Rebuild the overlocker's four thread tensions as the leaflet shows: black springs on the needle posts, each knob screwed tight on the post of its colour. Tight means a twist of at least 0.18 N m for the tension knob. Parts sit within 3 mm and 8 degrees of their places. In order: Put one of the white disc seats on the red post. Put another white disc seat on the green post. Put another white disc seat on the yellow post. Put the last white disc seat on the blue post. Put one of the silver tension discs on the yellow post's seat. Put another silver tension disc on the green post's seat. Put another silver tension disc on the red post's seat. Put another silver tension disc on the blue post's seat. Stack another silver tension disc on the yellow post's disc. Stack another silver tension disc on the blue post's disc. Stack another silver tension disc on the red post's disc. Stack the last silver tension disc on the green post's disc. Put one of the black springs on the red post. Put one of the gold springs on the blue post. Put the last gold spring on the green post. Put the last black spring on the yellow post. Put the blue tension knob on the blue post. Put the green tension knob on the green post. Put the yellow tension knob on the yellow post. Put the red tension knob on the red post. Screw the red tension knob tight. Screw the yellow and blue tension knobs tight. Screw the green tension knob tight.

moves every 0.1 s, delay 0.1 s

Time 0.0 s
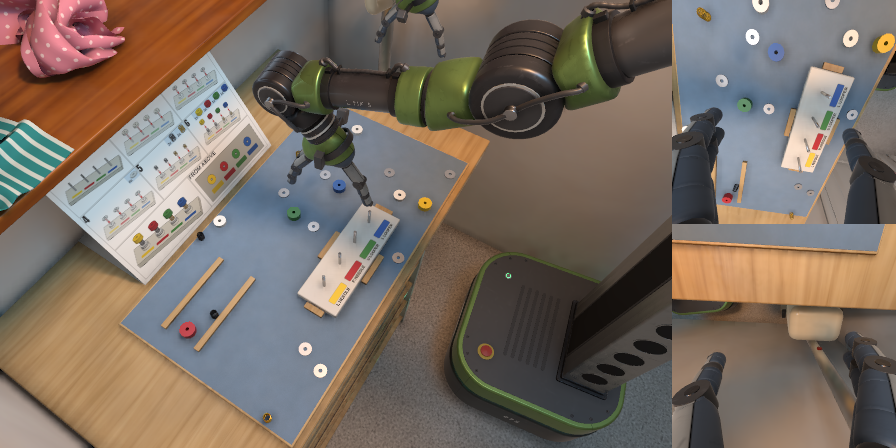C559 R540686483500600500409500541126t500425646i512574647m488574647e598599457 L494686382500600500591500459126t500575645i512426647m488426647e552599356

R502499499 L502499499
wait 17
R500498499t500501500i500499500m500499500 L502499499500499501500t500499500i500501500m500501500
R494494496504503501500t500509500i500491500m500491500 L506503498498496502500t500491500i500509500m500509500
R486489492508507503500t500512500i500488500m500488500 L512508496495491505500t500488500i500512500m500512500
R479486482513513504500t500511500i500489500m500489500 L520513493491484508500t500489500i500511500m500511500
R478484472517518505500t500510499i500490499m500490499 L526515489488477512500t500489500i500511500m500511500
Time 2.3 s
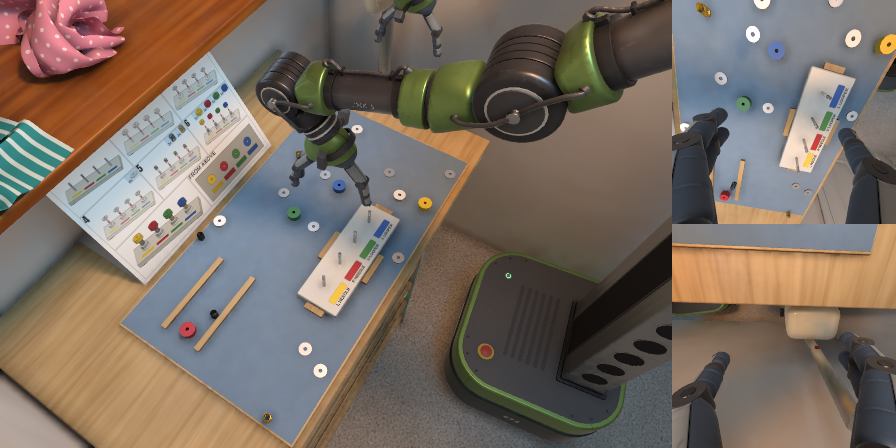C559 R536684482499600505411496545112t500435646i512564647m488564647e598600454 L496688382497600496594501465113t500566646i512436647m488436647e557603355

R487488457519524507500t500511500i500489500m500489500 L532512484486469516500t500489500i500511500m500511500
R500493447519530509500t500511500i500489500m500489500 L535504480486462519500t500489500i500511500m500511500
R517502444517536514500t500512500i500488500m500488500 L532493479490457522500t500489500i500511500m500511500
R530507448514540518500t500511498i500489497m500489497 L526482482495454524500t500489498i500511497m500511497
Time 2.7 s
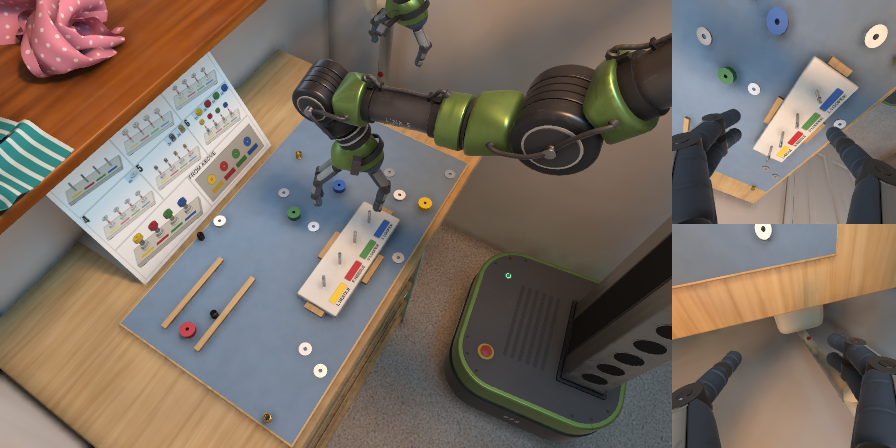C559 R532680468495596528428477566087t500447646i512552647m488552647e608611441 L506691376484596477599516499088t500553646i512448647m488448647e575616349

R544506458509545521500t500511494i500489493m500489493 L517472486502452525500t500489494i500511493m500511493
R552499470505549522500t500512488i500488487m500488487 L510463489507450525500t500488489i500512488m500512488
R556487483500552521500t500512485i500488486m500488486 L506455491512450524500t500487485i500512486m500512486
R557476493496554519500t500511489i500489490m500489490 L506449491516450522500t500489489i500511490m500511490
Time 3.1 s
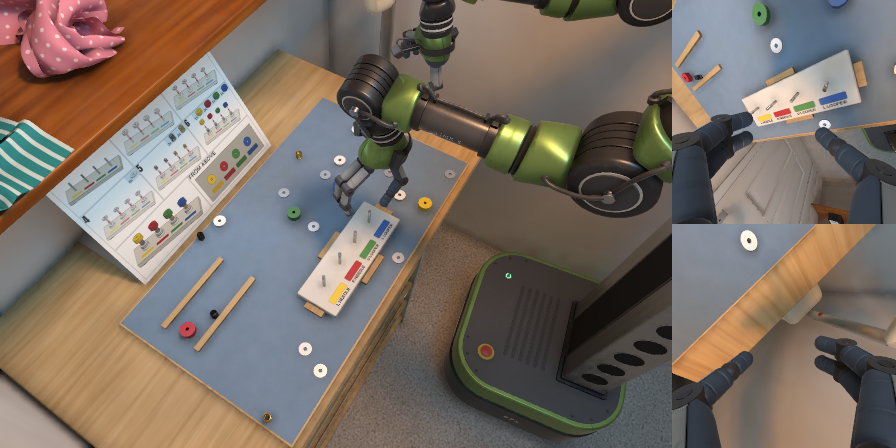C559 R546681455492590542478457588057t500462638i512536638m488536638e636624433 L511681371473590466575542551059t500539639i512463638m488463638e591623340

R555464501491554517500t500511494i500490495m500490495 L509444491519450518500t500489494i500511495m500511495
R553455505489555515500t500504500i500498500m500498500 L514441490522450515500i500506499m500506499
R549446508486554513500t500505498i500496499m500496499 L524439489524450509500t500495498i500504499m500504499
R546441508484554511500t500503500i500497500m500497500 L535439488526450504500t500496499i500503499m500503499
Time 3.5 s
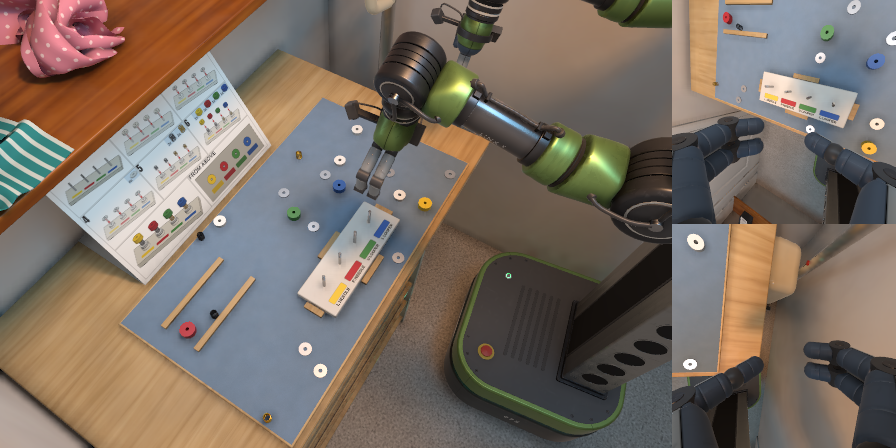C559 R565669455499593535543468585037t500472630i512527631m488527631e658626430 L514662368473592470523536590035t500527630i512474631m488474631e603626333

R543437508483551510500t500505497i500496498m500496498 L546442488526453498500t500495497i500504498m500504498
R539437508483549509500t500510495i500493497m500493497 L554447489524457494500t500490495i500508497m500508497
R534443506484542507500t500502499i500498499m500498499 L555457491520464490500t500499500i500501500m500501500
R528451505486535506500t500506498i500495499m500495499 L550467493516472489500t500495499i500504500m500504500
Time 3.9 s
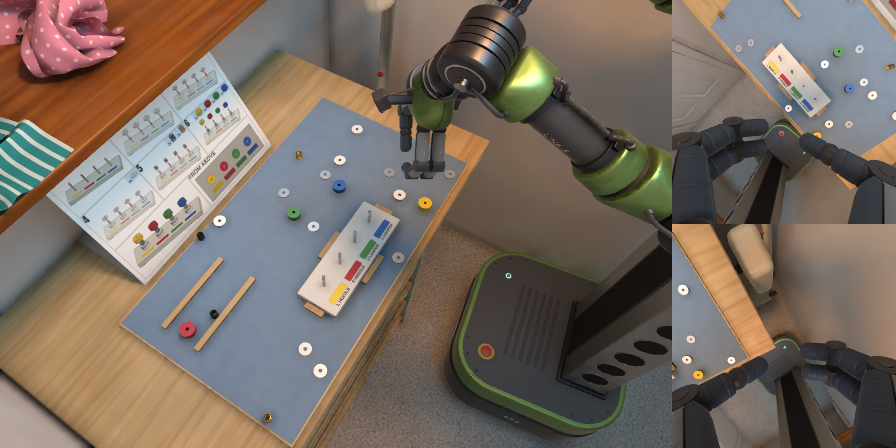C559 R579648457502599515587491549025t500479627i512522629m488522629e666626426 L530643365486598488471508595023t500520626i512479629m488479629e616626328

R521463503489526504500t500498502i500500501m500500501 L539478495511481490500t500504503i500498502m500498502
R514473503492519502500t500497503i500501502m500501502 L528485496507487492500t500503502
R508484501t500496503 L516492497
R504492501498505500500
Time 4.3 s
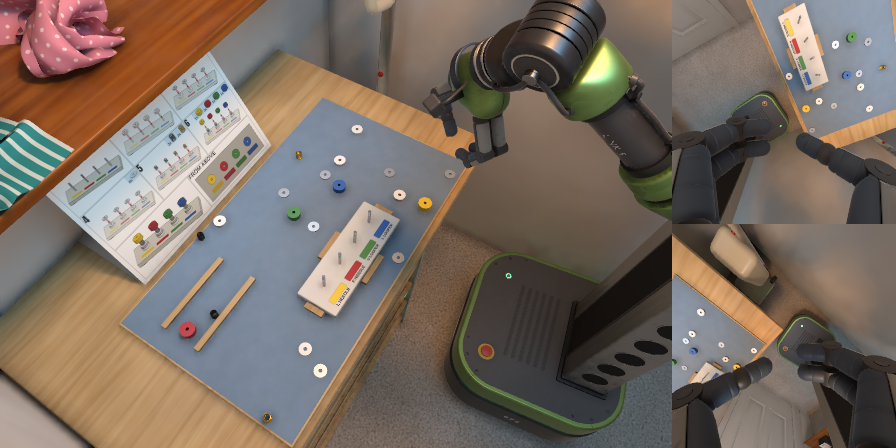C559 R586636457500600501598500521025t500478629i512521630m488521630e667626425 L543635364498600500450499587026t500522629i512479630m488479630e622626326

hold
hold
hold
hold
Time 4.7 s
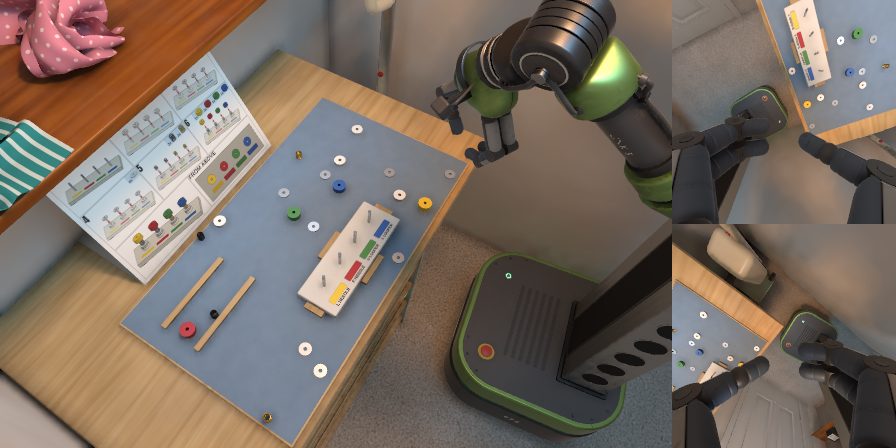C559 R586635458500600500598500519027t500477630i512522631m488522631e667626425 L544635364500600500449500586027t500523629i512478630m488478630e622626326

hold
L502499500
R502499499 L502499499
hold
L502499499
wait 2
B500502499
B501509498
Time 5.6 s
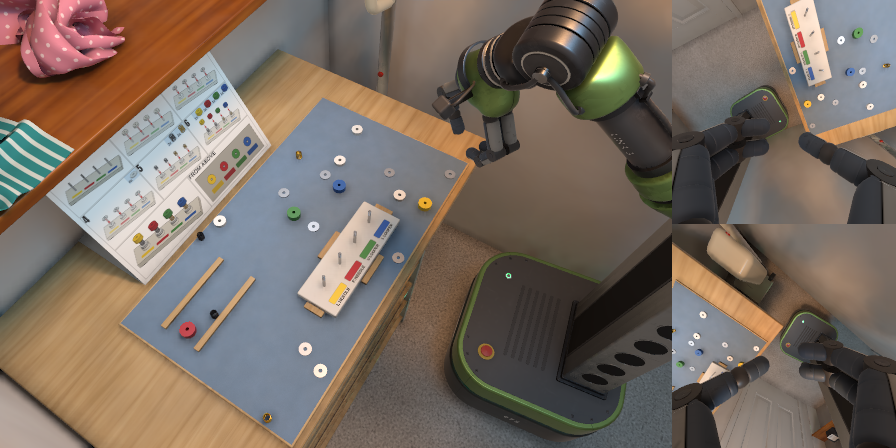C559 R586635457500600500598500519027t500477630i512522631m488522631e667626424 L544635364500600500449500586027t500523629i512478630m488478630e622626325

B502519496
B503529493
B504538490
B505547488
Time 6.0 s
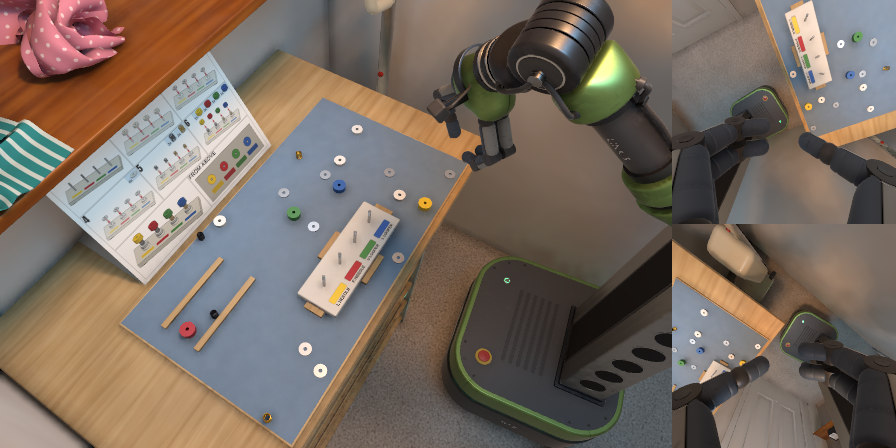C559 R584635452500600499599500517027t500477630i512522631m488522631e662626415 L541635359499600499450500587027t500523629i512478630m488478630e616626317

B505555487
B506560486
B507564484
B507567483
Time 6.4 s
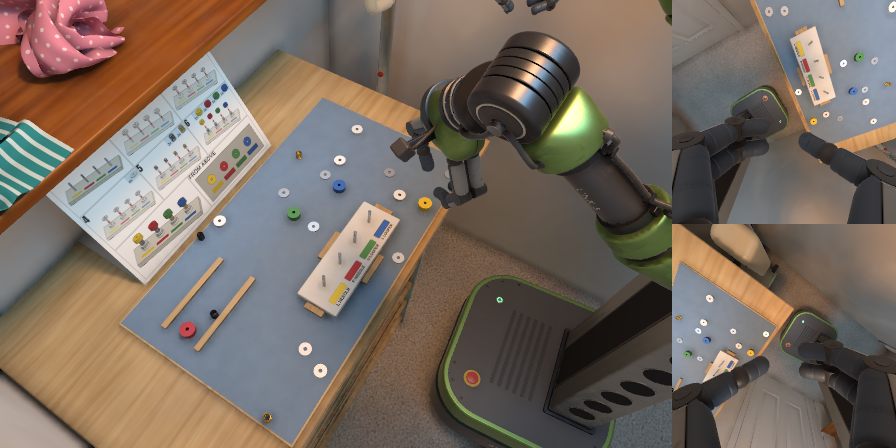C559 R575635434500600500599500513027t500477630i512522631m488522631e652626394 L528635343500600500454500589027t500523629i512478630m488478630e602626298

B507568483
B507567484
B507565484
B506562485
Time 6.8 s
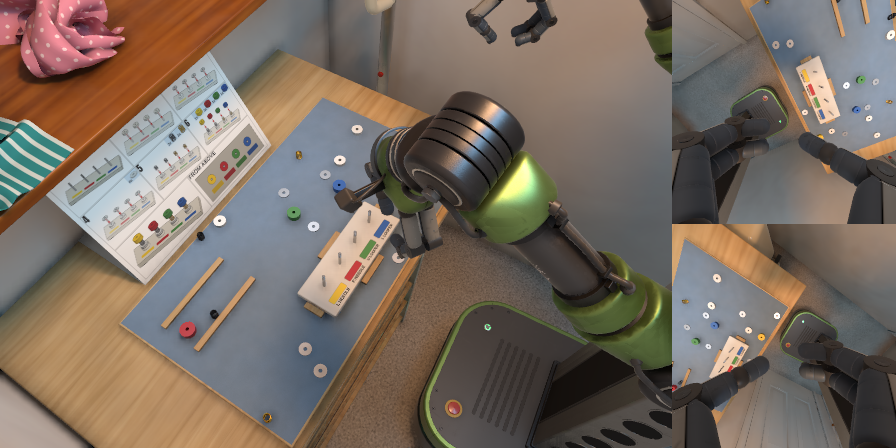C559 R564635414500600500600500509027t500477630i512522631m488522631e639626370 L513635325500600500458500591027t500523629i512478630m488478630e584626277

B506557486
B505550488
B504541490
B503532492
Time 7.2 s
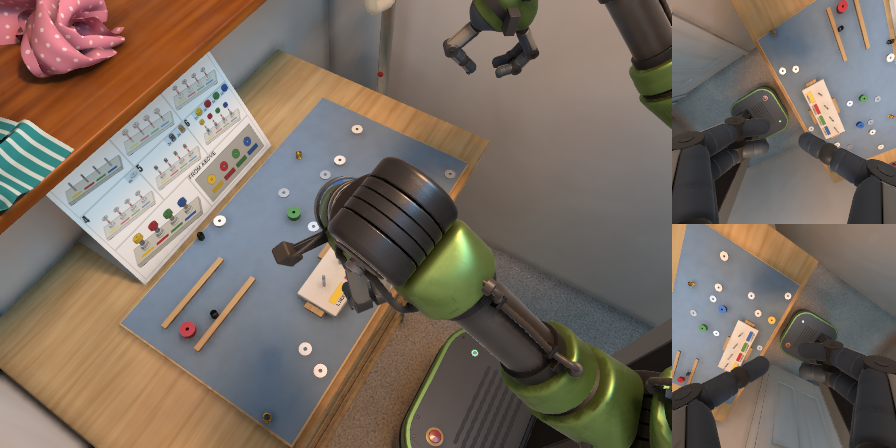C559 R554635397500600500600500505027t500477630i512522631m488522631e628626353 L499635311500600500462500592027t500523629i512478630m488478630e570626261

B502523494
B501513496
hold
hold
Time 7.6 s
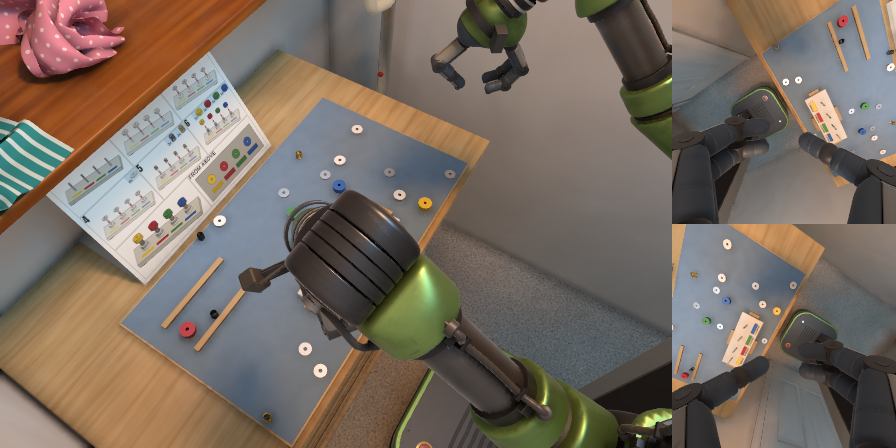C559 R550635392500600500600500503027t500477630i512522631m488522631e625626347 L494635306500600500463500593027t500523629i512478630m488478630e566626256

hold
hold
hold
hold
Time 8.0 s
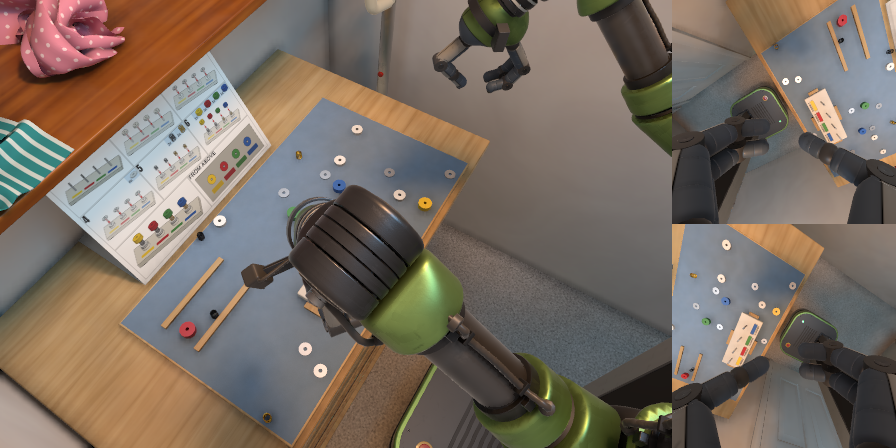C559 R551635393500600500600500503027t500477630i512522631m488522631e625626348 L495635307499600500463500593027t500523629i512478630m488478630e566626257

hold
hold
hold
hold
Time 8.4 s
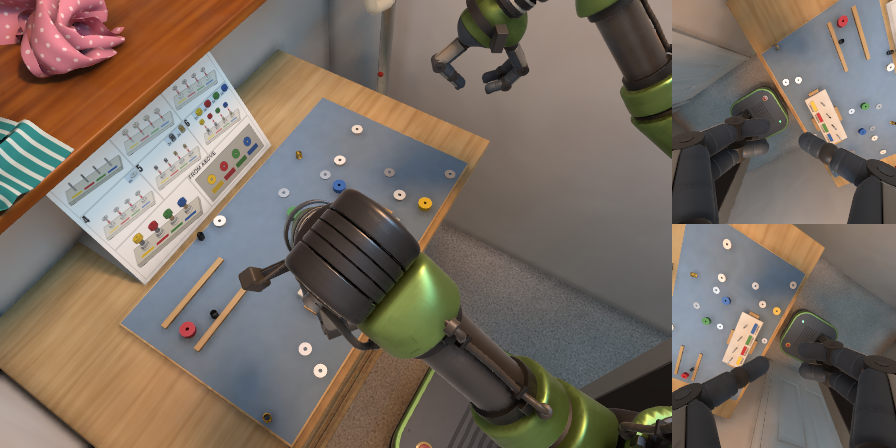C559 R551635392500600500600500503027t500477630i512522631m488522631e625626348 L495635306500600500463500593027t500523629i512478630m488478630e566626256

R501501500 L501501500
R501505499e500505500 L501505499e500505500
R501511499e500512500 L501511499e500512500
R501518499e500520500 L501518499e500520500
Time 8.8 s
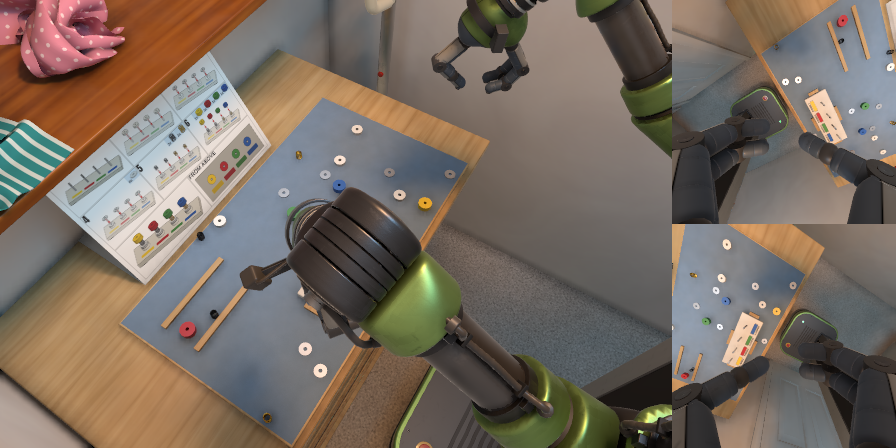C559 R551636392500600500600500503027t500477630i512522631m488522631e625627347 L495636307500600500463500593027t500523629i512478630m488478630e566627256

R501524499e501524500 L501525499e501524500
R501531500e503526498 L501531500e503526498
R501532499e503526498 L501532499e503526498
R501529499e502526499 L501529499e502526499
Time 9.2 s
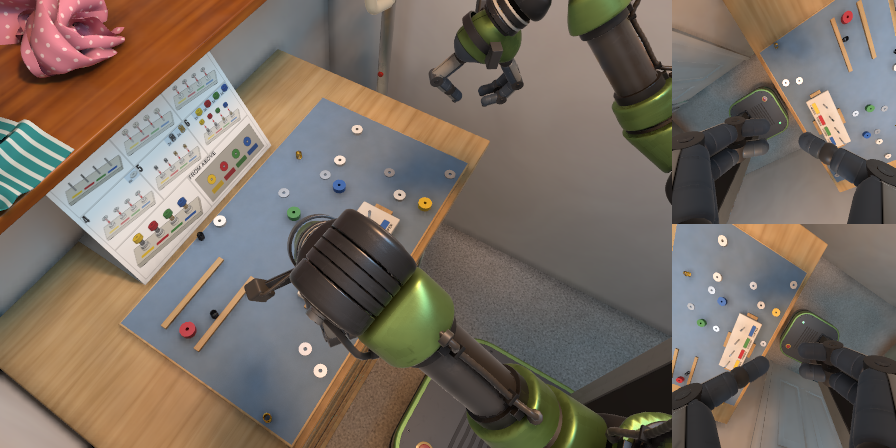C559 R551645392500600500600500503027t500477630i512522631m488522631e626635347 L495645307500600500463500593027t500523629i512478630m488478630e567635256

R501526499e501526500 L501526499e501526500
R501526499e500526500 L501526499e500526500
R501525499e500526500 L501525500e499527500
R501525499e500527500 L501525499e500527500
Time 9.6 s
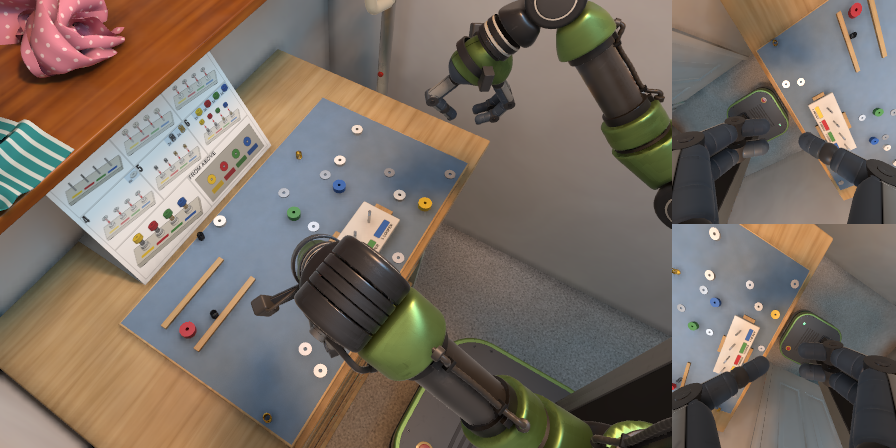C559 R551654392500600500600500503027t500477630i512522631m488522631e626644347 L495654306500600500463500593027t500523629i512478630m488478630e567644256

R501525500e500527500 L501525500e499527500
R501526500e500527500 L501526499e500527500
R501526500e500527500 L501526499e500527500
R501527499e500527500 L501527499e500527500
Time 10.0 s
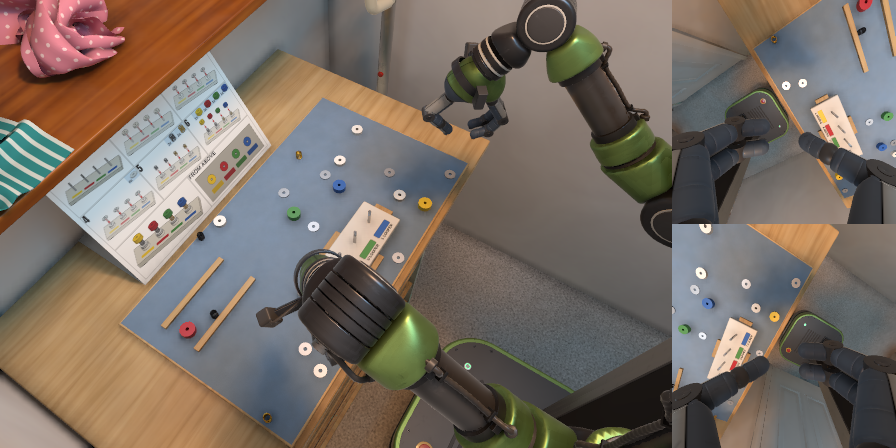C559 R551663392500600500600500503027t500477630i512522631m488522631e626653347 L495663306499600500463500593027t500523629i512478630m488478630e567653256

R501527499e500527500 L501527499e500527500
R501526499e500527500 L501526500e500527500
R501526499e500526500 L501525500e500527500
R501525500e500526500 L501525500e499526500
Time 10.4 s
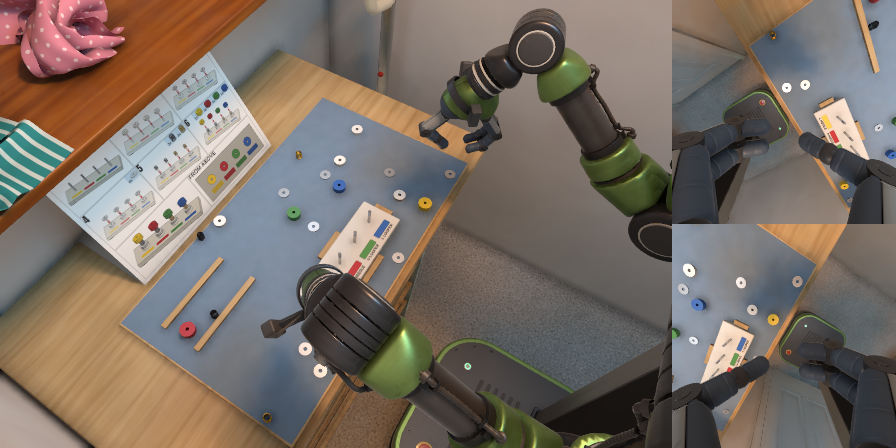C559 R551672392500600500600500503027t500477630i512522631m488522631e626662347 L495673306500600500463500593027t500523629i512478630m488478630e567662256

R501522500e498526501 L501522499e498526501
R501517500e496525503 L501517499e496525502
Re497517503 L501510499e496517502
R501504499
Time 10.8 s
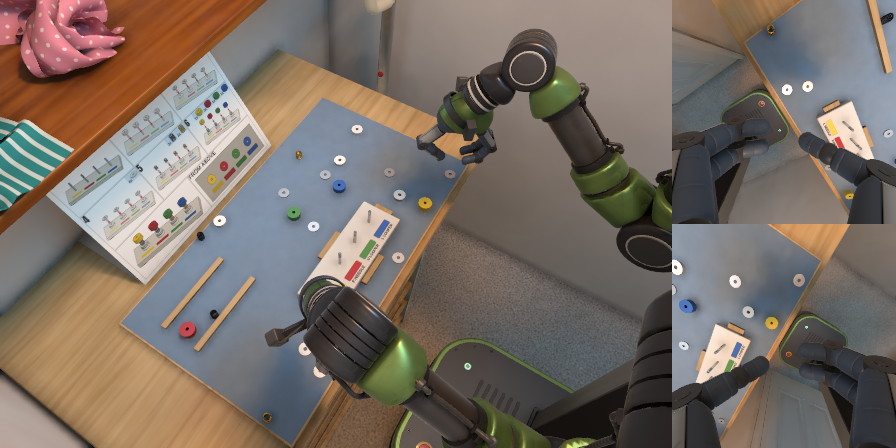C559 R551680392500600500600500503027t500477630i512522631m488522631e625671347 L495680306500600500463500593027t500523629i512478630m488478630e566671256

hold
hold
R494499502500497500500 L496499507500501500500
R486499505500494500500 L489498516500502500500
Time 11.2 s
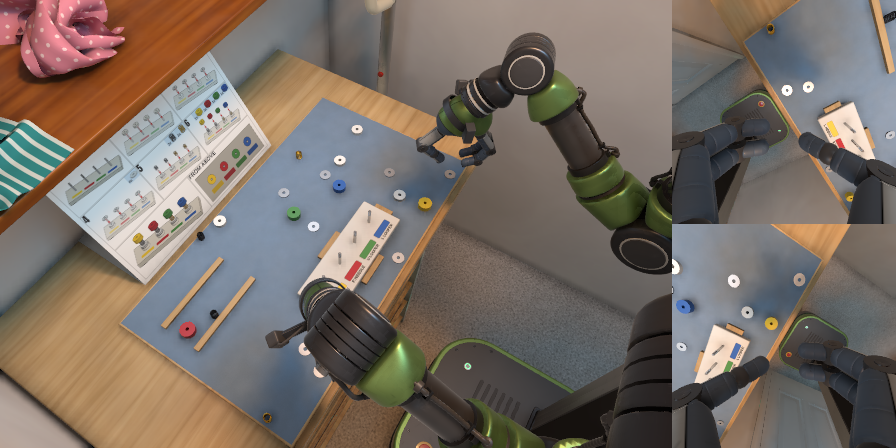C559 R551680392500600500600500503027t500477630i512522631m488522631e625671348 L495680306500600500463500593027t500523629i512478630m488478630e566671257

R476501508500491500500 L479498528500503500500
R469508511500488500500 L471499538500503499500
R465521512500487500500 L464499549500504500500
R465535512500486500500 L458499556501504500500
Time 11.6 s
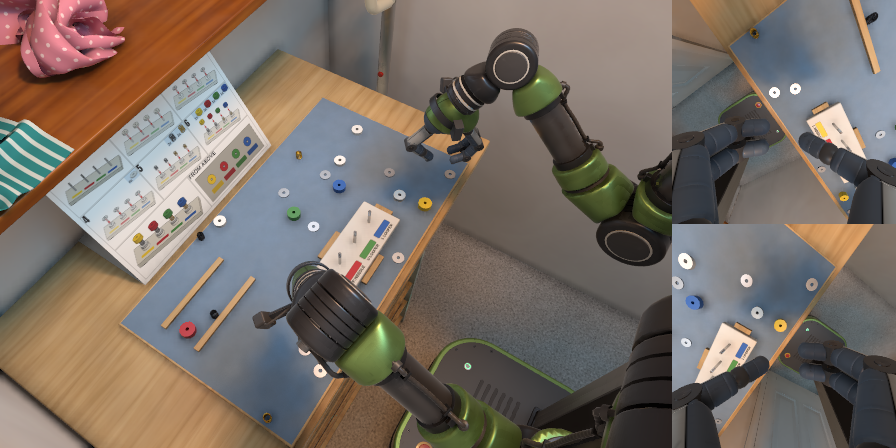C559 R543681395500600500599500514027t500477630i512522631m488522631e617672354 L487680316500600500466500594028t500523629i512478630m488478630e553671264

R470547510500488500500 L456501561501504500500
R477552508500491501500 L455503562501503500500
R485551505500494501500 L455506563501503501500
R492546503 L455509562501503501500
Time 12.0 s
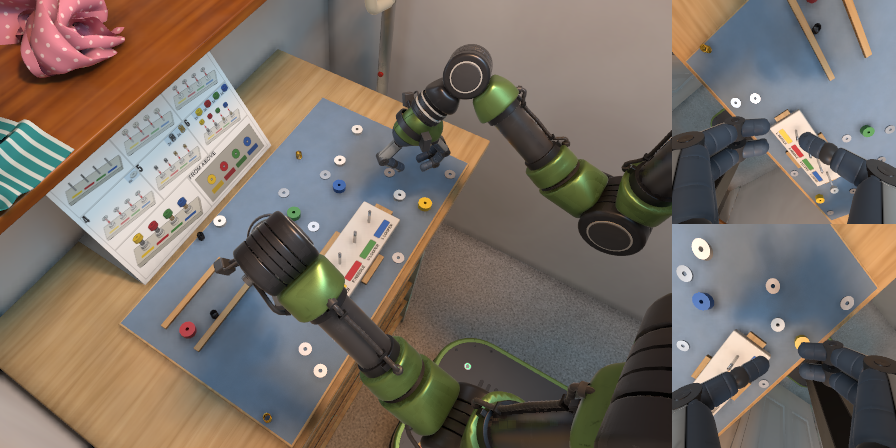C559 R532697399501600500596499527027t500477630i512522631m488522631e614672356 L472681336501600499470501595028t500523629i512478630m488478630e535668278

R496538501501498501500 L455513561
R499529500 L455516561501502501500
R500519499 L456521560
R500511499 L456525559
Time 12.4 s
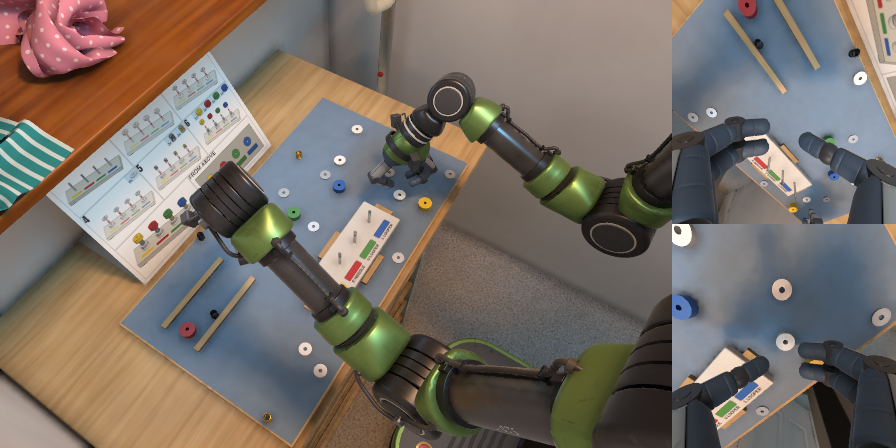C559 R530710399500600500595500530027t500477630i512522631m488522631e616672355 L456685357501600499473501596028t500523629i512478630m488478630e521659291

L459531555501501501500
R501502500 L462536551
L469539542
L476539532
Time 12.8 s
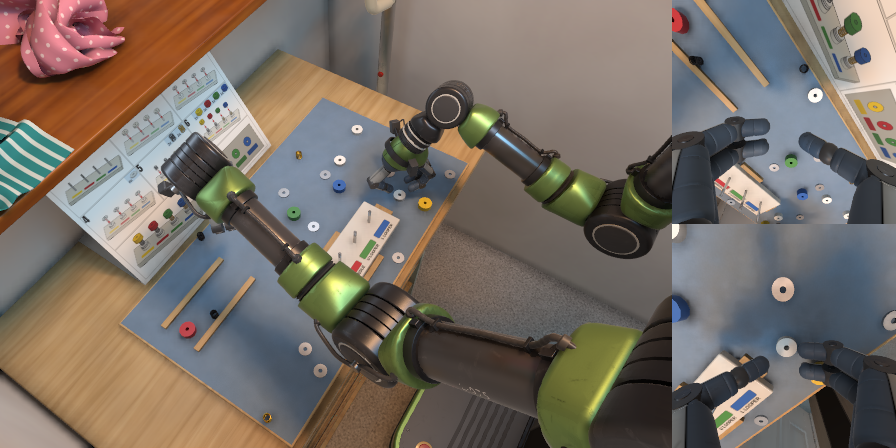C559 R530712399500600500595500530027t500477630i512522631m488522631e616672354 L442696376501600499474501597028t500523629i512478630m488478630e509646304

R501499499 L485536520
L491531511
L496523505
L498514501
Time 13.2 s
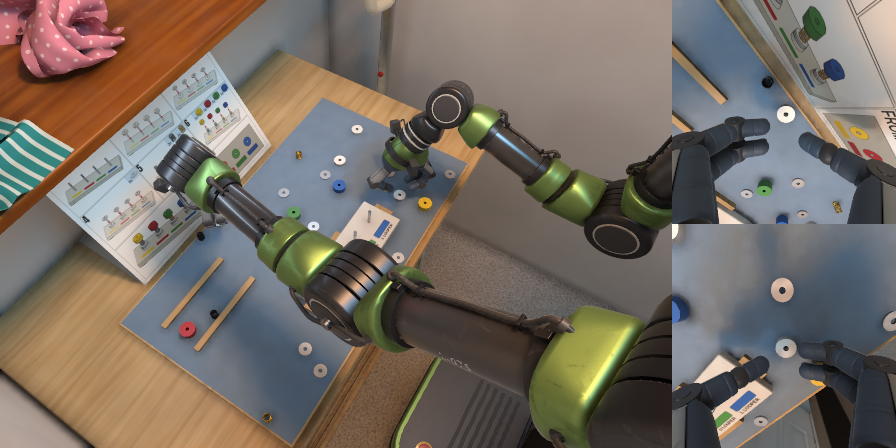C559 R530712399500600500595500530027t500477630i512522631m488522631e616672354 L436708384501600499474501597028t500523629i512478630m488478630e504638310

hold
hold
L501500498
hold
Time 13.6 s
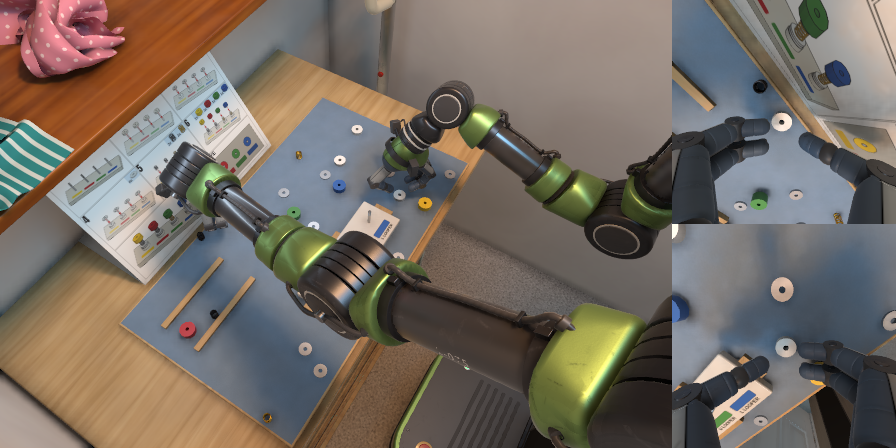C559 R530712399500600500595500530027t500477630i512522631m488522631e616672354 L436711384500600500474500597028t500523629i512478630m488478630e503637310

hold
hold
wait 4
R501506499
R501512499
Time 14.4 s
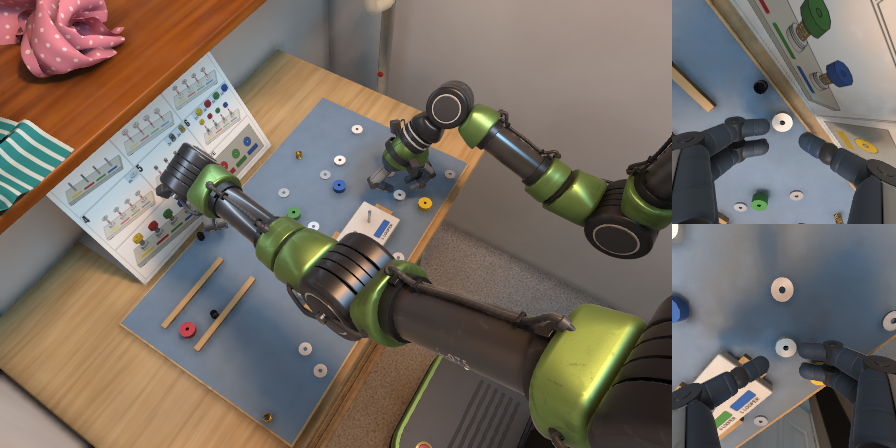C559 R530712399500600500595500530027t500477630i512522631m488522631e616672354 L436711384500600500474500597028t500523629i512478630m488478630e503638310

R501518499
R501519499
R501516500
R501512499t500504500i500496500m500496500
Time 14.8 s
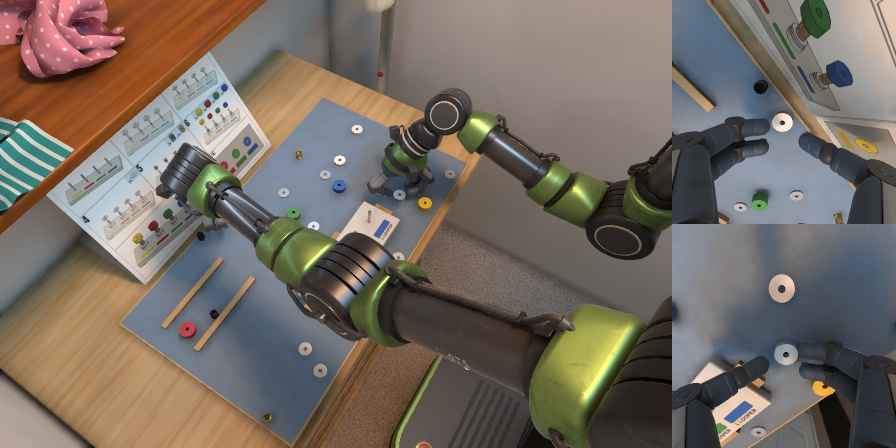C559 R530718399500600500595500530027t500477630i512522631m488522631e617672354 L436711384500600500474500597028t500523629i512478630m488478630e503638310

Rt500505500i500495500m500495500
R501503499t500505500i500495500m500495500
Rt500505500i500495500m500495500
Rt500505500i500495500m500495500
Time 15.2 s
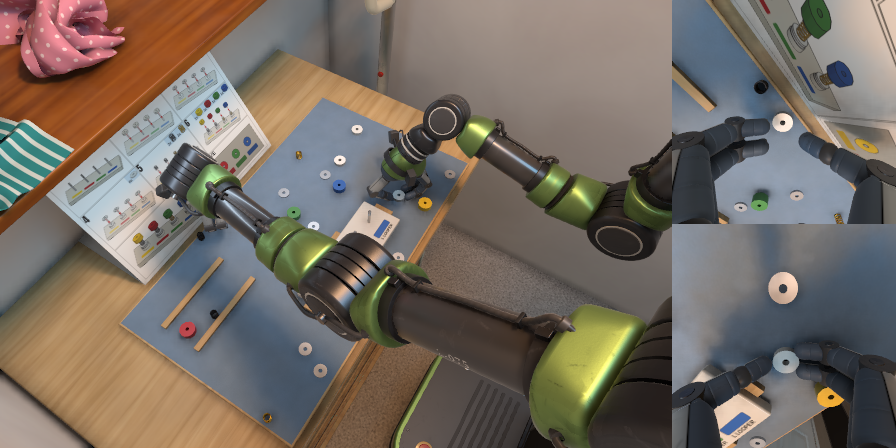C559 R530719399499600500595500530020t500480629i512517631m488517631e617672354 L435711384500600500474500597028t500523629i512478630m488478630e503637310

Rt500503500i500495500m500495500 L501499500
R503503500t500501499i500499499m500499499
Rt500504498i500498498m500498498
Rt500507496i500497497m500496497
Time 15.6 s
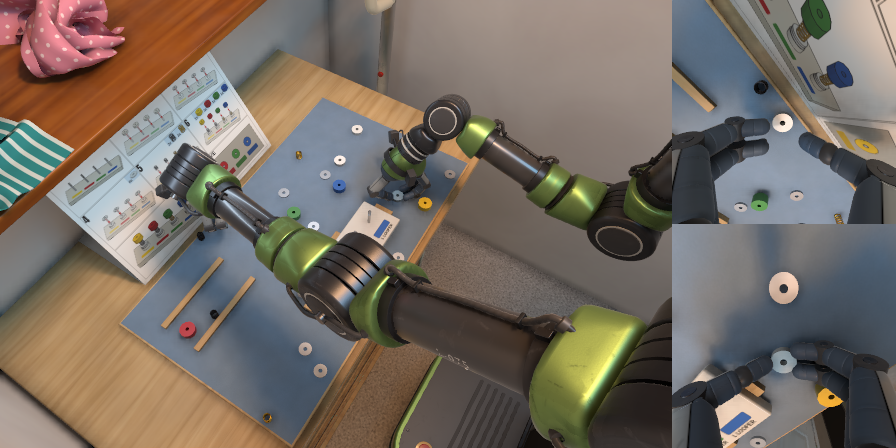C559 R530719399499600500595501530017t500480629i512515631m488515631e617672354 L435711384500600500474500597028t500523629i512478630m488478630e503637310

Rt500509495i500495497m500495497
Rt500508497
R502498499 L501498499500501500500
R501492499
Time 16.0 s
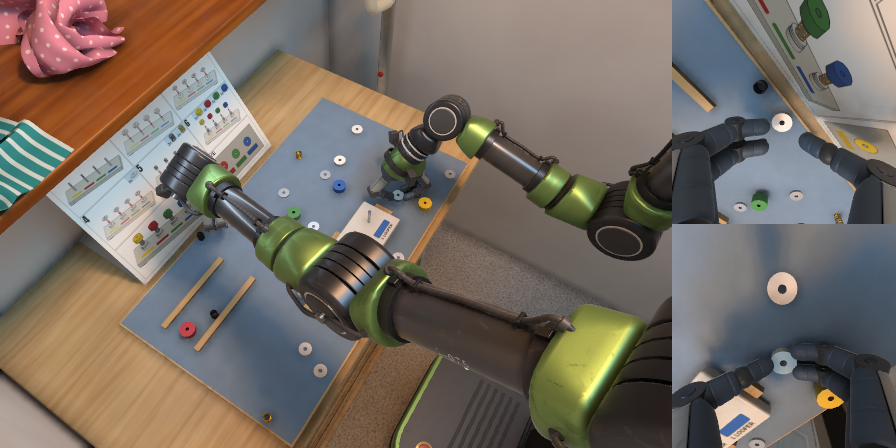C559 R530720399500600500595500530016t500482628i512515630m488515630e617672354 L436711384500600500474500597028t500523629i512478630m488478630e503637310

R499482497499500500500i500495498
R495472493m500494497
R488464484500501500500 L502499498
R480462473
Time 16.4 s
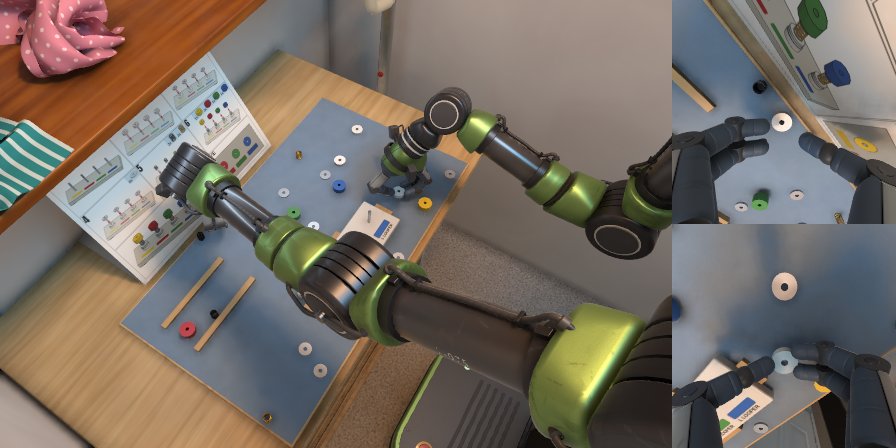C559 R529712397500600500596500529015t500483628i512515631m488516631e616672354 L436711384500600500475500597028t500523629i512478630m488478630e503637310

R472467463500502500500
R466474457500503500500 L501499499
R463485453499504500500
R461491451500505500500
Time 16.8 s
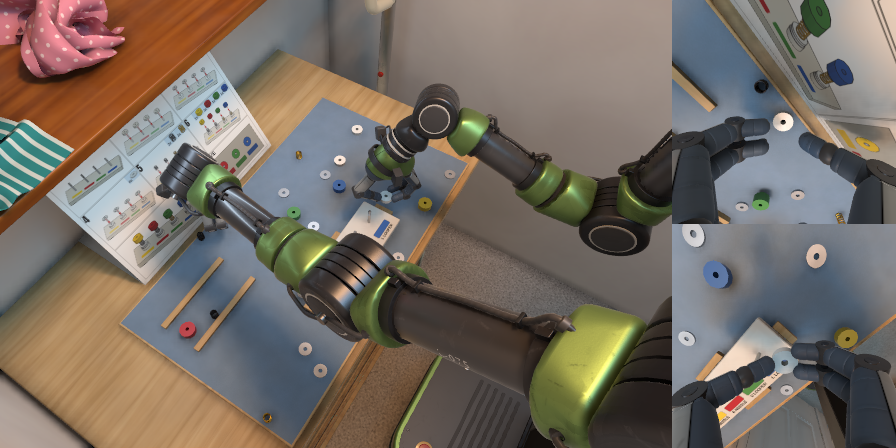C559 R518703384500600500596500526015t500483628i512515631m488516631e612671356 L436711384500600500475500597028t500523629i512478630m488478630e503638310

R462497450499506500500
R463499452500506501500
R467500456500506501500
R471500462500505501500
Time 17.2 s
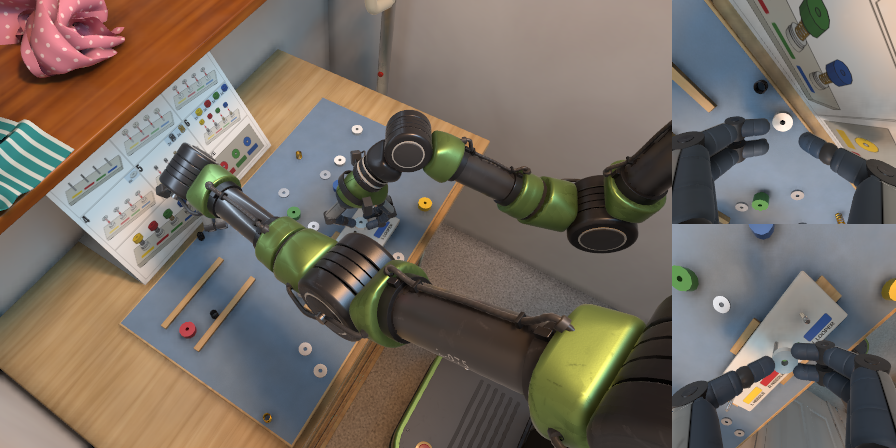C559 R506702367500600500598499520015t500483628i512515631m488516631e605671356 L436711384500600500475500597028t500523629i512478630m488478630e503638310

R477500470499504501500
R482500477499503501500
R489501485
R494500491500502500500
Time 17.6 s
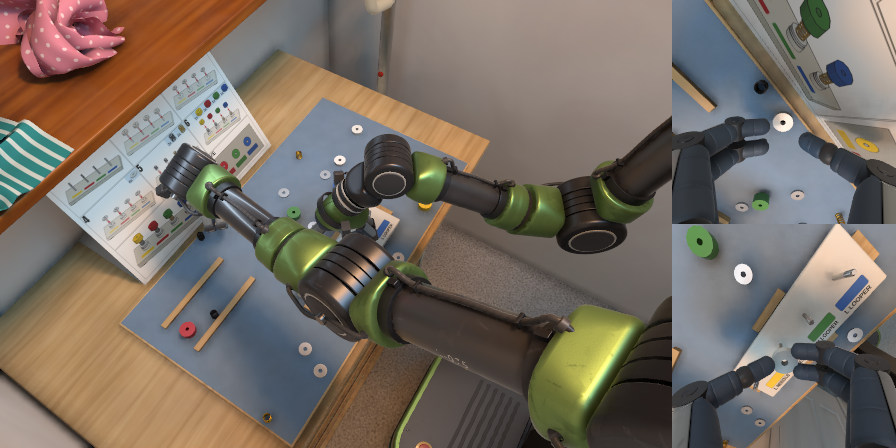C559 R499702359500600500599500516015t500483628i512515631m488516631e599670355 L436711384500600500475500597028t500523629i512478630m488478630e503638310

R498500495500501500500
hold
hold
hold
hold
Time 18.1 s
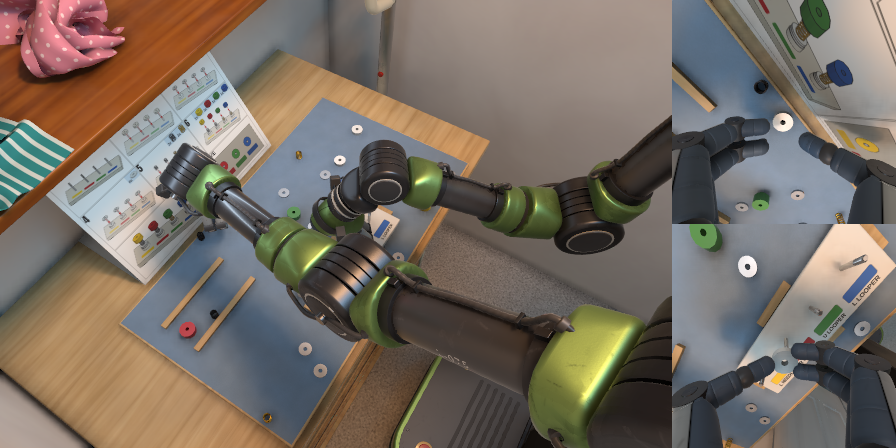C559 R498702357500600500599500515015t500483628i512515631m488516631e599670355 L436711384500600500475500597028t500523629i512478630m488478630e503638310

Rt500505498i500494496m500493496
hold
hold
R502503500
R503507500
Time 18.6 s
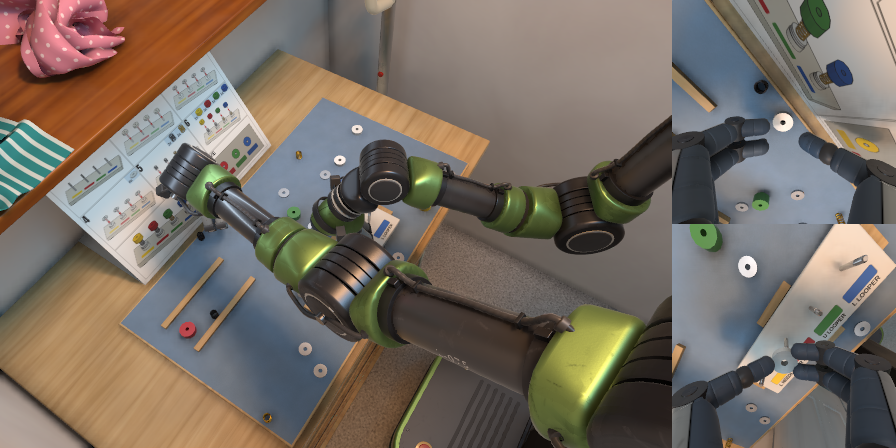C559 R498703357500600500599500515016t500482628i512515630m488516631e599670355 L436711384500600500475500597028t500523629i512478630m488478630e503638310

R503509500
R502510500
R501513500
R501518500
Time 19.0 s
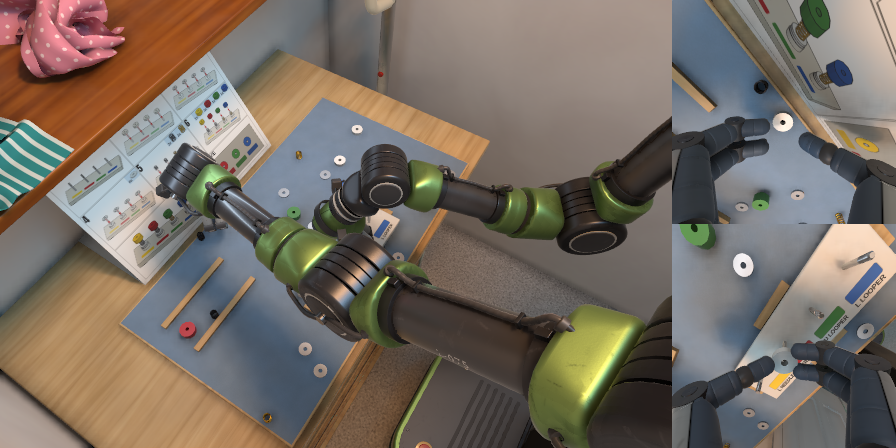C559 R498706357500600500599500515016t500483628i512515630m488516630e600670355 L436711384500600500475500597028t500523629i512478630m488478630e503638310

R501524500
R501523500t500504499i500495498m500495498
R501518500t500501499i500498499m500498499
R501512500t500499500i500501500m500501500
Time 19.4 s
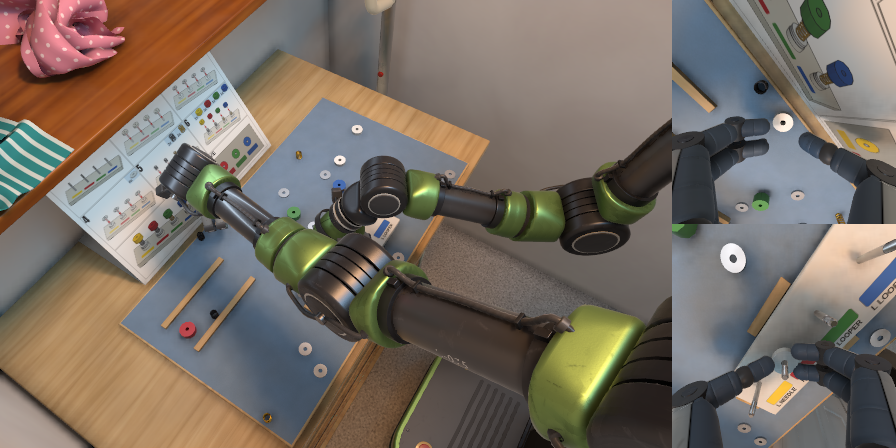C559 R498714357500600500599500515016t500482629i512515630m488516631e602670355 L436711384500600500475500597028t500523629i512478630m488478630e503638310

R501506500t500498500i500502500m500502500
Rt500498500i500503500m500503500
hold
hold
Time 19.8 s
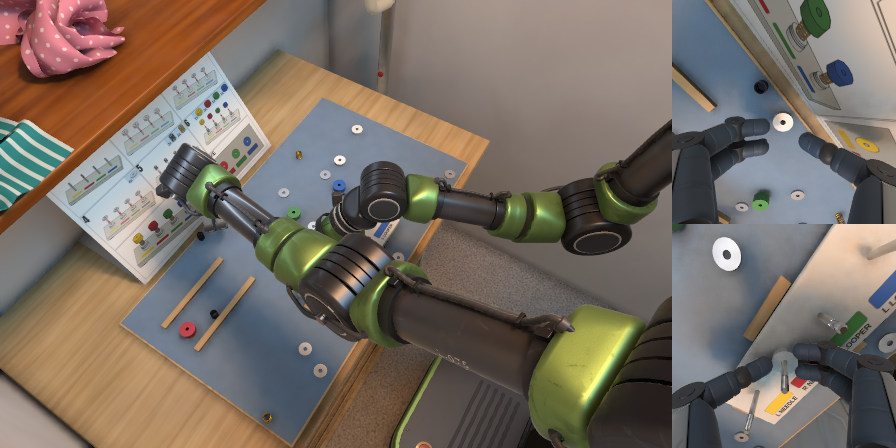C559 R498715358500600500599500515021t500480629i512518630m488519631e602670355 L436711384500600500475500597028t500523629i512478630m488478630e503638310

Ri500502500m500501500
R501498499t500498500i500504500m500503500
R501490499t500498501 L501498499500498500500
R501481500t500498501 L501498499500495500500
R500470504500501500500
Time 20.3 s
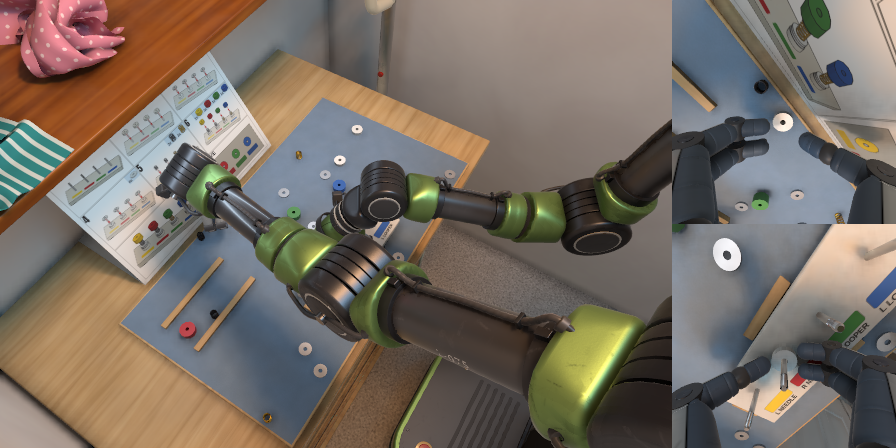C559 R499713357500600500599500515026t500478629i512521630m488521631e602670355 L435711384500600500473500596028t500523629i512478630m488478630e504638310

R501465512500502500500t500499500 L502499499500496500500
R501472532500505500500
R501483553500508500500
R501494569500511500500
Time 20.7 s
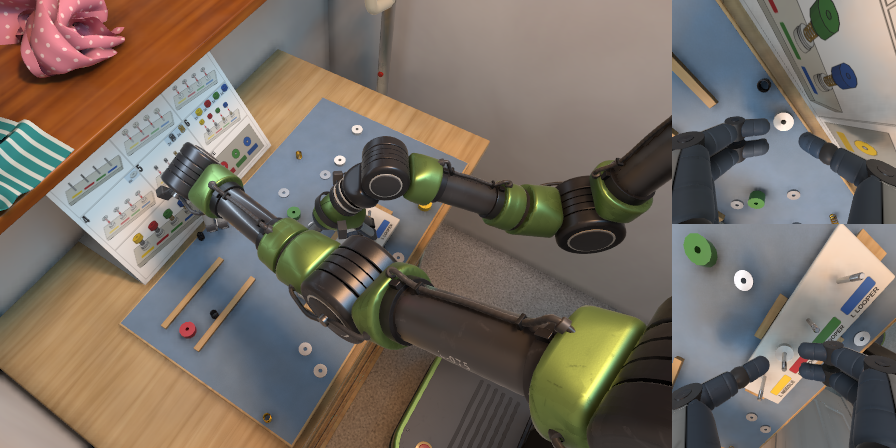C559 R498703366500600500599500510027t500477629i512522630m488522631e599670356 L436711383500600500470500595028t500523629i512478630m488478630e504639309

R502499575500511500500
R502501575501511500500
R502503574501510500500
R502505573501510500500
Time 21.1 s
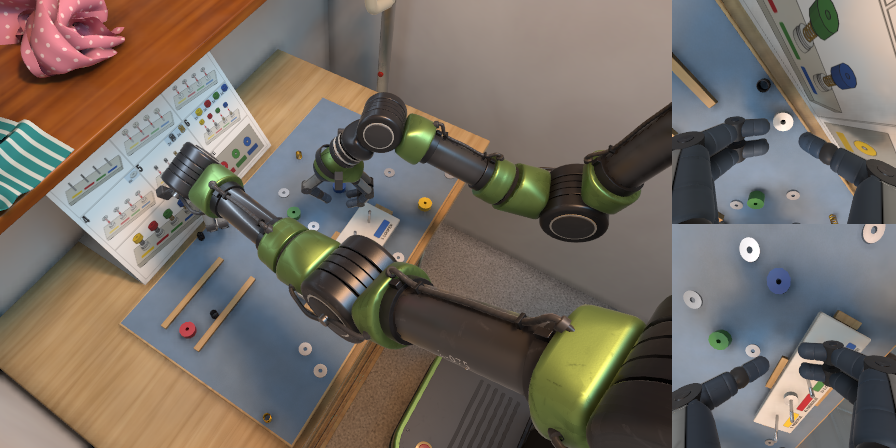C559 R498704392500600499600500497027t500477629i512522630m488522631e595669362 L436711384500600500470500595028t500523629i512478630m488478630e504639309

R502506571501509500500
R502508564501508500500
R502509555501507500500
R501510542501505500500
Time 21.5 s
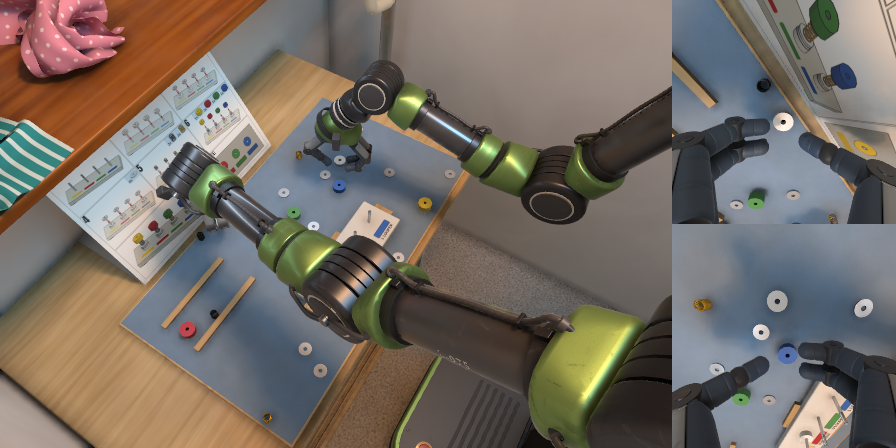C559 R498707414500600499599500487027t500477629i512522630m488522631e590666370 L436711384500600500470500595028t500523629i512478630m488478630e504639309

R501510531501503500500
R501509519500502500500
R501507510
hold
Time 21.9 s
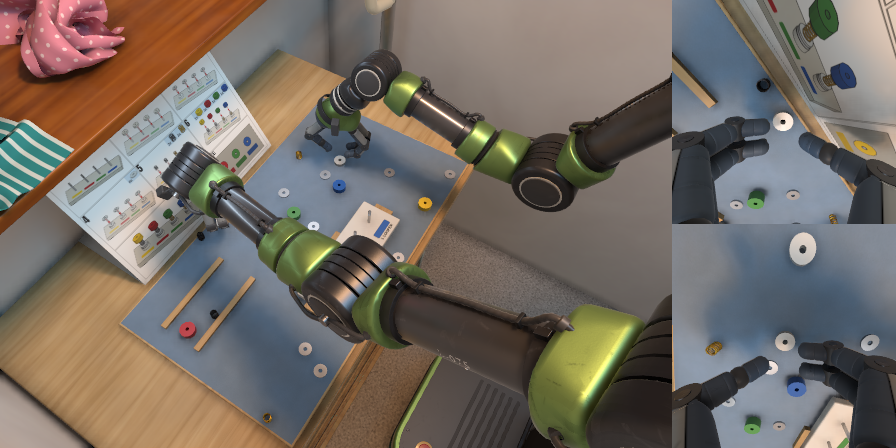C559 R498710423500600499599500484027t500477629i512522630m488522631e588665373 L436711384500600500470500595028t500523629i512478630m488478630e504639309

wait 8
R500499499 L501498499
hold
hold
hold
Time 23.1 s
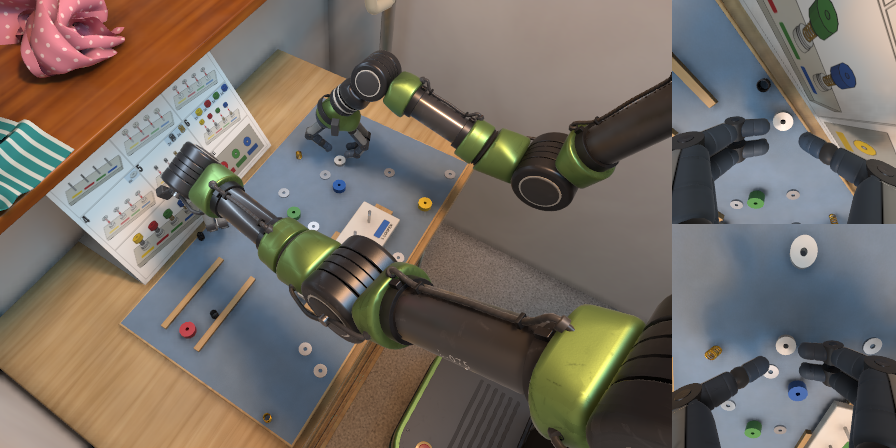C559 R498711423500600499599500484027t500477629i512522630m488522631e587665373 L436710384500600500470500595028t500523629i512478630m488478630e504639309

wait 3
R501507499
R501514499
R502520499
R502520499
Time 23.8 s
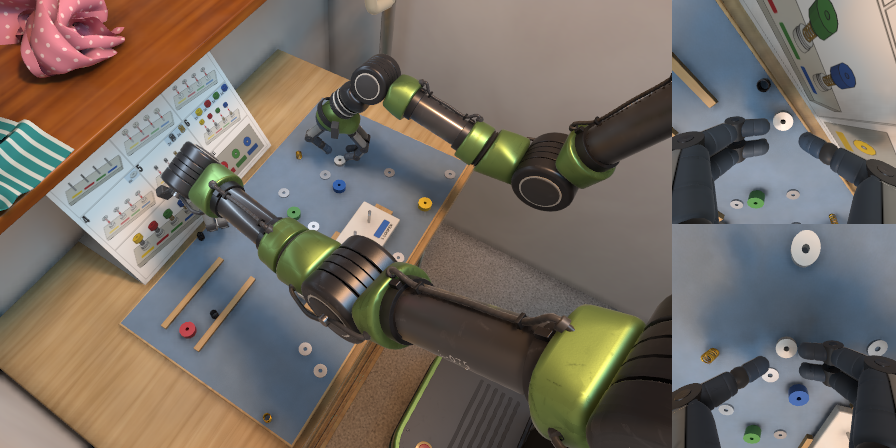C559 R498714423500600499599500484027t500477629i512522630m488522631e588665373 L436710384500600500470500595028t500523629i512478630m488478630e504639309

R501516500
R501512499t500504500i500496500m500496500
Rt500505500i500495500m500495500
R501503499m500495500
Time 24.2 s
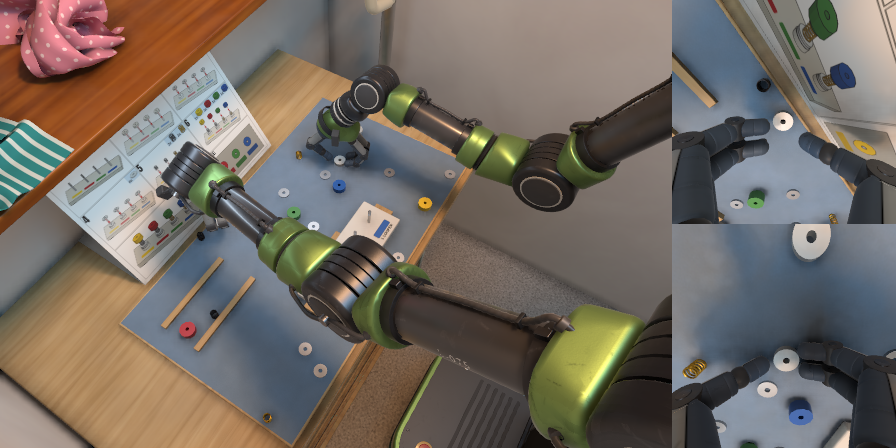C559 R498719423500600499599500484022t500480629i512519630m488519631e588665373 L436710384500600500470500595028t500523629i512478630m488478630e504639309

Rt500505500i500495500m500495500
Rt500502500i500495500m500495500
Ri500499500m500499500
Rt500504497i500498498m500498498
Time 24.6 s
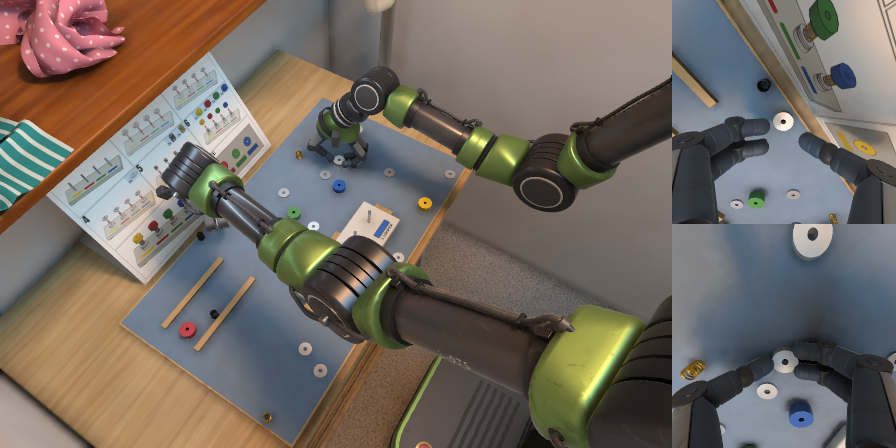C559 R498719423500600500599500484017t500481630i512517631m488516631e588665373 L436710384500600500470500595028t500523629i512478630m488478630e504639309

Rt500507496i500496497m500496497
Rt500508496i500495497m500495497
Rt500506497i500495498
Rt500505498
R501495499t500504498i500496498m500496498 L501499498500498501500
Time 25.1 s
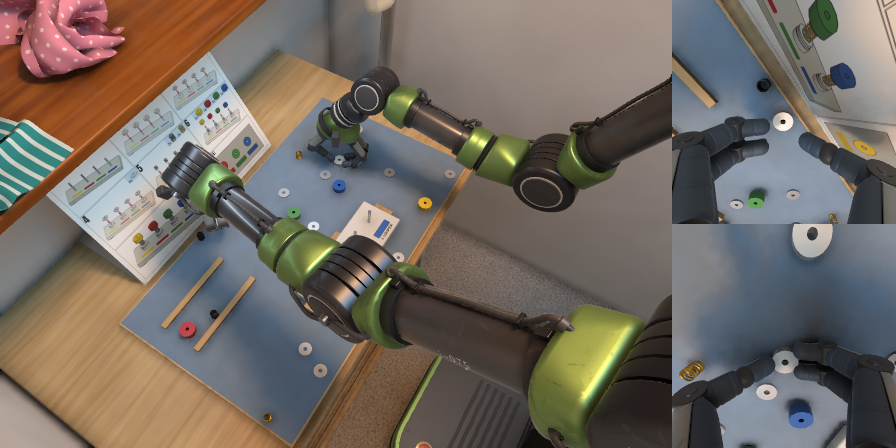C559 R498719423500600499599500484016t500483628i512517630m488516631e588665373 L436710384500600500470500595028t500523629i512478630m488478630e504639309

R501489498501500500500 L501499498500496501500
R501479492 L501499499500495500500
R502472483501499500500
R504468467500497500500 L501498499
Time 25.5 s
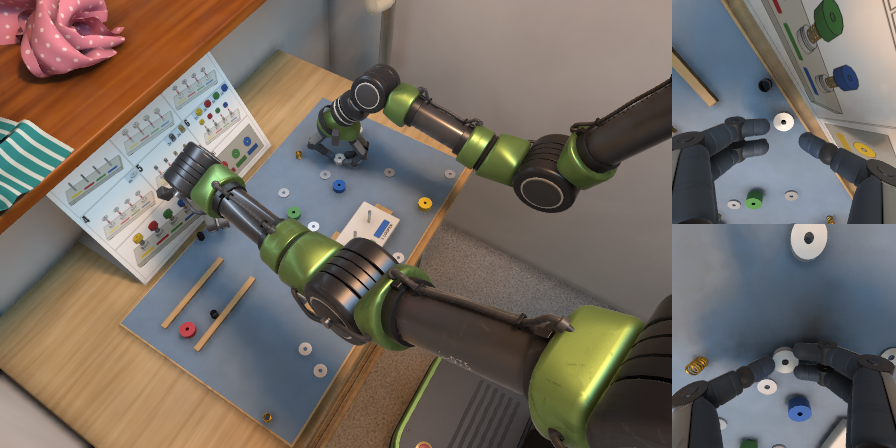C559 R498715422500600500599500484016t500483628i512517630m488516631e589665372 L436711383500600500466500594028t500523629i512478630m488478630e505639309

R506468451500496500500
R508472437500495500500t500505498i500495498m500495498
R509477429500494500500t500506498
R510484426499492500500t500506497i500494497m500494497
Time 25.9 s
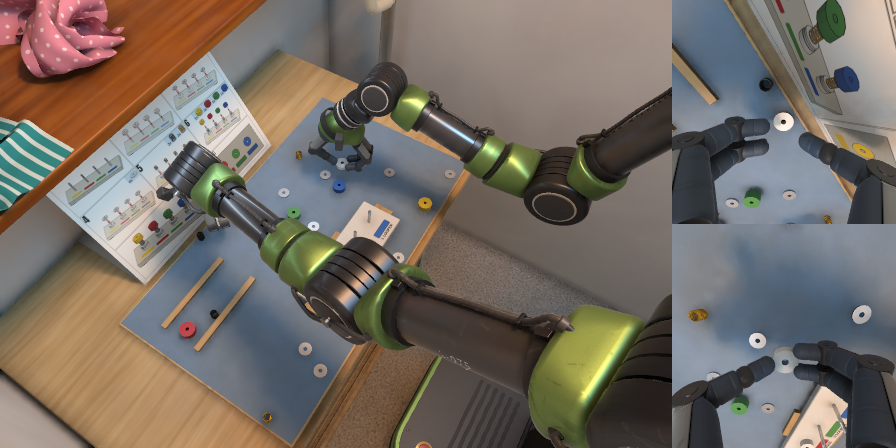C559 R500705406500600501599500489016t500483629i512517630m488516631e595668364 L436710383500600500465500594028t500523629i512478630m488478630e505639309

R509490426499491500500
R508495433499492500500t500506497i500493497
R507499441499493499500
R507501454499494499500
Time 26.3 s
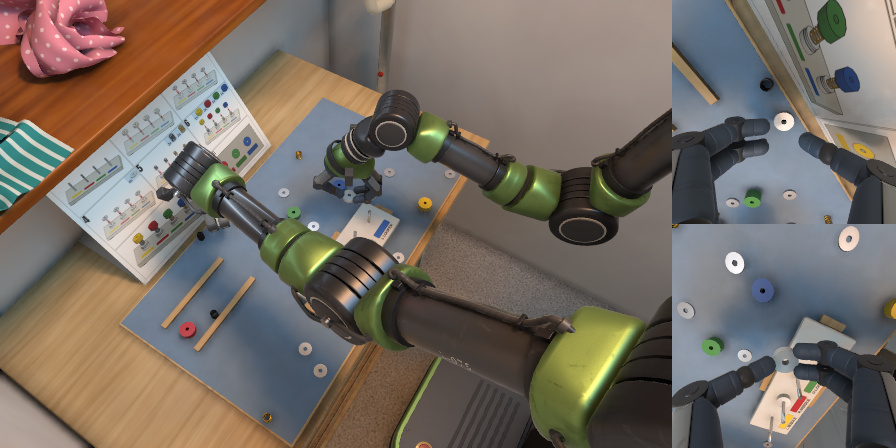C559 R504702382499600501600501498016t500483628i512517631m488516631e602670358 L436710383500600500465500594028t500523629i512478630m488478630e505639309

R505501464500495500500
R504501476500496500500t500503499i500495498m500495498
R502500485i500495497
hold
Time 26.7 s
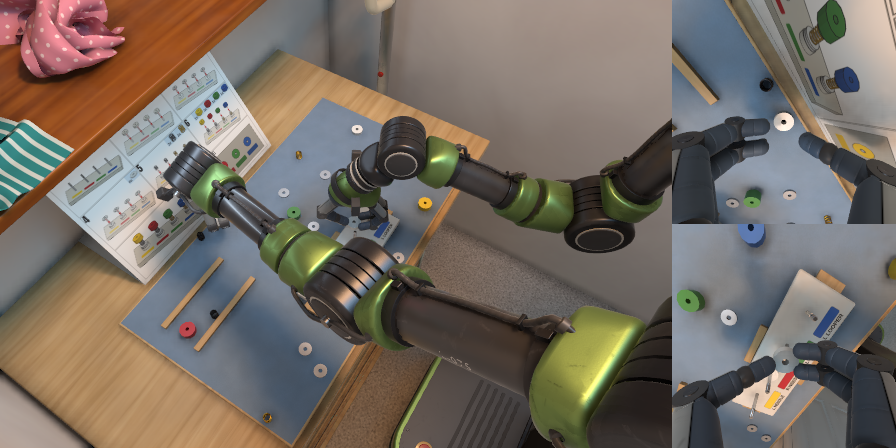C559 R505702370500600501600500504016t500483629i512517631m488516631e605671356 L436710383500600500465500594028t500523629i512478630m488478630e505639309

R501500497
hold
hold
hold
hold
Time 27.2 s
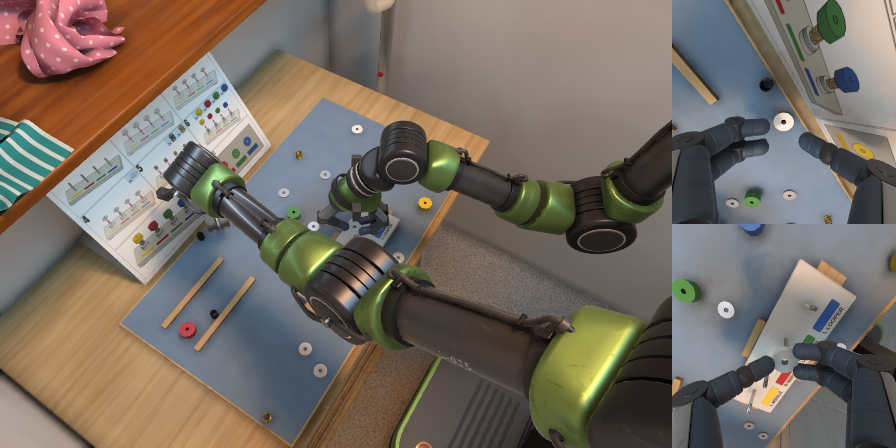C559 R506703369500600500600500504016t500482629i512517630m488516631e605671356 L436710383500600500465500594028t500523629i512478630m488478630e505639309

hold
R501502499 L501508500
R502506499 L501516500
R502509499 L502521500
R502510500 L501520499
R501513500 L501515499
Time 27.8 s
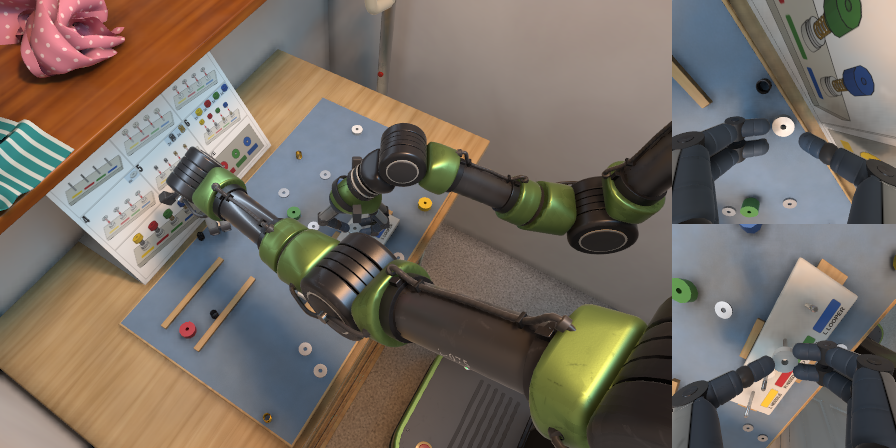C559 R506705369500600500600500504016t500482629i512517630m488516631e606671356 L436716384500600500465500594028t500523629i512478630m488478630e503637311

R501516500 L501511499t500496500i500504500m500504500
R501521499 L501505499t500495500i500505500m500505500
R501522499t500503499i500497498m500497498 L501502499
R501518499t500501500i500499500m500499500 Lt500495500i500505500m500505500
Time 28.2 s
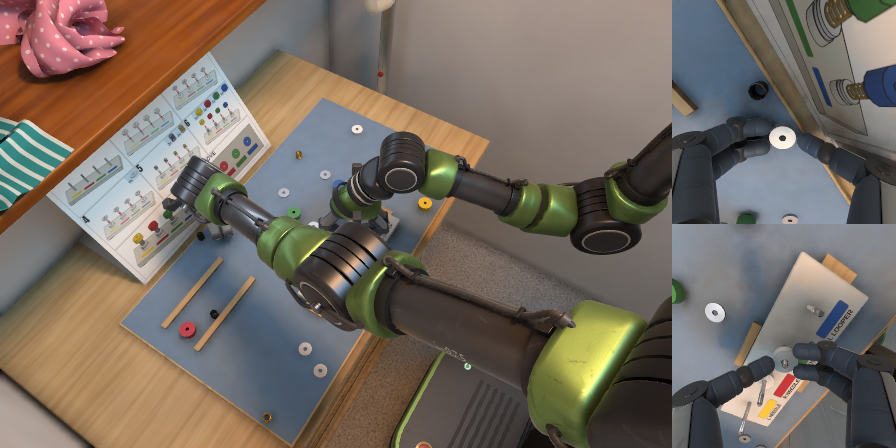C559 R506711369500600500600500504016t500482629i512517630m488516631e608671355 L435719384500600500465500594021t500520629i512481631m488481631e502634312

R501513500t500499500i500501500m500501500 L502501498i500505500m500505500
Rt500498500i500502500m500502500 Lt500501500i500505500m500501500
Rt500497500i500503500m500503500 L502501498500500500500t500499499i500501499m500501499
R500500499 Lt500495498i500502498m500503498
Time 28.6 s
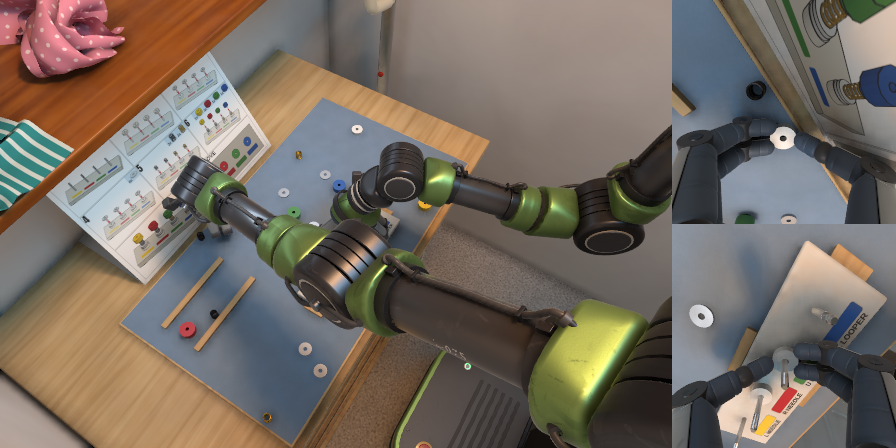C559 R506715369500600500600500504019t500481629i512518630m488517631e608671355 L435719384500600500465500594017t500519629i512485631m488484631e502634312

Rt500499500m500503500 L502501498t500492496i500504497m500505497
hold
hold
R501490500t500498500i500502500m500502500 L502496498i500505498m500506498
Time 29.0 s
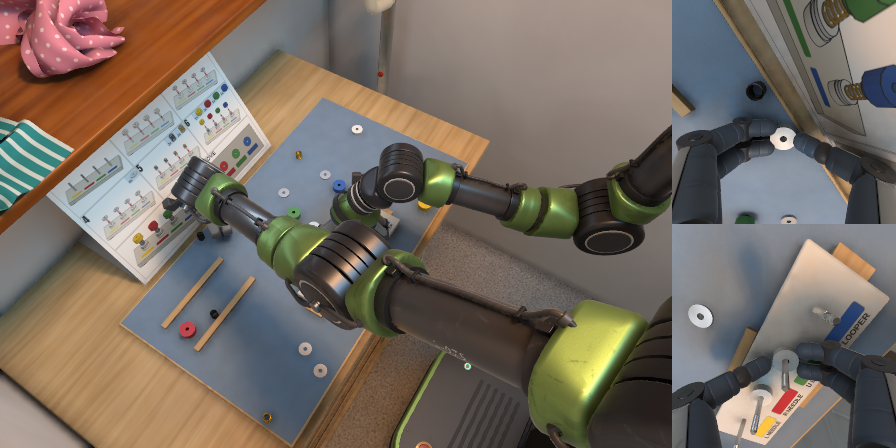C559 R506715369500600500600500504023t500479629i512520631m488520631e608671355 L435720384500600500465500594016t500517628i512485630m488484630e502634312

R501481500 L503490497
R501469504500501500500 L508481494
R501465510500502500500 L515472489
R502472529500505500500 L528469480500499500500
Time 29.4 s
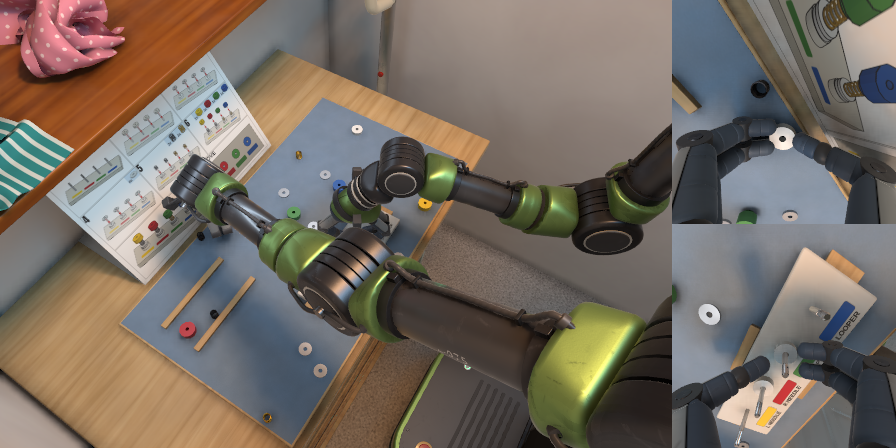C559 R506709370500600500600500504027t500477630i512522631m488522631e607671356 L436716383500600500465500594016t500517628i512484631m488484631e506641308

R503483549500509500500 L540470472
R505494565500512500500 L551474464
R505498572500513500500 L558479460
R505500574500512500500 L562483457
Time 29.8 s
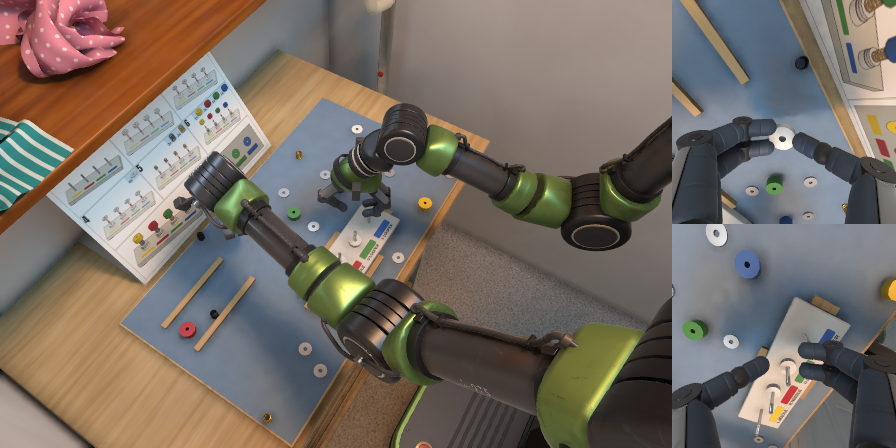C559 R506703386500600500600500493027t500477630i512522631m488522631e603670359 L450706374499600501464499593015t500517628i512484631m488484631e521657296

R505501574501511500500 L563488455t500495499i500506497m500507496
R504502573501511500500 L562492455
R504503573501510500500 L561496456
R504505572501510500500 L556498461499501499500
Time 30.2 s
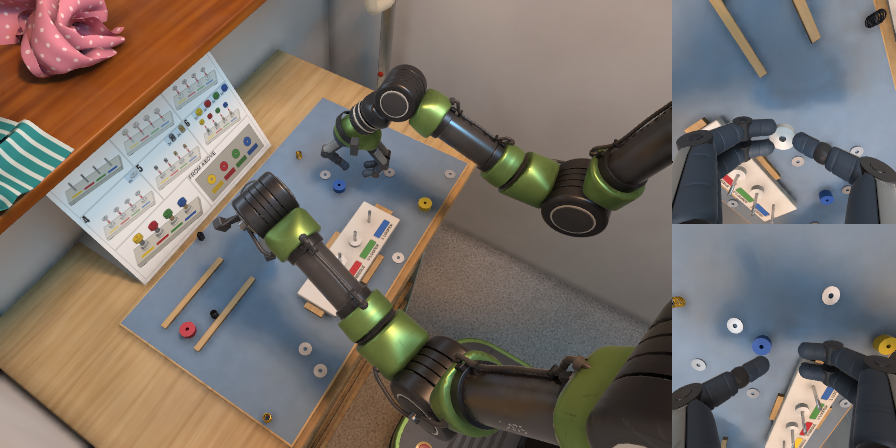C559 R507704411500600500598500480027t500477630i512522631m488522631e596668367 L471702359499600501464499593016t500517628i512484631m488484631e539668280

R505506570501509500500 L549500465
R505508563501507500500 L540501472
R504508555501506500500 L531501478499501499500
R503509543501504500500 L521501485500501500500
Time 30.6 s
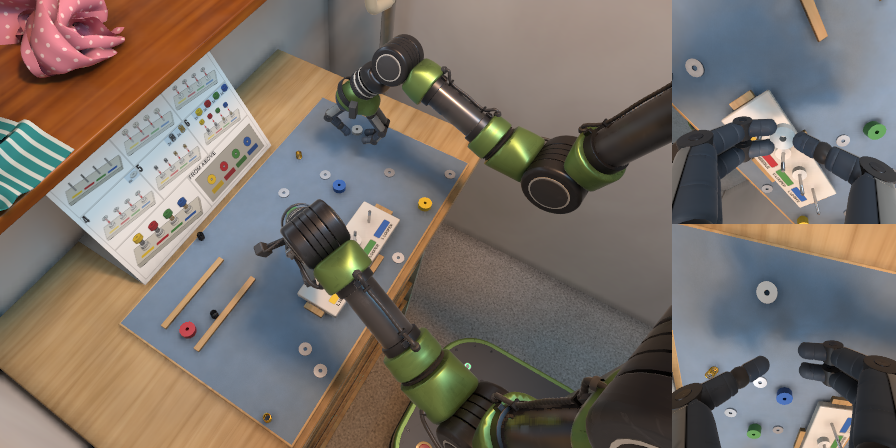C559 R508706435500600499596500471027t500477630i512522631m488522631e590665377 L487702348499600500465499594016t500517629i512484631m488484631e550671269

R502509533501503500500 L513501491500501500500
R501509520 L507501495
R501507510
R501504504500501501500
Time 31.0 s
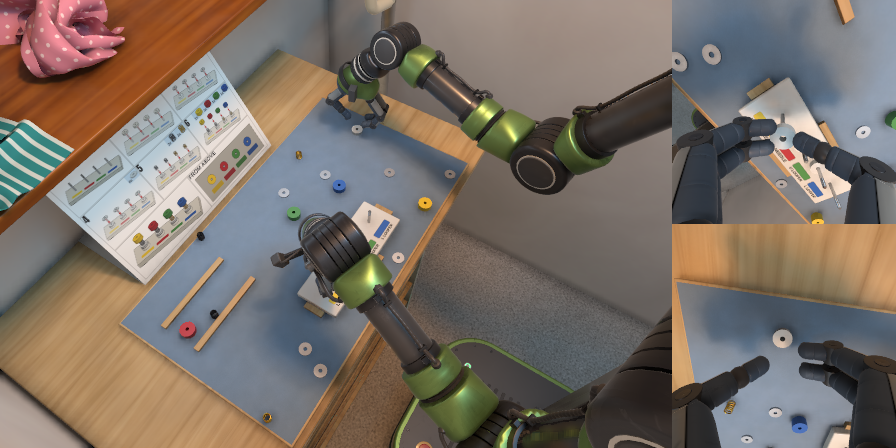C559 R508709446500600500595500467027t500477630i512522631m488522631e588663381 L491703346499600500466499594016t500517629i512484631m488484631e553671266

hold
hold
hold
hold
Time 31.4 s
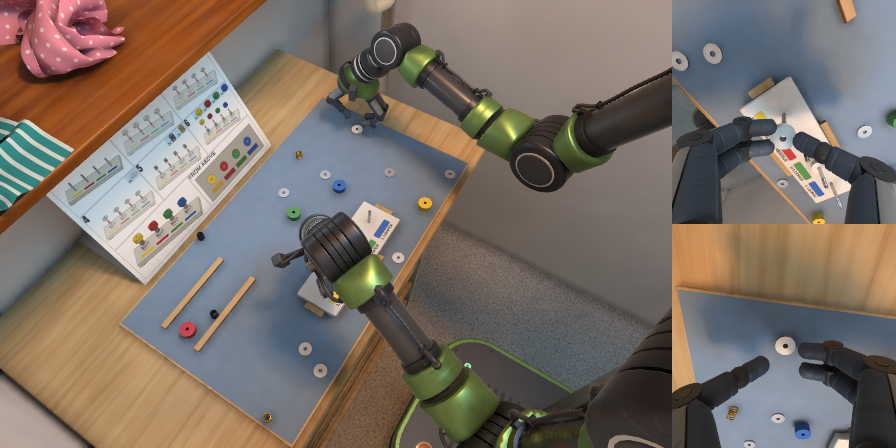C559 R509710446500600500594500467027t500477630i512522631m488522631e588663382 L491703345500600500466500594016t500517629i512484631m488484631e553671266

hold
hold
hold
hold
hold
L500500499
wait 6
R500507499 L500502499
R500515499 L500505499
R501521499 L500508499
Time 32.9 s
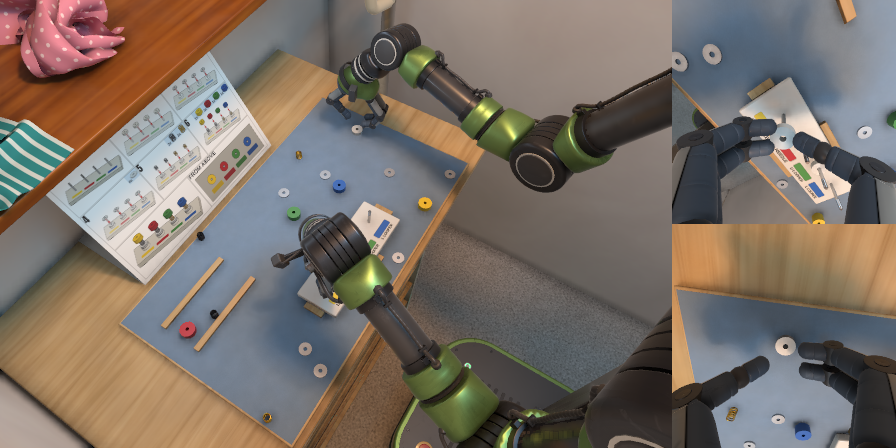C559 R508712446500600500594500467027t500477630i512522631m488522631e588663381 L491704345500600500466500594016t500517629i512484631m488484631e553671266

R501521499 L501510499
R501516499501500500500 L501513499
R500511499t500504500i500496500m500495500 L501518499
R500505499t500505500i500495500 L500521499
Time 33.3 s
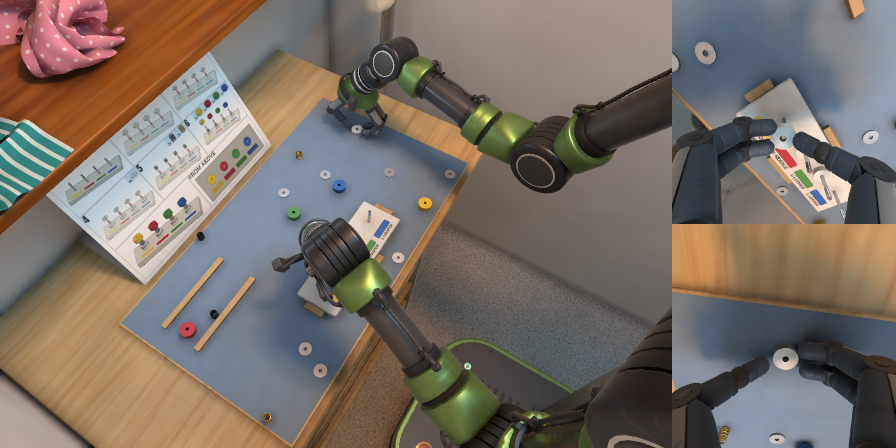C559 R509719446500600500594500467026t500478630i512521631m488521631e588663381 L491708345500600500466500594016t500517629i512485631m488484631e553671265

R500502499t500505500i500495500m500494500 L500522500t500496499i500504498m500506497
R501501499t500505500i500495500m500494499 L501518500t500499500i500501499m500502499
Rt500505500i500495500m500494499 L501513500t500501500i500499500m500499500
Rt500501500i500499500m500499500 Lt500502499i500498500m500498500
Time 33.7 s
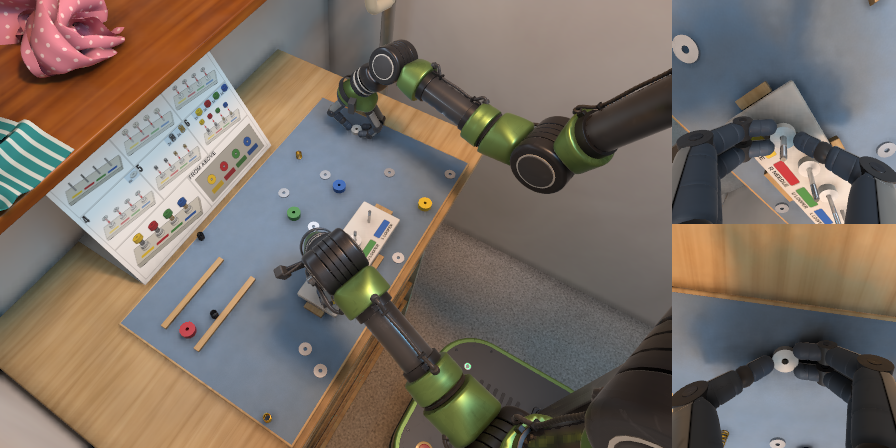C559 R508719446499600501594501467017t500482630i512516631m488516631e588663381 L491715345500600500466500594017t500518629i512484631m488484631e554671265

Rt500503498i500498499m500498499 Lt500503499i500497500m500497500
Rt500506496i500496497m500496497
R501501499t500508495i500495497m500494497 Lt500501500
Li500498500m500499500
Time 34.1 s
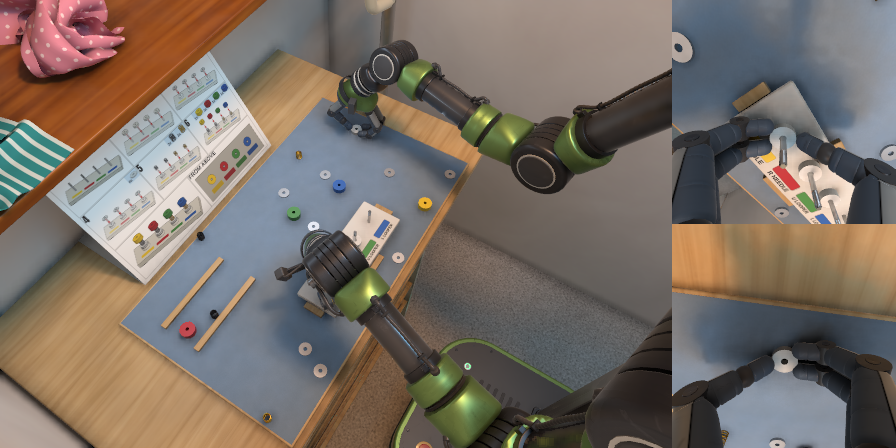C559 R508719446499600500594501467016t500483629i512516631m488515631e588663381 L491715346500600500466500594022t500521628i512481631m488481631e554672265

R501499499t500508496i500494497m500494497 L500498499t500501501i500499500m500500499
R501496499t500507497 L500492499t500499501
R501490498 L500483499
R501481492500499500500 L501471499
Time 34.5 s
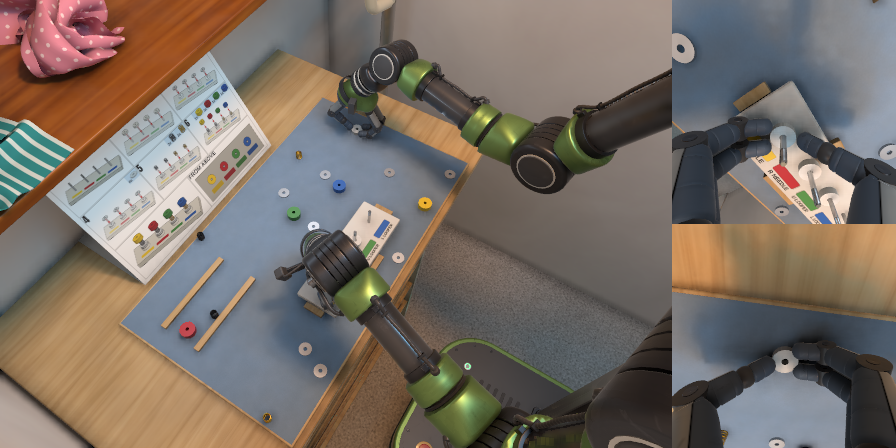C559 R509719446500600500594500467015t500483628i512516631m488516631e589663381 L491713345500600500466500594022t500520629i512481631m488481630e554672265

R501473483500498500500 L500464496
R502469467500496500500 L495470478500496500500
R503469452500494500500 L489482459500492499500
R504474438500491499500 L485496444500489499500
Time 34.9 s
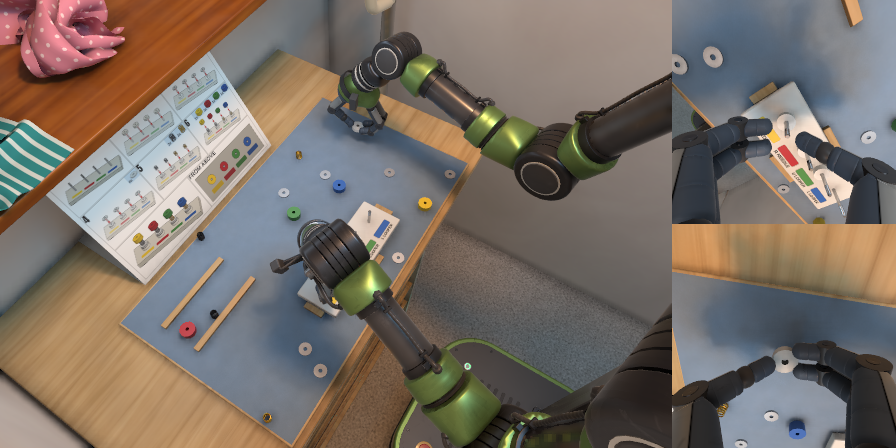C559 R509709438499600500595501470015t500483628i512516631m488516631e591665376 L489704340500600500462499593022t500520629i512481631m488481630e555672264

R504478430500489499500 L484504441500488500500
R505484426500488499500 L485510447499489500500
R505488426499488500500 L487514456499490500500
R505493427499487500500 L491516468499492500500
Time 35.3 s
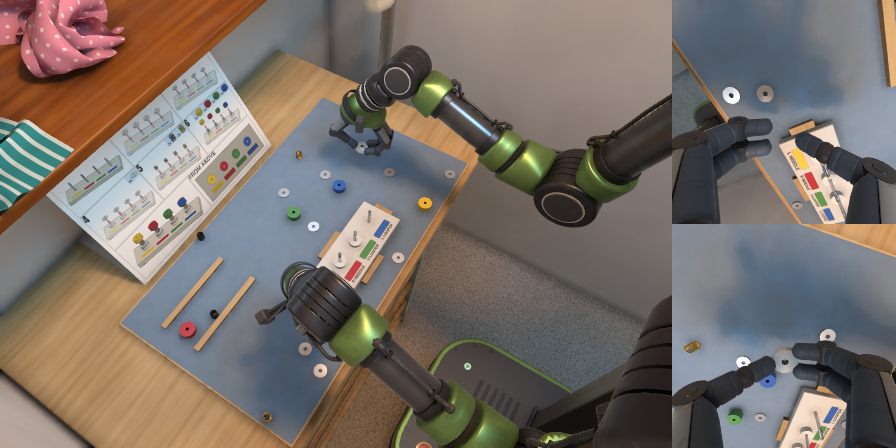C559 R511703414500600501599500483015t500483628i512516631m488516631e599669365 L484706322500600501451500587022t500520629i512481631m488481630e562671258

R504496429499486500500 L494517477499494501500
R503498435499487500500 L497513487
R503500443499488500500 L499510493
R503501454499490500500
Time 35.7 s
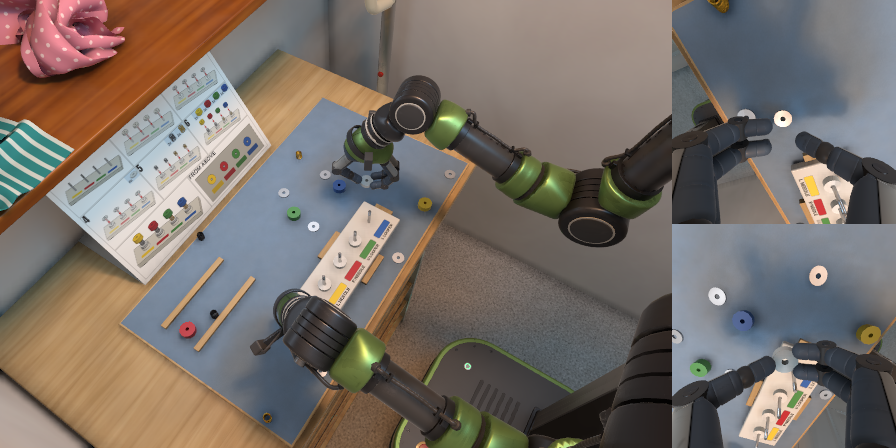C559 R512702391500600501600500498015t500483628i512516631m488516631e606671358 L483711316500600500446500584022t500520629i512481631m488481630e565671256

R503502465499492500500 L501502499500500500500
R502501477499495500500
R502501486499497500500
R501500493
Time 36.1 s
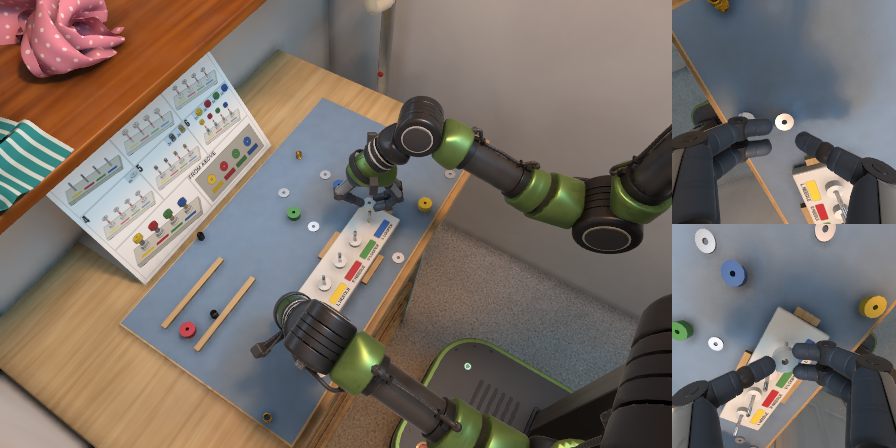C559 R513703381500600500600500506015t500483628i512516631m488516631e609671356 L483712315500600500446500584022t500520629i512481631m488481630e565671256

Rt500506498m500493496
hold
hold
R501499500
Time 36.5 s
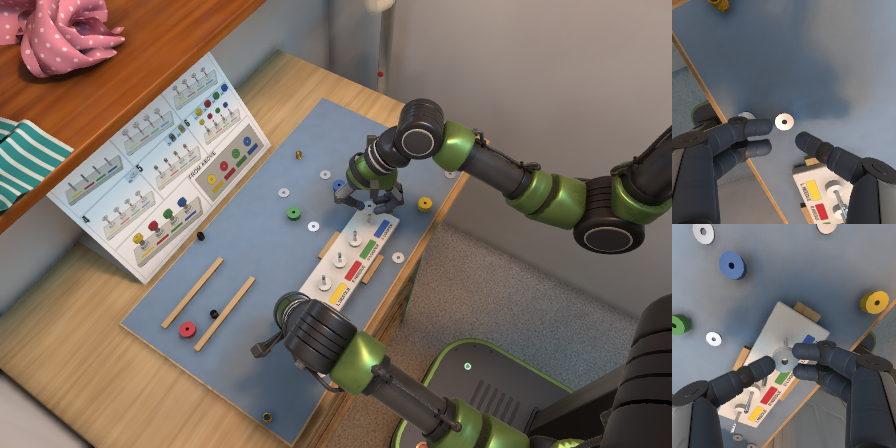C559 R513703381500600500600500506015t500483629i512516631m488515631e610671356 L483712315500600500446500584022t500520629i512481631m488481630e565671256

hold
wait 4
R501502499 L500506501
R502505499 L500512501
R502508499 L501518501
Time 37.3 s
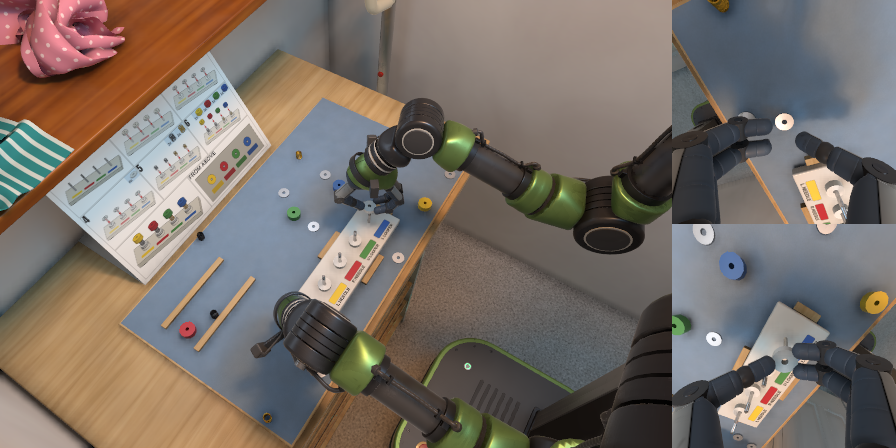C559 R513703381500600500600500506015t500483629i512516631m488515631e610671356 L483713316500600500446500584022t500520629i512481631m488481630e565671256

R502510500 L501518500
R501513500 L501515500
R501518500 L501511499t500496500i500504500m500504501
R501521500 L501506499t500495500i500505500
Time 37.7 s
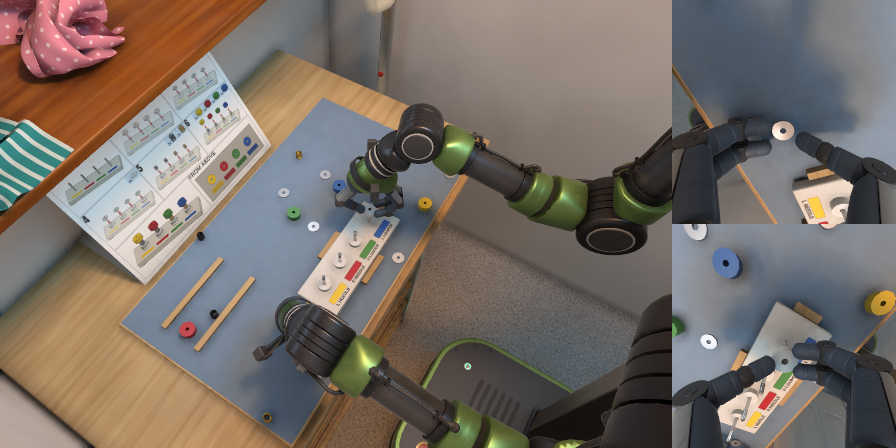C559 R513707381500600500600500506015t500483629i512516631m488515631e611671356 L483718316500600500446500584022t500520629i512481631m488481630e566671256

R501522500t500504498i500495497m500495497 L501503499t500495500i500505500m500505500
R501521500t500501500i500498500m500498500 Lt500495500i500505500m500505500
R501515500t500499500i500501501m500501501 Lt500495500i500505500m500505500
Rt500498500i500503501m500503501 Lt500495500i500502500m500501500
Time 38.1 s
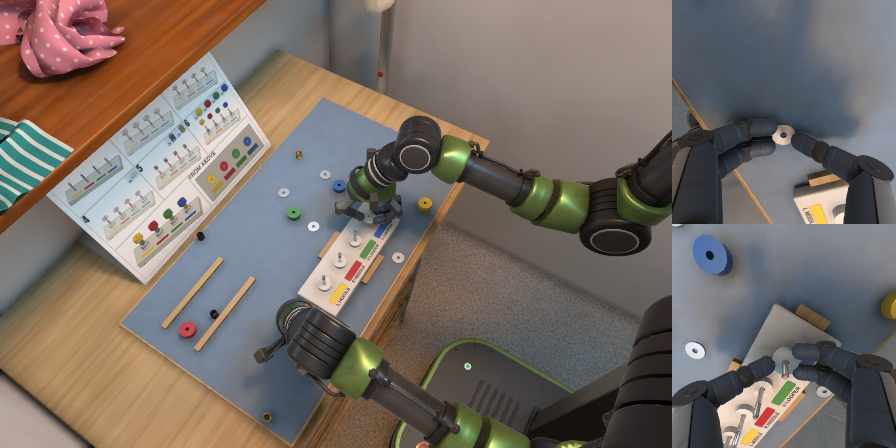C559 R513714381500600500600500506016t500482629i512516630m488515631e612671355 L483719316500600500446500584012t500515629i512486631m488485631e566671256

Rt500497500i500503500m500503500 Lt500495500i500500499
Rm500503500 Lt500497498i500504497m500504497
Lt500492494i500509495m500509495
Rt500501500m500502500 Lt500488491i500513493m500514493
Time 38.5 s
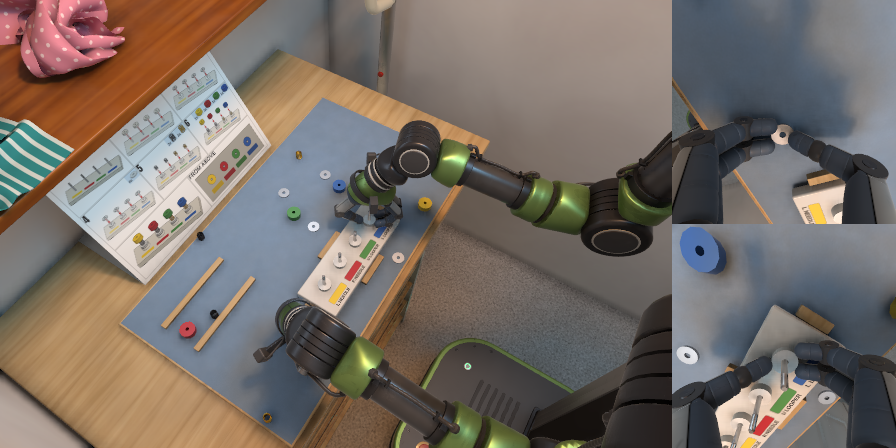C559 R514715381500600500600500506022t500480629i512519631m488518631e612671355 L483719316500600500446500584011t500513630i512485631m488484632e566671256

R500498499t500501500m500501500 Lt500486490i500514493m500514492
R500492500 L501498500
R500483500 L501493500i500513493
R501471500 L502483503
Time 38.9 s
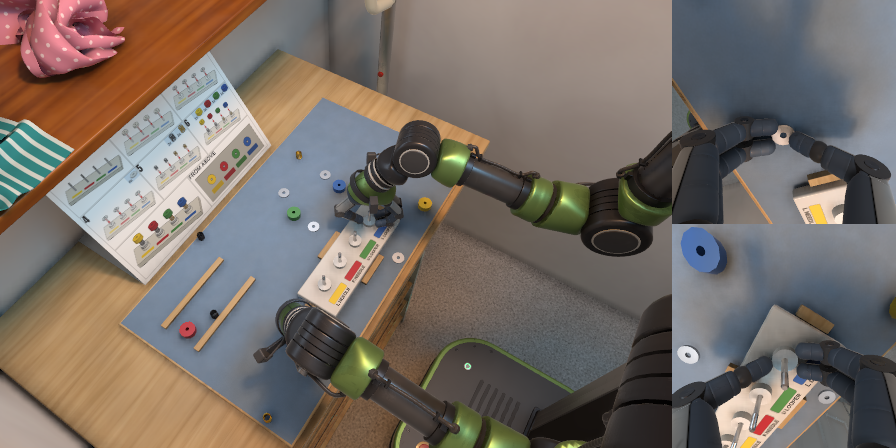C559 R513714381500600500600500506022t500480629i512519631m488519631e612671355 L483719316500600500446500584011t500513629i512486631m488485632e566671256

R503464497500498500500 L503473507500502500500
R511471486500488500500 L506466518500504500500
R520483473500476499500 L510463529500507500500
R526497464500467499500 L514467541500510500500
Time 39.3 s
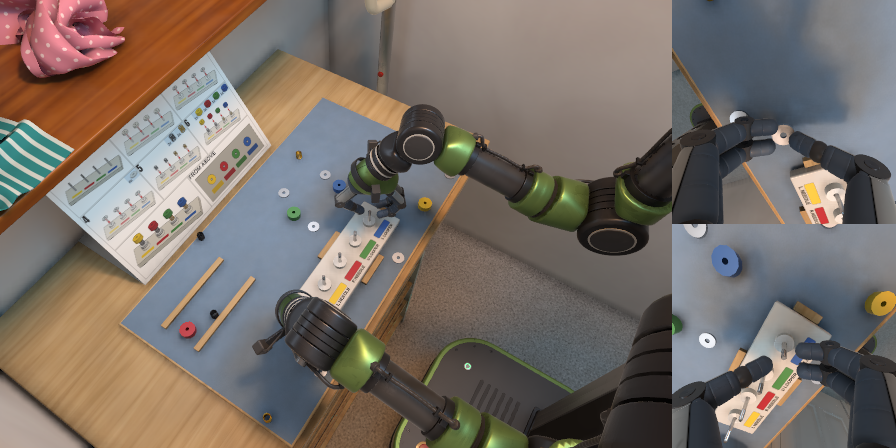C559 R515704379500600500599500513022t500480629i512519631m488519631e613672355 L484711319500600500448500586011t500513629i512486631m488485632e563671257

R527504463500465500500 L516474549500511500500
R525511466500467500500 L516484549500511500500
R521514472499472500500 L514491545500509500500
R516516479499479500500 L512497536500507499500
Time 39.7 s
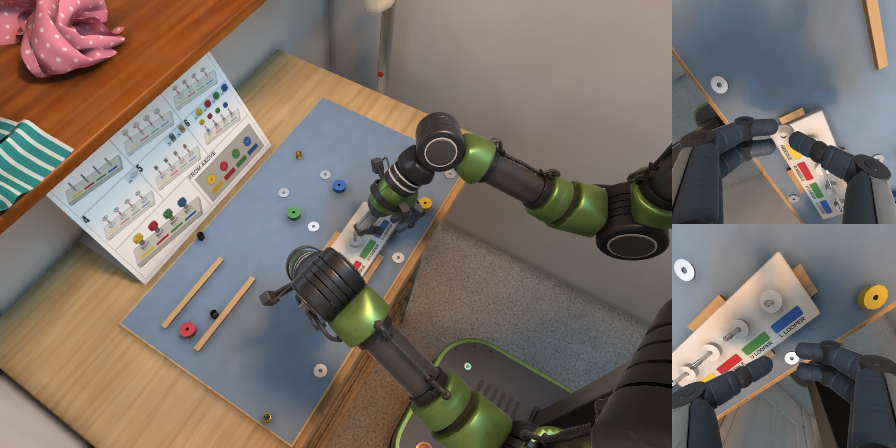C559 R524705367500600501587500550022t500480629i512519631m488519631e620672353 L488702335499600500459500591011t500513629i512486631m488485632e555672263

R511516485499486500500 L509499528501506499500
R507513491500492500500 L506501518
R504509495 L504500511501502500500
hold
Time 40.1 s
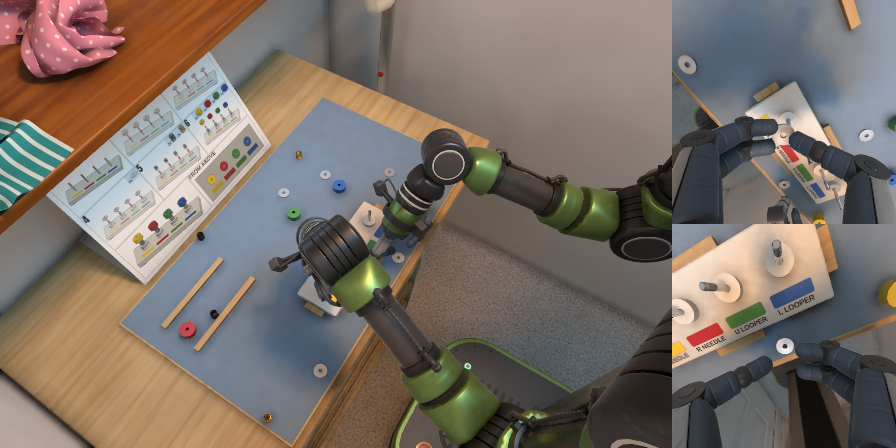C559 R527711362500600500577500564022t500480629i512519631m488519631e623671352 L491702345500600500465500594011t500513629i512486631m488485632e552671267

hold
R500500500 L501500500
hold
hold
hold
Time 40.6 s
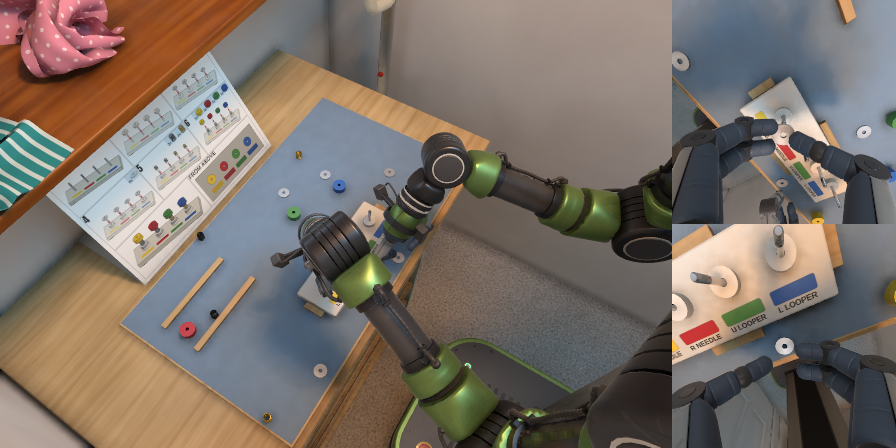C559 R527711362500600500577500564022t500480629i512519631m488519631e623671352 L491702345500600500465500594011t500513629i512486631m488485632e552671267

hold
R501506499 L500502499
R501512499 L500505499
R501518499 L500508499
R501519499 L500510500
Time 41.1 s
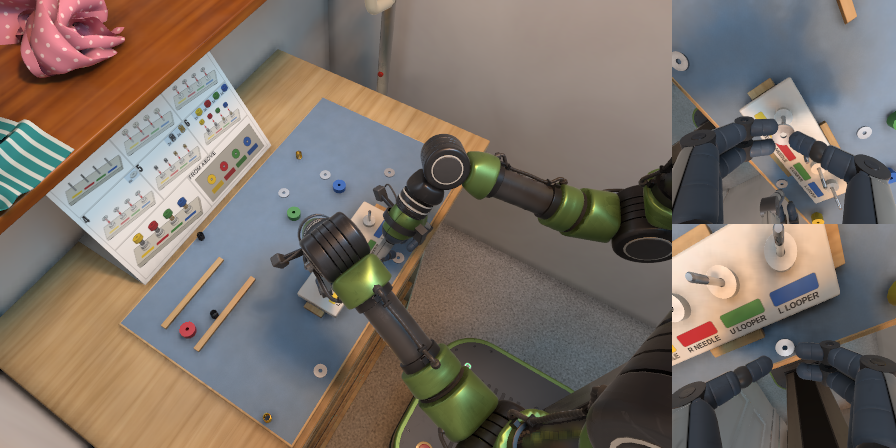C559 R528714362500600500577500564022t500480629i512519631m488519631e624671352 L491704345500600500465500594011t500513629i512486631m488485632e552671267

R501516499 L501513500
R501511500t500504501i500496500m500495500 L501515500
R500506500i500495500 L501517499
R500503500t500505500i500495500m500494499 L501516499t500489493i500510495m500511495
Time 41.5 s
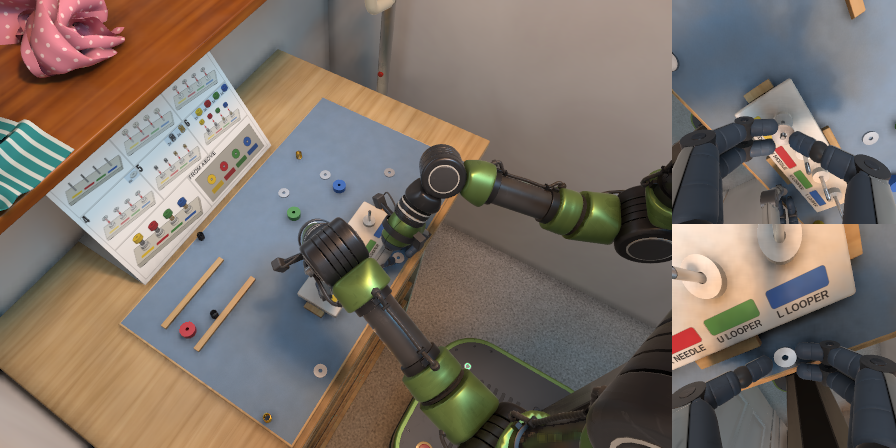C559 R528719362500600500577500564019t500482630i512518631m488518631e625671352 L491708346500600500465500594011t500513629i512486631m488485632e553671266

Rt500505500i500495500m500494500 L501514499t500496498i500504498m500504498
R501501500t500505500i500495500m500494500 L501509500t500501500i500499500m500499500
Rt500499500i500495500m500500499 L500505500t500502500i500498500m500498500
Rt500502499i500498499m500497498 Lt500503500i500497500m500497500
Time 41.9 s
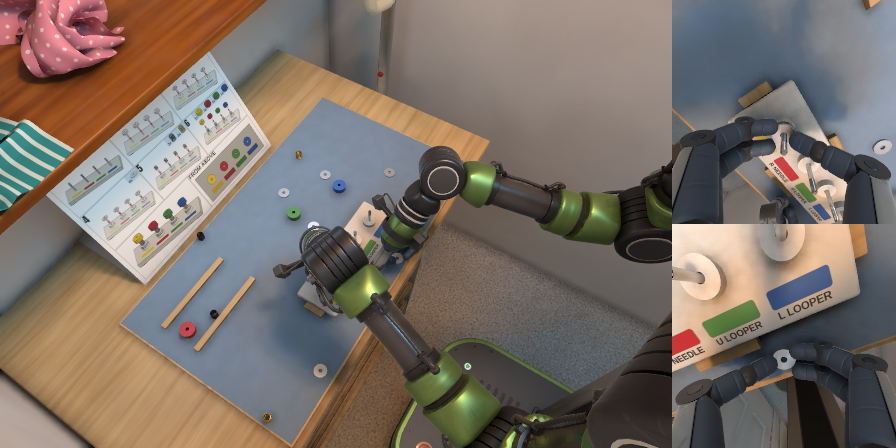C559 R527719362500600500577500564011t500486630i512513631m488514632e624671352 L491713345500600500465500594011t500514629i512486631m488485632e554671265

Rt500508495i500494496m500493495 L500500500t500503500i500497500
Rt500514491i500491493m500489494 Lm500499499
Rt500515490i500489493m500488493 Lt500502500i500500499
L501498500t500503500i500498499m500498499
R501497499 L501491500m500498500
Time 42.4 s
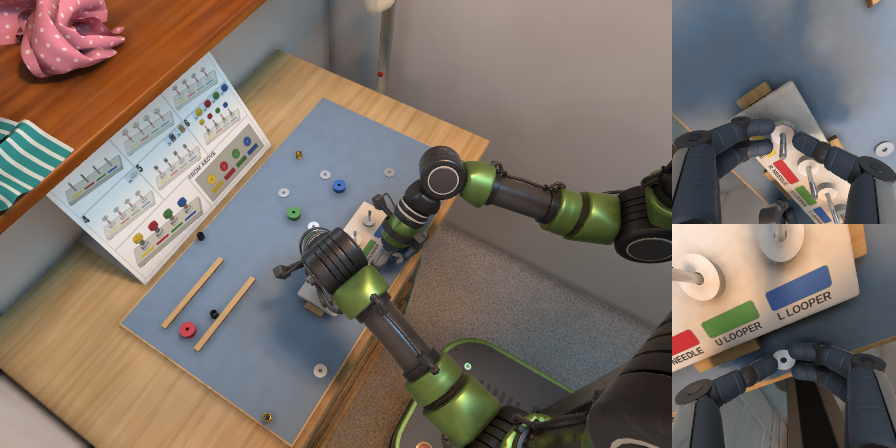C559 R527719362500600500577500564010t500486629i512513631m488514631e624671352 L491713345500600500465500594017t500517629i512483631m488483631e554671265

R501492499 L501483499i500498500
R499481500500502500500m500488494 L499472498
R495472502500505500500 L496465494
R486466505500512500500 L485465482500498500500
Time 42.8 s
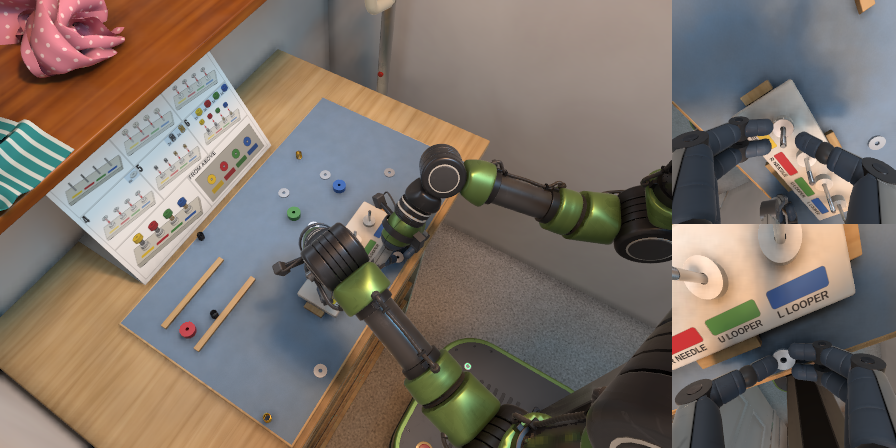C559 R527716362500600500577500563011t500486629i512513631m488514631e624671352 L491707345500600500465500594021t500519629i512481630m488481631e553671266

R477464508500520500500 L474472469500497500500
R469468510500527500500 L465481460500495500500
R465475511500531500500 L462488457500495500500
R465485511500531500500 L465494460499495500500
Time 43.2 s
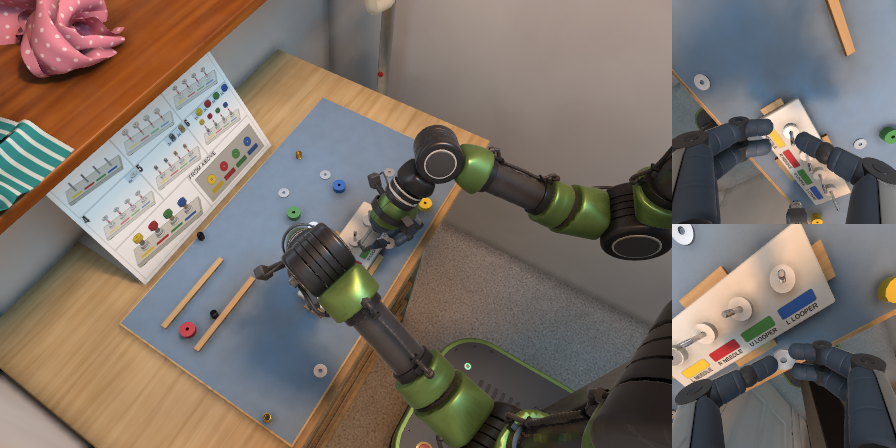C559 R519705365500600500590500543011t500486629i512513631m488514631e615672354 L482698335500600501462499592021t500520629i512481630m488481631e551671266

R469492511500528500500 L470498465499496500500
R475497509500523500500 L476500472499497500500
R481500507501518501500 L482501478499497500500
R487501504501512501500 L488501485
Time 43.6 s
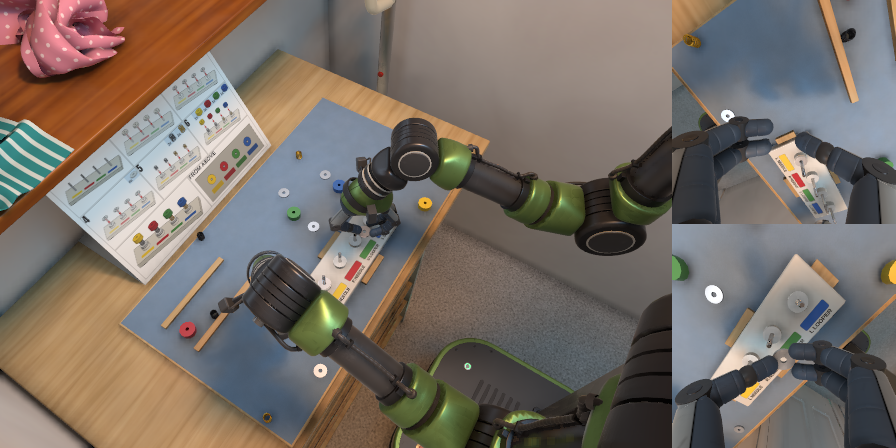C559 R509702368501600500599499513011t500486629i512513631m488514631e607671356 L472697324500600500458500591021t500520629i512481631m488481631e549671266

R493501502501507501500 L494500492
L497500496
L500499499500500501500
hold
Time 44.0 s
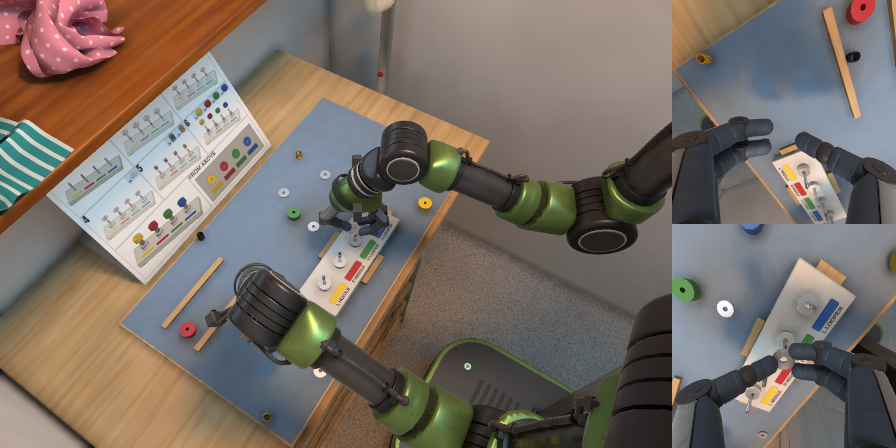C559 R506702369500600500600500504011t500486629i512513631m488514631e605671356 L469698321500600500456500590021t500520629i512481630m488481631e548671266

L501499500
hold
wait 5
R501500501
hold
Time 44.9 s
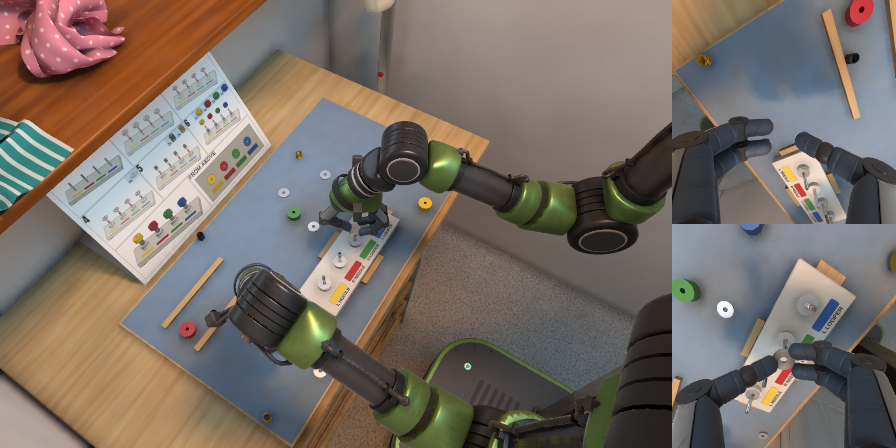C559 R506703369500600501600500504011t500486629i512513631m488514631e605671356 L469698321500600500456500590021t500520629i512481630m488481631e548671266

Rt500514491i500488492
hold
hold
R501499499
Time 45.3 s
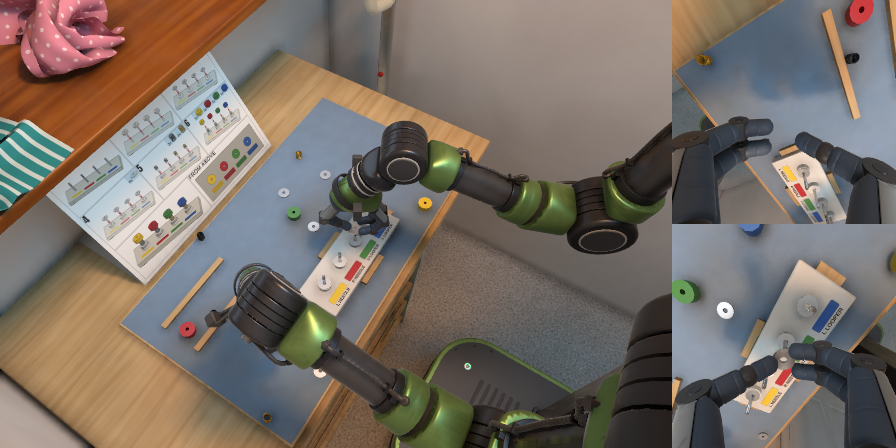C559 R506703369500600501600500504011t500485629i512513631m488514631e605671356 L469698321500600500456500590021t500520629i512481631m488481631e548671266

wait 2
R502502500
R503505500
R503508500
R502509500
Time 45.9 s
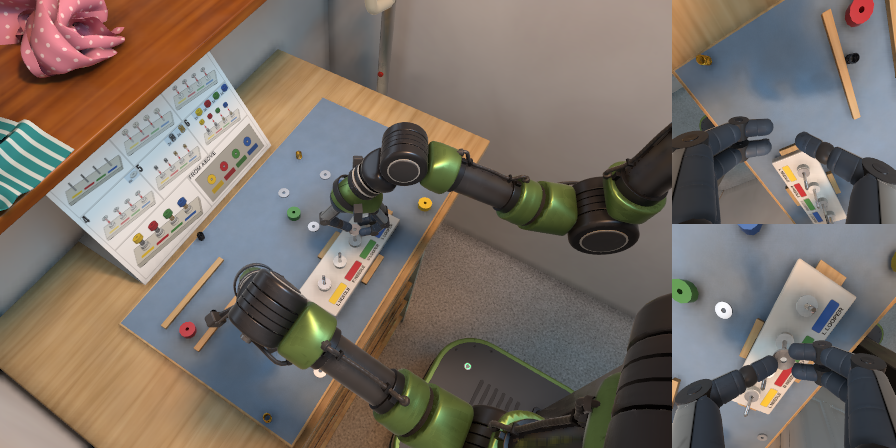C559 R506704369500600500600500504011t500485629i512513631m488514631e606671356 L469698321500600500456500590021t500520629i512481630m488481631e548671266

R501512500
R501515500
R501517500
R501517500t500511494i500491494m500491496
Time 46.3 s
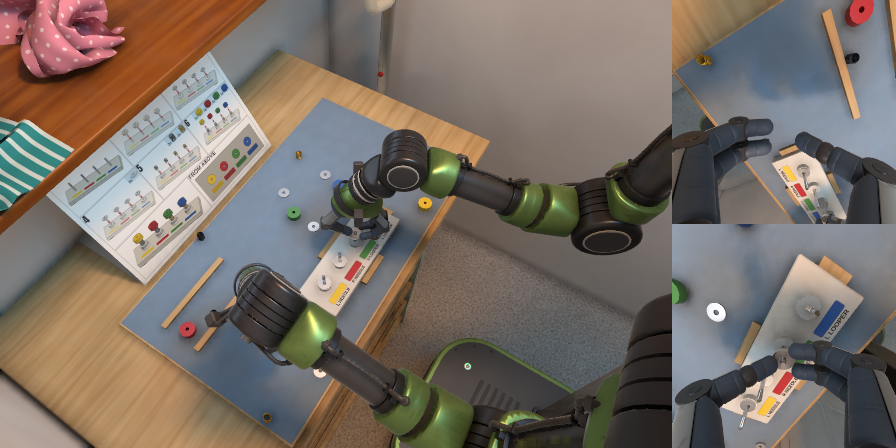C559 R506709369500600500600500504011t500485629i512513631m488514631e607671355 L469698321500600500456500590021t500520629i512481631m488481631e548671266

R501513500t500504498i500497498m500497499
R501510500t500499500i500501500m500501500
Rt500498500i500502500m500502500
Rt500497500i500503500m500503500
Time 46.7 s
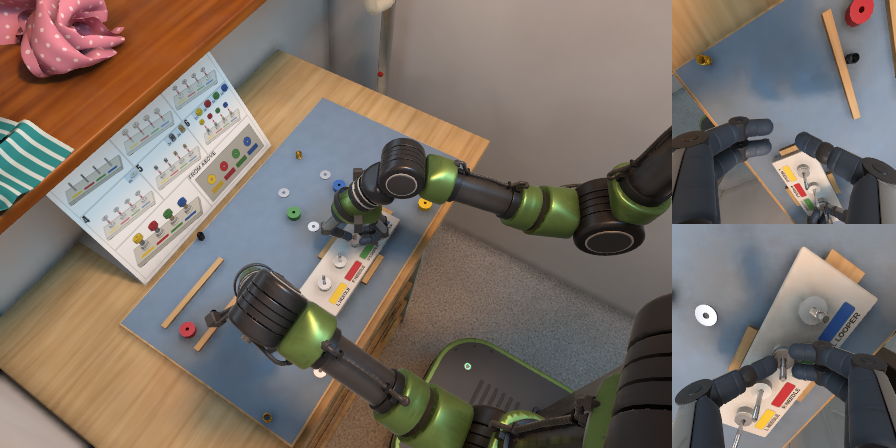C559 R506713369500600501600500504012t500485629i512513631m488515631e608671355 L469698321500600500456500590021t500520629i512481631m488481631e548671266

Ri500504500m500503500
hold
Rm500501499
R501498500t500497500i500503500m500502499 L501499501
R501491500i500502500 L504499508500502500500
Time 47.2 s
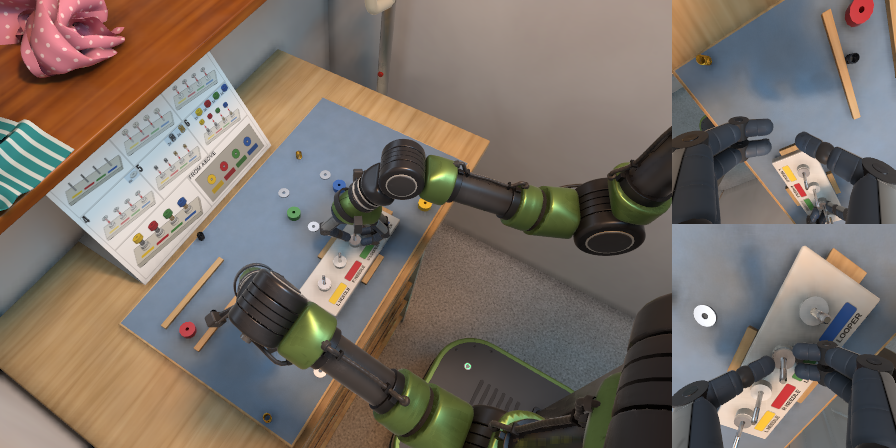C559 R506713369500600501600500504017t500482629i512517631m488517631e608671355 L469698321500600500456500590021t500520629i512481630m488481631e548671266

R501482501 L506498518500503500500
R503474506499501500500 L510498532500506500500
R507472514499503500500 L513498544500507500500
R515478531500505500500 L517499556500509500500
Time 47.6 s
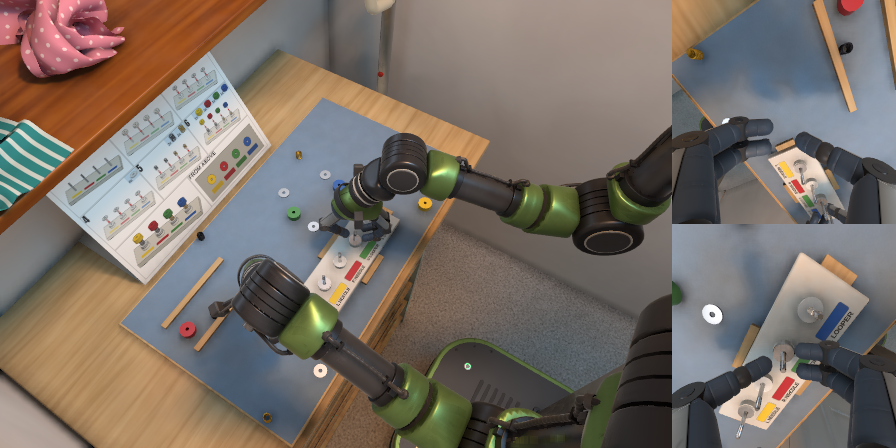C559 R507707370500600500600500504022t500480629i512519631m488519631e607671356 L471697327500600500460500592021t500520629i512481631m488481631e546671269

R523487548500508500500 L520501565500510500500
R528496559500510500500 L521503571501511500500
R530501563500511499500 L522507572501510500500
R530505562500511499500 L521511570501509500500
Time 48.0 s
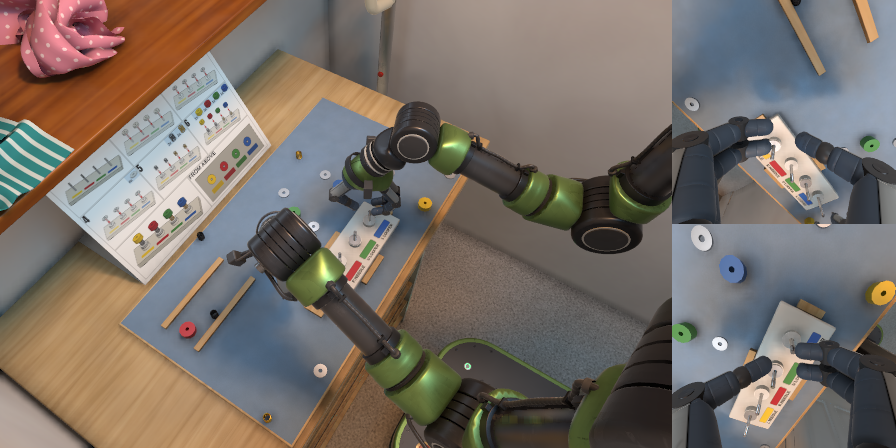C559 R514703386500600499600500494022t500480629i512519631m488519631e610671357 L477698349500600499471501596021t500520629i512481631m488481631e541669278

R528508560501510500500 L520515567501508500500
R525510554501509500500 L518518559501506500500
R522512546501508500500 L515521549501505500500
R517513535501506500500 L511522535
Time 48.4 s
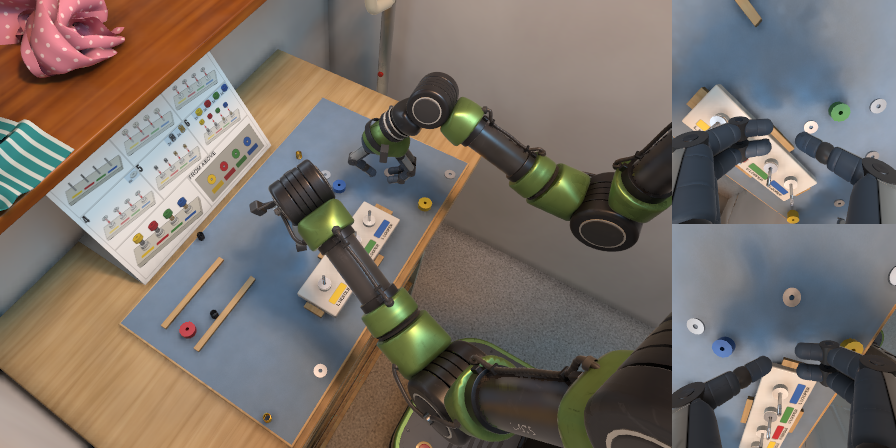C559 R522706406500600499599500483022t500480629i512519631m488519631e610671358 L483703372500600499480501598021t500520629i512481631m488481631e537665289

R513514525501504500500 L507522523501502500500
R507511514501503500500 L504517512
R504508506 L502511505
L501505501
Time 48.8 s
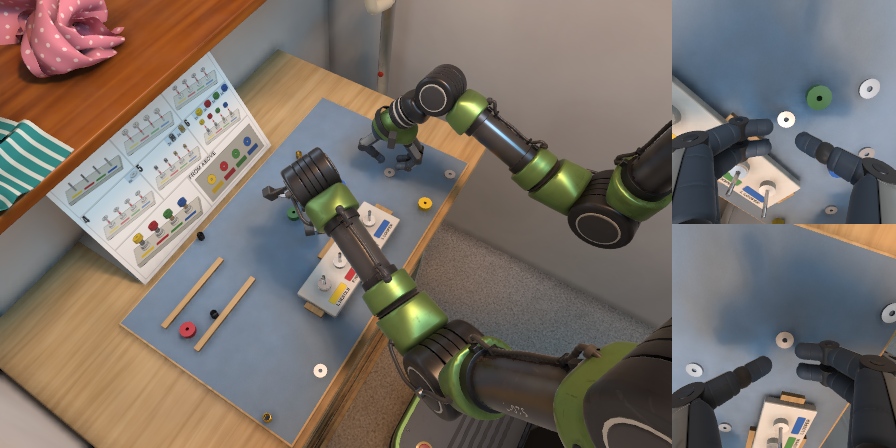C559 R526711415500600500597500478022t500480629i512519631m488519631e611671359 L485710380500600499482501598021t500520629i512481631m488481631e536664292

hold
hold
hold
hold
hold
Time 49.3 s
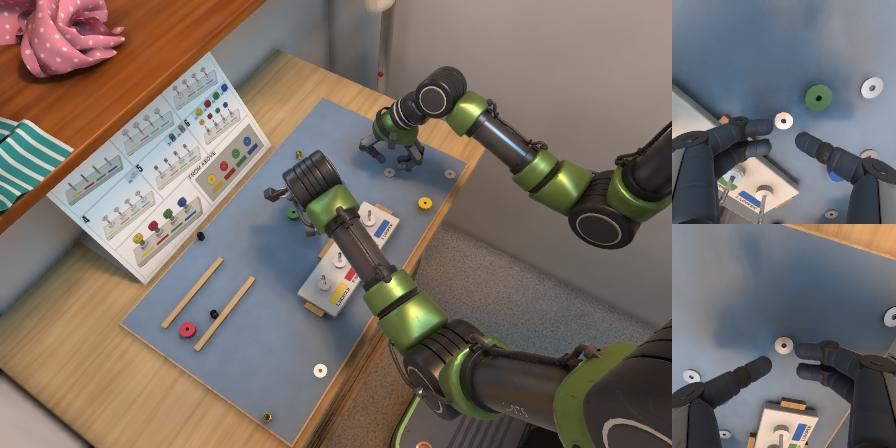C559 R526711415500600500597500477022t500480629i512519631m488519631e611671359 L485711380500600500482500598021t500520629i512481631m488481631e537664292

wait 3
R500499499
hold
hold
R500499499
hold
hold
L500505499
L500511499
L500517499
L500519499
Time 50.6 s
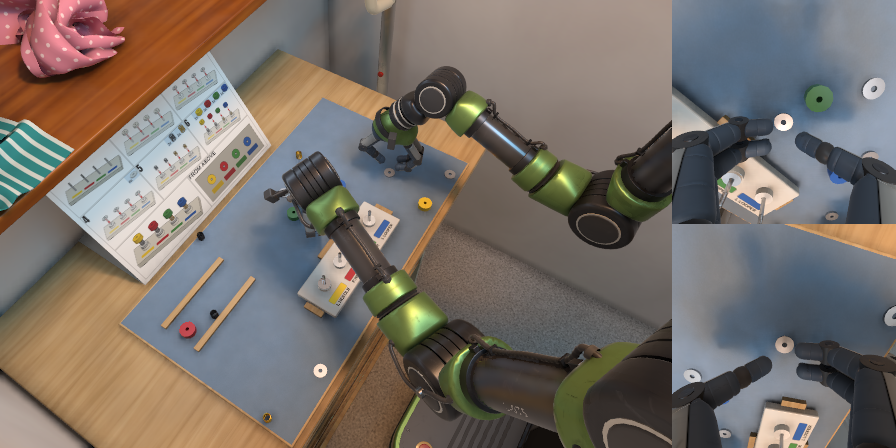C559 R526711415500600500597500477022t500480629i512519631m488519631e611671359 L485714380500600500482500598021t500520629i512481631m488481631e537664292

L500516499
L501511499t500496500i500504500m500504500
L501506499i500505500m500505500
Lt500496501m500505500
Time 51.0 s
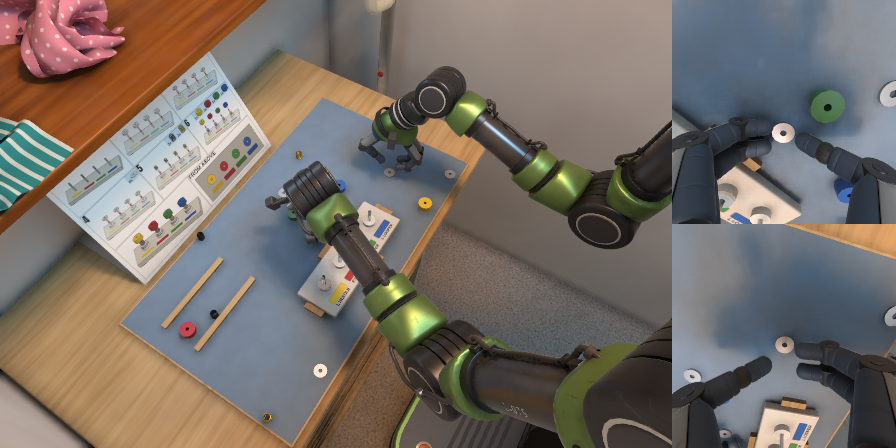C559 R526711415500600500597500477022t500480629i512519631m488519631e611671359 L485719380500600500482500598018t500518629i512483631m488482631e537664291

Lt500496501i500505500m500505500
Lt500496500i500505500m500505500
Lt500495500i500500499m500505500
Lt500495500i500500499m500500499
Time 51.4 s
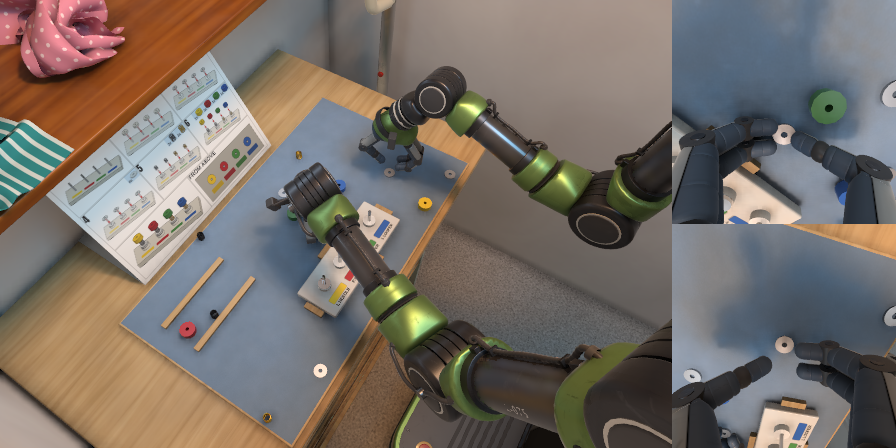C559 R526711415500600500597500477022t500480629i512519631m488519631e611671359 L485719381500600500482500598011t500514630i512486632m488486632e537664291

Lt500497498i500504498m500503498
Lt500492494i500509496m500508495
Lt500487491i500513494m500513493
Lt500486490i500514493m500514492
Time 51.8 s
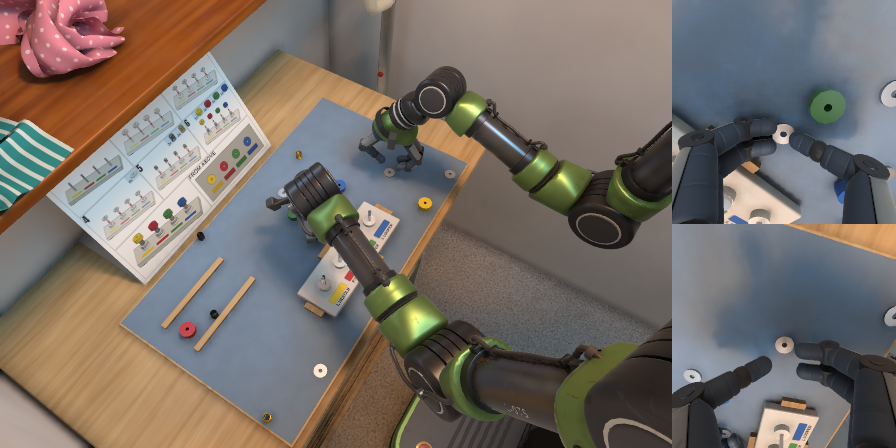C559 R526711415500600500597500477022t500480629i512519631m488519631e611671359 L485719381500600500482500598011t500514629i512485631m488486631e537664291

L500498499
R500499499500499500500 L501493499
L501484497t500485490
L503474494500499500500
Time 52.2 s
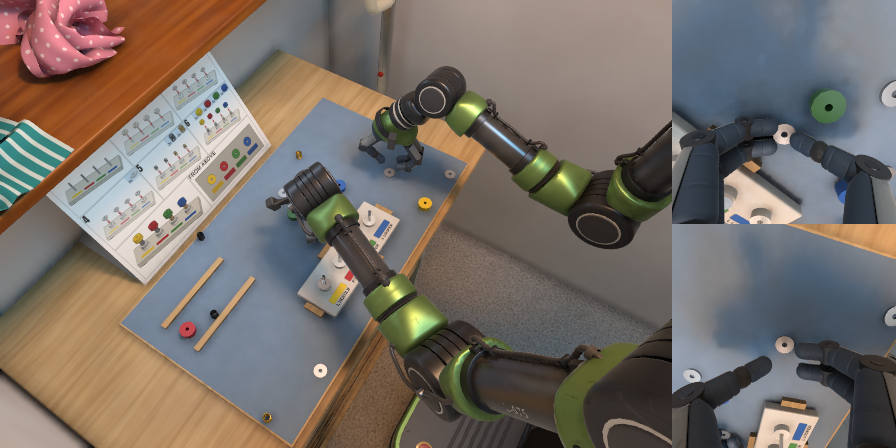C559 R526711415500600500598500478022t500480629i512519631m488519631e611671359 L485717380500600500482500598011t500514629i512486631m488487631e537664291

L508467485500497500500
L514463476500495500500
L520467466500492500500
L523473461500491500500
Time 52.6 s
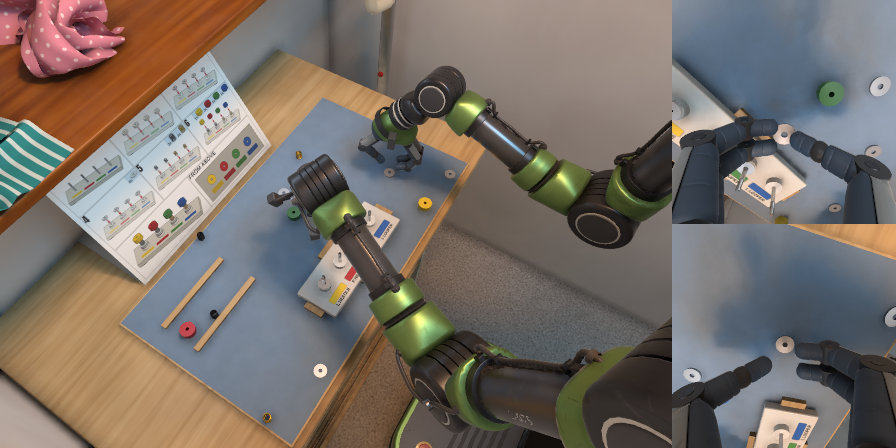C559 R526711415500600500598500478022t500480629i512519631m488519631e611671359 L489706374500600500477500597011t500514629i512486631m488487631e540667286

L523483460500490500500
L521491463500491500500
R500500500 L517497469499493500500
L514500475499495499500
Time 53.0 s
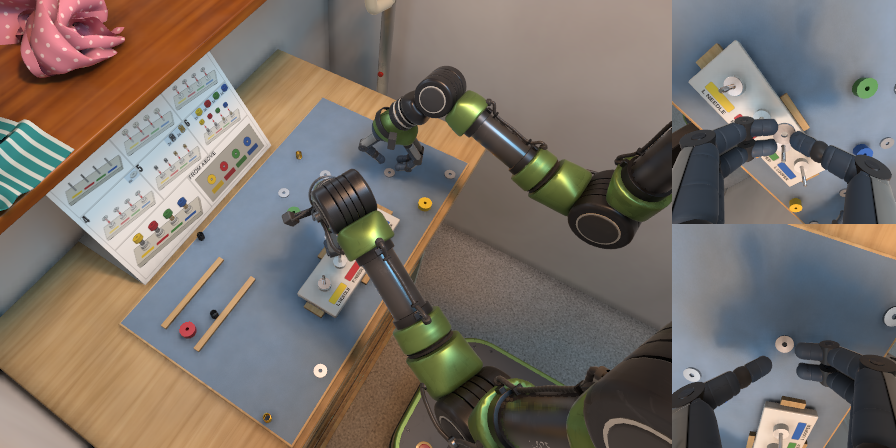C559 R526711415500600500598500478022t500480629i512519631m488519631e611671359 L496702362499600501467499594011t500514629i512486631m488487631e548670275

L510501483499496499500
L506502490
L503500495
hold
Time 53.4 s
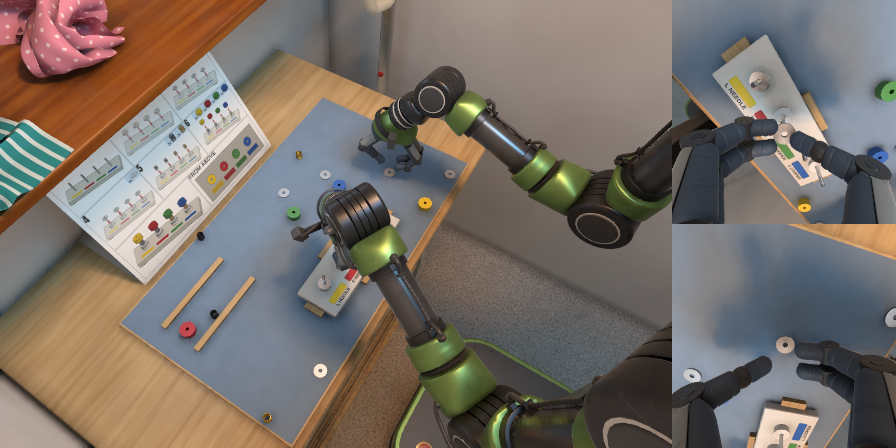C559 R526711415500600500598500478022t500480629i512519631m488519631e610671359 L499702357500600500464500593011t500514629i512486631m488487631e550671271

hold
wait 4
R501505499 L500503500
R501512499 L500506500
R501518499 L501509499
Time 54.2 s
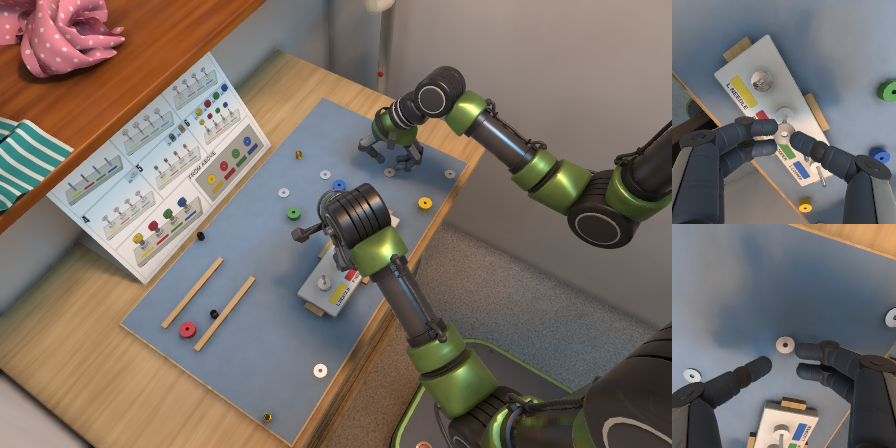C559 R526712415500600500598500478022t500480629i512519631m488519631e611671359 L499703357500600500464500593011t500514629i512486631m488487631e551671271

R501519500 L501510499
R501515500 L501512499
R501511500t500504501i500496500m500496500 L500515499
Ri500495500m500495500 L501517499
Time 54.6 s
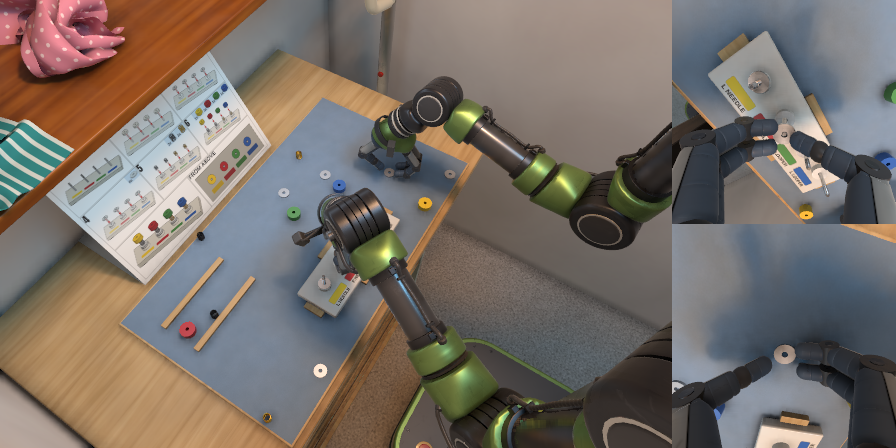C559 R526718415500600500598500478022t500480629i512519631m488519631e611671358 L499706357500600500464500593011t500514629i512486631m488487631e551671270

R501503499t500505500i500495500m500495500 L501517499t500488493i500510496m500510495
Rt500505500i500495500m500495500 L501513499t500496498i500503499m500504499
Rt500505500i500495500m500495500 L500510499t500501500i500499500m500499500
Rt500501500i500498500m500499500 Lt500503500i500498500m500498500
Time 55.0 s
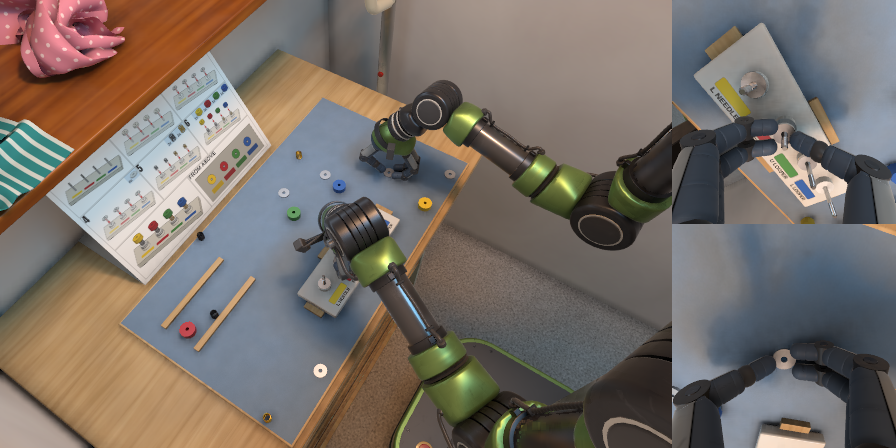C559 R526719415500600500598500478012t500485630i512514631m488514631e611671358 L499712357500600500464500593011t500514630i512486632m488487632e552671270

Rt500505497i500496498m500496498 Li500497500m500497500
Rt500509493i500492495m500492495 Li500498500m500496500
Rt500514490i500489493m500489493 Lm500498499
Lt500501500i500500499
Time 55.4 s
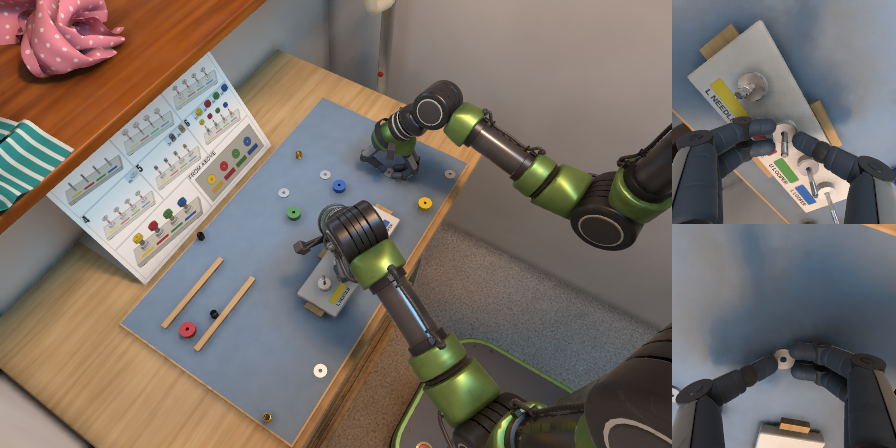C559 R526719415500600500598500478010t500486629i512513631m488514631e611671358 L499713357500600500464500593017t500517630i512483631m488483631e552671269

R500500499i500488493m500488494 L501498500t500503500i500497499m500498499
R500496499 L501491500
R500491498 L501482498i500498500m500498500
R499480495500499500500 L499474492
R496471489500498500500 L497472482500499501500
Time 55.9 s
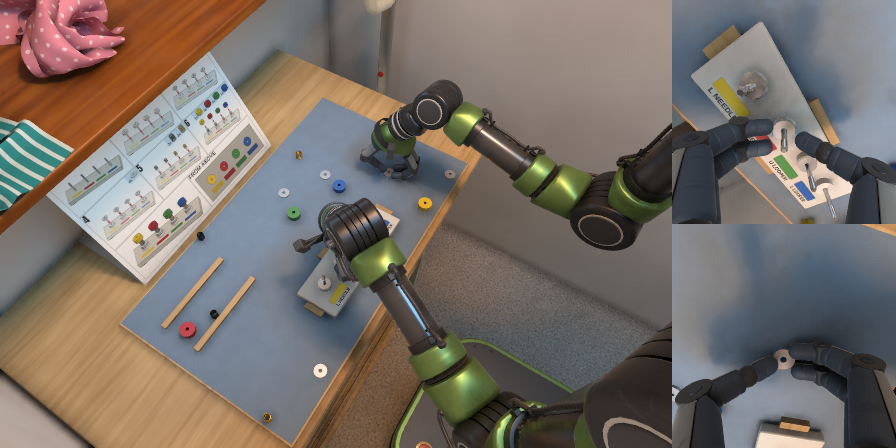C559 R526718415500600500598500478010t500486629i512513631m488514631e611671358 L499710357500600500464500593021t500520630i512481631m488482631e552671270

R491465476500494500500 L494479463500497500500
R486464462500491500500 L491488445500495500500
R481469449500488499500 L488497432500493500500
R478476442500487500500 L487502428500492500500
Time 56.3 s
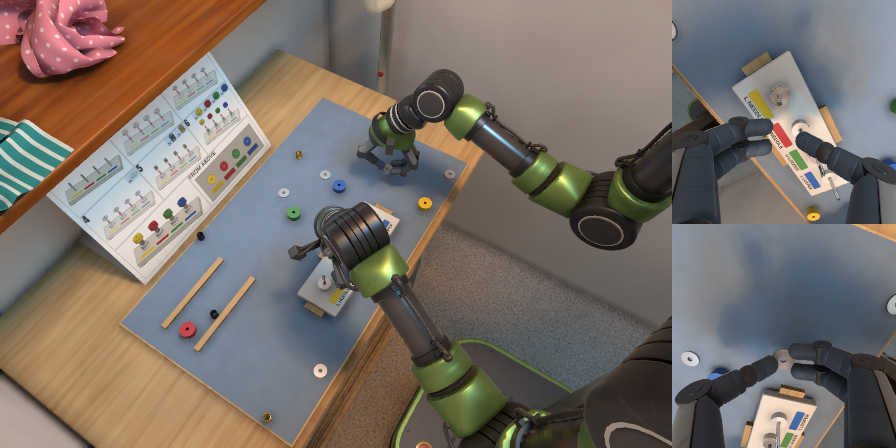C559 R523707407500600500599500485010t500486629i512513631m488514631e611671358 L497703344500600500460500592022t500520630i512481631m488481631e557672261

R479485444499487500500 L487506430500491500500
R481493450499488500500 L487508433499490500500
R485498460499490500500 L489510441499490500500
R488501468499492500500 L491512449499490501500
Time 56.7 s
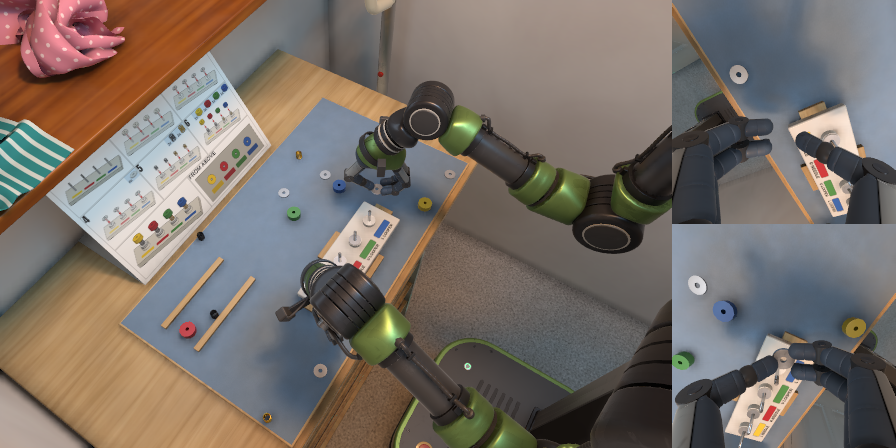C559 R516702388500600500600500500010t500486629i512513631m488514631e610671357 L492705321500600501451499587022t500520630i512481631m488481631e568671253

R493501479499495500500 L493514460499492501500
R496501487 L496514471499494501500
L498512482
R500500497500499501500 L499508491500498500500
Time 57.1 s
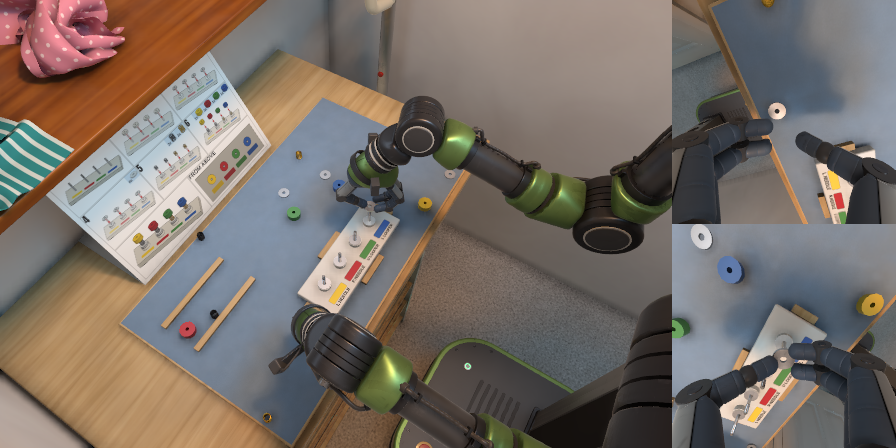C559 R513702381501600500600499506010t500486629i512513631m488514631e609671356 L490710307500600500443500582022t500520630i512481631m488481631e575669252

L500504497500499500500
hold
R501499500500500500500
L501500500
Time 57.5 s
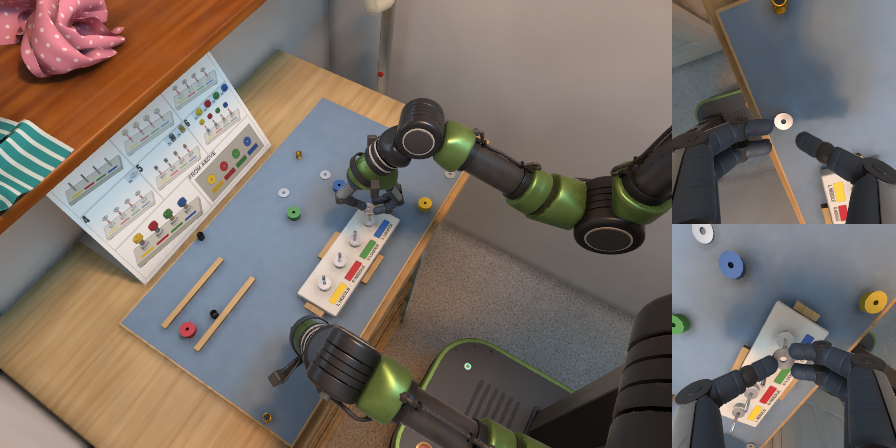C559 R513702381500600500600500506010t500486629i512513631m488514631e610671356 L490711306500600500442500582022t500520630i512481631m488481631e575669252

hold
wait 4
R501503500 L501505499
R502506500 L501511499
R502509500 L501517499
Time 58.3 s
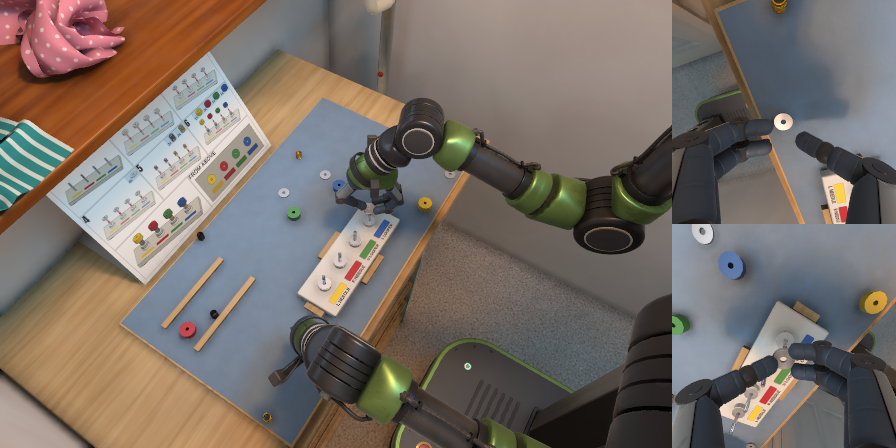C559 R513703381500600500600500506010t500486629i512513631m488514631e610671356 L490713306500600500442500582022t500520630i512481631m488481631e576669251

R502509500 L500518500
R501512500t500514492m500488492 L500516500
R501515500 L500511500t500496500i500504500m500504500
R501518500 L501506500t500495500i500505500m500505500
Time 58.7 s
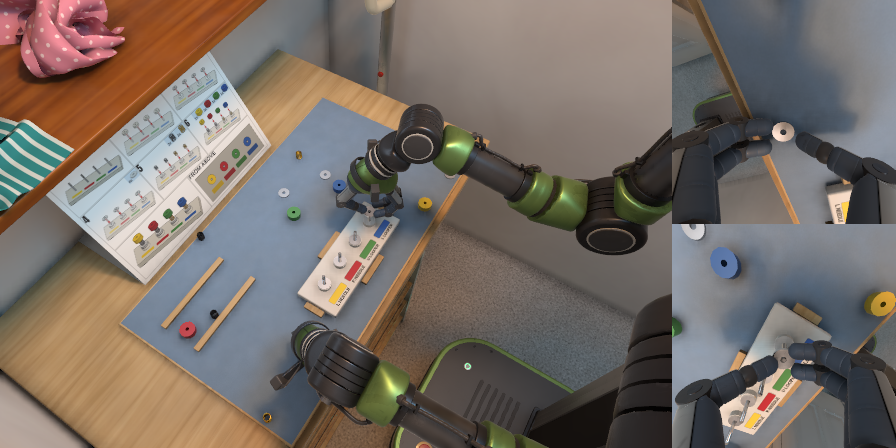C559 R514707381500600500600500506010t500486629i512513631m488513631e611671356 L490719306500600500442500582021t500519630i512482631m488482631e576669251

R501517500t500511494i500491495m500491495 L501503500t500495500i500505500m500505500
R501515500t500504498i500497499m500496499 Lt500495500i500505500m500505500
R500512500t500499500i500501501m500501501 Lt500495500i500505500m500505500
Rt500498500i500503501m500503501 Lt500495500i500501500m500500499
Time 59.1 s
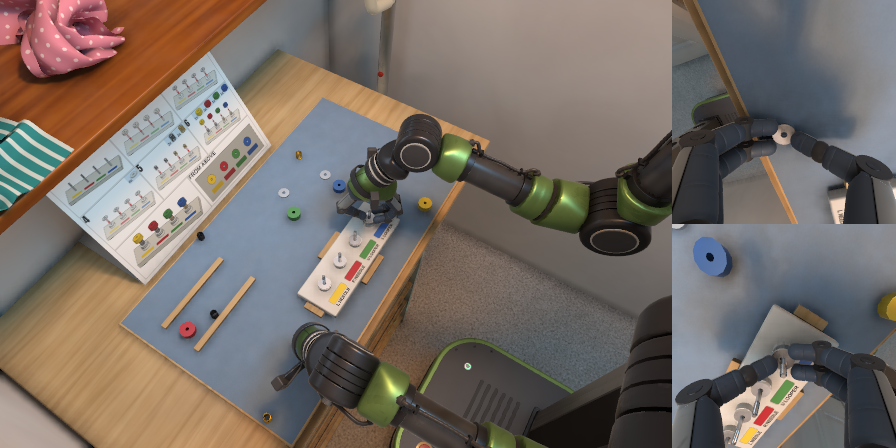C559 R514713381500600500600500506010t500485629i512513631m488514631e612671356 L490719306500600500442500582011t500514630i512486632m488486631e576669251

Rt500497499i500504500m500503500 Lt500495500i500500499m500500499
Rt500498500i500504500m500503500 Lt500497498i500504498m500504498
Lt500492494i500509495m500509496
Rt500499501 Lt500488490i500514492m500514493
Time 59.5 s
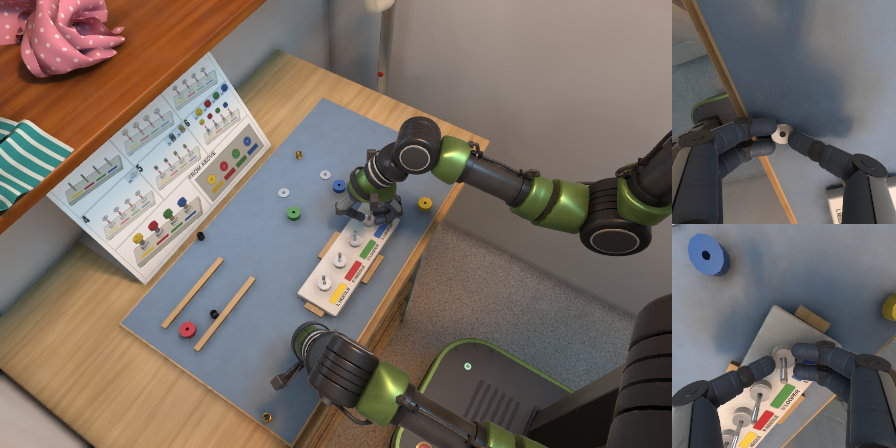C559 R514713381500600500600500506016t500483629i512516631m488517631e612671355 L490719306500600500442500582010t500513629i512485632m488485631e576669251

R501498499t500497501i500503500m500503500 L501500499t500486490i500514492m500514493
R501490499m500502500 L501496499
R500482501t500498500 L501490500
R496473506 L501480505500501500500
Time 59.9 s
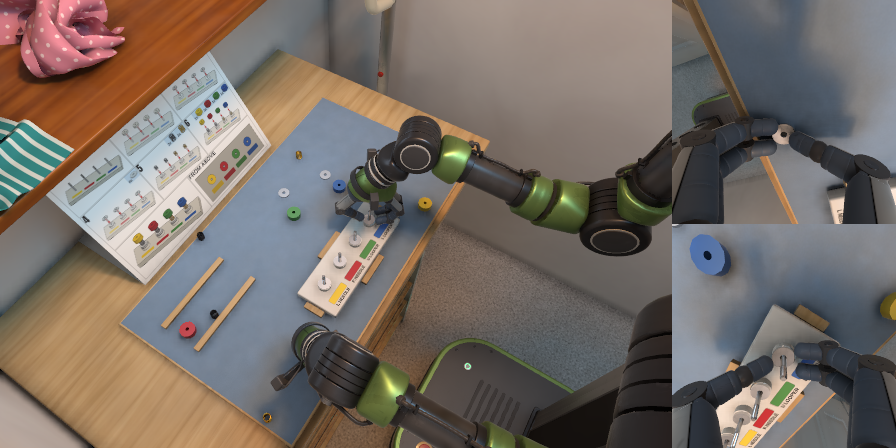C559 R514711381500600500600500506021t500480630i512519631m488519631e612671356 L490718306500600500442500582010t500513629i512486631m488486631e576669251

R491472515 L502471513500503500500
R479479531 L502465528500507500500
R469489546 L503464544500511500500
R462499556 L503469558500513500500
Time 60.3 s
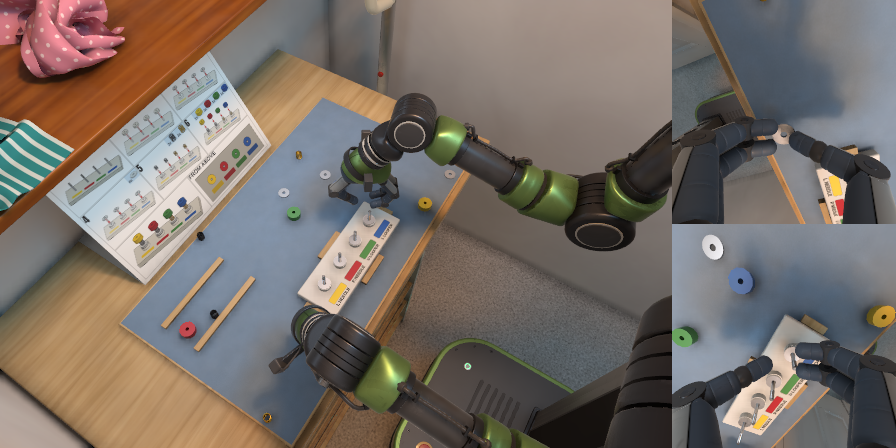C559 R508703389500600500600500506021t500480630i512519631m488519631e602670360 L490708314500600500448500585010t500513629i512486631m488486631e570670253

R461505557 L504477565500514500500
R465509552500499500500 L504486563500512500500
R472512544 L505493556500510500500
R479514533501499501500 L505498545501507499500
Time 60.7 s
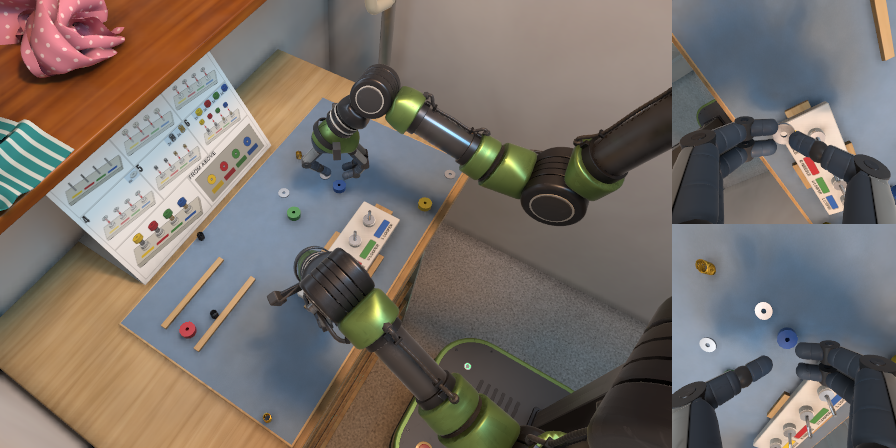C559 R495706407501600499600499507021t500480630i512519631m488519631e587665370 L490702335499600499460500592010t500513629i512486631m488486631e557672261

R486515523501499501500 L504500534501506499500
R491512513 L502500522
R496509506 L501500513
L500500506
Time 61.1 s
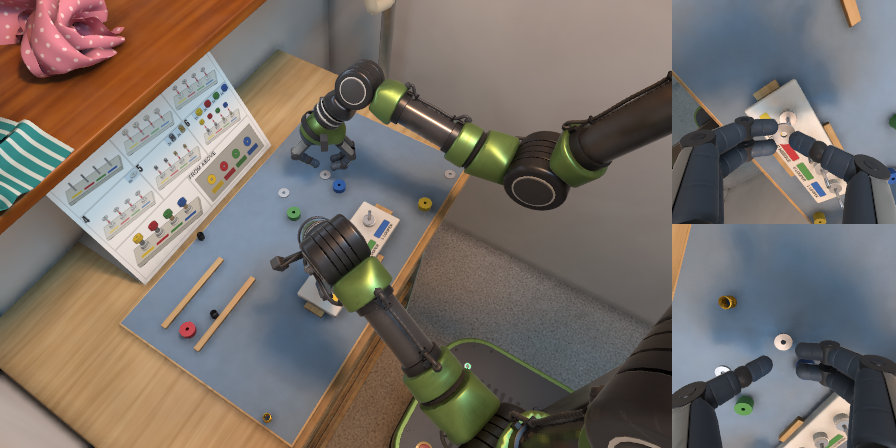C559 R490711414501600500600499508021t500480630i512519631m488519631e583663373 L491702345500600500465500594010t500513629i512486631m488486631e552671267

hold
L501500500
hold
hold
hold
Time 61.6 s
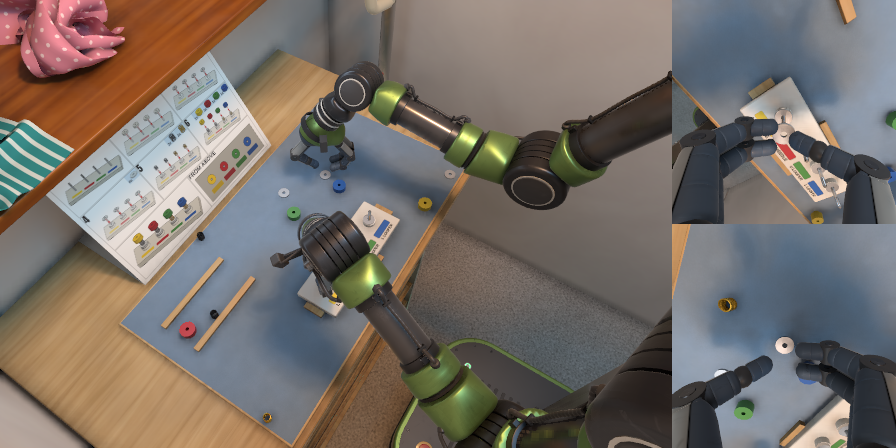C559 R490711414500600500600500508021t500480630i512519631m488519631e583663373 L491702345500600500465500594010t500513629i512486631m488486631e552671267

hold
R501505500 L501502499
R501512500 L501505499
R501518500 L501508499
R501519499 L501510499
R501515499 L501512500
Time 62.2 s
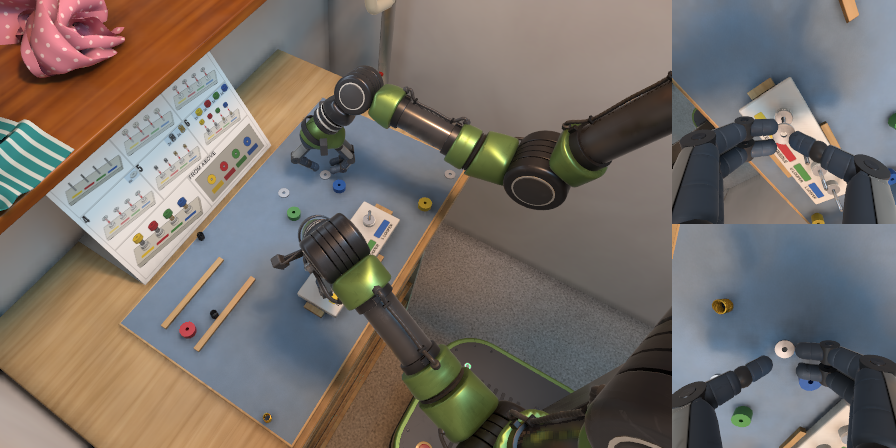C559 R490716414500600500600500508021t500480630i512519631m488519631e583663373 L491704345500600500465500594010t500513629i512486631m488486631e553671266

R501510499t500504500i500495500m500496500 L501515500
R500506499t500505500m500495500 L501515500
Rt500505500i500494500m500495500 L501514499t500489493i500510495m500510495
Rt500505500i500494500m500495500 L501511499t500496498i500504499m500503499
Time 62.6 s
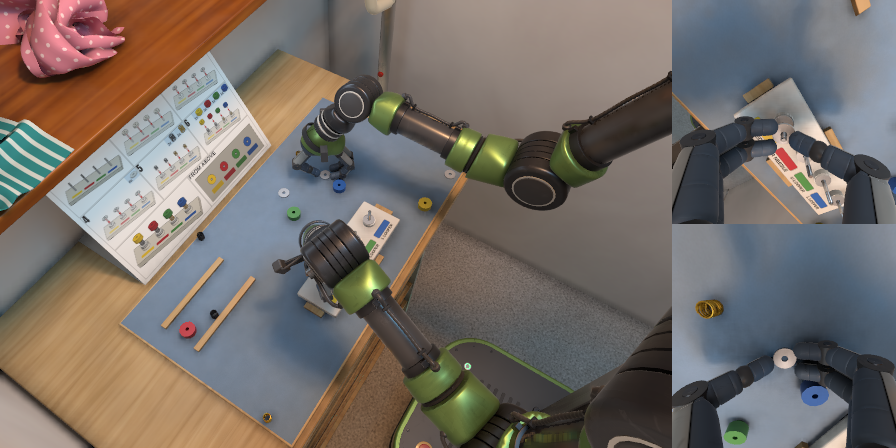C559 R490719414500600500600500508014t500484629i512516631m488515631e583663373 L491709345500600500465500594010t500513629i512486631m488486631e553671265

Rt500505500i500494500m500495500 L501508499t500501500i500499500m500499500
R502501500t500505500i500499499m500499499 L500504500t500502500i500498500m500498500
Rt500505500m500500499 Lt500503500i500497500m500497500
Rt500505496i500494496m500495496 Lt500503500
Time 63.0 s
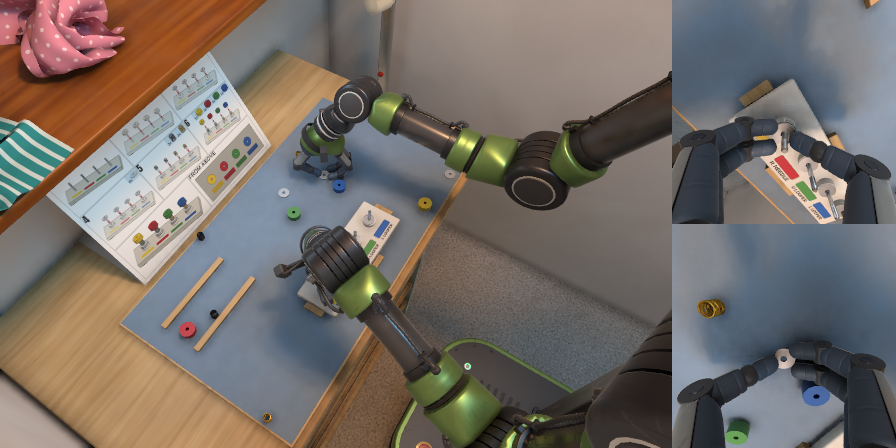C559 R490719414500600500600500508010t500486630i512514632m488514632e583663373 L491712345500600500465500594012t500514629i512485631m488485631e554671265

Rt500510493i500489494m500489495 Li500499499
Rt500514490i500485492m500485493
R502500499m500486493 L501498500t500504500i500498499m500497499
R501496499 L501490499t500503500m500498499
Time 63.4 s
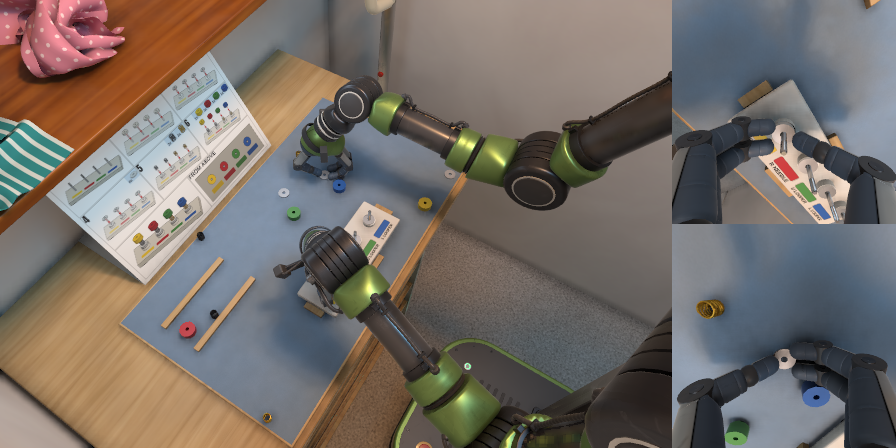C559 R490719414500600500600500508010t500486629i512514632m488514631e583663373 L491712345500600500465500594016t500517629i512483631m488483631e554671265

R502491498 L500481501500501501500
R504480495 L496475511m500499500
R508470488 L491475524500502500500
R517464475500501500500 L484482544500502500500
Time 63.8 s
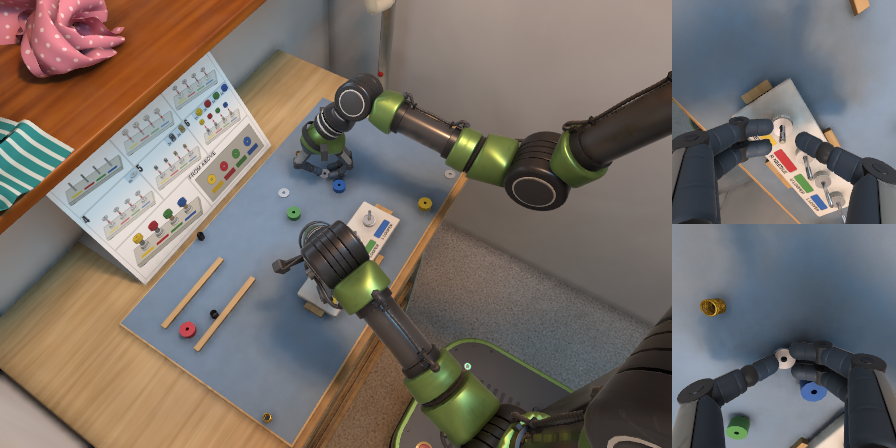C559 R491716413500600500600500508010t500486629i512514632m488514631e584664372 L490706347499600500466499594021t500520629i512481631m488481630e551671268

R526464462500502500500 L477490561500502500500
R534470451 L473497572500502500500
R537477445 L472501575500502500500
R537487446500501499500 L472504574
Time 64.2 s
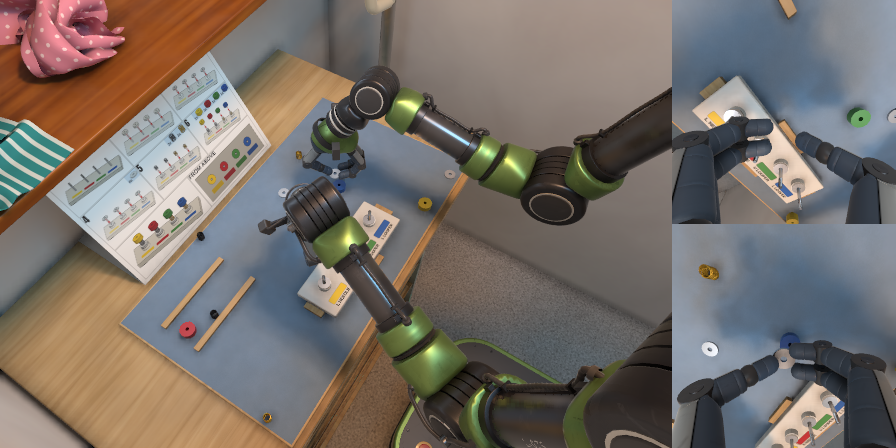C559 R499704401499600500600501506010t500486629i512513632m488514631e595668364 L482703367500600500468501595021t500520629i512481631m488481630e538666287

R533493452 L473506571501502501500
R527498461 L476509564
R521500469 L480511555
R514501479 L484513543
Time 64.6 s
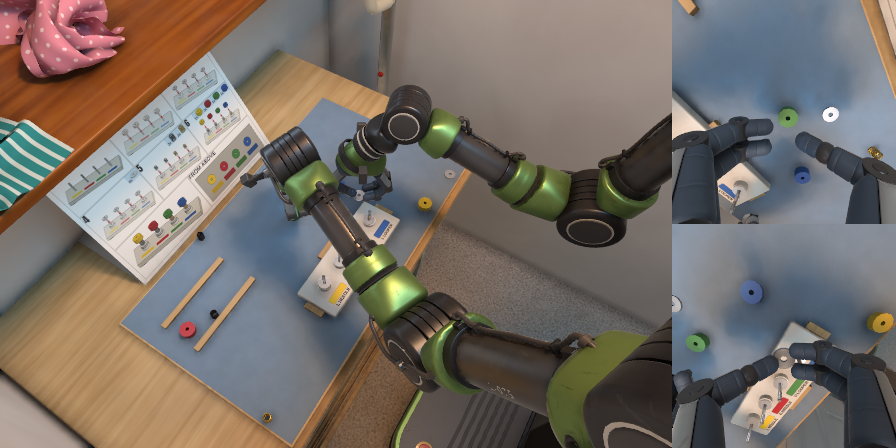C559 R510702385500600501600500506010t500486629i512513632m488514631e607671357 L473706391500600499470501596021t500520629i512481631m488481630e526655306

R509501487499499500500 L488513531
R504501493 L493512518
L497509509501500500500
hold
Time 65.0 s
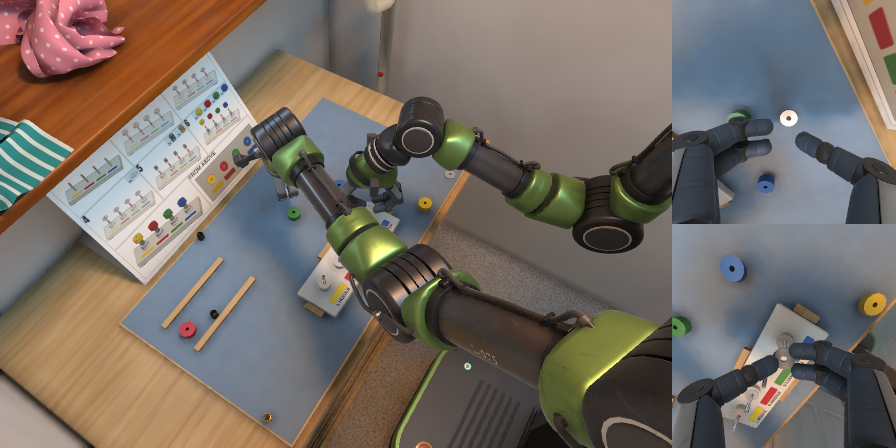C559 R513702381500600500600500506010t500486629i512513632m488514631e610671356 L469710402500600499470501596021t500520629i512481631m488481630e522648313

L500502500
hold
hold
hold
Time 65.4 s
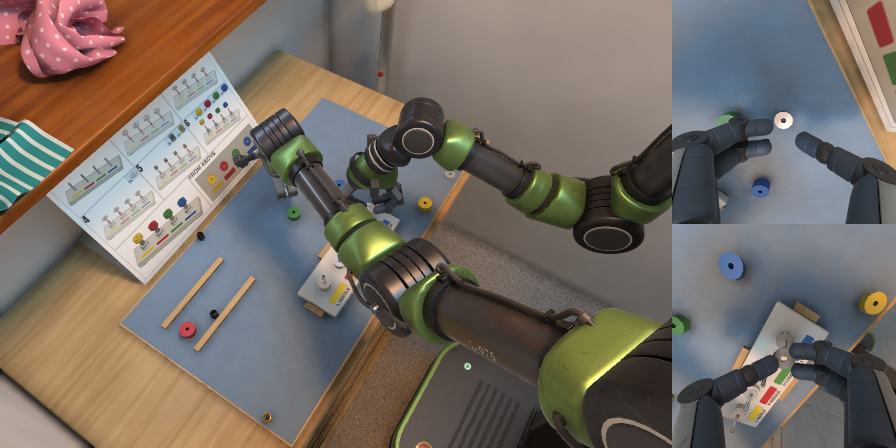C559 R513702381500600500600500506010t500486629i512513632m488514631e610671356 L468711402500600500470500596021t500520629i512481631m488481630e522647314

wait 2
R501502499 L500505499
R502505500 L500511499
R502508500 L500517499
R501509500 L500518499
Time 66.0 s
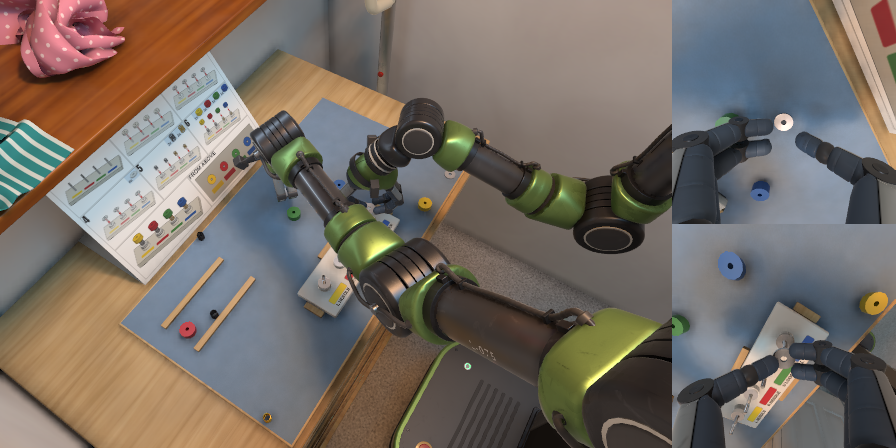C559 R513704381500600500600500506010t500486629i512513632m488514631e610671356 L468714402500600500471500596021t500520629i512481631m488481630e522647314

R501512499 L500515499
R501515499 L500510499t500496500i500504500m500504500
R501518499t500515489i500487493 L500505500t500495500i500505500m500505500
R500515499t500512492i500490495m500490494 L501503500i500505500
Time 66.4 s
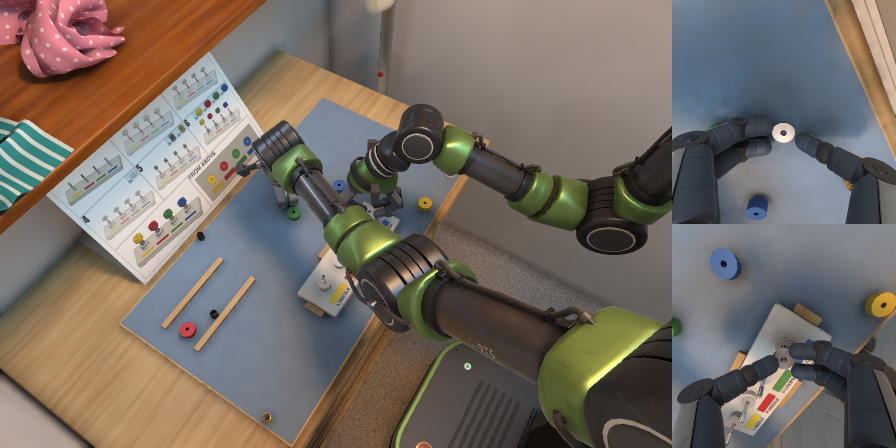C559 R514708381500600500600500506010t500486629i512513631m488514631e611671356 L468719402500600500470500596018t500518629i512483631m488482631e521646315

R501512499t500504498i500496499m500496499 Lt500495500i500505500m500505500
R501514499t500499501i500501500m500500501 Lt500495500i500505500m500505500
Rt500497501i500502500m500502501 L500500499i500501500m500502500
Ri500503500m500503500 Lt500499500m500501499
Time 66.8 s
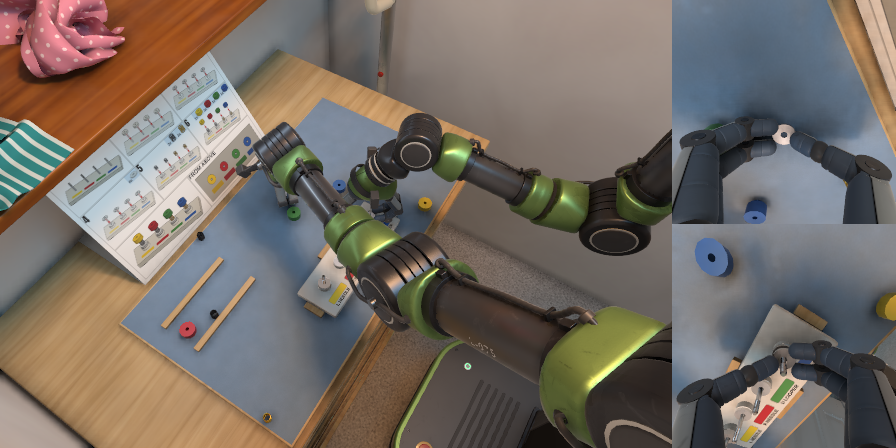C559 R514712381500600500600500506010t500486629i512513632m488514632e612671355 L468719402500600500470500596010t500514630i512486632m488486632e521646315

Rt500497500i500503500 Lt500495497i500506497m500505497
Rm500501499 Lt500490492i500510494m500510494
Ri500501499 Lt500486490i500513493m500513493
R500498499t500497500i500503499m500503499 L501500498
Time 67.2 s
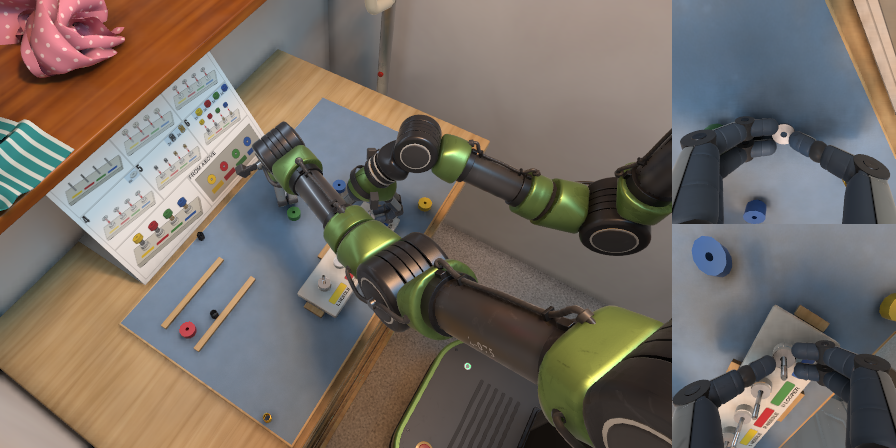C559 R514712381500600500600500506016t500483629i512516632m488517631e612671355 L468719402500600500470500596010t500513629i512486631m488486631e521646315

R500490499t500497500 L501496498
R502481500500501500500m500502500 L502490497
R509475505500502500500m500501500 L504479493
R519475512500505500500 L509471486
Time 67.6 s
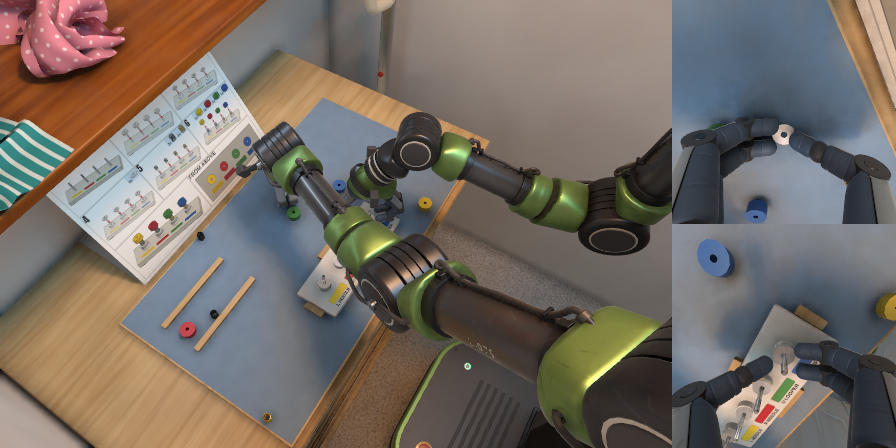C559 R514709381500600500600500506021t500480629i512519631m488519631e612671356 L468718402500600500470500596010t500513629i512486631m488486631e522647314

R536482524500509500500 L518467473500499500500
R551489533500513500500 L527467459500498500500
R561497540500516500500 L536472447500497500500
R563501542501517500500 L540477440499497500500
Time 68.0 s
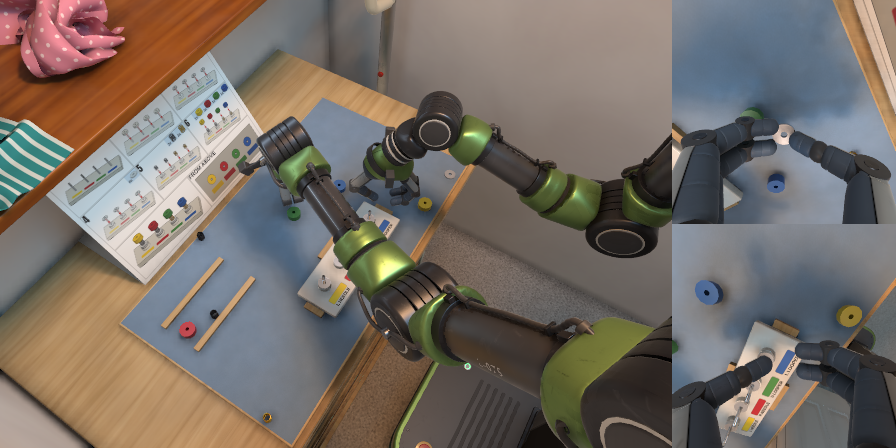C559 R526703390500600499600500495021t500480629i512519631m488519631e620672352 L474707393500600501469499595010t500513629i512486631m488486631e530658301

R562506542501519499500 L542485437499497500500
R560508540501519499500 L540490438499497499500
R554511536501519499500 L537496444
R547512531501517499500 L532499451499498499500
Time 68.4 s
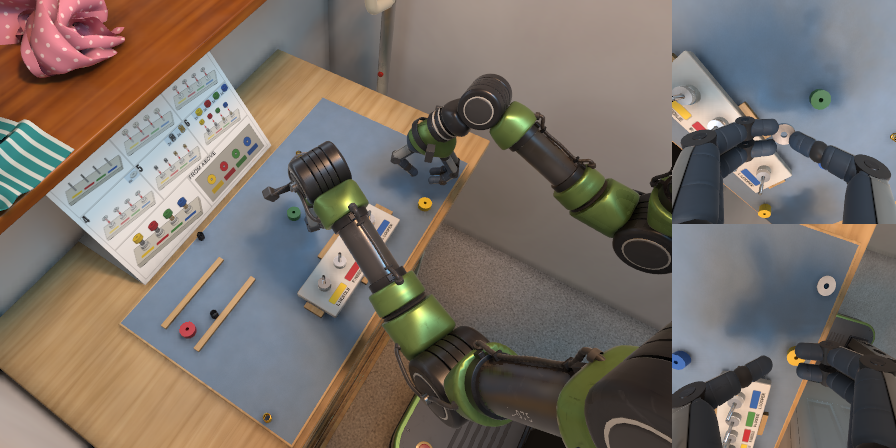C559 R546705404499600499596500474021t500480629i512519631m488519631e627671344 L488702372499600501466499594010t500513629i512486631m488486631e543668283

R536514524501513499500 L526501460
R527514518501510499500 L520501469
R516512511 L513501479499499500500
R509509505 L508501487
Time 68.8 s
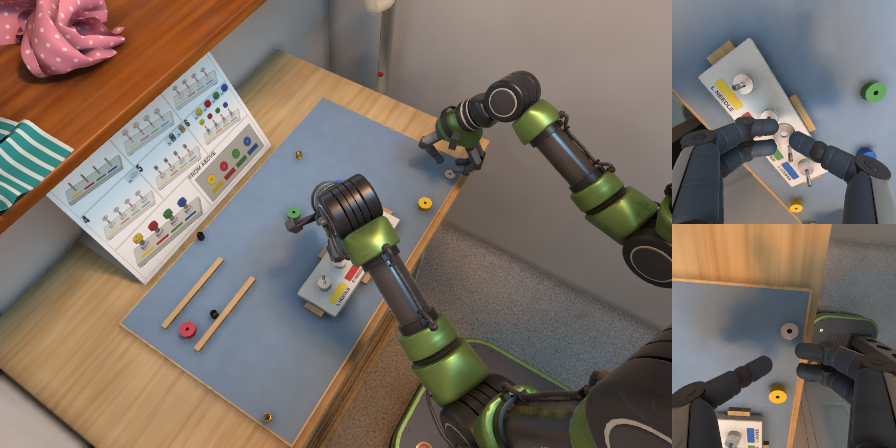C559 R558709413500600500591500459021t500480629i512519631m488519631e628670340 L497702359500600501465499593010t500513629i512486631m488486631e550671273

hold
R501502500
R500500500500501500500
hold
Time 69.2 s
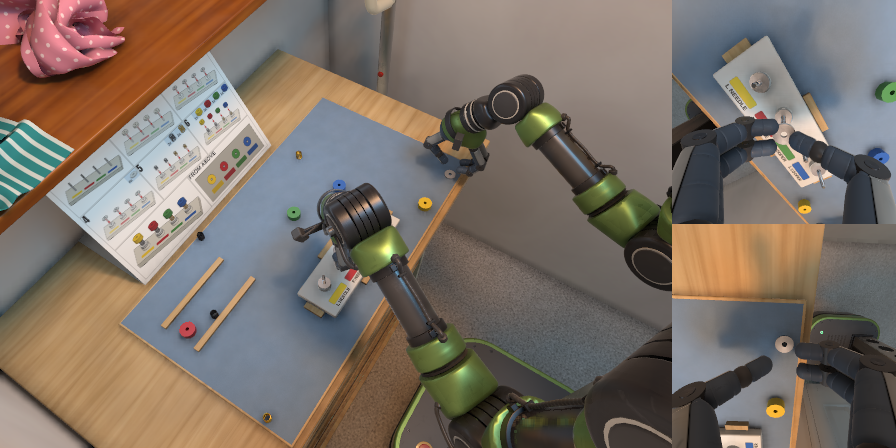C559 R560711414500600500591500458021t500480629i512519631m488519631e628670340 L499702357500600500464500593010t500513629i512486631m488486631e550671271

hold
hold
hold
R501506500 L501503499
R501512500 L501506499
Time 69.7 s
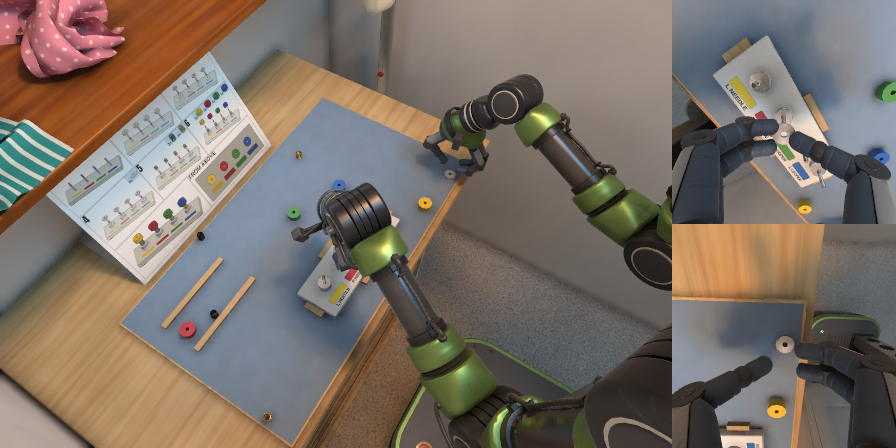C559 R559712414500600500590500457021t500480629i512519631m488519631e628670340 L499702357500600500464500593010t500513629i512486631m488486631e550671272

R501518500 L501508499
R501519499 L501509499
R501516499 L501512499
R501511499t500504500i500496500m500496500 L501515499
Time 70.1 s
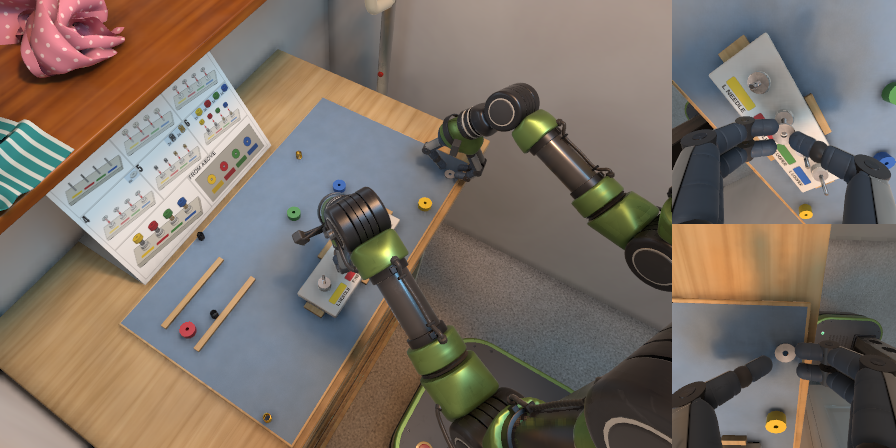C559 R560718414500600500590500457021t500480629i512519631m488519631e629670339 L499706357500600500464500593010t500513629i512486631m488486631e551671271

R501506499t500505500i500495500m500495500 L501516499
Rt500505500i500495500m500495500 L500514499t500489493i500510494m500509495
Rt500505500i500495500m500495500 L500511499t500496498i500503498m500503499
Rt500505500i500495500m500495500 L500508499t500501500i500499500m500499500
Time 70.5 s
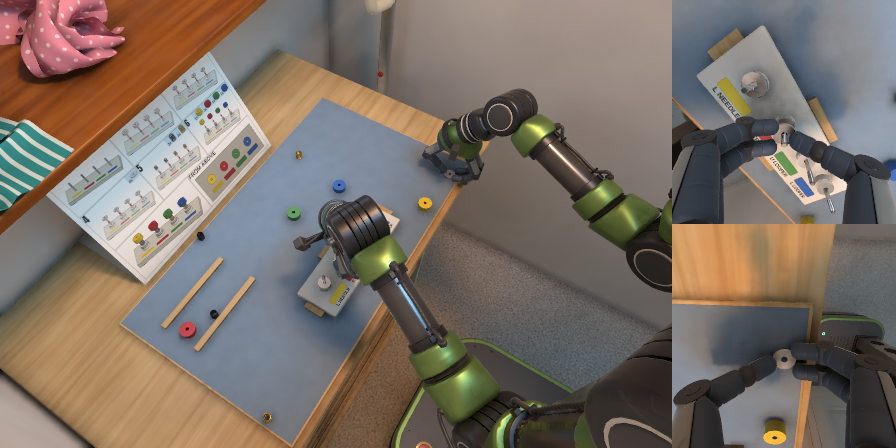C559 R560719414500600500590500457012t500485629i512515631m488514631e629670339 L499711357500600500464500593010t500514629i512487631m488486631e552671270

Rt500505500i500500499m500499500 Lt500502500i500497500m500497500
R500501500t500503500i500500499m500500499 Lt500503500i500497500
Rt500505497i500494497m500495497 Lt500503500i500497500
Rt500510493i500489495m500490495 L501500500
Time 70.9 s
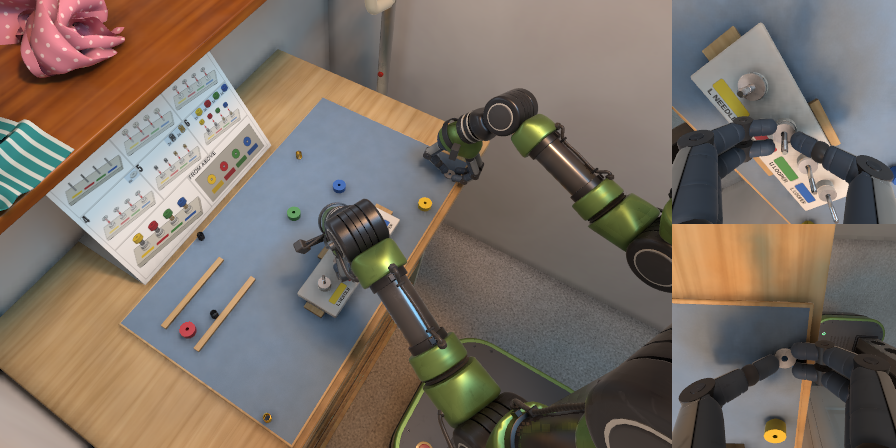C559 R559719414500600500590500457011t500487630i512516631m488515631e629670339 L499712357500600500464500593015t500516629i512484631m488484631e552671270

Rt500514489i500485492m500486492
Rt500514490i500486493
hold
R501499499 L500494499t500502500i500499499m500498499
R501494499 L500485499
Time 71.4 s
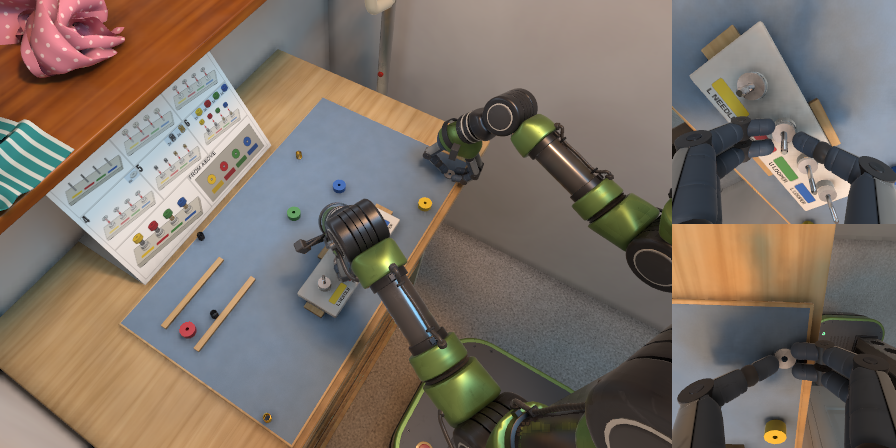C559 R560719414500600500590500457011t500487629i512515631m488514631e629670339 L499712357500600500464500593017t500517629i512483631m488483631e552671270

R497486496500499500500 L494477501m500499500
R491476492500496500500 L484474504501498500500
R479470483500493500500 L466479508500497500500
R466469472500489500500 L447486514500495500500
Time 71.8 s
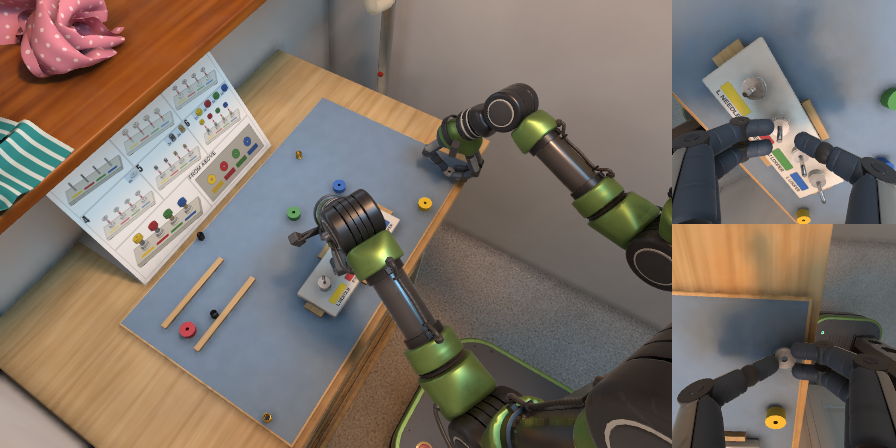C559 R557713412500600500592500461011t500487629i512515631m488514631e629670340 L494704358500600500462500593019t500519629i512482630m488482631e549670273

R454472463500485500500 L432494517500494500500
R446476456500483500500 L425497520500494500500
R442481452500483500500 L423500519500495500500
R440485449499483501500 L423501519
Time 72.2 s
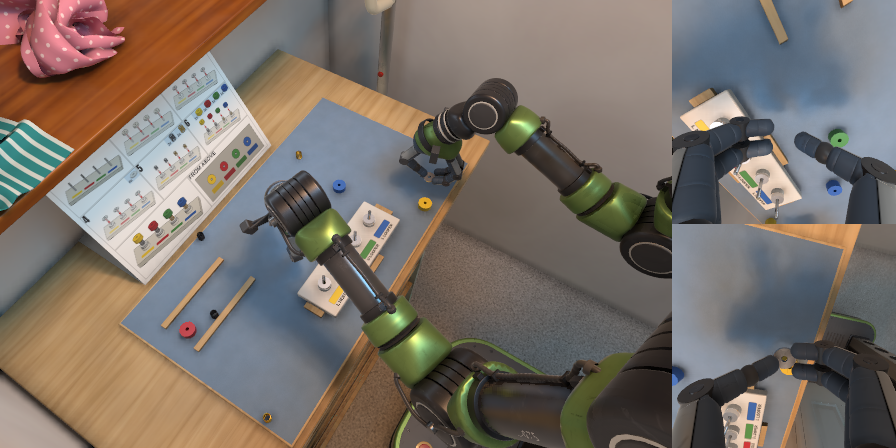C559 R540705398501600501598499478011t500487629i512515631m488514631e627671348 L470703364501600500456501590019t500519629i512482630m488482631e534665286

R440490449499484501500 L424503519501497501500
R440493450499485501500 L425504518
R444497453499488500500 L431505517501498501500
R450499458499490500500 L439506515
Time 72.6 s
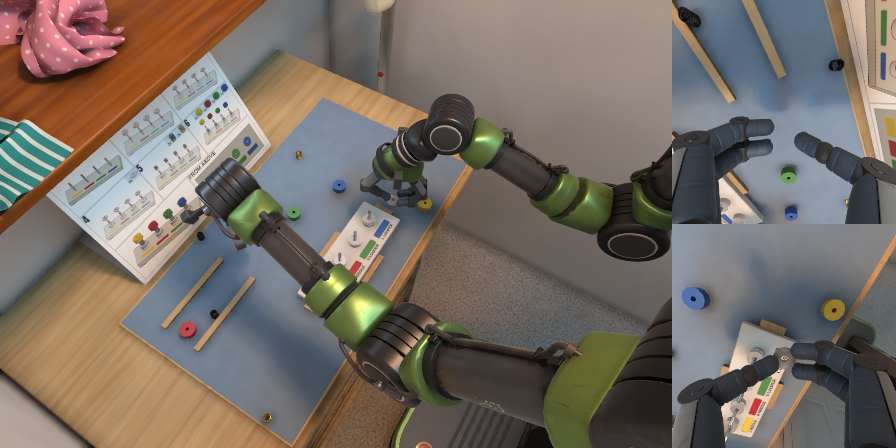C559 R520702381501600501600499495011t500487629i512515631m488514631e616672354 L444705371501600500454501589020t500519629i512482630m488482631e516654297

R459500465499493501500 L450507513
R468500472499494501500 L461508510
R478500480 L474508507
R486500487 L486507504
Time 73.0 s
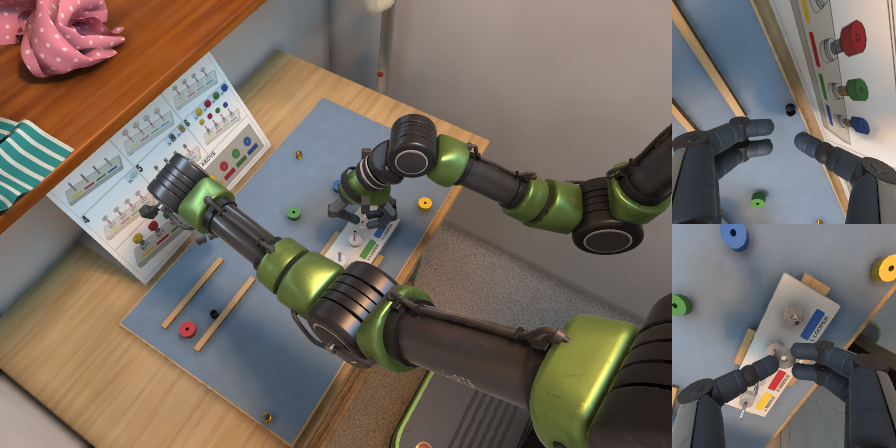C559 R508702371501600500600499503011t500487629i512515631m488514631e607671356 L429708374501600500454501589020t500519629i512482630m488482631e504642304

R493500494500499501500 L494505502
R497500497
hold
hold
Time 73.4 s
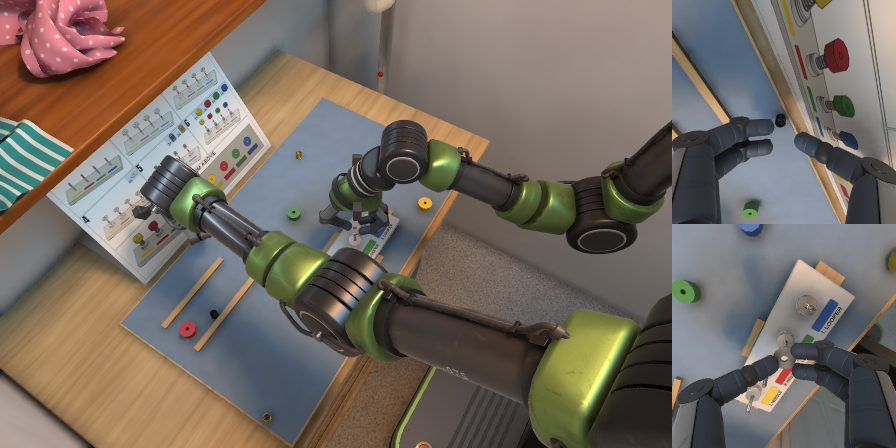C559 R506702369500600500600500504011t500487629i512515631m488514631e605671356 L427709375500600500454500589020t500519629i512482630m488482631e502639306

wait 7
R502499500
hold
hold
hold
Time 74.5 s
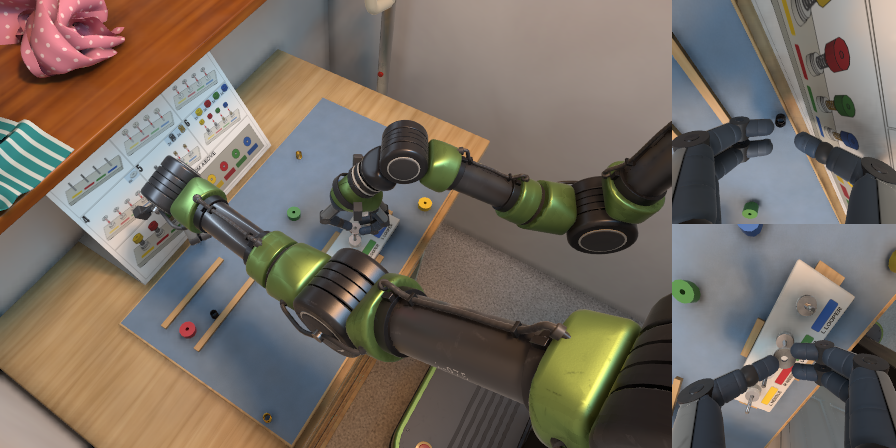C559 R506702369500600500600500504011t500487629i512515631m488514631e606671356 L427709375500600500454500589020t500519629i512482630m488482631e502640305

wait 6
R501503499 L502508499
R501506499 L502517498500499500500
R501509499 L502522499
R501510500 L501519499
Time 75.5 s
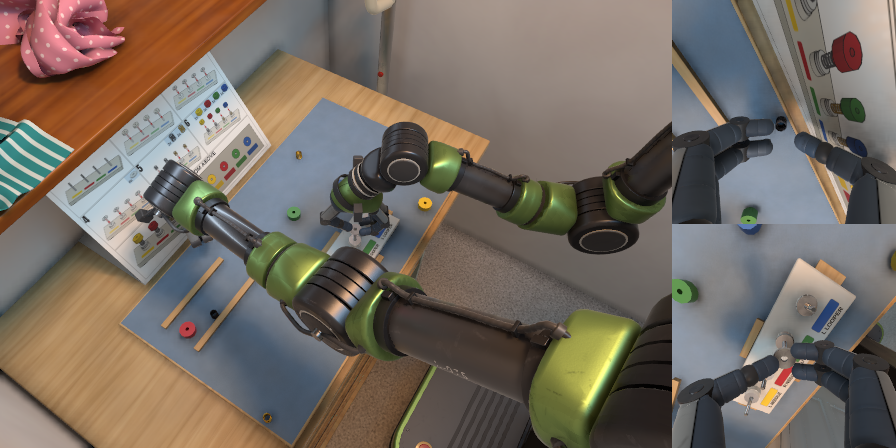C559 R506704369500600500600500504011t500487629i512515631m488514631e606671356 L427714375500600500453500588020t500519629i512482630m488482631e501638306

R501512500 L501513500
R501514500 L501509499t500496500i500504500m500504500
R501515500 L501506499i500505500m500505500
R500515500t500511493i500490495m500490495 Lt500496500m500505500
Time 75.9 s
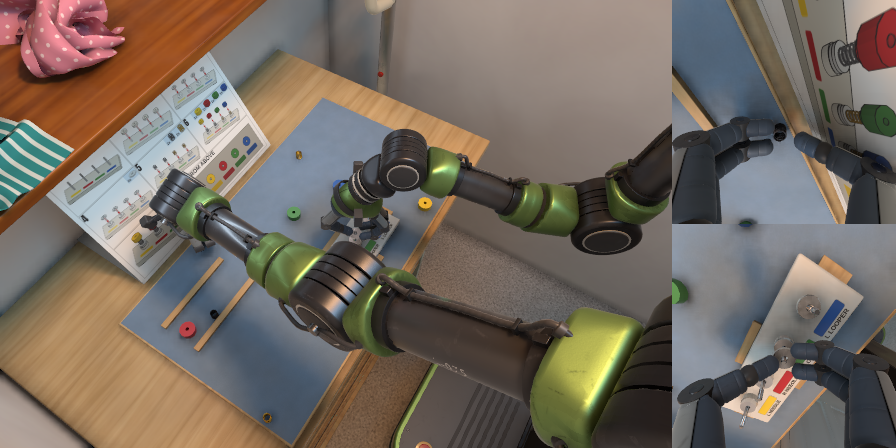C559 R506708369500600500600500504011t500487629i512515631m488514631e607671355 L427718375499600501453499588015t500517629i512484630m488485631e500637307

R500513500t500504498i500496498m500496498 Lt500495500i500505500m500505500
R500509500t500499500i500501500m500501500 Li500505500m500505500
Rt500498500i500502500m500502500 Lt500495500i500505500m500505500
Rt500497500i500504500m500504500 L501502498t500495500i500505500m500505500
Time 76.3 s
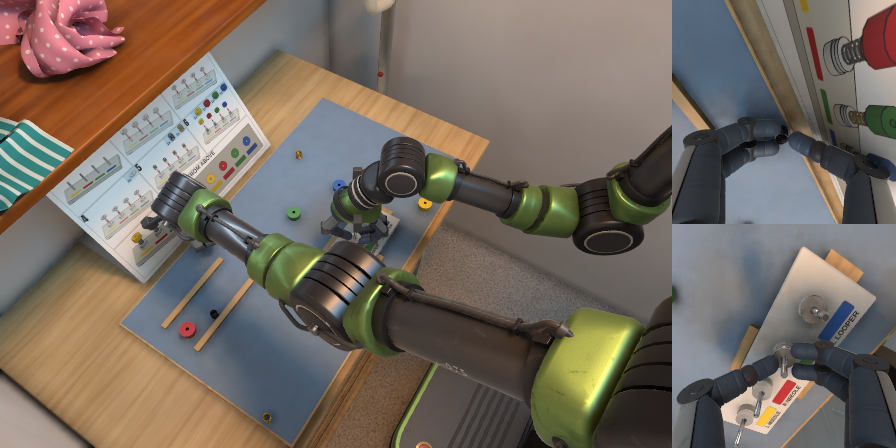C559 R506712369500600500600500504012t500486629i512515631m488515631e608671355 L427718375499600502453498588005t500512629i512490631m488490631e500637307

Rt500497500i500502500m500503500 Lt500501500i500501500m500505500
Rm500501500 Lt500499499m500501499
Lt500498498i500501499m500501498
R500500500t500499500i500499499
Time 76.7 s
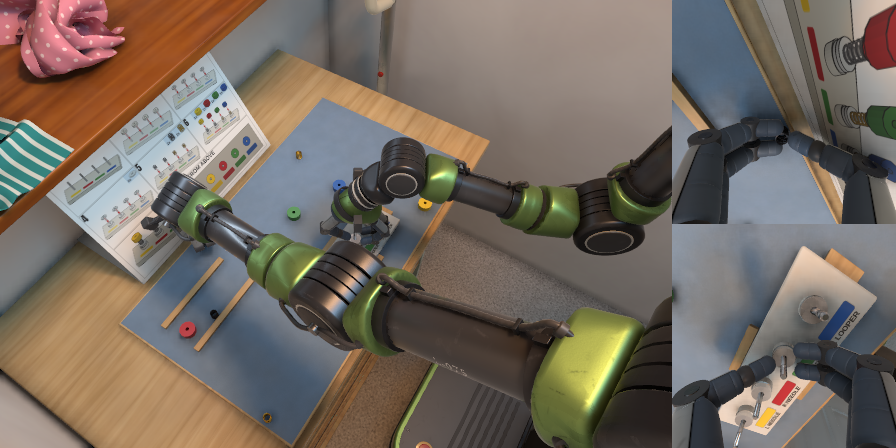C559 R506712369500600500600500504017t500483629i512517631m488517631e608671355 L427718375499600501453498588004t500512629i512490631m488491631e500637307

Lm500501499
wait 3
R499500500
hold
hold
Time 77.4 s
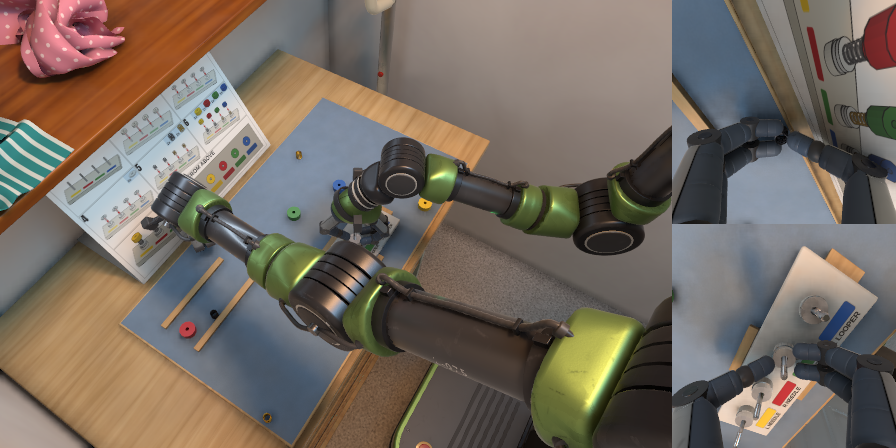C559 R506712369500600500600500504017t500482629i512517631m488517631e608671355 L427718375499600501453498588004t500512629i512490631m488491630e500637307

hold
R501491499t500499500i500501500m500501499 L501497498
R500482501 L502492498
R496475507500501500500 L507483497
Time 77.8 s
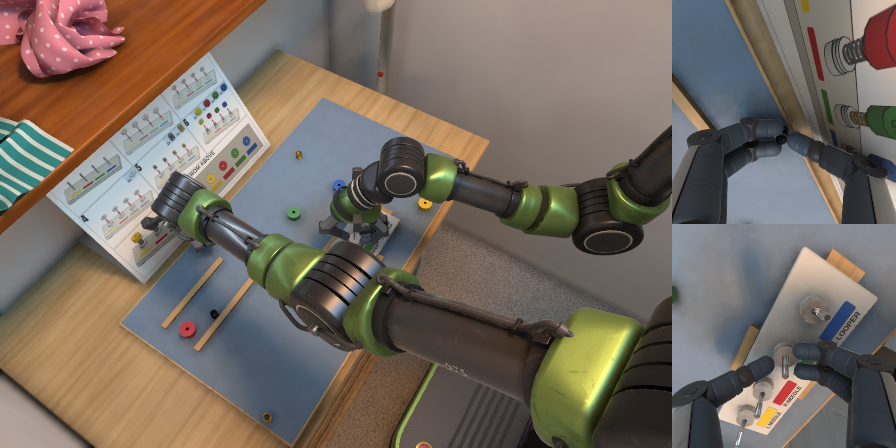C559 R506710369500600500600500504018t500482629i512517631m488517630e607671355 L427718375499600501453499588004t500512629i512490631m488491631e501638306

R491474517500502500500t500499500m500501500 L516474496
R483481534500504500500 L531470492
R476489549500506500500 L545471488499501500500
R470496560500506500500 L558475485
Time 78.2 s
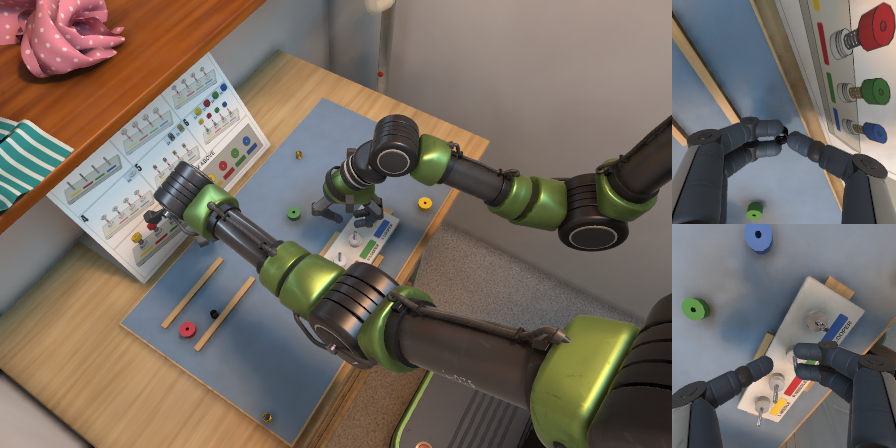C559 R501703379500600500600500500019t500481629i512518631m488518630e599670358 L435709373500600501453499588004t500512629i512490631m488491631e510648301

R468499564500506500500 L564479484
R467501564500505500500 L568484483500502499500
R468502564501505500500 L569487482
R468504562501504500500 L570490482500503499500
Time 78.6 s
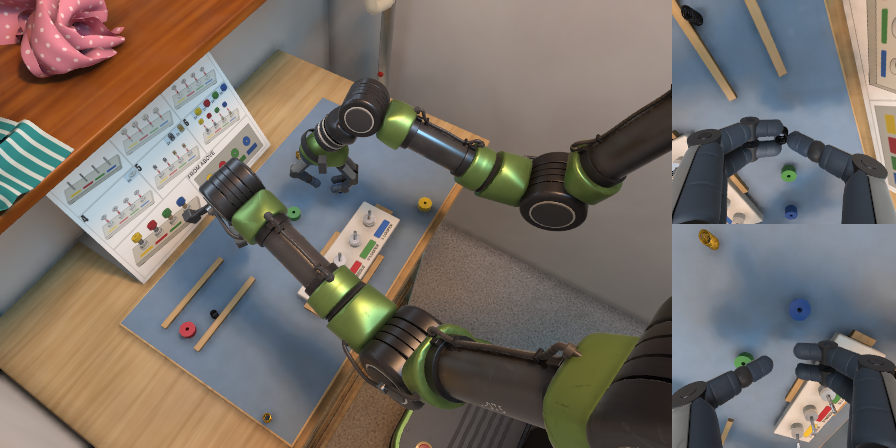C559 R489704400501600499600499494020t500481629i512518631m488518630e585665367 L457703368499600501455499589004t500512629i512490631m488491631e526661292

R469505560501504501500 L570493482499503500500
R473506554 L569496483499504500500
R477507547 L567499483499505499500
R482508536501501501500 L560500484500505499500
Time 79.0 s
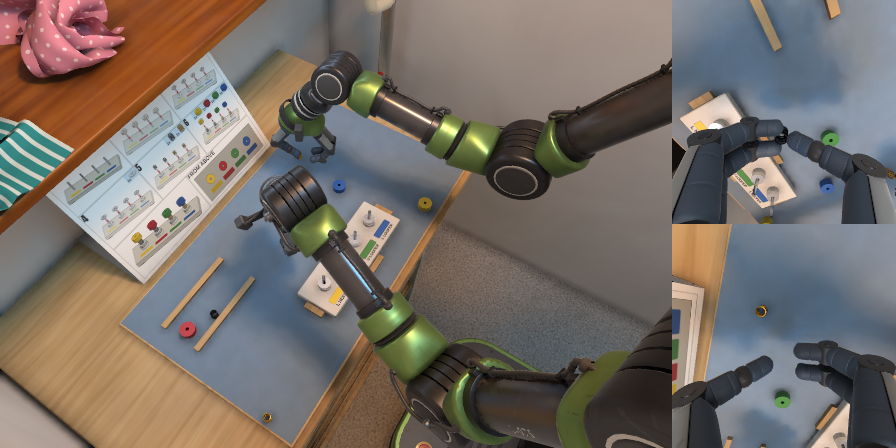C559 R479706419501600499600499490020t500481629i512518631m488518630e572657377 L480701362499600500458499591004t500512629i512490631m488491631e541668281

R486509527 L553500486500504499500
R491508516 L542501489500504499500i500502499
R495506509 L533501492
R499503503500500500500 L522501494
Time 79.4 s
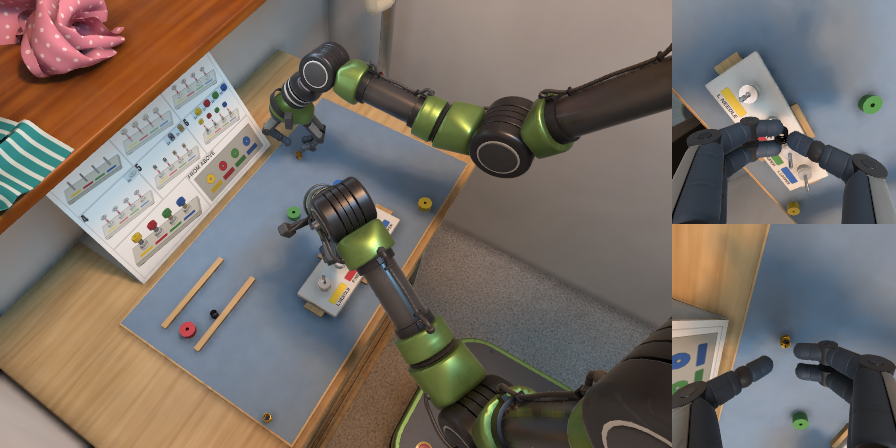C559 R475709427500600500599500489020t500481629i512518631m488518630e567652382 L495701359500600500463499593004t500512629i512490631m488491631e549670273

L514500496500501500500
R501500499 L507500498500501500500
L503500499
hold
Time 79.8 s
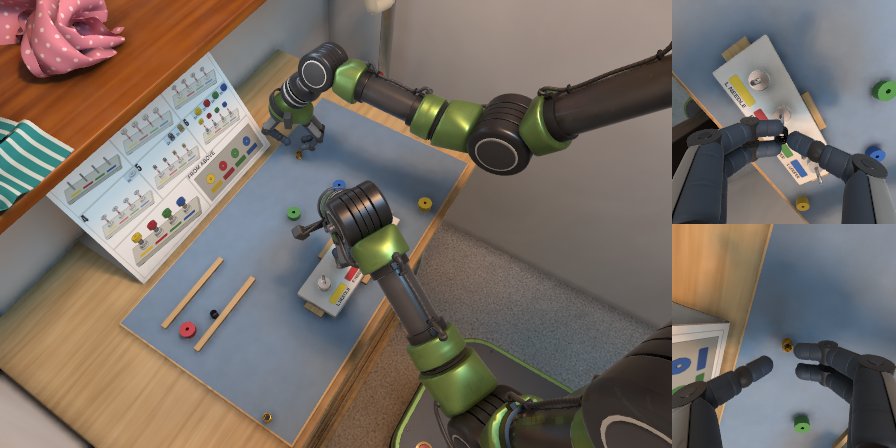C559 R474710427500600500599500489020t500481629i512518631m488518630e567652382 L499701358499600500464500593004t500512629i512491631m488491631e550671272

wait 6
R501498499
hold
hold
hold
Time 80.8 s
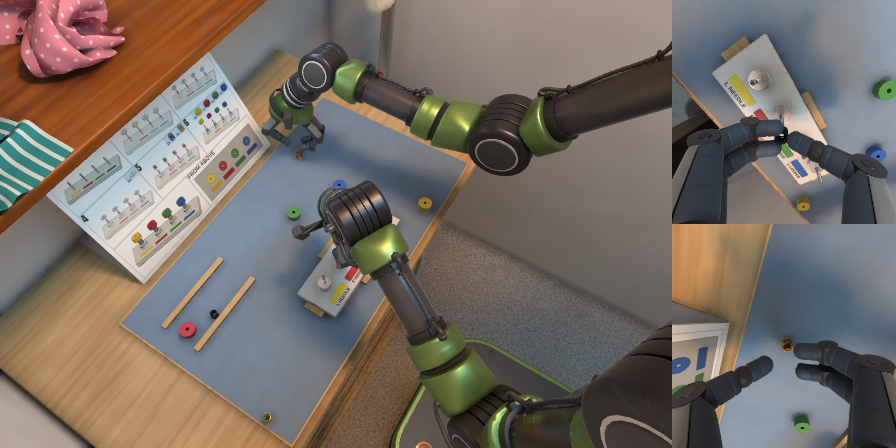C559 R474709427500600500599500489020t500481629i512518631m488518630e567652382 L499701358500600500464500593004t500512629i512491631m488491631e550671272

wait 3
R501509499 L500503499
R501519499 L500506498
R501523499 L500509498
R501520499 L501510499
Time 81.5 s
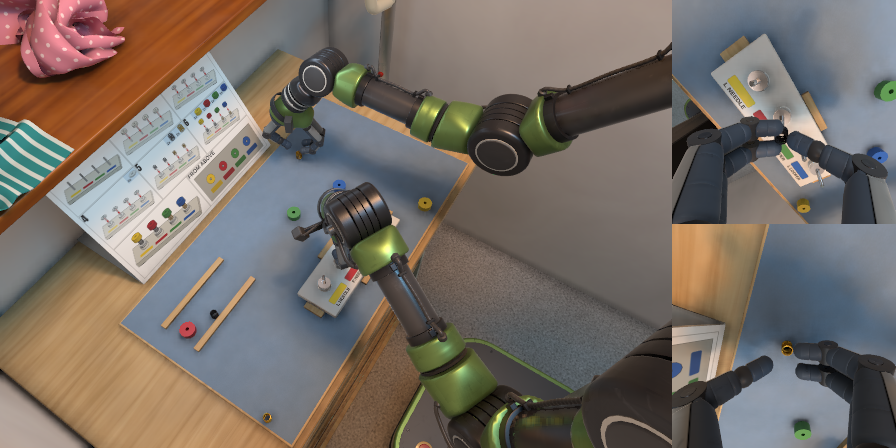C559 R475714427501600500599499489020t500481629i512518631m488518630e567652382 L499703358500600500464500593004t500512629i512491631m488491631e551671271

R501513499 L501514499
R501509499t500504500i500496500m500496500 L501517500t500499500m500501500
R501505499t500505500i500495500m500495500 L501517499i500501500
R501503499i500495500 L501513499t500501500i500499500m500499500
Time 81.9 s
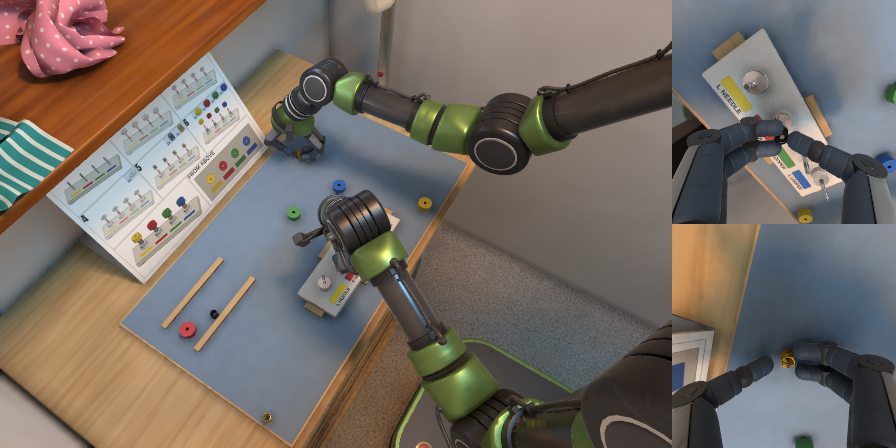C559 R474718427500600500599500489015t500483629i512515631m488516630e567651383 L499708358500600500464500593004t500512629i512491631m488491631e551671270

Rt500505500i500495500m500495500 L501507499t500502500i500498500m500498500
Rt500505500i500495500m500495500 Lt500504500i500496500m500496500
Rt500505500i500495500m500495500 Li500496500
Rt500501500i500495500m500495500 Lm500497500
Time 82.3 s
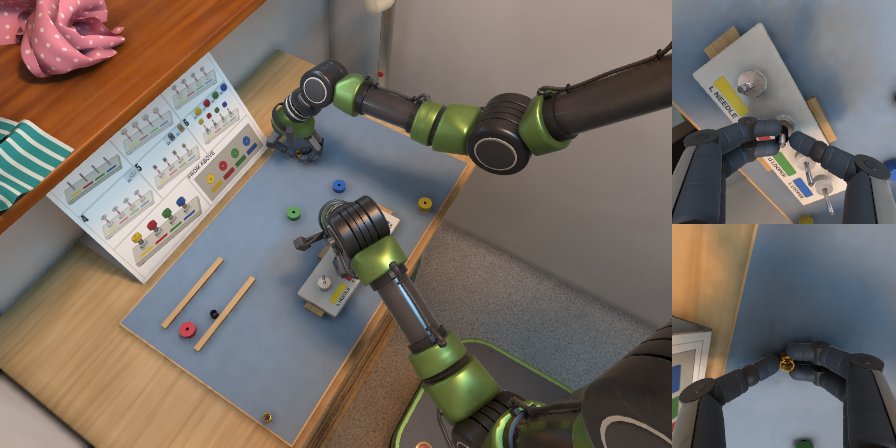C559 R475719427500600500599500489005t500488630i512510631m488511631e567651383 L499710358500600500464500593010t500515630i512487631m488488631e552671270

Rt500501499i500499499m500499499 Li500498500m500497500
Rt500502498
hold
Rt500503498i500499499m500499499
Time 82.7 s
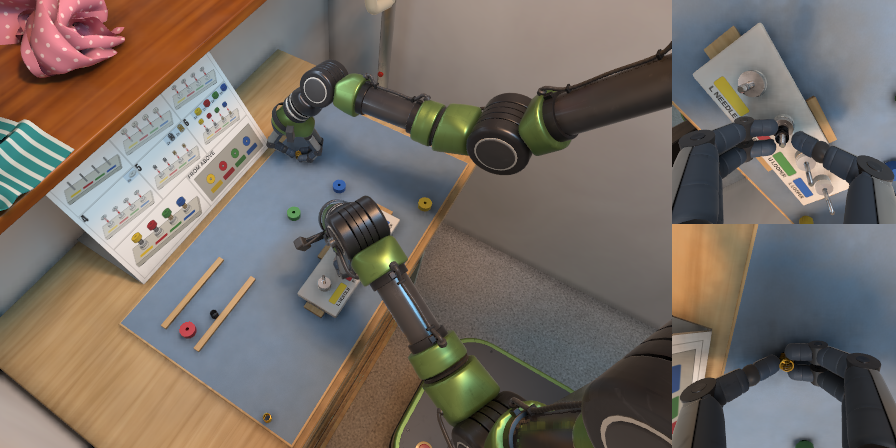C559 R475719427500600500599500489005t500488629i512510631m488511630e567651383 L499710358500600500464500593013t500516630i512486631m488485631e552671270

Rt500503499i500498499
L500498499t500503500i500496500m500497500
R501495499 L500491499
R501490499 L499483498i500497500
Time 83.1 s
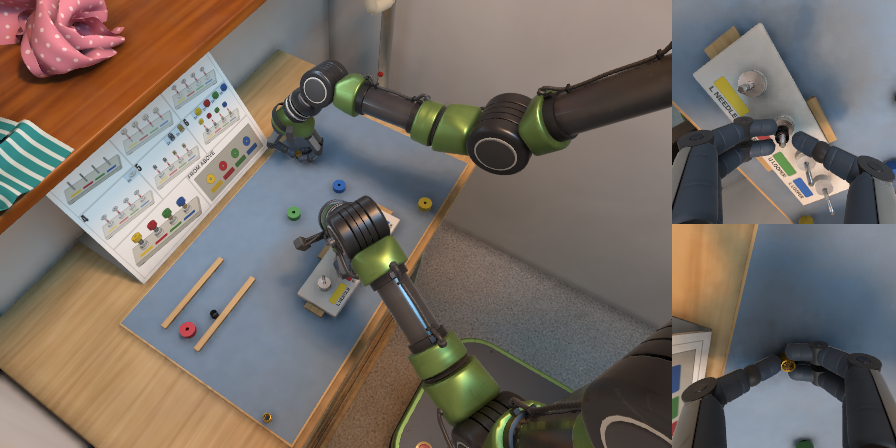C559 R475719427500600500599500489003t500489629i512510630m488511630e567651383 L499710358500600500464500593017t500518630i512483631m488483631e552671270

R504481495 L496479489500498500500
R509475489 L490481477500496500500
R518471477500499500500 L483487459500493500500
R527470466500498500500 L477493446500491500500
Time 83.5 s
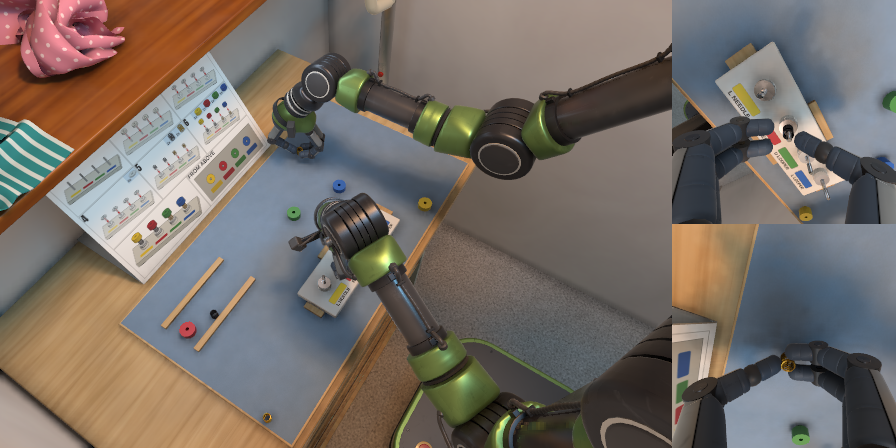C559 R477712424500600500599500490003t500489629i512510630m488511630e570655380 L496704351500600501460499592020t500519630i512482631m488482631e552671268

R536474456500497500500 L473497437499488500500
R540478450500496500500 L472499435499487500500
R542484447500495500500 L471500435499486500500
R543488447500495499500 L471501435500485500500
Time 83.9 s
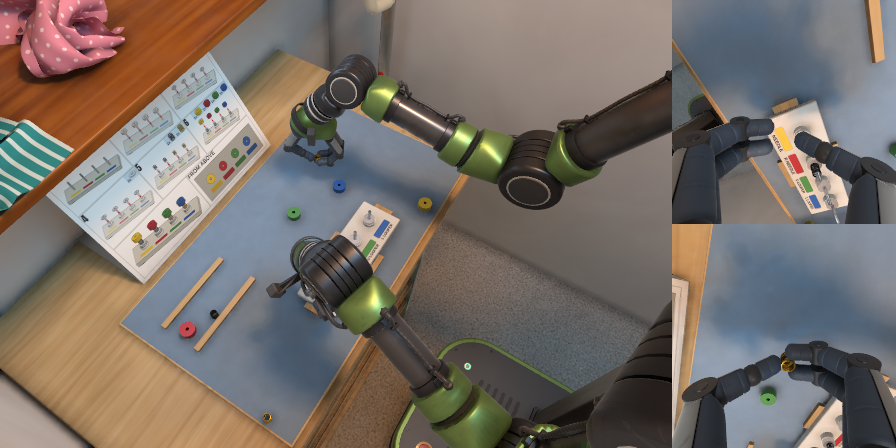C559 R490704408499600500600501494003t500489629i512510630m488511630e584664370 L487703330500600500447500585020t500519630i512482631m488482631e558672260

R543492447500494499500 L470502435500484500500
R542496448499494499500 L471504435499484501500
R538498453499494499500 L471505436499484501500
R533500459499495499500 L473506438499484501500
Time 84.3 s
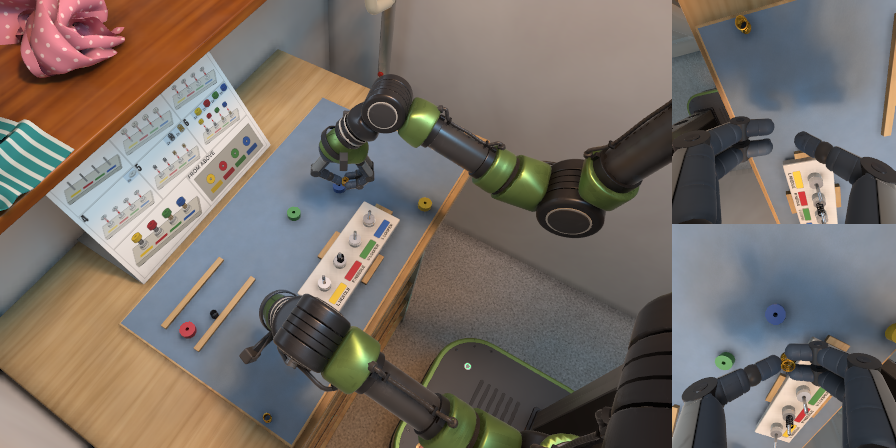C559 R504702391500600501600500501003t500489629i512510630m488511630e599670361 L477704308500600501433499574020t500519630i512482631m488482631e564671258

R527501468499495499500 L475507444499485500500
R521502474499496500500 L478509452499487500500
R514501483 L483509462499490500500
R508501490500498500500 L487509471499492501500
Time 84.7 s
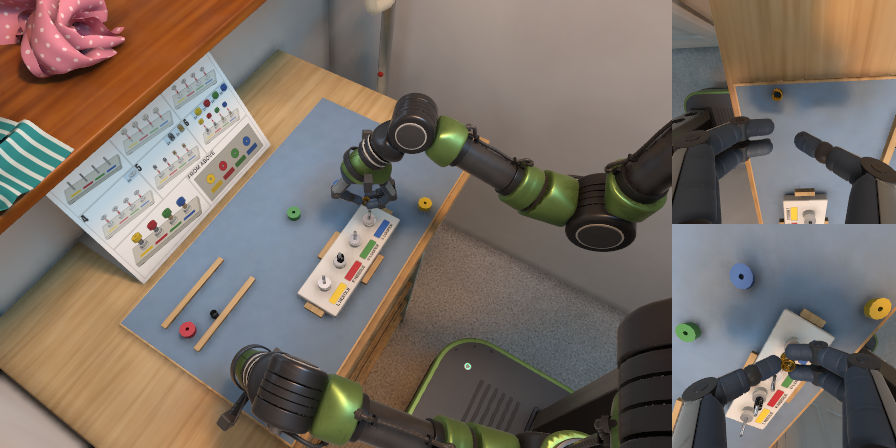C559 R512702382500600500600500505003t500489629i512510630m488511630e608671357 L469707290501600501422500562020t500519630i512482631m488482631e565671259

R504500495 L492507481499495501500
L496506490
L499503496499499500500
hold
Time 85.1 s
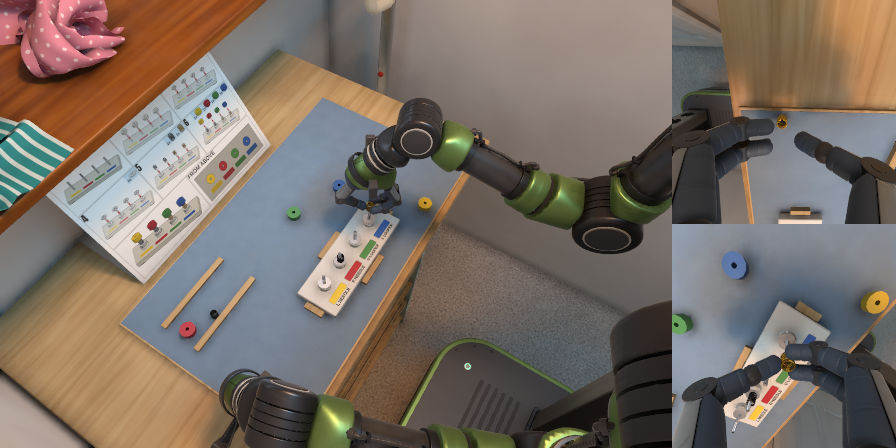C559 R513702381500600500600500507003t500489629i512510630m488511630e609671356 L467709285500600500419500559020t500519630i512482631m488482631e565671260

hold
hold
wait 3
R501502500 L502510502
R501505500 L502519503
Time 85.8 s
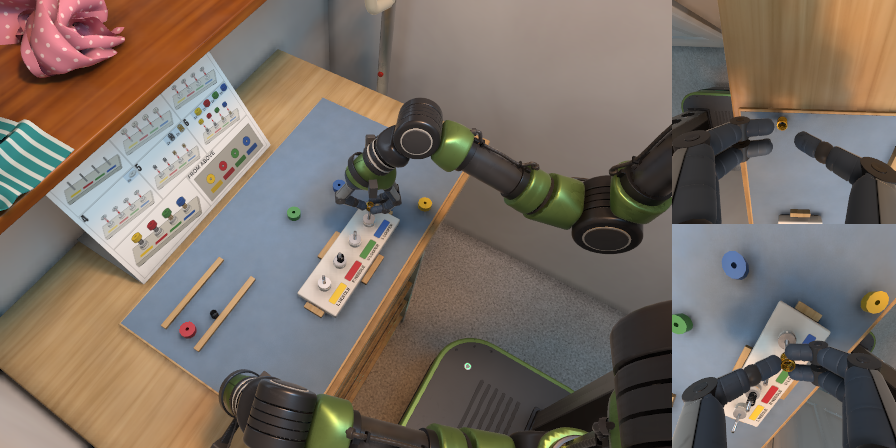C559 R512702381500600500600500506003t500489629i512510630m488511630e609671356 L467710285500600500419500559020t500519630i512482631m488482631e564671260

R501508500 L502523503
R501510500 L502519501
R501515500 L501514500
R501518500t500501500i500499500m500498499 L501510500t500496500i500505500m500505500
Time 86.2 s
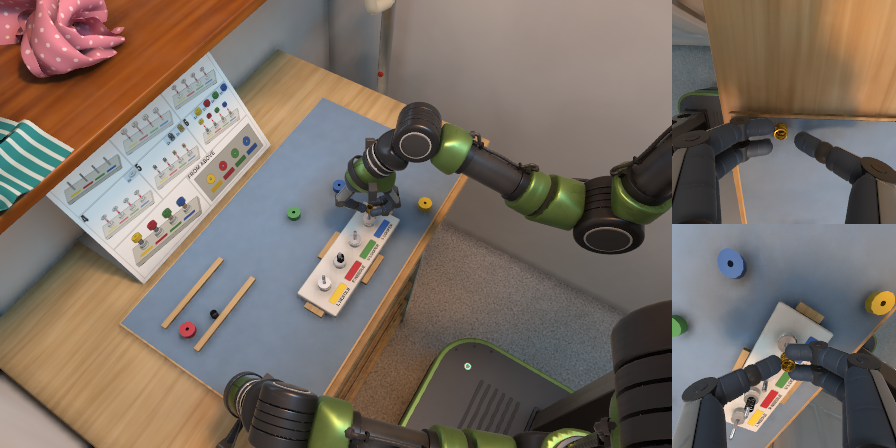C559 R512706381500600500600500506003t500489629i512510630m488511630e610671356 L467717286500600500419500559020t500519630i512482631m488482631e566671259

R501517500m500499500 Lt500495500
R501513500t500499500i500501500m500501500 L501503500t500495500i500505500m500506500
Rt500498500i500502500m500502500 L501501500t500495500i500505500m500506500
R501503499t500496500i500504500m500504500 Lt500495500i500505500m500506500
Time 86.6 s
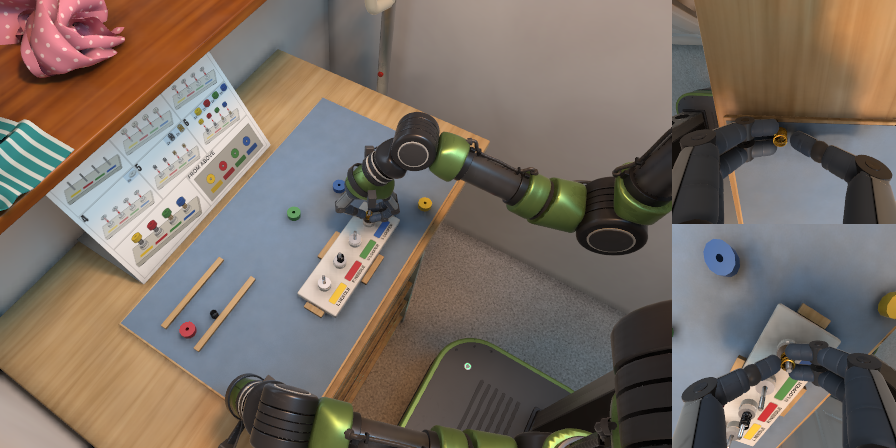C559 R513711381500600500600500506006t500488629i512511631m488512631e611671356 L467719286500600500419500559009t500514630i512487631m488488631e566671259

Lt500495500i500505500m500506500
Rm500503500 Lt500499499i500501499m500501499
Rt500498500i500502500m500501500 Lt500498498i500502498m500502498
hold
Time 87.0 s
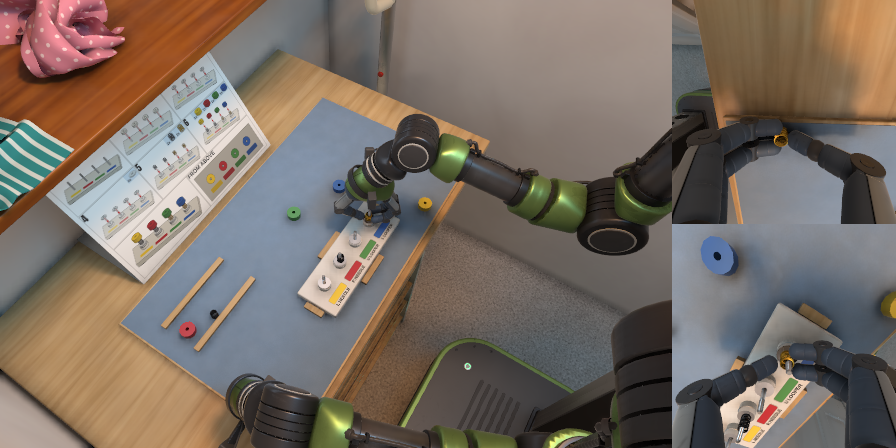C559 R513711381500600500600500506012t500485630i512514631m488515631e611671356 L467719286500600500419500559005t500512630i512489631m488490631e566671259

hold
Li500501499m500501499
hold
R501498500t500496500i500504500m500504500 L501498500
R501491500t500489500i500511500m500510500 L501495500
R500483502t500490500m500510500 L502490501
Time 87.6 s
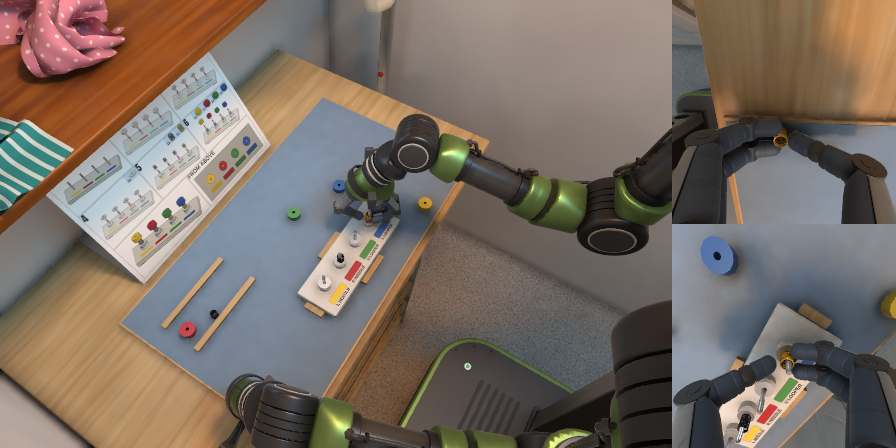C559 R513711381500600500600500506017t500482630i512516631m488516631e611671356 L467719286500600500419500559004t500511629i512489630m488490631e566671259

R495478509500502500500 L504482507500502501500
R489478519500503500500 L509476516500505501500
R480485534500505500500 L516473532500509500500
R474494545500506500500 L522474545500513500500
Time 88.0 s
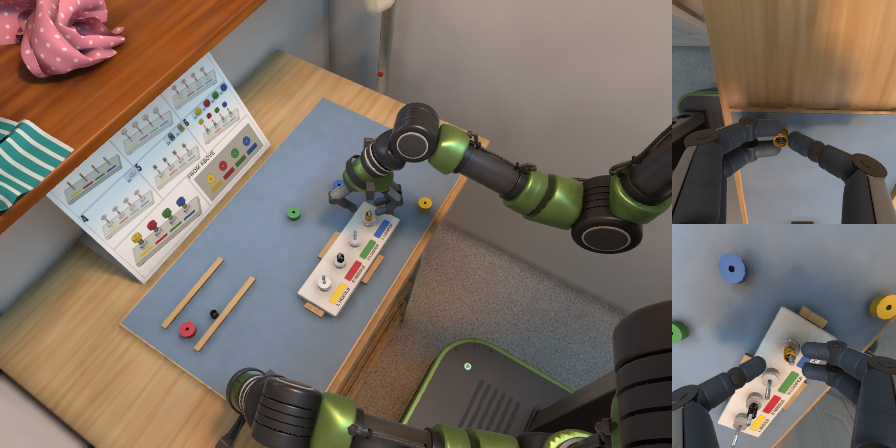C559 R510704384500600500600500504034t500474630i512525631m488525631e605671358 L469713289499600500421500561004t500511629i512489630m488490631e566671259

R473503548500506500500 L527477556500516499500
R475508544500505500500 L531481562501517499500
R481511534 L533485565501518499500
R487512524501502501500 L534488566501518500500
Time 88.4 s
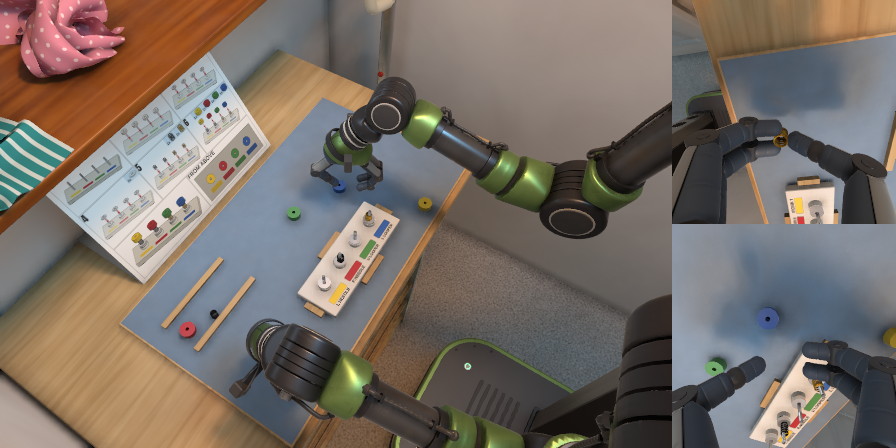C559 R501705400501600499600499498035t500473630i512526631m488525631e594668365 L477705308500600499433500574004t500511629i512489630m488490631e563671258

R493511514 L534490566501518500500
R497508506 L534492567501518500500
R499504502 L534494567501517499500
R500502500500500500500 L533496568501516499500
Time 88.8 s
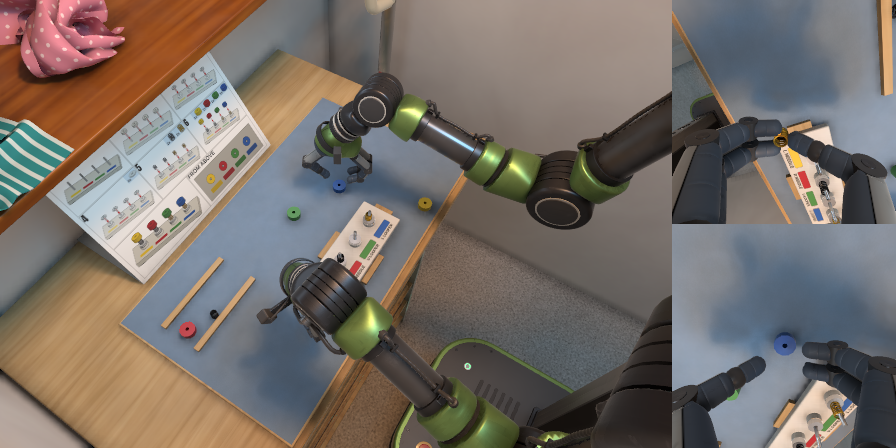C559 R498709405500600500600500497035t500473630i512526631m488525631e592667366 L488702331499600499450500587004t500511629i512489630m488490631e557672261

L533498567501514499500
L532499565501513500500
L529500558501511500500
L526500550501509499500
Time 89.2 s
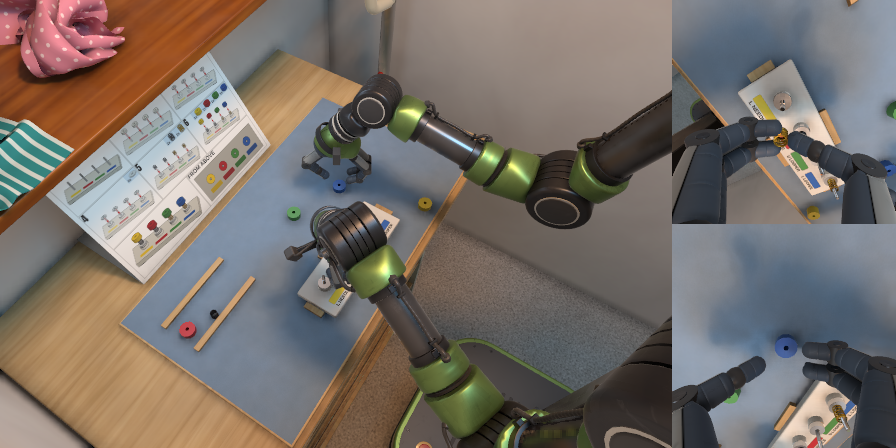C559 R498710405500600500600500496035t500473630i512526631m488525631e592667366 L499702354499600499465500594004t500511629i512489630m488490631e551671271

L521500540501507499500
L516500531
L510500520501503500500
L506500512
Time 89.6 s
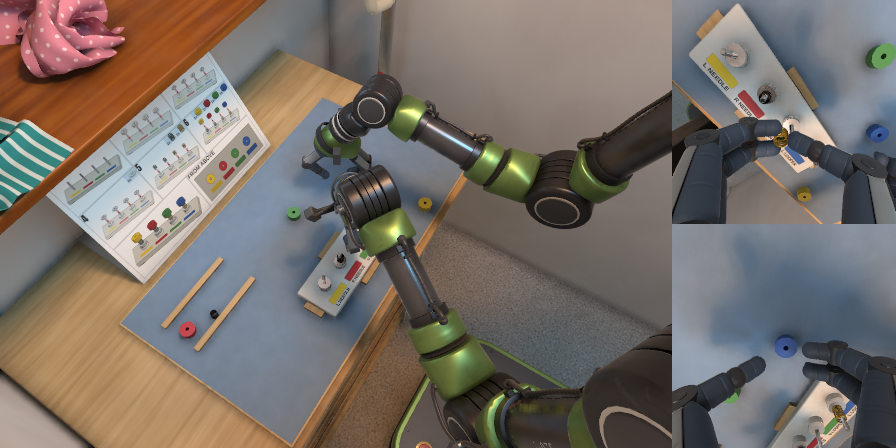C559 R498710405500600500600500496035t500473630i512526631m488525631e592667366 L505702368500600500473500596004t500511629i512489630m488490631e549670278

L503500505500501500500
L502500501
hold
hold
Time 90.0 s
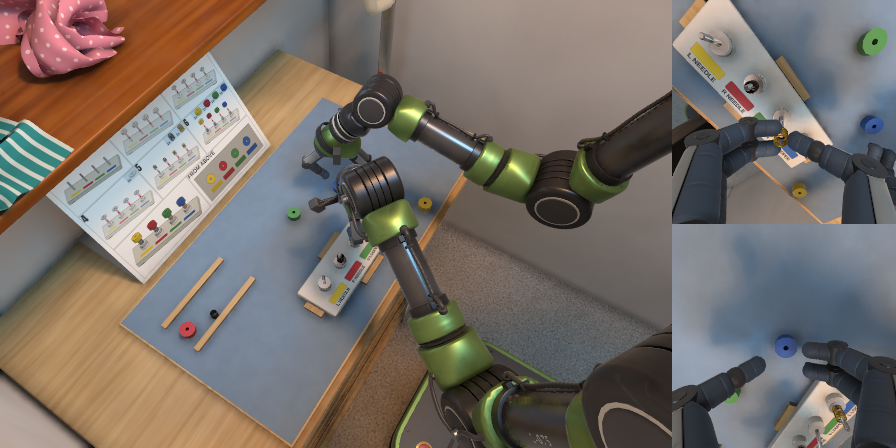C559 R498710405500600500600500497035t500473630i512526631m488525631e592667366 L506702370500600500474500597004t500511629i512489630m488490631e548670279

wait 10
L500503499
L500506499
L500509499
L500511499
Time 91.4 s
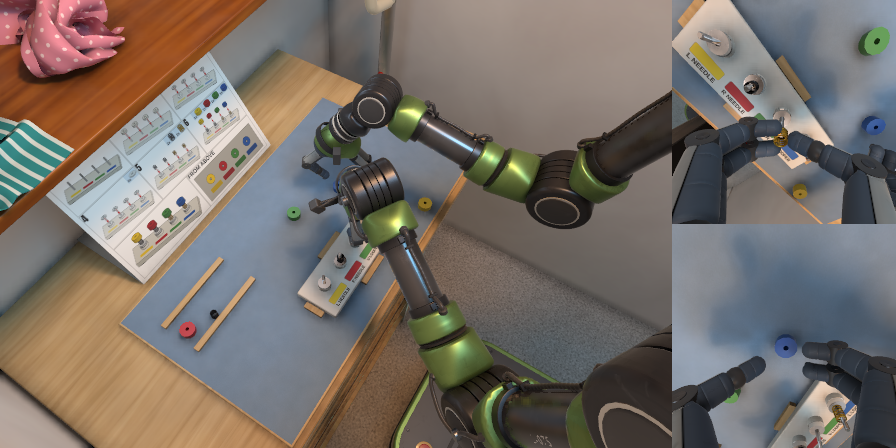C559 R498710405500600500600500497035t500473630i512526631m488525631e592667366 L506703370500600500474500597004t500511629i512489630m488490631e549670278

L501514499
L501518499i500501500
L501517499t500499500m500501500
L501513500t500501500i500499500m500499500
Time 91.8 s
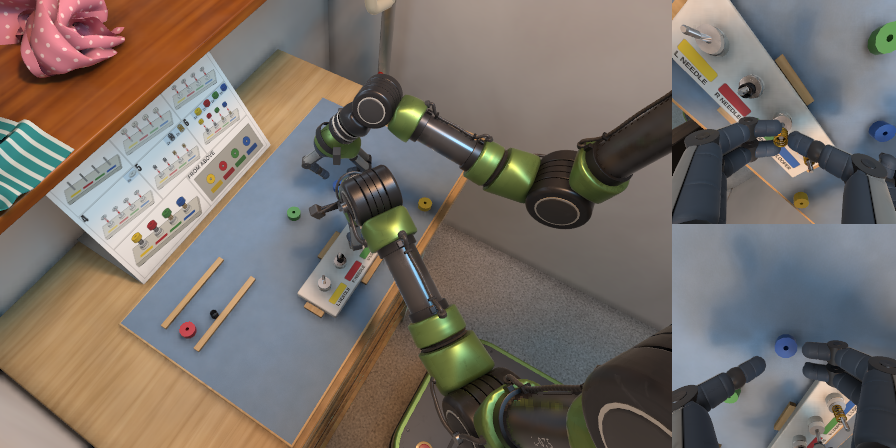C559 R498710405500600500600500496035t500473630i512526631m488525631e592667366 L506709370500600500474500596004t500511629i512489631m488490631e549670277

L500507500t500502500i500498500m500498500
Lt500504500i500496500m500496500
hold
Lm500497500
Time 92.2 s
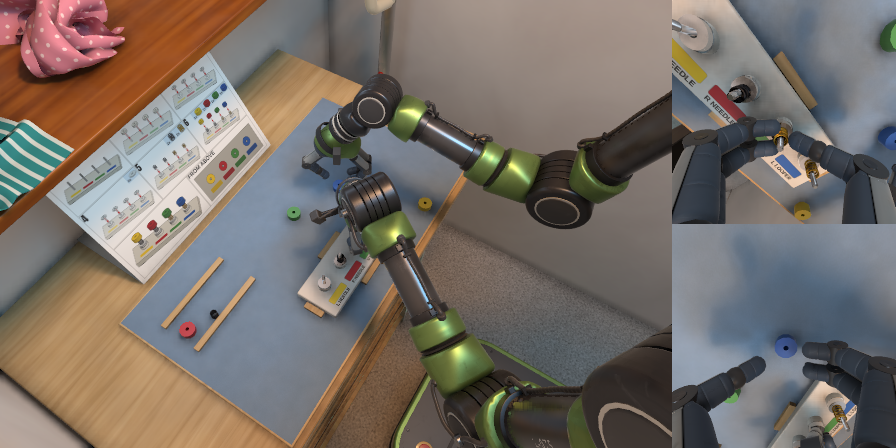C559 R498710405500600500600500496035t500473630i512526631m488525631e592667366 L506711370500600500474500597010t500514629i512487631m488488631e549670277

Lm500498500
L501497499t500502500i500499500m500498500
L501490499i500499500
R501498499 L499481498500501500500
L492477495500504500500
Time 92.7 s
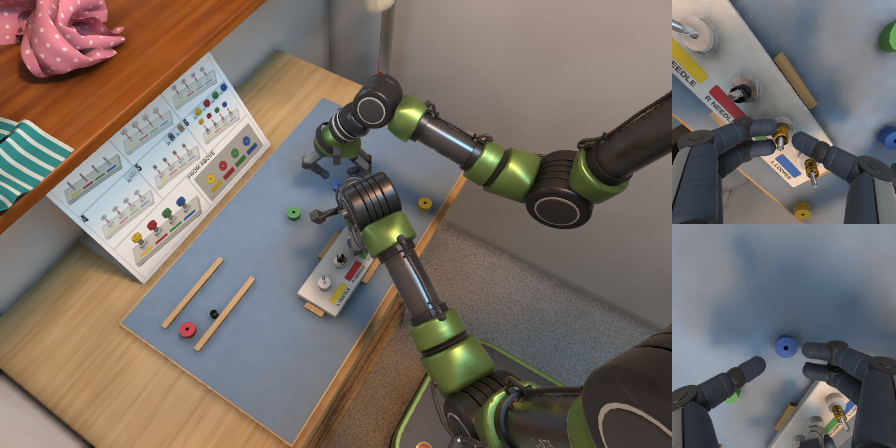C559 R498710405500600500600500496035t500473630i512526631m488525631e592667366 L506710370500600500474500597015t500517629i512485631m488485631e549670277

L481479490500509500500
L468486482500515500500
L457492476500520500500
L450497472500522500500
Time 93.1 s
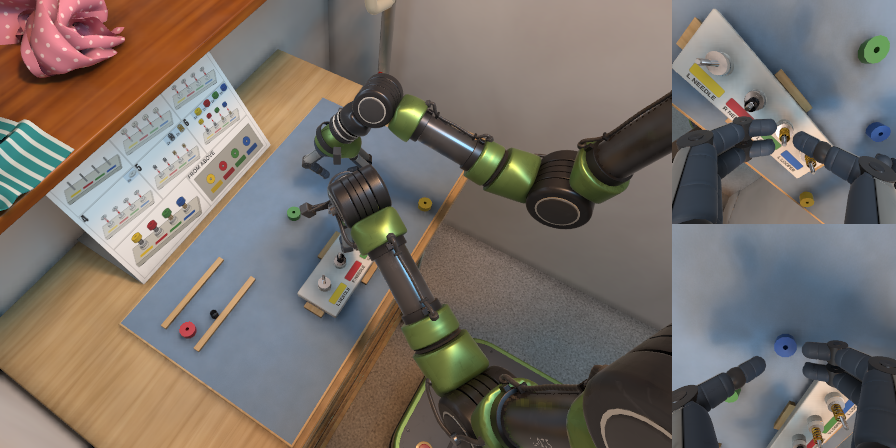C559 R498709405500600500600500496035t500473630i512526631m488525631e592667366 L499703366500600500485500599016t500517629i512484631m488484631e546669278

L448498471500524500500
L448500471500524500500
L448500472500525500500
L448501472500524500500
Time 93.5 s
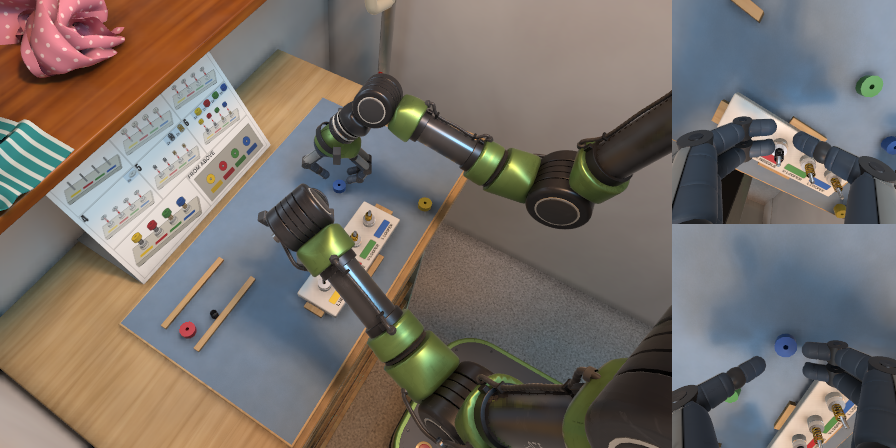C559 R498709405500600500600500496035t500473630i512526631m488525631e592667366 L481703356500600500513500599016t500517629i512484631m488484631e538668280

L447501472500525500500
L448502471500525500500
L448503471500525500500
L449504472500525500500
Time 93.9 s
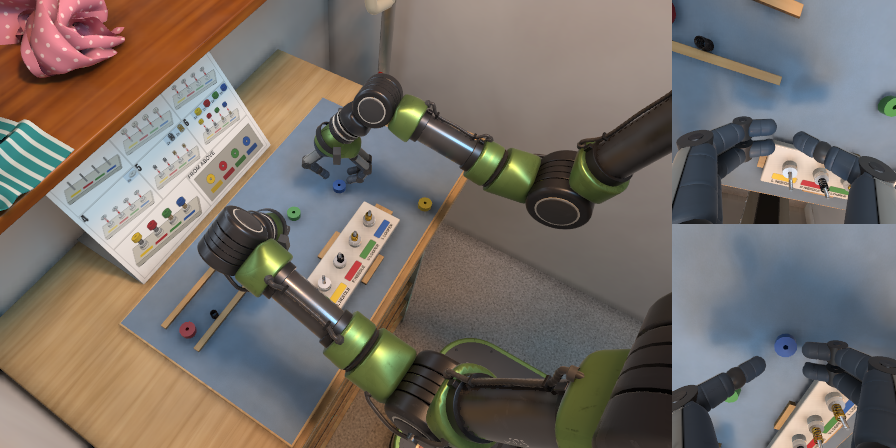C559 R498709405500600500600500496035t500473630i512526631m488525631e592667366 L463704346500600500541500591016t500517629i512484631m488484631e525663282

L451505473500525501500
L456506476500523501500
L462506479499520501500
L470506483499515500500
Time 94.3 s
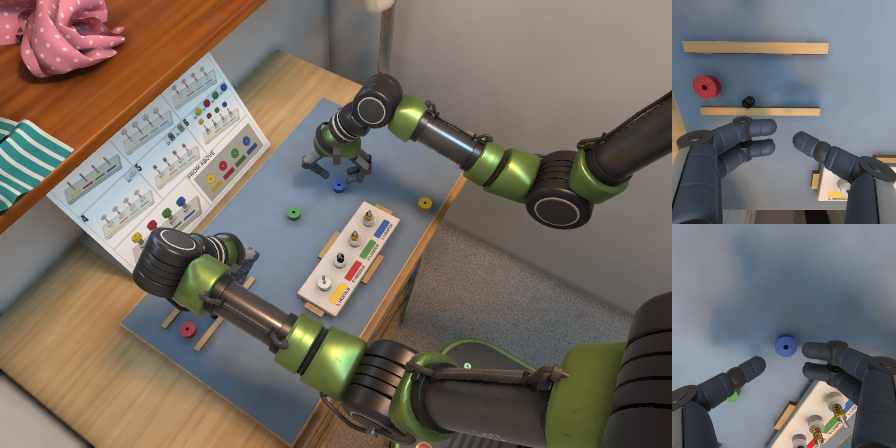C559 R498709405500600500600500496035t500473630i512526631m488525631e592667366 L447706337500600501565499576016t500517629i512484631m488484631e511656284

L478506487499512500500
L486506491500508500500
L493505496
L497503498
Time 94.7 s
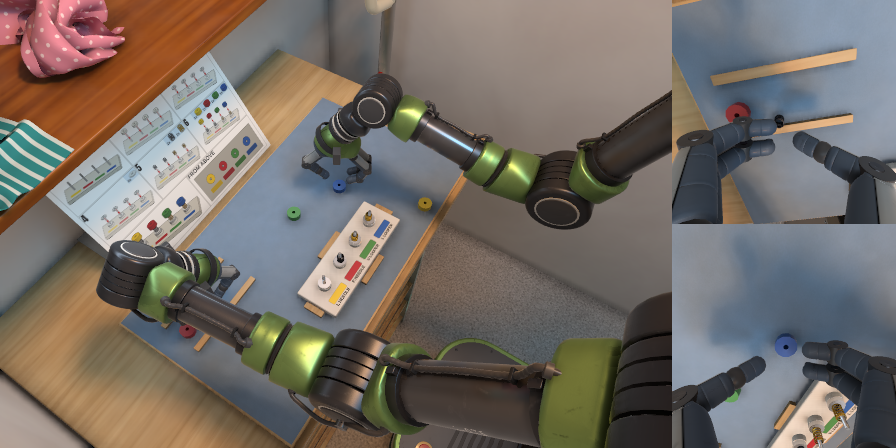C559 R498709404500600500600500497035t500473630i512526631m488525631e592667366 L439709333501600500575499566016t500517629i512484631m488484631e505652285

hold
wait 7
L502499500
hold
hold
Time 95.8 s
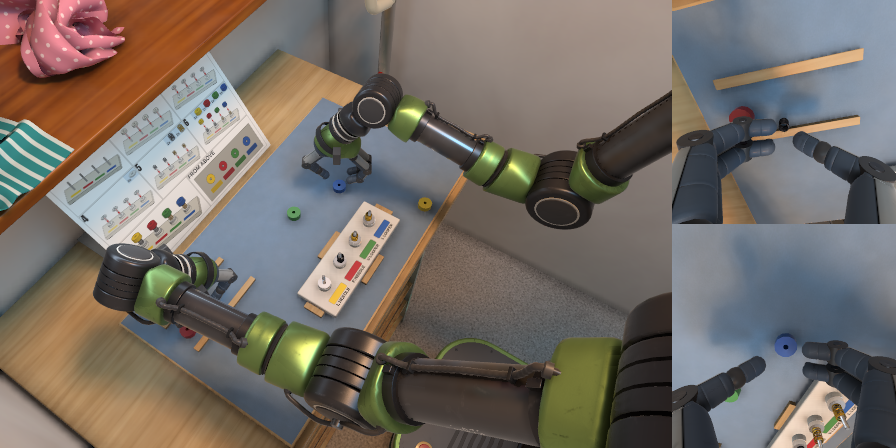C559 R498709405500600500600500496035t500473630i512526631m488525631e592667366 L439709333500600500575500566016t500517629i512484631m488484631e505652285

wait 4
L501508500
L501516500
L501520500
L501518499
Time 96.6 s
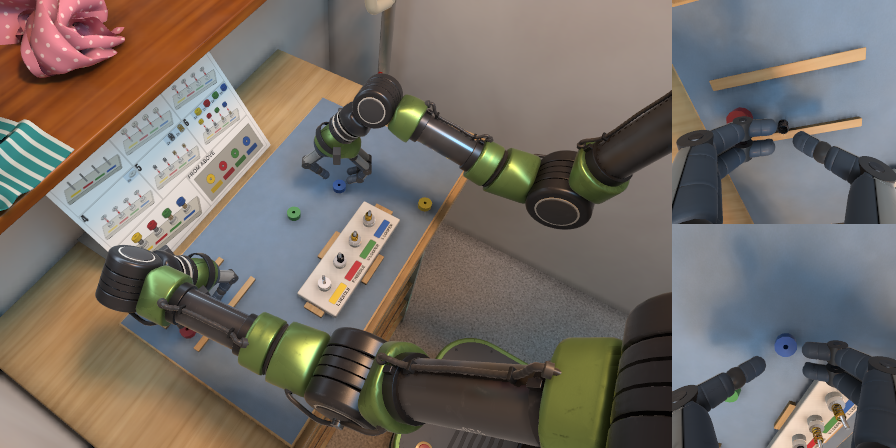C559 R498709404500600500600500496035t500473630i512526631m488525631e592667366 L439713333500600500575500566016t500517629i512484631m488484631e504652285

L501513499
L502509499t500496500i500505500m500505500
L501505500t500495500
Lt500495500i500505500m500505500
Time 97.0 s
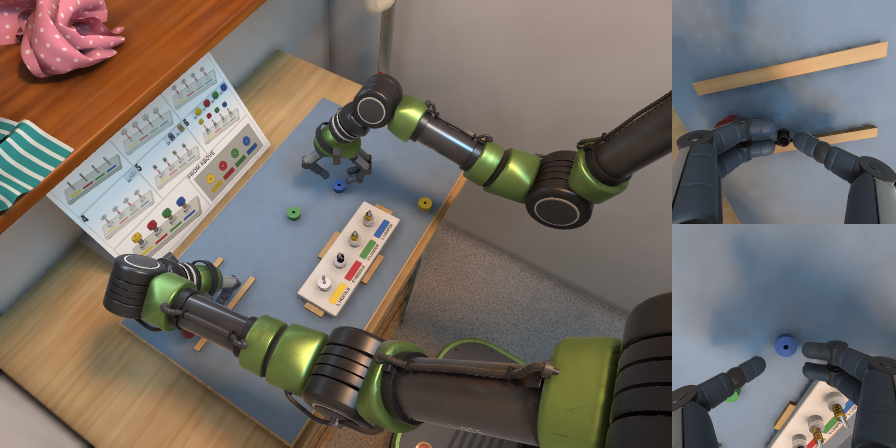C559 R498709405500600500600500496035t500473630i512526631m488525631e592667366 L439717333500600500575500566012t500516629i512486631m488486631e504651285

L501501500i500505500
Lt500501500i500505500m500500499
Li500505500
Lt500498499i500501499m500502499
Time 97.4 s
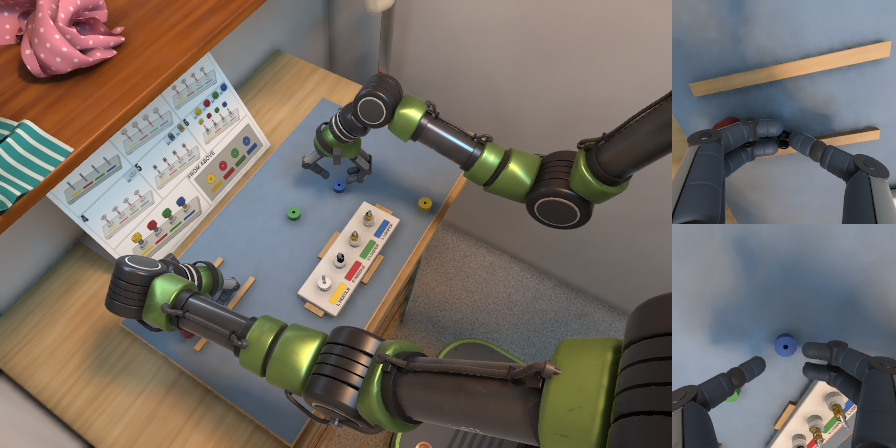C559 R498709404500600500600500497035t500473630i512526631m488525631e592667366 L439718333500600500575500566007t500514630i512492631m488488631e504651285

Lt500496498i500500499m500503499
hold
hold
L501495499t500498499
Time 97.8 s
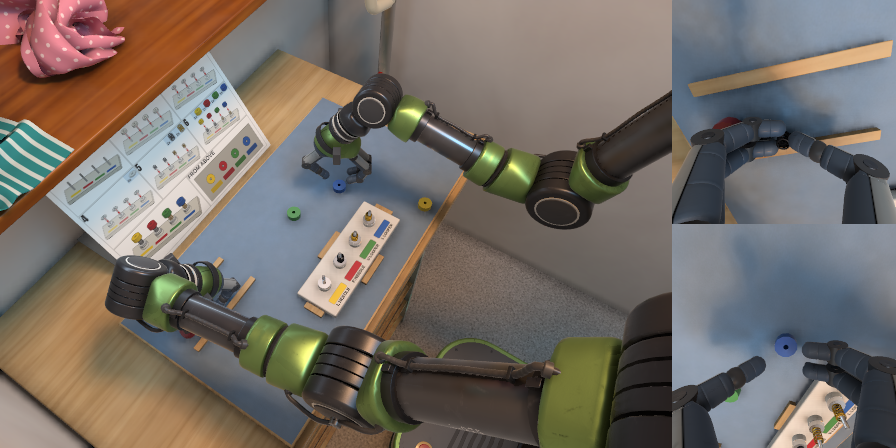C559 R498709405500600500600500496035t500473630i512526631m488525631e592667366 L439718333500600500575500566005t500513629i512493630m488488631e504651285

L502489500
L506481501500496500500
L513474503500492500500
L524472505500484500500
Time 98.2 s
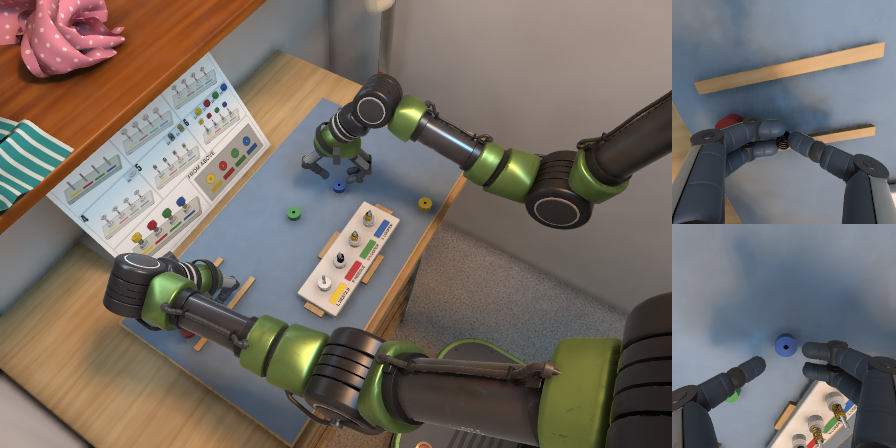C559 R498709405500600500600500496035t500473630i512526631m488525631e592667366 L440714333500600500574500567005t500512629i512493630m488488631e506653285

L533472507500478500500
L542476509500472500500
L547480510500469500500
L549484510500467500500
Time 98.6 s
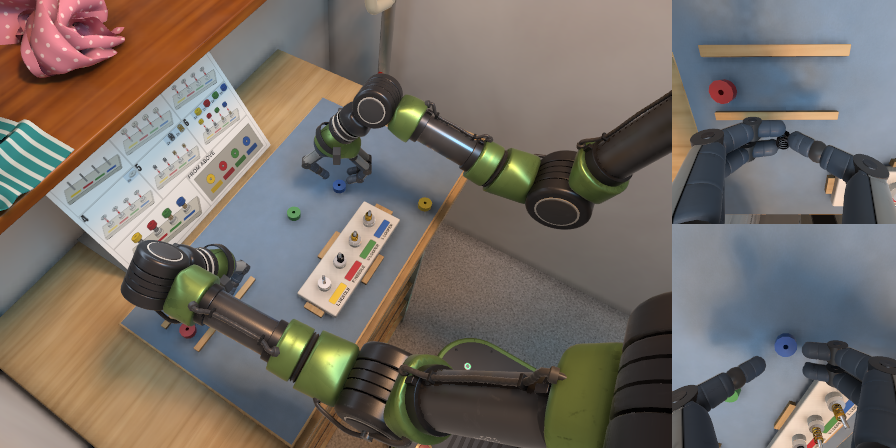C559 R498709404500600500600500496035t500473630i512526631m488525631e592667366 L450705336500600500554500584005t500512629i512493630m488488631e520662281

L550488511500467500500
L549491511501467500500
L549493511501468500500
L549496511501468500500
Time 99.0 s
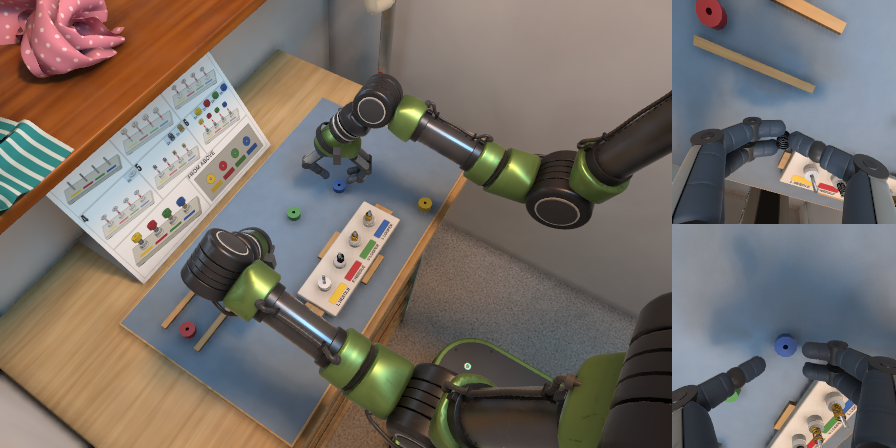C559 R498709405500600500600500496035t500473630i512526631m488525631e592667366 L467702340499600500518500598005t500512629i512493630m488488631e536668276

L547498510500470500500
L543500509500473500500
L537500508500477500500
L529500506501482500500
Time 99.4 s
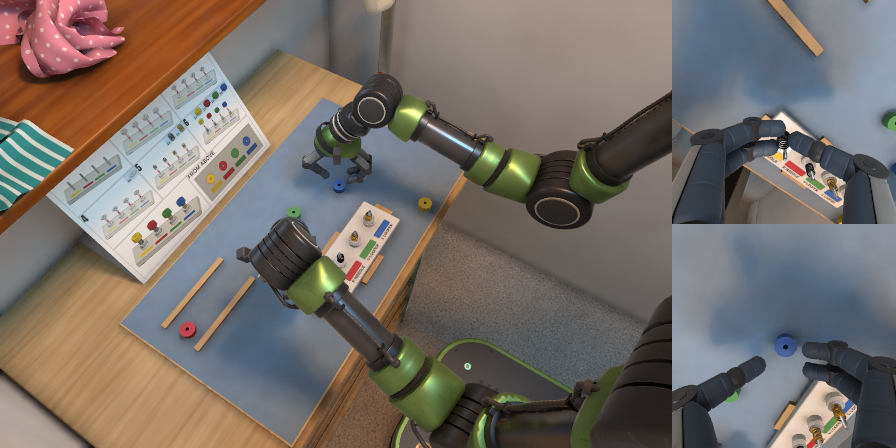C559 R498709405500600500600500496035t500473630i512526631m488525631e592667366 L482701343499600500484500599005t500512629i512493630m488488631e548671270

L523500505501486500500
L516500503500490500500
L510501502500494500500
hold
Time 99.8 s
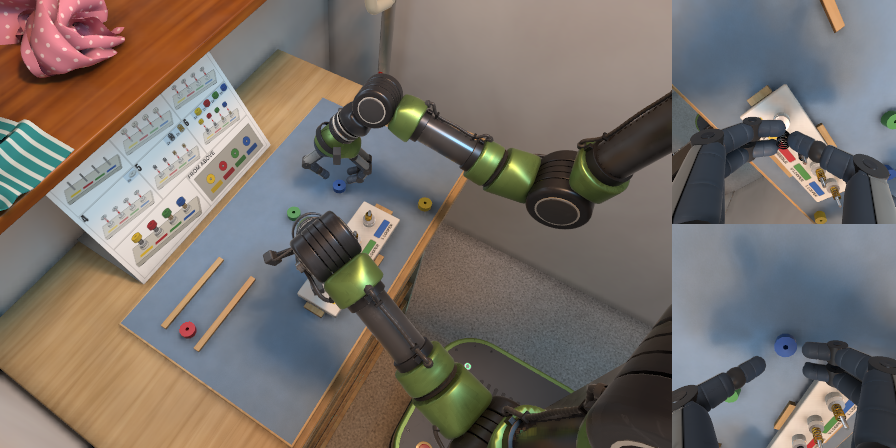C559 R498709405500600500600500497035t500473630i512526631m488525631e592667366 L490701345499600500468500595005t500512629i512493630m488488631e551671268

hold
hold
hold
L501499499
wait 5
R500510499 L501503499
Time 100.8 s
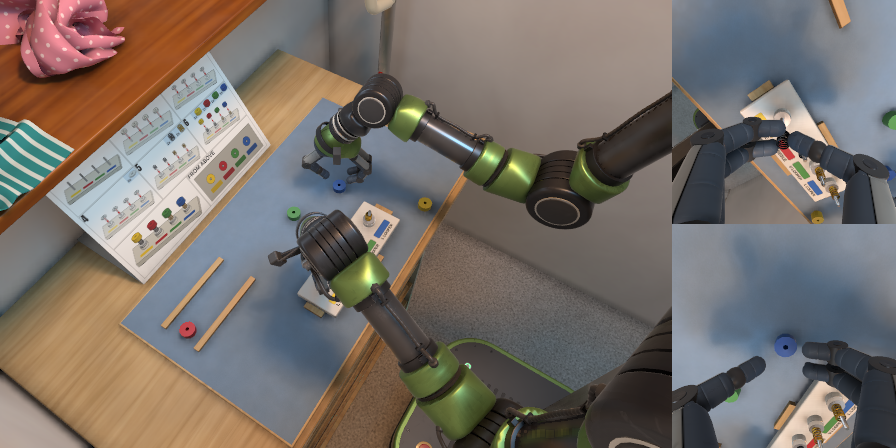C559 R498709405500600500600500496035t500473630i512526631m488525631e592667366 L490701345500600500466500594005t500512629i512493630m488488631e552671267

R500520499 L501506499
R501524499 L501509498
R501520500 L501510499
R501513500 L501514499
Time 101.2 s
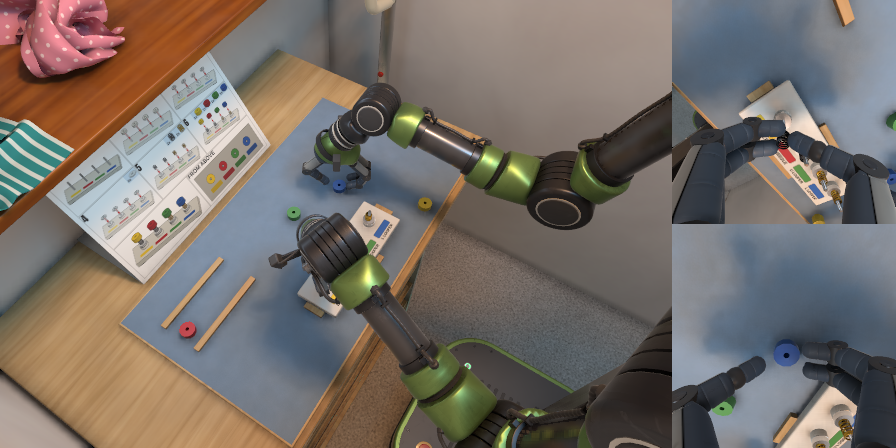C559 R498716404500600500600500497035t500473630i512526631m488525631e593668366 L490704345499600500467500594005t500512629i512493630m488488631e552671267

R501509500t500504500i500495500m500496500 L501518499t500499500
R501506499t500505500m500495500 L501517499m500501500
Rt500505500i500495500m500495500 L501513499t500501500i500499500m500499500
Rt500505500i500495500m500495500 L500507500t500502500i500497500m500498500
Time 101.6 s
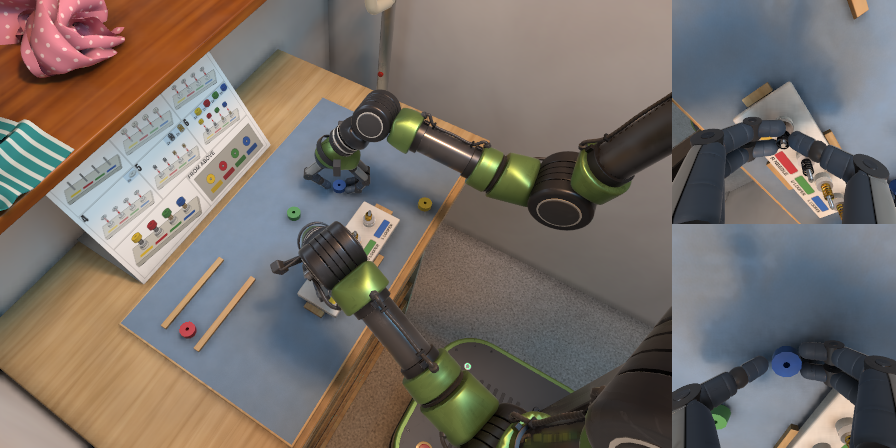C559 R498719404500600500600500496026t500478630i512521631m488521631e593668366 L490710345500600500466500594006t500513629i512493630m488487631e553671266

Rt500505500i500495500m500495500 Lt500504500i500496500m500496500
Rt500505500i500495500m500495500
Rt500502499i500499499m500499499 Lt500502500i500496500m500498500
Rt500505497i500496498m500497498 Lt500500499i500496501m500500499
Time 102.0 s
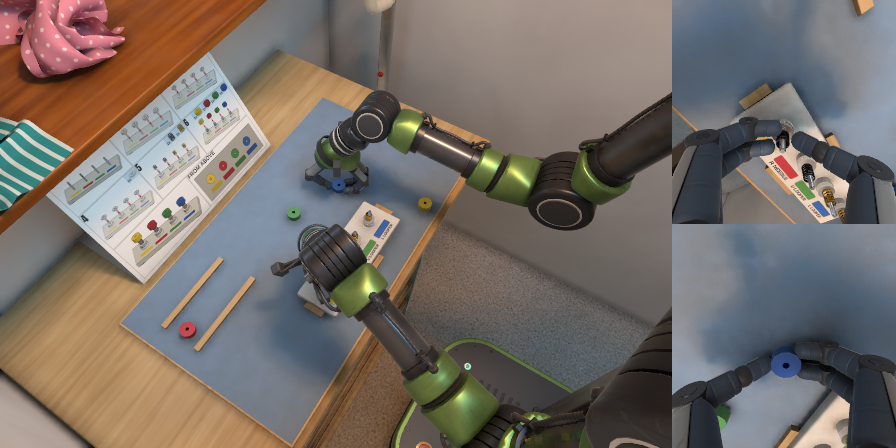C559 R498719404500600500600500497021t500480630i512519632m488519631e593668366 L490710345500600500466500594013t500516629i512489630m488484631e553671266

Rt500509494i500493496m500494496 Lt500499500i500496500
Rt500510494i500492496m500493496
Ri500492496m500492497 L501498499t500504500i500494500m500496500
R501495500 L501491499t500511500i500489500m500490500
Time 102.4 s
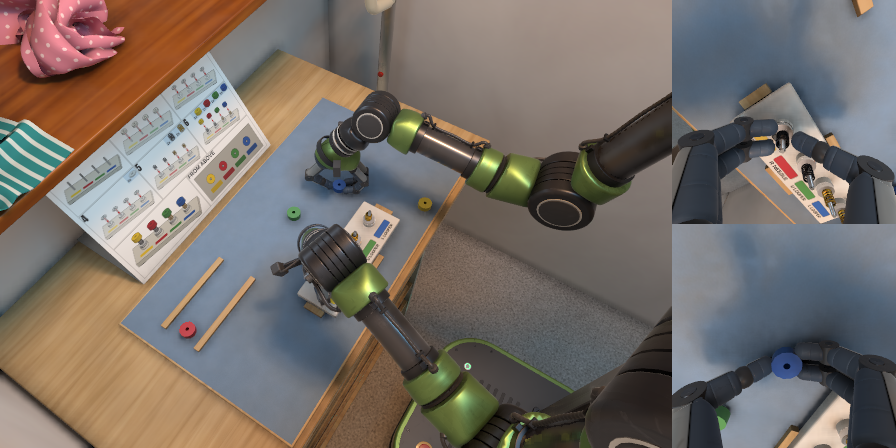C559 R498719404500600500600500497019t500482628i512519631m488518630e593668366 L490710345500600500467500594015t500516629i512485630m488484630e553671266

R501488499 L501483501
R504477495 L496478512500501500500
R508468489500499500500 L492480526500503499500
R516462475500498500500 L485487545500505499500
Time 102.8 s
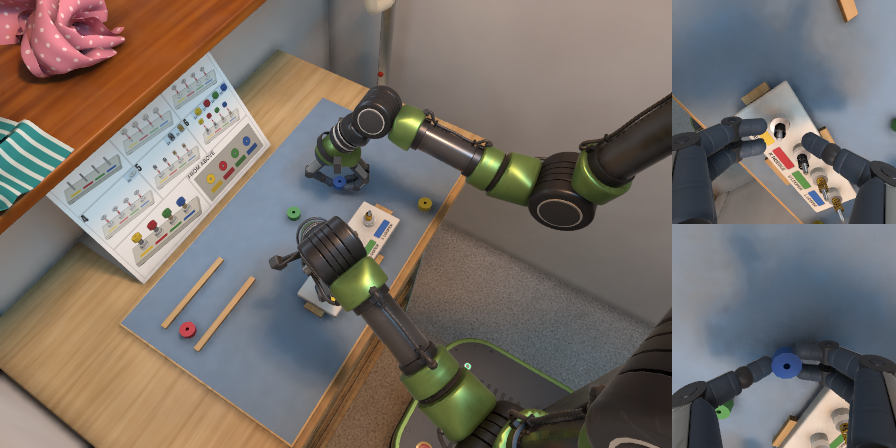C559 R499713403500600500600500497019t500482628i512519631m488518630e594668365 L489705349500600500468500595034t500526629i512475630m488475630e550671269

R524463463500496500500 L480494559500506500500
R528471455500495500500 L477500567500506500500
R529482454500495500500 L477503567500506500500
R526492460499495500500 L480506561500505500500
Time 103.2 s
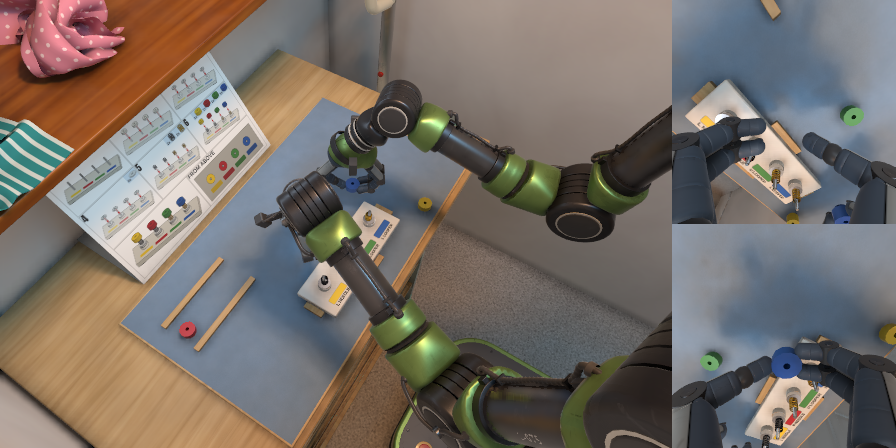C559 R507702390499600501600501502019t500482628i512519631m488518630e603670360 L481704369501600499474501597035t500527629i512475630m488475630e538666286

R521497467499496499500 L482508552501504501500
R514500478499497499500 L486510540501503501500
R508501486 L490511530
R504501493500499500500 L494510518
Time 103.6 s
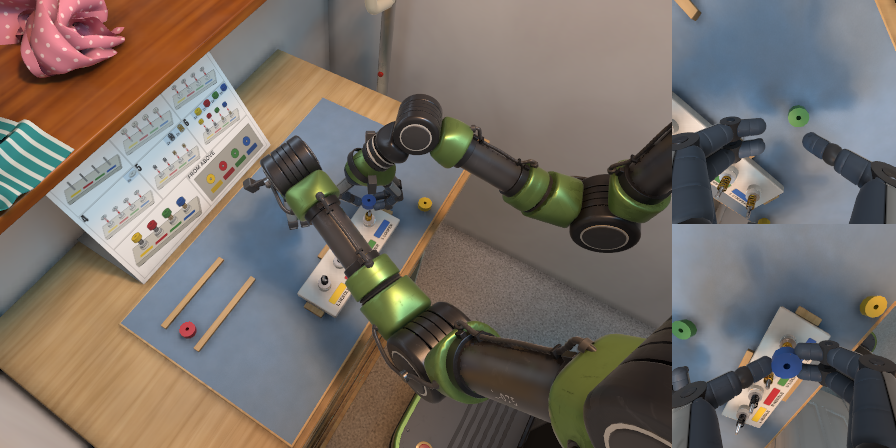C559 R513702382500600500600500506019t500482628i512519631m488518630e609671356 L475707385500600499478501598035t500527629i512475630m488475630e530659299

L497507509501501500500
L499504503
R501499499
hold
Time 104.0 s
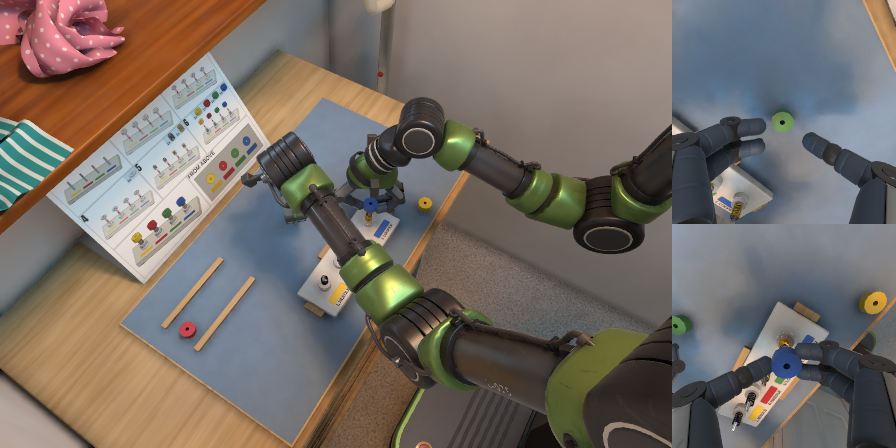C559 R513702381500600500600500506019t500482628i512519631m488518630e610671356 L475709388500600500479500598035t500527629i512475630m488475630e529658300

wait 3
Rt500508497i500491496
hold
hold
R500503500 L501509499
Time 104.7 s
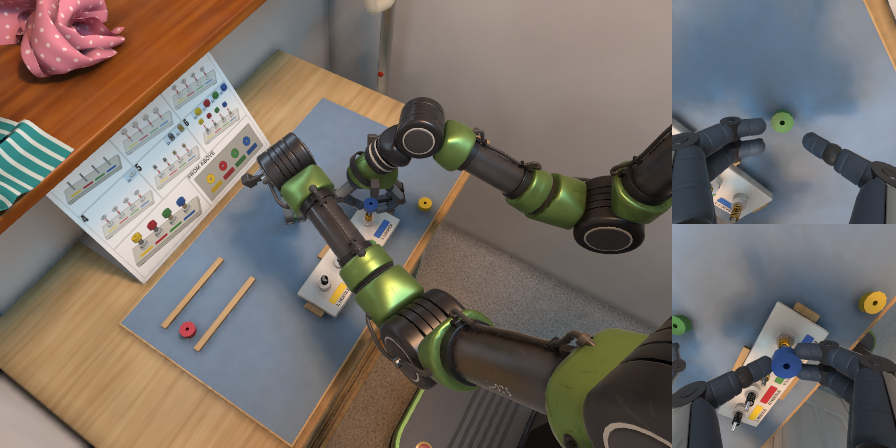C559 R513702381500600500600500506019t500481629i512518630m488518630e610671356 L475709388500600500479500598035t500527629i512475630m488475630e529658300

R500506500 L500518499
R500508500 L500522499
R501508499 L500519499
R501507499 L501513499
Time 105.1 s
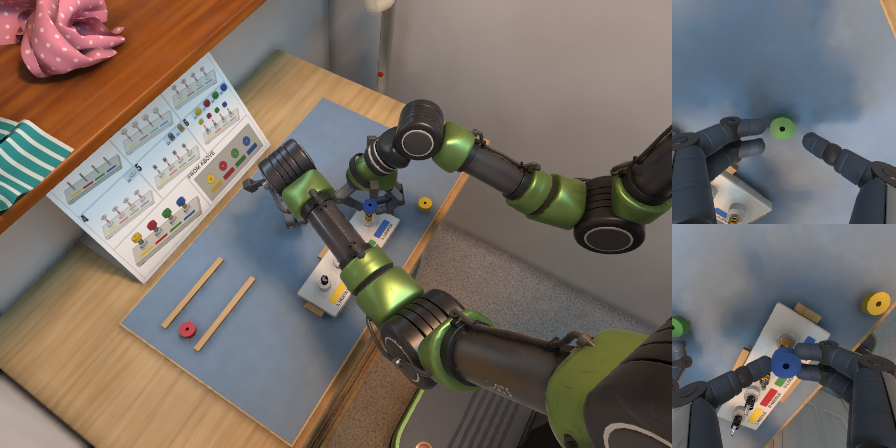C559 R513704381500600500600500506019t500481629i512518630m488518630e610671356 L474715388500600500479500598035t500527629i512475630m488475630e529658300

R501506499t500507497i500494497m500495497 L501509499t500496500i500504500m500504500
R501506499t500502499i500498499m500498499 L501506499t500495500i500505500m500505500
Rt500499500i500501501m500501501
R500502500t500498500i500502501m500502501 Lt500495500i500505500m500505500
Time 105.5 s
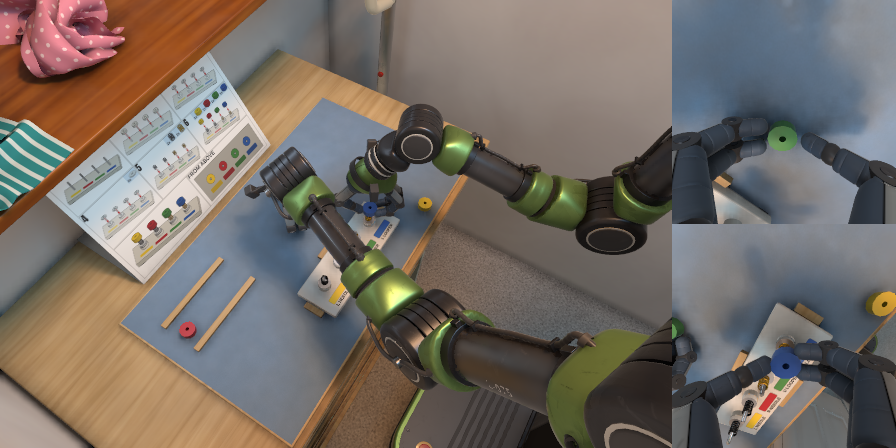C559 R513706381500600500600500506020t500481629i512518630m488518630e611671356 L475718387500600500479500598028t500523629i512478630m488478630e529658300

R500500500t500497500i500503500m500503500 Lt500495500i500505500m500505500
Lt500495500i500505500m500505500
Lt500499500i500501500m500501500
Lt500497498i500502499m500502499
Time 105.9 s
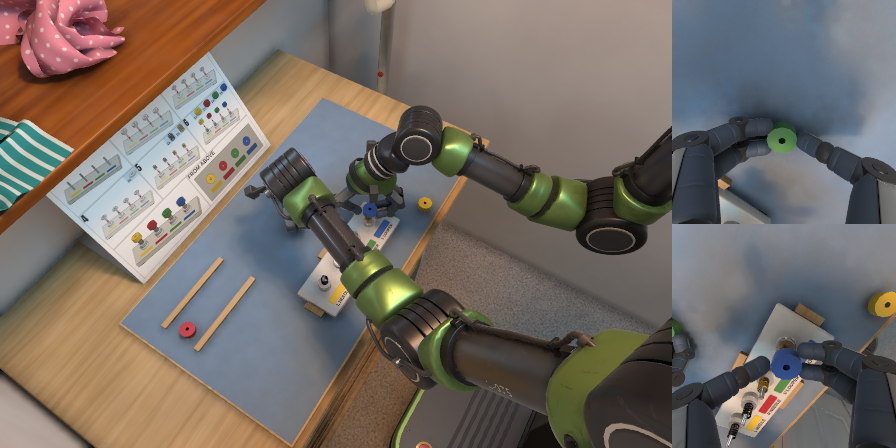C559 R513707381500600500600500506026t500478629i512521631m488521630e611671356 L474718388500600500479500598021t500520630i512481631m488481631e529658300

Lt500493495i500505497m500505497
Lt500490494i500507496m500507496
R501498499t500497500i500504500m500504500
R501490499t500496500 L501495499i500508497m500508497
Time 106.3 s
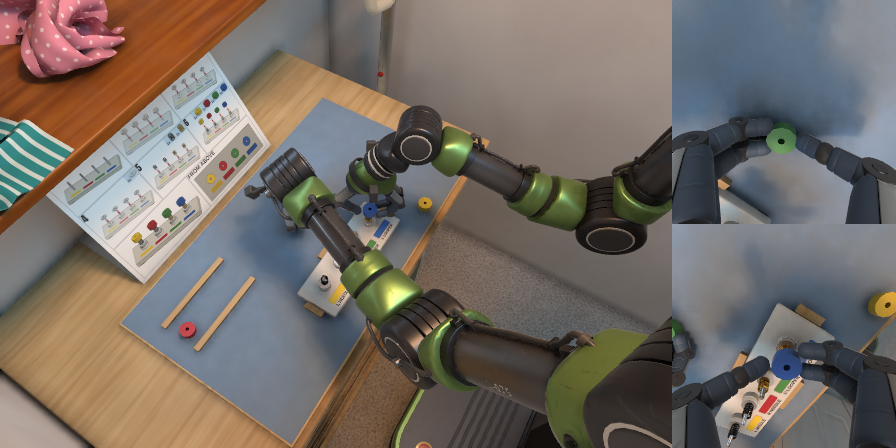C559 R513707381500600500600500506028t500477629i512522631m488522630e611671356 L474719388500600500479500598020t500518628i512481630m488482630e529658300

R504483500 L502489499
R516482505500502500500 L505479497t500492497
R532487511500504500500 L511472494500499501500
R550496517500507500500 L523466486
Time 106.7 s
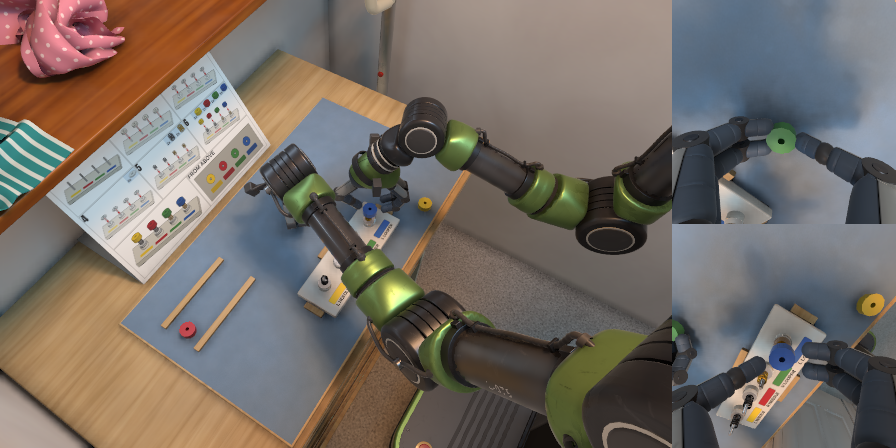C559 R517702383500600500600500504034t500473629i512525631m488525630e613672355 L476713387500600500479500598019t500518628i512481631m488482631e530659299

R559502520500509500500 L536465479500498500500t500493498i500507497m500506497
R559508520500510500500 L547470471500497500500t500492496i500508496m500507496
R551512517500509499500 L552477468
R538516513500507499500 L551487468499497500500
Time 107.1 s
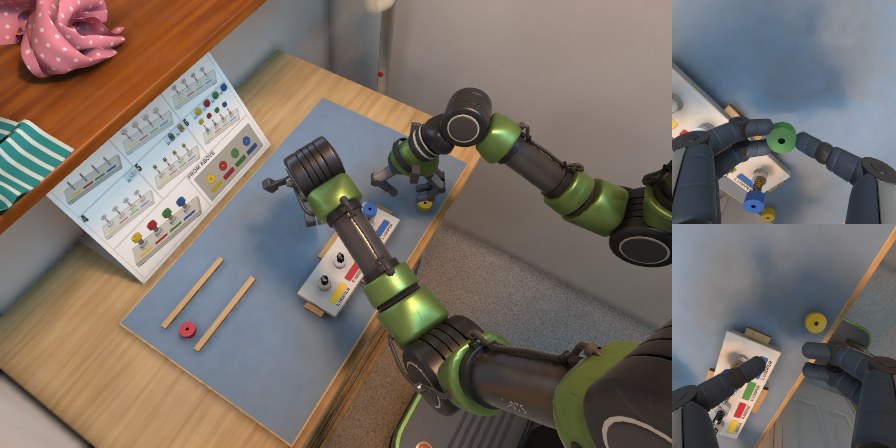C559 R536704390499600500600501494034t500473629i512525631m488525630e627671348 L490703379499600501476499597020t500518628i512481631m488482631e539665290

R526517509501505499500 L545494472499498499500
R515515506501503500500 L537499477
R508511502501502500500 L529500482
L520501488
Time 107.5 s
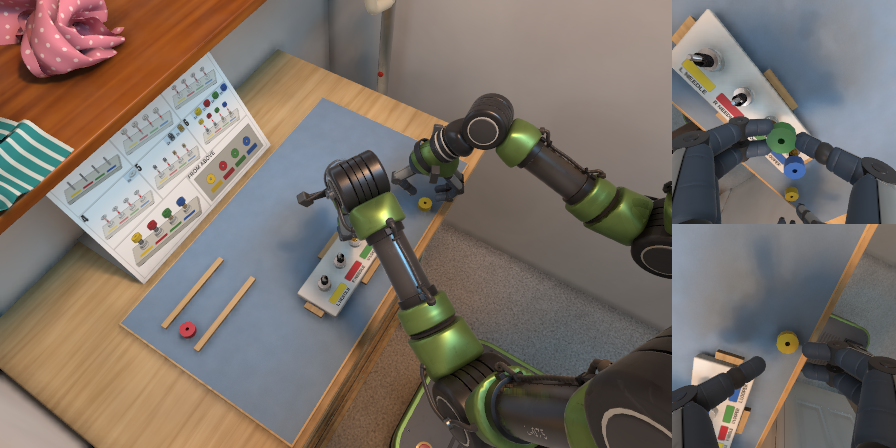C559 R543709393499600500599501489034t500473629i512525631m488525630e632670344 L503701371500600500474500597019t500518628i512481631m488482631e547669280

R501502499 L512501492
hold
hold
hold
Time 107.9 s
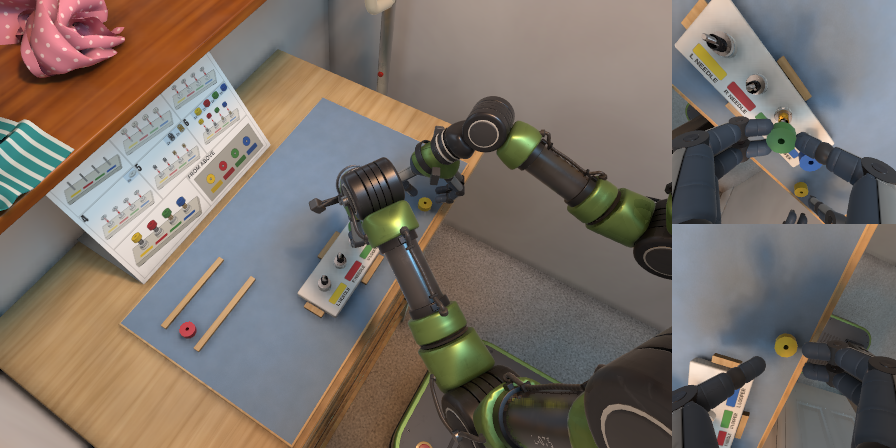C559 R543709393500600500599500488034t500473629i512525631m488525630e632670344 L506702369500600500474500597019t500518628i512481631m488482631e548670278

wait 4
Lt500493497m500508496
hold
Lt500494498i500507496m500507496
Lt500496499i500506497m500506497
hold
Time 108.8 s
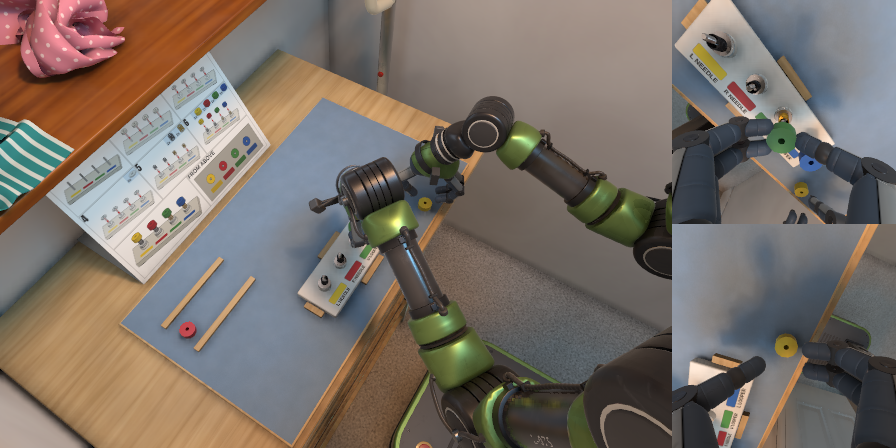C559 R543709393500600500599500488034t500473629i512525631m488525630e632670344 L506702369500600500474500597020t500519629i512482630m488482631e548670278

Lt500495498
hold
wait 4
R501509499 L500503499
R501519499 L500506499
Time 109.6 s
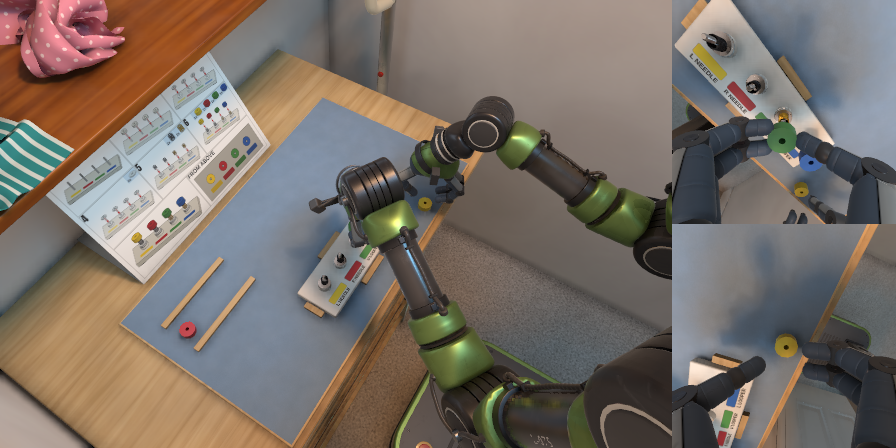C559 R543709393500600500599500488034t500473629i512525631m488525630e632670344 L506702369500600500474500597020t500519629i512482630m488482631e548670278

R501523499 L500508499
R501520499 L500508499
R501514500 L500507499
R501509500500500500500t500504500i500496500m500496500 L500506499t500496498i500504498m500504498
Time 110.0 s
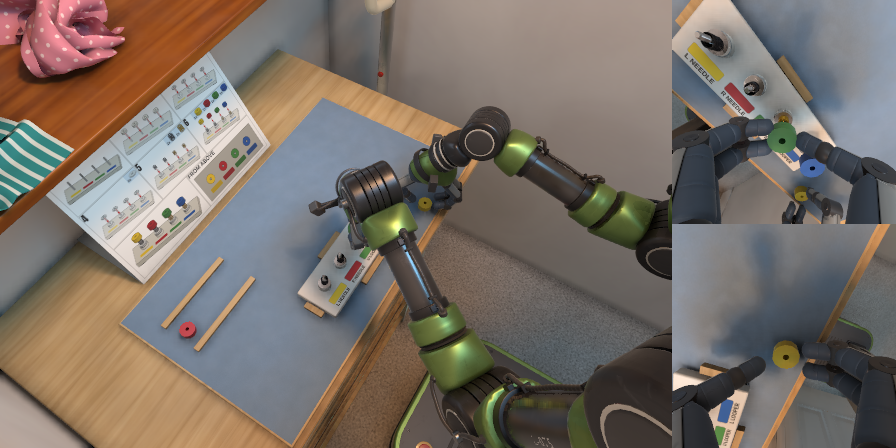C559 R543717393500600500599500488034t500473629i512525631m488525630e633670344 L506704369500600500474500597020t500519629i512482630m488482631e549670278

R500505500t500505500i500495500m500495500 L501505499t500499499i500502499m500501499
R500502499t500505500i500495500 Lt500501500i500499500m500499500
R500501499t500505500i500495500m500495500 Lt500502500i500498500m500498500
Rt500505500i500495500m500495500 L500500499t500502500i500497500m500497500
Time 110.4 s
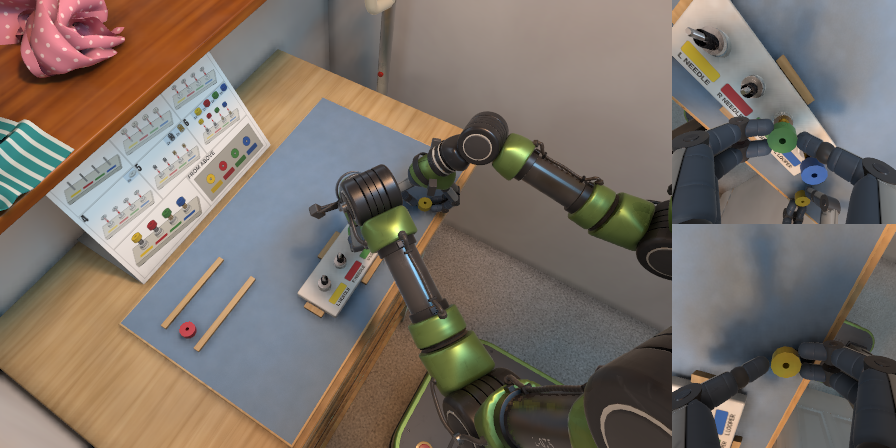C559 R543719393500600500599500488025t500478629i512521631m488521630e633670344 L506706369500600500474500597022t500521629i512481631m488481630e549670277

Rt500505500i500495500m500495500
Rt500501500i500499500m500499500
Rt500504497i500498498m500498498
Rt500507495i500495497m500495497
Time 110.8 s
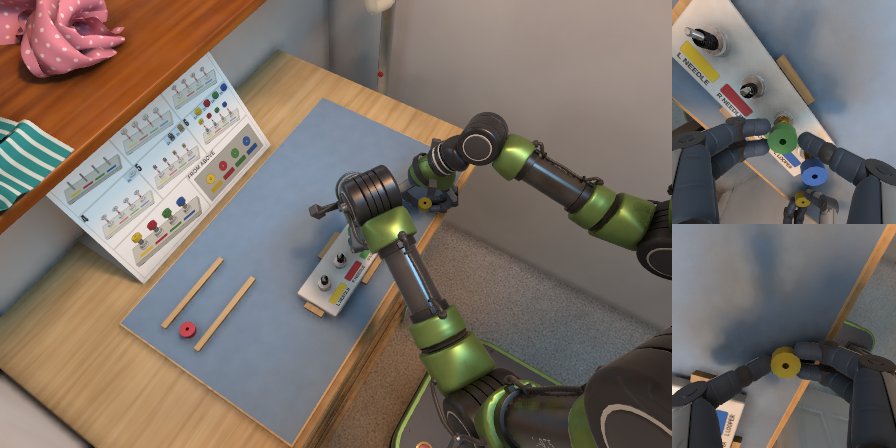C559 R543719393500600500599500488021t500480630i512519631m488519631e633670344 L506706369500600500474500597026t500522630i512479631m488479630e549670277

Rt500510494i500493496m500493496
L501498500t500504500i500496500m500496500
R500495499i500493497m500492497 L501490499
R499489498t500507497 L498483498
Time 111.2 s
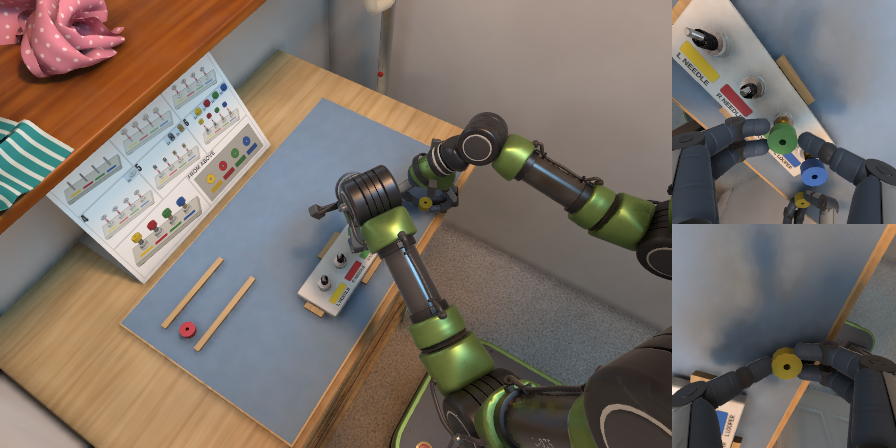C559 R543719393500600500599500488018t500483628i512518630m488518630e633670344 L506706369500600500474500597030t500524630i512477631m488477631e549670278

R494479494500498500500 L486483491500502500500m500498500
R487471488500496500500 L472489483500505500500
R474466477500492500500 L457495474500508500500
R462467466500489500500 L447497470500511500500
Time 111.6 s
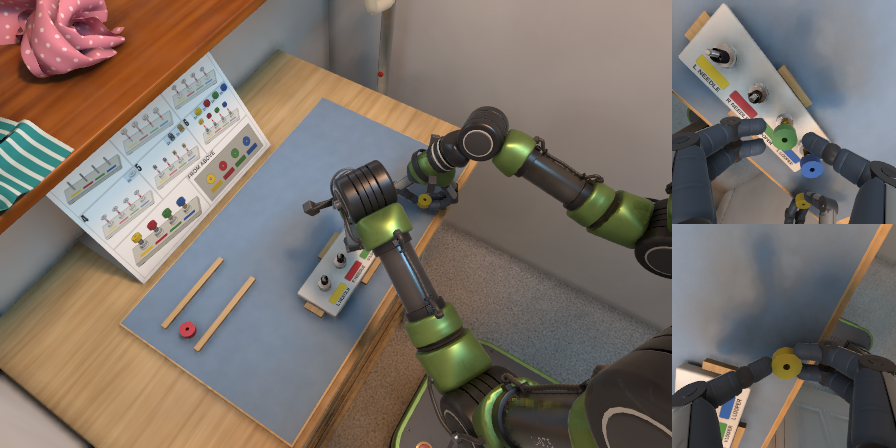C559 R541712391500600500600500491018t500482628i512518630m488518630e631670346 L500701366500600500478500597034t500526630i512475631m488475631e547670278

R451471456500487500500 L442498467500512500500
R445476451499486500500 L441499466500512500500
R442481448499487500500 L441500465500512500500
R441486447499488500500 L441501466500512500500
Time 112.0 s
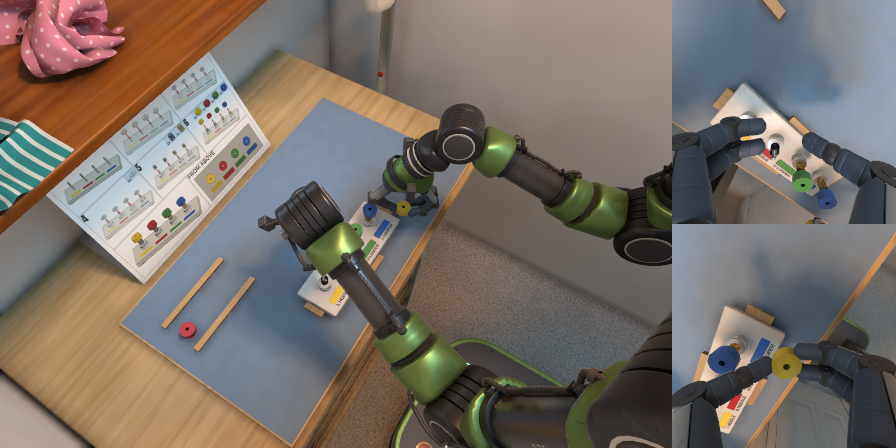C559 R524702376500600500600500506018t500482628i512518630m488518630e619672353 L481701355500600500491500600034t500526630i512475631m488475631e540668278

R441492446500489500500 L441501466500513500500
R443497448500490500500 L442502466500513501500
R448500453499492501500 L442503466500513501500
R455502460499494501500 L442505466500514501500
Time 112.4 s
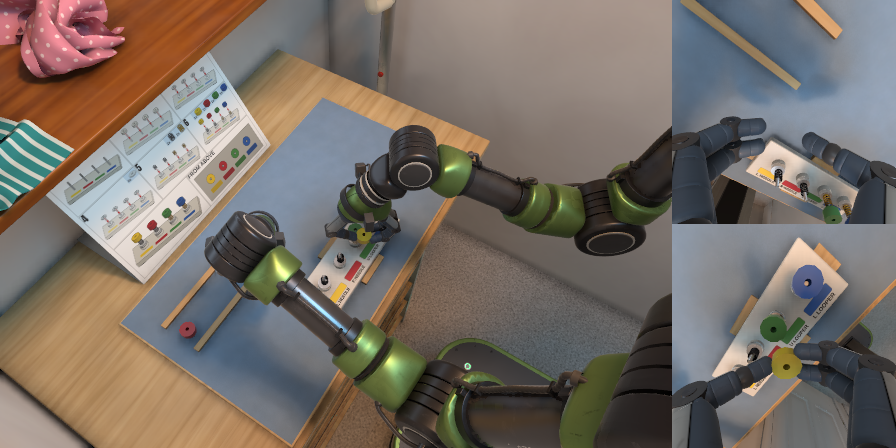C559 R505700358501600501598499519018t500482628i512518630m488518630e602670355 L461702343500600500506500600035t500526630i512475631m488475631e529665279

R464503468 L443506467500514500500
R473504476499498501500 L445507468500514500500
R483504484 L451508472500513500500
R491503491500499501500 L458508476500511501500
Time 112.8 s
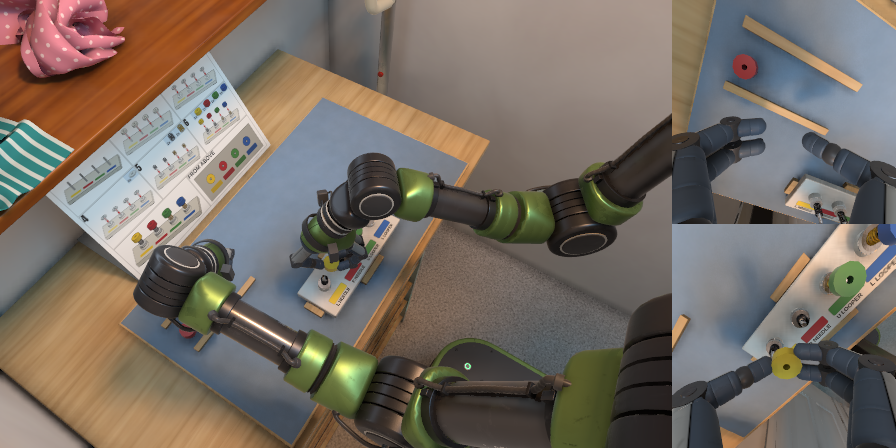C559 R492701347500600500597500523018t500482628i512518630m488518630e592668353 L442705332500600500523500597035t500526630i512475631m488475631e514659279

R497502496 L468509481500509501500
L476509485500507501500
L486508491
L493506496
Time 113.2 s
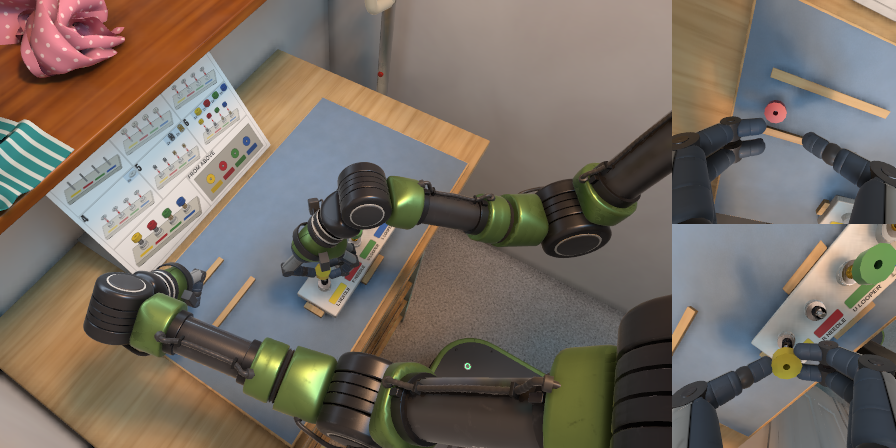C559 R490702345500600500597500524018t500482628i512518630m488518630e592668353 L430708325500600501533499594035t500526630i512475631m488475631e506654279

L498503498499501500500
hold
hold
R501499500
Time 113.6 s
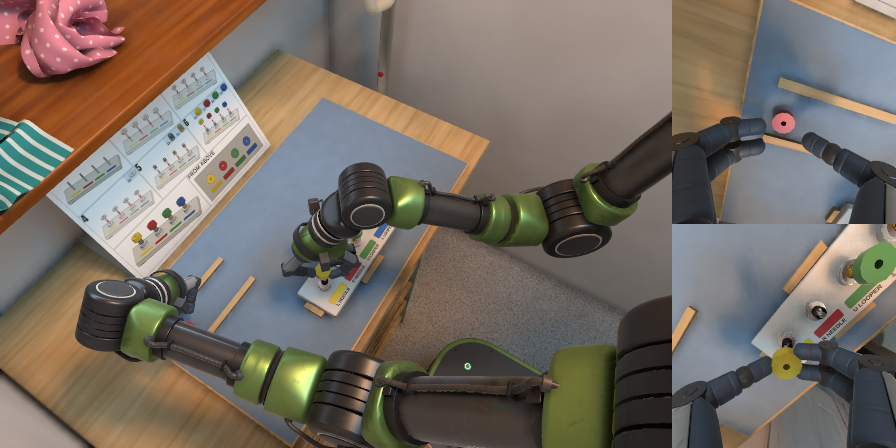C559 R491702345500600500597500524018t500482628i512518630m488518630e592668353 L429709324500600500534500594035t500526630i512475631m488475631e505653279

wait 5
R502499501 L502499501
hold
hold
hold
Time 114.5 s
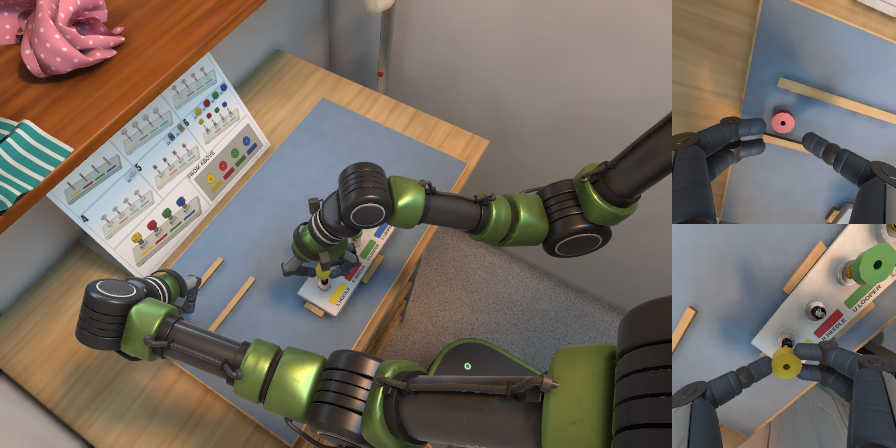C559 R491702345500600500597500524018t500482628i512518630m488518630e592668353 L429709324500600500534500594035t500526630i512475631m488475631e505654279

Rt500507497m500492496
hold
hold
R501503501 L502508501
R501506501 L502517501
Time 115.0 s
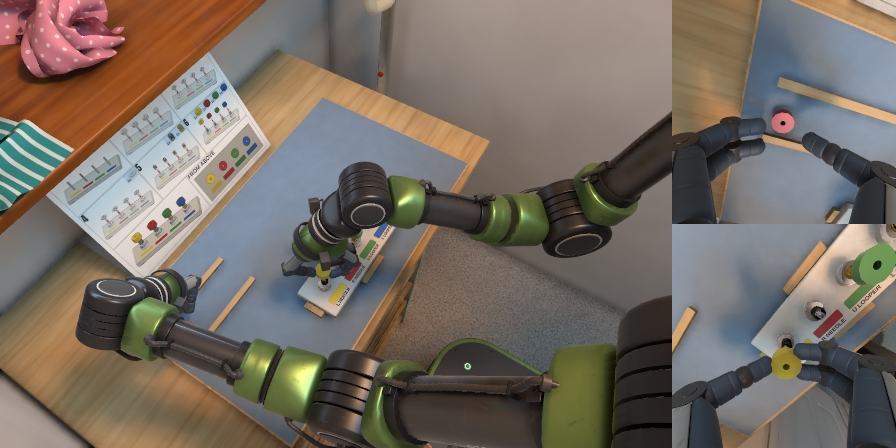C559 R491702345500600500597500524018t500482628i512518630m488518630e592668353 L429709324500600500534500594035t500526630i512475631m488475631e505654279

R501509501 L502522501
R501508500 L501519500
R501507500 L501513500
R502506500t500505498i500495498m500494497 L501508500t500496500i500504500m500504500
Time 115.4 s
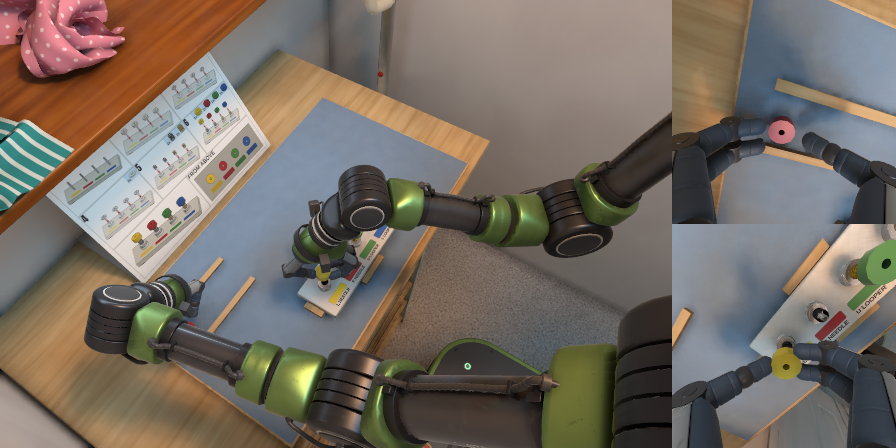C559 R491705346500600500597500524018t500482628i512518630m488518630e592668353 L429716324501600500534500594035t500526630i512475631m488475631e504653280

R502505500t500502500i500498500m500498500 L501505500t500495500i500505500m500505500
R501503500t500499500i500501500m500501501 Lt500495500i500505500m500505500
Rt500498499i500503500m500502500 Lt500495500i500505500m500505500
R501500501t500498499i500503500m500503500 Lt500495500i500505500m500505500
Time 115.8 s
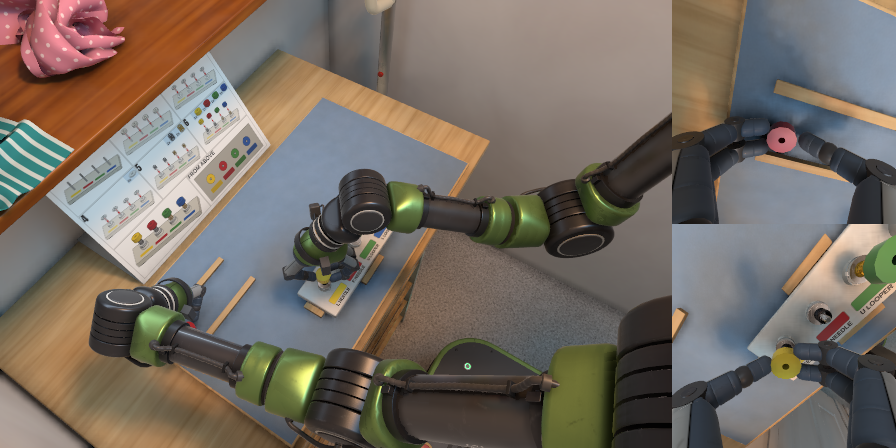C559 R491706345500600500597500524020t500481629i512518630m488519630e593668353 L429718324500600500534500594025t500522630i512479631m488479631e504653280

Lt500495500i500505500m500505500
Rt500499500 Lt500499500i500501500m500501500
Ri500501500 Lt500496497i500502498m500503498
Lt500493495i500505497m500505497
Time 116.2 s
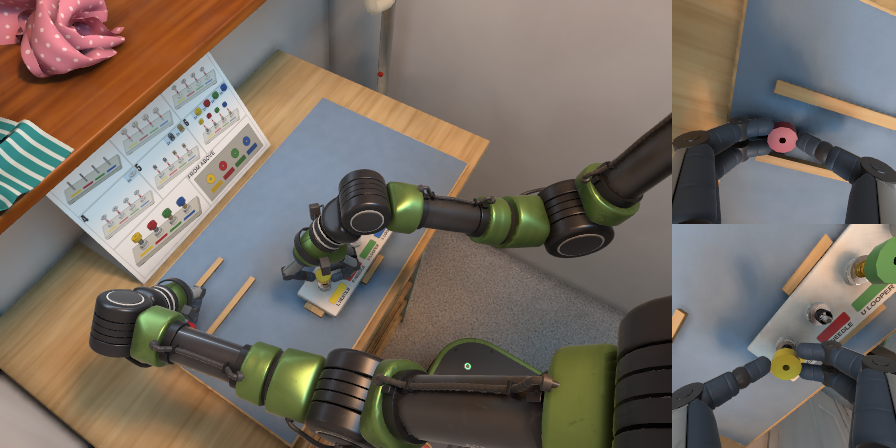C559 R491707346500600500597500524024t500479628i512520630m488521630e593668353 L429718324500600500534500594021t500519630i512482631m488481631e504653280

Lt500490494i500507496m500507496
R501498500
R501490500 L501494500i500508496m500508496
R503482502 L502489501
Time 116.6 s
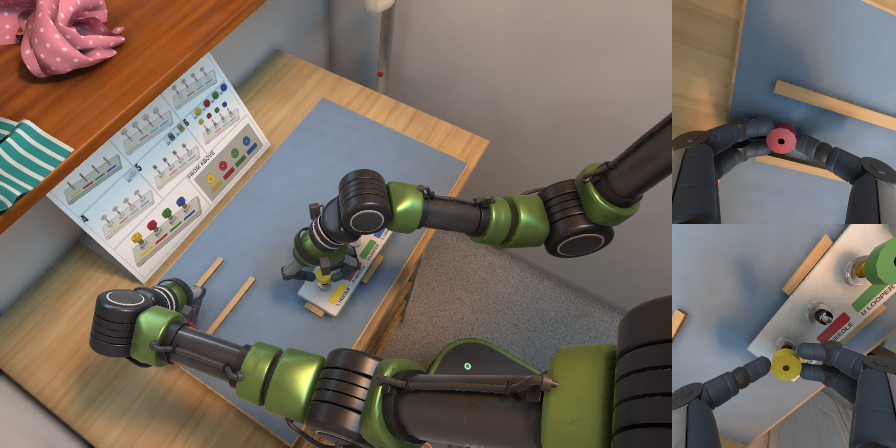C559 R491707346500600500597500524025t500479628i512521630m488521630e593668353 L429718324500600500534500594019t500517628i512481631m488481631e504653280

R509478514500501500500 L507480503500498501500
R518480530499502500500 L515474506500495501500
R528485547499504500500t500499501 L527470512500491500500
R536489558500505500500 L539470517500487500500
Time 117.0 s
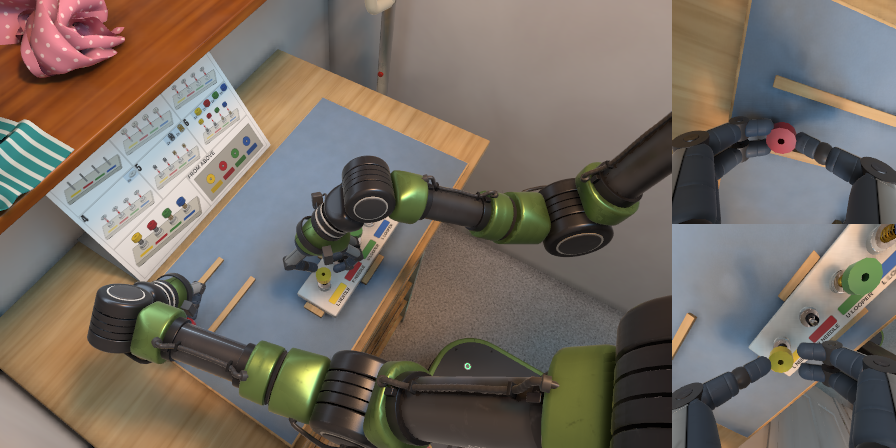C559 R494700351500600500597500523025t500479628i512521630m488521630e595669355 L431712325499600500531500595019t500517628i512482631m488481631e509656279

R539492565500507500500 L549473522500485500500
R540495567500507499500t500499500 L554477524500483500500
R540496567500508499500t500499500 L557482525500482500500t500493497
R539497566501509499500i500501500 L558486526500482499500
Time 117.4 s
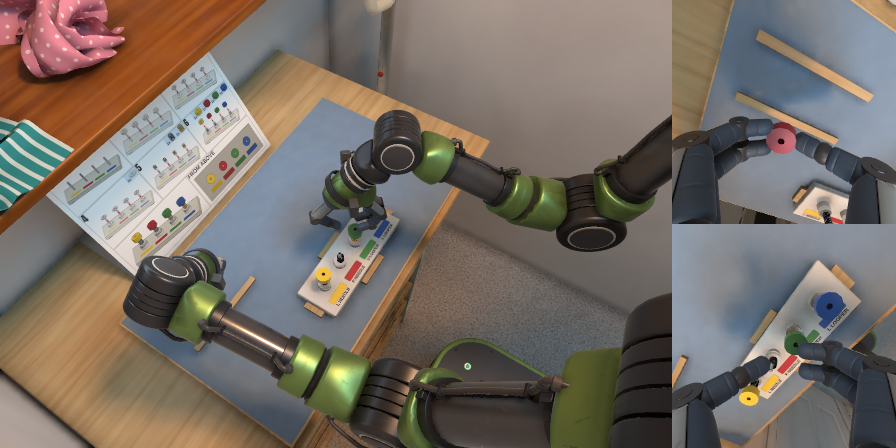C559 R506697373499600499599501515026t500478629i512521630m488521630e604671357 L447703333499600500514500599019t500517628i512482631m488481631e524664278

R539499565501510499500 L558489526500483500500
R537500563501510500500 L558491526501483500500
R534500557501509500500 L558494526501484500500
R529500550501508500500 L559497525501484499500
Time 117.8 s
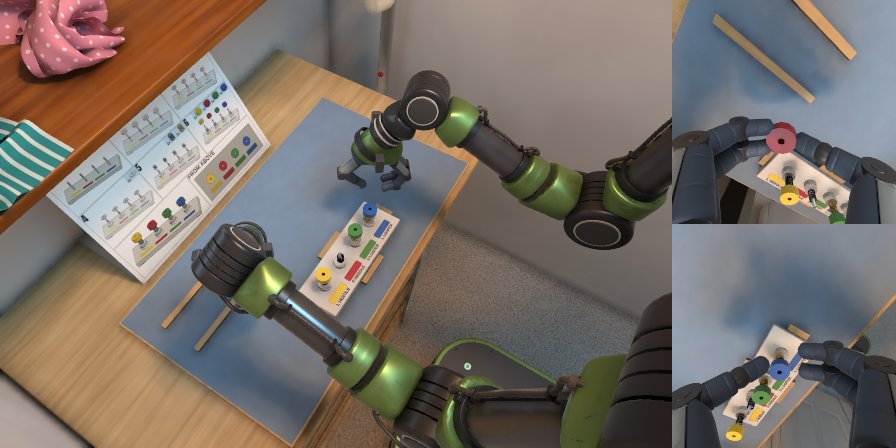C559 R518697396500600499600500504027t500477629i512522630m488521630e608671359 L466700342499600500493500600019t500517628i512482631m488481631e537668276

R523500539501506499500 L558500525500485499500
R518501530501505499500 L555502524500485500500
R512501520 L550502522500487500500
R508500512 L543503519501489500500
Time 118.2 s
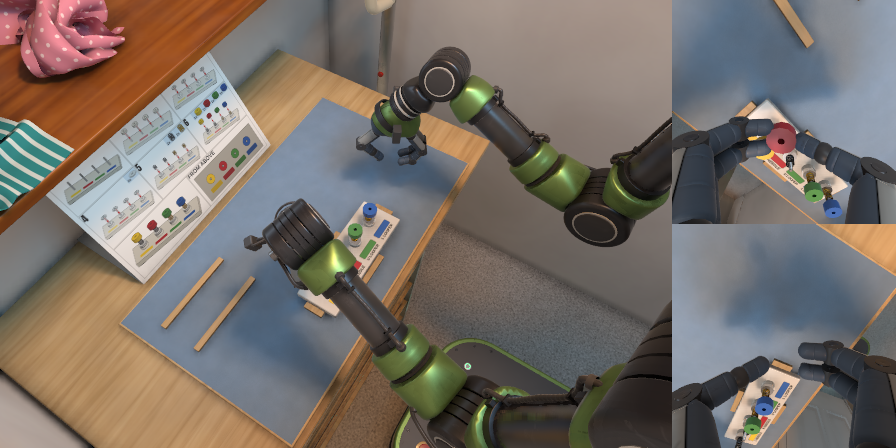C559 R526698409500600500600500497027t500477629i512522630m488521630e609671360 L486700351500600500475500597019t500517628i512482631m488481631e547670273

R504500505500501500500 L535503515501492500500
L527504511500494500500t500494498m500509495
L518503507500496500500
L511502504
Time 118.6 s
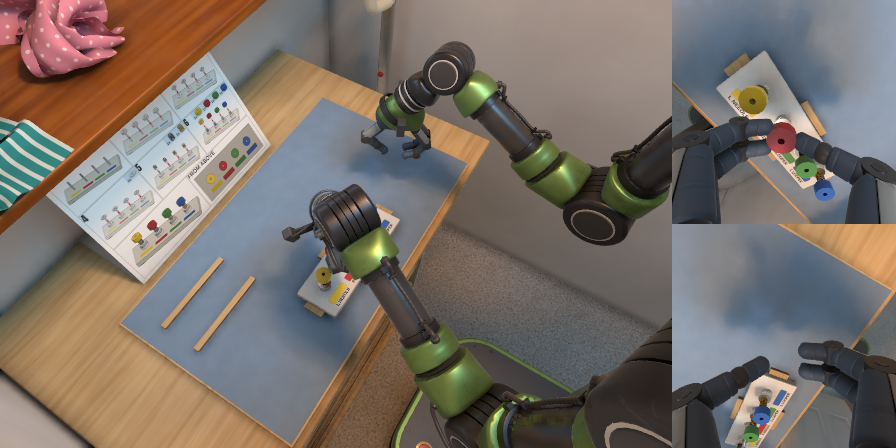C559 R527698411500600500600500495027t500477629i512522630m488521630e609671360 L497701357499600500466500594019t500518628i512482630m488481631e550671272

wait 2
L501500499
hold
L500500499500499500500
hold
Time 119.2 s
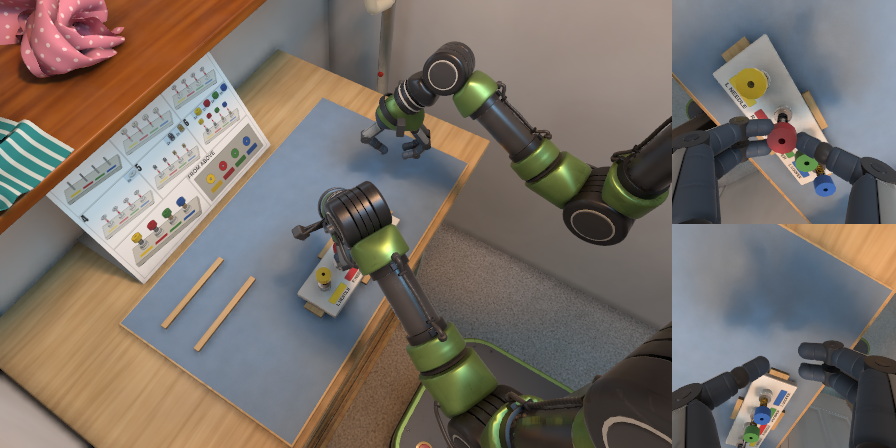C559 R527698411500600500600500495027t500477629i512522630m488521630e609671360 L499702358500600500465500594019t500518628i512482630m488482630e550671272

hold
hold
L501499499
hold
R500499499
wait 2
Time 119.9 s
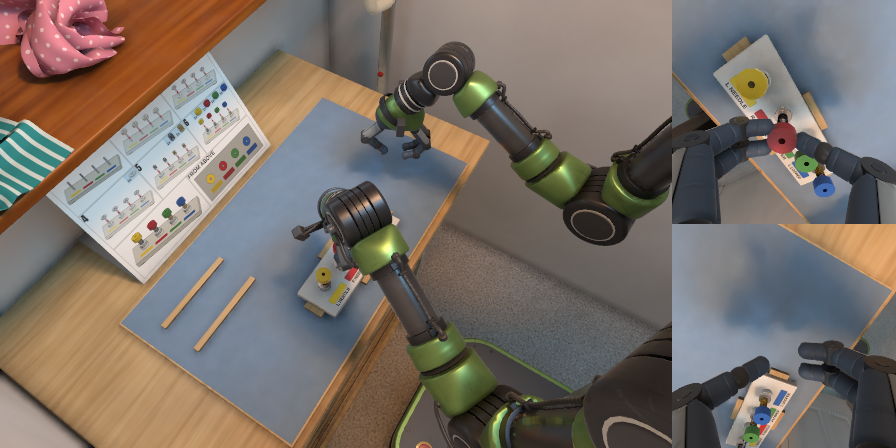C559 R527698411500600500600500495027t500477629i512522630m488521630e609671361 L499702358500600500464500593019t500518628i512482630m488482630e550671272

hold
hold
Lt500493498i500509495
hold
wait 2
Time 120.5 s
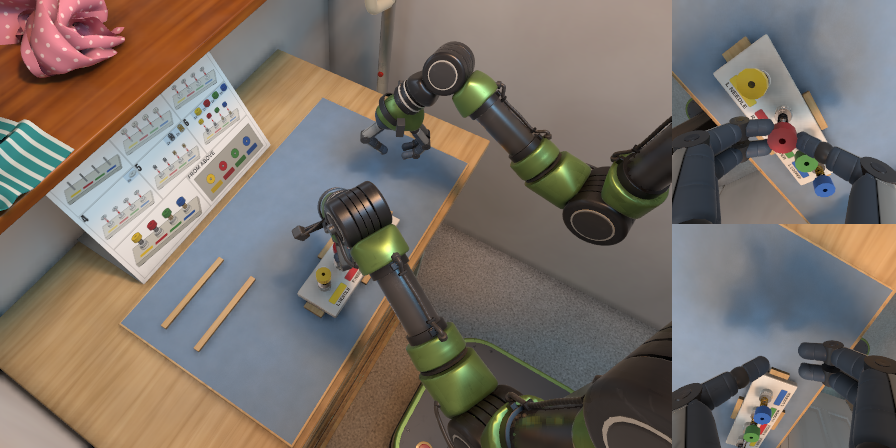C559 R527698411500600500600500495027t500477629i512522630m488521630e609671361 L499702358500600500464500593019t500518629i512482630m488482630e550671272

hold
L500500499
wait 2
L500503498
L500506498
L500508498
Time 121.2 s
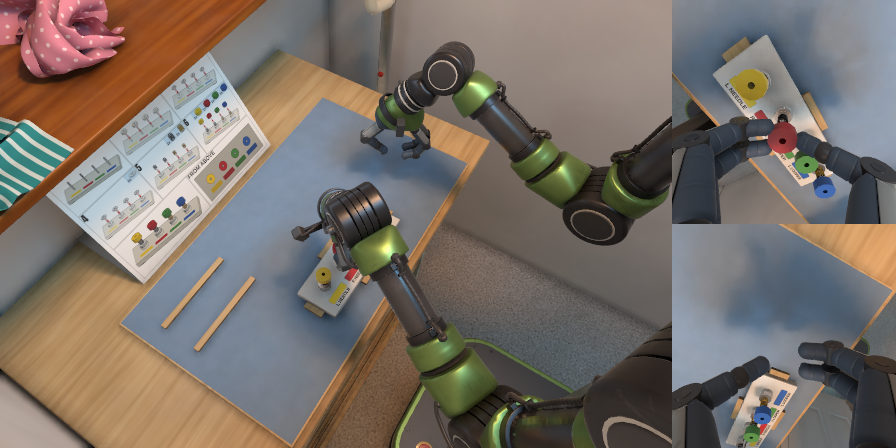C559 R527698411500600500600500495027t500477629i512522630m488521630e609671361 L499703357500600500464500593019t500518629i512482630m488482630e551671271

L500508499
L500507499
L500506500t500494498i500506497m500506497
L500504500t500498499i500502499m500502499
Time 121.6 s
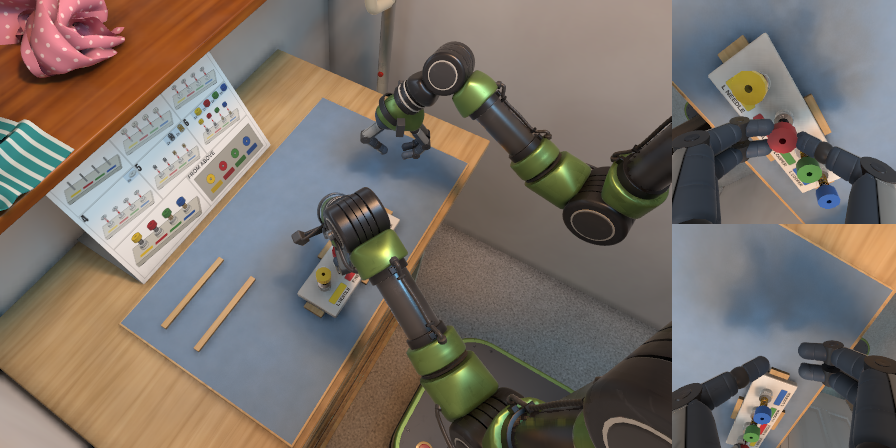C559 R527698411500600500600500495027t500477629i512522630m488521630e609671361 L499705357500600500464500593019t500518629i512482630m488482630e551671271

L500503499t500501500i500499500m500499500
Lt500502500i500498500m500498500
Lt500503500i500497500m500497500
hold
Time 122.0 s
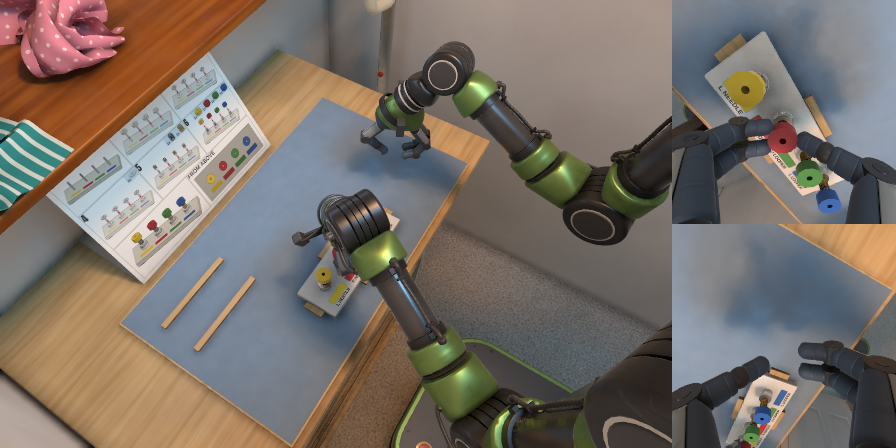C559 R527698411500600500600500495027t500477629i512522630m488521630e609671361 L498706357500600500464500593023t500521630i512480630m488480630e551671271

hold
hold
R498498504t500496500i500504500m500504500 L501494500t500503500i500497500m500497500
R496497510500502500500 L501488500i500497500
R493497519500503500500i500503500 L501479500500499500500t500503500i500497500
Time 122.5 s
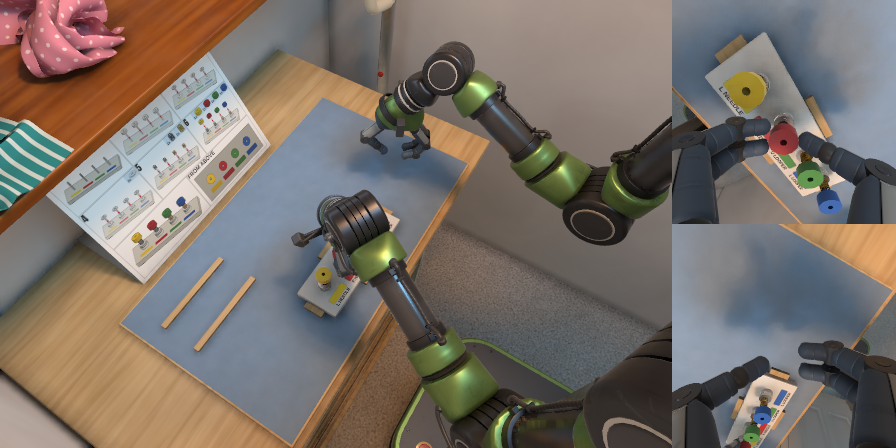C559 R527698412500600500600500495030t500476629i512523630m488523630e608671361 L498706357500600500464500593029t500523630i512478630m488477631e551671271

R491498525500504500500 L501474500
R490499526501504500500 L501474500
R492500522 L501478500500499500500
R495501514501502500500 L501485500
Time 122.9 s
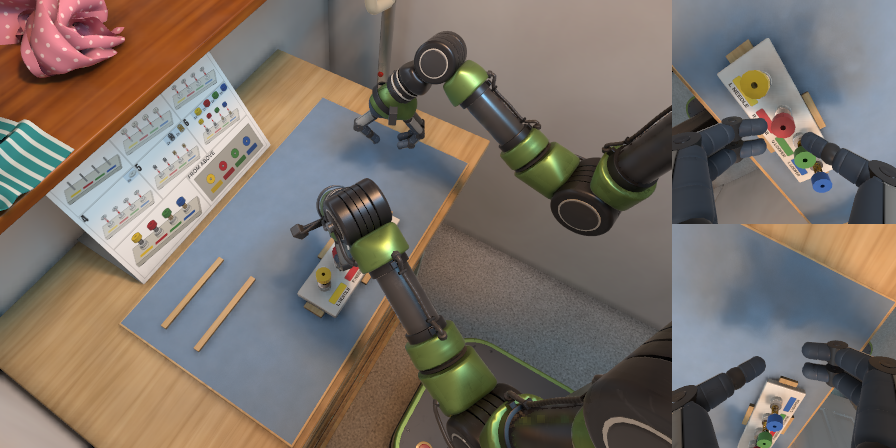C559 R523697420500600500600500491034t500473629i512525630m488525630e603670366 L498698357500600500463500593033t500526630i512476631m488476631e550671273

R497500507 L501490499
R499500502
L500498499
hold
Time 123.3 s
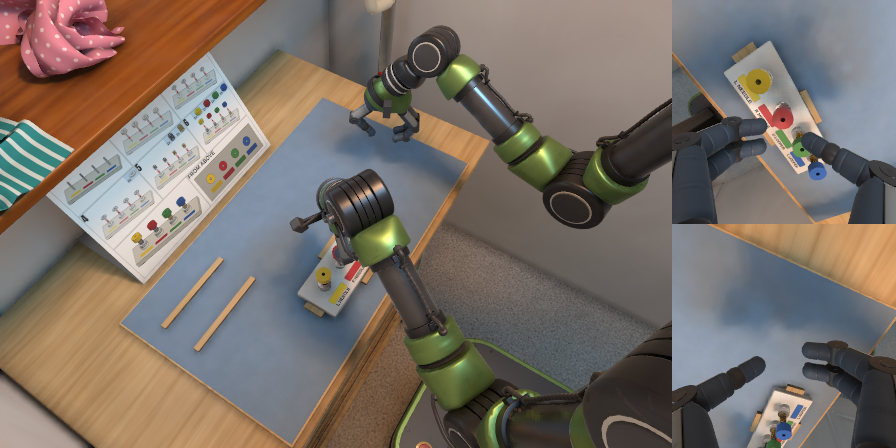C559 R522698423500600500599500490034t500473629i512525630m488525630e601669367 L499695358500600500463500593033t500526630i512476631m488476631e549670274

hold
hold
hold
Lt500506506i500494506m500494506
Lt500522515i500479515m500479515
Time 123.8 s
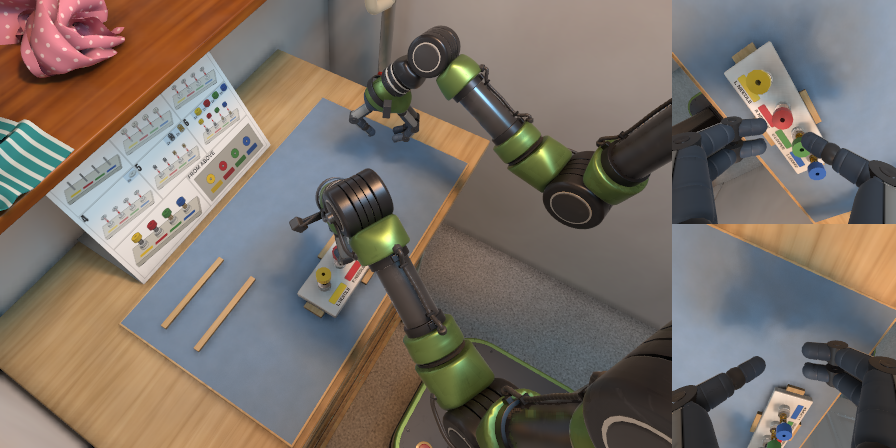C559 R522698423500600500599500490034t500473629i512525630m488525630e602669367 L498695358500600500463500593035t500527631i512475632m488475632e549670274

Lt500539516i500462516m500462516
Lt500540511i500458510m500458510
Lt500527503
hold
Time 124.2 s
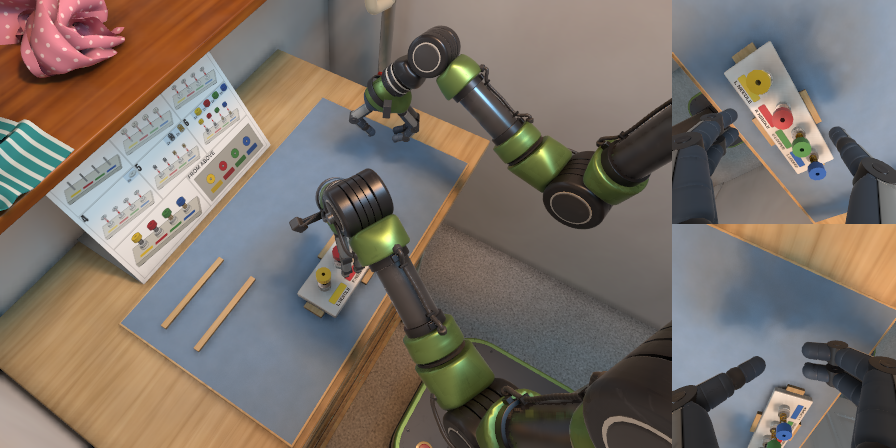C559 R522698423500600500599500490034t500473629i512525630m488525630e602669367 L498695358500600500463500593121t500569647i512431647m488431648e549670274

Lt500506498i500495499m500495499
hold
L501500499t500498499i500504500m500504500
L501505499t500489500i500512500m500512500
L501510499t500488500
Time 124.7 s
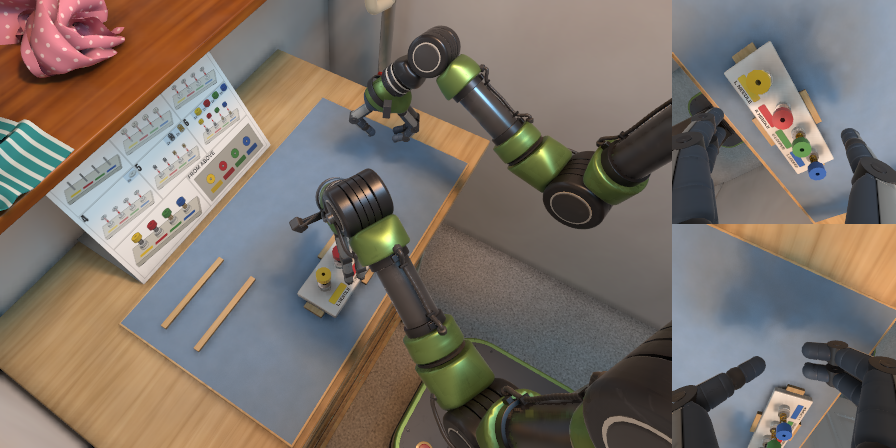C559 R522698423500600500599500490034t500473629i512525630m488525630e602669367 L498695358500600500463500593121t500570646i512431647m488431647e549670274

L501510499t500489500i500511500m500510500
Lt500489499i500511499m500510499
Lt500489500i500511500m500511500
Lt500489500i500511500m500511500
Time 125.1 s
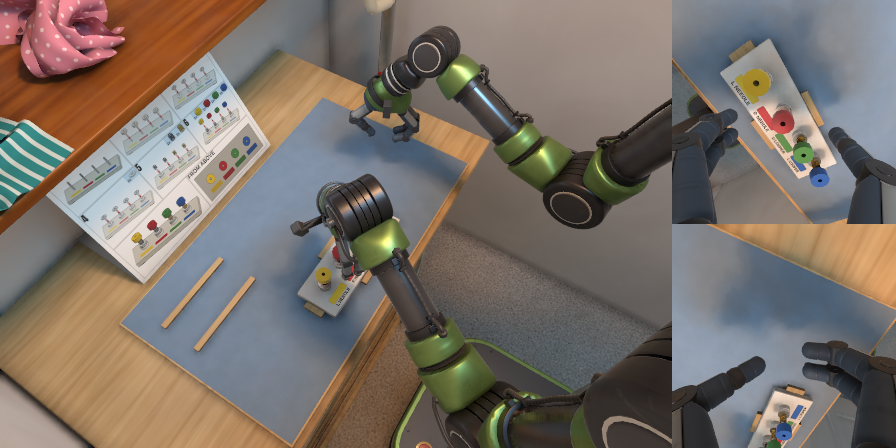C559 R522698423500600500599500490034t500473629i512525630m488525630e602669367 L499698358500600500463500593093t500555645i512446647m488445647e550671273

Lt500488500i500512500m500512500
Lt500488500i500512500m500511500
Rt500497503i500503503m500503503 Lt500489500i500512500m500511500
Rt500486512i500514512m500514512 Lt500488500i500512500m500512500
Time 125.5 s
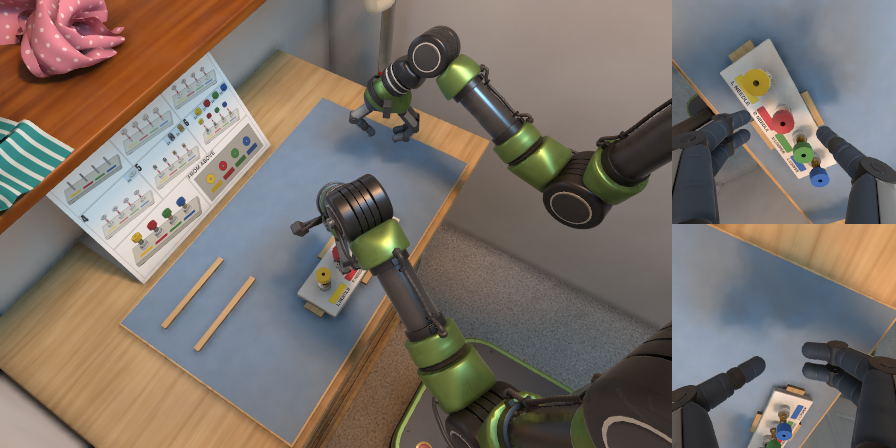C559 R522698423500600500599500490035t500473630i512526631m488525631e602669367 L499698358500600500463500593066t500542646i512459647m488458647e550671273

Rt500468517i500531517m500532517 Lt500488500i500512500m500512500
Rt500458513i500540513m500540513 Lt500488500i500512500m500512500
Rt500469506i500534505m500535505 Lt500499500i500501500m500501500
Rm500520500 Lt500496499i500503499m500503499
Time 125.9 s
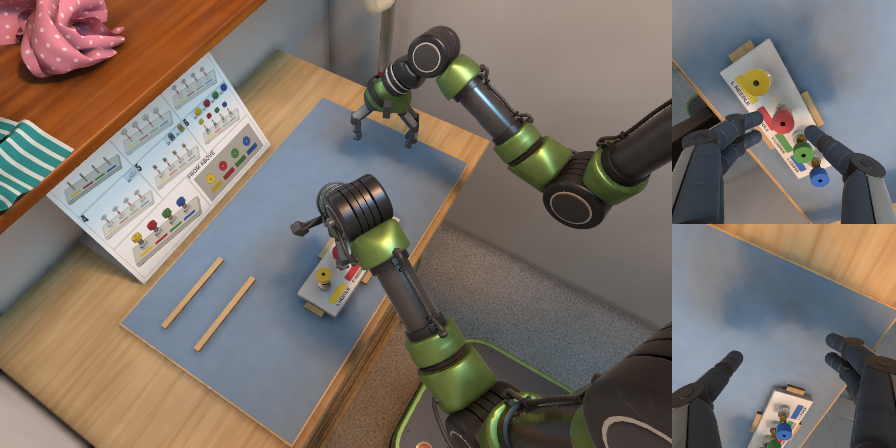C559 R522698423500600500599500490115t500433647i512565648m488565648e602669367 L499698358500600500463500593042t500530646i512471647m488470647e550671273

Rt500492499i500509499m500509499 Lt500496499i500503499m500503499
Rt500495499
hold
Lt500495499i500504500m500504500
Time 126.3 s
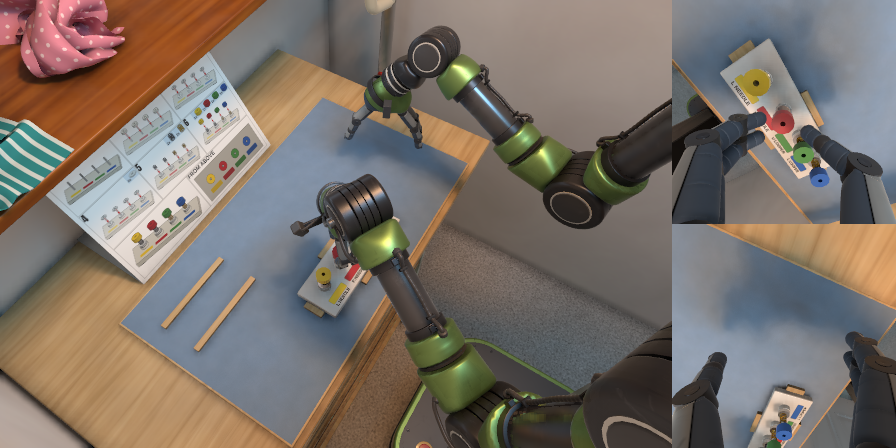C559 R522698423500600500599500490126t500425646i512574647m488574647e602669367 L499698358500600500463500593033t500524645i512475646m488474646e550671273

Lt500500501i500500501m500500501
Re500496500 L500500499t500499500i500501500m500501500e500496499
R501500500e501493499 Lt500493499i500505499m500505499e501493498
Re502490499 Lt500499500i500501500m500501500e501490497
Re502488498 Lt500502501m500501501e502488497
Re502486498 Le502486496
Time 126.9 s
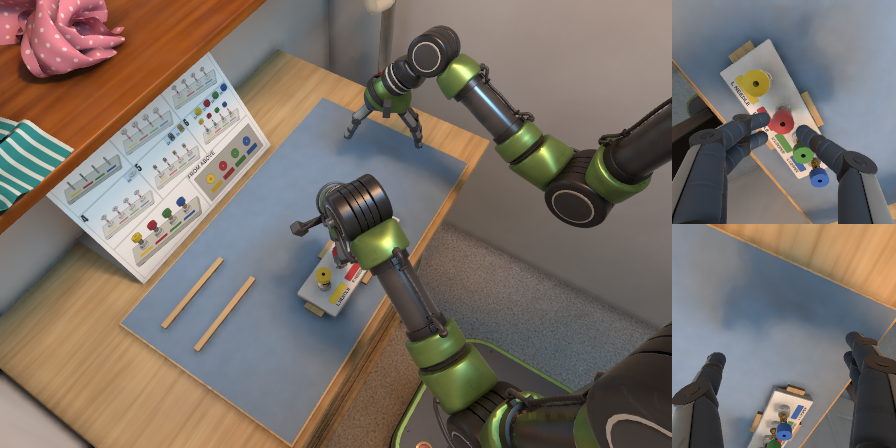C559 R522698423500600500599500490126t500425646i512574647m488574647e602667367 L498698358500600500463500593028t500521645i512477646m488476646e550668272

Re503483498 L501500499e502483496
Re503481497 Lm500501500e503481496
Re503479497 Le503479496
Re503477497 Le503477496
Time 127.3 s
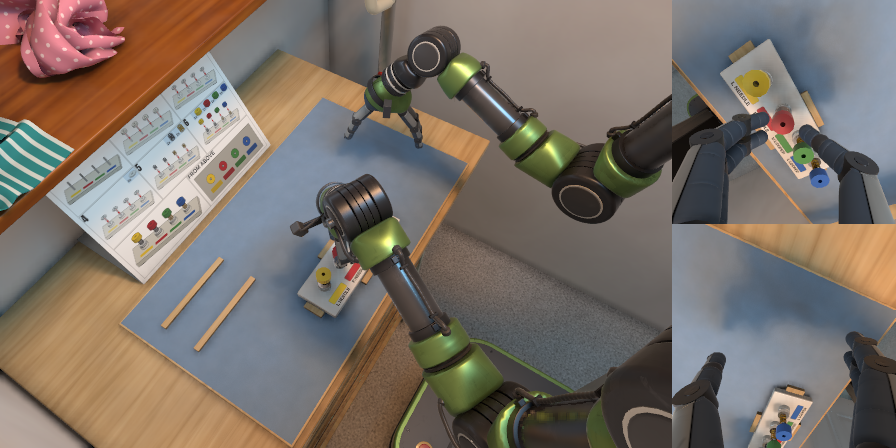C559 R522698423500600500599500490126t500425646i512574647m488574647e603661366 L498698358500600500463500593033t500525646i512476646m488475647e551662271

Re503476497 Le502475496
Re503475497 Le502474496
Re502474498 Le502474497
R500500499e502474498 Le502474497
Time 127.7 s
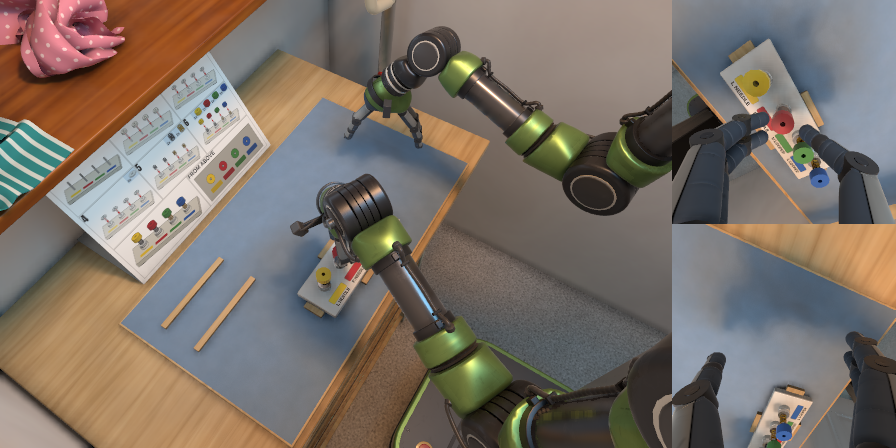C559 R522698423500600500599500490126t500425646i512574647m488574647e604652365 L499698358500600500463500593033t500525646i512476646m488475647e552653269

Re501474499 Le501474498
Re501474499 Le501474499
Re500474500 Le500474499
R501499499e500474500 Le500474500
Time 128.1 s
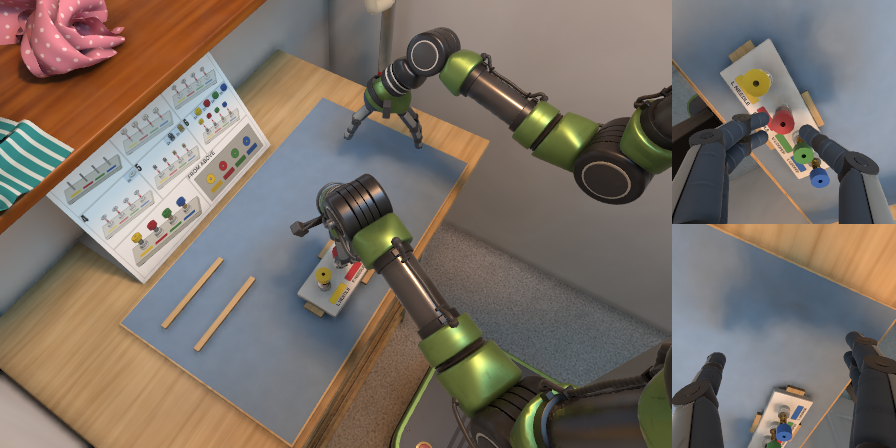C559 R522698423500600500599500490126t500425646i512574647m488574647e605643365 L499698358500600500463500593033t500525646i512476646m488475647e552644269

R501499499e499474501 Le500474500
Re499474501 Le499474501
Re498474502 Le499474502
Re498473502 Le499474502
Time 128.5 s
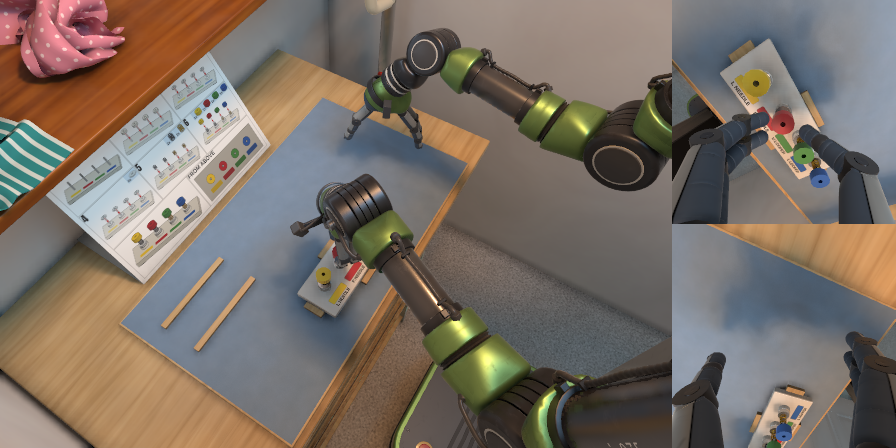C559 R522698423500600500599500490126t500425646i512574647m488574647e605634365 L499698357500600500463500593033t500525646i512476646m488475647e552636269

Re497473503 Le498473503
Re497473503 Le498474503
Re497477503 Le498477503
R501498499e497481503 L501499499e498482503
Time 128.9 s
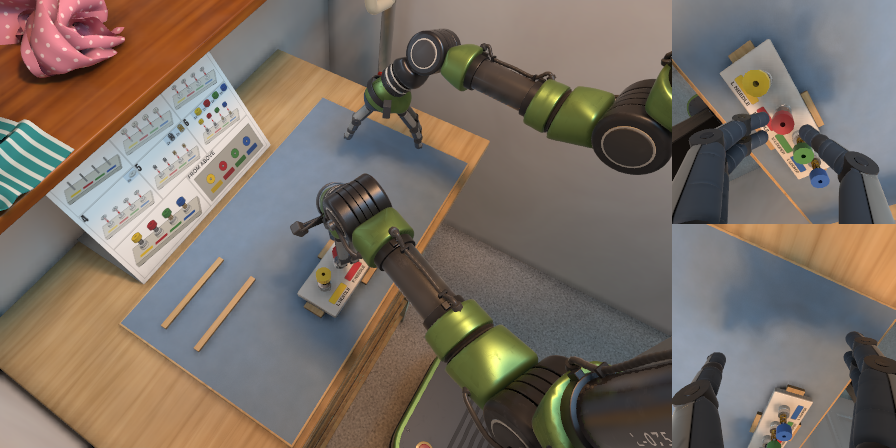C559 R522698423500600500599500490126t500425646i512574647m488574647e604626366 L498698358500600500463500593033t500525646i512476646m488475647e552627270

Re497486502 Le498486503
hold
Re498492502 Le499492502
L500498500
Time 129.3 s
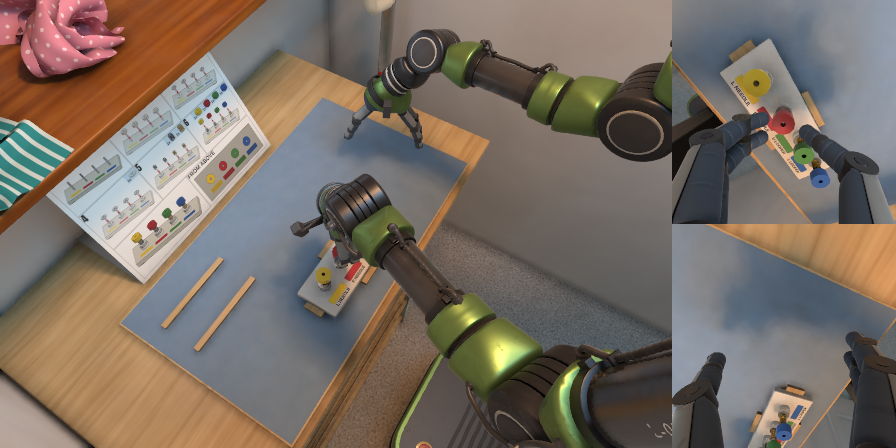C559 R522698423500600500599500490126t500425646i512574647m488574647e603622366 L499698357500600500463500593033t500525646i512476646m488475647e551623270

hold
hold
hold
R501499499500480500500t500502500i500497500m500497500 L501504499
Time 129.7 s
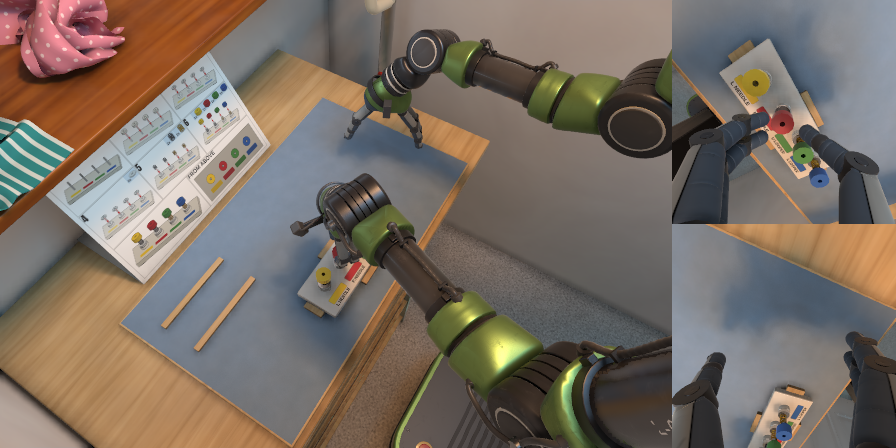C559 R522698423500600500599500490126t500425646i512574647m488574647e603621366 L498698358500600500463500593033t500525646i512476646m488475647e551622271

R501499499499459500500t500511500i500489500m500489500 L501509499501499499500t500495500i500504501m500505500
R500499500499442501500t500512500i500488500m500488500 L501511499t500494500m500506500
R499498500499437501500t500511500i500489500m500489500 L500510500i500505500
R499498500500436501500t500510499i500490499m500489499 L500507499500500500500t500494500i500506500m500506500
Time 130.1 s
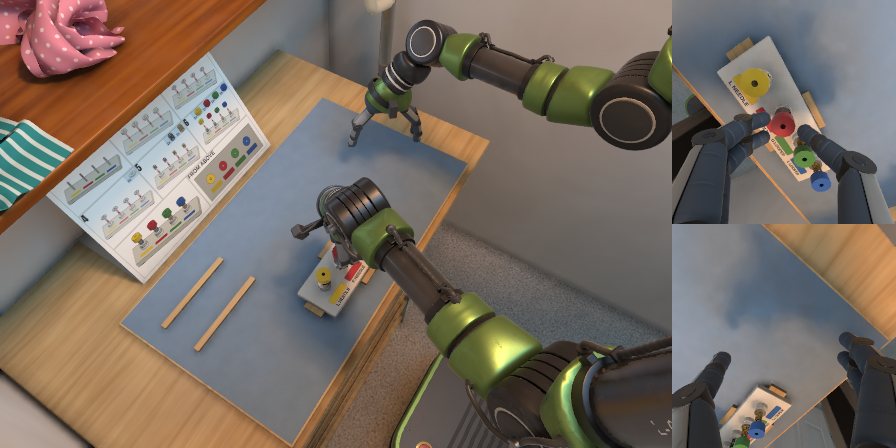C559 R522698423500600500594500535110t500435646i512563647m488563647e598619373 L499701358501600501462500592025t500521646i512478647m488480647e551622271

R500498499500436500500t500511500i500489500m500489500 L500504499t500494500i500506500m500506500
R500498499499436500500t500511500i500489500m500489500 Lt500499500i500501500m500501500
R501498499499438500500t500512500i500488500m500488500 L501501499500503500500t500496498i500504498m500504498
R500498499499443500500t500511500i500488500m500488500 L501501499500517500500t500492496i500507497m500507497
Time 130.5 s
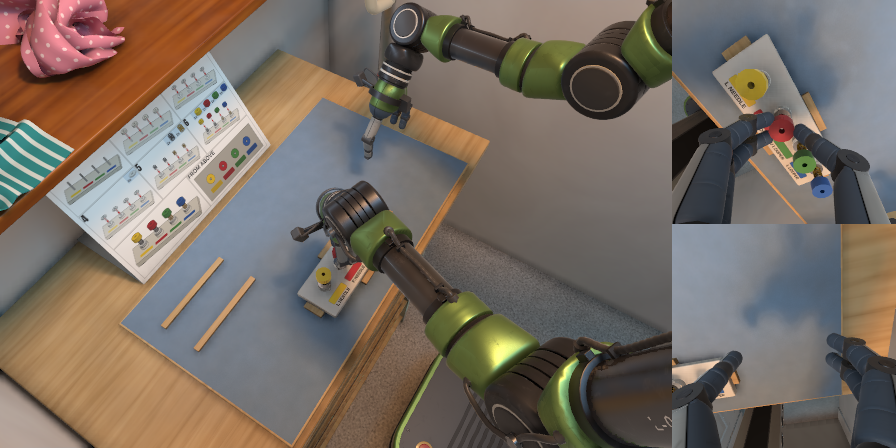C559 R522698423499600501545500589086t500448646i512551647m488551647e588613383 L499702358500600500462500592021t500519646i512481648m488481648e550622271

R500499499500448499500t500511500i500489500m500488500 L501501499500533500500t500488495i500509496m500509496
R500499499500451499500t500512500i500488500m500488500 L501500499500547500500t500489496m500508497
R500498499500447499500t500512500i500488500m500488500 L501500499500558500500
R500498498500442499500t500512500i500488500m500488500 L501500499501566500500i500508498
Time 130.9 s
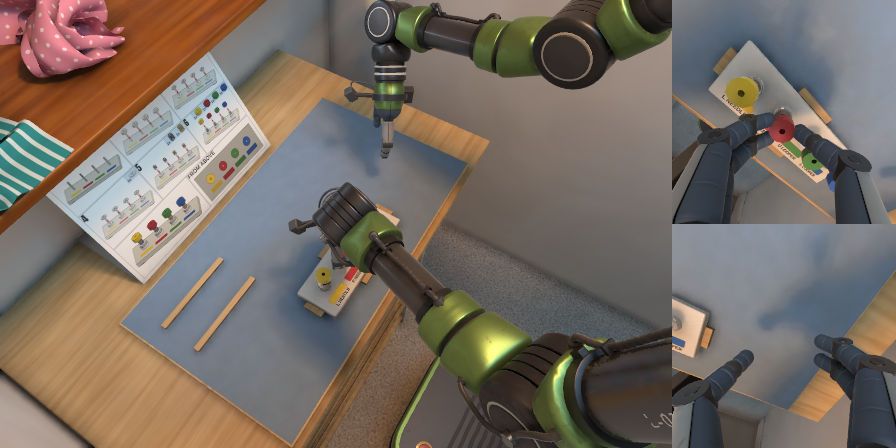C559 R522698423499600500484500599059t500461646i512538647m488537647e578607388 L499702358500600499499501600018t500518645i512482646m488483646e547621274

R500498498500438500500i500492500m500493500 L501500499501571500500m500508498
R500499498500437500500t500505499i500497499m500497499 L500500499501572499500
R501499498500437500500t500504500i500496500m500496500 L500500499501572499500
R501498499501437499500t500504499i500497499 L500499499500572499500
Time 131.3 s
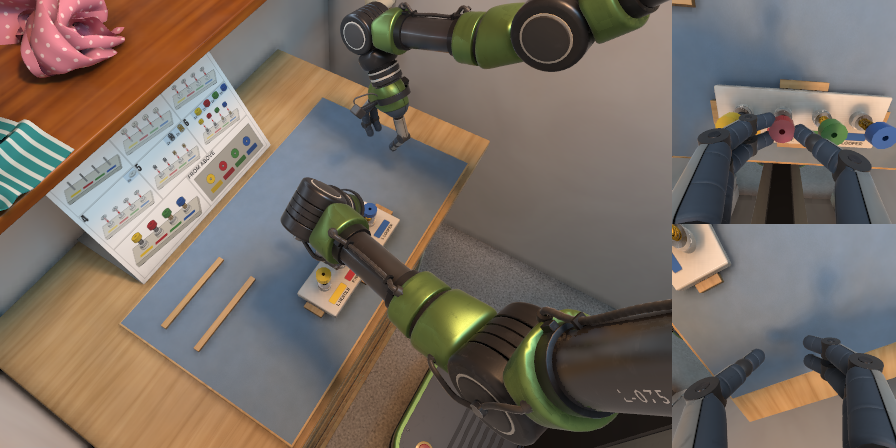C559 R522698423499600500423499564040t500471645i512529646m488529646e571603388 L499702358499600500572500570018t500518645i512482646m488483646e538618284

R501499498501437499500t500501500i500499500m500500501 L500499499500573500500
R500499499501437500500t500502500i500499500m500499500 L500500499500573500500
R500499499500436500500t500505499i500496500m500496499 L500500499499573500500
R501499499501436500500t500499500i500501500m500499499 L500499499499572500500
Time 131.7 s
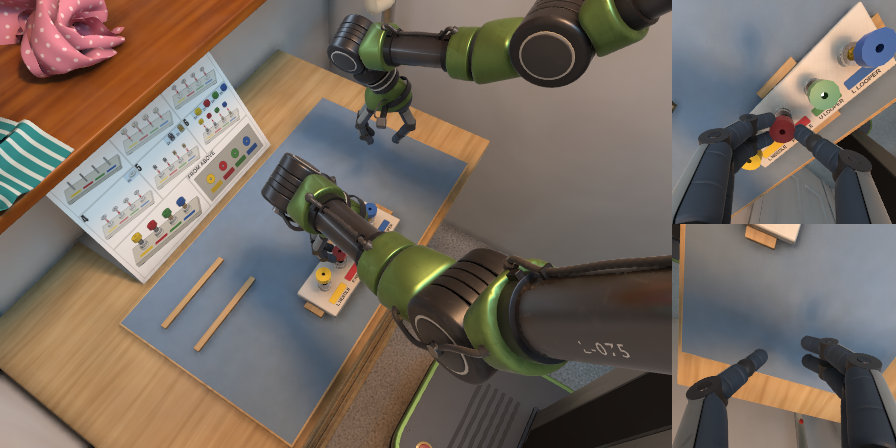C559 R522698423499600499400499495036t500474645i512527646m488527647e573607380 L499702357500600501600501492018t500518645i512483646m488483646e530612296

R501499498501436500500t500504499i500497499m500496499 L500499500499572500500
R502499499501437500500t500499500i500499500m500500501 L500499500499572500500
R501499499501437500500t500499501m500500501 L500500500499572501500
R501499499501437500500t500498501i500500501 L500500500499573501500
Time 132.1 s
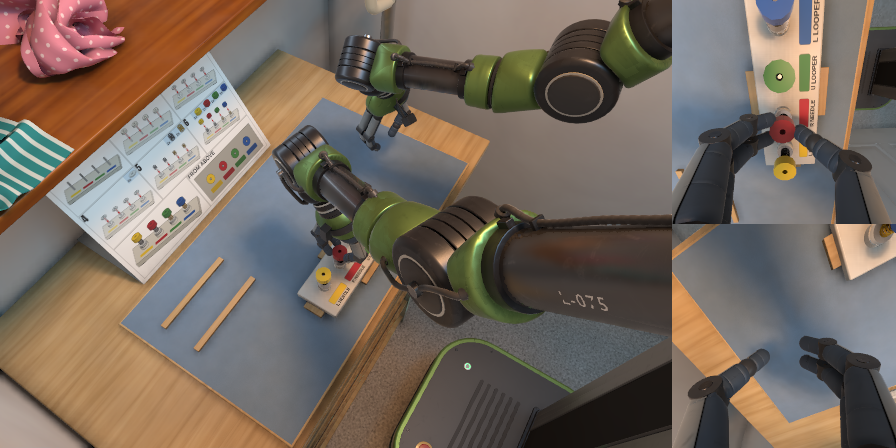C559 R522698423500600499430499428031t500476645i512524646m488524646e584615371 L499702357501600501561501421018t500518645i512483646m488483646e530607306

R501500499501437501500 L500500500500573501500
R501500499500437501500 L500500500500573501500
R502500499500436501500 L500500500500573502500
R501499499500437502500 L500500500500572502500
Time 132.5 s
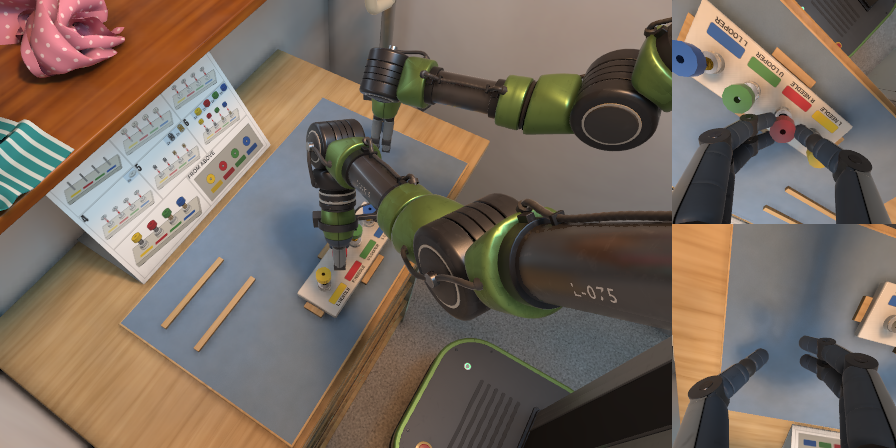C559 R522698423501600499497499400033t500474646i512525647m488525647e596620366 L498702357502600501481501402018t500518645i512483646m488483646e537611302

R501499499501440502500 L501500500500569502500
R500499500501445502500 L501500500500566502500
R500499501501461502500 L501500500501567501500
R500499501 L501500500501569501500
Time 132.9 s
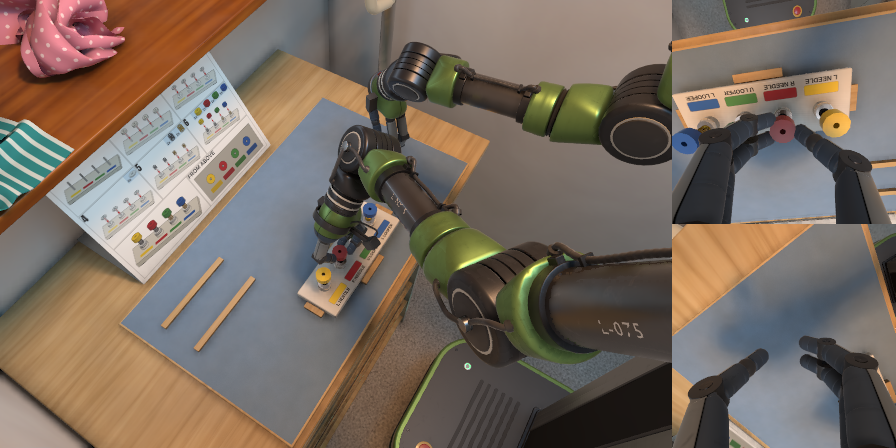C559 R522698423501600500562499422033t500474646i512525647m488525647e603621363 L498702357501600500416501445018t500518645i512483646m488483646e545617290

R500499500500493501500 L501500500501572501500
L501500500502571501500t500491497i500505498m500505498
L501500500502562501500t500497499i500502499m500502499
L501500500502550502500t500501500i500499500m500499500
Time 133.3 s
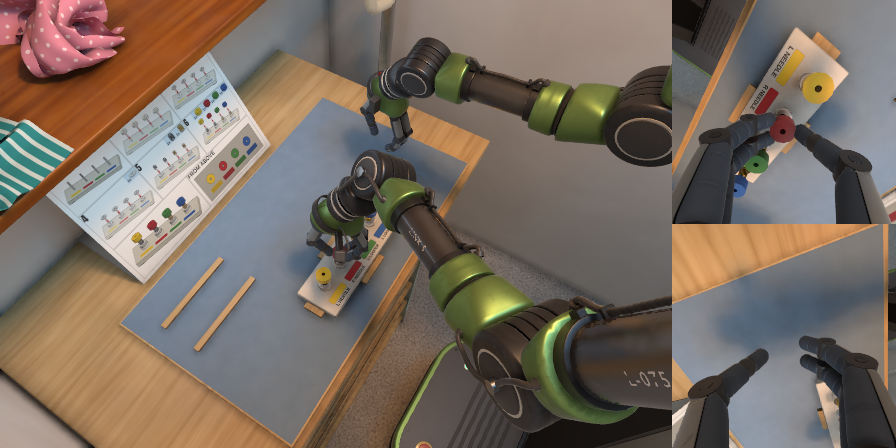C559 R522698423500600500571500429033t500474646i512525647m488525647e604621363 L498702357502600499403502524018t500519645i512483646m488483646e550621277

L501500500502531502500t500502500i500498500m500498500
L501500500501514501500t500503500i500497500m500497500
L501499499501487500500t500504500i500496500m500496500
L500498499500463500500t500505500i500495500m500494500
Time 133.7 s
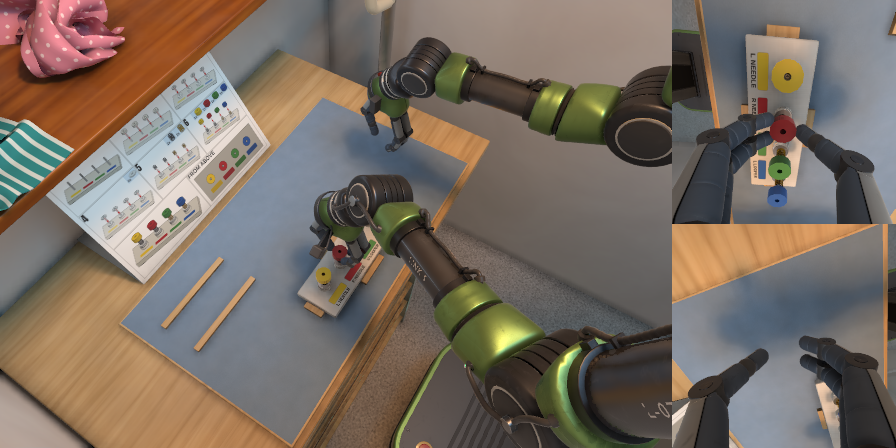C559 R522698423500600500570500429033t500474646i512525647m488525647e604621363 L499703358500600500417500555024t500522645i512480646m488481646e551622274

L500498499500444500500
L500497500500434500500t500502500
L500497500500430501500
L500497500499428501500
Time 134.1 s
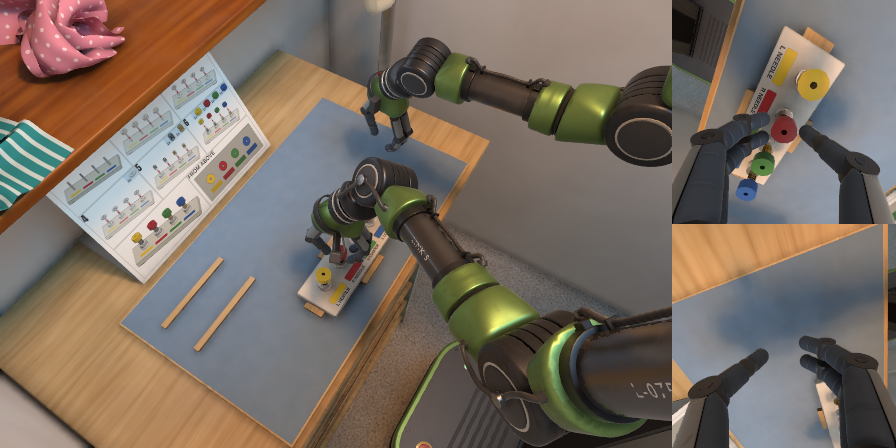C559 R522698423500600500570500429033t500474646i512525647m488525647e604621363 L499702357501600501400501496033t500526645i512476647m488476646e548620283

L500498499499428500500
L500498499499428500500
L500499498499428499500
L501498498498428499500
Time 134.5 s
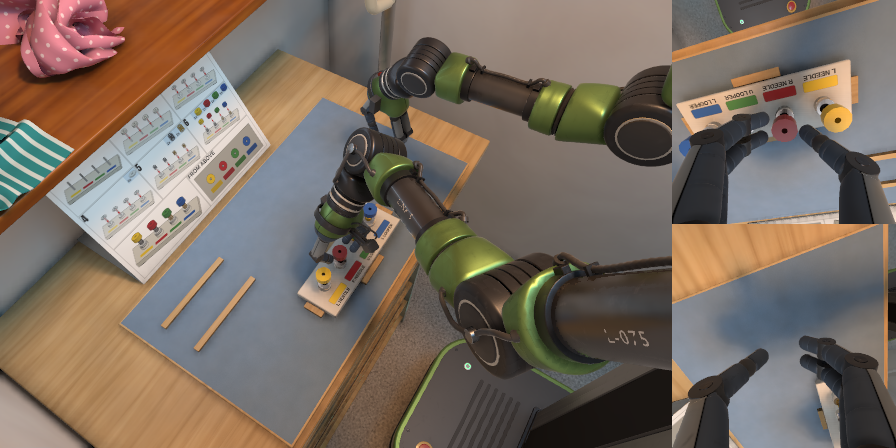C559 R522698423500600500570500429033t500474646i512525647m488525647e604621363 L499702357500600502436501423033t500526645i512476647m488476646e541614298

L501499498499428499500
L501498498499428499500
L501498498499428498500
L501498499500428498500
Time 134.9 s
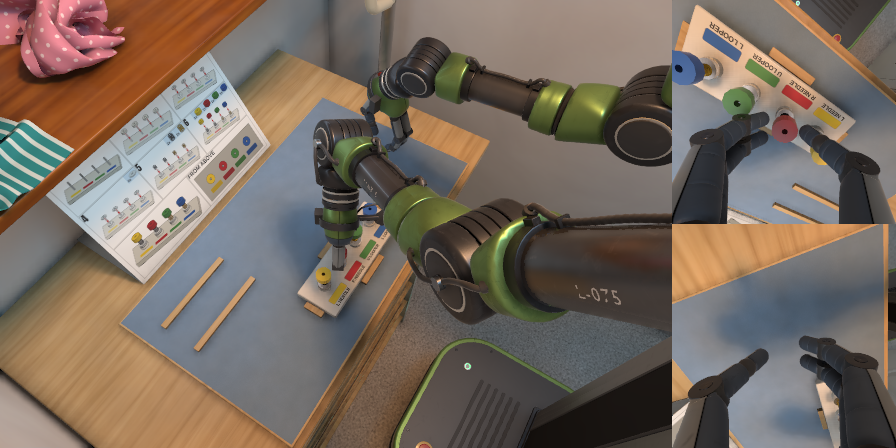C559 R522698423500600500570500429033t500474646i512525647m488525647e604621363 L499702357499600501515501401033t500526645i512476647m488475646e533608306

L501498499500428498500
L501499499500427499500
L501499499500427499500
L501500499501428499500
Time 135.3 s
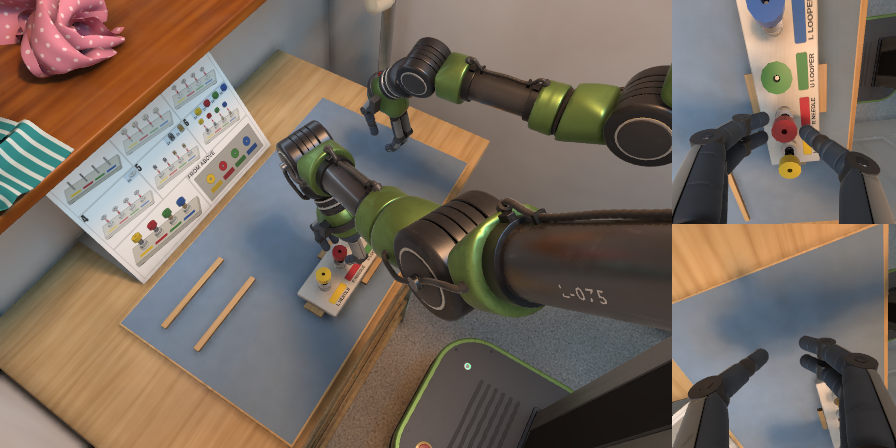C559 R522698423500600500570500429033t500474646i512525647m488525647e604621363 L499702357499600500584501446033t500526645i512476647m488475646e529609301

L501499499501428499500
L501499499501428499500
L501499500501428499500
L501499500501428500500
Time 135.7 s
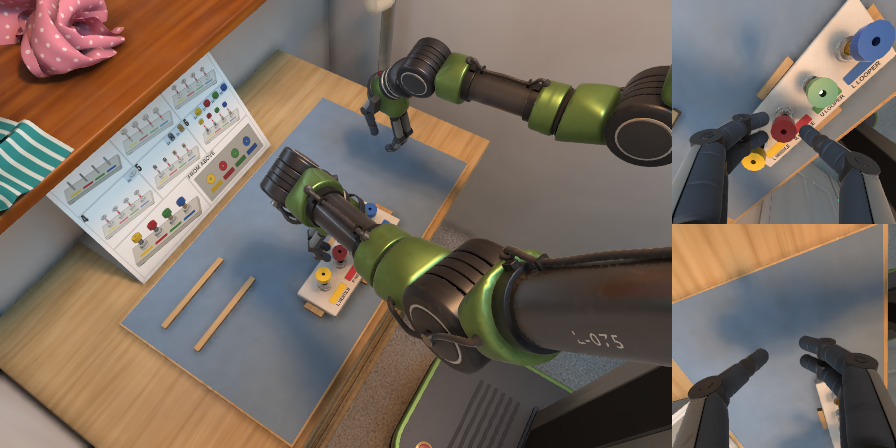C559 R522698423500600500570500429033t500474646i512525647m488525647e604621363 L499702357500600499596501527033t500526645i512476647m488475646e534616289

L501499500501428500500
L500499500501427501500
L500500500502429501500
L500500500502433501500
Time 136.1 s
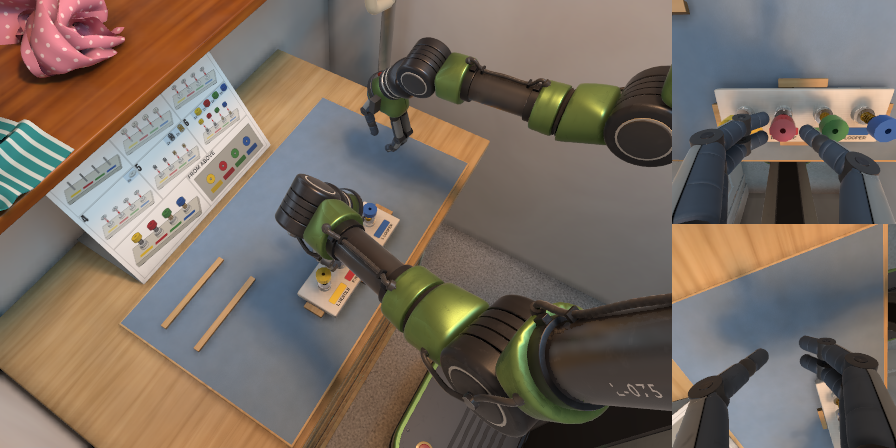C559 R522698423500600500570500429033t500474646i512525647m488525647e604621363 L499702357501600498543501590033t500526645i512476647m488475646e544620277

L500500500502439501500t500495500i500505500m500504500
L500500500501448501500
L500500501501460502500t500495500i500505500m500504500
L500500501501476502500t500495500i500505500m500504500
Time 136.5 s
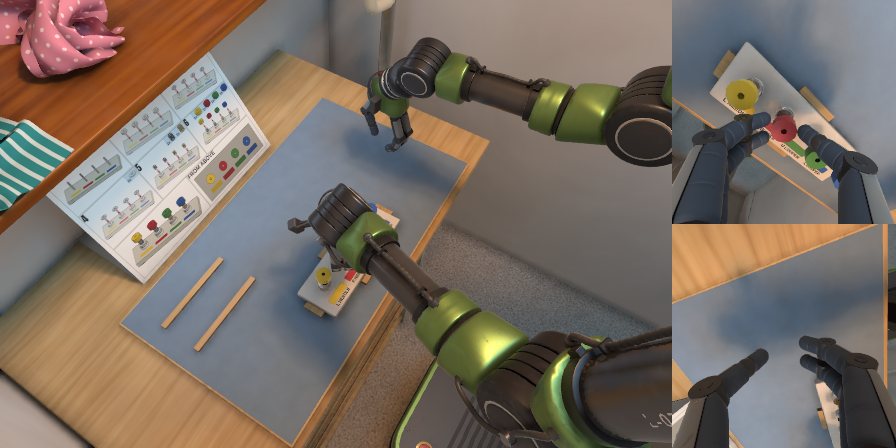C559 R522698423500600500570500429033t500474646i512525647m488525647e604621363 L499702357502600499476501597026t500522645i512479647m488478646e550622272

Lt500495500i500505500m500504500
Lt500495500i500501500m500504500
Lt500499500i500502500m500501500
Lt500495498i500505498m500503499
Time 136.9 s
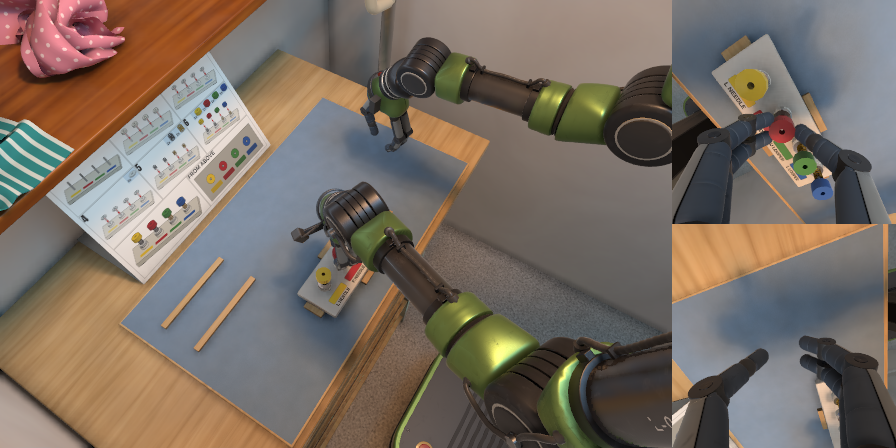C559 R522698423500600500570500429033t500474646i512525647m488525647e604621363 L498702358500600500462500592021t500519646i512480647m488481647e550622272

L501500499500507500500t500492496i500508497m500505498
L501500498500522500500t500492497
L501500499500538499500t500492497m500506498
L501500499500552500500m500505499
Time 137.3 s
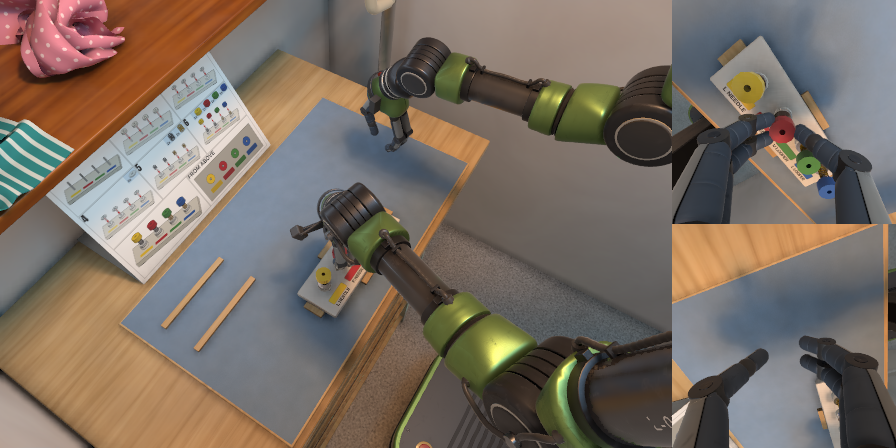C559 R522698423500600500570500429033t500474646i512525647m488525647e604621363 L499703358500600500481500598019t500518645i512482646m488482646e549622272

L501499499500562500500t500491497i500507498
L501499499501569500500t500490496i500508498m500506498
L501499499501572499500t500488496i500509498
L501499499501572499500
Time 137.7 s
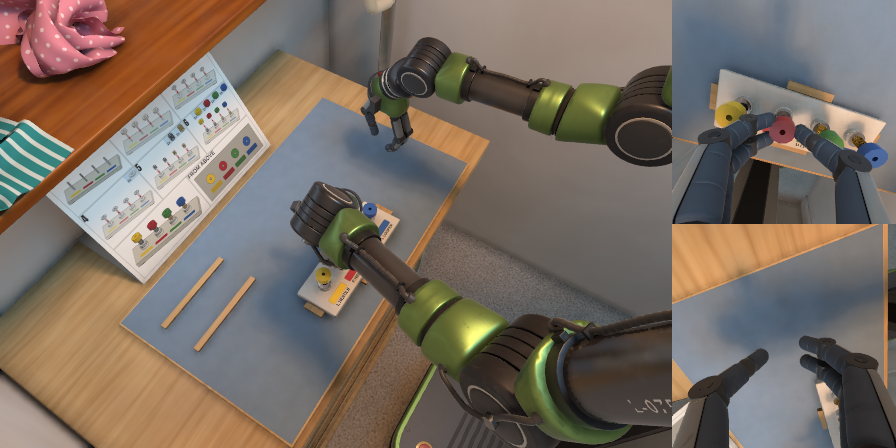C559 R522698423500600500570500429033t500474646i512525647m488525647e604621363 L499703358499600500553501585018t500518645i512482646m488483646e542620279

L501499499501572499500t500489496m500506498
L500499499500572499500m500507498
L500499499500572499500
L500499499499572500500
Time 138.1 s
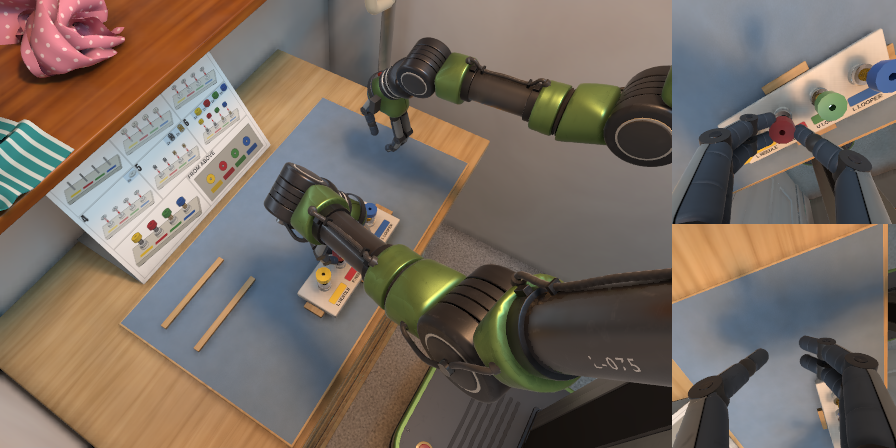C559 R522698423500600500570500429033t500474646i512525647m488525647e604621363 L499703357500600501598500517018t500518645i512483647m488483646e533614292

L500499499499572500500
L500499499499572500500
L500499499499571500500
L500499499499571500500
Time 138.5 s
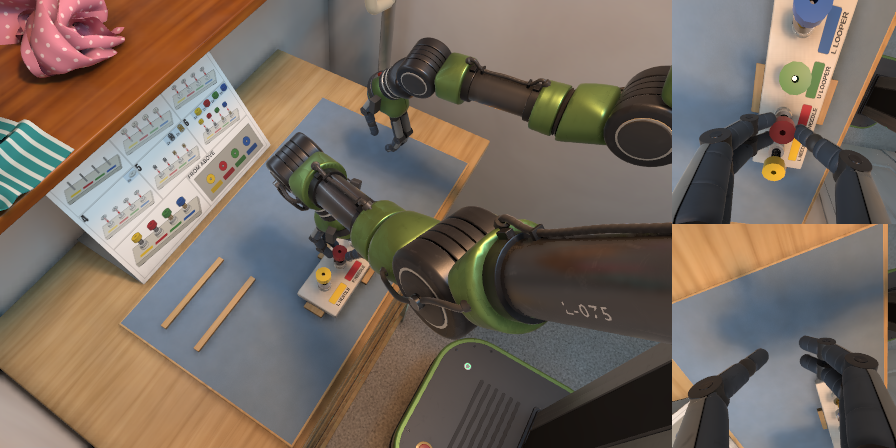C559 R522698423500600500570500429033t500474646i512525647m488525647e604621363 L499703357500600501579501439018t500518645i512483647m488483646e529608303

L500499500499572500500
L500499500500572501500
L500499500500572501500
L500499500500572501500
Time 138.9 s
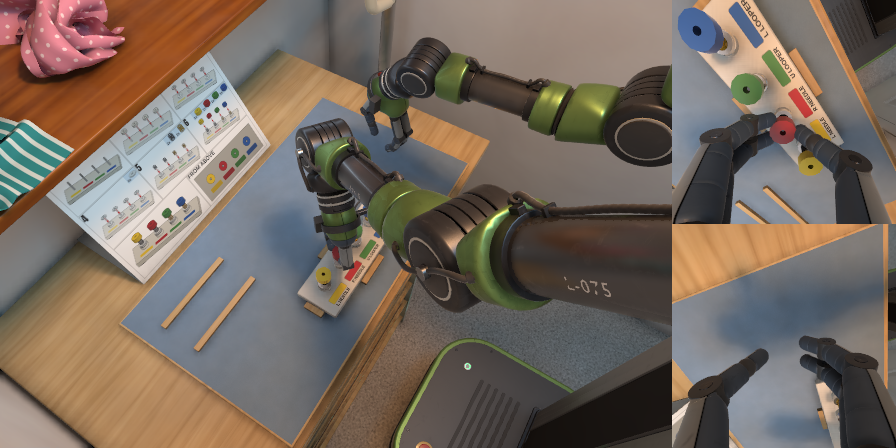C559 R522698423500600500570500429033t500474646i512525647m488525647e604621363 L499703357501600501508501400018t500519645i512483647m488483646e534608305

L500499500500572501500
L500500500500572502500
L500500500500572502500
L500499501501573502500
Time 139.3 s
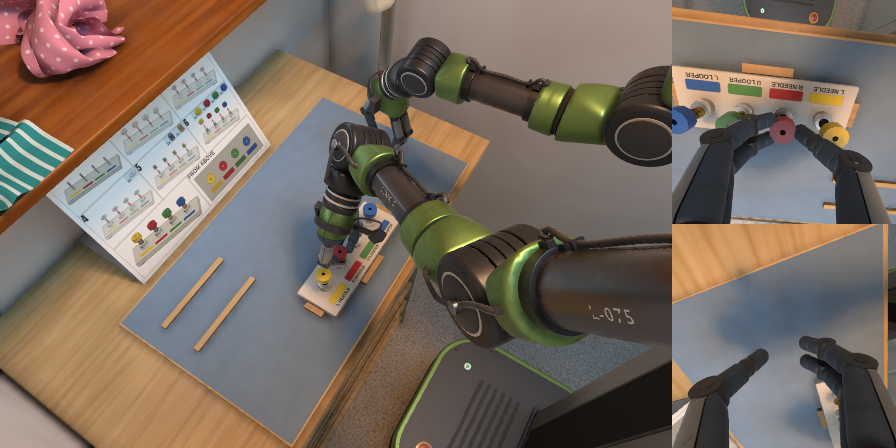C559 R522698423500600500570500429033t500474646i512525647m488525647e604621363 L498703357501600500431501427018t500519645i512483647m488483646e542615296

L500499501501573501500
L501499501501572501500
L501500500501572501500i500507497m500505498
L501500500502565502500t500495499i500503499m500503500
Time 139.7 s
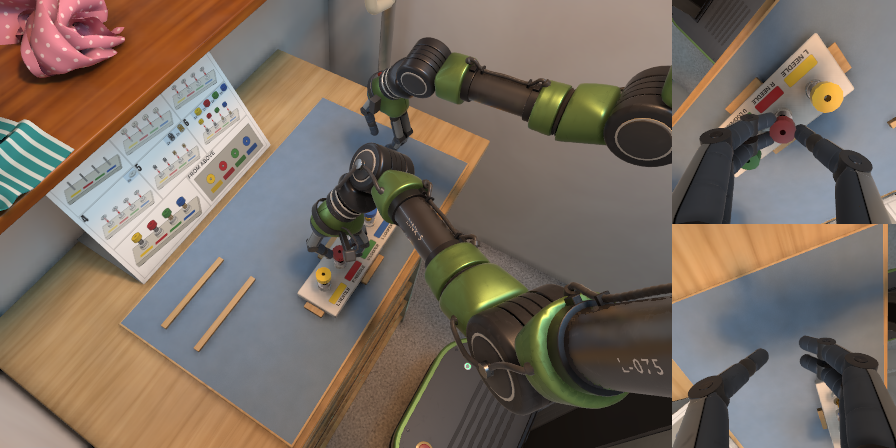C559 R522698423500600500570500429033t500474646i512525647m488525647e604621363 L498703357502600499400502503018t500519645i512483647m488483646e548620282

L501499500502554502500t500501500i500499500m500499500
L501499500502537502500t500502500i500498500m500498500
Lt500503500i500497500m500497500
L500499500501494500500t500503500i500496500m500496500
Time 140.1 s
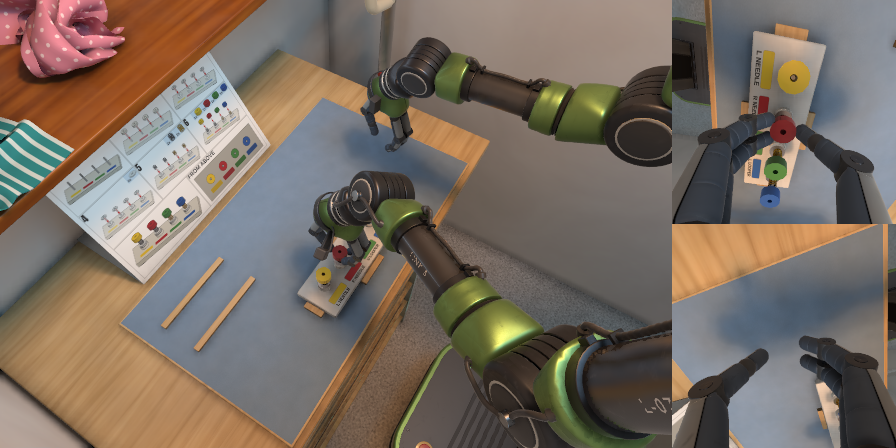C559 R522698423500600500570500429033t500474646i512525647m488525647e604621363 L499703357500600500414500551023t500521645i512481647m488481646e551622274

L500498499500467499500t500505500i500494500m500494500
L500497500500445500500t500503500
L500497499500434500500t500502500i500497500
L500497500500429501500t500501500
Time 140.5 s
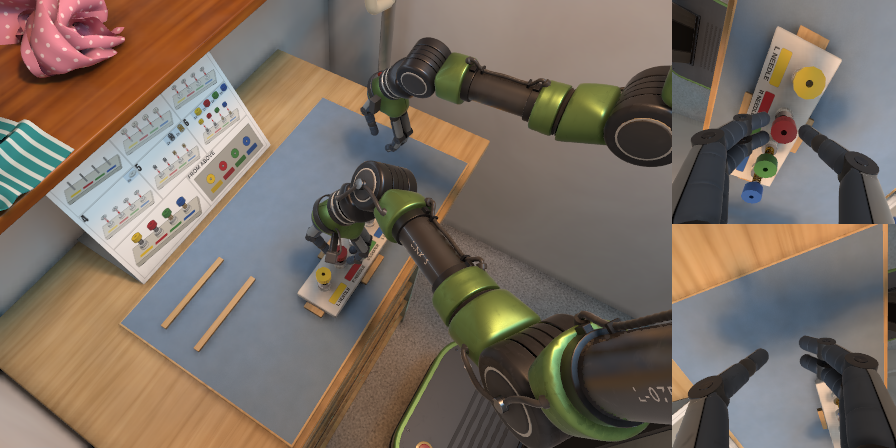C559 R522698423500600500570500429033t500474646i512525647m488525647e604621363 L499702357501600501400501504032t500525645i512476647m488476646e549620281

L500497499499428501500
L500498499499428500500
L500498499498429500500
L501499499499429499500
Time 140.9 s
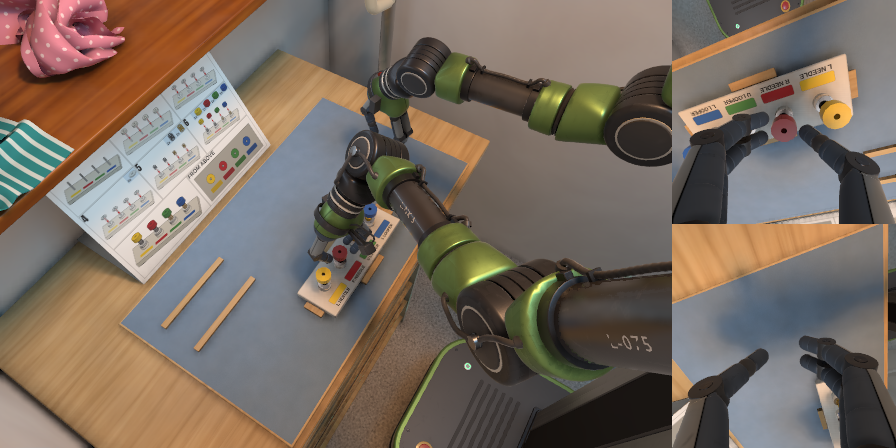C559 R522698423500600500570500429033t500474646i512525647m488525647e604621363 L498702357500600502430501428033t500526645i512475647m488475646e543615295

L501498499499429499500
L501498498499428499500
L501498498499428499500
L501498498499428498500
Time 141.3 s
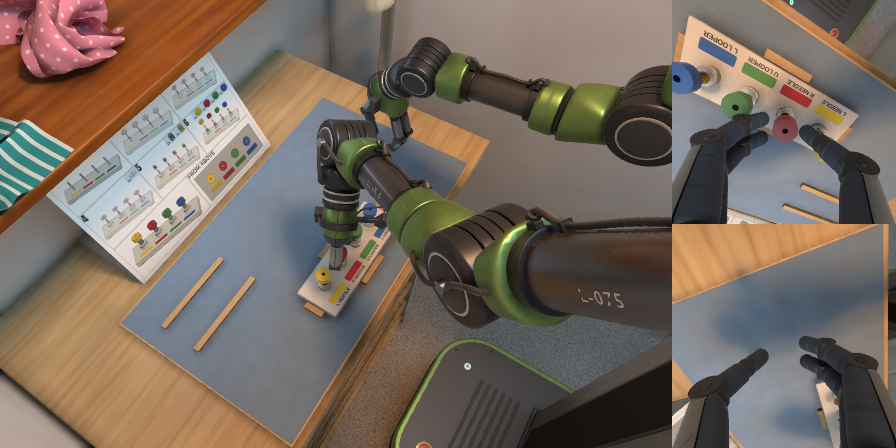C559 R522698423500600500570500429033t500474646i512525647m488525647e604621363 L499702357499600501506501400033t500526645i512476647m488475646e534609305

L501499498499429498500
L501498499500429498500
L501499499500429499500
L501499499500428499500
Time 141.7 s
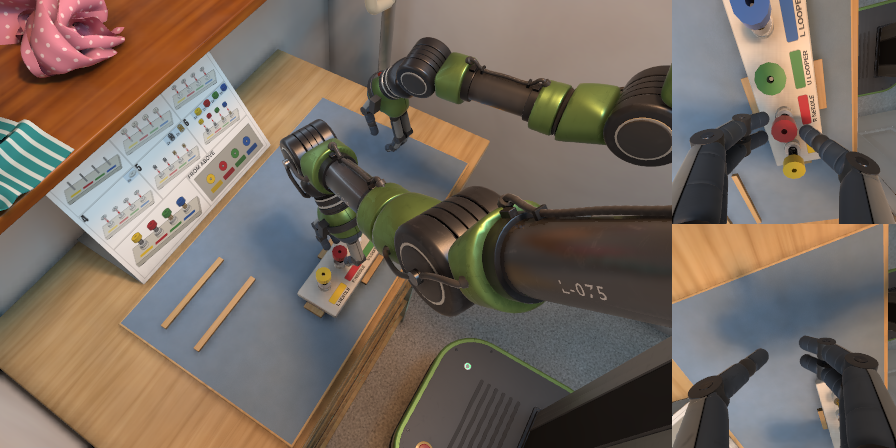C559 R522698423500600500570500429033t500474646i512525647m488525647e604621363 L499702357499600500578501438033t500526645i512476647m488475646e529608304

L501499499501428499500
L501499499501428499500
L501499499501429499500
L501499500501429499500
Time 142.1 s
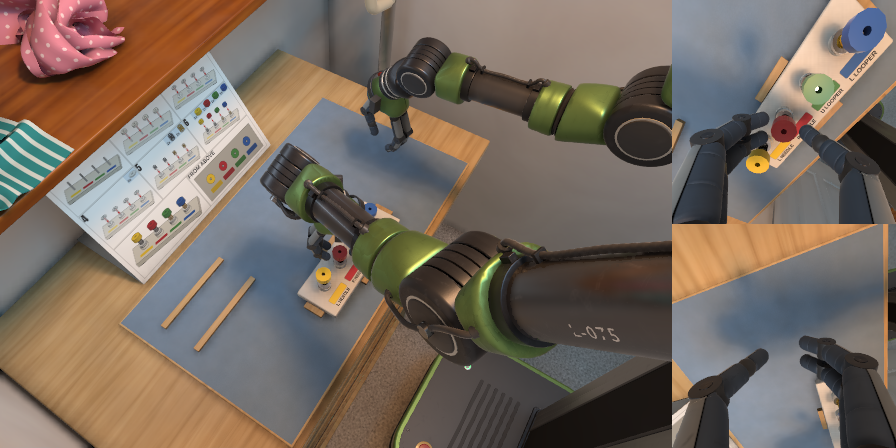C559 R522698423500600500570500429033t500474646i512525647m488525647e604621363 L499702357500600499599500517033t500526645i512476647m488475646e532614292

L501499500501429500500
L501499500501428500500
L500499499501428501500
L500500499501430501500
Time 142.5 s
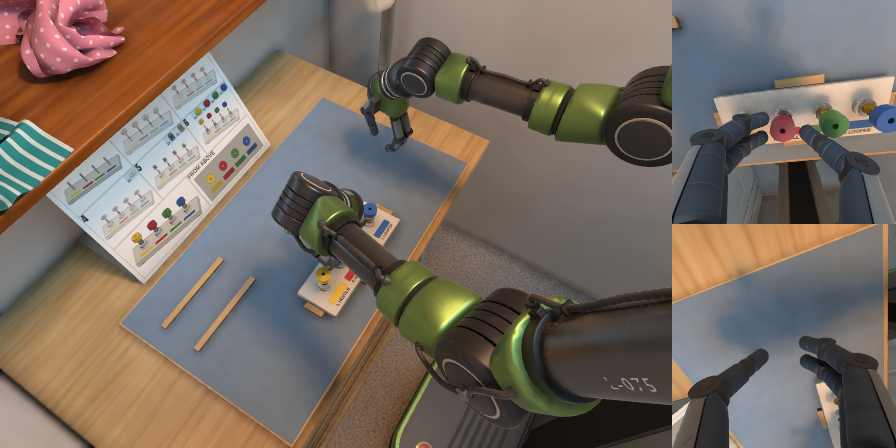C559 R522698423500600500570500429033t500474646i512525647m488525647e604621363 L499702357501600499554501584033t500526645i512476647m488475646e542620280

L500500500501433501500
L500501500501438501500t500495500i500505500m500504500
L500501501502447502500
L500501501502459502500t500495500i500505500
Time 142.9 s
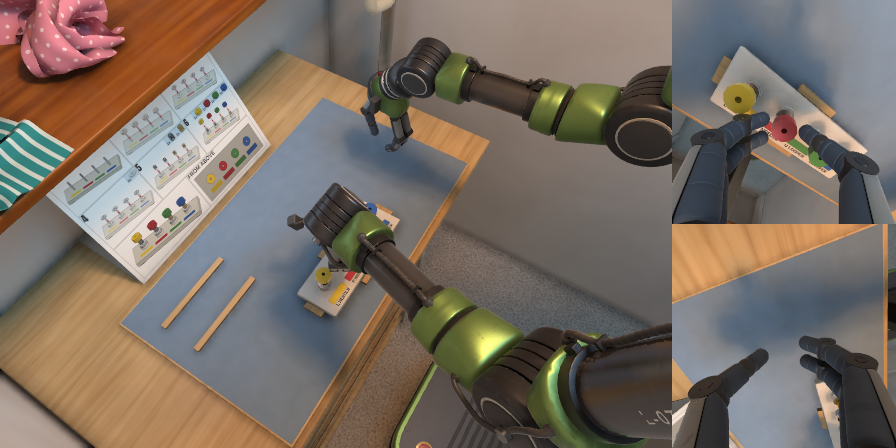C559 R522698423500600500570500429033t500474646i512525647m488525647e604621363 L499702357502600499482501598027t500523645i512478647m488478646e549622273

L500500501502476502500t500495500i500505500m500504500
L500500500501489501500t500495500i500505500m500504500
Lt500495500i500501500
Lt500501500m500501501
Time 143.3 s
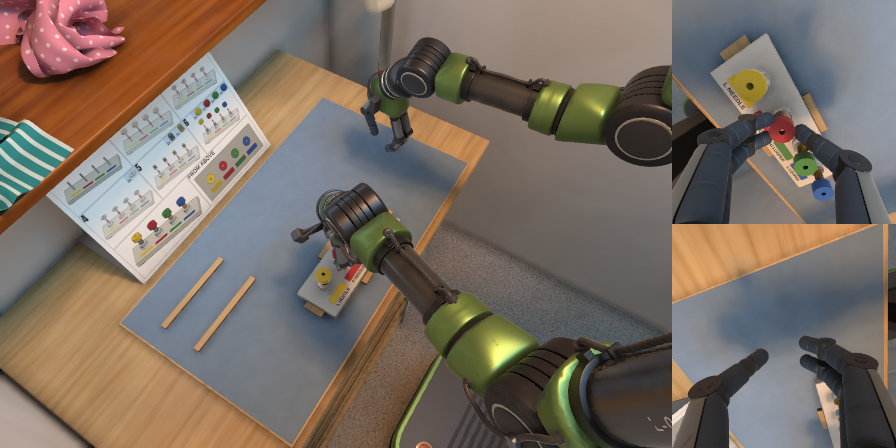C559 R522698423500600500570500429033t500474646i512525647m488525647e604621363 L498703358500600501462499592021t500519646i512481647m488481646e550622272

Lt500496498i500504498m500502499
L501500499500505500500t500492496i500508497m500505498
L501500499499520500500t500488496i500510497m500508497
L501500499499537500500t500489496
L501499499500551500500t500491497i500508498m500505499
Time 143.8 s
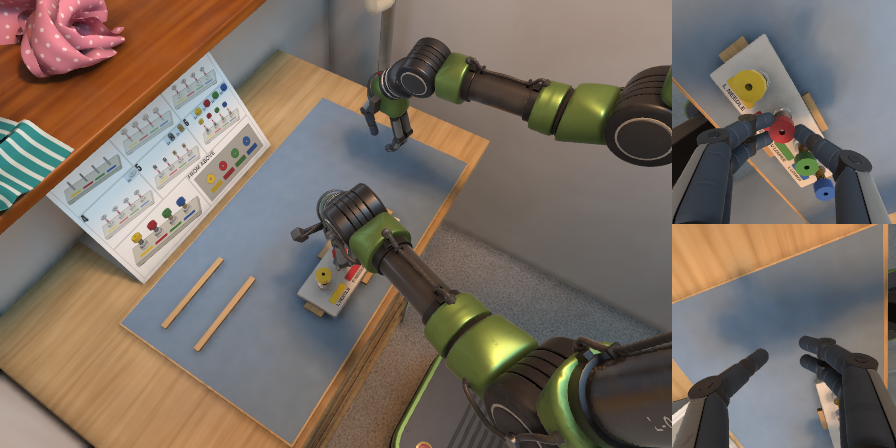C559 R522698423500600500570500429033t500474646i512525647m488525647e604621363 L498703358500600500473500596019t500518645i512482646m488482646e549622273

L501499499501561500500t500490497
L501499499501568500500i500508497m500506498
L501499499501571499500t500489496
L501499499501572499500
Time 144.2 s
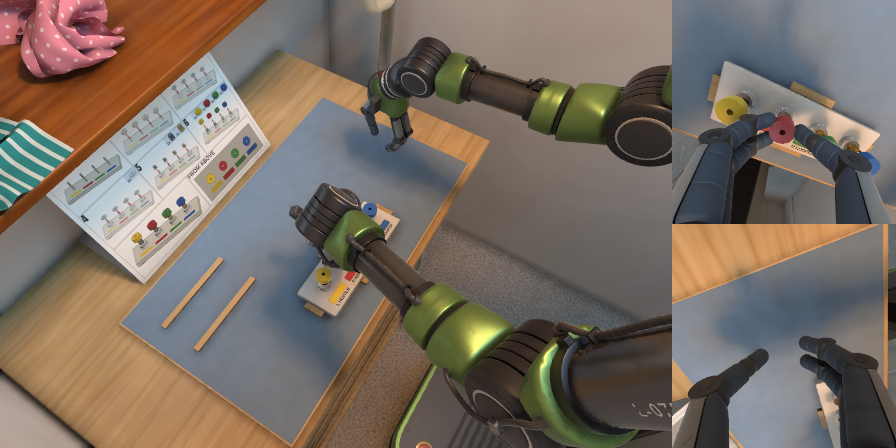C559 R522698423500600500570500429033t500474646i512525647m488525647e604621363 L499703358499600499542501591019t500518645i512482646m488482646e543620279

L501499499501572499500
L500499499500572499500
L500499499500572500500
L500499499499572500500
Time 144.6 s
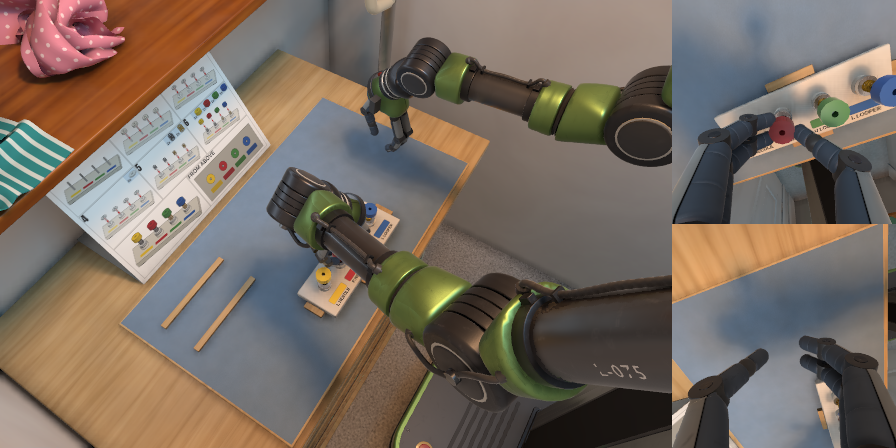C559 R522698423500600500570500429033t500474646i512525647m488525647e604621363 L499703357499600501595500530018t500518645i512483646m488482646e533614291

L500499499499572500500
L499499499499572500500
L499499499499572500500
L499499500499573500500
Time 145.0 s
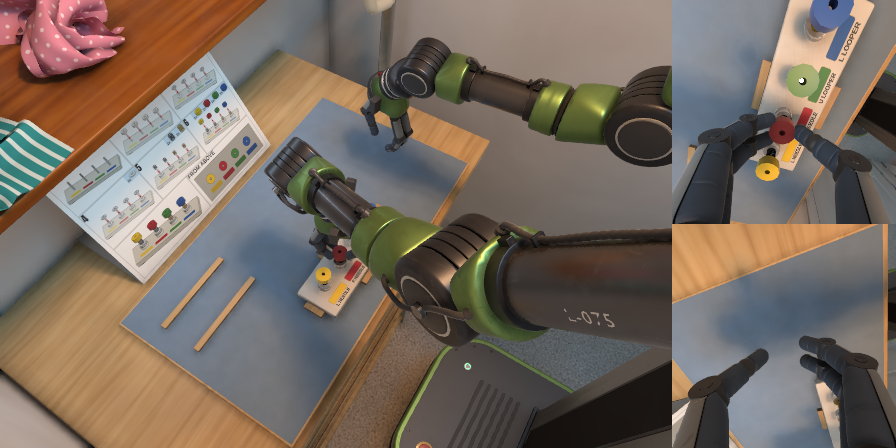C559 R522698423500600500570500429033t500474646i512525647m488525647e604621363 L499703357500600501586501449018t500518645i512483646m488483646e528608303

L500499500499573500500
L500499500500572501500
L500499500500572501500
L500499500500572501500
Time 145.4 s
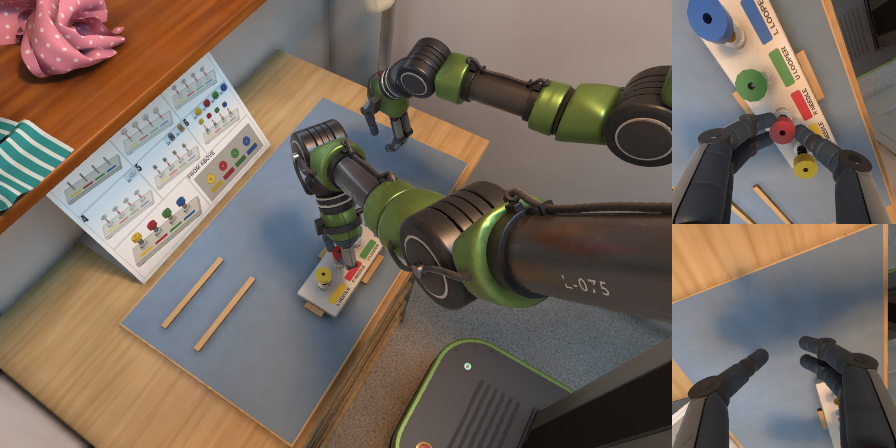C559 R522698423500600500570500429033t500474646i512525647m488525647e604621363 L499703357501600501520501402018t500518645i512483646m488483646e533608306

L500499501500572501500
L500499501500572501500
L500499501501572502500
L500499501501573502500
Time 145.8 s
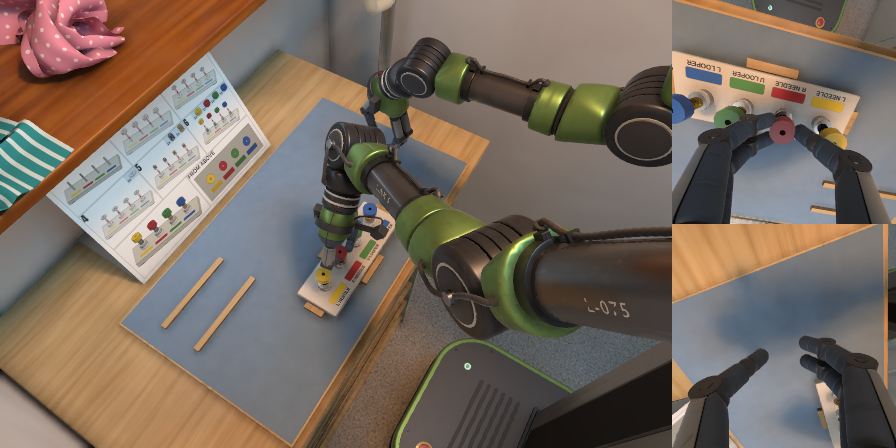C559 R522698423500600500570500429033t500474646i512525647m488525647e604621363 L498703357502600500440501420018t500518645i512483646m488483646e542615296

L501499501501573502500
L501499501501573501500
L501499501501572501500
L501499500502566501500t500494498i500503499m500503499
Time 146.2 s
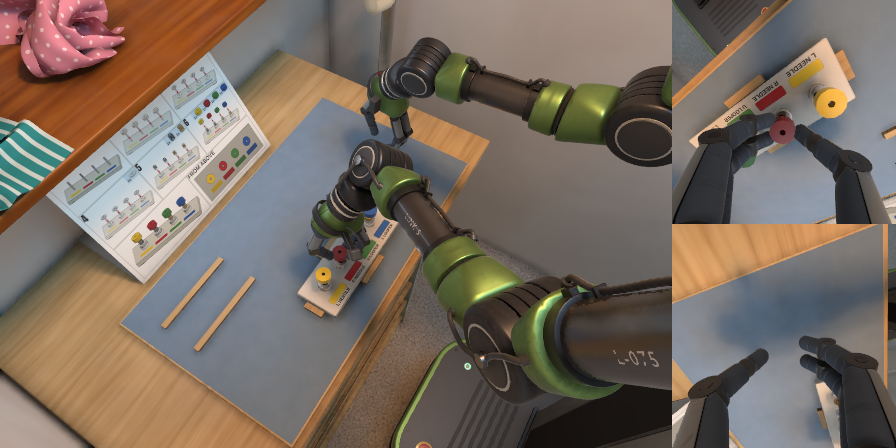C559 R522698423500600500570500429033t500474646i512525647m488525647e604621363 L498703357502600500400502491018t500518645i512483646m488483646e548620282

L501499500502555502500t500500501i500501500m500500501
L501499500502539502500t500502500i500498500m500498500
L501499500501522501500t500503500i500497500m500497500
L501499500501497500500t500503499i500496499m500496499
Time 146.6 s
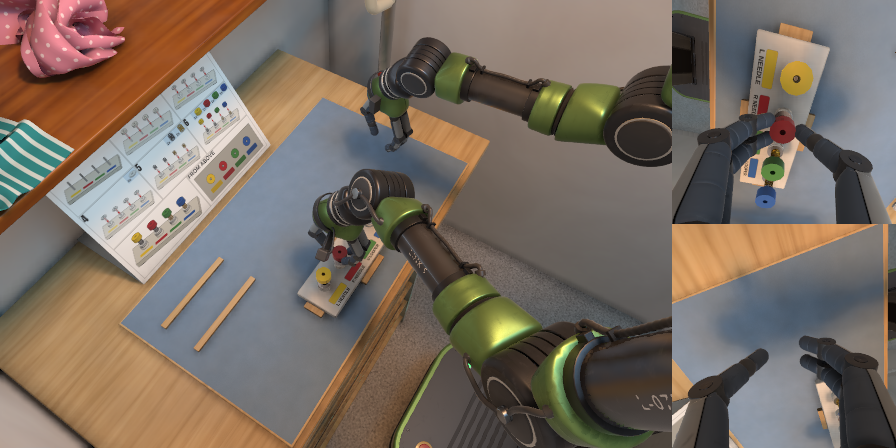C559 R522698423500600500570500429033t500474646i512525647m488525647e604621363 L498703357500600500413500550022t500520646i512481646m488482646e551622274

L500498499500469500500t500503500i500496500m500496500
L500497499500447500500
L500496499500434500500t500502500
L500496500500430501500t500502500i500498500m500498500
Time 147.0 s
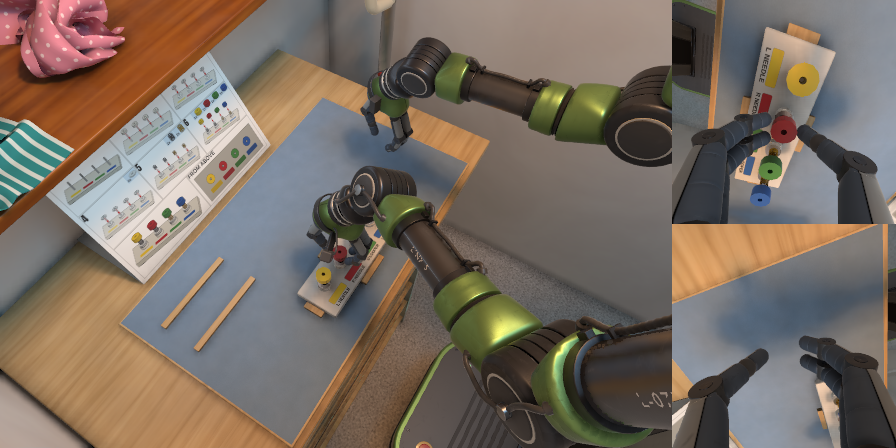C559 R522698423500600500570500429033t500474646i512525647m488525647e604621363 L499703357501600500401501517028t500523645i512477646m488478646e549620280

L500497500499428501500
L500498499499428500500i500499500
L500498499499428500500t500501500m500499500
L500498498499429499500
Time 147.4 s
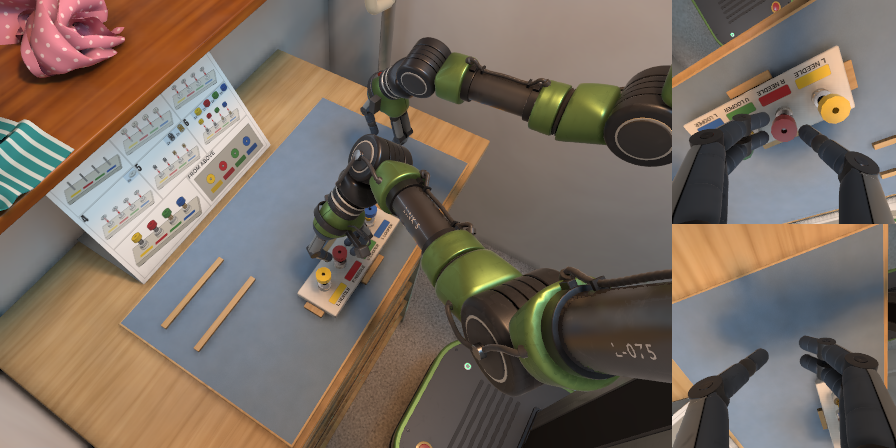C559 R522698423500600500570500429033t500474646i512525647m488525647e604621363 L499702357500600502421501438032t500525645i512476646m488476646e543616294

L501498499498429499500
L501498498499429499500
L501498499499428499500
L501499498499428499500
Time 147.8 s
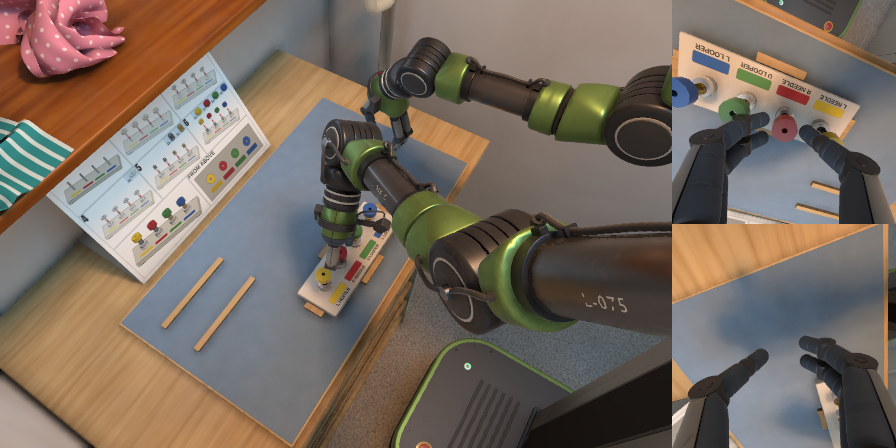C559 R522698423500600500570500429033t500474646i512525647m488525647e604621363 L499702357499600501493501400032t500526645i512476646m488476646e535609305

L501498499499428498500
L501498498500428498500
L501498499500428498500
L501499499500429499500
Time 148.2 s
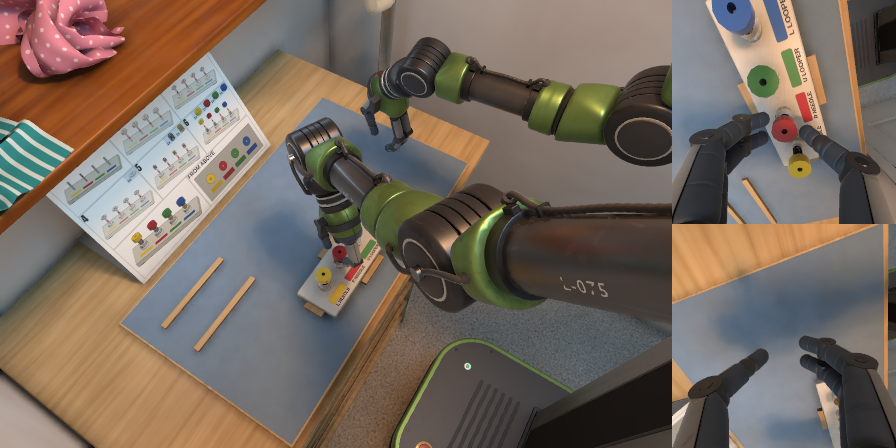C559 R522698423500600500570500429033t500474646i512525647m488525647e604621363 L499702357499600500570501428032t500526645i512476646m488476646e529608304

L501499499501429499500
L501499499501429499500
L501499499501428499500
L501499500501428499500
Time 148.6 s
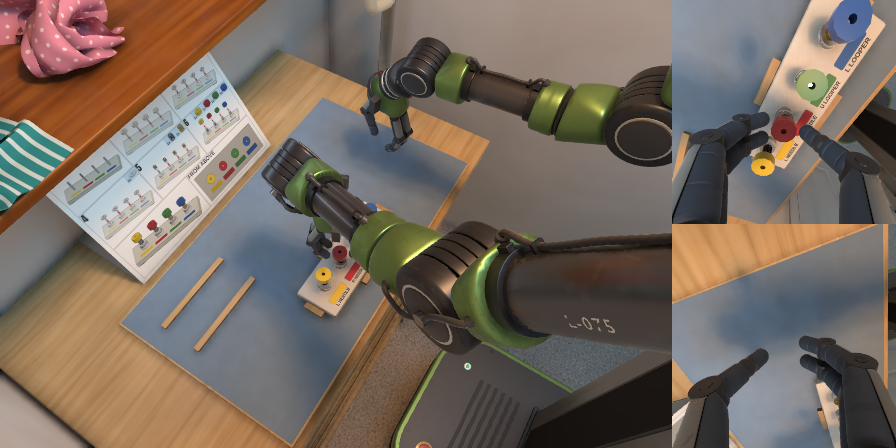C559 R522698423500600500570500429033t500474646i512525647m488525647e604621363 L499702357500600500600500503032t500526645i512476646m488476646e532614293

L501500500501428500500
L501500500501428500500
L500499499501428501500
L500499499501430501500
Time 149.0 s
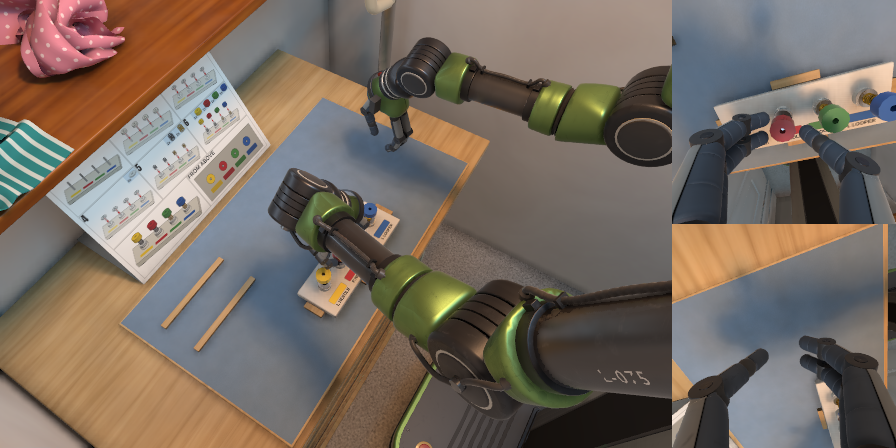C559 R522698423500600500570500429033t500474646i512525647m488525647e604621363 L499702358501600499564500577032t500526645i512476646m488476646e541619280

L500500500501433501500
L500501500501438501500t500496500i500504500m500503500
L500502501502446501500
L500502501502457502500t500496500
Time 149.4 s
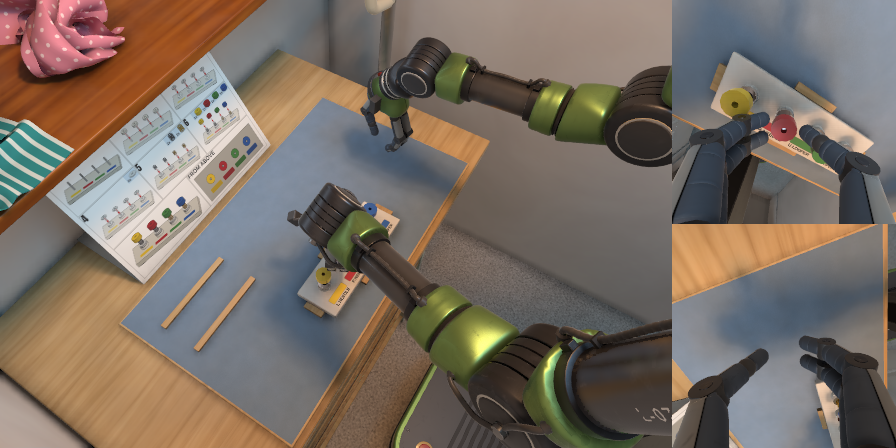C559 R522698423500600500570500429033t500474646i512525647m488525647e604621363 L499703357502600499492501600030t500524645i512477646m488477646e549622273

L500501501501474502500t500496500i500504500m500503500
Lt500496501i500504501m500503501
L500499500500496501500t500496500i500499500
Lt500495500i500499500m500504501
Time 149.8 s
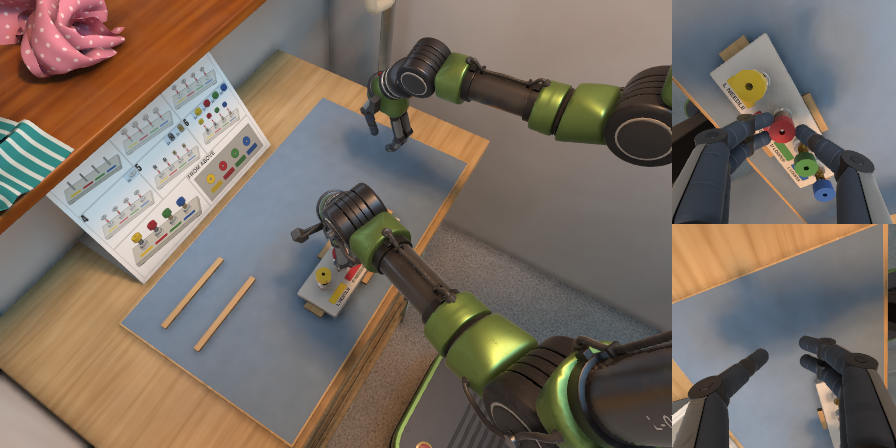C559 R522698423500600500570500429033t500474646i512525647m488525647e604621363 L498703358500600500462500593022t500520646i512480647m488480646e550622272

L501500499t500500499m500502500
Lt500496499i500506499m500503499
Lt500493497i500509498m500506498
Lt500493498i500507498m500504498
Lt500492497i500506498m500504498
L501500498i500506498m500504498
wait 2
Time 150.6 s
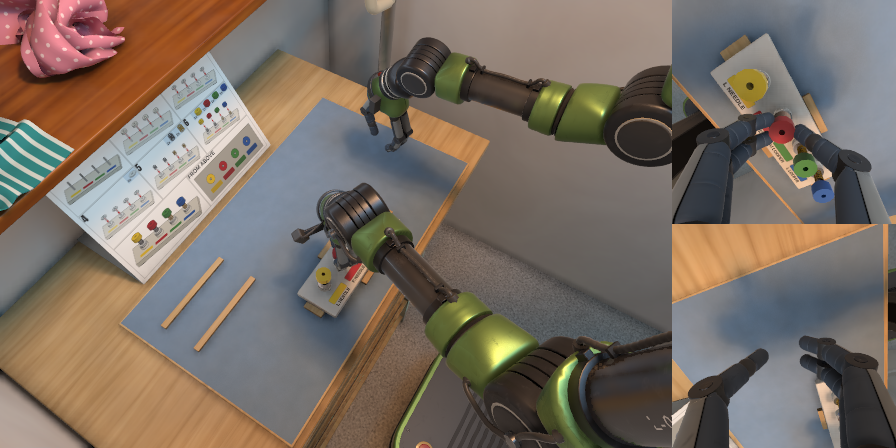C559 R522698423500600500570500429033t500474646i512525647m488525647e604621363 L498703358500600500462500592019t500518645i512481646m488482646e550622272

L501500498500517499500t500491497i500507498m500505499
L501500498500533499500t500490497i500508498m500506499
L501500498500549500500t500489496m500506498
L502500499500558500500
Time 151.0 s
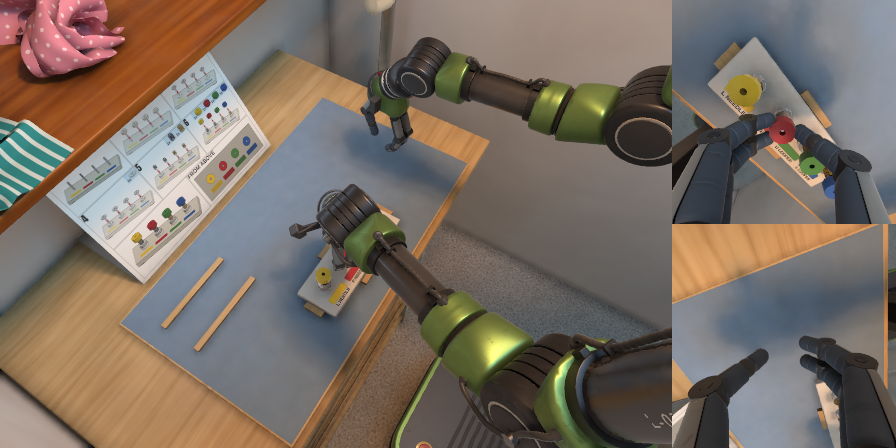C559 R522698423500600500570500429033t500474646i512525647m488525647e604621363 L499703358500600500490500599019t500518645i512482646m488483646e549622273

L501500499501566500500
L501500499501570499500
L501500498501572499500
L501499498501572499500
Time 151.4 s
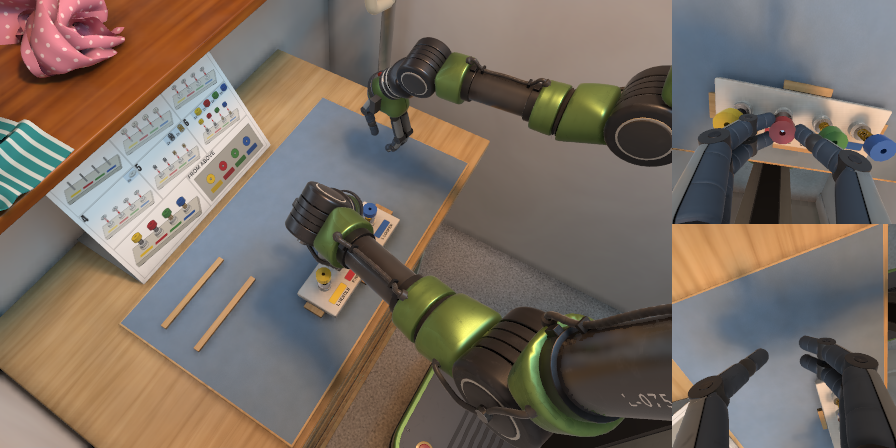C559 R522698423500600500570500429033t500474646i512525647m488525647e604621363 L499703358499600500563501578018t500518645i512482646m488483646e541619281

L501499498500572499500
L500499499500572499500
L500499499500572499500
L500499499500572500500
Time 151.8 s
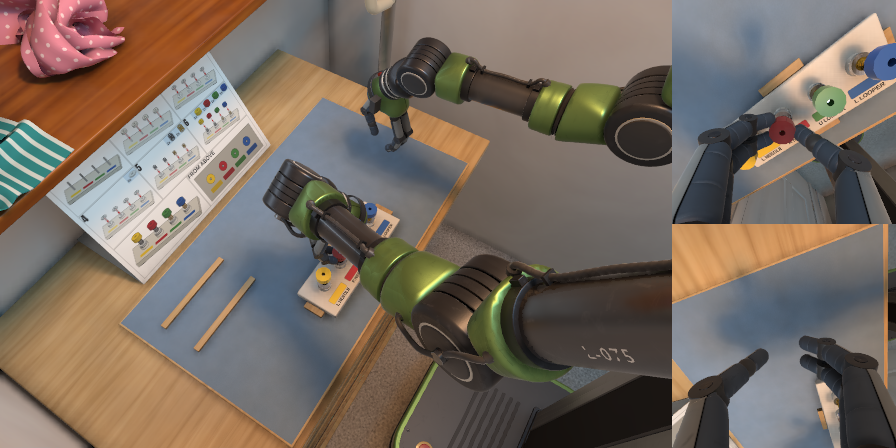C559 R522698423500600500570500429033t500474646i512525647m488525647e604621363 L499703357500600501600500505018t500518645i512482646m488483646e531613294

L500499499499572500500
L500499499499572500500
L500499499499572500500
L500499499499572500500
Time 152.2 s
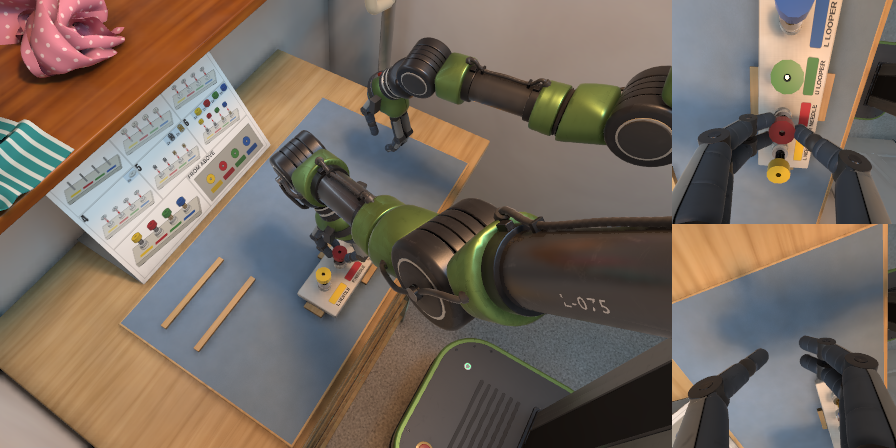C559 R522698423500600500570500429033t500474646i512525647m488525647e604621363 L499703357500600501571501430018t500518645i512482646m488483646e529607305

L500499500499572500500
L500499500500572501500
L500499500500572501500
L500500500500572501500
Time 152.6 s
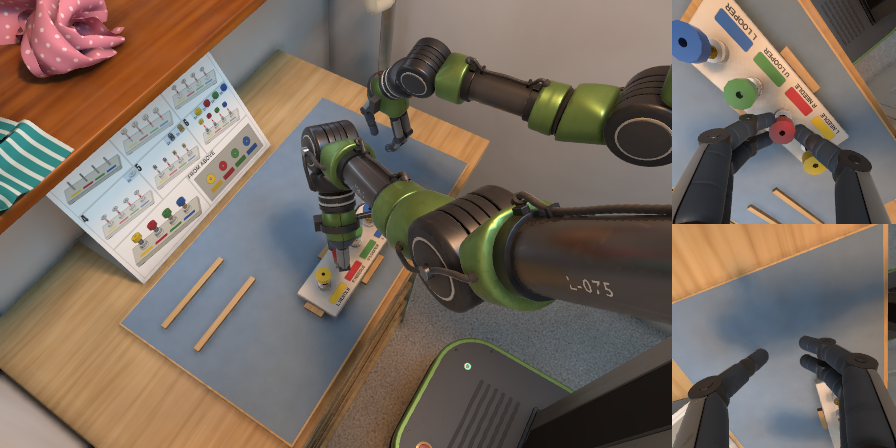C559 R522698423500600500570500429033t500474646i512525647m488525647e604621363 L499703357501600501495501400018t500518645i512482646m488482646e535609305

L500499500500572501500
L500500501500572501500
L501500501500572501500
L501500501501573501500
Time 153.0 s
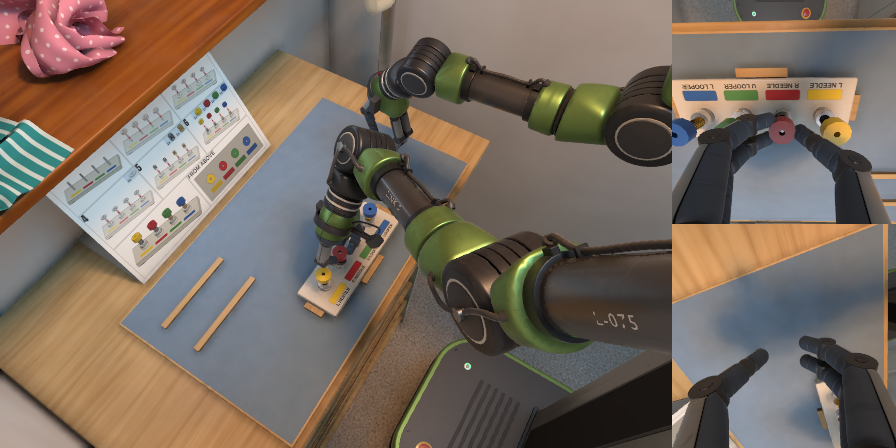C559 R522698423500600500570500429033t500474646i512525647m488525647e604621363 L498704357502600500423501436018t500518645i512482646m488483646e543616294

L501500500501573501500
L502500500501573501500
L502500500501569502500t500493498i500505499m500504499
L502499500502558501500t500498500i500501500m500501500
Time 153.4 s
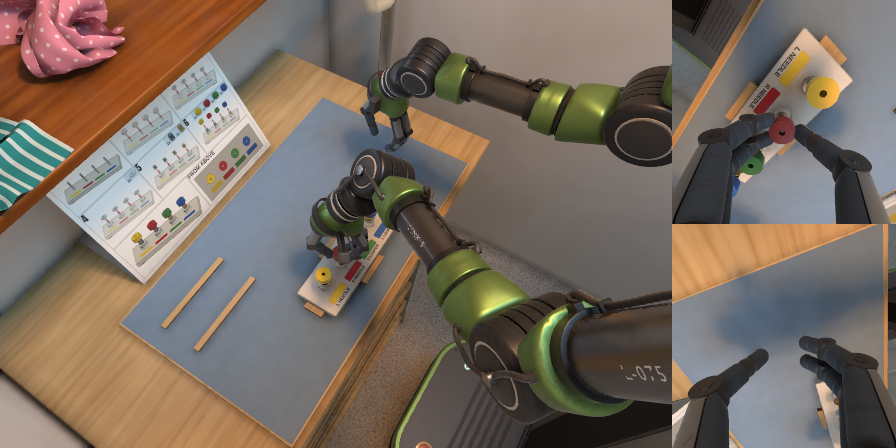C559 R522698423500600500570500429033t500474646i512525647m488525647e604621363 L498704357501600499401501515019t500518645i512482646m488483646e549620280

L501499500502544501500t500501500i500499500m500499500
L501499499502526501500t500502500i500497500m500497500
L501500499501506501500t500503500i500496500m500496500
L501499499500478500500t500505500i500495500m500495500
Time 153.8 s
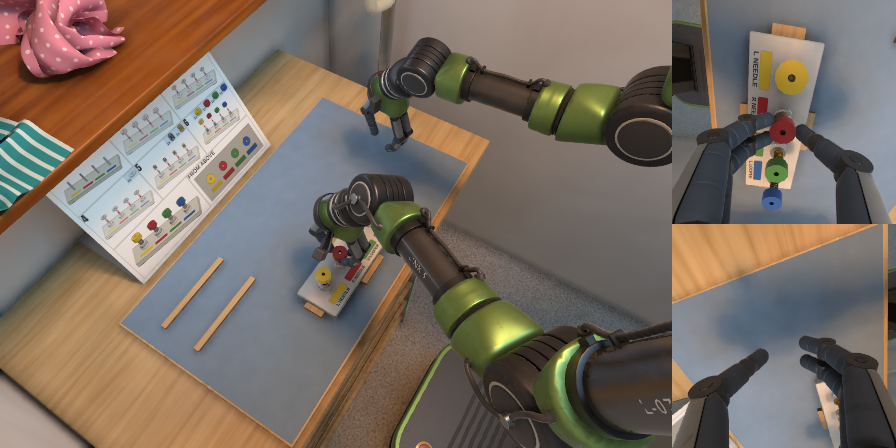C559 R522698423500600500570500429033t500474646i512525647m488525647e604621363 L498703357500600500414500551024t500521646i512480647m488480646e551622274

L501497500500453499500t500505500m500495500
L500496500500437500500
L500495500500431501500
L500496499499429501500
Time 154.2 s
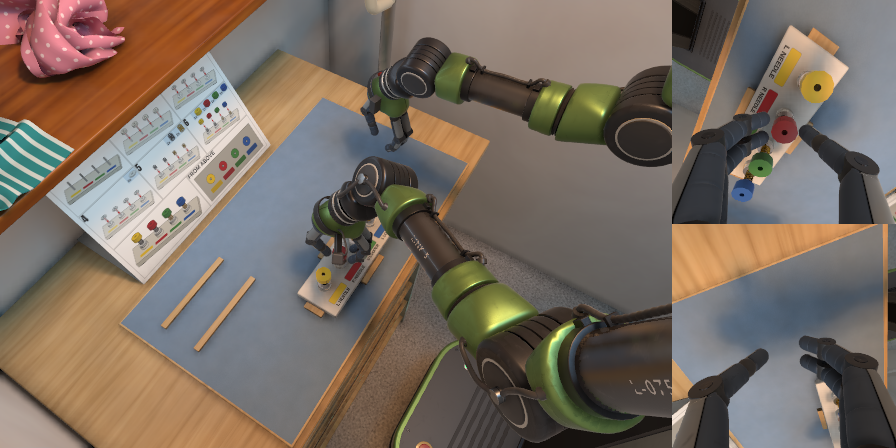C559 R522698423500600500570500429033t500474646i512525647m488525647e604621363 L499703357501600501400501491033t500526646i512476647m488476646e548620283

L500497499499429500500m500500501
L500498499499428500500
L500498499499428499500
L501498499499428499500
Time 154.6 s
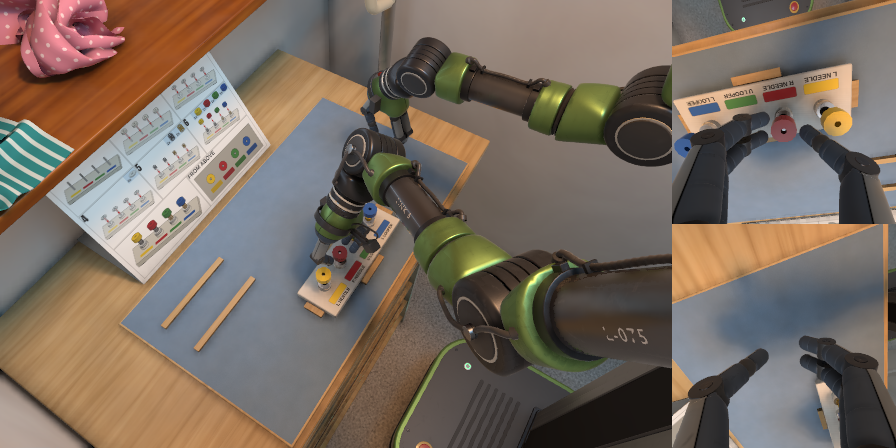C559 R522698423500600500570500429033t500474646i512525647m488525647e604621363 L499703357500600502440501420033t500526646i512476647m488475647e542614297

L501498499499429499500
L501498498499429499500
L501498498499429498500
L501498498499429498500
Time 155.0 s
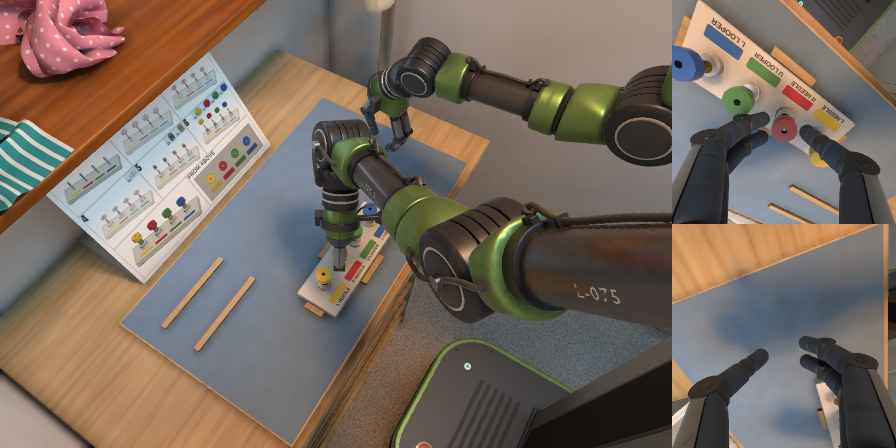C559 R522698423500600500570500429033t500474646i512525647m488525647e604621363 L499702357499600501519501402033t500526646i512476647m488476647e533608305

L501499499500429498500
L501499499500428499500
L501499499500428499500
L501499499500428499500
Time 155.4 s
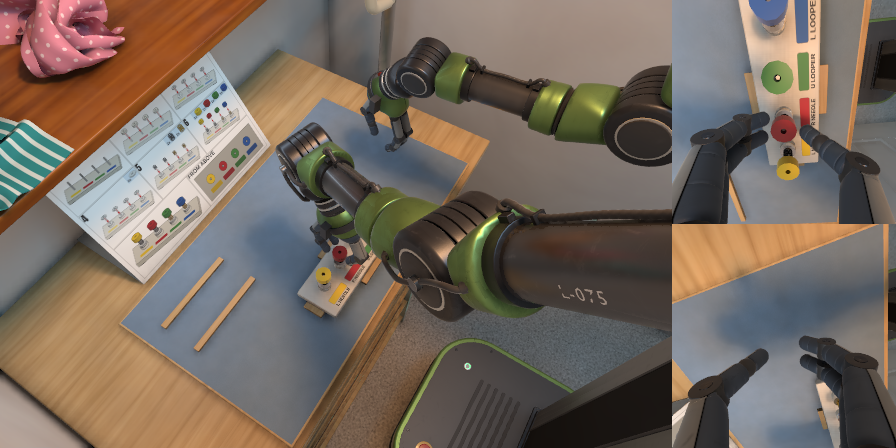C559 R522698423500600500570500429033t500474646i512525647m488525647e604621363 L499702357499600500586501448033t500526646i512476647m488476647e529608302

L501499499501429499500
L501499500501429499500
L501499500501429499500
L501499500501428500500
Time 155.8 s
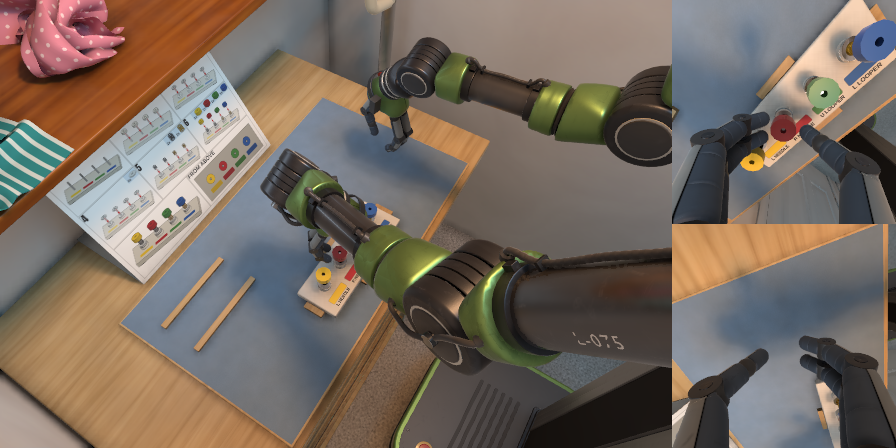C559 R522698423500600500570500429033t500474646i512525647m488525647e604621363 L499702357500600499596500529033t500526646i512476647m488476647e533615290

L500499500501428500500
L500499500502428501500
L500499500502429501500
L500500499501432501500
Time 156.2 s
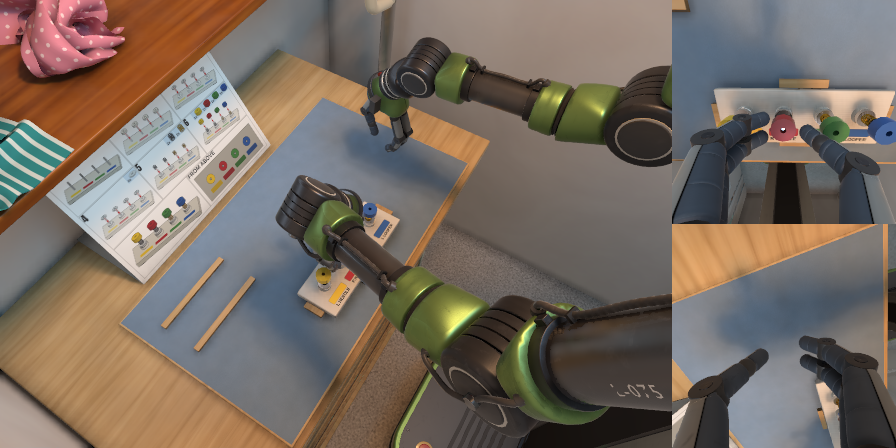C559 R522698423500600500570500429033t500474646i512525647m488525647e604621363 L499702357501600499542501591033t500526646i512476647m488476647e543620278

L500501500501436501500t500497500i500503500m500503500
L499502501501444501500t500495500i500505500m500506500
L500502501502453502500t500495500i500505500
L500501501502469502500t500495500i500505500m500506500
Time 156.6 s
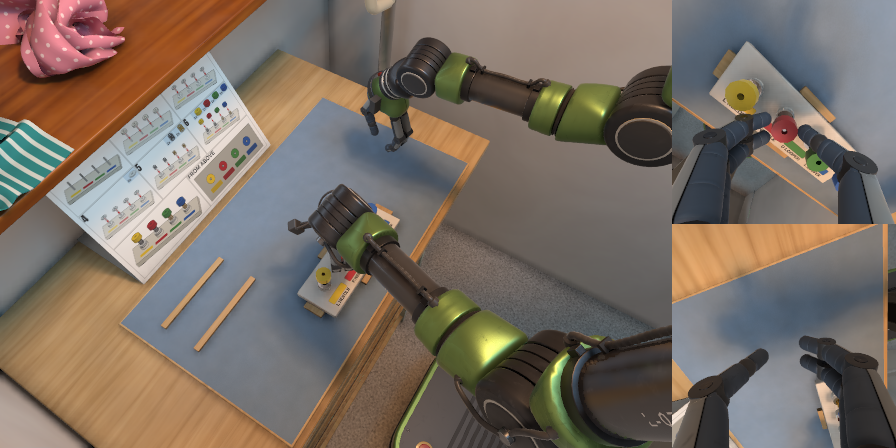C559 R522698423500600500570500429033t500474646i512525647m488525647e604621363 L499703357501600499475501597025t500522646i512480647m488480647e549622273

Lt500495500i500505500m500506500
Lt500495500i500505500m500506500
L501500499500499500500t500498499i500502499m500502499
Lt500495498i500505498m500505498
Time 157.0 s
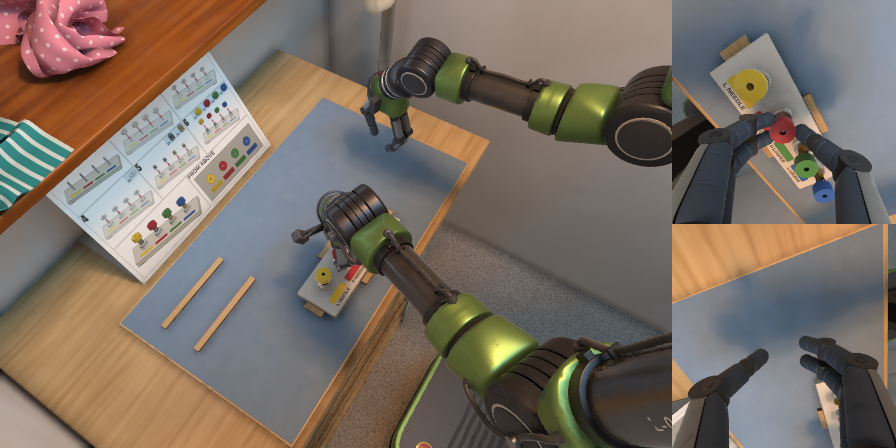C559 R522698423500600500570500429033t500474646i512525647m488525647e604621363 L499703357500600501462500593021t500520646i512482647m488482647e550622272

L501500500500501500500t500491496i500507497m500507497
L501500499500513500500t500486495i500510497m500511496
L501500499500530500500t500485494i500512496m500512495
L501500499500545500500t500485494m500512495
L501500499500558500500t500483493i500513495m500513495
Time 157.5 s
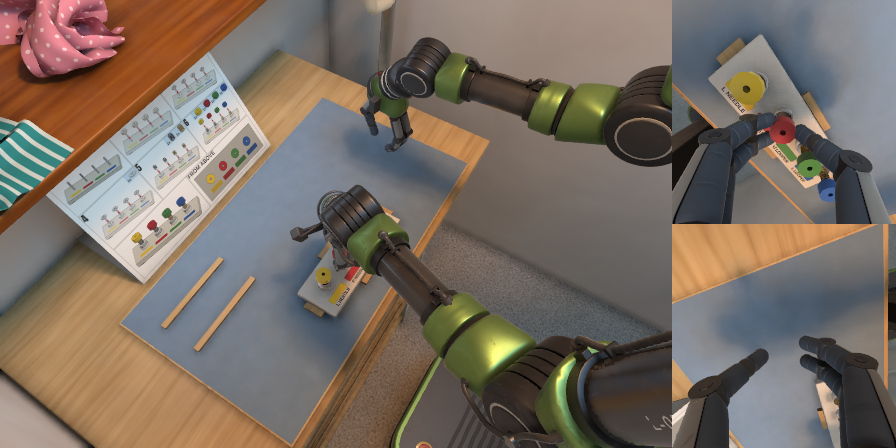C559 R522698423500600500570500429033t500474646i512525647m488525647e604621363 L499704357500600500481500598018t500519645i512483646m488484646e549622273

L501499499501567500500t500481492i500514495m500514495
L501499499501573500500t500480491i500516494m500516494
L501499499501576499500t500479490
L501499499501576499500i500517494
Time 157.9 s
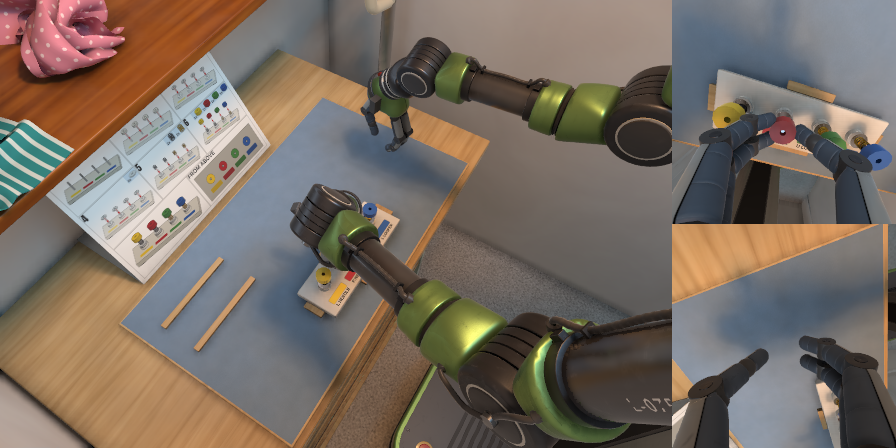C559 R522698423500600500570500429033t500474646i512525647m488525647e604621363 L499704357499600500554501584017t500518645i512483646m488484646e541619281

L500499499500576499500t500479491
L500499499500576500500
L500499499499576500500
L500499499499576500500
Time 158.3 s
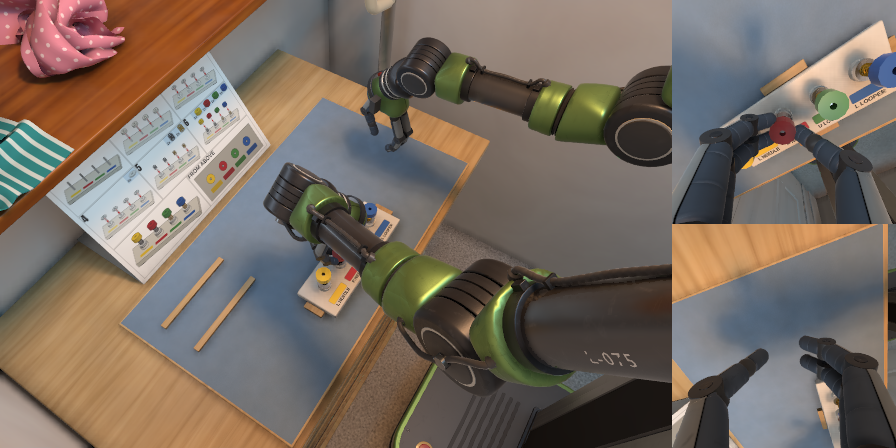C559 R522698423500600500570500429033t500474646i512525647m488525647e604621363 L499704357499600501599501511017t500518644i512483646m488484646e531613294

L500499499499576500500
L500499499499577500500
L500499499499577500500
L500499500499577500500
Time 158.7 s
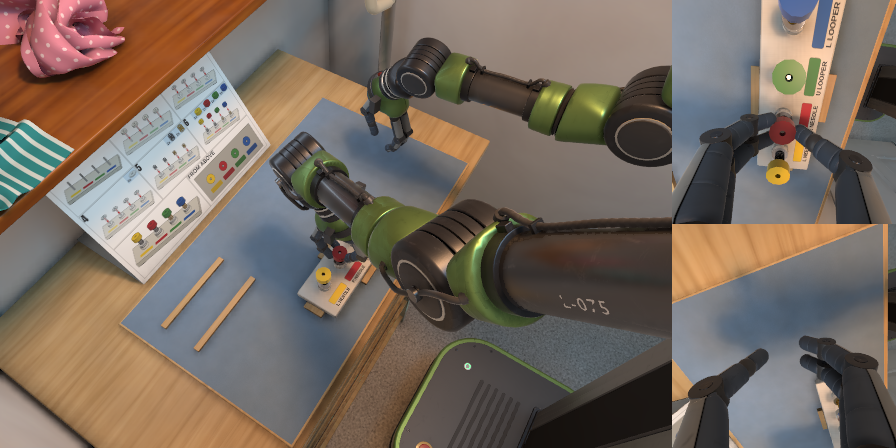C559 R522698423500600500570500429033t500474646i512525647m488525647e604621363 L499704357500600502571501430017t500518644i512483646m488484646e529607305

L500499500499576501500
L500499500499576501500
L500499500500576502500
L500499500500577502500
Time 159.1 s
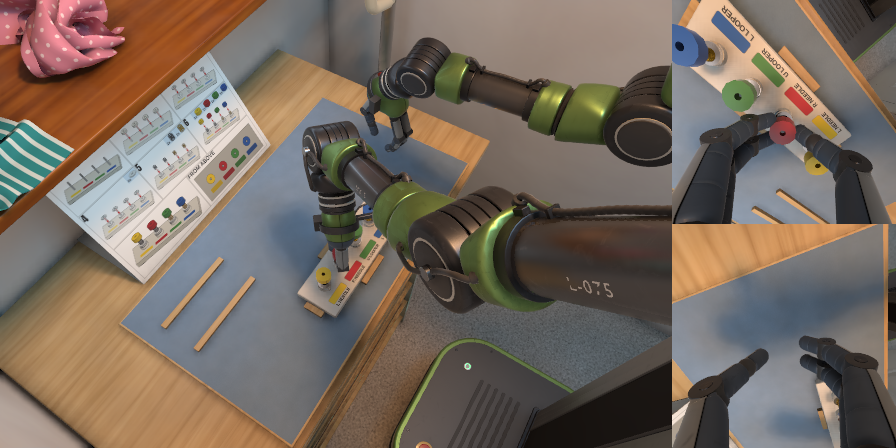C559 R522698423500600500570500429033t500474646i512525647m488525647e604621363 L499704357501600501491501400017t500518645i512483646m488484646e536610304

L501499500500577502500
L501499500500577502500
L501499500500576502500
L501499500501567502500
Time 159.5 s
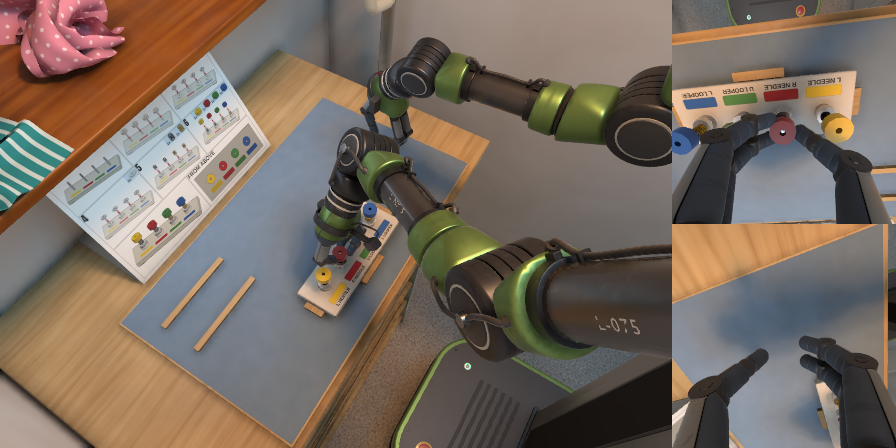C559 R522698423500600500570500429033t500474646i512525647m488525647e604621363 L498704357502600500417502444017t500518645i512484646m488484646e545617290

L501499500501554502500
L501499500501537501500
L501499499501524501500
L501499499501514501500
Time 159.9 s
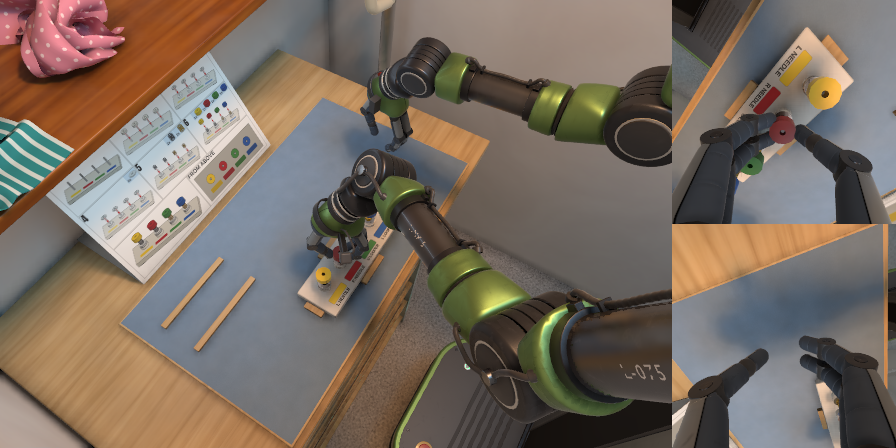C559 R522698423500600500570500429033t500474646i512525647m488525647e604621363 L498704357501600500400501500017t500518645i512483647m488485646e548620282

hold
hold
Li500518492
hold
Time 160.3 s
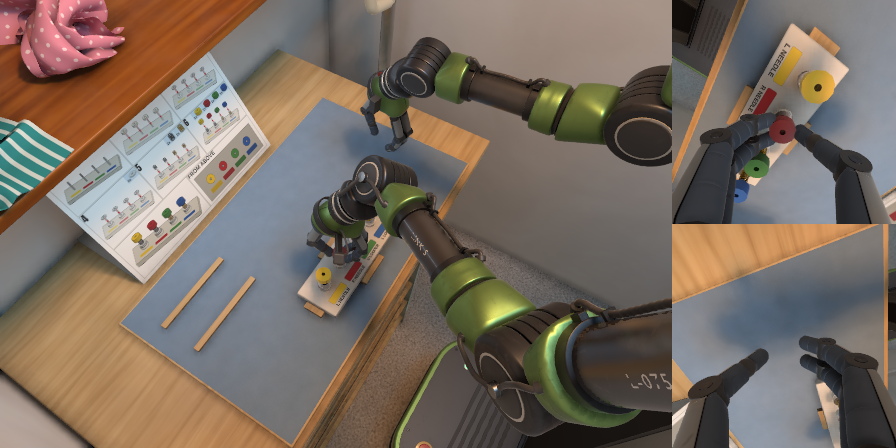C559 R522698423500600500570500429033t500474646i512525647m488525647e604621363 L498704358500600501400500508017t500518645i512483646m488485646e549620280

hold
L501499499500513500500
L501499499500524500500
L501499499500528501500
L501499498500525501500
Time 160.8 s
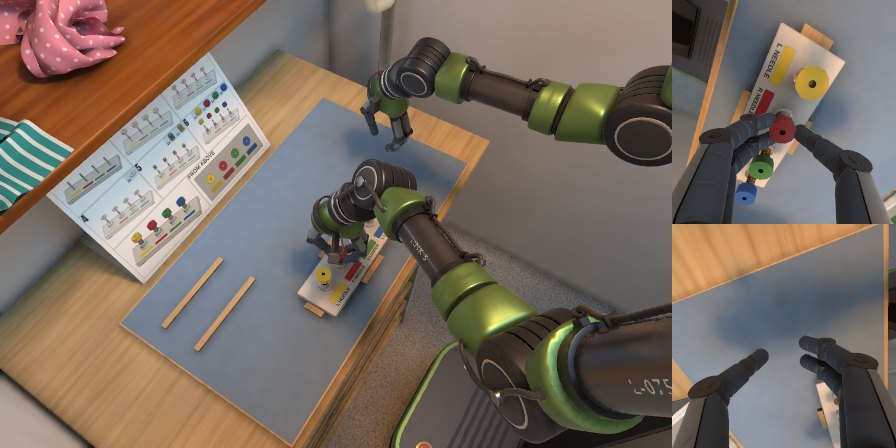C559 R522698423500600500570500429033t500474646i512525647m488525647e604621363 L498704358501600500404501526017t500518645i512483646m488485646e549621278

L501499498501520501500
L501499498501516500500
hold
L500499498500506501500
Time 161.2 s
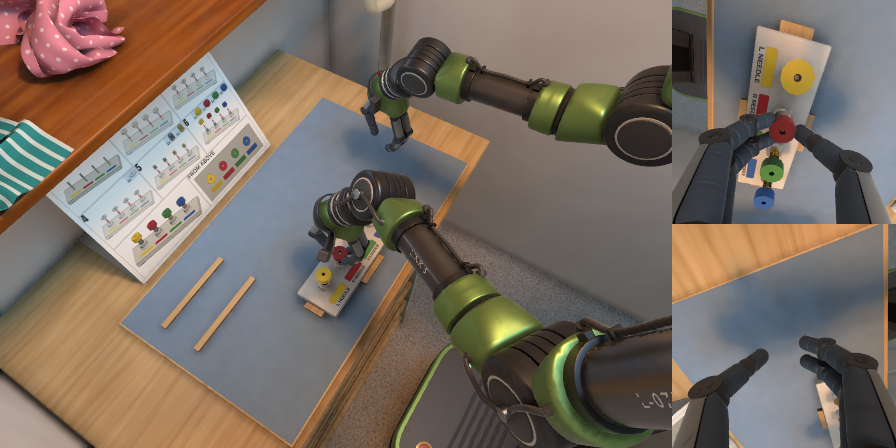C559 R522698423500600500570500429033t500474646i512525647m488525647e604621363 L498704358501600501410500543017t500518645i512482646m488485646e550621275

L500499498500503501500
hold
hold
L501499498500513500500
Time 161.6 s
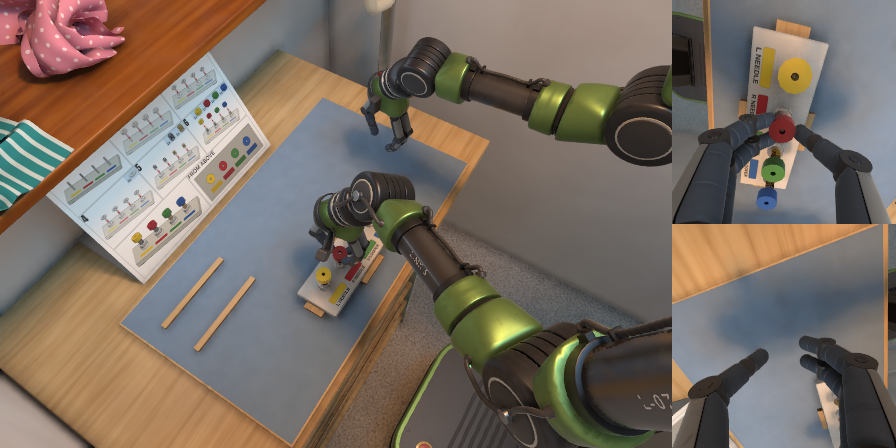C559 R522698423500600500570500429033t500474646i512525647m488525647e604621363 L498704358500600500410500545017t500518645i512482646m488485646e550621275

L501500498500524500500
L500499497500529500500
L499499497500525501500t500480491i500521491m500511495
L499499497501519501500
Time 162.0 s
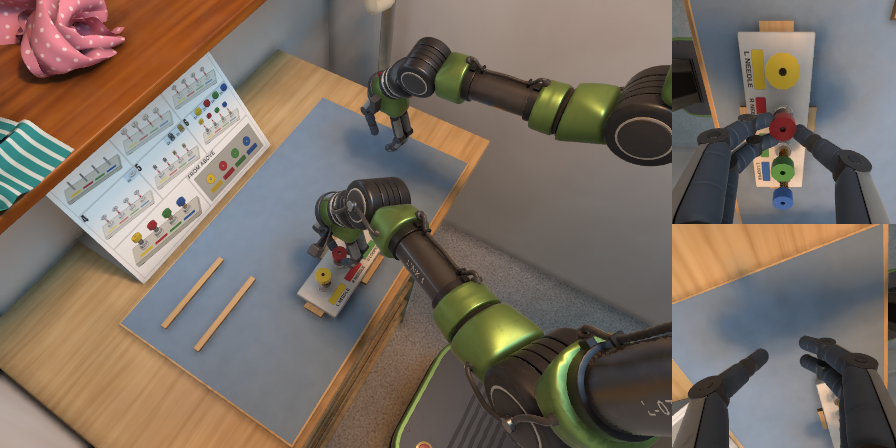C559 R522698423500600500570500429033t500474646i512525647m488525647e604621363 L499704358501600500425501566015t500517644i512481647m488489645e551622273

L498499497501515501500i500522491m500508496
L498499496501510500500
hold
Lm500506498
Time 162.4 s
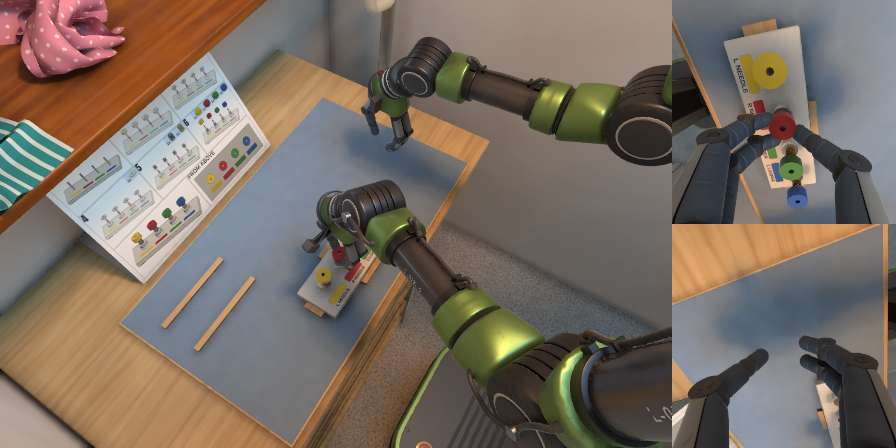C559 R522698423500600500570500429033t500474646i512525647m488525647e604621363 L499704358501600501434500575014t500517644i512480647m488490645e551622272

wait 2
Lt500490496i500512496m500503498
Lt500499500i500501500m500500499
Lt500502500i500499500m500498500
Lt500503500i500498500m500497500
Lt500504500i500497500m500496500
Lt500506500i500495500m500489500
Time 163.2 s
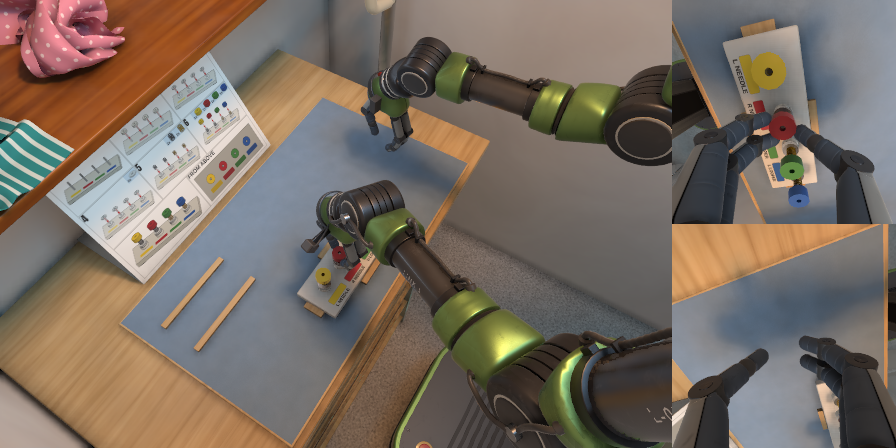C559 R522698423500600500570500429033t500474646i512525647m488525647e604621363 L499704358501600501435500576021t500520644i512477647m488487646e551622272

Lt500505501m500487501
Li500499500m500487501
Lm500494501
R501499500 Lm500499500
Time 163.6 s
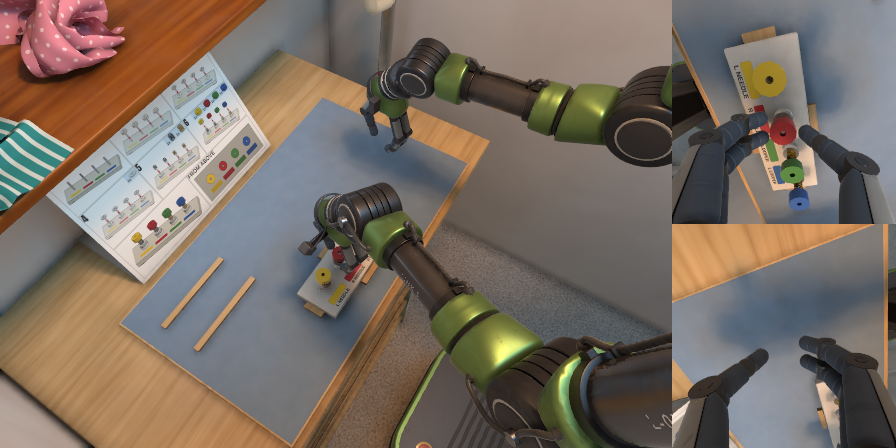C559 R522698423500600500570500429033t500474646i512525647m488525647e604621363 L498704357501600501435500576034t500525645i512474647m488474647e551622272

hold
hold
L501499499500491500500m500501500
L500498499499475500500
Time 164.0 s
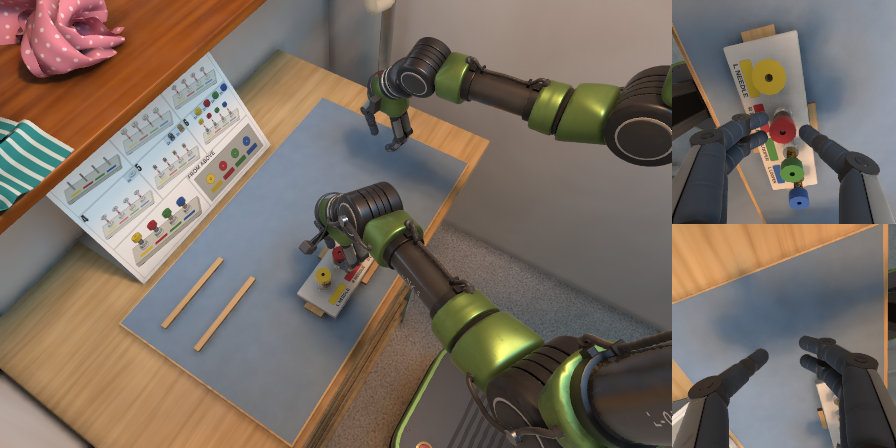C559 R522698423500600500570500429033t500474646i512525647m488525647e604621363 L499704357501600501434500575033t500525645i512475647m488475646e551622272

L500496499499460500500
L500495500499446500500
L500494500500436501500
L500495500500429501500
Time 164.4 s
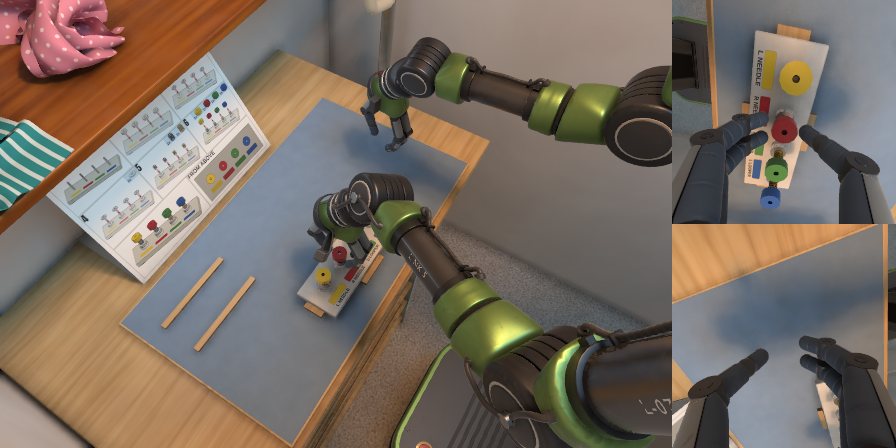C559 R522698423500600500570500429033t500474646i512525647m488525647e604621363 L499703357502600500404502528033t500525645i512475647m488475646e550621277

L500496500500426501500
L500498499499425500500
L500498499499424500500
L500498499498424499500
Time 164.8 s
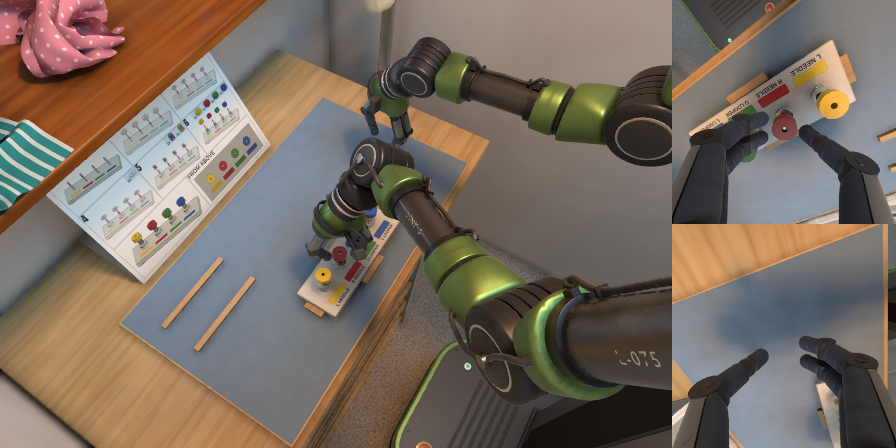C559 R522698423500600500570500429033t500474646i512525647m488525647e604621363 L499702357500600502417501445033t500525645i512475647m488476646e545617291

L501498499499424499500
L501498499499425499500
L502499498499425499500
L502499498499425498500
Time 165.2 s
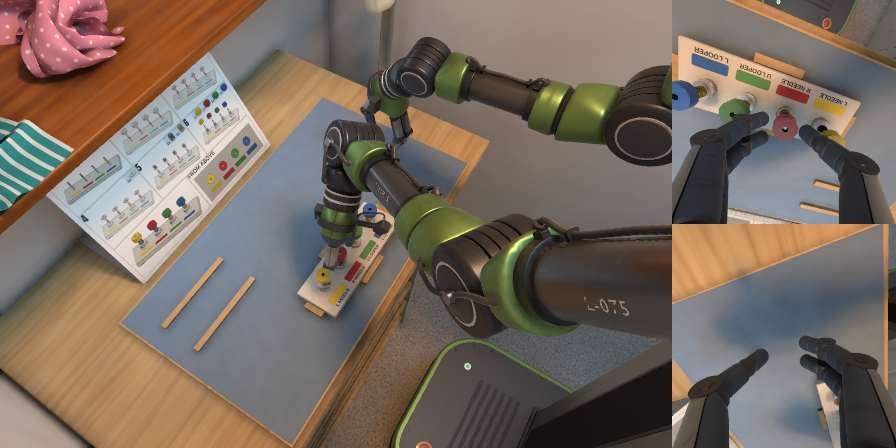C559 R522698423500600500570500429033t500474646i512525647m488525647e604621363 L498702357499600502490501401033t500525645i512475647m488476646e536610303

L502499498499424498500
L501498498500424498500
L501498499500424498500
L502499499501425498500
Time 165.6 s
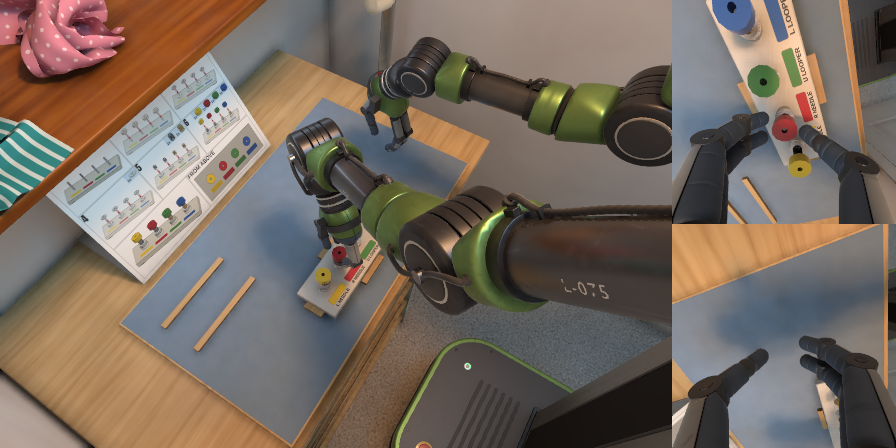C559 R522698423500600500570500429033t500474646i512525647m488525647e604621363 L498702357498600500570501429033t500525645i512475647m488476646e529608304

L502499499501425498500
R499498493500498500500 L502498500501424499500
R498498484500496500500 L501497500501424499500
R494498470500493500500 L501496500502424499500
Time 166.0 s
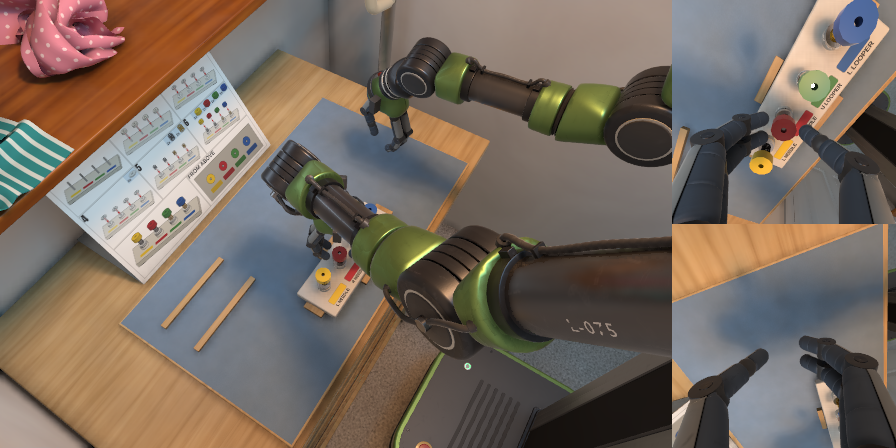C559 R522697422500600500572500430033t500474646i512525647m488525647e604621362 L499702357499600499600501509033t500525645i512475647m488476646e532613293

R492498457500490500500 L501496500502424499500
R488498444500486500500 L501496500502424500500
R486498434500483501500 L501496500502424500500
R485500433500482500500 L500494499502437500500
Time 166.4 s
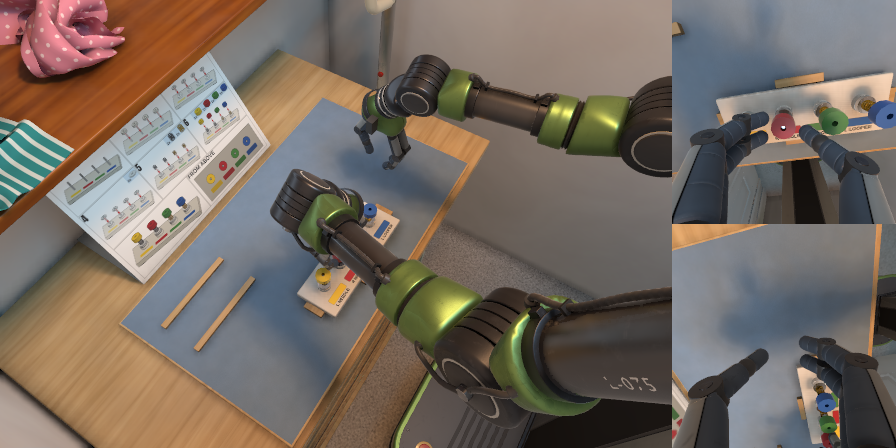C559 R518697405500600500581500441033t500474646i512525647m488525647e609622358 L499701357500600498556501583033t500525645i512475647m488476646e542620280

R486500438500483500500 L499492497502457500500
R489501448499486500500 L495491494502471501500
R491501459499489501500 L493492489501475501500
R494502471499492501500 L490494485501470501500
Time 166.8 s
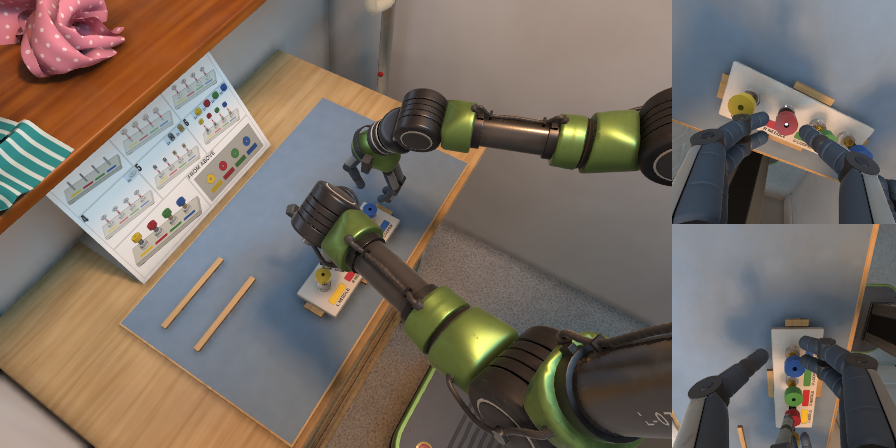C559 R514697386500600500590500457033t500474646i512525647m488525647e611623355 L497698355501600500514500599033t500525645i512475647m488476646e548622273

R496501481 L489497481500465500500
R499501490500497500500 L488498481500463500500
R500500495 L489500482500466500500
L491500485500471501500
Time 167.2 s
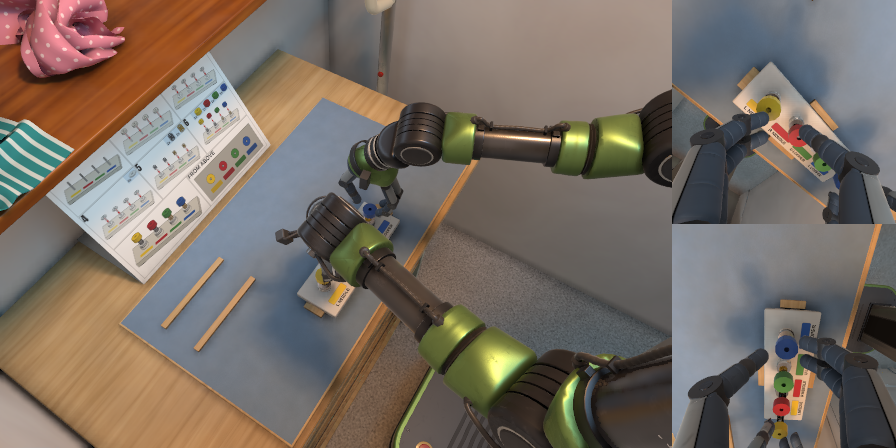C559 R513698381500600500592500461033t500474646i512525647m488525647e612623355 L493698349501600500473500596033t500525645i512475647m488476646e552622268

L493501488500477501500
L495501492500484501500
L497501494500490500500
hold
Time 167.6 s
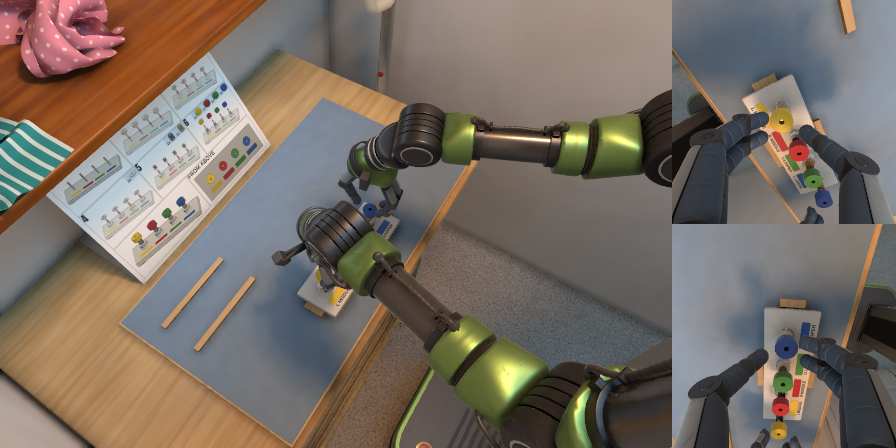C559 R513698381500600500592500461033t500474646i512525647m488525647e612623355 L491698346501600501452500588033t500525645i512475647m488476646e554623266

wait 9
L501499500
hold
hold
hold
hold
hold
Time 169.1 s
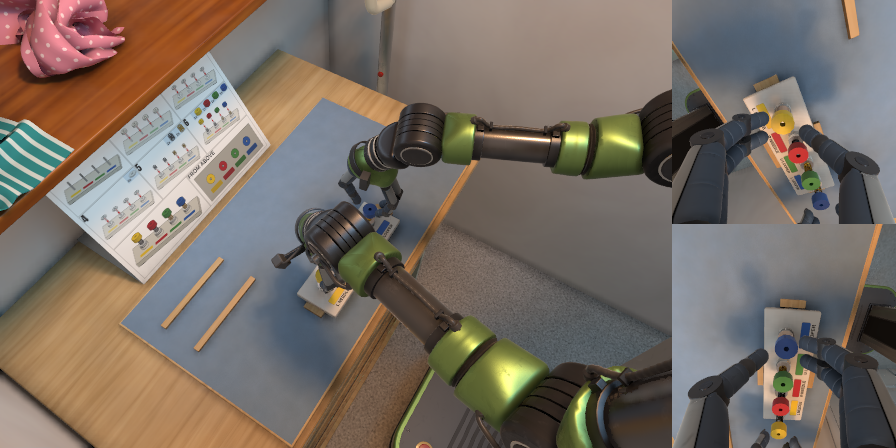C559 R513698381500600500592500461033t500474646i512525647m488525647e612623355 L491698346501600501451500587033t500525645i512475647m488476646e554623265

hold
R501505499 L500504500500500501500
R501509498500501500500t500504500i500495500m500495500 L500508500499500501500t500496500i500505500m500504500
R501512498t500505500m500494500 L500510500t500495500i500506500m500505500
R501510499t500505500i500495500 L500509500
R501508500t500505500i500494500m500494500 L501507499t500495500i500506500m500505500
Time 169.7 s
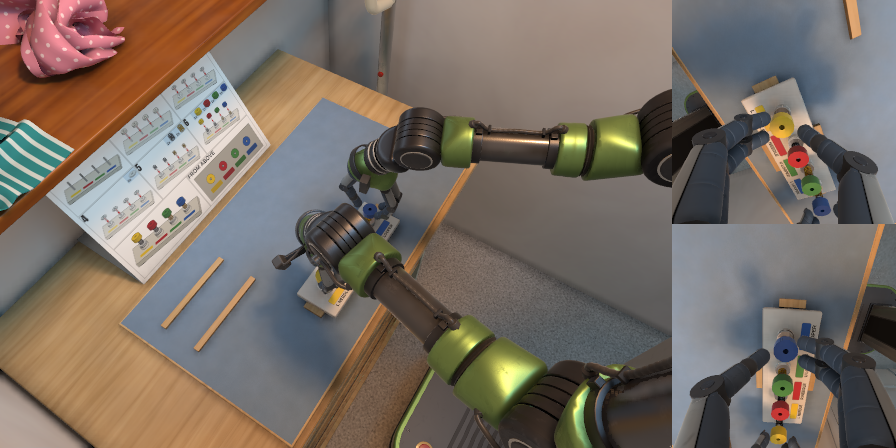C559 R513701381500600500592500460026t500478646i512521647m488521647e611623355 L491701346500600500451500587026t500522645i512479647m488479646e553623266

Rt500505500i500495500m500494500 Lt500495500i500501499m500505500
Rt500505500i500499500m500499500 Lt500495500m500501500
R501500500500503500500t500502499i500497499m500497499 L501501500t500498499i500504499m500501499
R501501500499517500500t500506497i500494497m500494497 Lt500494497i500508498m500504498
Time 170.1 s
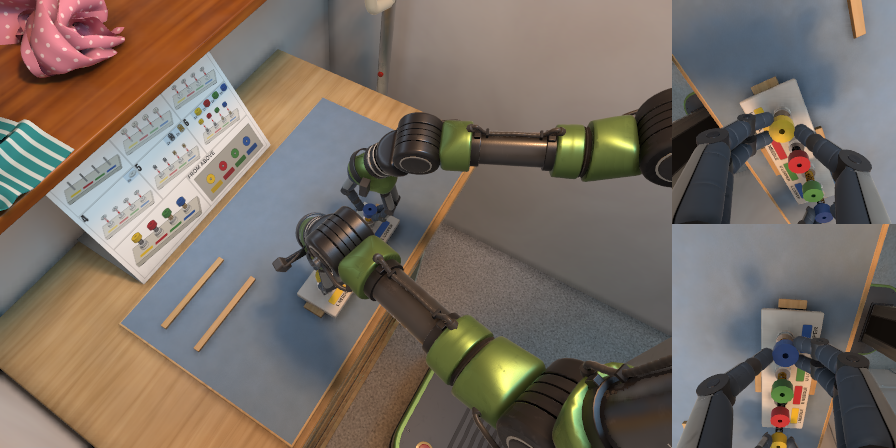C559 R513702381500600500592500460020t500481646i512519647m488518648e610622355 L491702346500600500451500587021t500519646i512480647m488481647e553622267

R501501500499533500500t500510495i500491496m500490496 Lt500491496i500511497m500508497
R501500500500547500500 Lt500490496
R501500500501558500500i500493498 Lt500491497
R501500500501566500500
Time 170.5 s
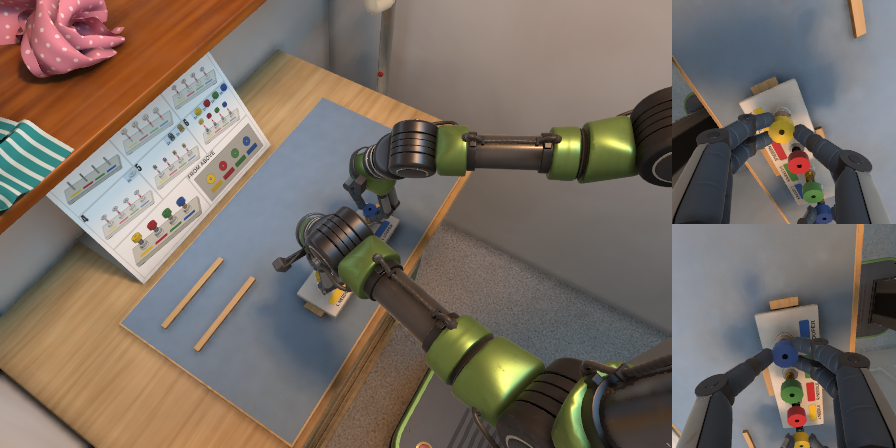C559 R513702381500600499570499429018t500481645i512517646m488517646e607622355 L491702346500600500451500587019t500518645i512481646m488482646e553623267

R501500500501570500500t500510497
R501499500500572500500
R501499499500572500500
R501500499500572499500
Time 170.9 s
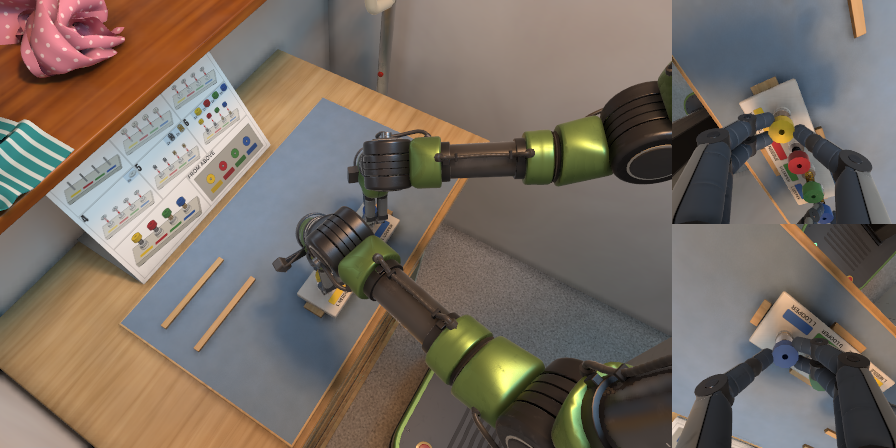C559 R514703381499600499497499400018t500481645i512517646m488517646e594620356 L491702346500600500451500587019t500518645i512481646m488482646e553623267

R500500499500572499500
R501500499500570499500 L501500499500505500500
R501499499499564499500 L501500499500520500500
R500499499499558499500 L502500499500535500500
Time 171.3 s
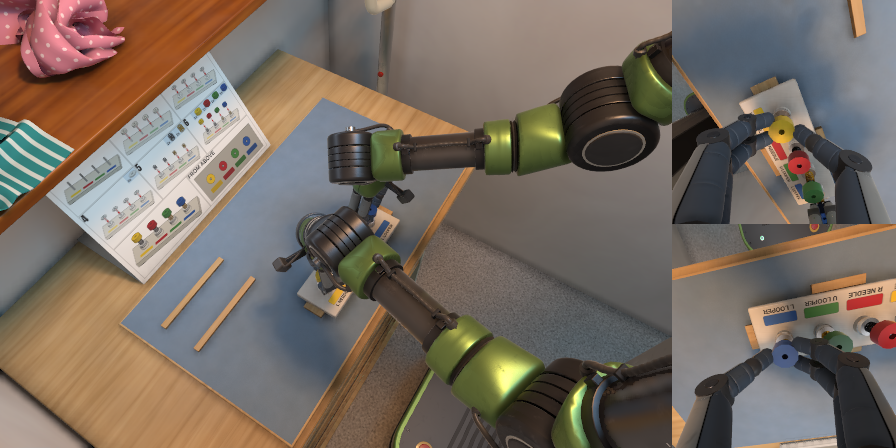C559 R514703381499600501424500435018t500481645i512517646m488517646e580615359 L491702346500600499454500589019t500518645i512481646m488482646e552622267

R500500499499556499500 L502500499500549500500t500492497i500508498m500505499
R500500499499561500500 L502500500500560500500t500491497i500508498m500506499
R500500499499567500500 L501500500501567499500
R500500499499571501500 L501500500501571499500
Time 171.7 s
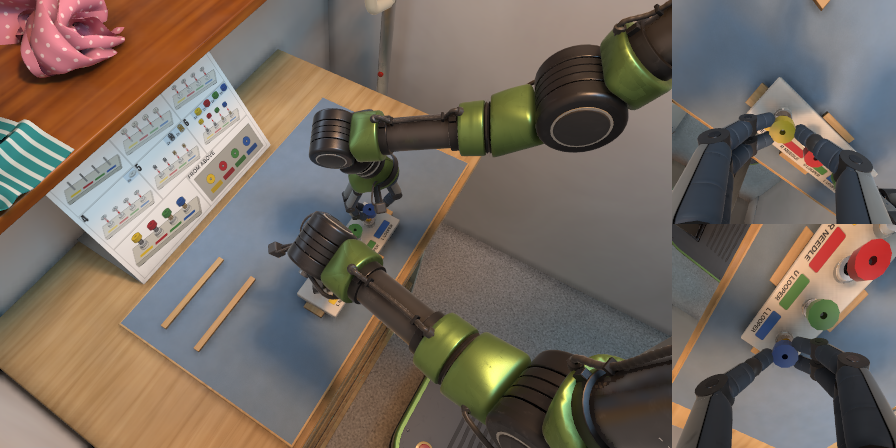C559 R514703381500600501400500498018t500481645i512517646m488517646e573611364 L491702346499600499509501600019t500518645i512482646m488483646e548622271

R500500500499572500500 L501500500501572499500
R500500500499572501500 L501500500500572499500
R500500500499572501500 L501500499499572499500
R499500500499573501500 L500500499499572499500
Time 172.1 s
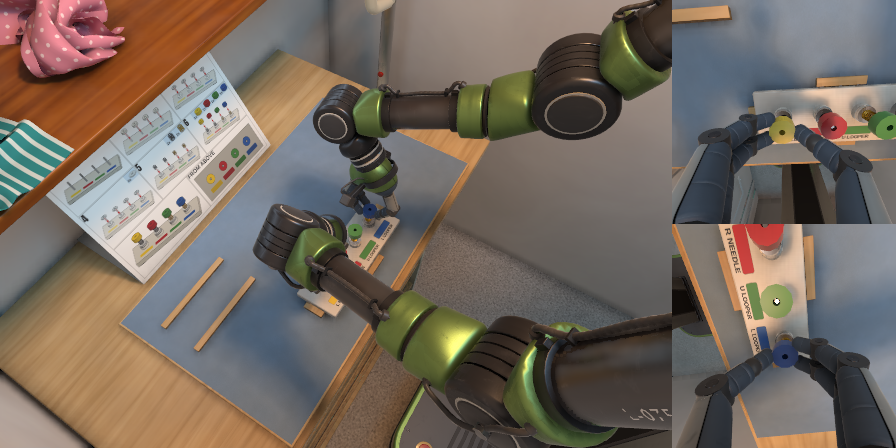C559 R514703380500600501432499573018t500481645i512517646m488517646e578613367 L491702346499600500580501560019t500518645i512482647m488483646e537619280

R499500500499573501500 L500500499499572499500
R499500500499573501500 L500500499499572499500
R500500500499573501500 L500500499499572499500
R500500500500573501500 L500500500499572500500
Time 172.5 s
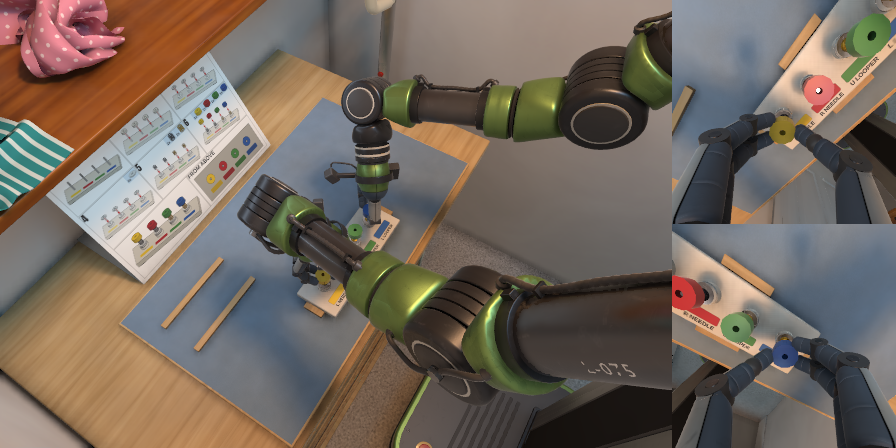C559 R514703380501600500510500600018t500481645i512517646m488517646e591618365 L491702345499600501598501481019t500518645i512482646m488483646e529613291

R500500500500573501500 L500500500499572500500
R500500500501572501500 L499500500499572501500
R500500500501567502500t500506498i500496499m500496499 L499500500499572501500
R500500500501556502500t500501500i500499500m500499500 L499500500499572501500
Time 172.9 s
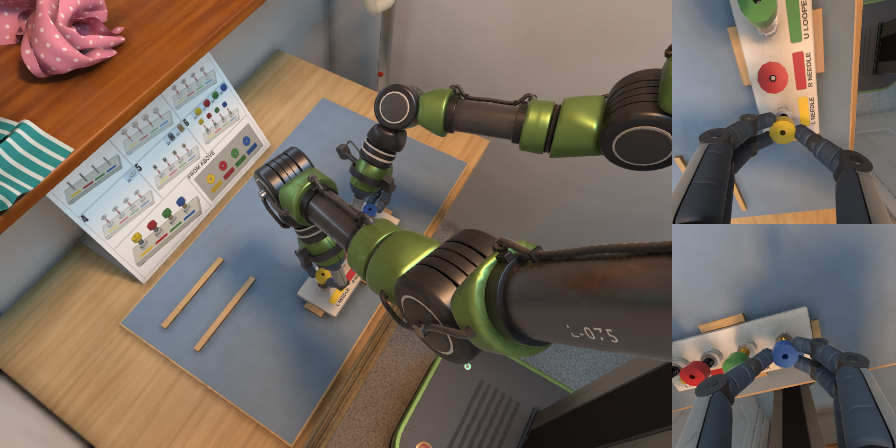C559 R513703380502600500581498559018t500481645i512517646m488517646e604622359 L491702345500600501551501414019t500519645i512483646m488483646e531612297

R500499500501541503500t500499500i500501500m500501500 L499500500499572501500
R500500500501523502500t500497500i500503500m500503500 L500500501499572501500
Rt500496500i500504500m500504500 L500500501499572501500
Rt500496500i500504500m500504500 L500500501500572501500
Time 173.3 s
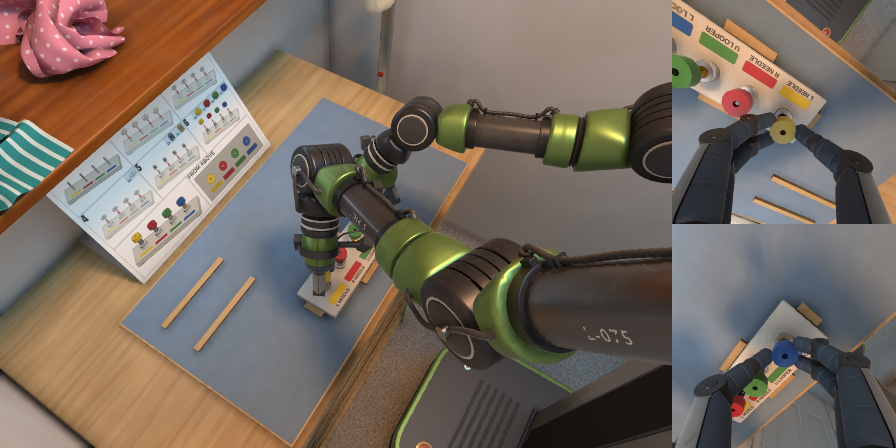C559 R513703380500600499598500518023t500479645i512519646m488519646e609622357 L491702345501600500471501404019t500519645i512483646m488484646e539616292

Rt500498500i500504500 L500500501500573501500
Rt500499500m500503500 L500500501501573501500
Rt500499500i500502500 L500500501501573502500
Rm500502500 L501500501501572501500
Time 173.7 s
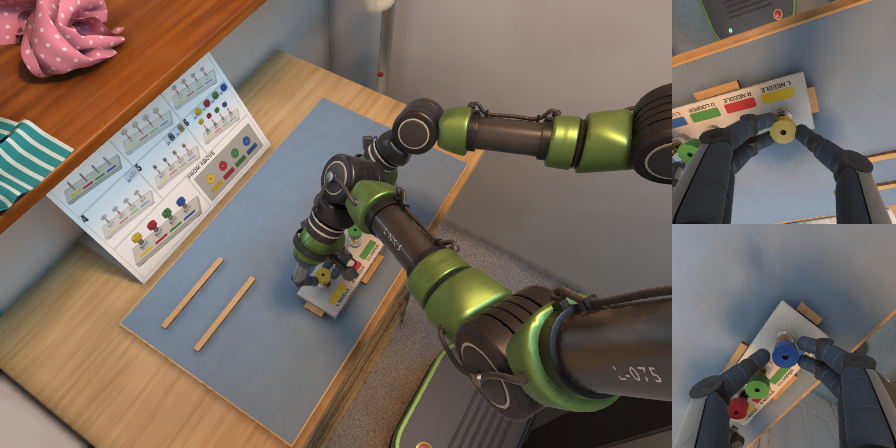C559 R513703380500600500599500517029t500476645i512523646m488523646e609622357 L491702345502600499409501458019t500519645i512483646m488484646e547620279

R500499500i500501500 L501500501501567502500t500494498i500503499m500502499
Rt500499500 L500500501501556501500t500499500i500501500m500501500
L500500501502541502500t500501500i500499500m500499500
L500500501502523501500t500503500i500497500m500497500
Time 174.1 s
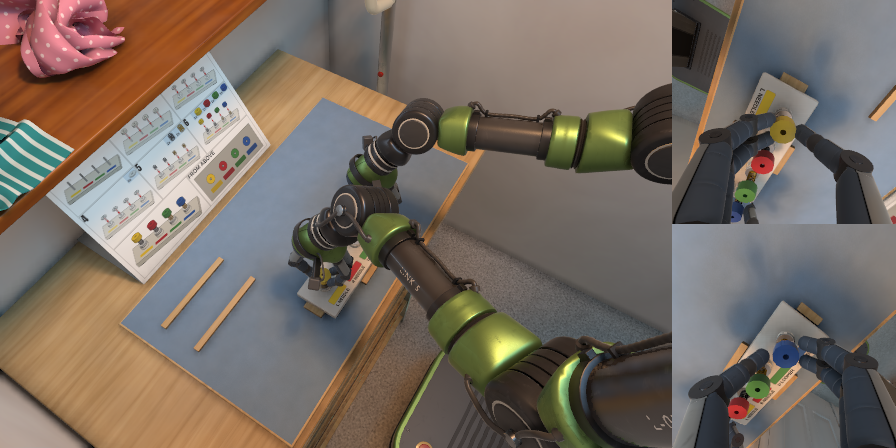C559 R513703380500600500599500517032t500475645i512524646m488524647e609622357 L491703345501600499405501531020t500520645i512482647m488483646e552622270

L501500500501500501500t500504500i500496500m500496500
L500499499500472500500t500505500i500495500m500494500
L500498499500449500500i500495500m500494500
L500497500500435501500i500497500
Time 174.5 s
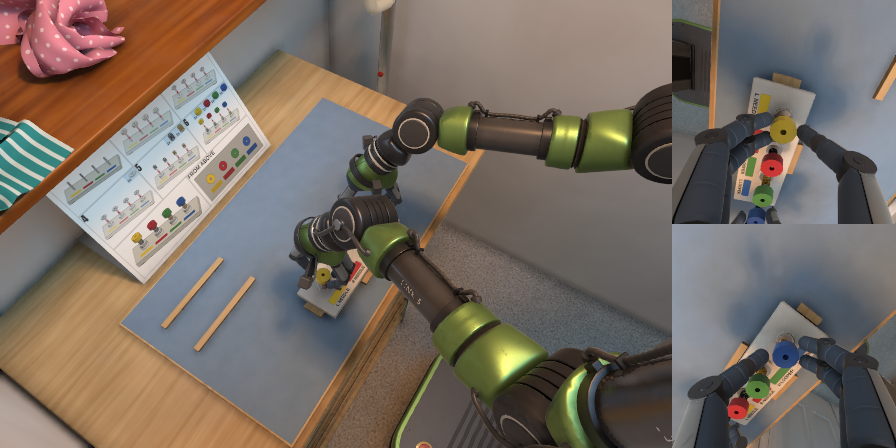C559 R513703381500600500599500517032t500475645i512524646m488524647e609622357 L491703345501600499403501526029t500524645i512478647m488479646e551622272

L500497500500430501500
L500498500500428501500
L500498500500428501500
L501498500499428500500
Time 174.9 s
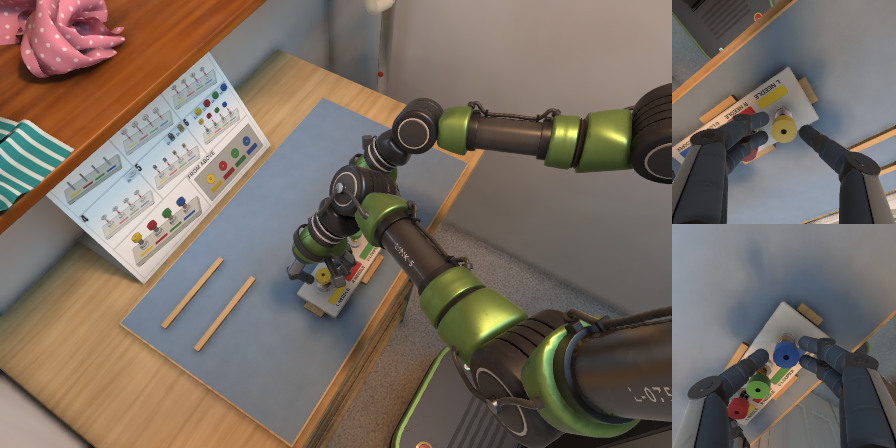C559 R513703381500600500599500517032t500475645i512524646m488524647e609622357 L491702345500600501414501448033t500526645i512476647m488475646e545619283

L501498499499428500500
L501498499499428499500
R501499499500493500500 L501499498499429499500
R502499499500474500500 L501499499499432499500
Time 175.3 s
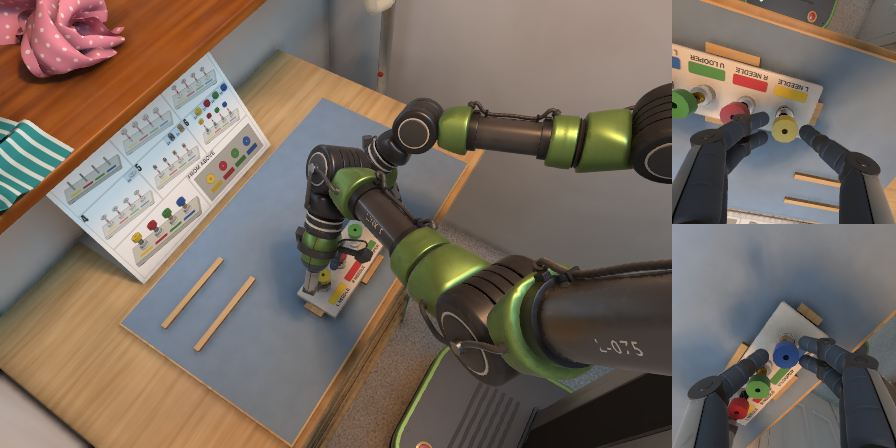C559 R513703381500600500599500517032t500475645i512524646m488524647e609622357 L491702345499600501481501402033t500526645i512476647m488475646e536614295

R501498499500454500500 L501499499499435499500
R501498499500439500500 L501498499500434499500
R499497499500432501500 L501498499500432499500
R500498499499429500500 L501499499501430499500
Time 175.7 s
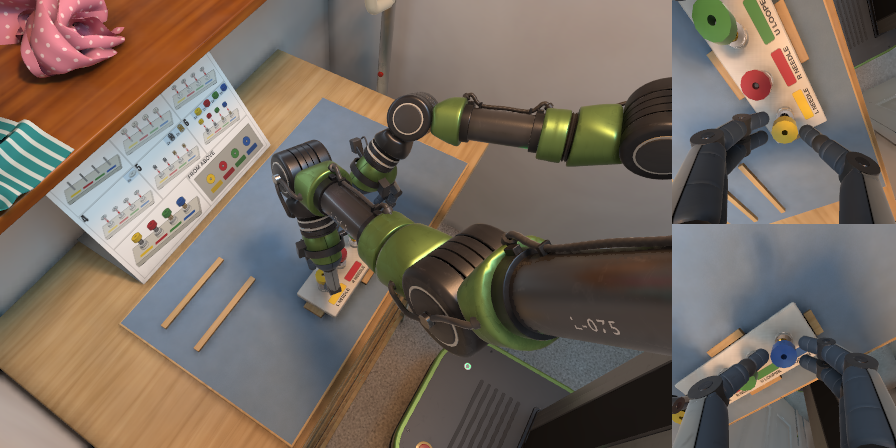C559 R514703381500600501577499564032t500475645i512524646m488524647e602621360 L491702345499600500556501417033t500526645i512476647m488475646e530611296

R500498499499428500500 L501499499501429499500
R501498499499428499500 L501499499501428499500
R501498499500428499500 L501499499500428499500
R502498499500428499500 L501499499501428500500
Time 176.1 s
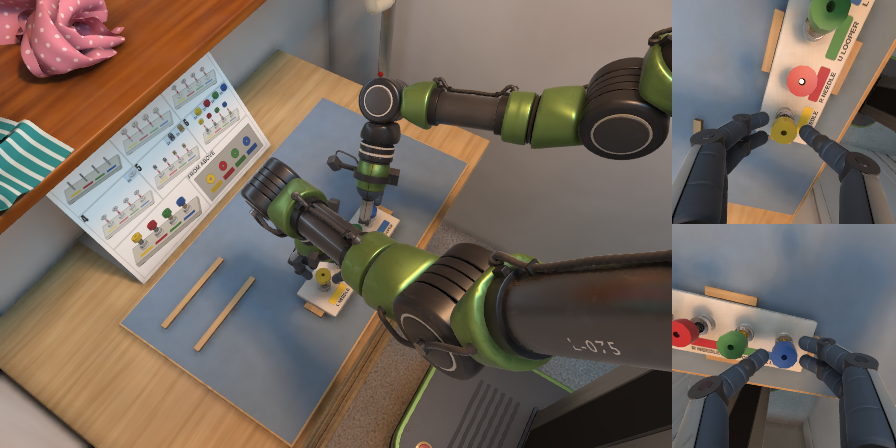C559 R513702380499600500504500600032t500475645i512524646m488524647e588617366 L491702346499600500599501486033t500526645i512476647m488475646e530615289

R502498499500428499500 L501499500501429500500
R502498500500428499500 L501499500501429501500
R502499500500428499500 L501499500501429500500
R501499500501428499500 L501500499501428501500
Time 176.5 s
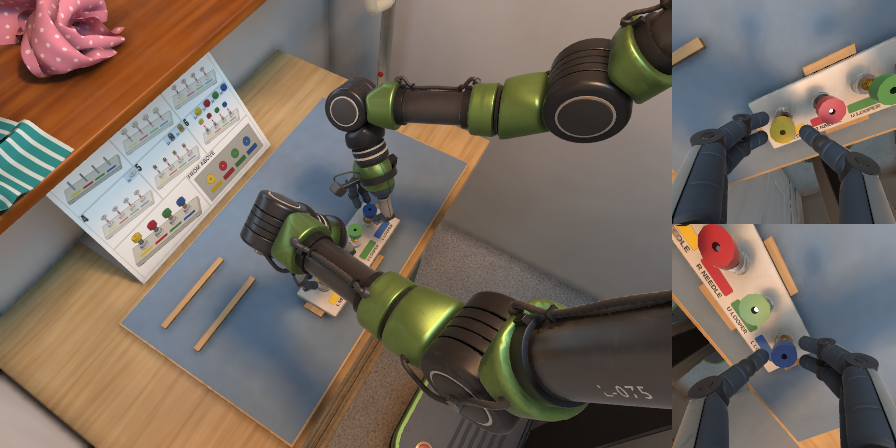C559 R514702380498600500428499569032t500475645i512524646m488524647e577612367 L491702346500600499577501564033t500526645i512476647m488475646e540620278

R501499500501429499500 L500500499501428501500
R501498500502431499500 L500500499501431502500
R501499500501434499500 L500500500501435502500t500499500i500502500m500501500
R501499500501434500500 L500500501501443502500t500496500i500505500m500504500
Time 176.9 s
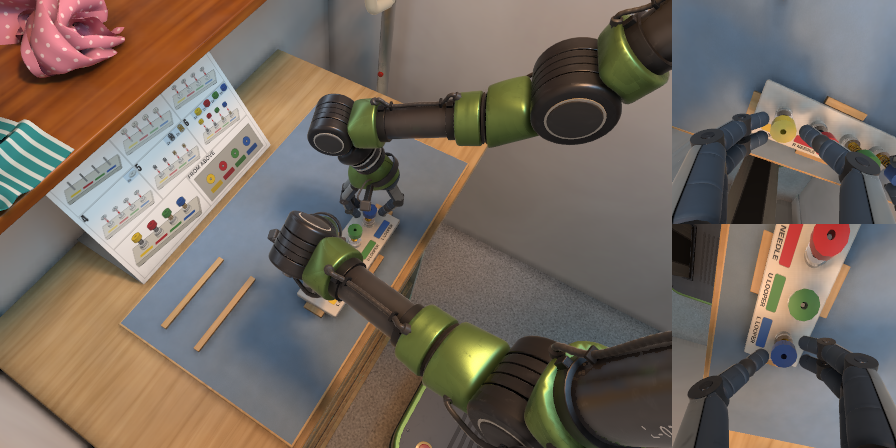C559 R514702380499600499400499494032t500475645i512524646m488524647e575612362 L491702345501600498504501600033t500526645i512476647m488475646e550622269

R501499501501432500500 L500500501501452502500
R501499501501430501500 L500500502501468502500t500496501i500505500m500504501
R501499500501428501500 L500500501501483502500t500496501i500505500m500504501
R501500500501428501500 Lt500495500i500505500m500504500
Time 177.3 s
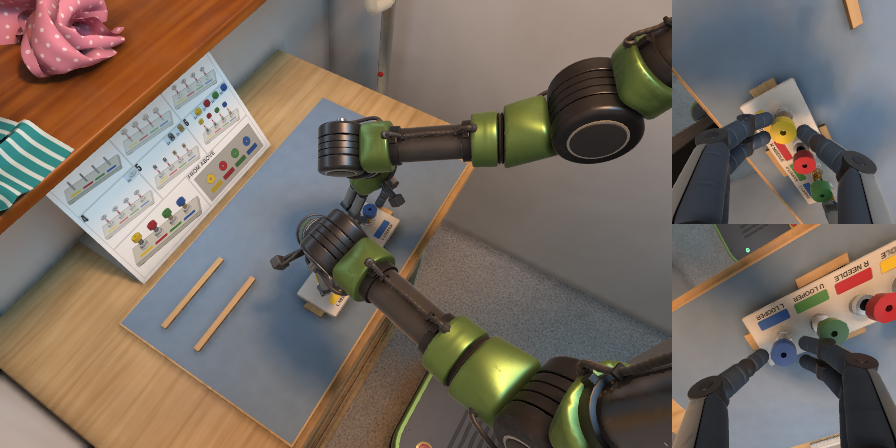C559 R513702381500600498434499424032t500475645i512524646m488524647e584617358 L491703346501600500454501589025t500522646i512480647m488479647e553623267

R501500500502429501500 Lt500494500i500501500m500506500
R501499500502445501500 Lt500498499i500502499m500502499
R501499500501467501500 L501500500500500500500t500494498i500506498m500504499
Lt500491496i500509497m500506497
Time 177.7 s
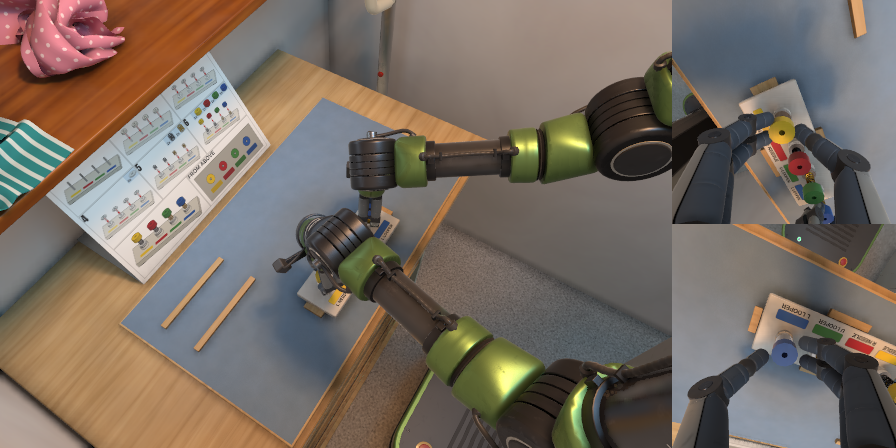C559 R514702381501600500504500400032t500475645i512524646m488524647e597620356 L491703346500600500451500587021t500519646i512481647m488481647e553623267

hold
L501499500m500506498
hold
hold
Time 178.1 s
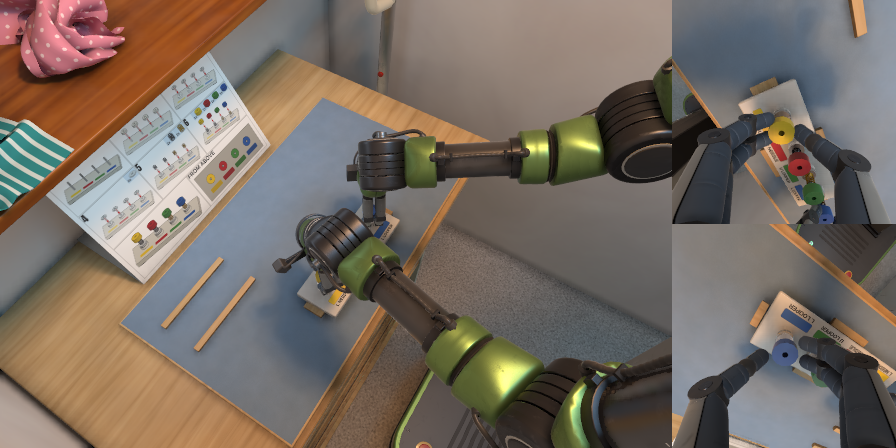C559 R513702381500600500510500401032t500475645i512524646m488524647e598621356 L491703346500600500451500587019t500518645i512481647m488481646e553623267

hold
L502499500
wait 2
R501500500500477500500 Lt500491497i500509497m500508498
R501500499500454500500 Lt500490497i500510497
R502500500500438500500 Lt500489496m500509497
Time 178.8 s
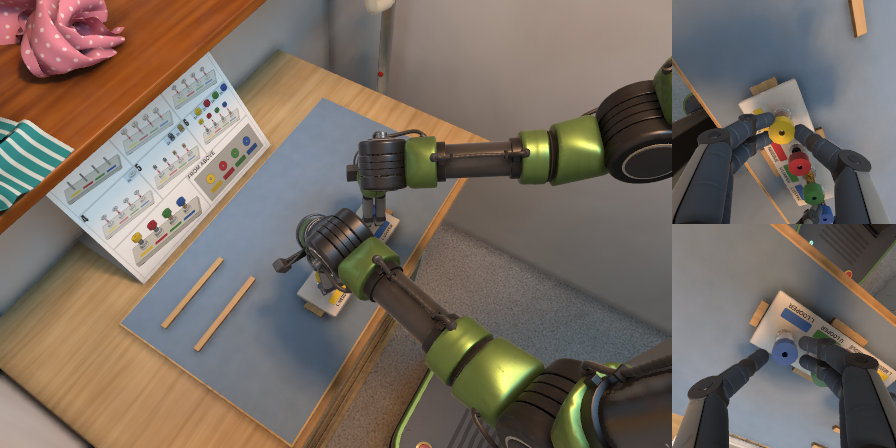C559 R513702381500600499522499402032t500475645i512524646m488524647e601621355 L491703346500600500451500587019t500518645i512481647m488482646e553623266

R501500500500435501500t500501500i500499500m500498500 Li500511497
R501500500501442502500t500504500i500496500m500495500
R500501500501451502500 Li500510497
R499500500501467502500t500504500i500496500m500495500
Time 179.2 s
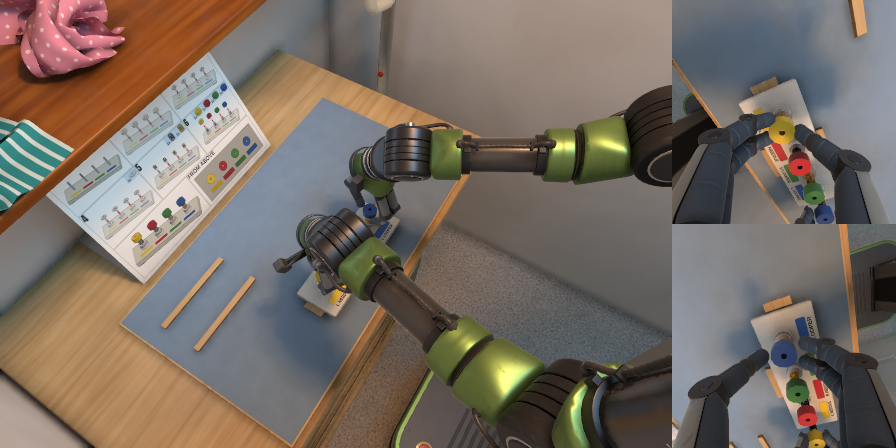C559 R513703380501600500581499441028t500476645i512522646m488522647e609622355 L491703346500600500451500587019t500518645i512482647m488482646e553623266

Rt500504500i500496500m500495500
Rt500504500i500496500m500495500
Rt500504500i500501500m500500499
Rt500501500i500499500m500498499
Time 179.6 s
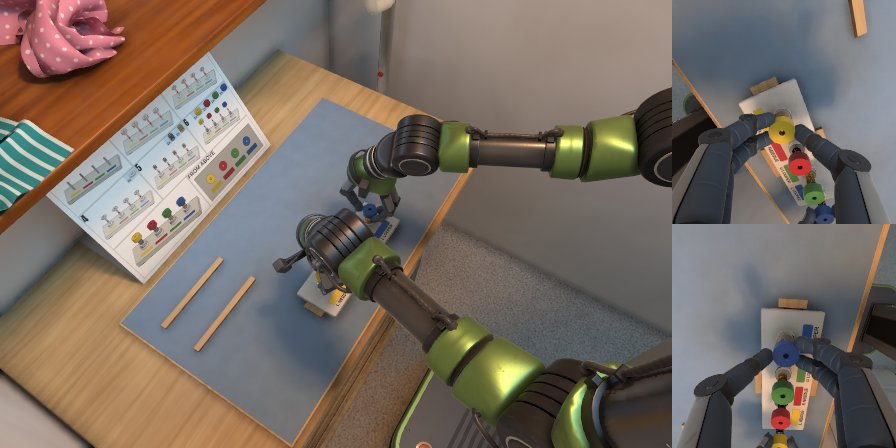C559 R513703380500600500592500460021t500481645i512520647m488519647e610623355 L491703346500600500451500587019t500518645i512482647m488482646e553623267

Rt500504498i500496498m500495498
Rt500508497i500492498m500491498
R502499500t500510496i500490497m500489497
R502499501t500509497i500491498m500490497
Rt500507498i500494499m500493498
Rt500506498
Rt500507498i500494498m500493498
Rt500509497i500493497m500492497
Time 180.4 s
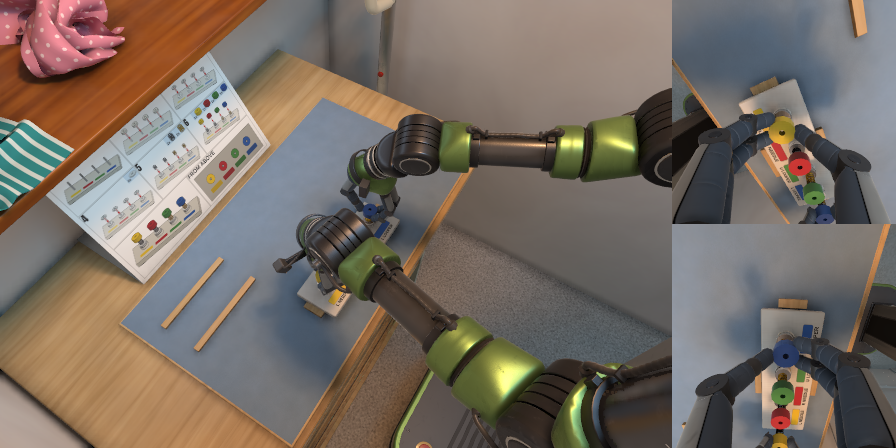C559 R513703381500600500592500460019t500482645i512518646m488518647e610623355 L491703346500600500451500587019t500518645i512482647m488482646e553623267

Ri500492497m500491497
R502500501500504500500
R502500501499519500500i500493498
R502500501499535500500
R502500500500550500500
R502500500501560500500
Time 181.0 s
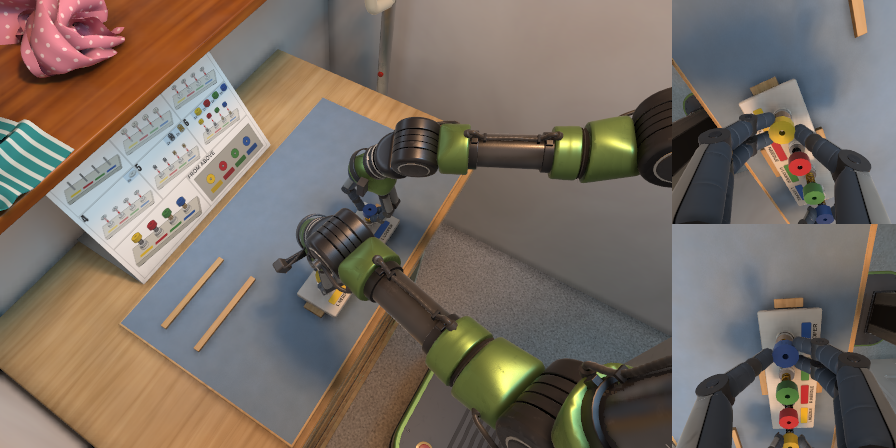C559 R513703381500600499579499439018t500482645i512518646m488517647e608622355 L491703346500600500451500587019t500518645i512482647m488482646e553623267

R502500500501566499500t500506498i500496499m500494498
R502499500501570500500t500508497
R502499500500571500500t500509497i500495499m500493498
R502500500500571500500t500510496i500494498
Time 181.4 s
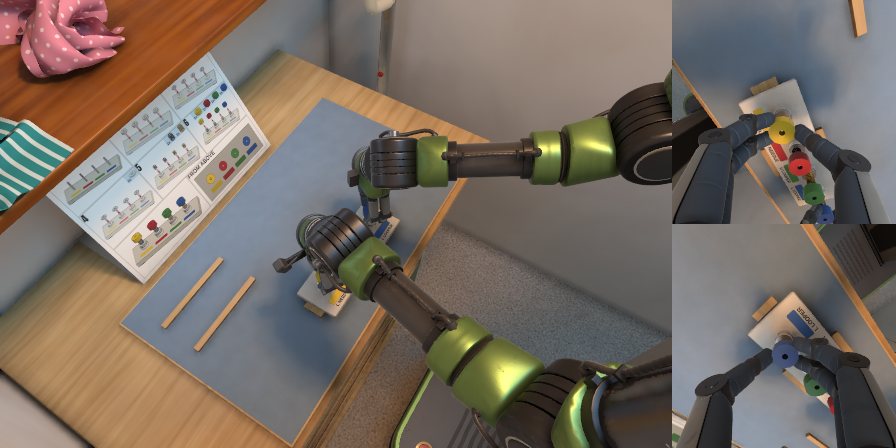C559 R513703381499600499515499401019t500481645i512518646m488517646e597621356 L491703346500600500451500587019t500518645i512482647m488482646e553623266

R502500500500571499500
R502499500500571499500
R502499499500568498500m500492497 L502499500500507500500
R501499499499562499500 L502499500500523500500
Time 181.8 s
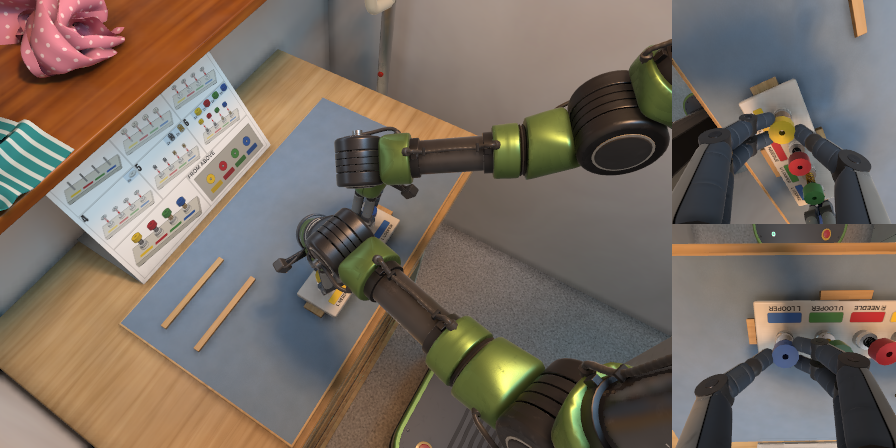C559 R514703381499600500436499423018t500482644i512518646m488517647e582616358 L491703346500600500452500587019t500518645i512482647m488482646e553623266

R501499499499556499500t500508498i500495499m500493498 L502499500500539500500
R501499499499556500500t500507498m500494498 L502499500500553500500
R501499499500561500500t500508497i500495498 L502499500500562500500t500493498i500508498m500505499
R501499499500567500500t500509497i500494498m500493498 L502499500500568499500t500491497i500509497
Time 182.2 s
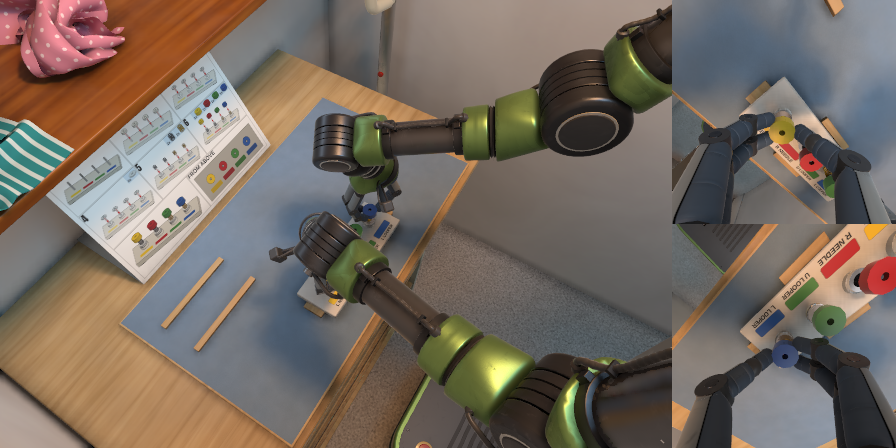C559 R514703381499600500402499481019t500481645i512517646m488517646e575612363 L491703346499600499495501600019t500518645i512482647m488483646e549622269

R501499499499570499500t500508497i500495498m500494498 L502499500501571499500t500492497i500508497
R500499499499571500500t500507498i500497499m500495498 L501499499501572499500t500491497i500509497m500506498
R500499500499571500500 L501499499500572499500t500490496i500510496m500507497
R500499499499571500500i500496499 L501499499500572499500t500489496m500508497
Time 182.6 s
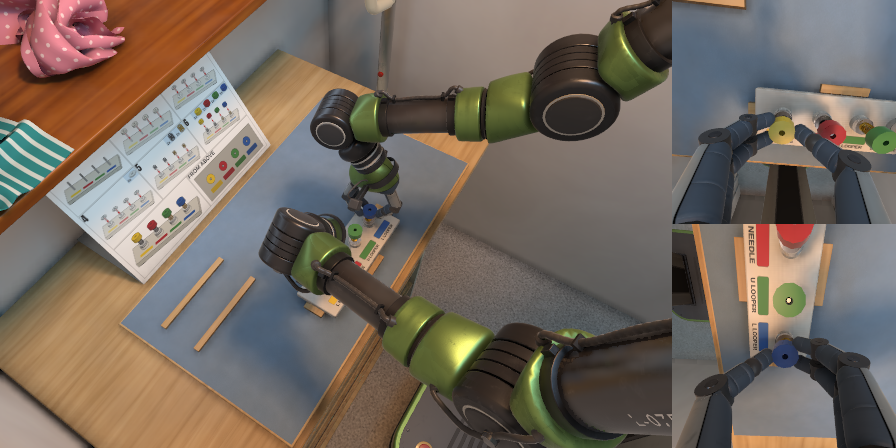C559 R514703380500600501419499558019t500481645i512517646m488517646e576612367 L491703346499600500570501572019t500518645i512482647m488482647e539619278

R500500500499571500500t500509497m500494498 L501499499499572499500
R500500500499571500500t500510497i500494498m500493498 L500499499499572499500i500510497
R500500500500571501500 L500499499499572500500
R500499500500571501500 L500499500499572500500
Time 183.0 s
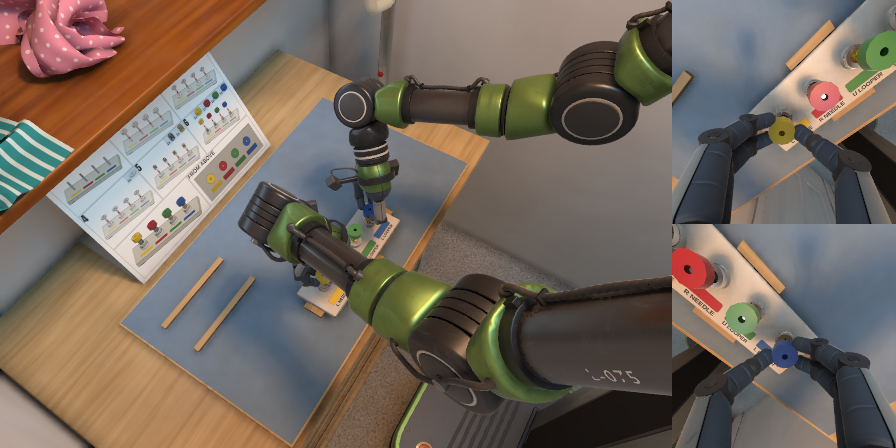C559 R514703380501600500488500599019t500481645i512517646m488517646e588617366 L492703345500600501600500495018t500518645i512482646m488483646e530614290

R500499500500571501500 L500499500499572500500
R500500501500571501500 L500499500499572501500
R500500501500571501500 L500499500499573501500
R500499501500564501500t500505498i500497499m500497499 L500499500499573501500
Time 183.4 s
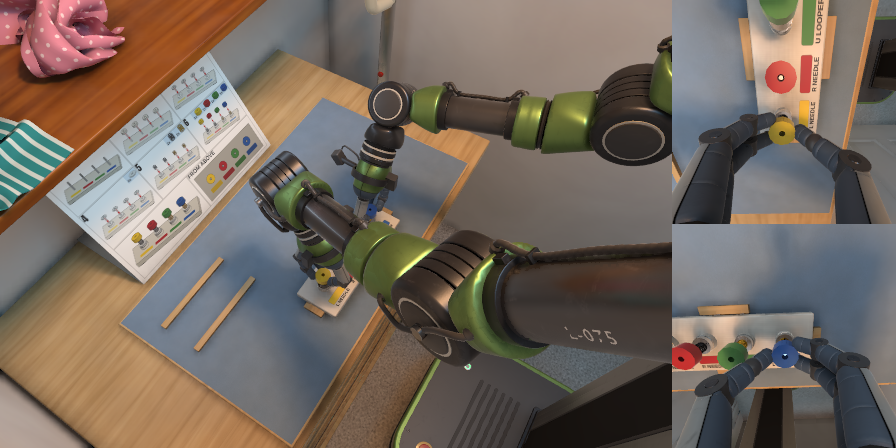C559 R513703380501600500566500575018t500481645i512517646m488517646e602621360 L491703345500600501563500423018t500518645i512483646m488482646e530611297

R500499501500553501500t500499500i500501500m500501500 L499499501499573501500
R500499500501536501500t500498500i500502500m500502500 L500499501500572501500
R500499500501519501500t500497500i500503500m500503500 L500499501500573501500
R501500499t500496500i500504500m500503500 L500499501500573501500
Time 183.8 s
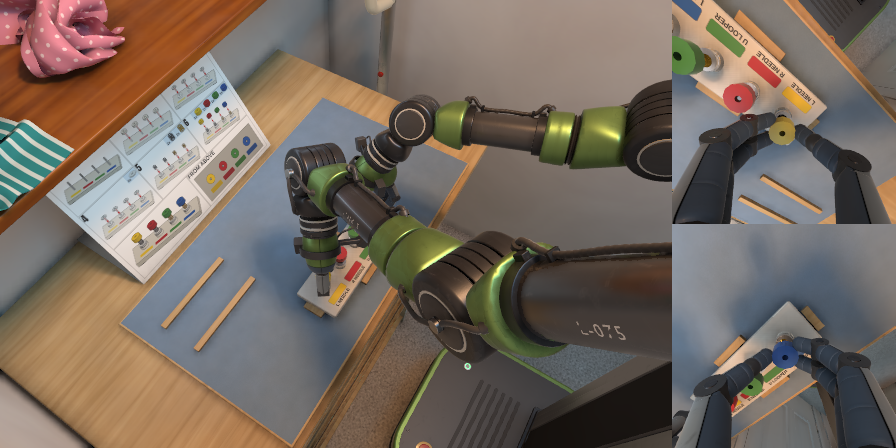C559 R513703381500600499597500526022t500479645i512518646m488519647e608622357 L491703345501600500484500401018t500519645i512483646m488483646e537615293

Ri500504500m500503500 L500499501500573502500
R502500499t500498500 L500499501501573502500
R502499499500500500500t500499500i500502500m500503500 L501499502502573501500
Rt500499500i500502500 L501499502501573501500
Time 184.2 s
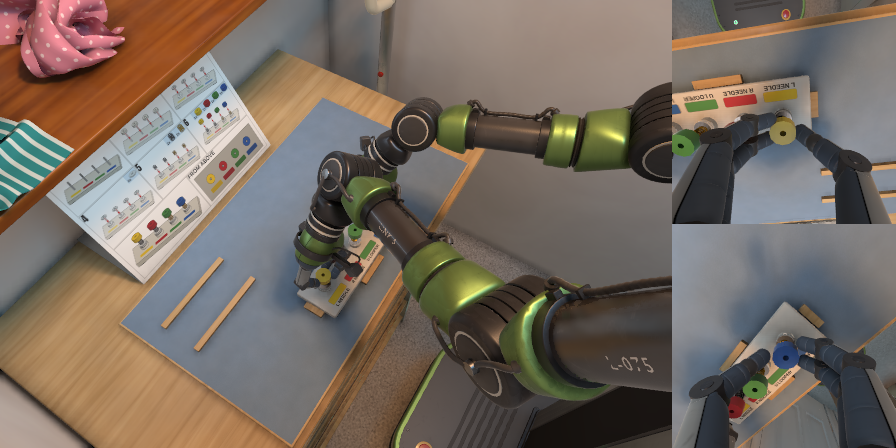C559 R513703381500600500597500523029t500476645i512522646m488523647e609622357 L491703345501600499416501446018t500519645i512483646m488483646e546620282

L501499502501573501500t500489496i500507497m500506498
R501500500 L501499501502566502500t500494498i500503499m500502499
L501499501502555501500t500499500i500499500m500499500
Rt500499501 L501498501503537502500t500501500i500498500m500498500
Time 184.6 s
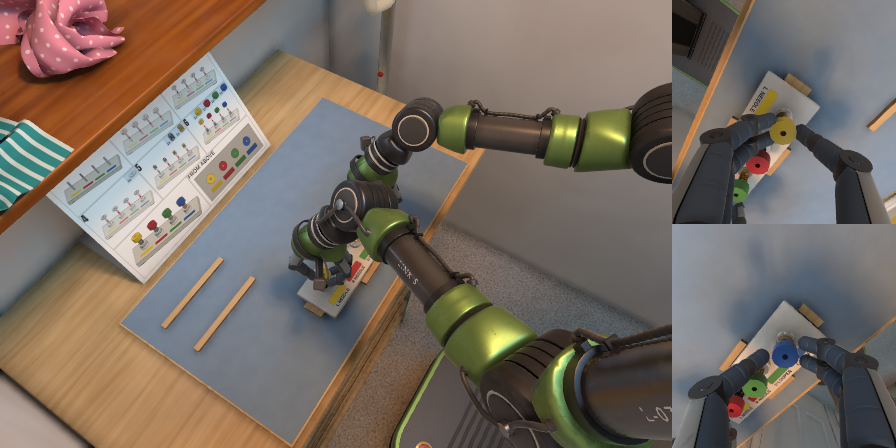C559 R513703380500600500597500523031t500475645i512524646m488524647e609622357 L491703345501600498403502524019t500520645i512483646m488483646e551622270

L501498501502520501500t500503500i500497500m500497500
L501498501502495501500t500504500i500496500m500496500
L500498500501470500500t500505500i500494500m500494500
L500498500501449500500
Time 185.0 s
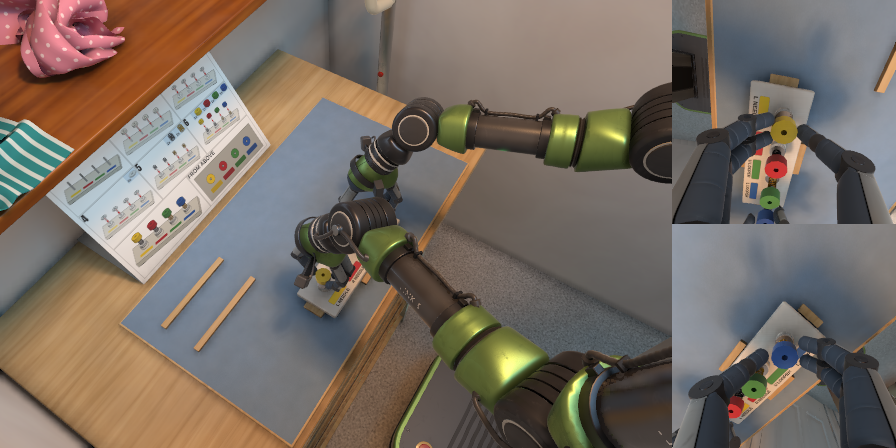C559 R513703381500600500597500523033t500474646i512524646m488524647e609622357 L491703345500600499409500541026t500523646i512480646m488480646e552622269

L500497500500437501500t500502500
L500497500500431501500
L500497500499428501500
L500498500499428501500
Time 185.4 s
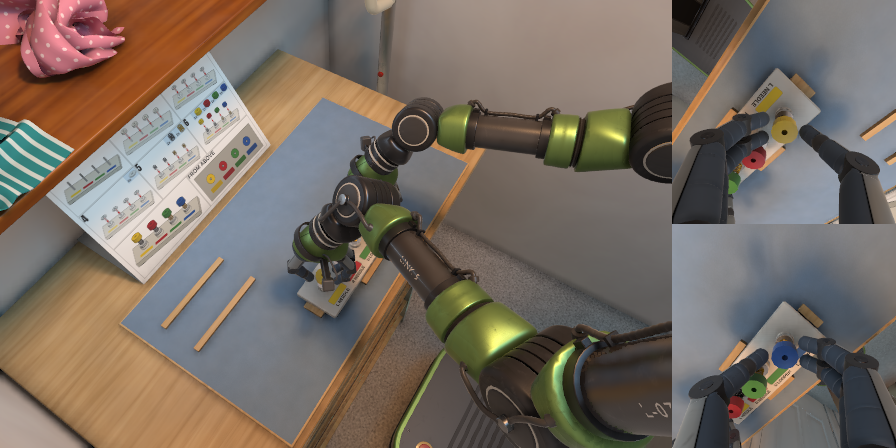C559 R513703381500600500597500523033t500474646i512524646m488524647e609622357 L491703345501600501404501471033t500526646i512476647m488476646e547620279

L500498500499428500500
L501498499499428500500
L501498499499428499500
R501499499500492500500 L501498499499428499500
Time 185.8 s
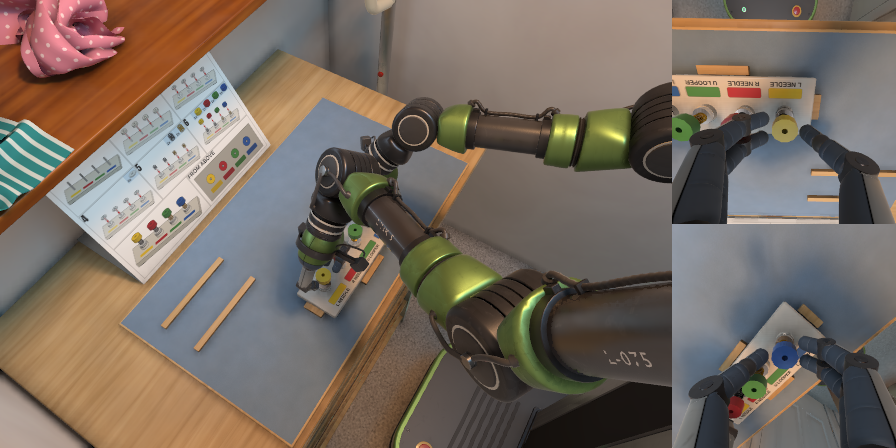C559 R513703381500600500597500523033t500474646i512524646m488524647e609622357 L491702345499600501459500409033t500526646i512476647m488476646e539616292

R501498499500470500500 L501499499500428499500
R501498499500449500500 L501499499500428499500
R500497499500434500500 L501499499500428499500
R500497499500430501500 L501499499500428499500
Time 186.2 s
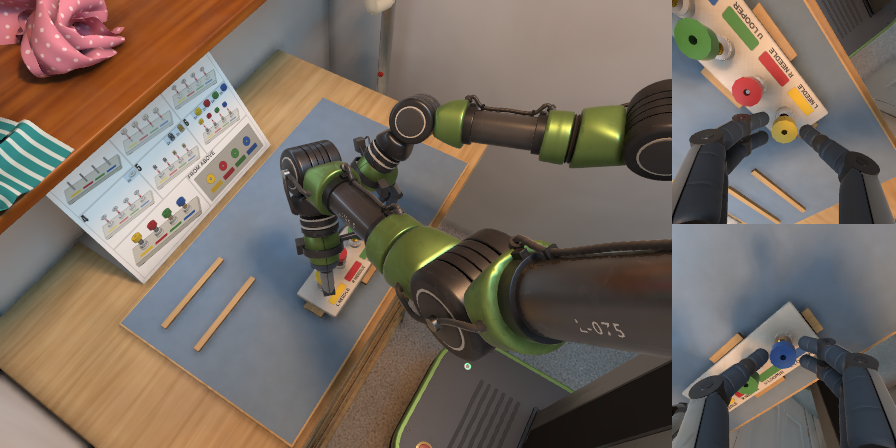C559 R514703381500600500583500556033t500474646i512524646m488524647e603622360 L491702345499600500540501409033t500526646i512476647m488476646e531612297

R500497499500428500500 L501499499500428499500
R500497499499429500500 L501499499501428499500
R501498498499429499500 L501499500501428500500
R501498498499429499500 L501499500501427500500
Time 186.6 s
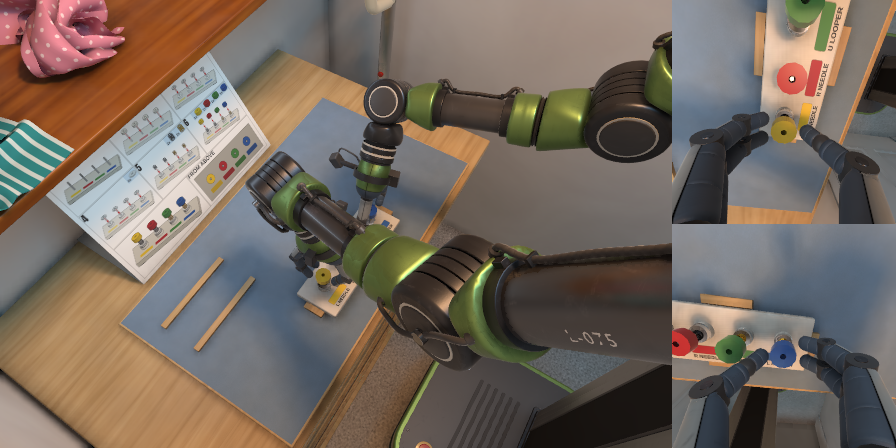C559 R513703381499600501514499599033t500474646i512524646m488524647e590618365 L491702345499600499595501469033t500526646i512476647m488476646e530614291

R502499499500429499500 L501499500501427500500
R502498499500428499500 L501499499502427500500
R502499500500428499500 L501499499502428500500
R501498499501429499500 L501499500502428500500
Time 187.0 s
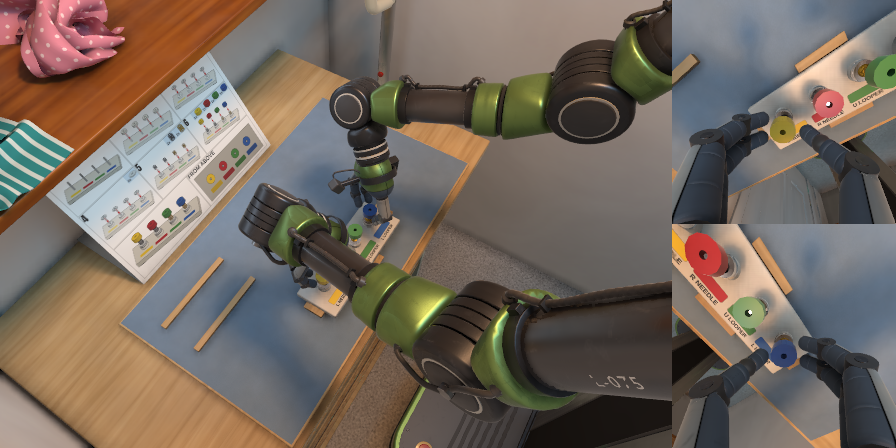C559 R514703381499600500436499577033t500474646i512524646m488524647e578613367 L491702346500600499586501551033t500526646i512476647m488476646e538619279

R501499500501429499500 L501499500501428501500
R502499500501430499500 L501500500501429501500
R501499501501432499500 L500500500501432502500
R501499500501435500500 L500500500501436502500t500495500i500504500m500503501
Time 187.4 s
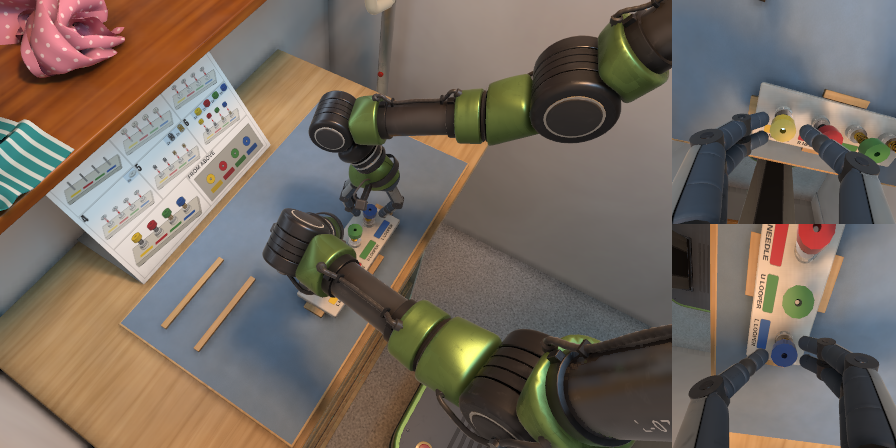C559 R514702381499600499400499505033t500474646i512524646m488524647e574612363 L491702345501600498519501598033t500526646i512476647m488476646e548622270

R501499500501434500500 L500500501501445502500t500494500i500505500m500504501
R501499500501432500500 L500501502502455502500m500504500
R501499500501430500500 L500501502502472502500t500494500i500505500m500506500
R501499500501429501500 L500500501t500499500i500505500m500506500
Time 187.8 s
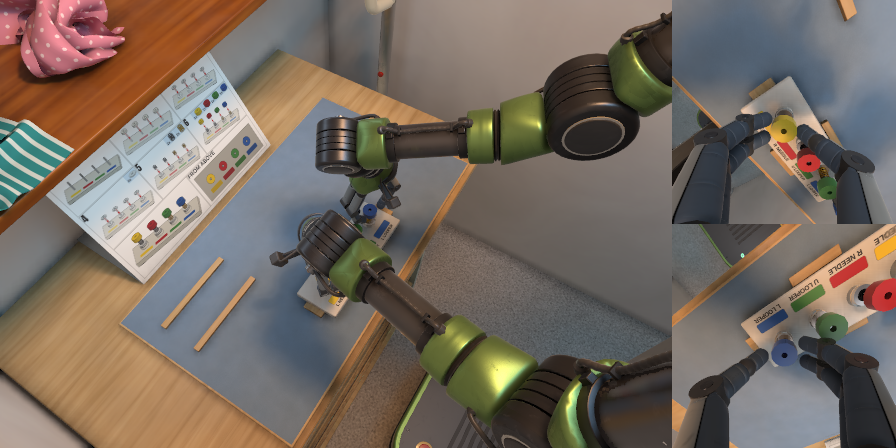C559 R514702381500600499426499433033t500474646i512524646m488524647e582616358 L491703346501600500458501591024t500521646i512480647m488479647e553623267

R501499500501429501500 L500499500500496501500i500501500
R501500500501429501500 Lt500498499i500502499m500501499
R501500500501429501500 Lt500492497i500504498m500503498
R500500500500430502500 Lt500489496i500507497m500506497
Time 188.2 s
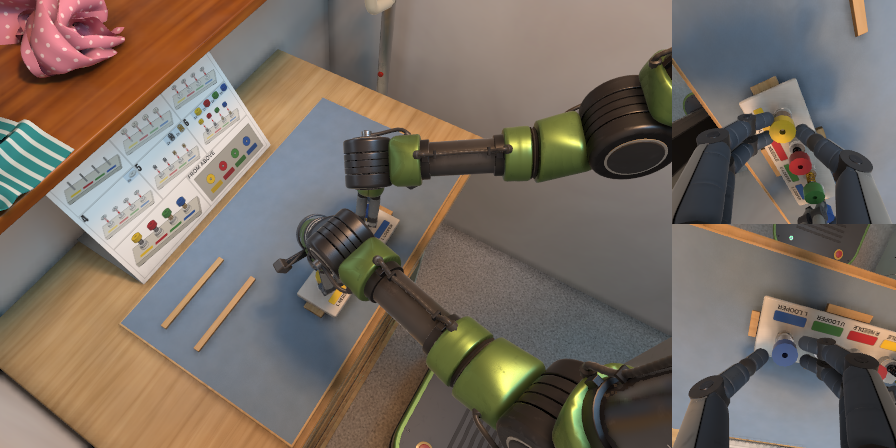C559 R514702381501600499500499400033t500474646i512524646m488524647e597621356 L491703346500600500451500587022t500520646i512480647m488482647e553623267

R500500500500432502500 Lt500491497i500506498m500506498
R500500499500435502500t500503500m500498500 Li500507498
R500501499500443502500t500506500i500496501m500495500
R500501499500452502500
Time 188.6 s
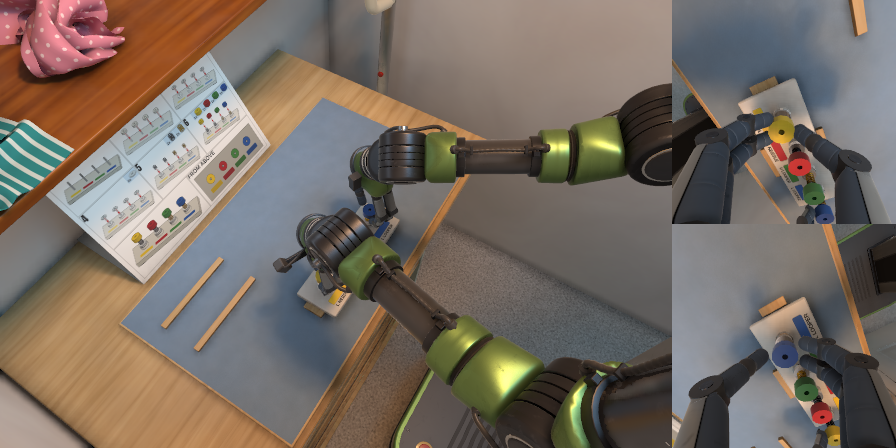C559 R514703381502600500571498430031t500475646i512524646m488524647e608622355 L491703346500600500452500587020t500518645i512480646m488482646e553623267

R499501500500468503500t500506500m500495500
R500500500500483502500i500494500m500495500
Rt500501500i500494500m500495500
Ri500494500m500499500
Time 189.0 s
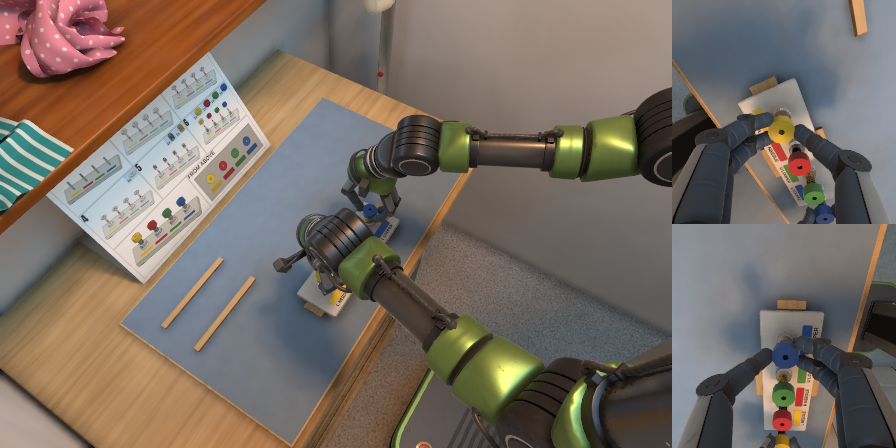C559 R513703381500600500592500460021t500481646i512519647m488519647e610623355 L491703346500600500452500587020t500518645i512480646m488482646e553623267

Rt500504499i500498499m500497499
Rt500509497i500496498m500495498
R501500500500512500500t500512496i500495497m500493497
R501500500500528500500t500510497i500494498
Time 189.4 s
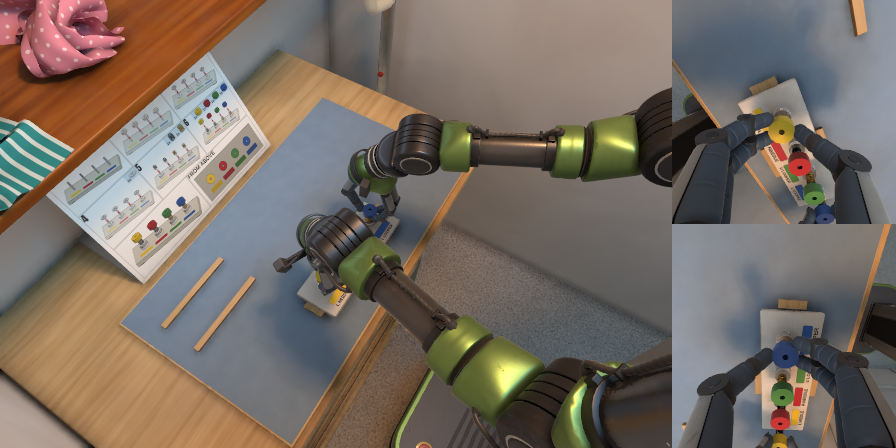C559 R513703381500600500591500458019t500482646i512518647m488519647e610623355 L491703346500600500452500587020t500518645i512480646m488482646e553623267

R502500500500544500500t500509497
R502500499500556500500
R502500499500565500500t500510496i500494498m500493498
R501500499500570500500t500511496i500493498m500492498
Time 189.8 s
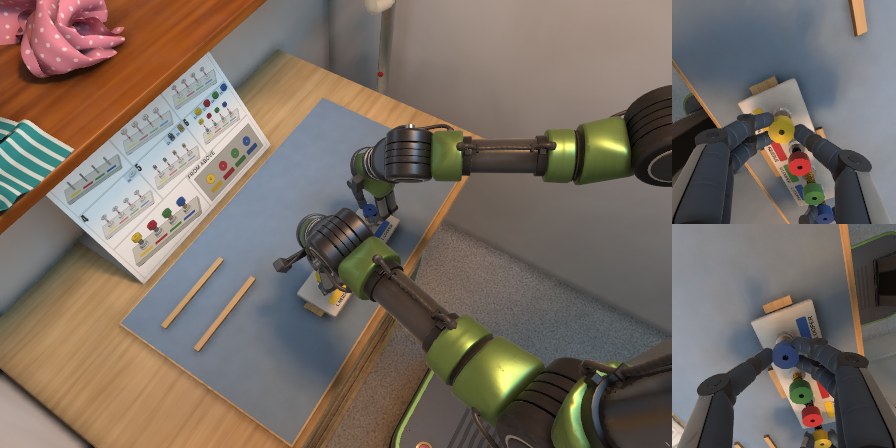C559 R514703381500600499552499415018t500482646i512517647m488518646e605622355 L491703346500600500452500587020t500518645i512480646m488482646e553623267

R501499500500572499500t500512495m500491497
R501499499500573499500
R501499499500573499500i500492497
R501499499500573499500t500511496
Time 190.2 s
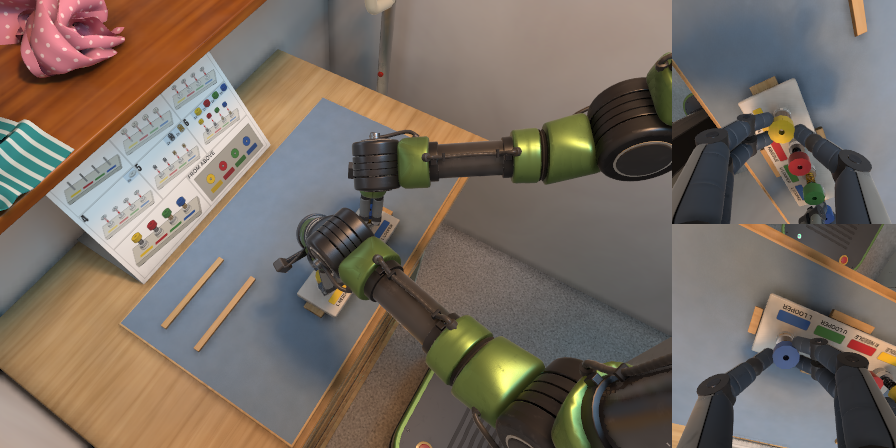C559 R514703381499600499470499404018t500482645i512517647m488518646e591619356 L491703346500600500452500587020t500518645i512480646m488482646e553623267

R501499499500572498500 L501499500500502500500
R500499499499567498500 L501499499500515500500
R500499499499561499500 L502499499500531500500
R500499499499557499500 L502500499500545500500
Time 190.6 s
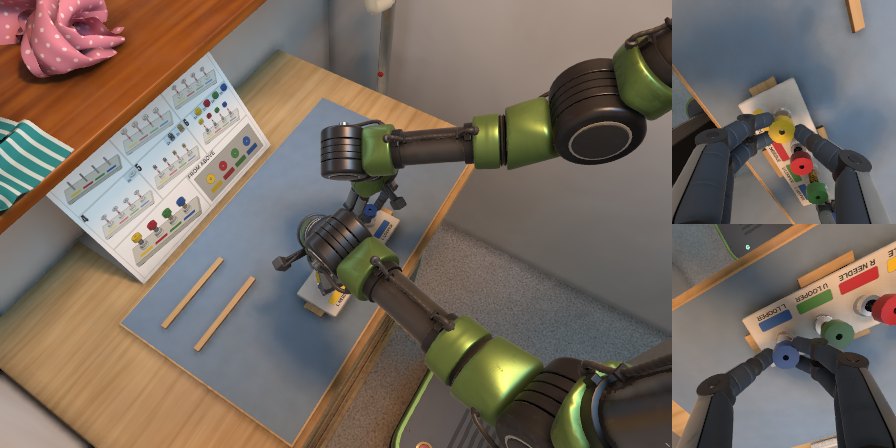C559 R514703381499600500411499454018t500482645i512517646m488518646e578614360 L491703346500600499464500593019t500518645i512481646m488483646e552622267

R500499499499561500500 L502500499500557500500t500491497i500507498m500506498
R500499500499566500500 L501500499500565499500t500490497i500508498m500507498
R500499500499571500500 L501499500500571499500t500489496i500509497
R500499500499573500500 L501499500500573499500
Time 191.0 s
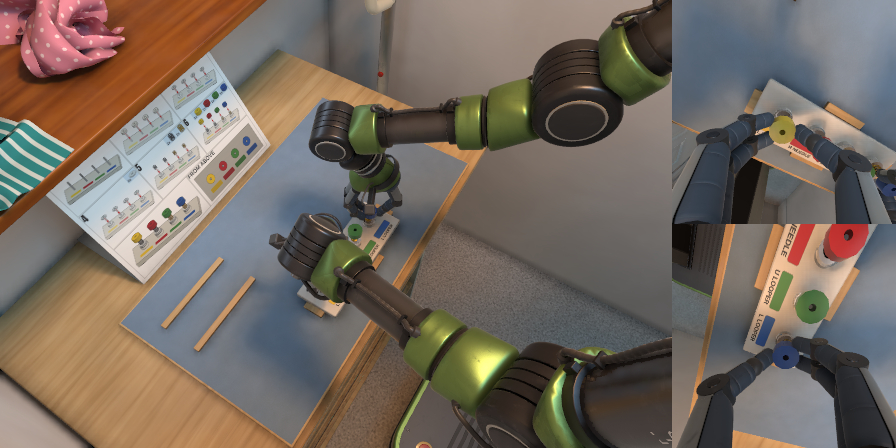C559 R514703380499600501404499526018t500482645i512517646m488518646e574611365 L491703346499600499533501594019t500518645i512481646m488483646e546621272

R500499500498573500500 L501499500500573499500
R500499500498573501500 L501499500500573499500i500508498
R500499501498573501500 L500499499500573499500
R500499501499574501500 L500499500499573499500
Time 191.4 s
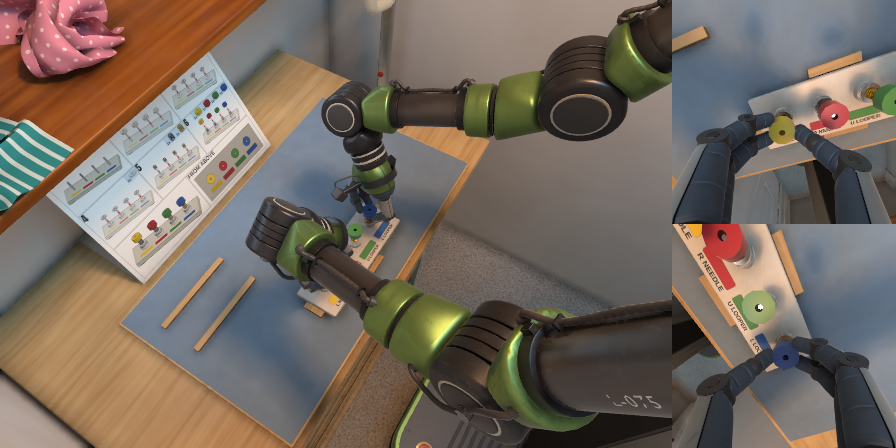C559 R514703380500600501456499590018t500482645i512517646m488517646e581614367 L491703345499600500593501537019t500518645i512481646m488483646e535618283

R500499501499574501500 L500499500499573499500
R500499500499574501500 L500499500499572499500
R500499500499574501500 L500499500499572500500
R501499501499574501500 L500499500499573500500
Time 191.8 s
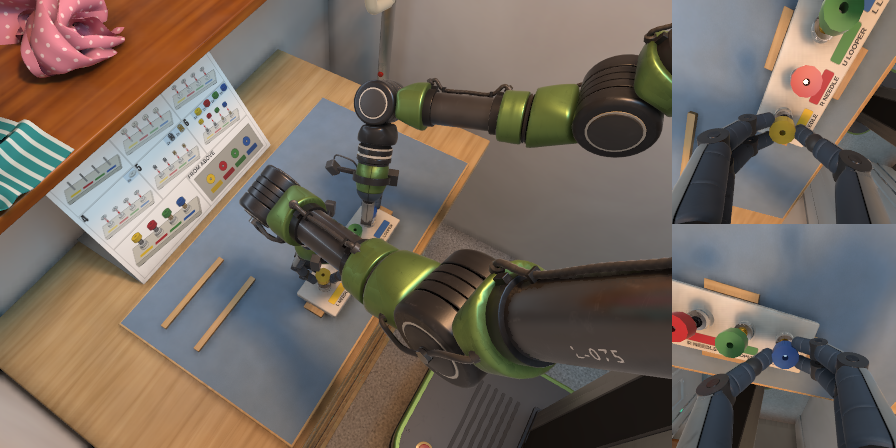C559 R513704380501600501539499592018t500482645i512517646m488517646e595620363 L491703345500600501589501455019t500518645i512482646m488483646e529612293

R501499501500574501500 L500499500499573500500
R501499501500571502500t500508498i500495499m500495499 L500499500499573500500
R501499500501561502500t500503500i500499500m500499500 L501499500499573501500
R500499500501547503500t500499500i500501500m500501500 L501499500499573501500
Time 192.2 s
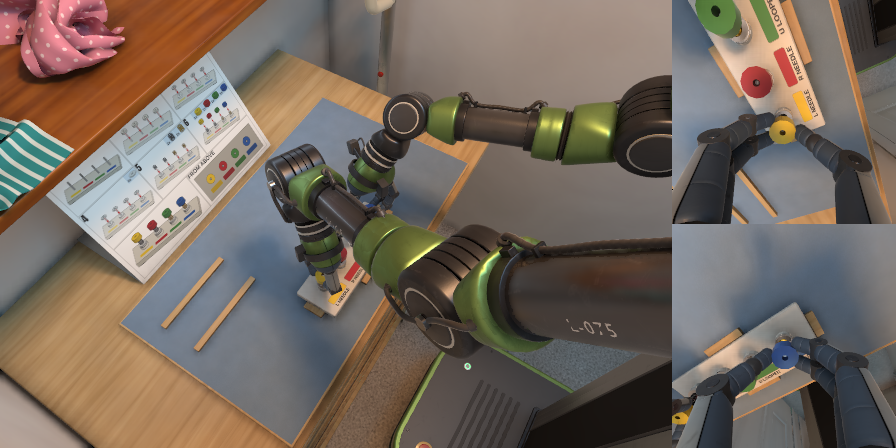C559 R513703381502600499594499534019t500481646i512517646m488518647e607622358 L491703345501600501525501403019t500518645i512482646m488483646e532612297

R500499499501528502500t500498500i500503500m500502500 L501500501499573501500
Rt500497500i500504500m500504500 L501500501499573501500
R500499499500504501500t500496500i500505500m500505500 L501499501500573501500
Rt500496500i500506500m500505500 L501499500500573501500
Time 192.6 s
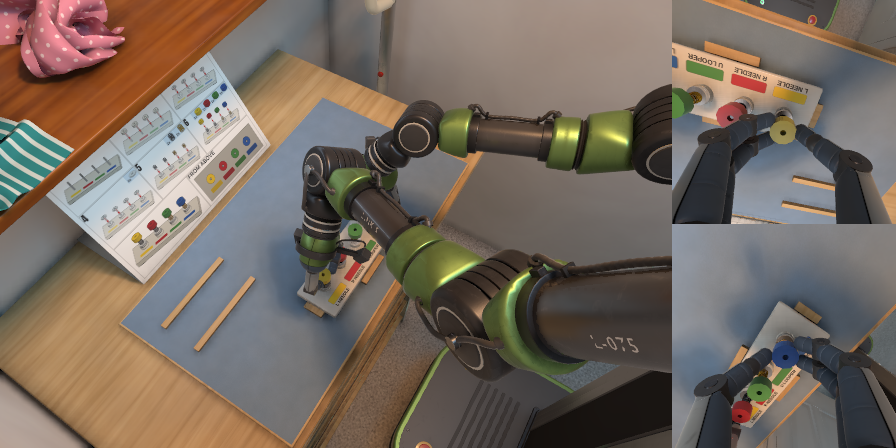C559 R513703381500600500600500510026t500478646i512521647m488521647e610622356 L491703345501600500444501417019t500519645i512482646m488484646e541617290

L501500500500573501500
L502500500500573502500
Ri500501500 L502500500501573501500
L502500500501571501500t500492498i500505499m500504499
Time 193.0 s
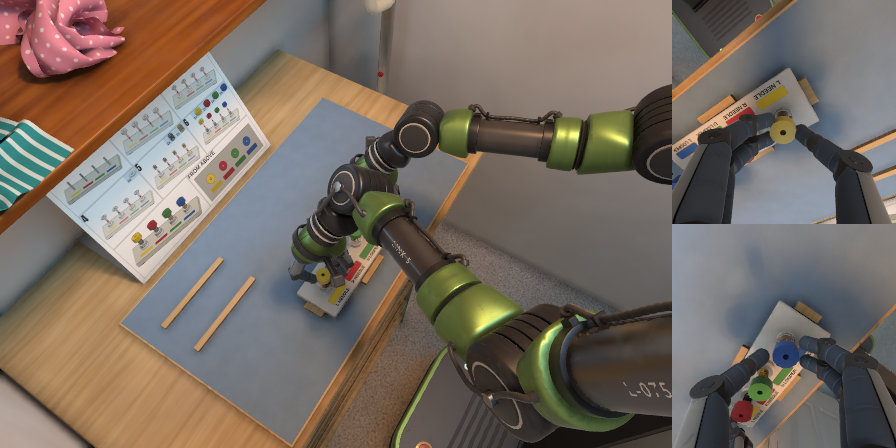C559 R513703381500600499600500510032t500475646i512525647m488524647e610622356 L491703345501600499401501487019t500519645i512482646m488484646e548621277

L501499500501561501500t500497500i500501500m500501500
L501499500502547502500t500501500i500499500m500499500
L501499500502528501500t500502500i500498500m500497500
L501500500501509501500t500503500i500497500m500496500
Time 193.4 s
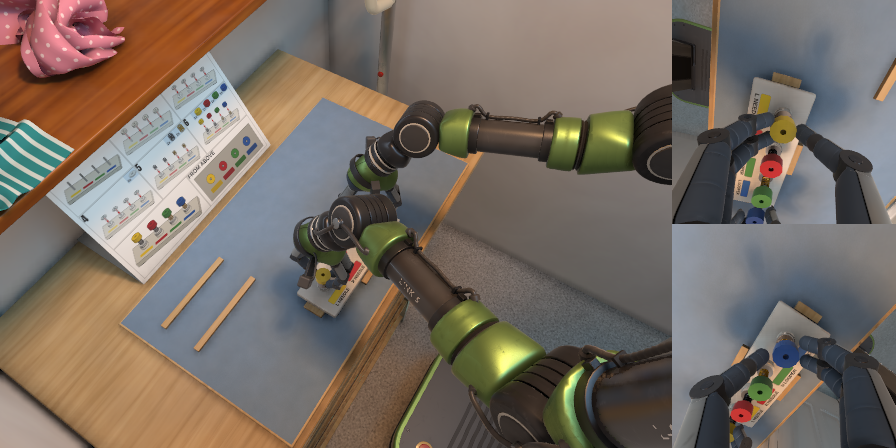C559 R513703381500600500600500510032t500475646i512525647m488525647e610622356 L491703346500600499411500546022t500521646i512480647m488483646e552622269

L501499499500482500500t500504500i500496500m500494500
L501498499500459500500t500504500i500496500m500494500
R501500500 L500497499500441500500
L500496500500432501500
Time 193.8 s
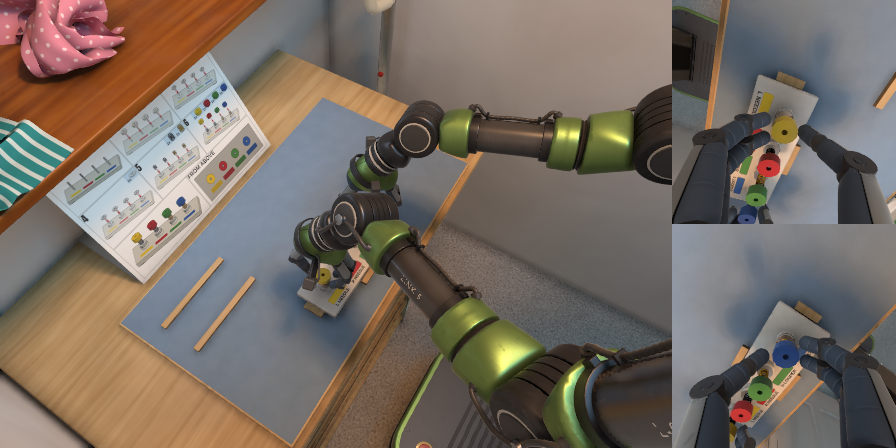C559 R513703381500600500600500510032t500475646i512525647m488525647e610622356 L491703345501600500401501513031t500525646i512476647m488477647e551622272

L500496500500429501500
L500497500500428501500
L500498499499428501500
L501499499499427500500
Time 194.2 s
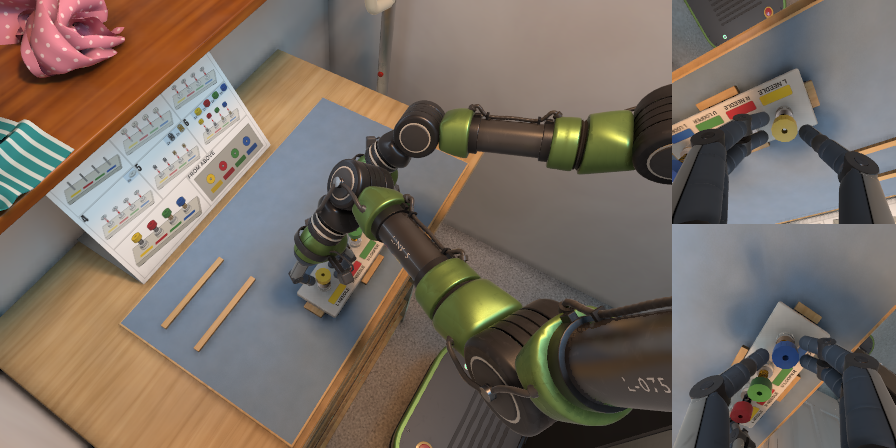C559 R513704381500600500600500510032t500475646i512525647m488525647e610622356 L491702346500600501424501435032t500525646i512476647m488476647e544619284

L501499499499427499500
R501499499500499500500 L501499498499428499500
R501498499500484500500 L501498498499431499500
R501498499500465500500 L501498498499435499500
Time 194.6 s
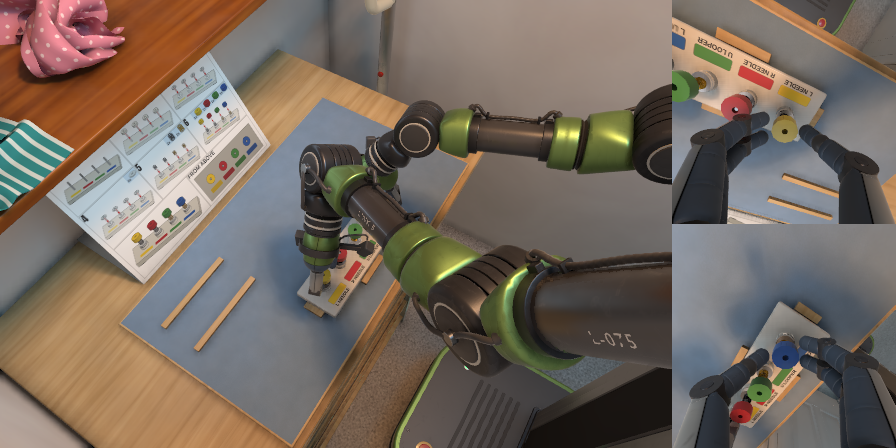C559 R514703381500600500599500513032t500475646i512525647m488525647e610622356 L491702345499600501498501400032t500525646i512476647m488476647e535614295

R501497499500447500500 L502498499500436499500
R500496499500436500500 L501499499500434499500
R500496499500430501500 L501499499500431499500
R500497499500427501500 L500499499500429499500
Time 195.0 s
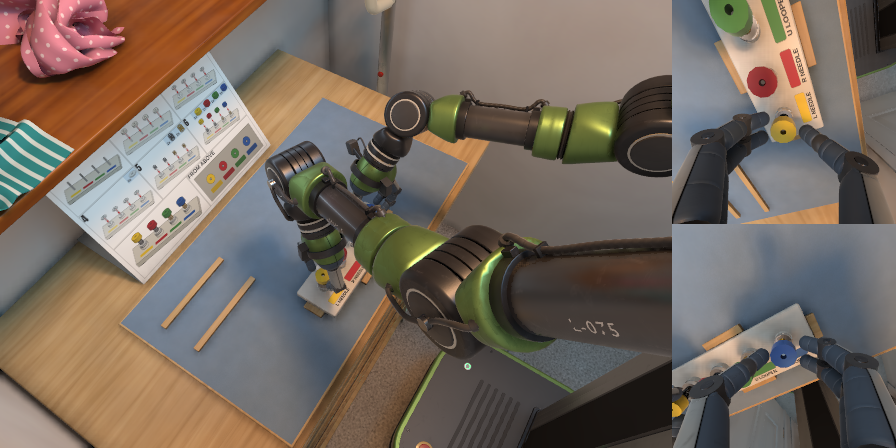C559 R514703381500600501569499573032t500475646i512525647m488525647e602621360 L491702346499600500568501427032t500525646i512476647m488476647e529611296

R500498499499427500500 L501499499501428499500
R501498499499427499500 L501499499501427499500
R501498499500427499500 L502500499501427500500
R502499499500427499500 L501499499501428500500
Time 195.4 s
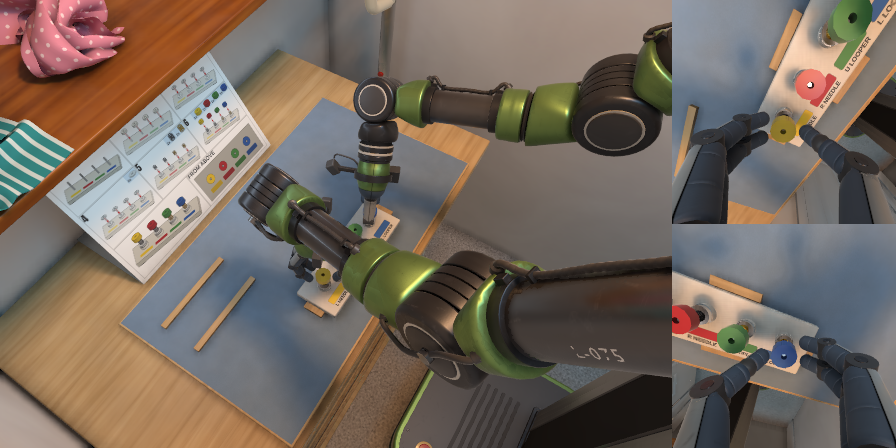C559 R513703381499600500490500600032t500475646i512525647m488525647e588617366 L491702346499600499600501503032t500525646i512476647m488476647e531615288

R502499499500427499500 L501499499501428500500
R502499499500427499500 L501499500501428500500
R502498499501427499500 L501500500501427501500
R502499500501427499500 L501500500501428501500
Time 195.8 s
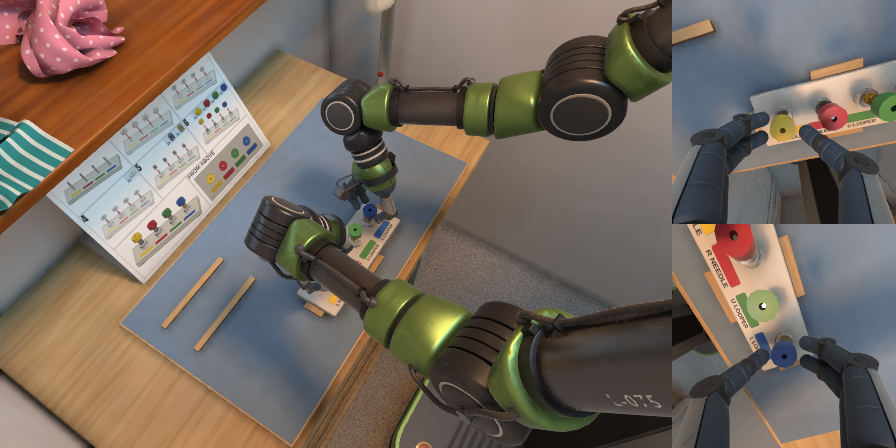C559 R514703380498600499418499558032t500475646i512525647m488525647e576612367 L491702346500600498564501577032t500525646i512476647m488476647e540620277

R502499500502429499500 L501500499501429502500
R501499501501432499500 L500500500501432502500
R501499501502433500500 L500501500501437502500t500494500i500505500m500505500
R501499501501432500500 L499501501502446502500
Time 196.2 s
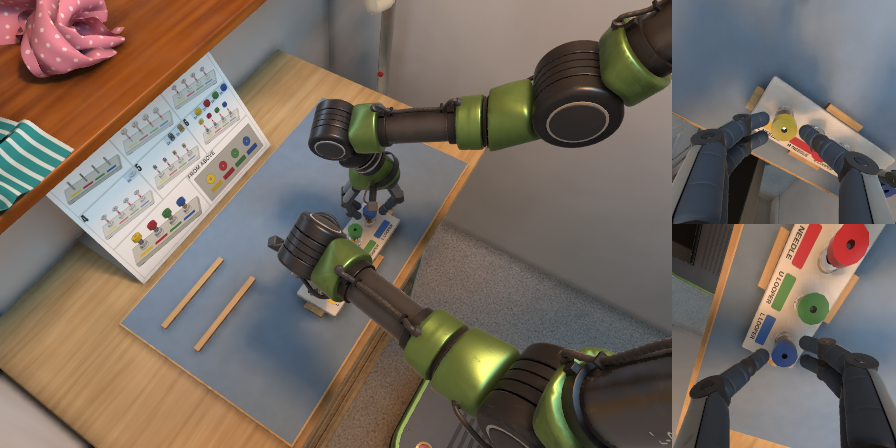C559 R514702381499600499402499481032t500475646i512525647m488525647e575612362 L491703345502600498488502599031t500525646i512476647m488476647e550622269

R501499500501430500500 L499501501502457502500i500505500
R501499500501428500500 L500501501501473502500t500497500i500506500m500505500
R501499500501427500500 Lt500500499i500505500m500505500
R501500500501427501500 Li500501500m500505500
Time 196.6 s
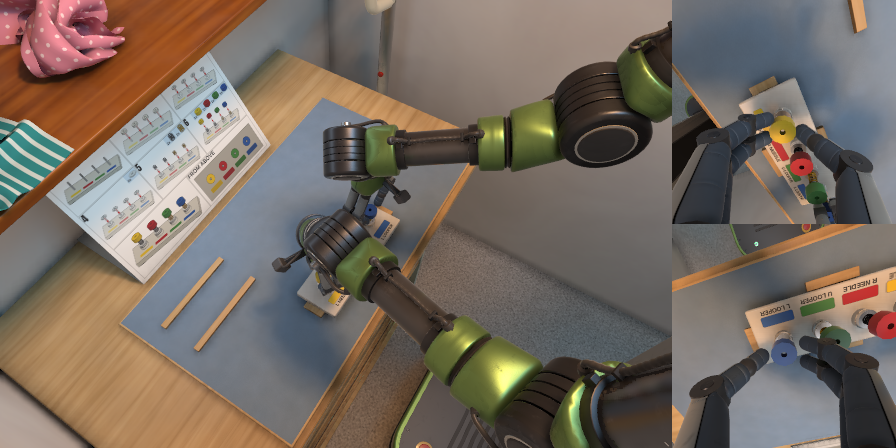C559 R514702381500600498448499414032t500475646i512525647m488525647e585617357 L491703346500600500451500587022t500520646i512481647m488482647e553622267

R500500500501427501500 Lt500497499i500502499m500501500
R501500500501427502500 Lt500492498i500505498m500503499
R501499500501428502500 Lt500489497i500508497m500505498
R501500500500432502500 Lt500491498i500507498
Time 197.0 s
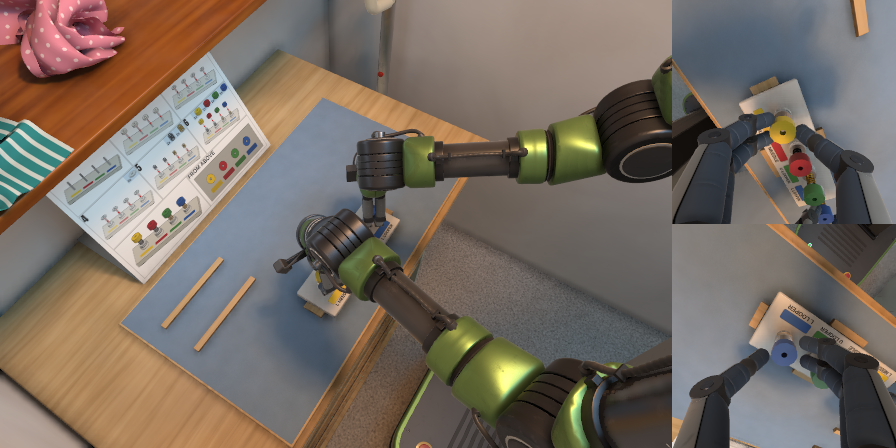C559 R514703381501600499531499405032t500475646i512525647m488525647e601621356 L491703346500600500451500587020t500519645i512481647m488482647e553623267

R500501499500436502500t500503500i500498500m500498500
R500502499500444502500t500506500i500495500m500495500
R499502499500452503500 Li500508498
R499501500500467503500t500506500i500495500m500495500
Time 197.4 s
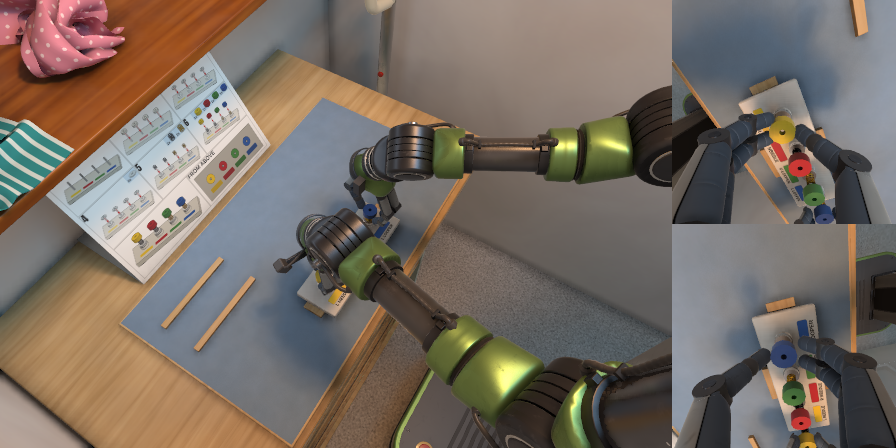C559 R513703381501600500585499447025t500479646i512522647m488521647e609622355 L491703346500600500451500587020t500519645i512481647m488483647e553622267

Rt500501500i500495500m500495500
R501500500500494501500i500495500m500495500
Rt500502499i500499500m500499500
Rt500507498i500498499m500497499
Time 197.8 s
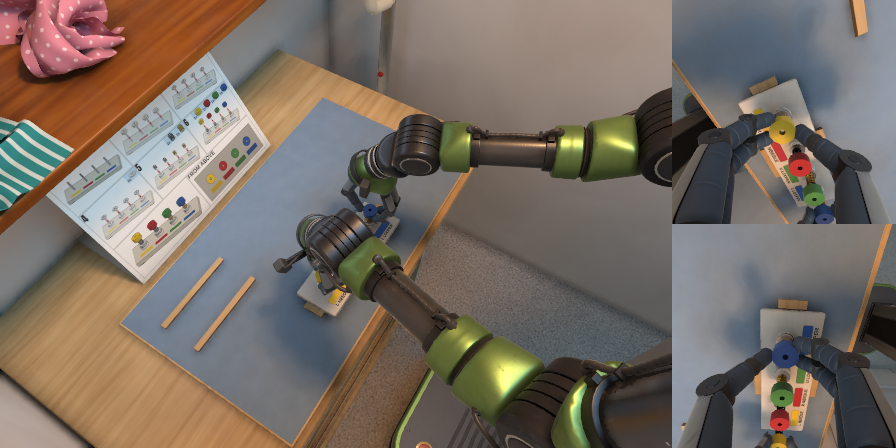C559 R513703381500600500592500460021t500480646i512518647m488519647e610623355 L491703346500600500451500587020t500519646i512481647m488482647e553622267

Rt500512496i500495498m500494498
Rt500514495i500492497m500492497
Rm500491497
Rt500511496 L501500499
Rt500508498i500495499m500493498
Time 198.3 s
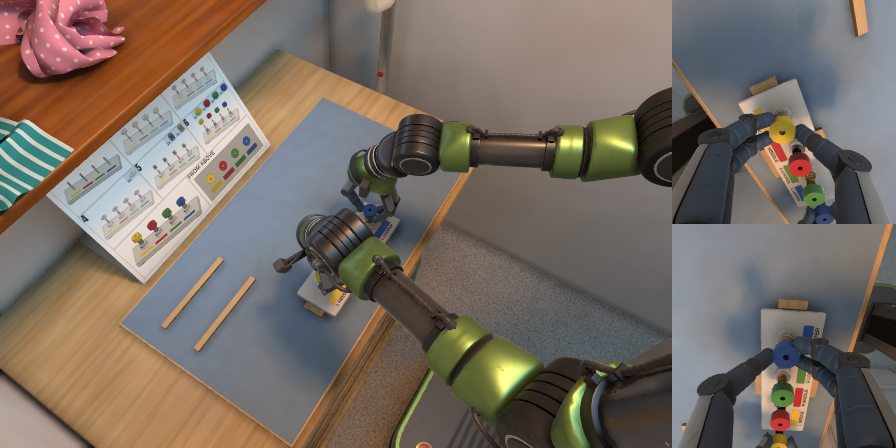C559 R513703381500600500592500460019t500482646i512518646m488519647e610623355 L491703346500600500451500587020t500519646i512481647m488482647e553623267

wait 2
R502500499500516499500t500509497
R502500499500534499500
R501500500500549500500
R501500500500560500500t500511496i500495498
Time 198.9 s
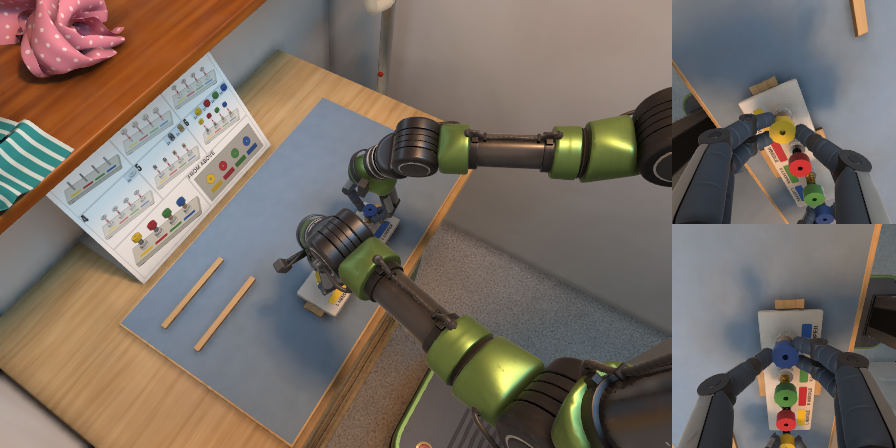C559 R513703381501600499581499441019t500481646i512517647m488518647e608622355 L491703346500600500451500587020t500519646i512481647m488483647e553622267

R501500500500569500500t500512495i500494497m500492497 Lt500491497i500509497m500507497
R501500499501575500500 Lt500490496i500510497m500508497
R501500499501577499500 Lt500493497i500507497m500505498
R501499499501576499500
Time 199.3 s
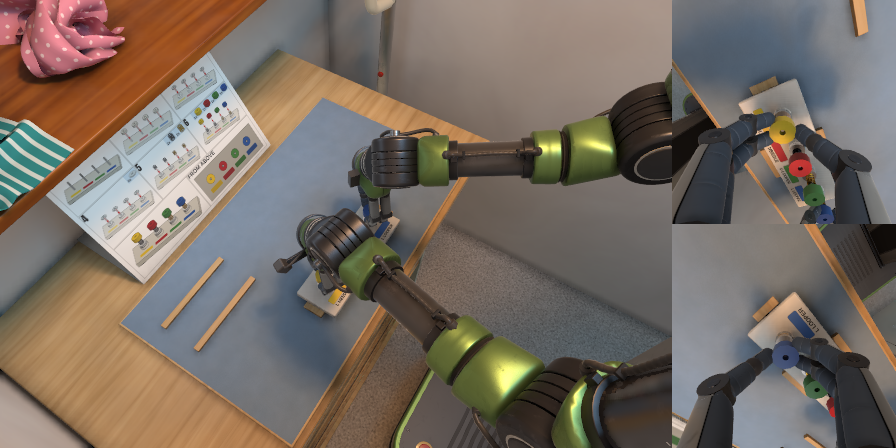C559 R514704381499600499515499401018t500482645i512517646m488518646e597620356 L491703346500600500451500587019t500519645i512482647m488483646e553623267

R501499499500576499500t500512496 Lt500493498
R501499499500576499500 Li500507498
R501499499500577499500
R500499498500577498500
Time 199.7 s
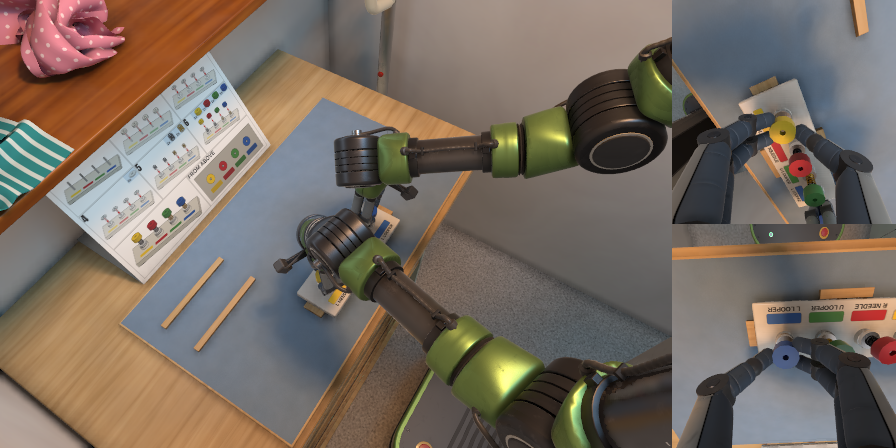C559 R514704381498600500433499426018t500482645i512517646m488518646e581615359 L491703346500600500451500587020t500519645i512482646m488483646e553623267

R500499499499575499500 L501500500500504500500
R500499499499568499500 L501500499500518500500
R500499499499561499500 L501500499500533500500
R500499499499558499500 L501500499500546500500
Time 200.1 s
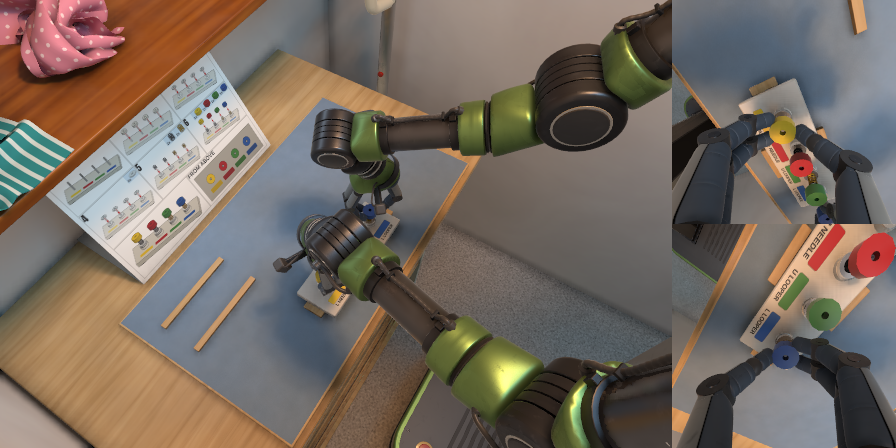C559 R514704381499600500400499501018t500482645i512517646m488518646e573611364 L491703346500600500461500592020t500519645i512482647m488483646e552622267

R499499499499563500500 L501500499500557500500t500491497i500508498m500505498
R499499499499569500500 L501500499500566499500t500489496m500506498
R499499500499574500500 L501500500500571499500i500509497
R499499500499576500500 L501500500500573499500
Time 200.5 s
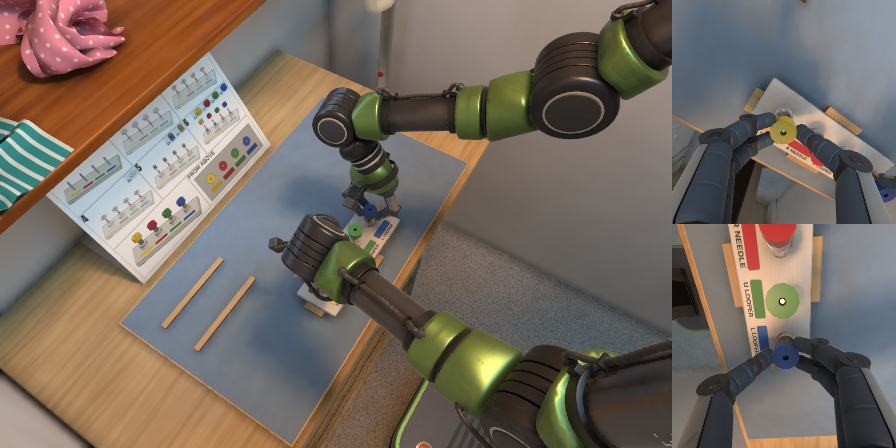C559 R514704380500600501427500568018t500482645i512517646m488518646e577613368 L491703346499600499526501597019t500519645i512482647m488484646e545621273

R499499500499577501500 L501500499500573499500
R499499500500577501500 L501500499500573499500
R499499501500577501500 L501500499499572499500
R500499501500577501500 L501500499499572499500
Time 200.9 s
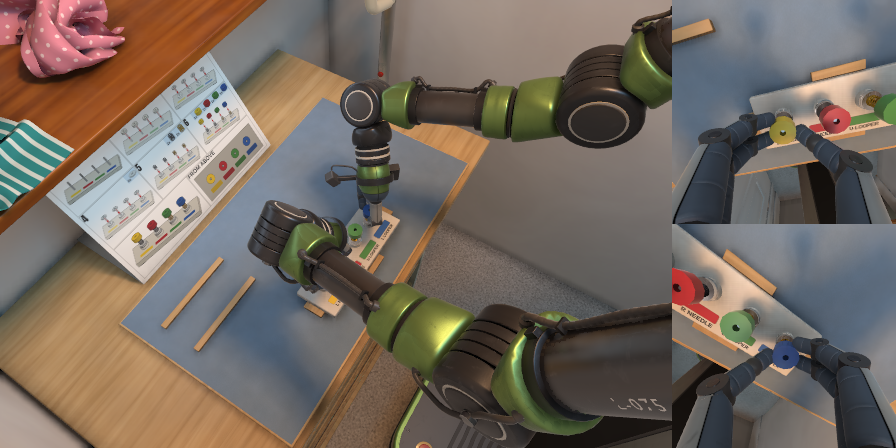C559 R514704380501600501506499600018t500482645i512517646m488518646e591618365 L491704345499600500590501544019t500519645i512482647m488484646e534617283

R500499501500577501500 L500500499499572499500
R500499501500573502500t500508497i500496499m500495498 L500500499499573499500
R500499501500562502500t500502500i500499500m500499500 L500500499499573500500
R500499500500547502500t500499500i500501500m500501500 L500500499498573500500
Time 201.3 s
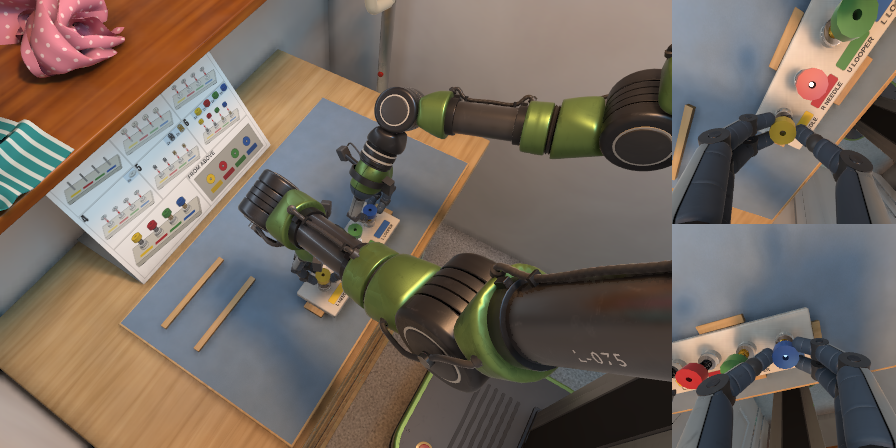C559 R513704380501600500580499559019t500482645i512517646m488518646e604622359 L491704345500600501593501463019t500519645i512482646m488484646e528612294

R500499500500528502500t500498500i500503500m500502500 L500500499498572501500
Rt500497500i500504500m500504500 L500500500499572501500
R500499499500504501500t500495500i500505500m500505500 L500500500499573501500
Rt500495500i500505500 L500500500499573501500
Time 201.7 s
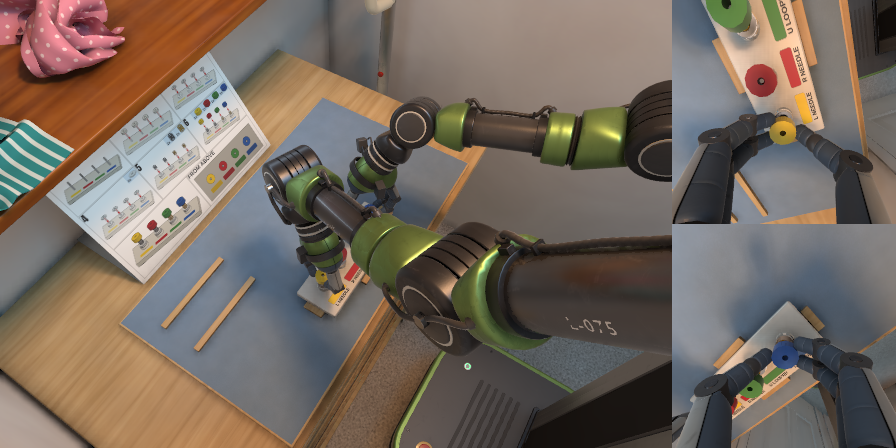C559 R513704381500600500595500530024t500479646i512520646m488521646e608622357 L491704345500600501534501406019t500519645i512482646m488484646e532612297

Ri500503501 L500500500499573501500
R501499500 L501500500499573501500
L501500500500573501500
L501500500500573501500
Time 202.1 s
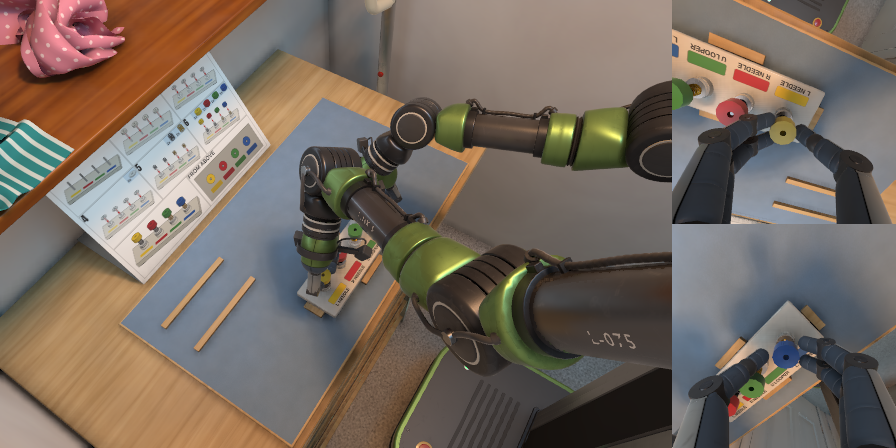C559 R513704381500600500595500530032t500474646i512524647m488524647e608622357 L491704345501600500452501412019t500519645i512482646m488484646e541617290

L501500500500573501500
L501500500500573501500
L501500500501573501500
L501500500501569501500t500493498i500506498m500504499
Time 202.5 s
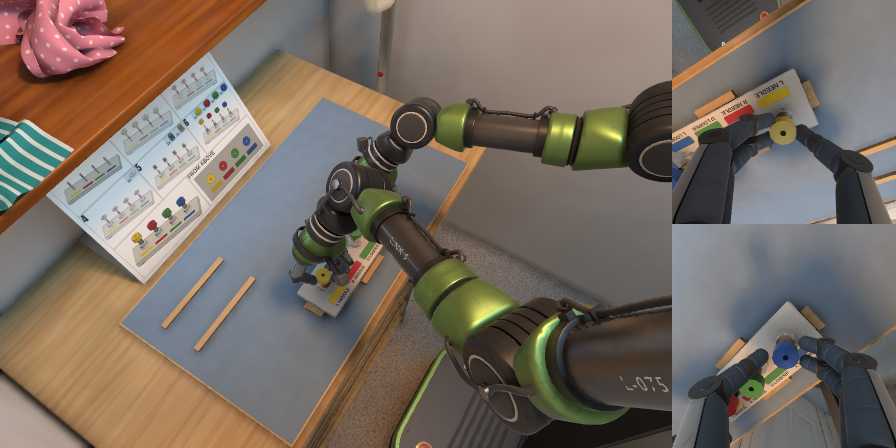C559 R513704381500600500595500530032t500474646i512524647m488524647e608622357 L491704345502600499402501478019t500519645i512482646m488484646e548621277

L501500500502559501500t500498500i500501500m500501500
L501500500502545502500t500501500i500499500m500499500
L500500500502527502500t500502500i500497500m500497500
L500500500501506501500t500503500i500496500m500496500
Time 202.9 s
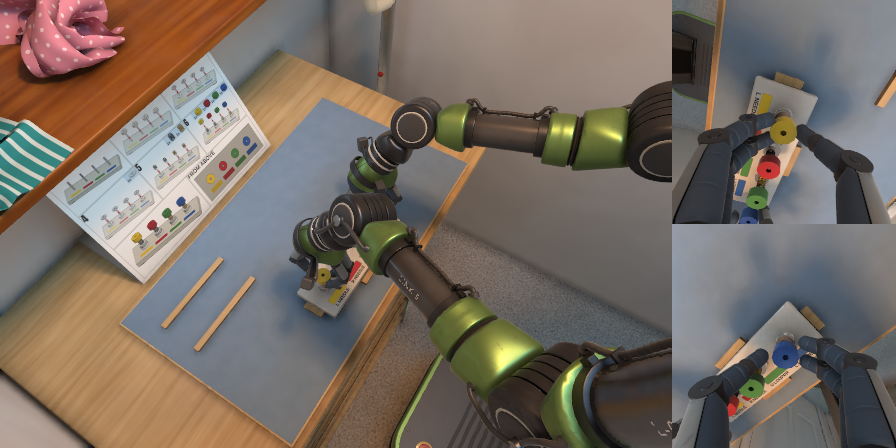C559 R513704381500600500595500530032t500474646i512524647m488524647e608622357 L491704346500600499409501542021t500521645i512481647m488483646e552622269

L500498499500479500500t500504500i500496500m500495500
L501497499500457500500
L501496500500440500500i500497500m500496500
L500495500500433501500
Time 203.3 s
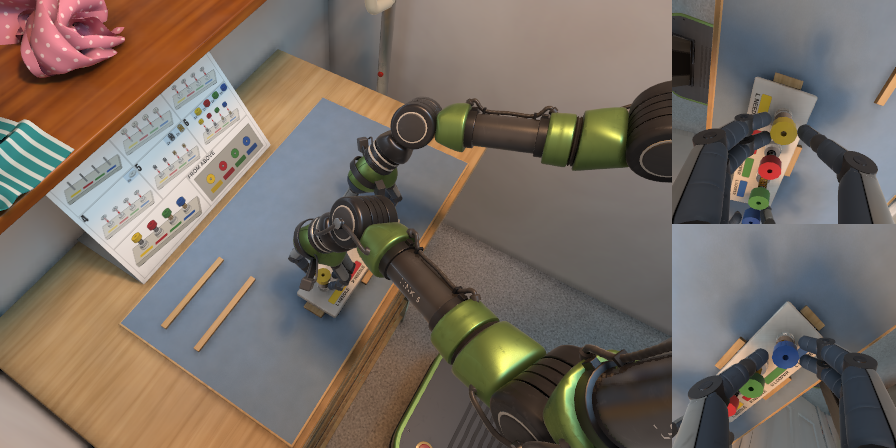C559 R513704381500600500595500530032t500474646i512524647m488524647e608622357 L491704345501600499402501519030t500525645i512477647m488478646e550622273

L500496500500429501500
L500497499500428501500
L500498499499427501500
L500498499499428500500t500501500
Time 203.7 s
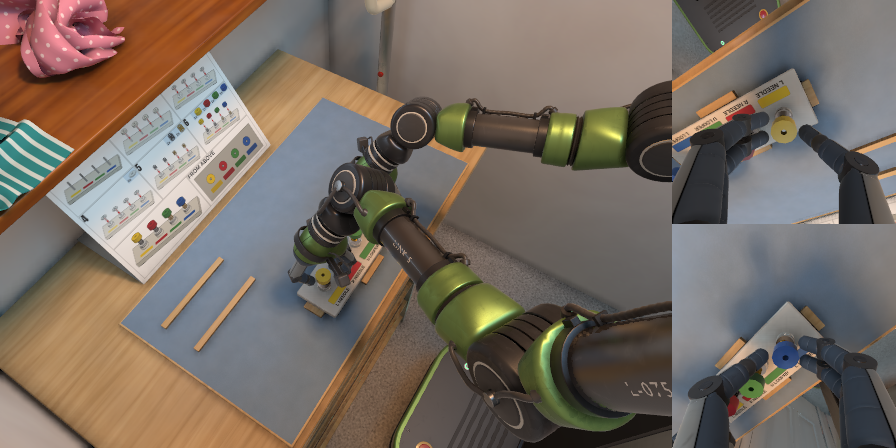C559 R513704381500600500595500530032t500474646i512524647m488524647e608622357 L491703345500600501419501441032t500525645i512476647m488476646e544619285

L501498500499428499500m500499501
R501500499500498500500 L501499499499428499500
R501499499500479500500 L501499499499429499500
R501498499500456500500 L501498499499430499500
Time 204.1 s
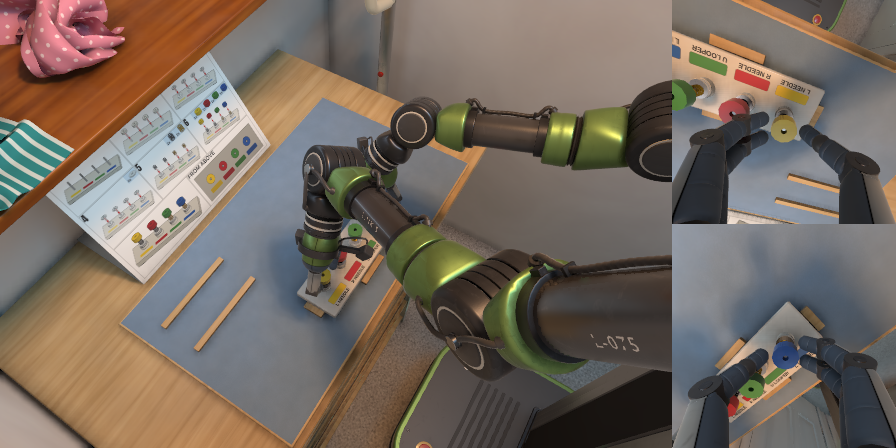C559 R513704381500600500595500531032t500474646i512524647m488524647e607622357 L491703345499600501491501400033t500526645i512475647m488475647e535613296

R500496499500436500500 L501498499500430499500
R500495499500428500500 L501498500500429499500
R500495499500425500500 L501499499501428499500
R501497499499424500500 L501499500501428499500
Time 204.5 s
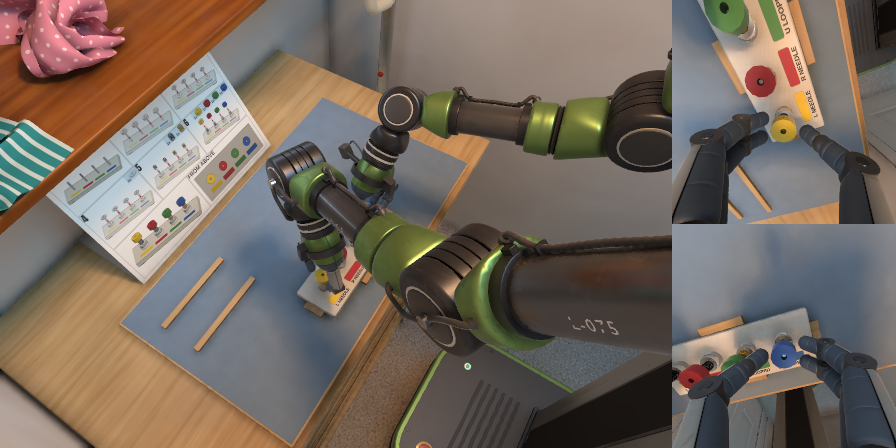C559 R514703381500600501552499586033t500474646i512524647m488524647e597620363 L491703345499600499567500426033t500526645i512475647m488475647e529611296

R501498499499424500500 L501499499501428499500
R502498498499424499500 L501499499501428499500
R502498499500424499500 L501499499501427500500
R502498499500424499500 L502499500501427500500
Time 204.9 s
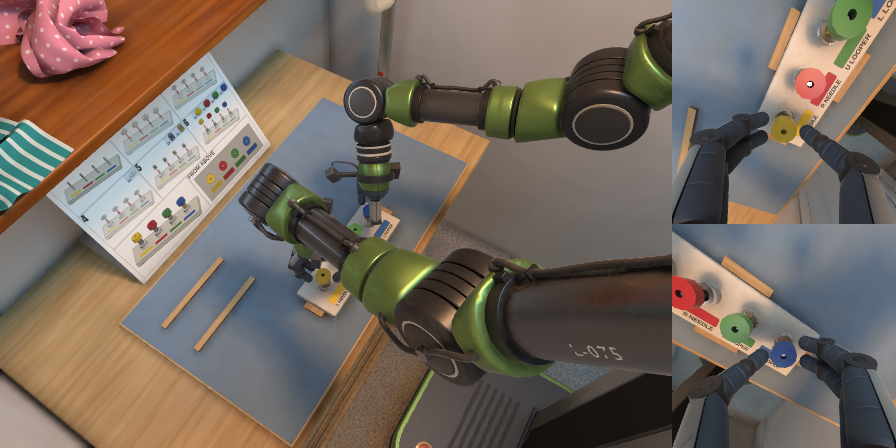C559 R514703381499600500466499594033t500474646i512524647m488524647e582615367 L491703346499600499600501501033t500526645i512475647m488475647e531615287

R501498500501424499500 L502499500501427500500
R502498499501424499500 L501499500502428500500
R501499500501424499500 L501500500502428501500
R502499500501424499500 L500500500501428501500
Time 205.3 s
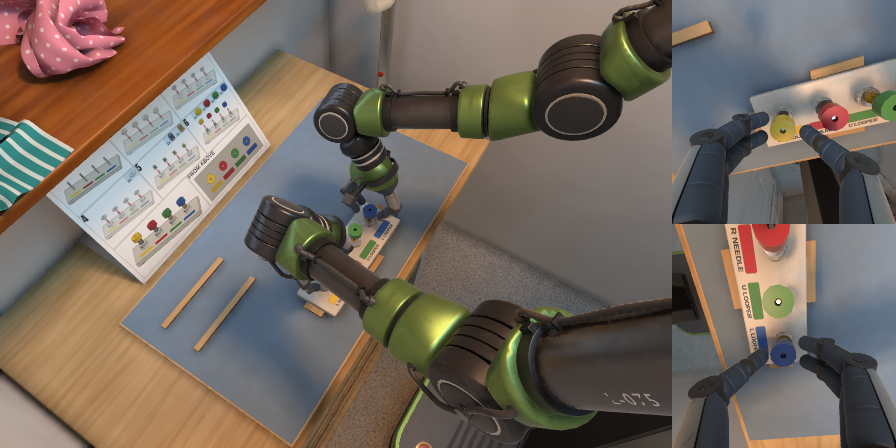C559 R514703381498600499406499533033t500474646i512524647m488524647e574612365 L491703346500600499566501576033t500526645i512475647m488475647e542620276

R501499500501427499500 L500500500501430501500
R502499500502430500500 L500501500501433502500
R501499500502430500500 L500501500501440502500t500495500i500505500m500506500
R501499501502428501500 L500502501501450502500
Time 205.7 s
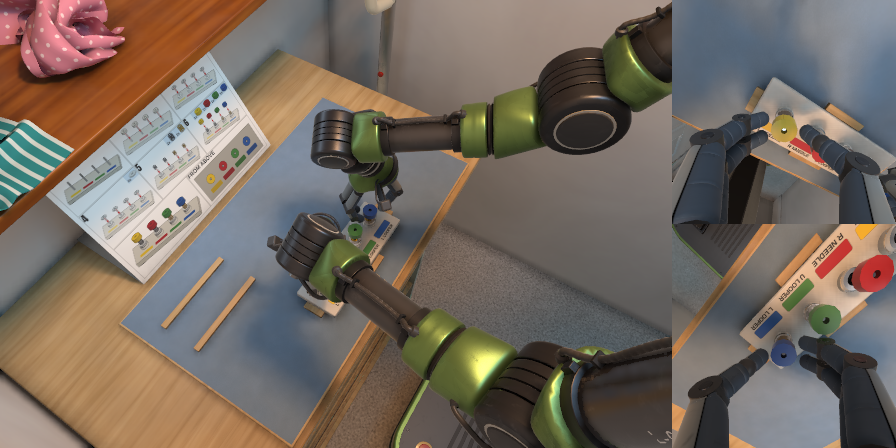C559 R514703381499600499413499451033t500474646i512524647m488524647e579615359 L491703345501600498490502599033t500526645i512475647m488475647e551622268

R500499501501426500500 L500501502502464502500t500495500i500505500m500506500
R501500501501425501500 L500501501501480502500t500495500i500505500m500506500
R500500500501424501500 Lt500501500i500505500m500506500
R501500500501424502500 L501500500500498501500t500501500i500501500m500506500
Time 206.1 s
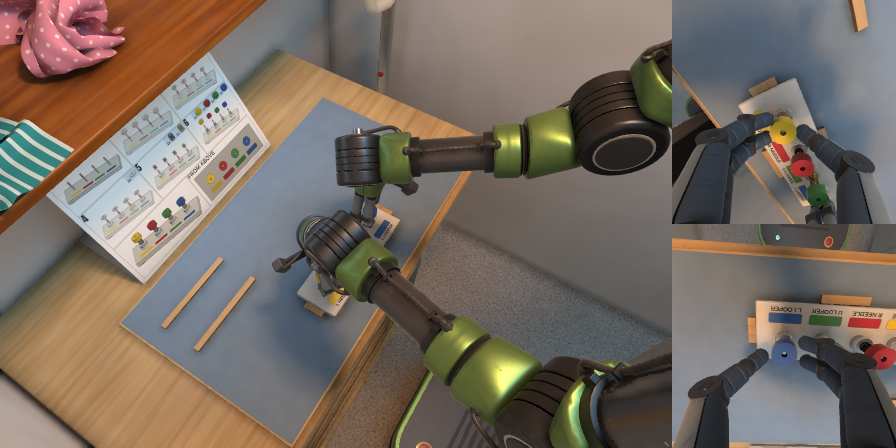C559 R514703381501600498481498402032t500474646i512524647m488524647e594620356 L491704346500600500452500588022t500520646i512481647m488482647e552622267

R500499500501426502500 Lt500496499i500503499m500504499
R500500500501430502500 Lt500490497i500505498m500505497
R500501500501436502500t500505500i500494500m500495500 Lt500487496i500508497m500508496
R499503500500445502500 Lt500489496i500508497m500509496
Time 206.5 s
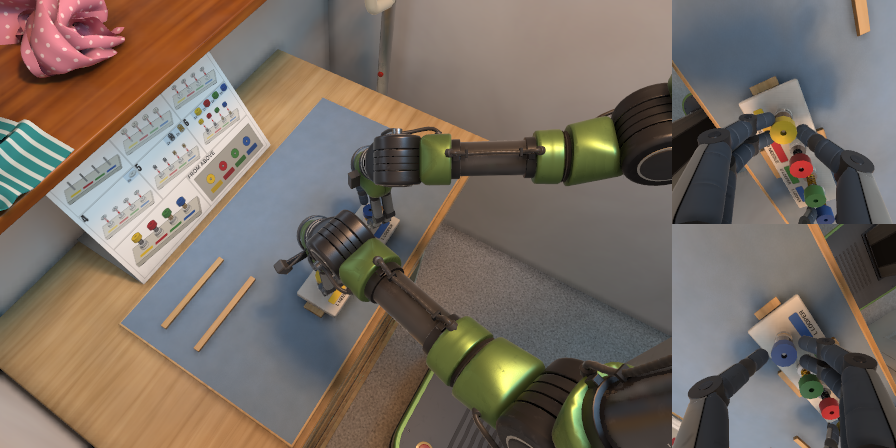C559 R514703381502600499562498421032t500474646i512524647m488524647e607622355 L491704346500600500451500587020t500520645i512482647m488483647e552623267

R499503500500456503500t500505500m500495500 Li500509497m500510497
R499501500500472503500t500505500i500494500m500495500
Rt500505500i500499500m500495500
Rt500503500m500498500
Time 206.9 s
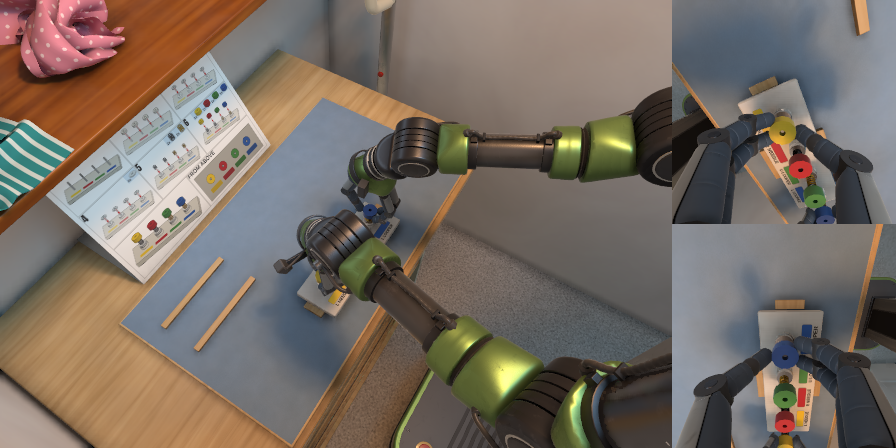C559 R513704381500600500591500459021t500480646i512519647m488519647e610622355 L491704346500600500451500587019t500519645i512482646m488483647e553623267

Rt500504498i500495498m500497499
Rt500507497i500492497m500494498
R501500500500504500500t500509496i500490497m500492497 Lt500487495i500512496m500512495
R501500500500518499500t500514494i500487495m500488495 Lt500480492i500517494m500517493
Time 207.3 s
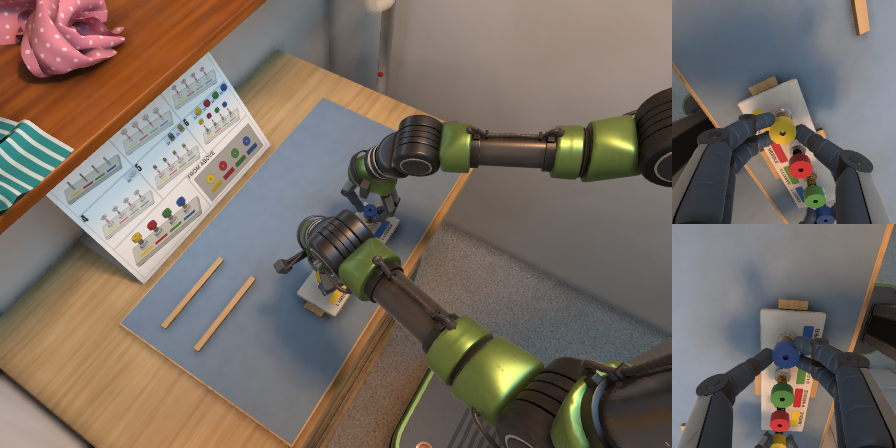C559 R513704381499600500591500459019t500482645i512518647m488518647e610623355 L491704346500600500451500587019t500519645i512482646m488483647e552623267

R501499499500534499500t500514494 Lt500479491i500518493m500518493
R501499499500549500500t500515494i500486495m500487495 Li500518493
R501499499500559500500t500517493m500487495
R501499500500567500500t500519492i500485494m500485495
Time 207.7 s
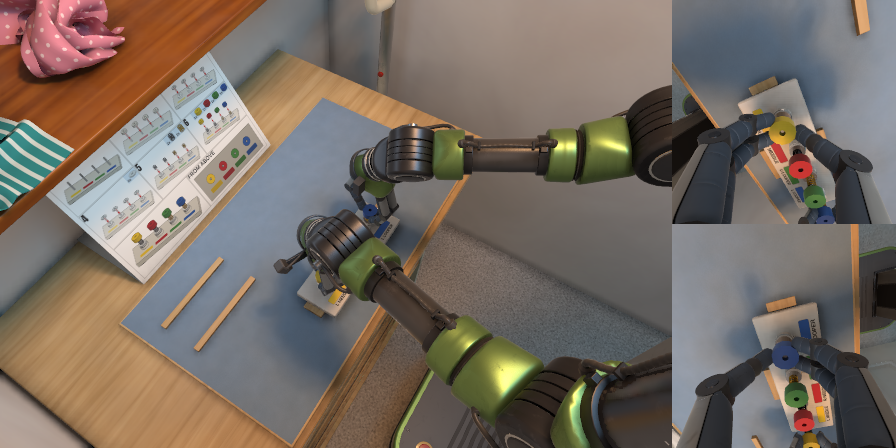C559 R514704381500600499562499422017t500482645i512516646m488517646e606622355 L491704346500600500451500587018t500518645i512482646m488484647e553623267

R501499500500571500500t500521491i500483494m500484494
R501499499501572499500
R501499499501572499500
R501499499500573499500
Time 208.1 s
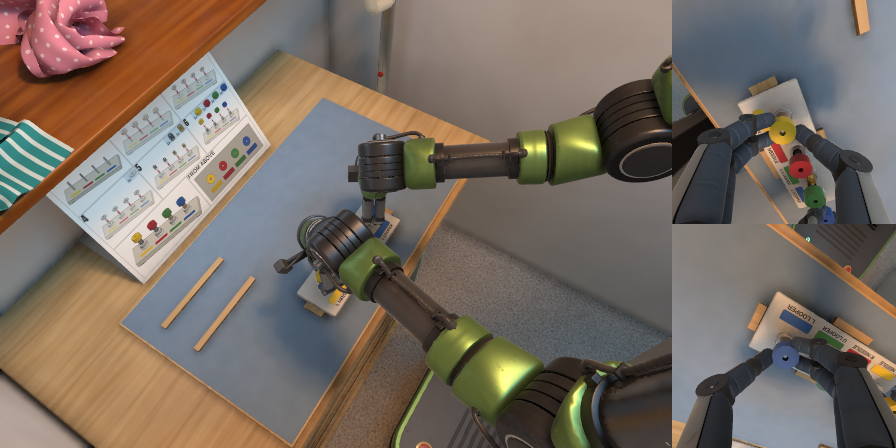C559 R514704381499600499485499401017t500482645i512516646m488517646e593619356 L491704346500600500451500587018t500518645i512482646m488484647e553622267

R501499499500573499500
R501499499500570499500 L501499499500506500500
R500499499500564498500 L501499499500522500500
R500499499499559499500 L501499499499537500500
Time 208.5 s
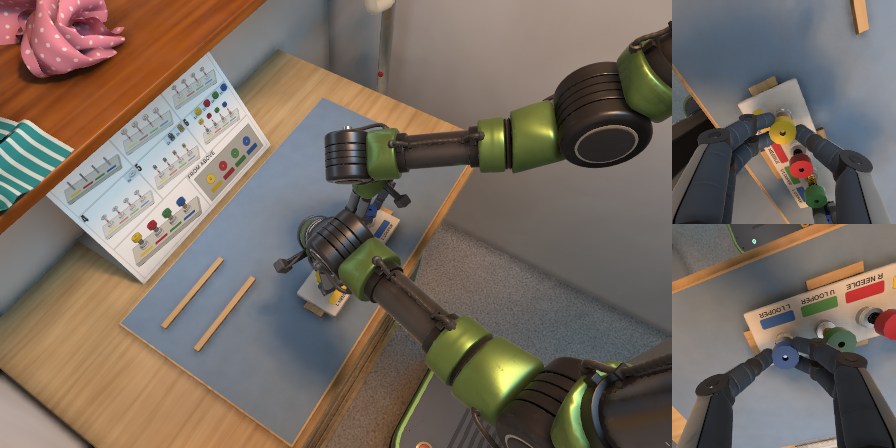C559 R514704381499600500417499444017t500482645i512516646m488516646e579614359 L491704346500600500458500591018t500518645i512482646m488484646e552622267

R500499499499559499500 L501499499500552500500
R500499499499564500500 L501499499500561500500
R500499499499569500500 L501499499501568499500
R500499499499572500500 L501499499501570499500
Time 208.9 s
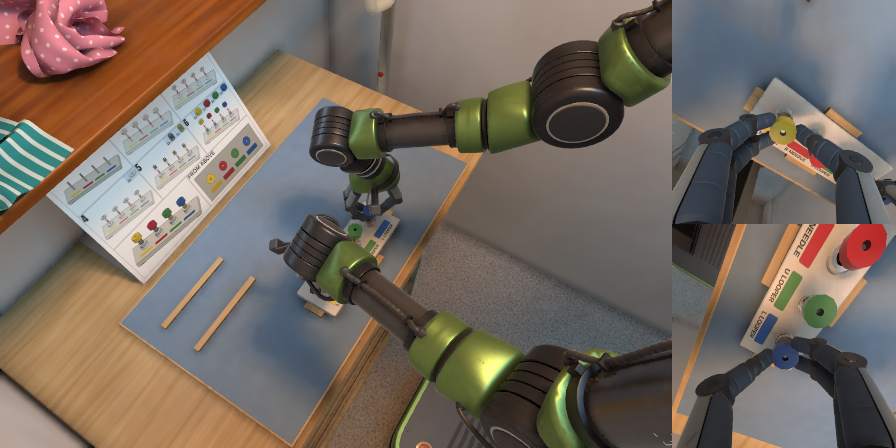C559 R514704381499600501401499513017t500482645i512516646m488516646e573611364 L491704346499600499522501598018t500518645i512482646m488485646e547622271

R500499500499572500500 L501499499500571499500
R500499500498573500500 L501499500500571499500
R500499500498573500500 L500499499500571499500
R500499500499573501500 L500499499499571499500
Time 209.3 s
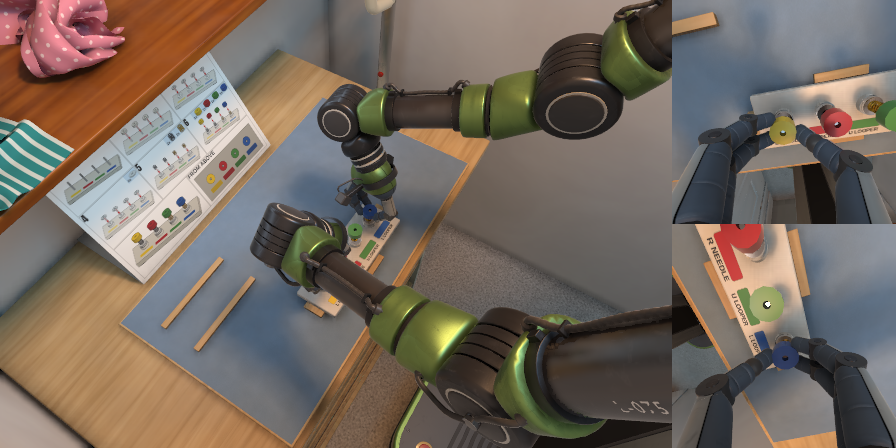C559 R514704380500600501444499583017t500482645i512516646m488516646e578613368 L491704345499600500587501550018t500518645i512482646m488485646e536618281

R500499500499573501500 L500499499499571499500
R500499500499573501500 L501499500499571499500
R500499500499573501500 L501499500499571499500
R500499500499573501500 L501499500499571500500
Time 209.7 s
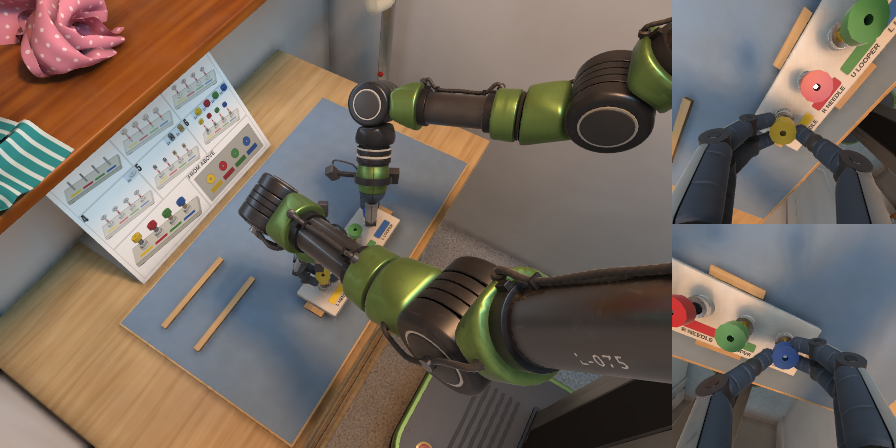C559 R514704380501600501524499597017t500482645i512516646m488516646e592619365 L491704345499600501595501470018t500518645i512482646m488485646e529613292

R500499500499566501500 L501499500499571500500
R500499500499555502500 L501499500499571500500
R501499500500540502500 L501499500499571500500
R501499499500527502500 L501499500499572500500
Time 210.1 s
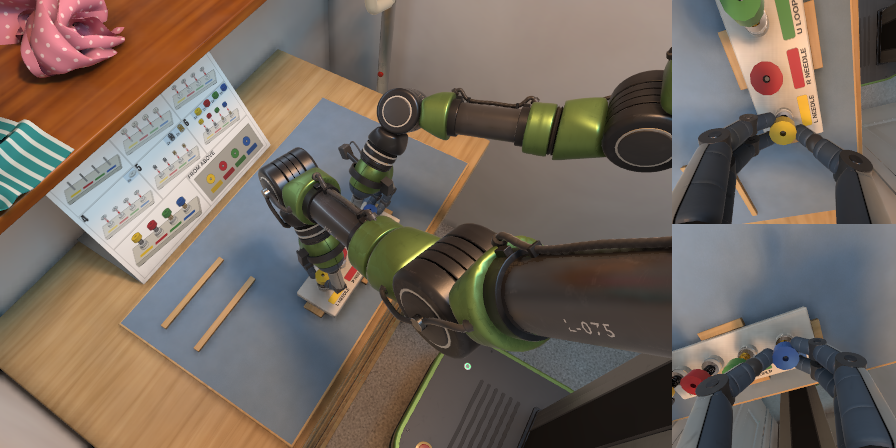C559 R513704381501600500579500561017t500482645i512515646m488517646e603621360 L491704345500600501543501410018t500518645i512482646m488485646e530611298

R501499499500516501500 L501499500499572501500
L501499500499572501500
R501499499500504501500 L501499500499571501500
L501499499499571501500
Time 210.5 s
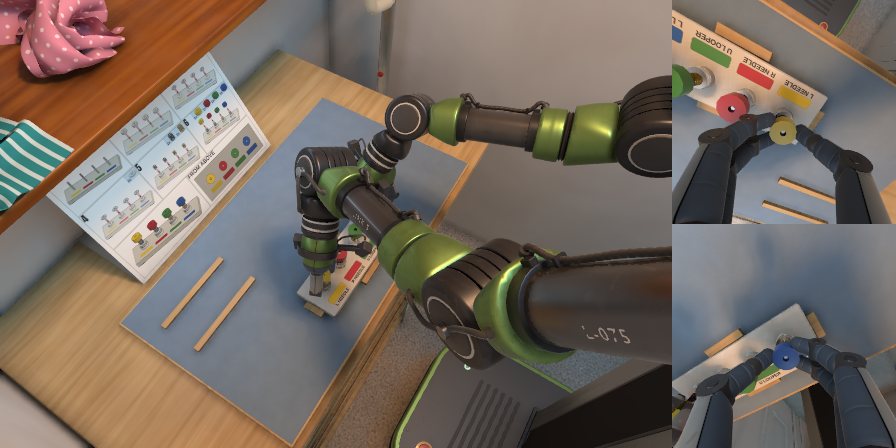C559 R513704381500600500586500550017t500482645i512515646m488518646e605622359 L491704345501600500462501407018t500519645i512483646m488485646e538615293

L501499499500571501500
L501499499500572501500i500518493m500515494
L501499499500565501500
L501499499500554502500
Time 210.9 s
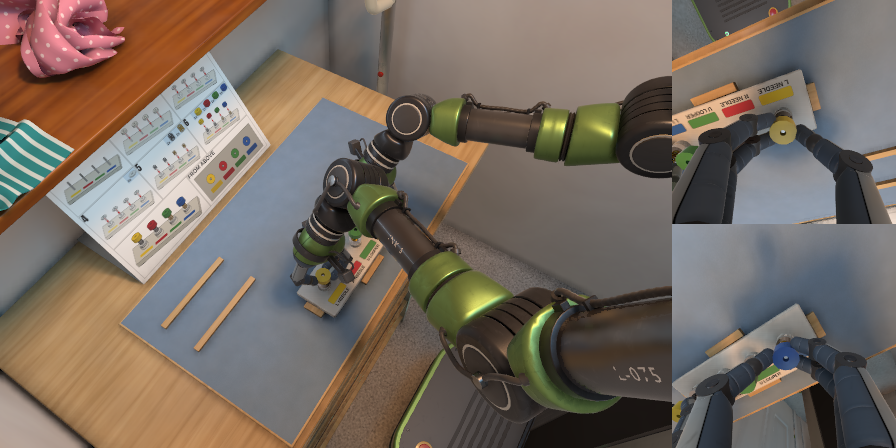C559 R513704381500600500587500550017t500482645i512515646m488518646e605622359 L491704346501600500407501464017t500518645i512483646m488486646e546620281

L501499498500539502500
L501499498501527501500
L501499498500516501500
hold
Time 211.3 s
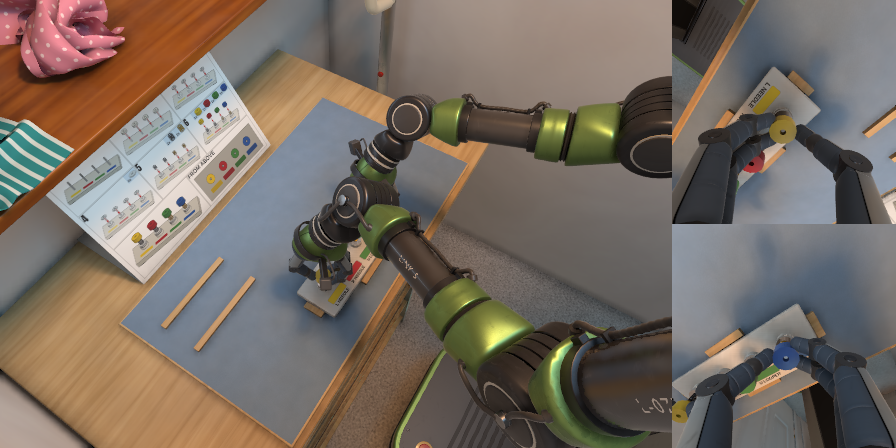C559 R513704381500600500587501550017t500482645i512515646m488518646e606622359 L491704346500600500400500499017t500518645i512482646m488487646e549621275

hold
Ri500485494m500482493
Lt500479491i500519492m500512495
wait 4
R500499499
hold
hold
R499499499500513500500 L501499497500513500500
R499499499500524500500 L501499497500524500500
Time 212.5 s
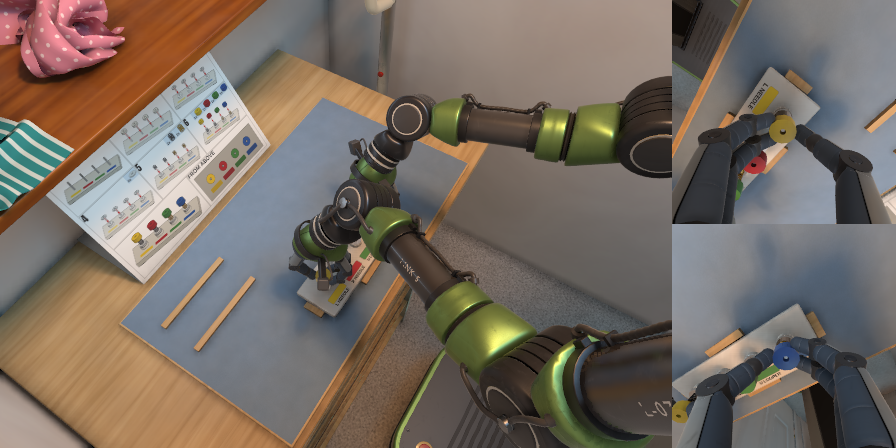C559 R513704381500600500587500550017t500482645i512515646m488518646e606622358 L491704346499600500400499502017t500518645i512482646m488487646e550622274

R500499499500528500500 L501499497500528500500
R500499498500525500500 L501499497500525500500
R501499497500520500500t500519492m500478491 L501499497500520500500
R501499496500515500500 L500499497500516500500
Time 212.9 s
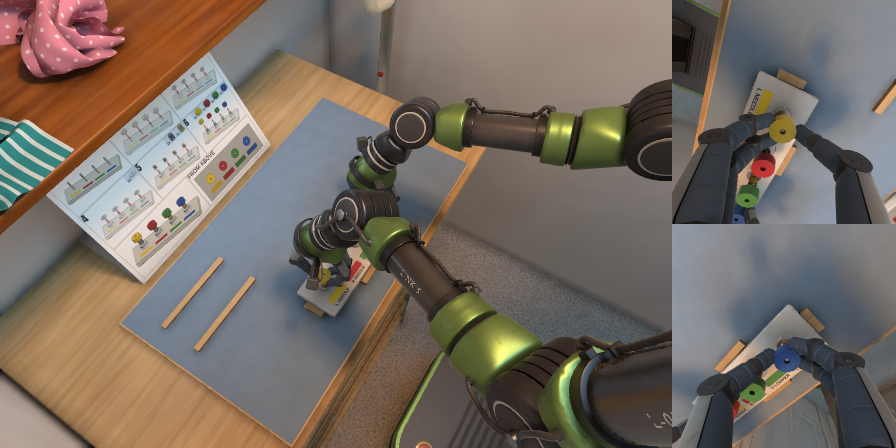C559 R513704381500600500597500524015t500484644i512513646m488520647e608622357 L491704346500600499404500529017t500518645i512482646m488487646e551622270

R501499496500510501500
Ri500490495
Li500522491m500510496
hold
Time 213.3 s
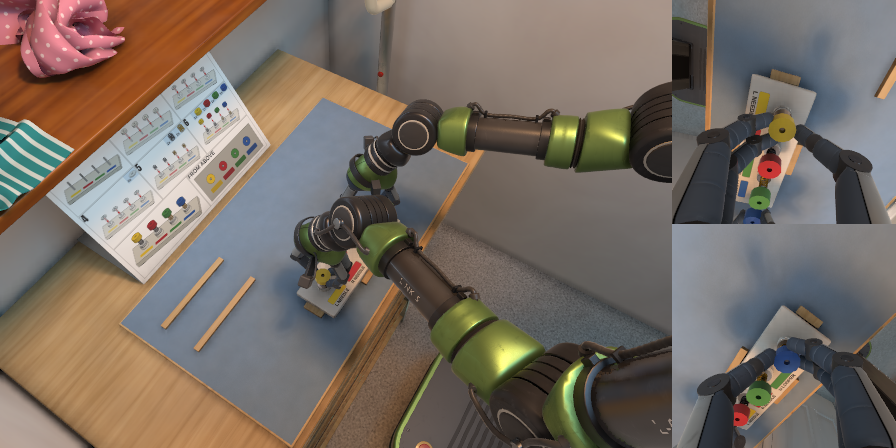C559 R513704382500600500599500513014t500484644i512511645m488520647e609622357 L491704346500600500408500539016t500518645i512481646m488488646e552622270

hold
Rt500509497i500495498m500488496 Lt500489496i500511496m500505498
Rt500499500i500499500m500499500 Lt500501500i500501500m500501500
Rt500498500i500501500m500501500 Lt500502500i500499500m500498500
Rt500497500i500503500m500502500 Lt500503500i500498500m500497500
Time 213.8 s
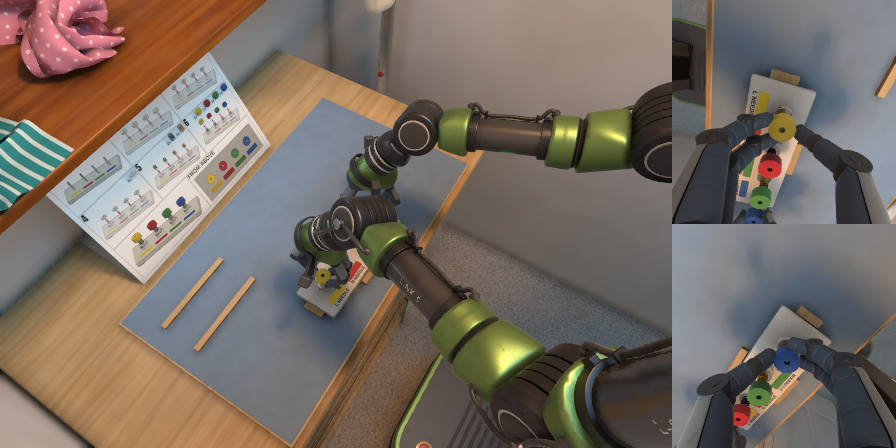C559 R513704382499600500599501513018t500482645i512513646m488522647e609622357 L491704346500600500408500539019t500520645i512479647m488487646e552622270

Rt500497500i500504500m500503500 Lt500503500i500497500m500496500
Rt500494501i500510500m500505500 Lt500505500i500495500m500490500
Ri500511500 Lm500488500
Rt500496501i500510500m500501500 Li500499500m500488500
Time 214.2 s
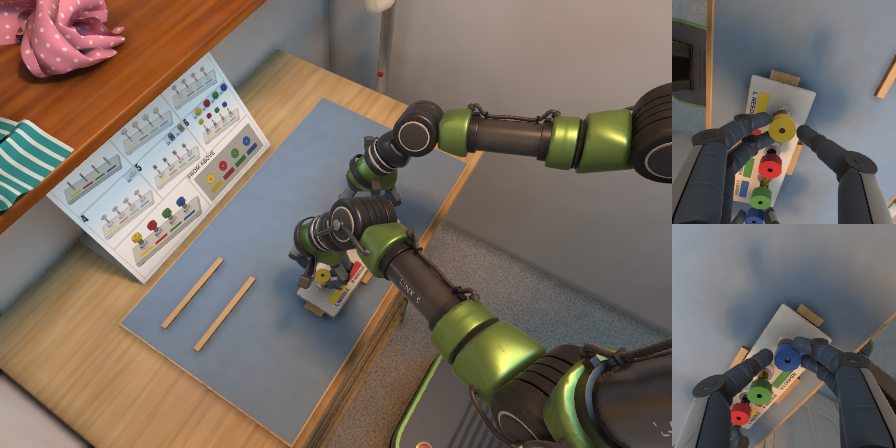C559 R513704381499600500599501513029t500477645i512521646m488526647e609622356 L491704346500600500408500539030t500524645i512475647m488479646e552622269

Rt500497500i500505500m500498499 Lm500494500
Ri500501500 Lm500499500
Lm500502500
Rm500499500 L501499500
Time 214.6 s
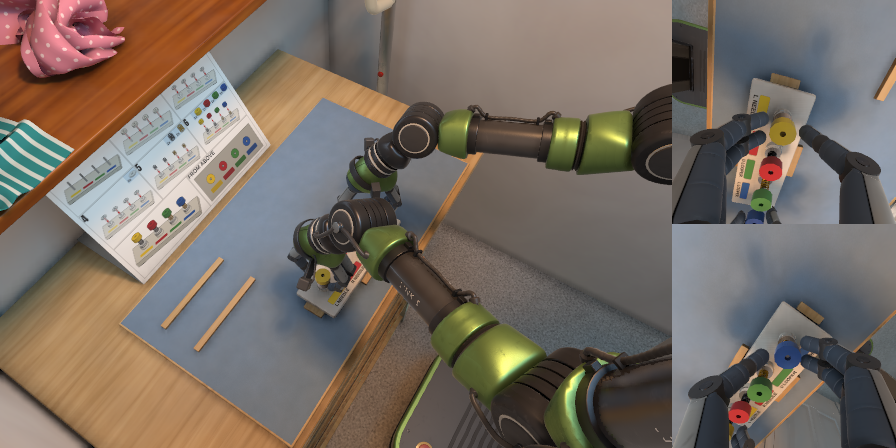C559 R513704380499600500599501513033t500475645i512526646m488525646e609622356 L491704345500600500408500540034t500525645i512475647m488474646e552622269

R501498499500490500500i500499500 L501494499t500505500i500495499m500497500
R501497499500471499500 L501488498i500495500
R501496499500452499500 L500481495
R501495499500439500500 L495476485501497500500m500498500
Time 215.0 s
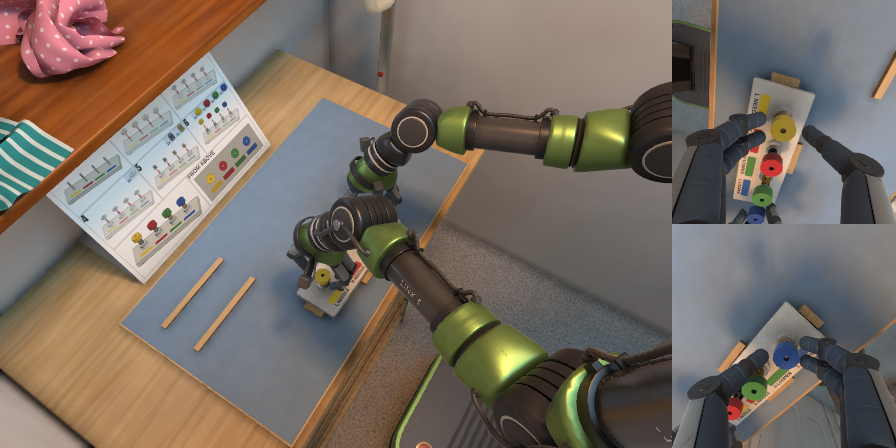C559 R513704380501600500593499538033t500474645i512525646m488524646e607622358 L491701345500600500408500540041t500530645i512471647m488472646e553622268

R500494499499432501500 L489473472500493500500
R500495499499429501500 L481475456500488500500
R500497499499427500500 L477479444500484500500
R501498499500427500500 L474485437500482500500
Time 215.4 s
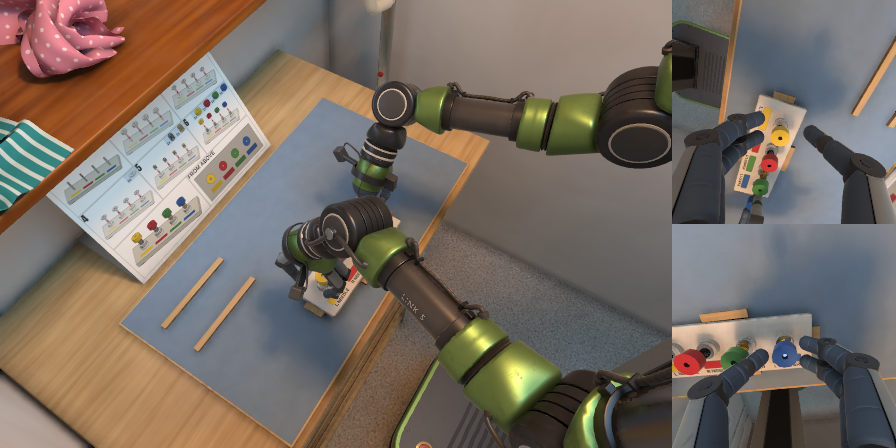C559 R513702380499600500536500593033t500474645i512525646m488524646e596620363 L485693333500600500404500529042t500530645i512471647m488471646e557623262

R501499499500427499500 L475490437500481500500
R502499499500428499500 L477494443499482500500
R502499500500428499500 L480498451499484501500
R502499500500427499500 L484500461499487501500
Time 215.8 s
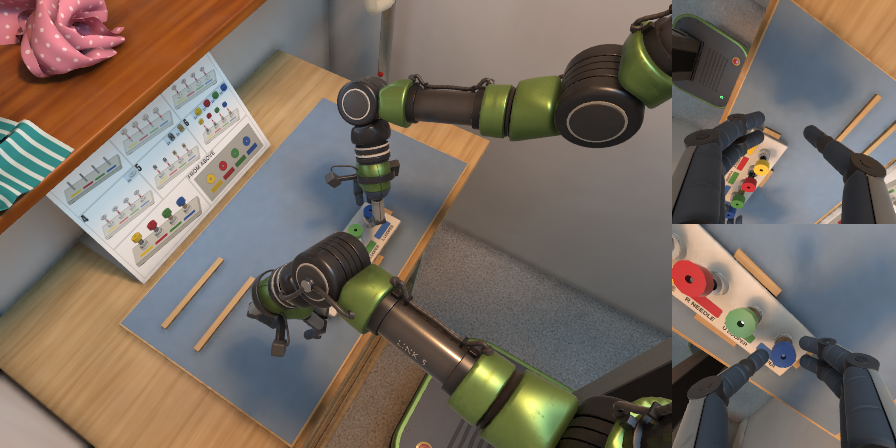C559 R513702380498600500454499589033t500474645i512525646m488524646e582615367 L477690313500600501400500508042t500530645i512471647m488471646e562623257

R502499500501427499500 L488501470499490501500
R502499500501427499500 L493501480499493500500
R502498500501427499500 L496500488
R502498500501427499500
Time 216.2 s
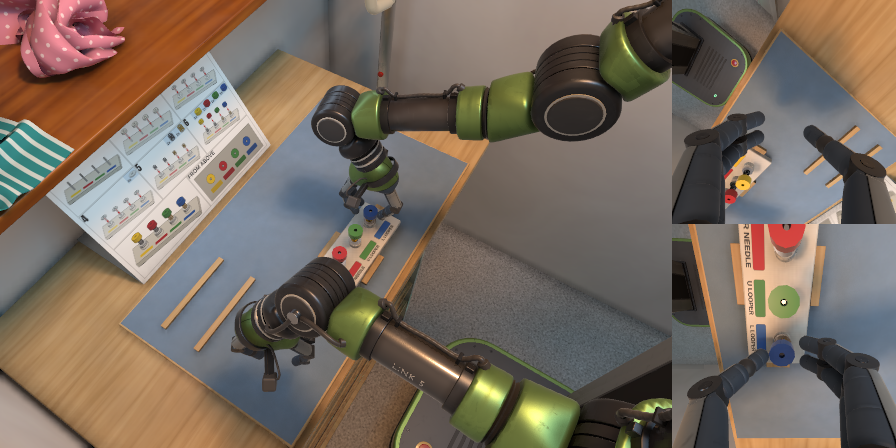C559 R514702380498600499403499524033t500474645i512525646m488524646e574611365 L474691305500600500400500498042t500530645i512471647m488471646e563623257

R501499500502427499500 L500499498
R501499501502428500500
R501499501502428500500
R501498501501427500500
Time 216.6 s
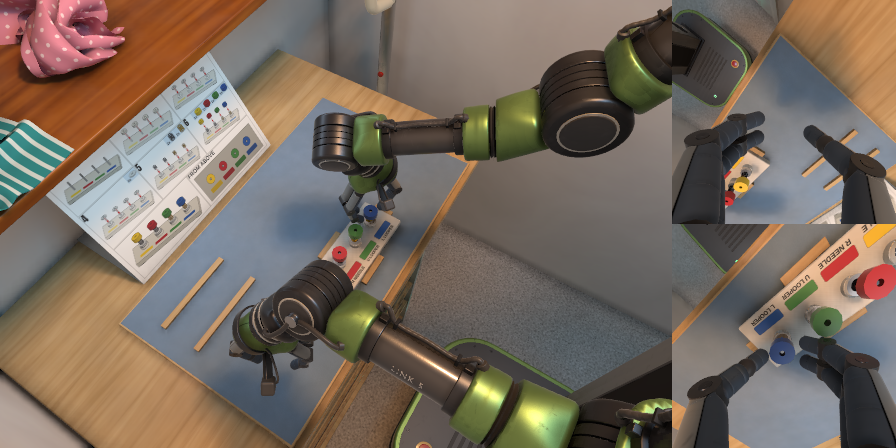C559 R513702381499600499418499443033t500474645i512525646m488524646e579614359 L474691304500600500400500498042t500530645i512471647m488471646e563623257

R501497500501427500500
R501496500501427501500
R501496500501427501500
R501496500501427502500
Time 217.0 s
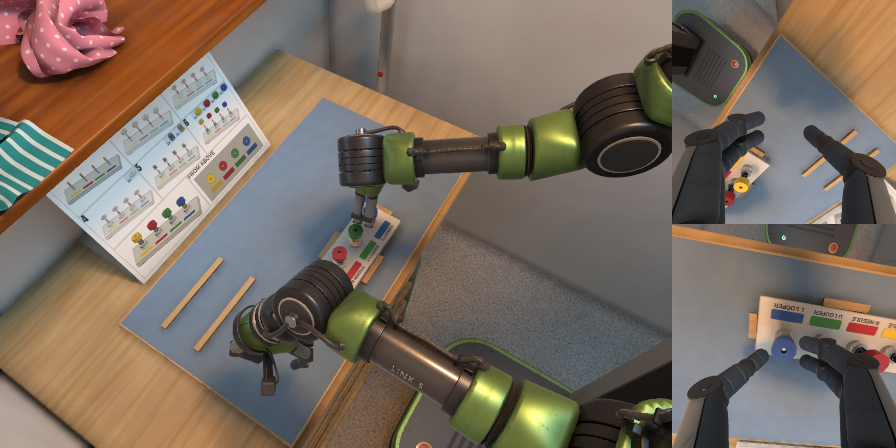C559 R513701381501600499489499401033t500474645i512525646m488524646e593620356 L474691304500600500400500498042t500530645i512471647m488471646e563623257

R500496500501431502500
R498494497501447502500
R495492492501461502500
R491491486500467502500
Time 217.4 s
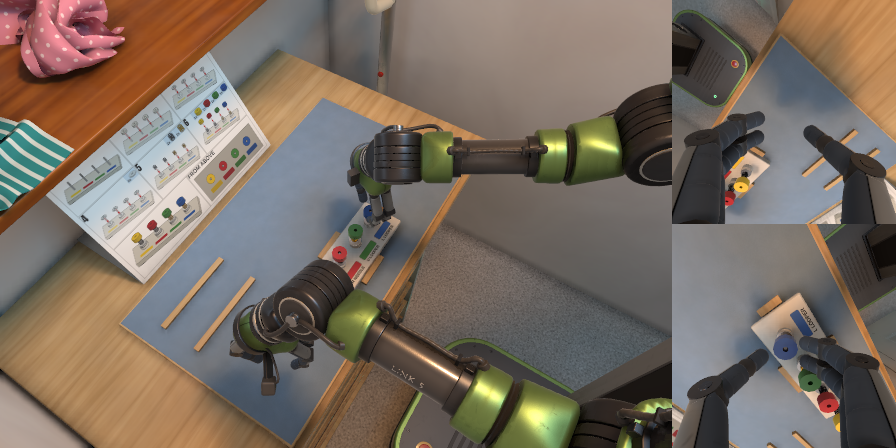C559 R513699380501600500554500416033t500474645i512525646m488524646e605622355 L474690304500600500400500498042t500530645i512471647m488471646e563623257

R488493481500464501500
R486496478500461501500
R486498478500461501500
R488499482499466501500
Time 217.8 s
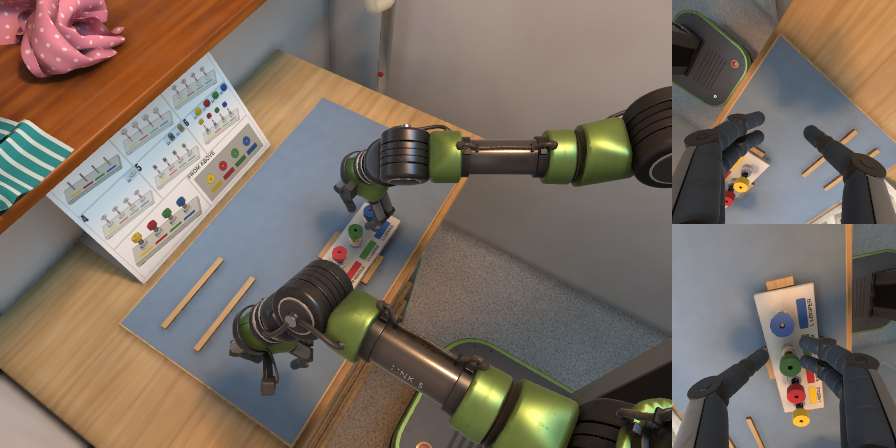C559 R508698373500600500585500447033t500474645i512525646m488524646e607622355 L474691304500600500400500498042t500530645i512471647m488471646e563623257

R491500486499473501500
R494500491499482501500
R497501494500489500500
R500500497500495500500
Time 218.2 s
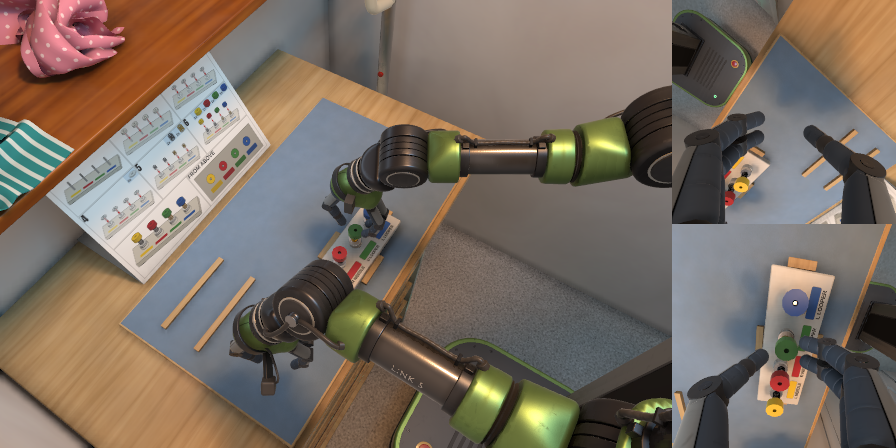C559 R506698369500600500596500471033t500474645i512525646m488524646e606622355 L474691304500600500400500498042t500530645i512471647m488471646e563623257

hold
hold
hold
hold
hold
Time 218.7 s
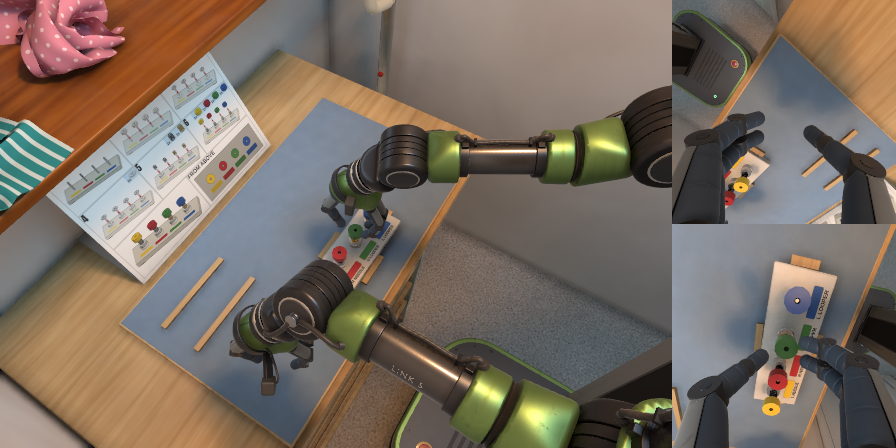C559 R506698369500600500596500472033t500474645i512525646m488524646e606622355 L474691304500600500400500498042t500530645i512471647m488471646e563623257

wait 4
R501504500
R501508500500501500500t500503500i500497500m500496500
R501511500t500504500i500496500
R501510500t500504500i500496500m500495500
R502507500t500504500i500496500m500495500
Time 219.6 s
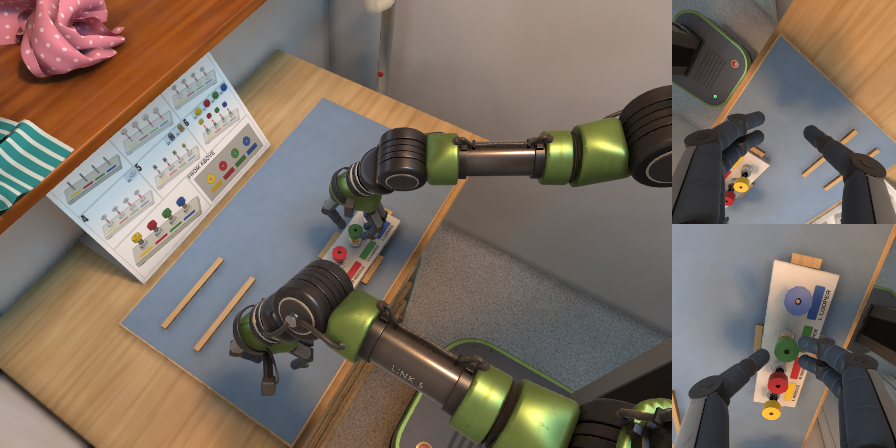C559 R506701369500600500596500471027t500477645i512522646m488521646e605622355 L474691304500600500400500498042t500530645i512471647m488471646e563623257

R501504500t500504500i500496500m500495500
Rt500504500i500501500m500501500
R501501500500503500500t500504500m500501500
R501501500500517500500t500502499i500498499m500497499
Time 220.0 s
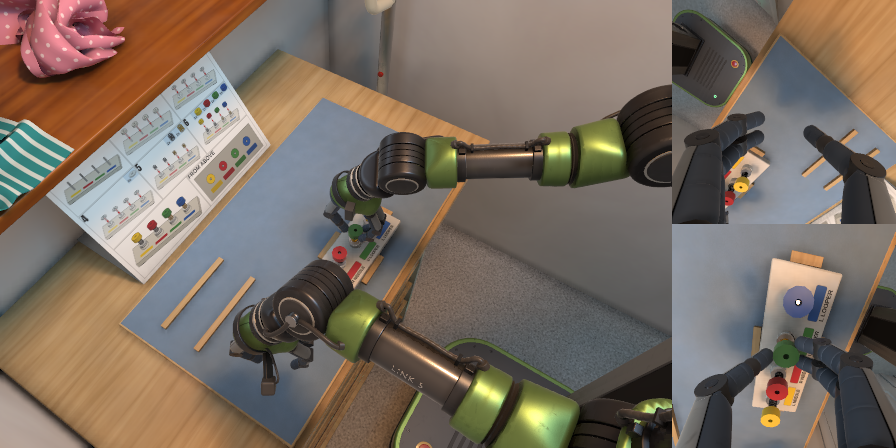C559 R506702369500600500596500471022t500481645i512521646m488520647e605622355 L474690304500600500400500498042t500530645i512471647m488471646e563623257

R502501500500533500500t500505498i500494499m500492498
R502500500500547500500t500508497i500491498m500489497
R502500500500558500500t500509496
R501500500500566500500t500510496
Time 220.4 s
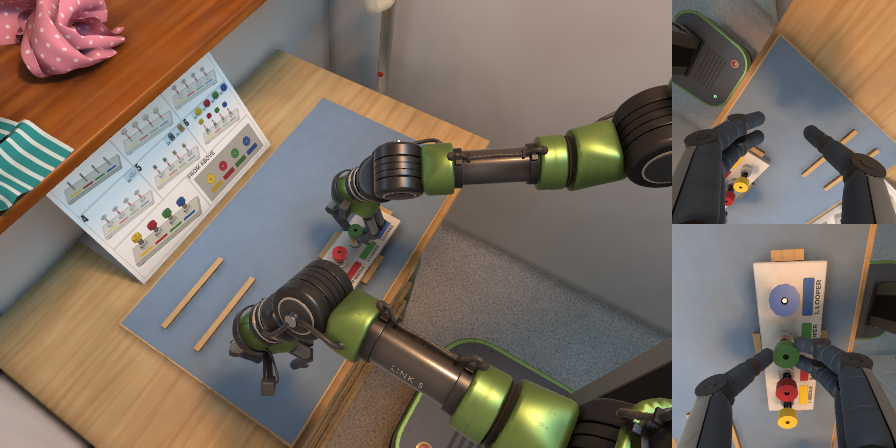C559 R506703369500600499578499438020t500481645i512519646m488517646e601621354 L474691304500600500400500498042t500530645i512471647m488471646e563623257

R501500500501571500500
R501499500501572500500t500510497m500493498
R501499500501572500500
R501499500500572499500
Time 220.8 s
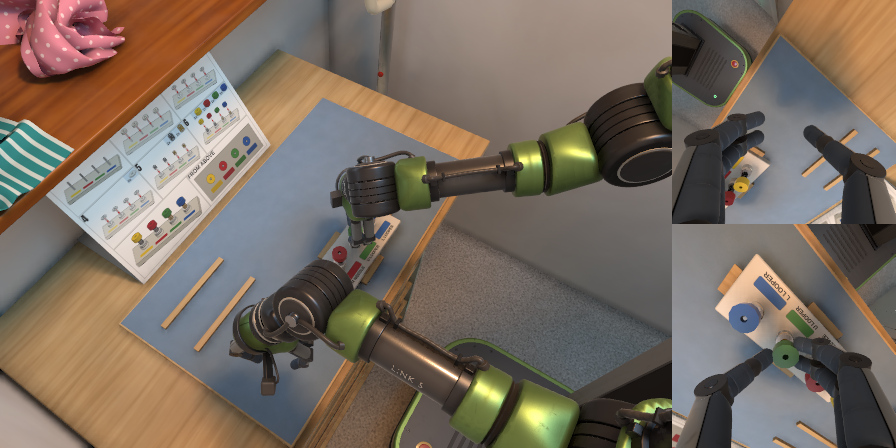C559 R506703369499600499508499400019t500481644i512519646m488517646e588618353 L474691304500600500400500498042t500530645i512471647m488471646e563623257

R500499500500573499500
R500499499499573499500
R500499499499573499500
R500499499499572500500
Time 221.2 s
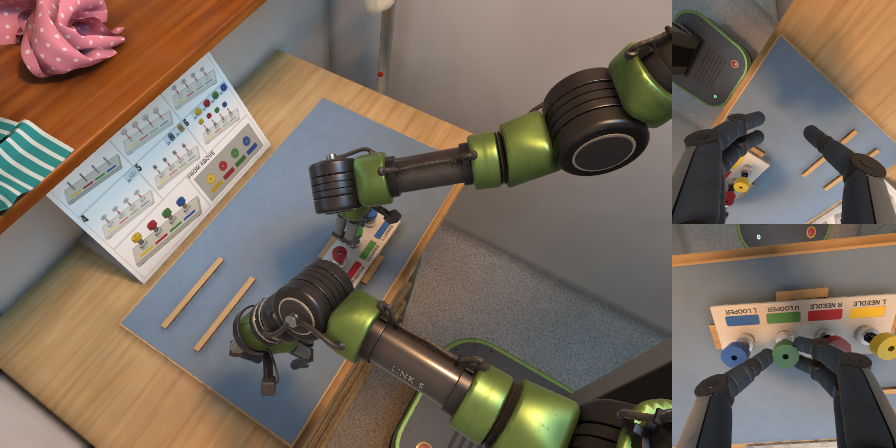C559 R506703369499600500431500428019t500481645i512519646m488517646e572611355 L474691304500600500400500498042t500530645i512471647m488471646e563623257

R500499499499572500500
R500499499499572500500
R499499499499573500500
R499500500498573500500
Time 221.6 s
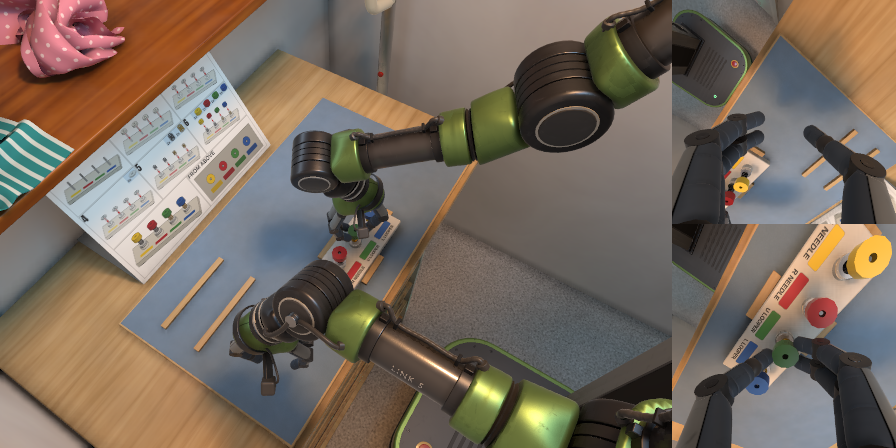C559 R507703369500600501400500504019t500481645i512519646m488517646e566607360 L474691304500600500400500498042t500530645i512471647m488471646e563623257

R499500500498573501500
R499500500498573501500
R499500500499573501500
R498500500499573501500
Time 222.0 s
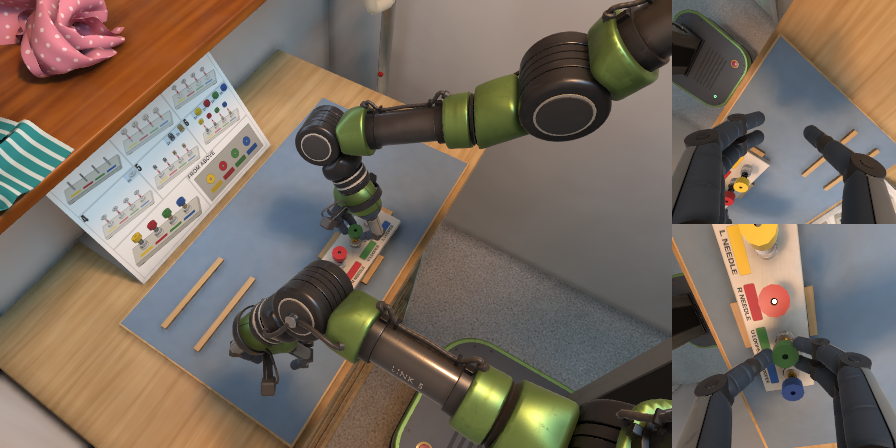C559 R507703368501600501436500577019t500481645i512518646m488517646e573611364 L474691304500600500400500498042t500530645i512471647m488471646e563623257

R498500500499573502500
R499500501499573502500
R499499501500574502500
R499500501500574502500
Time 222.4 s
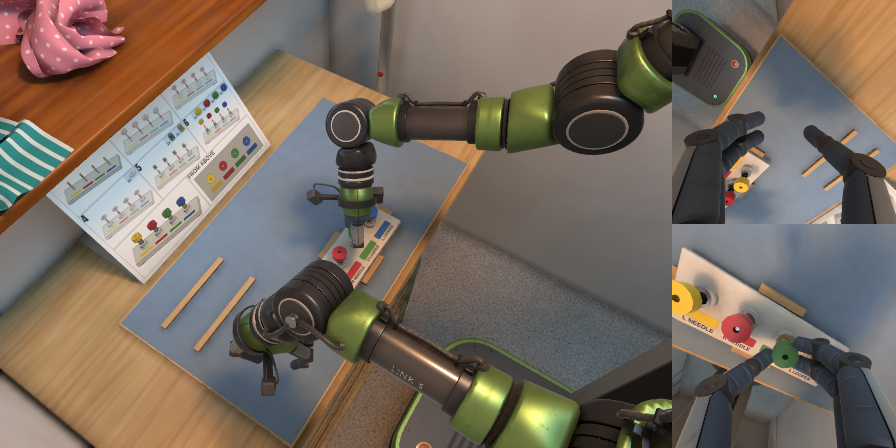C559 R506703368502600501515499599019t500481645i512518646m488517646e588618362 L474691304500600500400500498042t500530645i512471647m488471646e563623257

R499500501500574502500
R499500501500570503500t500506498i500496499m500496499
R499499501500559503500t500501500i500499500m500499500
R499499501500545503500t500499500i500501500m500501500
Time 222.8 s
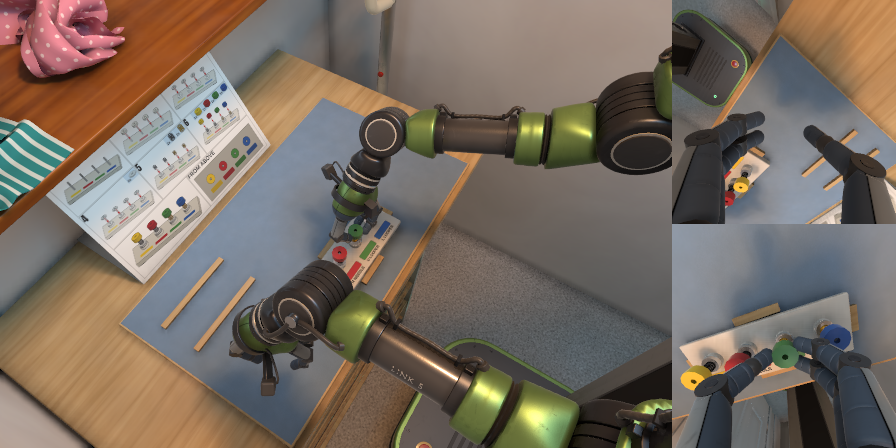C559 R506703368502600500584498555020t500481645i512518646m488517646e601621358 L474691304500600500400500498042t500530645i512471647m488471646e563623257

R499499501500526502500t500498500i500503500m500502500
R500499501500507502500t500497500i500504500m500504500
R500499501501479501500t500497500i500504500
R501498500501457501500t500497500m500503500
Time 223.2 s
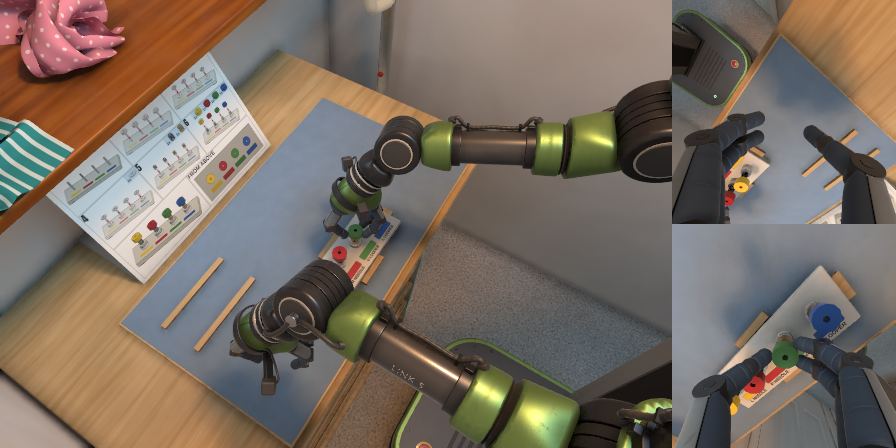C559 R506703369500600499596500529025t500478645i512521646m488520647e603622357 L474691304500600500400500498042t500530645i512471647m488471646e563623257

R500497500500440501500t500499500m500504500
R500497499499433500500t500499500i500501500
R500497499499429500500t500499500
R500498499499428500500i500501500
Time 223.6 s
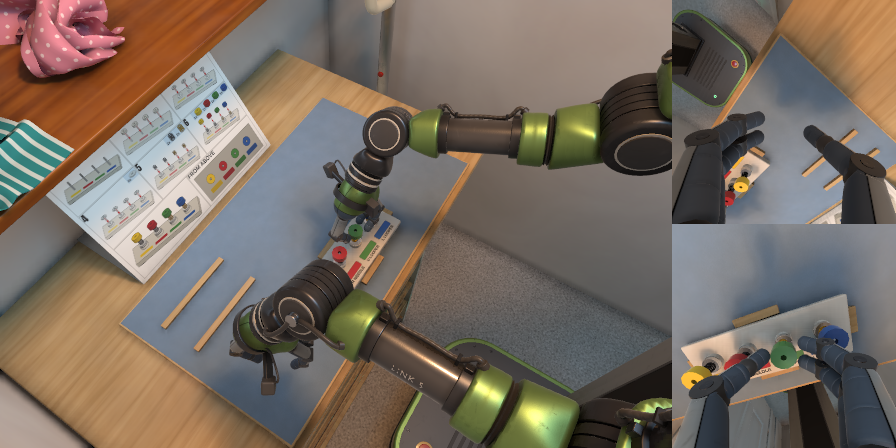C559 R506703369500600501556499583030t500476645i512523646m488524647e593619361 L474691304500600500400500498042t500530645i512471647m488471646e563623257

R501498499499428500500
R501498500499428500500
R501498499500428499500
R501499500500428499500
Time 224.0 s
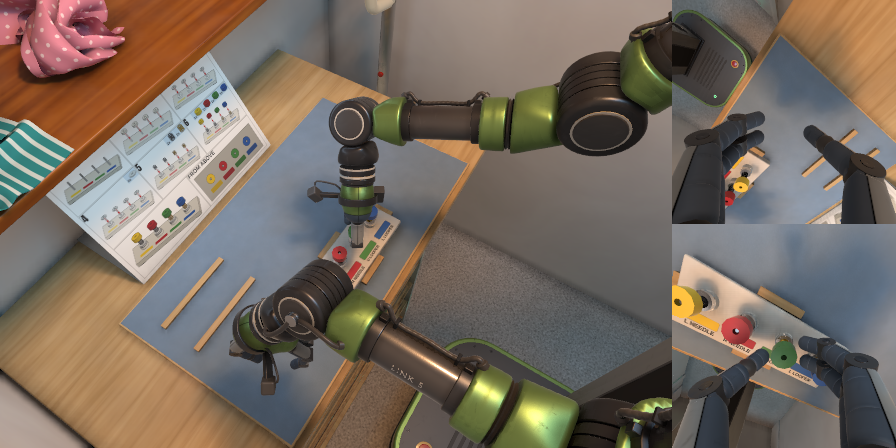C559 R506702369499600500475499597032t500475645i512524646m488524647e578614364 L474691304500600500400500498042t500530645i512471647m488471646e563623257

R502499499501427499500
R502499500501427499500
R502498500501428499500
R501498500501428499500
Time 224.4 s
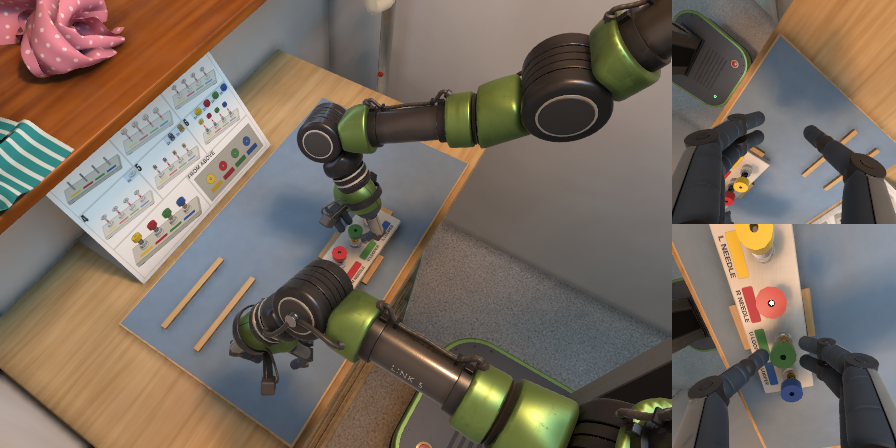C559 R506703369498600500411499545032t500475645i512524646m488524647e567608362 L474691304500600500400500498042t500530645i512471647m488471646e563623257

R502499500501428499500
R501499501501427499500
R501499501501428500500
R501499501501428500500
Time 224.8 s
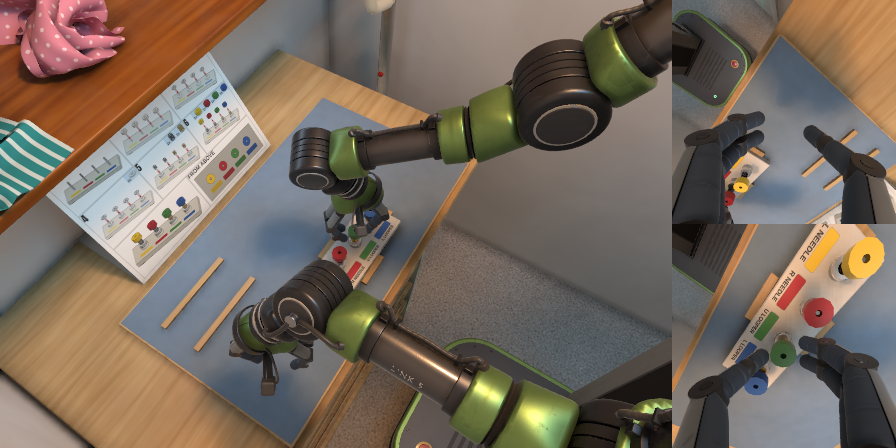C559 R506702369500600499407499463032t500475645i512524646m488524647e569609357 L474691304500600500400500498042t500530645i512471647m488471646e563623257

R501499500501428501500
R501499500501427501500
R501499500501427501500
R501499501501427501500
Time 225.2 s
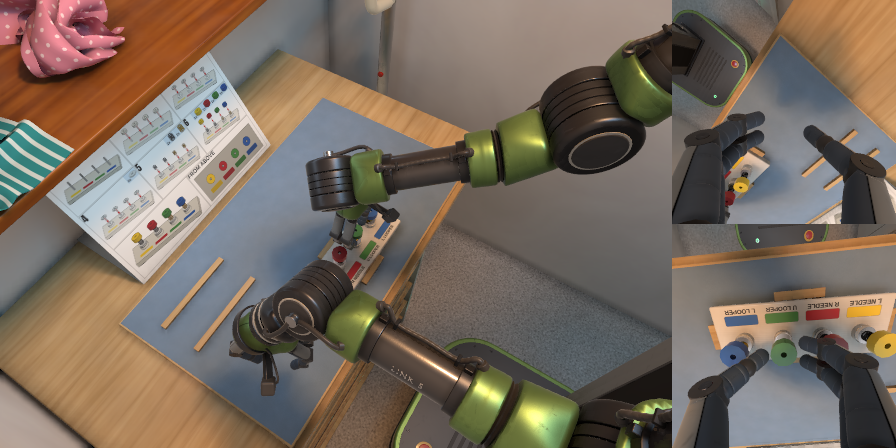C559 R506702369501600498466499406032t500475645i512524646m488524647e582616353 L474691304500600500400500498042t500530645i512471647m488471646e563623257

R500500501501428502500
R500500500501428502500
R500500500500430502500
R500500499500433502500m500499500
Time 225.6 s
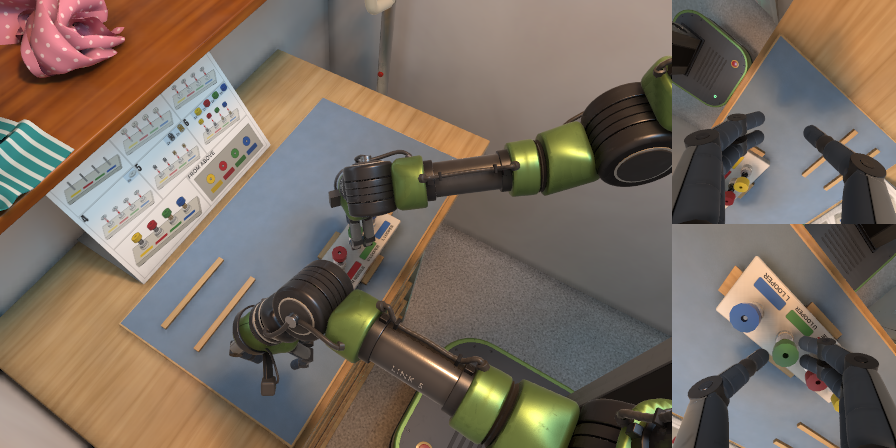C559 R506703369502600499548499412032t500475645i512524646m488524647e597621354 L474691304500600500400500498042t500530645i512471647m488471646e563623257

R500500500500441503500t500504500i500496500m500495500
R499500500500451503500
R499500500500466503500t500504500i500496500m500495500
R499500500500481502500t500504500i500496500m500495500
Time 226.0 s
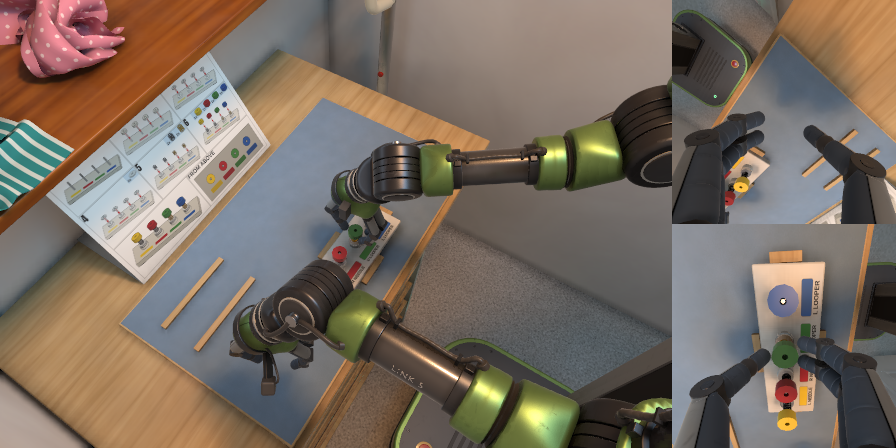C559 R506703369501600500592499461026t500478645i512521646m488521647e604622355 L474691304500600500400500498042t500530645i512471647m488471646e563623257

Rt500504500i500496500m500495500
R501499500t500504500i500501500m500499500
Rt500501500i500501500
Rt500503499i500496499m500495498
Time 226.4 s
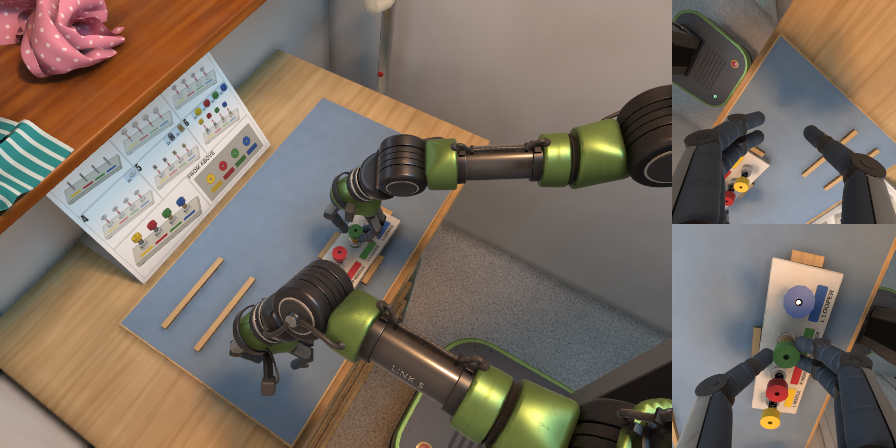C559 R506703369500600500596500471021t500481645i512521647m488519647e605622355 L474691304500600500400500498042t500530645i512471647m488471646e563623257

R501500500499511500500t500507497i500493498m500491497
R501500500499527500500
R501500500500542500500t500506498i500495499m500493498
R501499500500554500500i500495499
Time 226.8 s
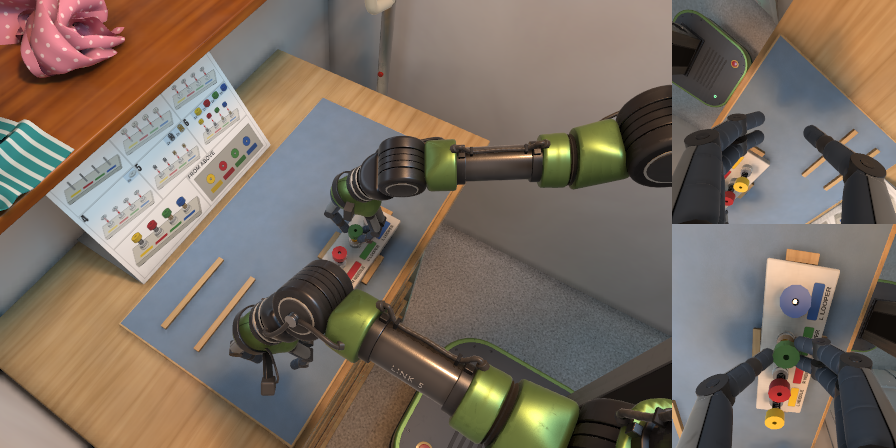C559 R506703369500600499590500455019t500482645i512519646m488518647e604622355 L474691304500600500400500498042t500530645i512471647m488471646e563623257

R501499500500563500500t500507498m500493498
R501499500500569500500t500508497i500494498m500492497
R501499500501571500500t500510496
R501499500501572499500i500494498m500492497
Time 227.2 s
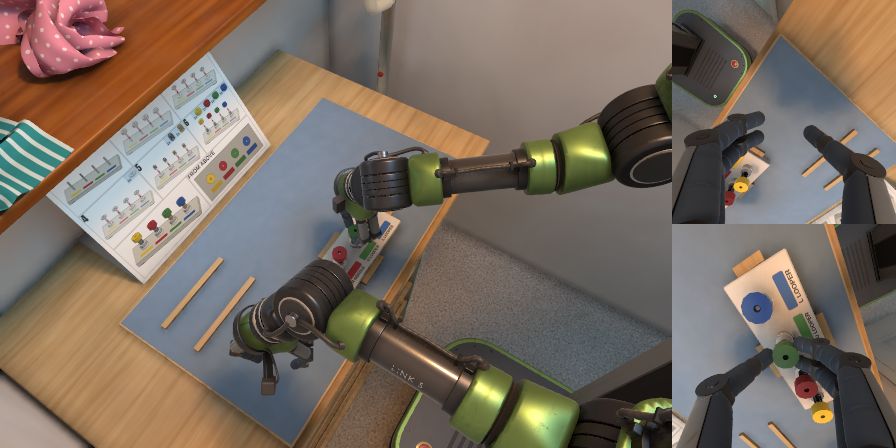C559 R506703369499600499537499407019t500482645i512519646m488517646e593620353 L474691304500600500400500498042t500530645i512471647m488471646e563623257

R500499500500572499500
R500499499500572499500t500509497i500493498
R500499499500572499500
R500499499500572499500
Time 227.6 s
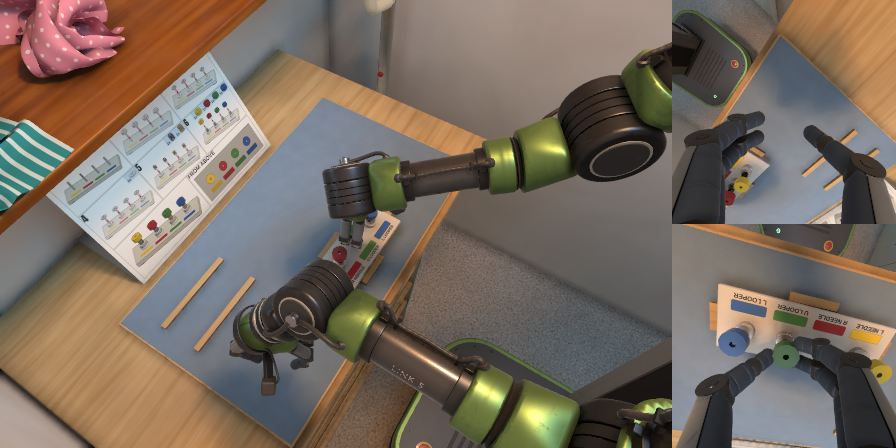C559 R506703369499600500456499410019t500482644i512519646m488517646e577614354 L474690304500600500400500498042t500530645i512471647m488471646e563623257

R500499499499572499500
R500499499499572499500
R500499500499572500500
R500499500499572500500
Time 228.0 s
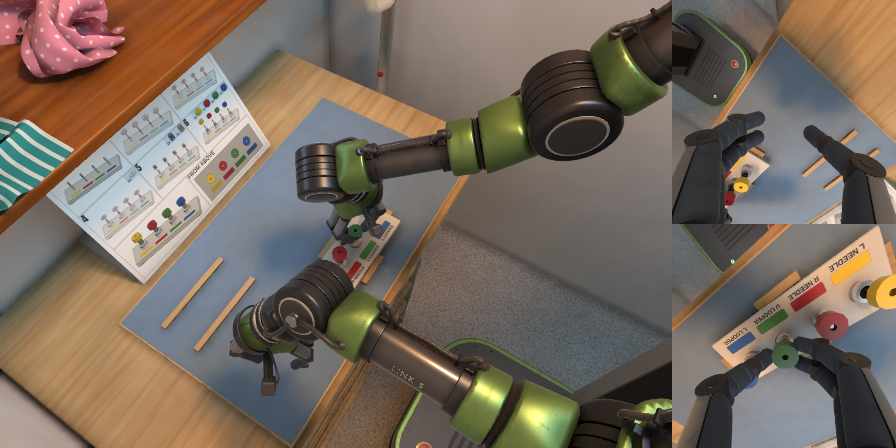C559 R507703369499600501404500473019t500481645i512518646m488517646e566607358 L474691304500600500400500498042t500530645i512471647m488471646e563623257

R499499500498573500500
R499499500498573500500
R499499500498573501500
R499499500499572501500
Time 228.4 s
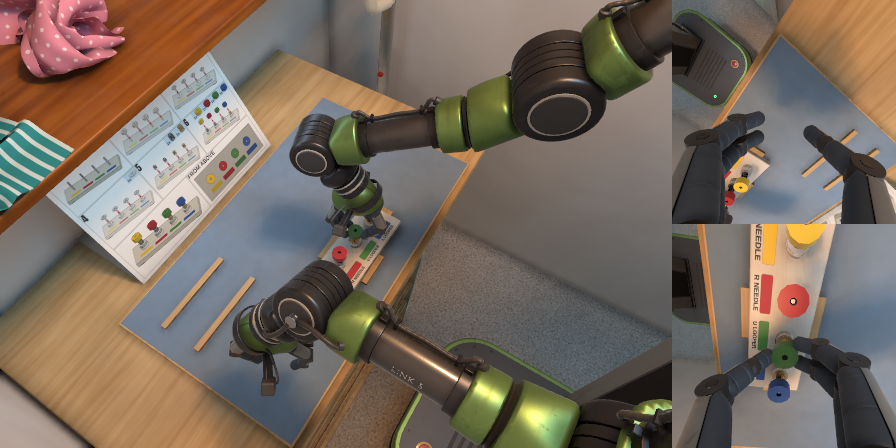C559 R506703369500600501416500554019t500481645i512518646m488516646e568608364 L474691304500600500400500498042t500530645i512471647m488471646e563623257

R499499500499572501500
R499499500499572501500
R499499500499573502500
R499499500499573502500
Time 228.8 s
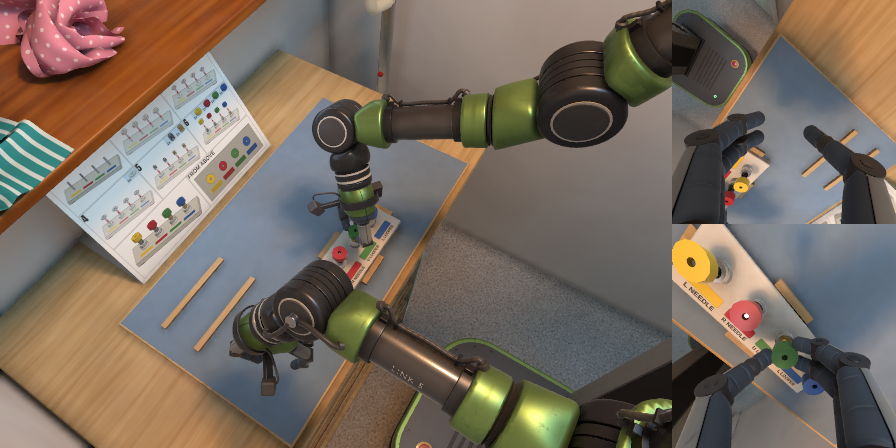C559 R506703368501600501484499599019t500481645i512518646m488516646e582615364 L474691304500600500400500498042t500530645i512471647m488471646e563623257

R499499501499573502500
R499499501500573502500
R500499501500572502500t500509497i500496499m500495499
R499499501500563502500t500504499i500498500m500498500
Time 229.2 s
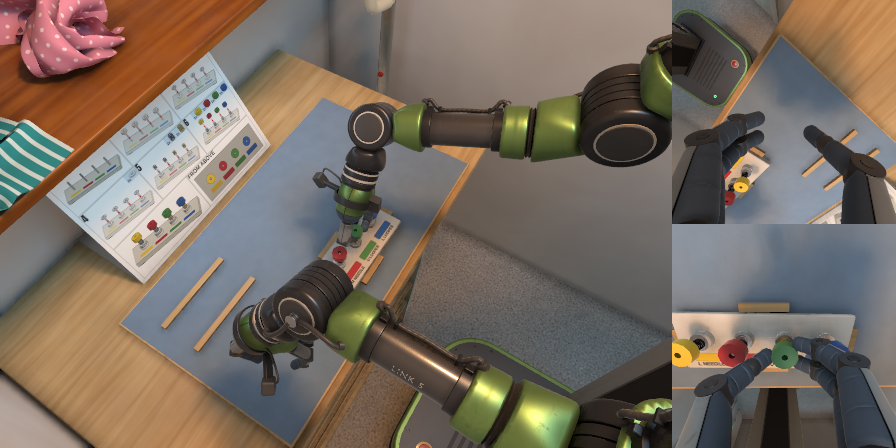C559 R506703368502600500563498577019t500481645i512518646m488516646e597620359 L474691304500600500400500498042t500530645i512471647m488471646e563623257

R499499501500551502500t500499500i500501500m500501500
R499499501500533502500t500498500i500502500m500502500
R500499500500516502500t500497500i500503500m500503500
R501499500500489501500t500496500i500504500m500503500
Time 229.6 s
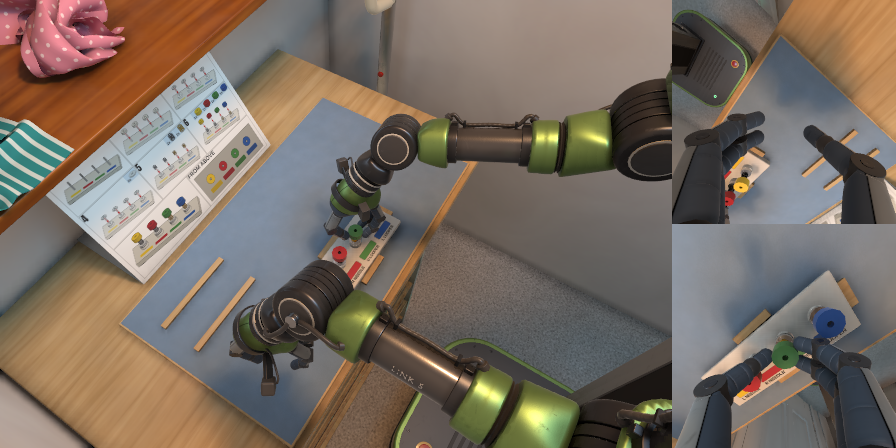C559 R506703369501600499595499532023t500479645i512520646m488519647e603622357 L474691304500600500400500498042t500530645i512471647m488471646e563623257

R501498499501463501500m500502499
R501497500501443501500t500498500m500503499
R500497499500434501500t500499500i500502500m500503500
R500497499499430500500t500499500
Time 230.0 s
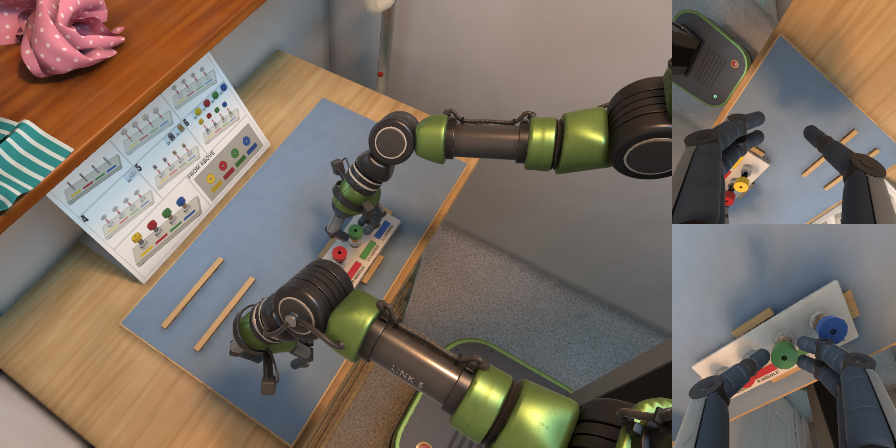C559 R506703369500600501574499567029t500476645i512523646m488522646e597620359 L474691304500600500400500498042t500530645i512471647m488471646e563623257

R500498499499428500500
R501498499499428499500m500501500
R501498500499428499500m500501500
R501498499500428499500
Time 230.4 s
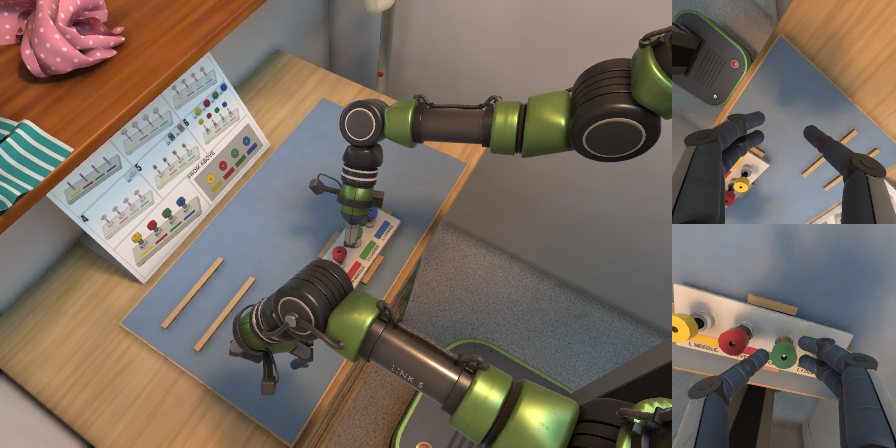C559 R506703369499600501500499600031t500475645i512524647m488524646e582615364 L474691304500600500400500498042t500530645i512471647m488471646e563623257

R502498500500428499500
R502498499500428499500
R502498500500428499500
R502499499501428499500
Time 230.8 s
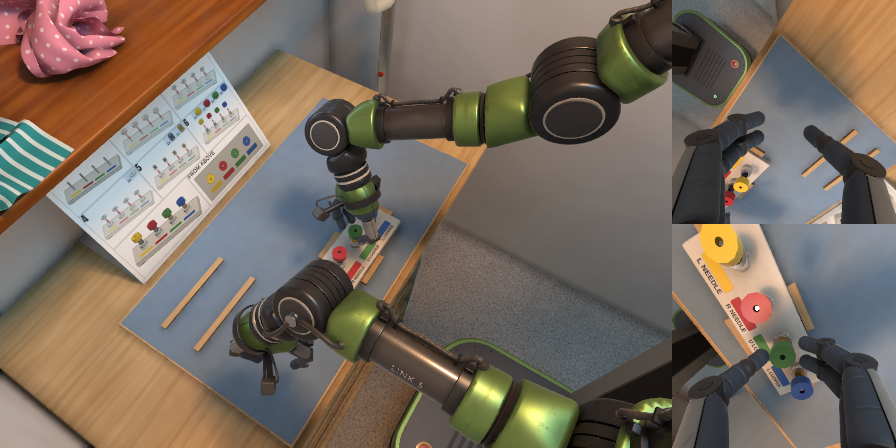C559 R506703369498600500425499566032t500475645i512524647m488524646e569609364 L474691304500600500400500498042t500530645i512471647m488471646e563623257

R502499500501428499500
R502499500501428499500
R502498501501428499500
R501499501502428500500
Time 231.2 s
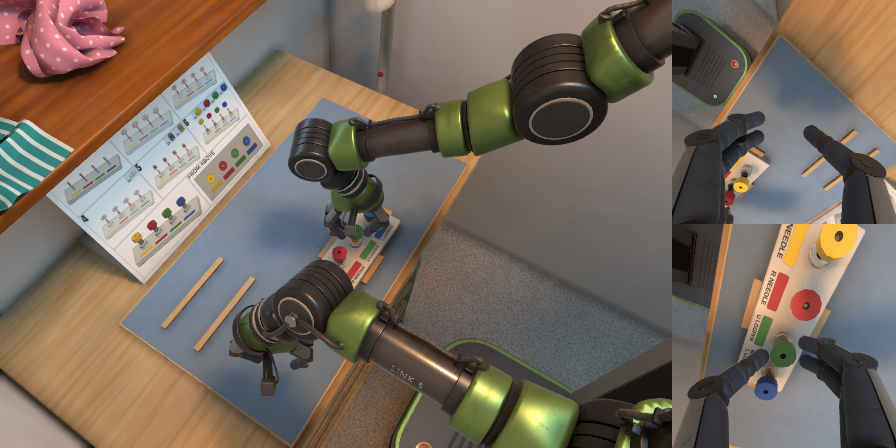C559 R506703369499600499401499488032t500475645i512524647m488524646e566608358 L474691304500600500400500498042t500530645i512471647m488471646e563623257

R502499500502428500500
R501499500502428500500
R501499500501428500500
R501499501501428501500
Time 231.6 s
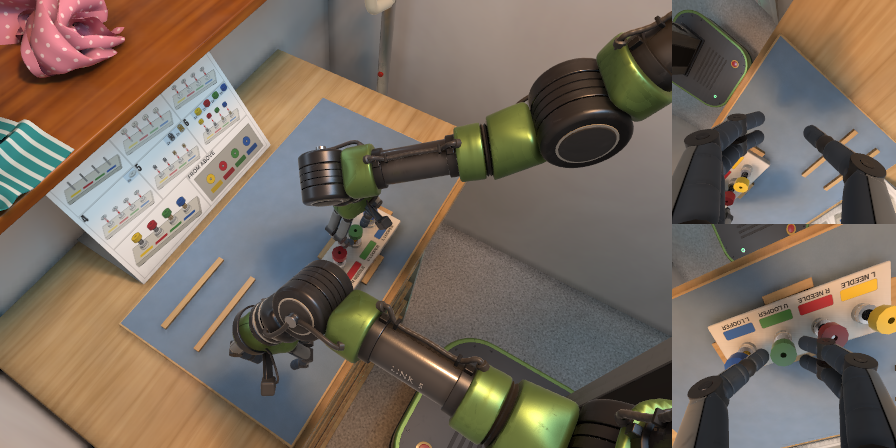C559 R506702369500600499442499418032t500475645i512524647m488524646e577614354 L474691304500600500400500498042t500530645i512471647m488471646e563623257

R501500501501428501500
R501499501501428502500
R500499500501428502500
R500499500500430502500
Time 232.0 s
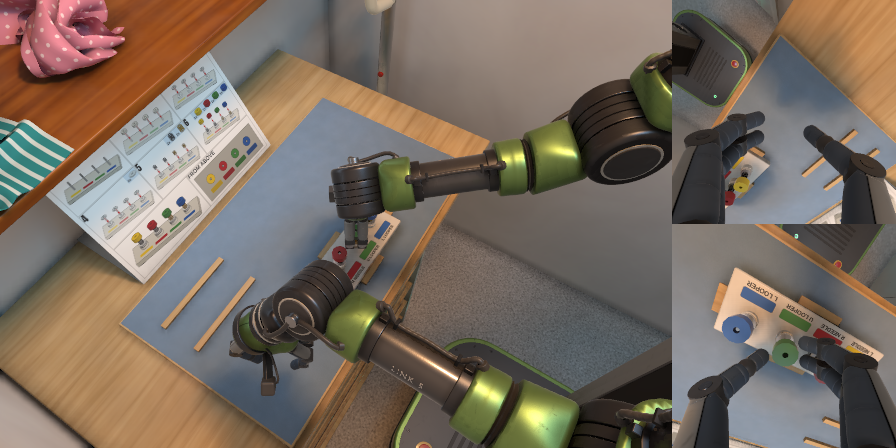C559 R506702369501600499523499403032t500475645i512524647m488524646e593620353 L474691304500600500400500498042t500530645i512471647m488471646e563623257

R500500499500433502500
R500501500500439502500t500504500i500495500m500495500
R500501500500448503500
R499501500500460503500
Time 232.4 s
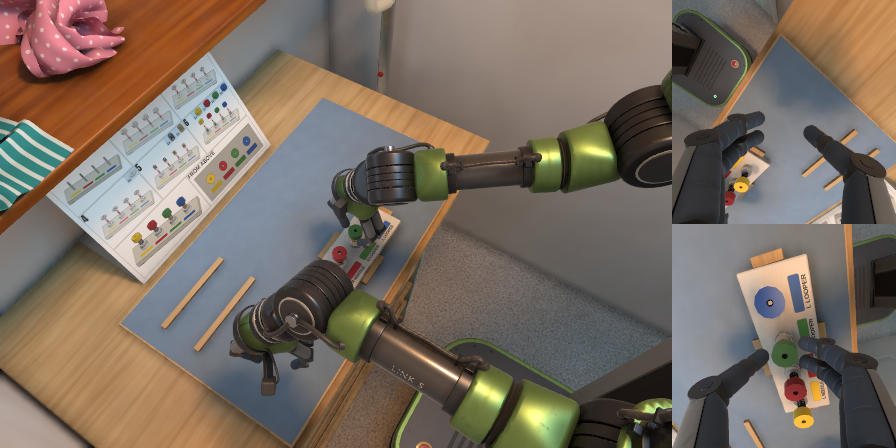C559 R506703369502600500584498446029t500476645i512522647m488522647e603622355 L474691304500600500400500498042t500530645i512471647m488471646e563623257

R500500501500477502500t500504500i500495500m500495500
R500500500t500504500i500495500m500495500
Ri500499500m500500501
Rt500499500i500499499m500499499
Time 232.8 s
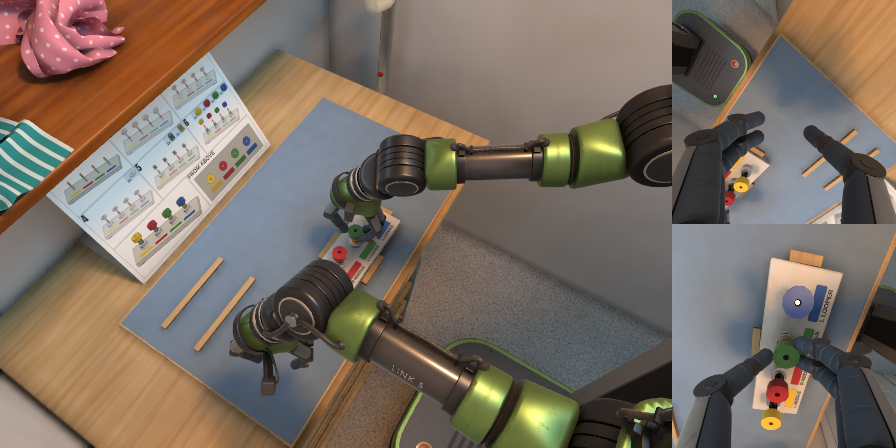C559 R506703369500600500596500471021t500481645i512519647m488519647e605622355 L474691304500600500400500498042t500530645i512471647m488471646e563623257

Rt500503499i500496498m500496498
R501500500500506500500t500507497i500492497m500492497
R501500500500521500500t500510496i500490497m500491497
R501499500500537500500t500509497
R501499500500551500500
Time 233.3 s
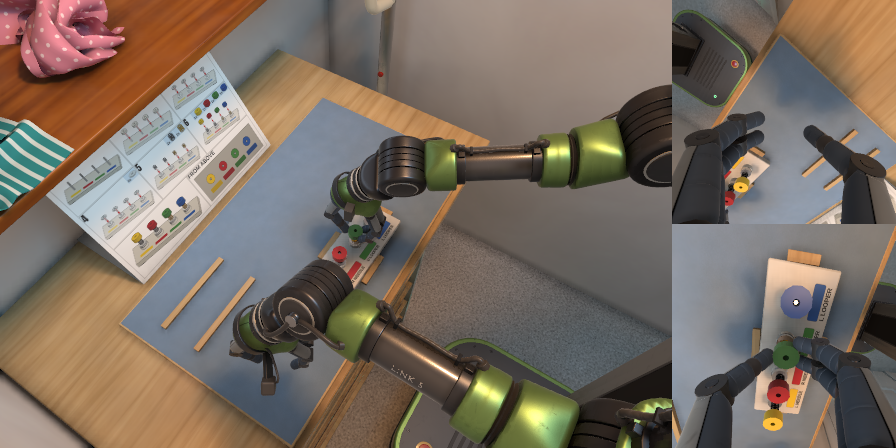C559 R506703369500600500591500459019t500482644i512518646m488518646e604622355 L474691304500600500400500498042t500530645i512471647m488471646e563623257

R501499500500561500500
R500499500500567500500i500493498
R500499500501571500500
R500499500501572500500
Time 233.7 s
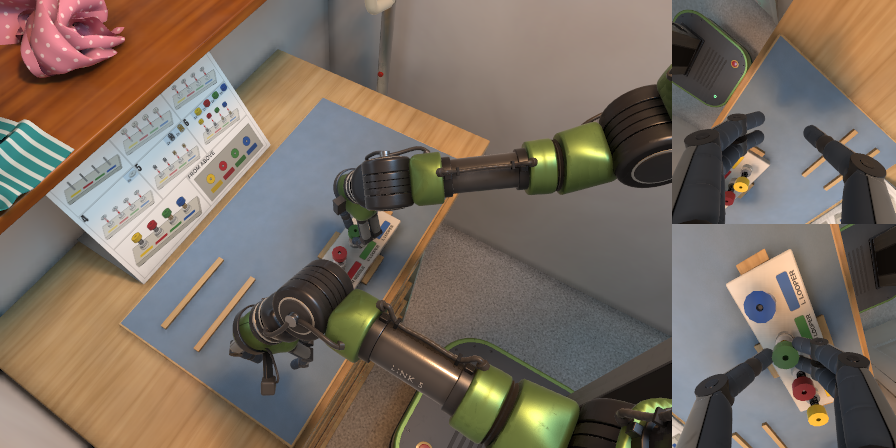C559 R506703369500600499543499410018t500481645i512517646m488517646e594620354 L474691304500600500400500498042t500530645i512471647m488471646e563623257

R500499500501572499500
R500499500500572499500
R500499500500572499500
R500499500500573499500
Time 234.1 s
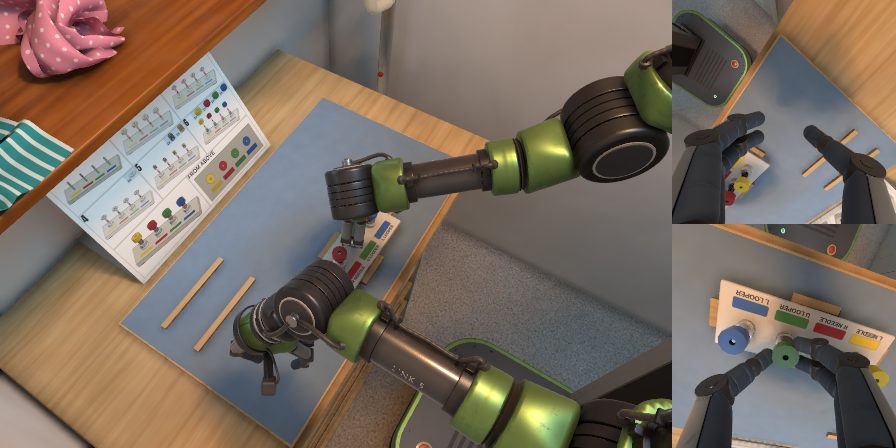C559 R506703369499600500462499408018t500482645i512518646m488517646e578614354 L474691304500600500400500498042t500530645i512471647m488471646e563623257

R500499500500573499500
R500499500499572499500
R500499500499572500500
R500499500499572500500
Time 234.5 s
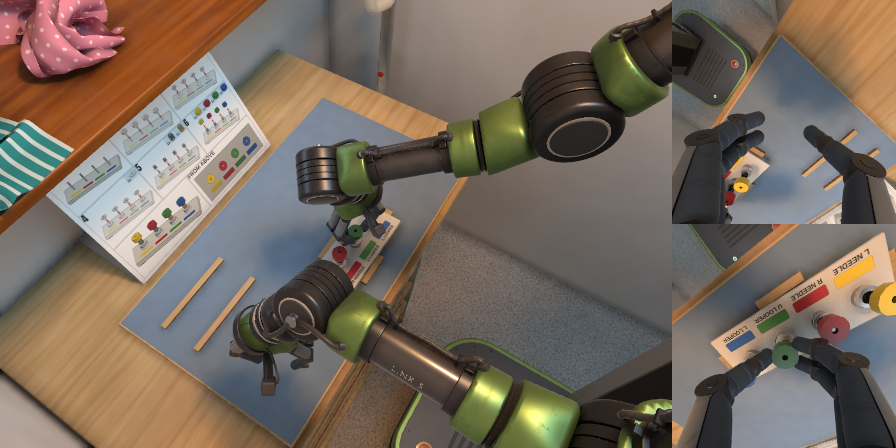C559 R506704369499600501405500467018t500481645i512517646m488517646e566607358 L474691304500600500400500498042t500530645i512471647m488471646e563623257

R500499500499573500500
R499499500498573500500
R499499500498573501500
R499499500498572501500
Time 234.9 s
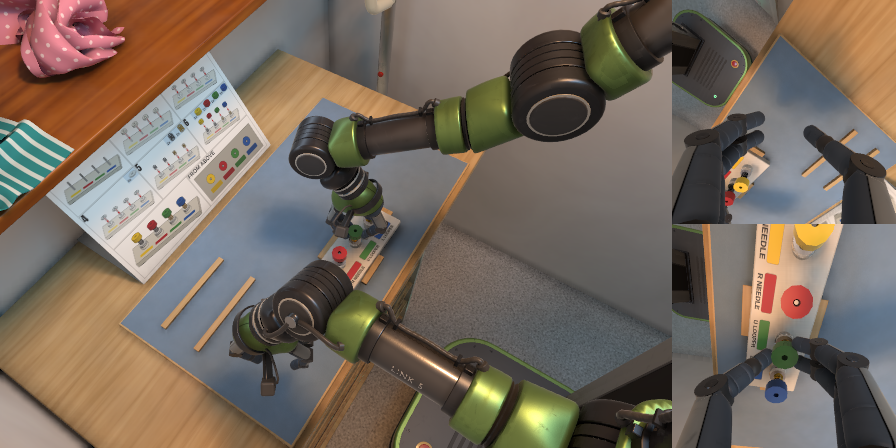C559 R506703368500600501413500549018t500481645i512517646m488517646e567608363 L474691304500600500400500498042t500530645i512471647m488471646e563623257

R500499500499572501500
R500500500499572501500
R499500500499573501500
R499500500499573502500
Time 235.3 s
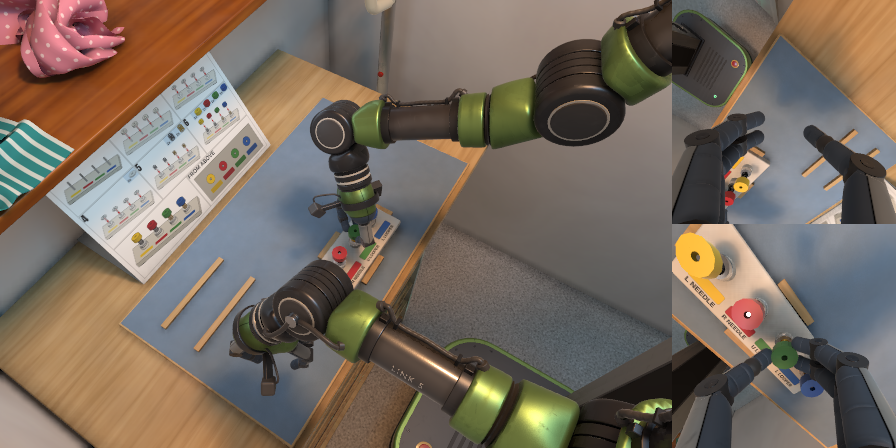C559 R506704368501600501478499598018t500481645i512516646m488516646e581615364 L474691304500600500400500498042t500530645i512471647m488471646e563623257

R500499500499573502500
R500499501500573502500
R500500501500573502500
R500500501500566502500t500505498i500497499m500497499
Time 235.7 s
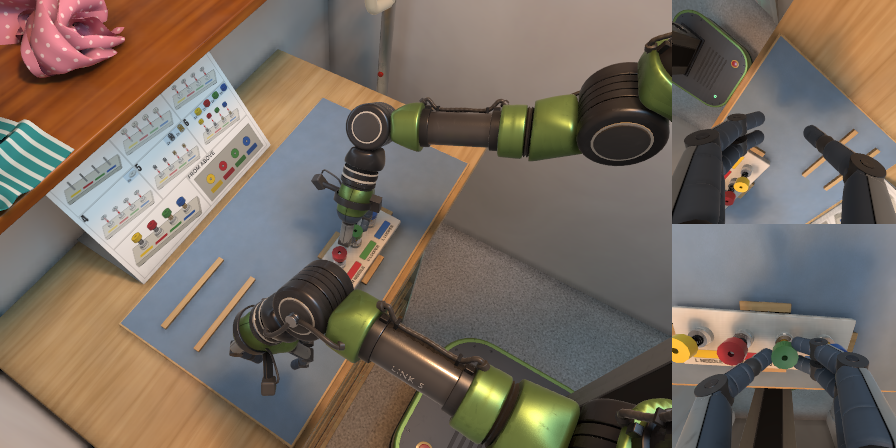C559 R506704369502600501559499581018t500481645i512516646m488516646e596620360 L474691304500600500400500498042t500530645i512471647m488471646e563623257

R500499500500555502500t500501500i500501500m500500501
R499499500500539502500t500498500i500502500m500502500
R499499500500522502500t500497500i500503500m500503500
R500499500500498501500t500496500i500503500m500503499
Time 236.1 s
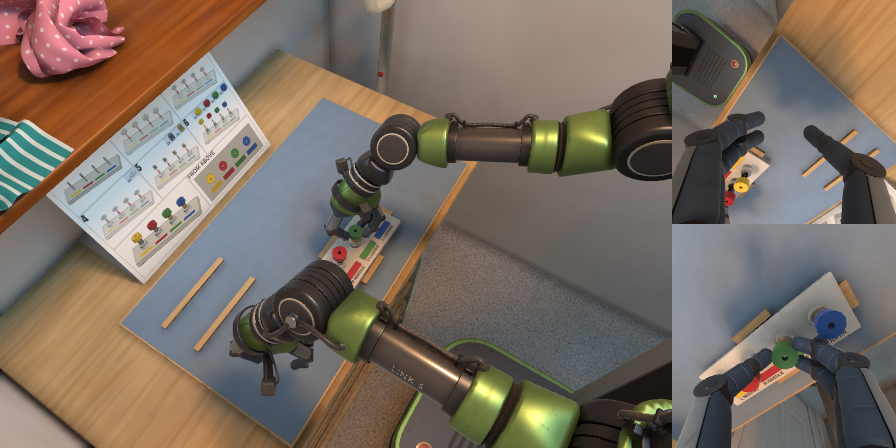C559 R506704369501600500595499532022t500479645i512519646m488519647e603622357 L474691304500600500400500498042t500530645i512471647m488471646e563623257

R501498500500472501500i500503500m500503500
R501497499500451500500i500503500
R501497499500437501500i500503500m500503500
R500496499500431501500t500499500i500503500
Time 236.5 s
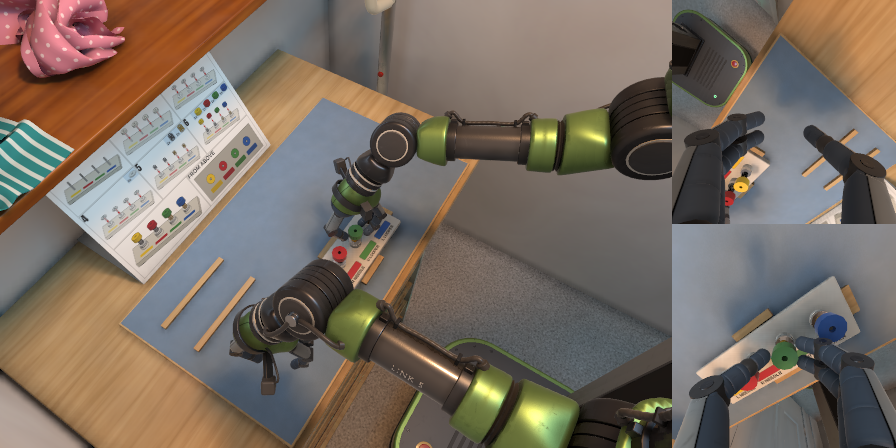C559 R506703369501600500580499560028t500476645i512522646m488522646e598621359 L474691304500600500400500498042t500530645i512471647m488471646e563623257

R500497499499428500500m500502500
R500497499499428500500
R501498500499428499500t500499500
R502498499499428499500
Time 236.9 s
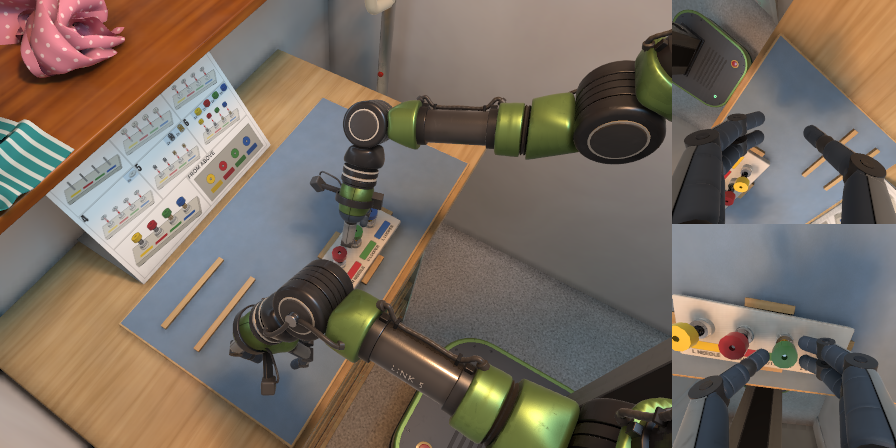C559 R506703369499600501509499600031t500475645i512524646m488524646e584616363 L474691304500600500400500498042t500530645i512471647m488471646e563623257

R502498499500428499500
R502498499500428499500
R502499500500428499500
R502499500501428499500
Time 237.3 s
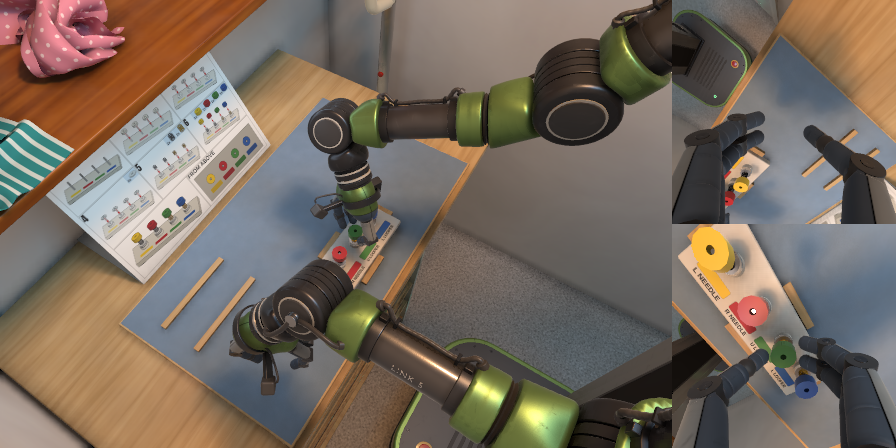C559 R506703369498600500432499573032t500475645i512524646m488524646e570609364 L474691304500600500400500498042t500530645i512471647m488471646e563623257

R502499500501428499500
R502498500501428499500
R501498500501428499500
R501498501501428500500
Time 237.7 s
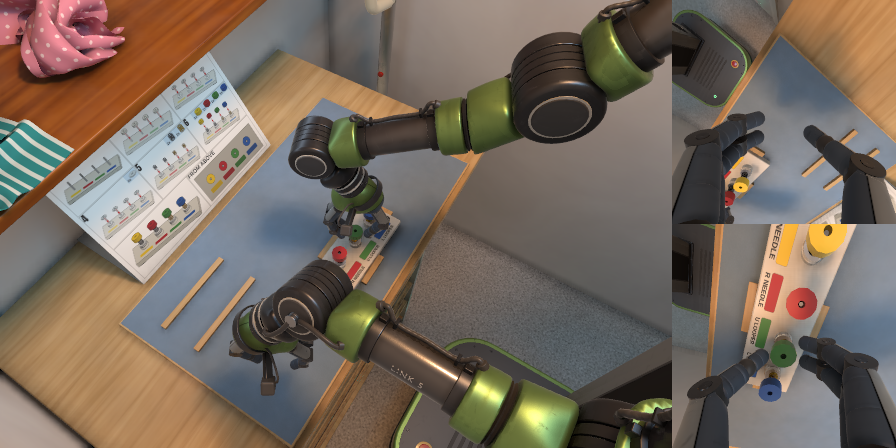C559 R506703369499600499400499497032t500475645i512524646m488524646e566607359 L474691304500600500400500498042t500530645i512471647m488471646e563623257

R501499501501428500500
R502500501502428500500
R501499500502428501500
R501499500501428501500
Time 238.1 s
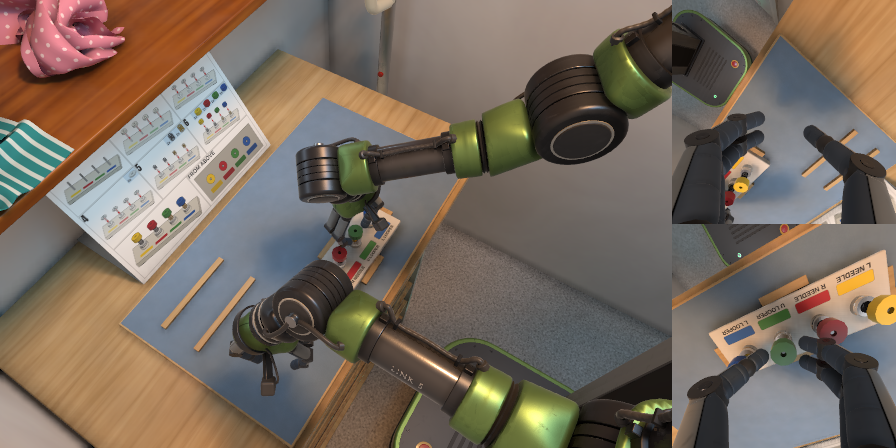C559 R506703369500600499435499424032t500475645i512524646m488524646e576613354 L474691304500600500400500498042t500530645i512471647m488471646e563623257

R501499500501428501500
R501500501501428501500
R501500500501428502500
R500500500500429502500
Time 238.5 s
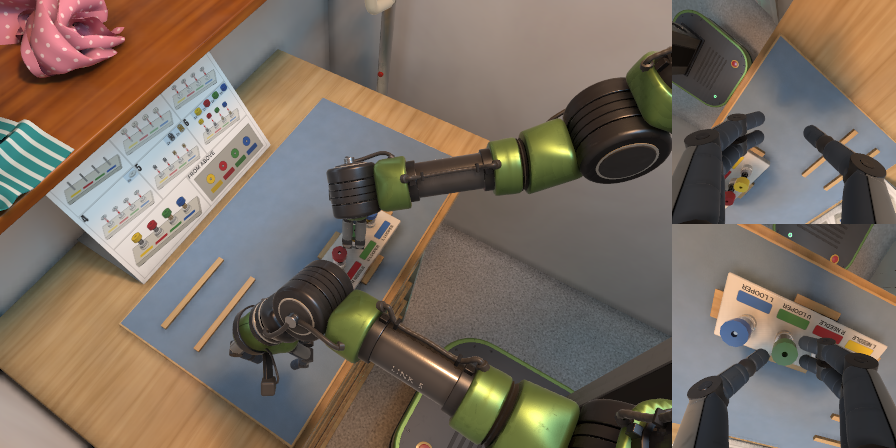C559 R506703369501600499514499401032t500475645i512524646m488524646e592619353 L474691304500600500400500498042t500530645i512471647m488471646e563623257

R500500500500431502500
R500501500500435502500t500502500i500497500m500498500
R500501500500444502500t500504500i500495500m500496500
R499501500500454503500
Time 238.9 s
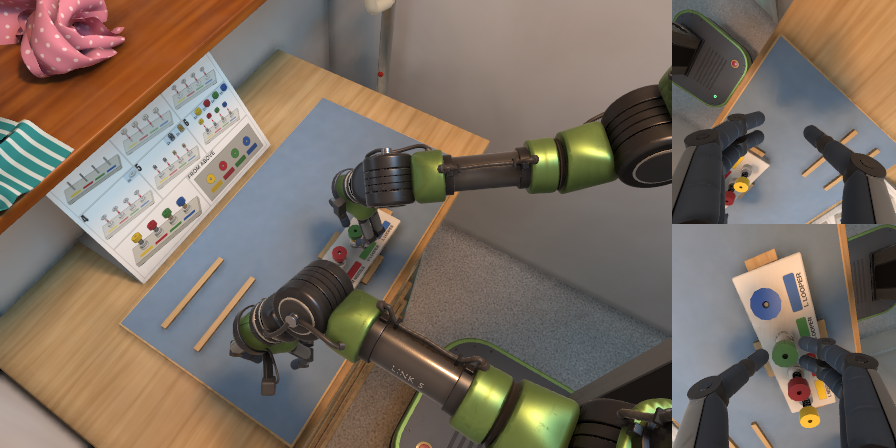C559 R506703369502600500581498441030t500475645i512523646m488523646e603622355 L474691304500600500400500498042t500530645i512471647m488471646e563623257

R499501500500471503500t500504500i500495500m500496500
R499500500500485502500t500504500i500495500m500496500
Rt500504500i500500501m500499500
Rt500504500i500501500m500501500
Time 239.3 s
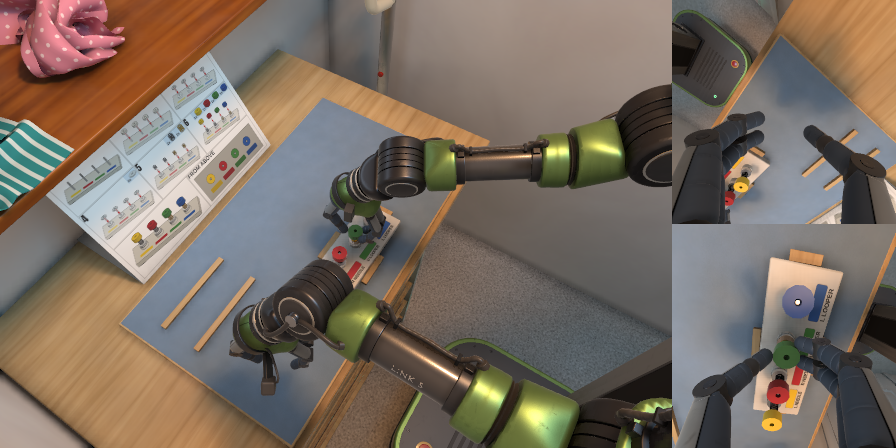C559 R506703369500600500596500471022t500480645i512519647m488520646e605622355 L474691304500600500400500498042t500530645i512471647m488471646e563623257

Rt500501500
R501500500t500502499i500494498m500496499
Rt500505498i500490497m500492498
R502500500t500509497i500489497m500490498
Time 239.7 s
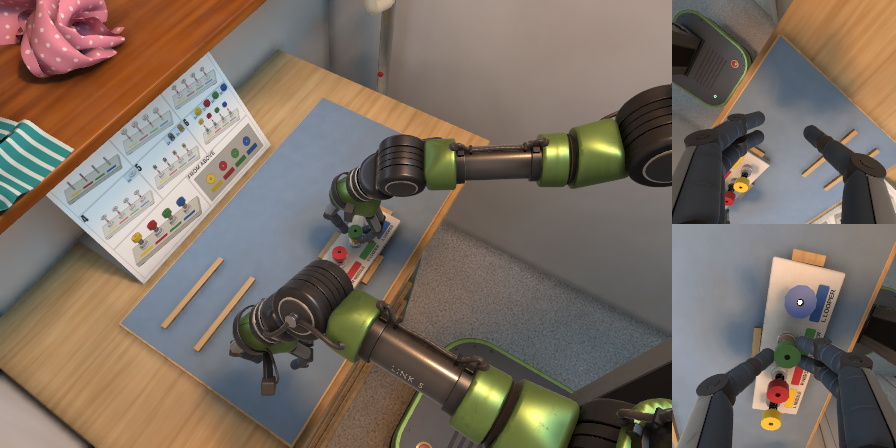C559 R505704369500600500596500471021t500482645i512520647m488520646e605622355 L474691304500600500400500498042t500530645i512471647m488471646e563623257

R502500500t500509497m500492498
Rt500508497i500493498m500494498
Rt500506498i500495499m500496499
hold
Rm500495499
Ri500494498
R502500500500507500500
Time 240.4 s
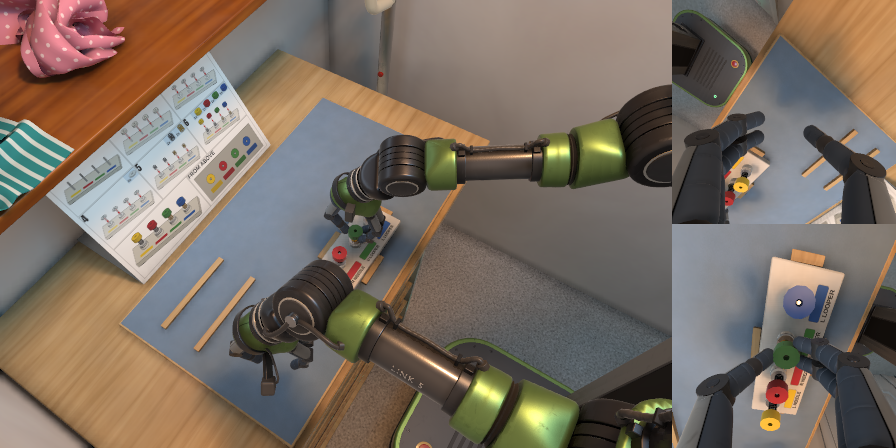C559 R506704369500600500596500471019t500482645i512518647m488519646e605622355 L474691304500600500400500498042t500530645i512471647m488471646e563623257

R502501500500523500500
R502500500500539500500
R502500500500553500500
R502500500500563500500t500508497m500495498
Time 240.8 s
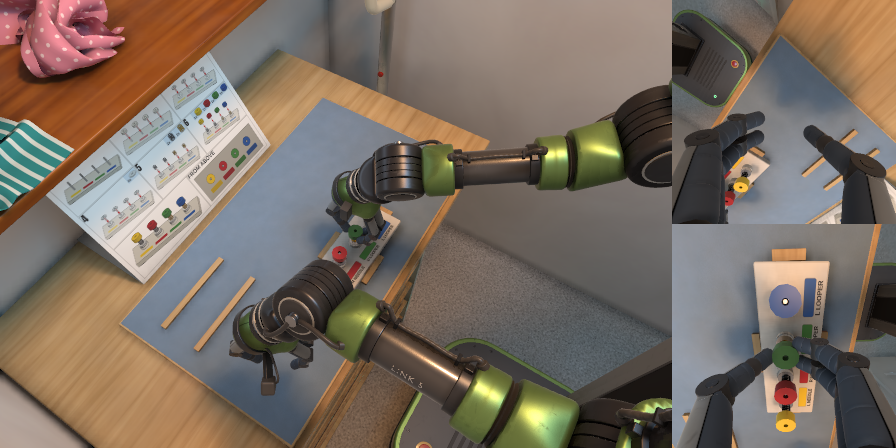C559 R506704369500600499579499439019t500481645i512517646m488518646e602622354 L474691304500600500400500498042t500530645i512471647m488471646e563623257

R501501501500570500500t500510496i500494498m500494498
R501500501501574500500
R501500500501575499500i500493498
R501500500501576499500t500509497
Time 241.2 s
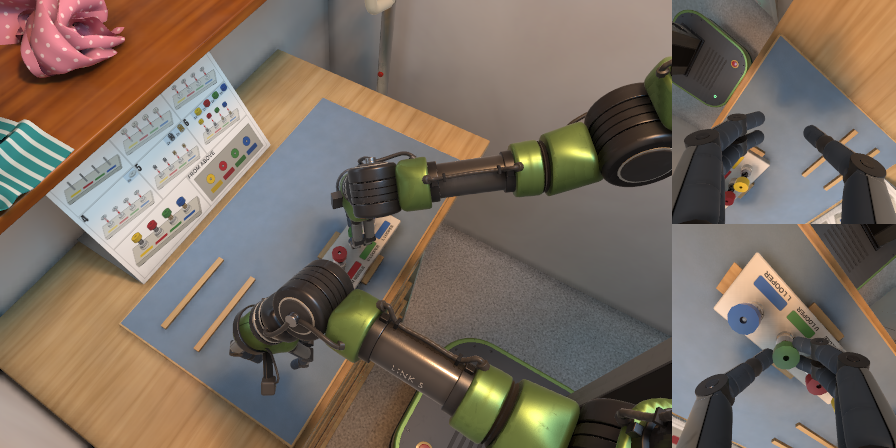C559 R506704369499600499508499400018t500482644i512518646m488518646e590619353 L474691304500600500400500498042t500530645i512471647m488471646e563623257

R501500499500576499500m500493498
R501500499500576499500
R501500499500575499500
R501500500499575499500
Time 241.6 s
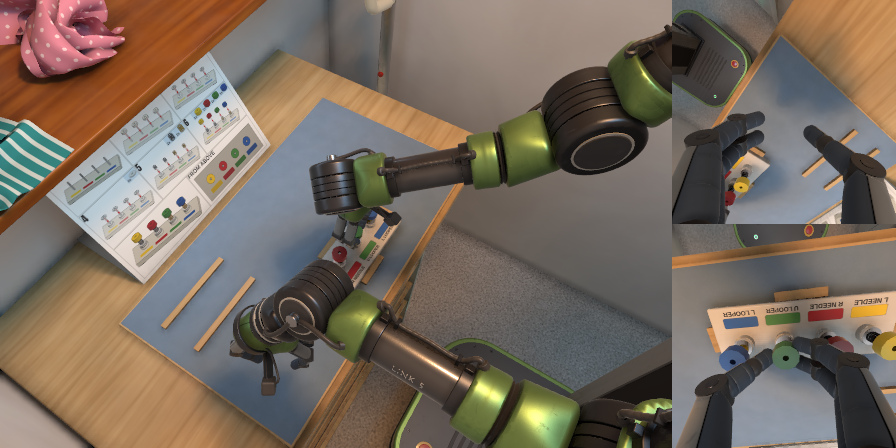C559 R507704369499600500428499430018t500482644i512517646m488518646e573612355 L474691304500600500400500498042t500530645i512471647m488471646e563623257

R500500500499575499500
R500499500499576499500
R500499500499576499500
R500500500499576500500
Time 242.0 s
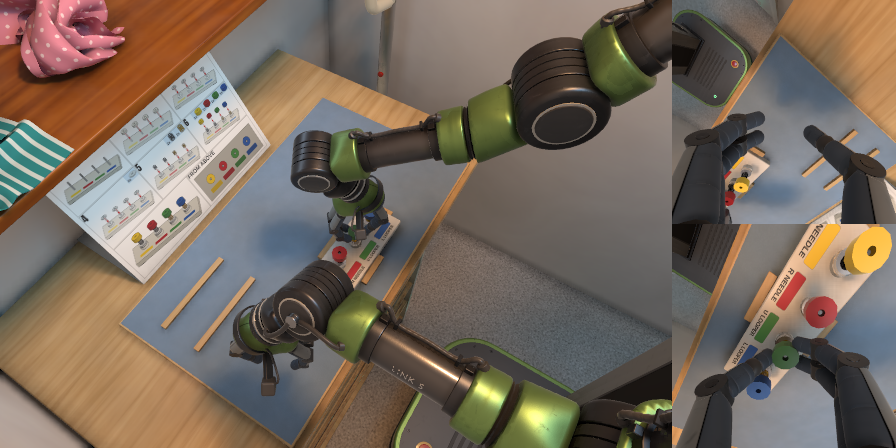C559 R507704369499600501401499510018t500482644i512517646m488517646e565606360 L474691304500600500400500498042t500530645i512471647m488471646e563623257

R500500500499576500500
R500500500499576501500
R500500501498575501500
R500500501498575501500
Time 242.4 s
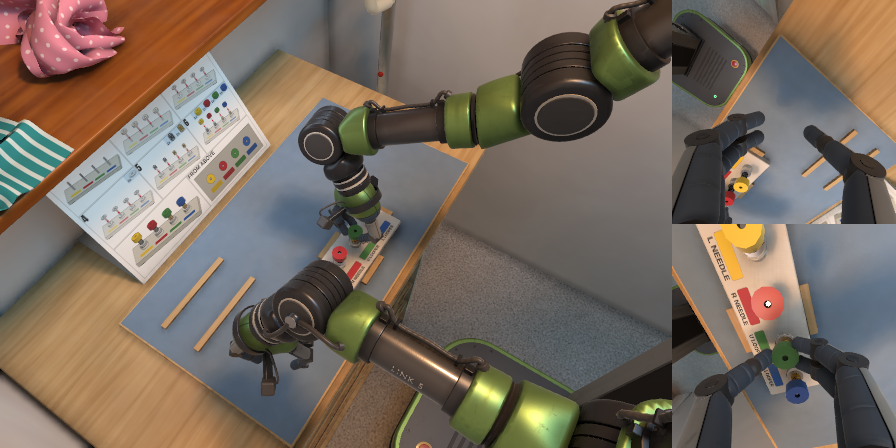C559 R506704368500600501445499583018t500482644i512517646m488517646e573611364 L474691304500600500400500498042t500530645i512471647m488471646e563623257

R500500501498576501500
R500500501499576501500
R500500501500576501500
R500500501500576501500
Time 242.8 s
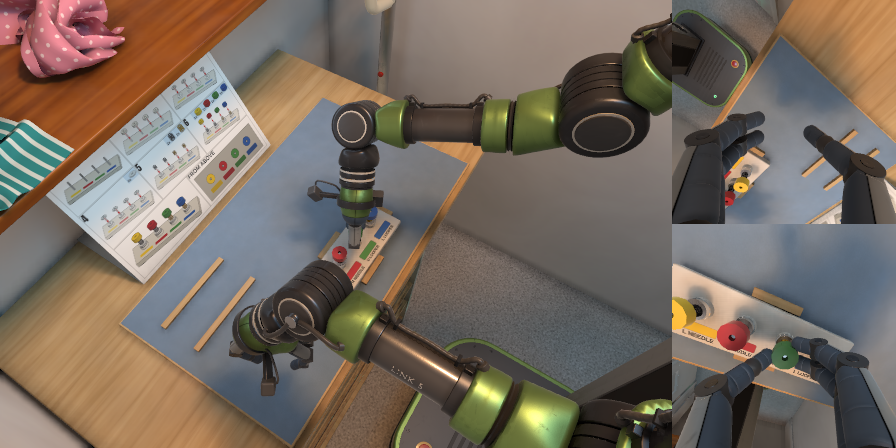C559 R506704368501600501529499596018t500481644i512517646m488517646e588618362 L474691304500600500400500498042t500530645i512471647m488471646e563623257

R500500501500570502500t500505498i500497499m500497499
R501500501499558502500t500501500i500500501m500499500
R500500501500541502500t500499500i500502500m500502500
Rt500498500i500503500m500503500
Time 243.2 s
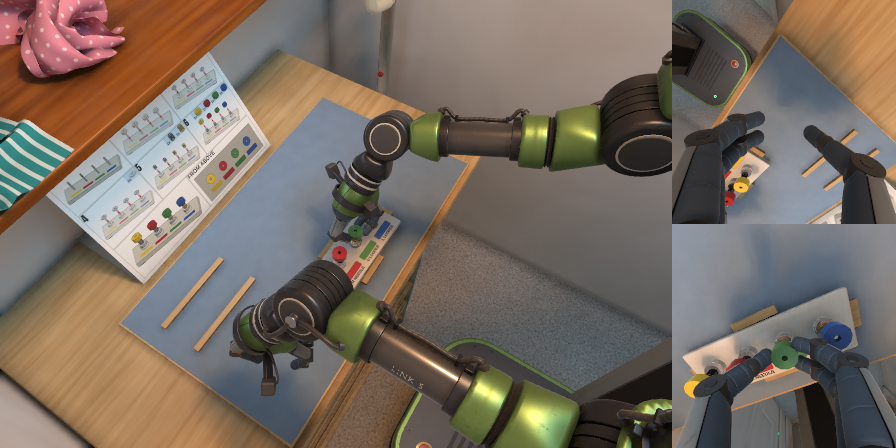C559 R506704369501600500584499554020t500480645i512517647m488518646e600621358 L474691304500600500400500498042t500530645i512471647m488471646e563623257

R501499500500496501500t500496500i500504500m500504500
R501498500500466501500i500504500m500504500
R501496500500442501500t500497500
R500495500500430501500t500499500i500503500m500503500
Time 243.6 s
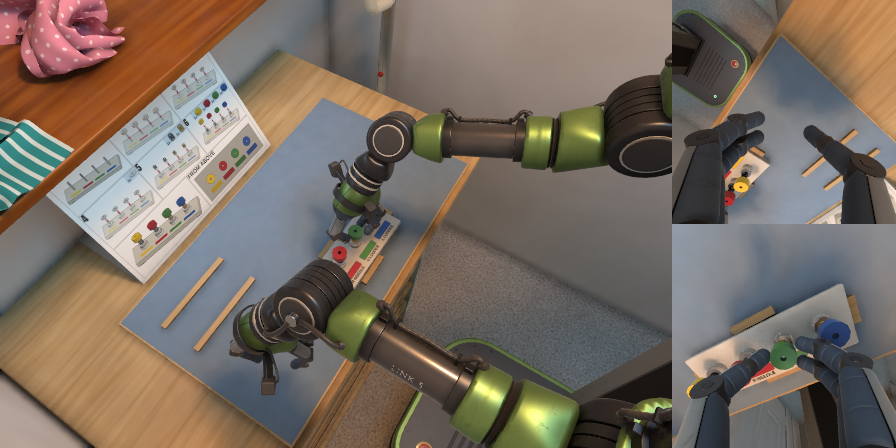C559 R506704369501600500569499572028t500476645i512521646m488522646e597620359 L474691304500600500400500498042t500530645i512471647m488471646e563623257

R500495499499426501500
R500496499499425500500i500502500
R501498499499424499500
R501498499500424499500t500499500i500501500
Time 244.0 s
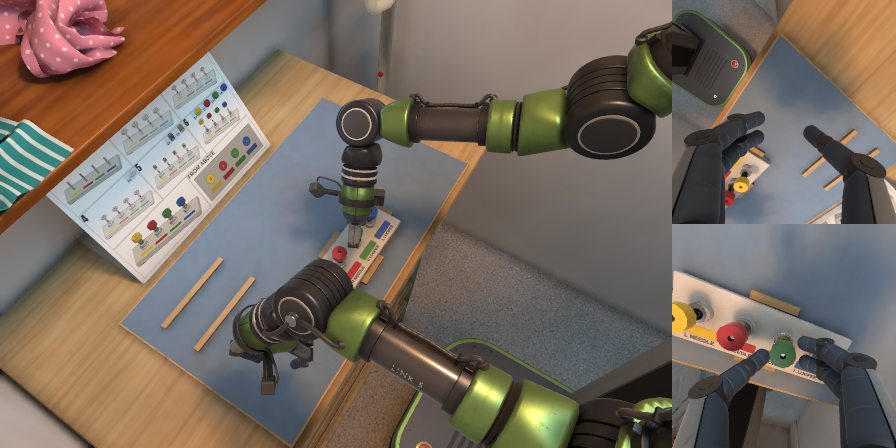C559 R506703369499600501489499599031t500476645i512524646m488524646e582615364 L474691304500600500400500498042t500530645i512471647m488471646e563623257

R501498499500425499500m500501500
R501498499500425499500
R502498500500425499500
R502498500500424499500
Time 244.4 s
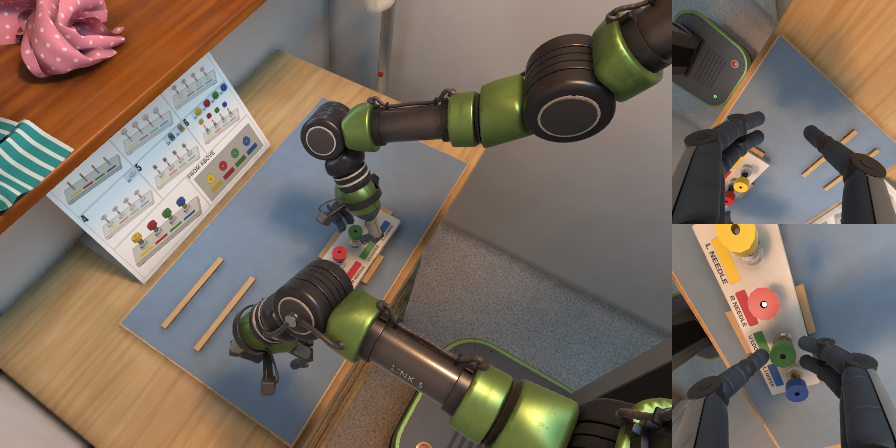C559 R506703369499600500416499555032t500475645i512524647m488524646e568608363 L474691304500600500400500498042t500530645i512471647m488471646e563623257

R502498500501424499500
R502498500501425499500
R501498500501425500500
R501499500501425500500
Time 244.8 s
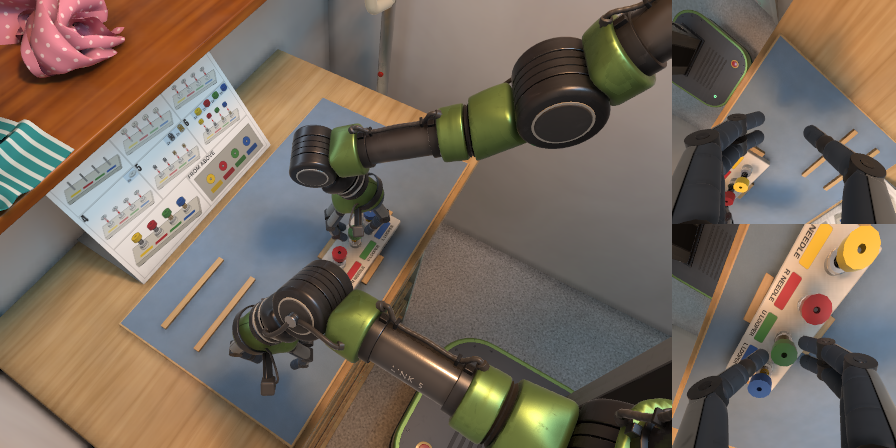C559 R506703369499600499404499471032t500475645i512524647m488524646e567608358 L474691304500600500400500498042t500530645i512471647m488471646e563623257

R501499500502424500500
R501499501502425500500
R501499501502425501500
R501499501501425501500
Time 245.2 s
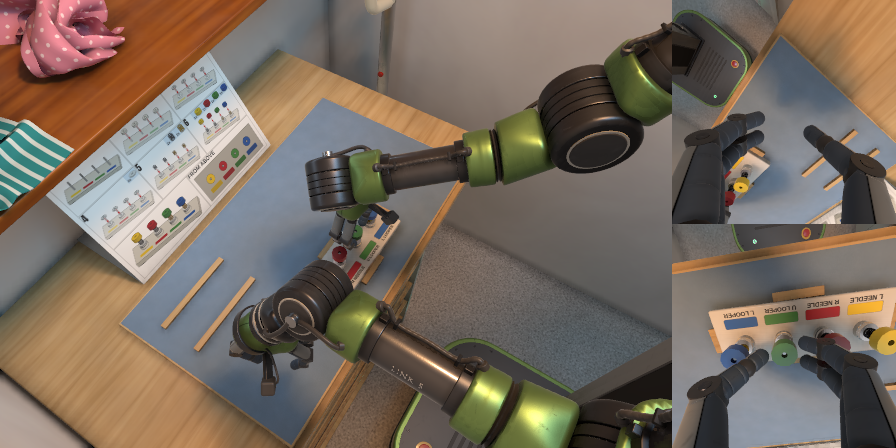C559 R506703369500600499461499408032t500475645i512524647m488525646e580615354 L474691304500600500400500498042t500530645i512471647m488471646e563623257

R501499500501424501500
R500499500501424501500
R500500500501426502500
R500501500500431502500
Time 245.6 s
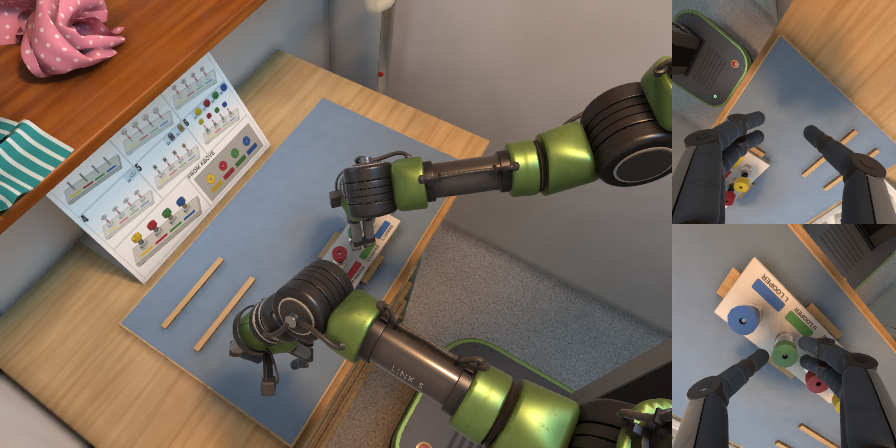C559 R506703369502600499547499412032t500475645i512524647m488525646e596620354 L474691304500600500400500498042t500530645i512471647m488471646e563623257

R500501500500436502500t500504500i500495500m500496500
R499501500500445503500
R499501500500456503500
R499501500500473503500t500504500i500495500m500496500
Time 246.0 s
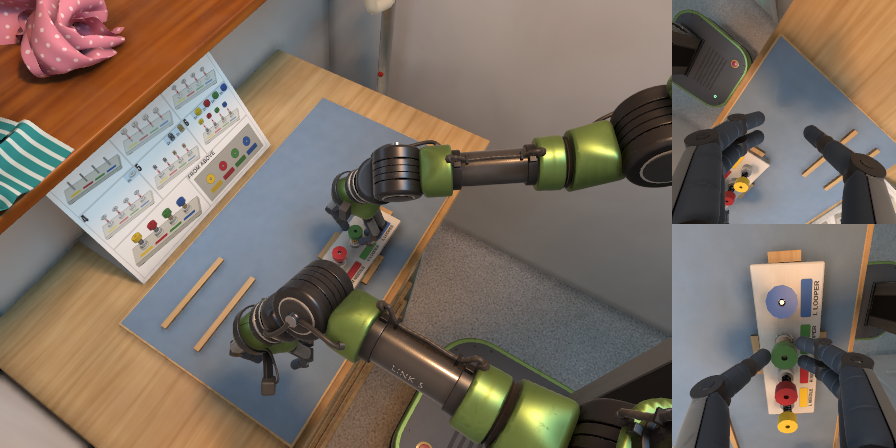C559 R506704369501600500592499460025t500478645i512520647m488521646e604622355 L474691304500600500400500498042t500530645i512471647m488471646e563623257

Ri500495500m500496500
Rt500504501i500499500
R501500500t500501501m500501501
R501500500500500500500t500502499i500496498m500498499
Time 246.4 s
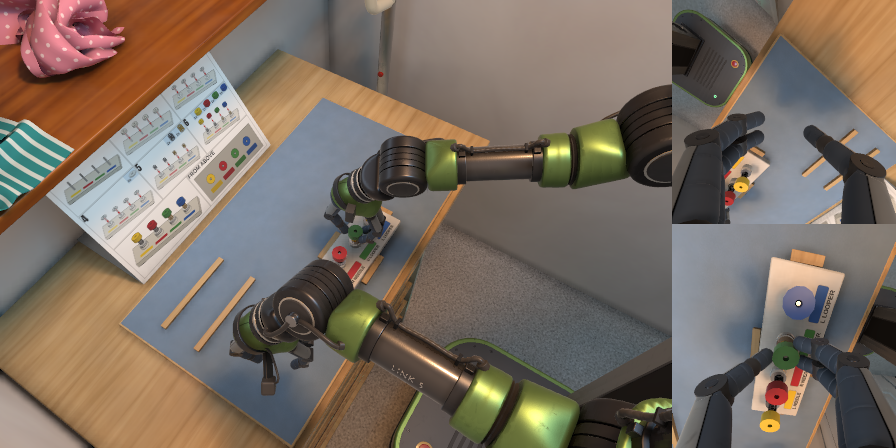C559 R506704369499600500596501471022t500481646i512519647m488520647e605622355 L474691304500600500400500498042t500530645i512471647m488471646e563623257

R501500500500504499500t500506497i500492497m500494498
R502500500500518499500t500511495i500488496m500489496
R502500500499535499500t500514494i500487496m500488496
R502500500500549500500
R501499500500560500500t500515494
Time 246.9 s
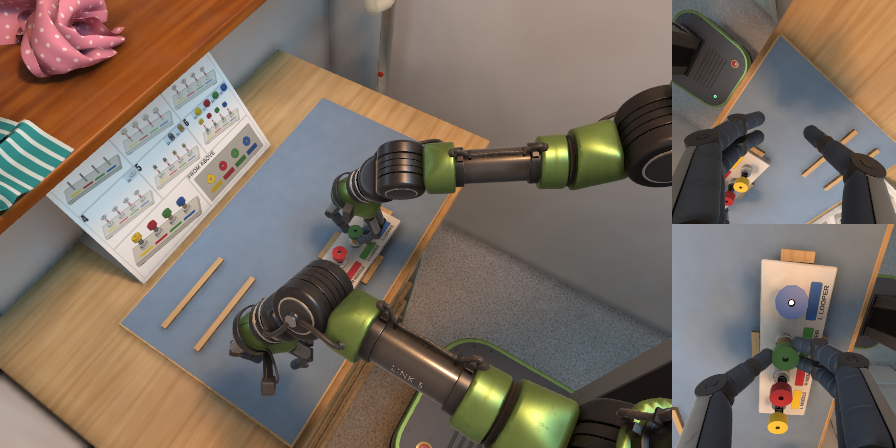C559 R506704369501600499586499449018t500481644i512516646m488517646e602622355 L474691304500600500400500498042t500530645i512471647m488471646e563623257

R501499500501566500500t500517493i500487496m500488496
R501499500501570500500t500519492i500485495m500486495
R501499500501571500500t500520491i500484494m500485494
R501499500501571500500
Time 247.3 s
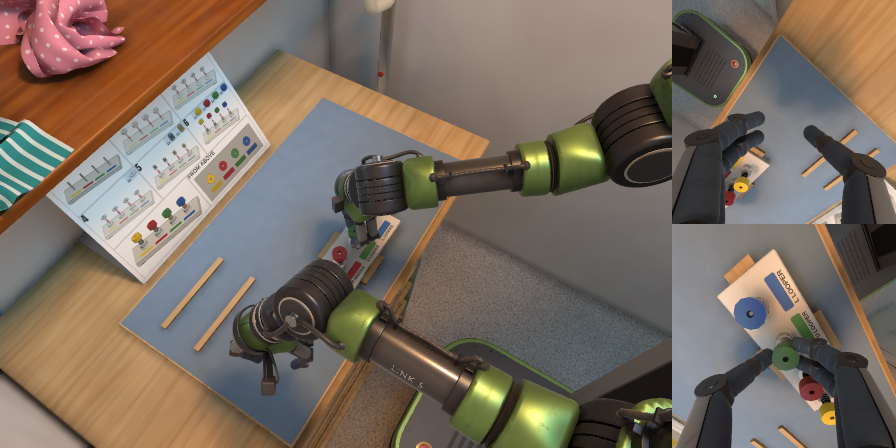C559 R506704369500600499527499404017t500482644i512516646m488517646e591619353 L474691304500600500400500498042t500530645i512471647m488471646e563623257

R501499500501571499500
R500499500500571499500
R500499500500571499500
R500499500500571499500
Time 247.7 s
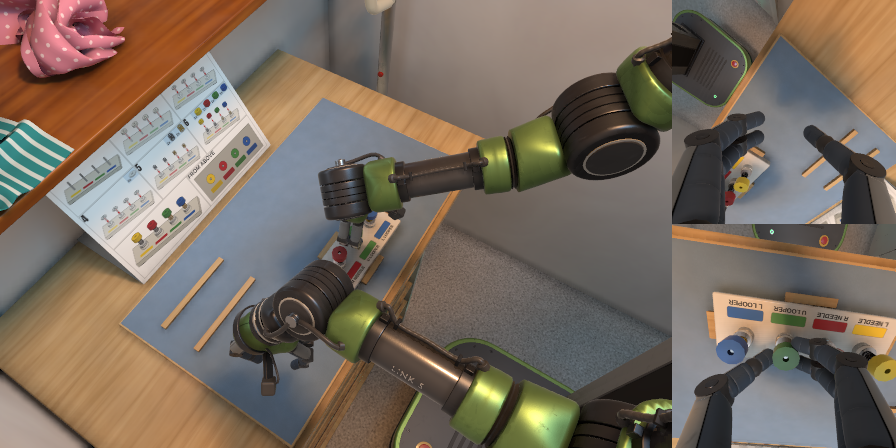C559 R507704369499600500447499415017t500482644i512516646m488517646e575613354 L474691304500600500400500498042t500530645i512471647m488471646e563623257

R500499500499571499500
R500499500499571499500
R500499500499571500500
R500499501499571500500
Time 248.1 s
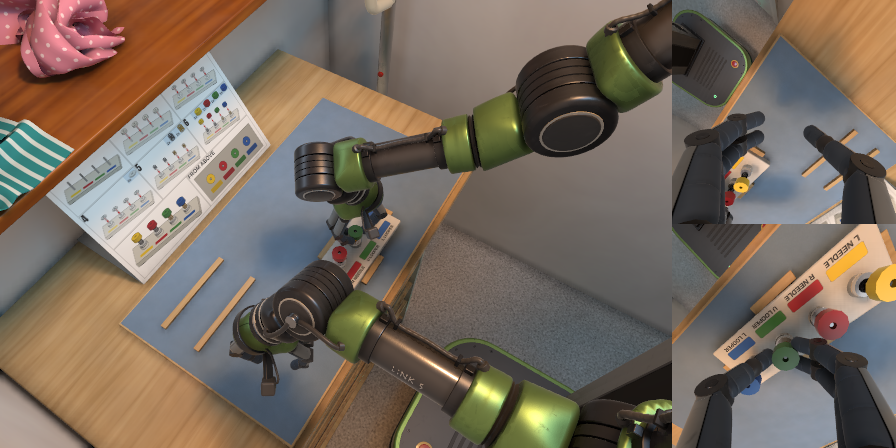C559 R507704369499600500402500481017t500482644i512516646m488517645e565606359 L474691304500600500400500498042t500530645i512471647m488471646e563623257

R500499501499571500500
R500499501499572500500
R500499501499572500500
R500499501499572501500
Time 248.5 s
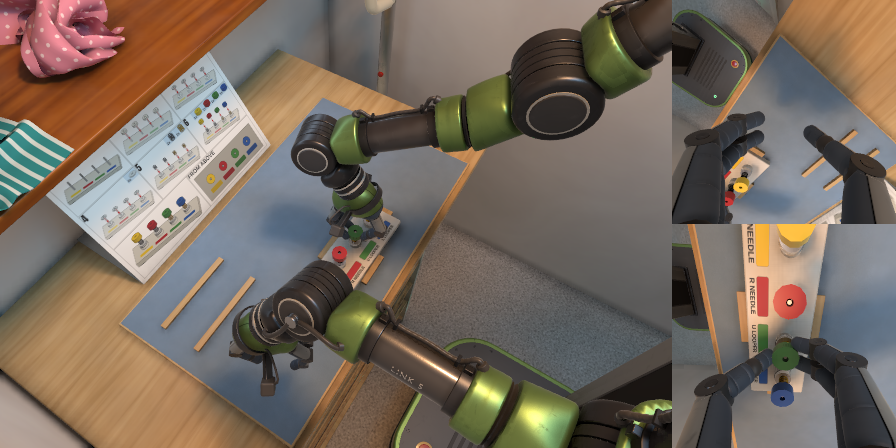C559 R506704368500600501420499559017t500482644i512516646m488517646e569609364 L474691304500600500400500498042t500530645i512471647m488471646e563623257

R500499501499571501500
R500499501499571501500
R500499501499572501500
R501499501499572502500
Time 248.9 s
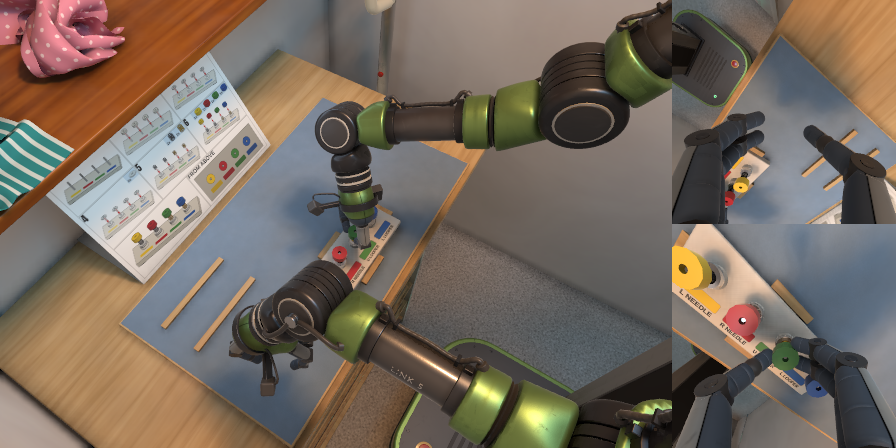C559 R506704368501600501489499599017t500482644i512516646m488517646e582616364 L474691304500600500400500498042t500530645i512471647m488471646e563623257

R501499501499567502500
R501499501499557502500
R501499501499543502500
R501499501499529502500
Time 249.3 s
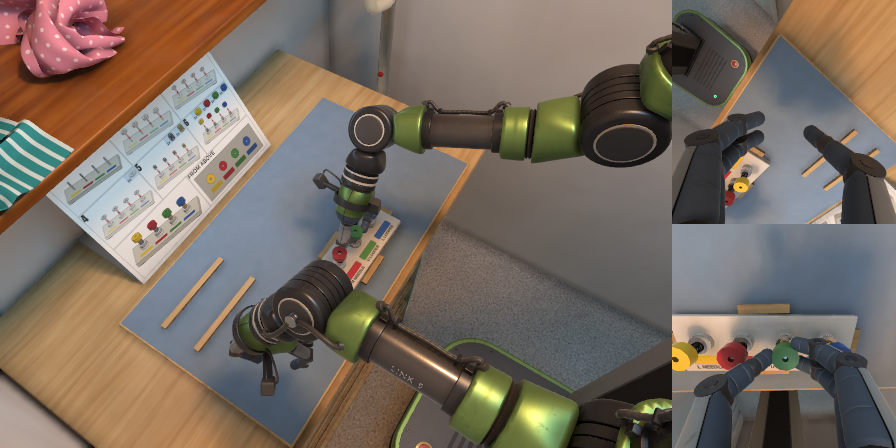C559 R506704368501600500558499581017t500482644i512516646m488517646e595620360 L474691304500600500400500498042t500530645i512471647m488471646e563623257

R501499500500518501500
R501499500500510501500
hold
hold
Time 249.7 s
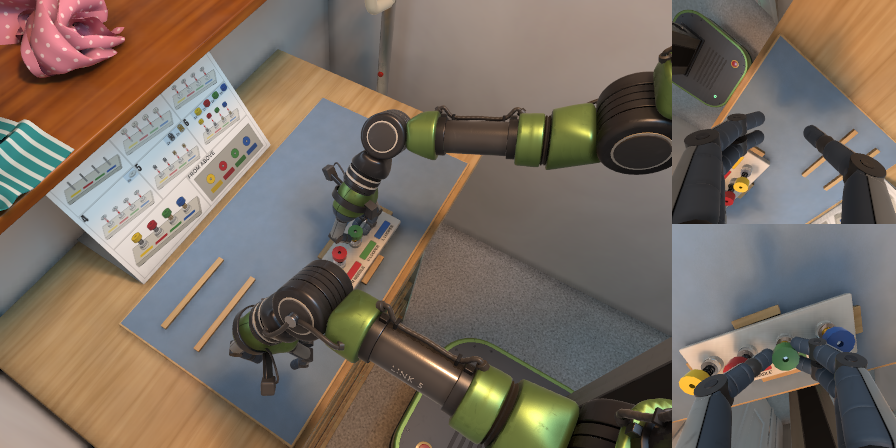C559 R506704369501600500573500568017t500482644i512516646m488517646e598621359 L474691304500600500400500498042t500530645i512471647m488471646e563623257

hold
R502499500500513501500
R502499500500524501500
R502499500500529501500
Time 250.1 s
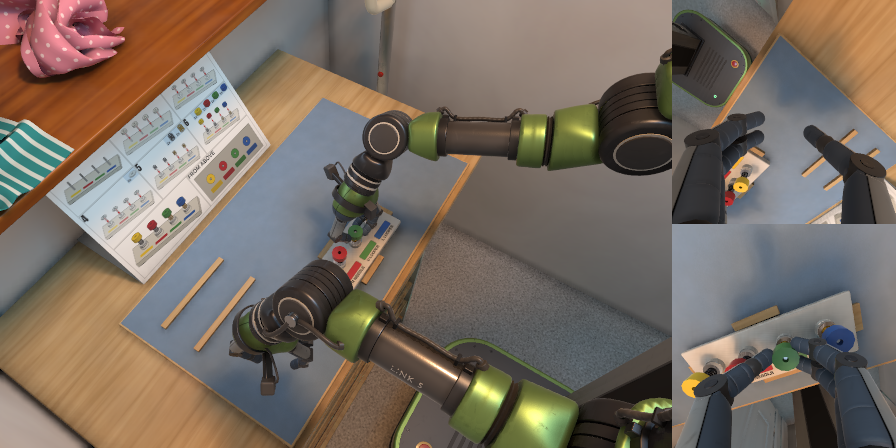C559 R506704369500600500580500560018t500481644i512515646m488518646e599621358 L474691304500600500400500498042t500530645i512471647m488471646e563623257

R502499500499525501500
R503499498499520500500i500488495m500483494
R502499497499515500500
R502499497500510501500i500491496m500482494
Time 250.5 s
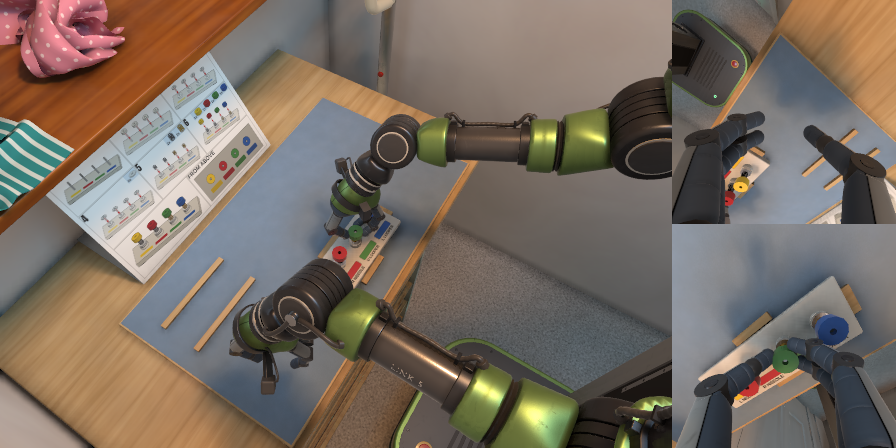C559 R506704370500600500592500538016t500482644i512512645m488519646e602621357 L474691304500600499400500498042t500530645i512471647m488471646e563623257

R502499497500505501500
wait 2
Rt500514494i500493497m500485494
Rt500505498i500498499m500495498
Rt500499500i500501500m500501500
Rt500498500i500502500m500502500
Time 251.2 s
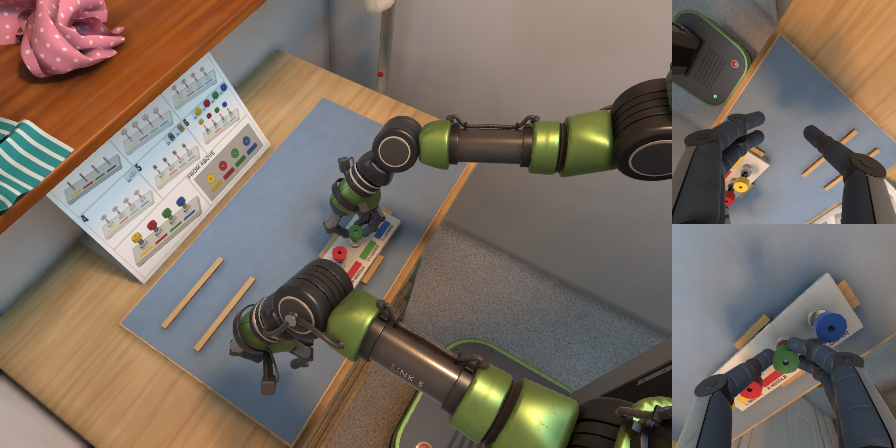C559 R506704370500600500594500535017t500482644i512513646m488520646e603622357 L474691304500600499400500498042t500530645i512471647m488471646e563623257

Rt500497500i500503500m500503500
Rt500497500i500503500m500504500
Rt500497500m500503500
Ri500502499
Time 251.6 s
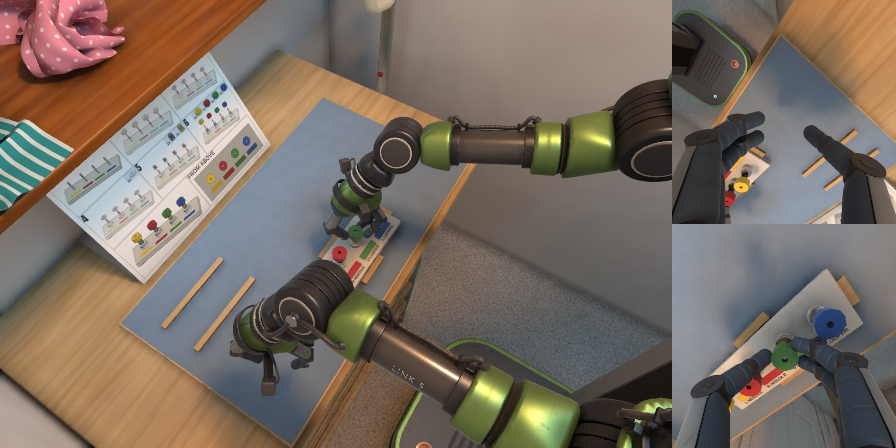C559 R506704369500600500594500534024t500478644i512517646m488523646e603622357 L474691304500600500400500498042t500530645i512471647m488471646e563623257

Rt500501500
hold
R501497500t500497500i500507500m500503500
R502489500t500493501i500510501m500505500
R504481502500501500500i500510501
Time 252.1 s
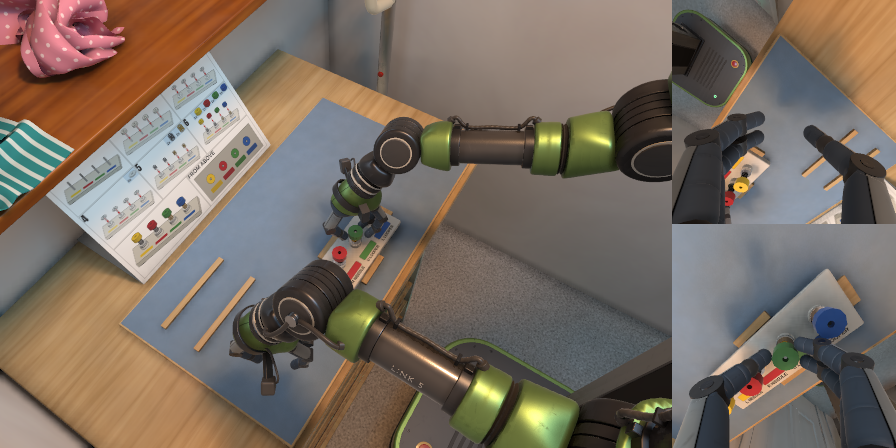C559 R506703369500600500594500534032t500475644i512523645m488526646e603622357 L474691304500600500400500498042t500530645i512471647m488471646e563623257

R512475512500504500500t500495501
R522474523500507500500
R534476536500512500500t500498500
R542480546500515500500
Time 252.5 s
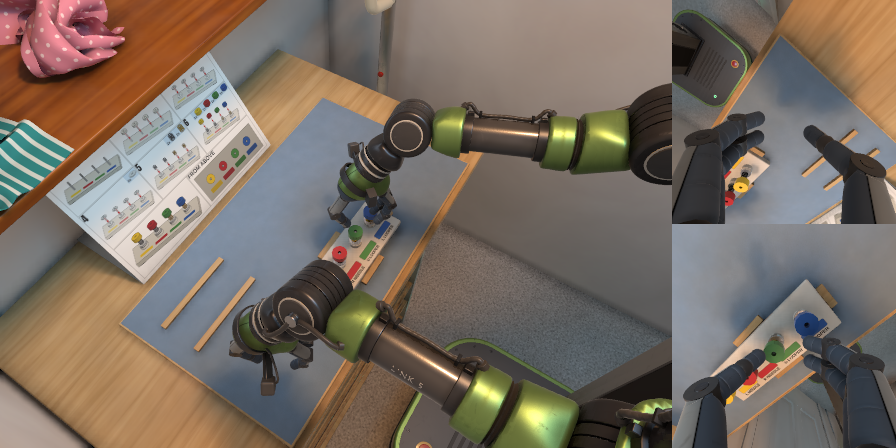C559 R512695375499600500596501527041t500470645i512529646m488529646e610622356 L474691304500600500400500498042t500530645i512471647m488471646e563623257

R548485552500518499500t500499500
R550489553500519499500
R550493553501520499500
R548496551501520499500
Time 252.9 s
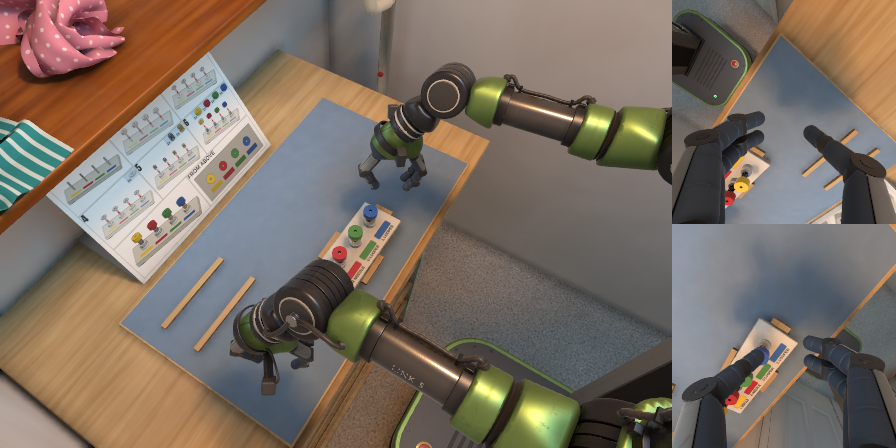C559 R527691393499600499600501506042t500470645i512529646m488529646e620623352 L474690304500600500400500498042t500530645i512471647m488471646e563623257

R544498547501518499500
R538500541501516500500
R531501533501513500500
R524501525501511500500
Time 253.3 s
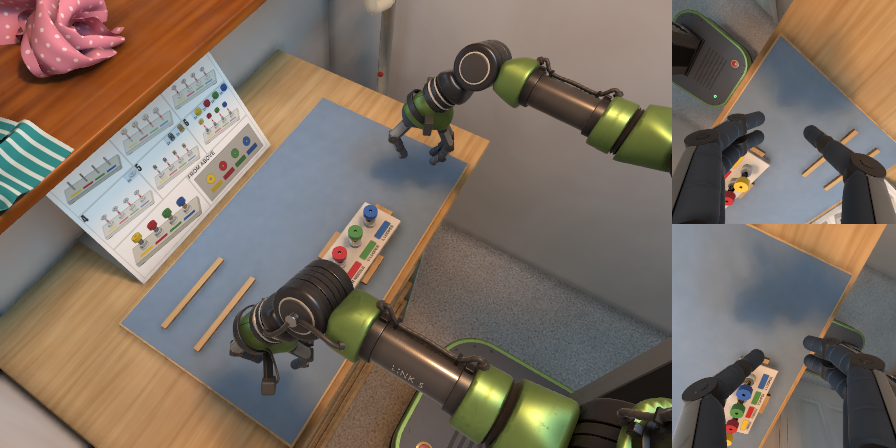C559 R541691408499600499599501486042t500470645i512529646m488529646e623623349 L474691304500600500400500498042t500530645i512471647m488471646e563623257

R516501517501507499500
R510501510501505499500
hold
R502500502500501500500
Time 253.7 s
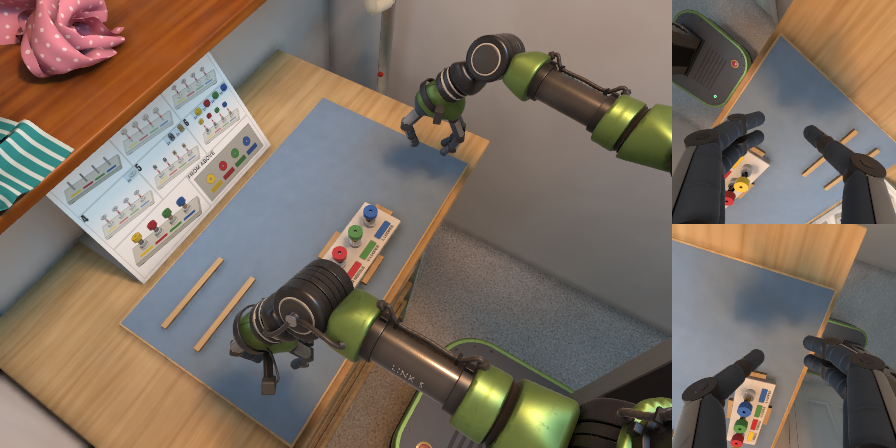C559 R545691413500600500598500479042t500470645i512529646m488529646e622623349 L474691304500600500400500498042t500530645i512471647m488471646e563623257

hold
hold
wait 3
R500499499
R499498499
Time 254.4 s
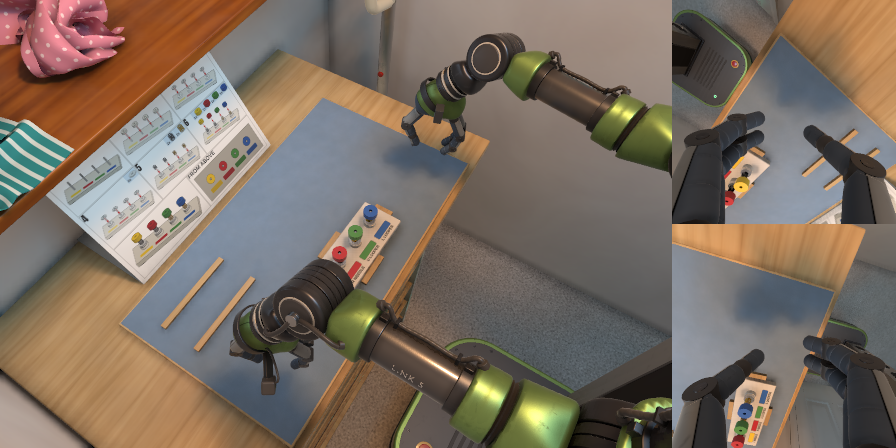C559 R545691413500600500598500479042t500470645i512529646m488529646e622623349 L474691304500600500400500498042t500530645i512471647m488471646e563623257

hold
hold
hold
hold
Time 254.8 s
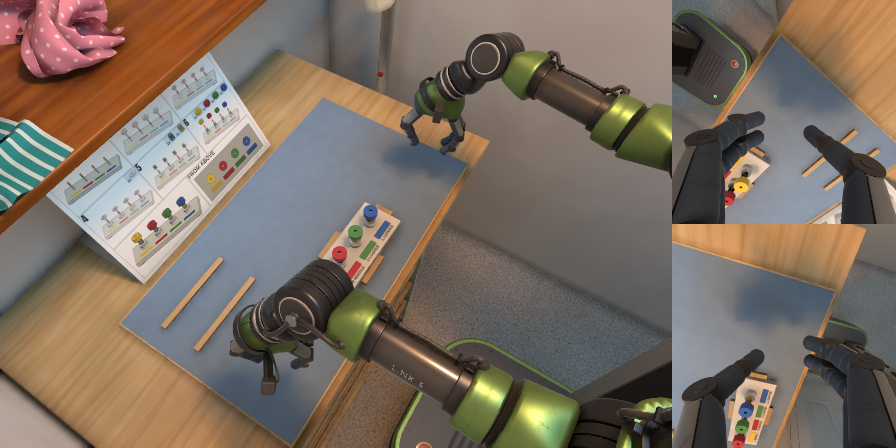C559 R544691413500600500598500479042t500470645i512529646m488529646e622623349 L474691304500600500400500498042t500530645i512471647m488471646e563623257

hold
hold
hold
hold
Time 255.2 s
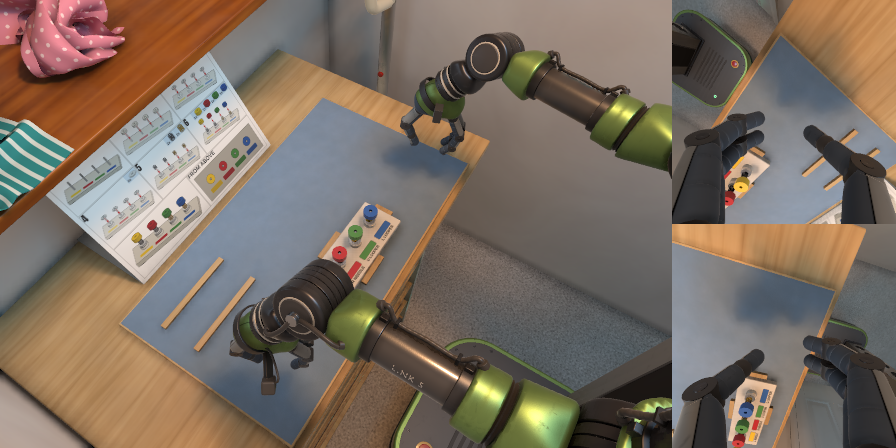C559 R544691413500600500598500479042t500470645i512529646m488529646e622623349 L474691304500600500400500498042t500530645i512471647m488471646e563623257

hold
hold
hold
hold
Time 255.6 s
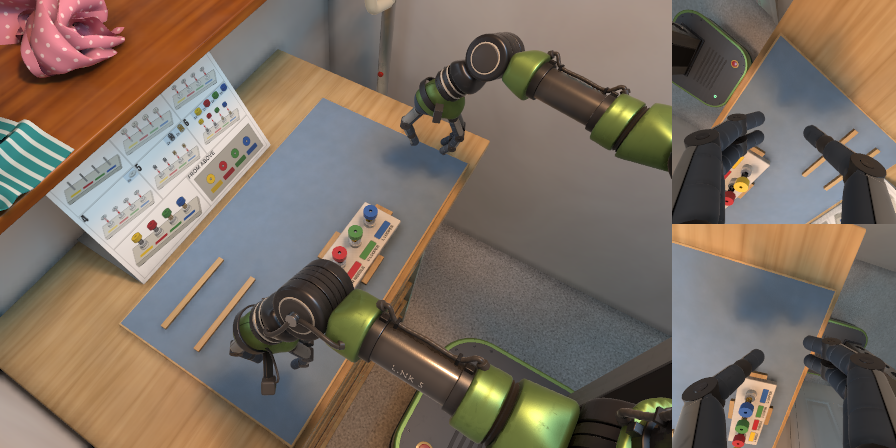C559 R544691413500600500598500479042t500470645i512529646m488529646e622623349 L474691304500600500400500498042t500530645i512471647m488471646e563623257

done
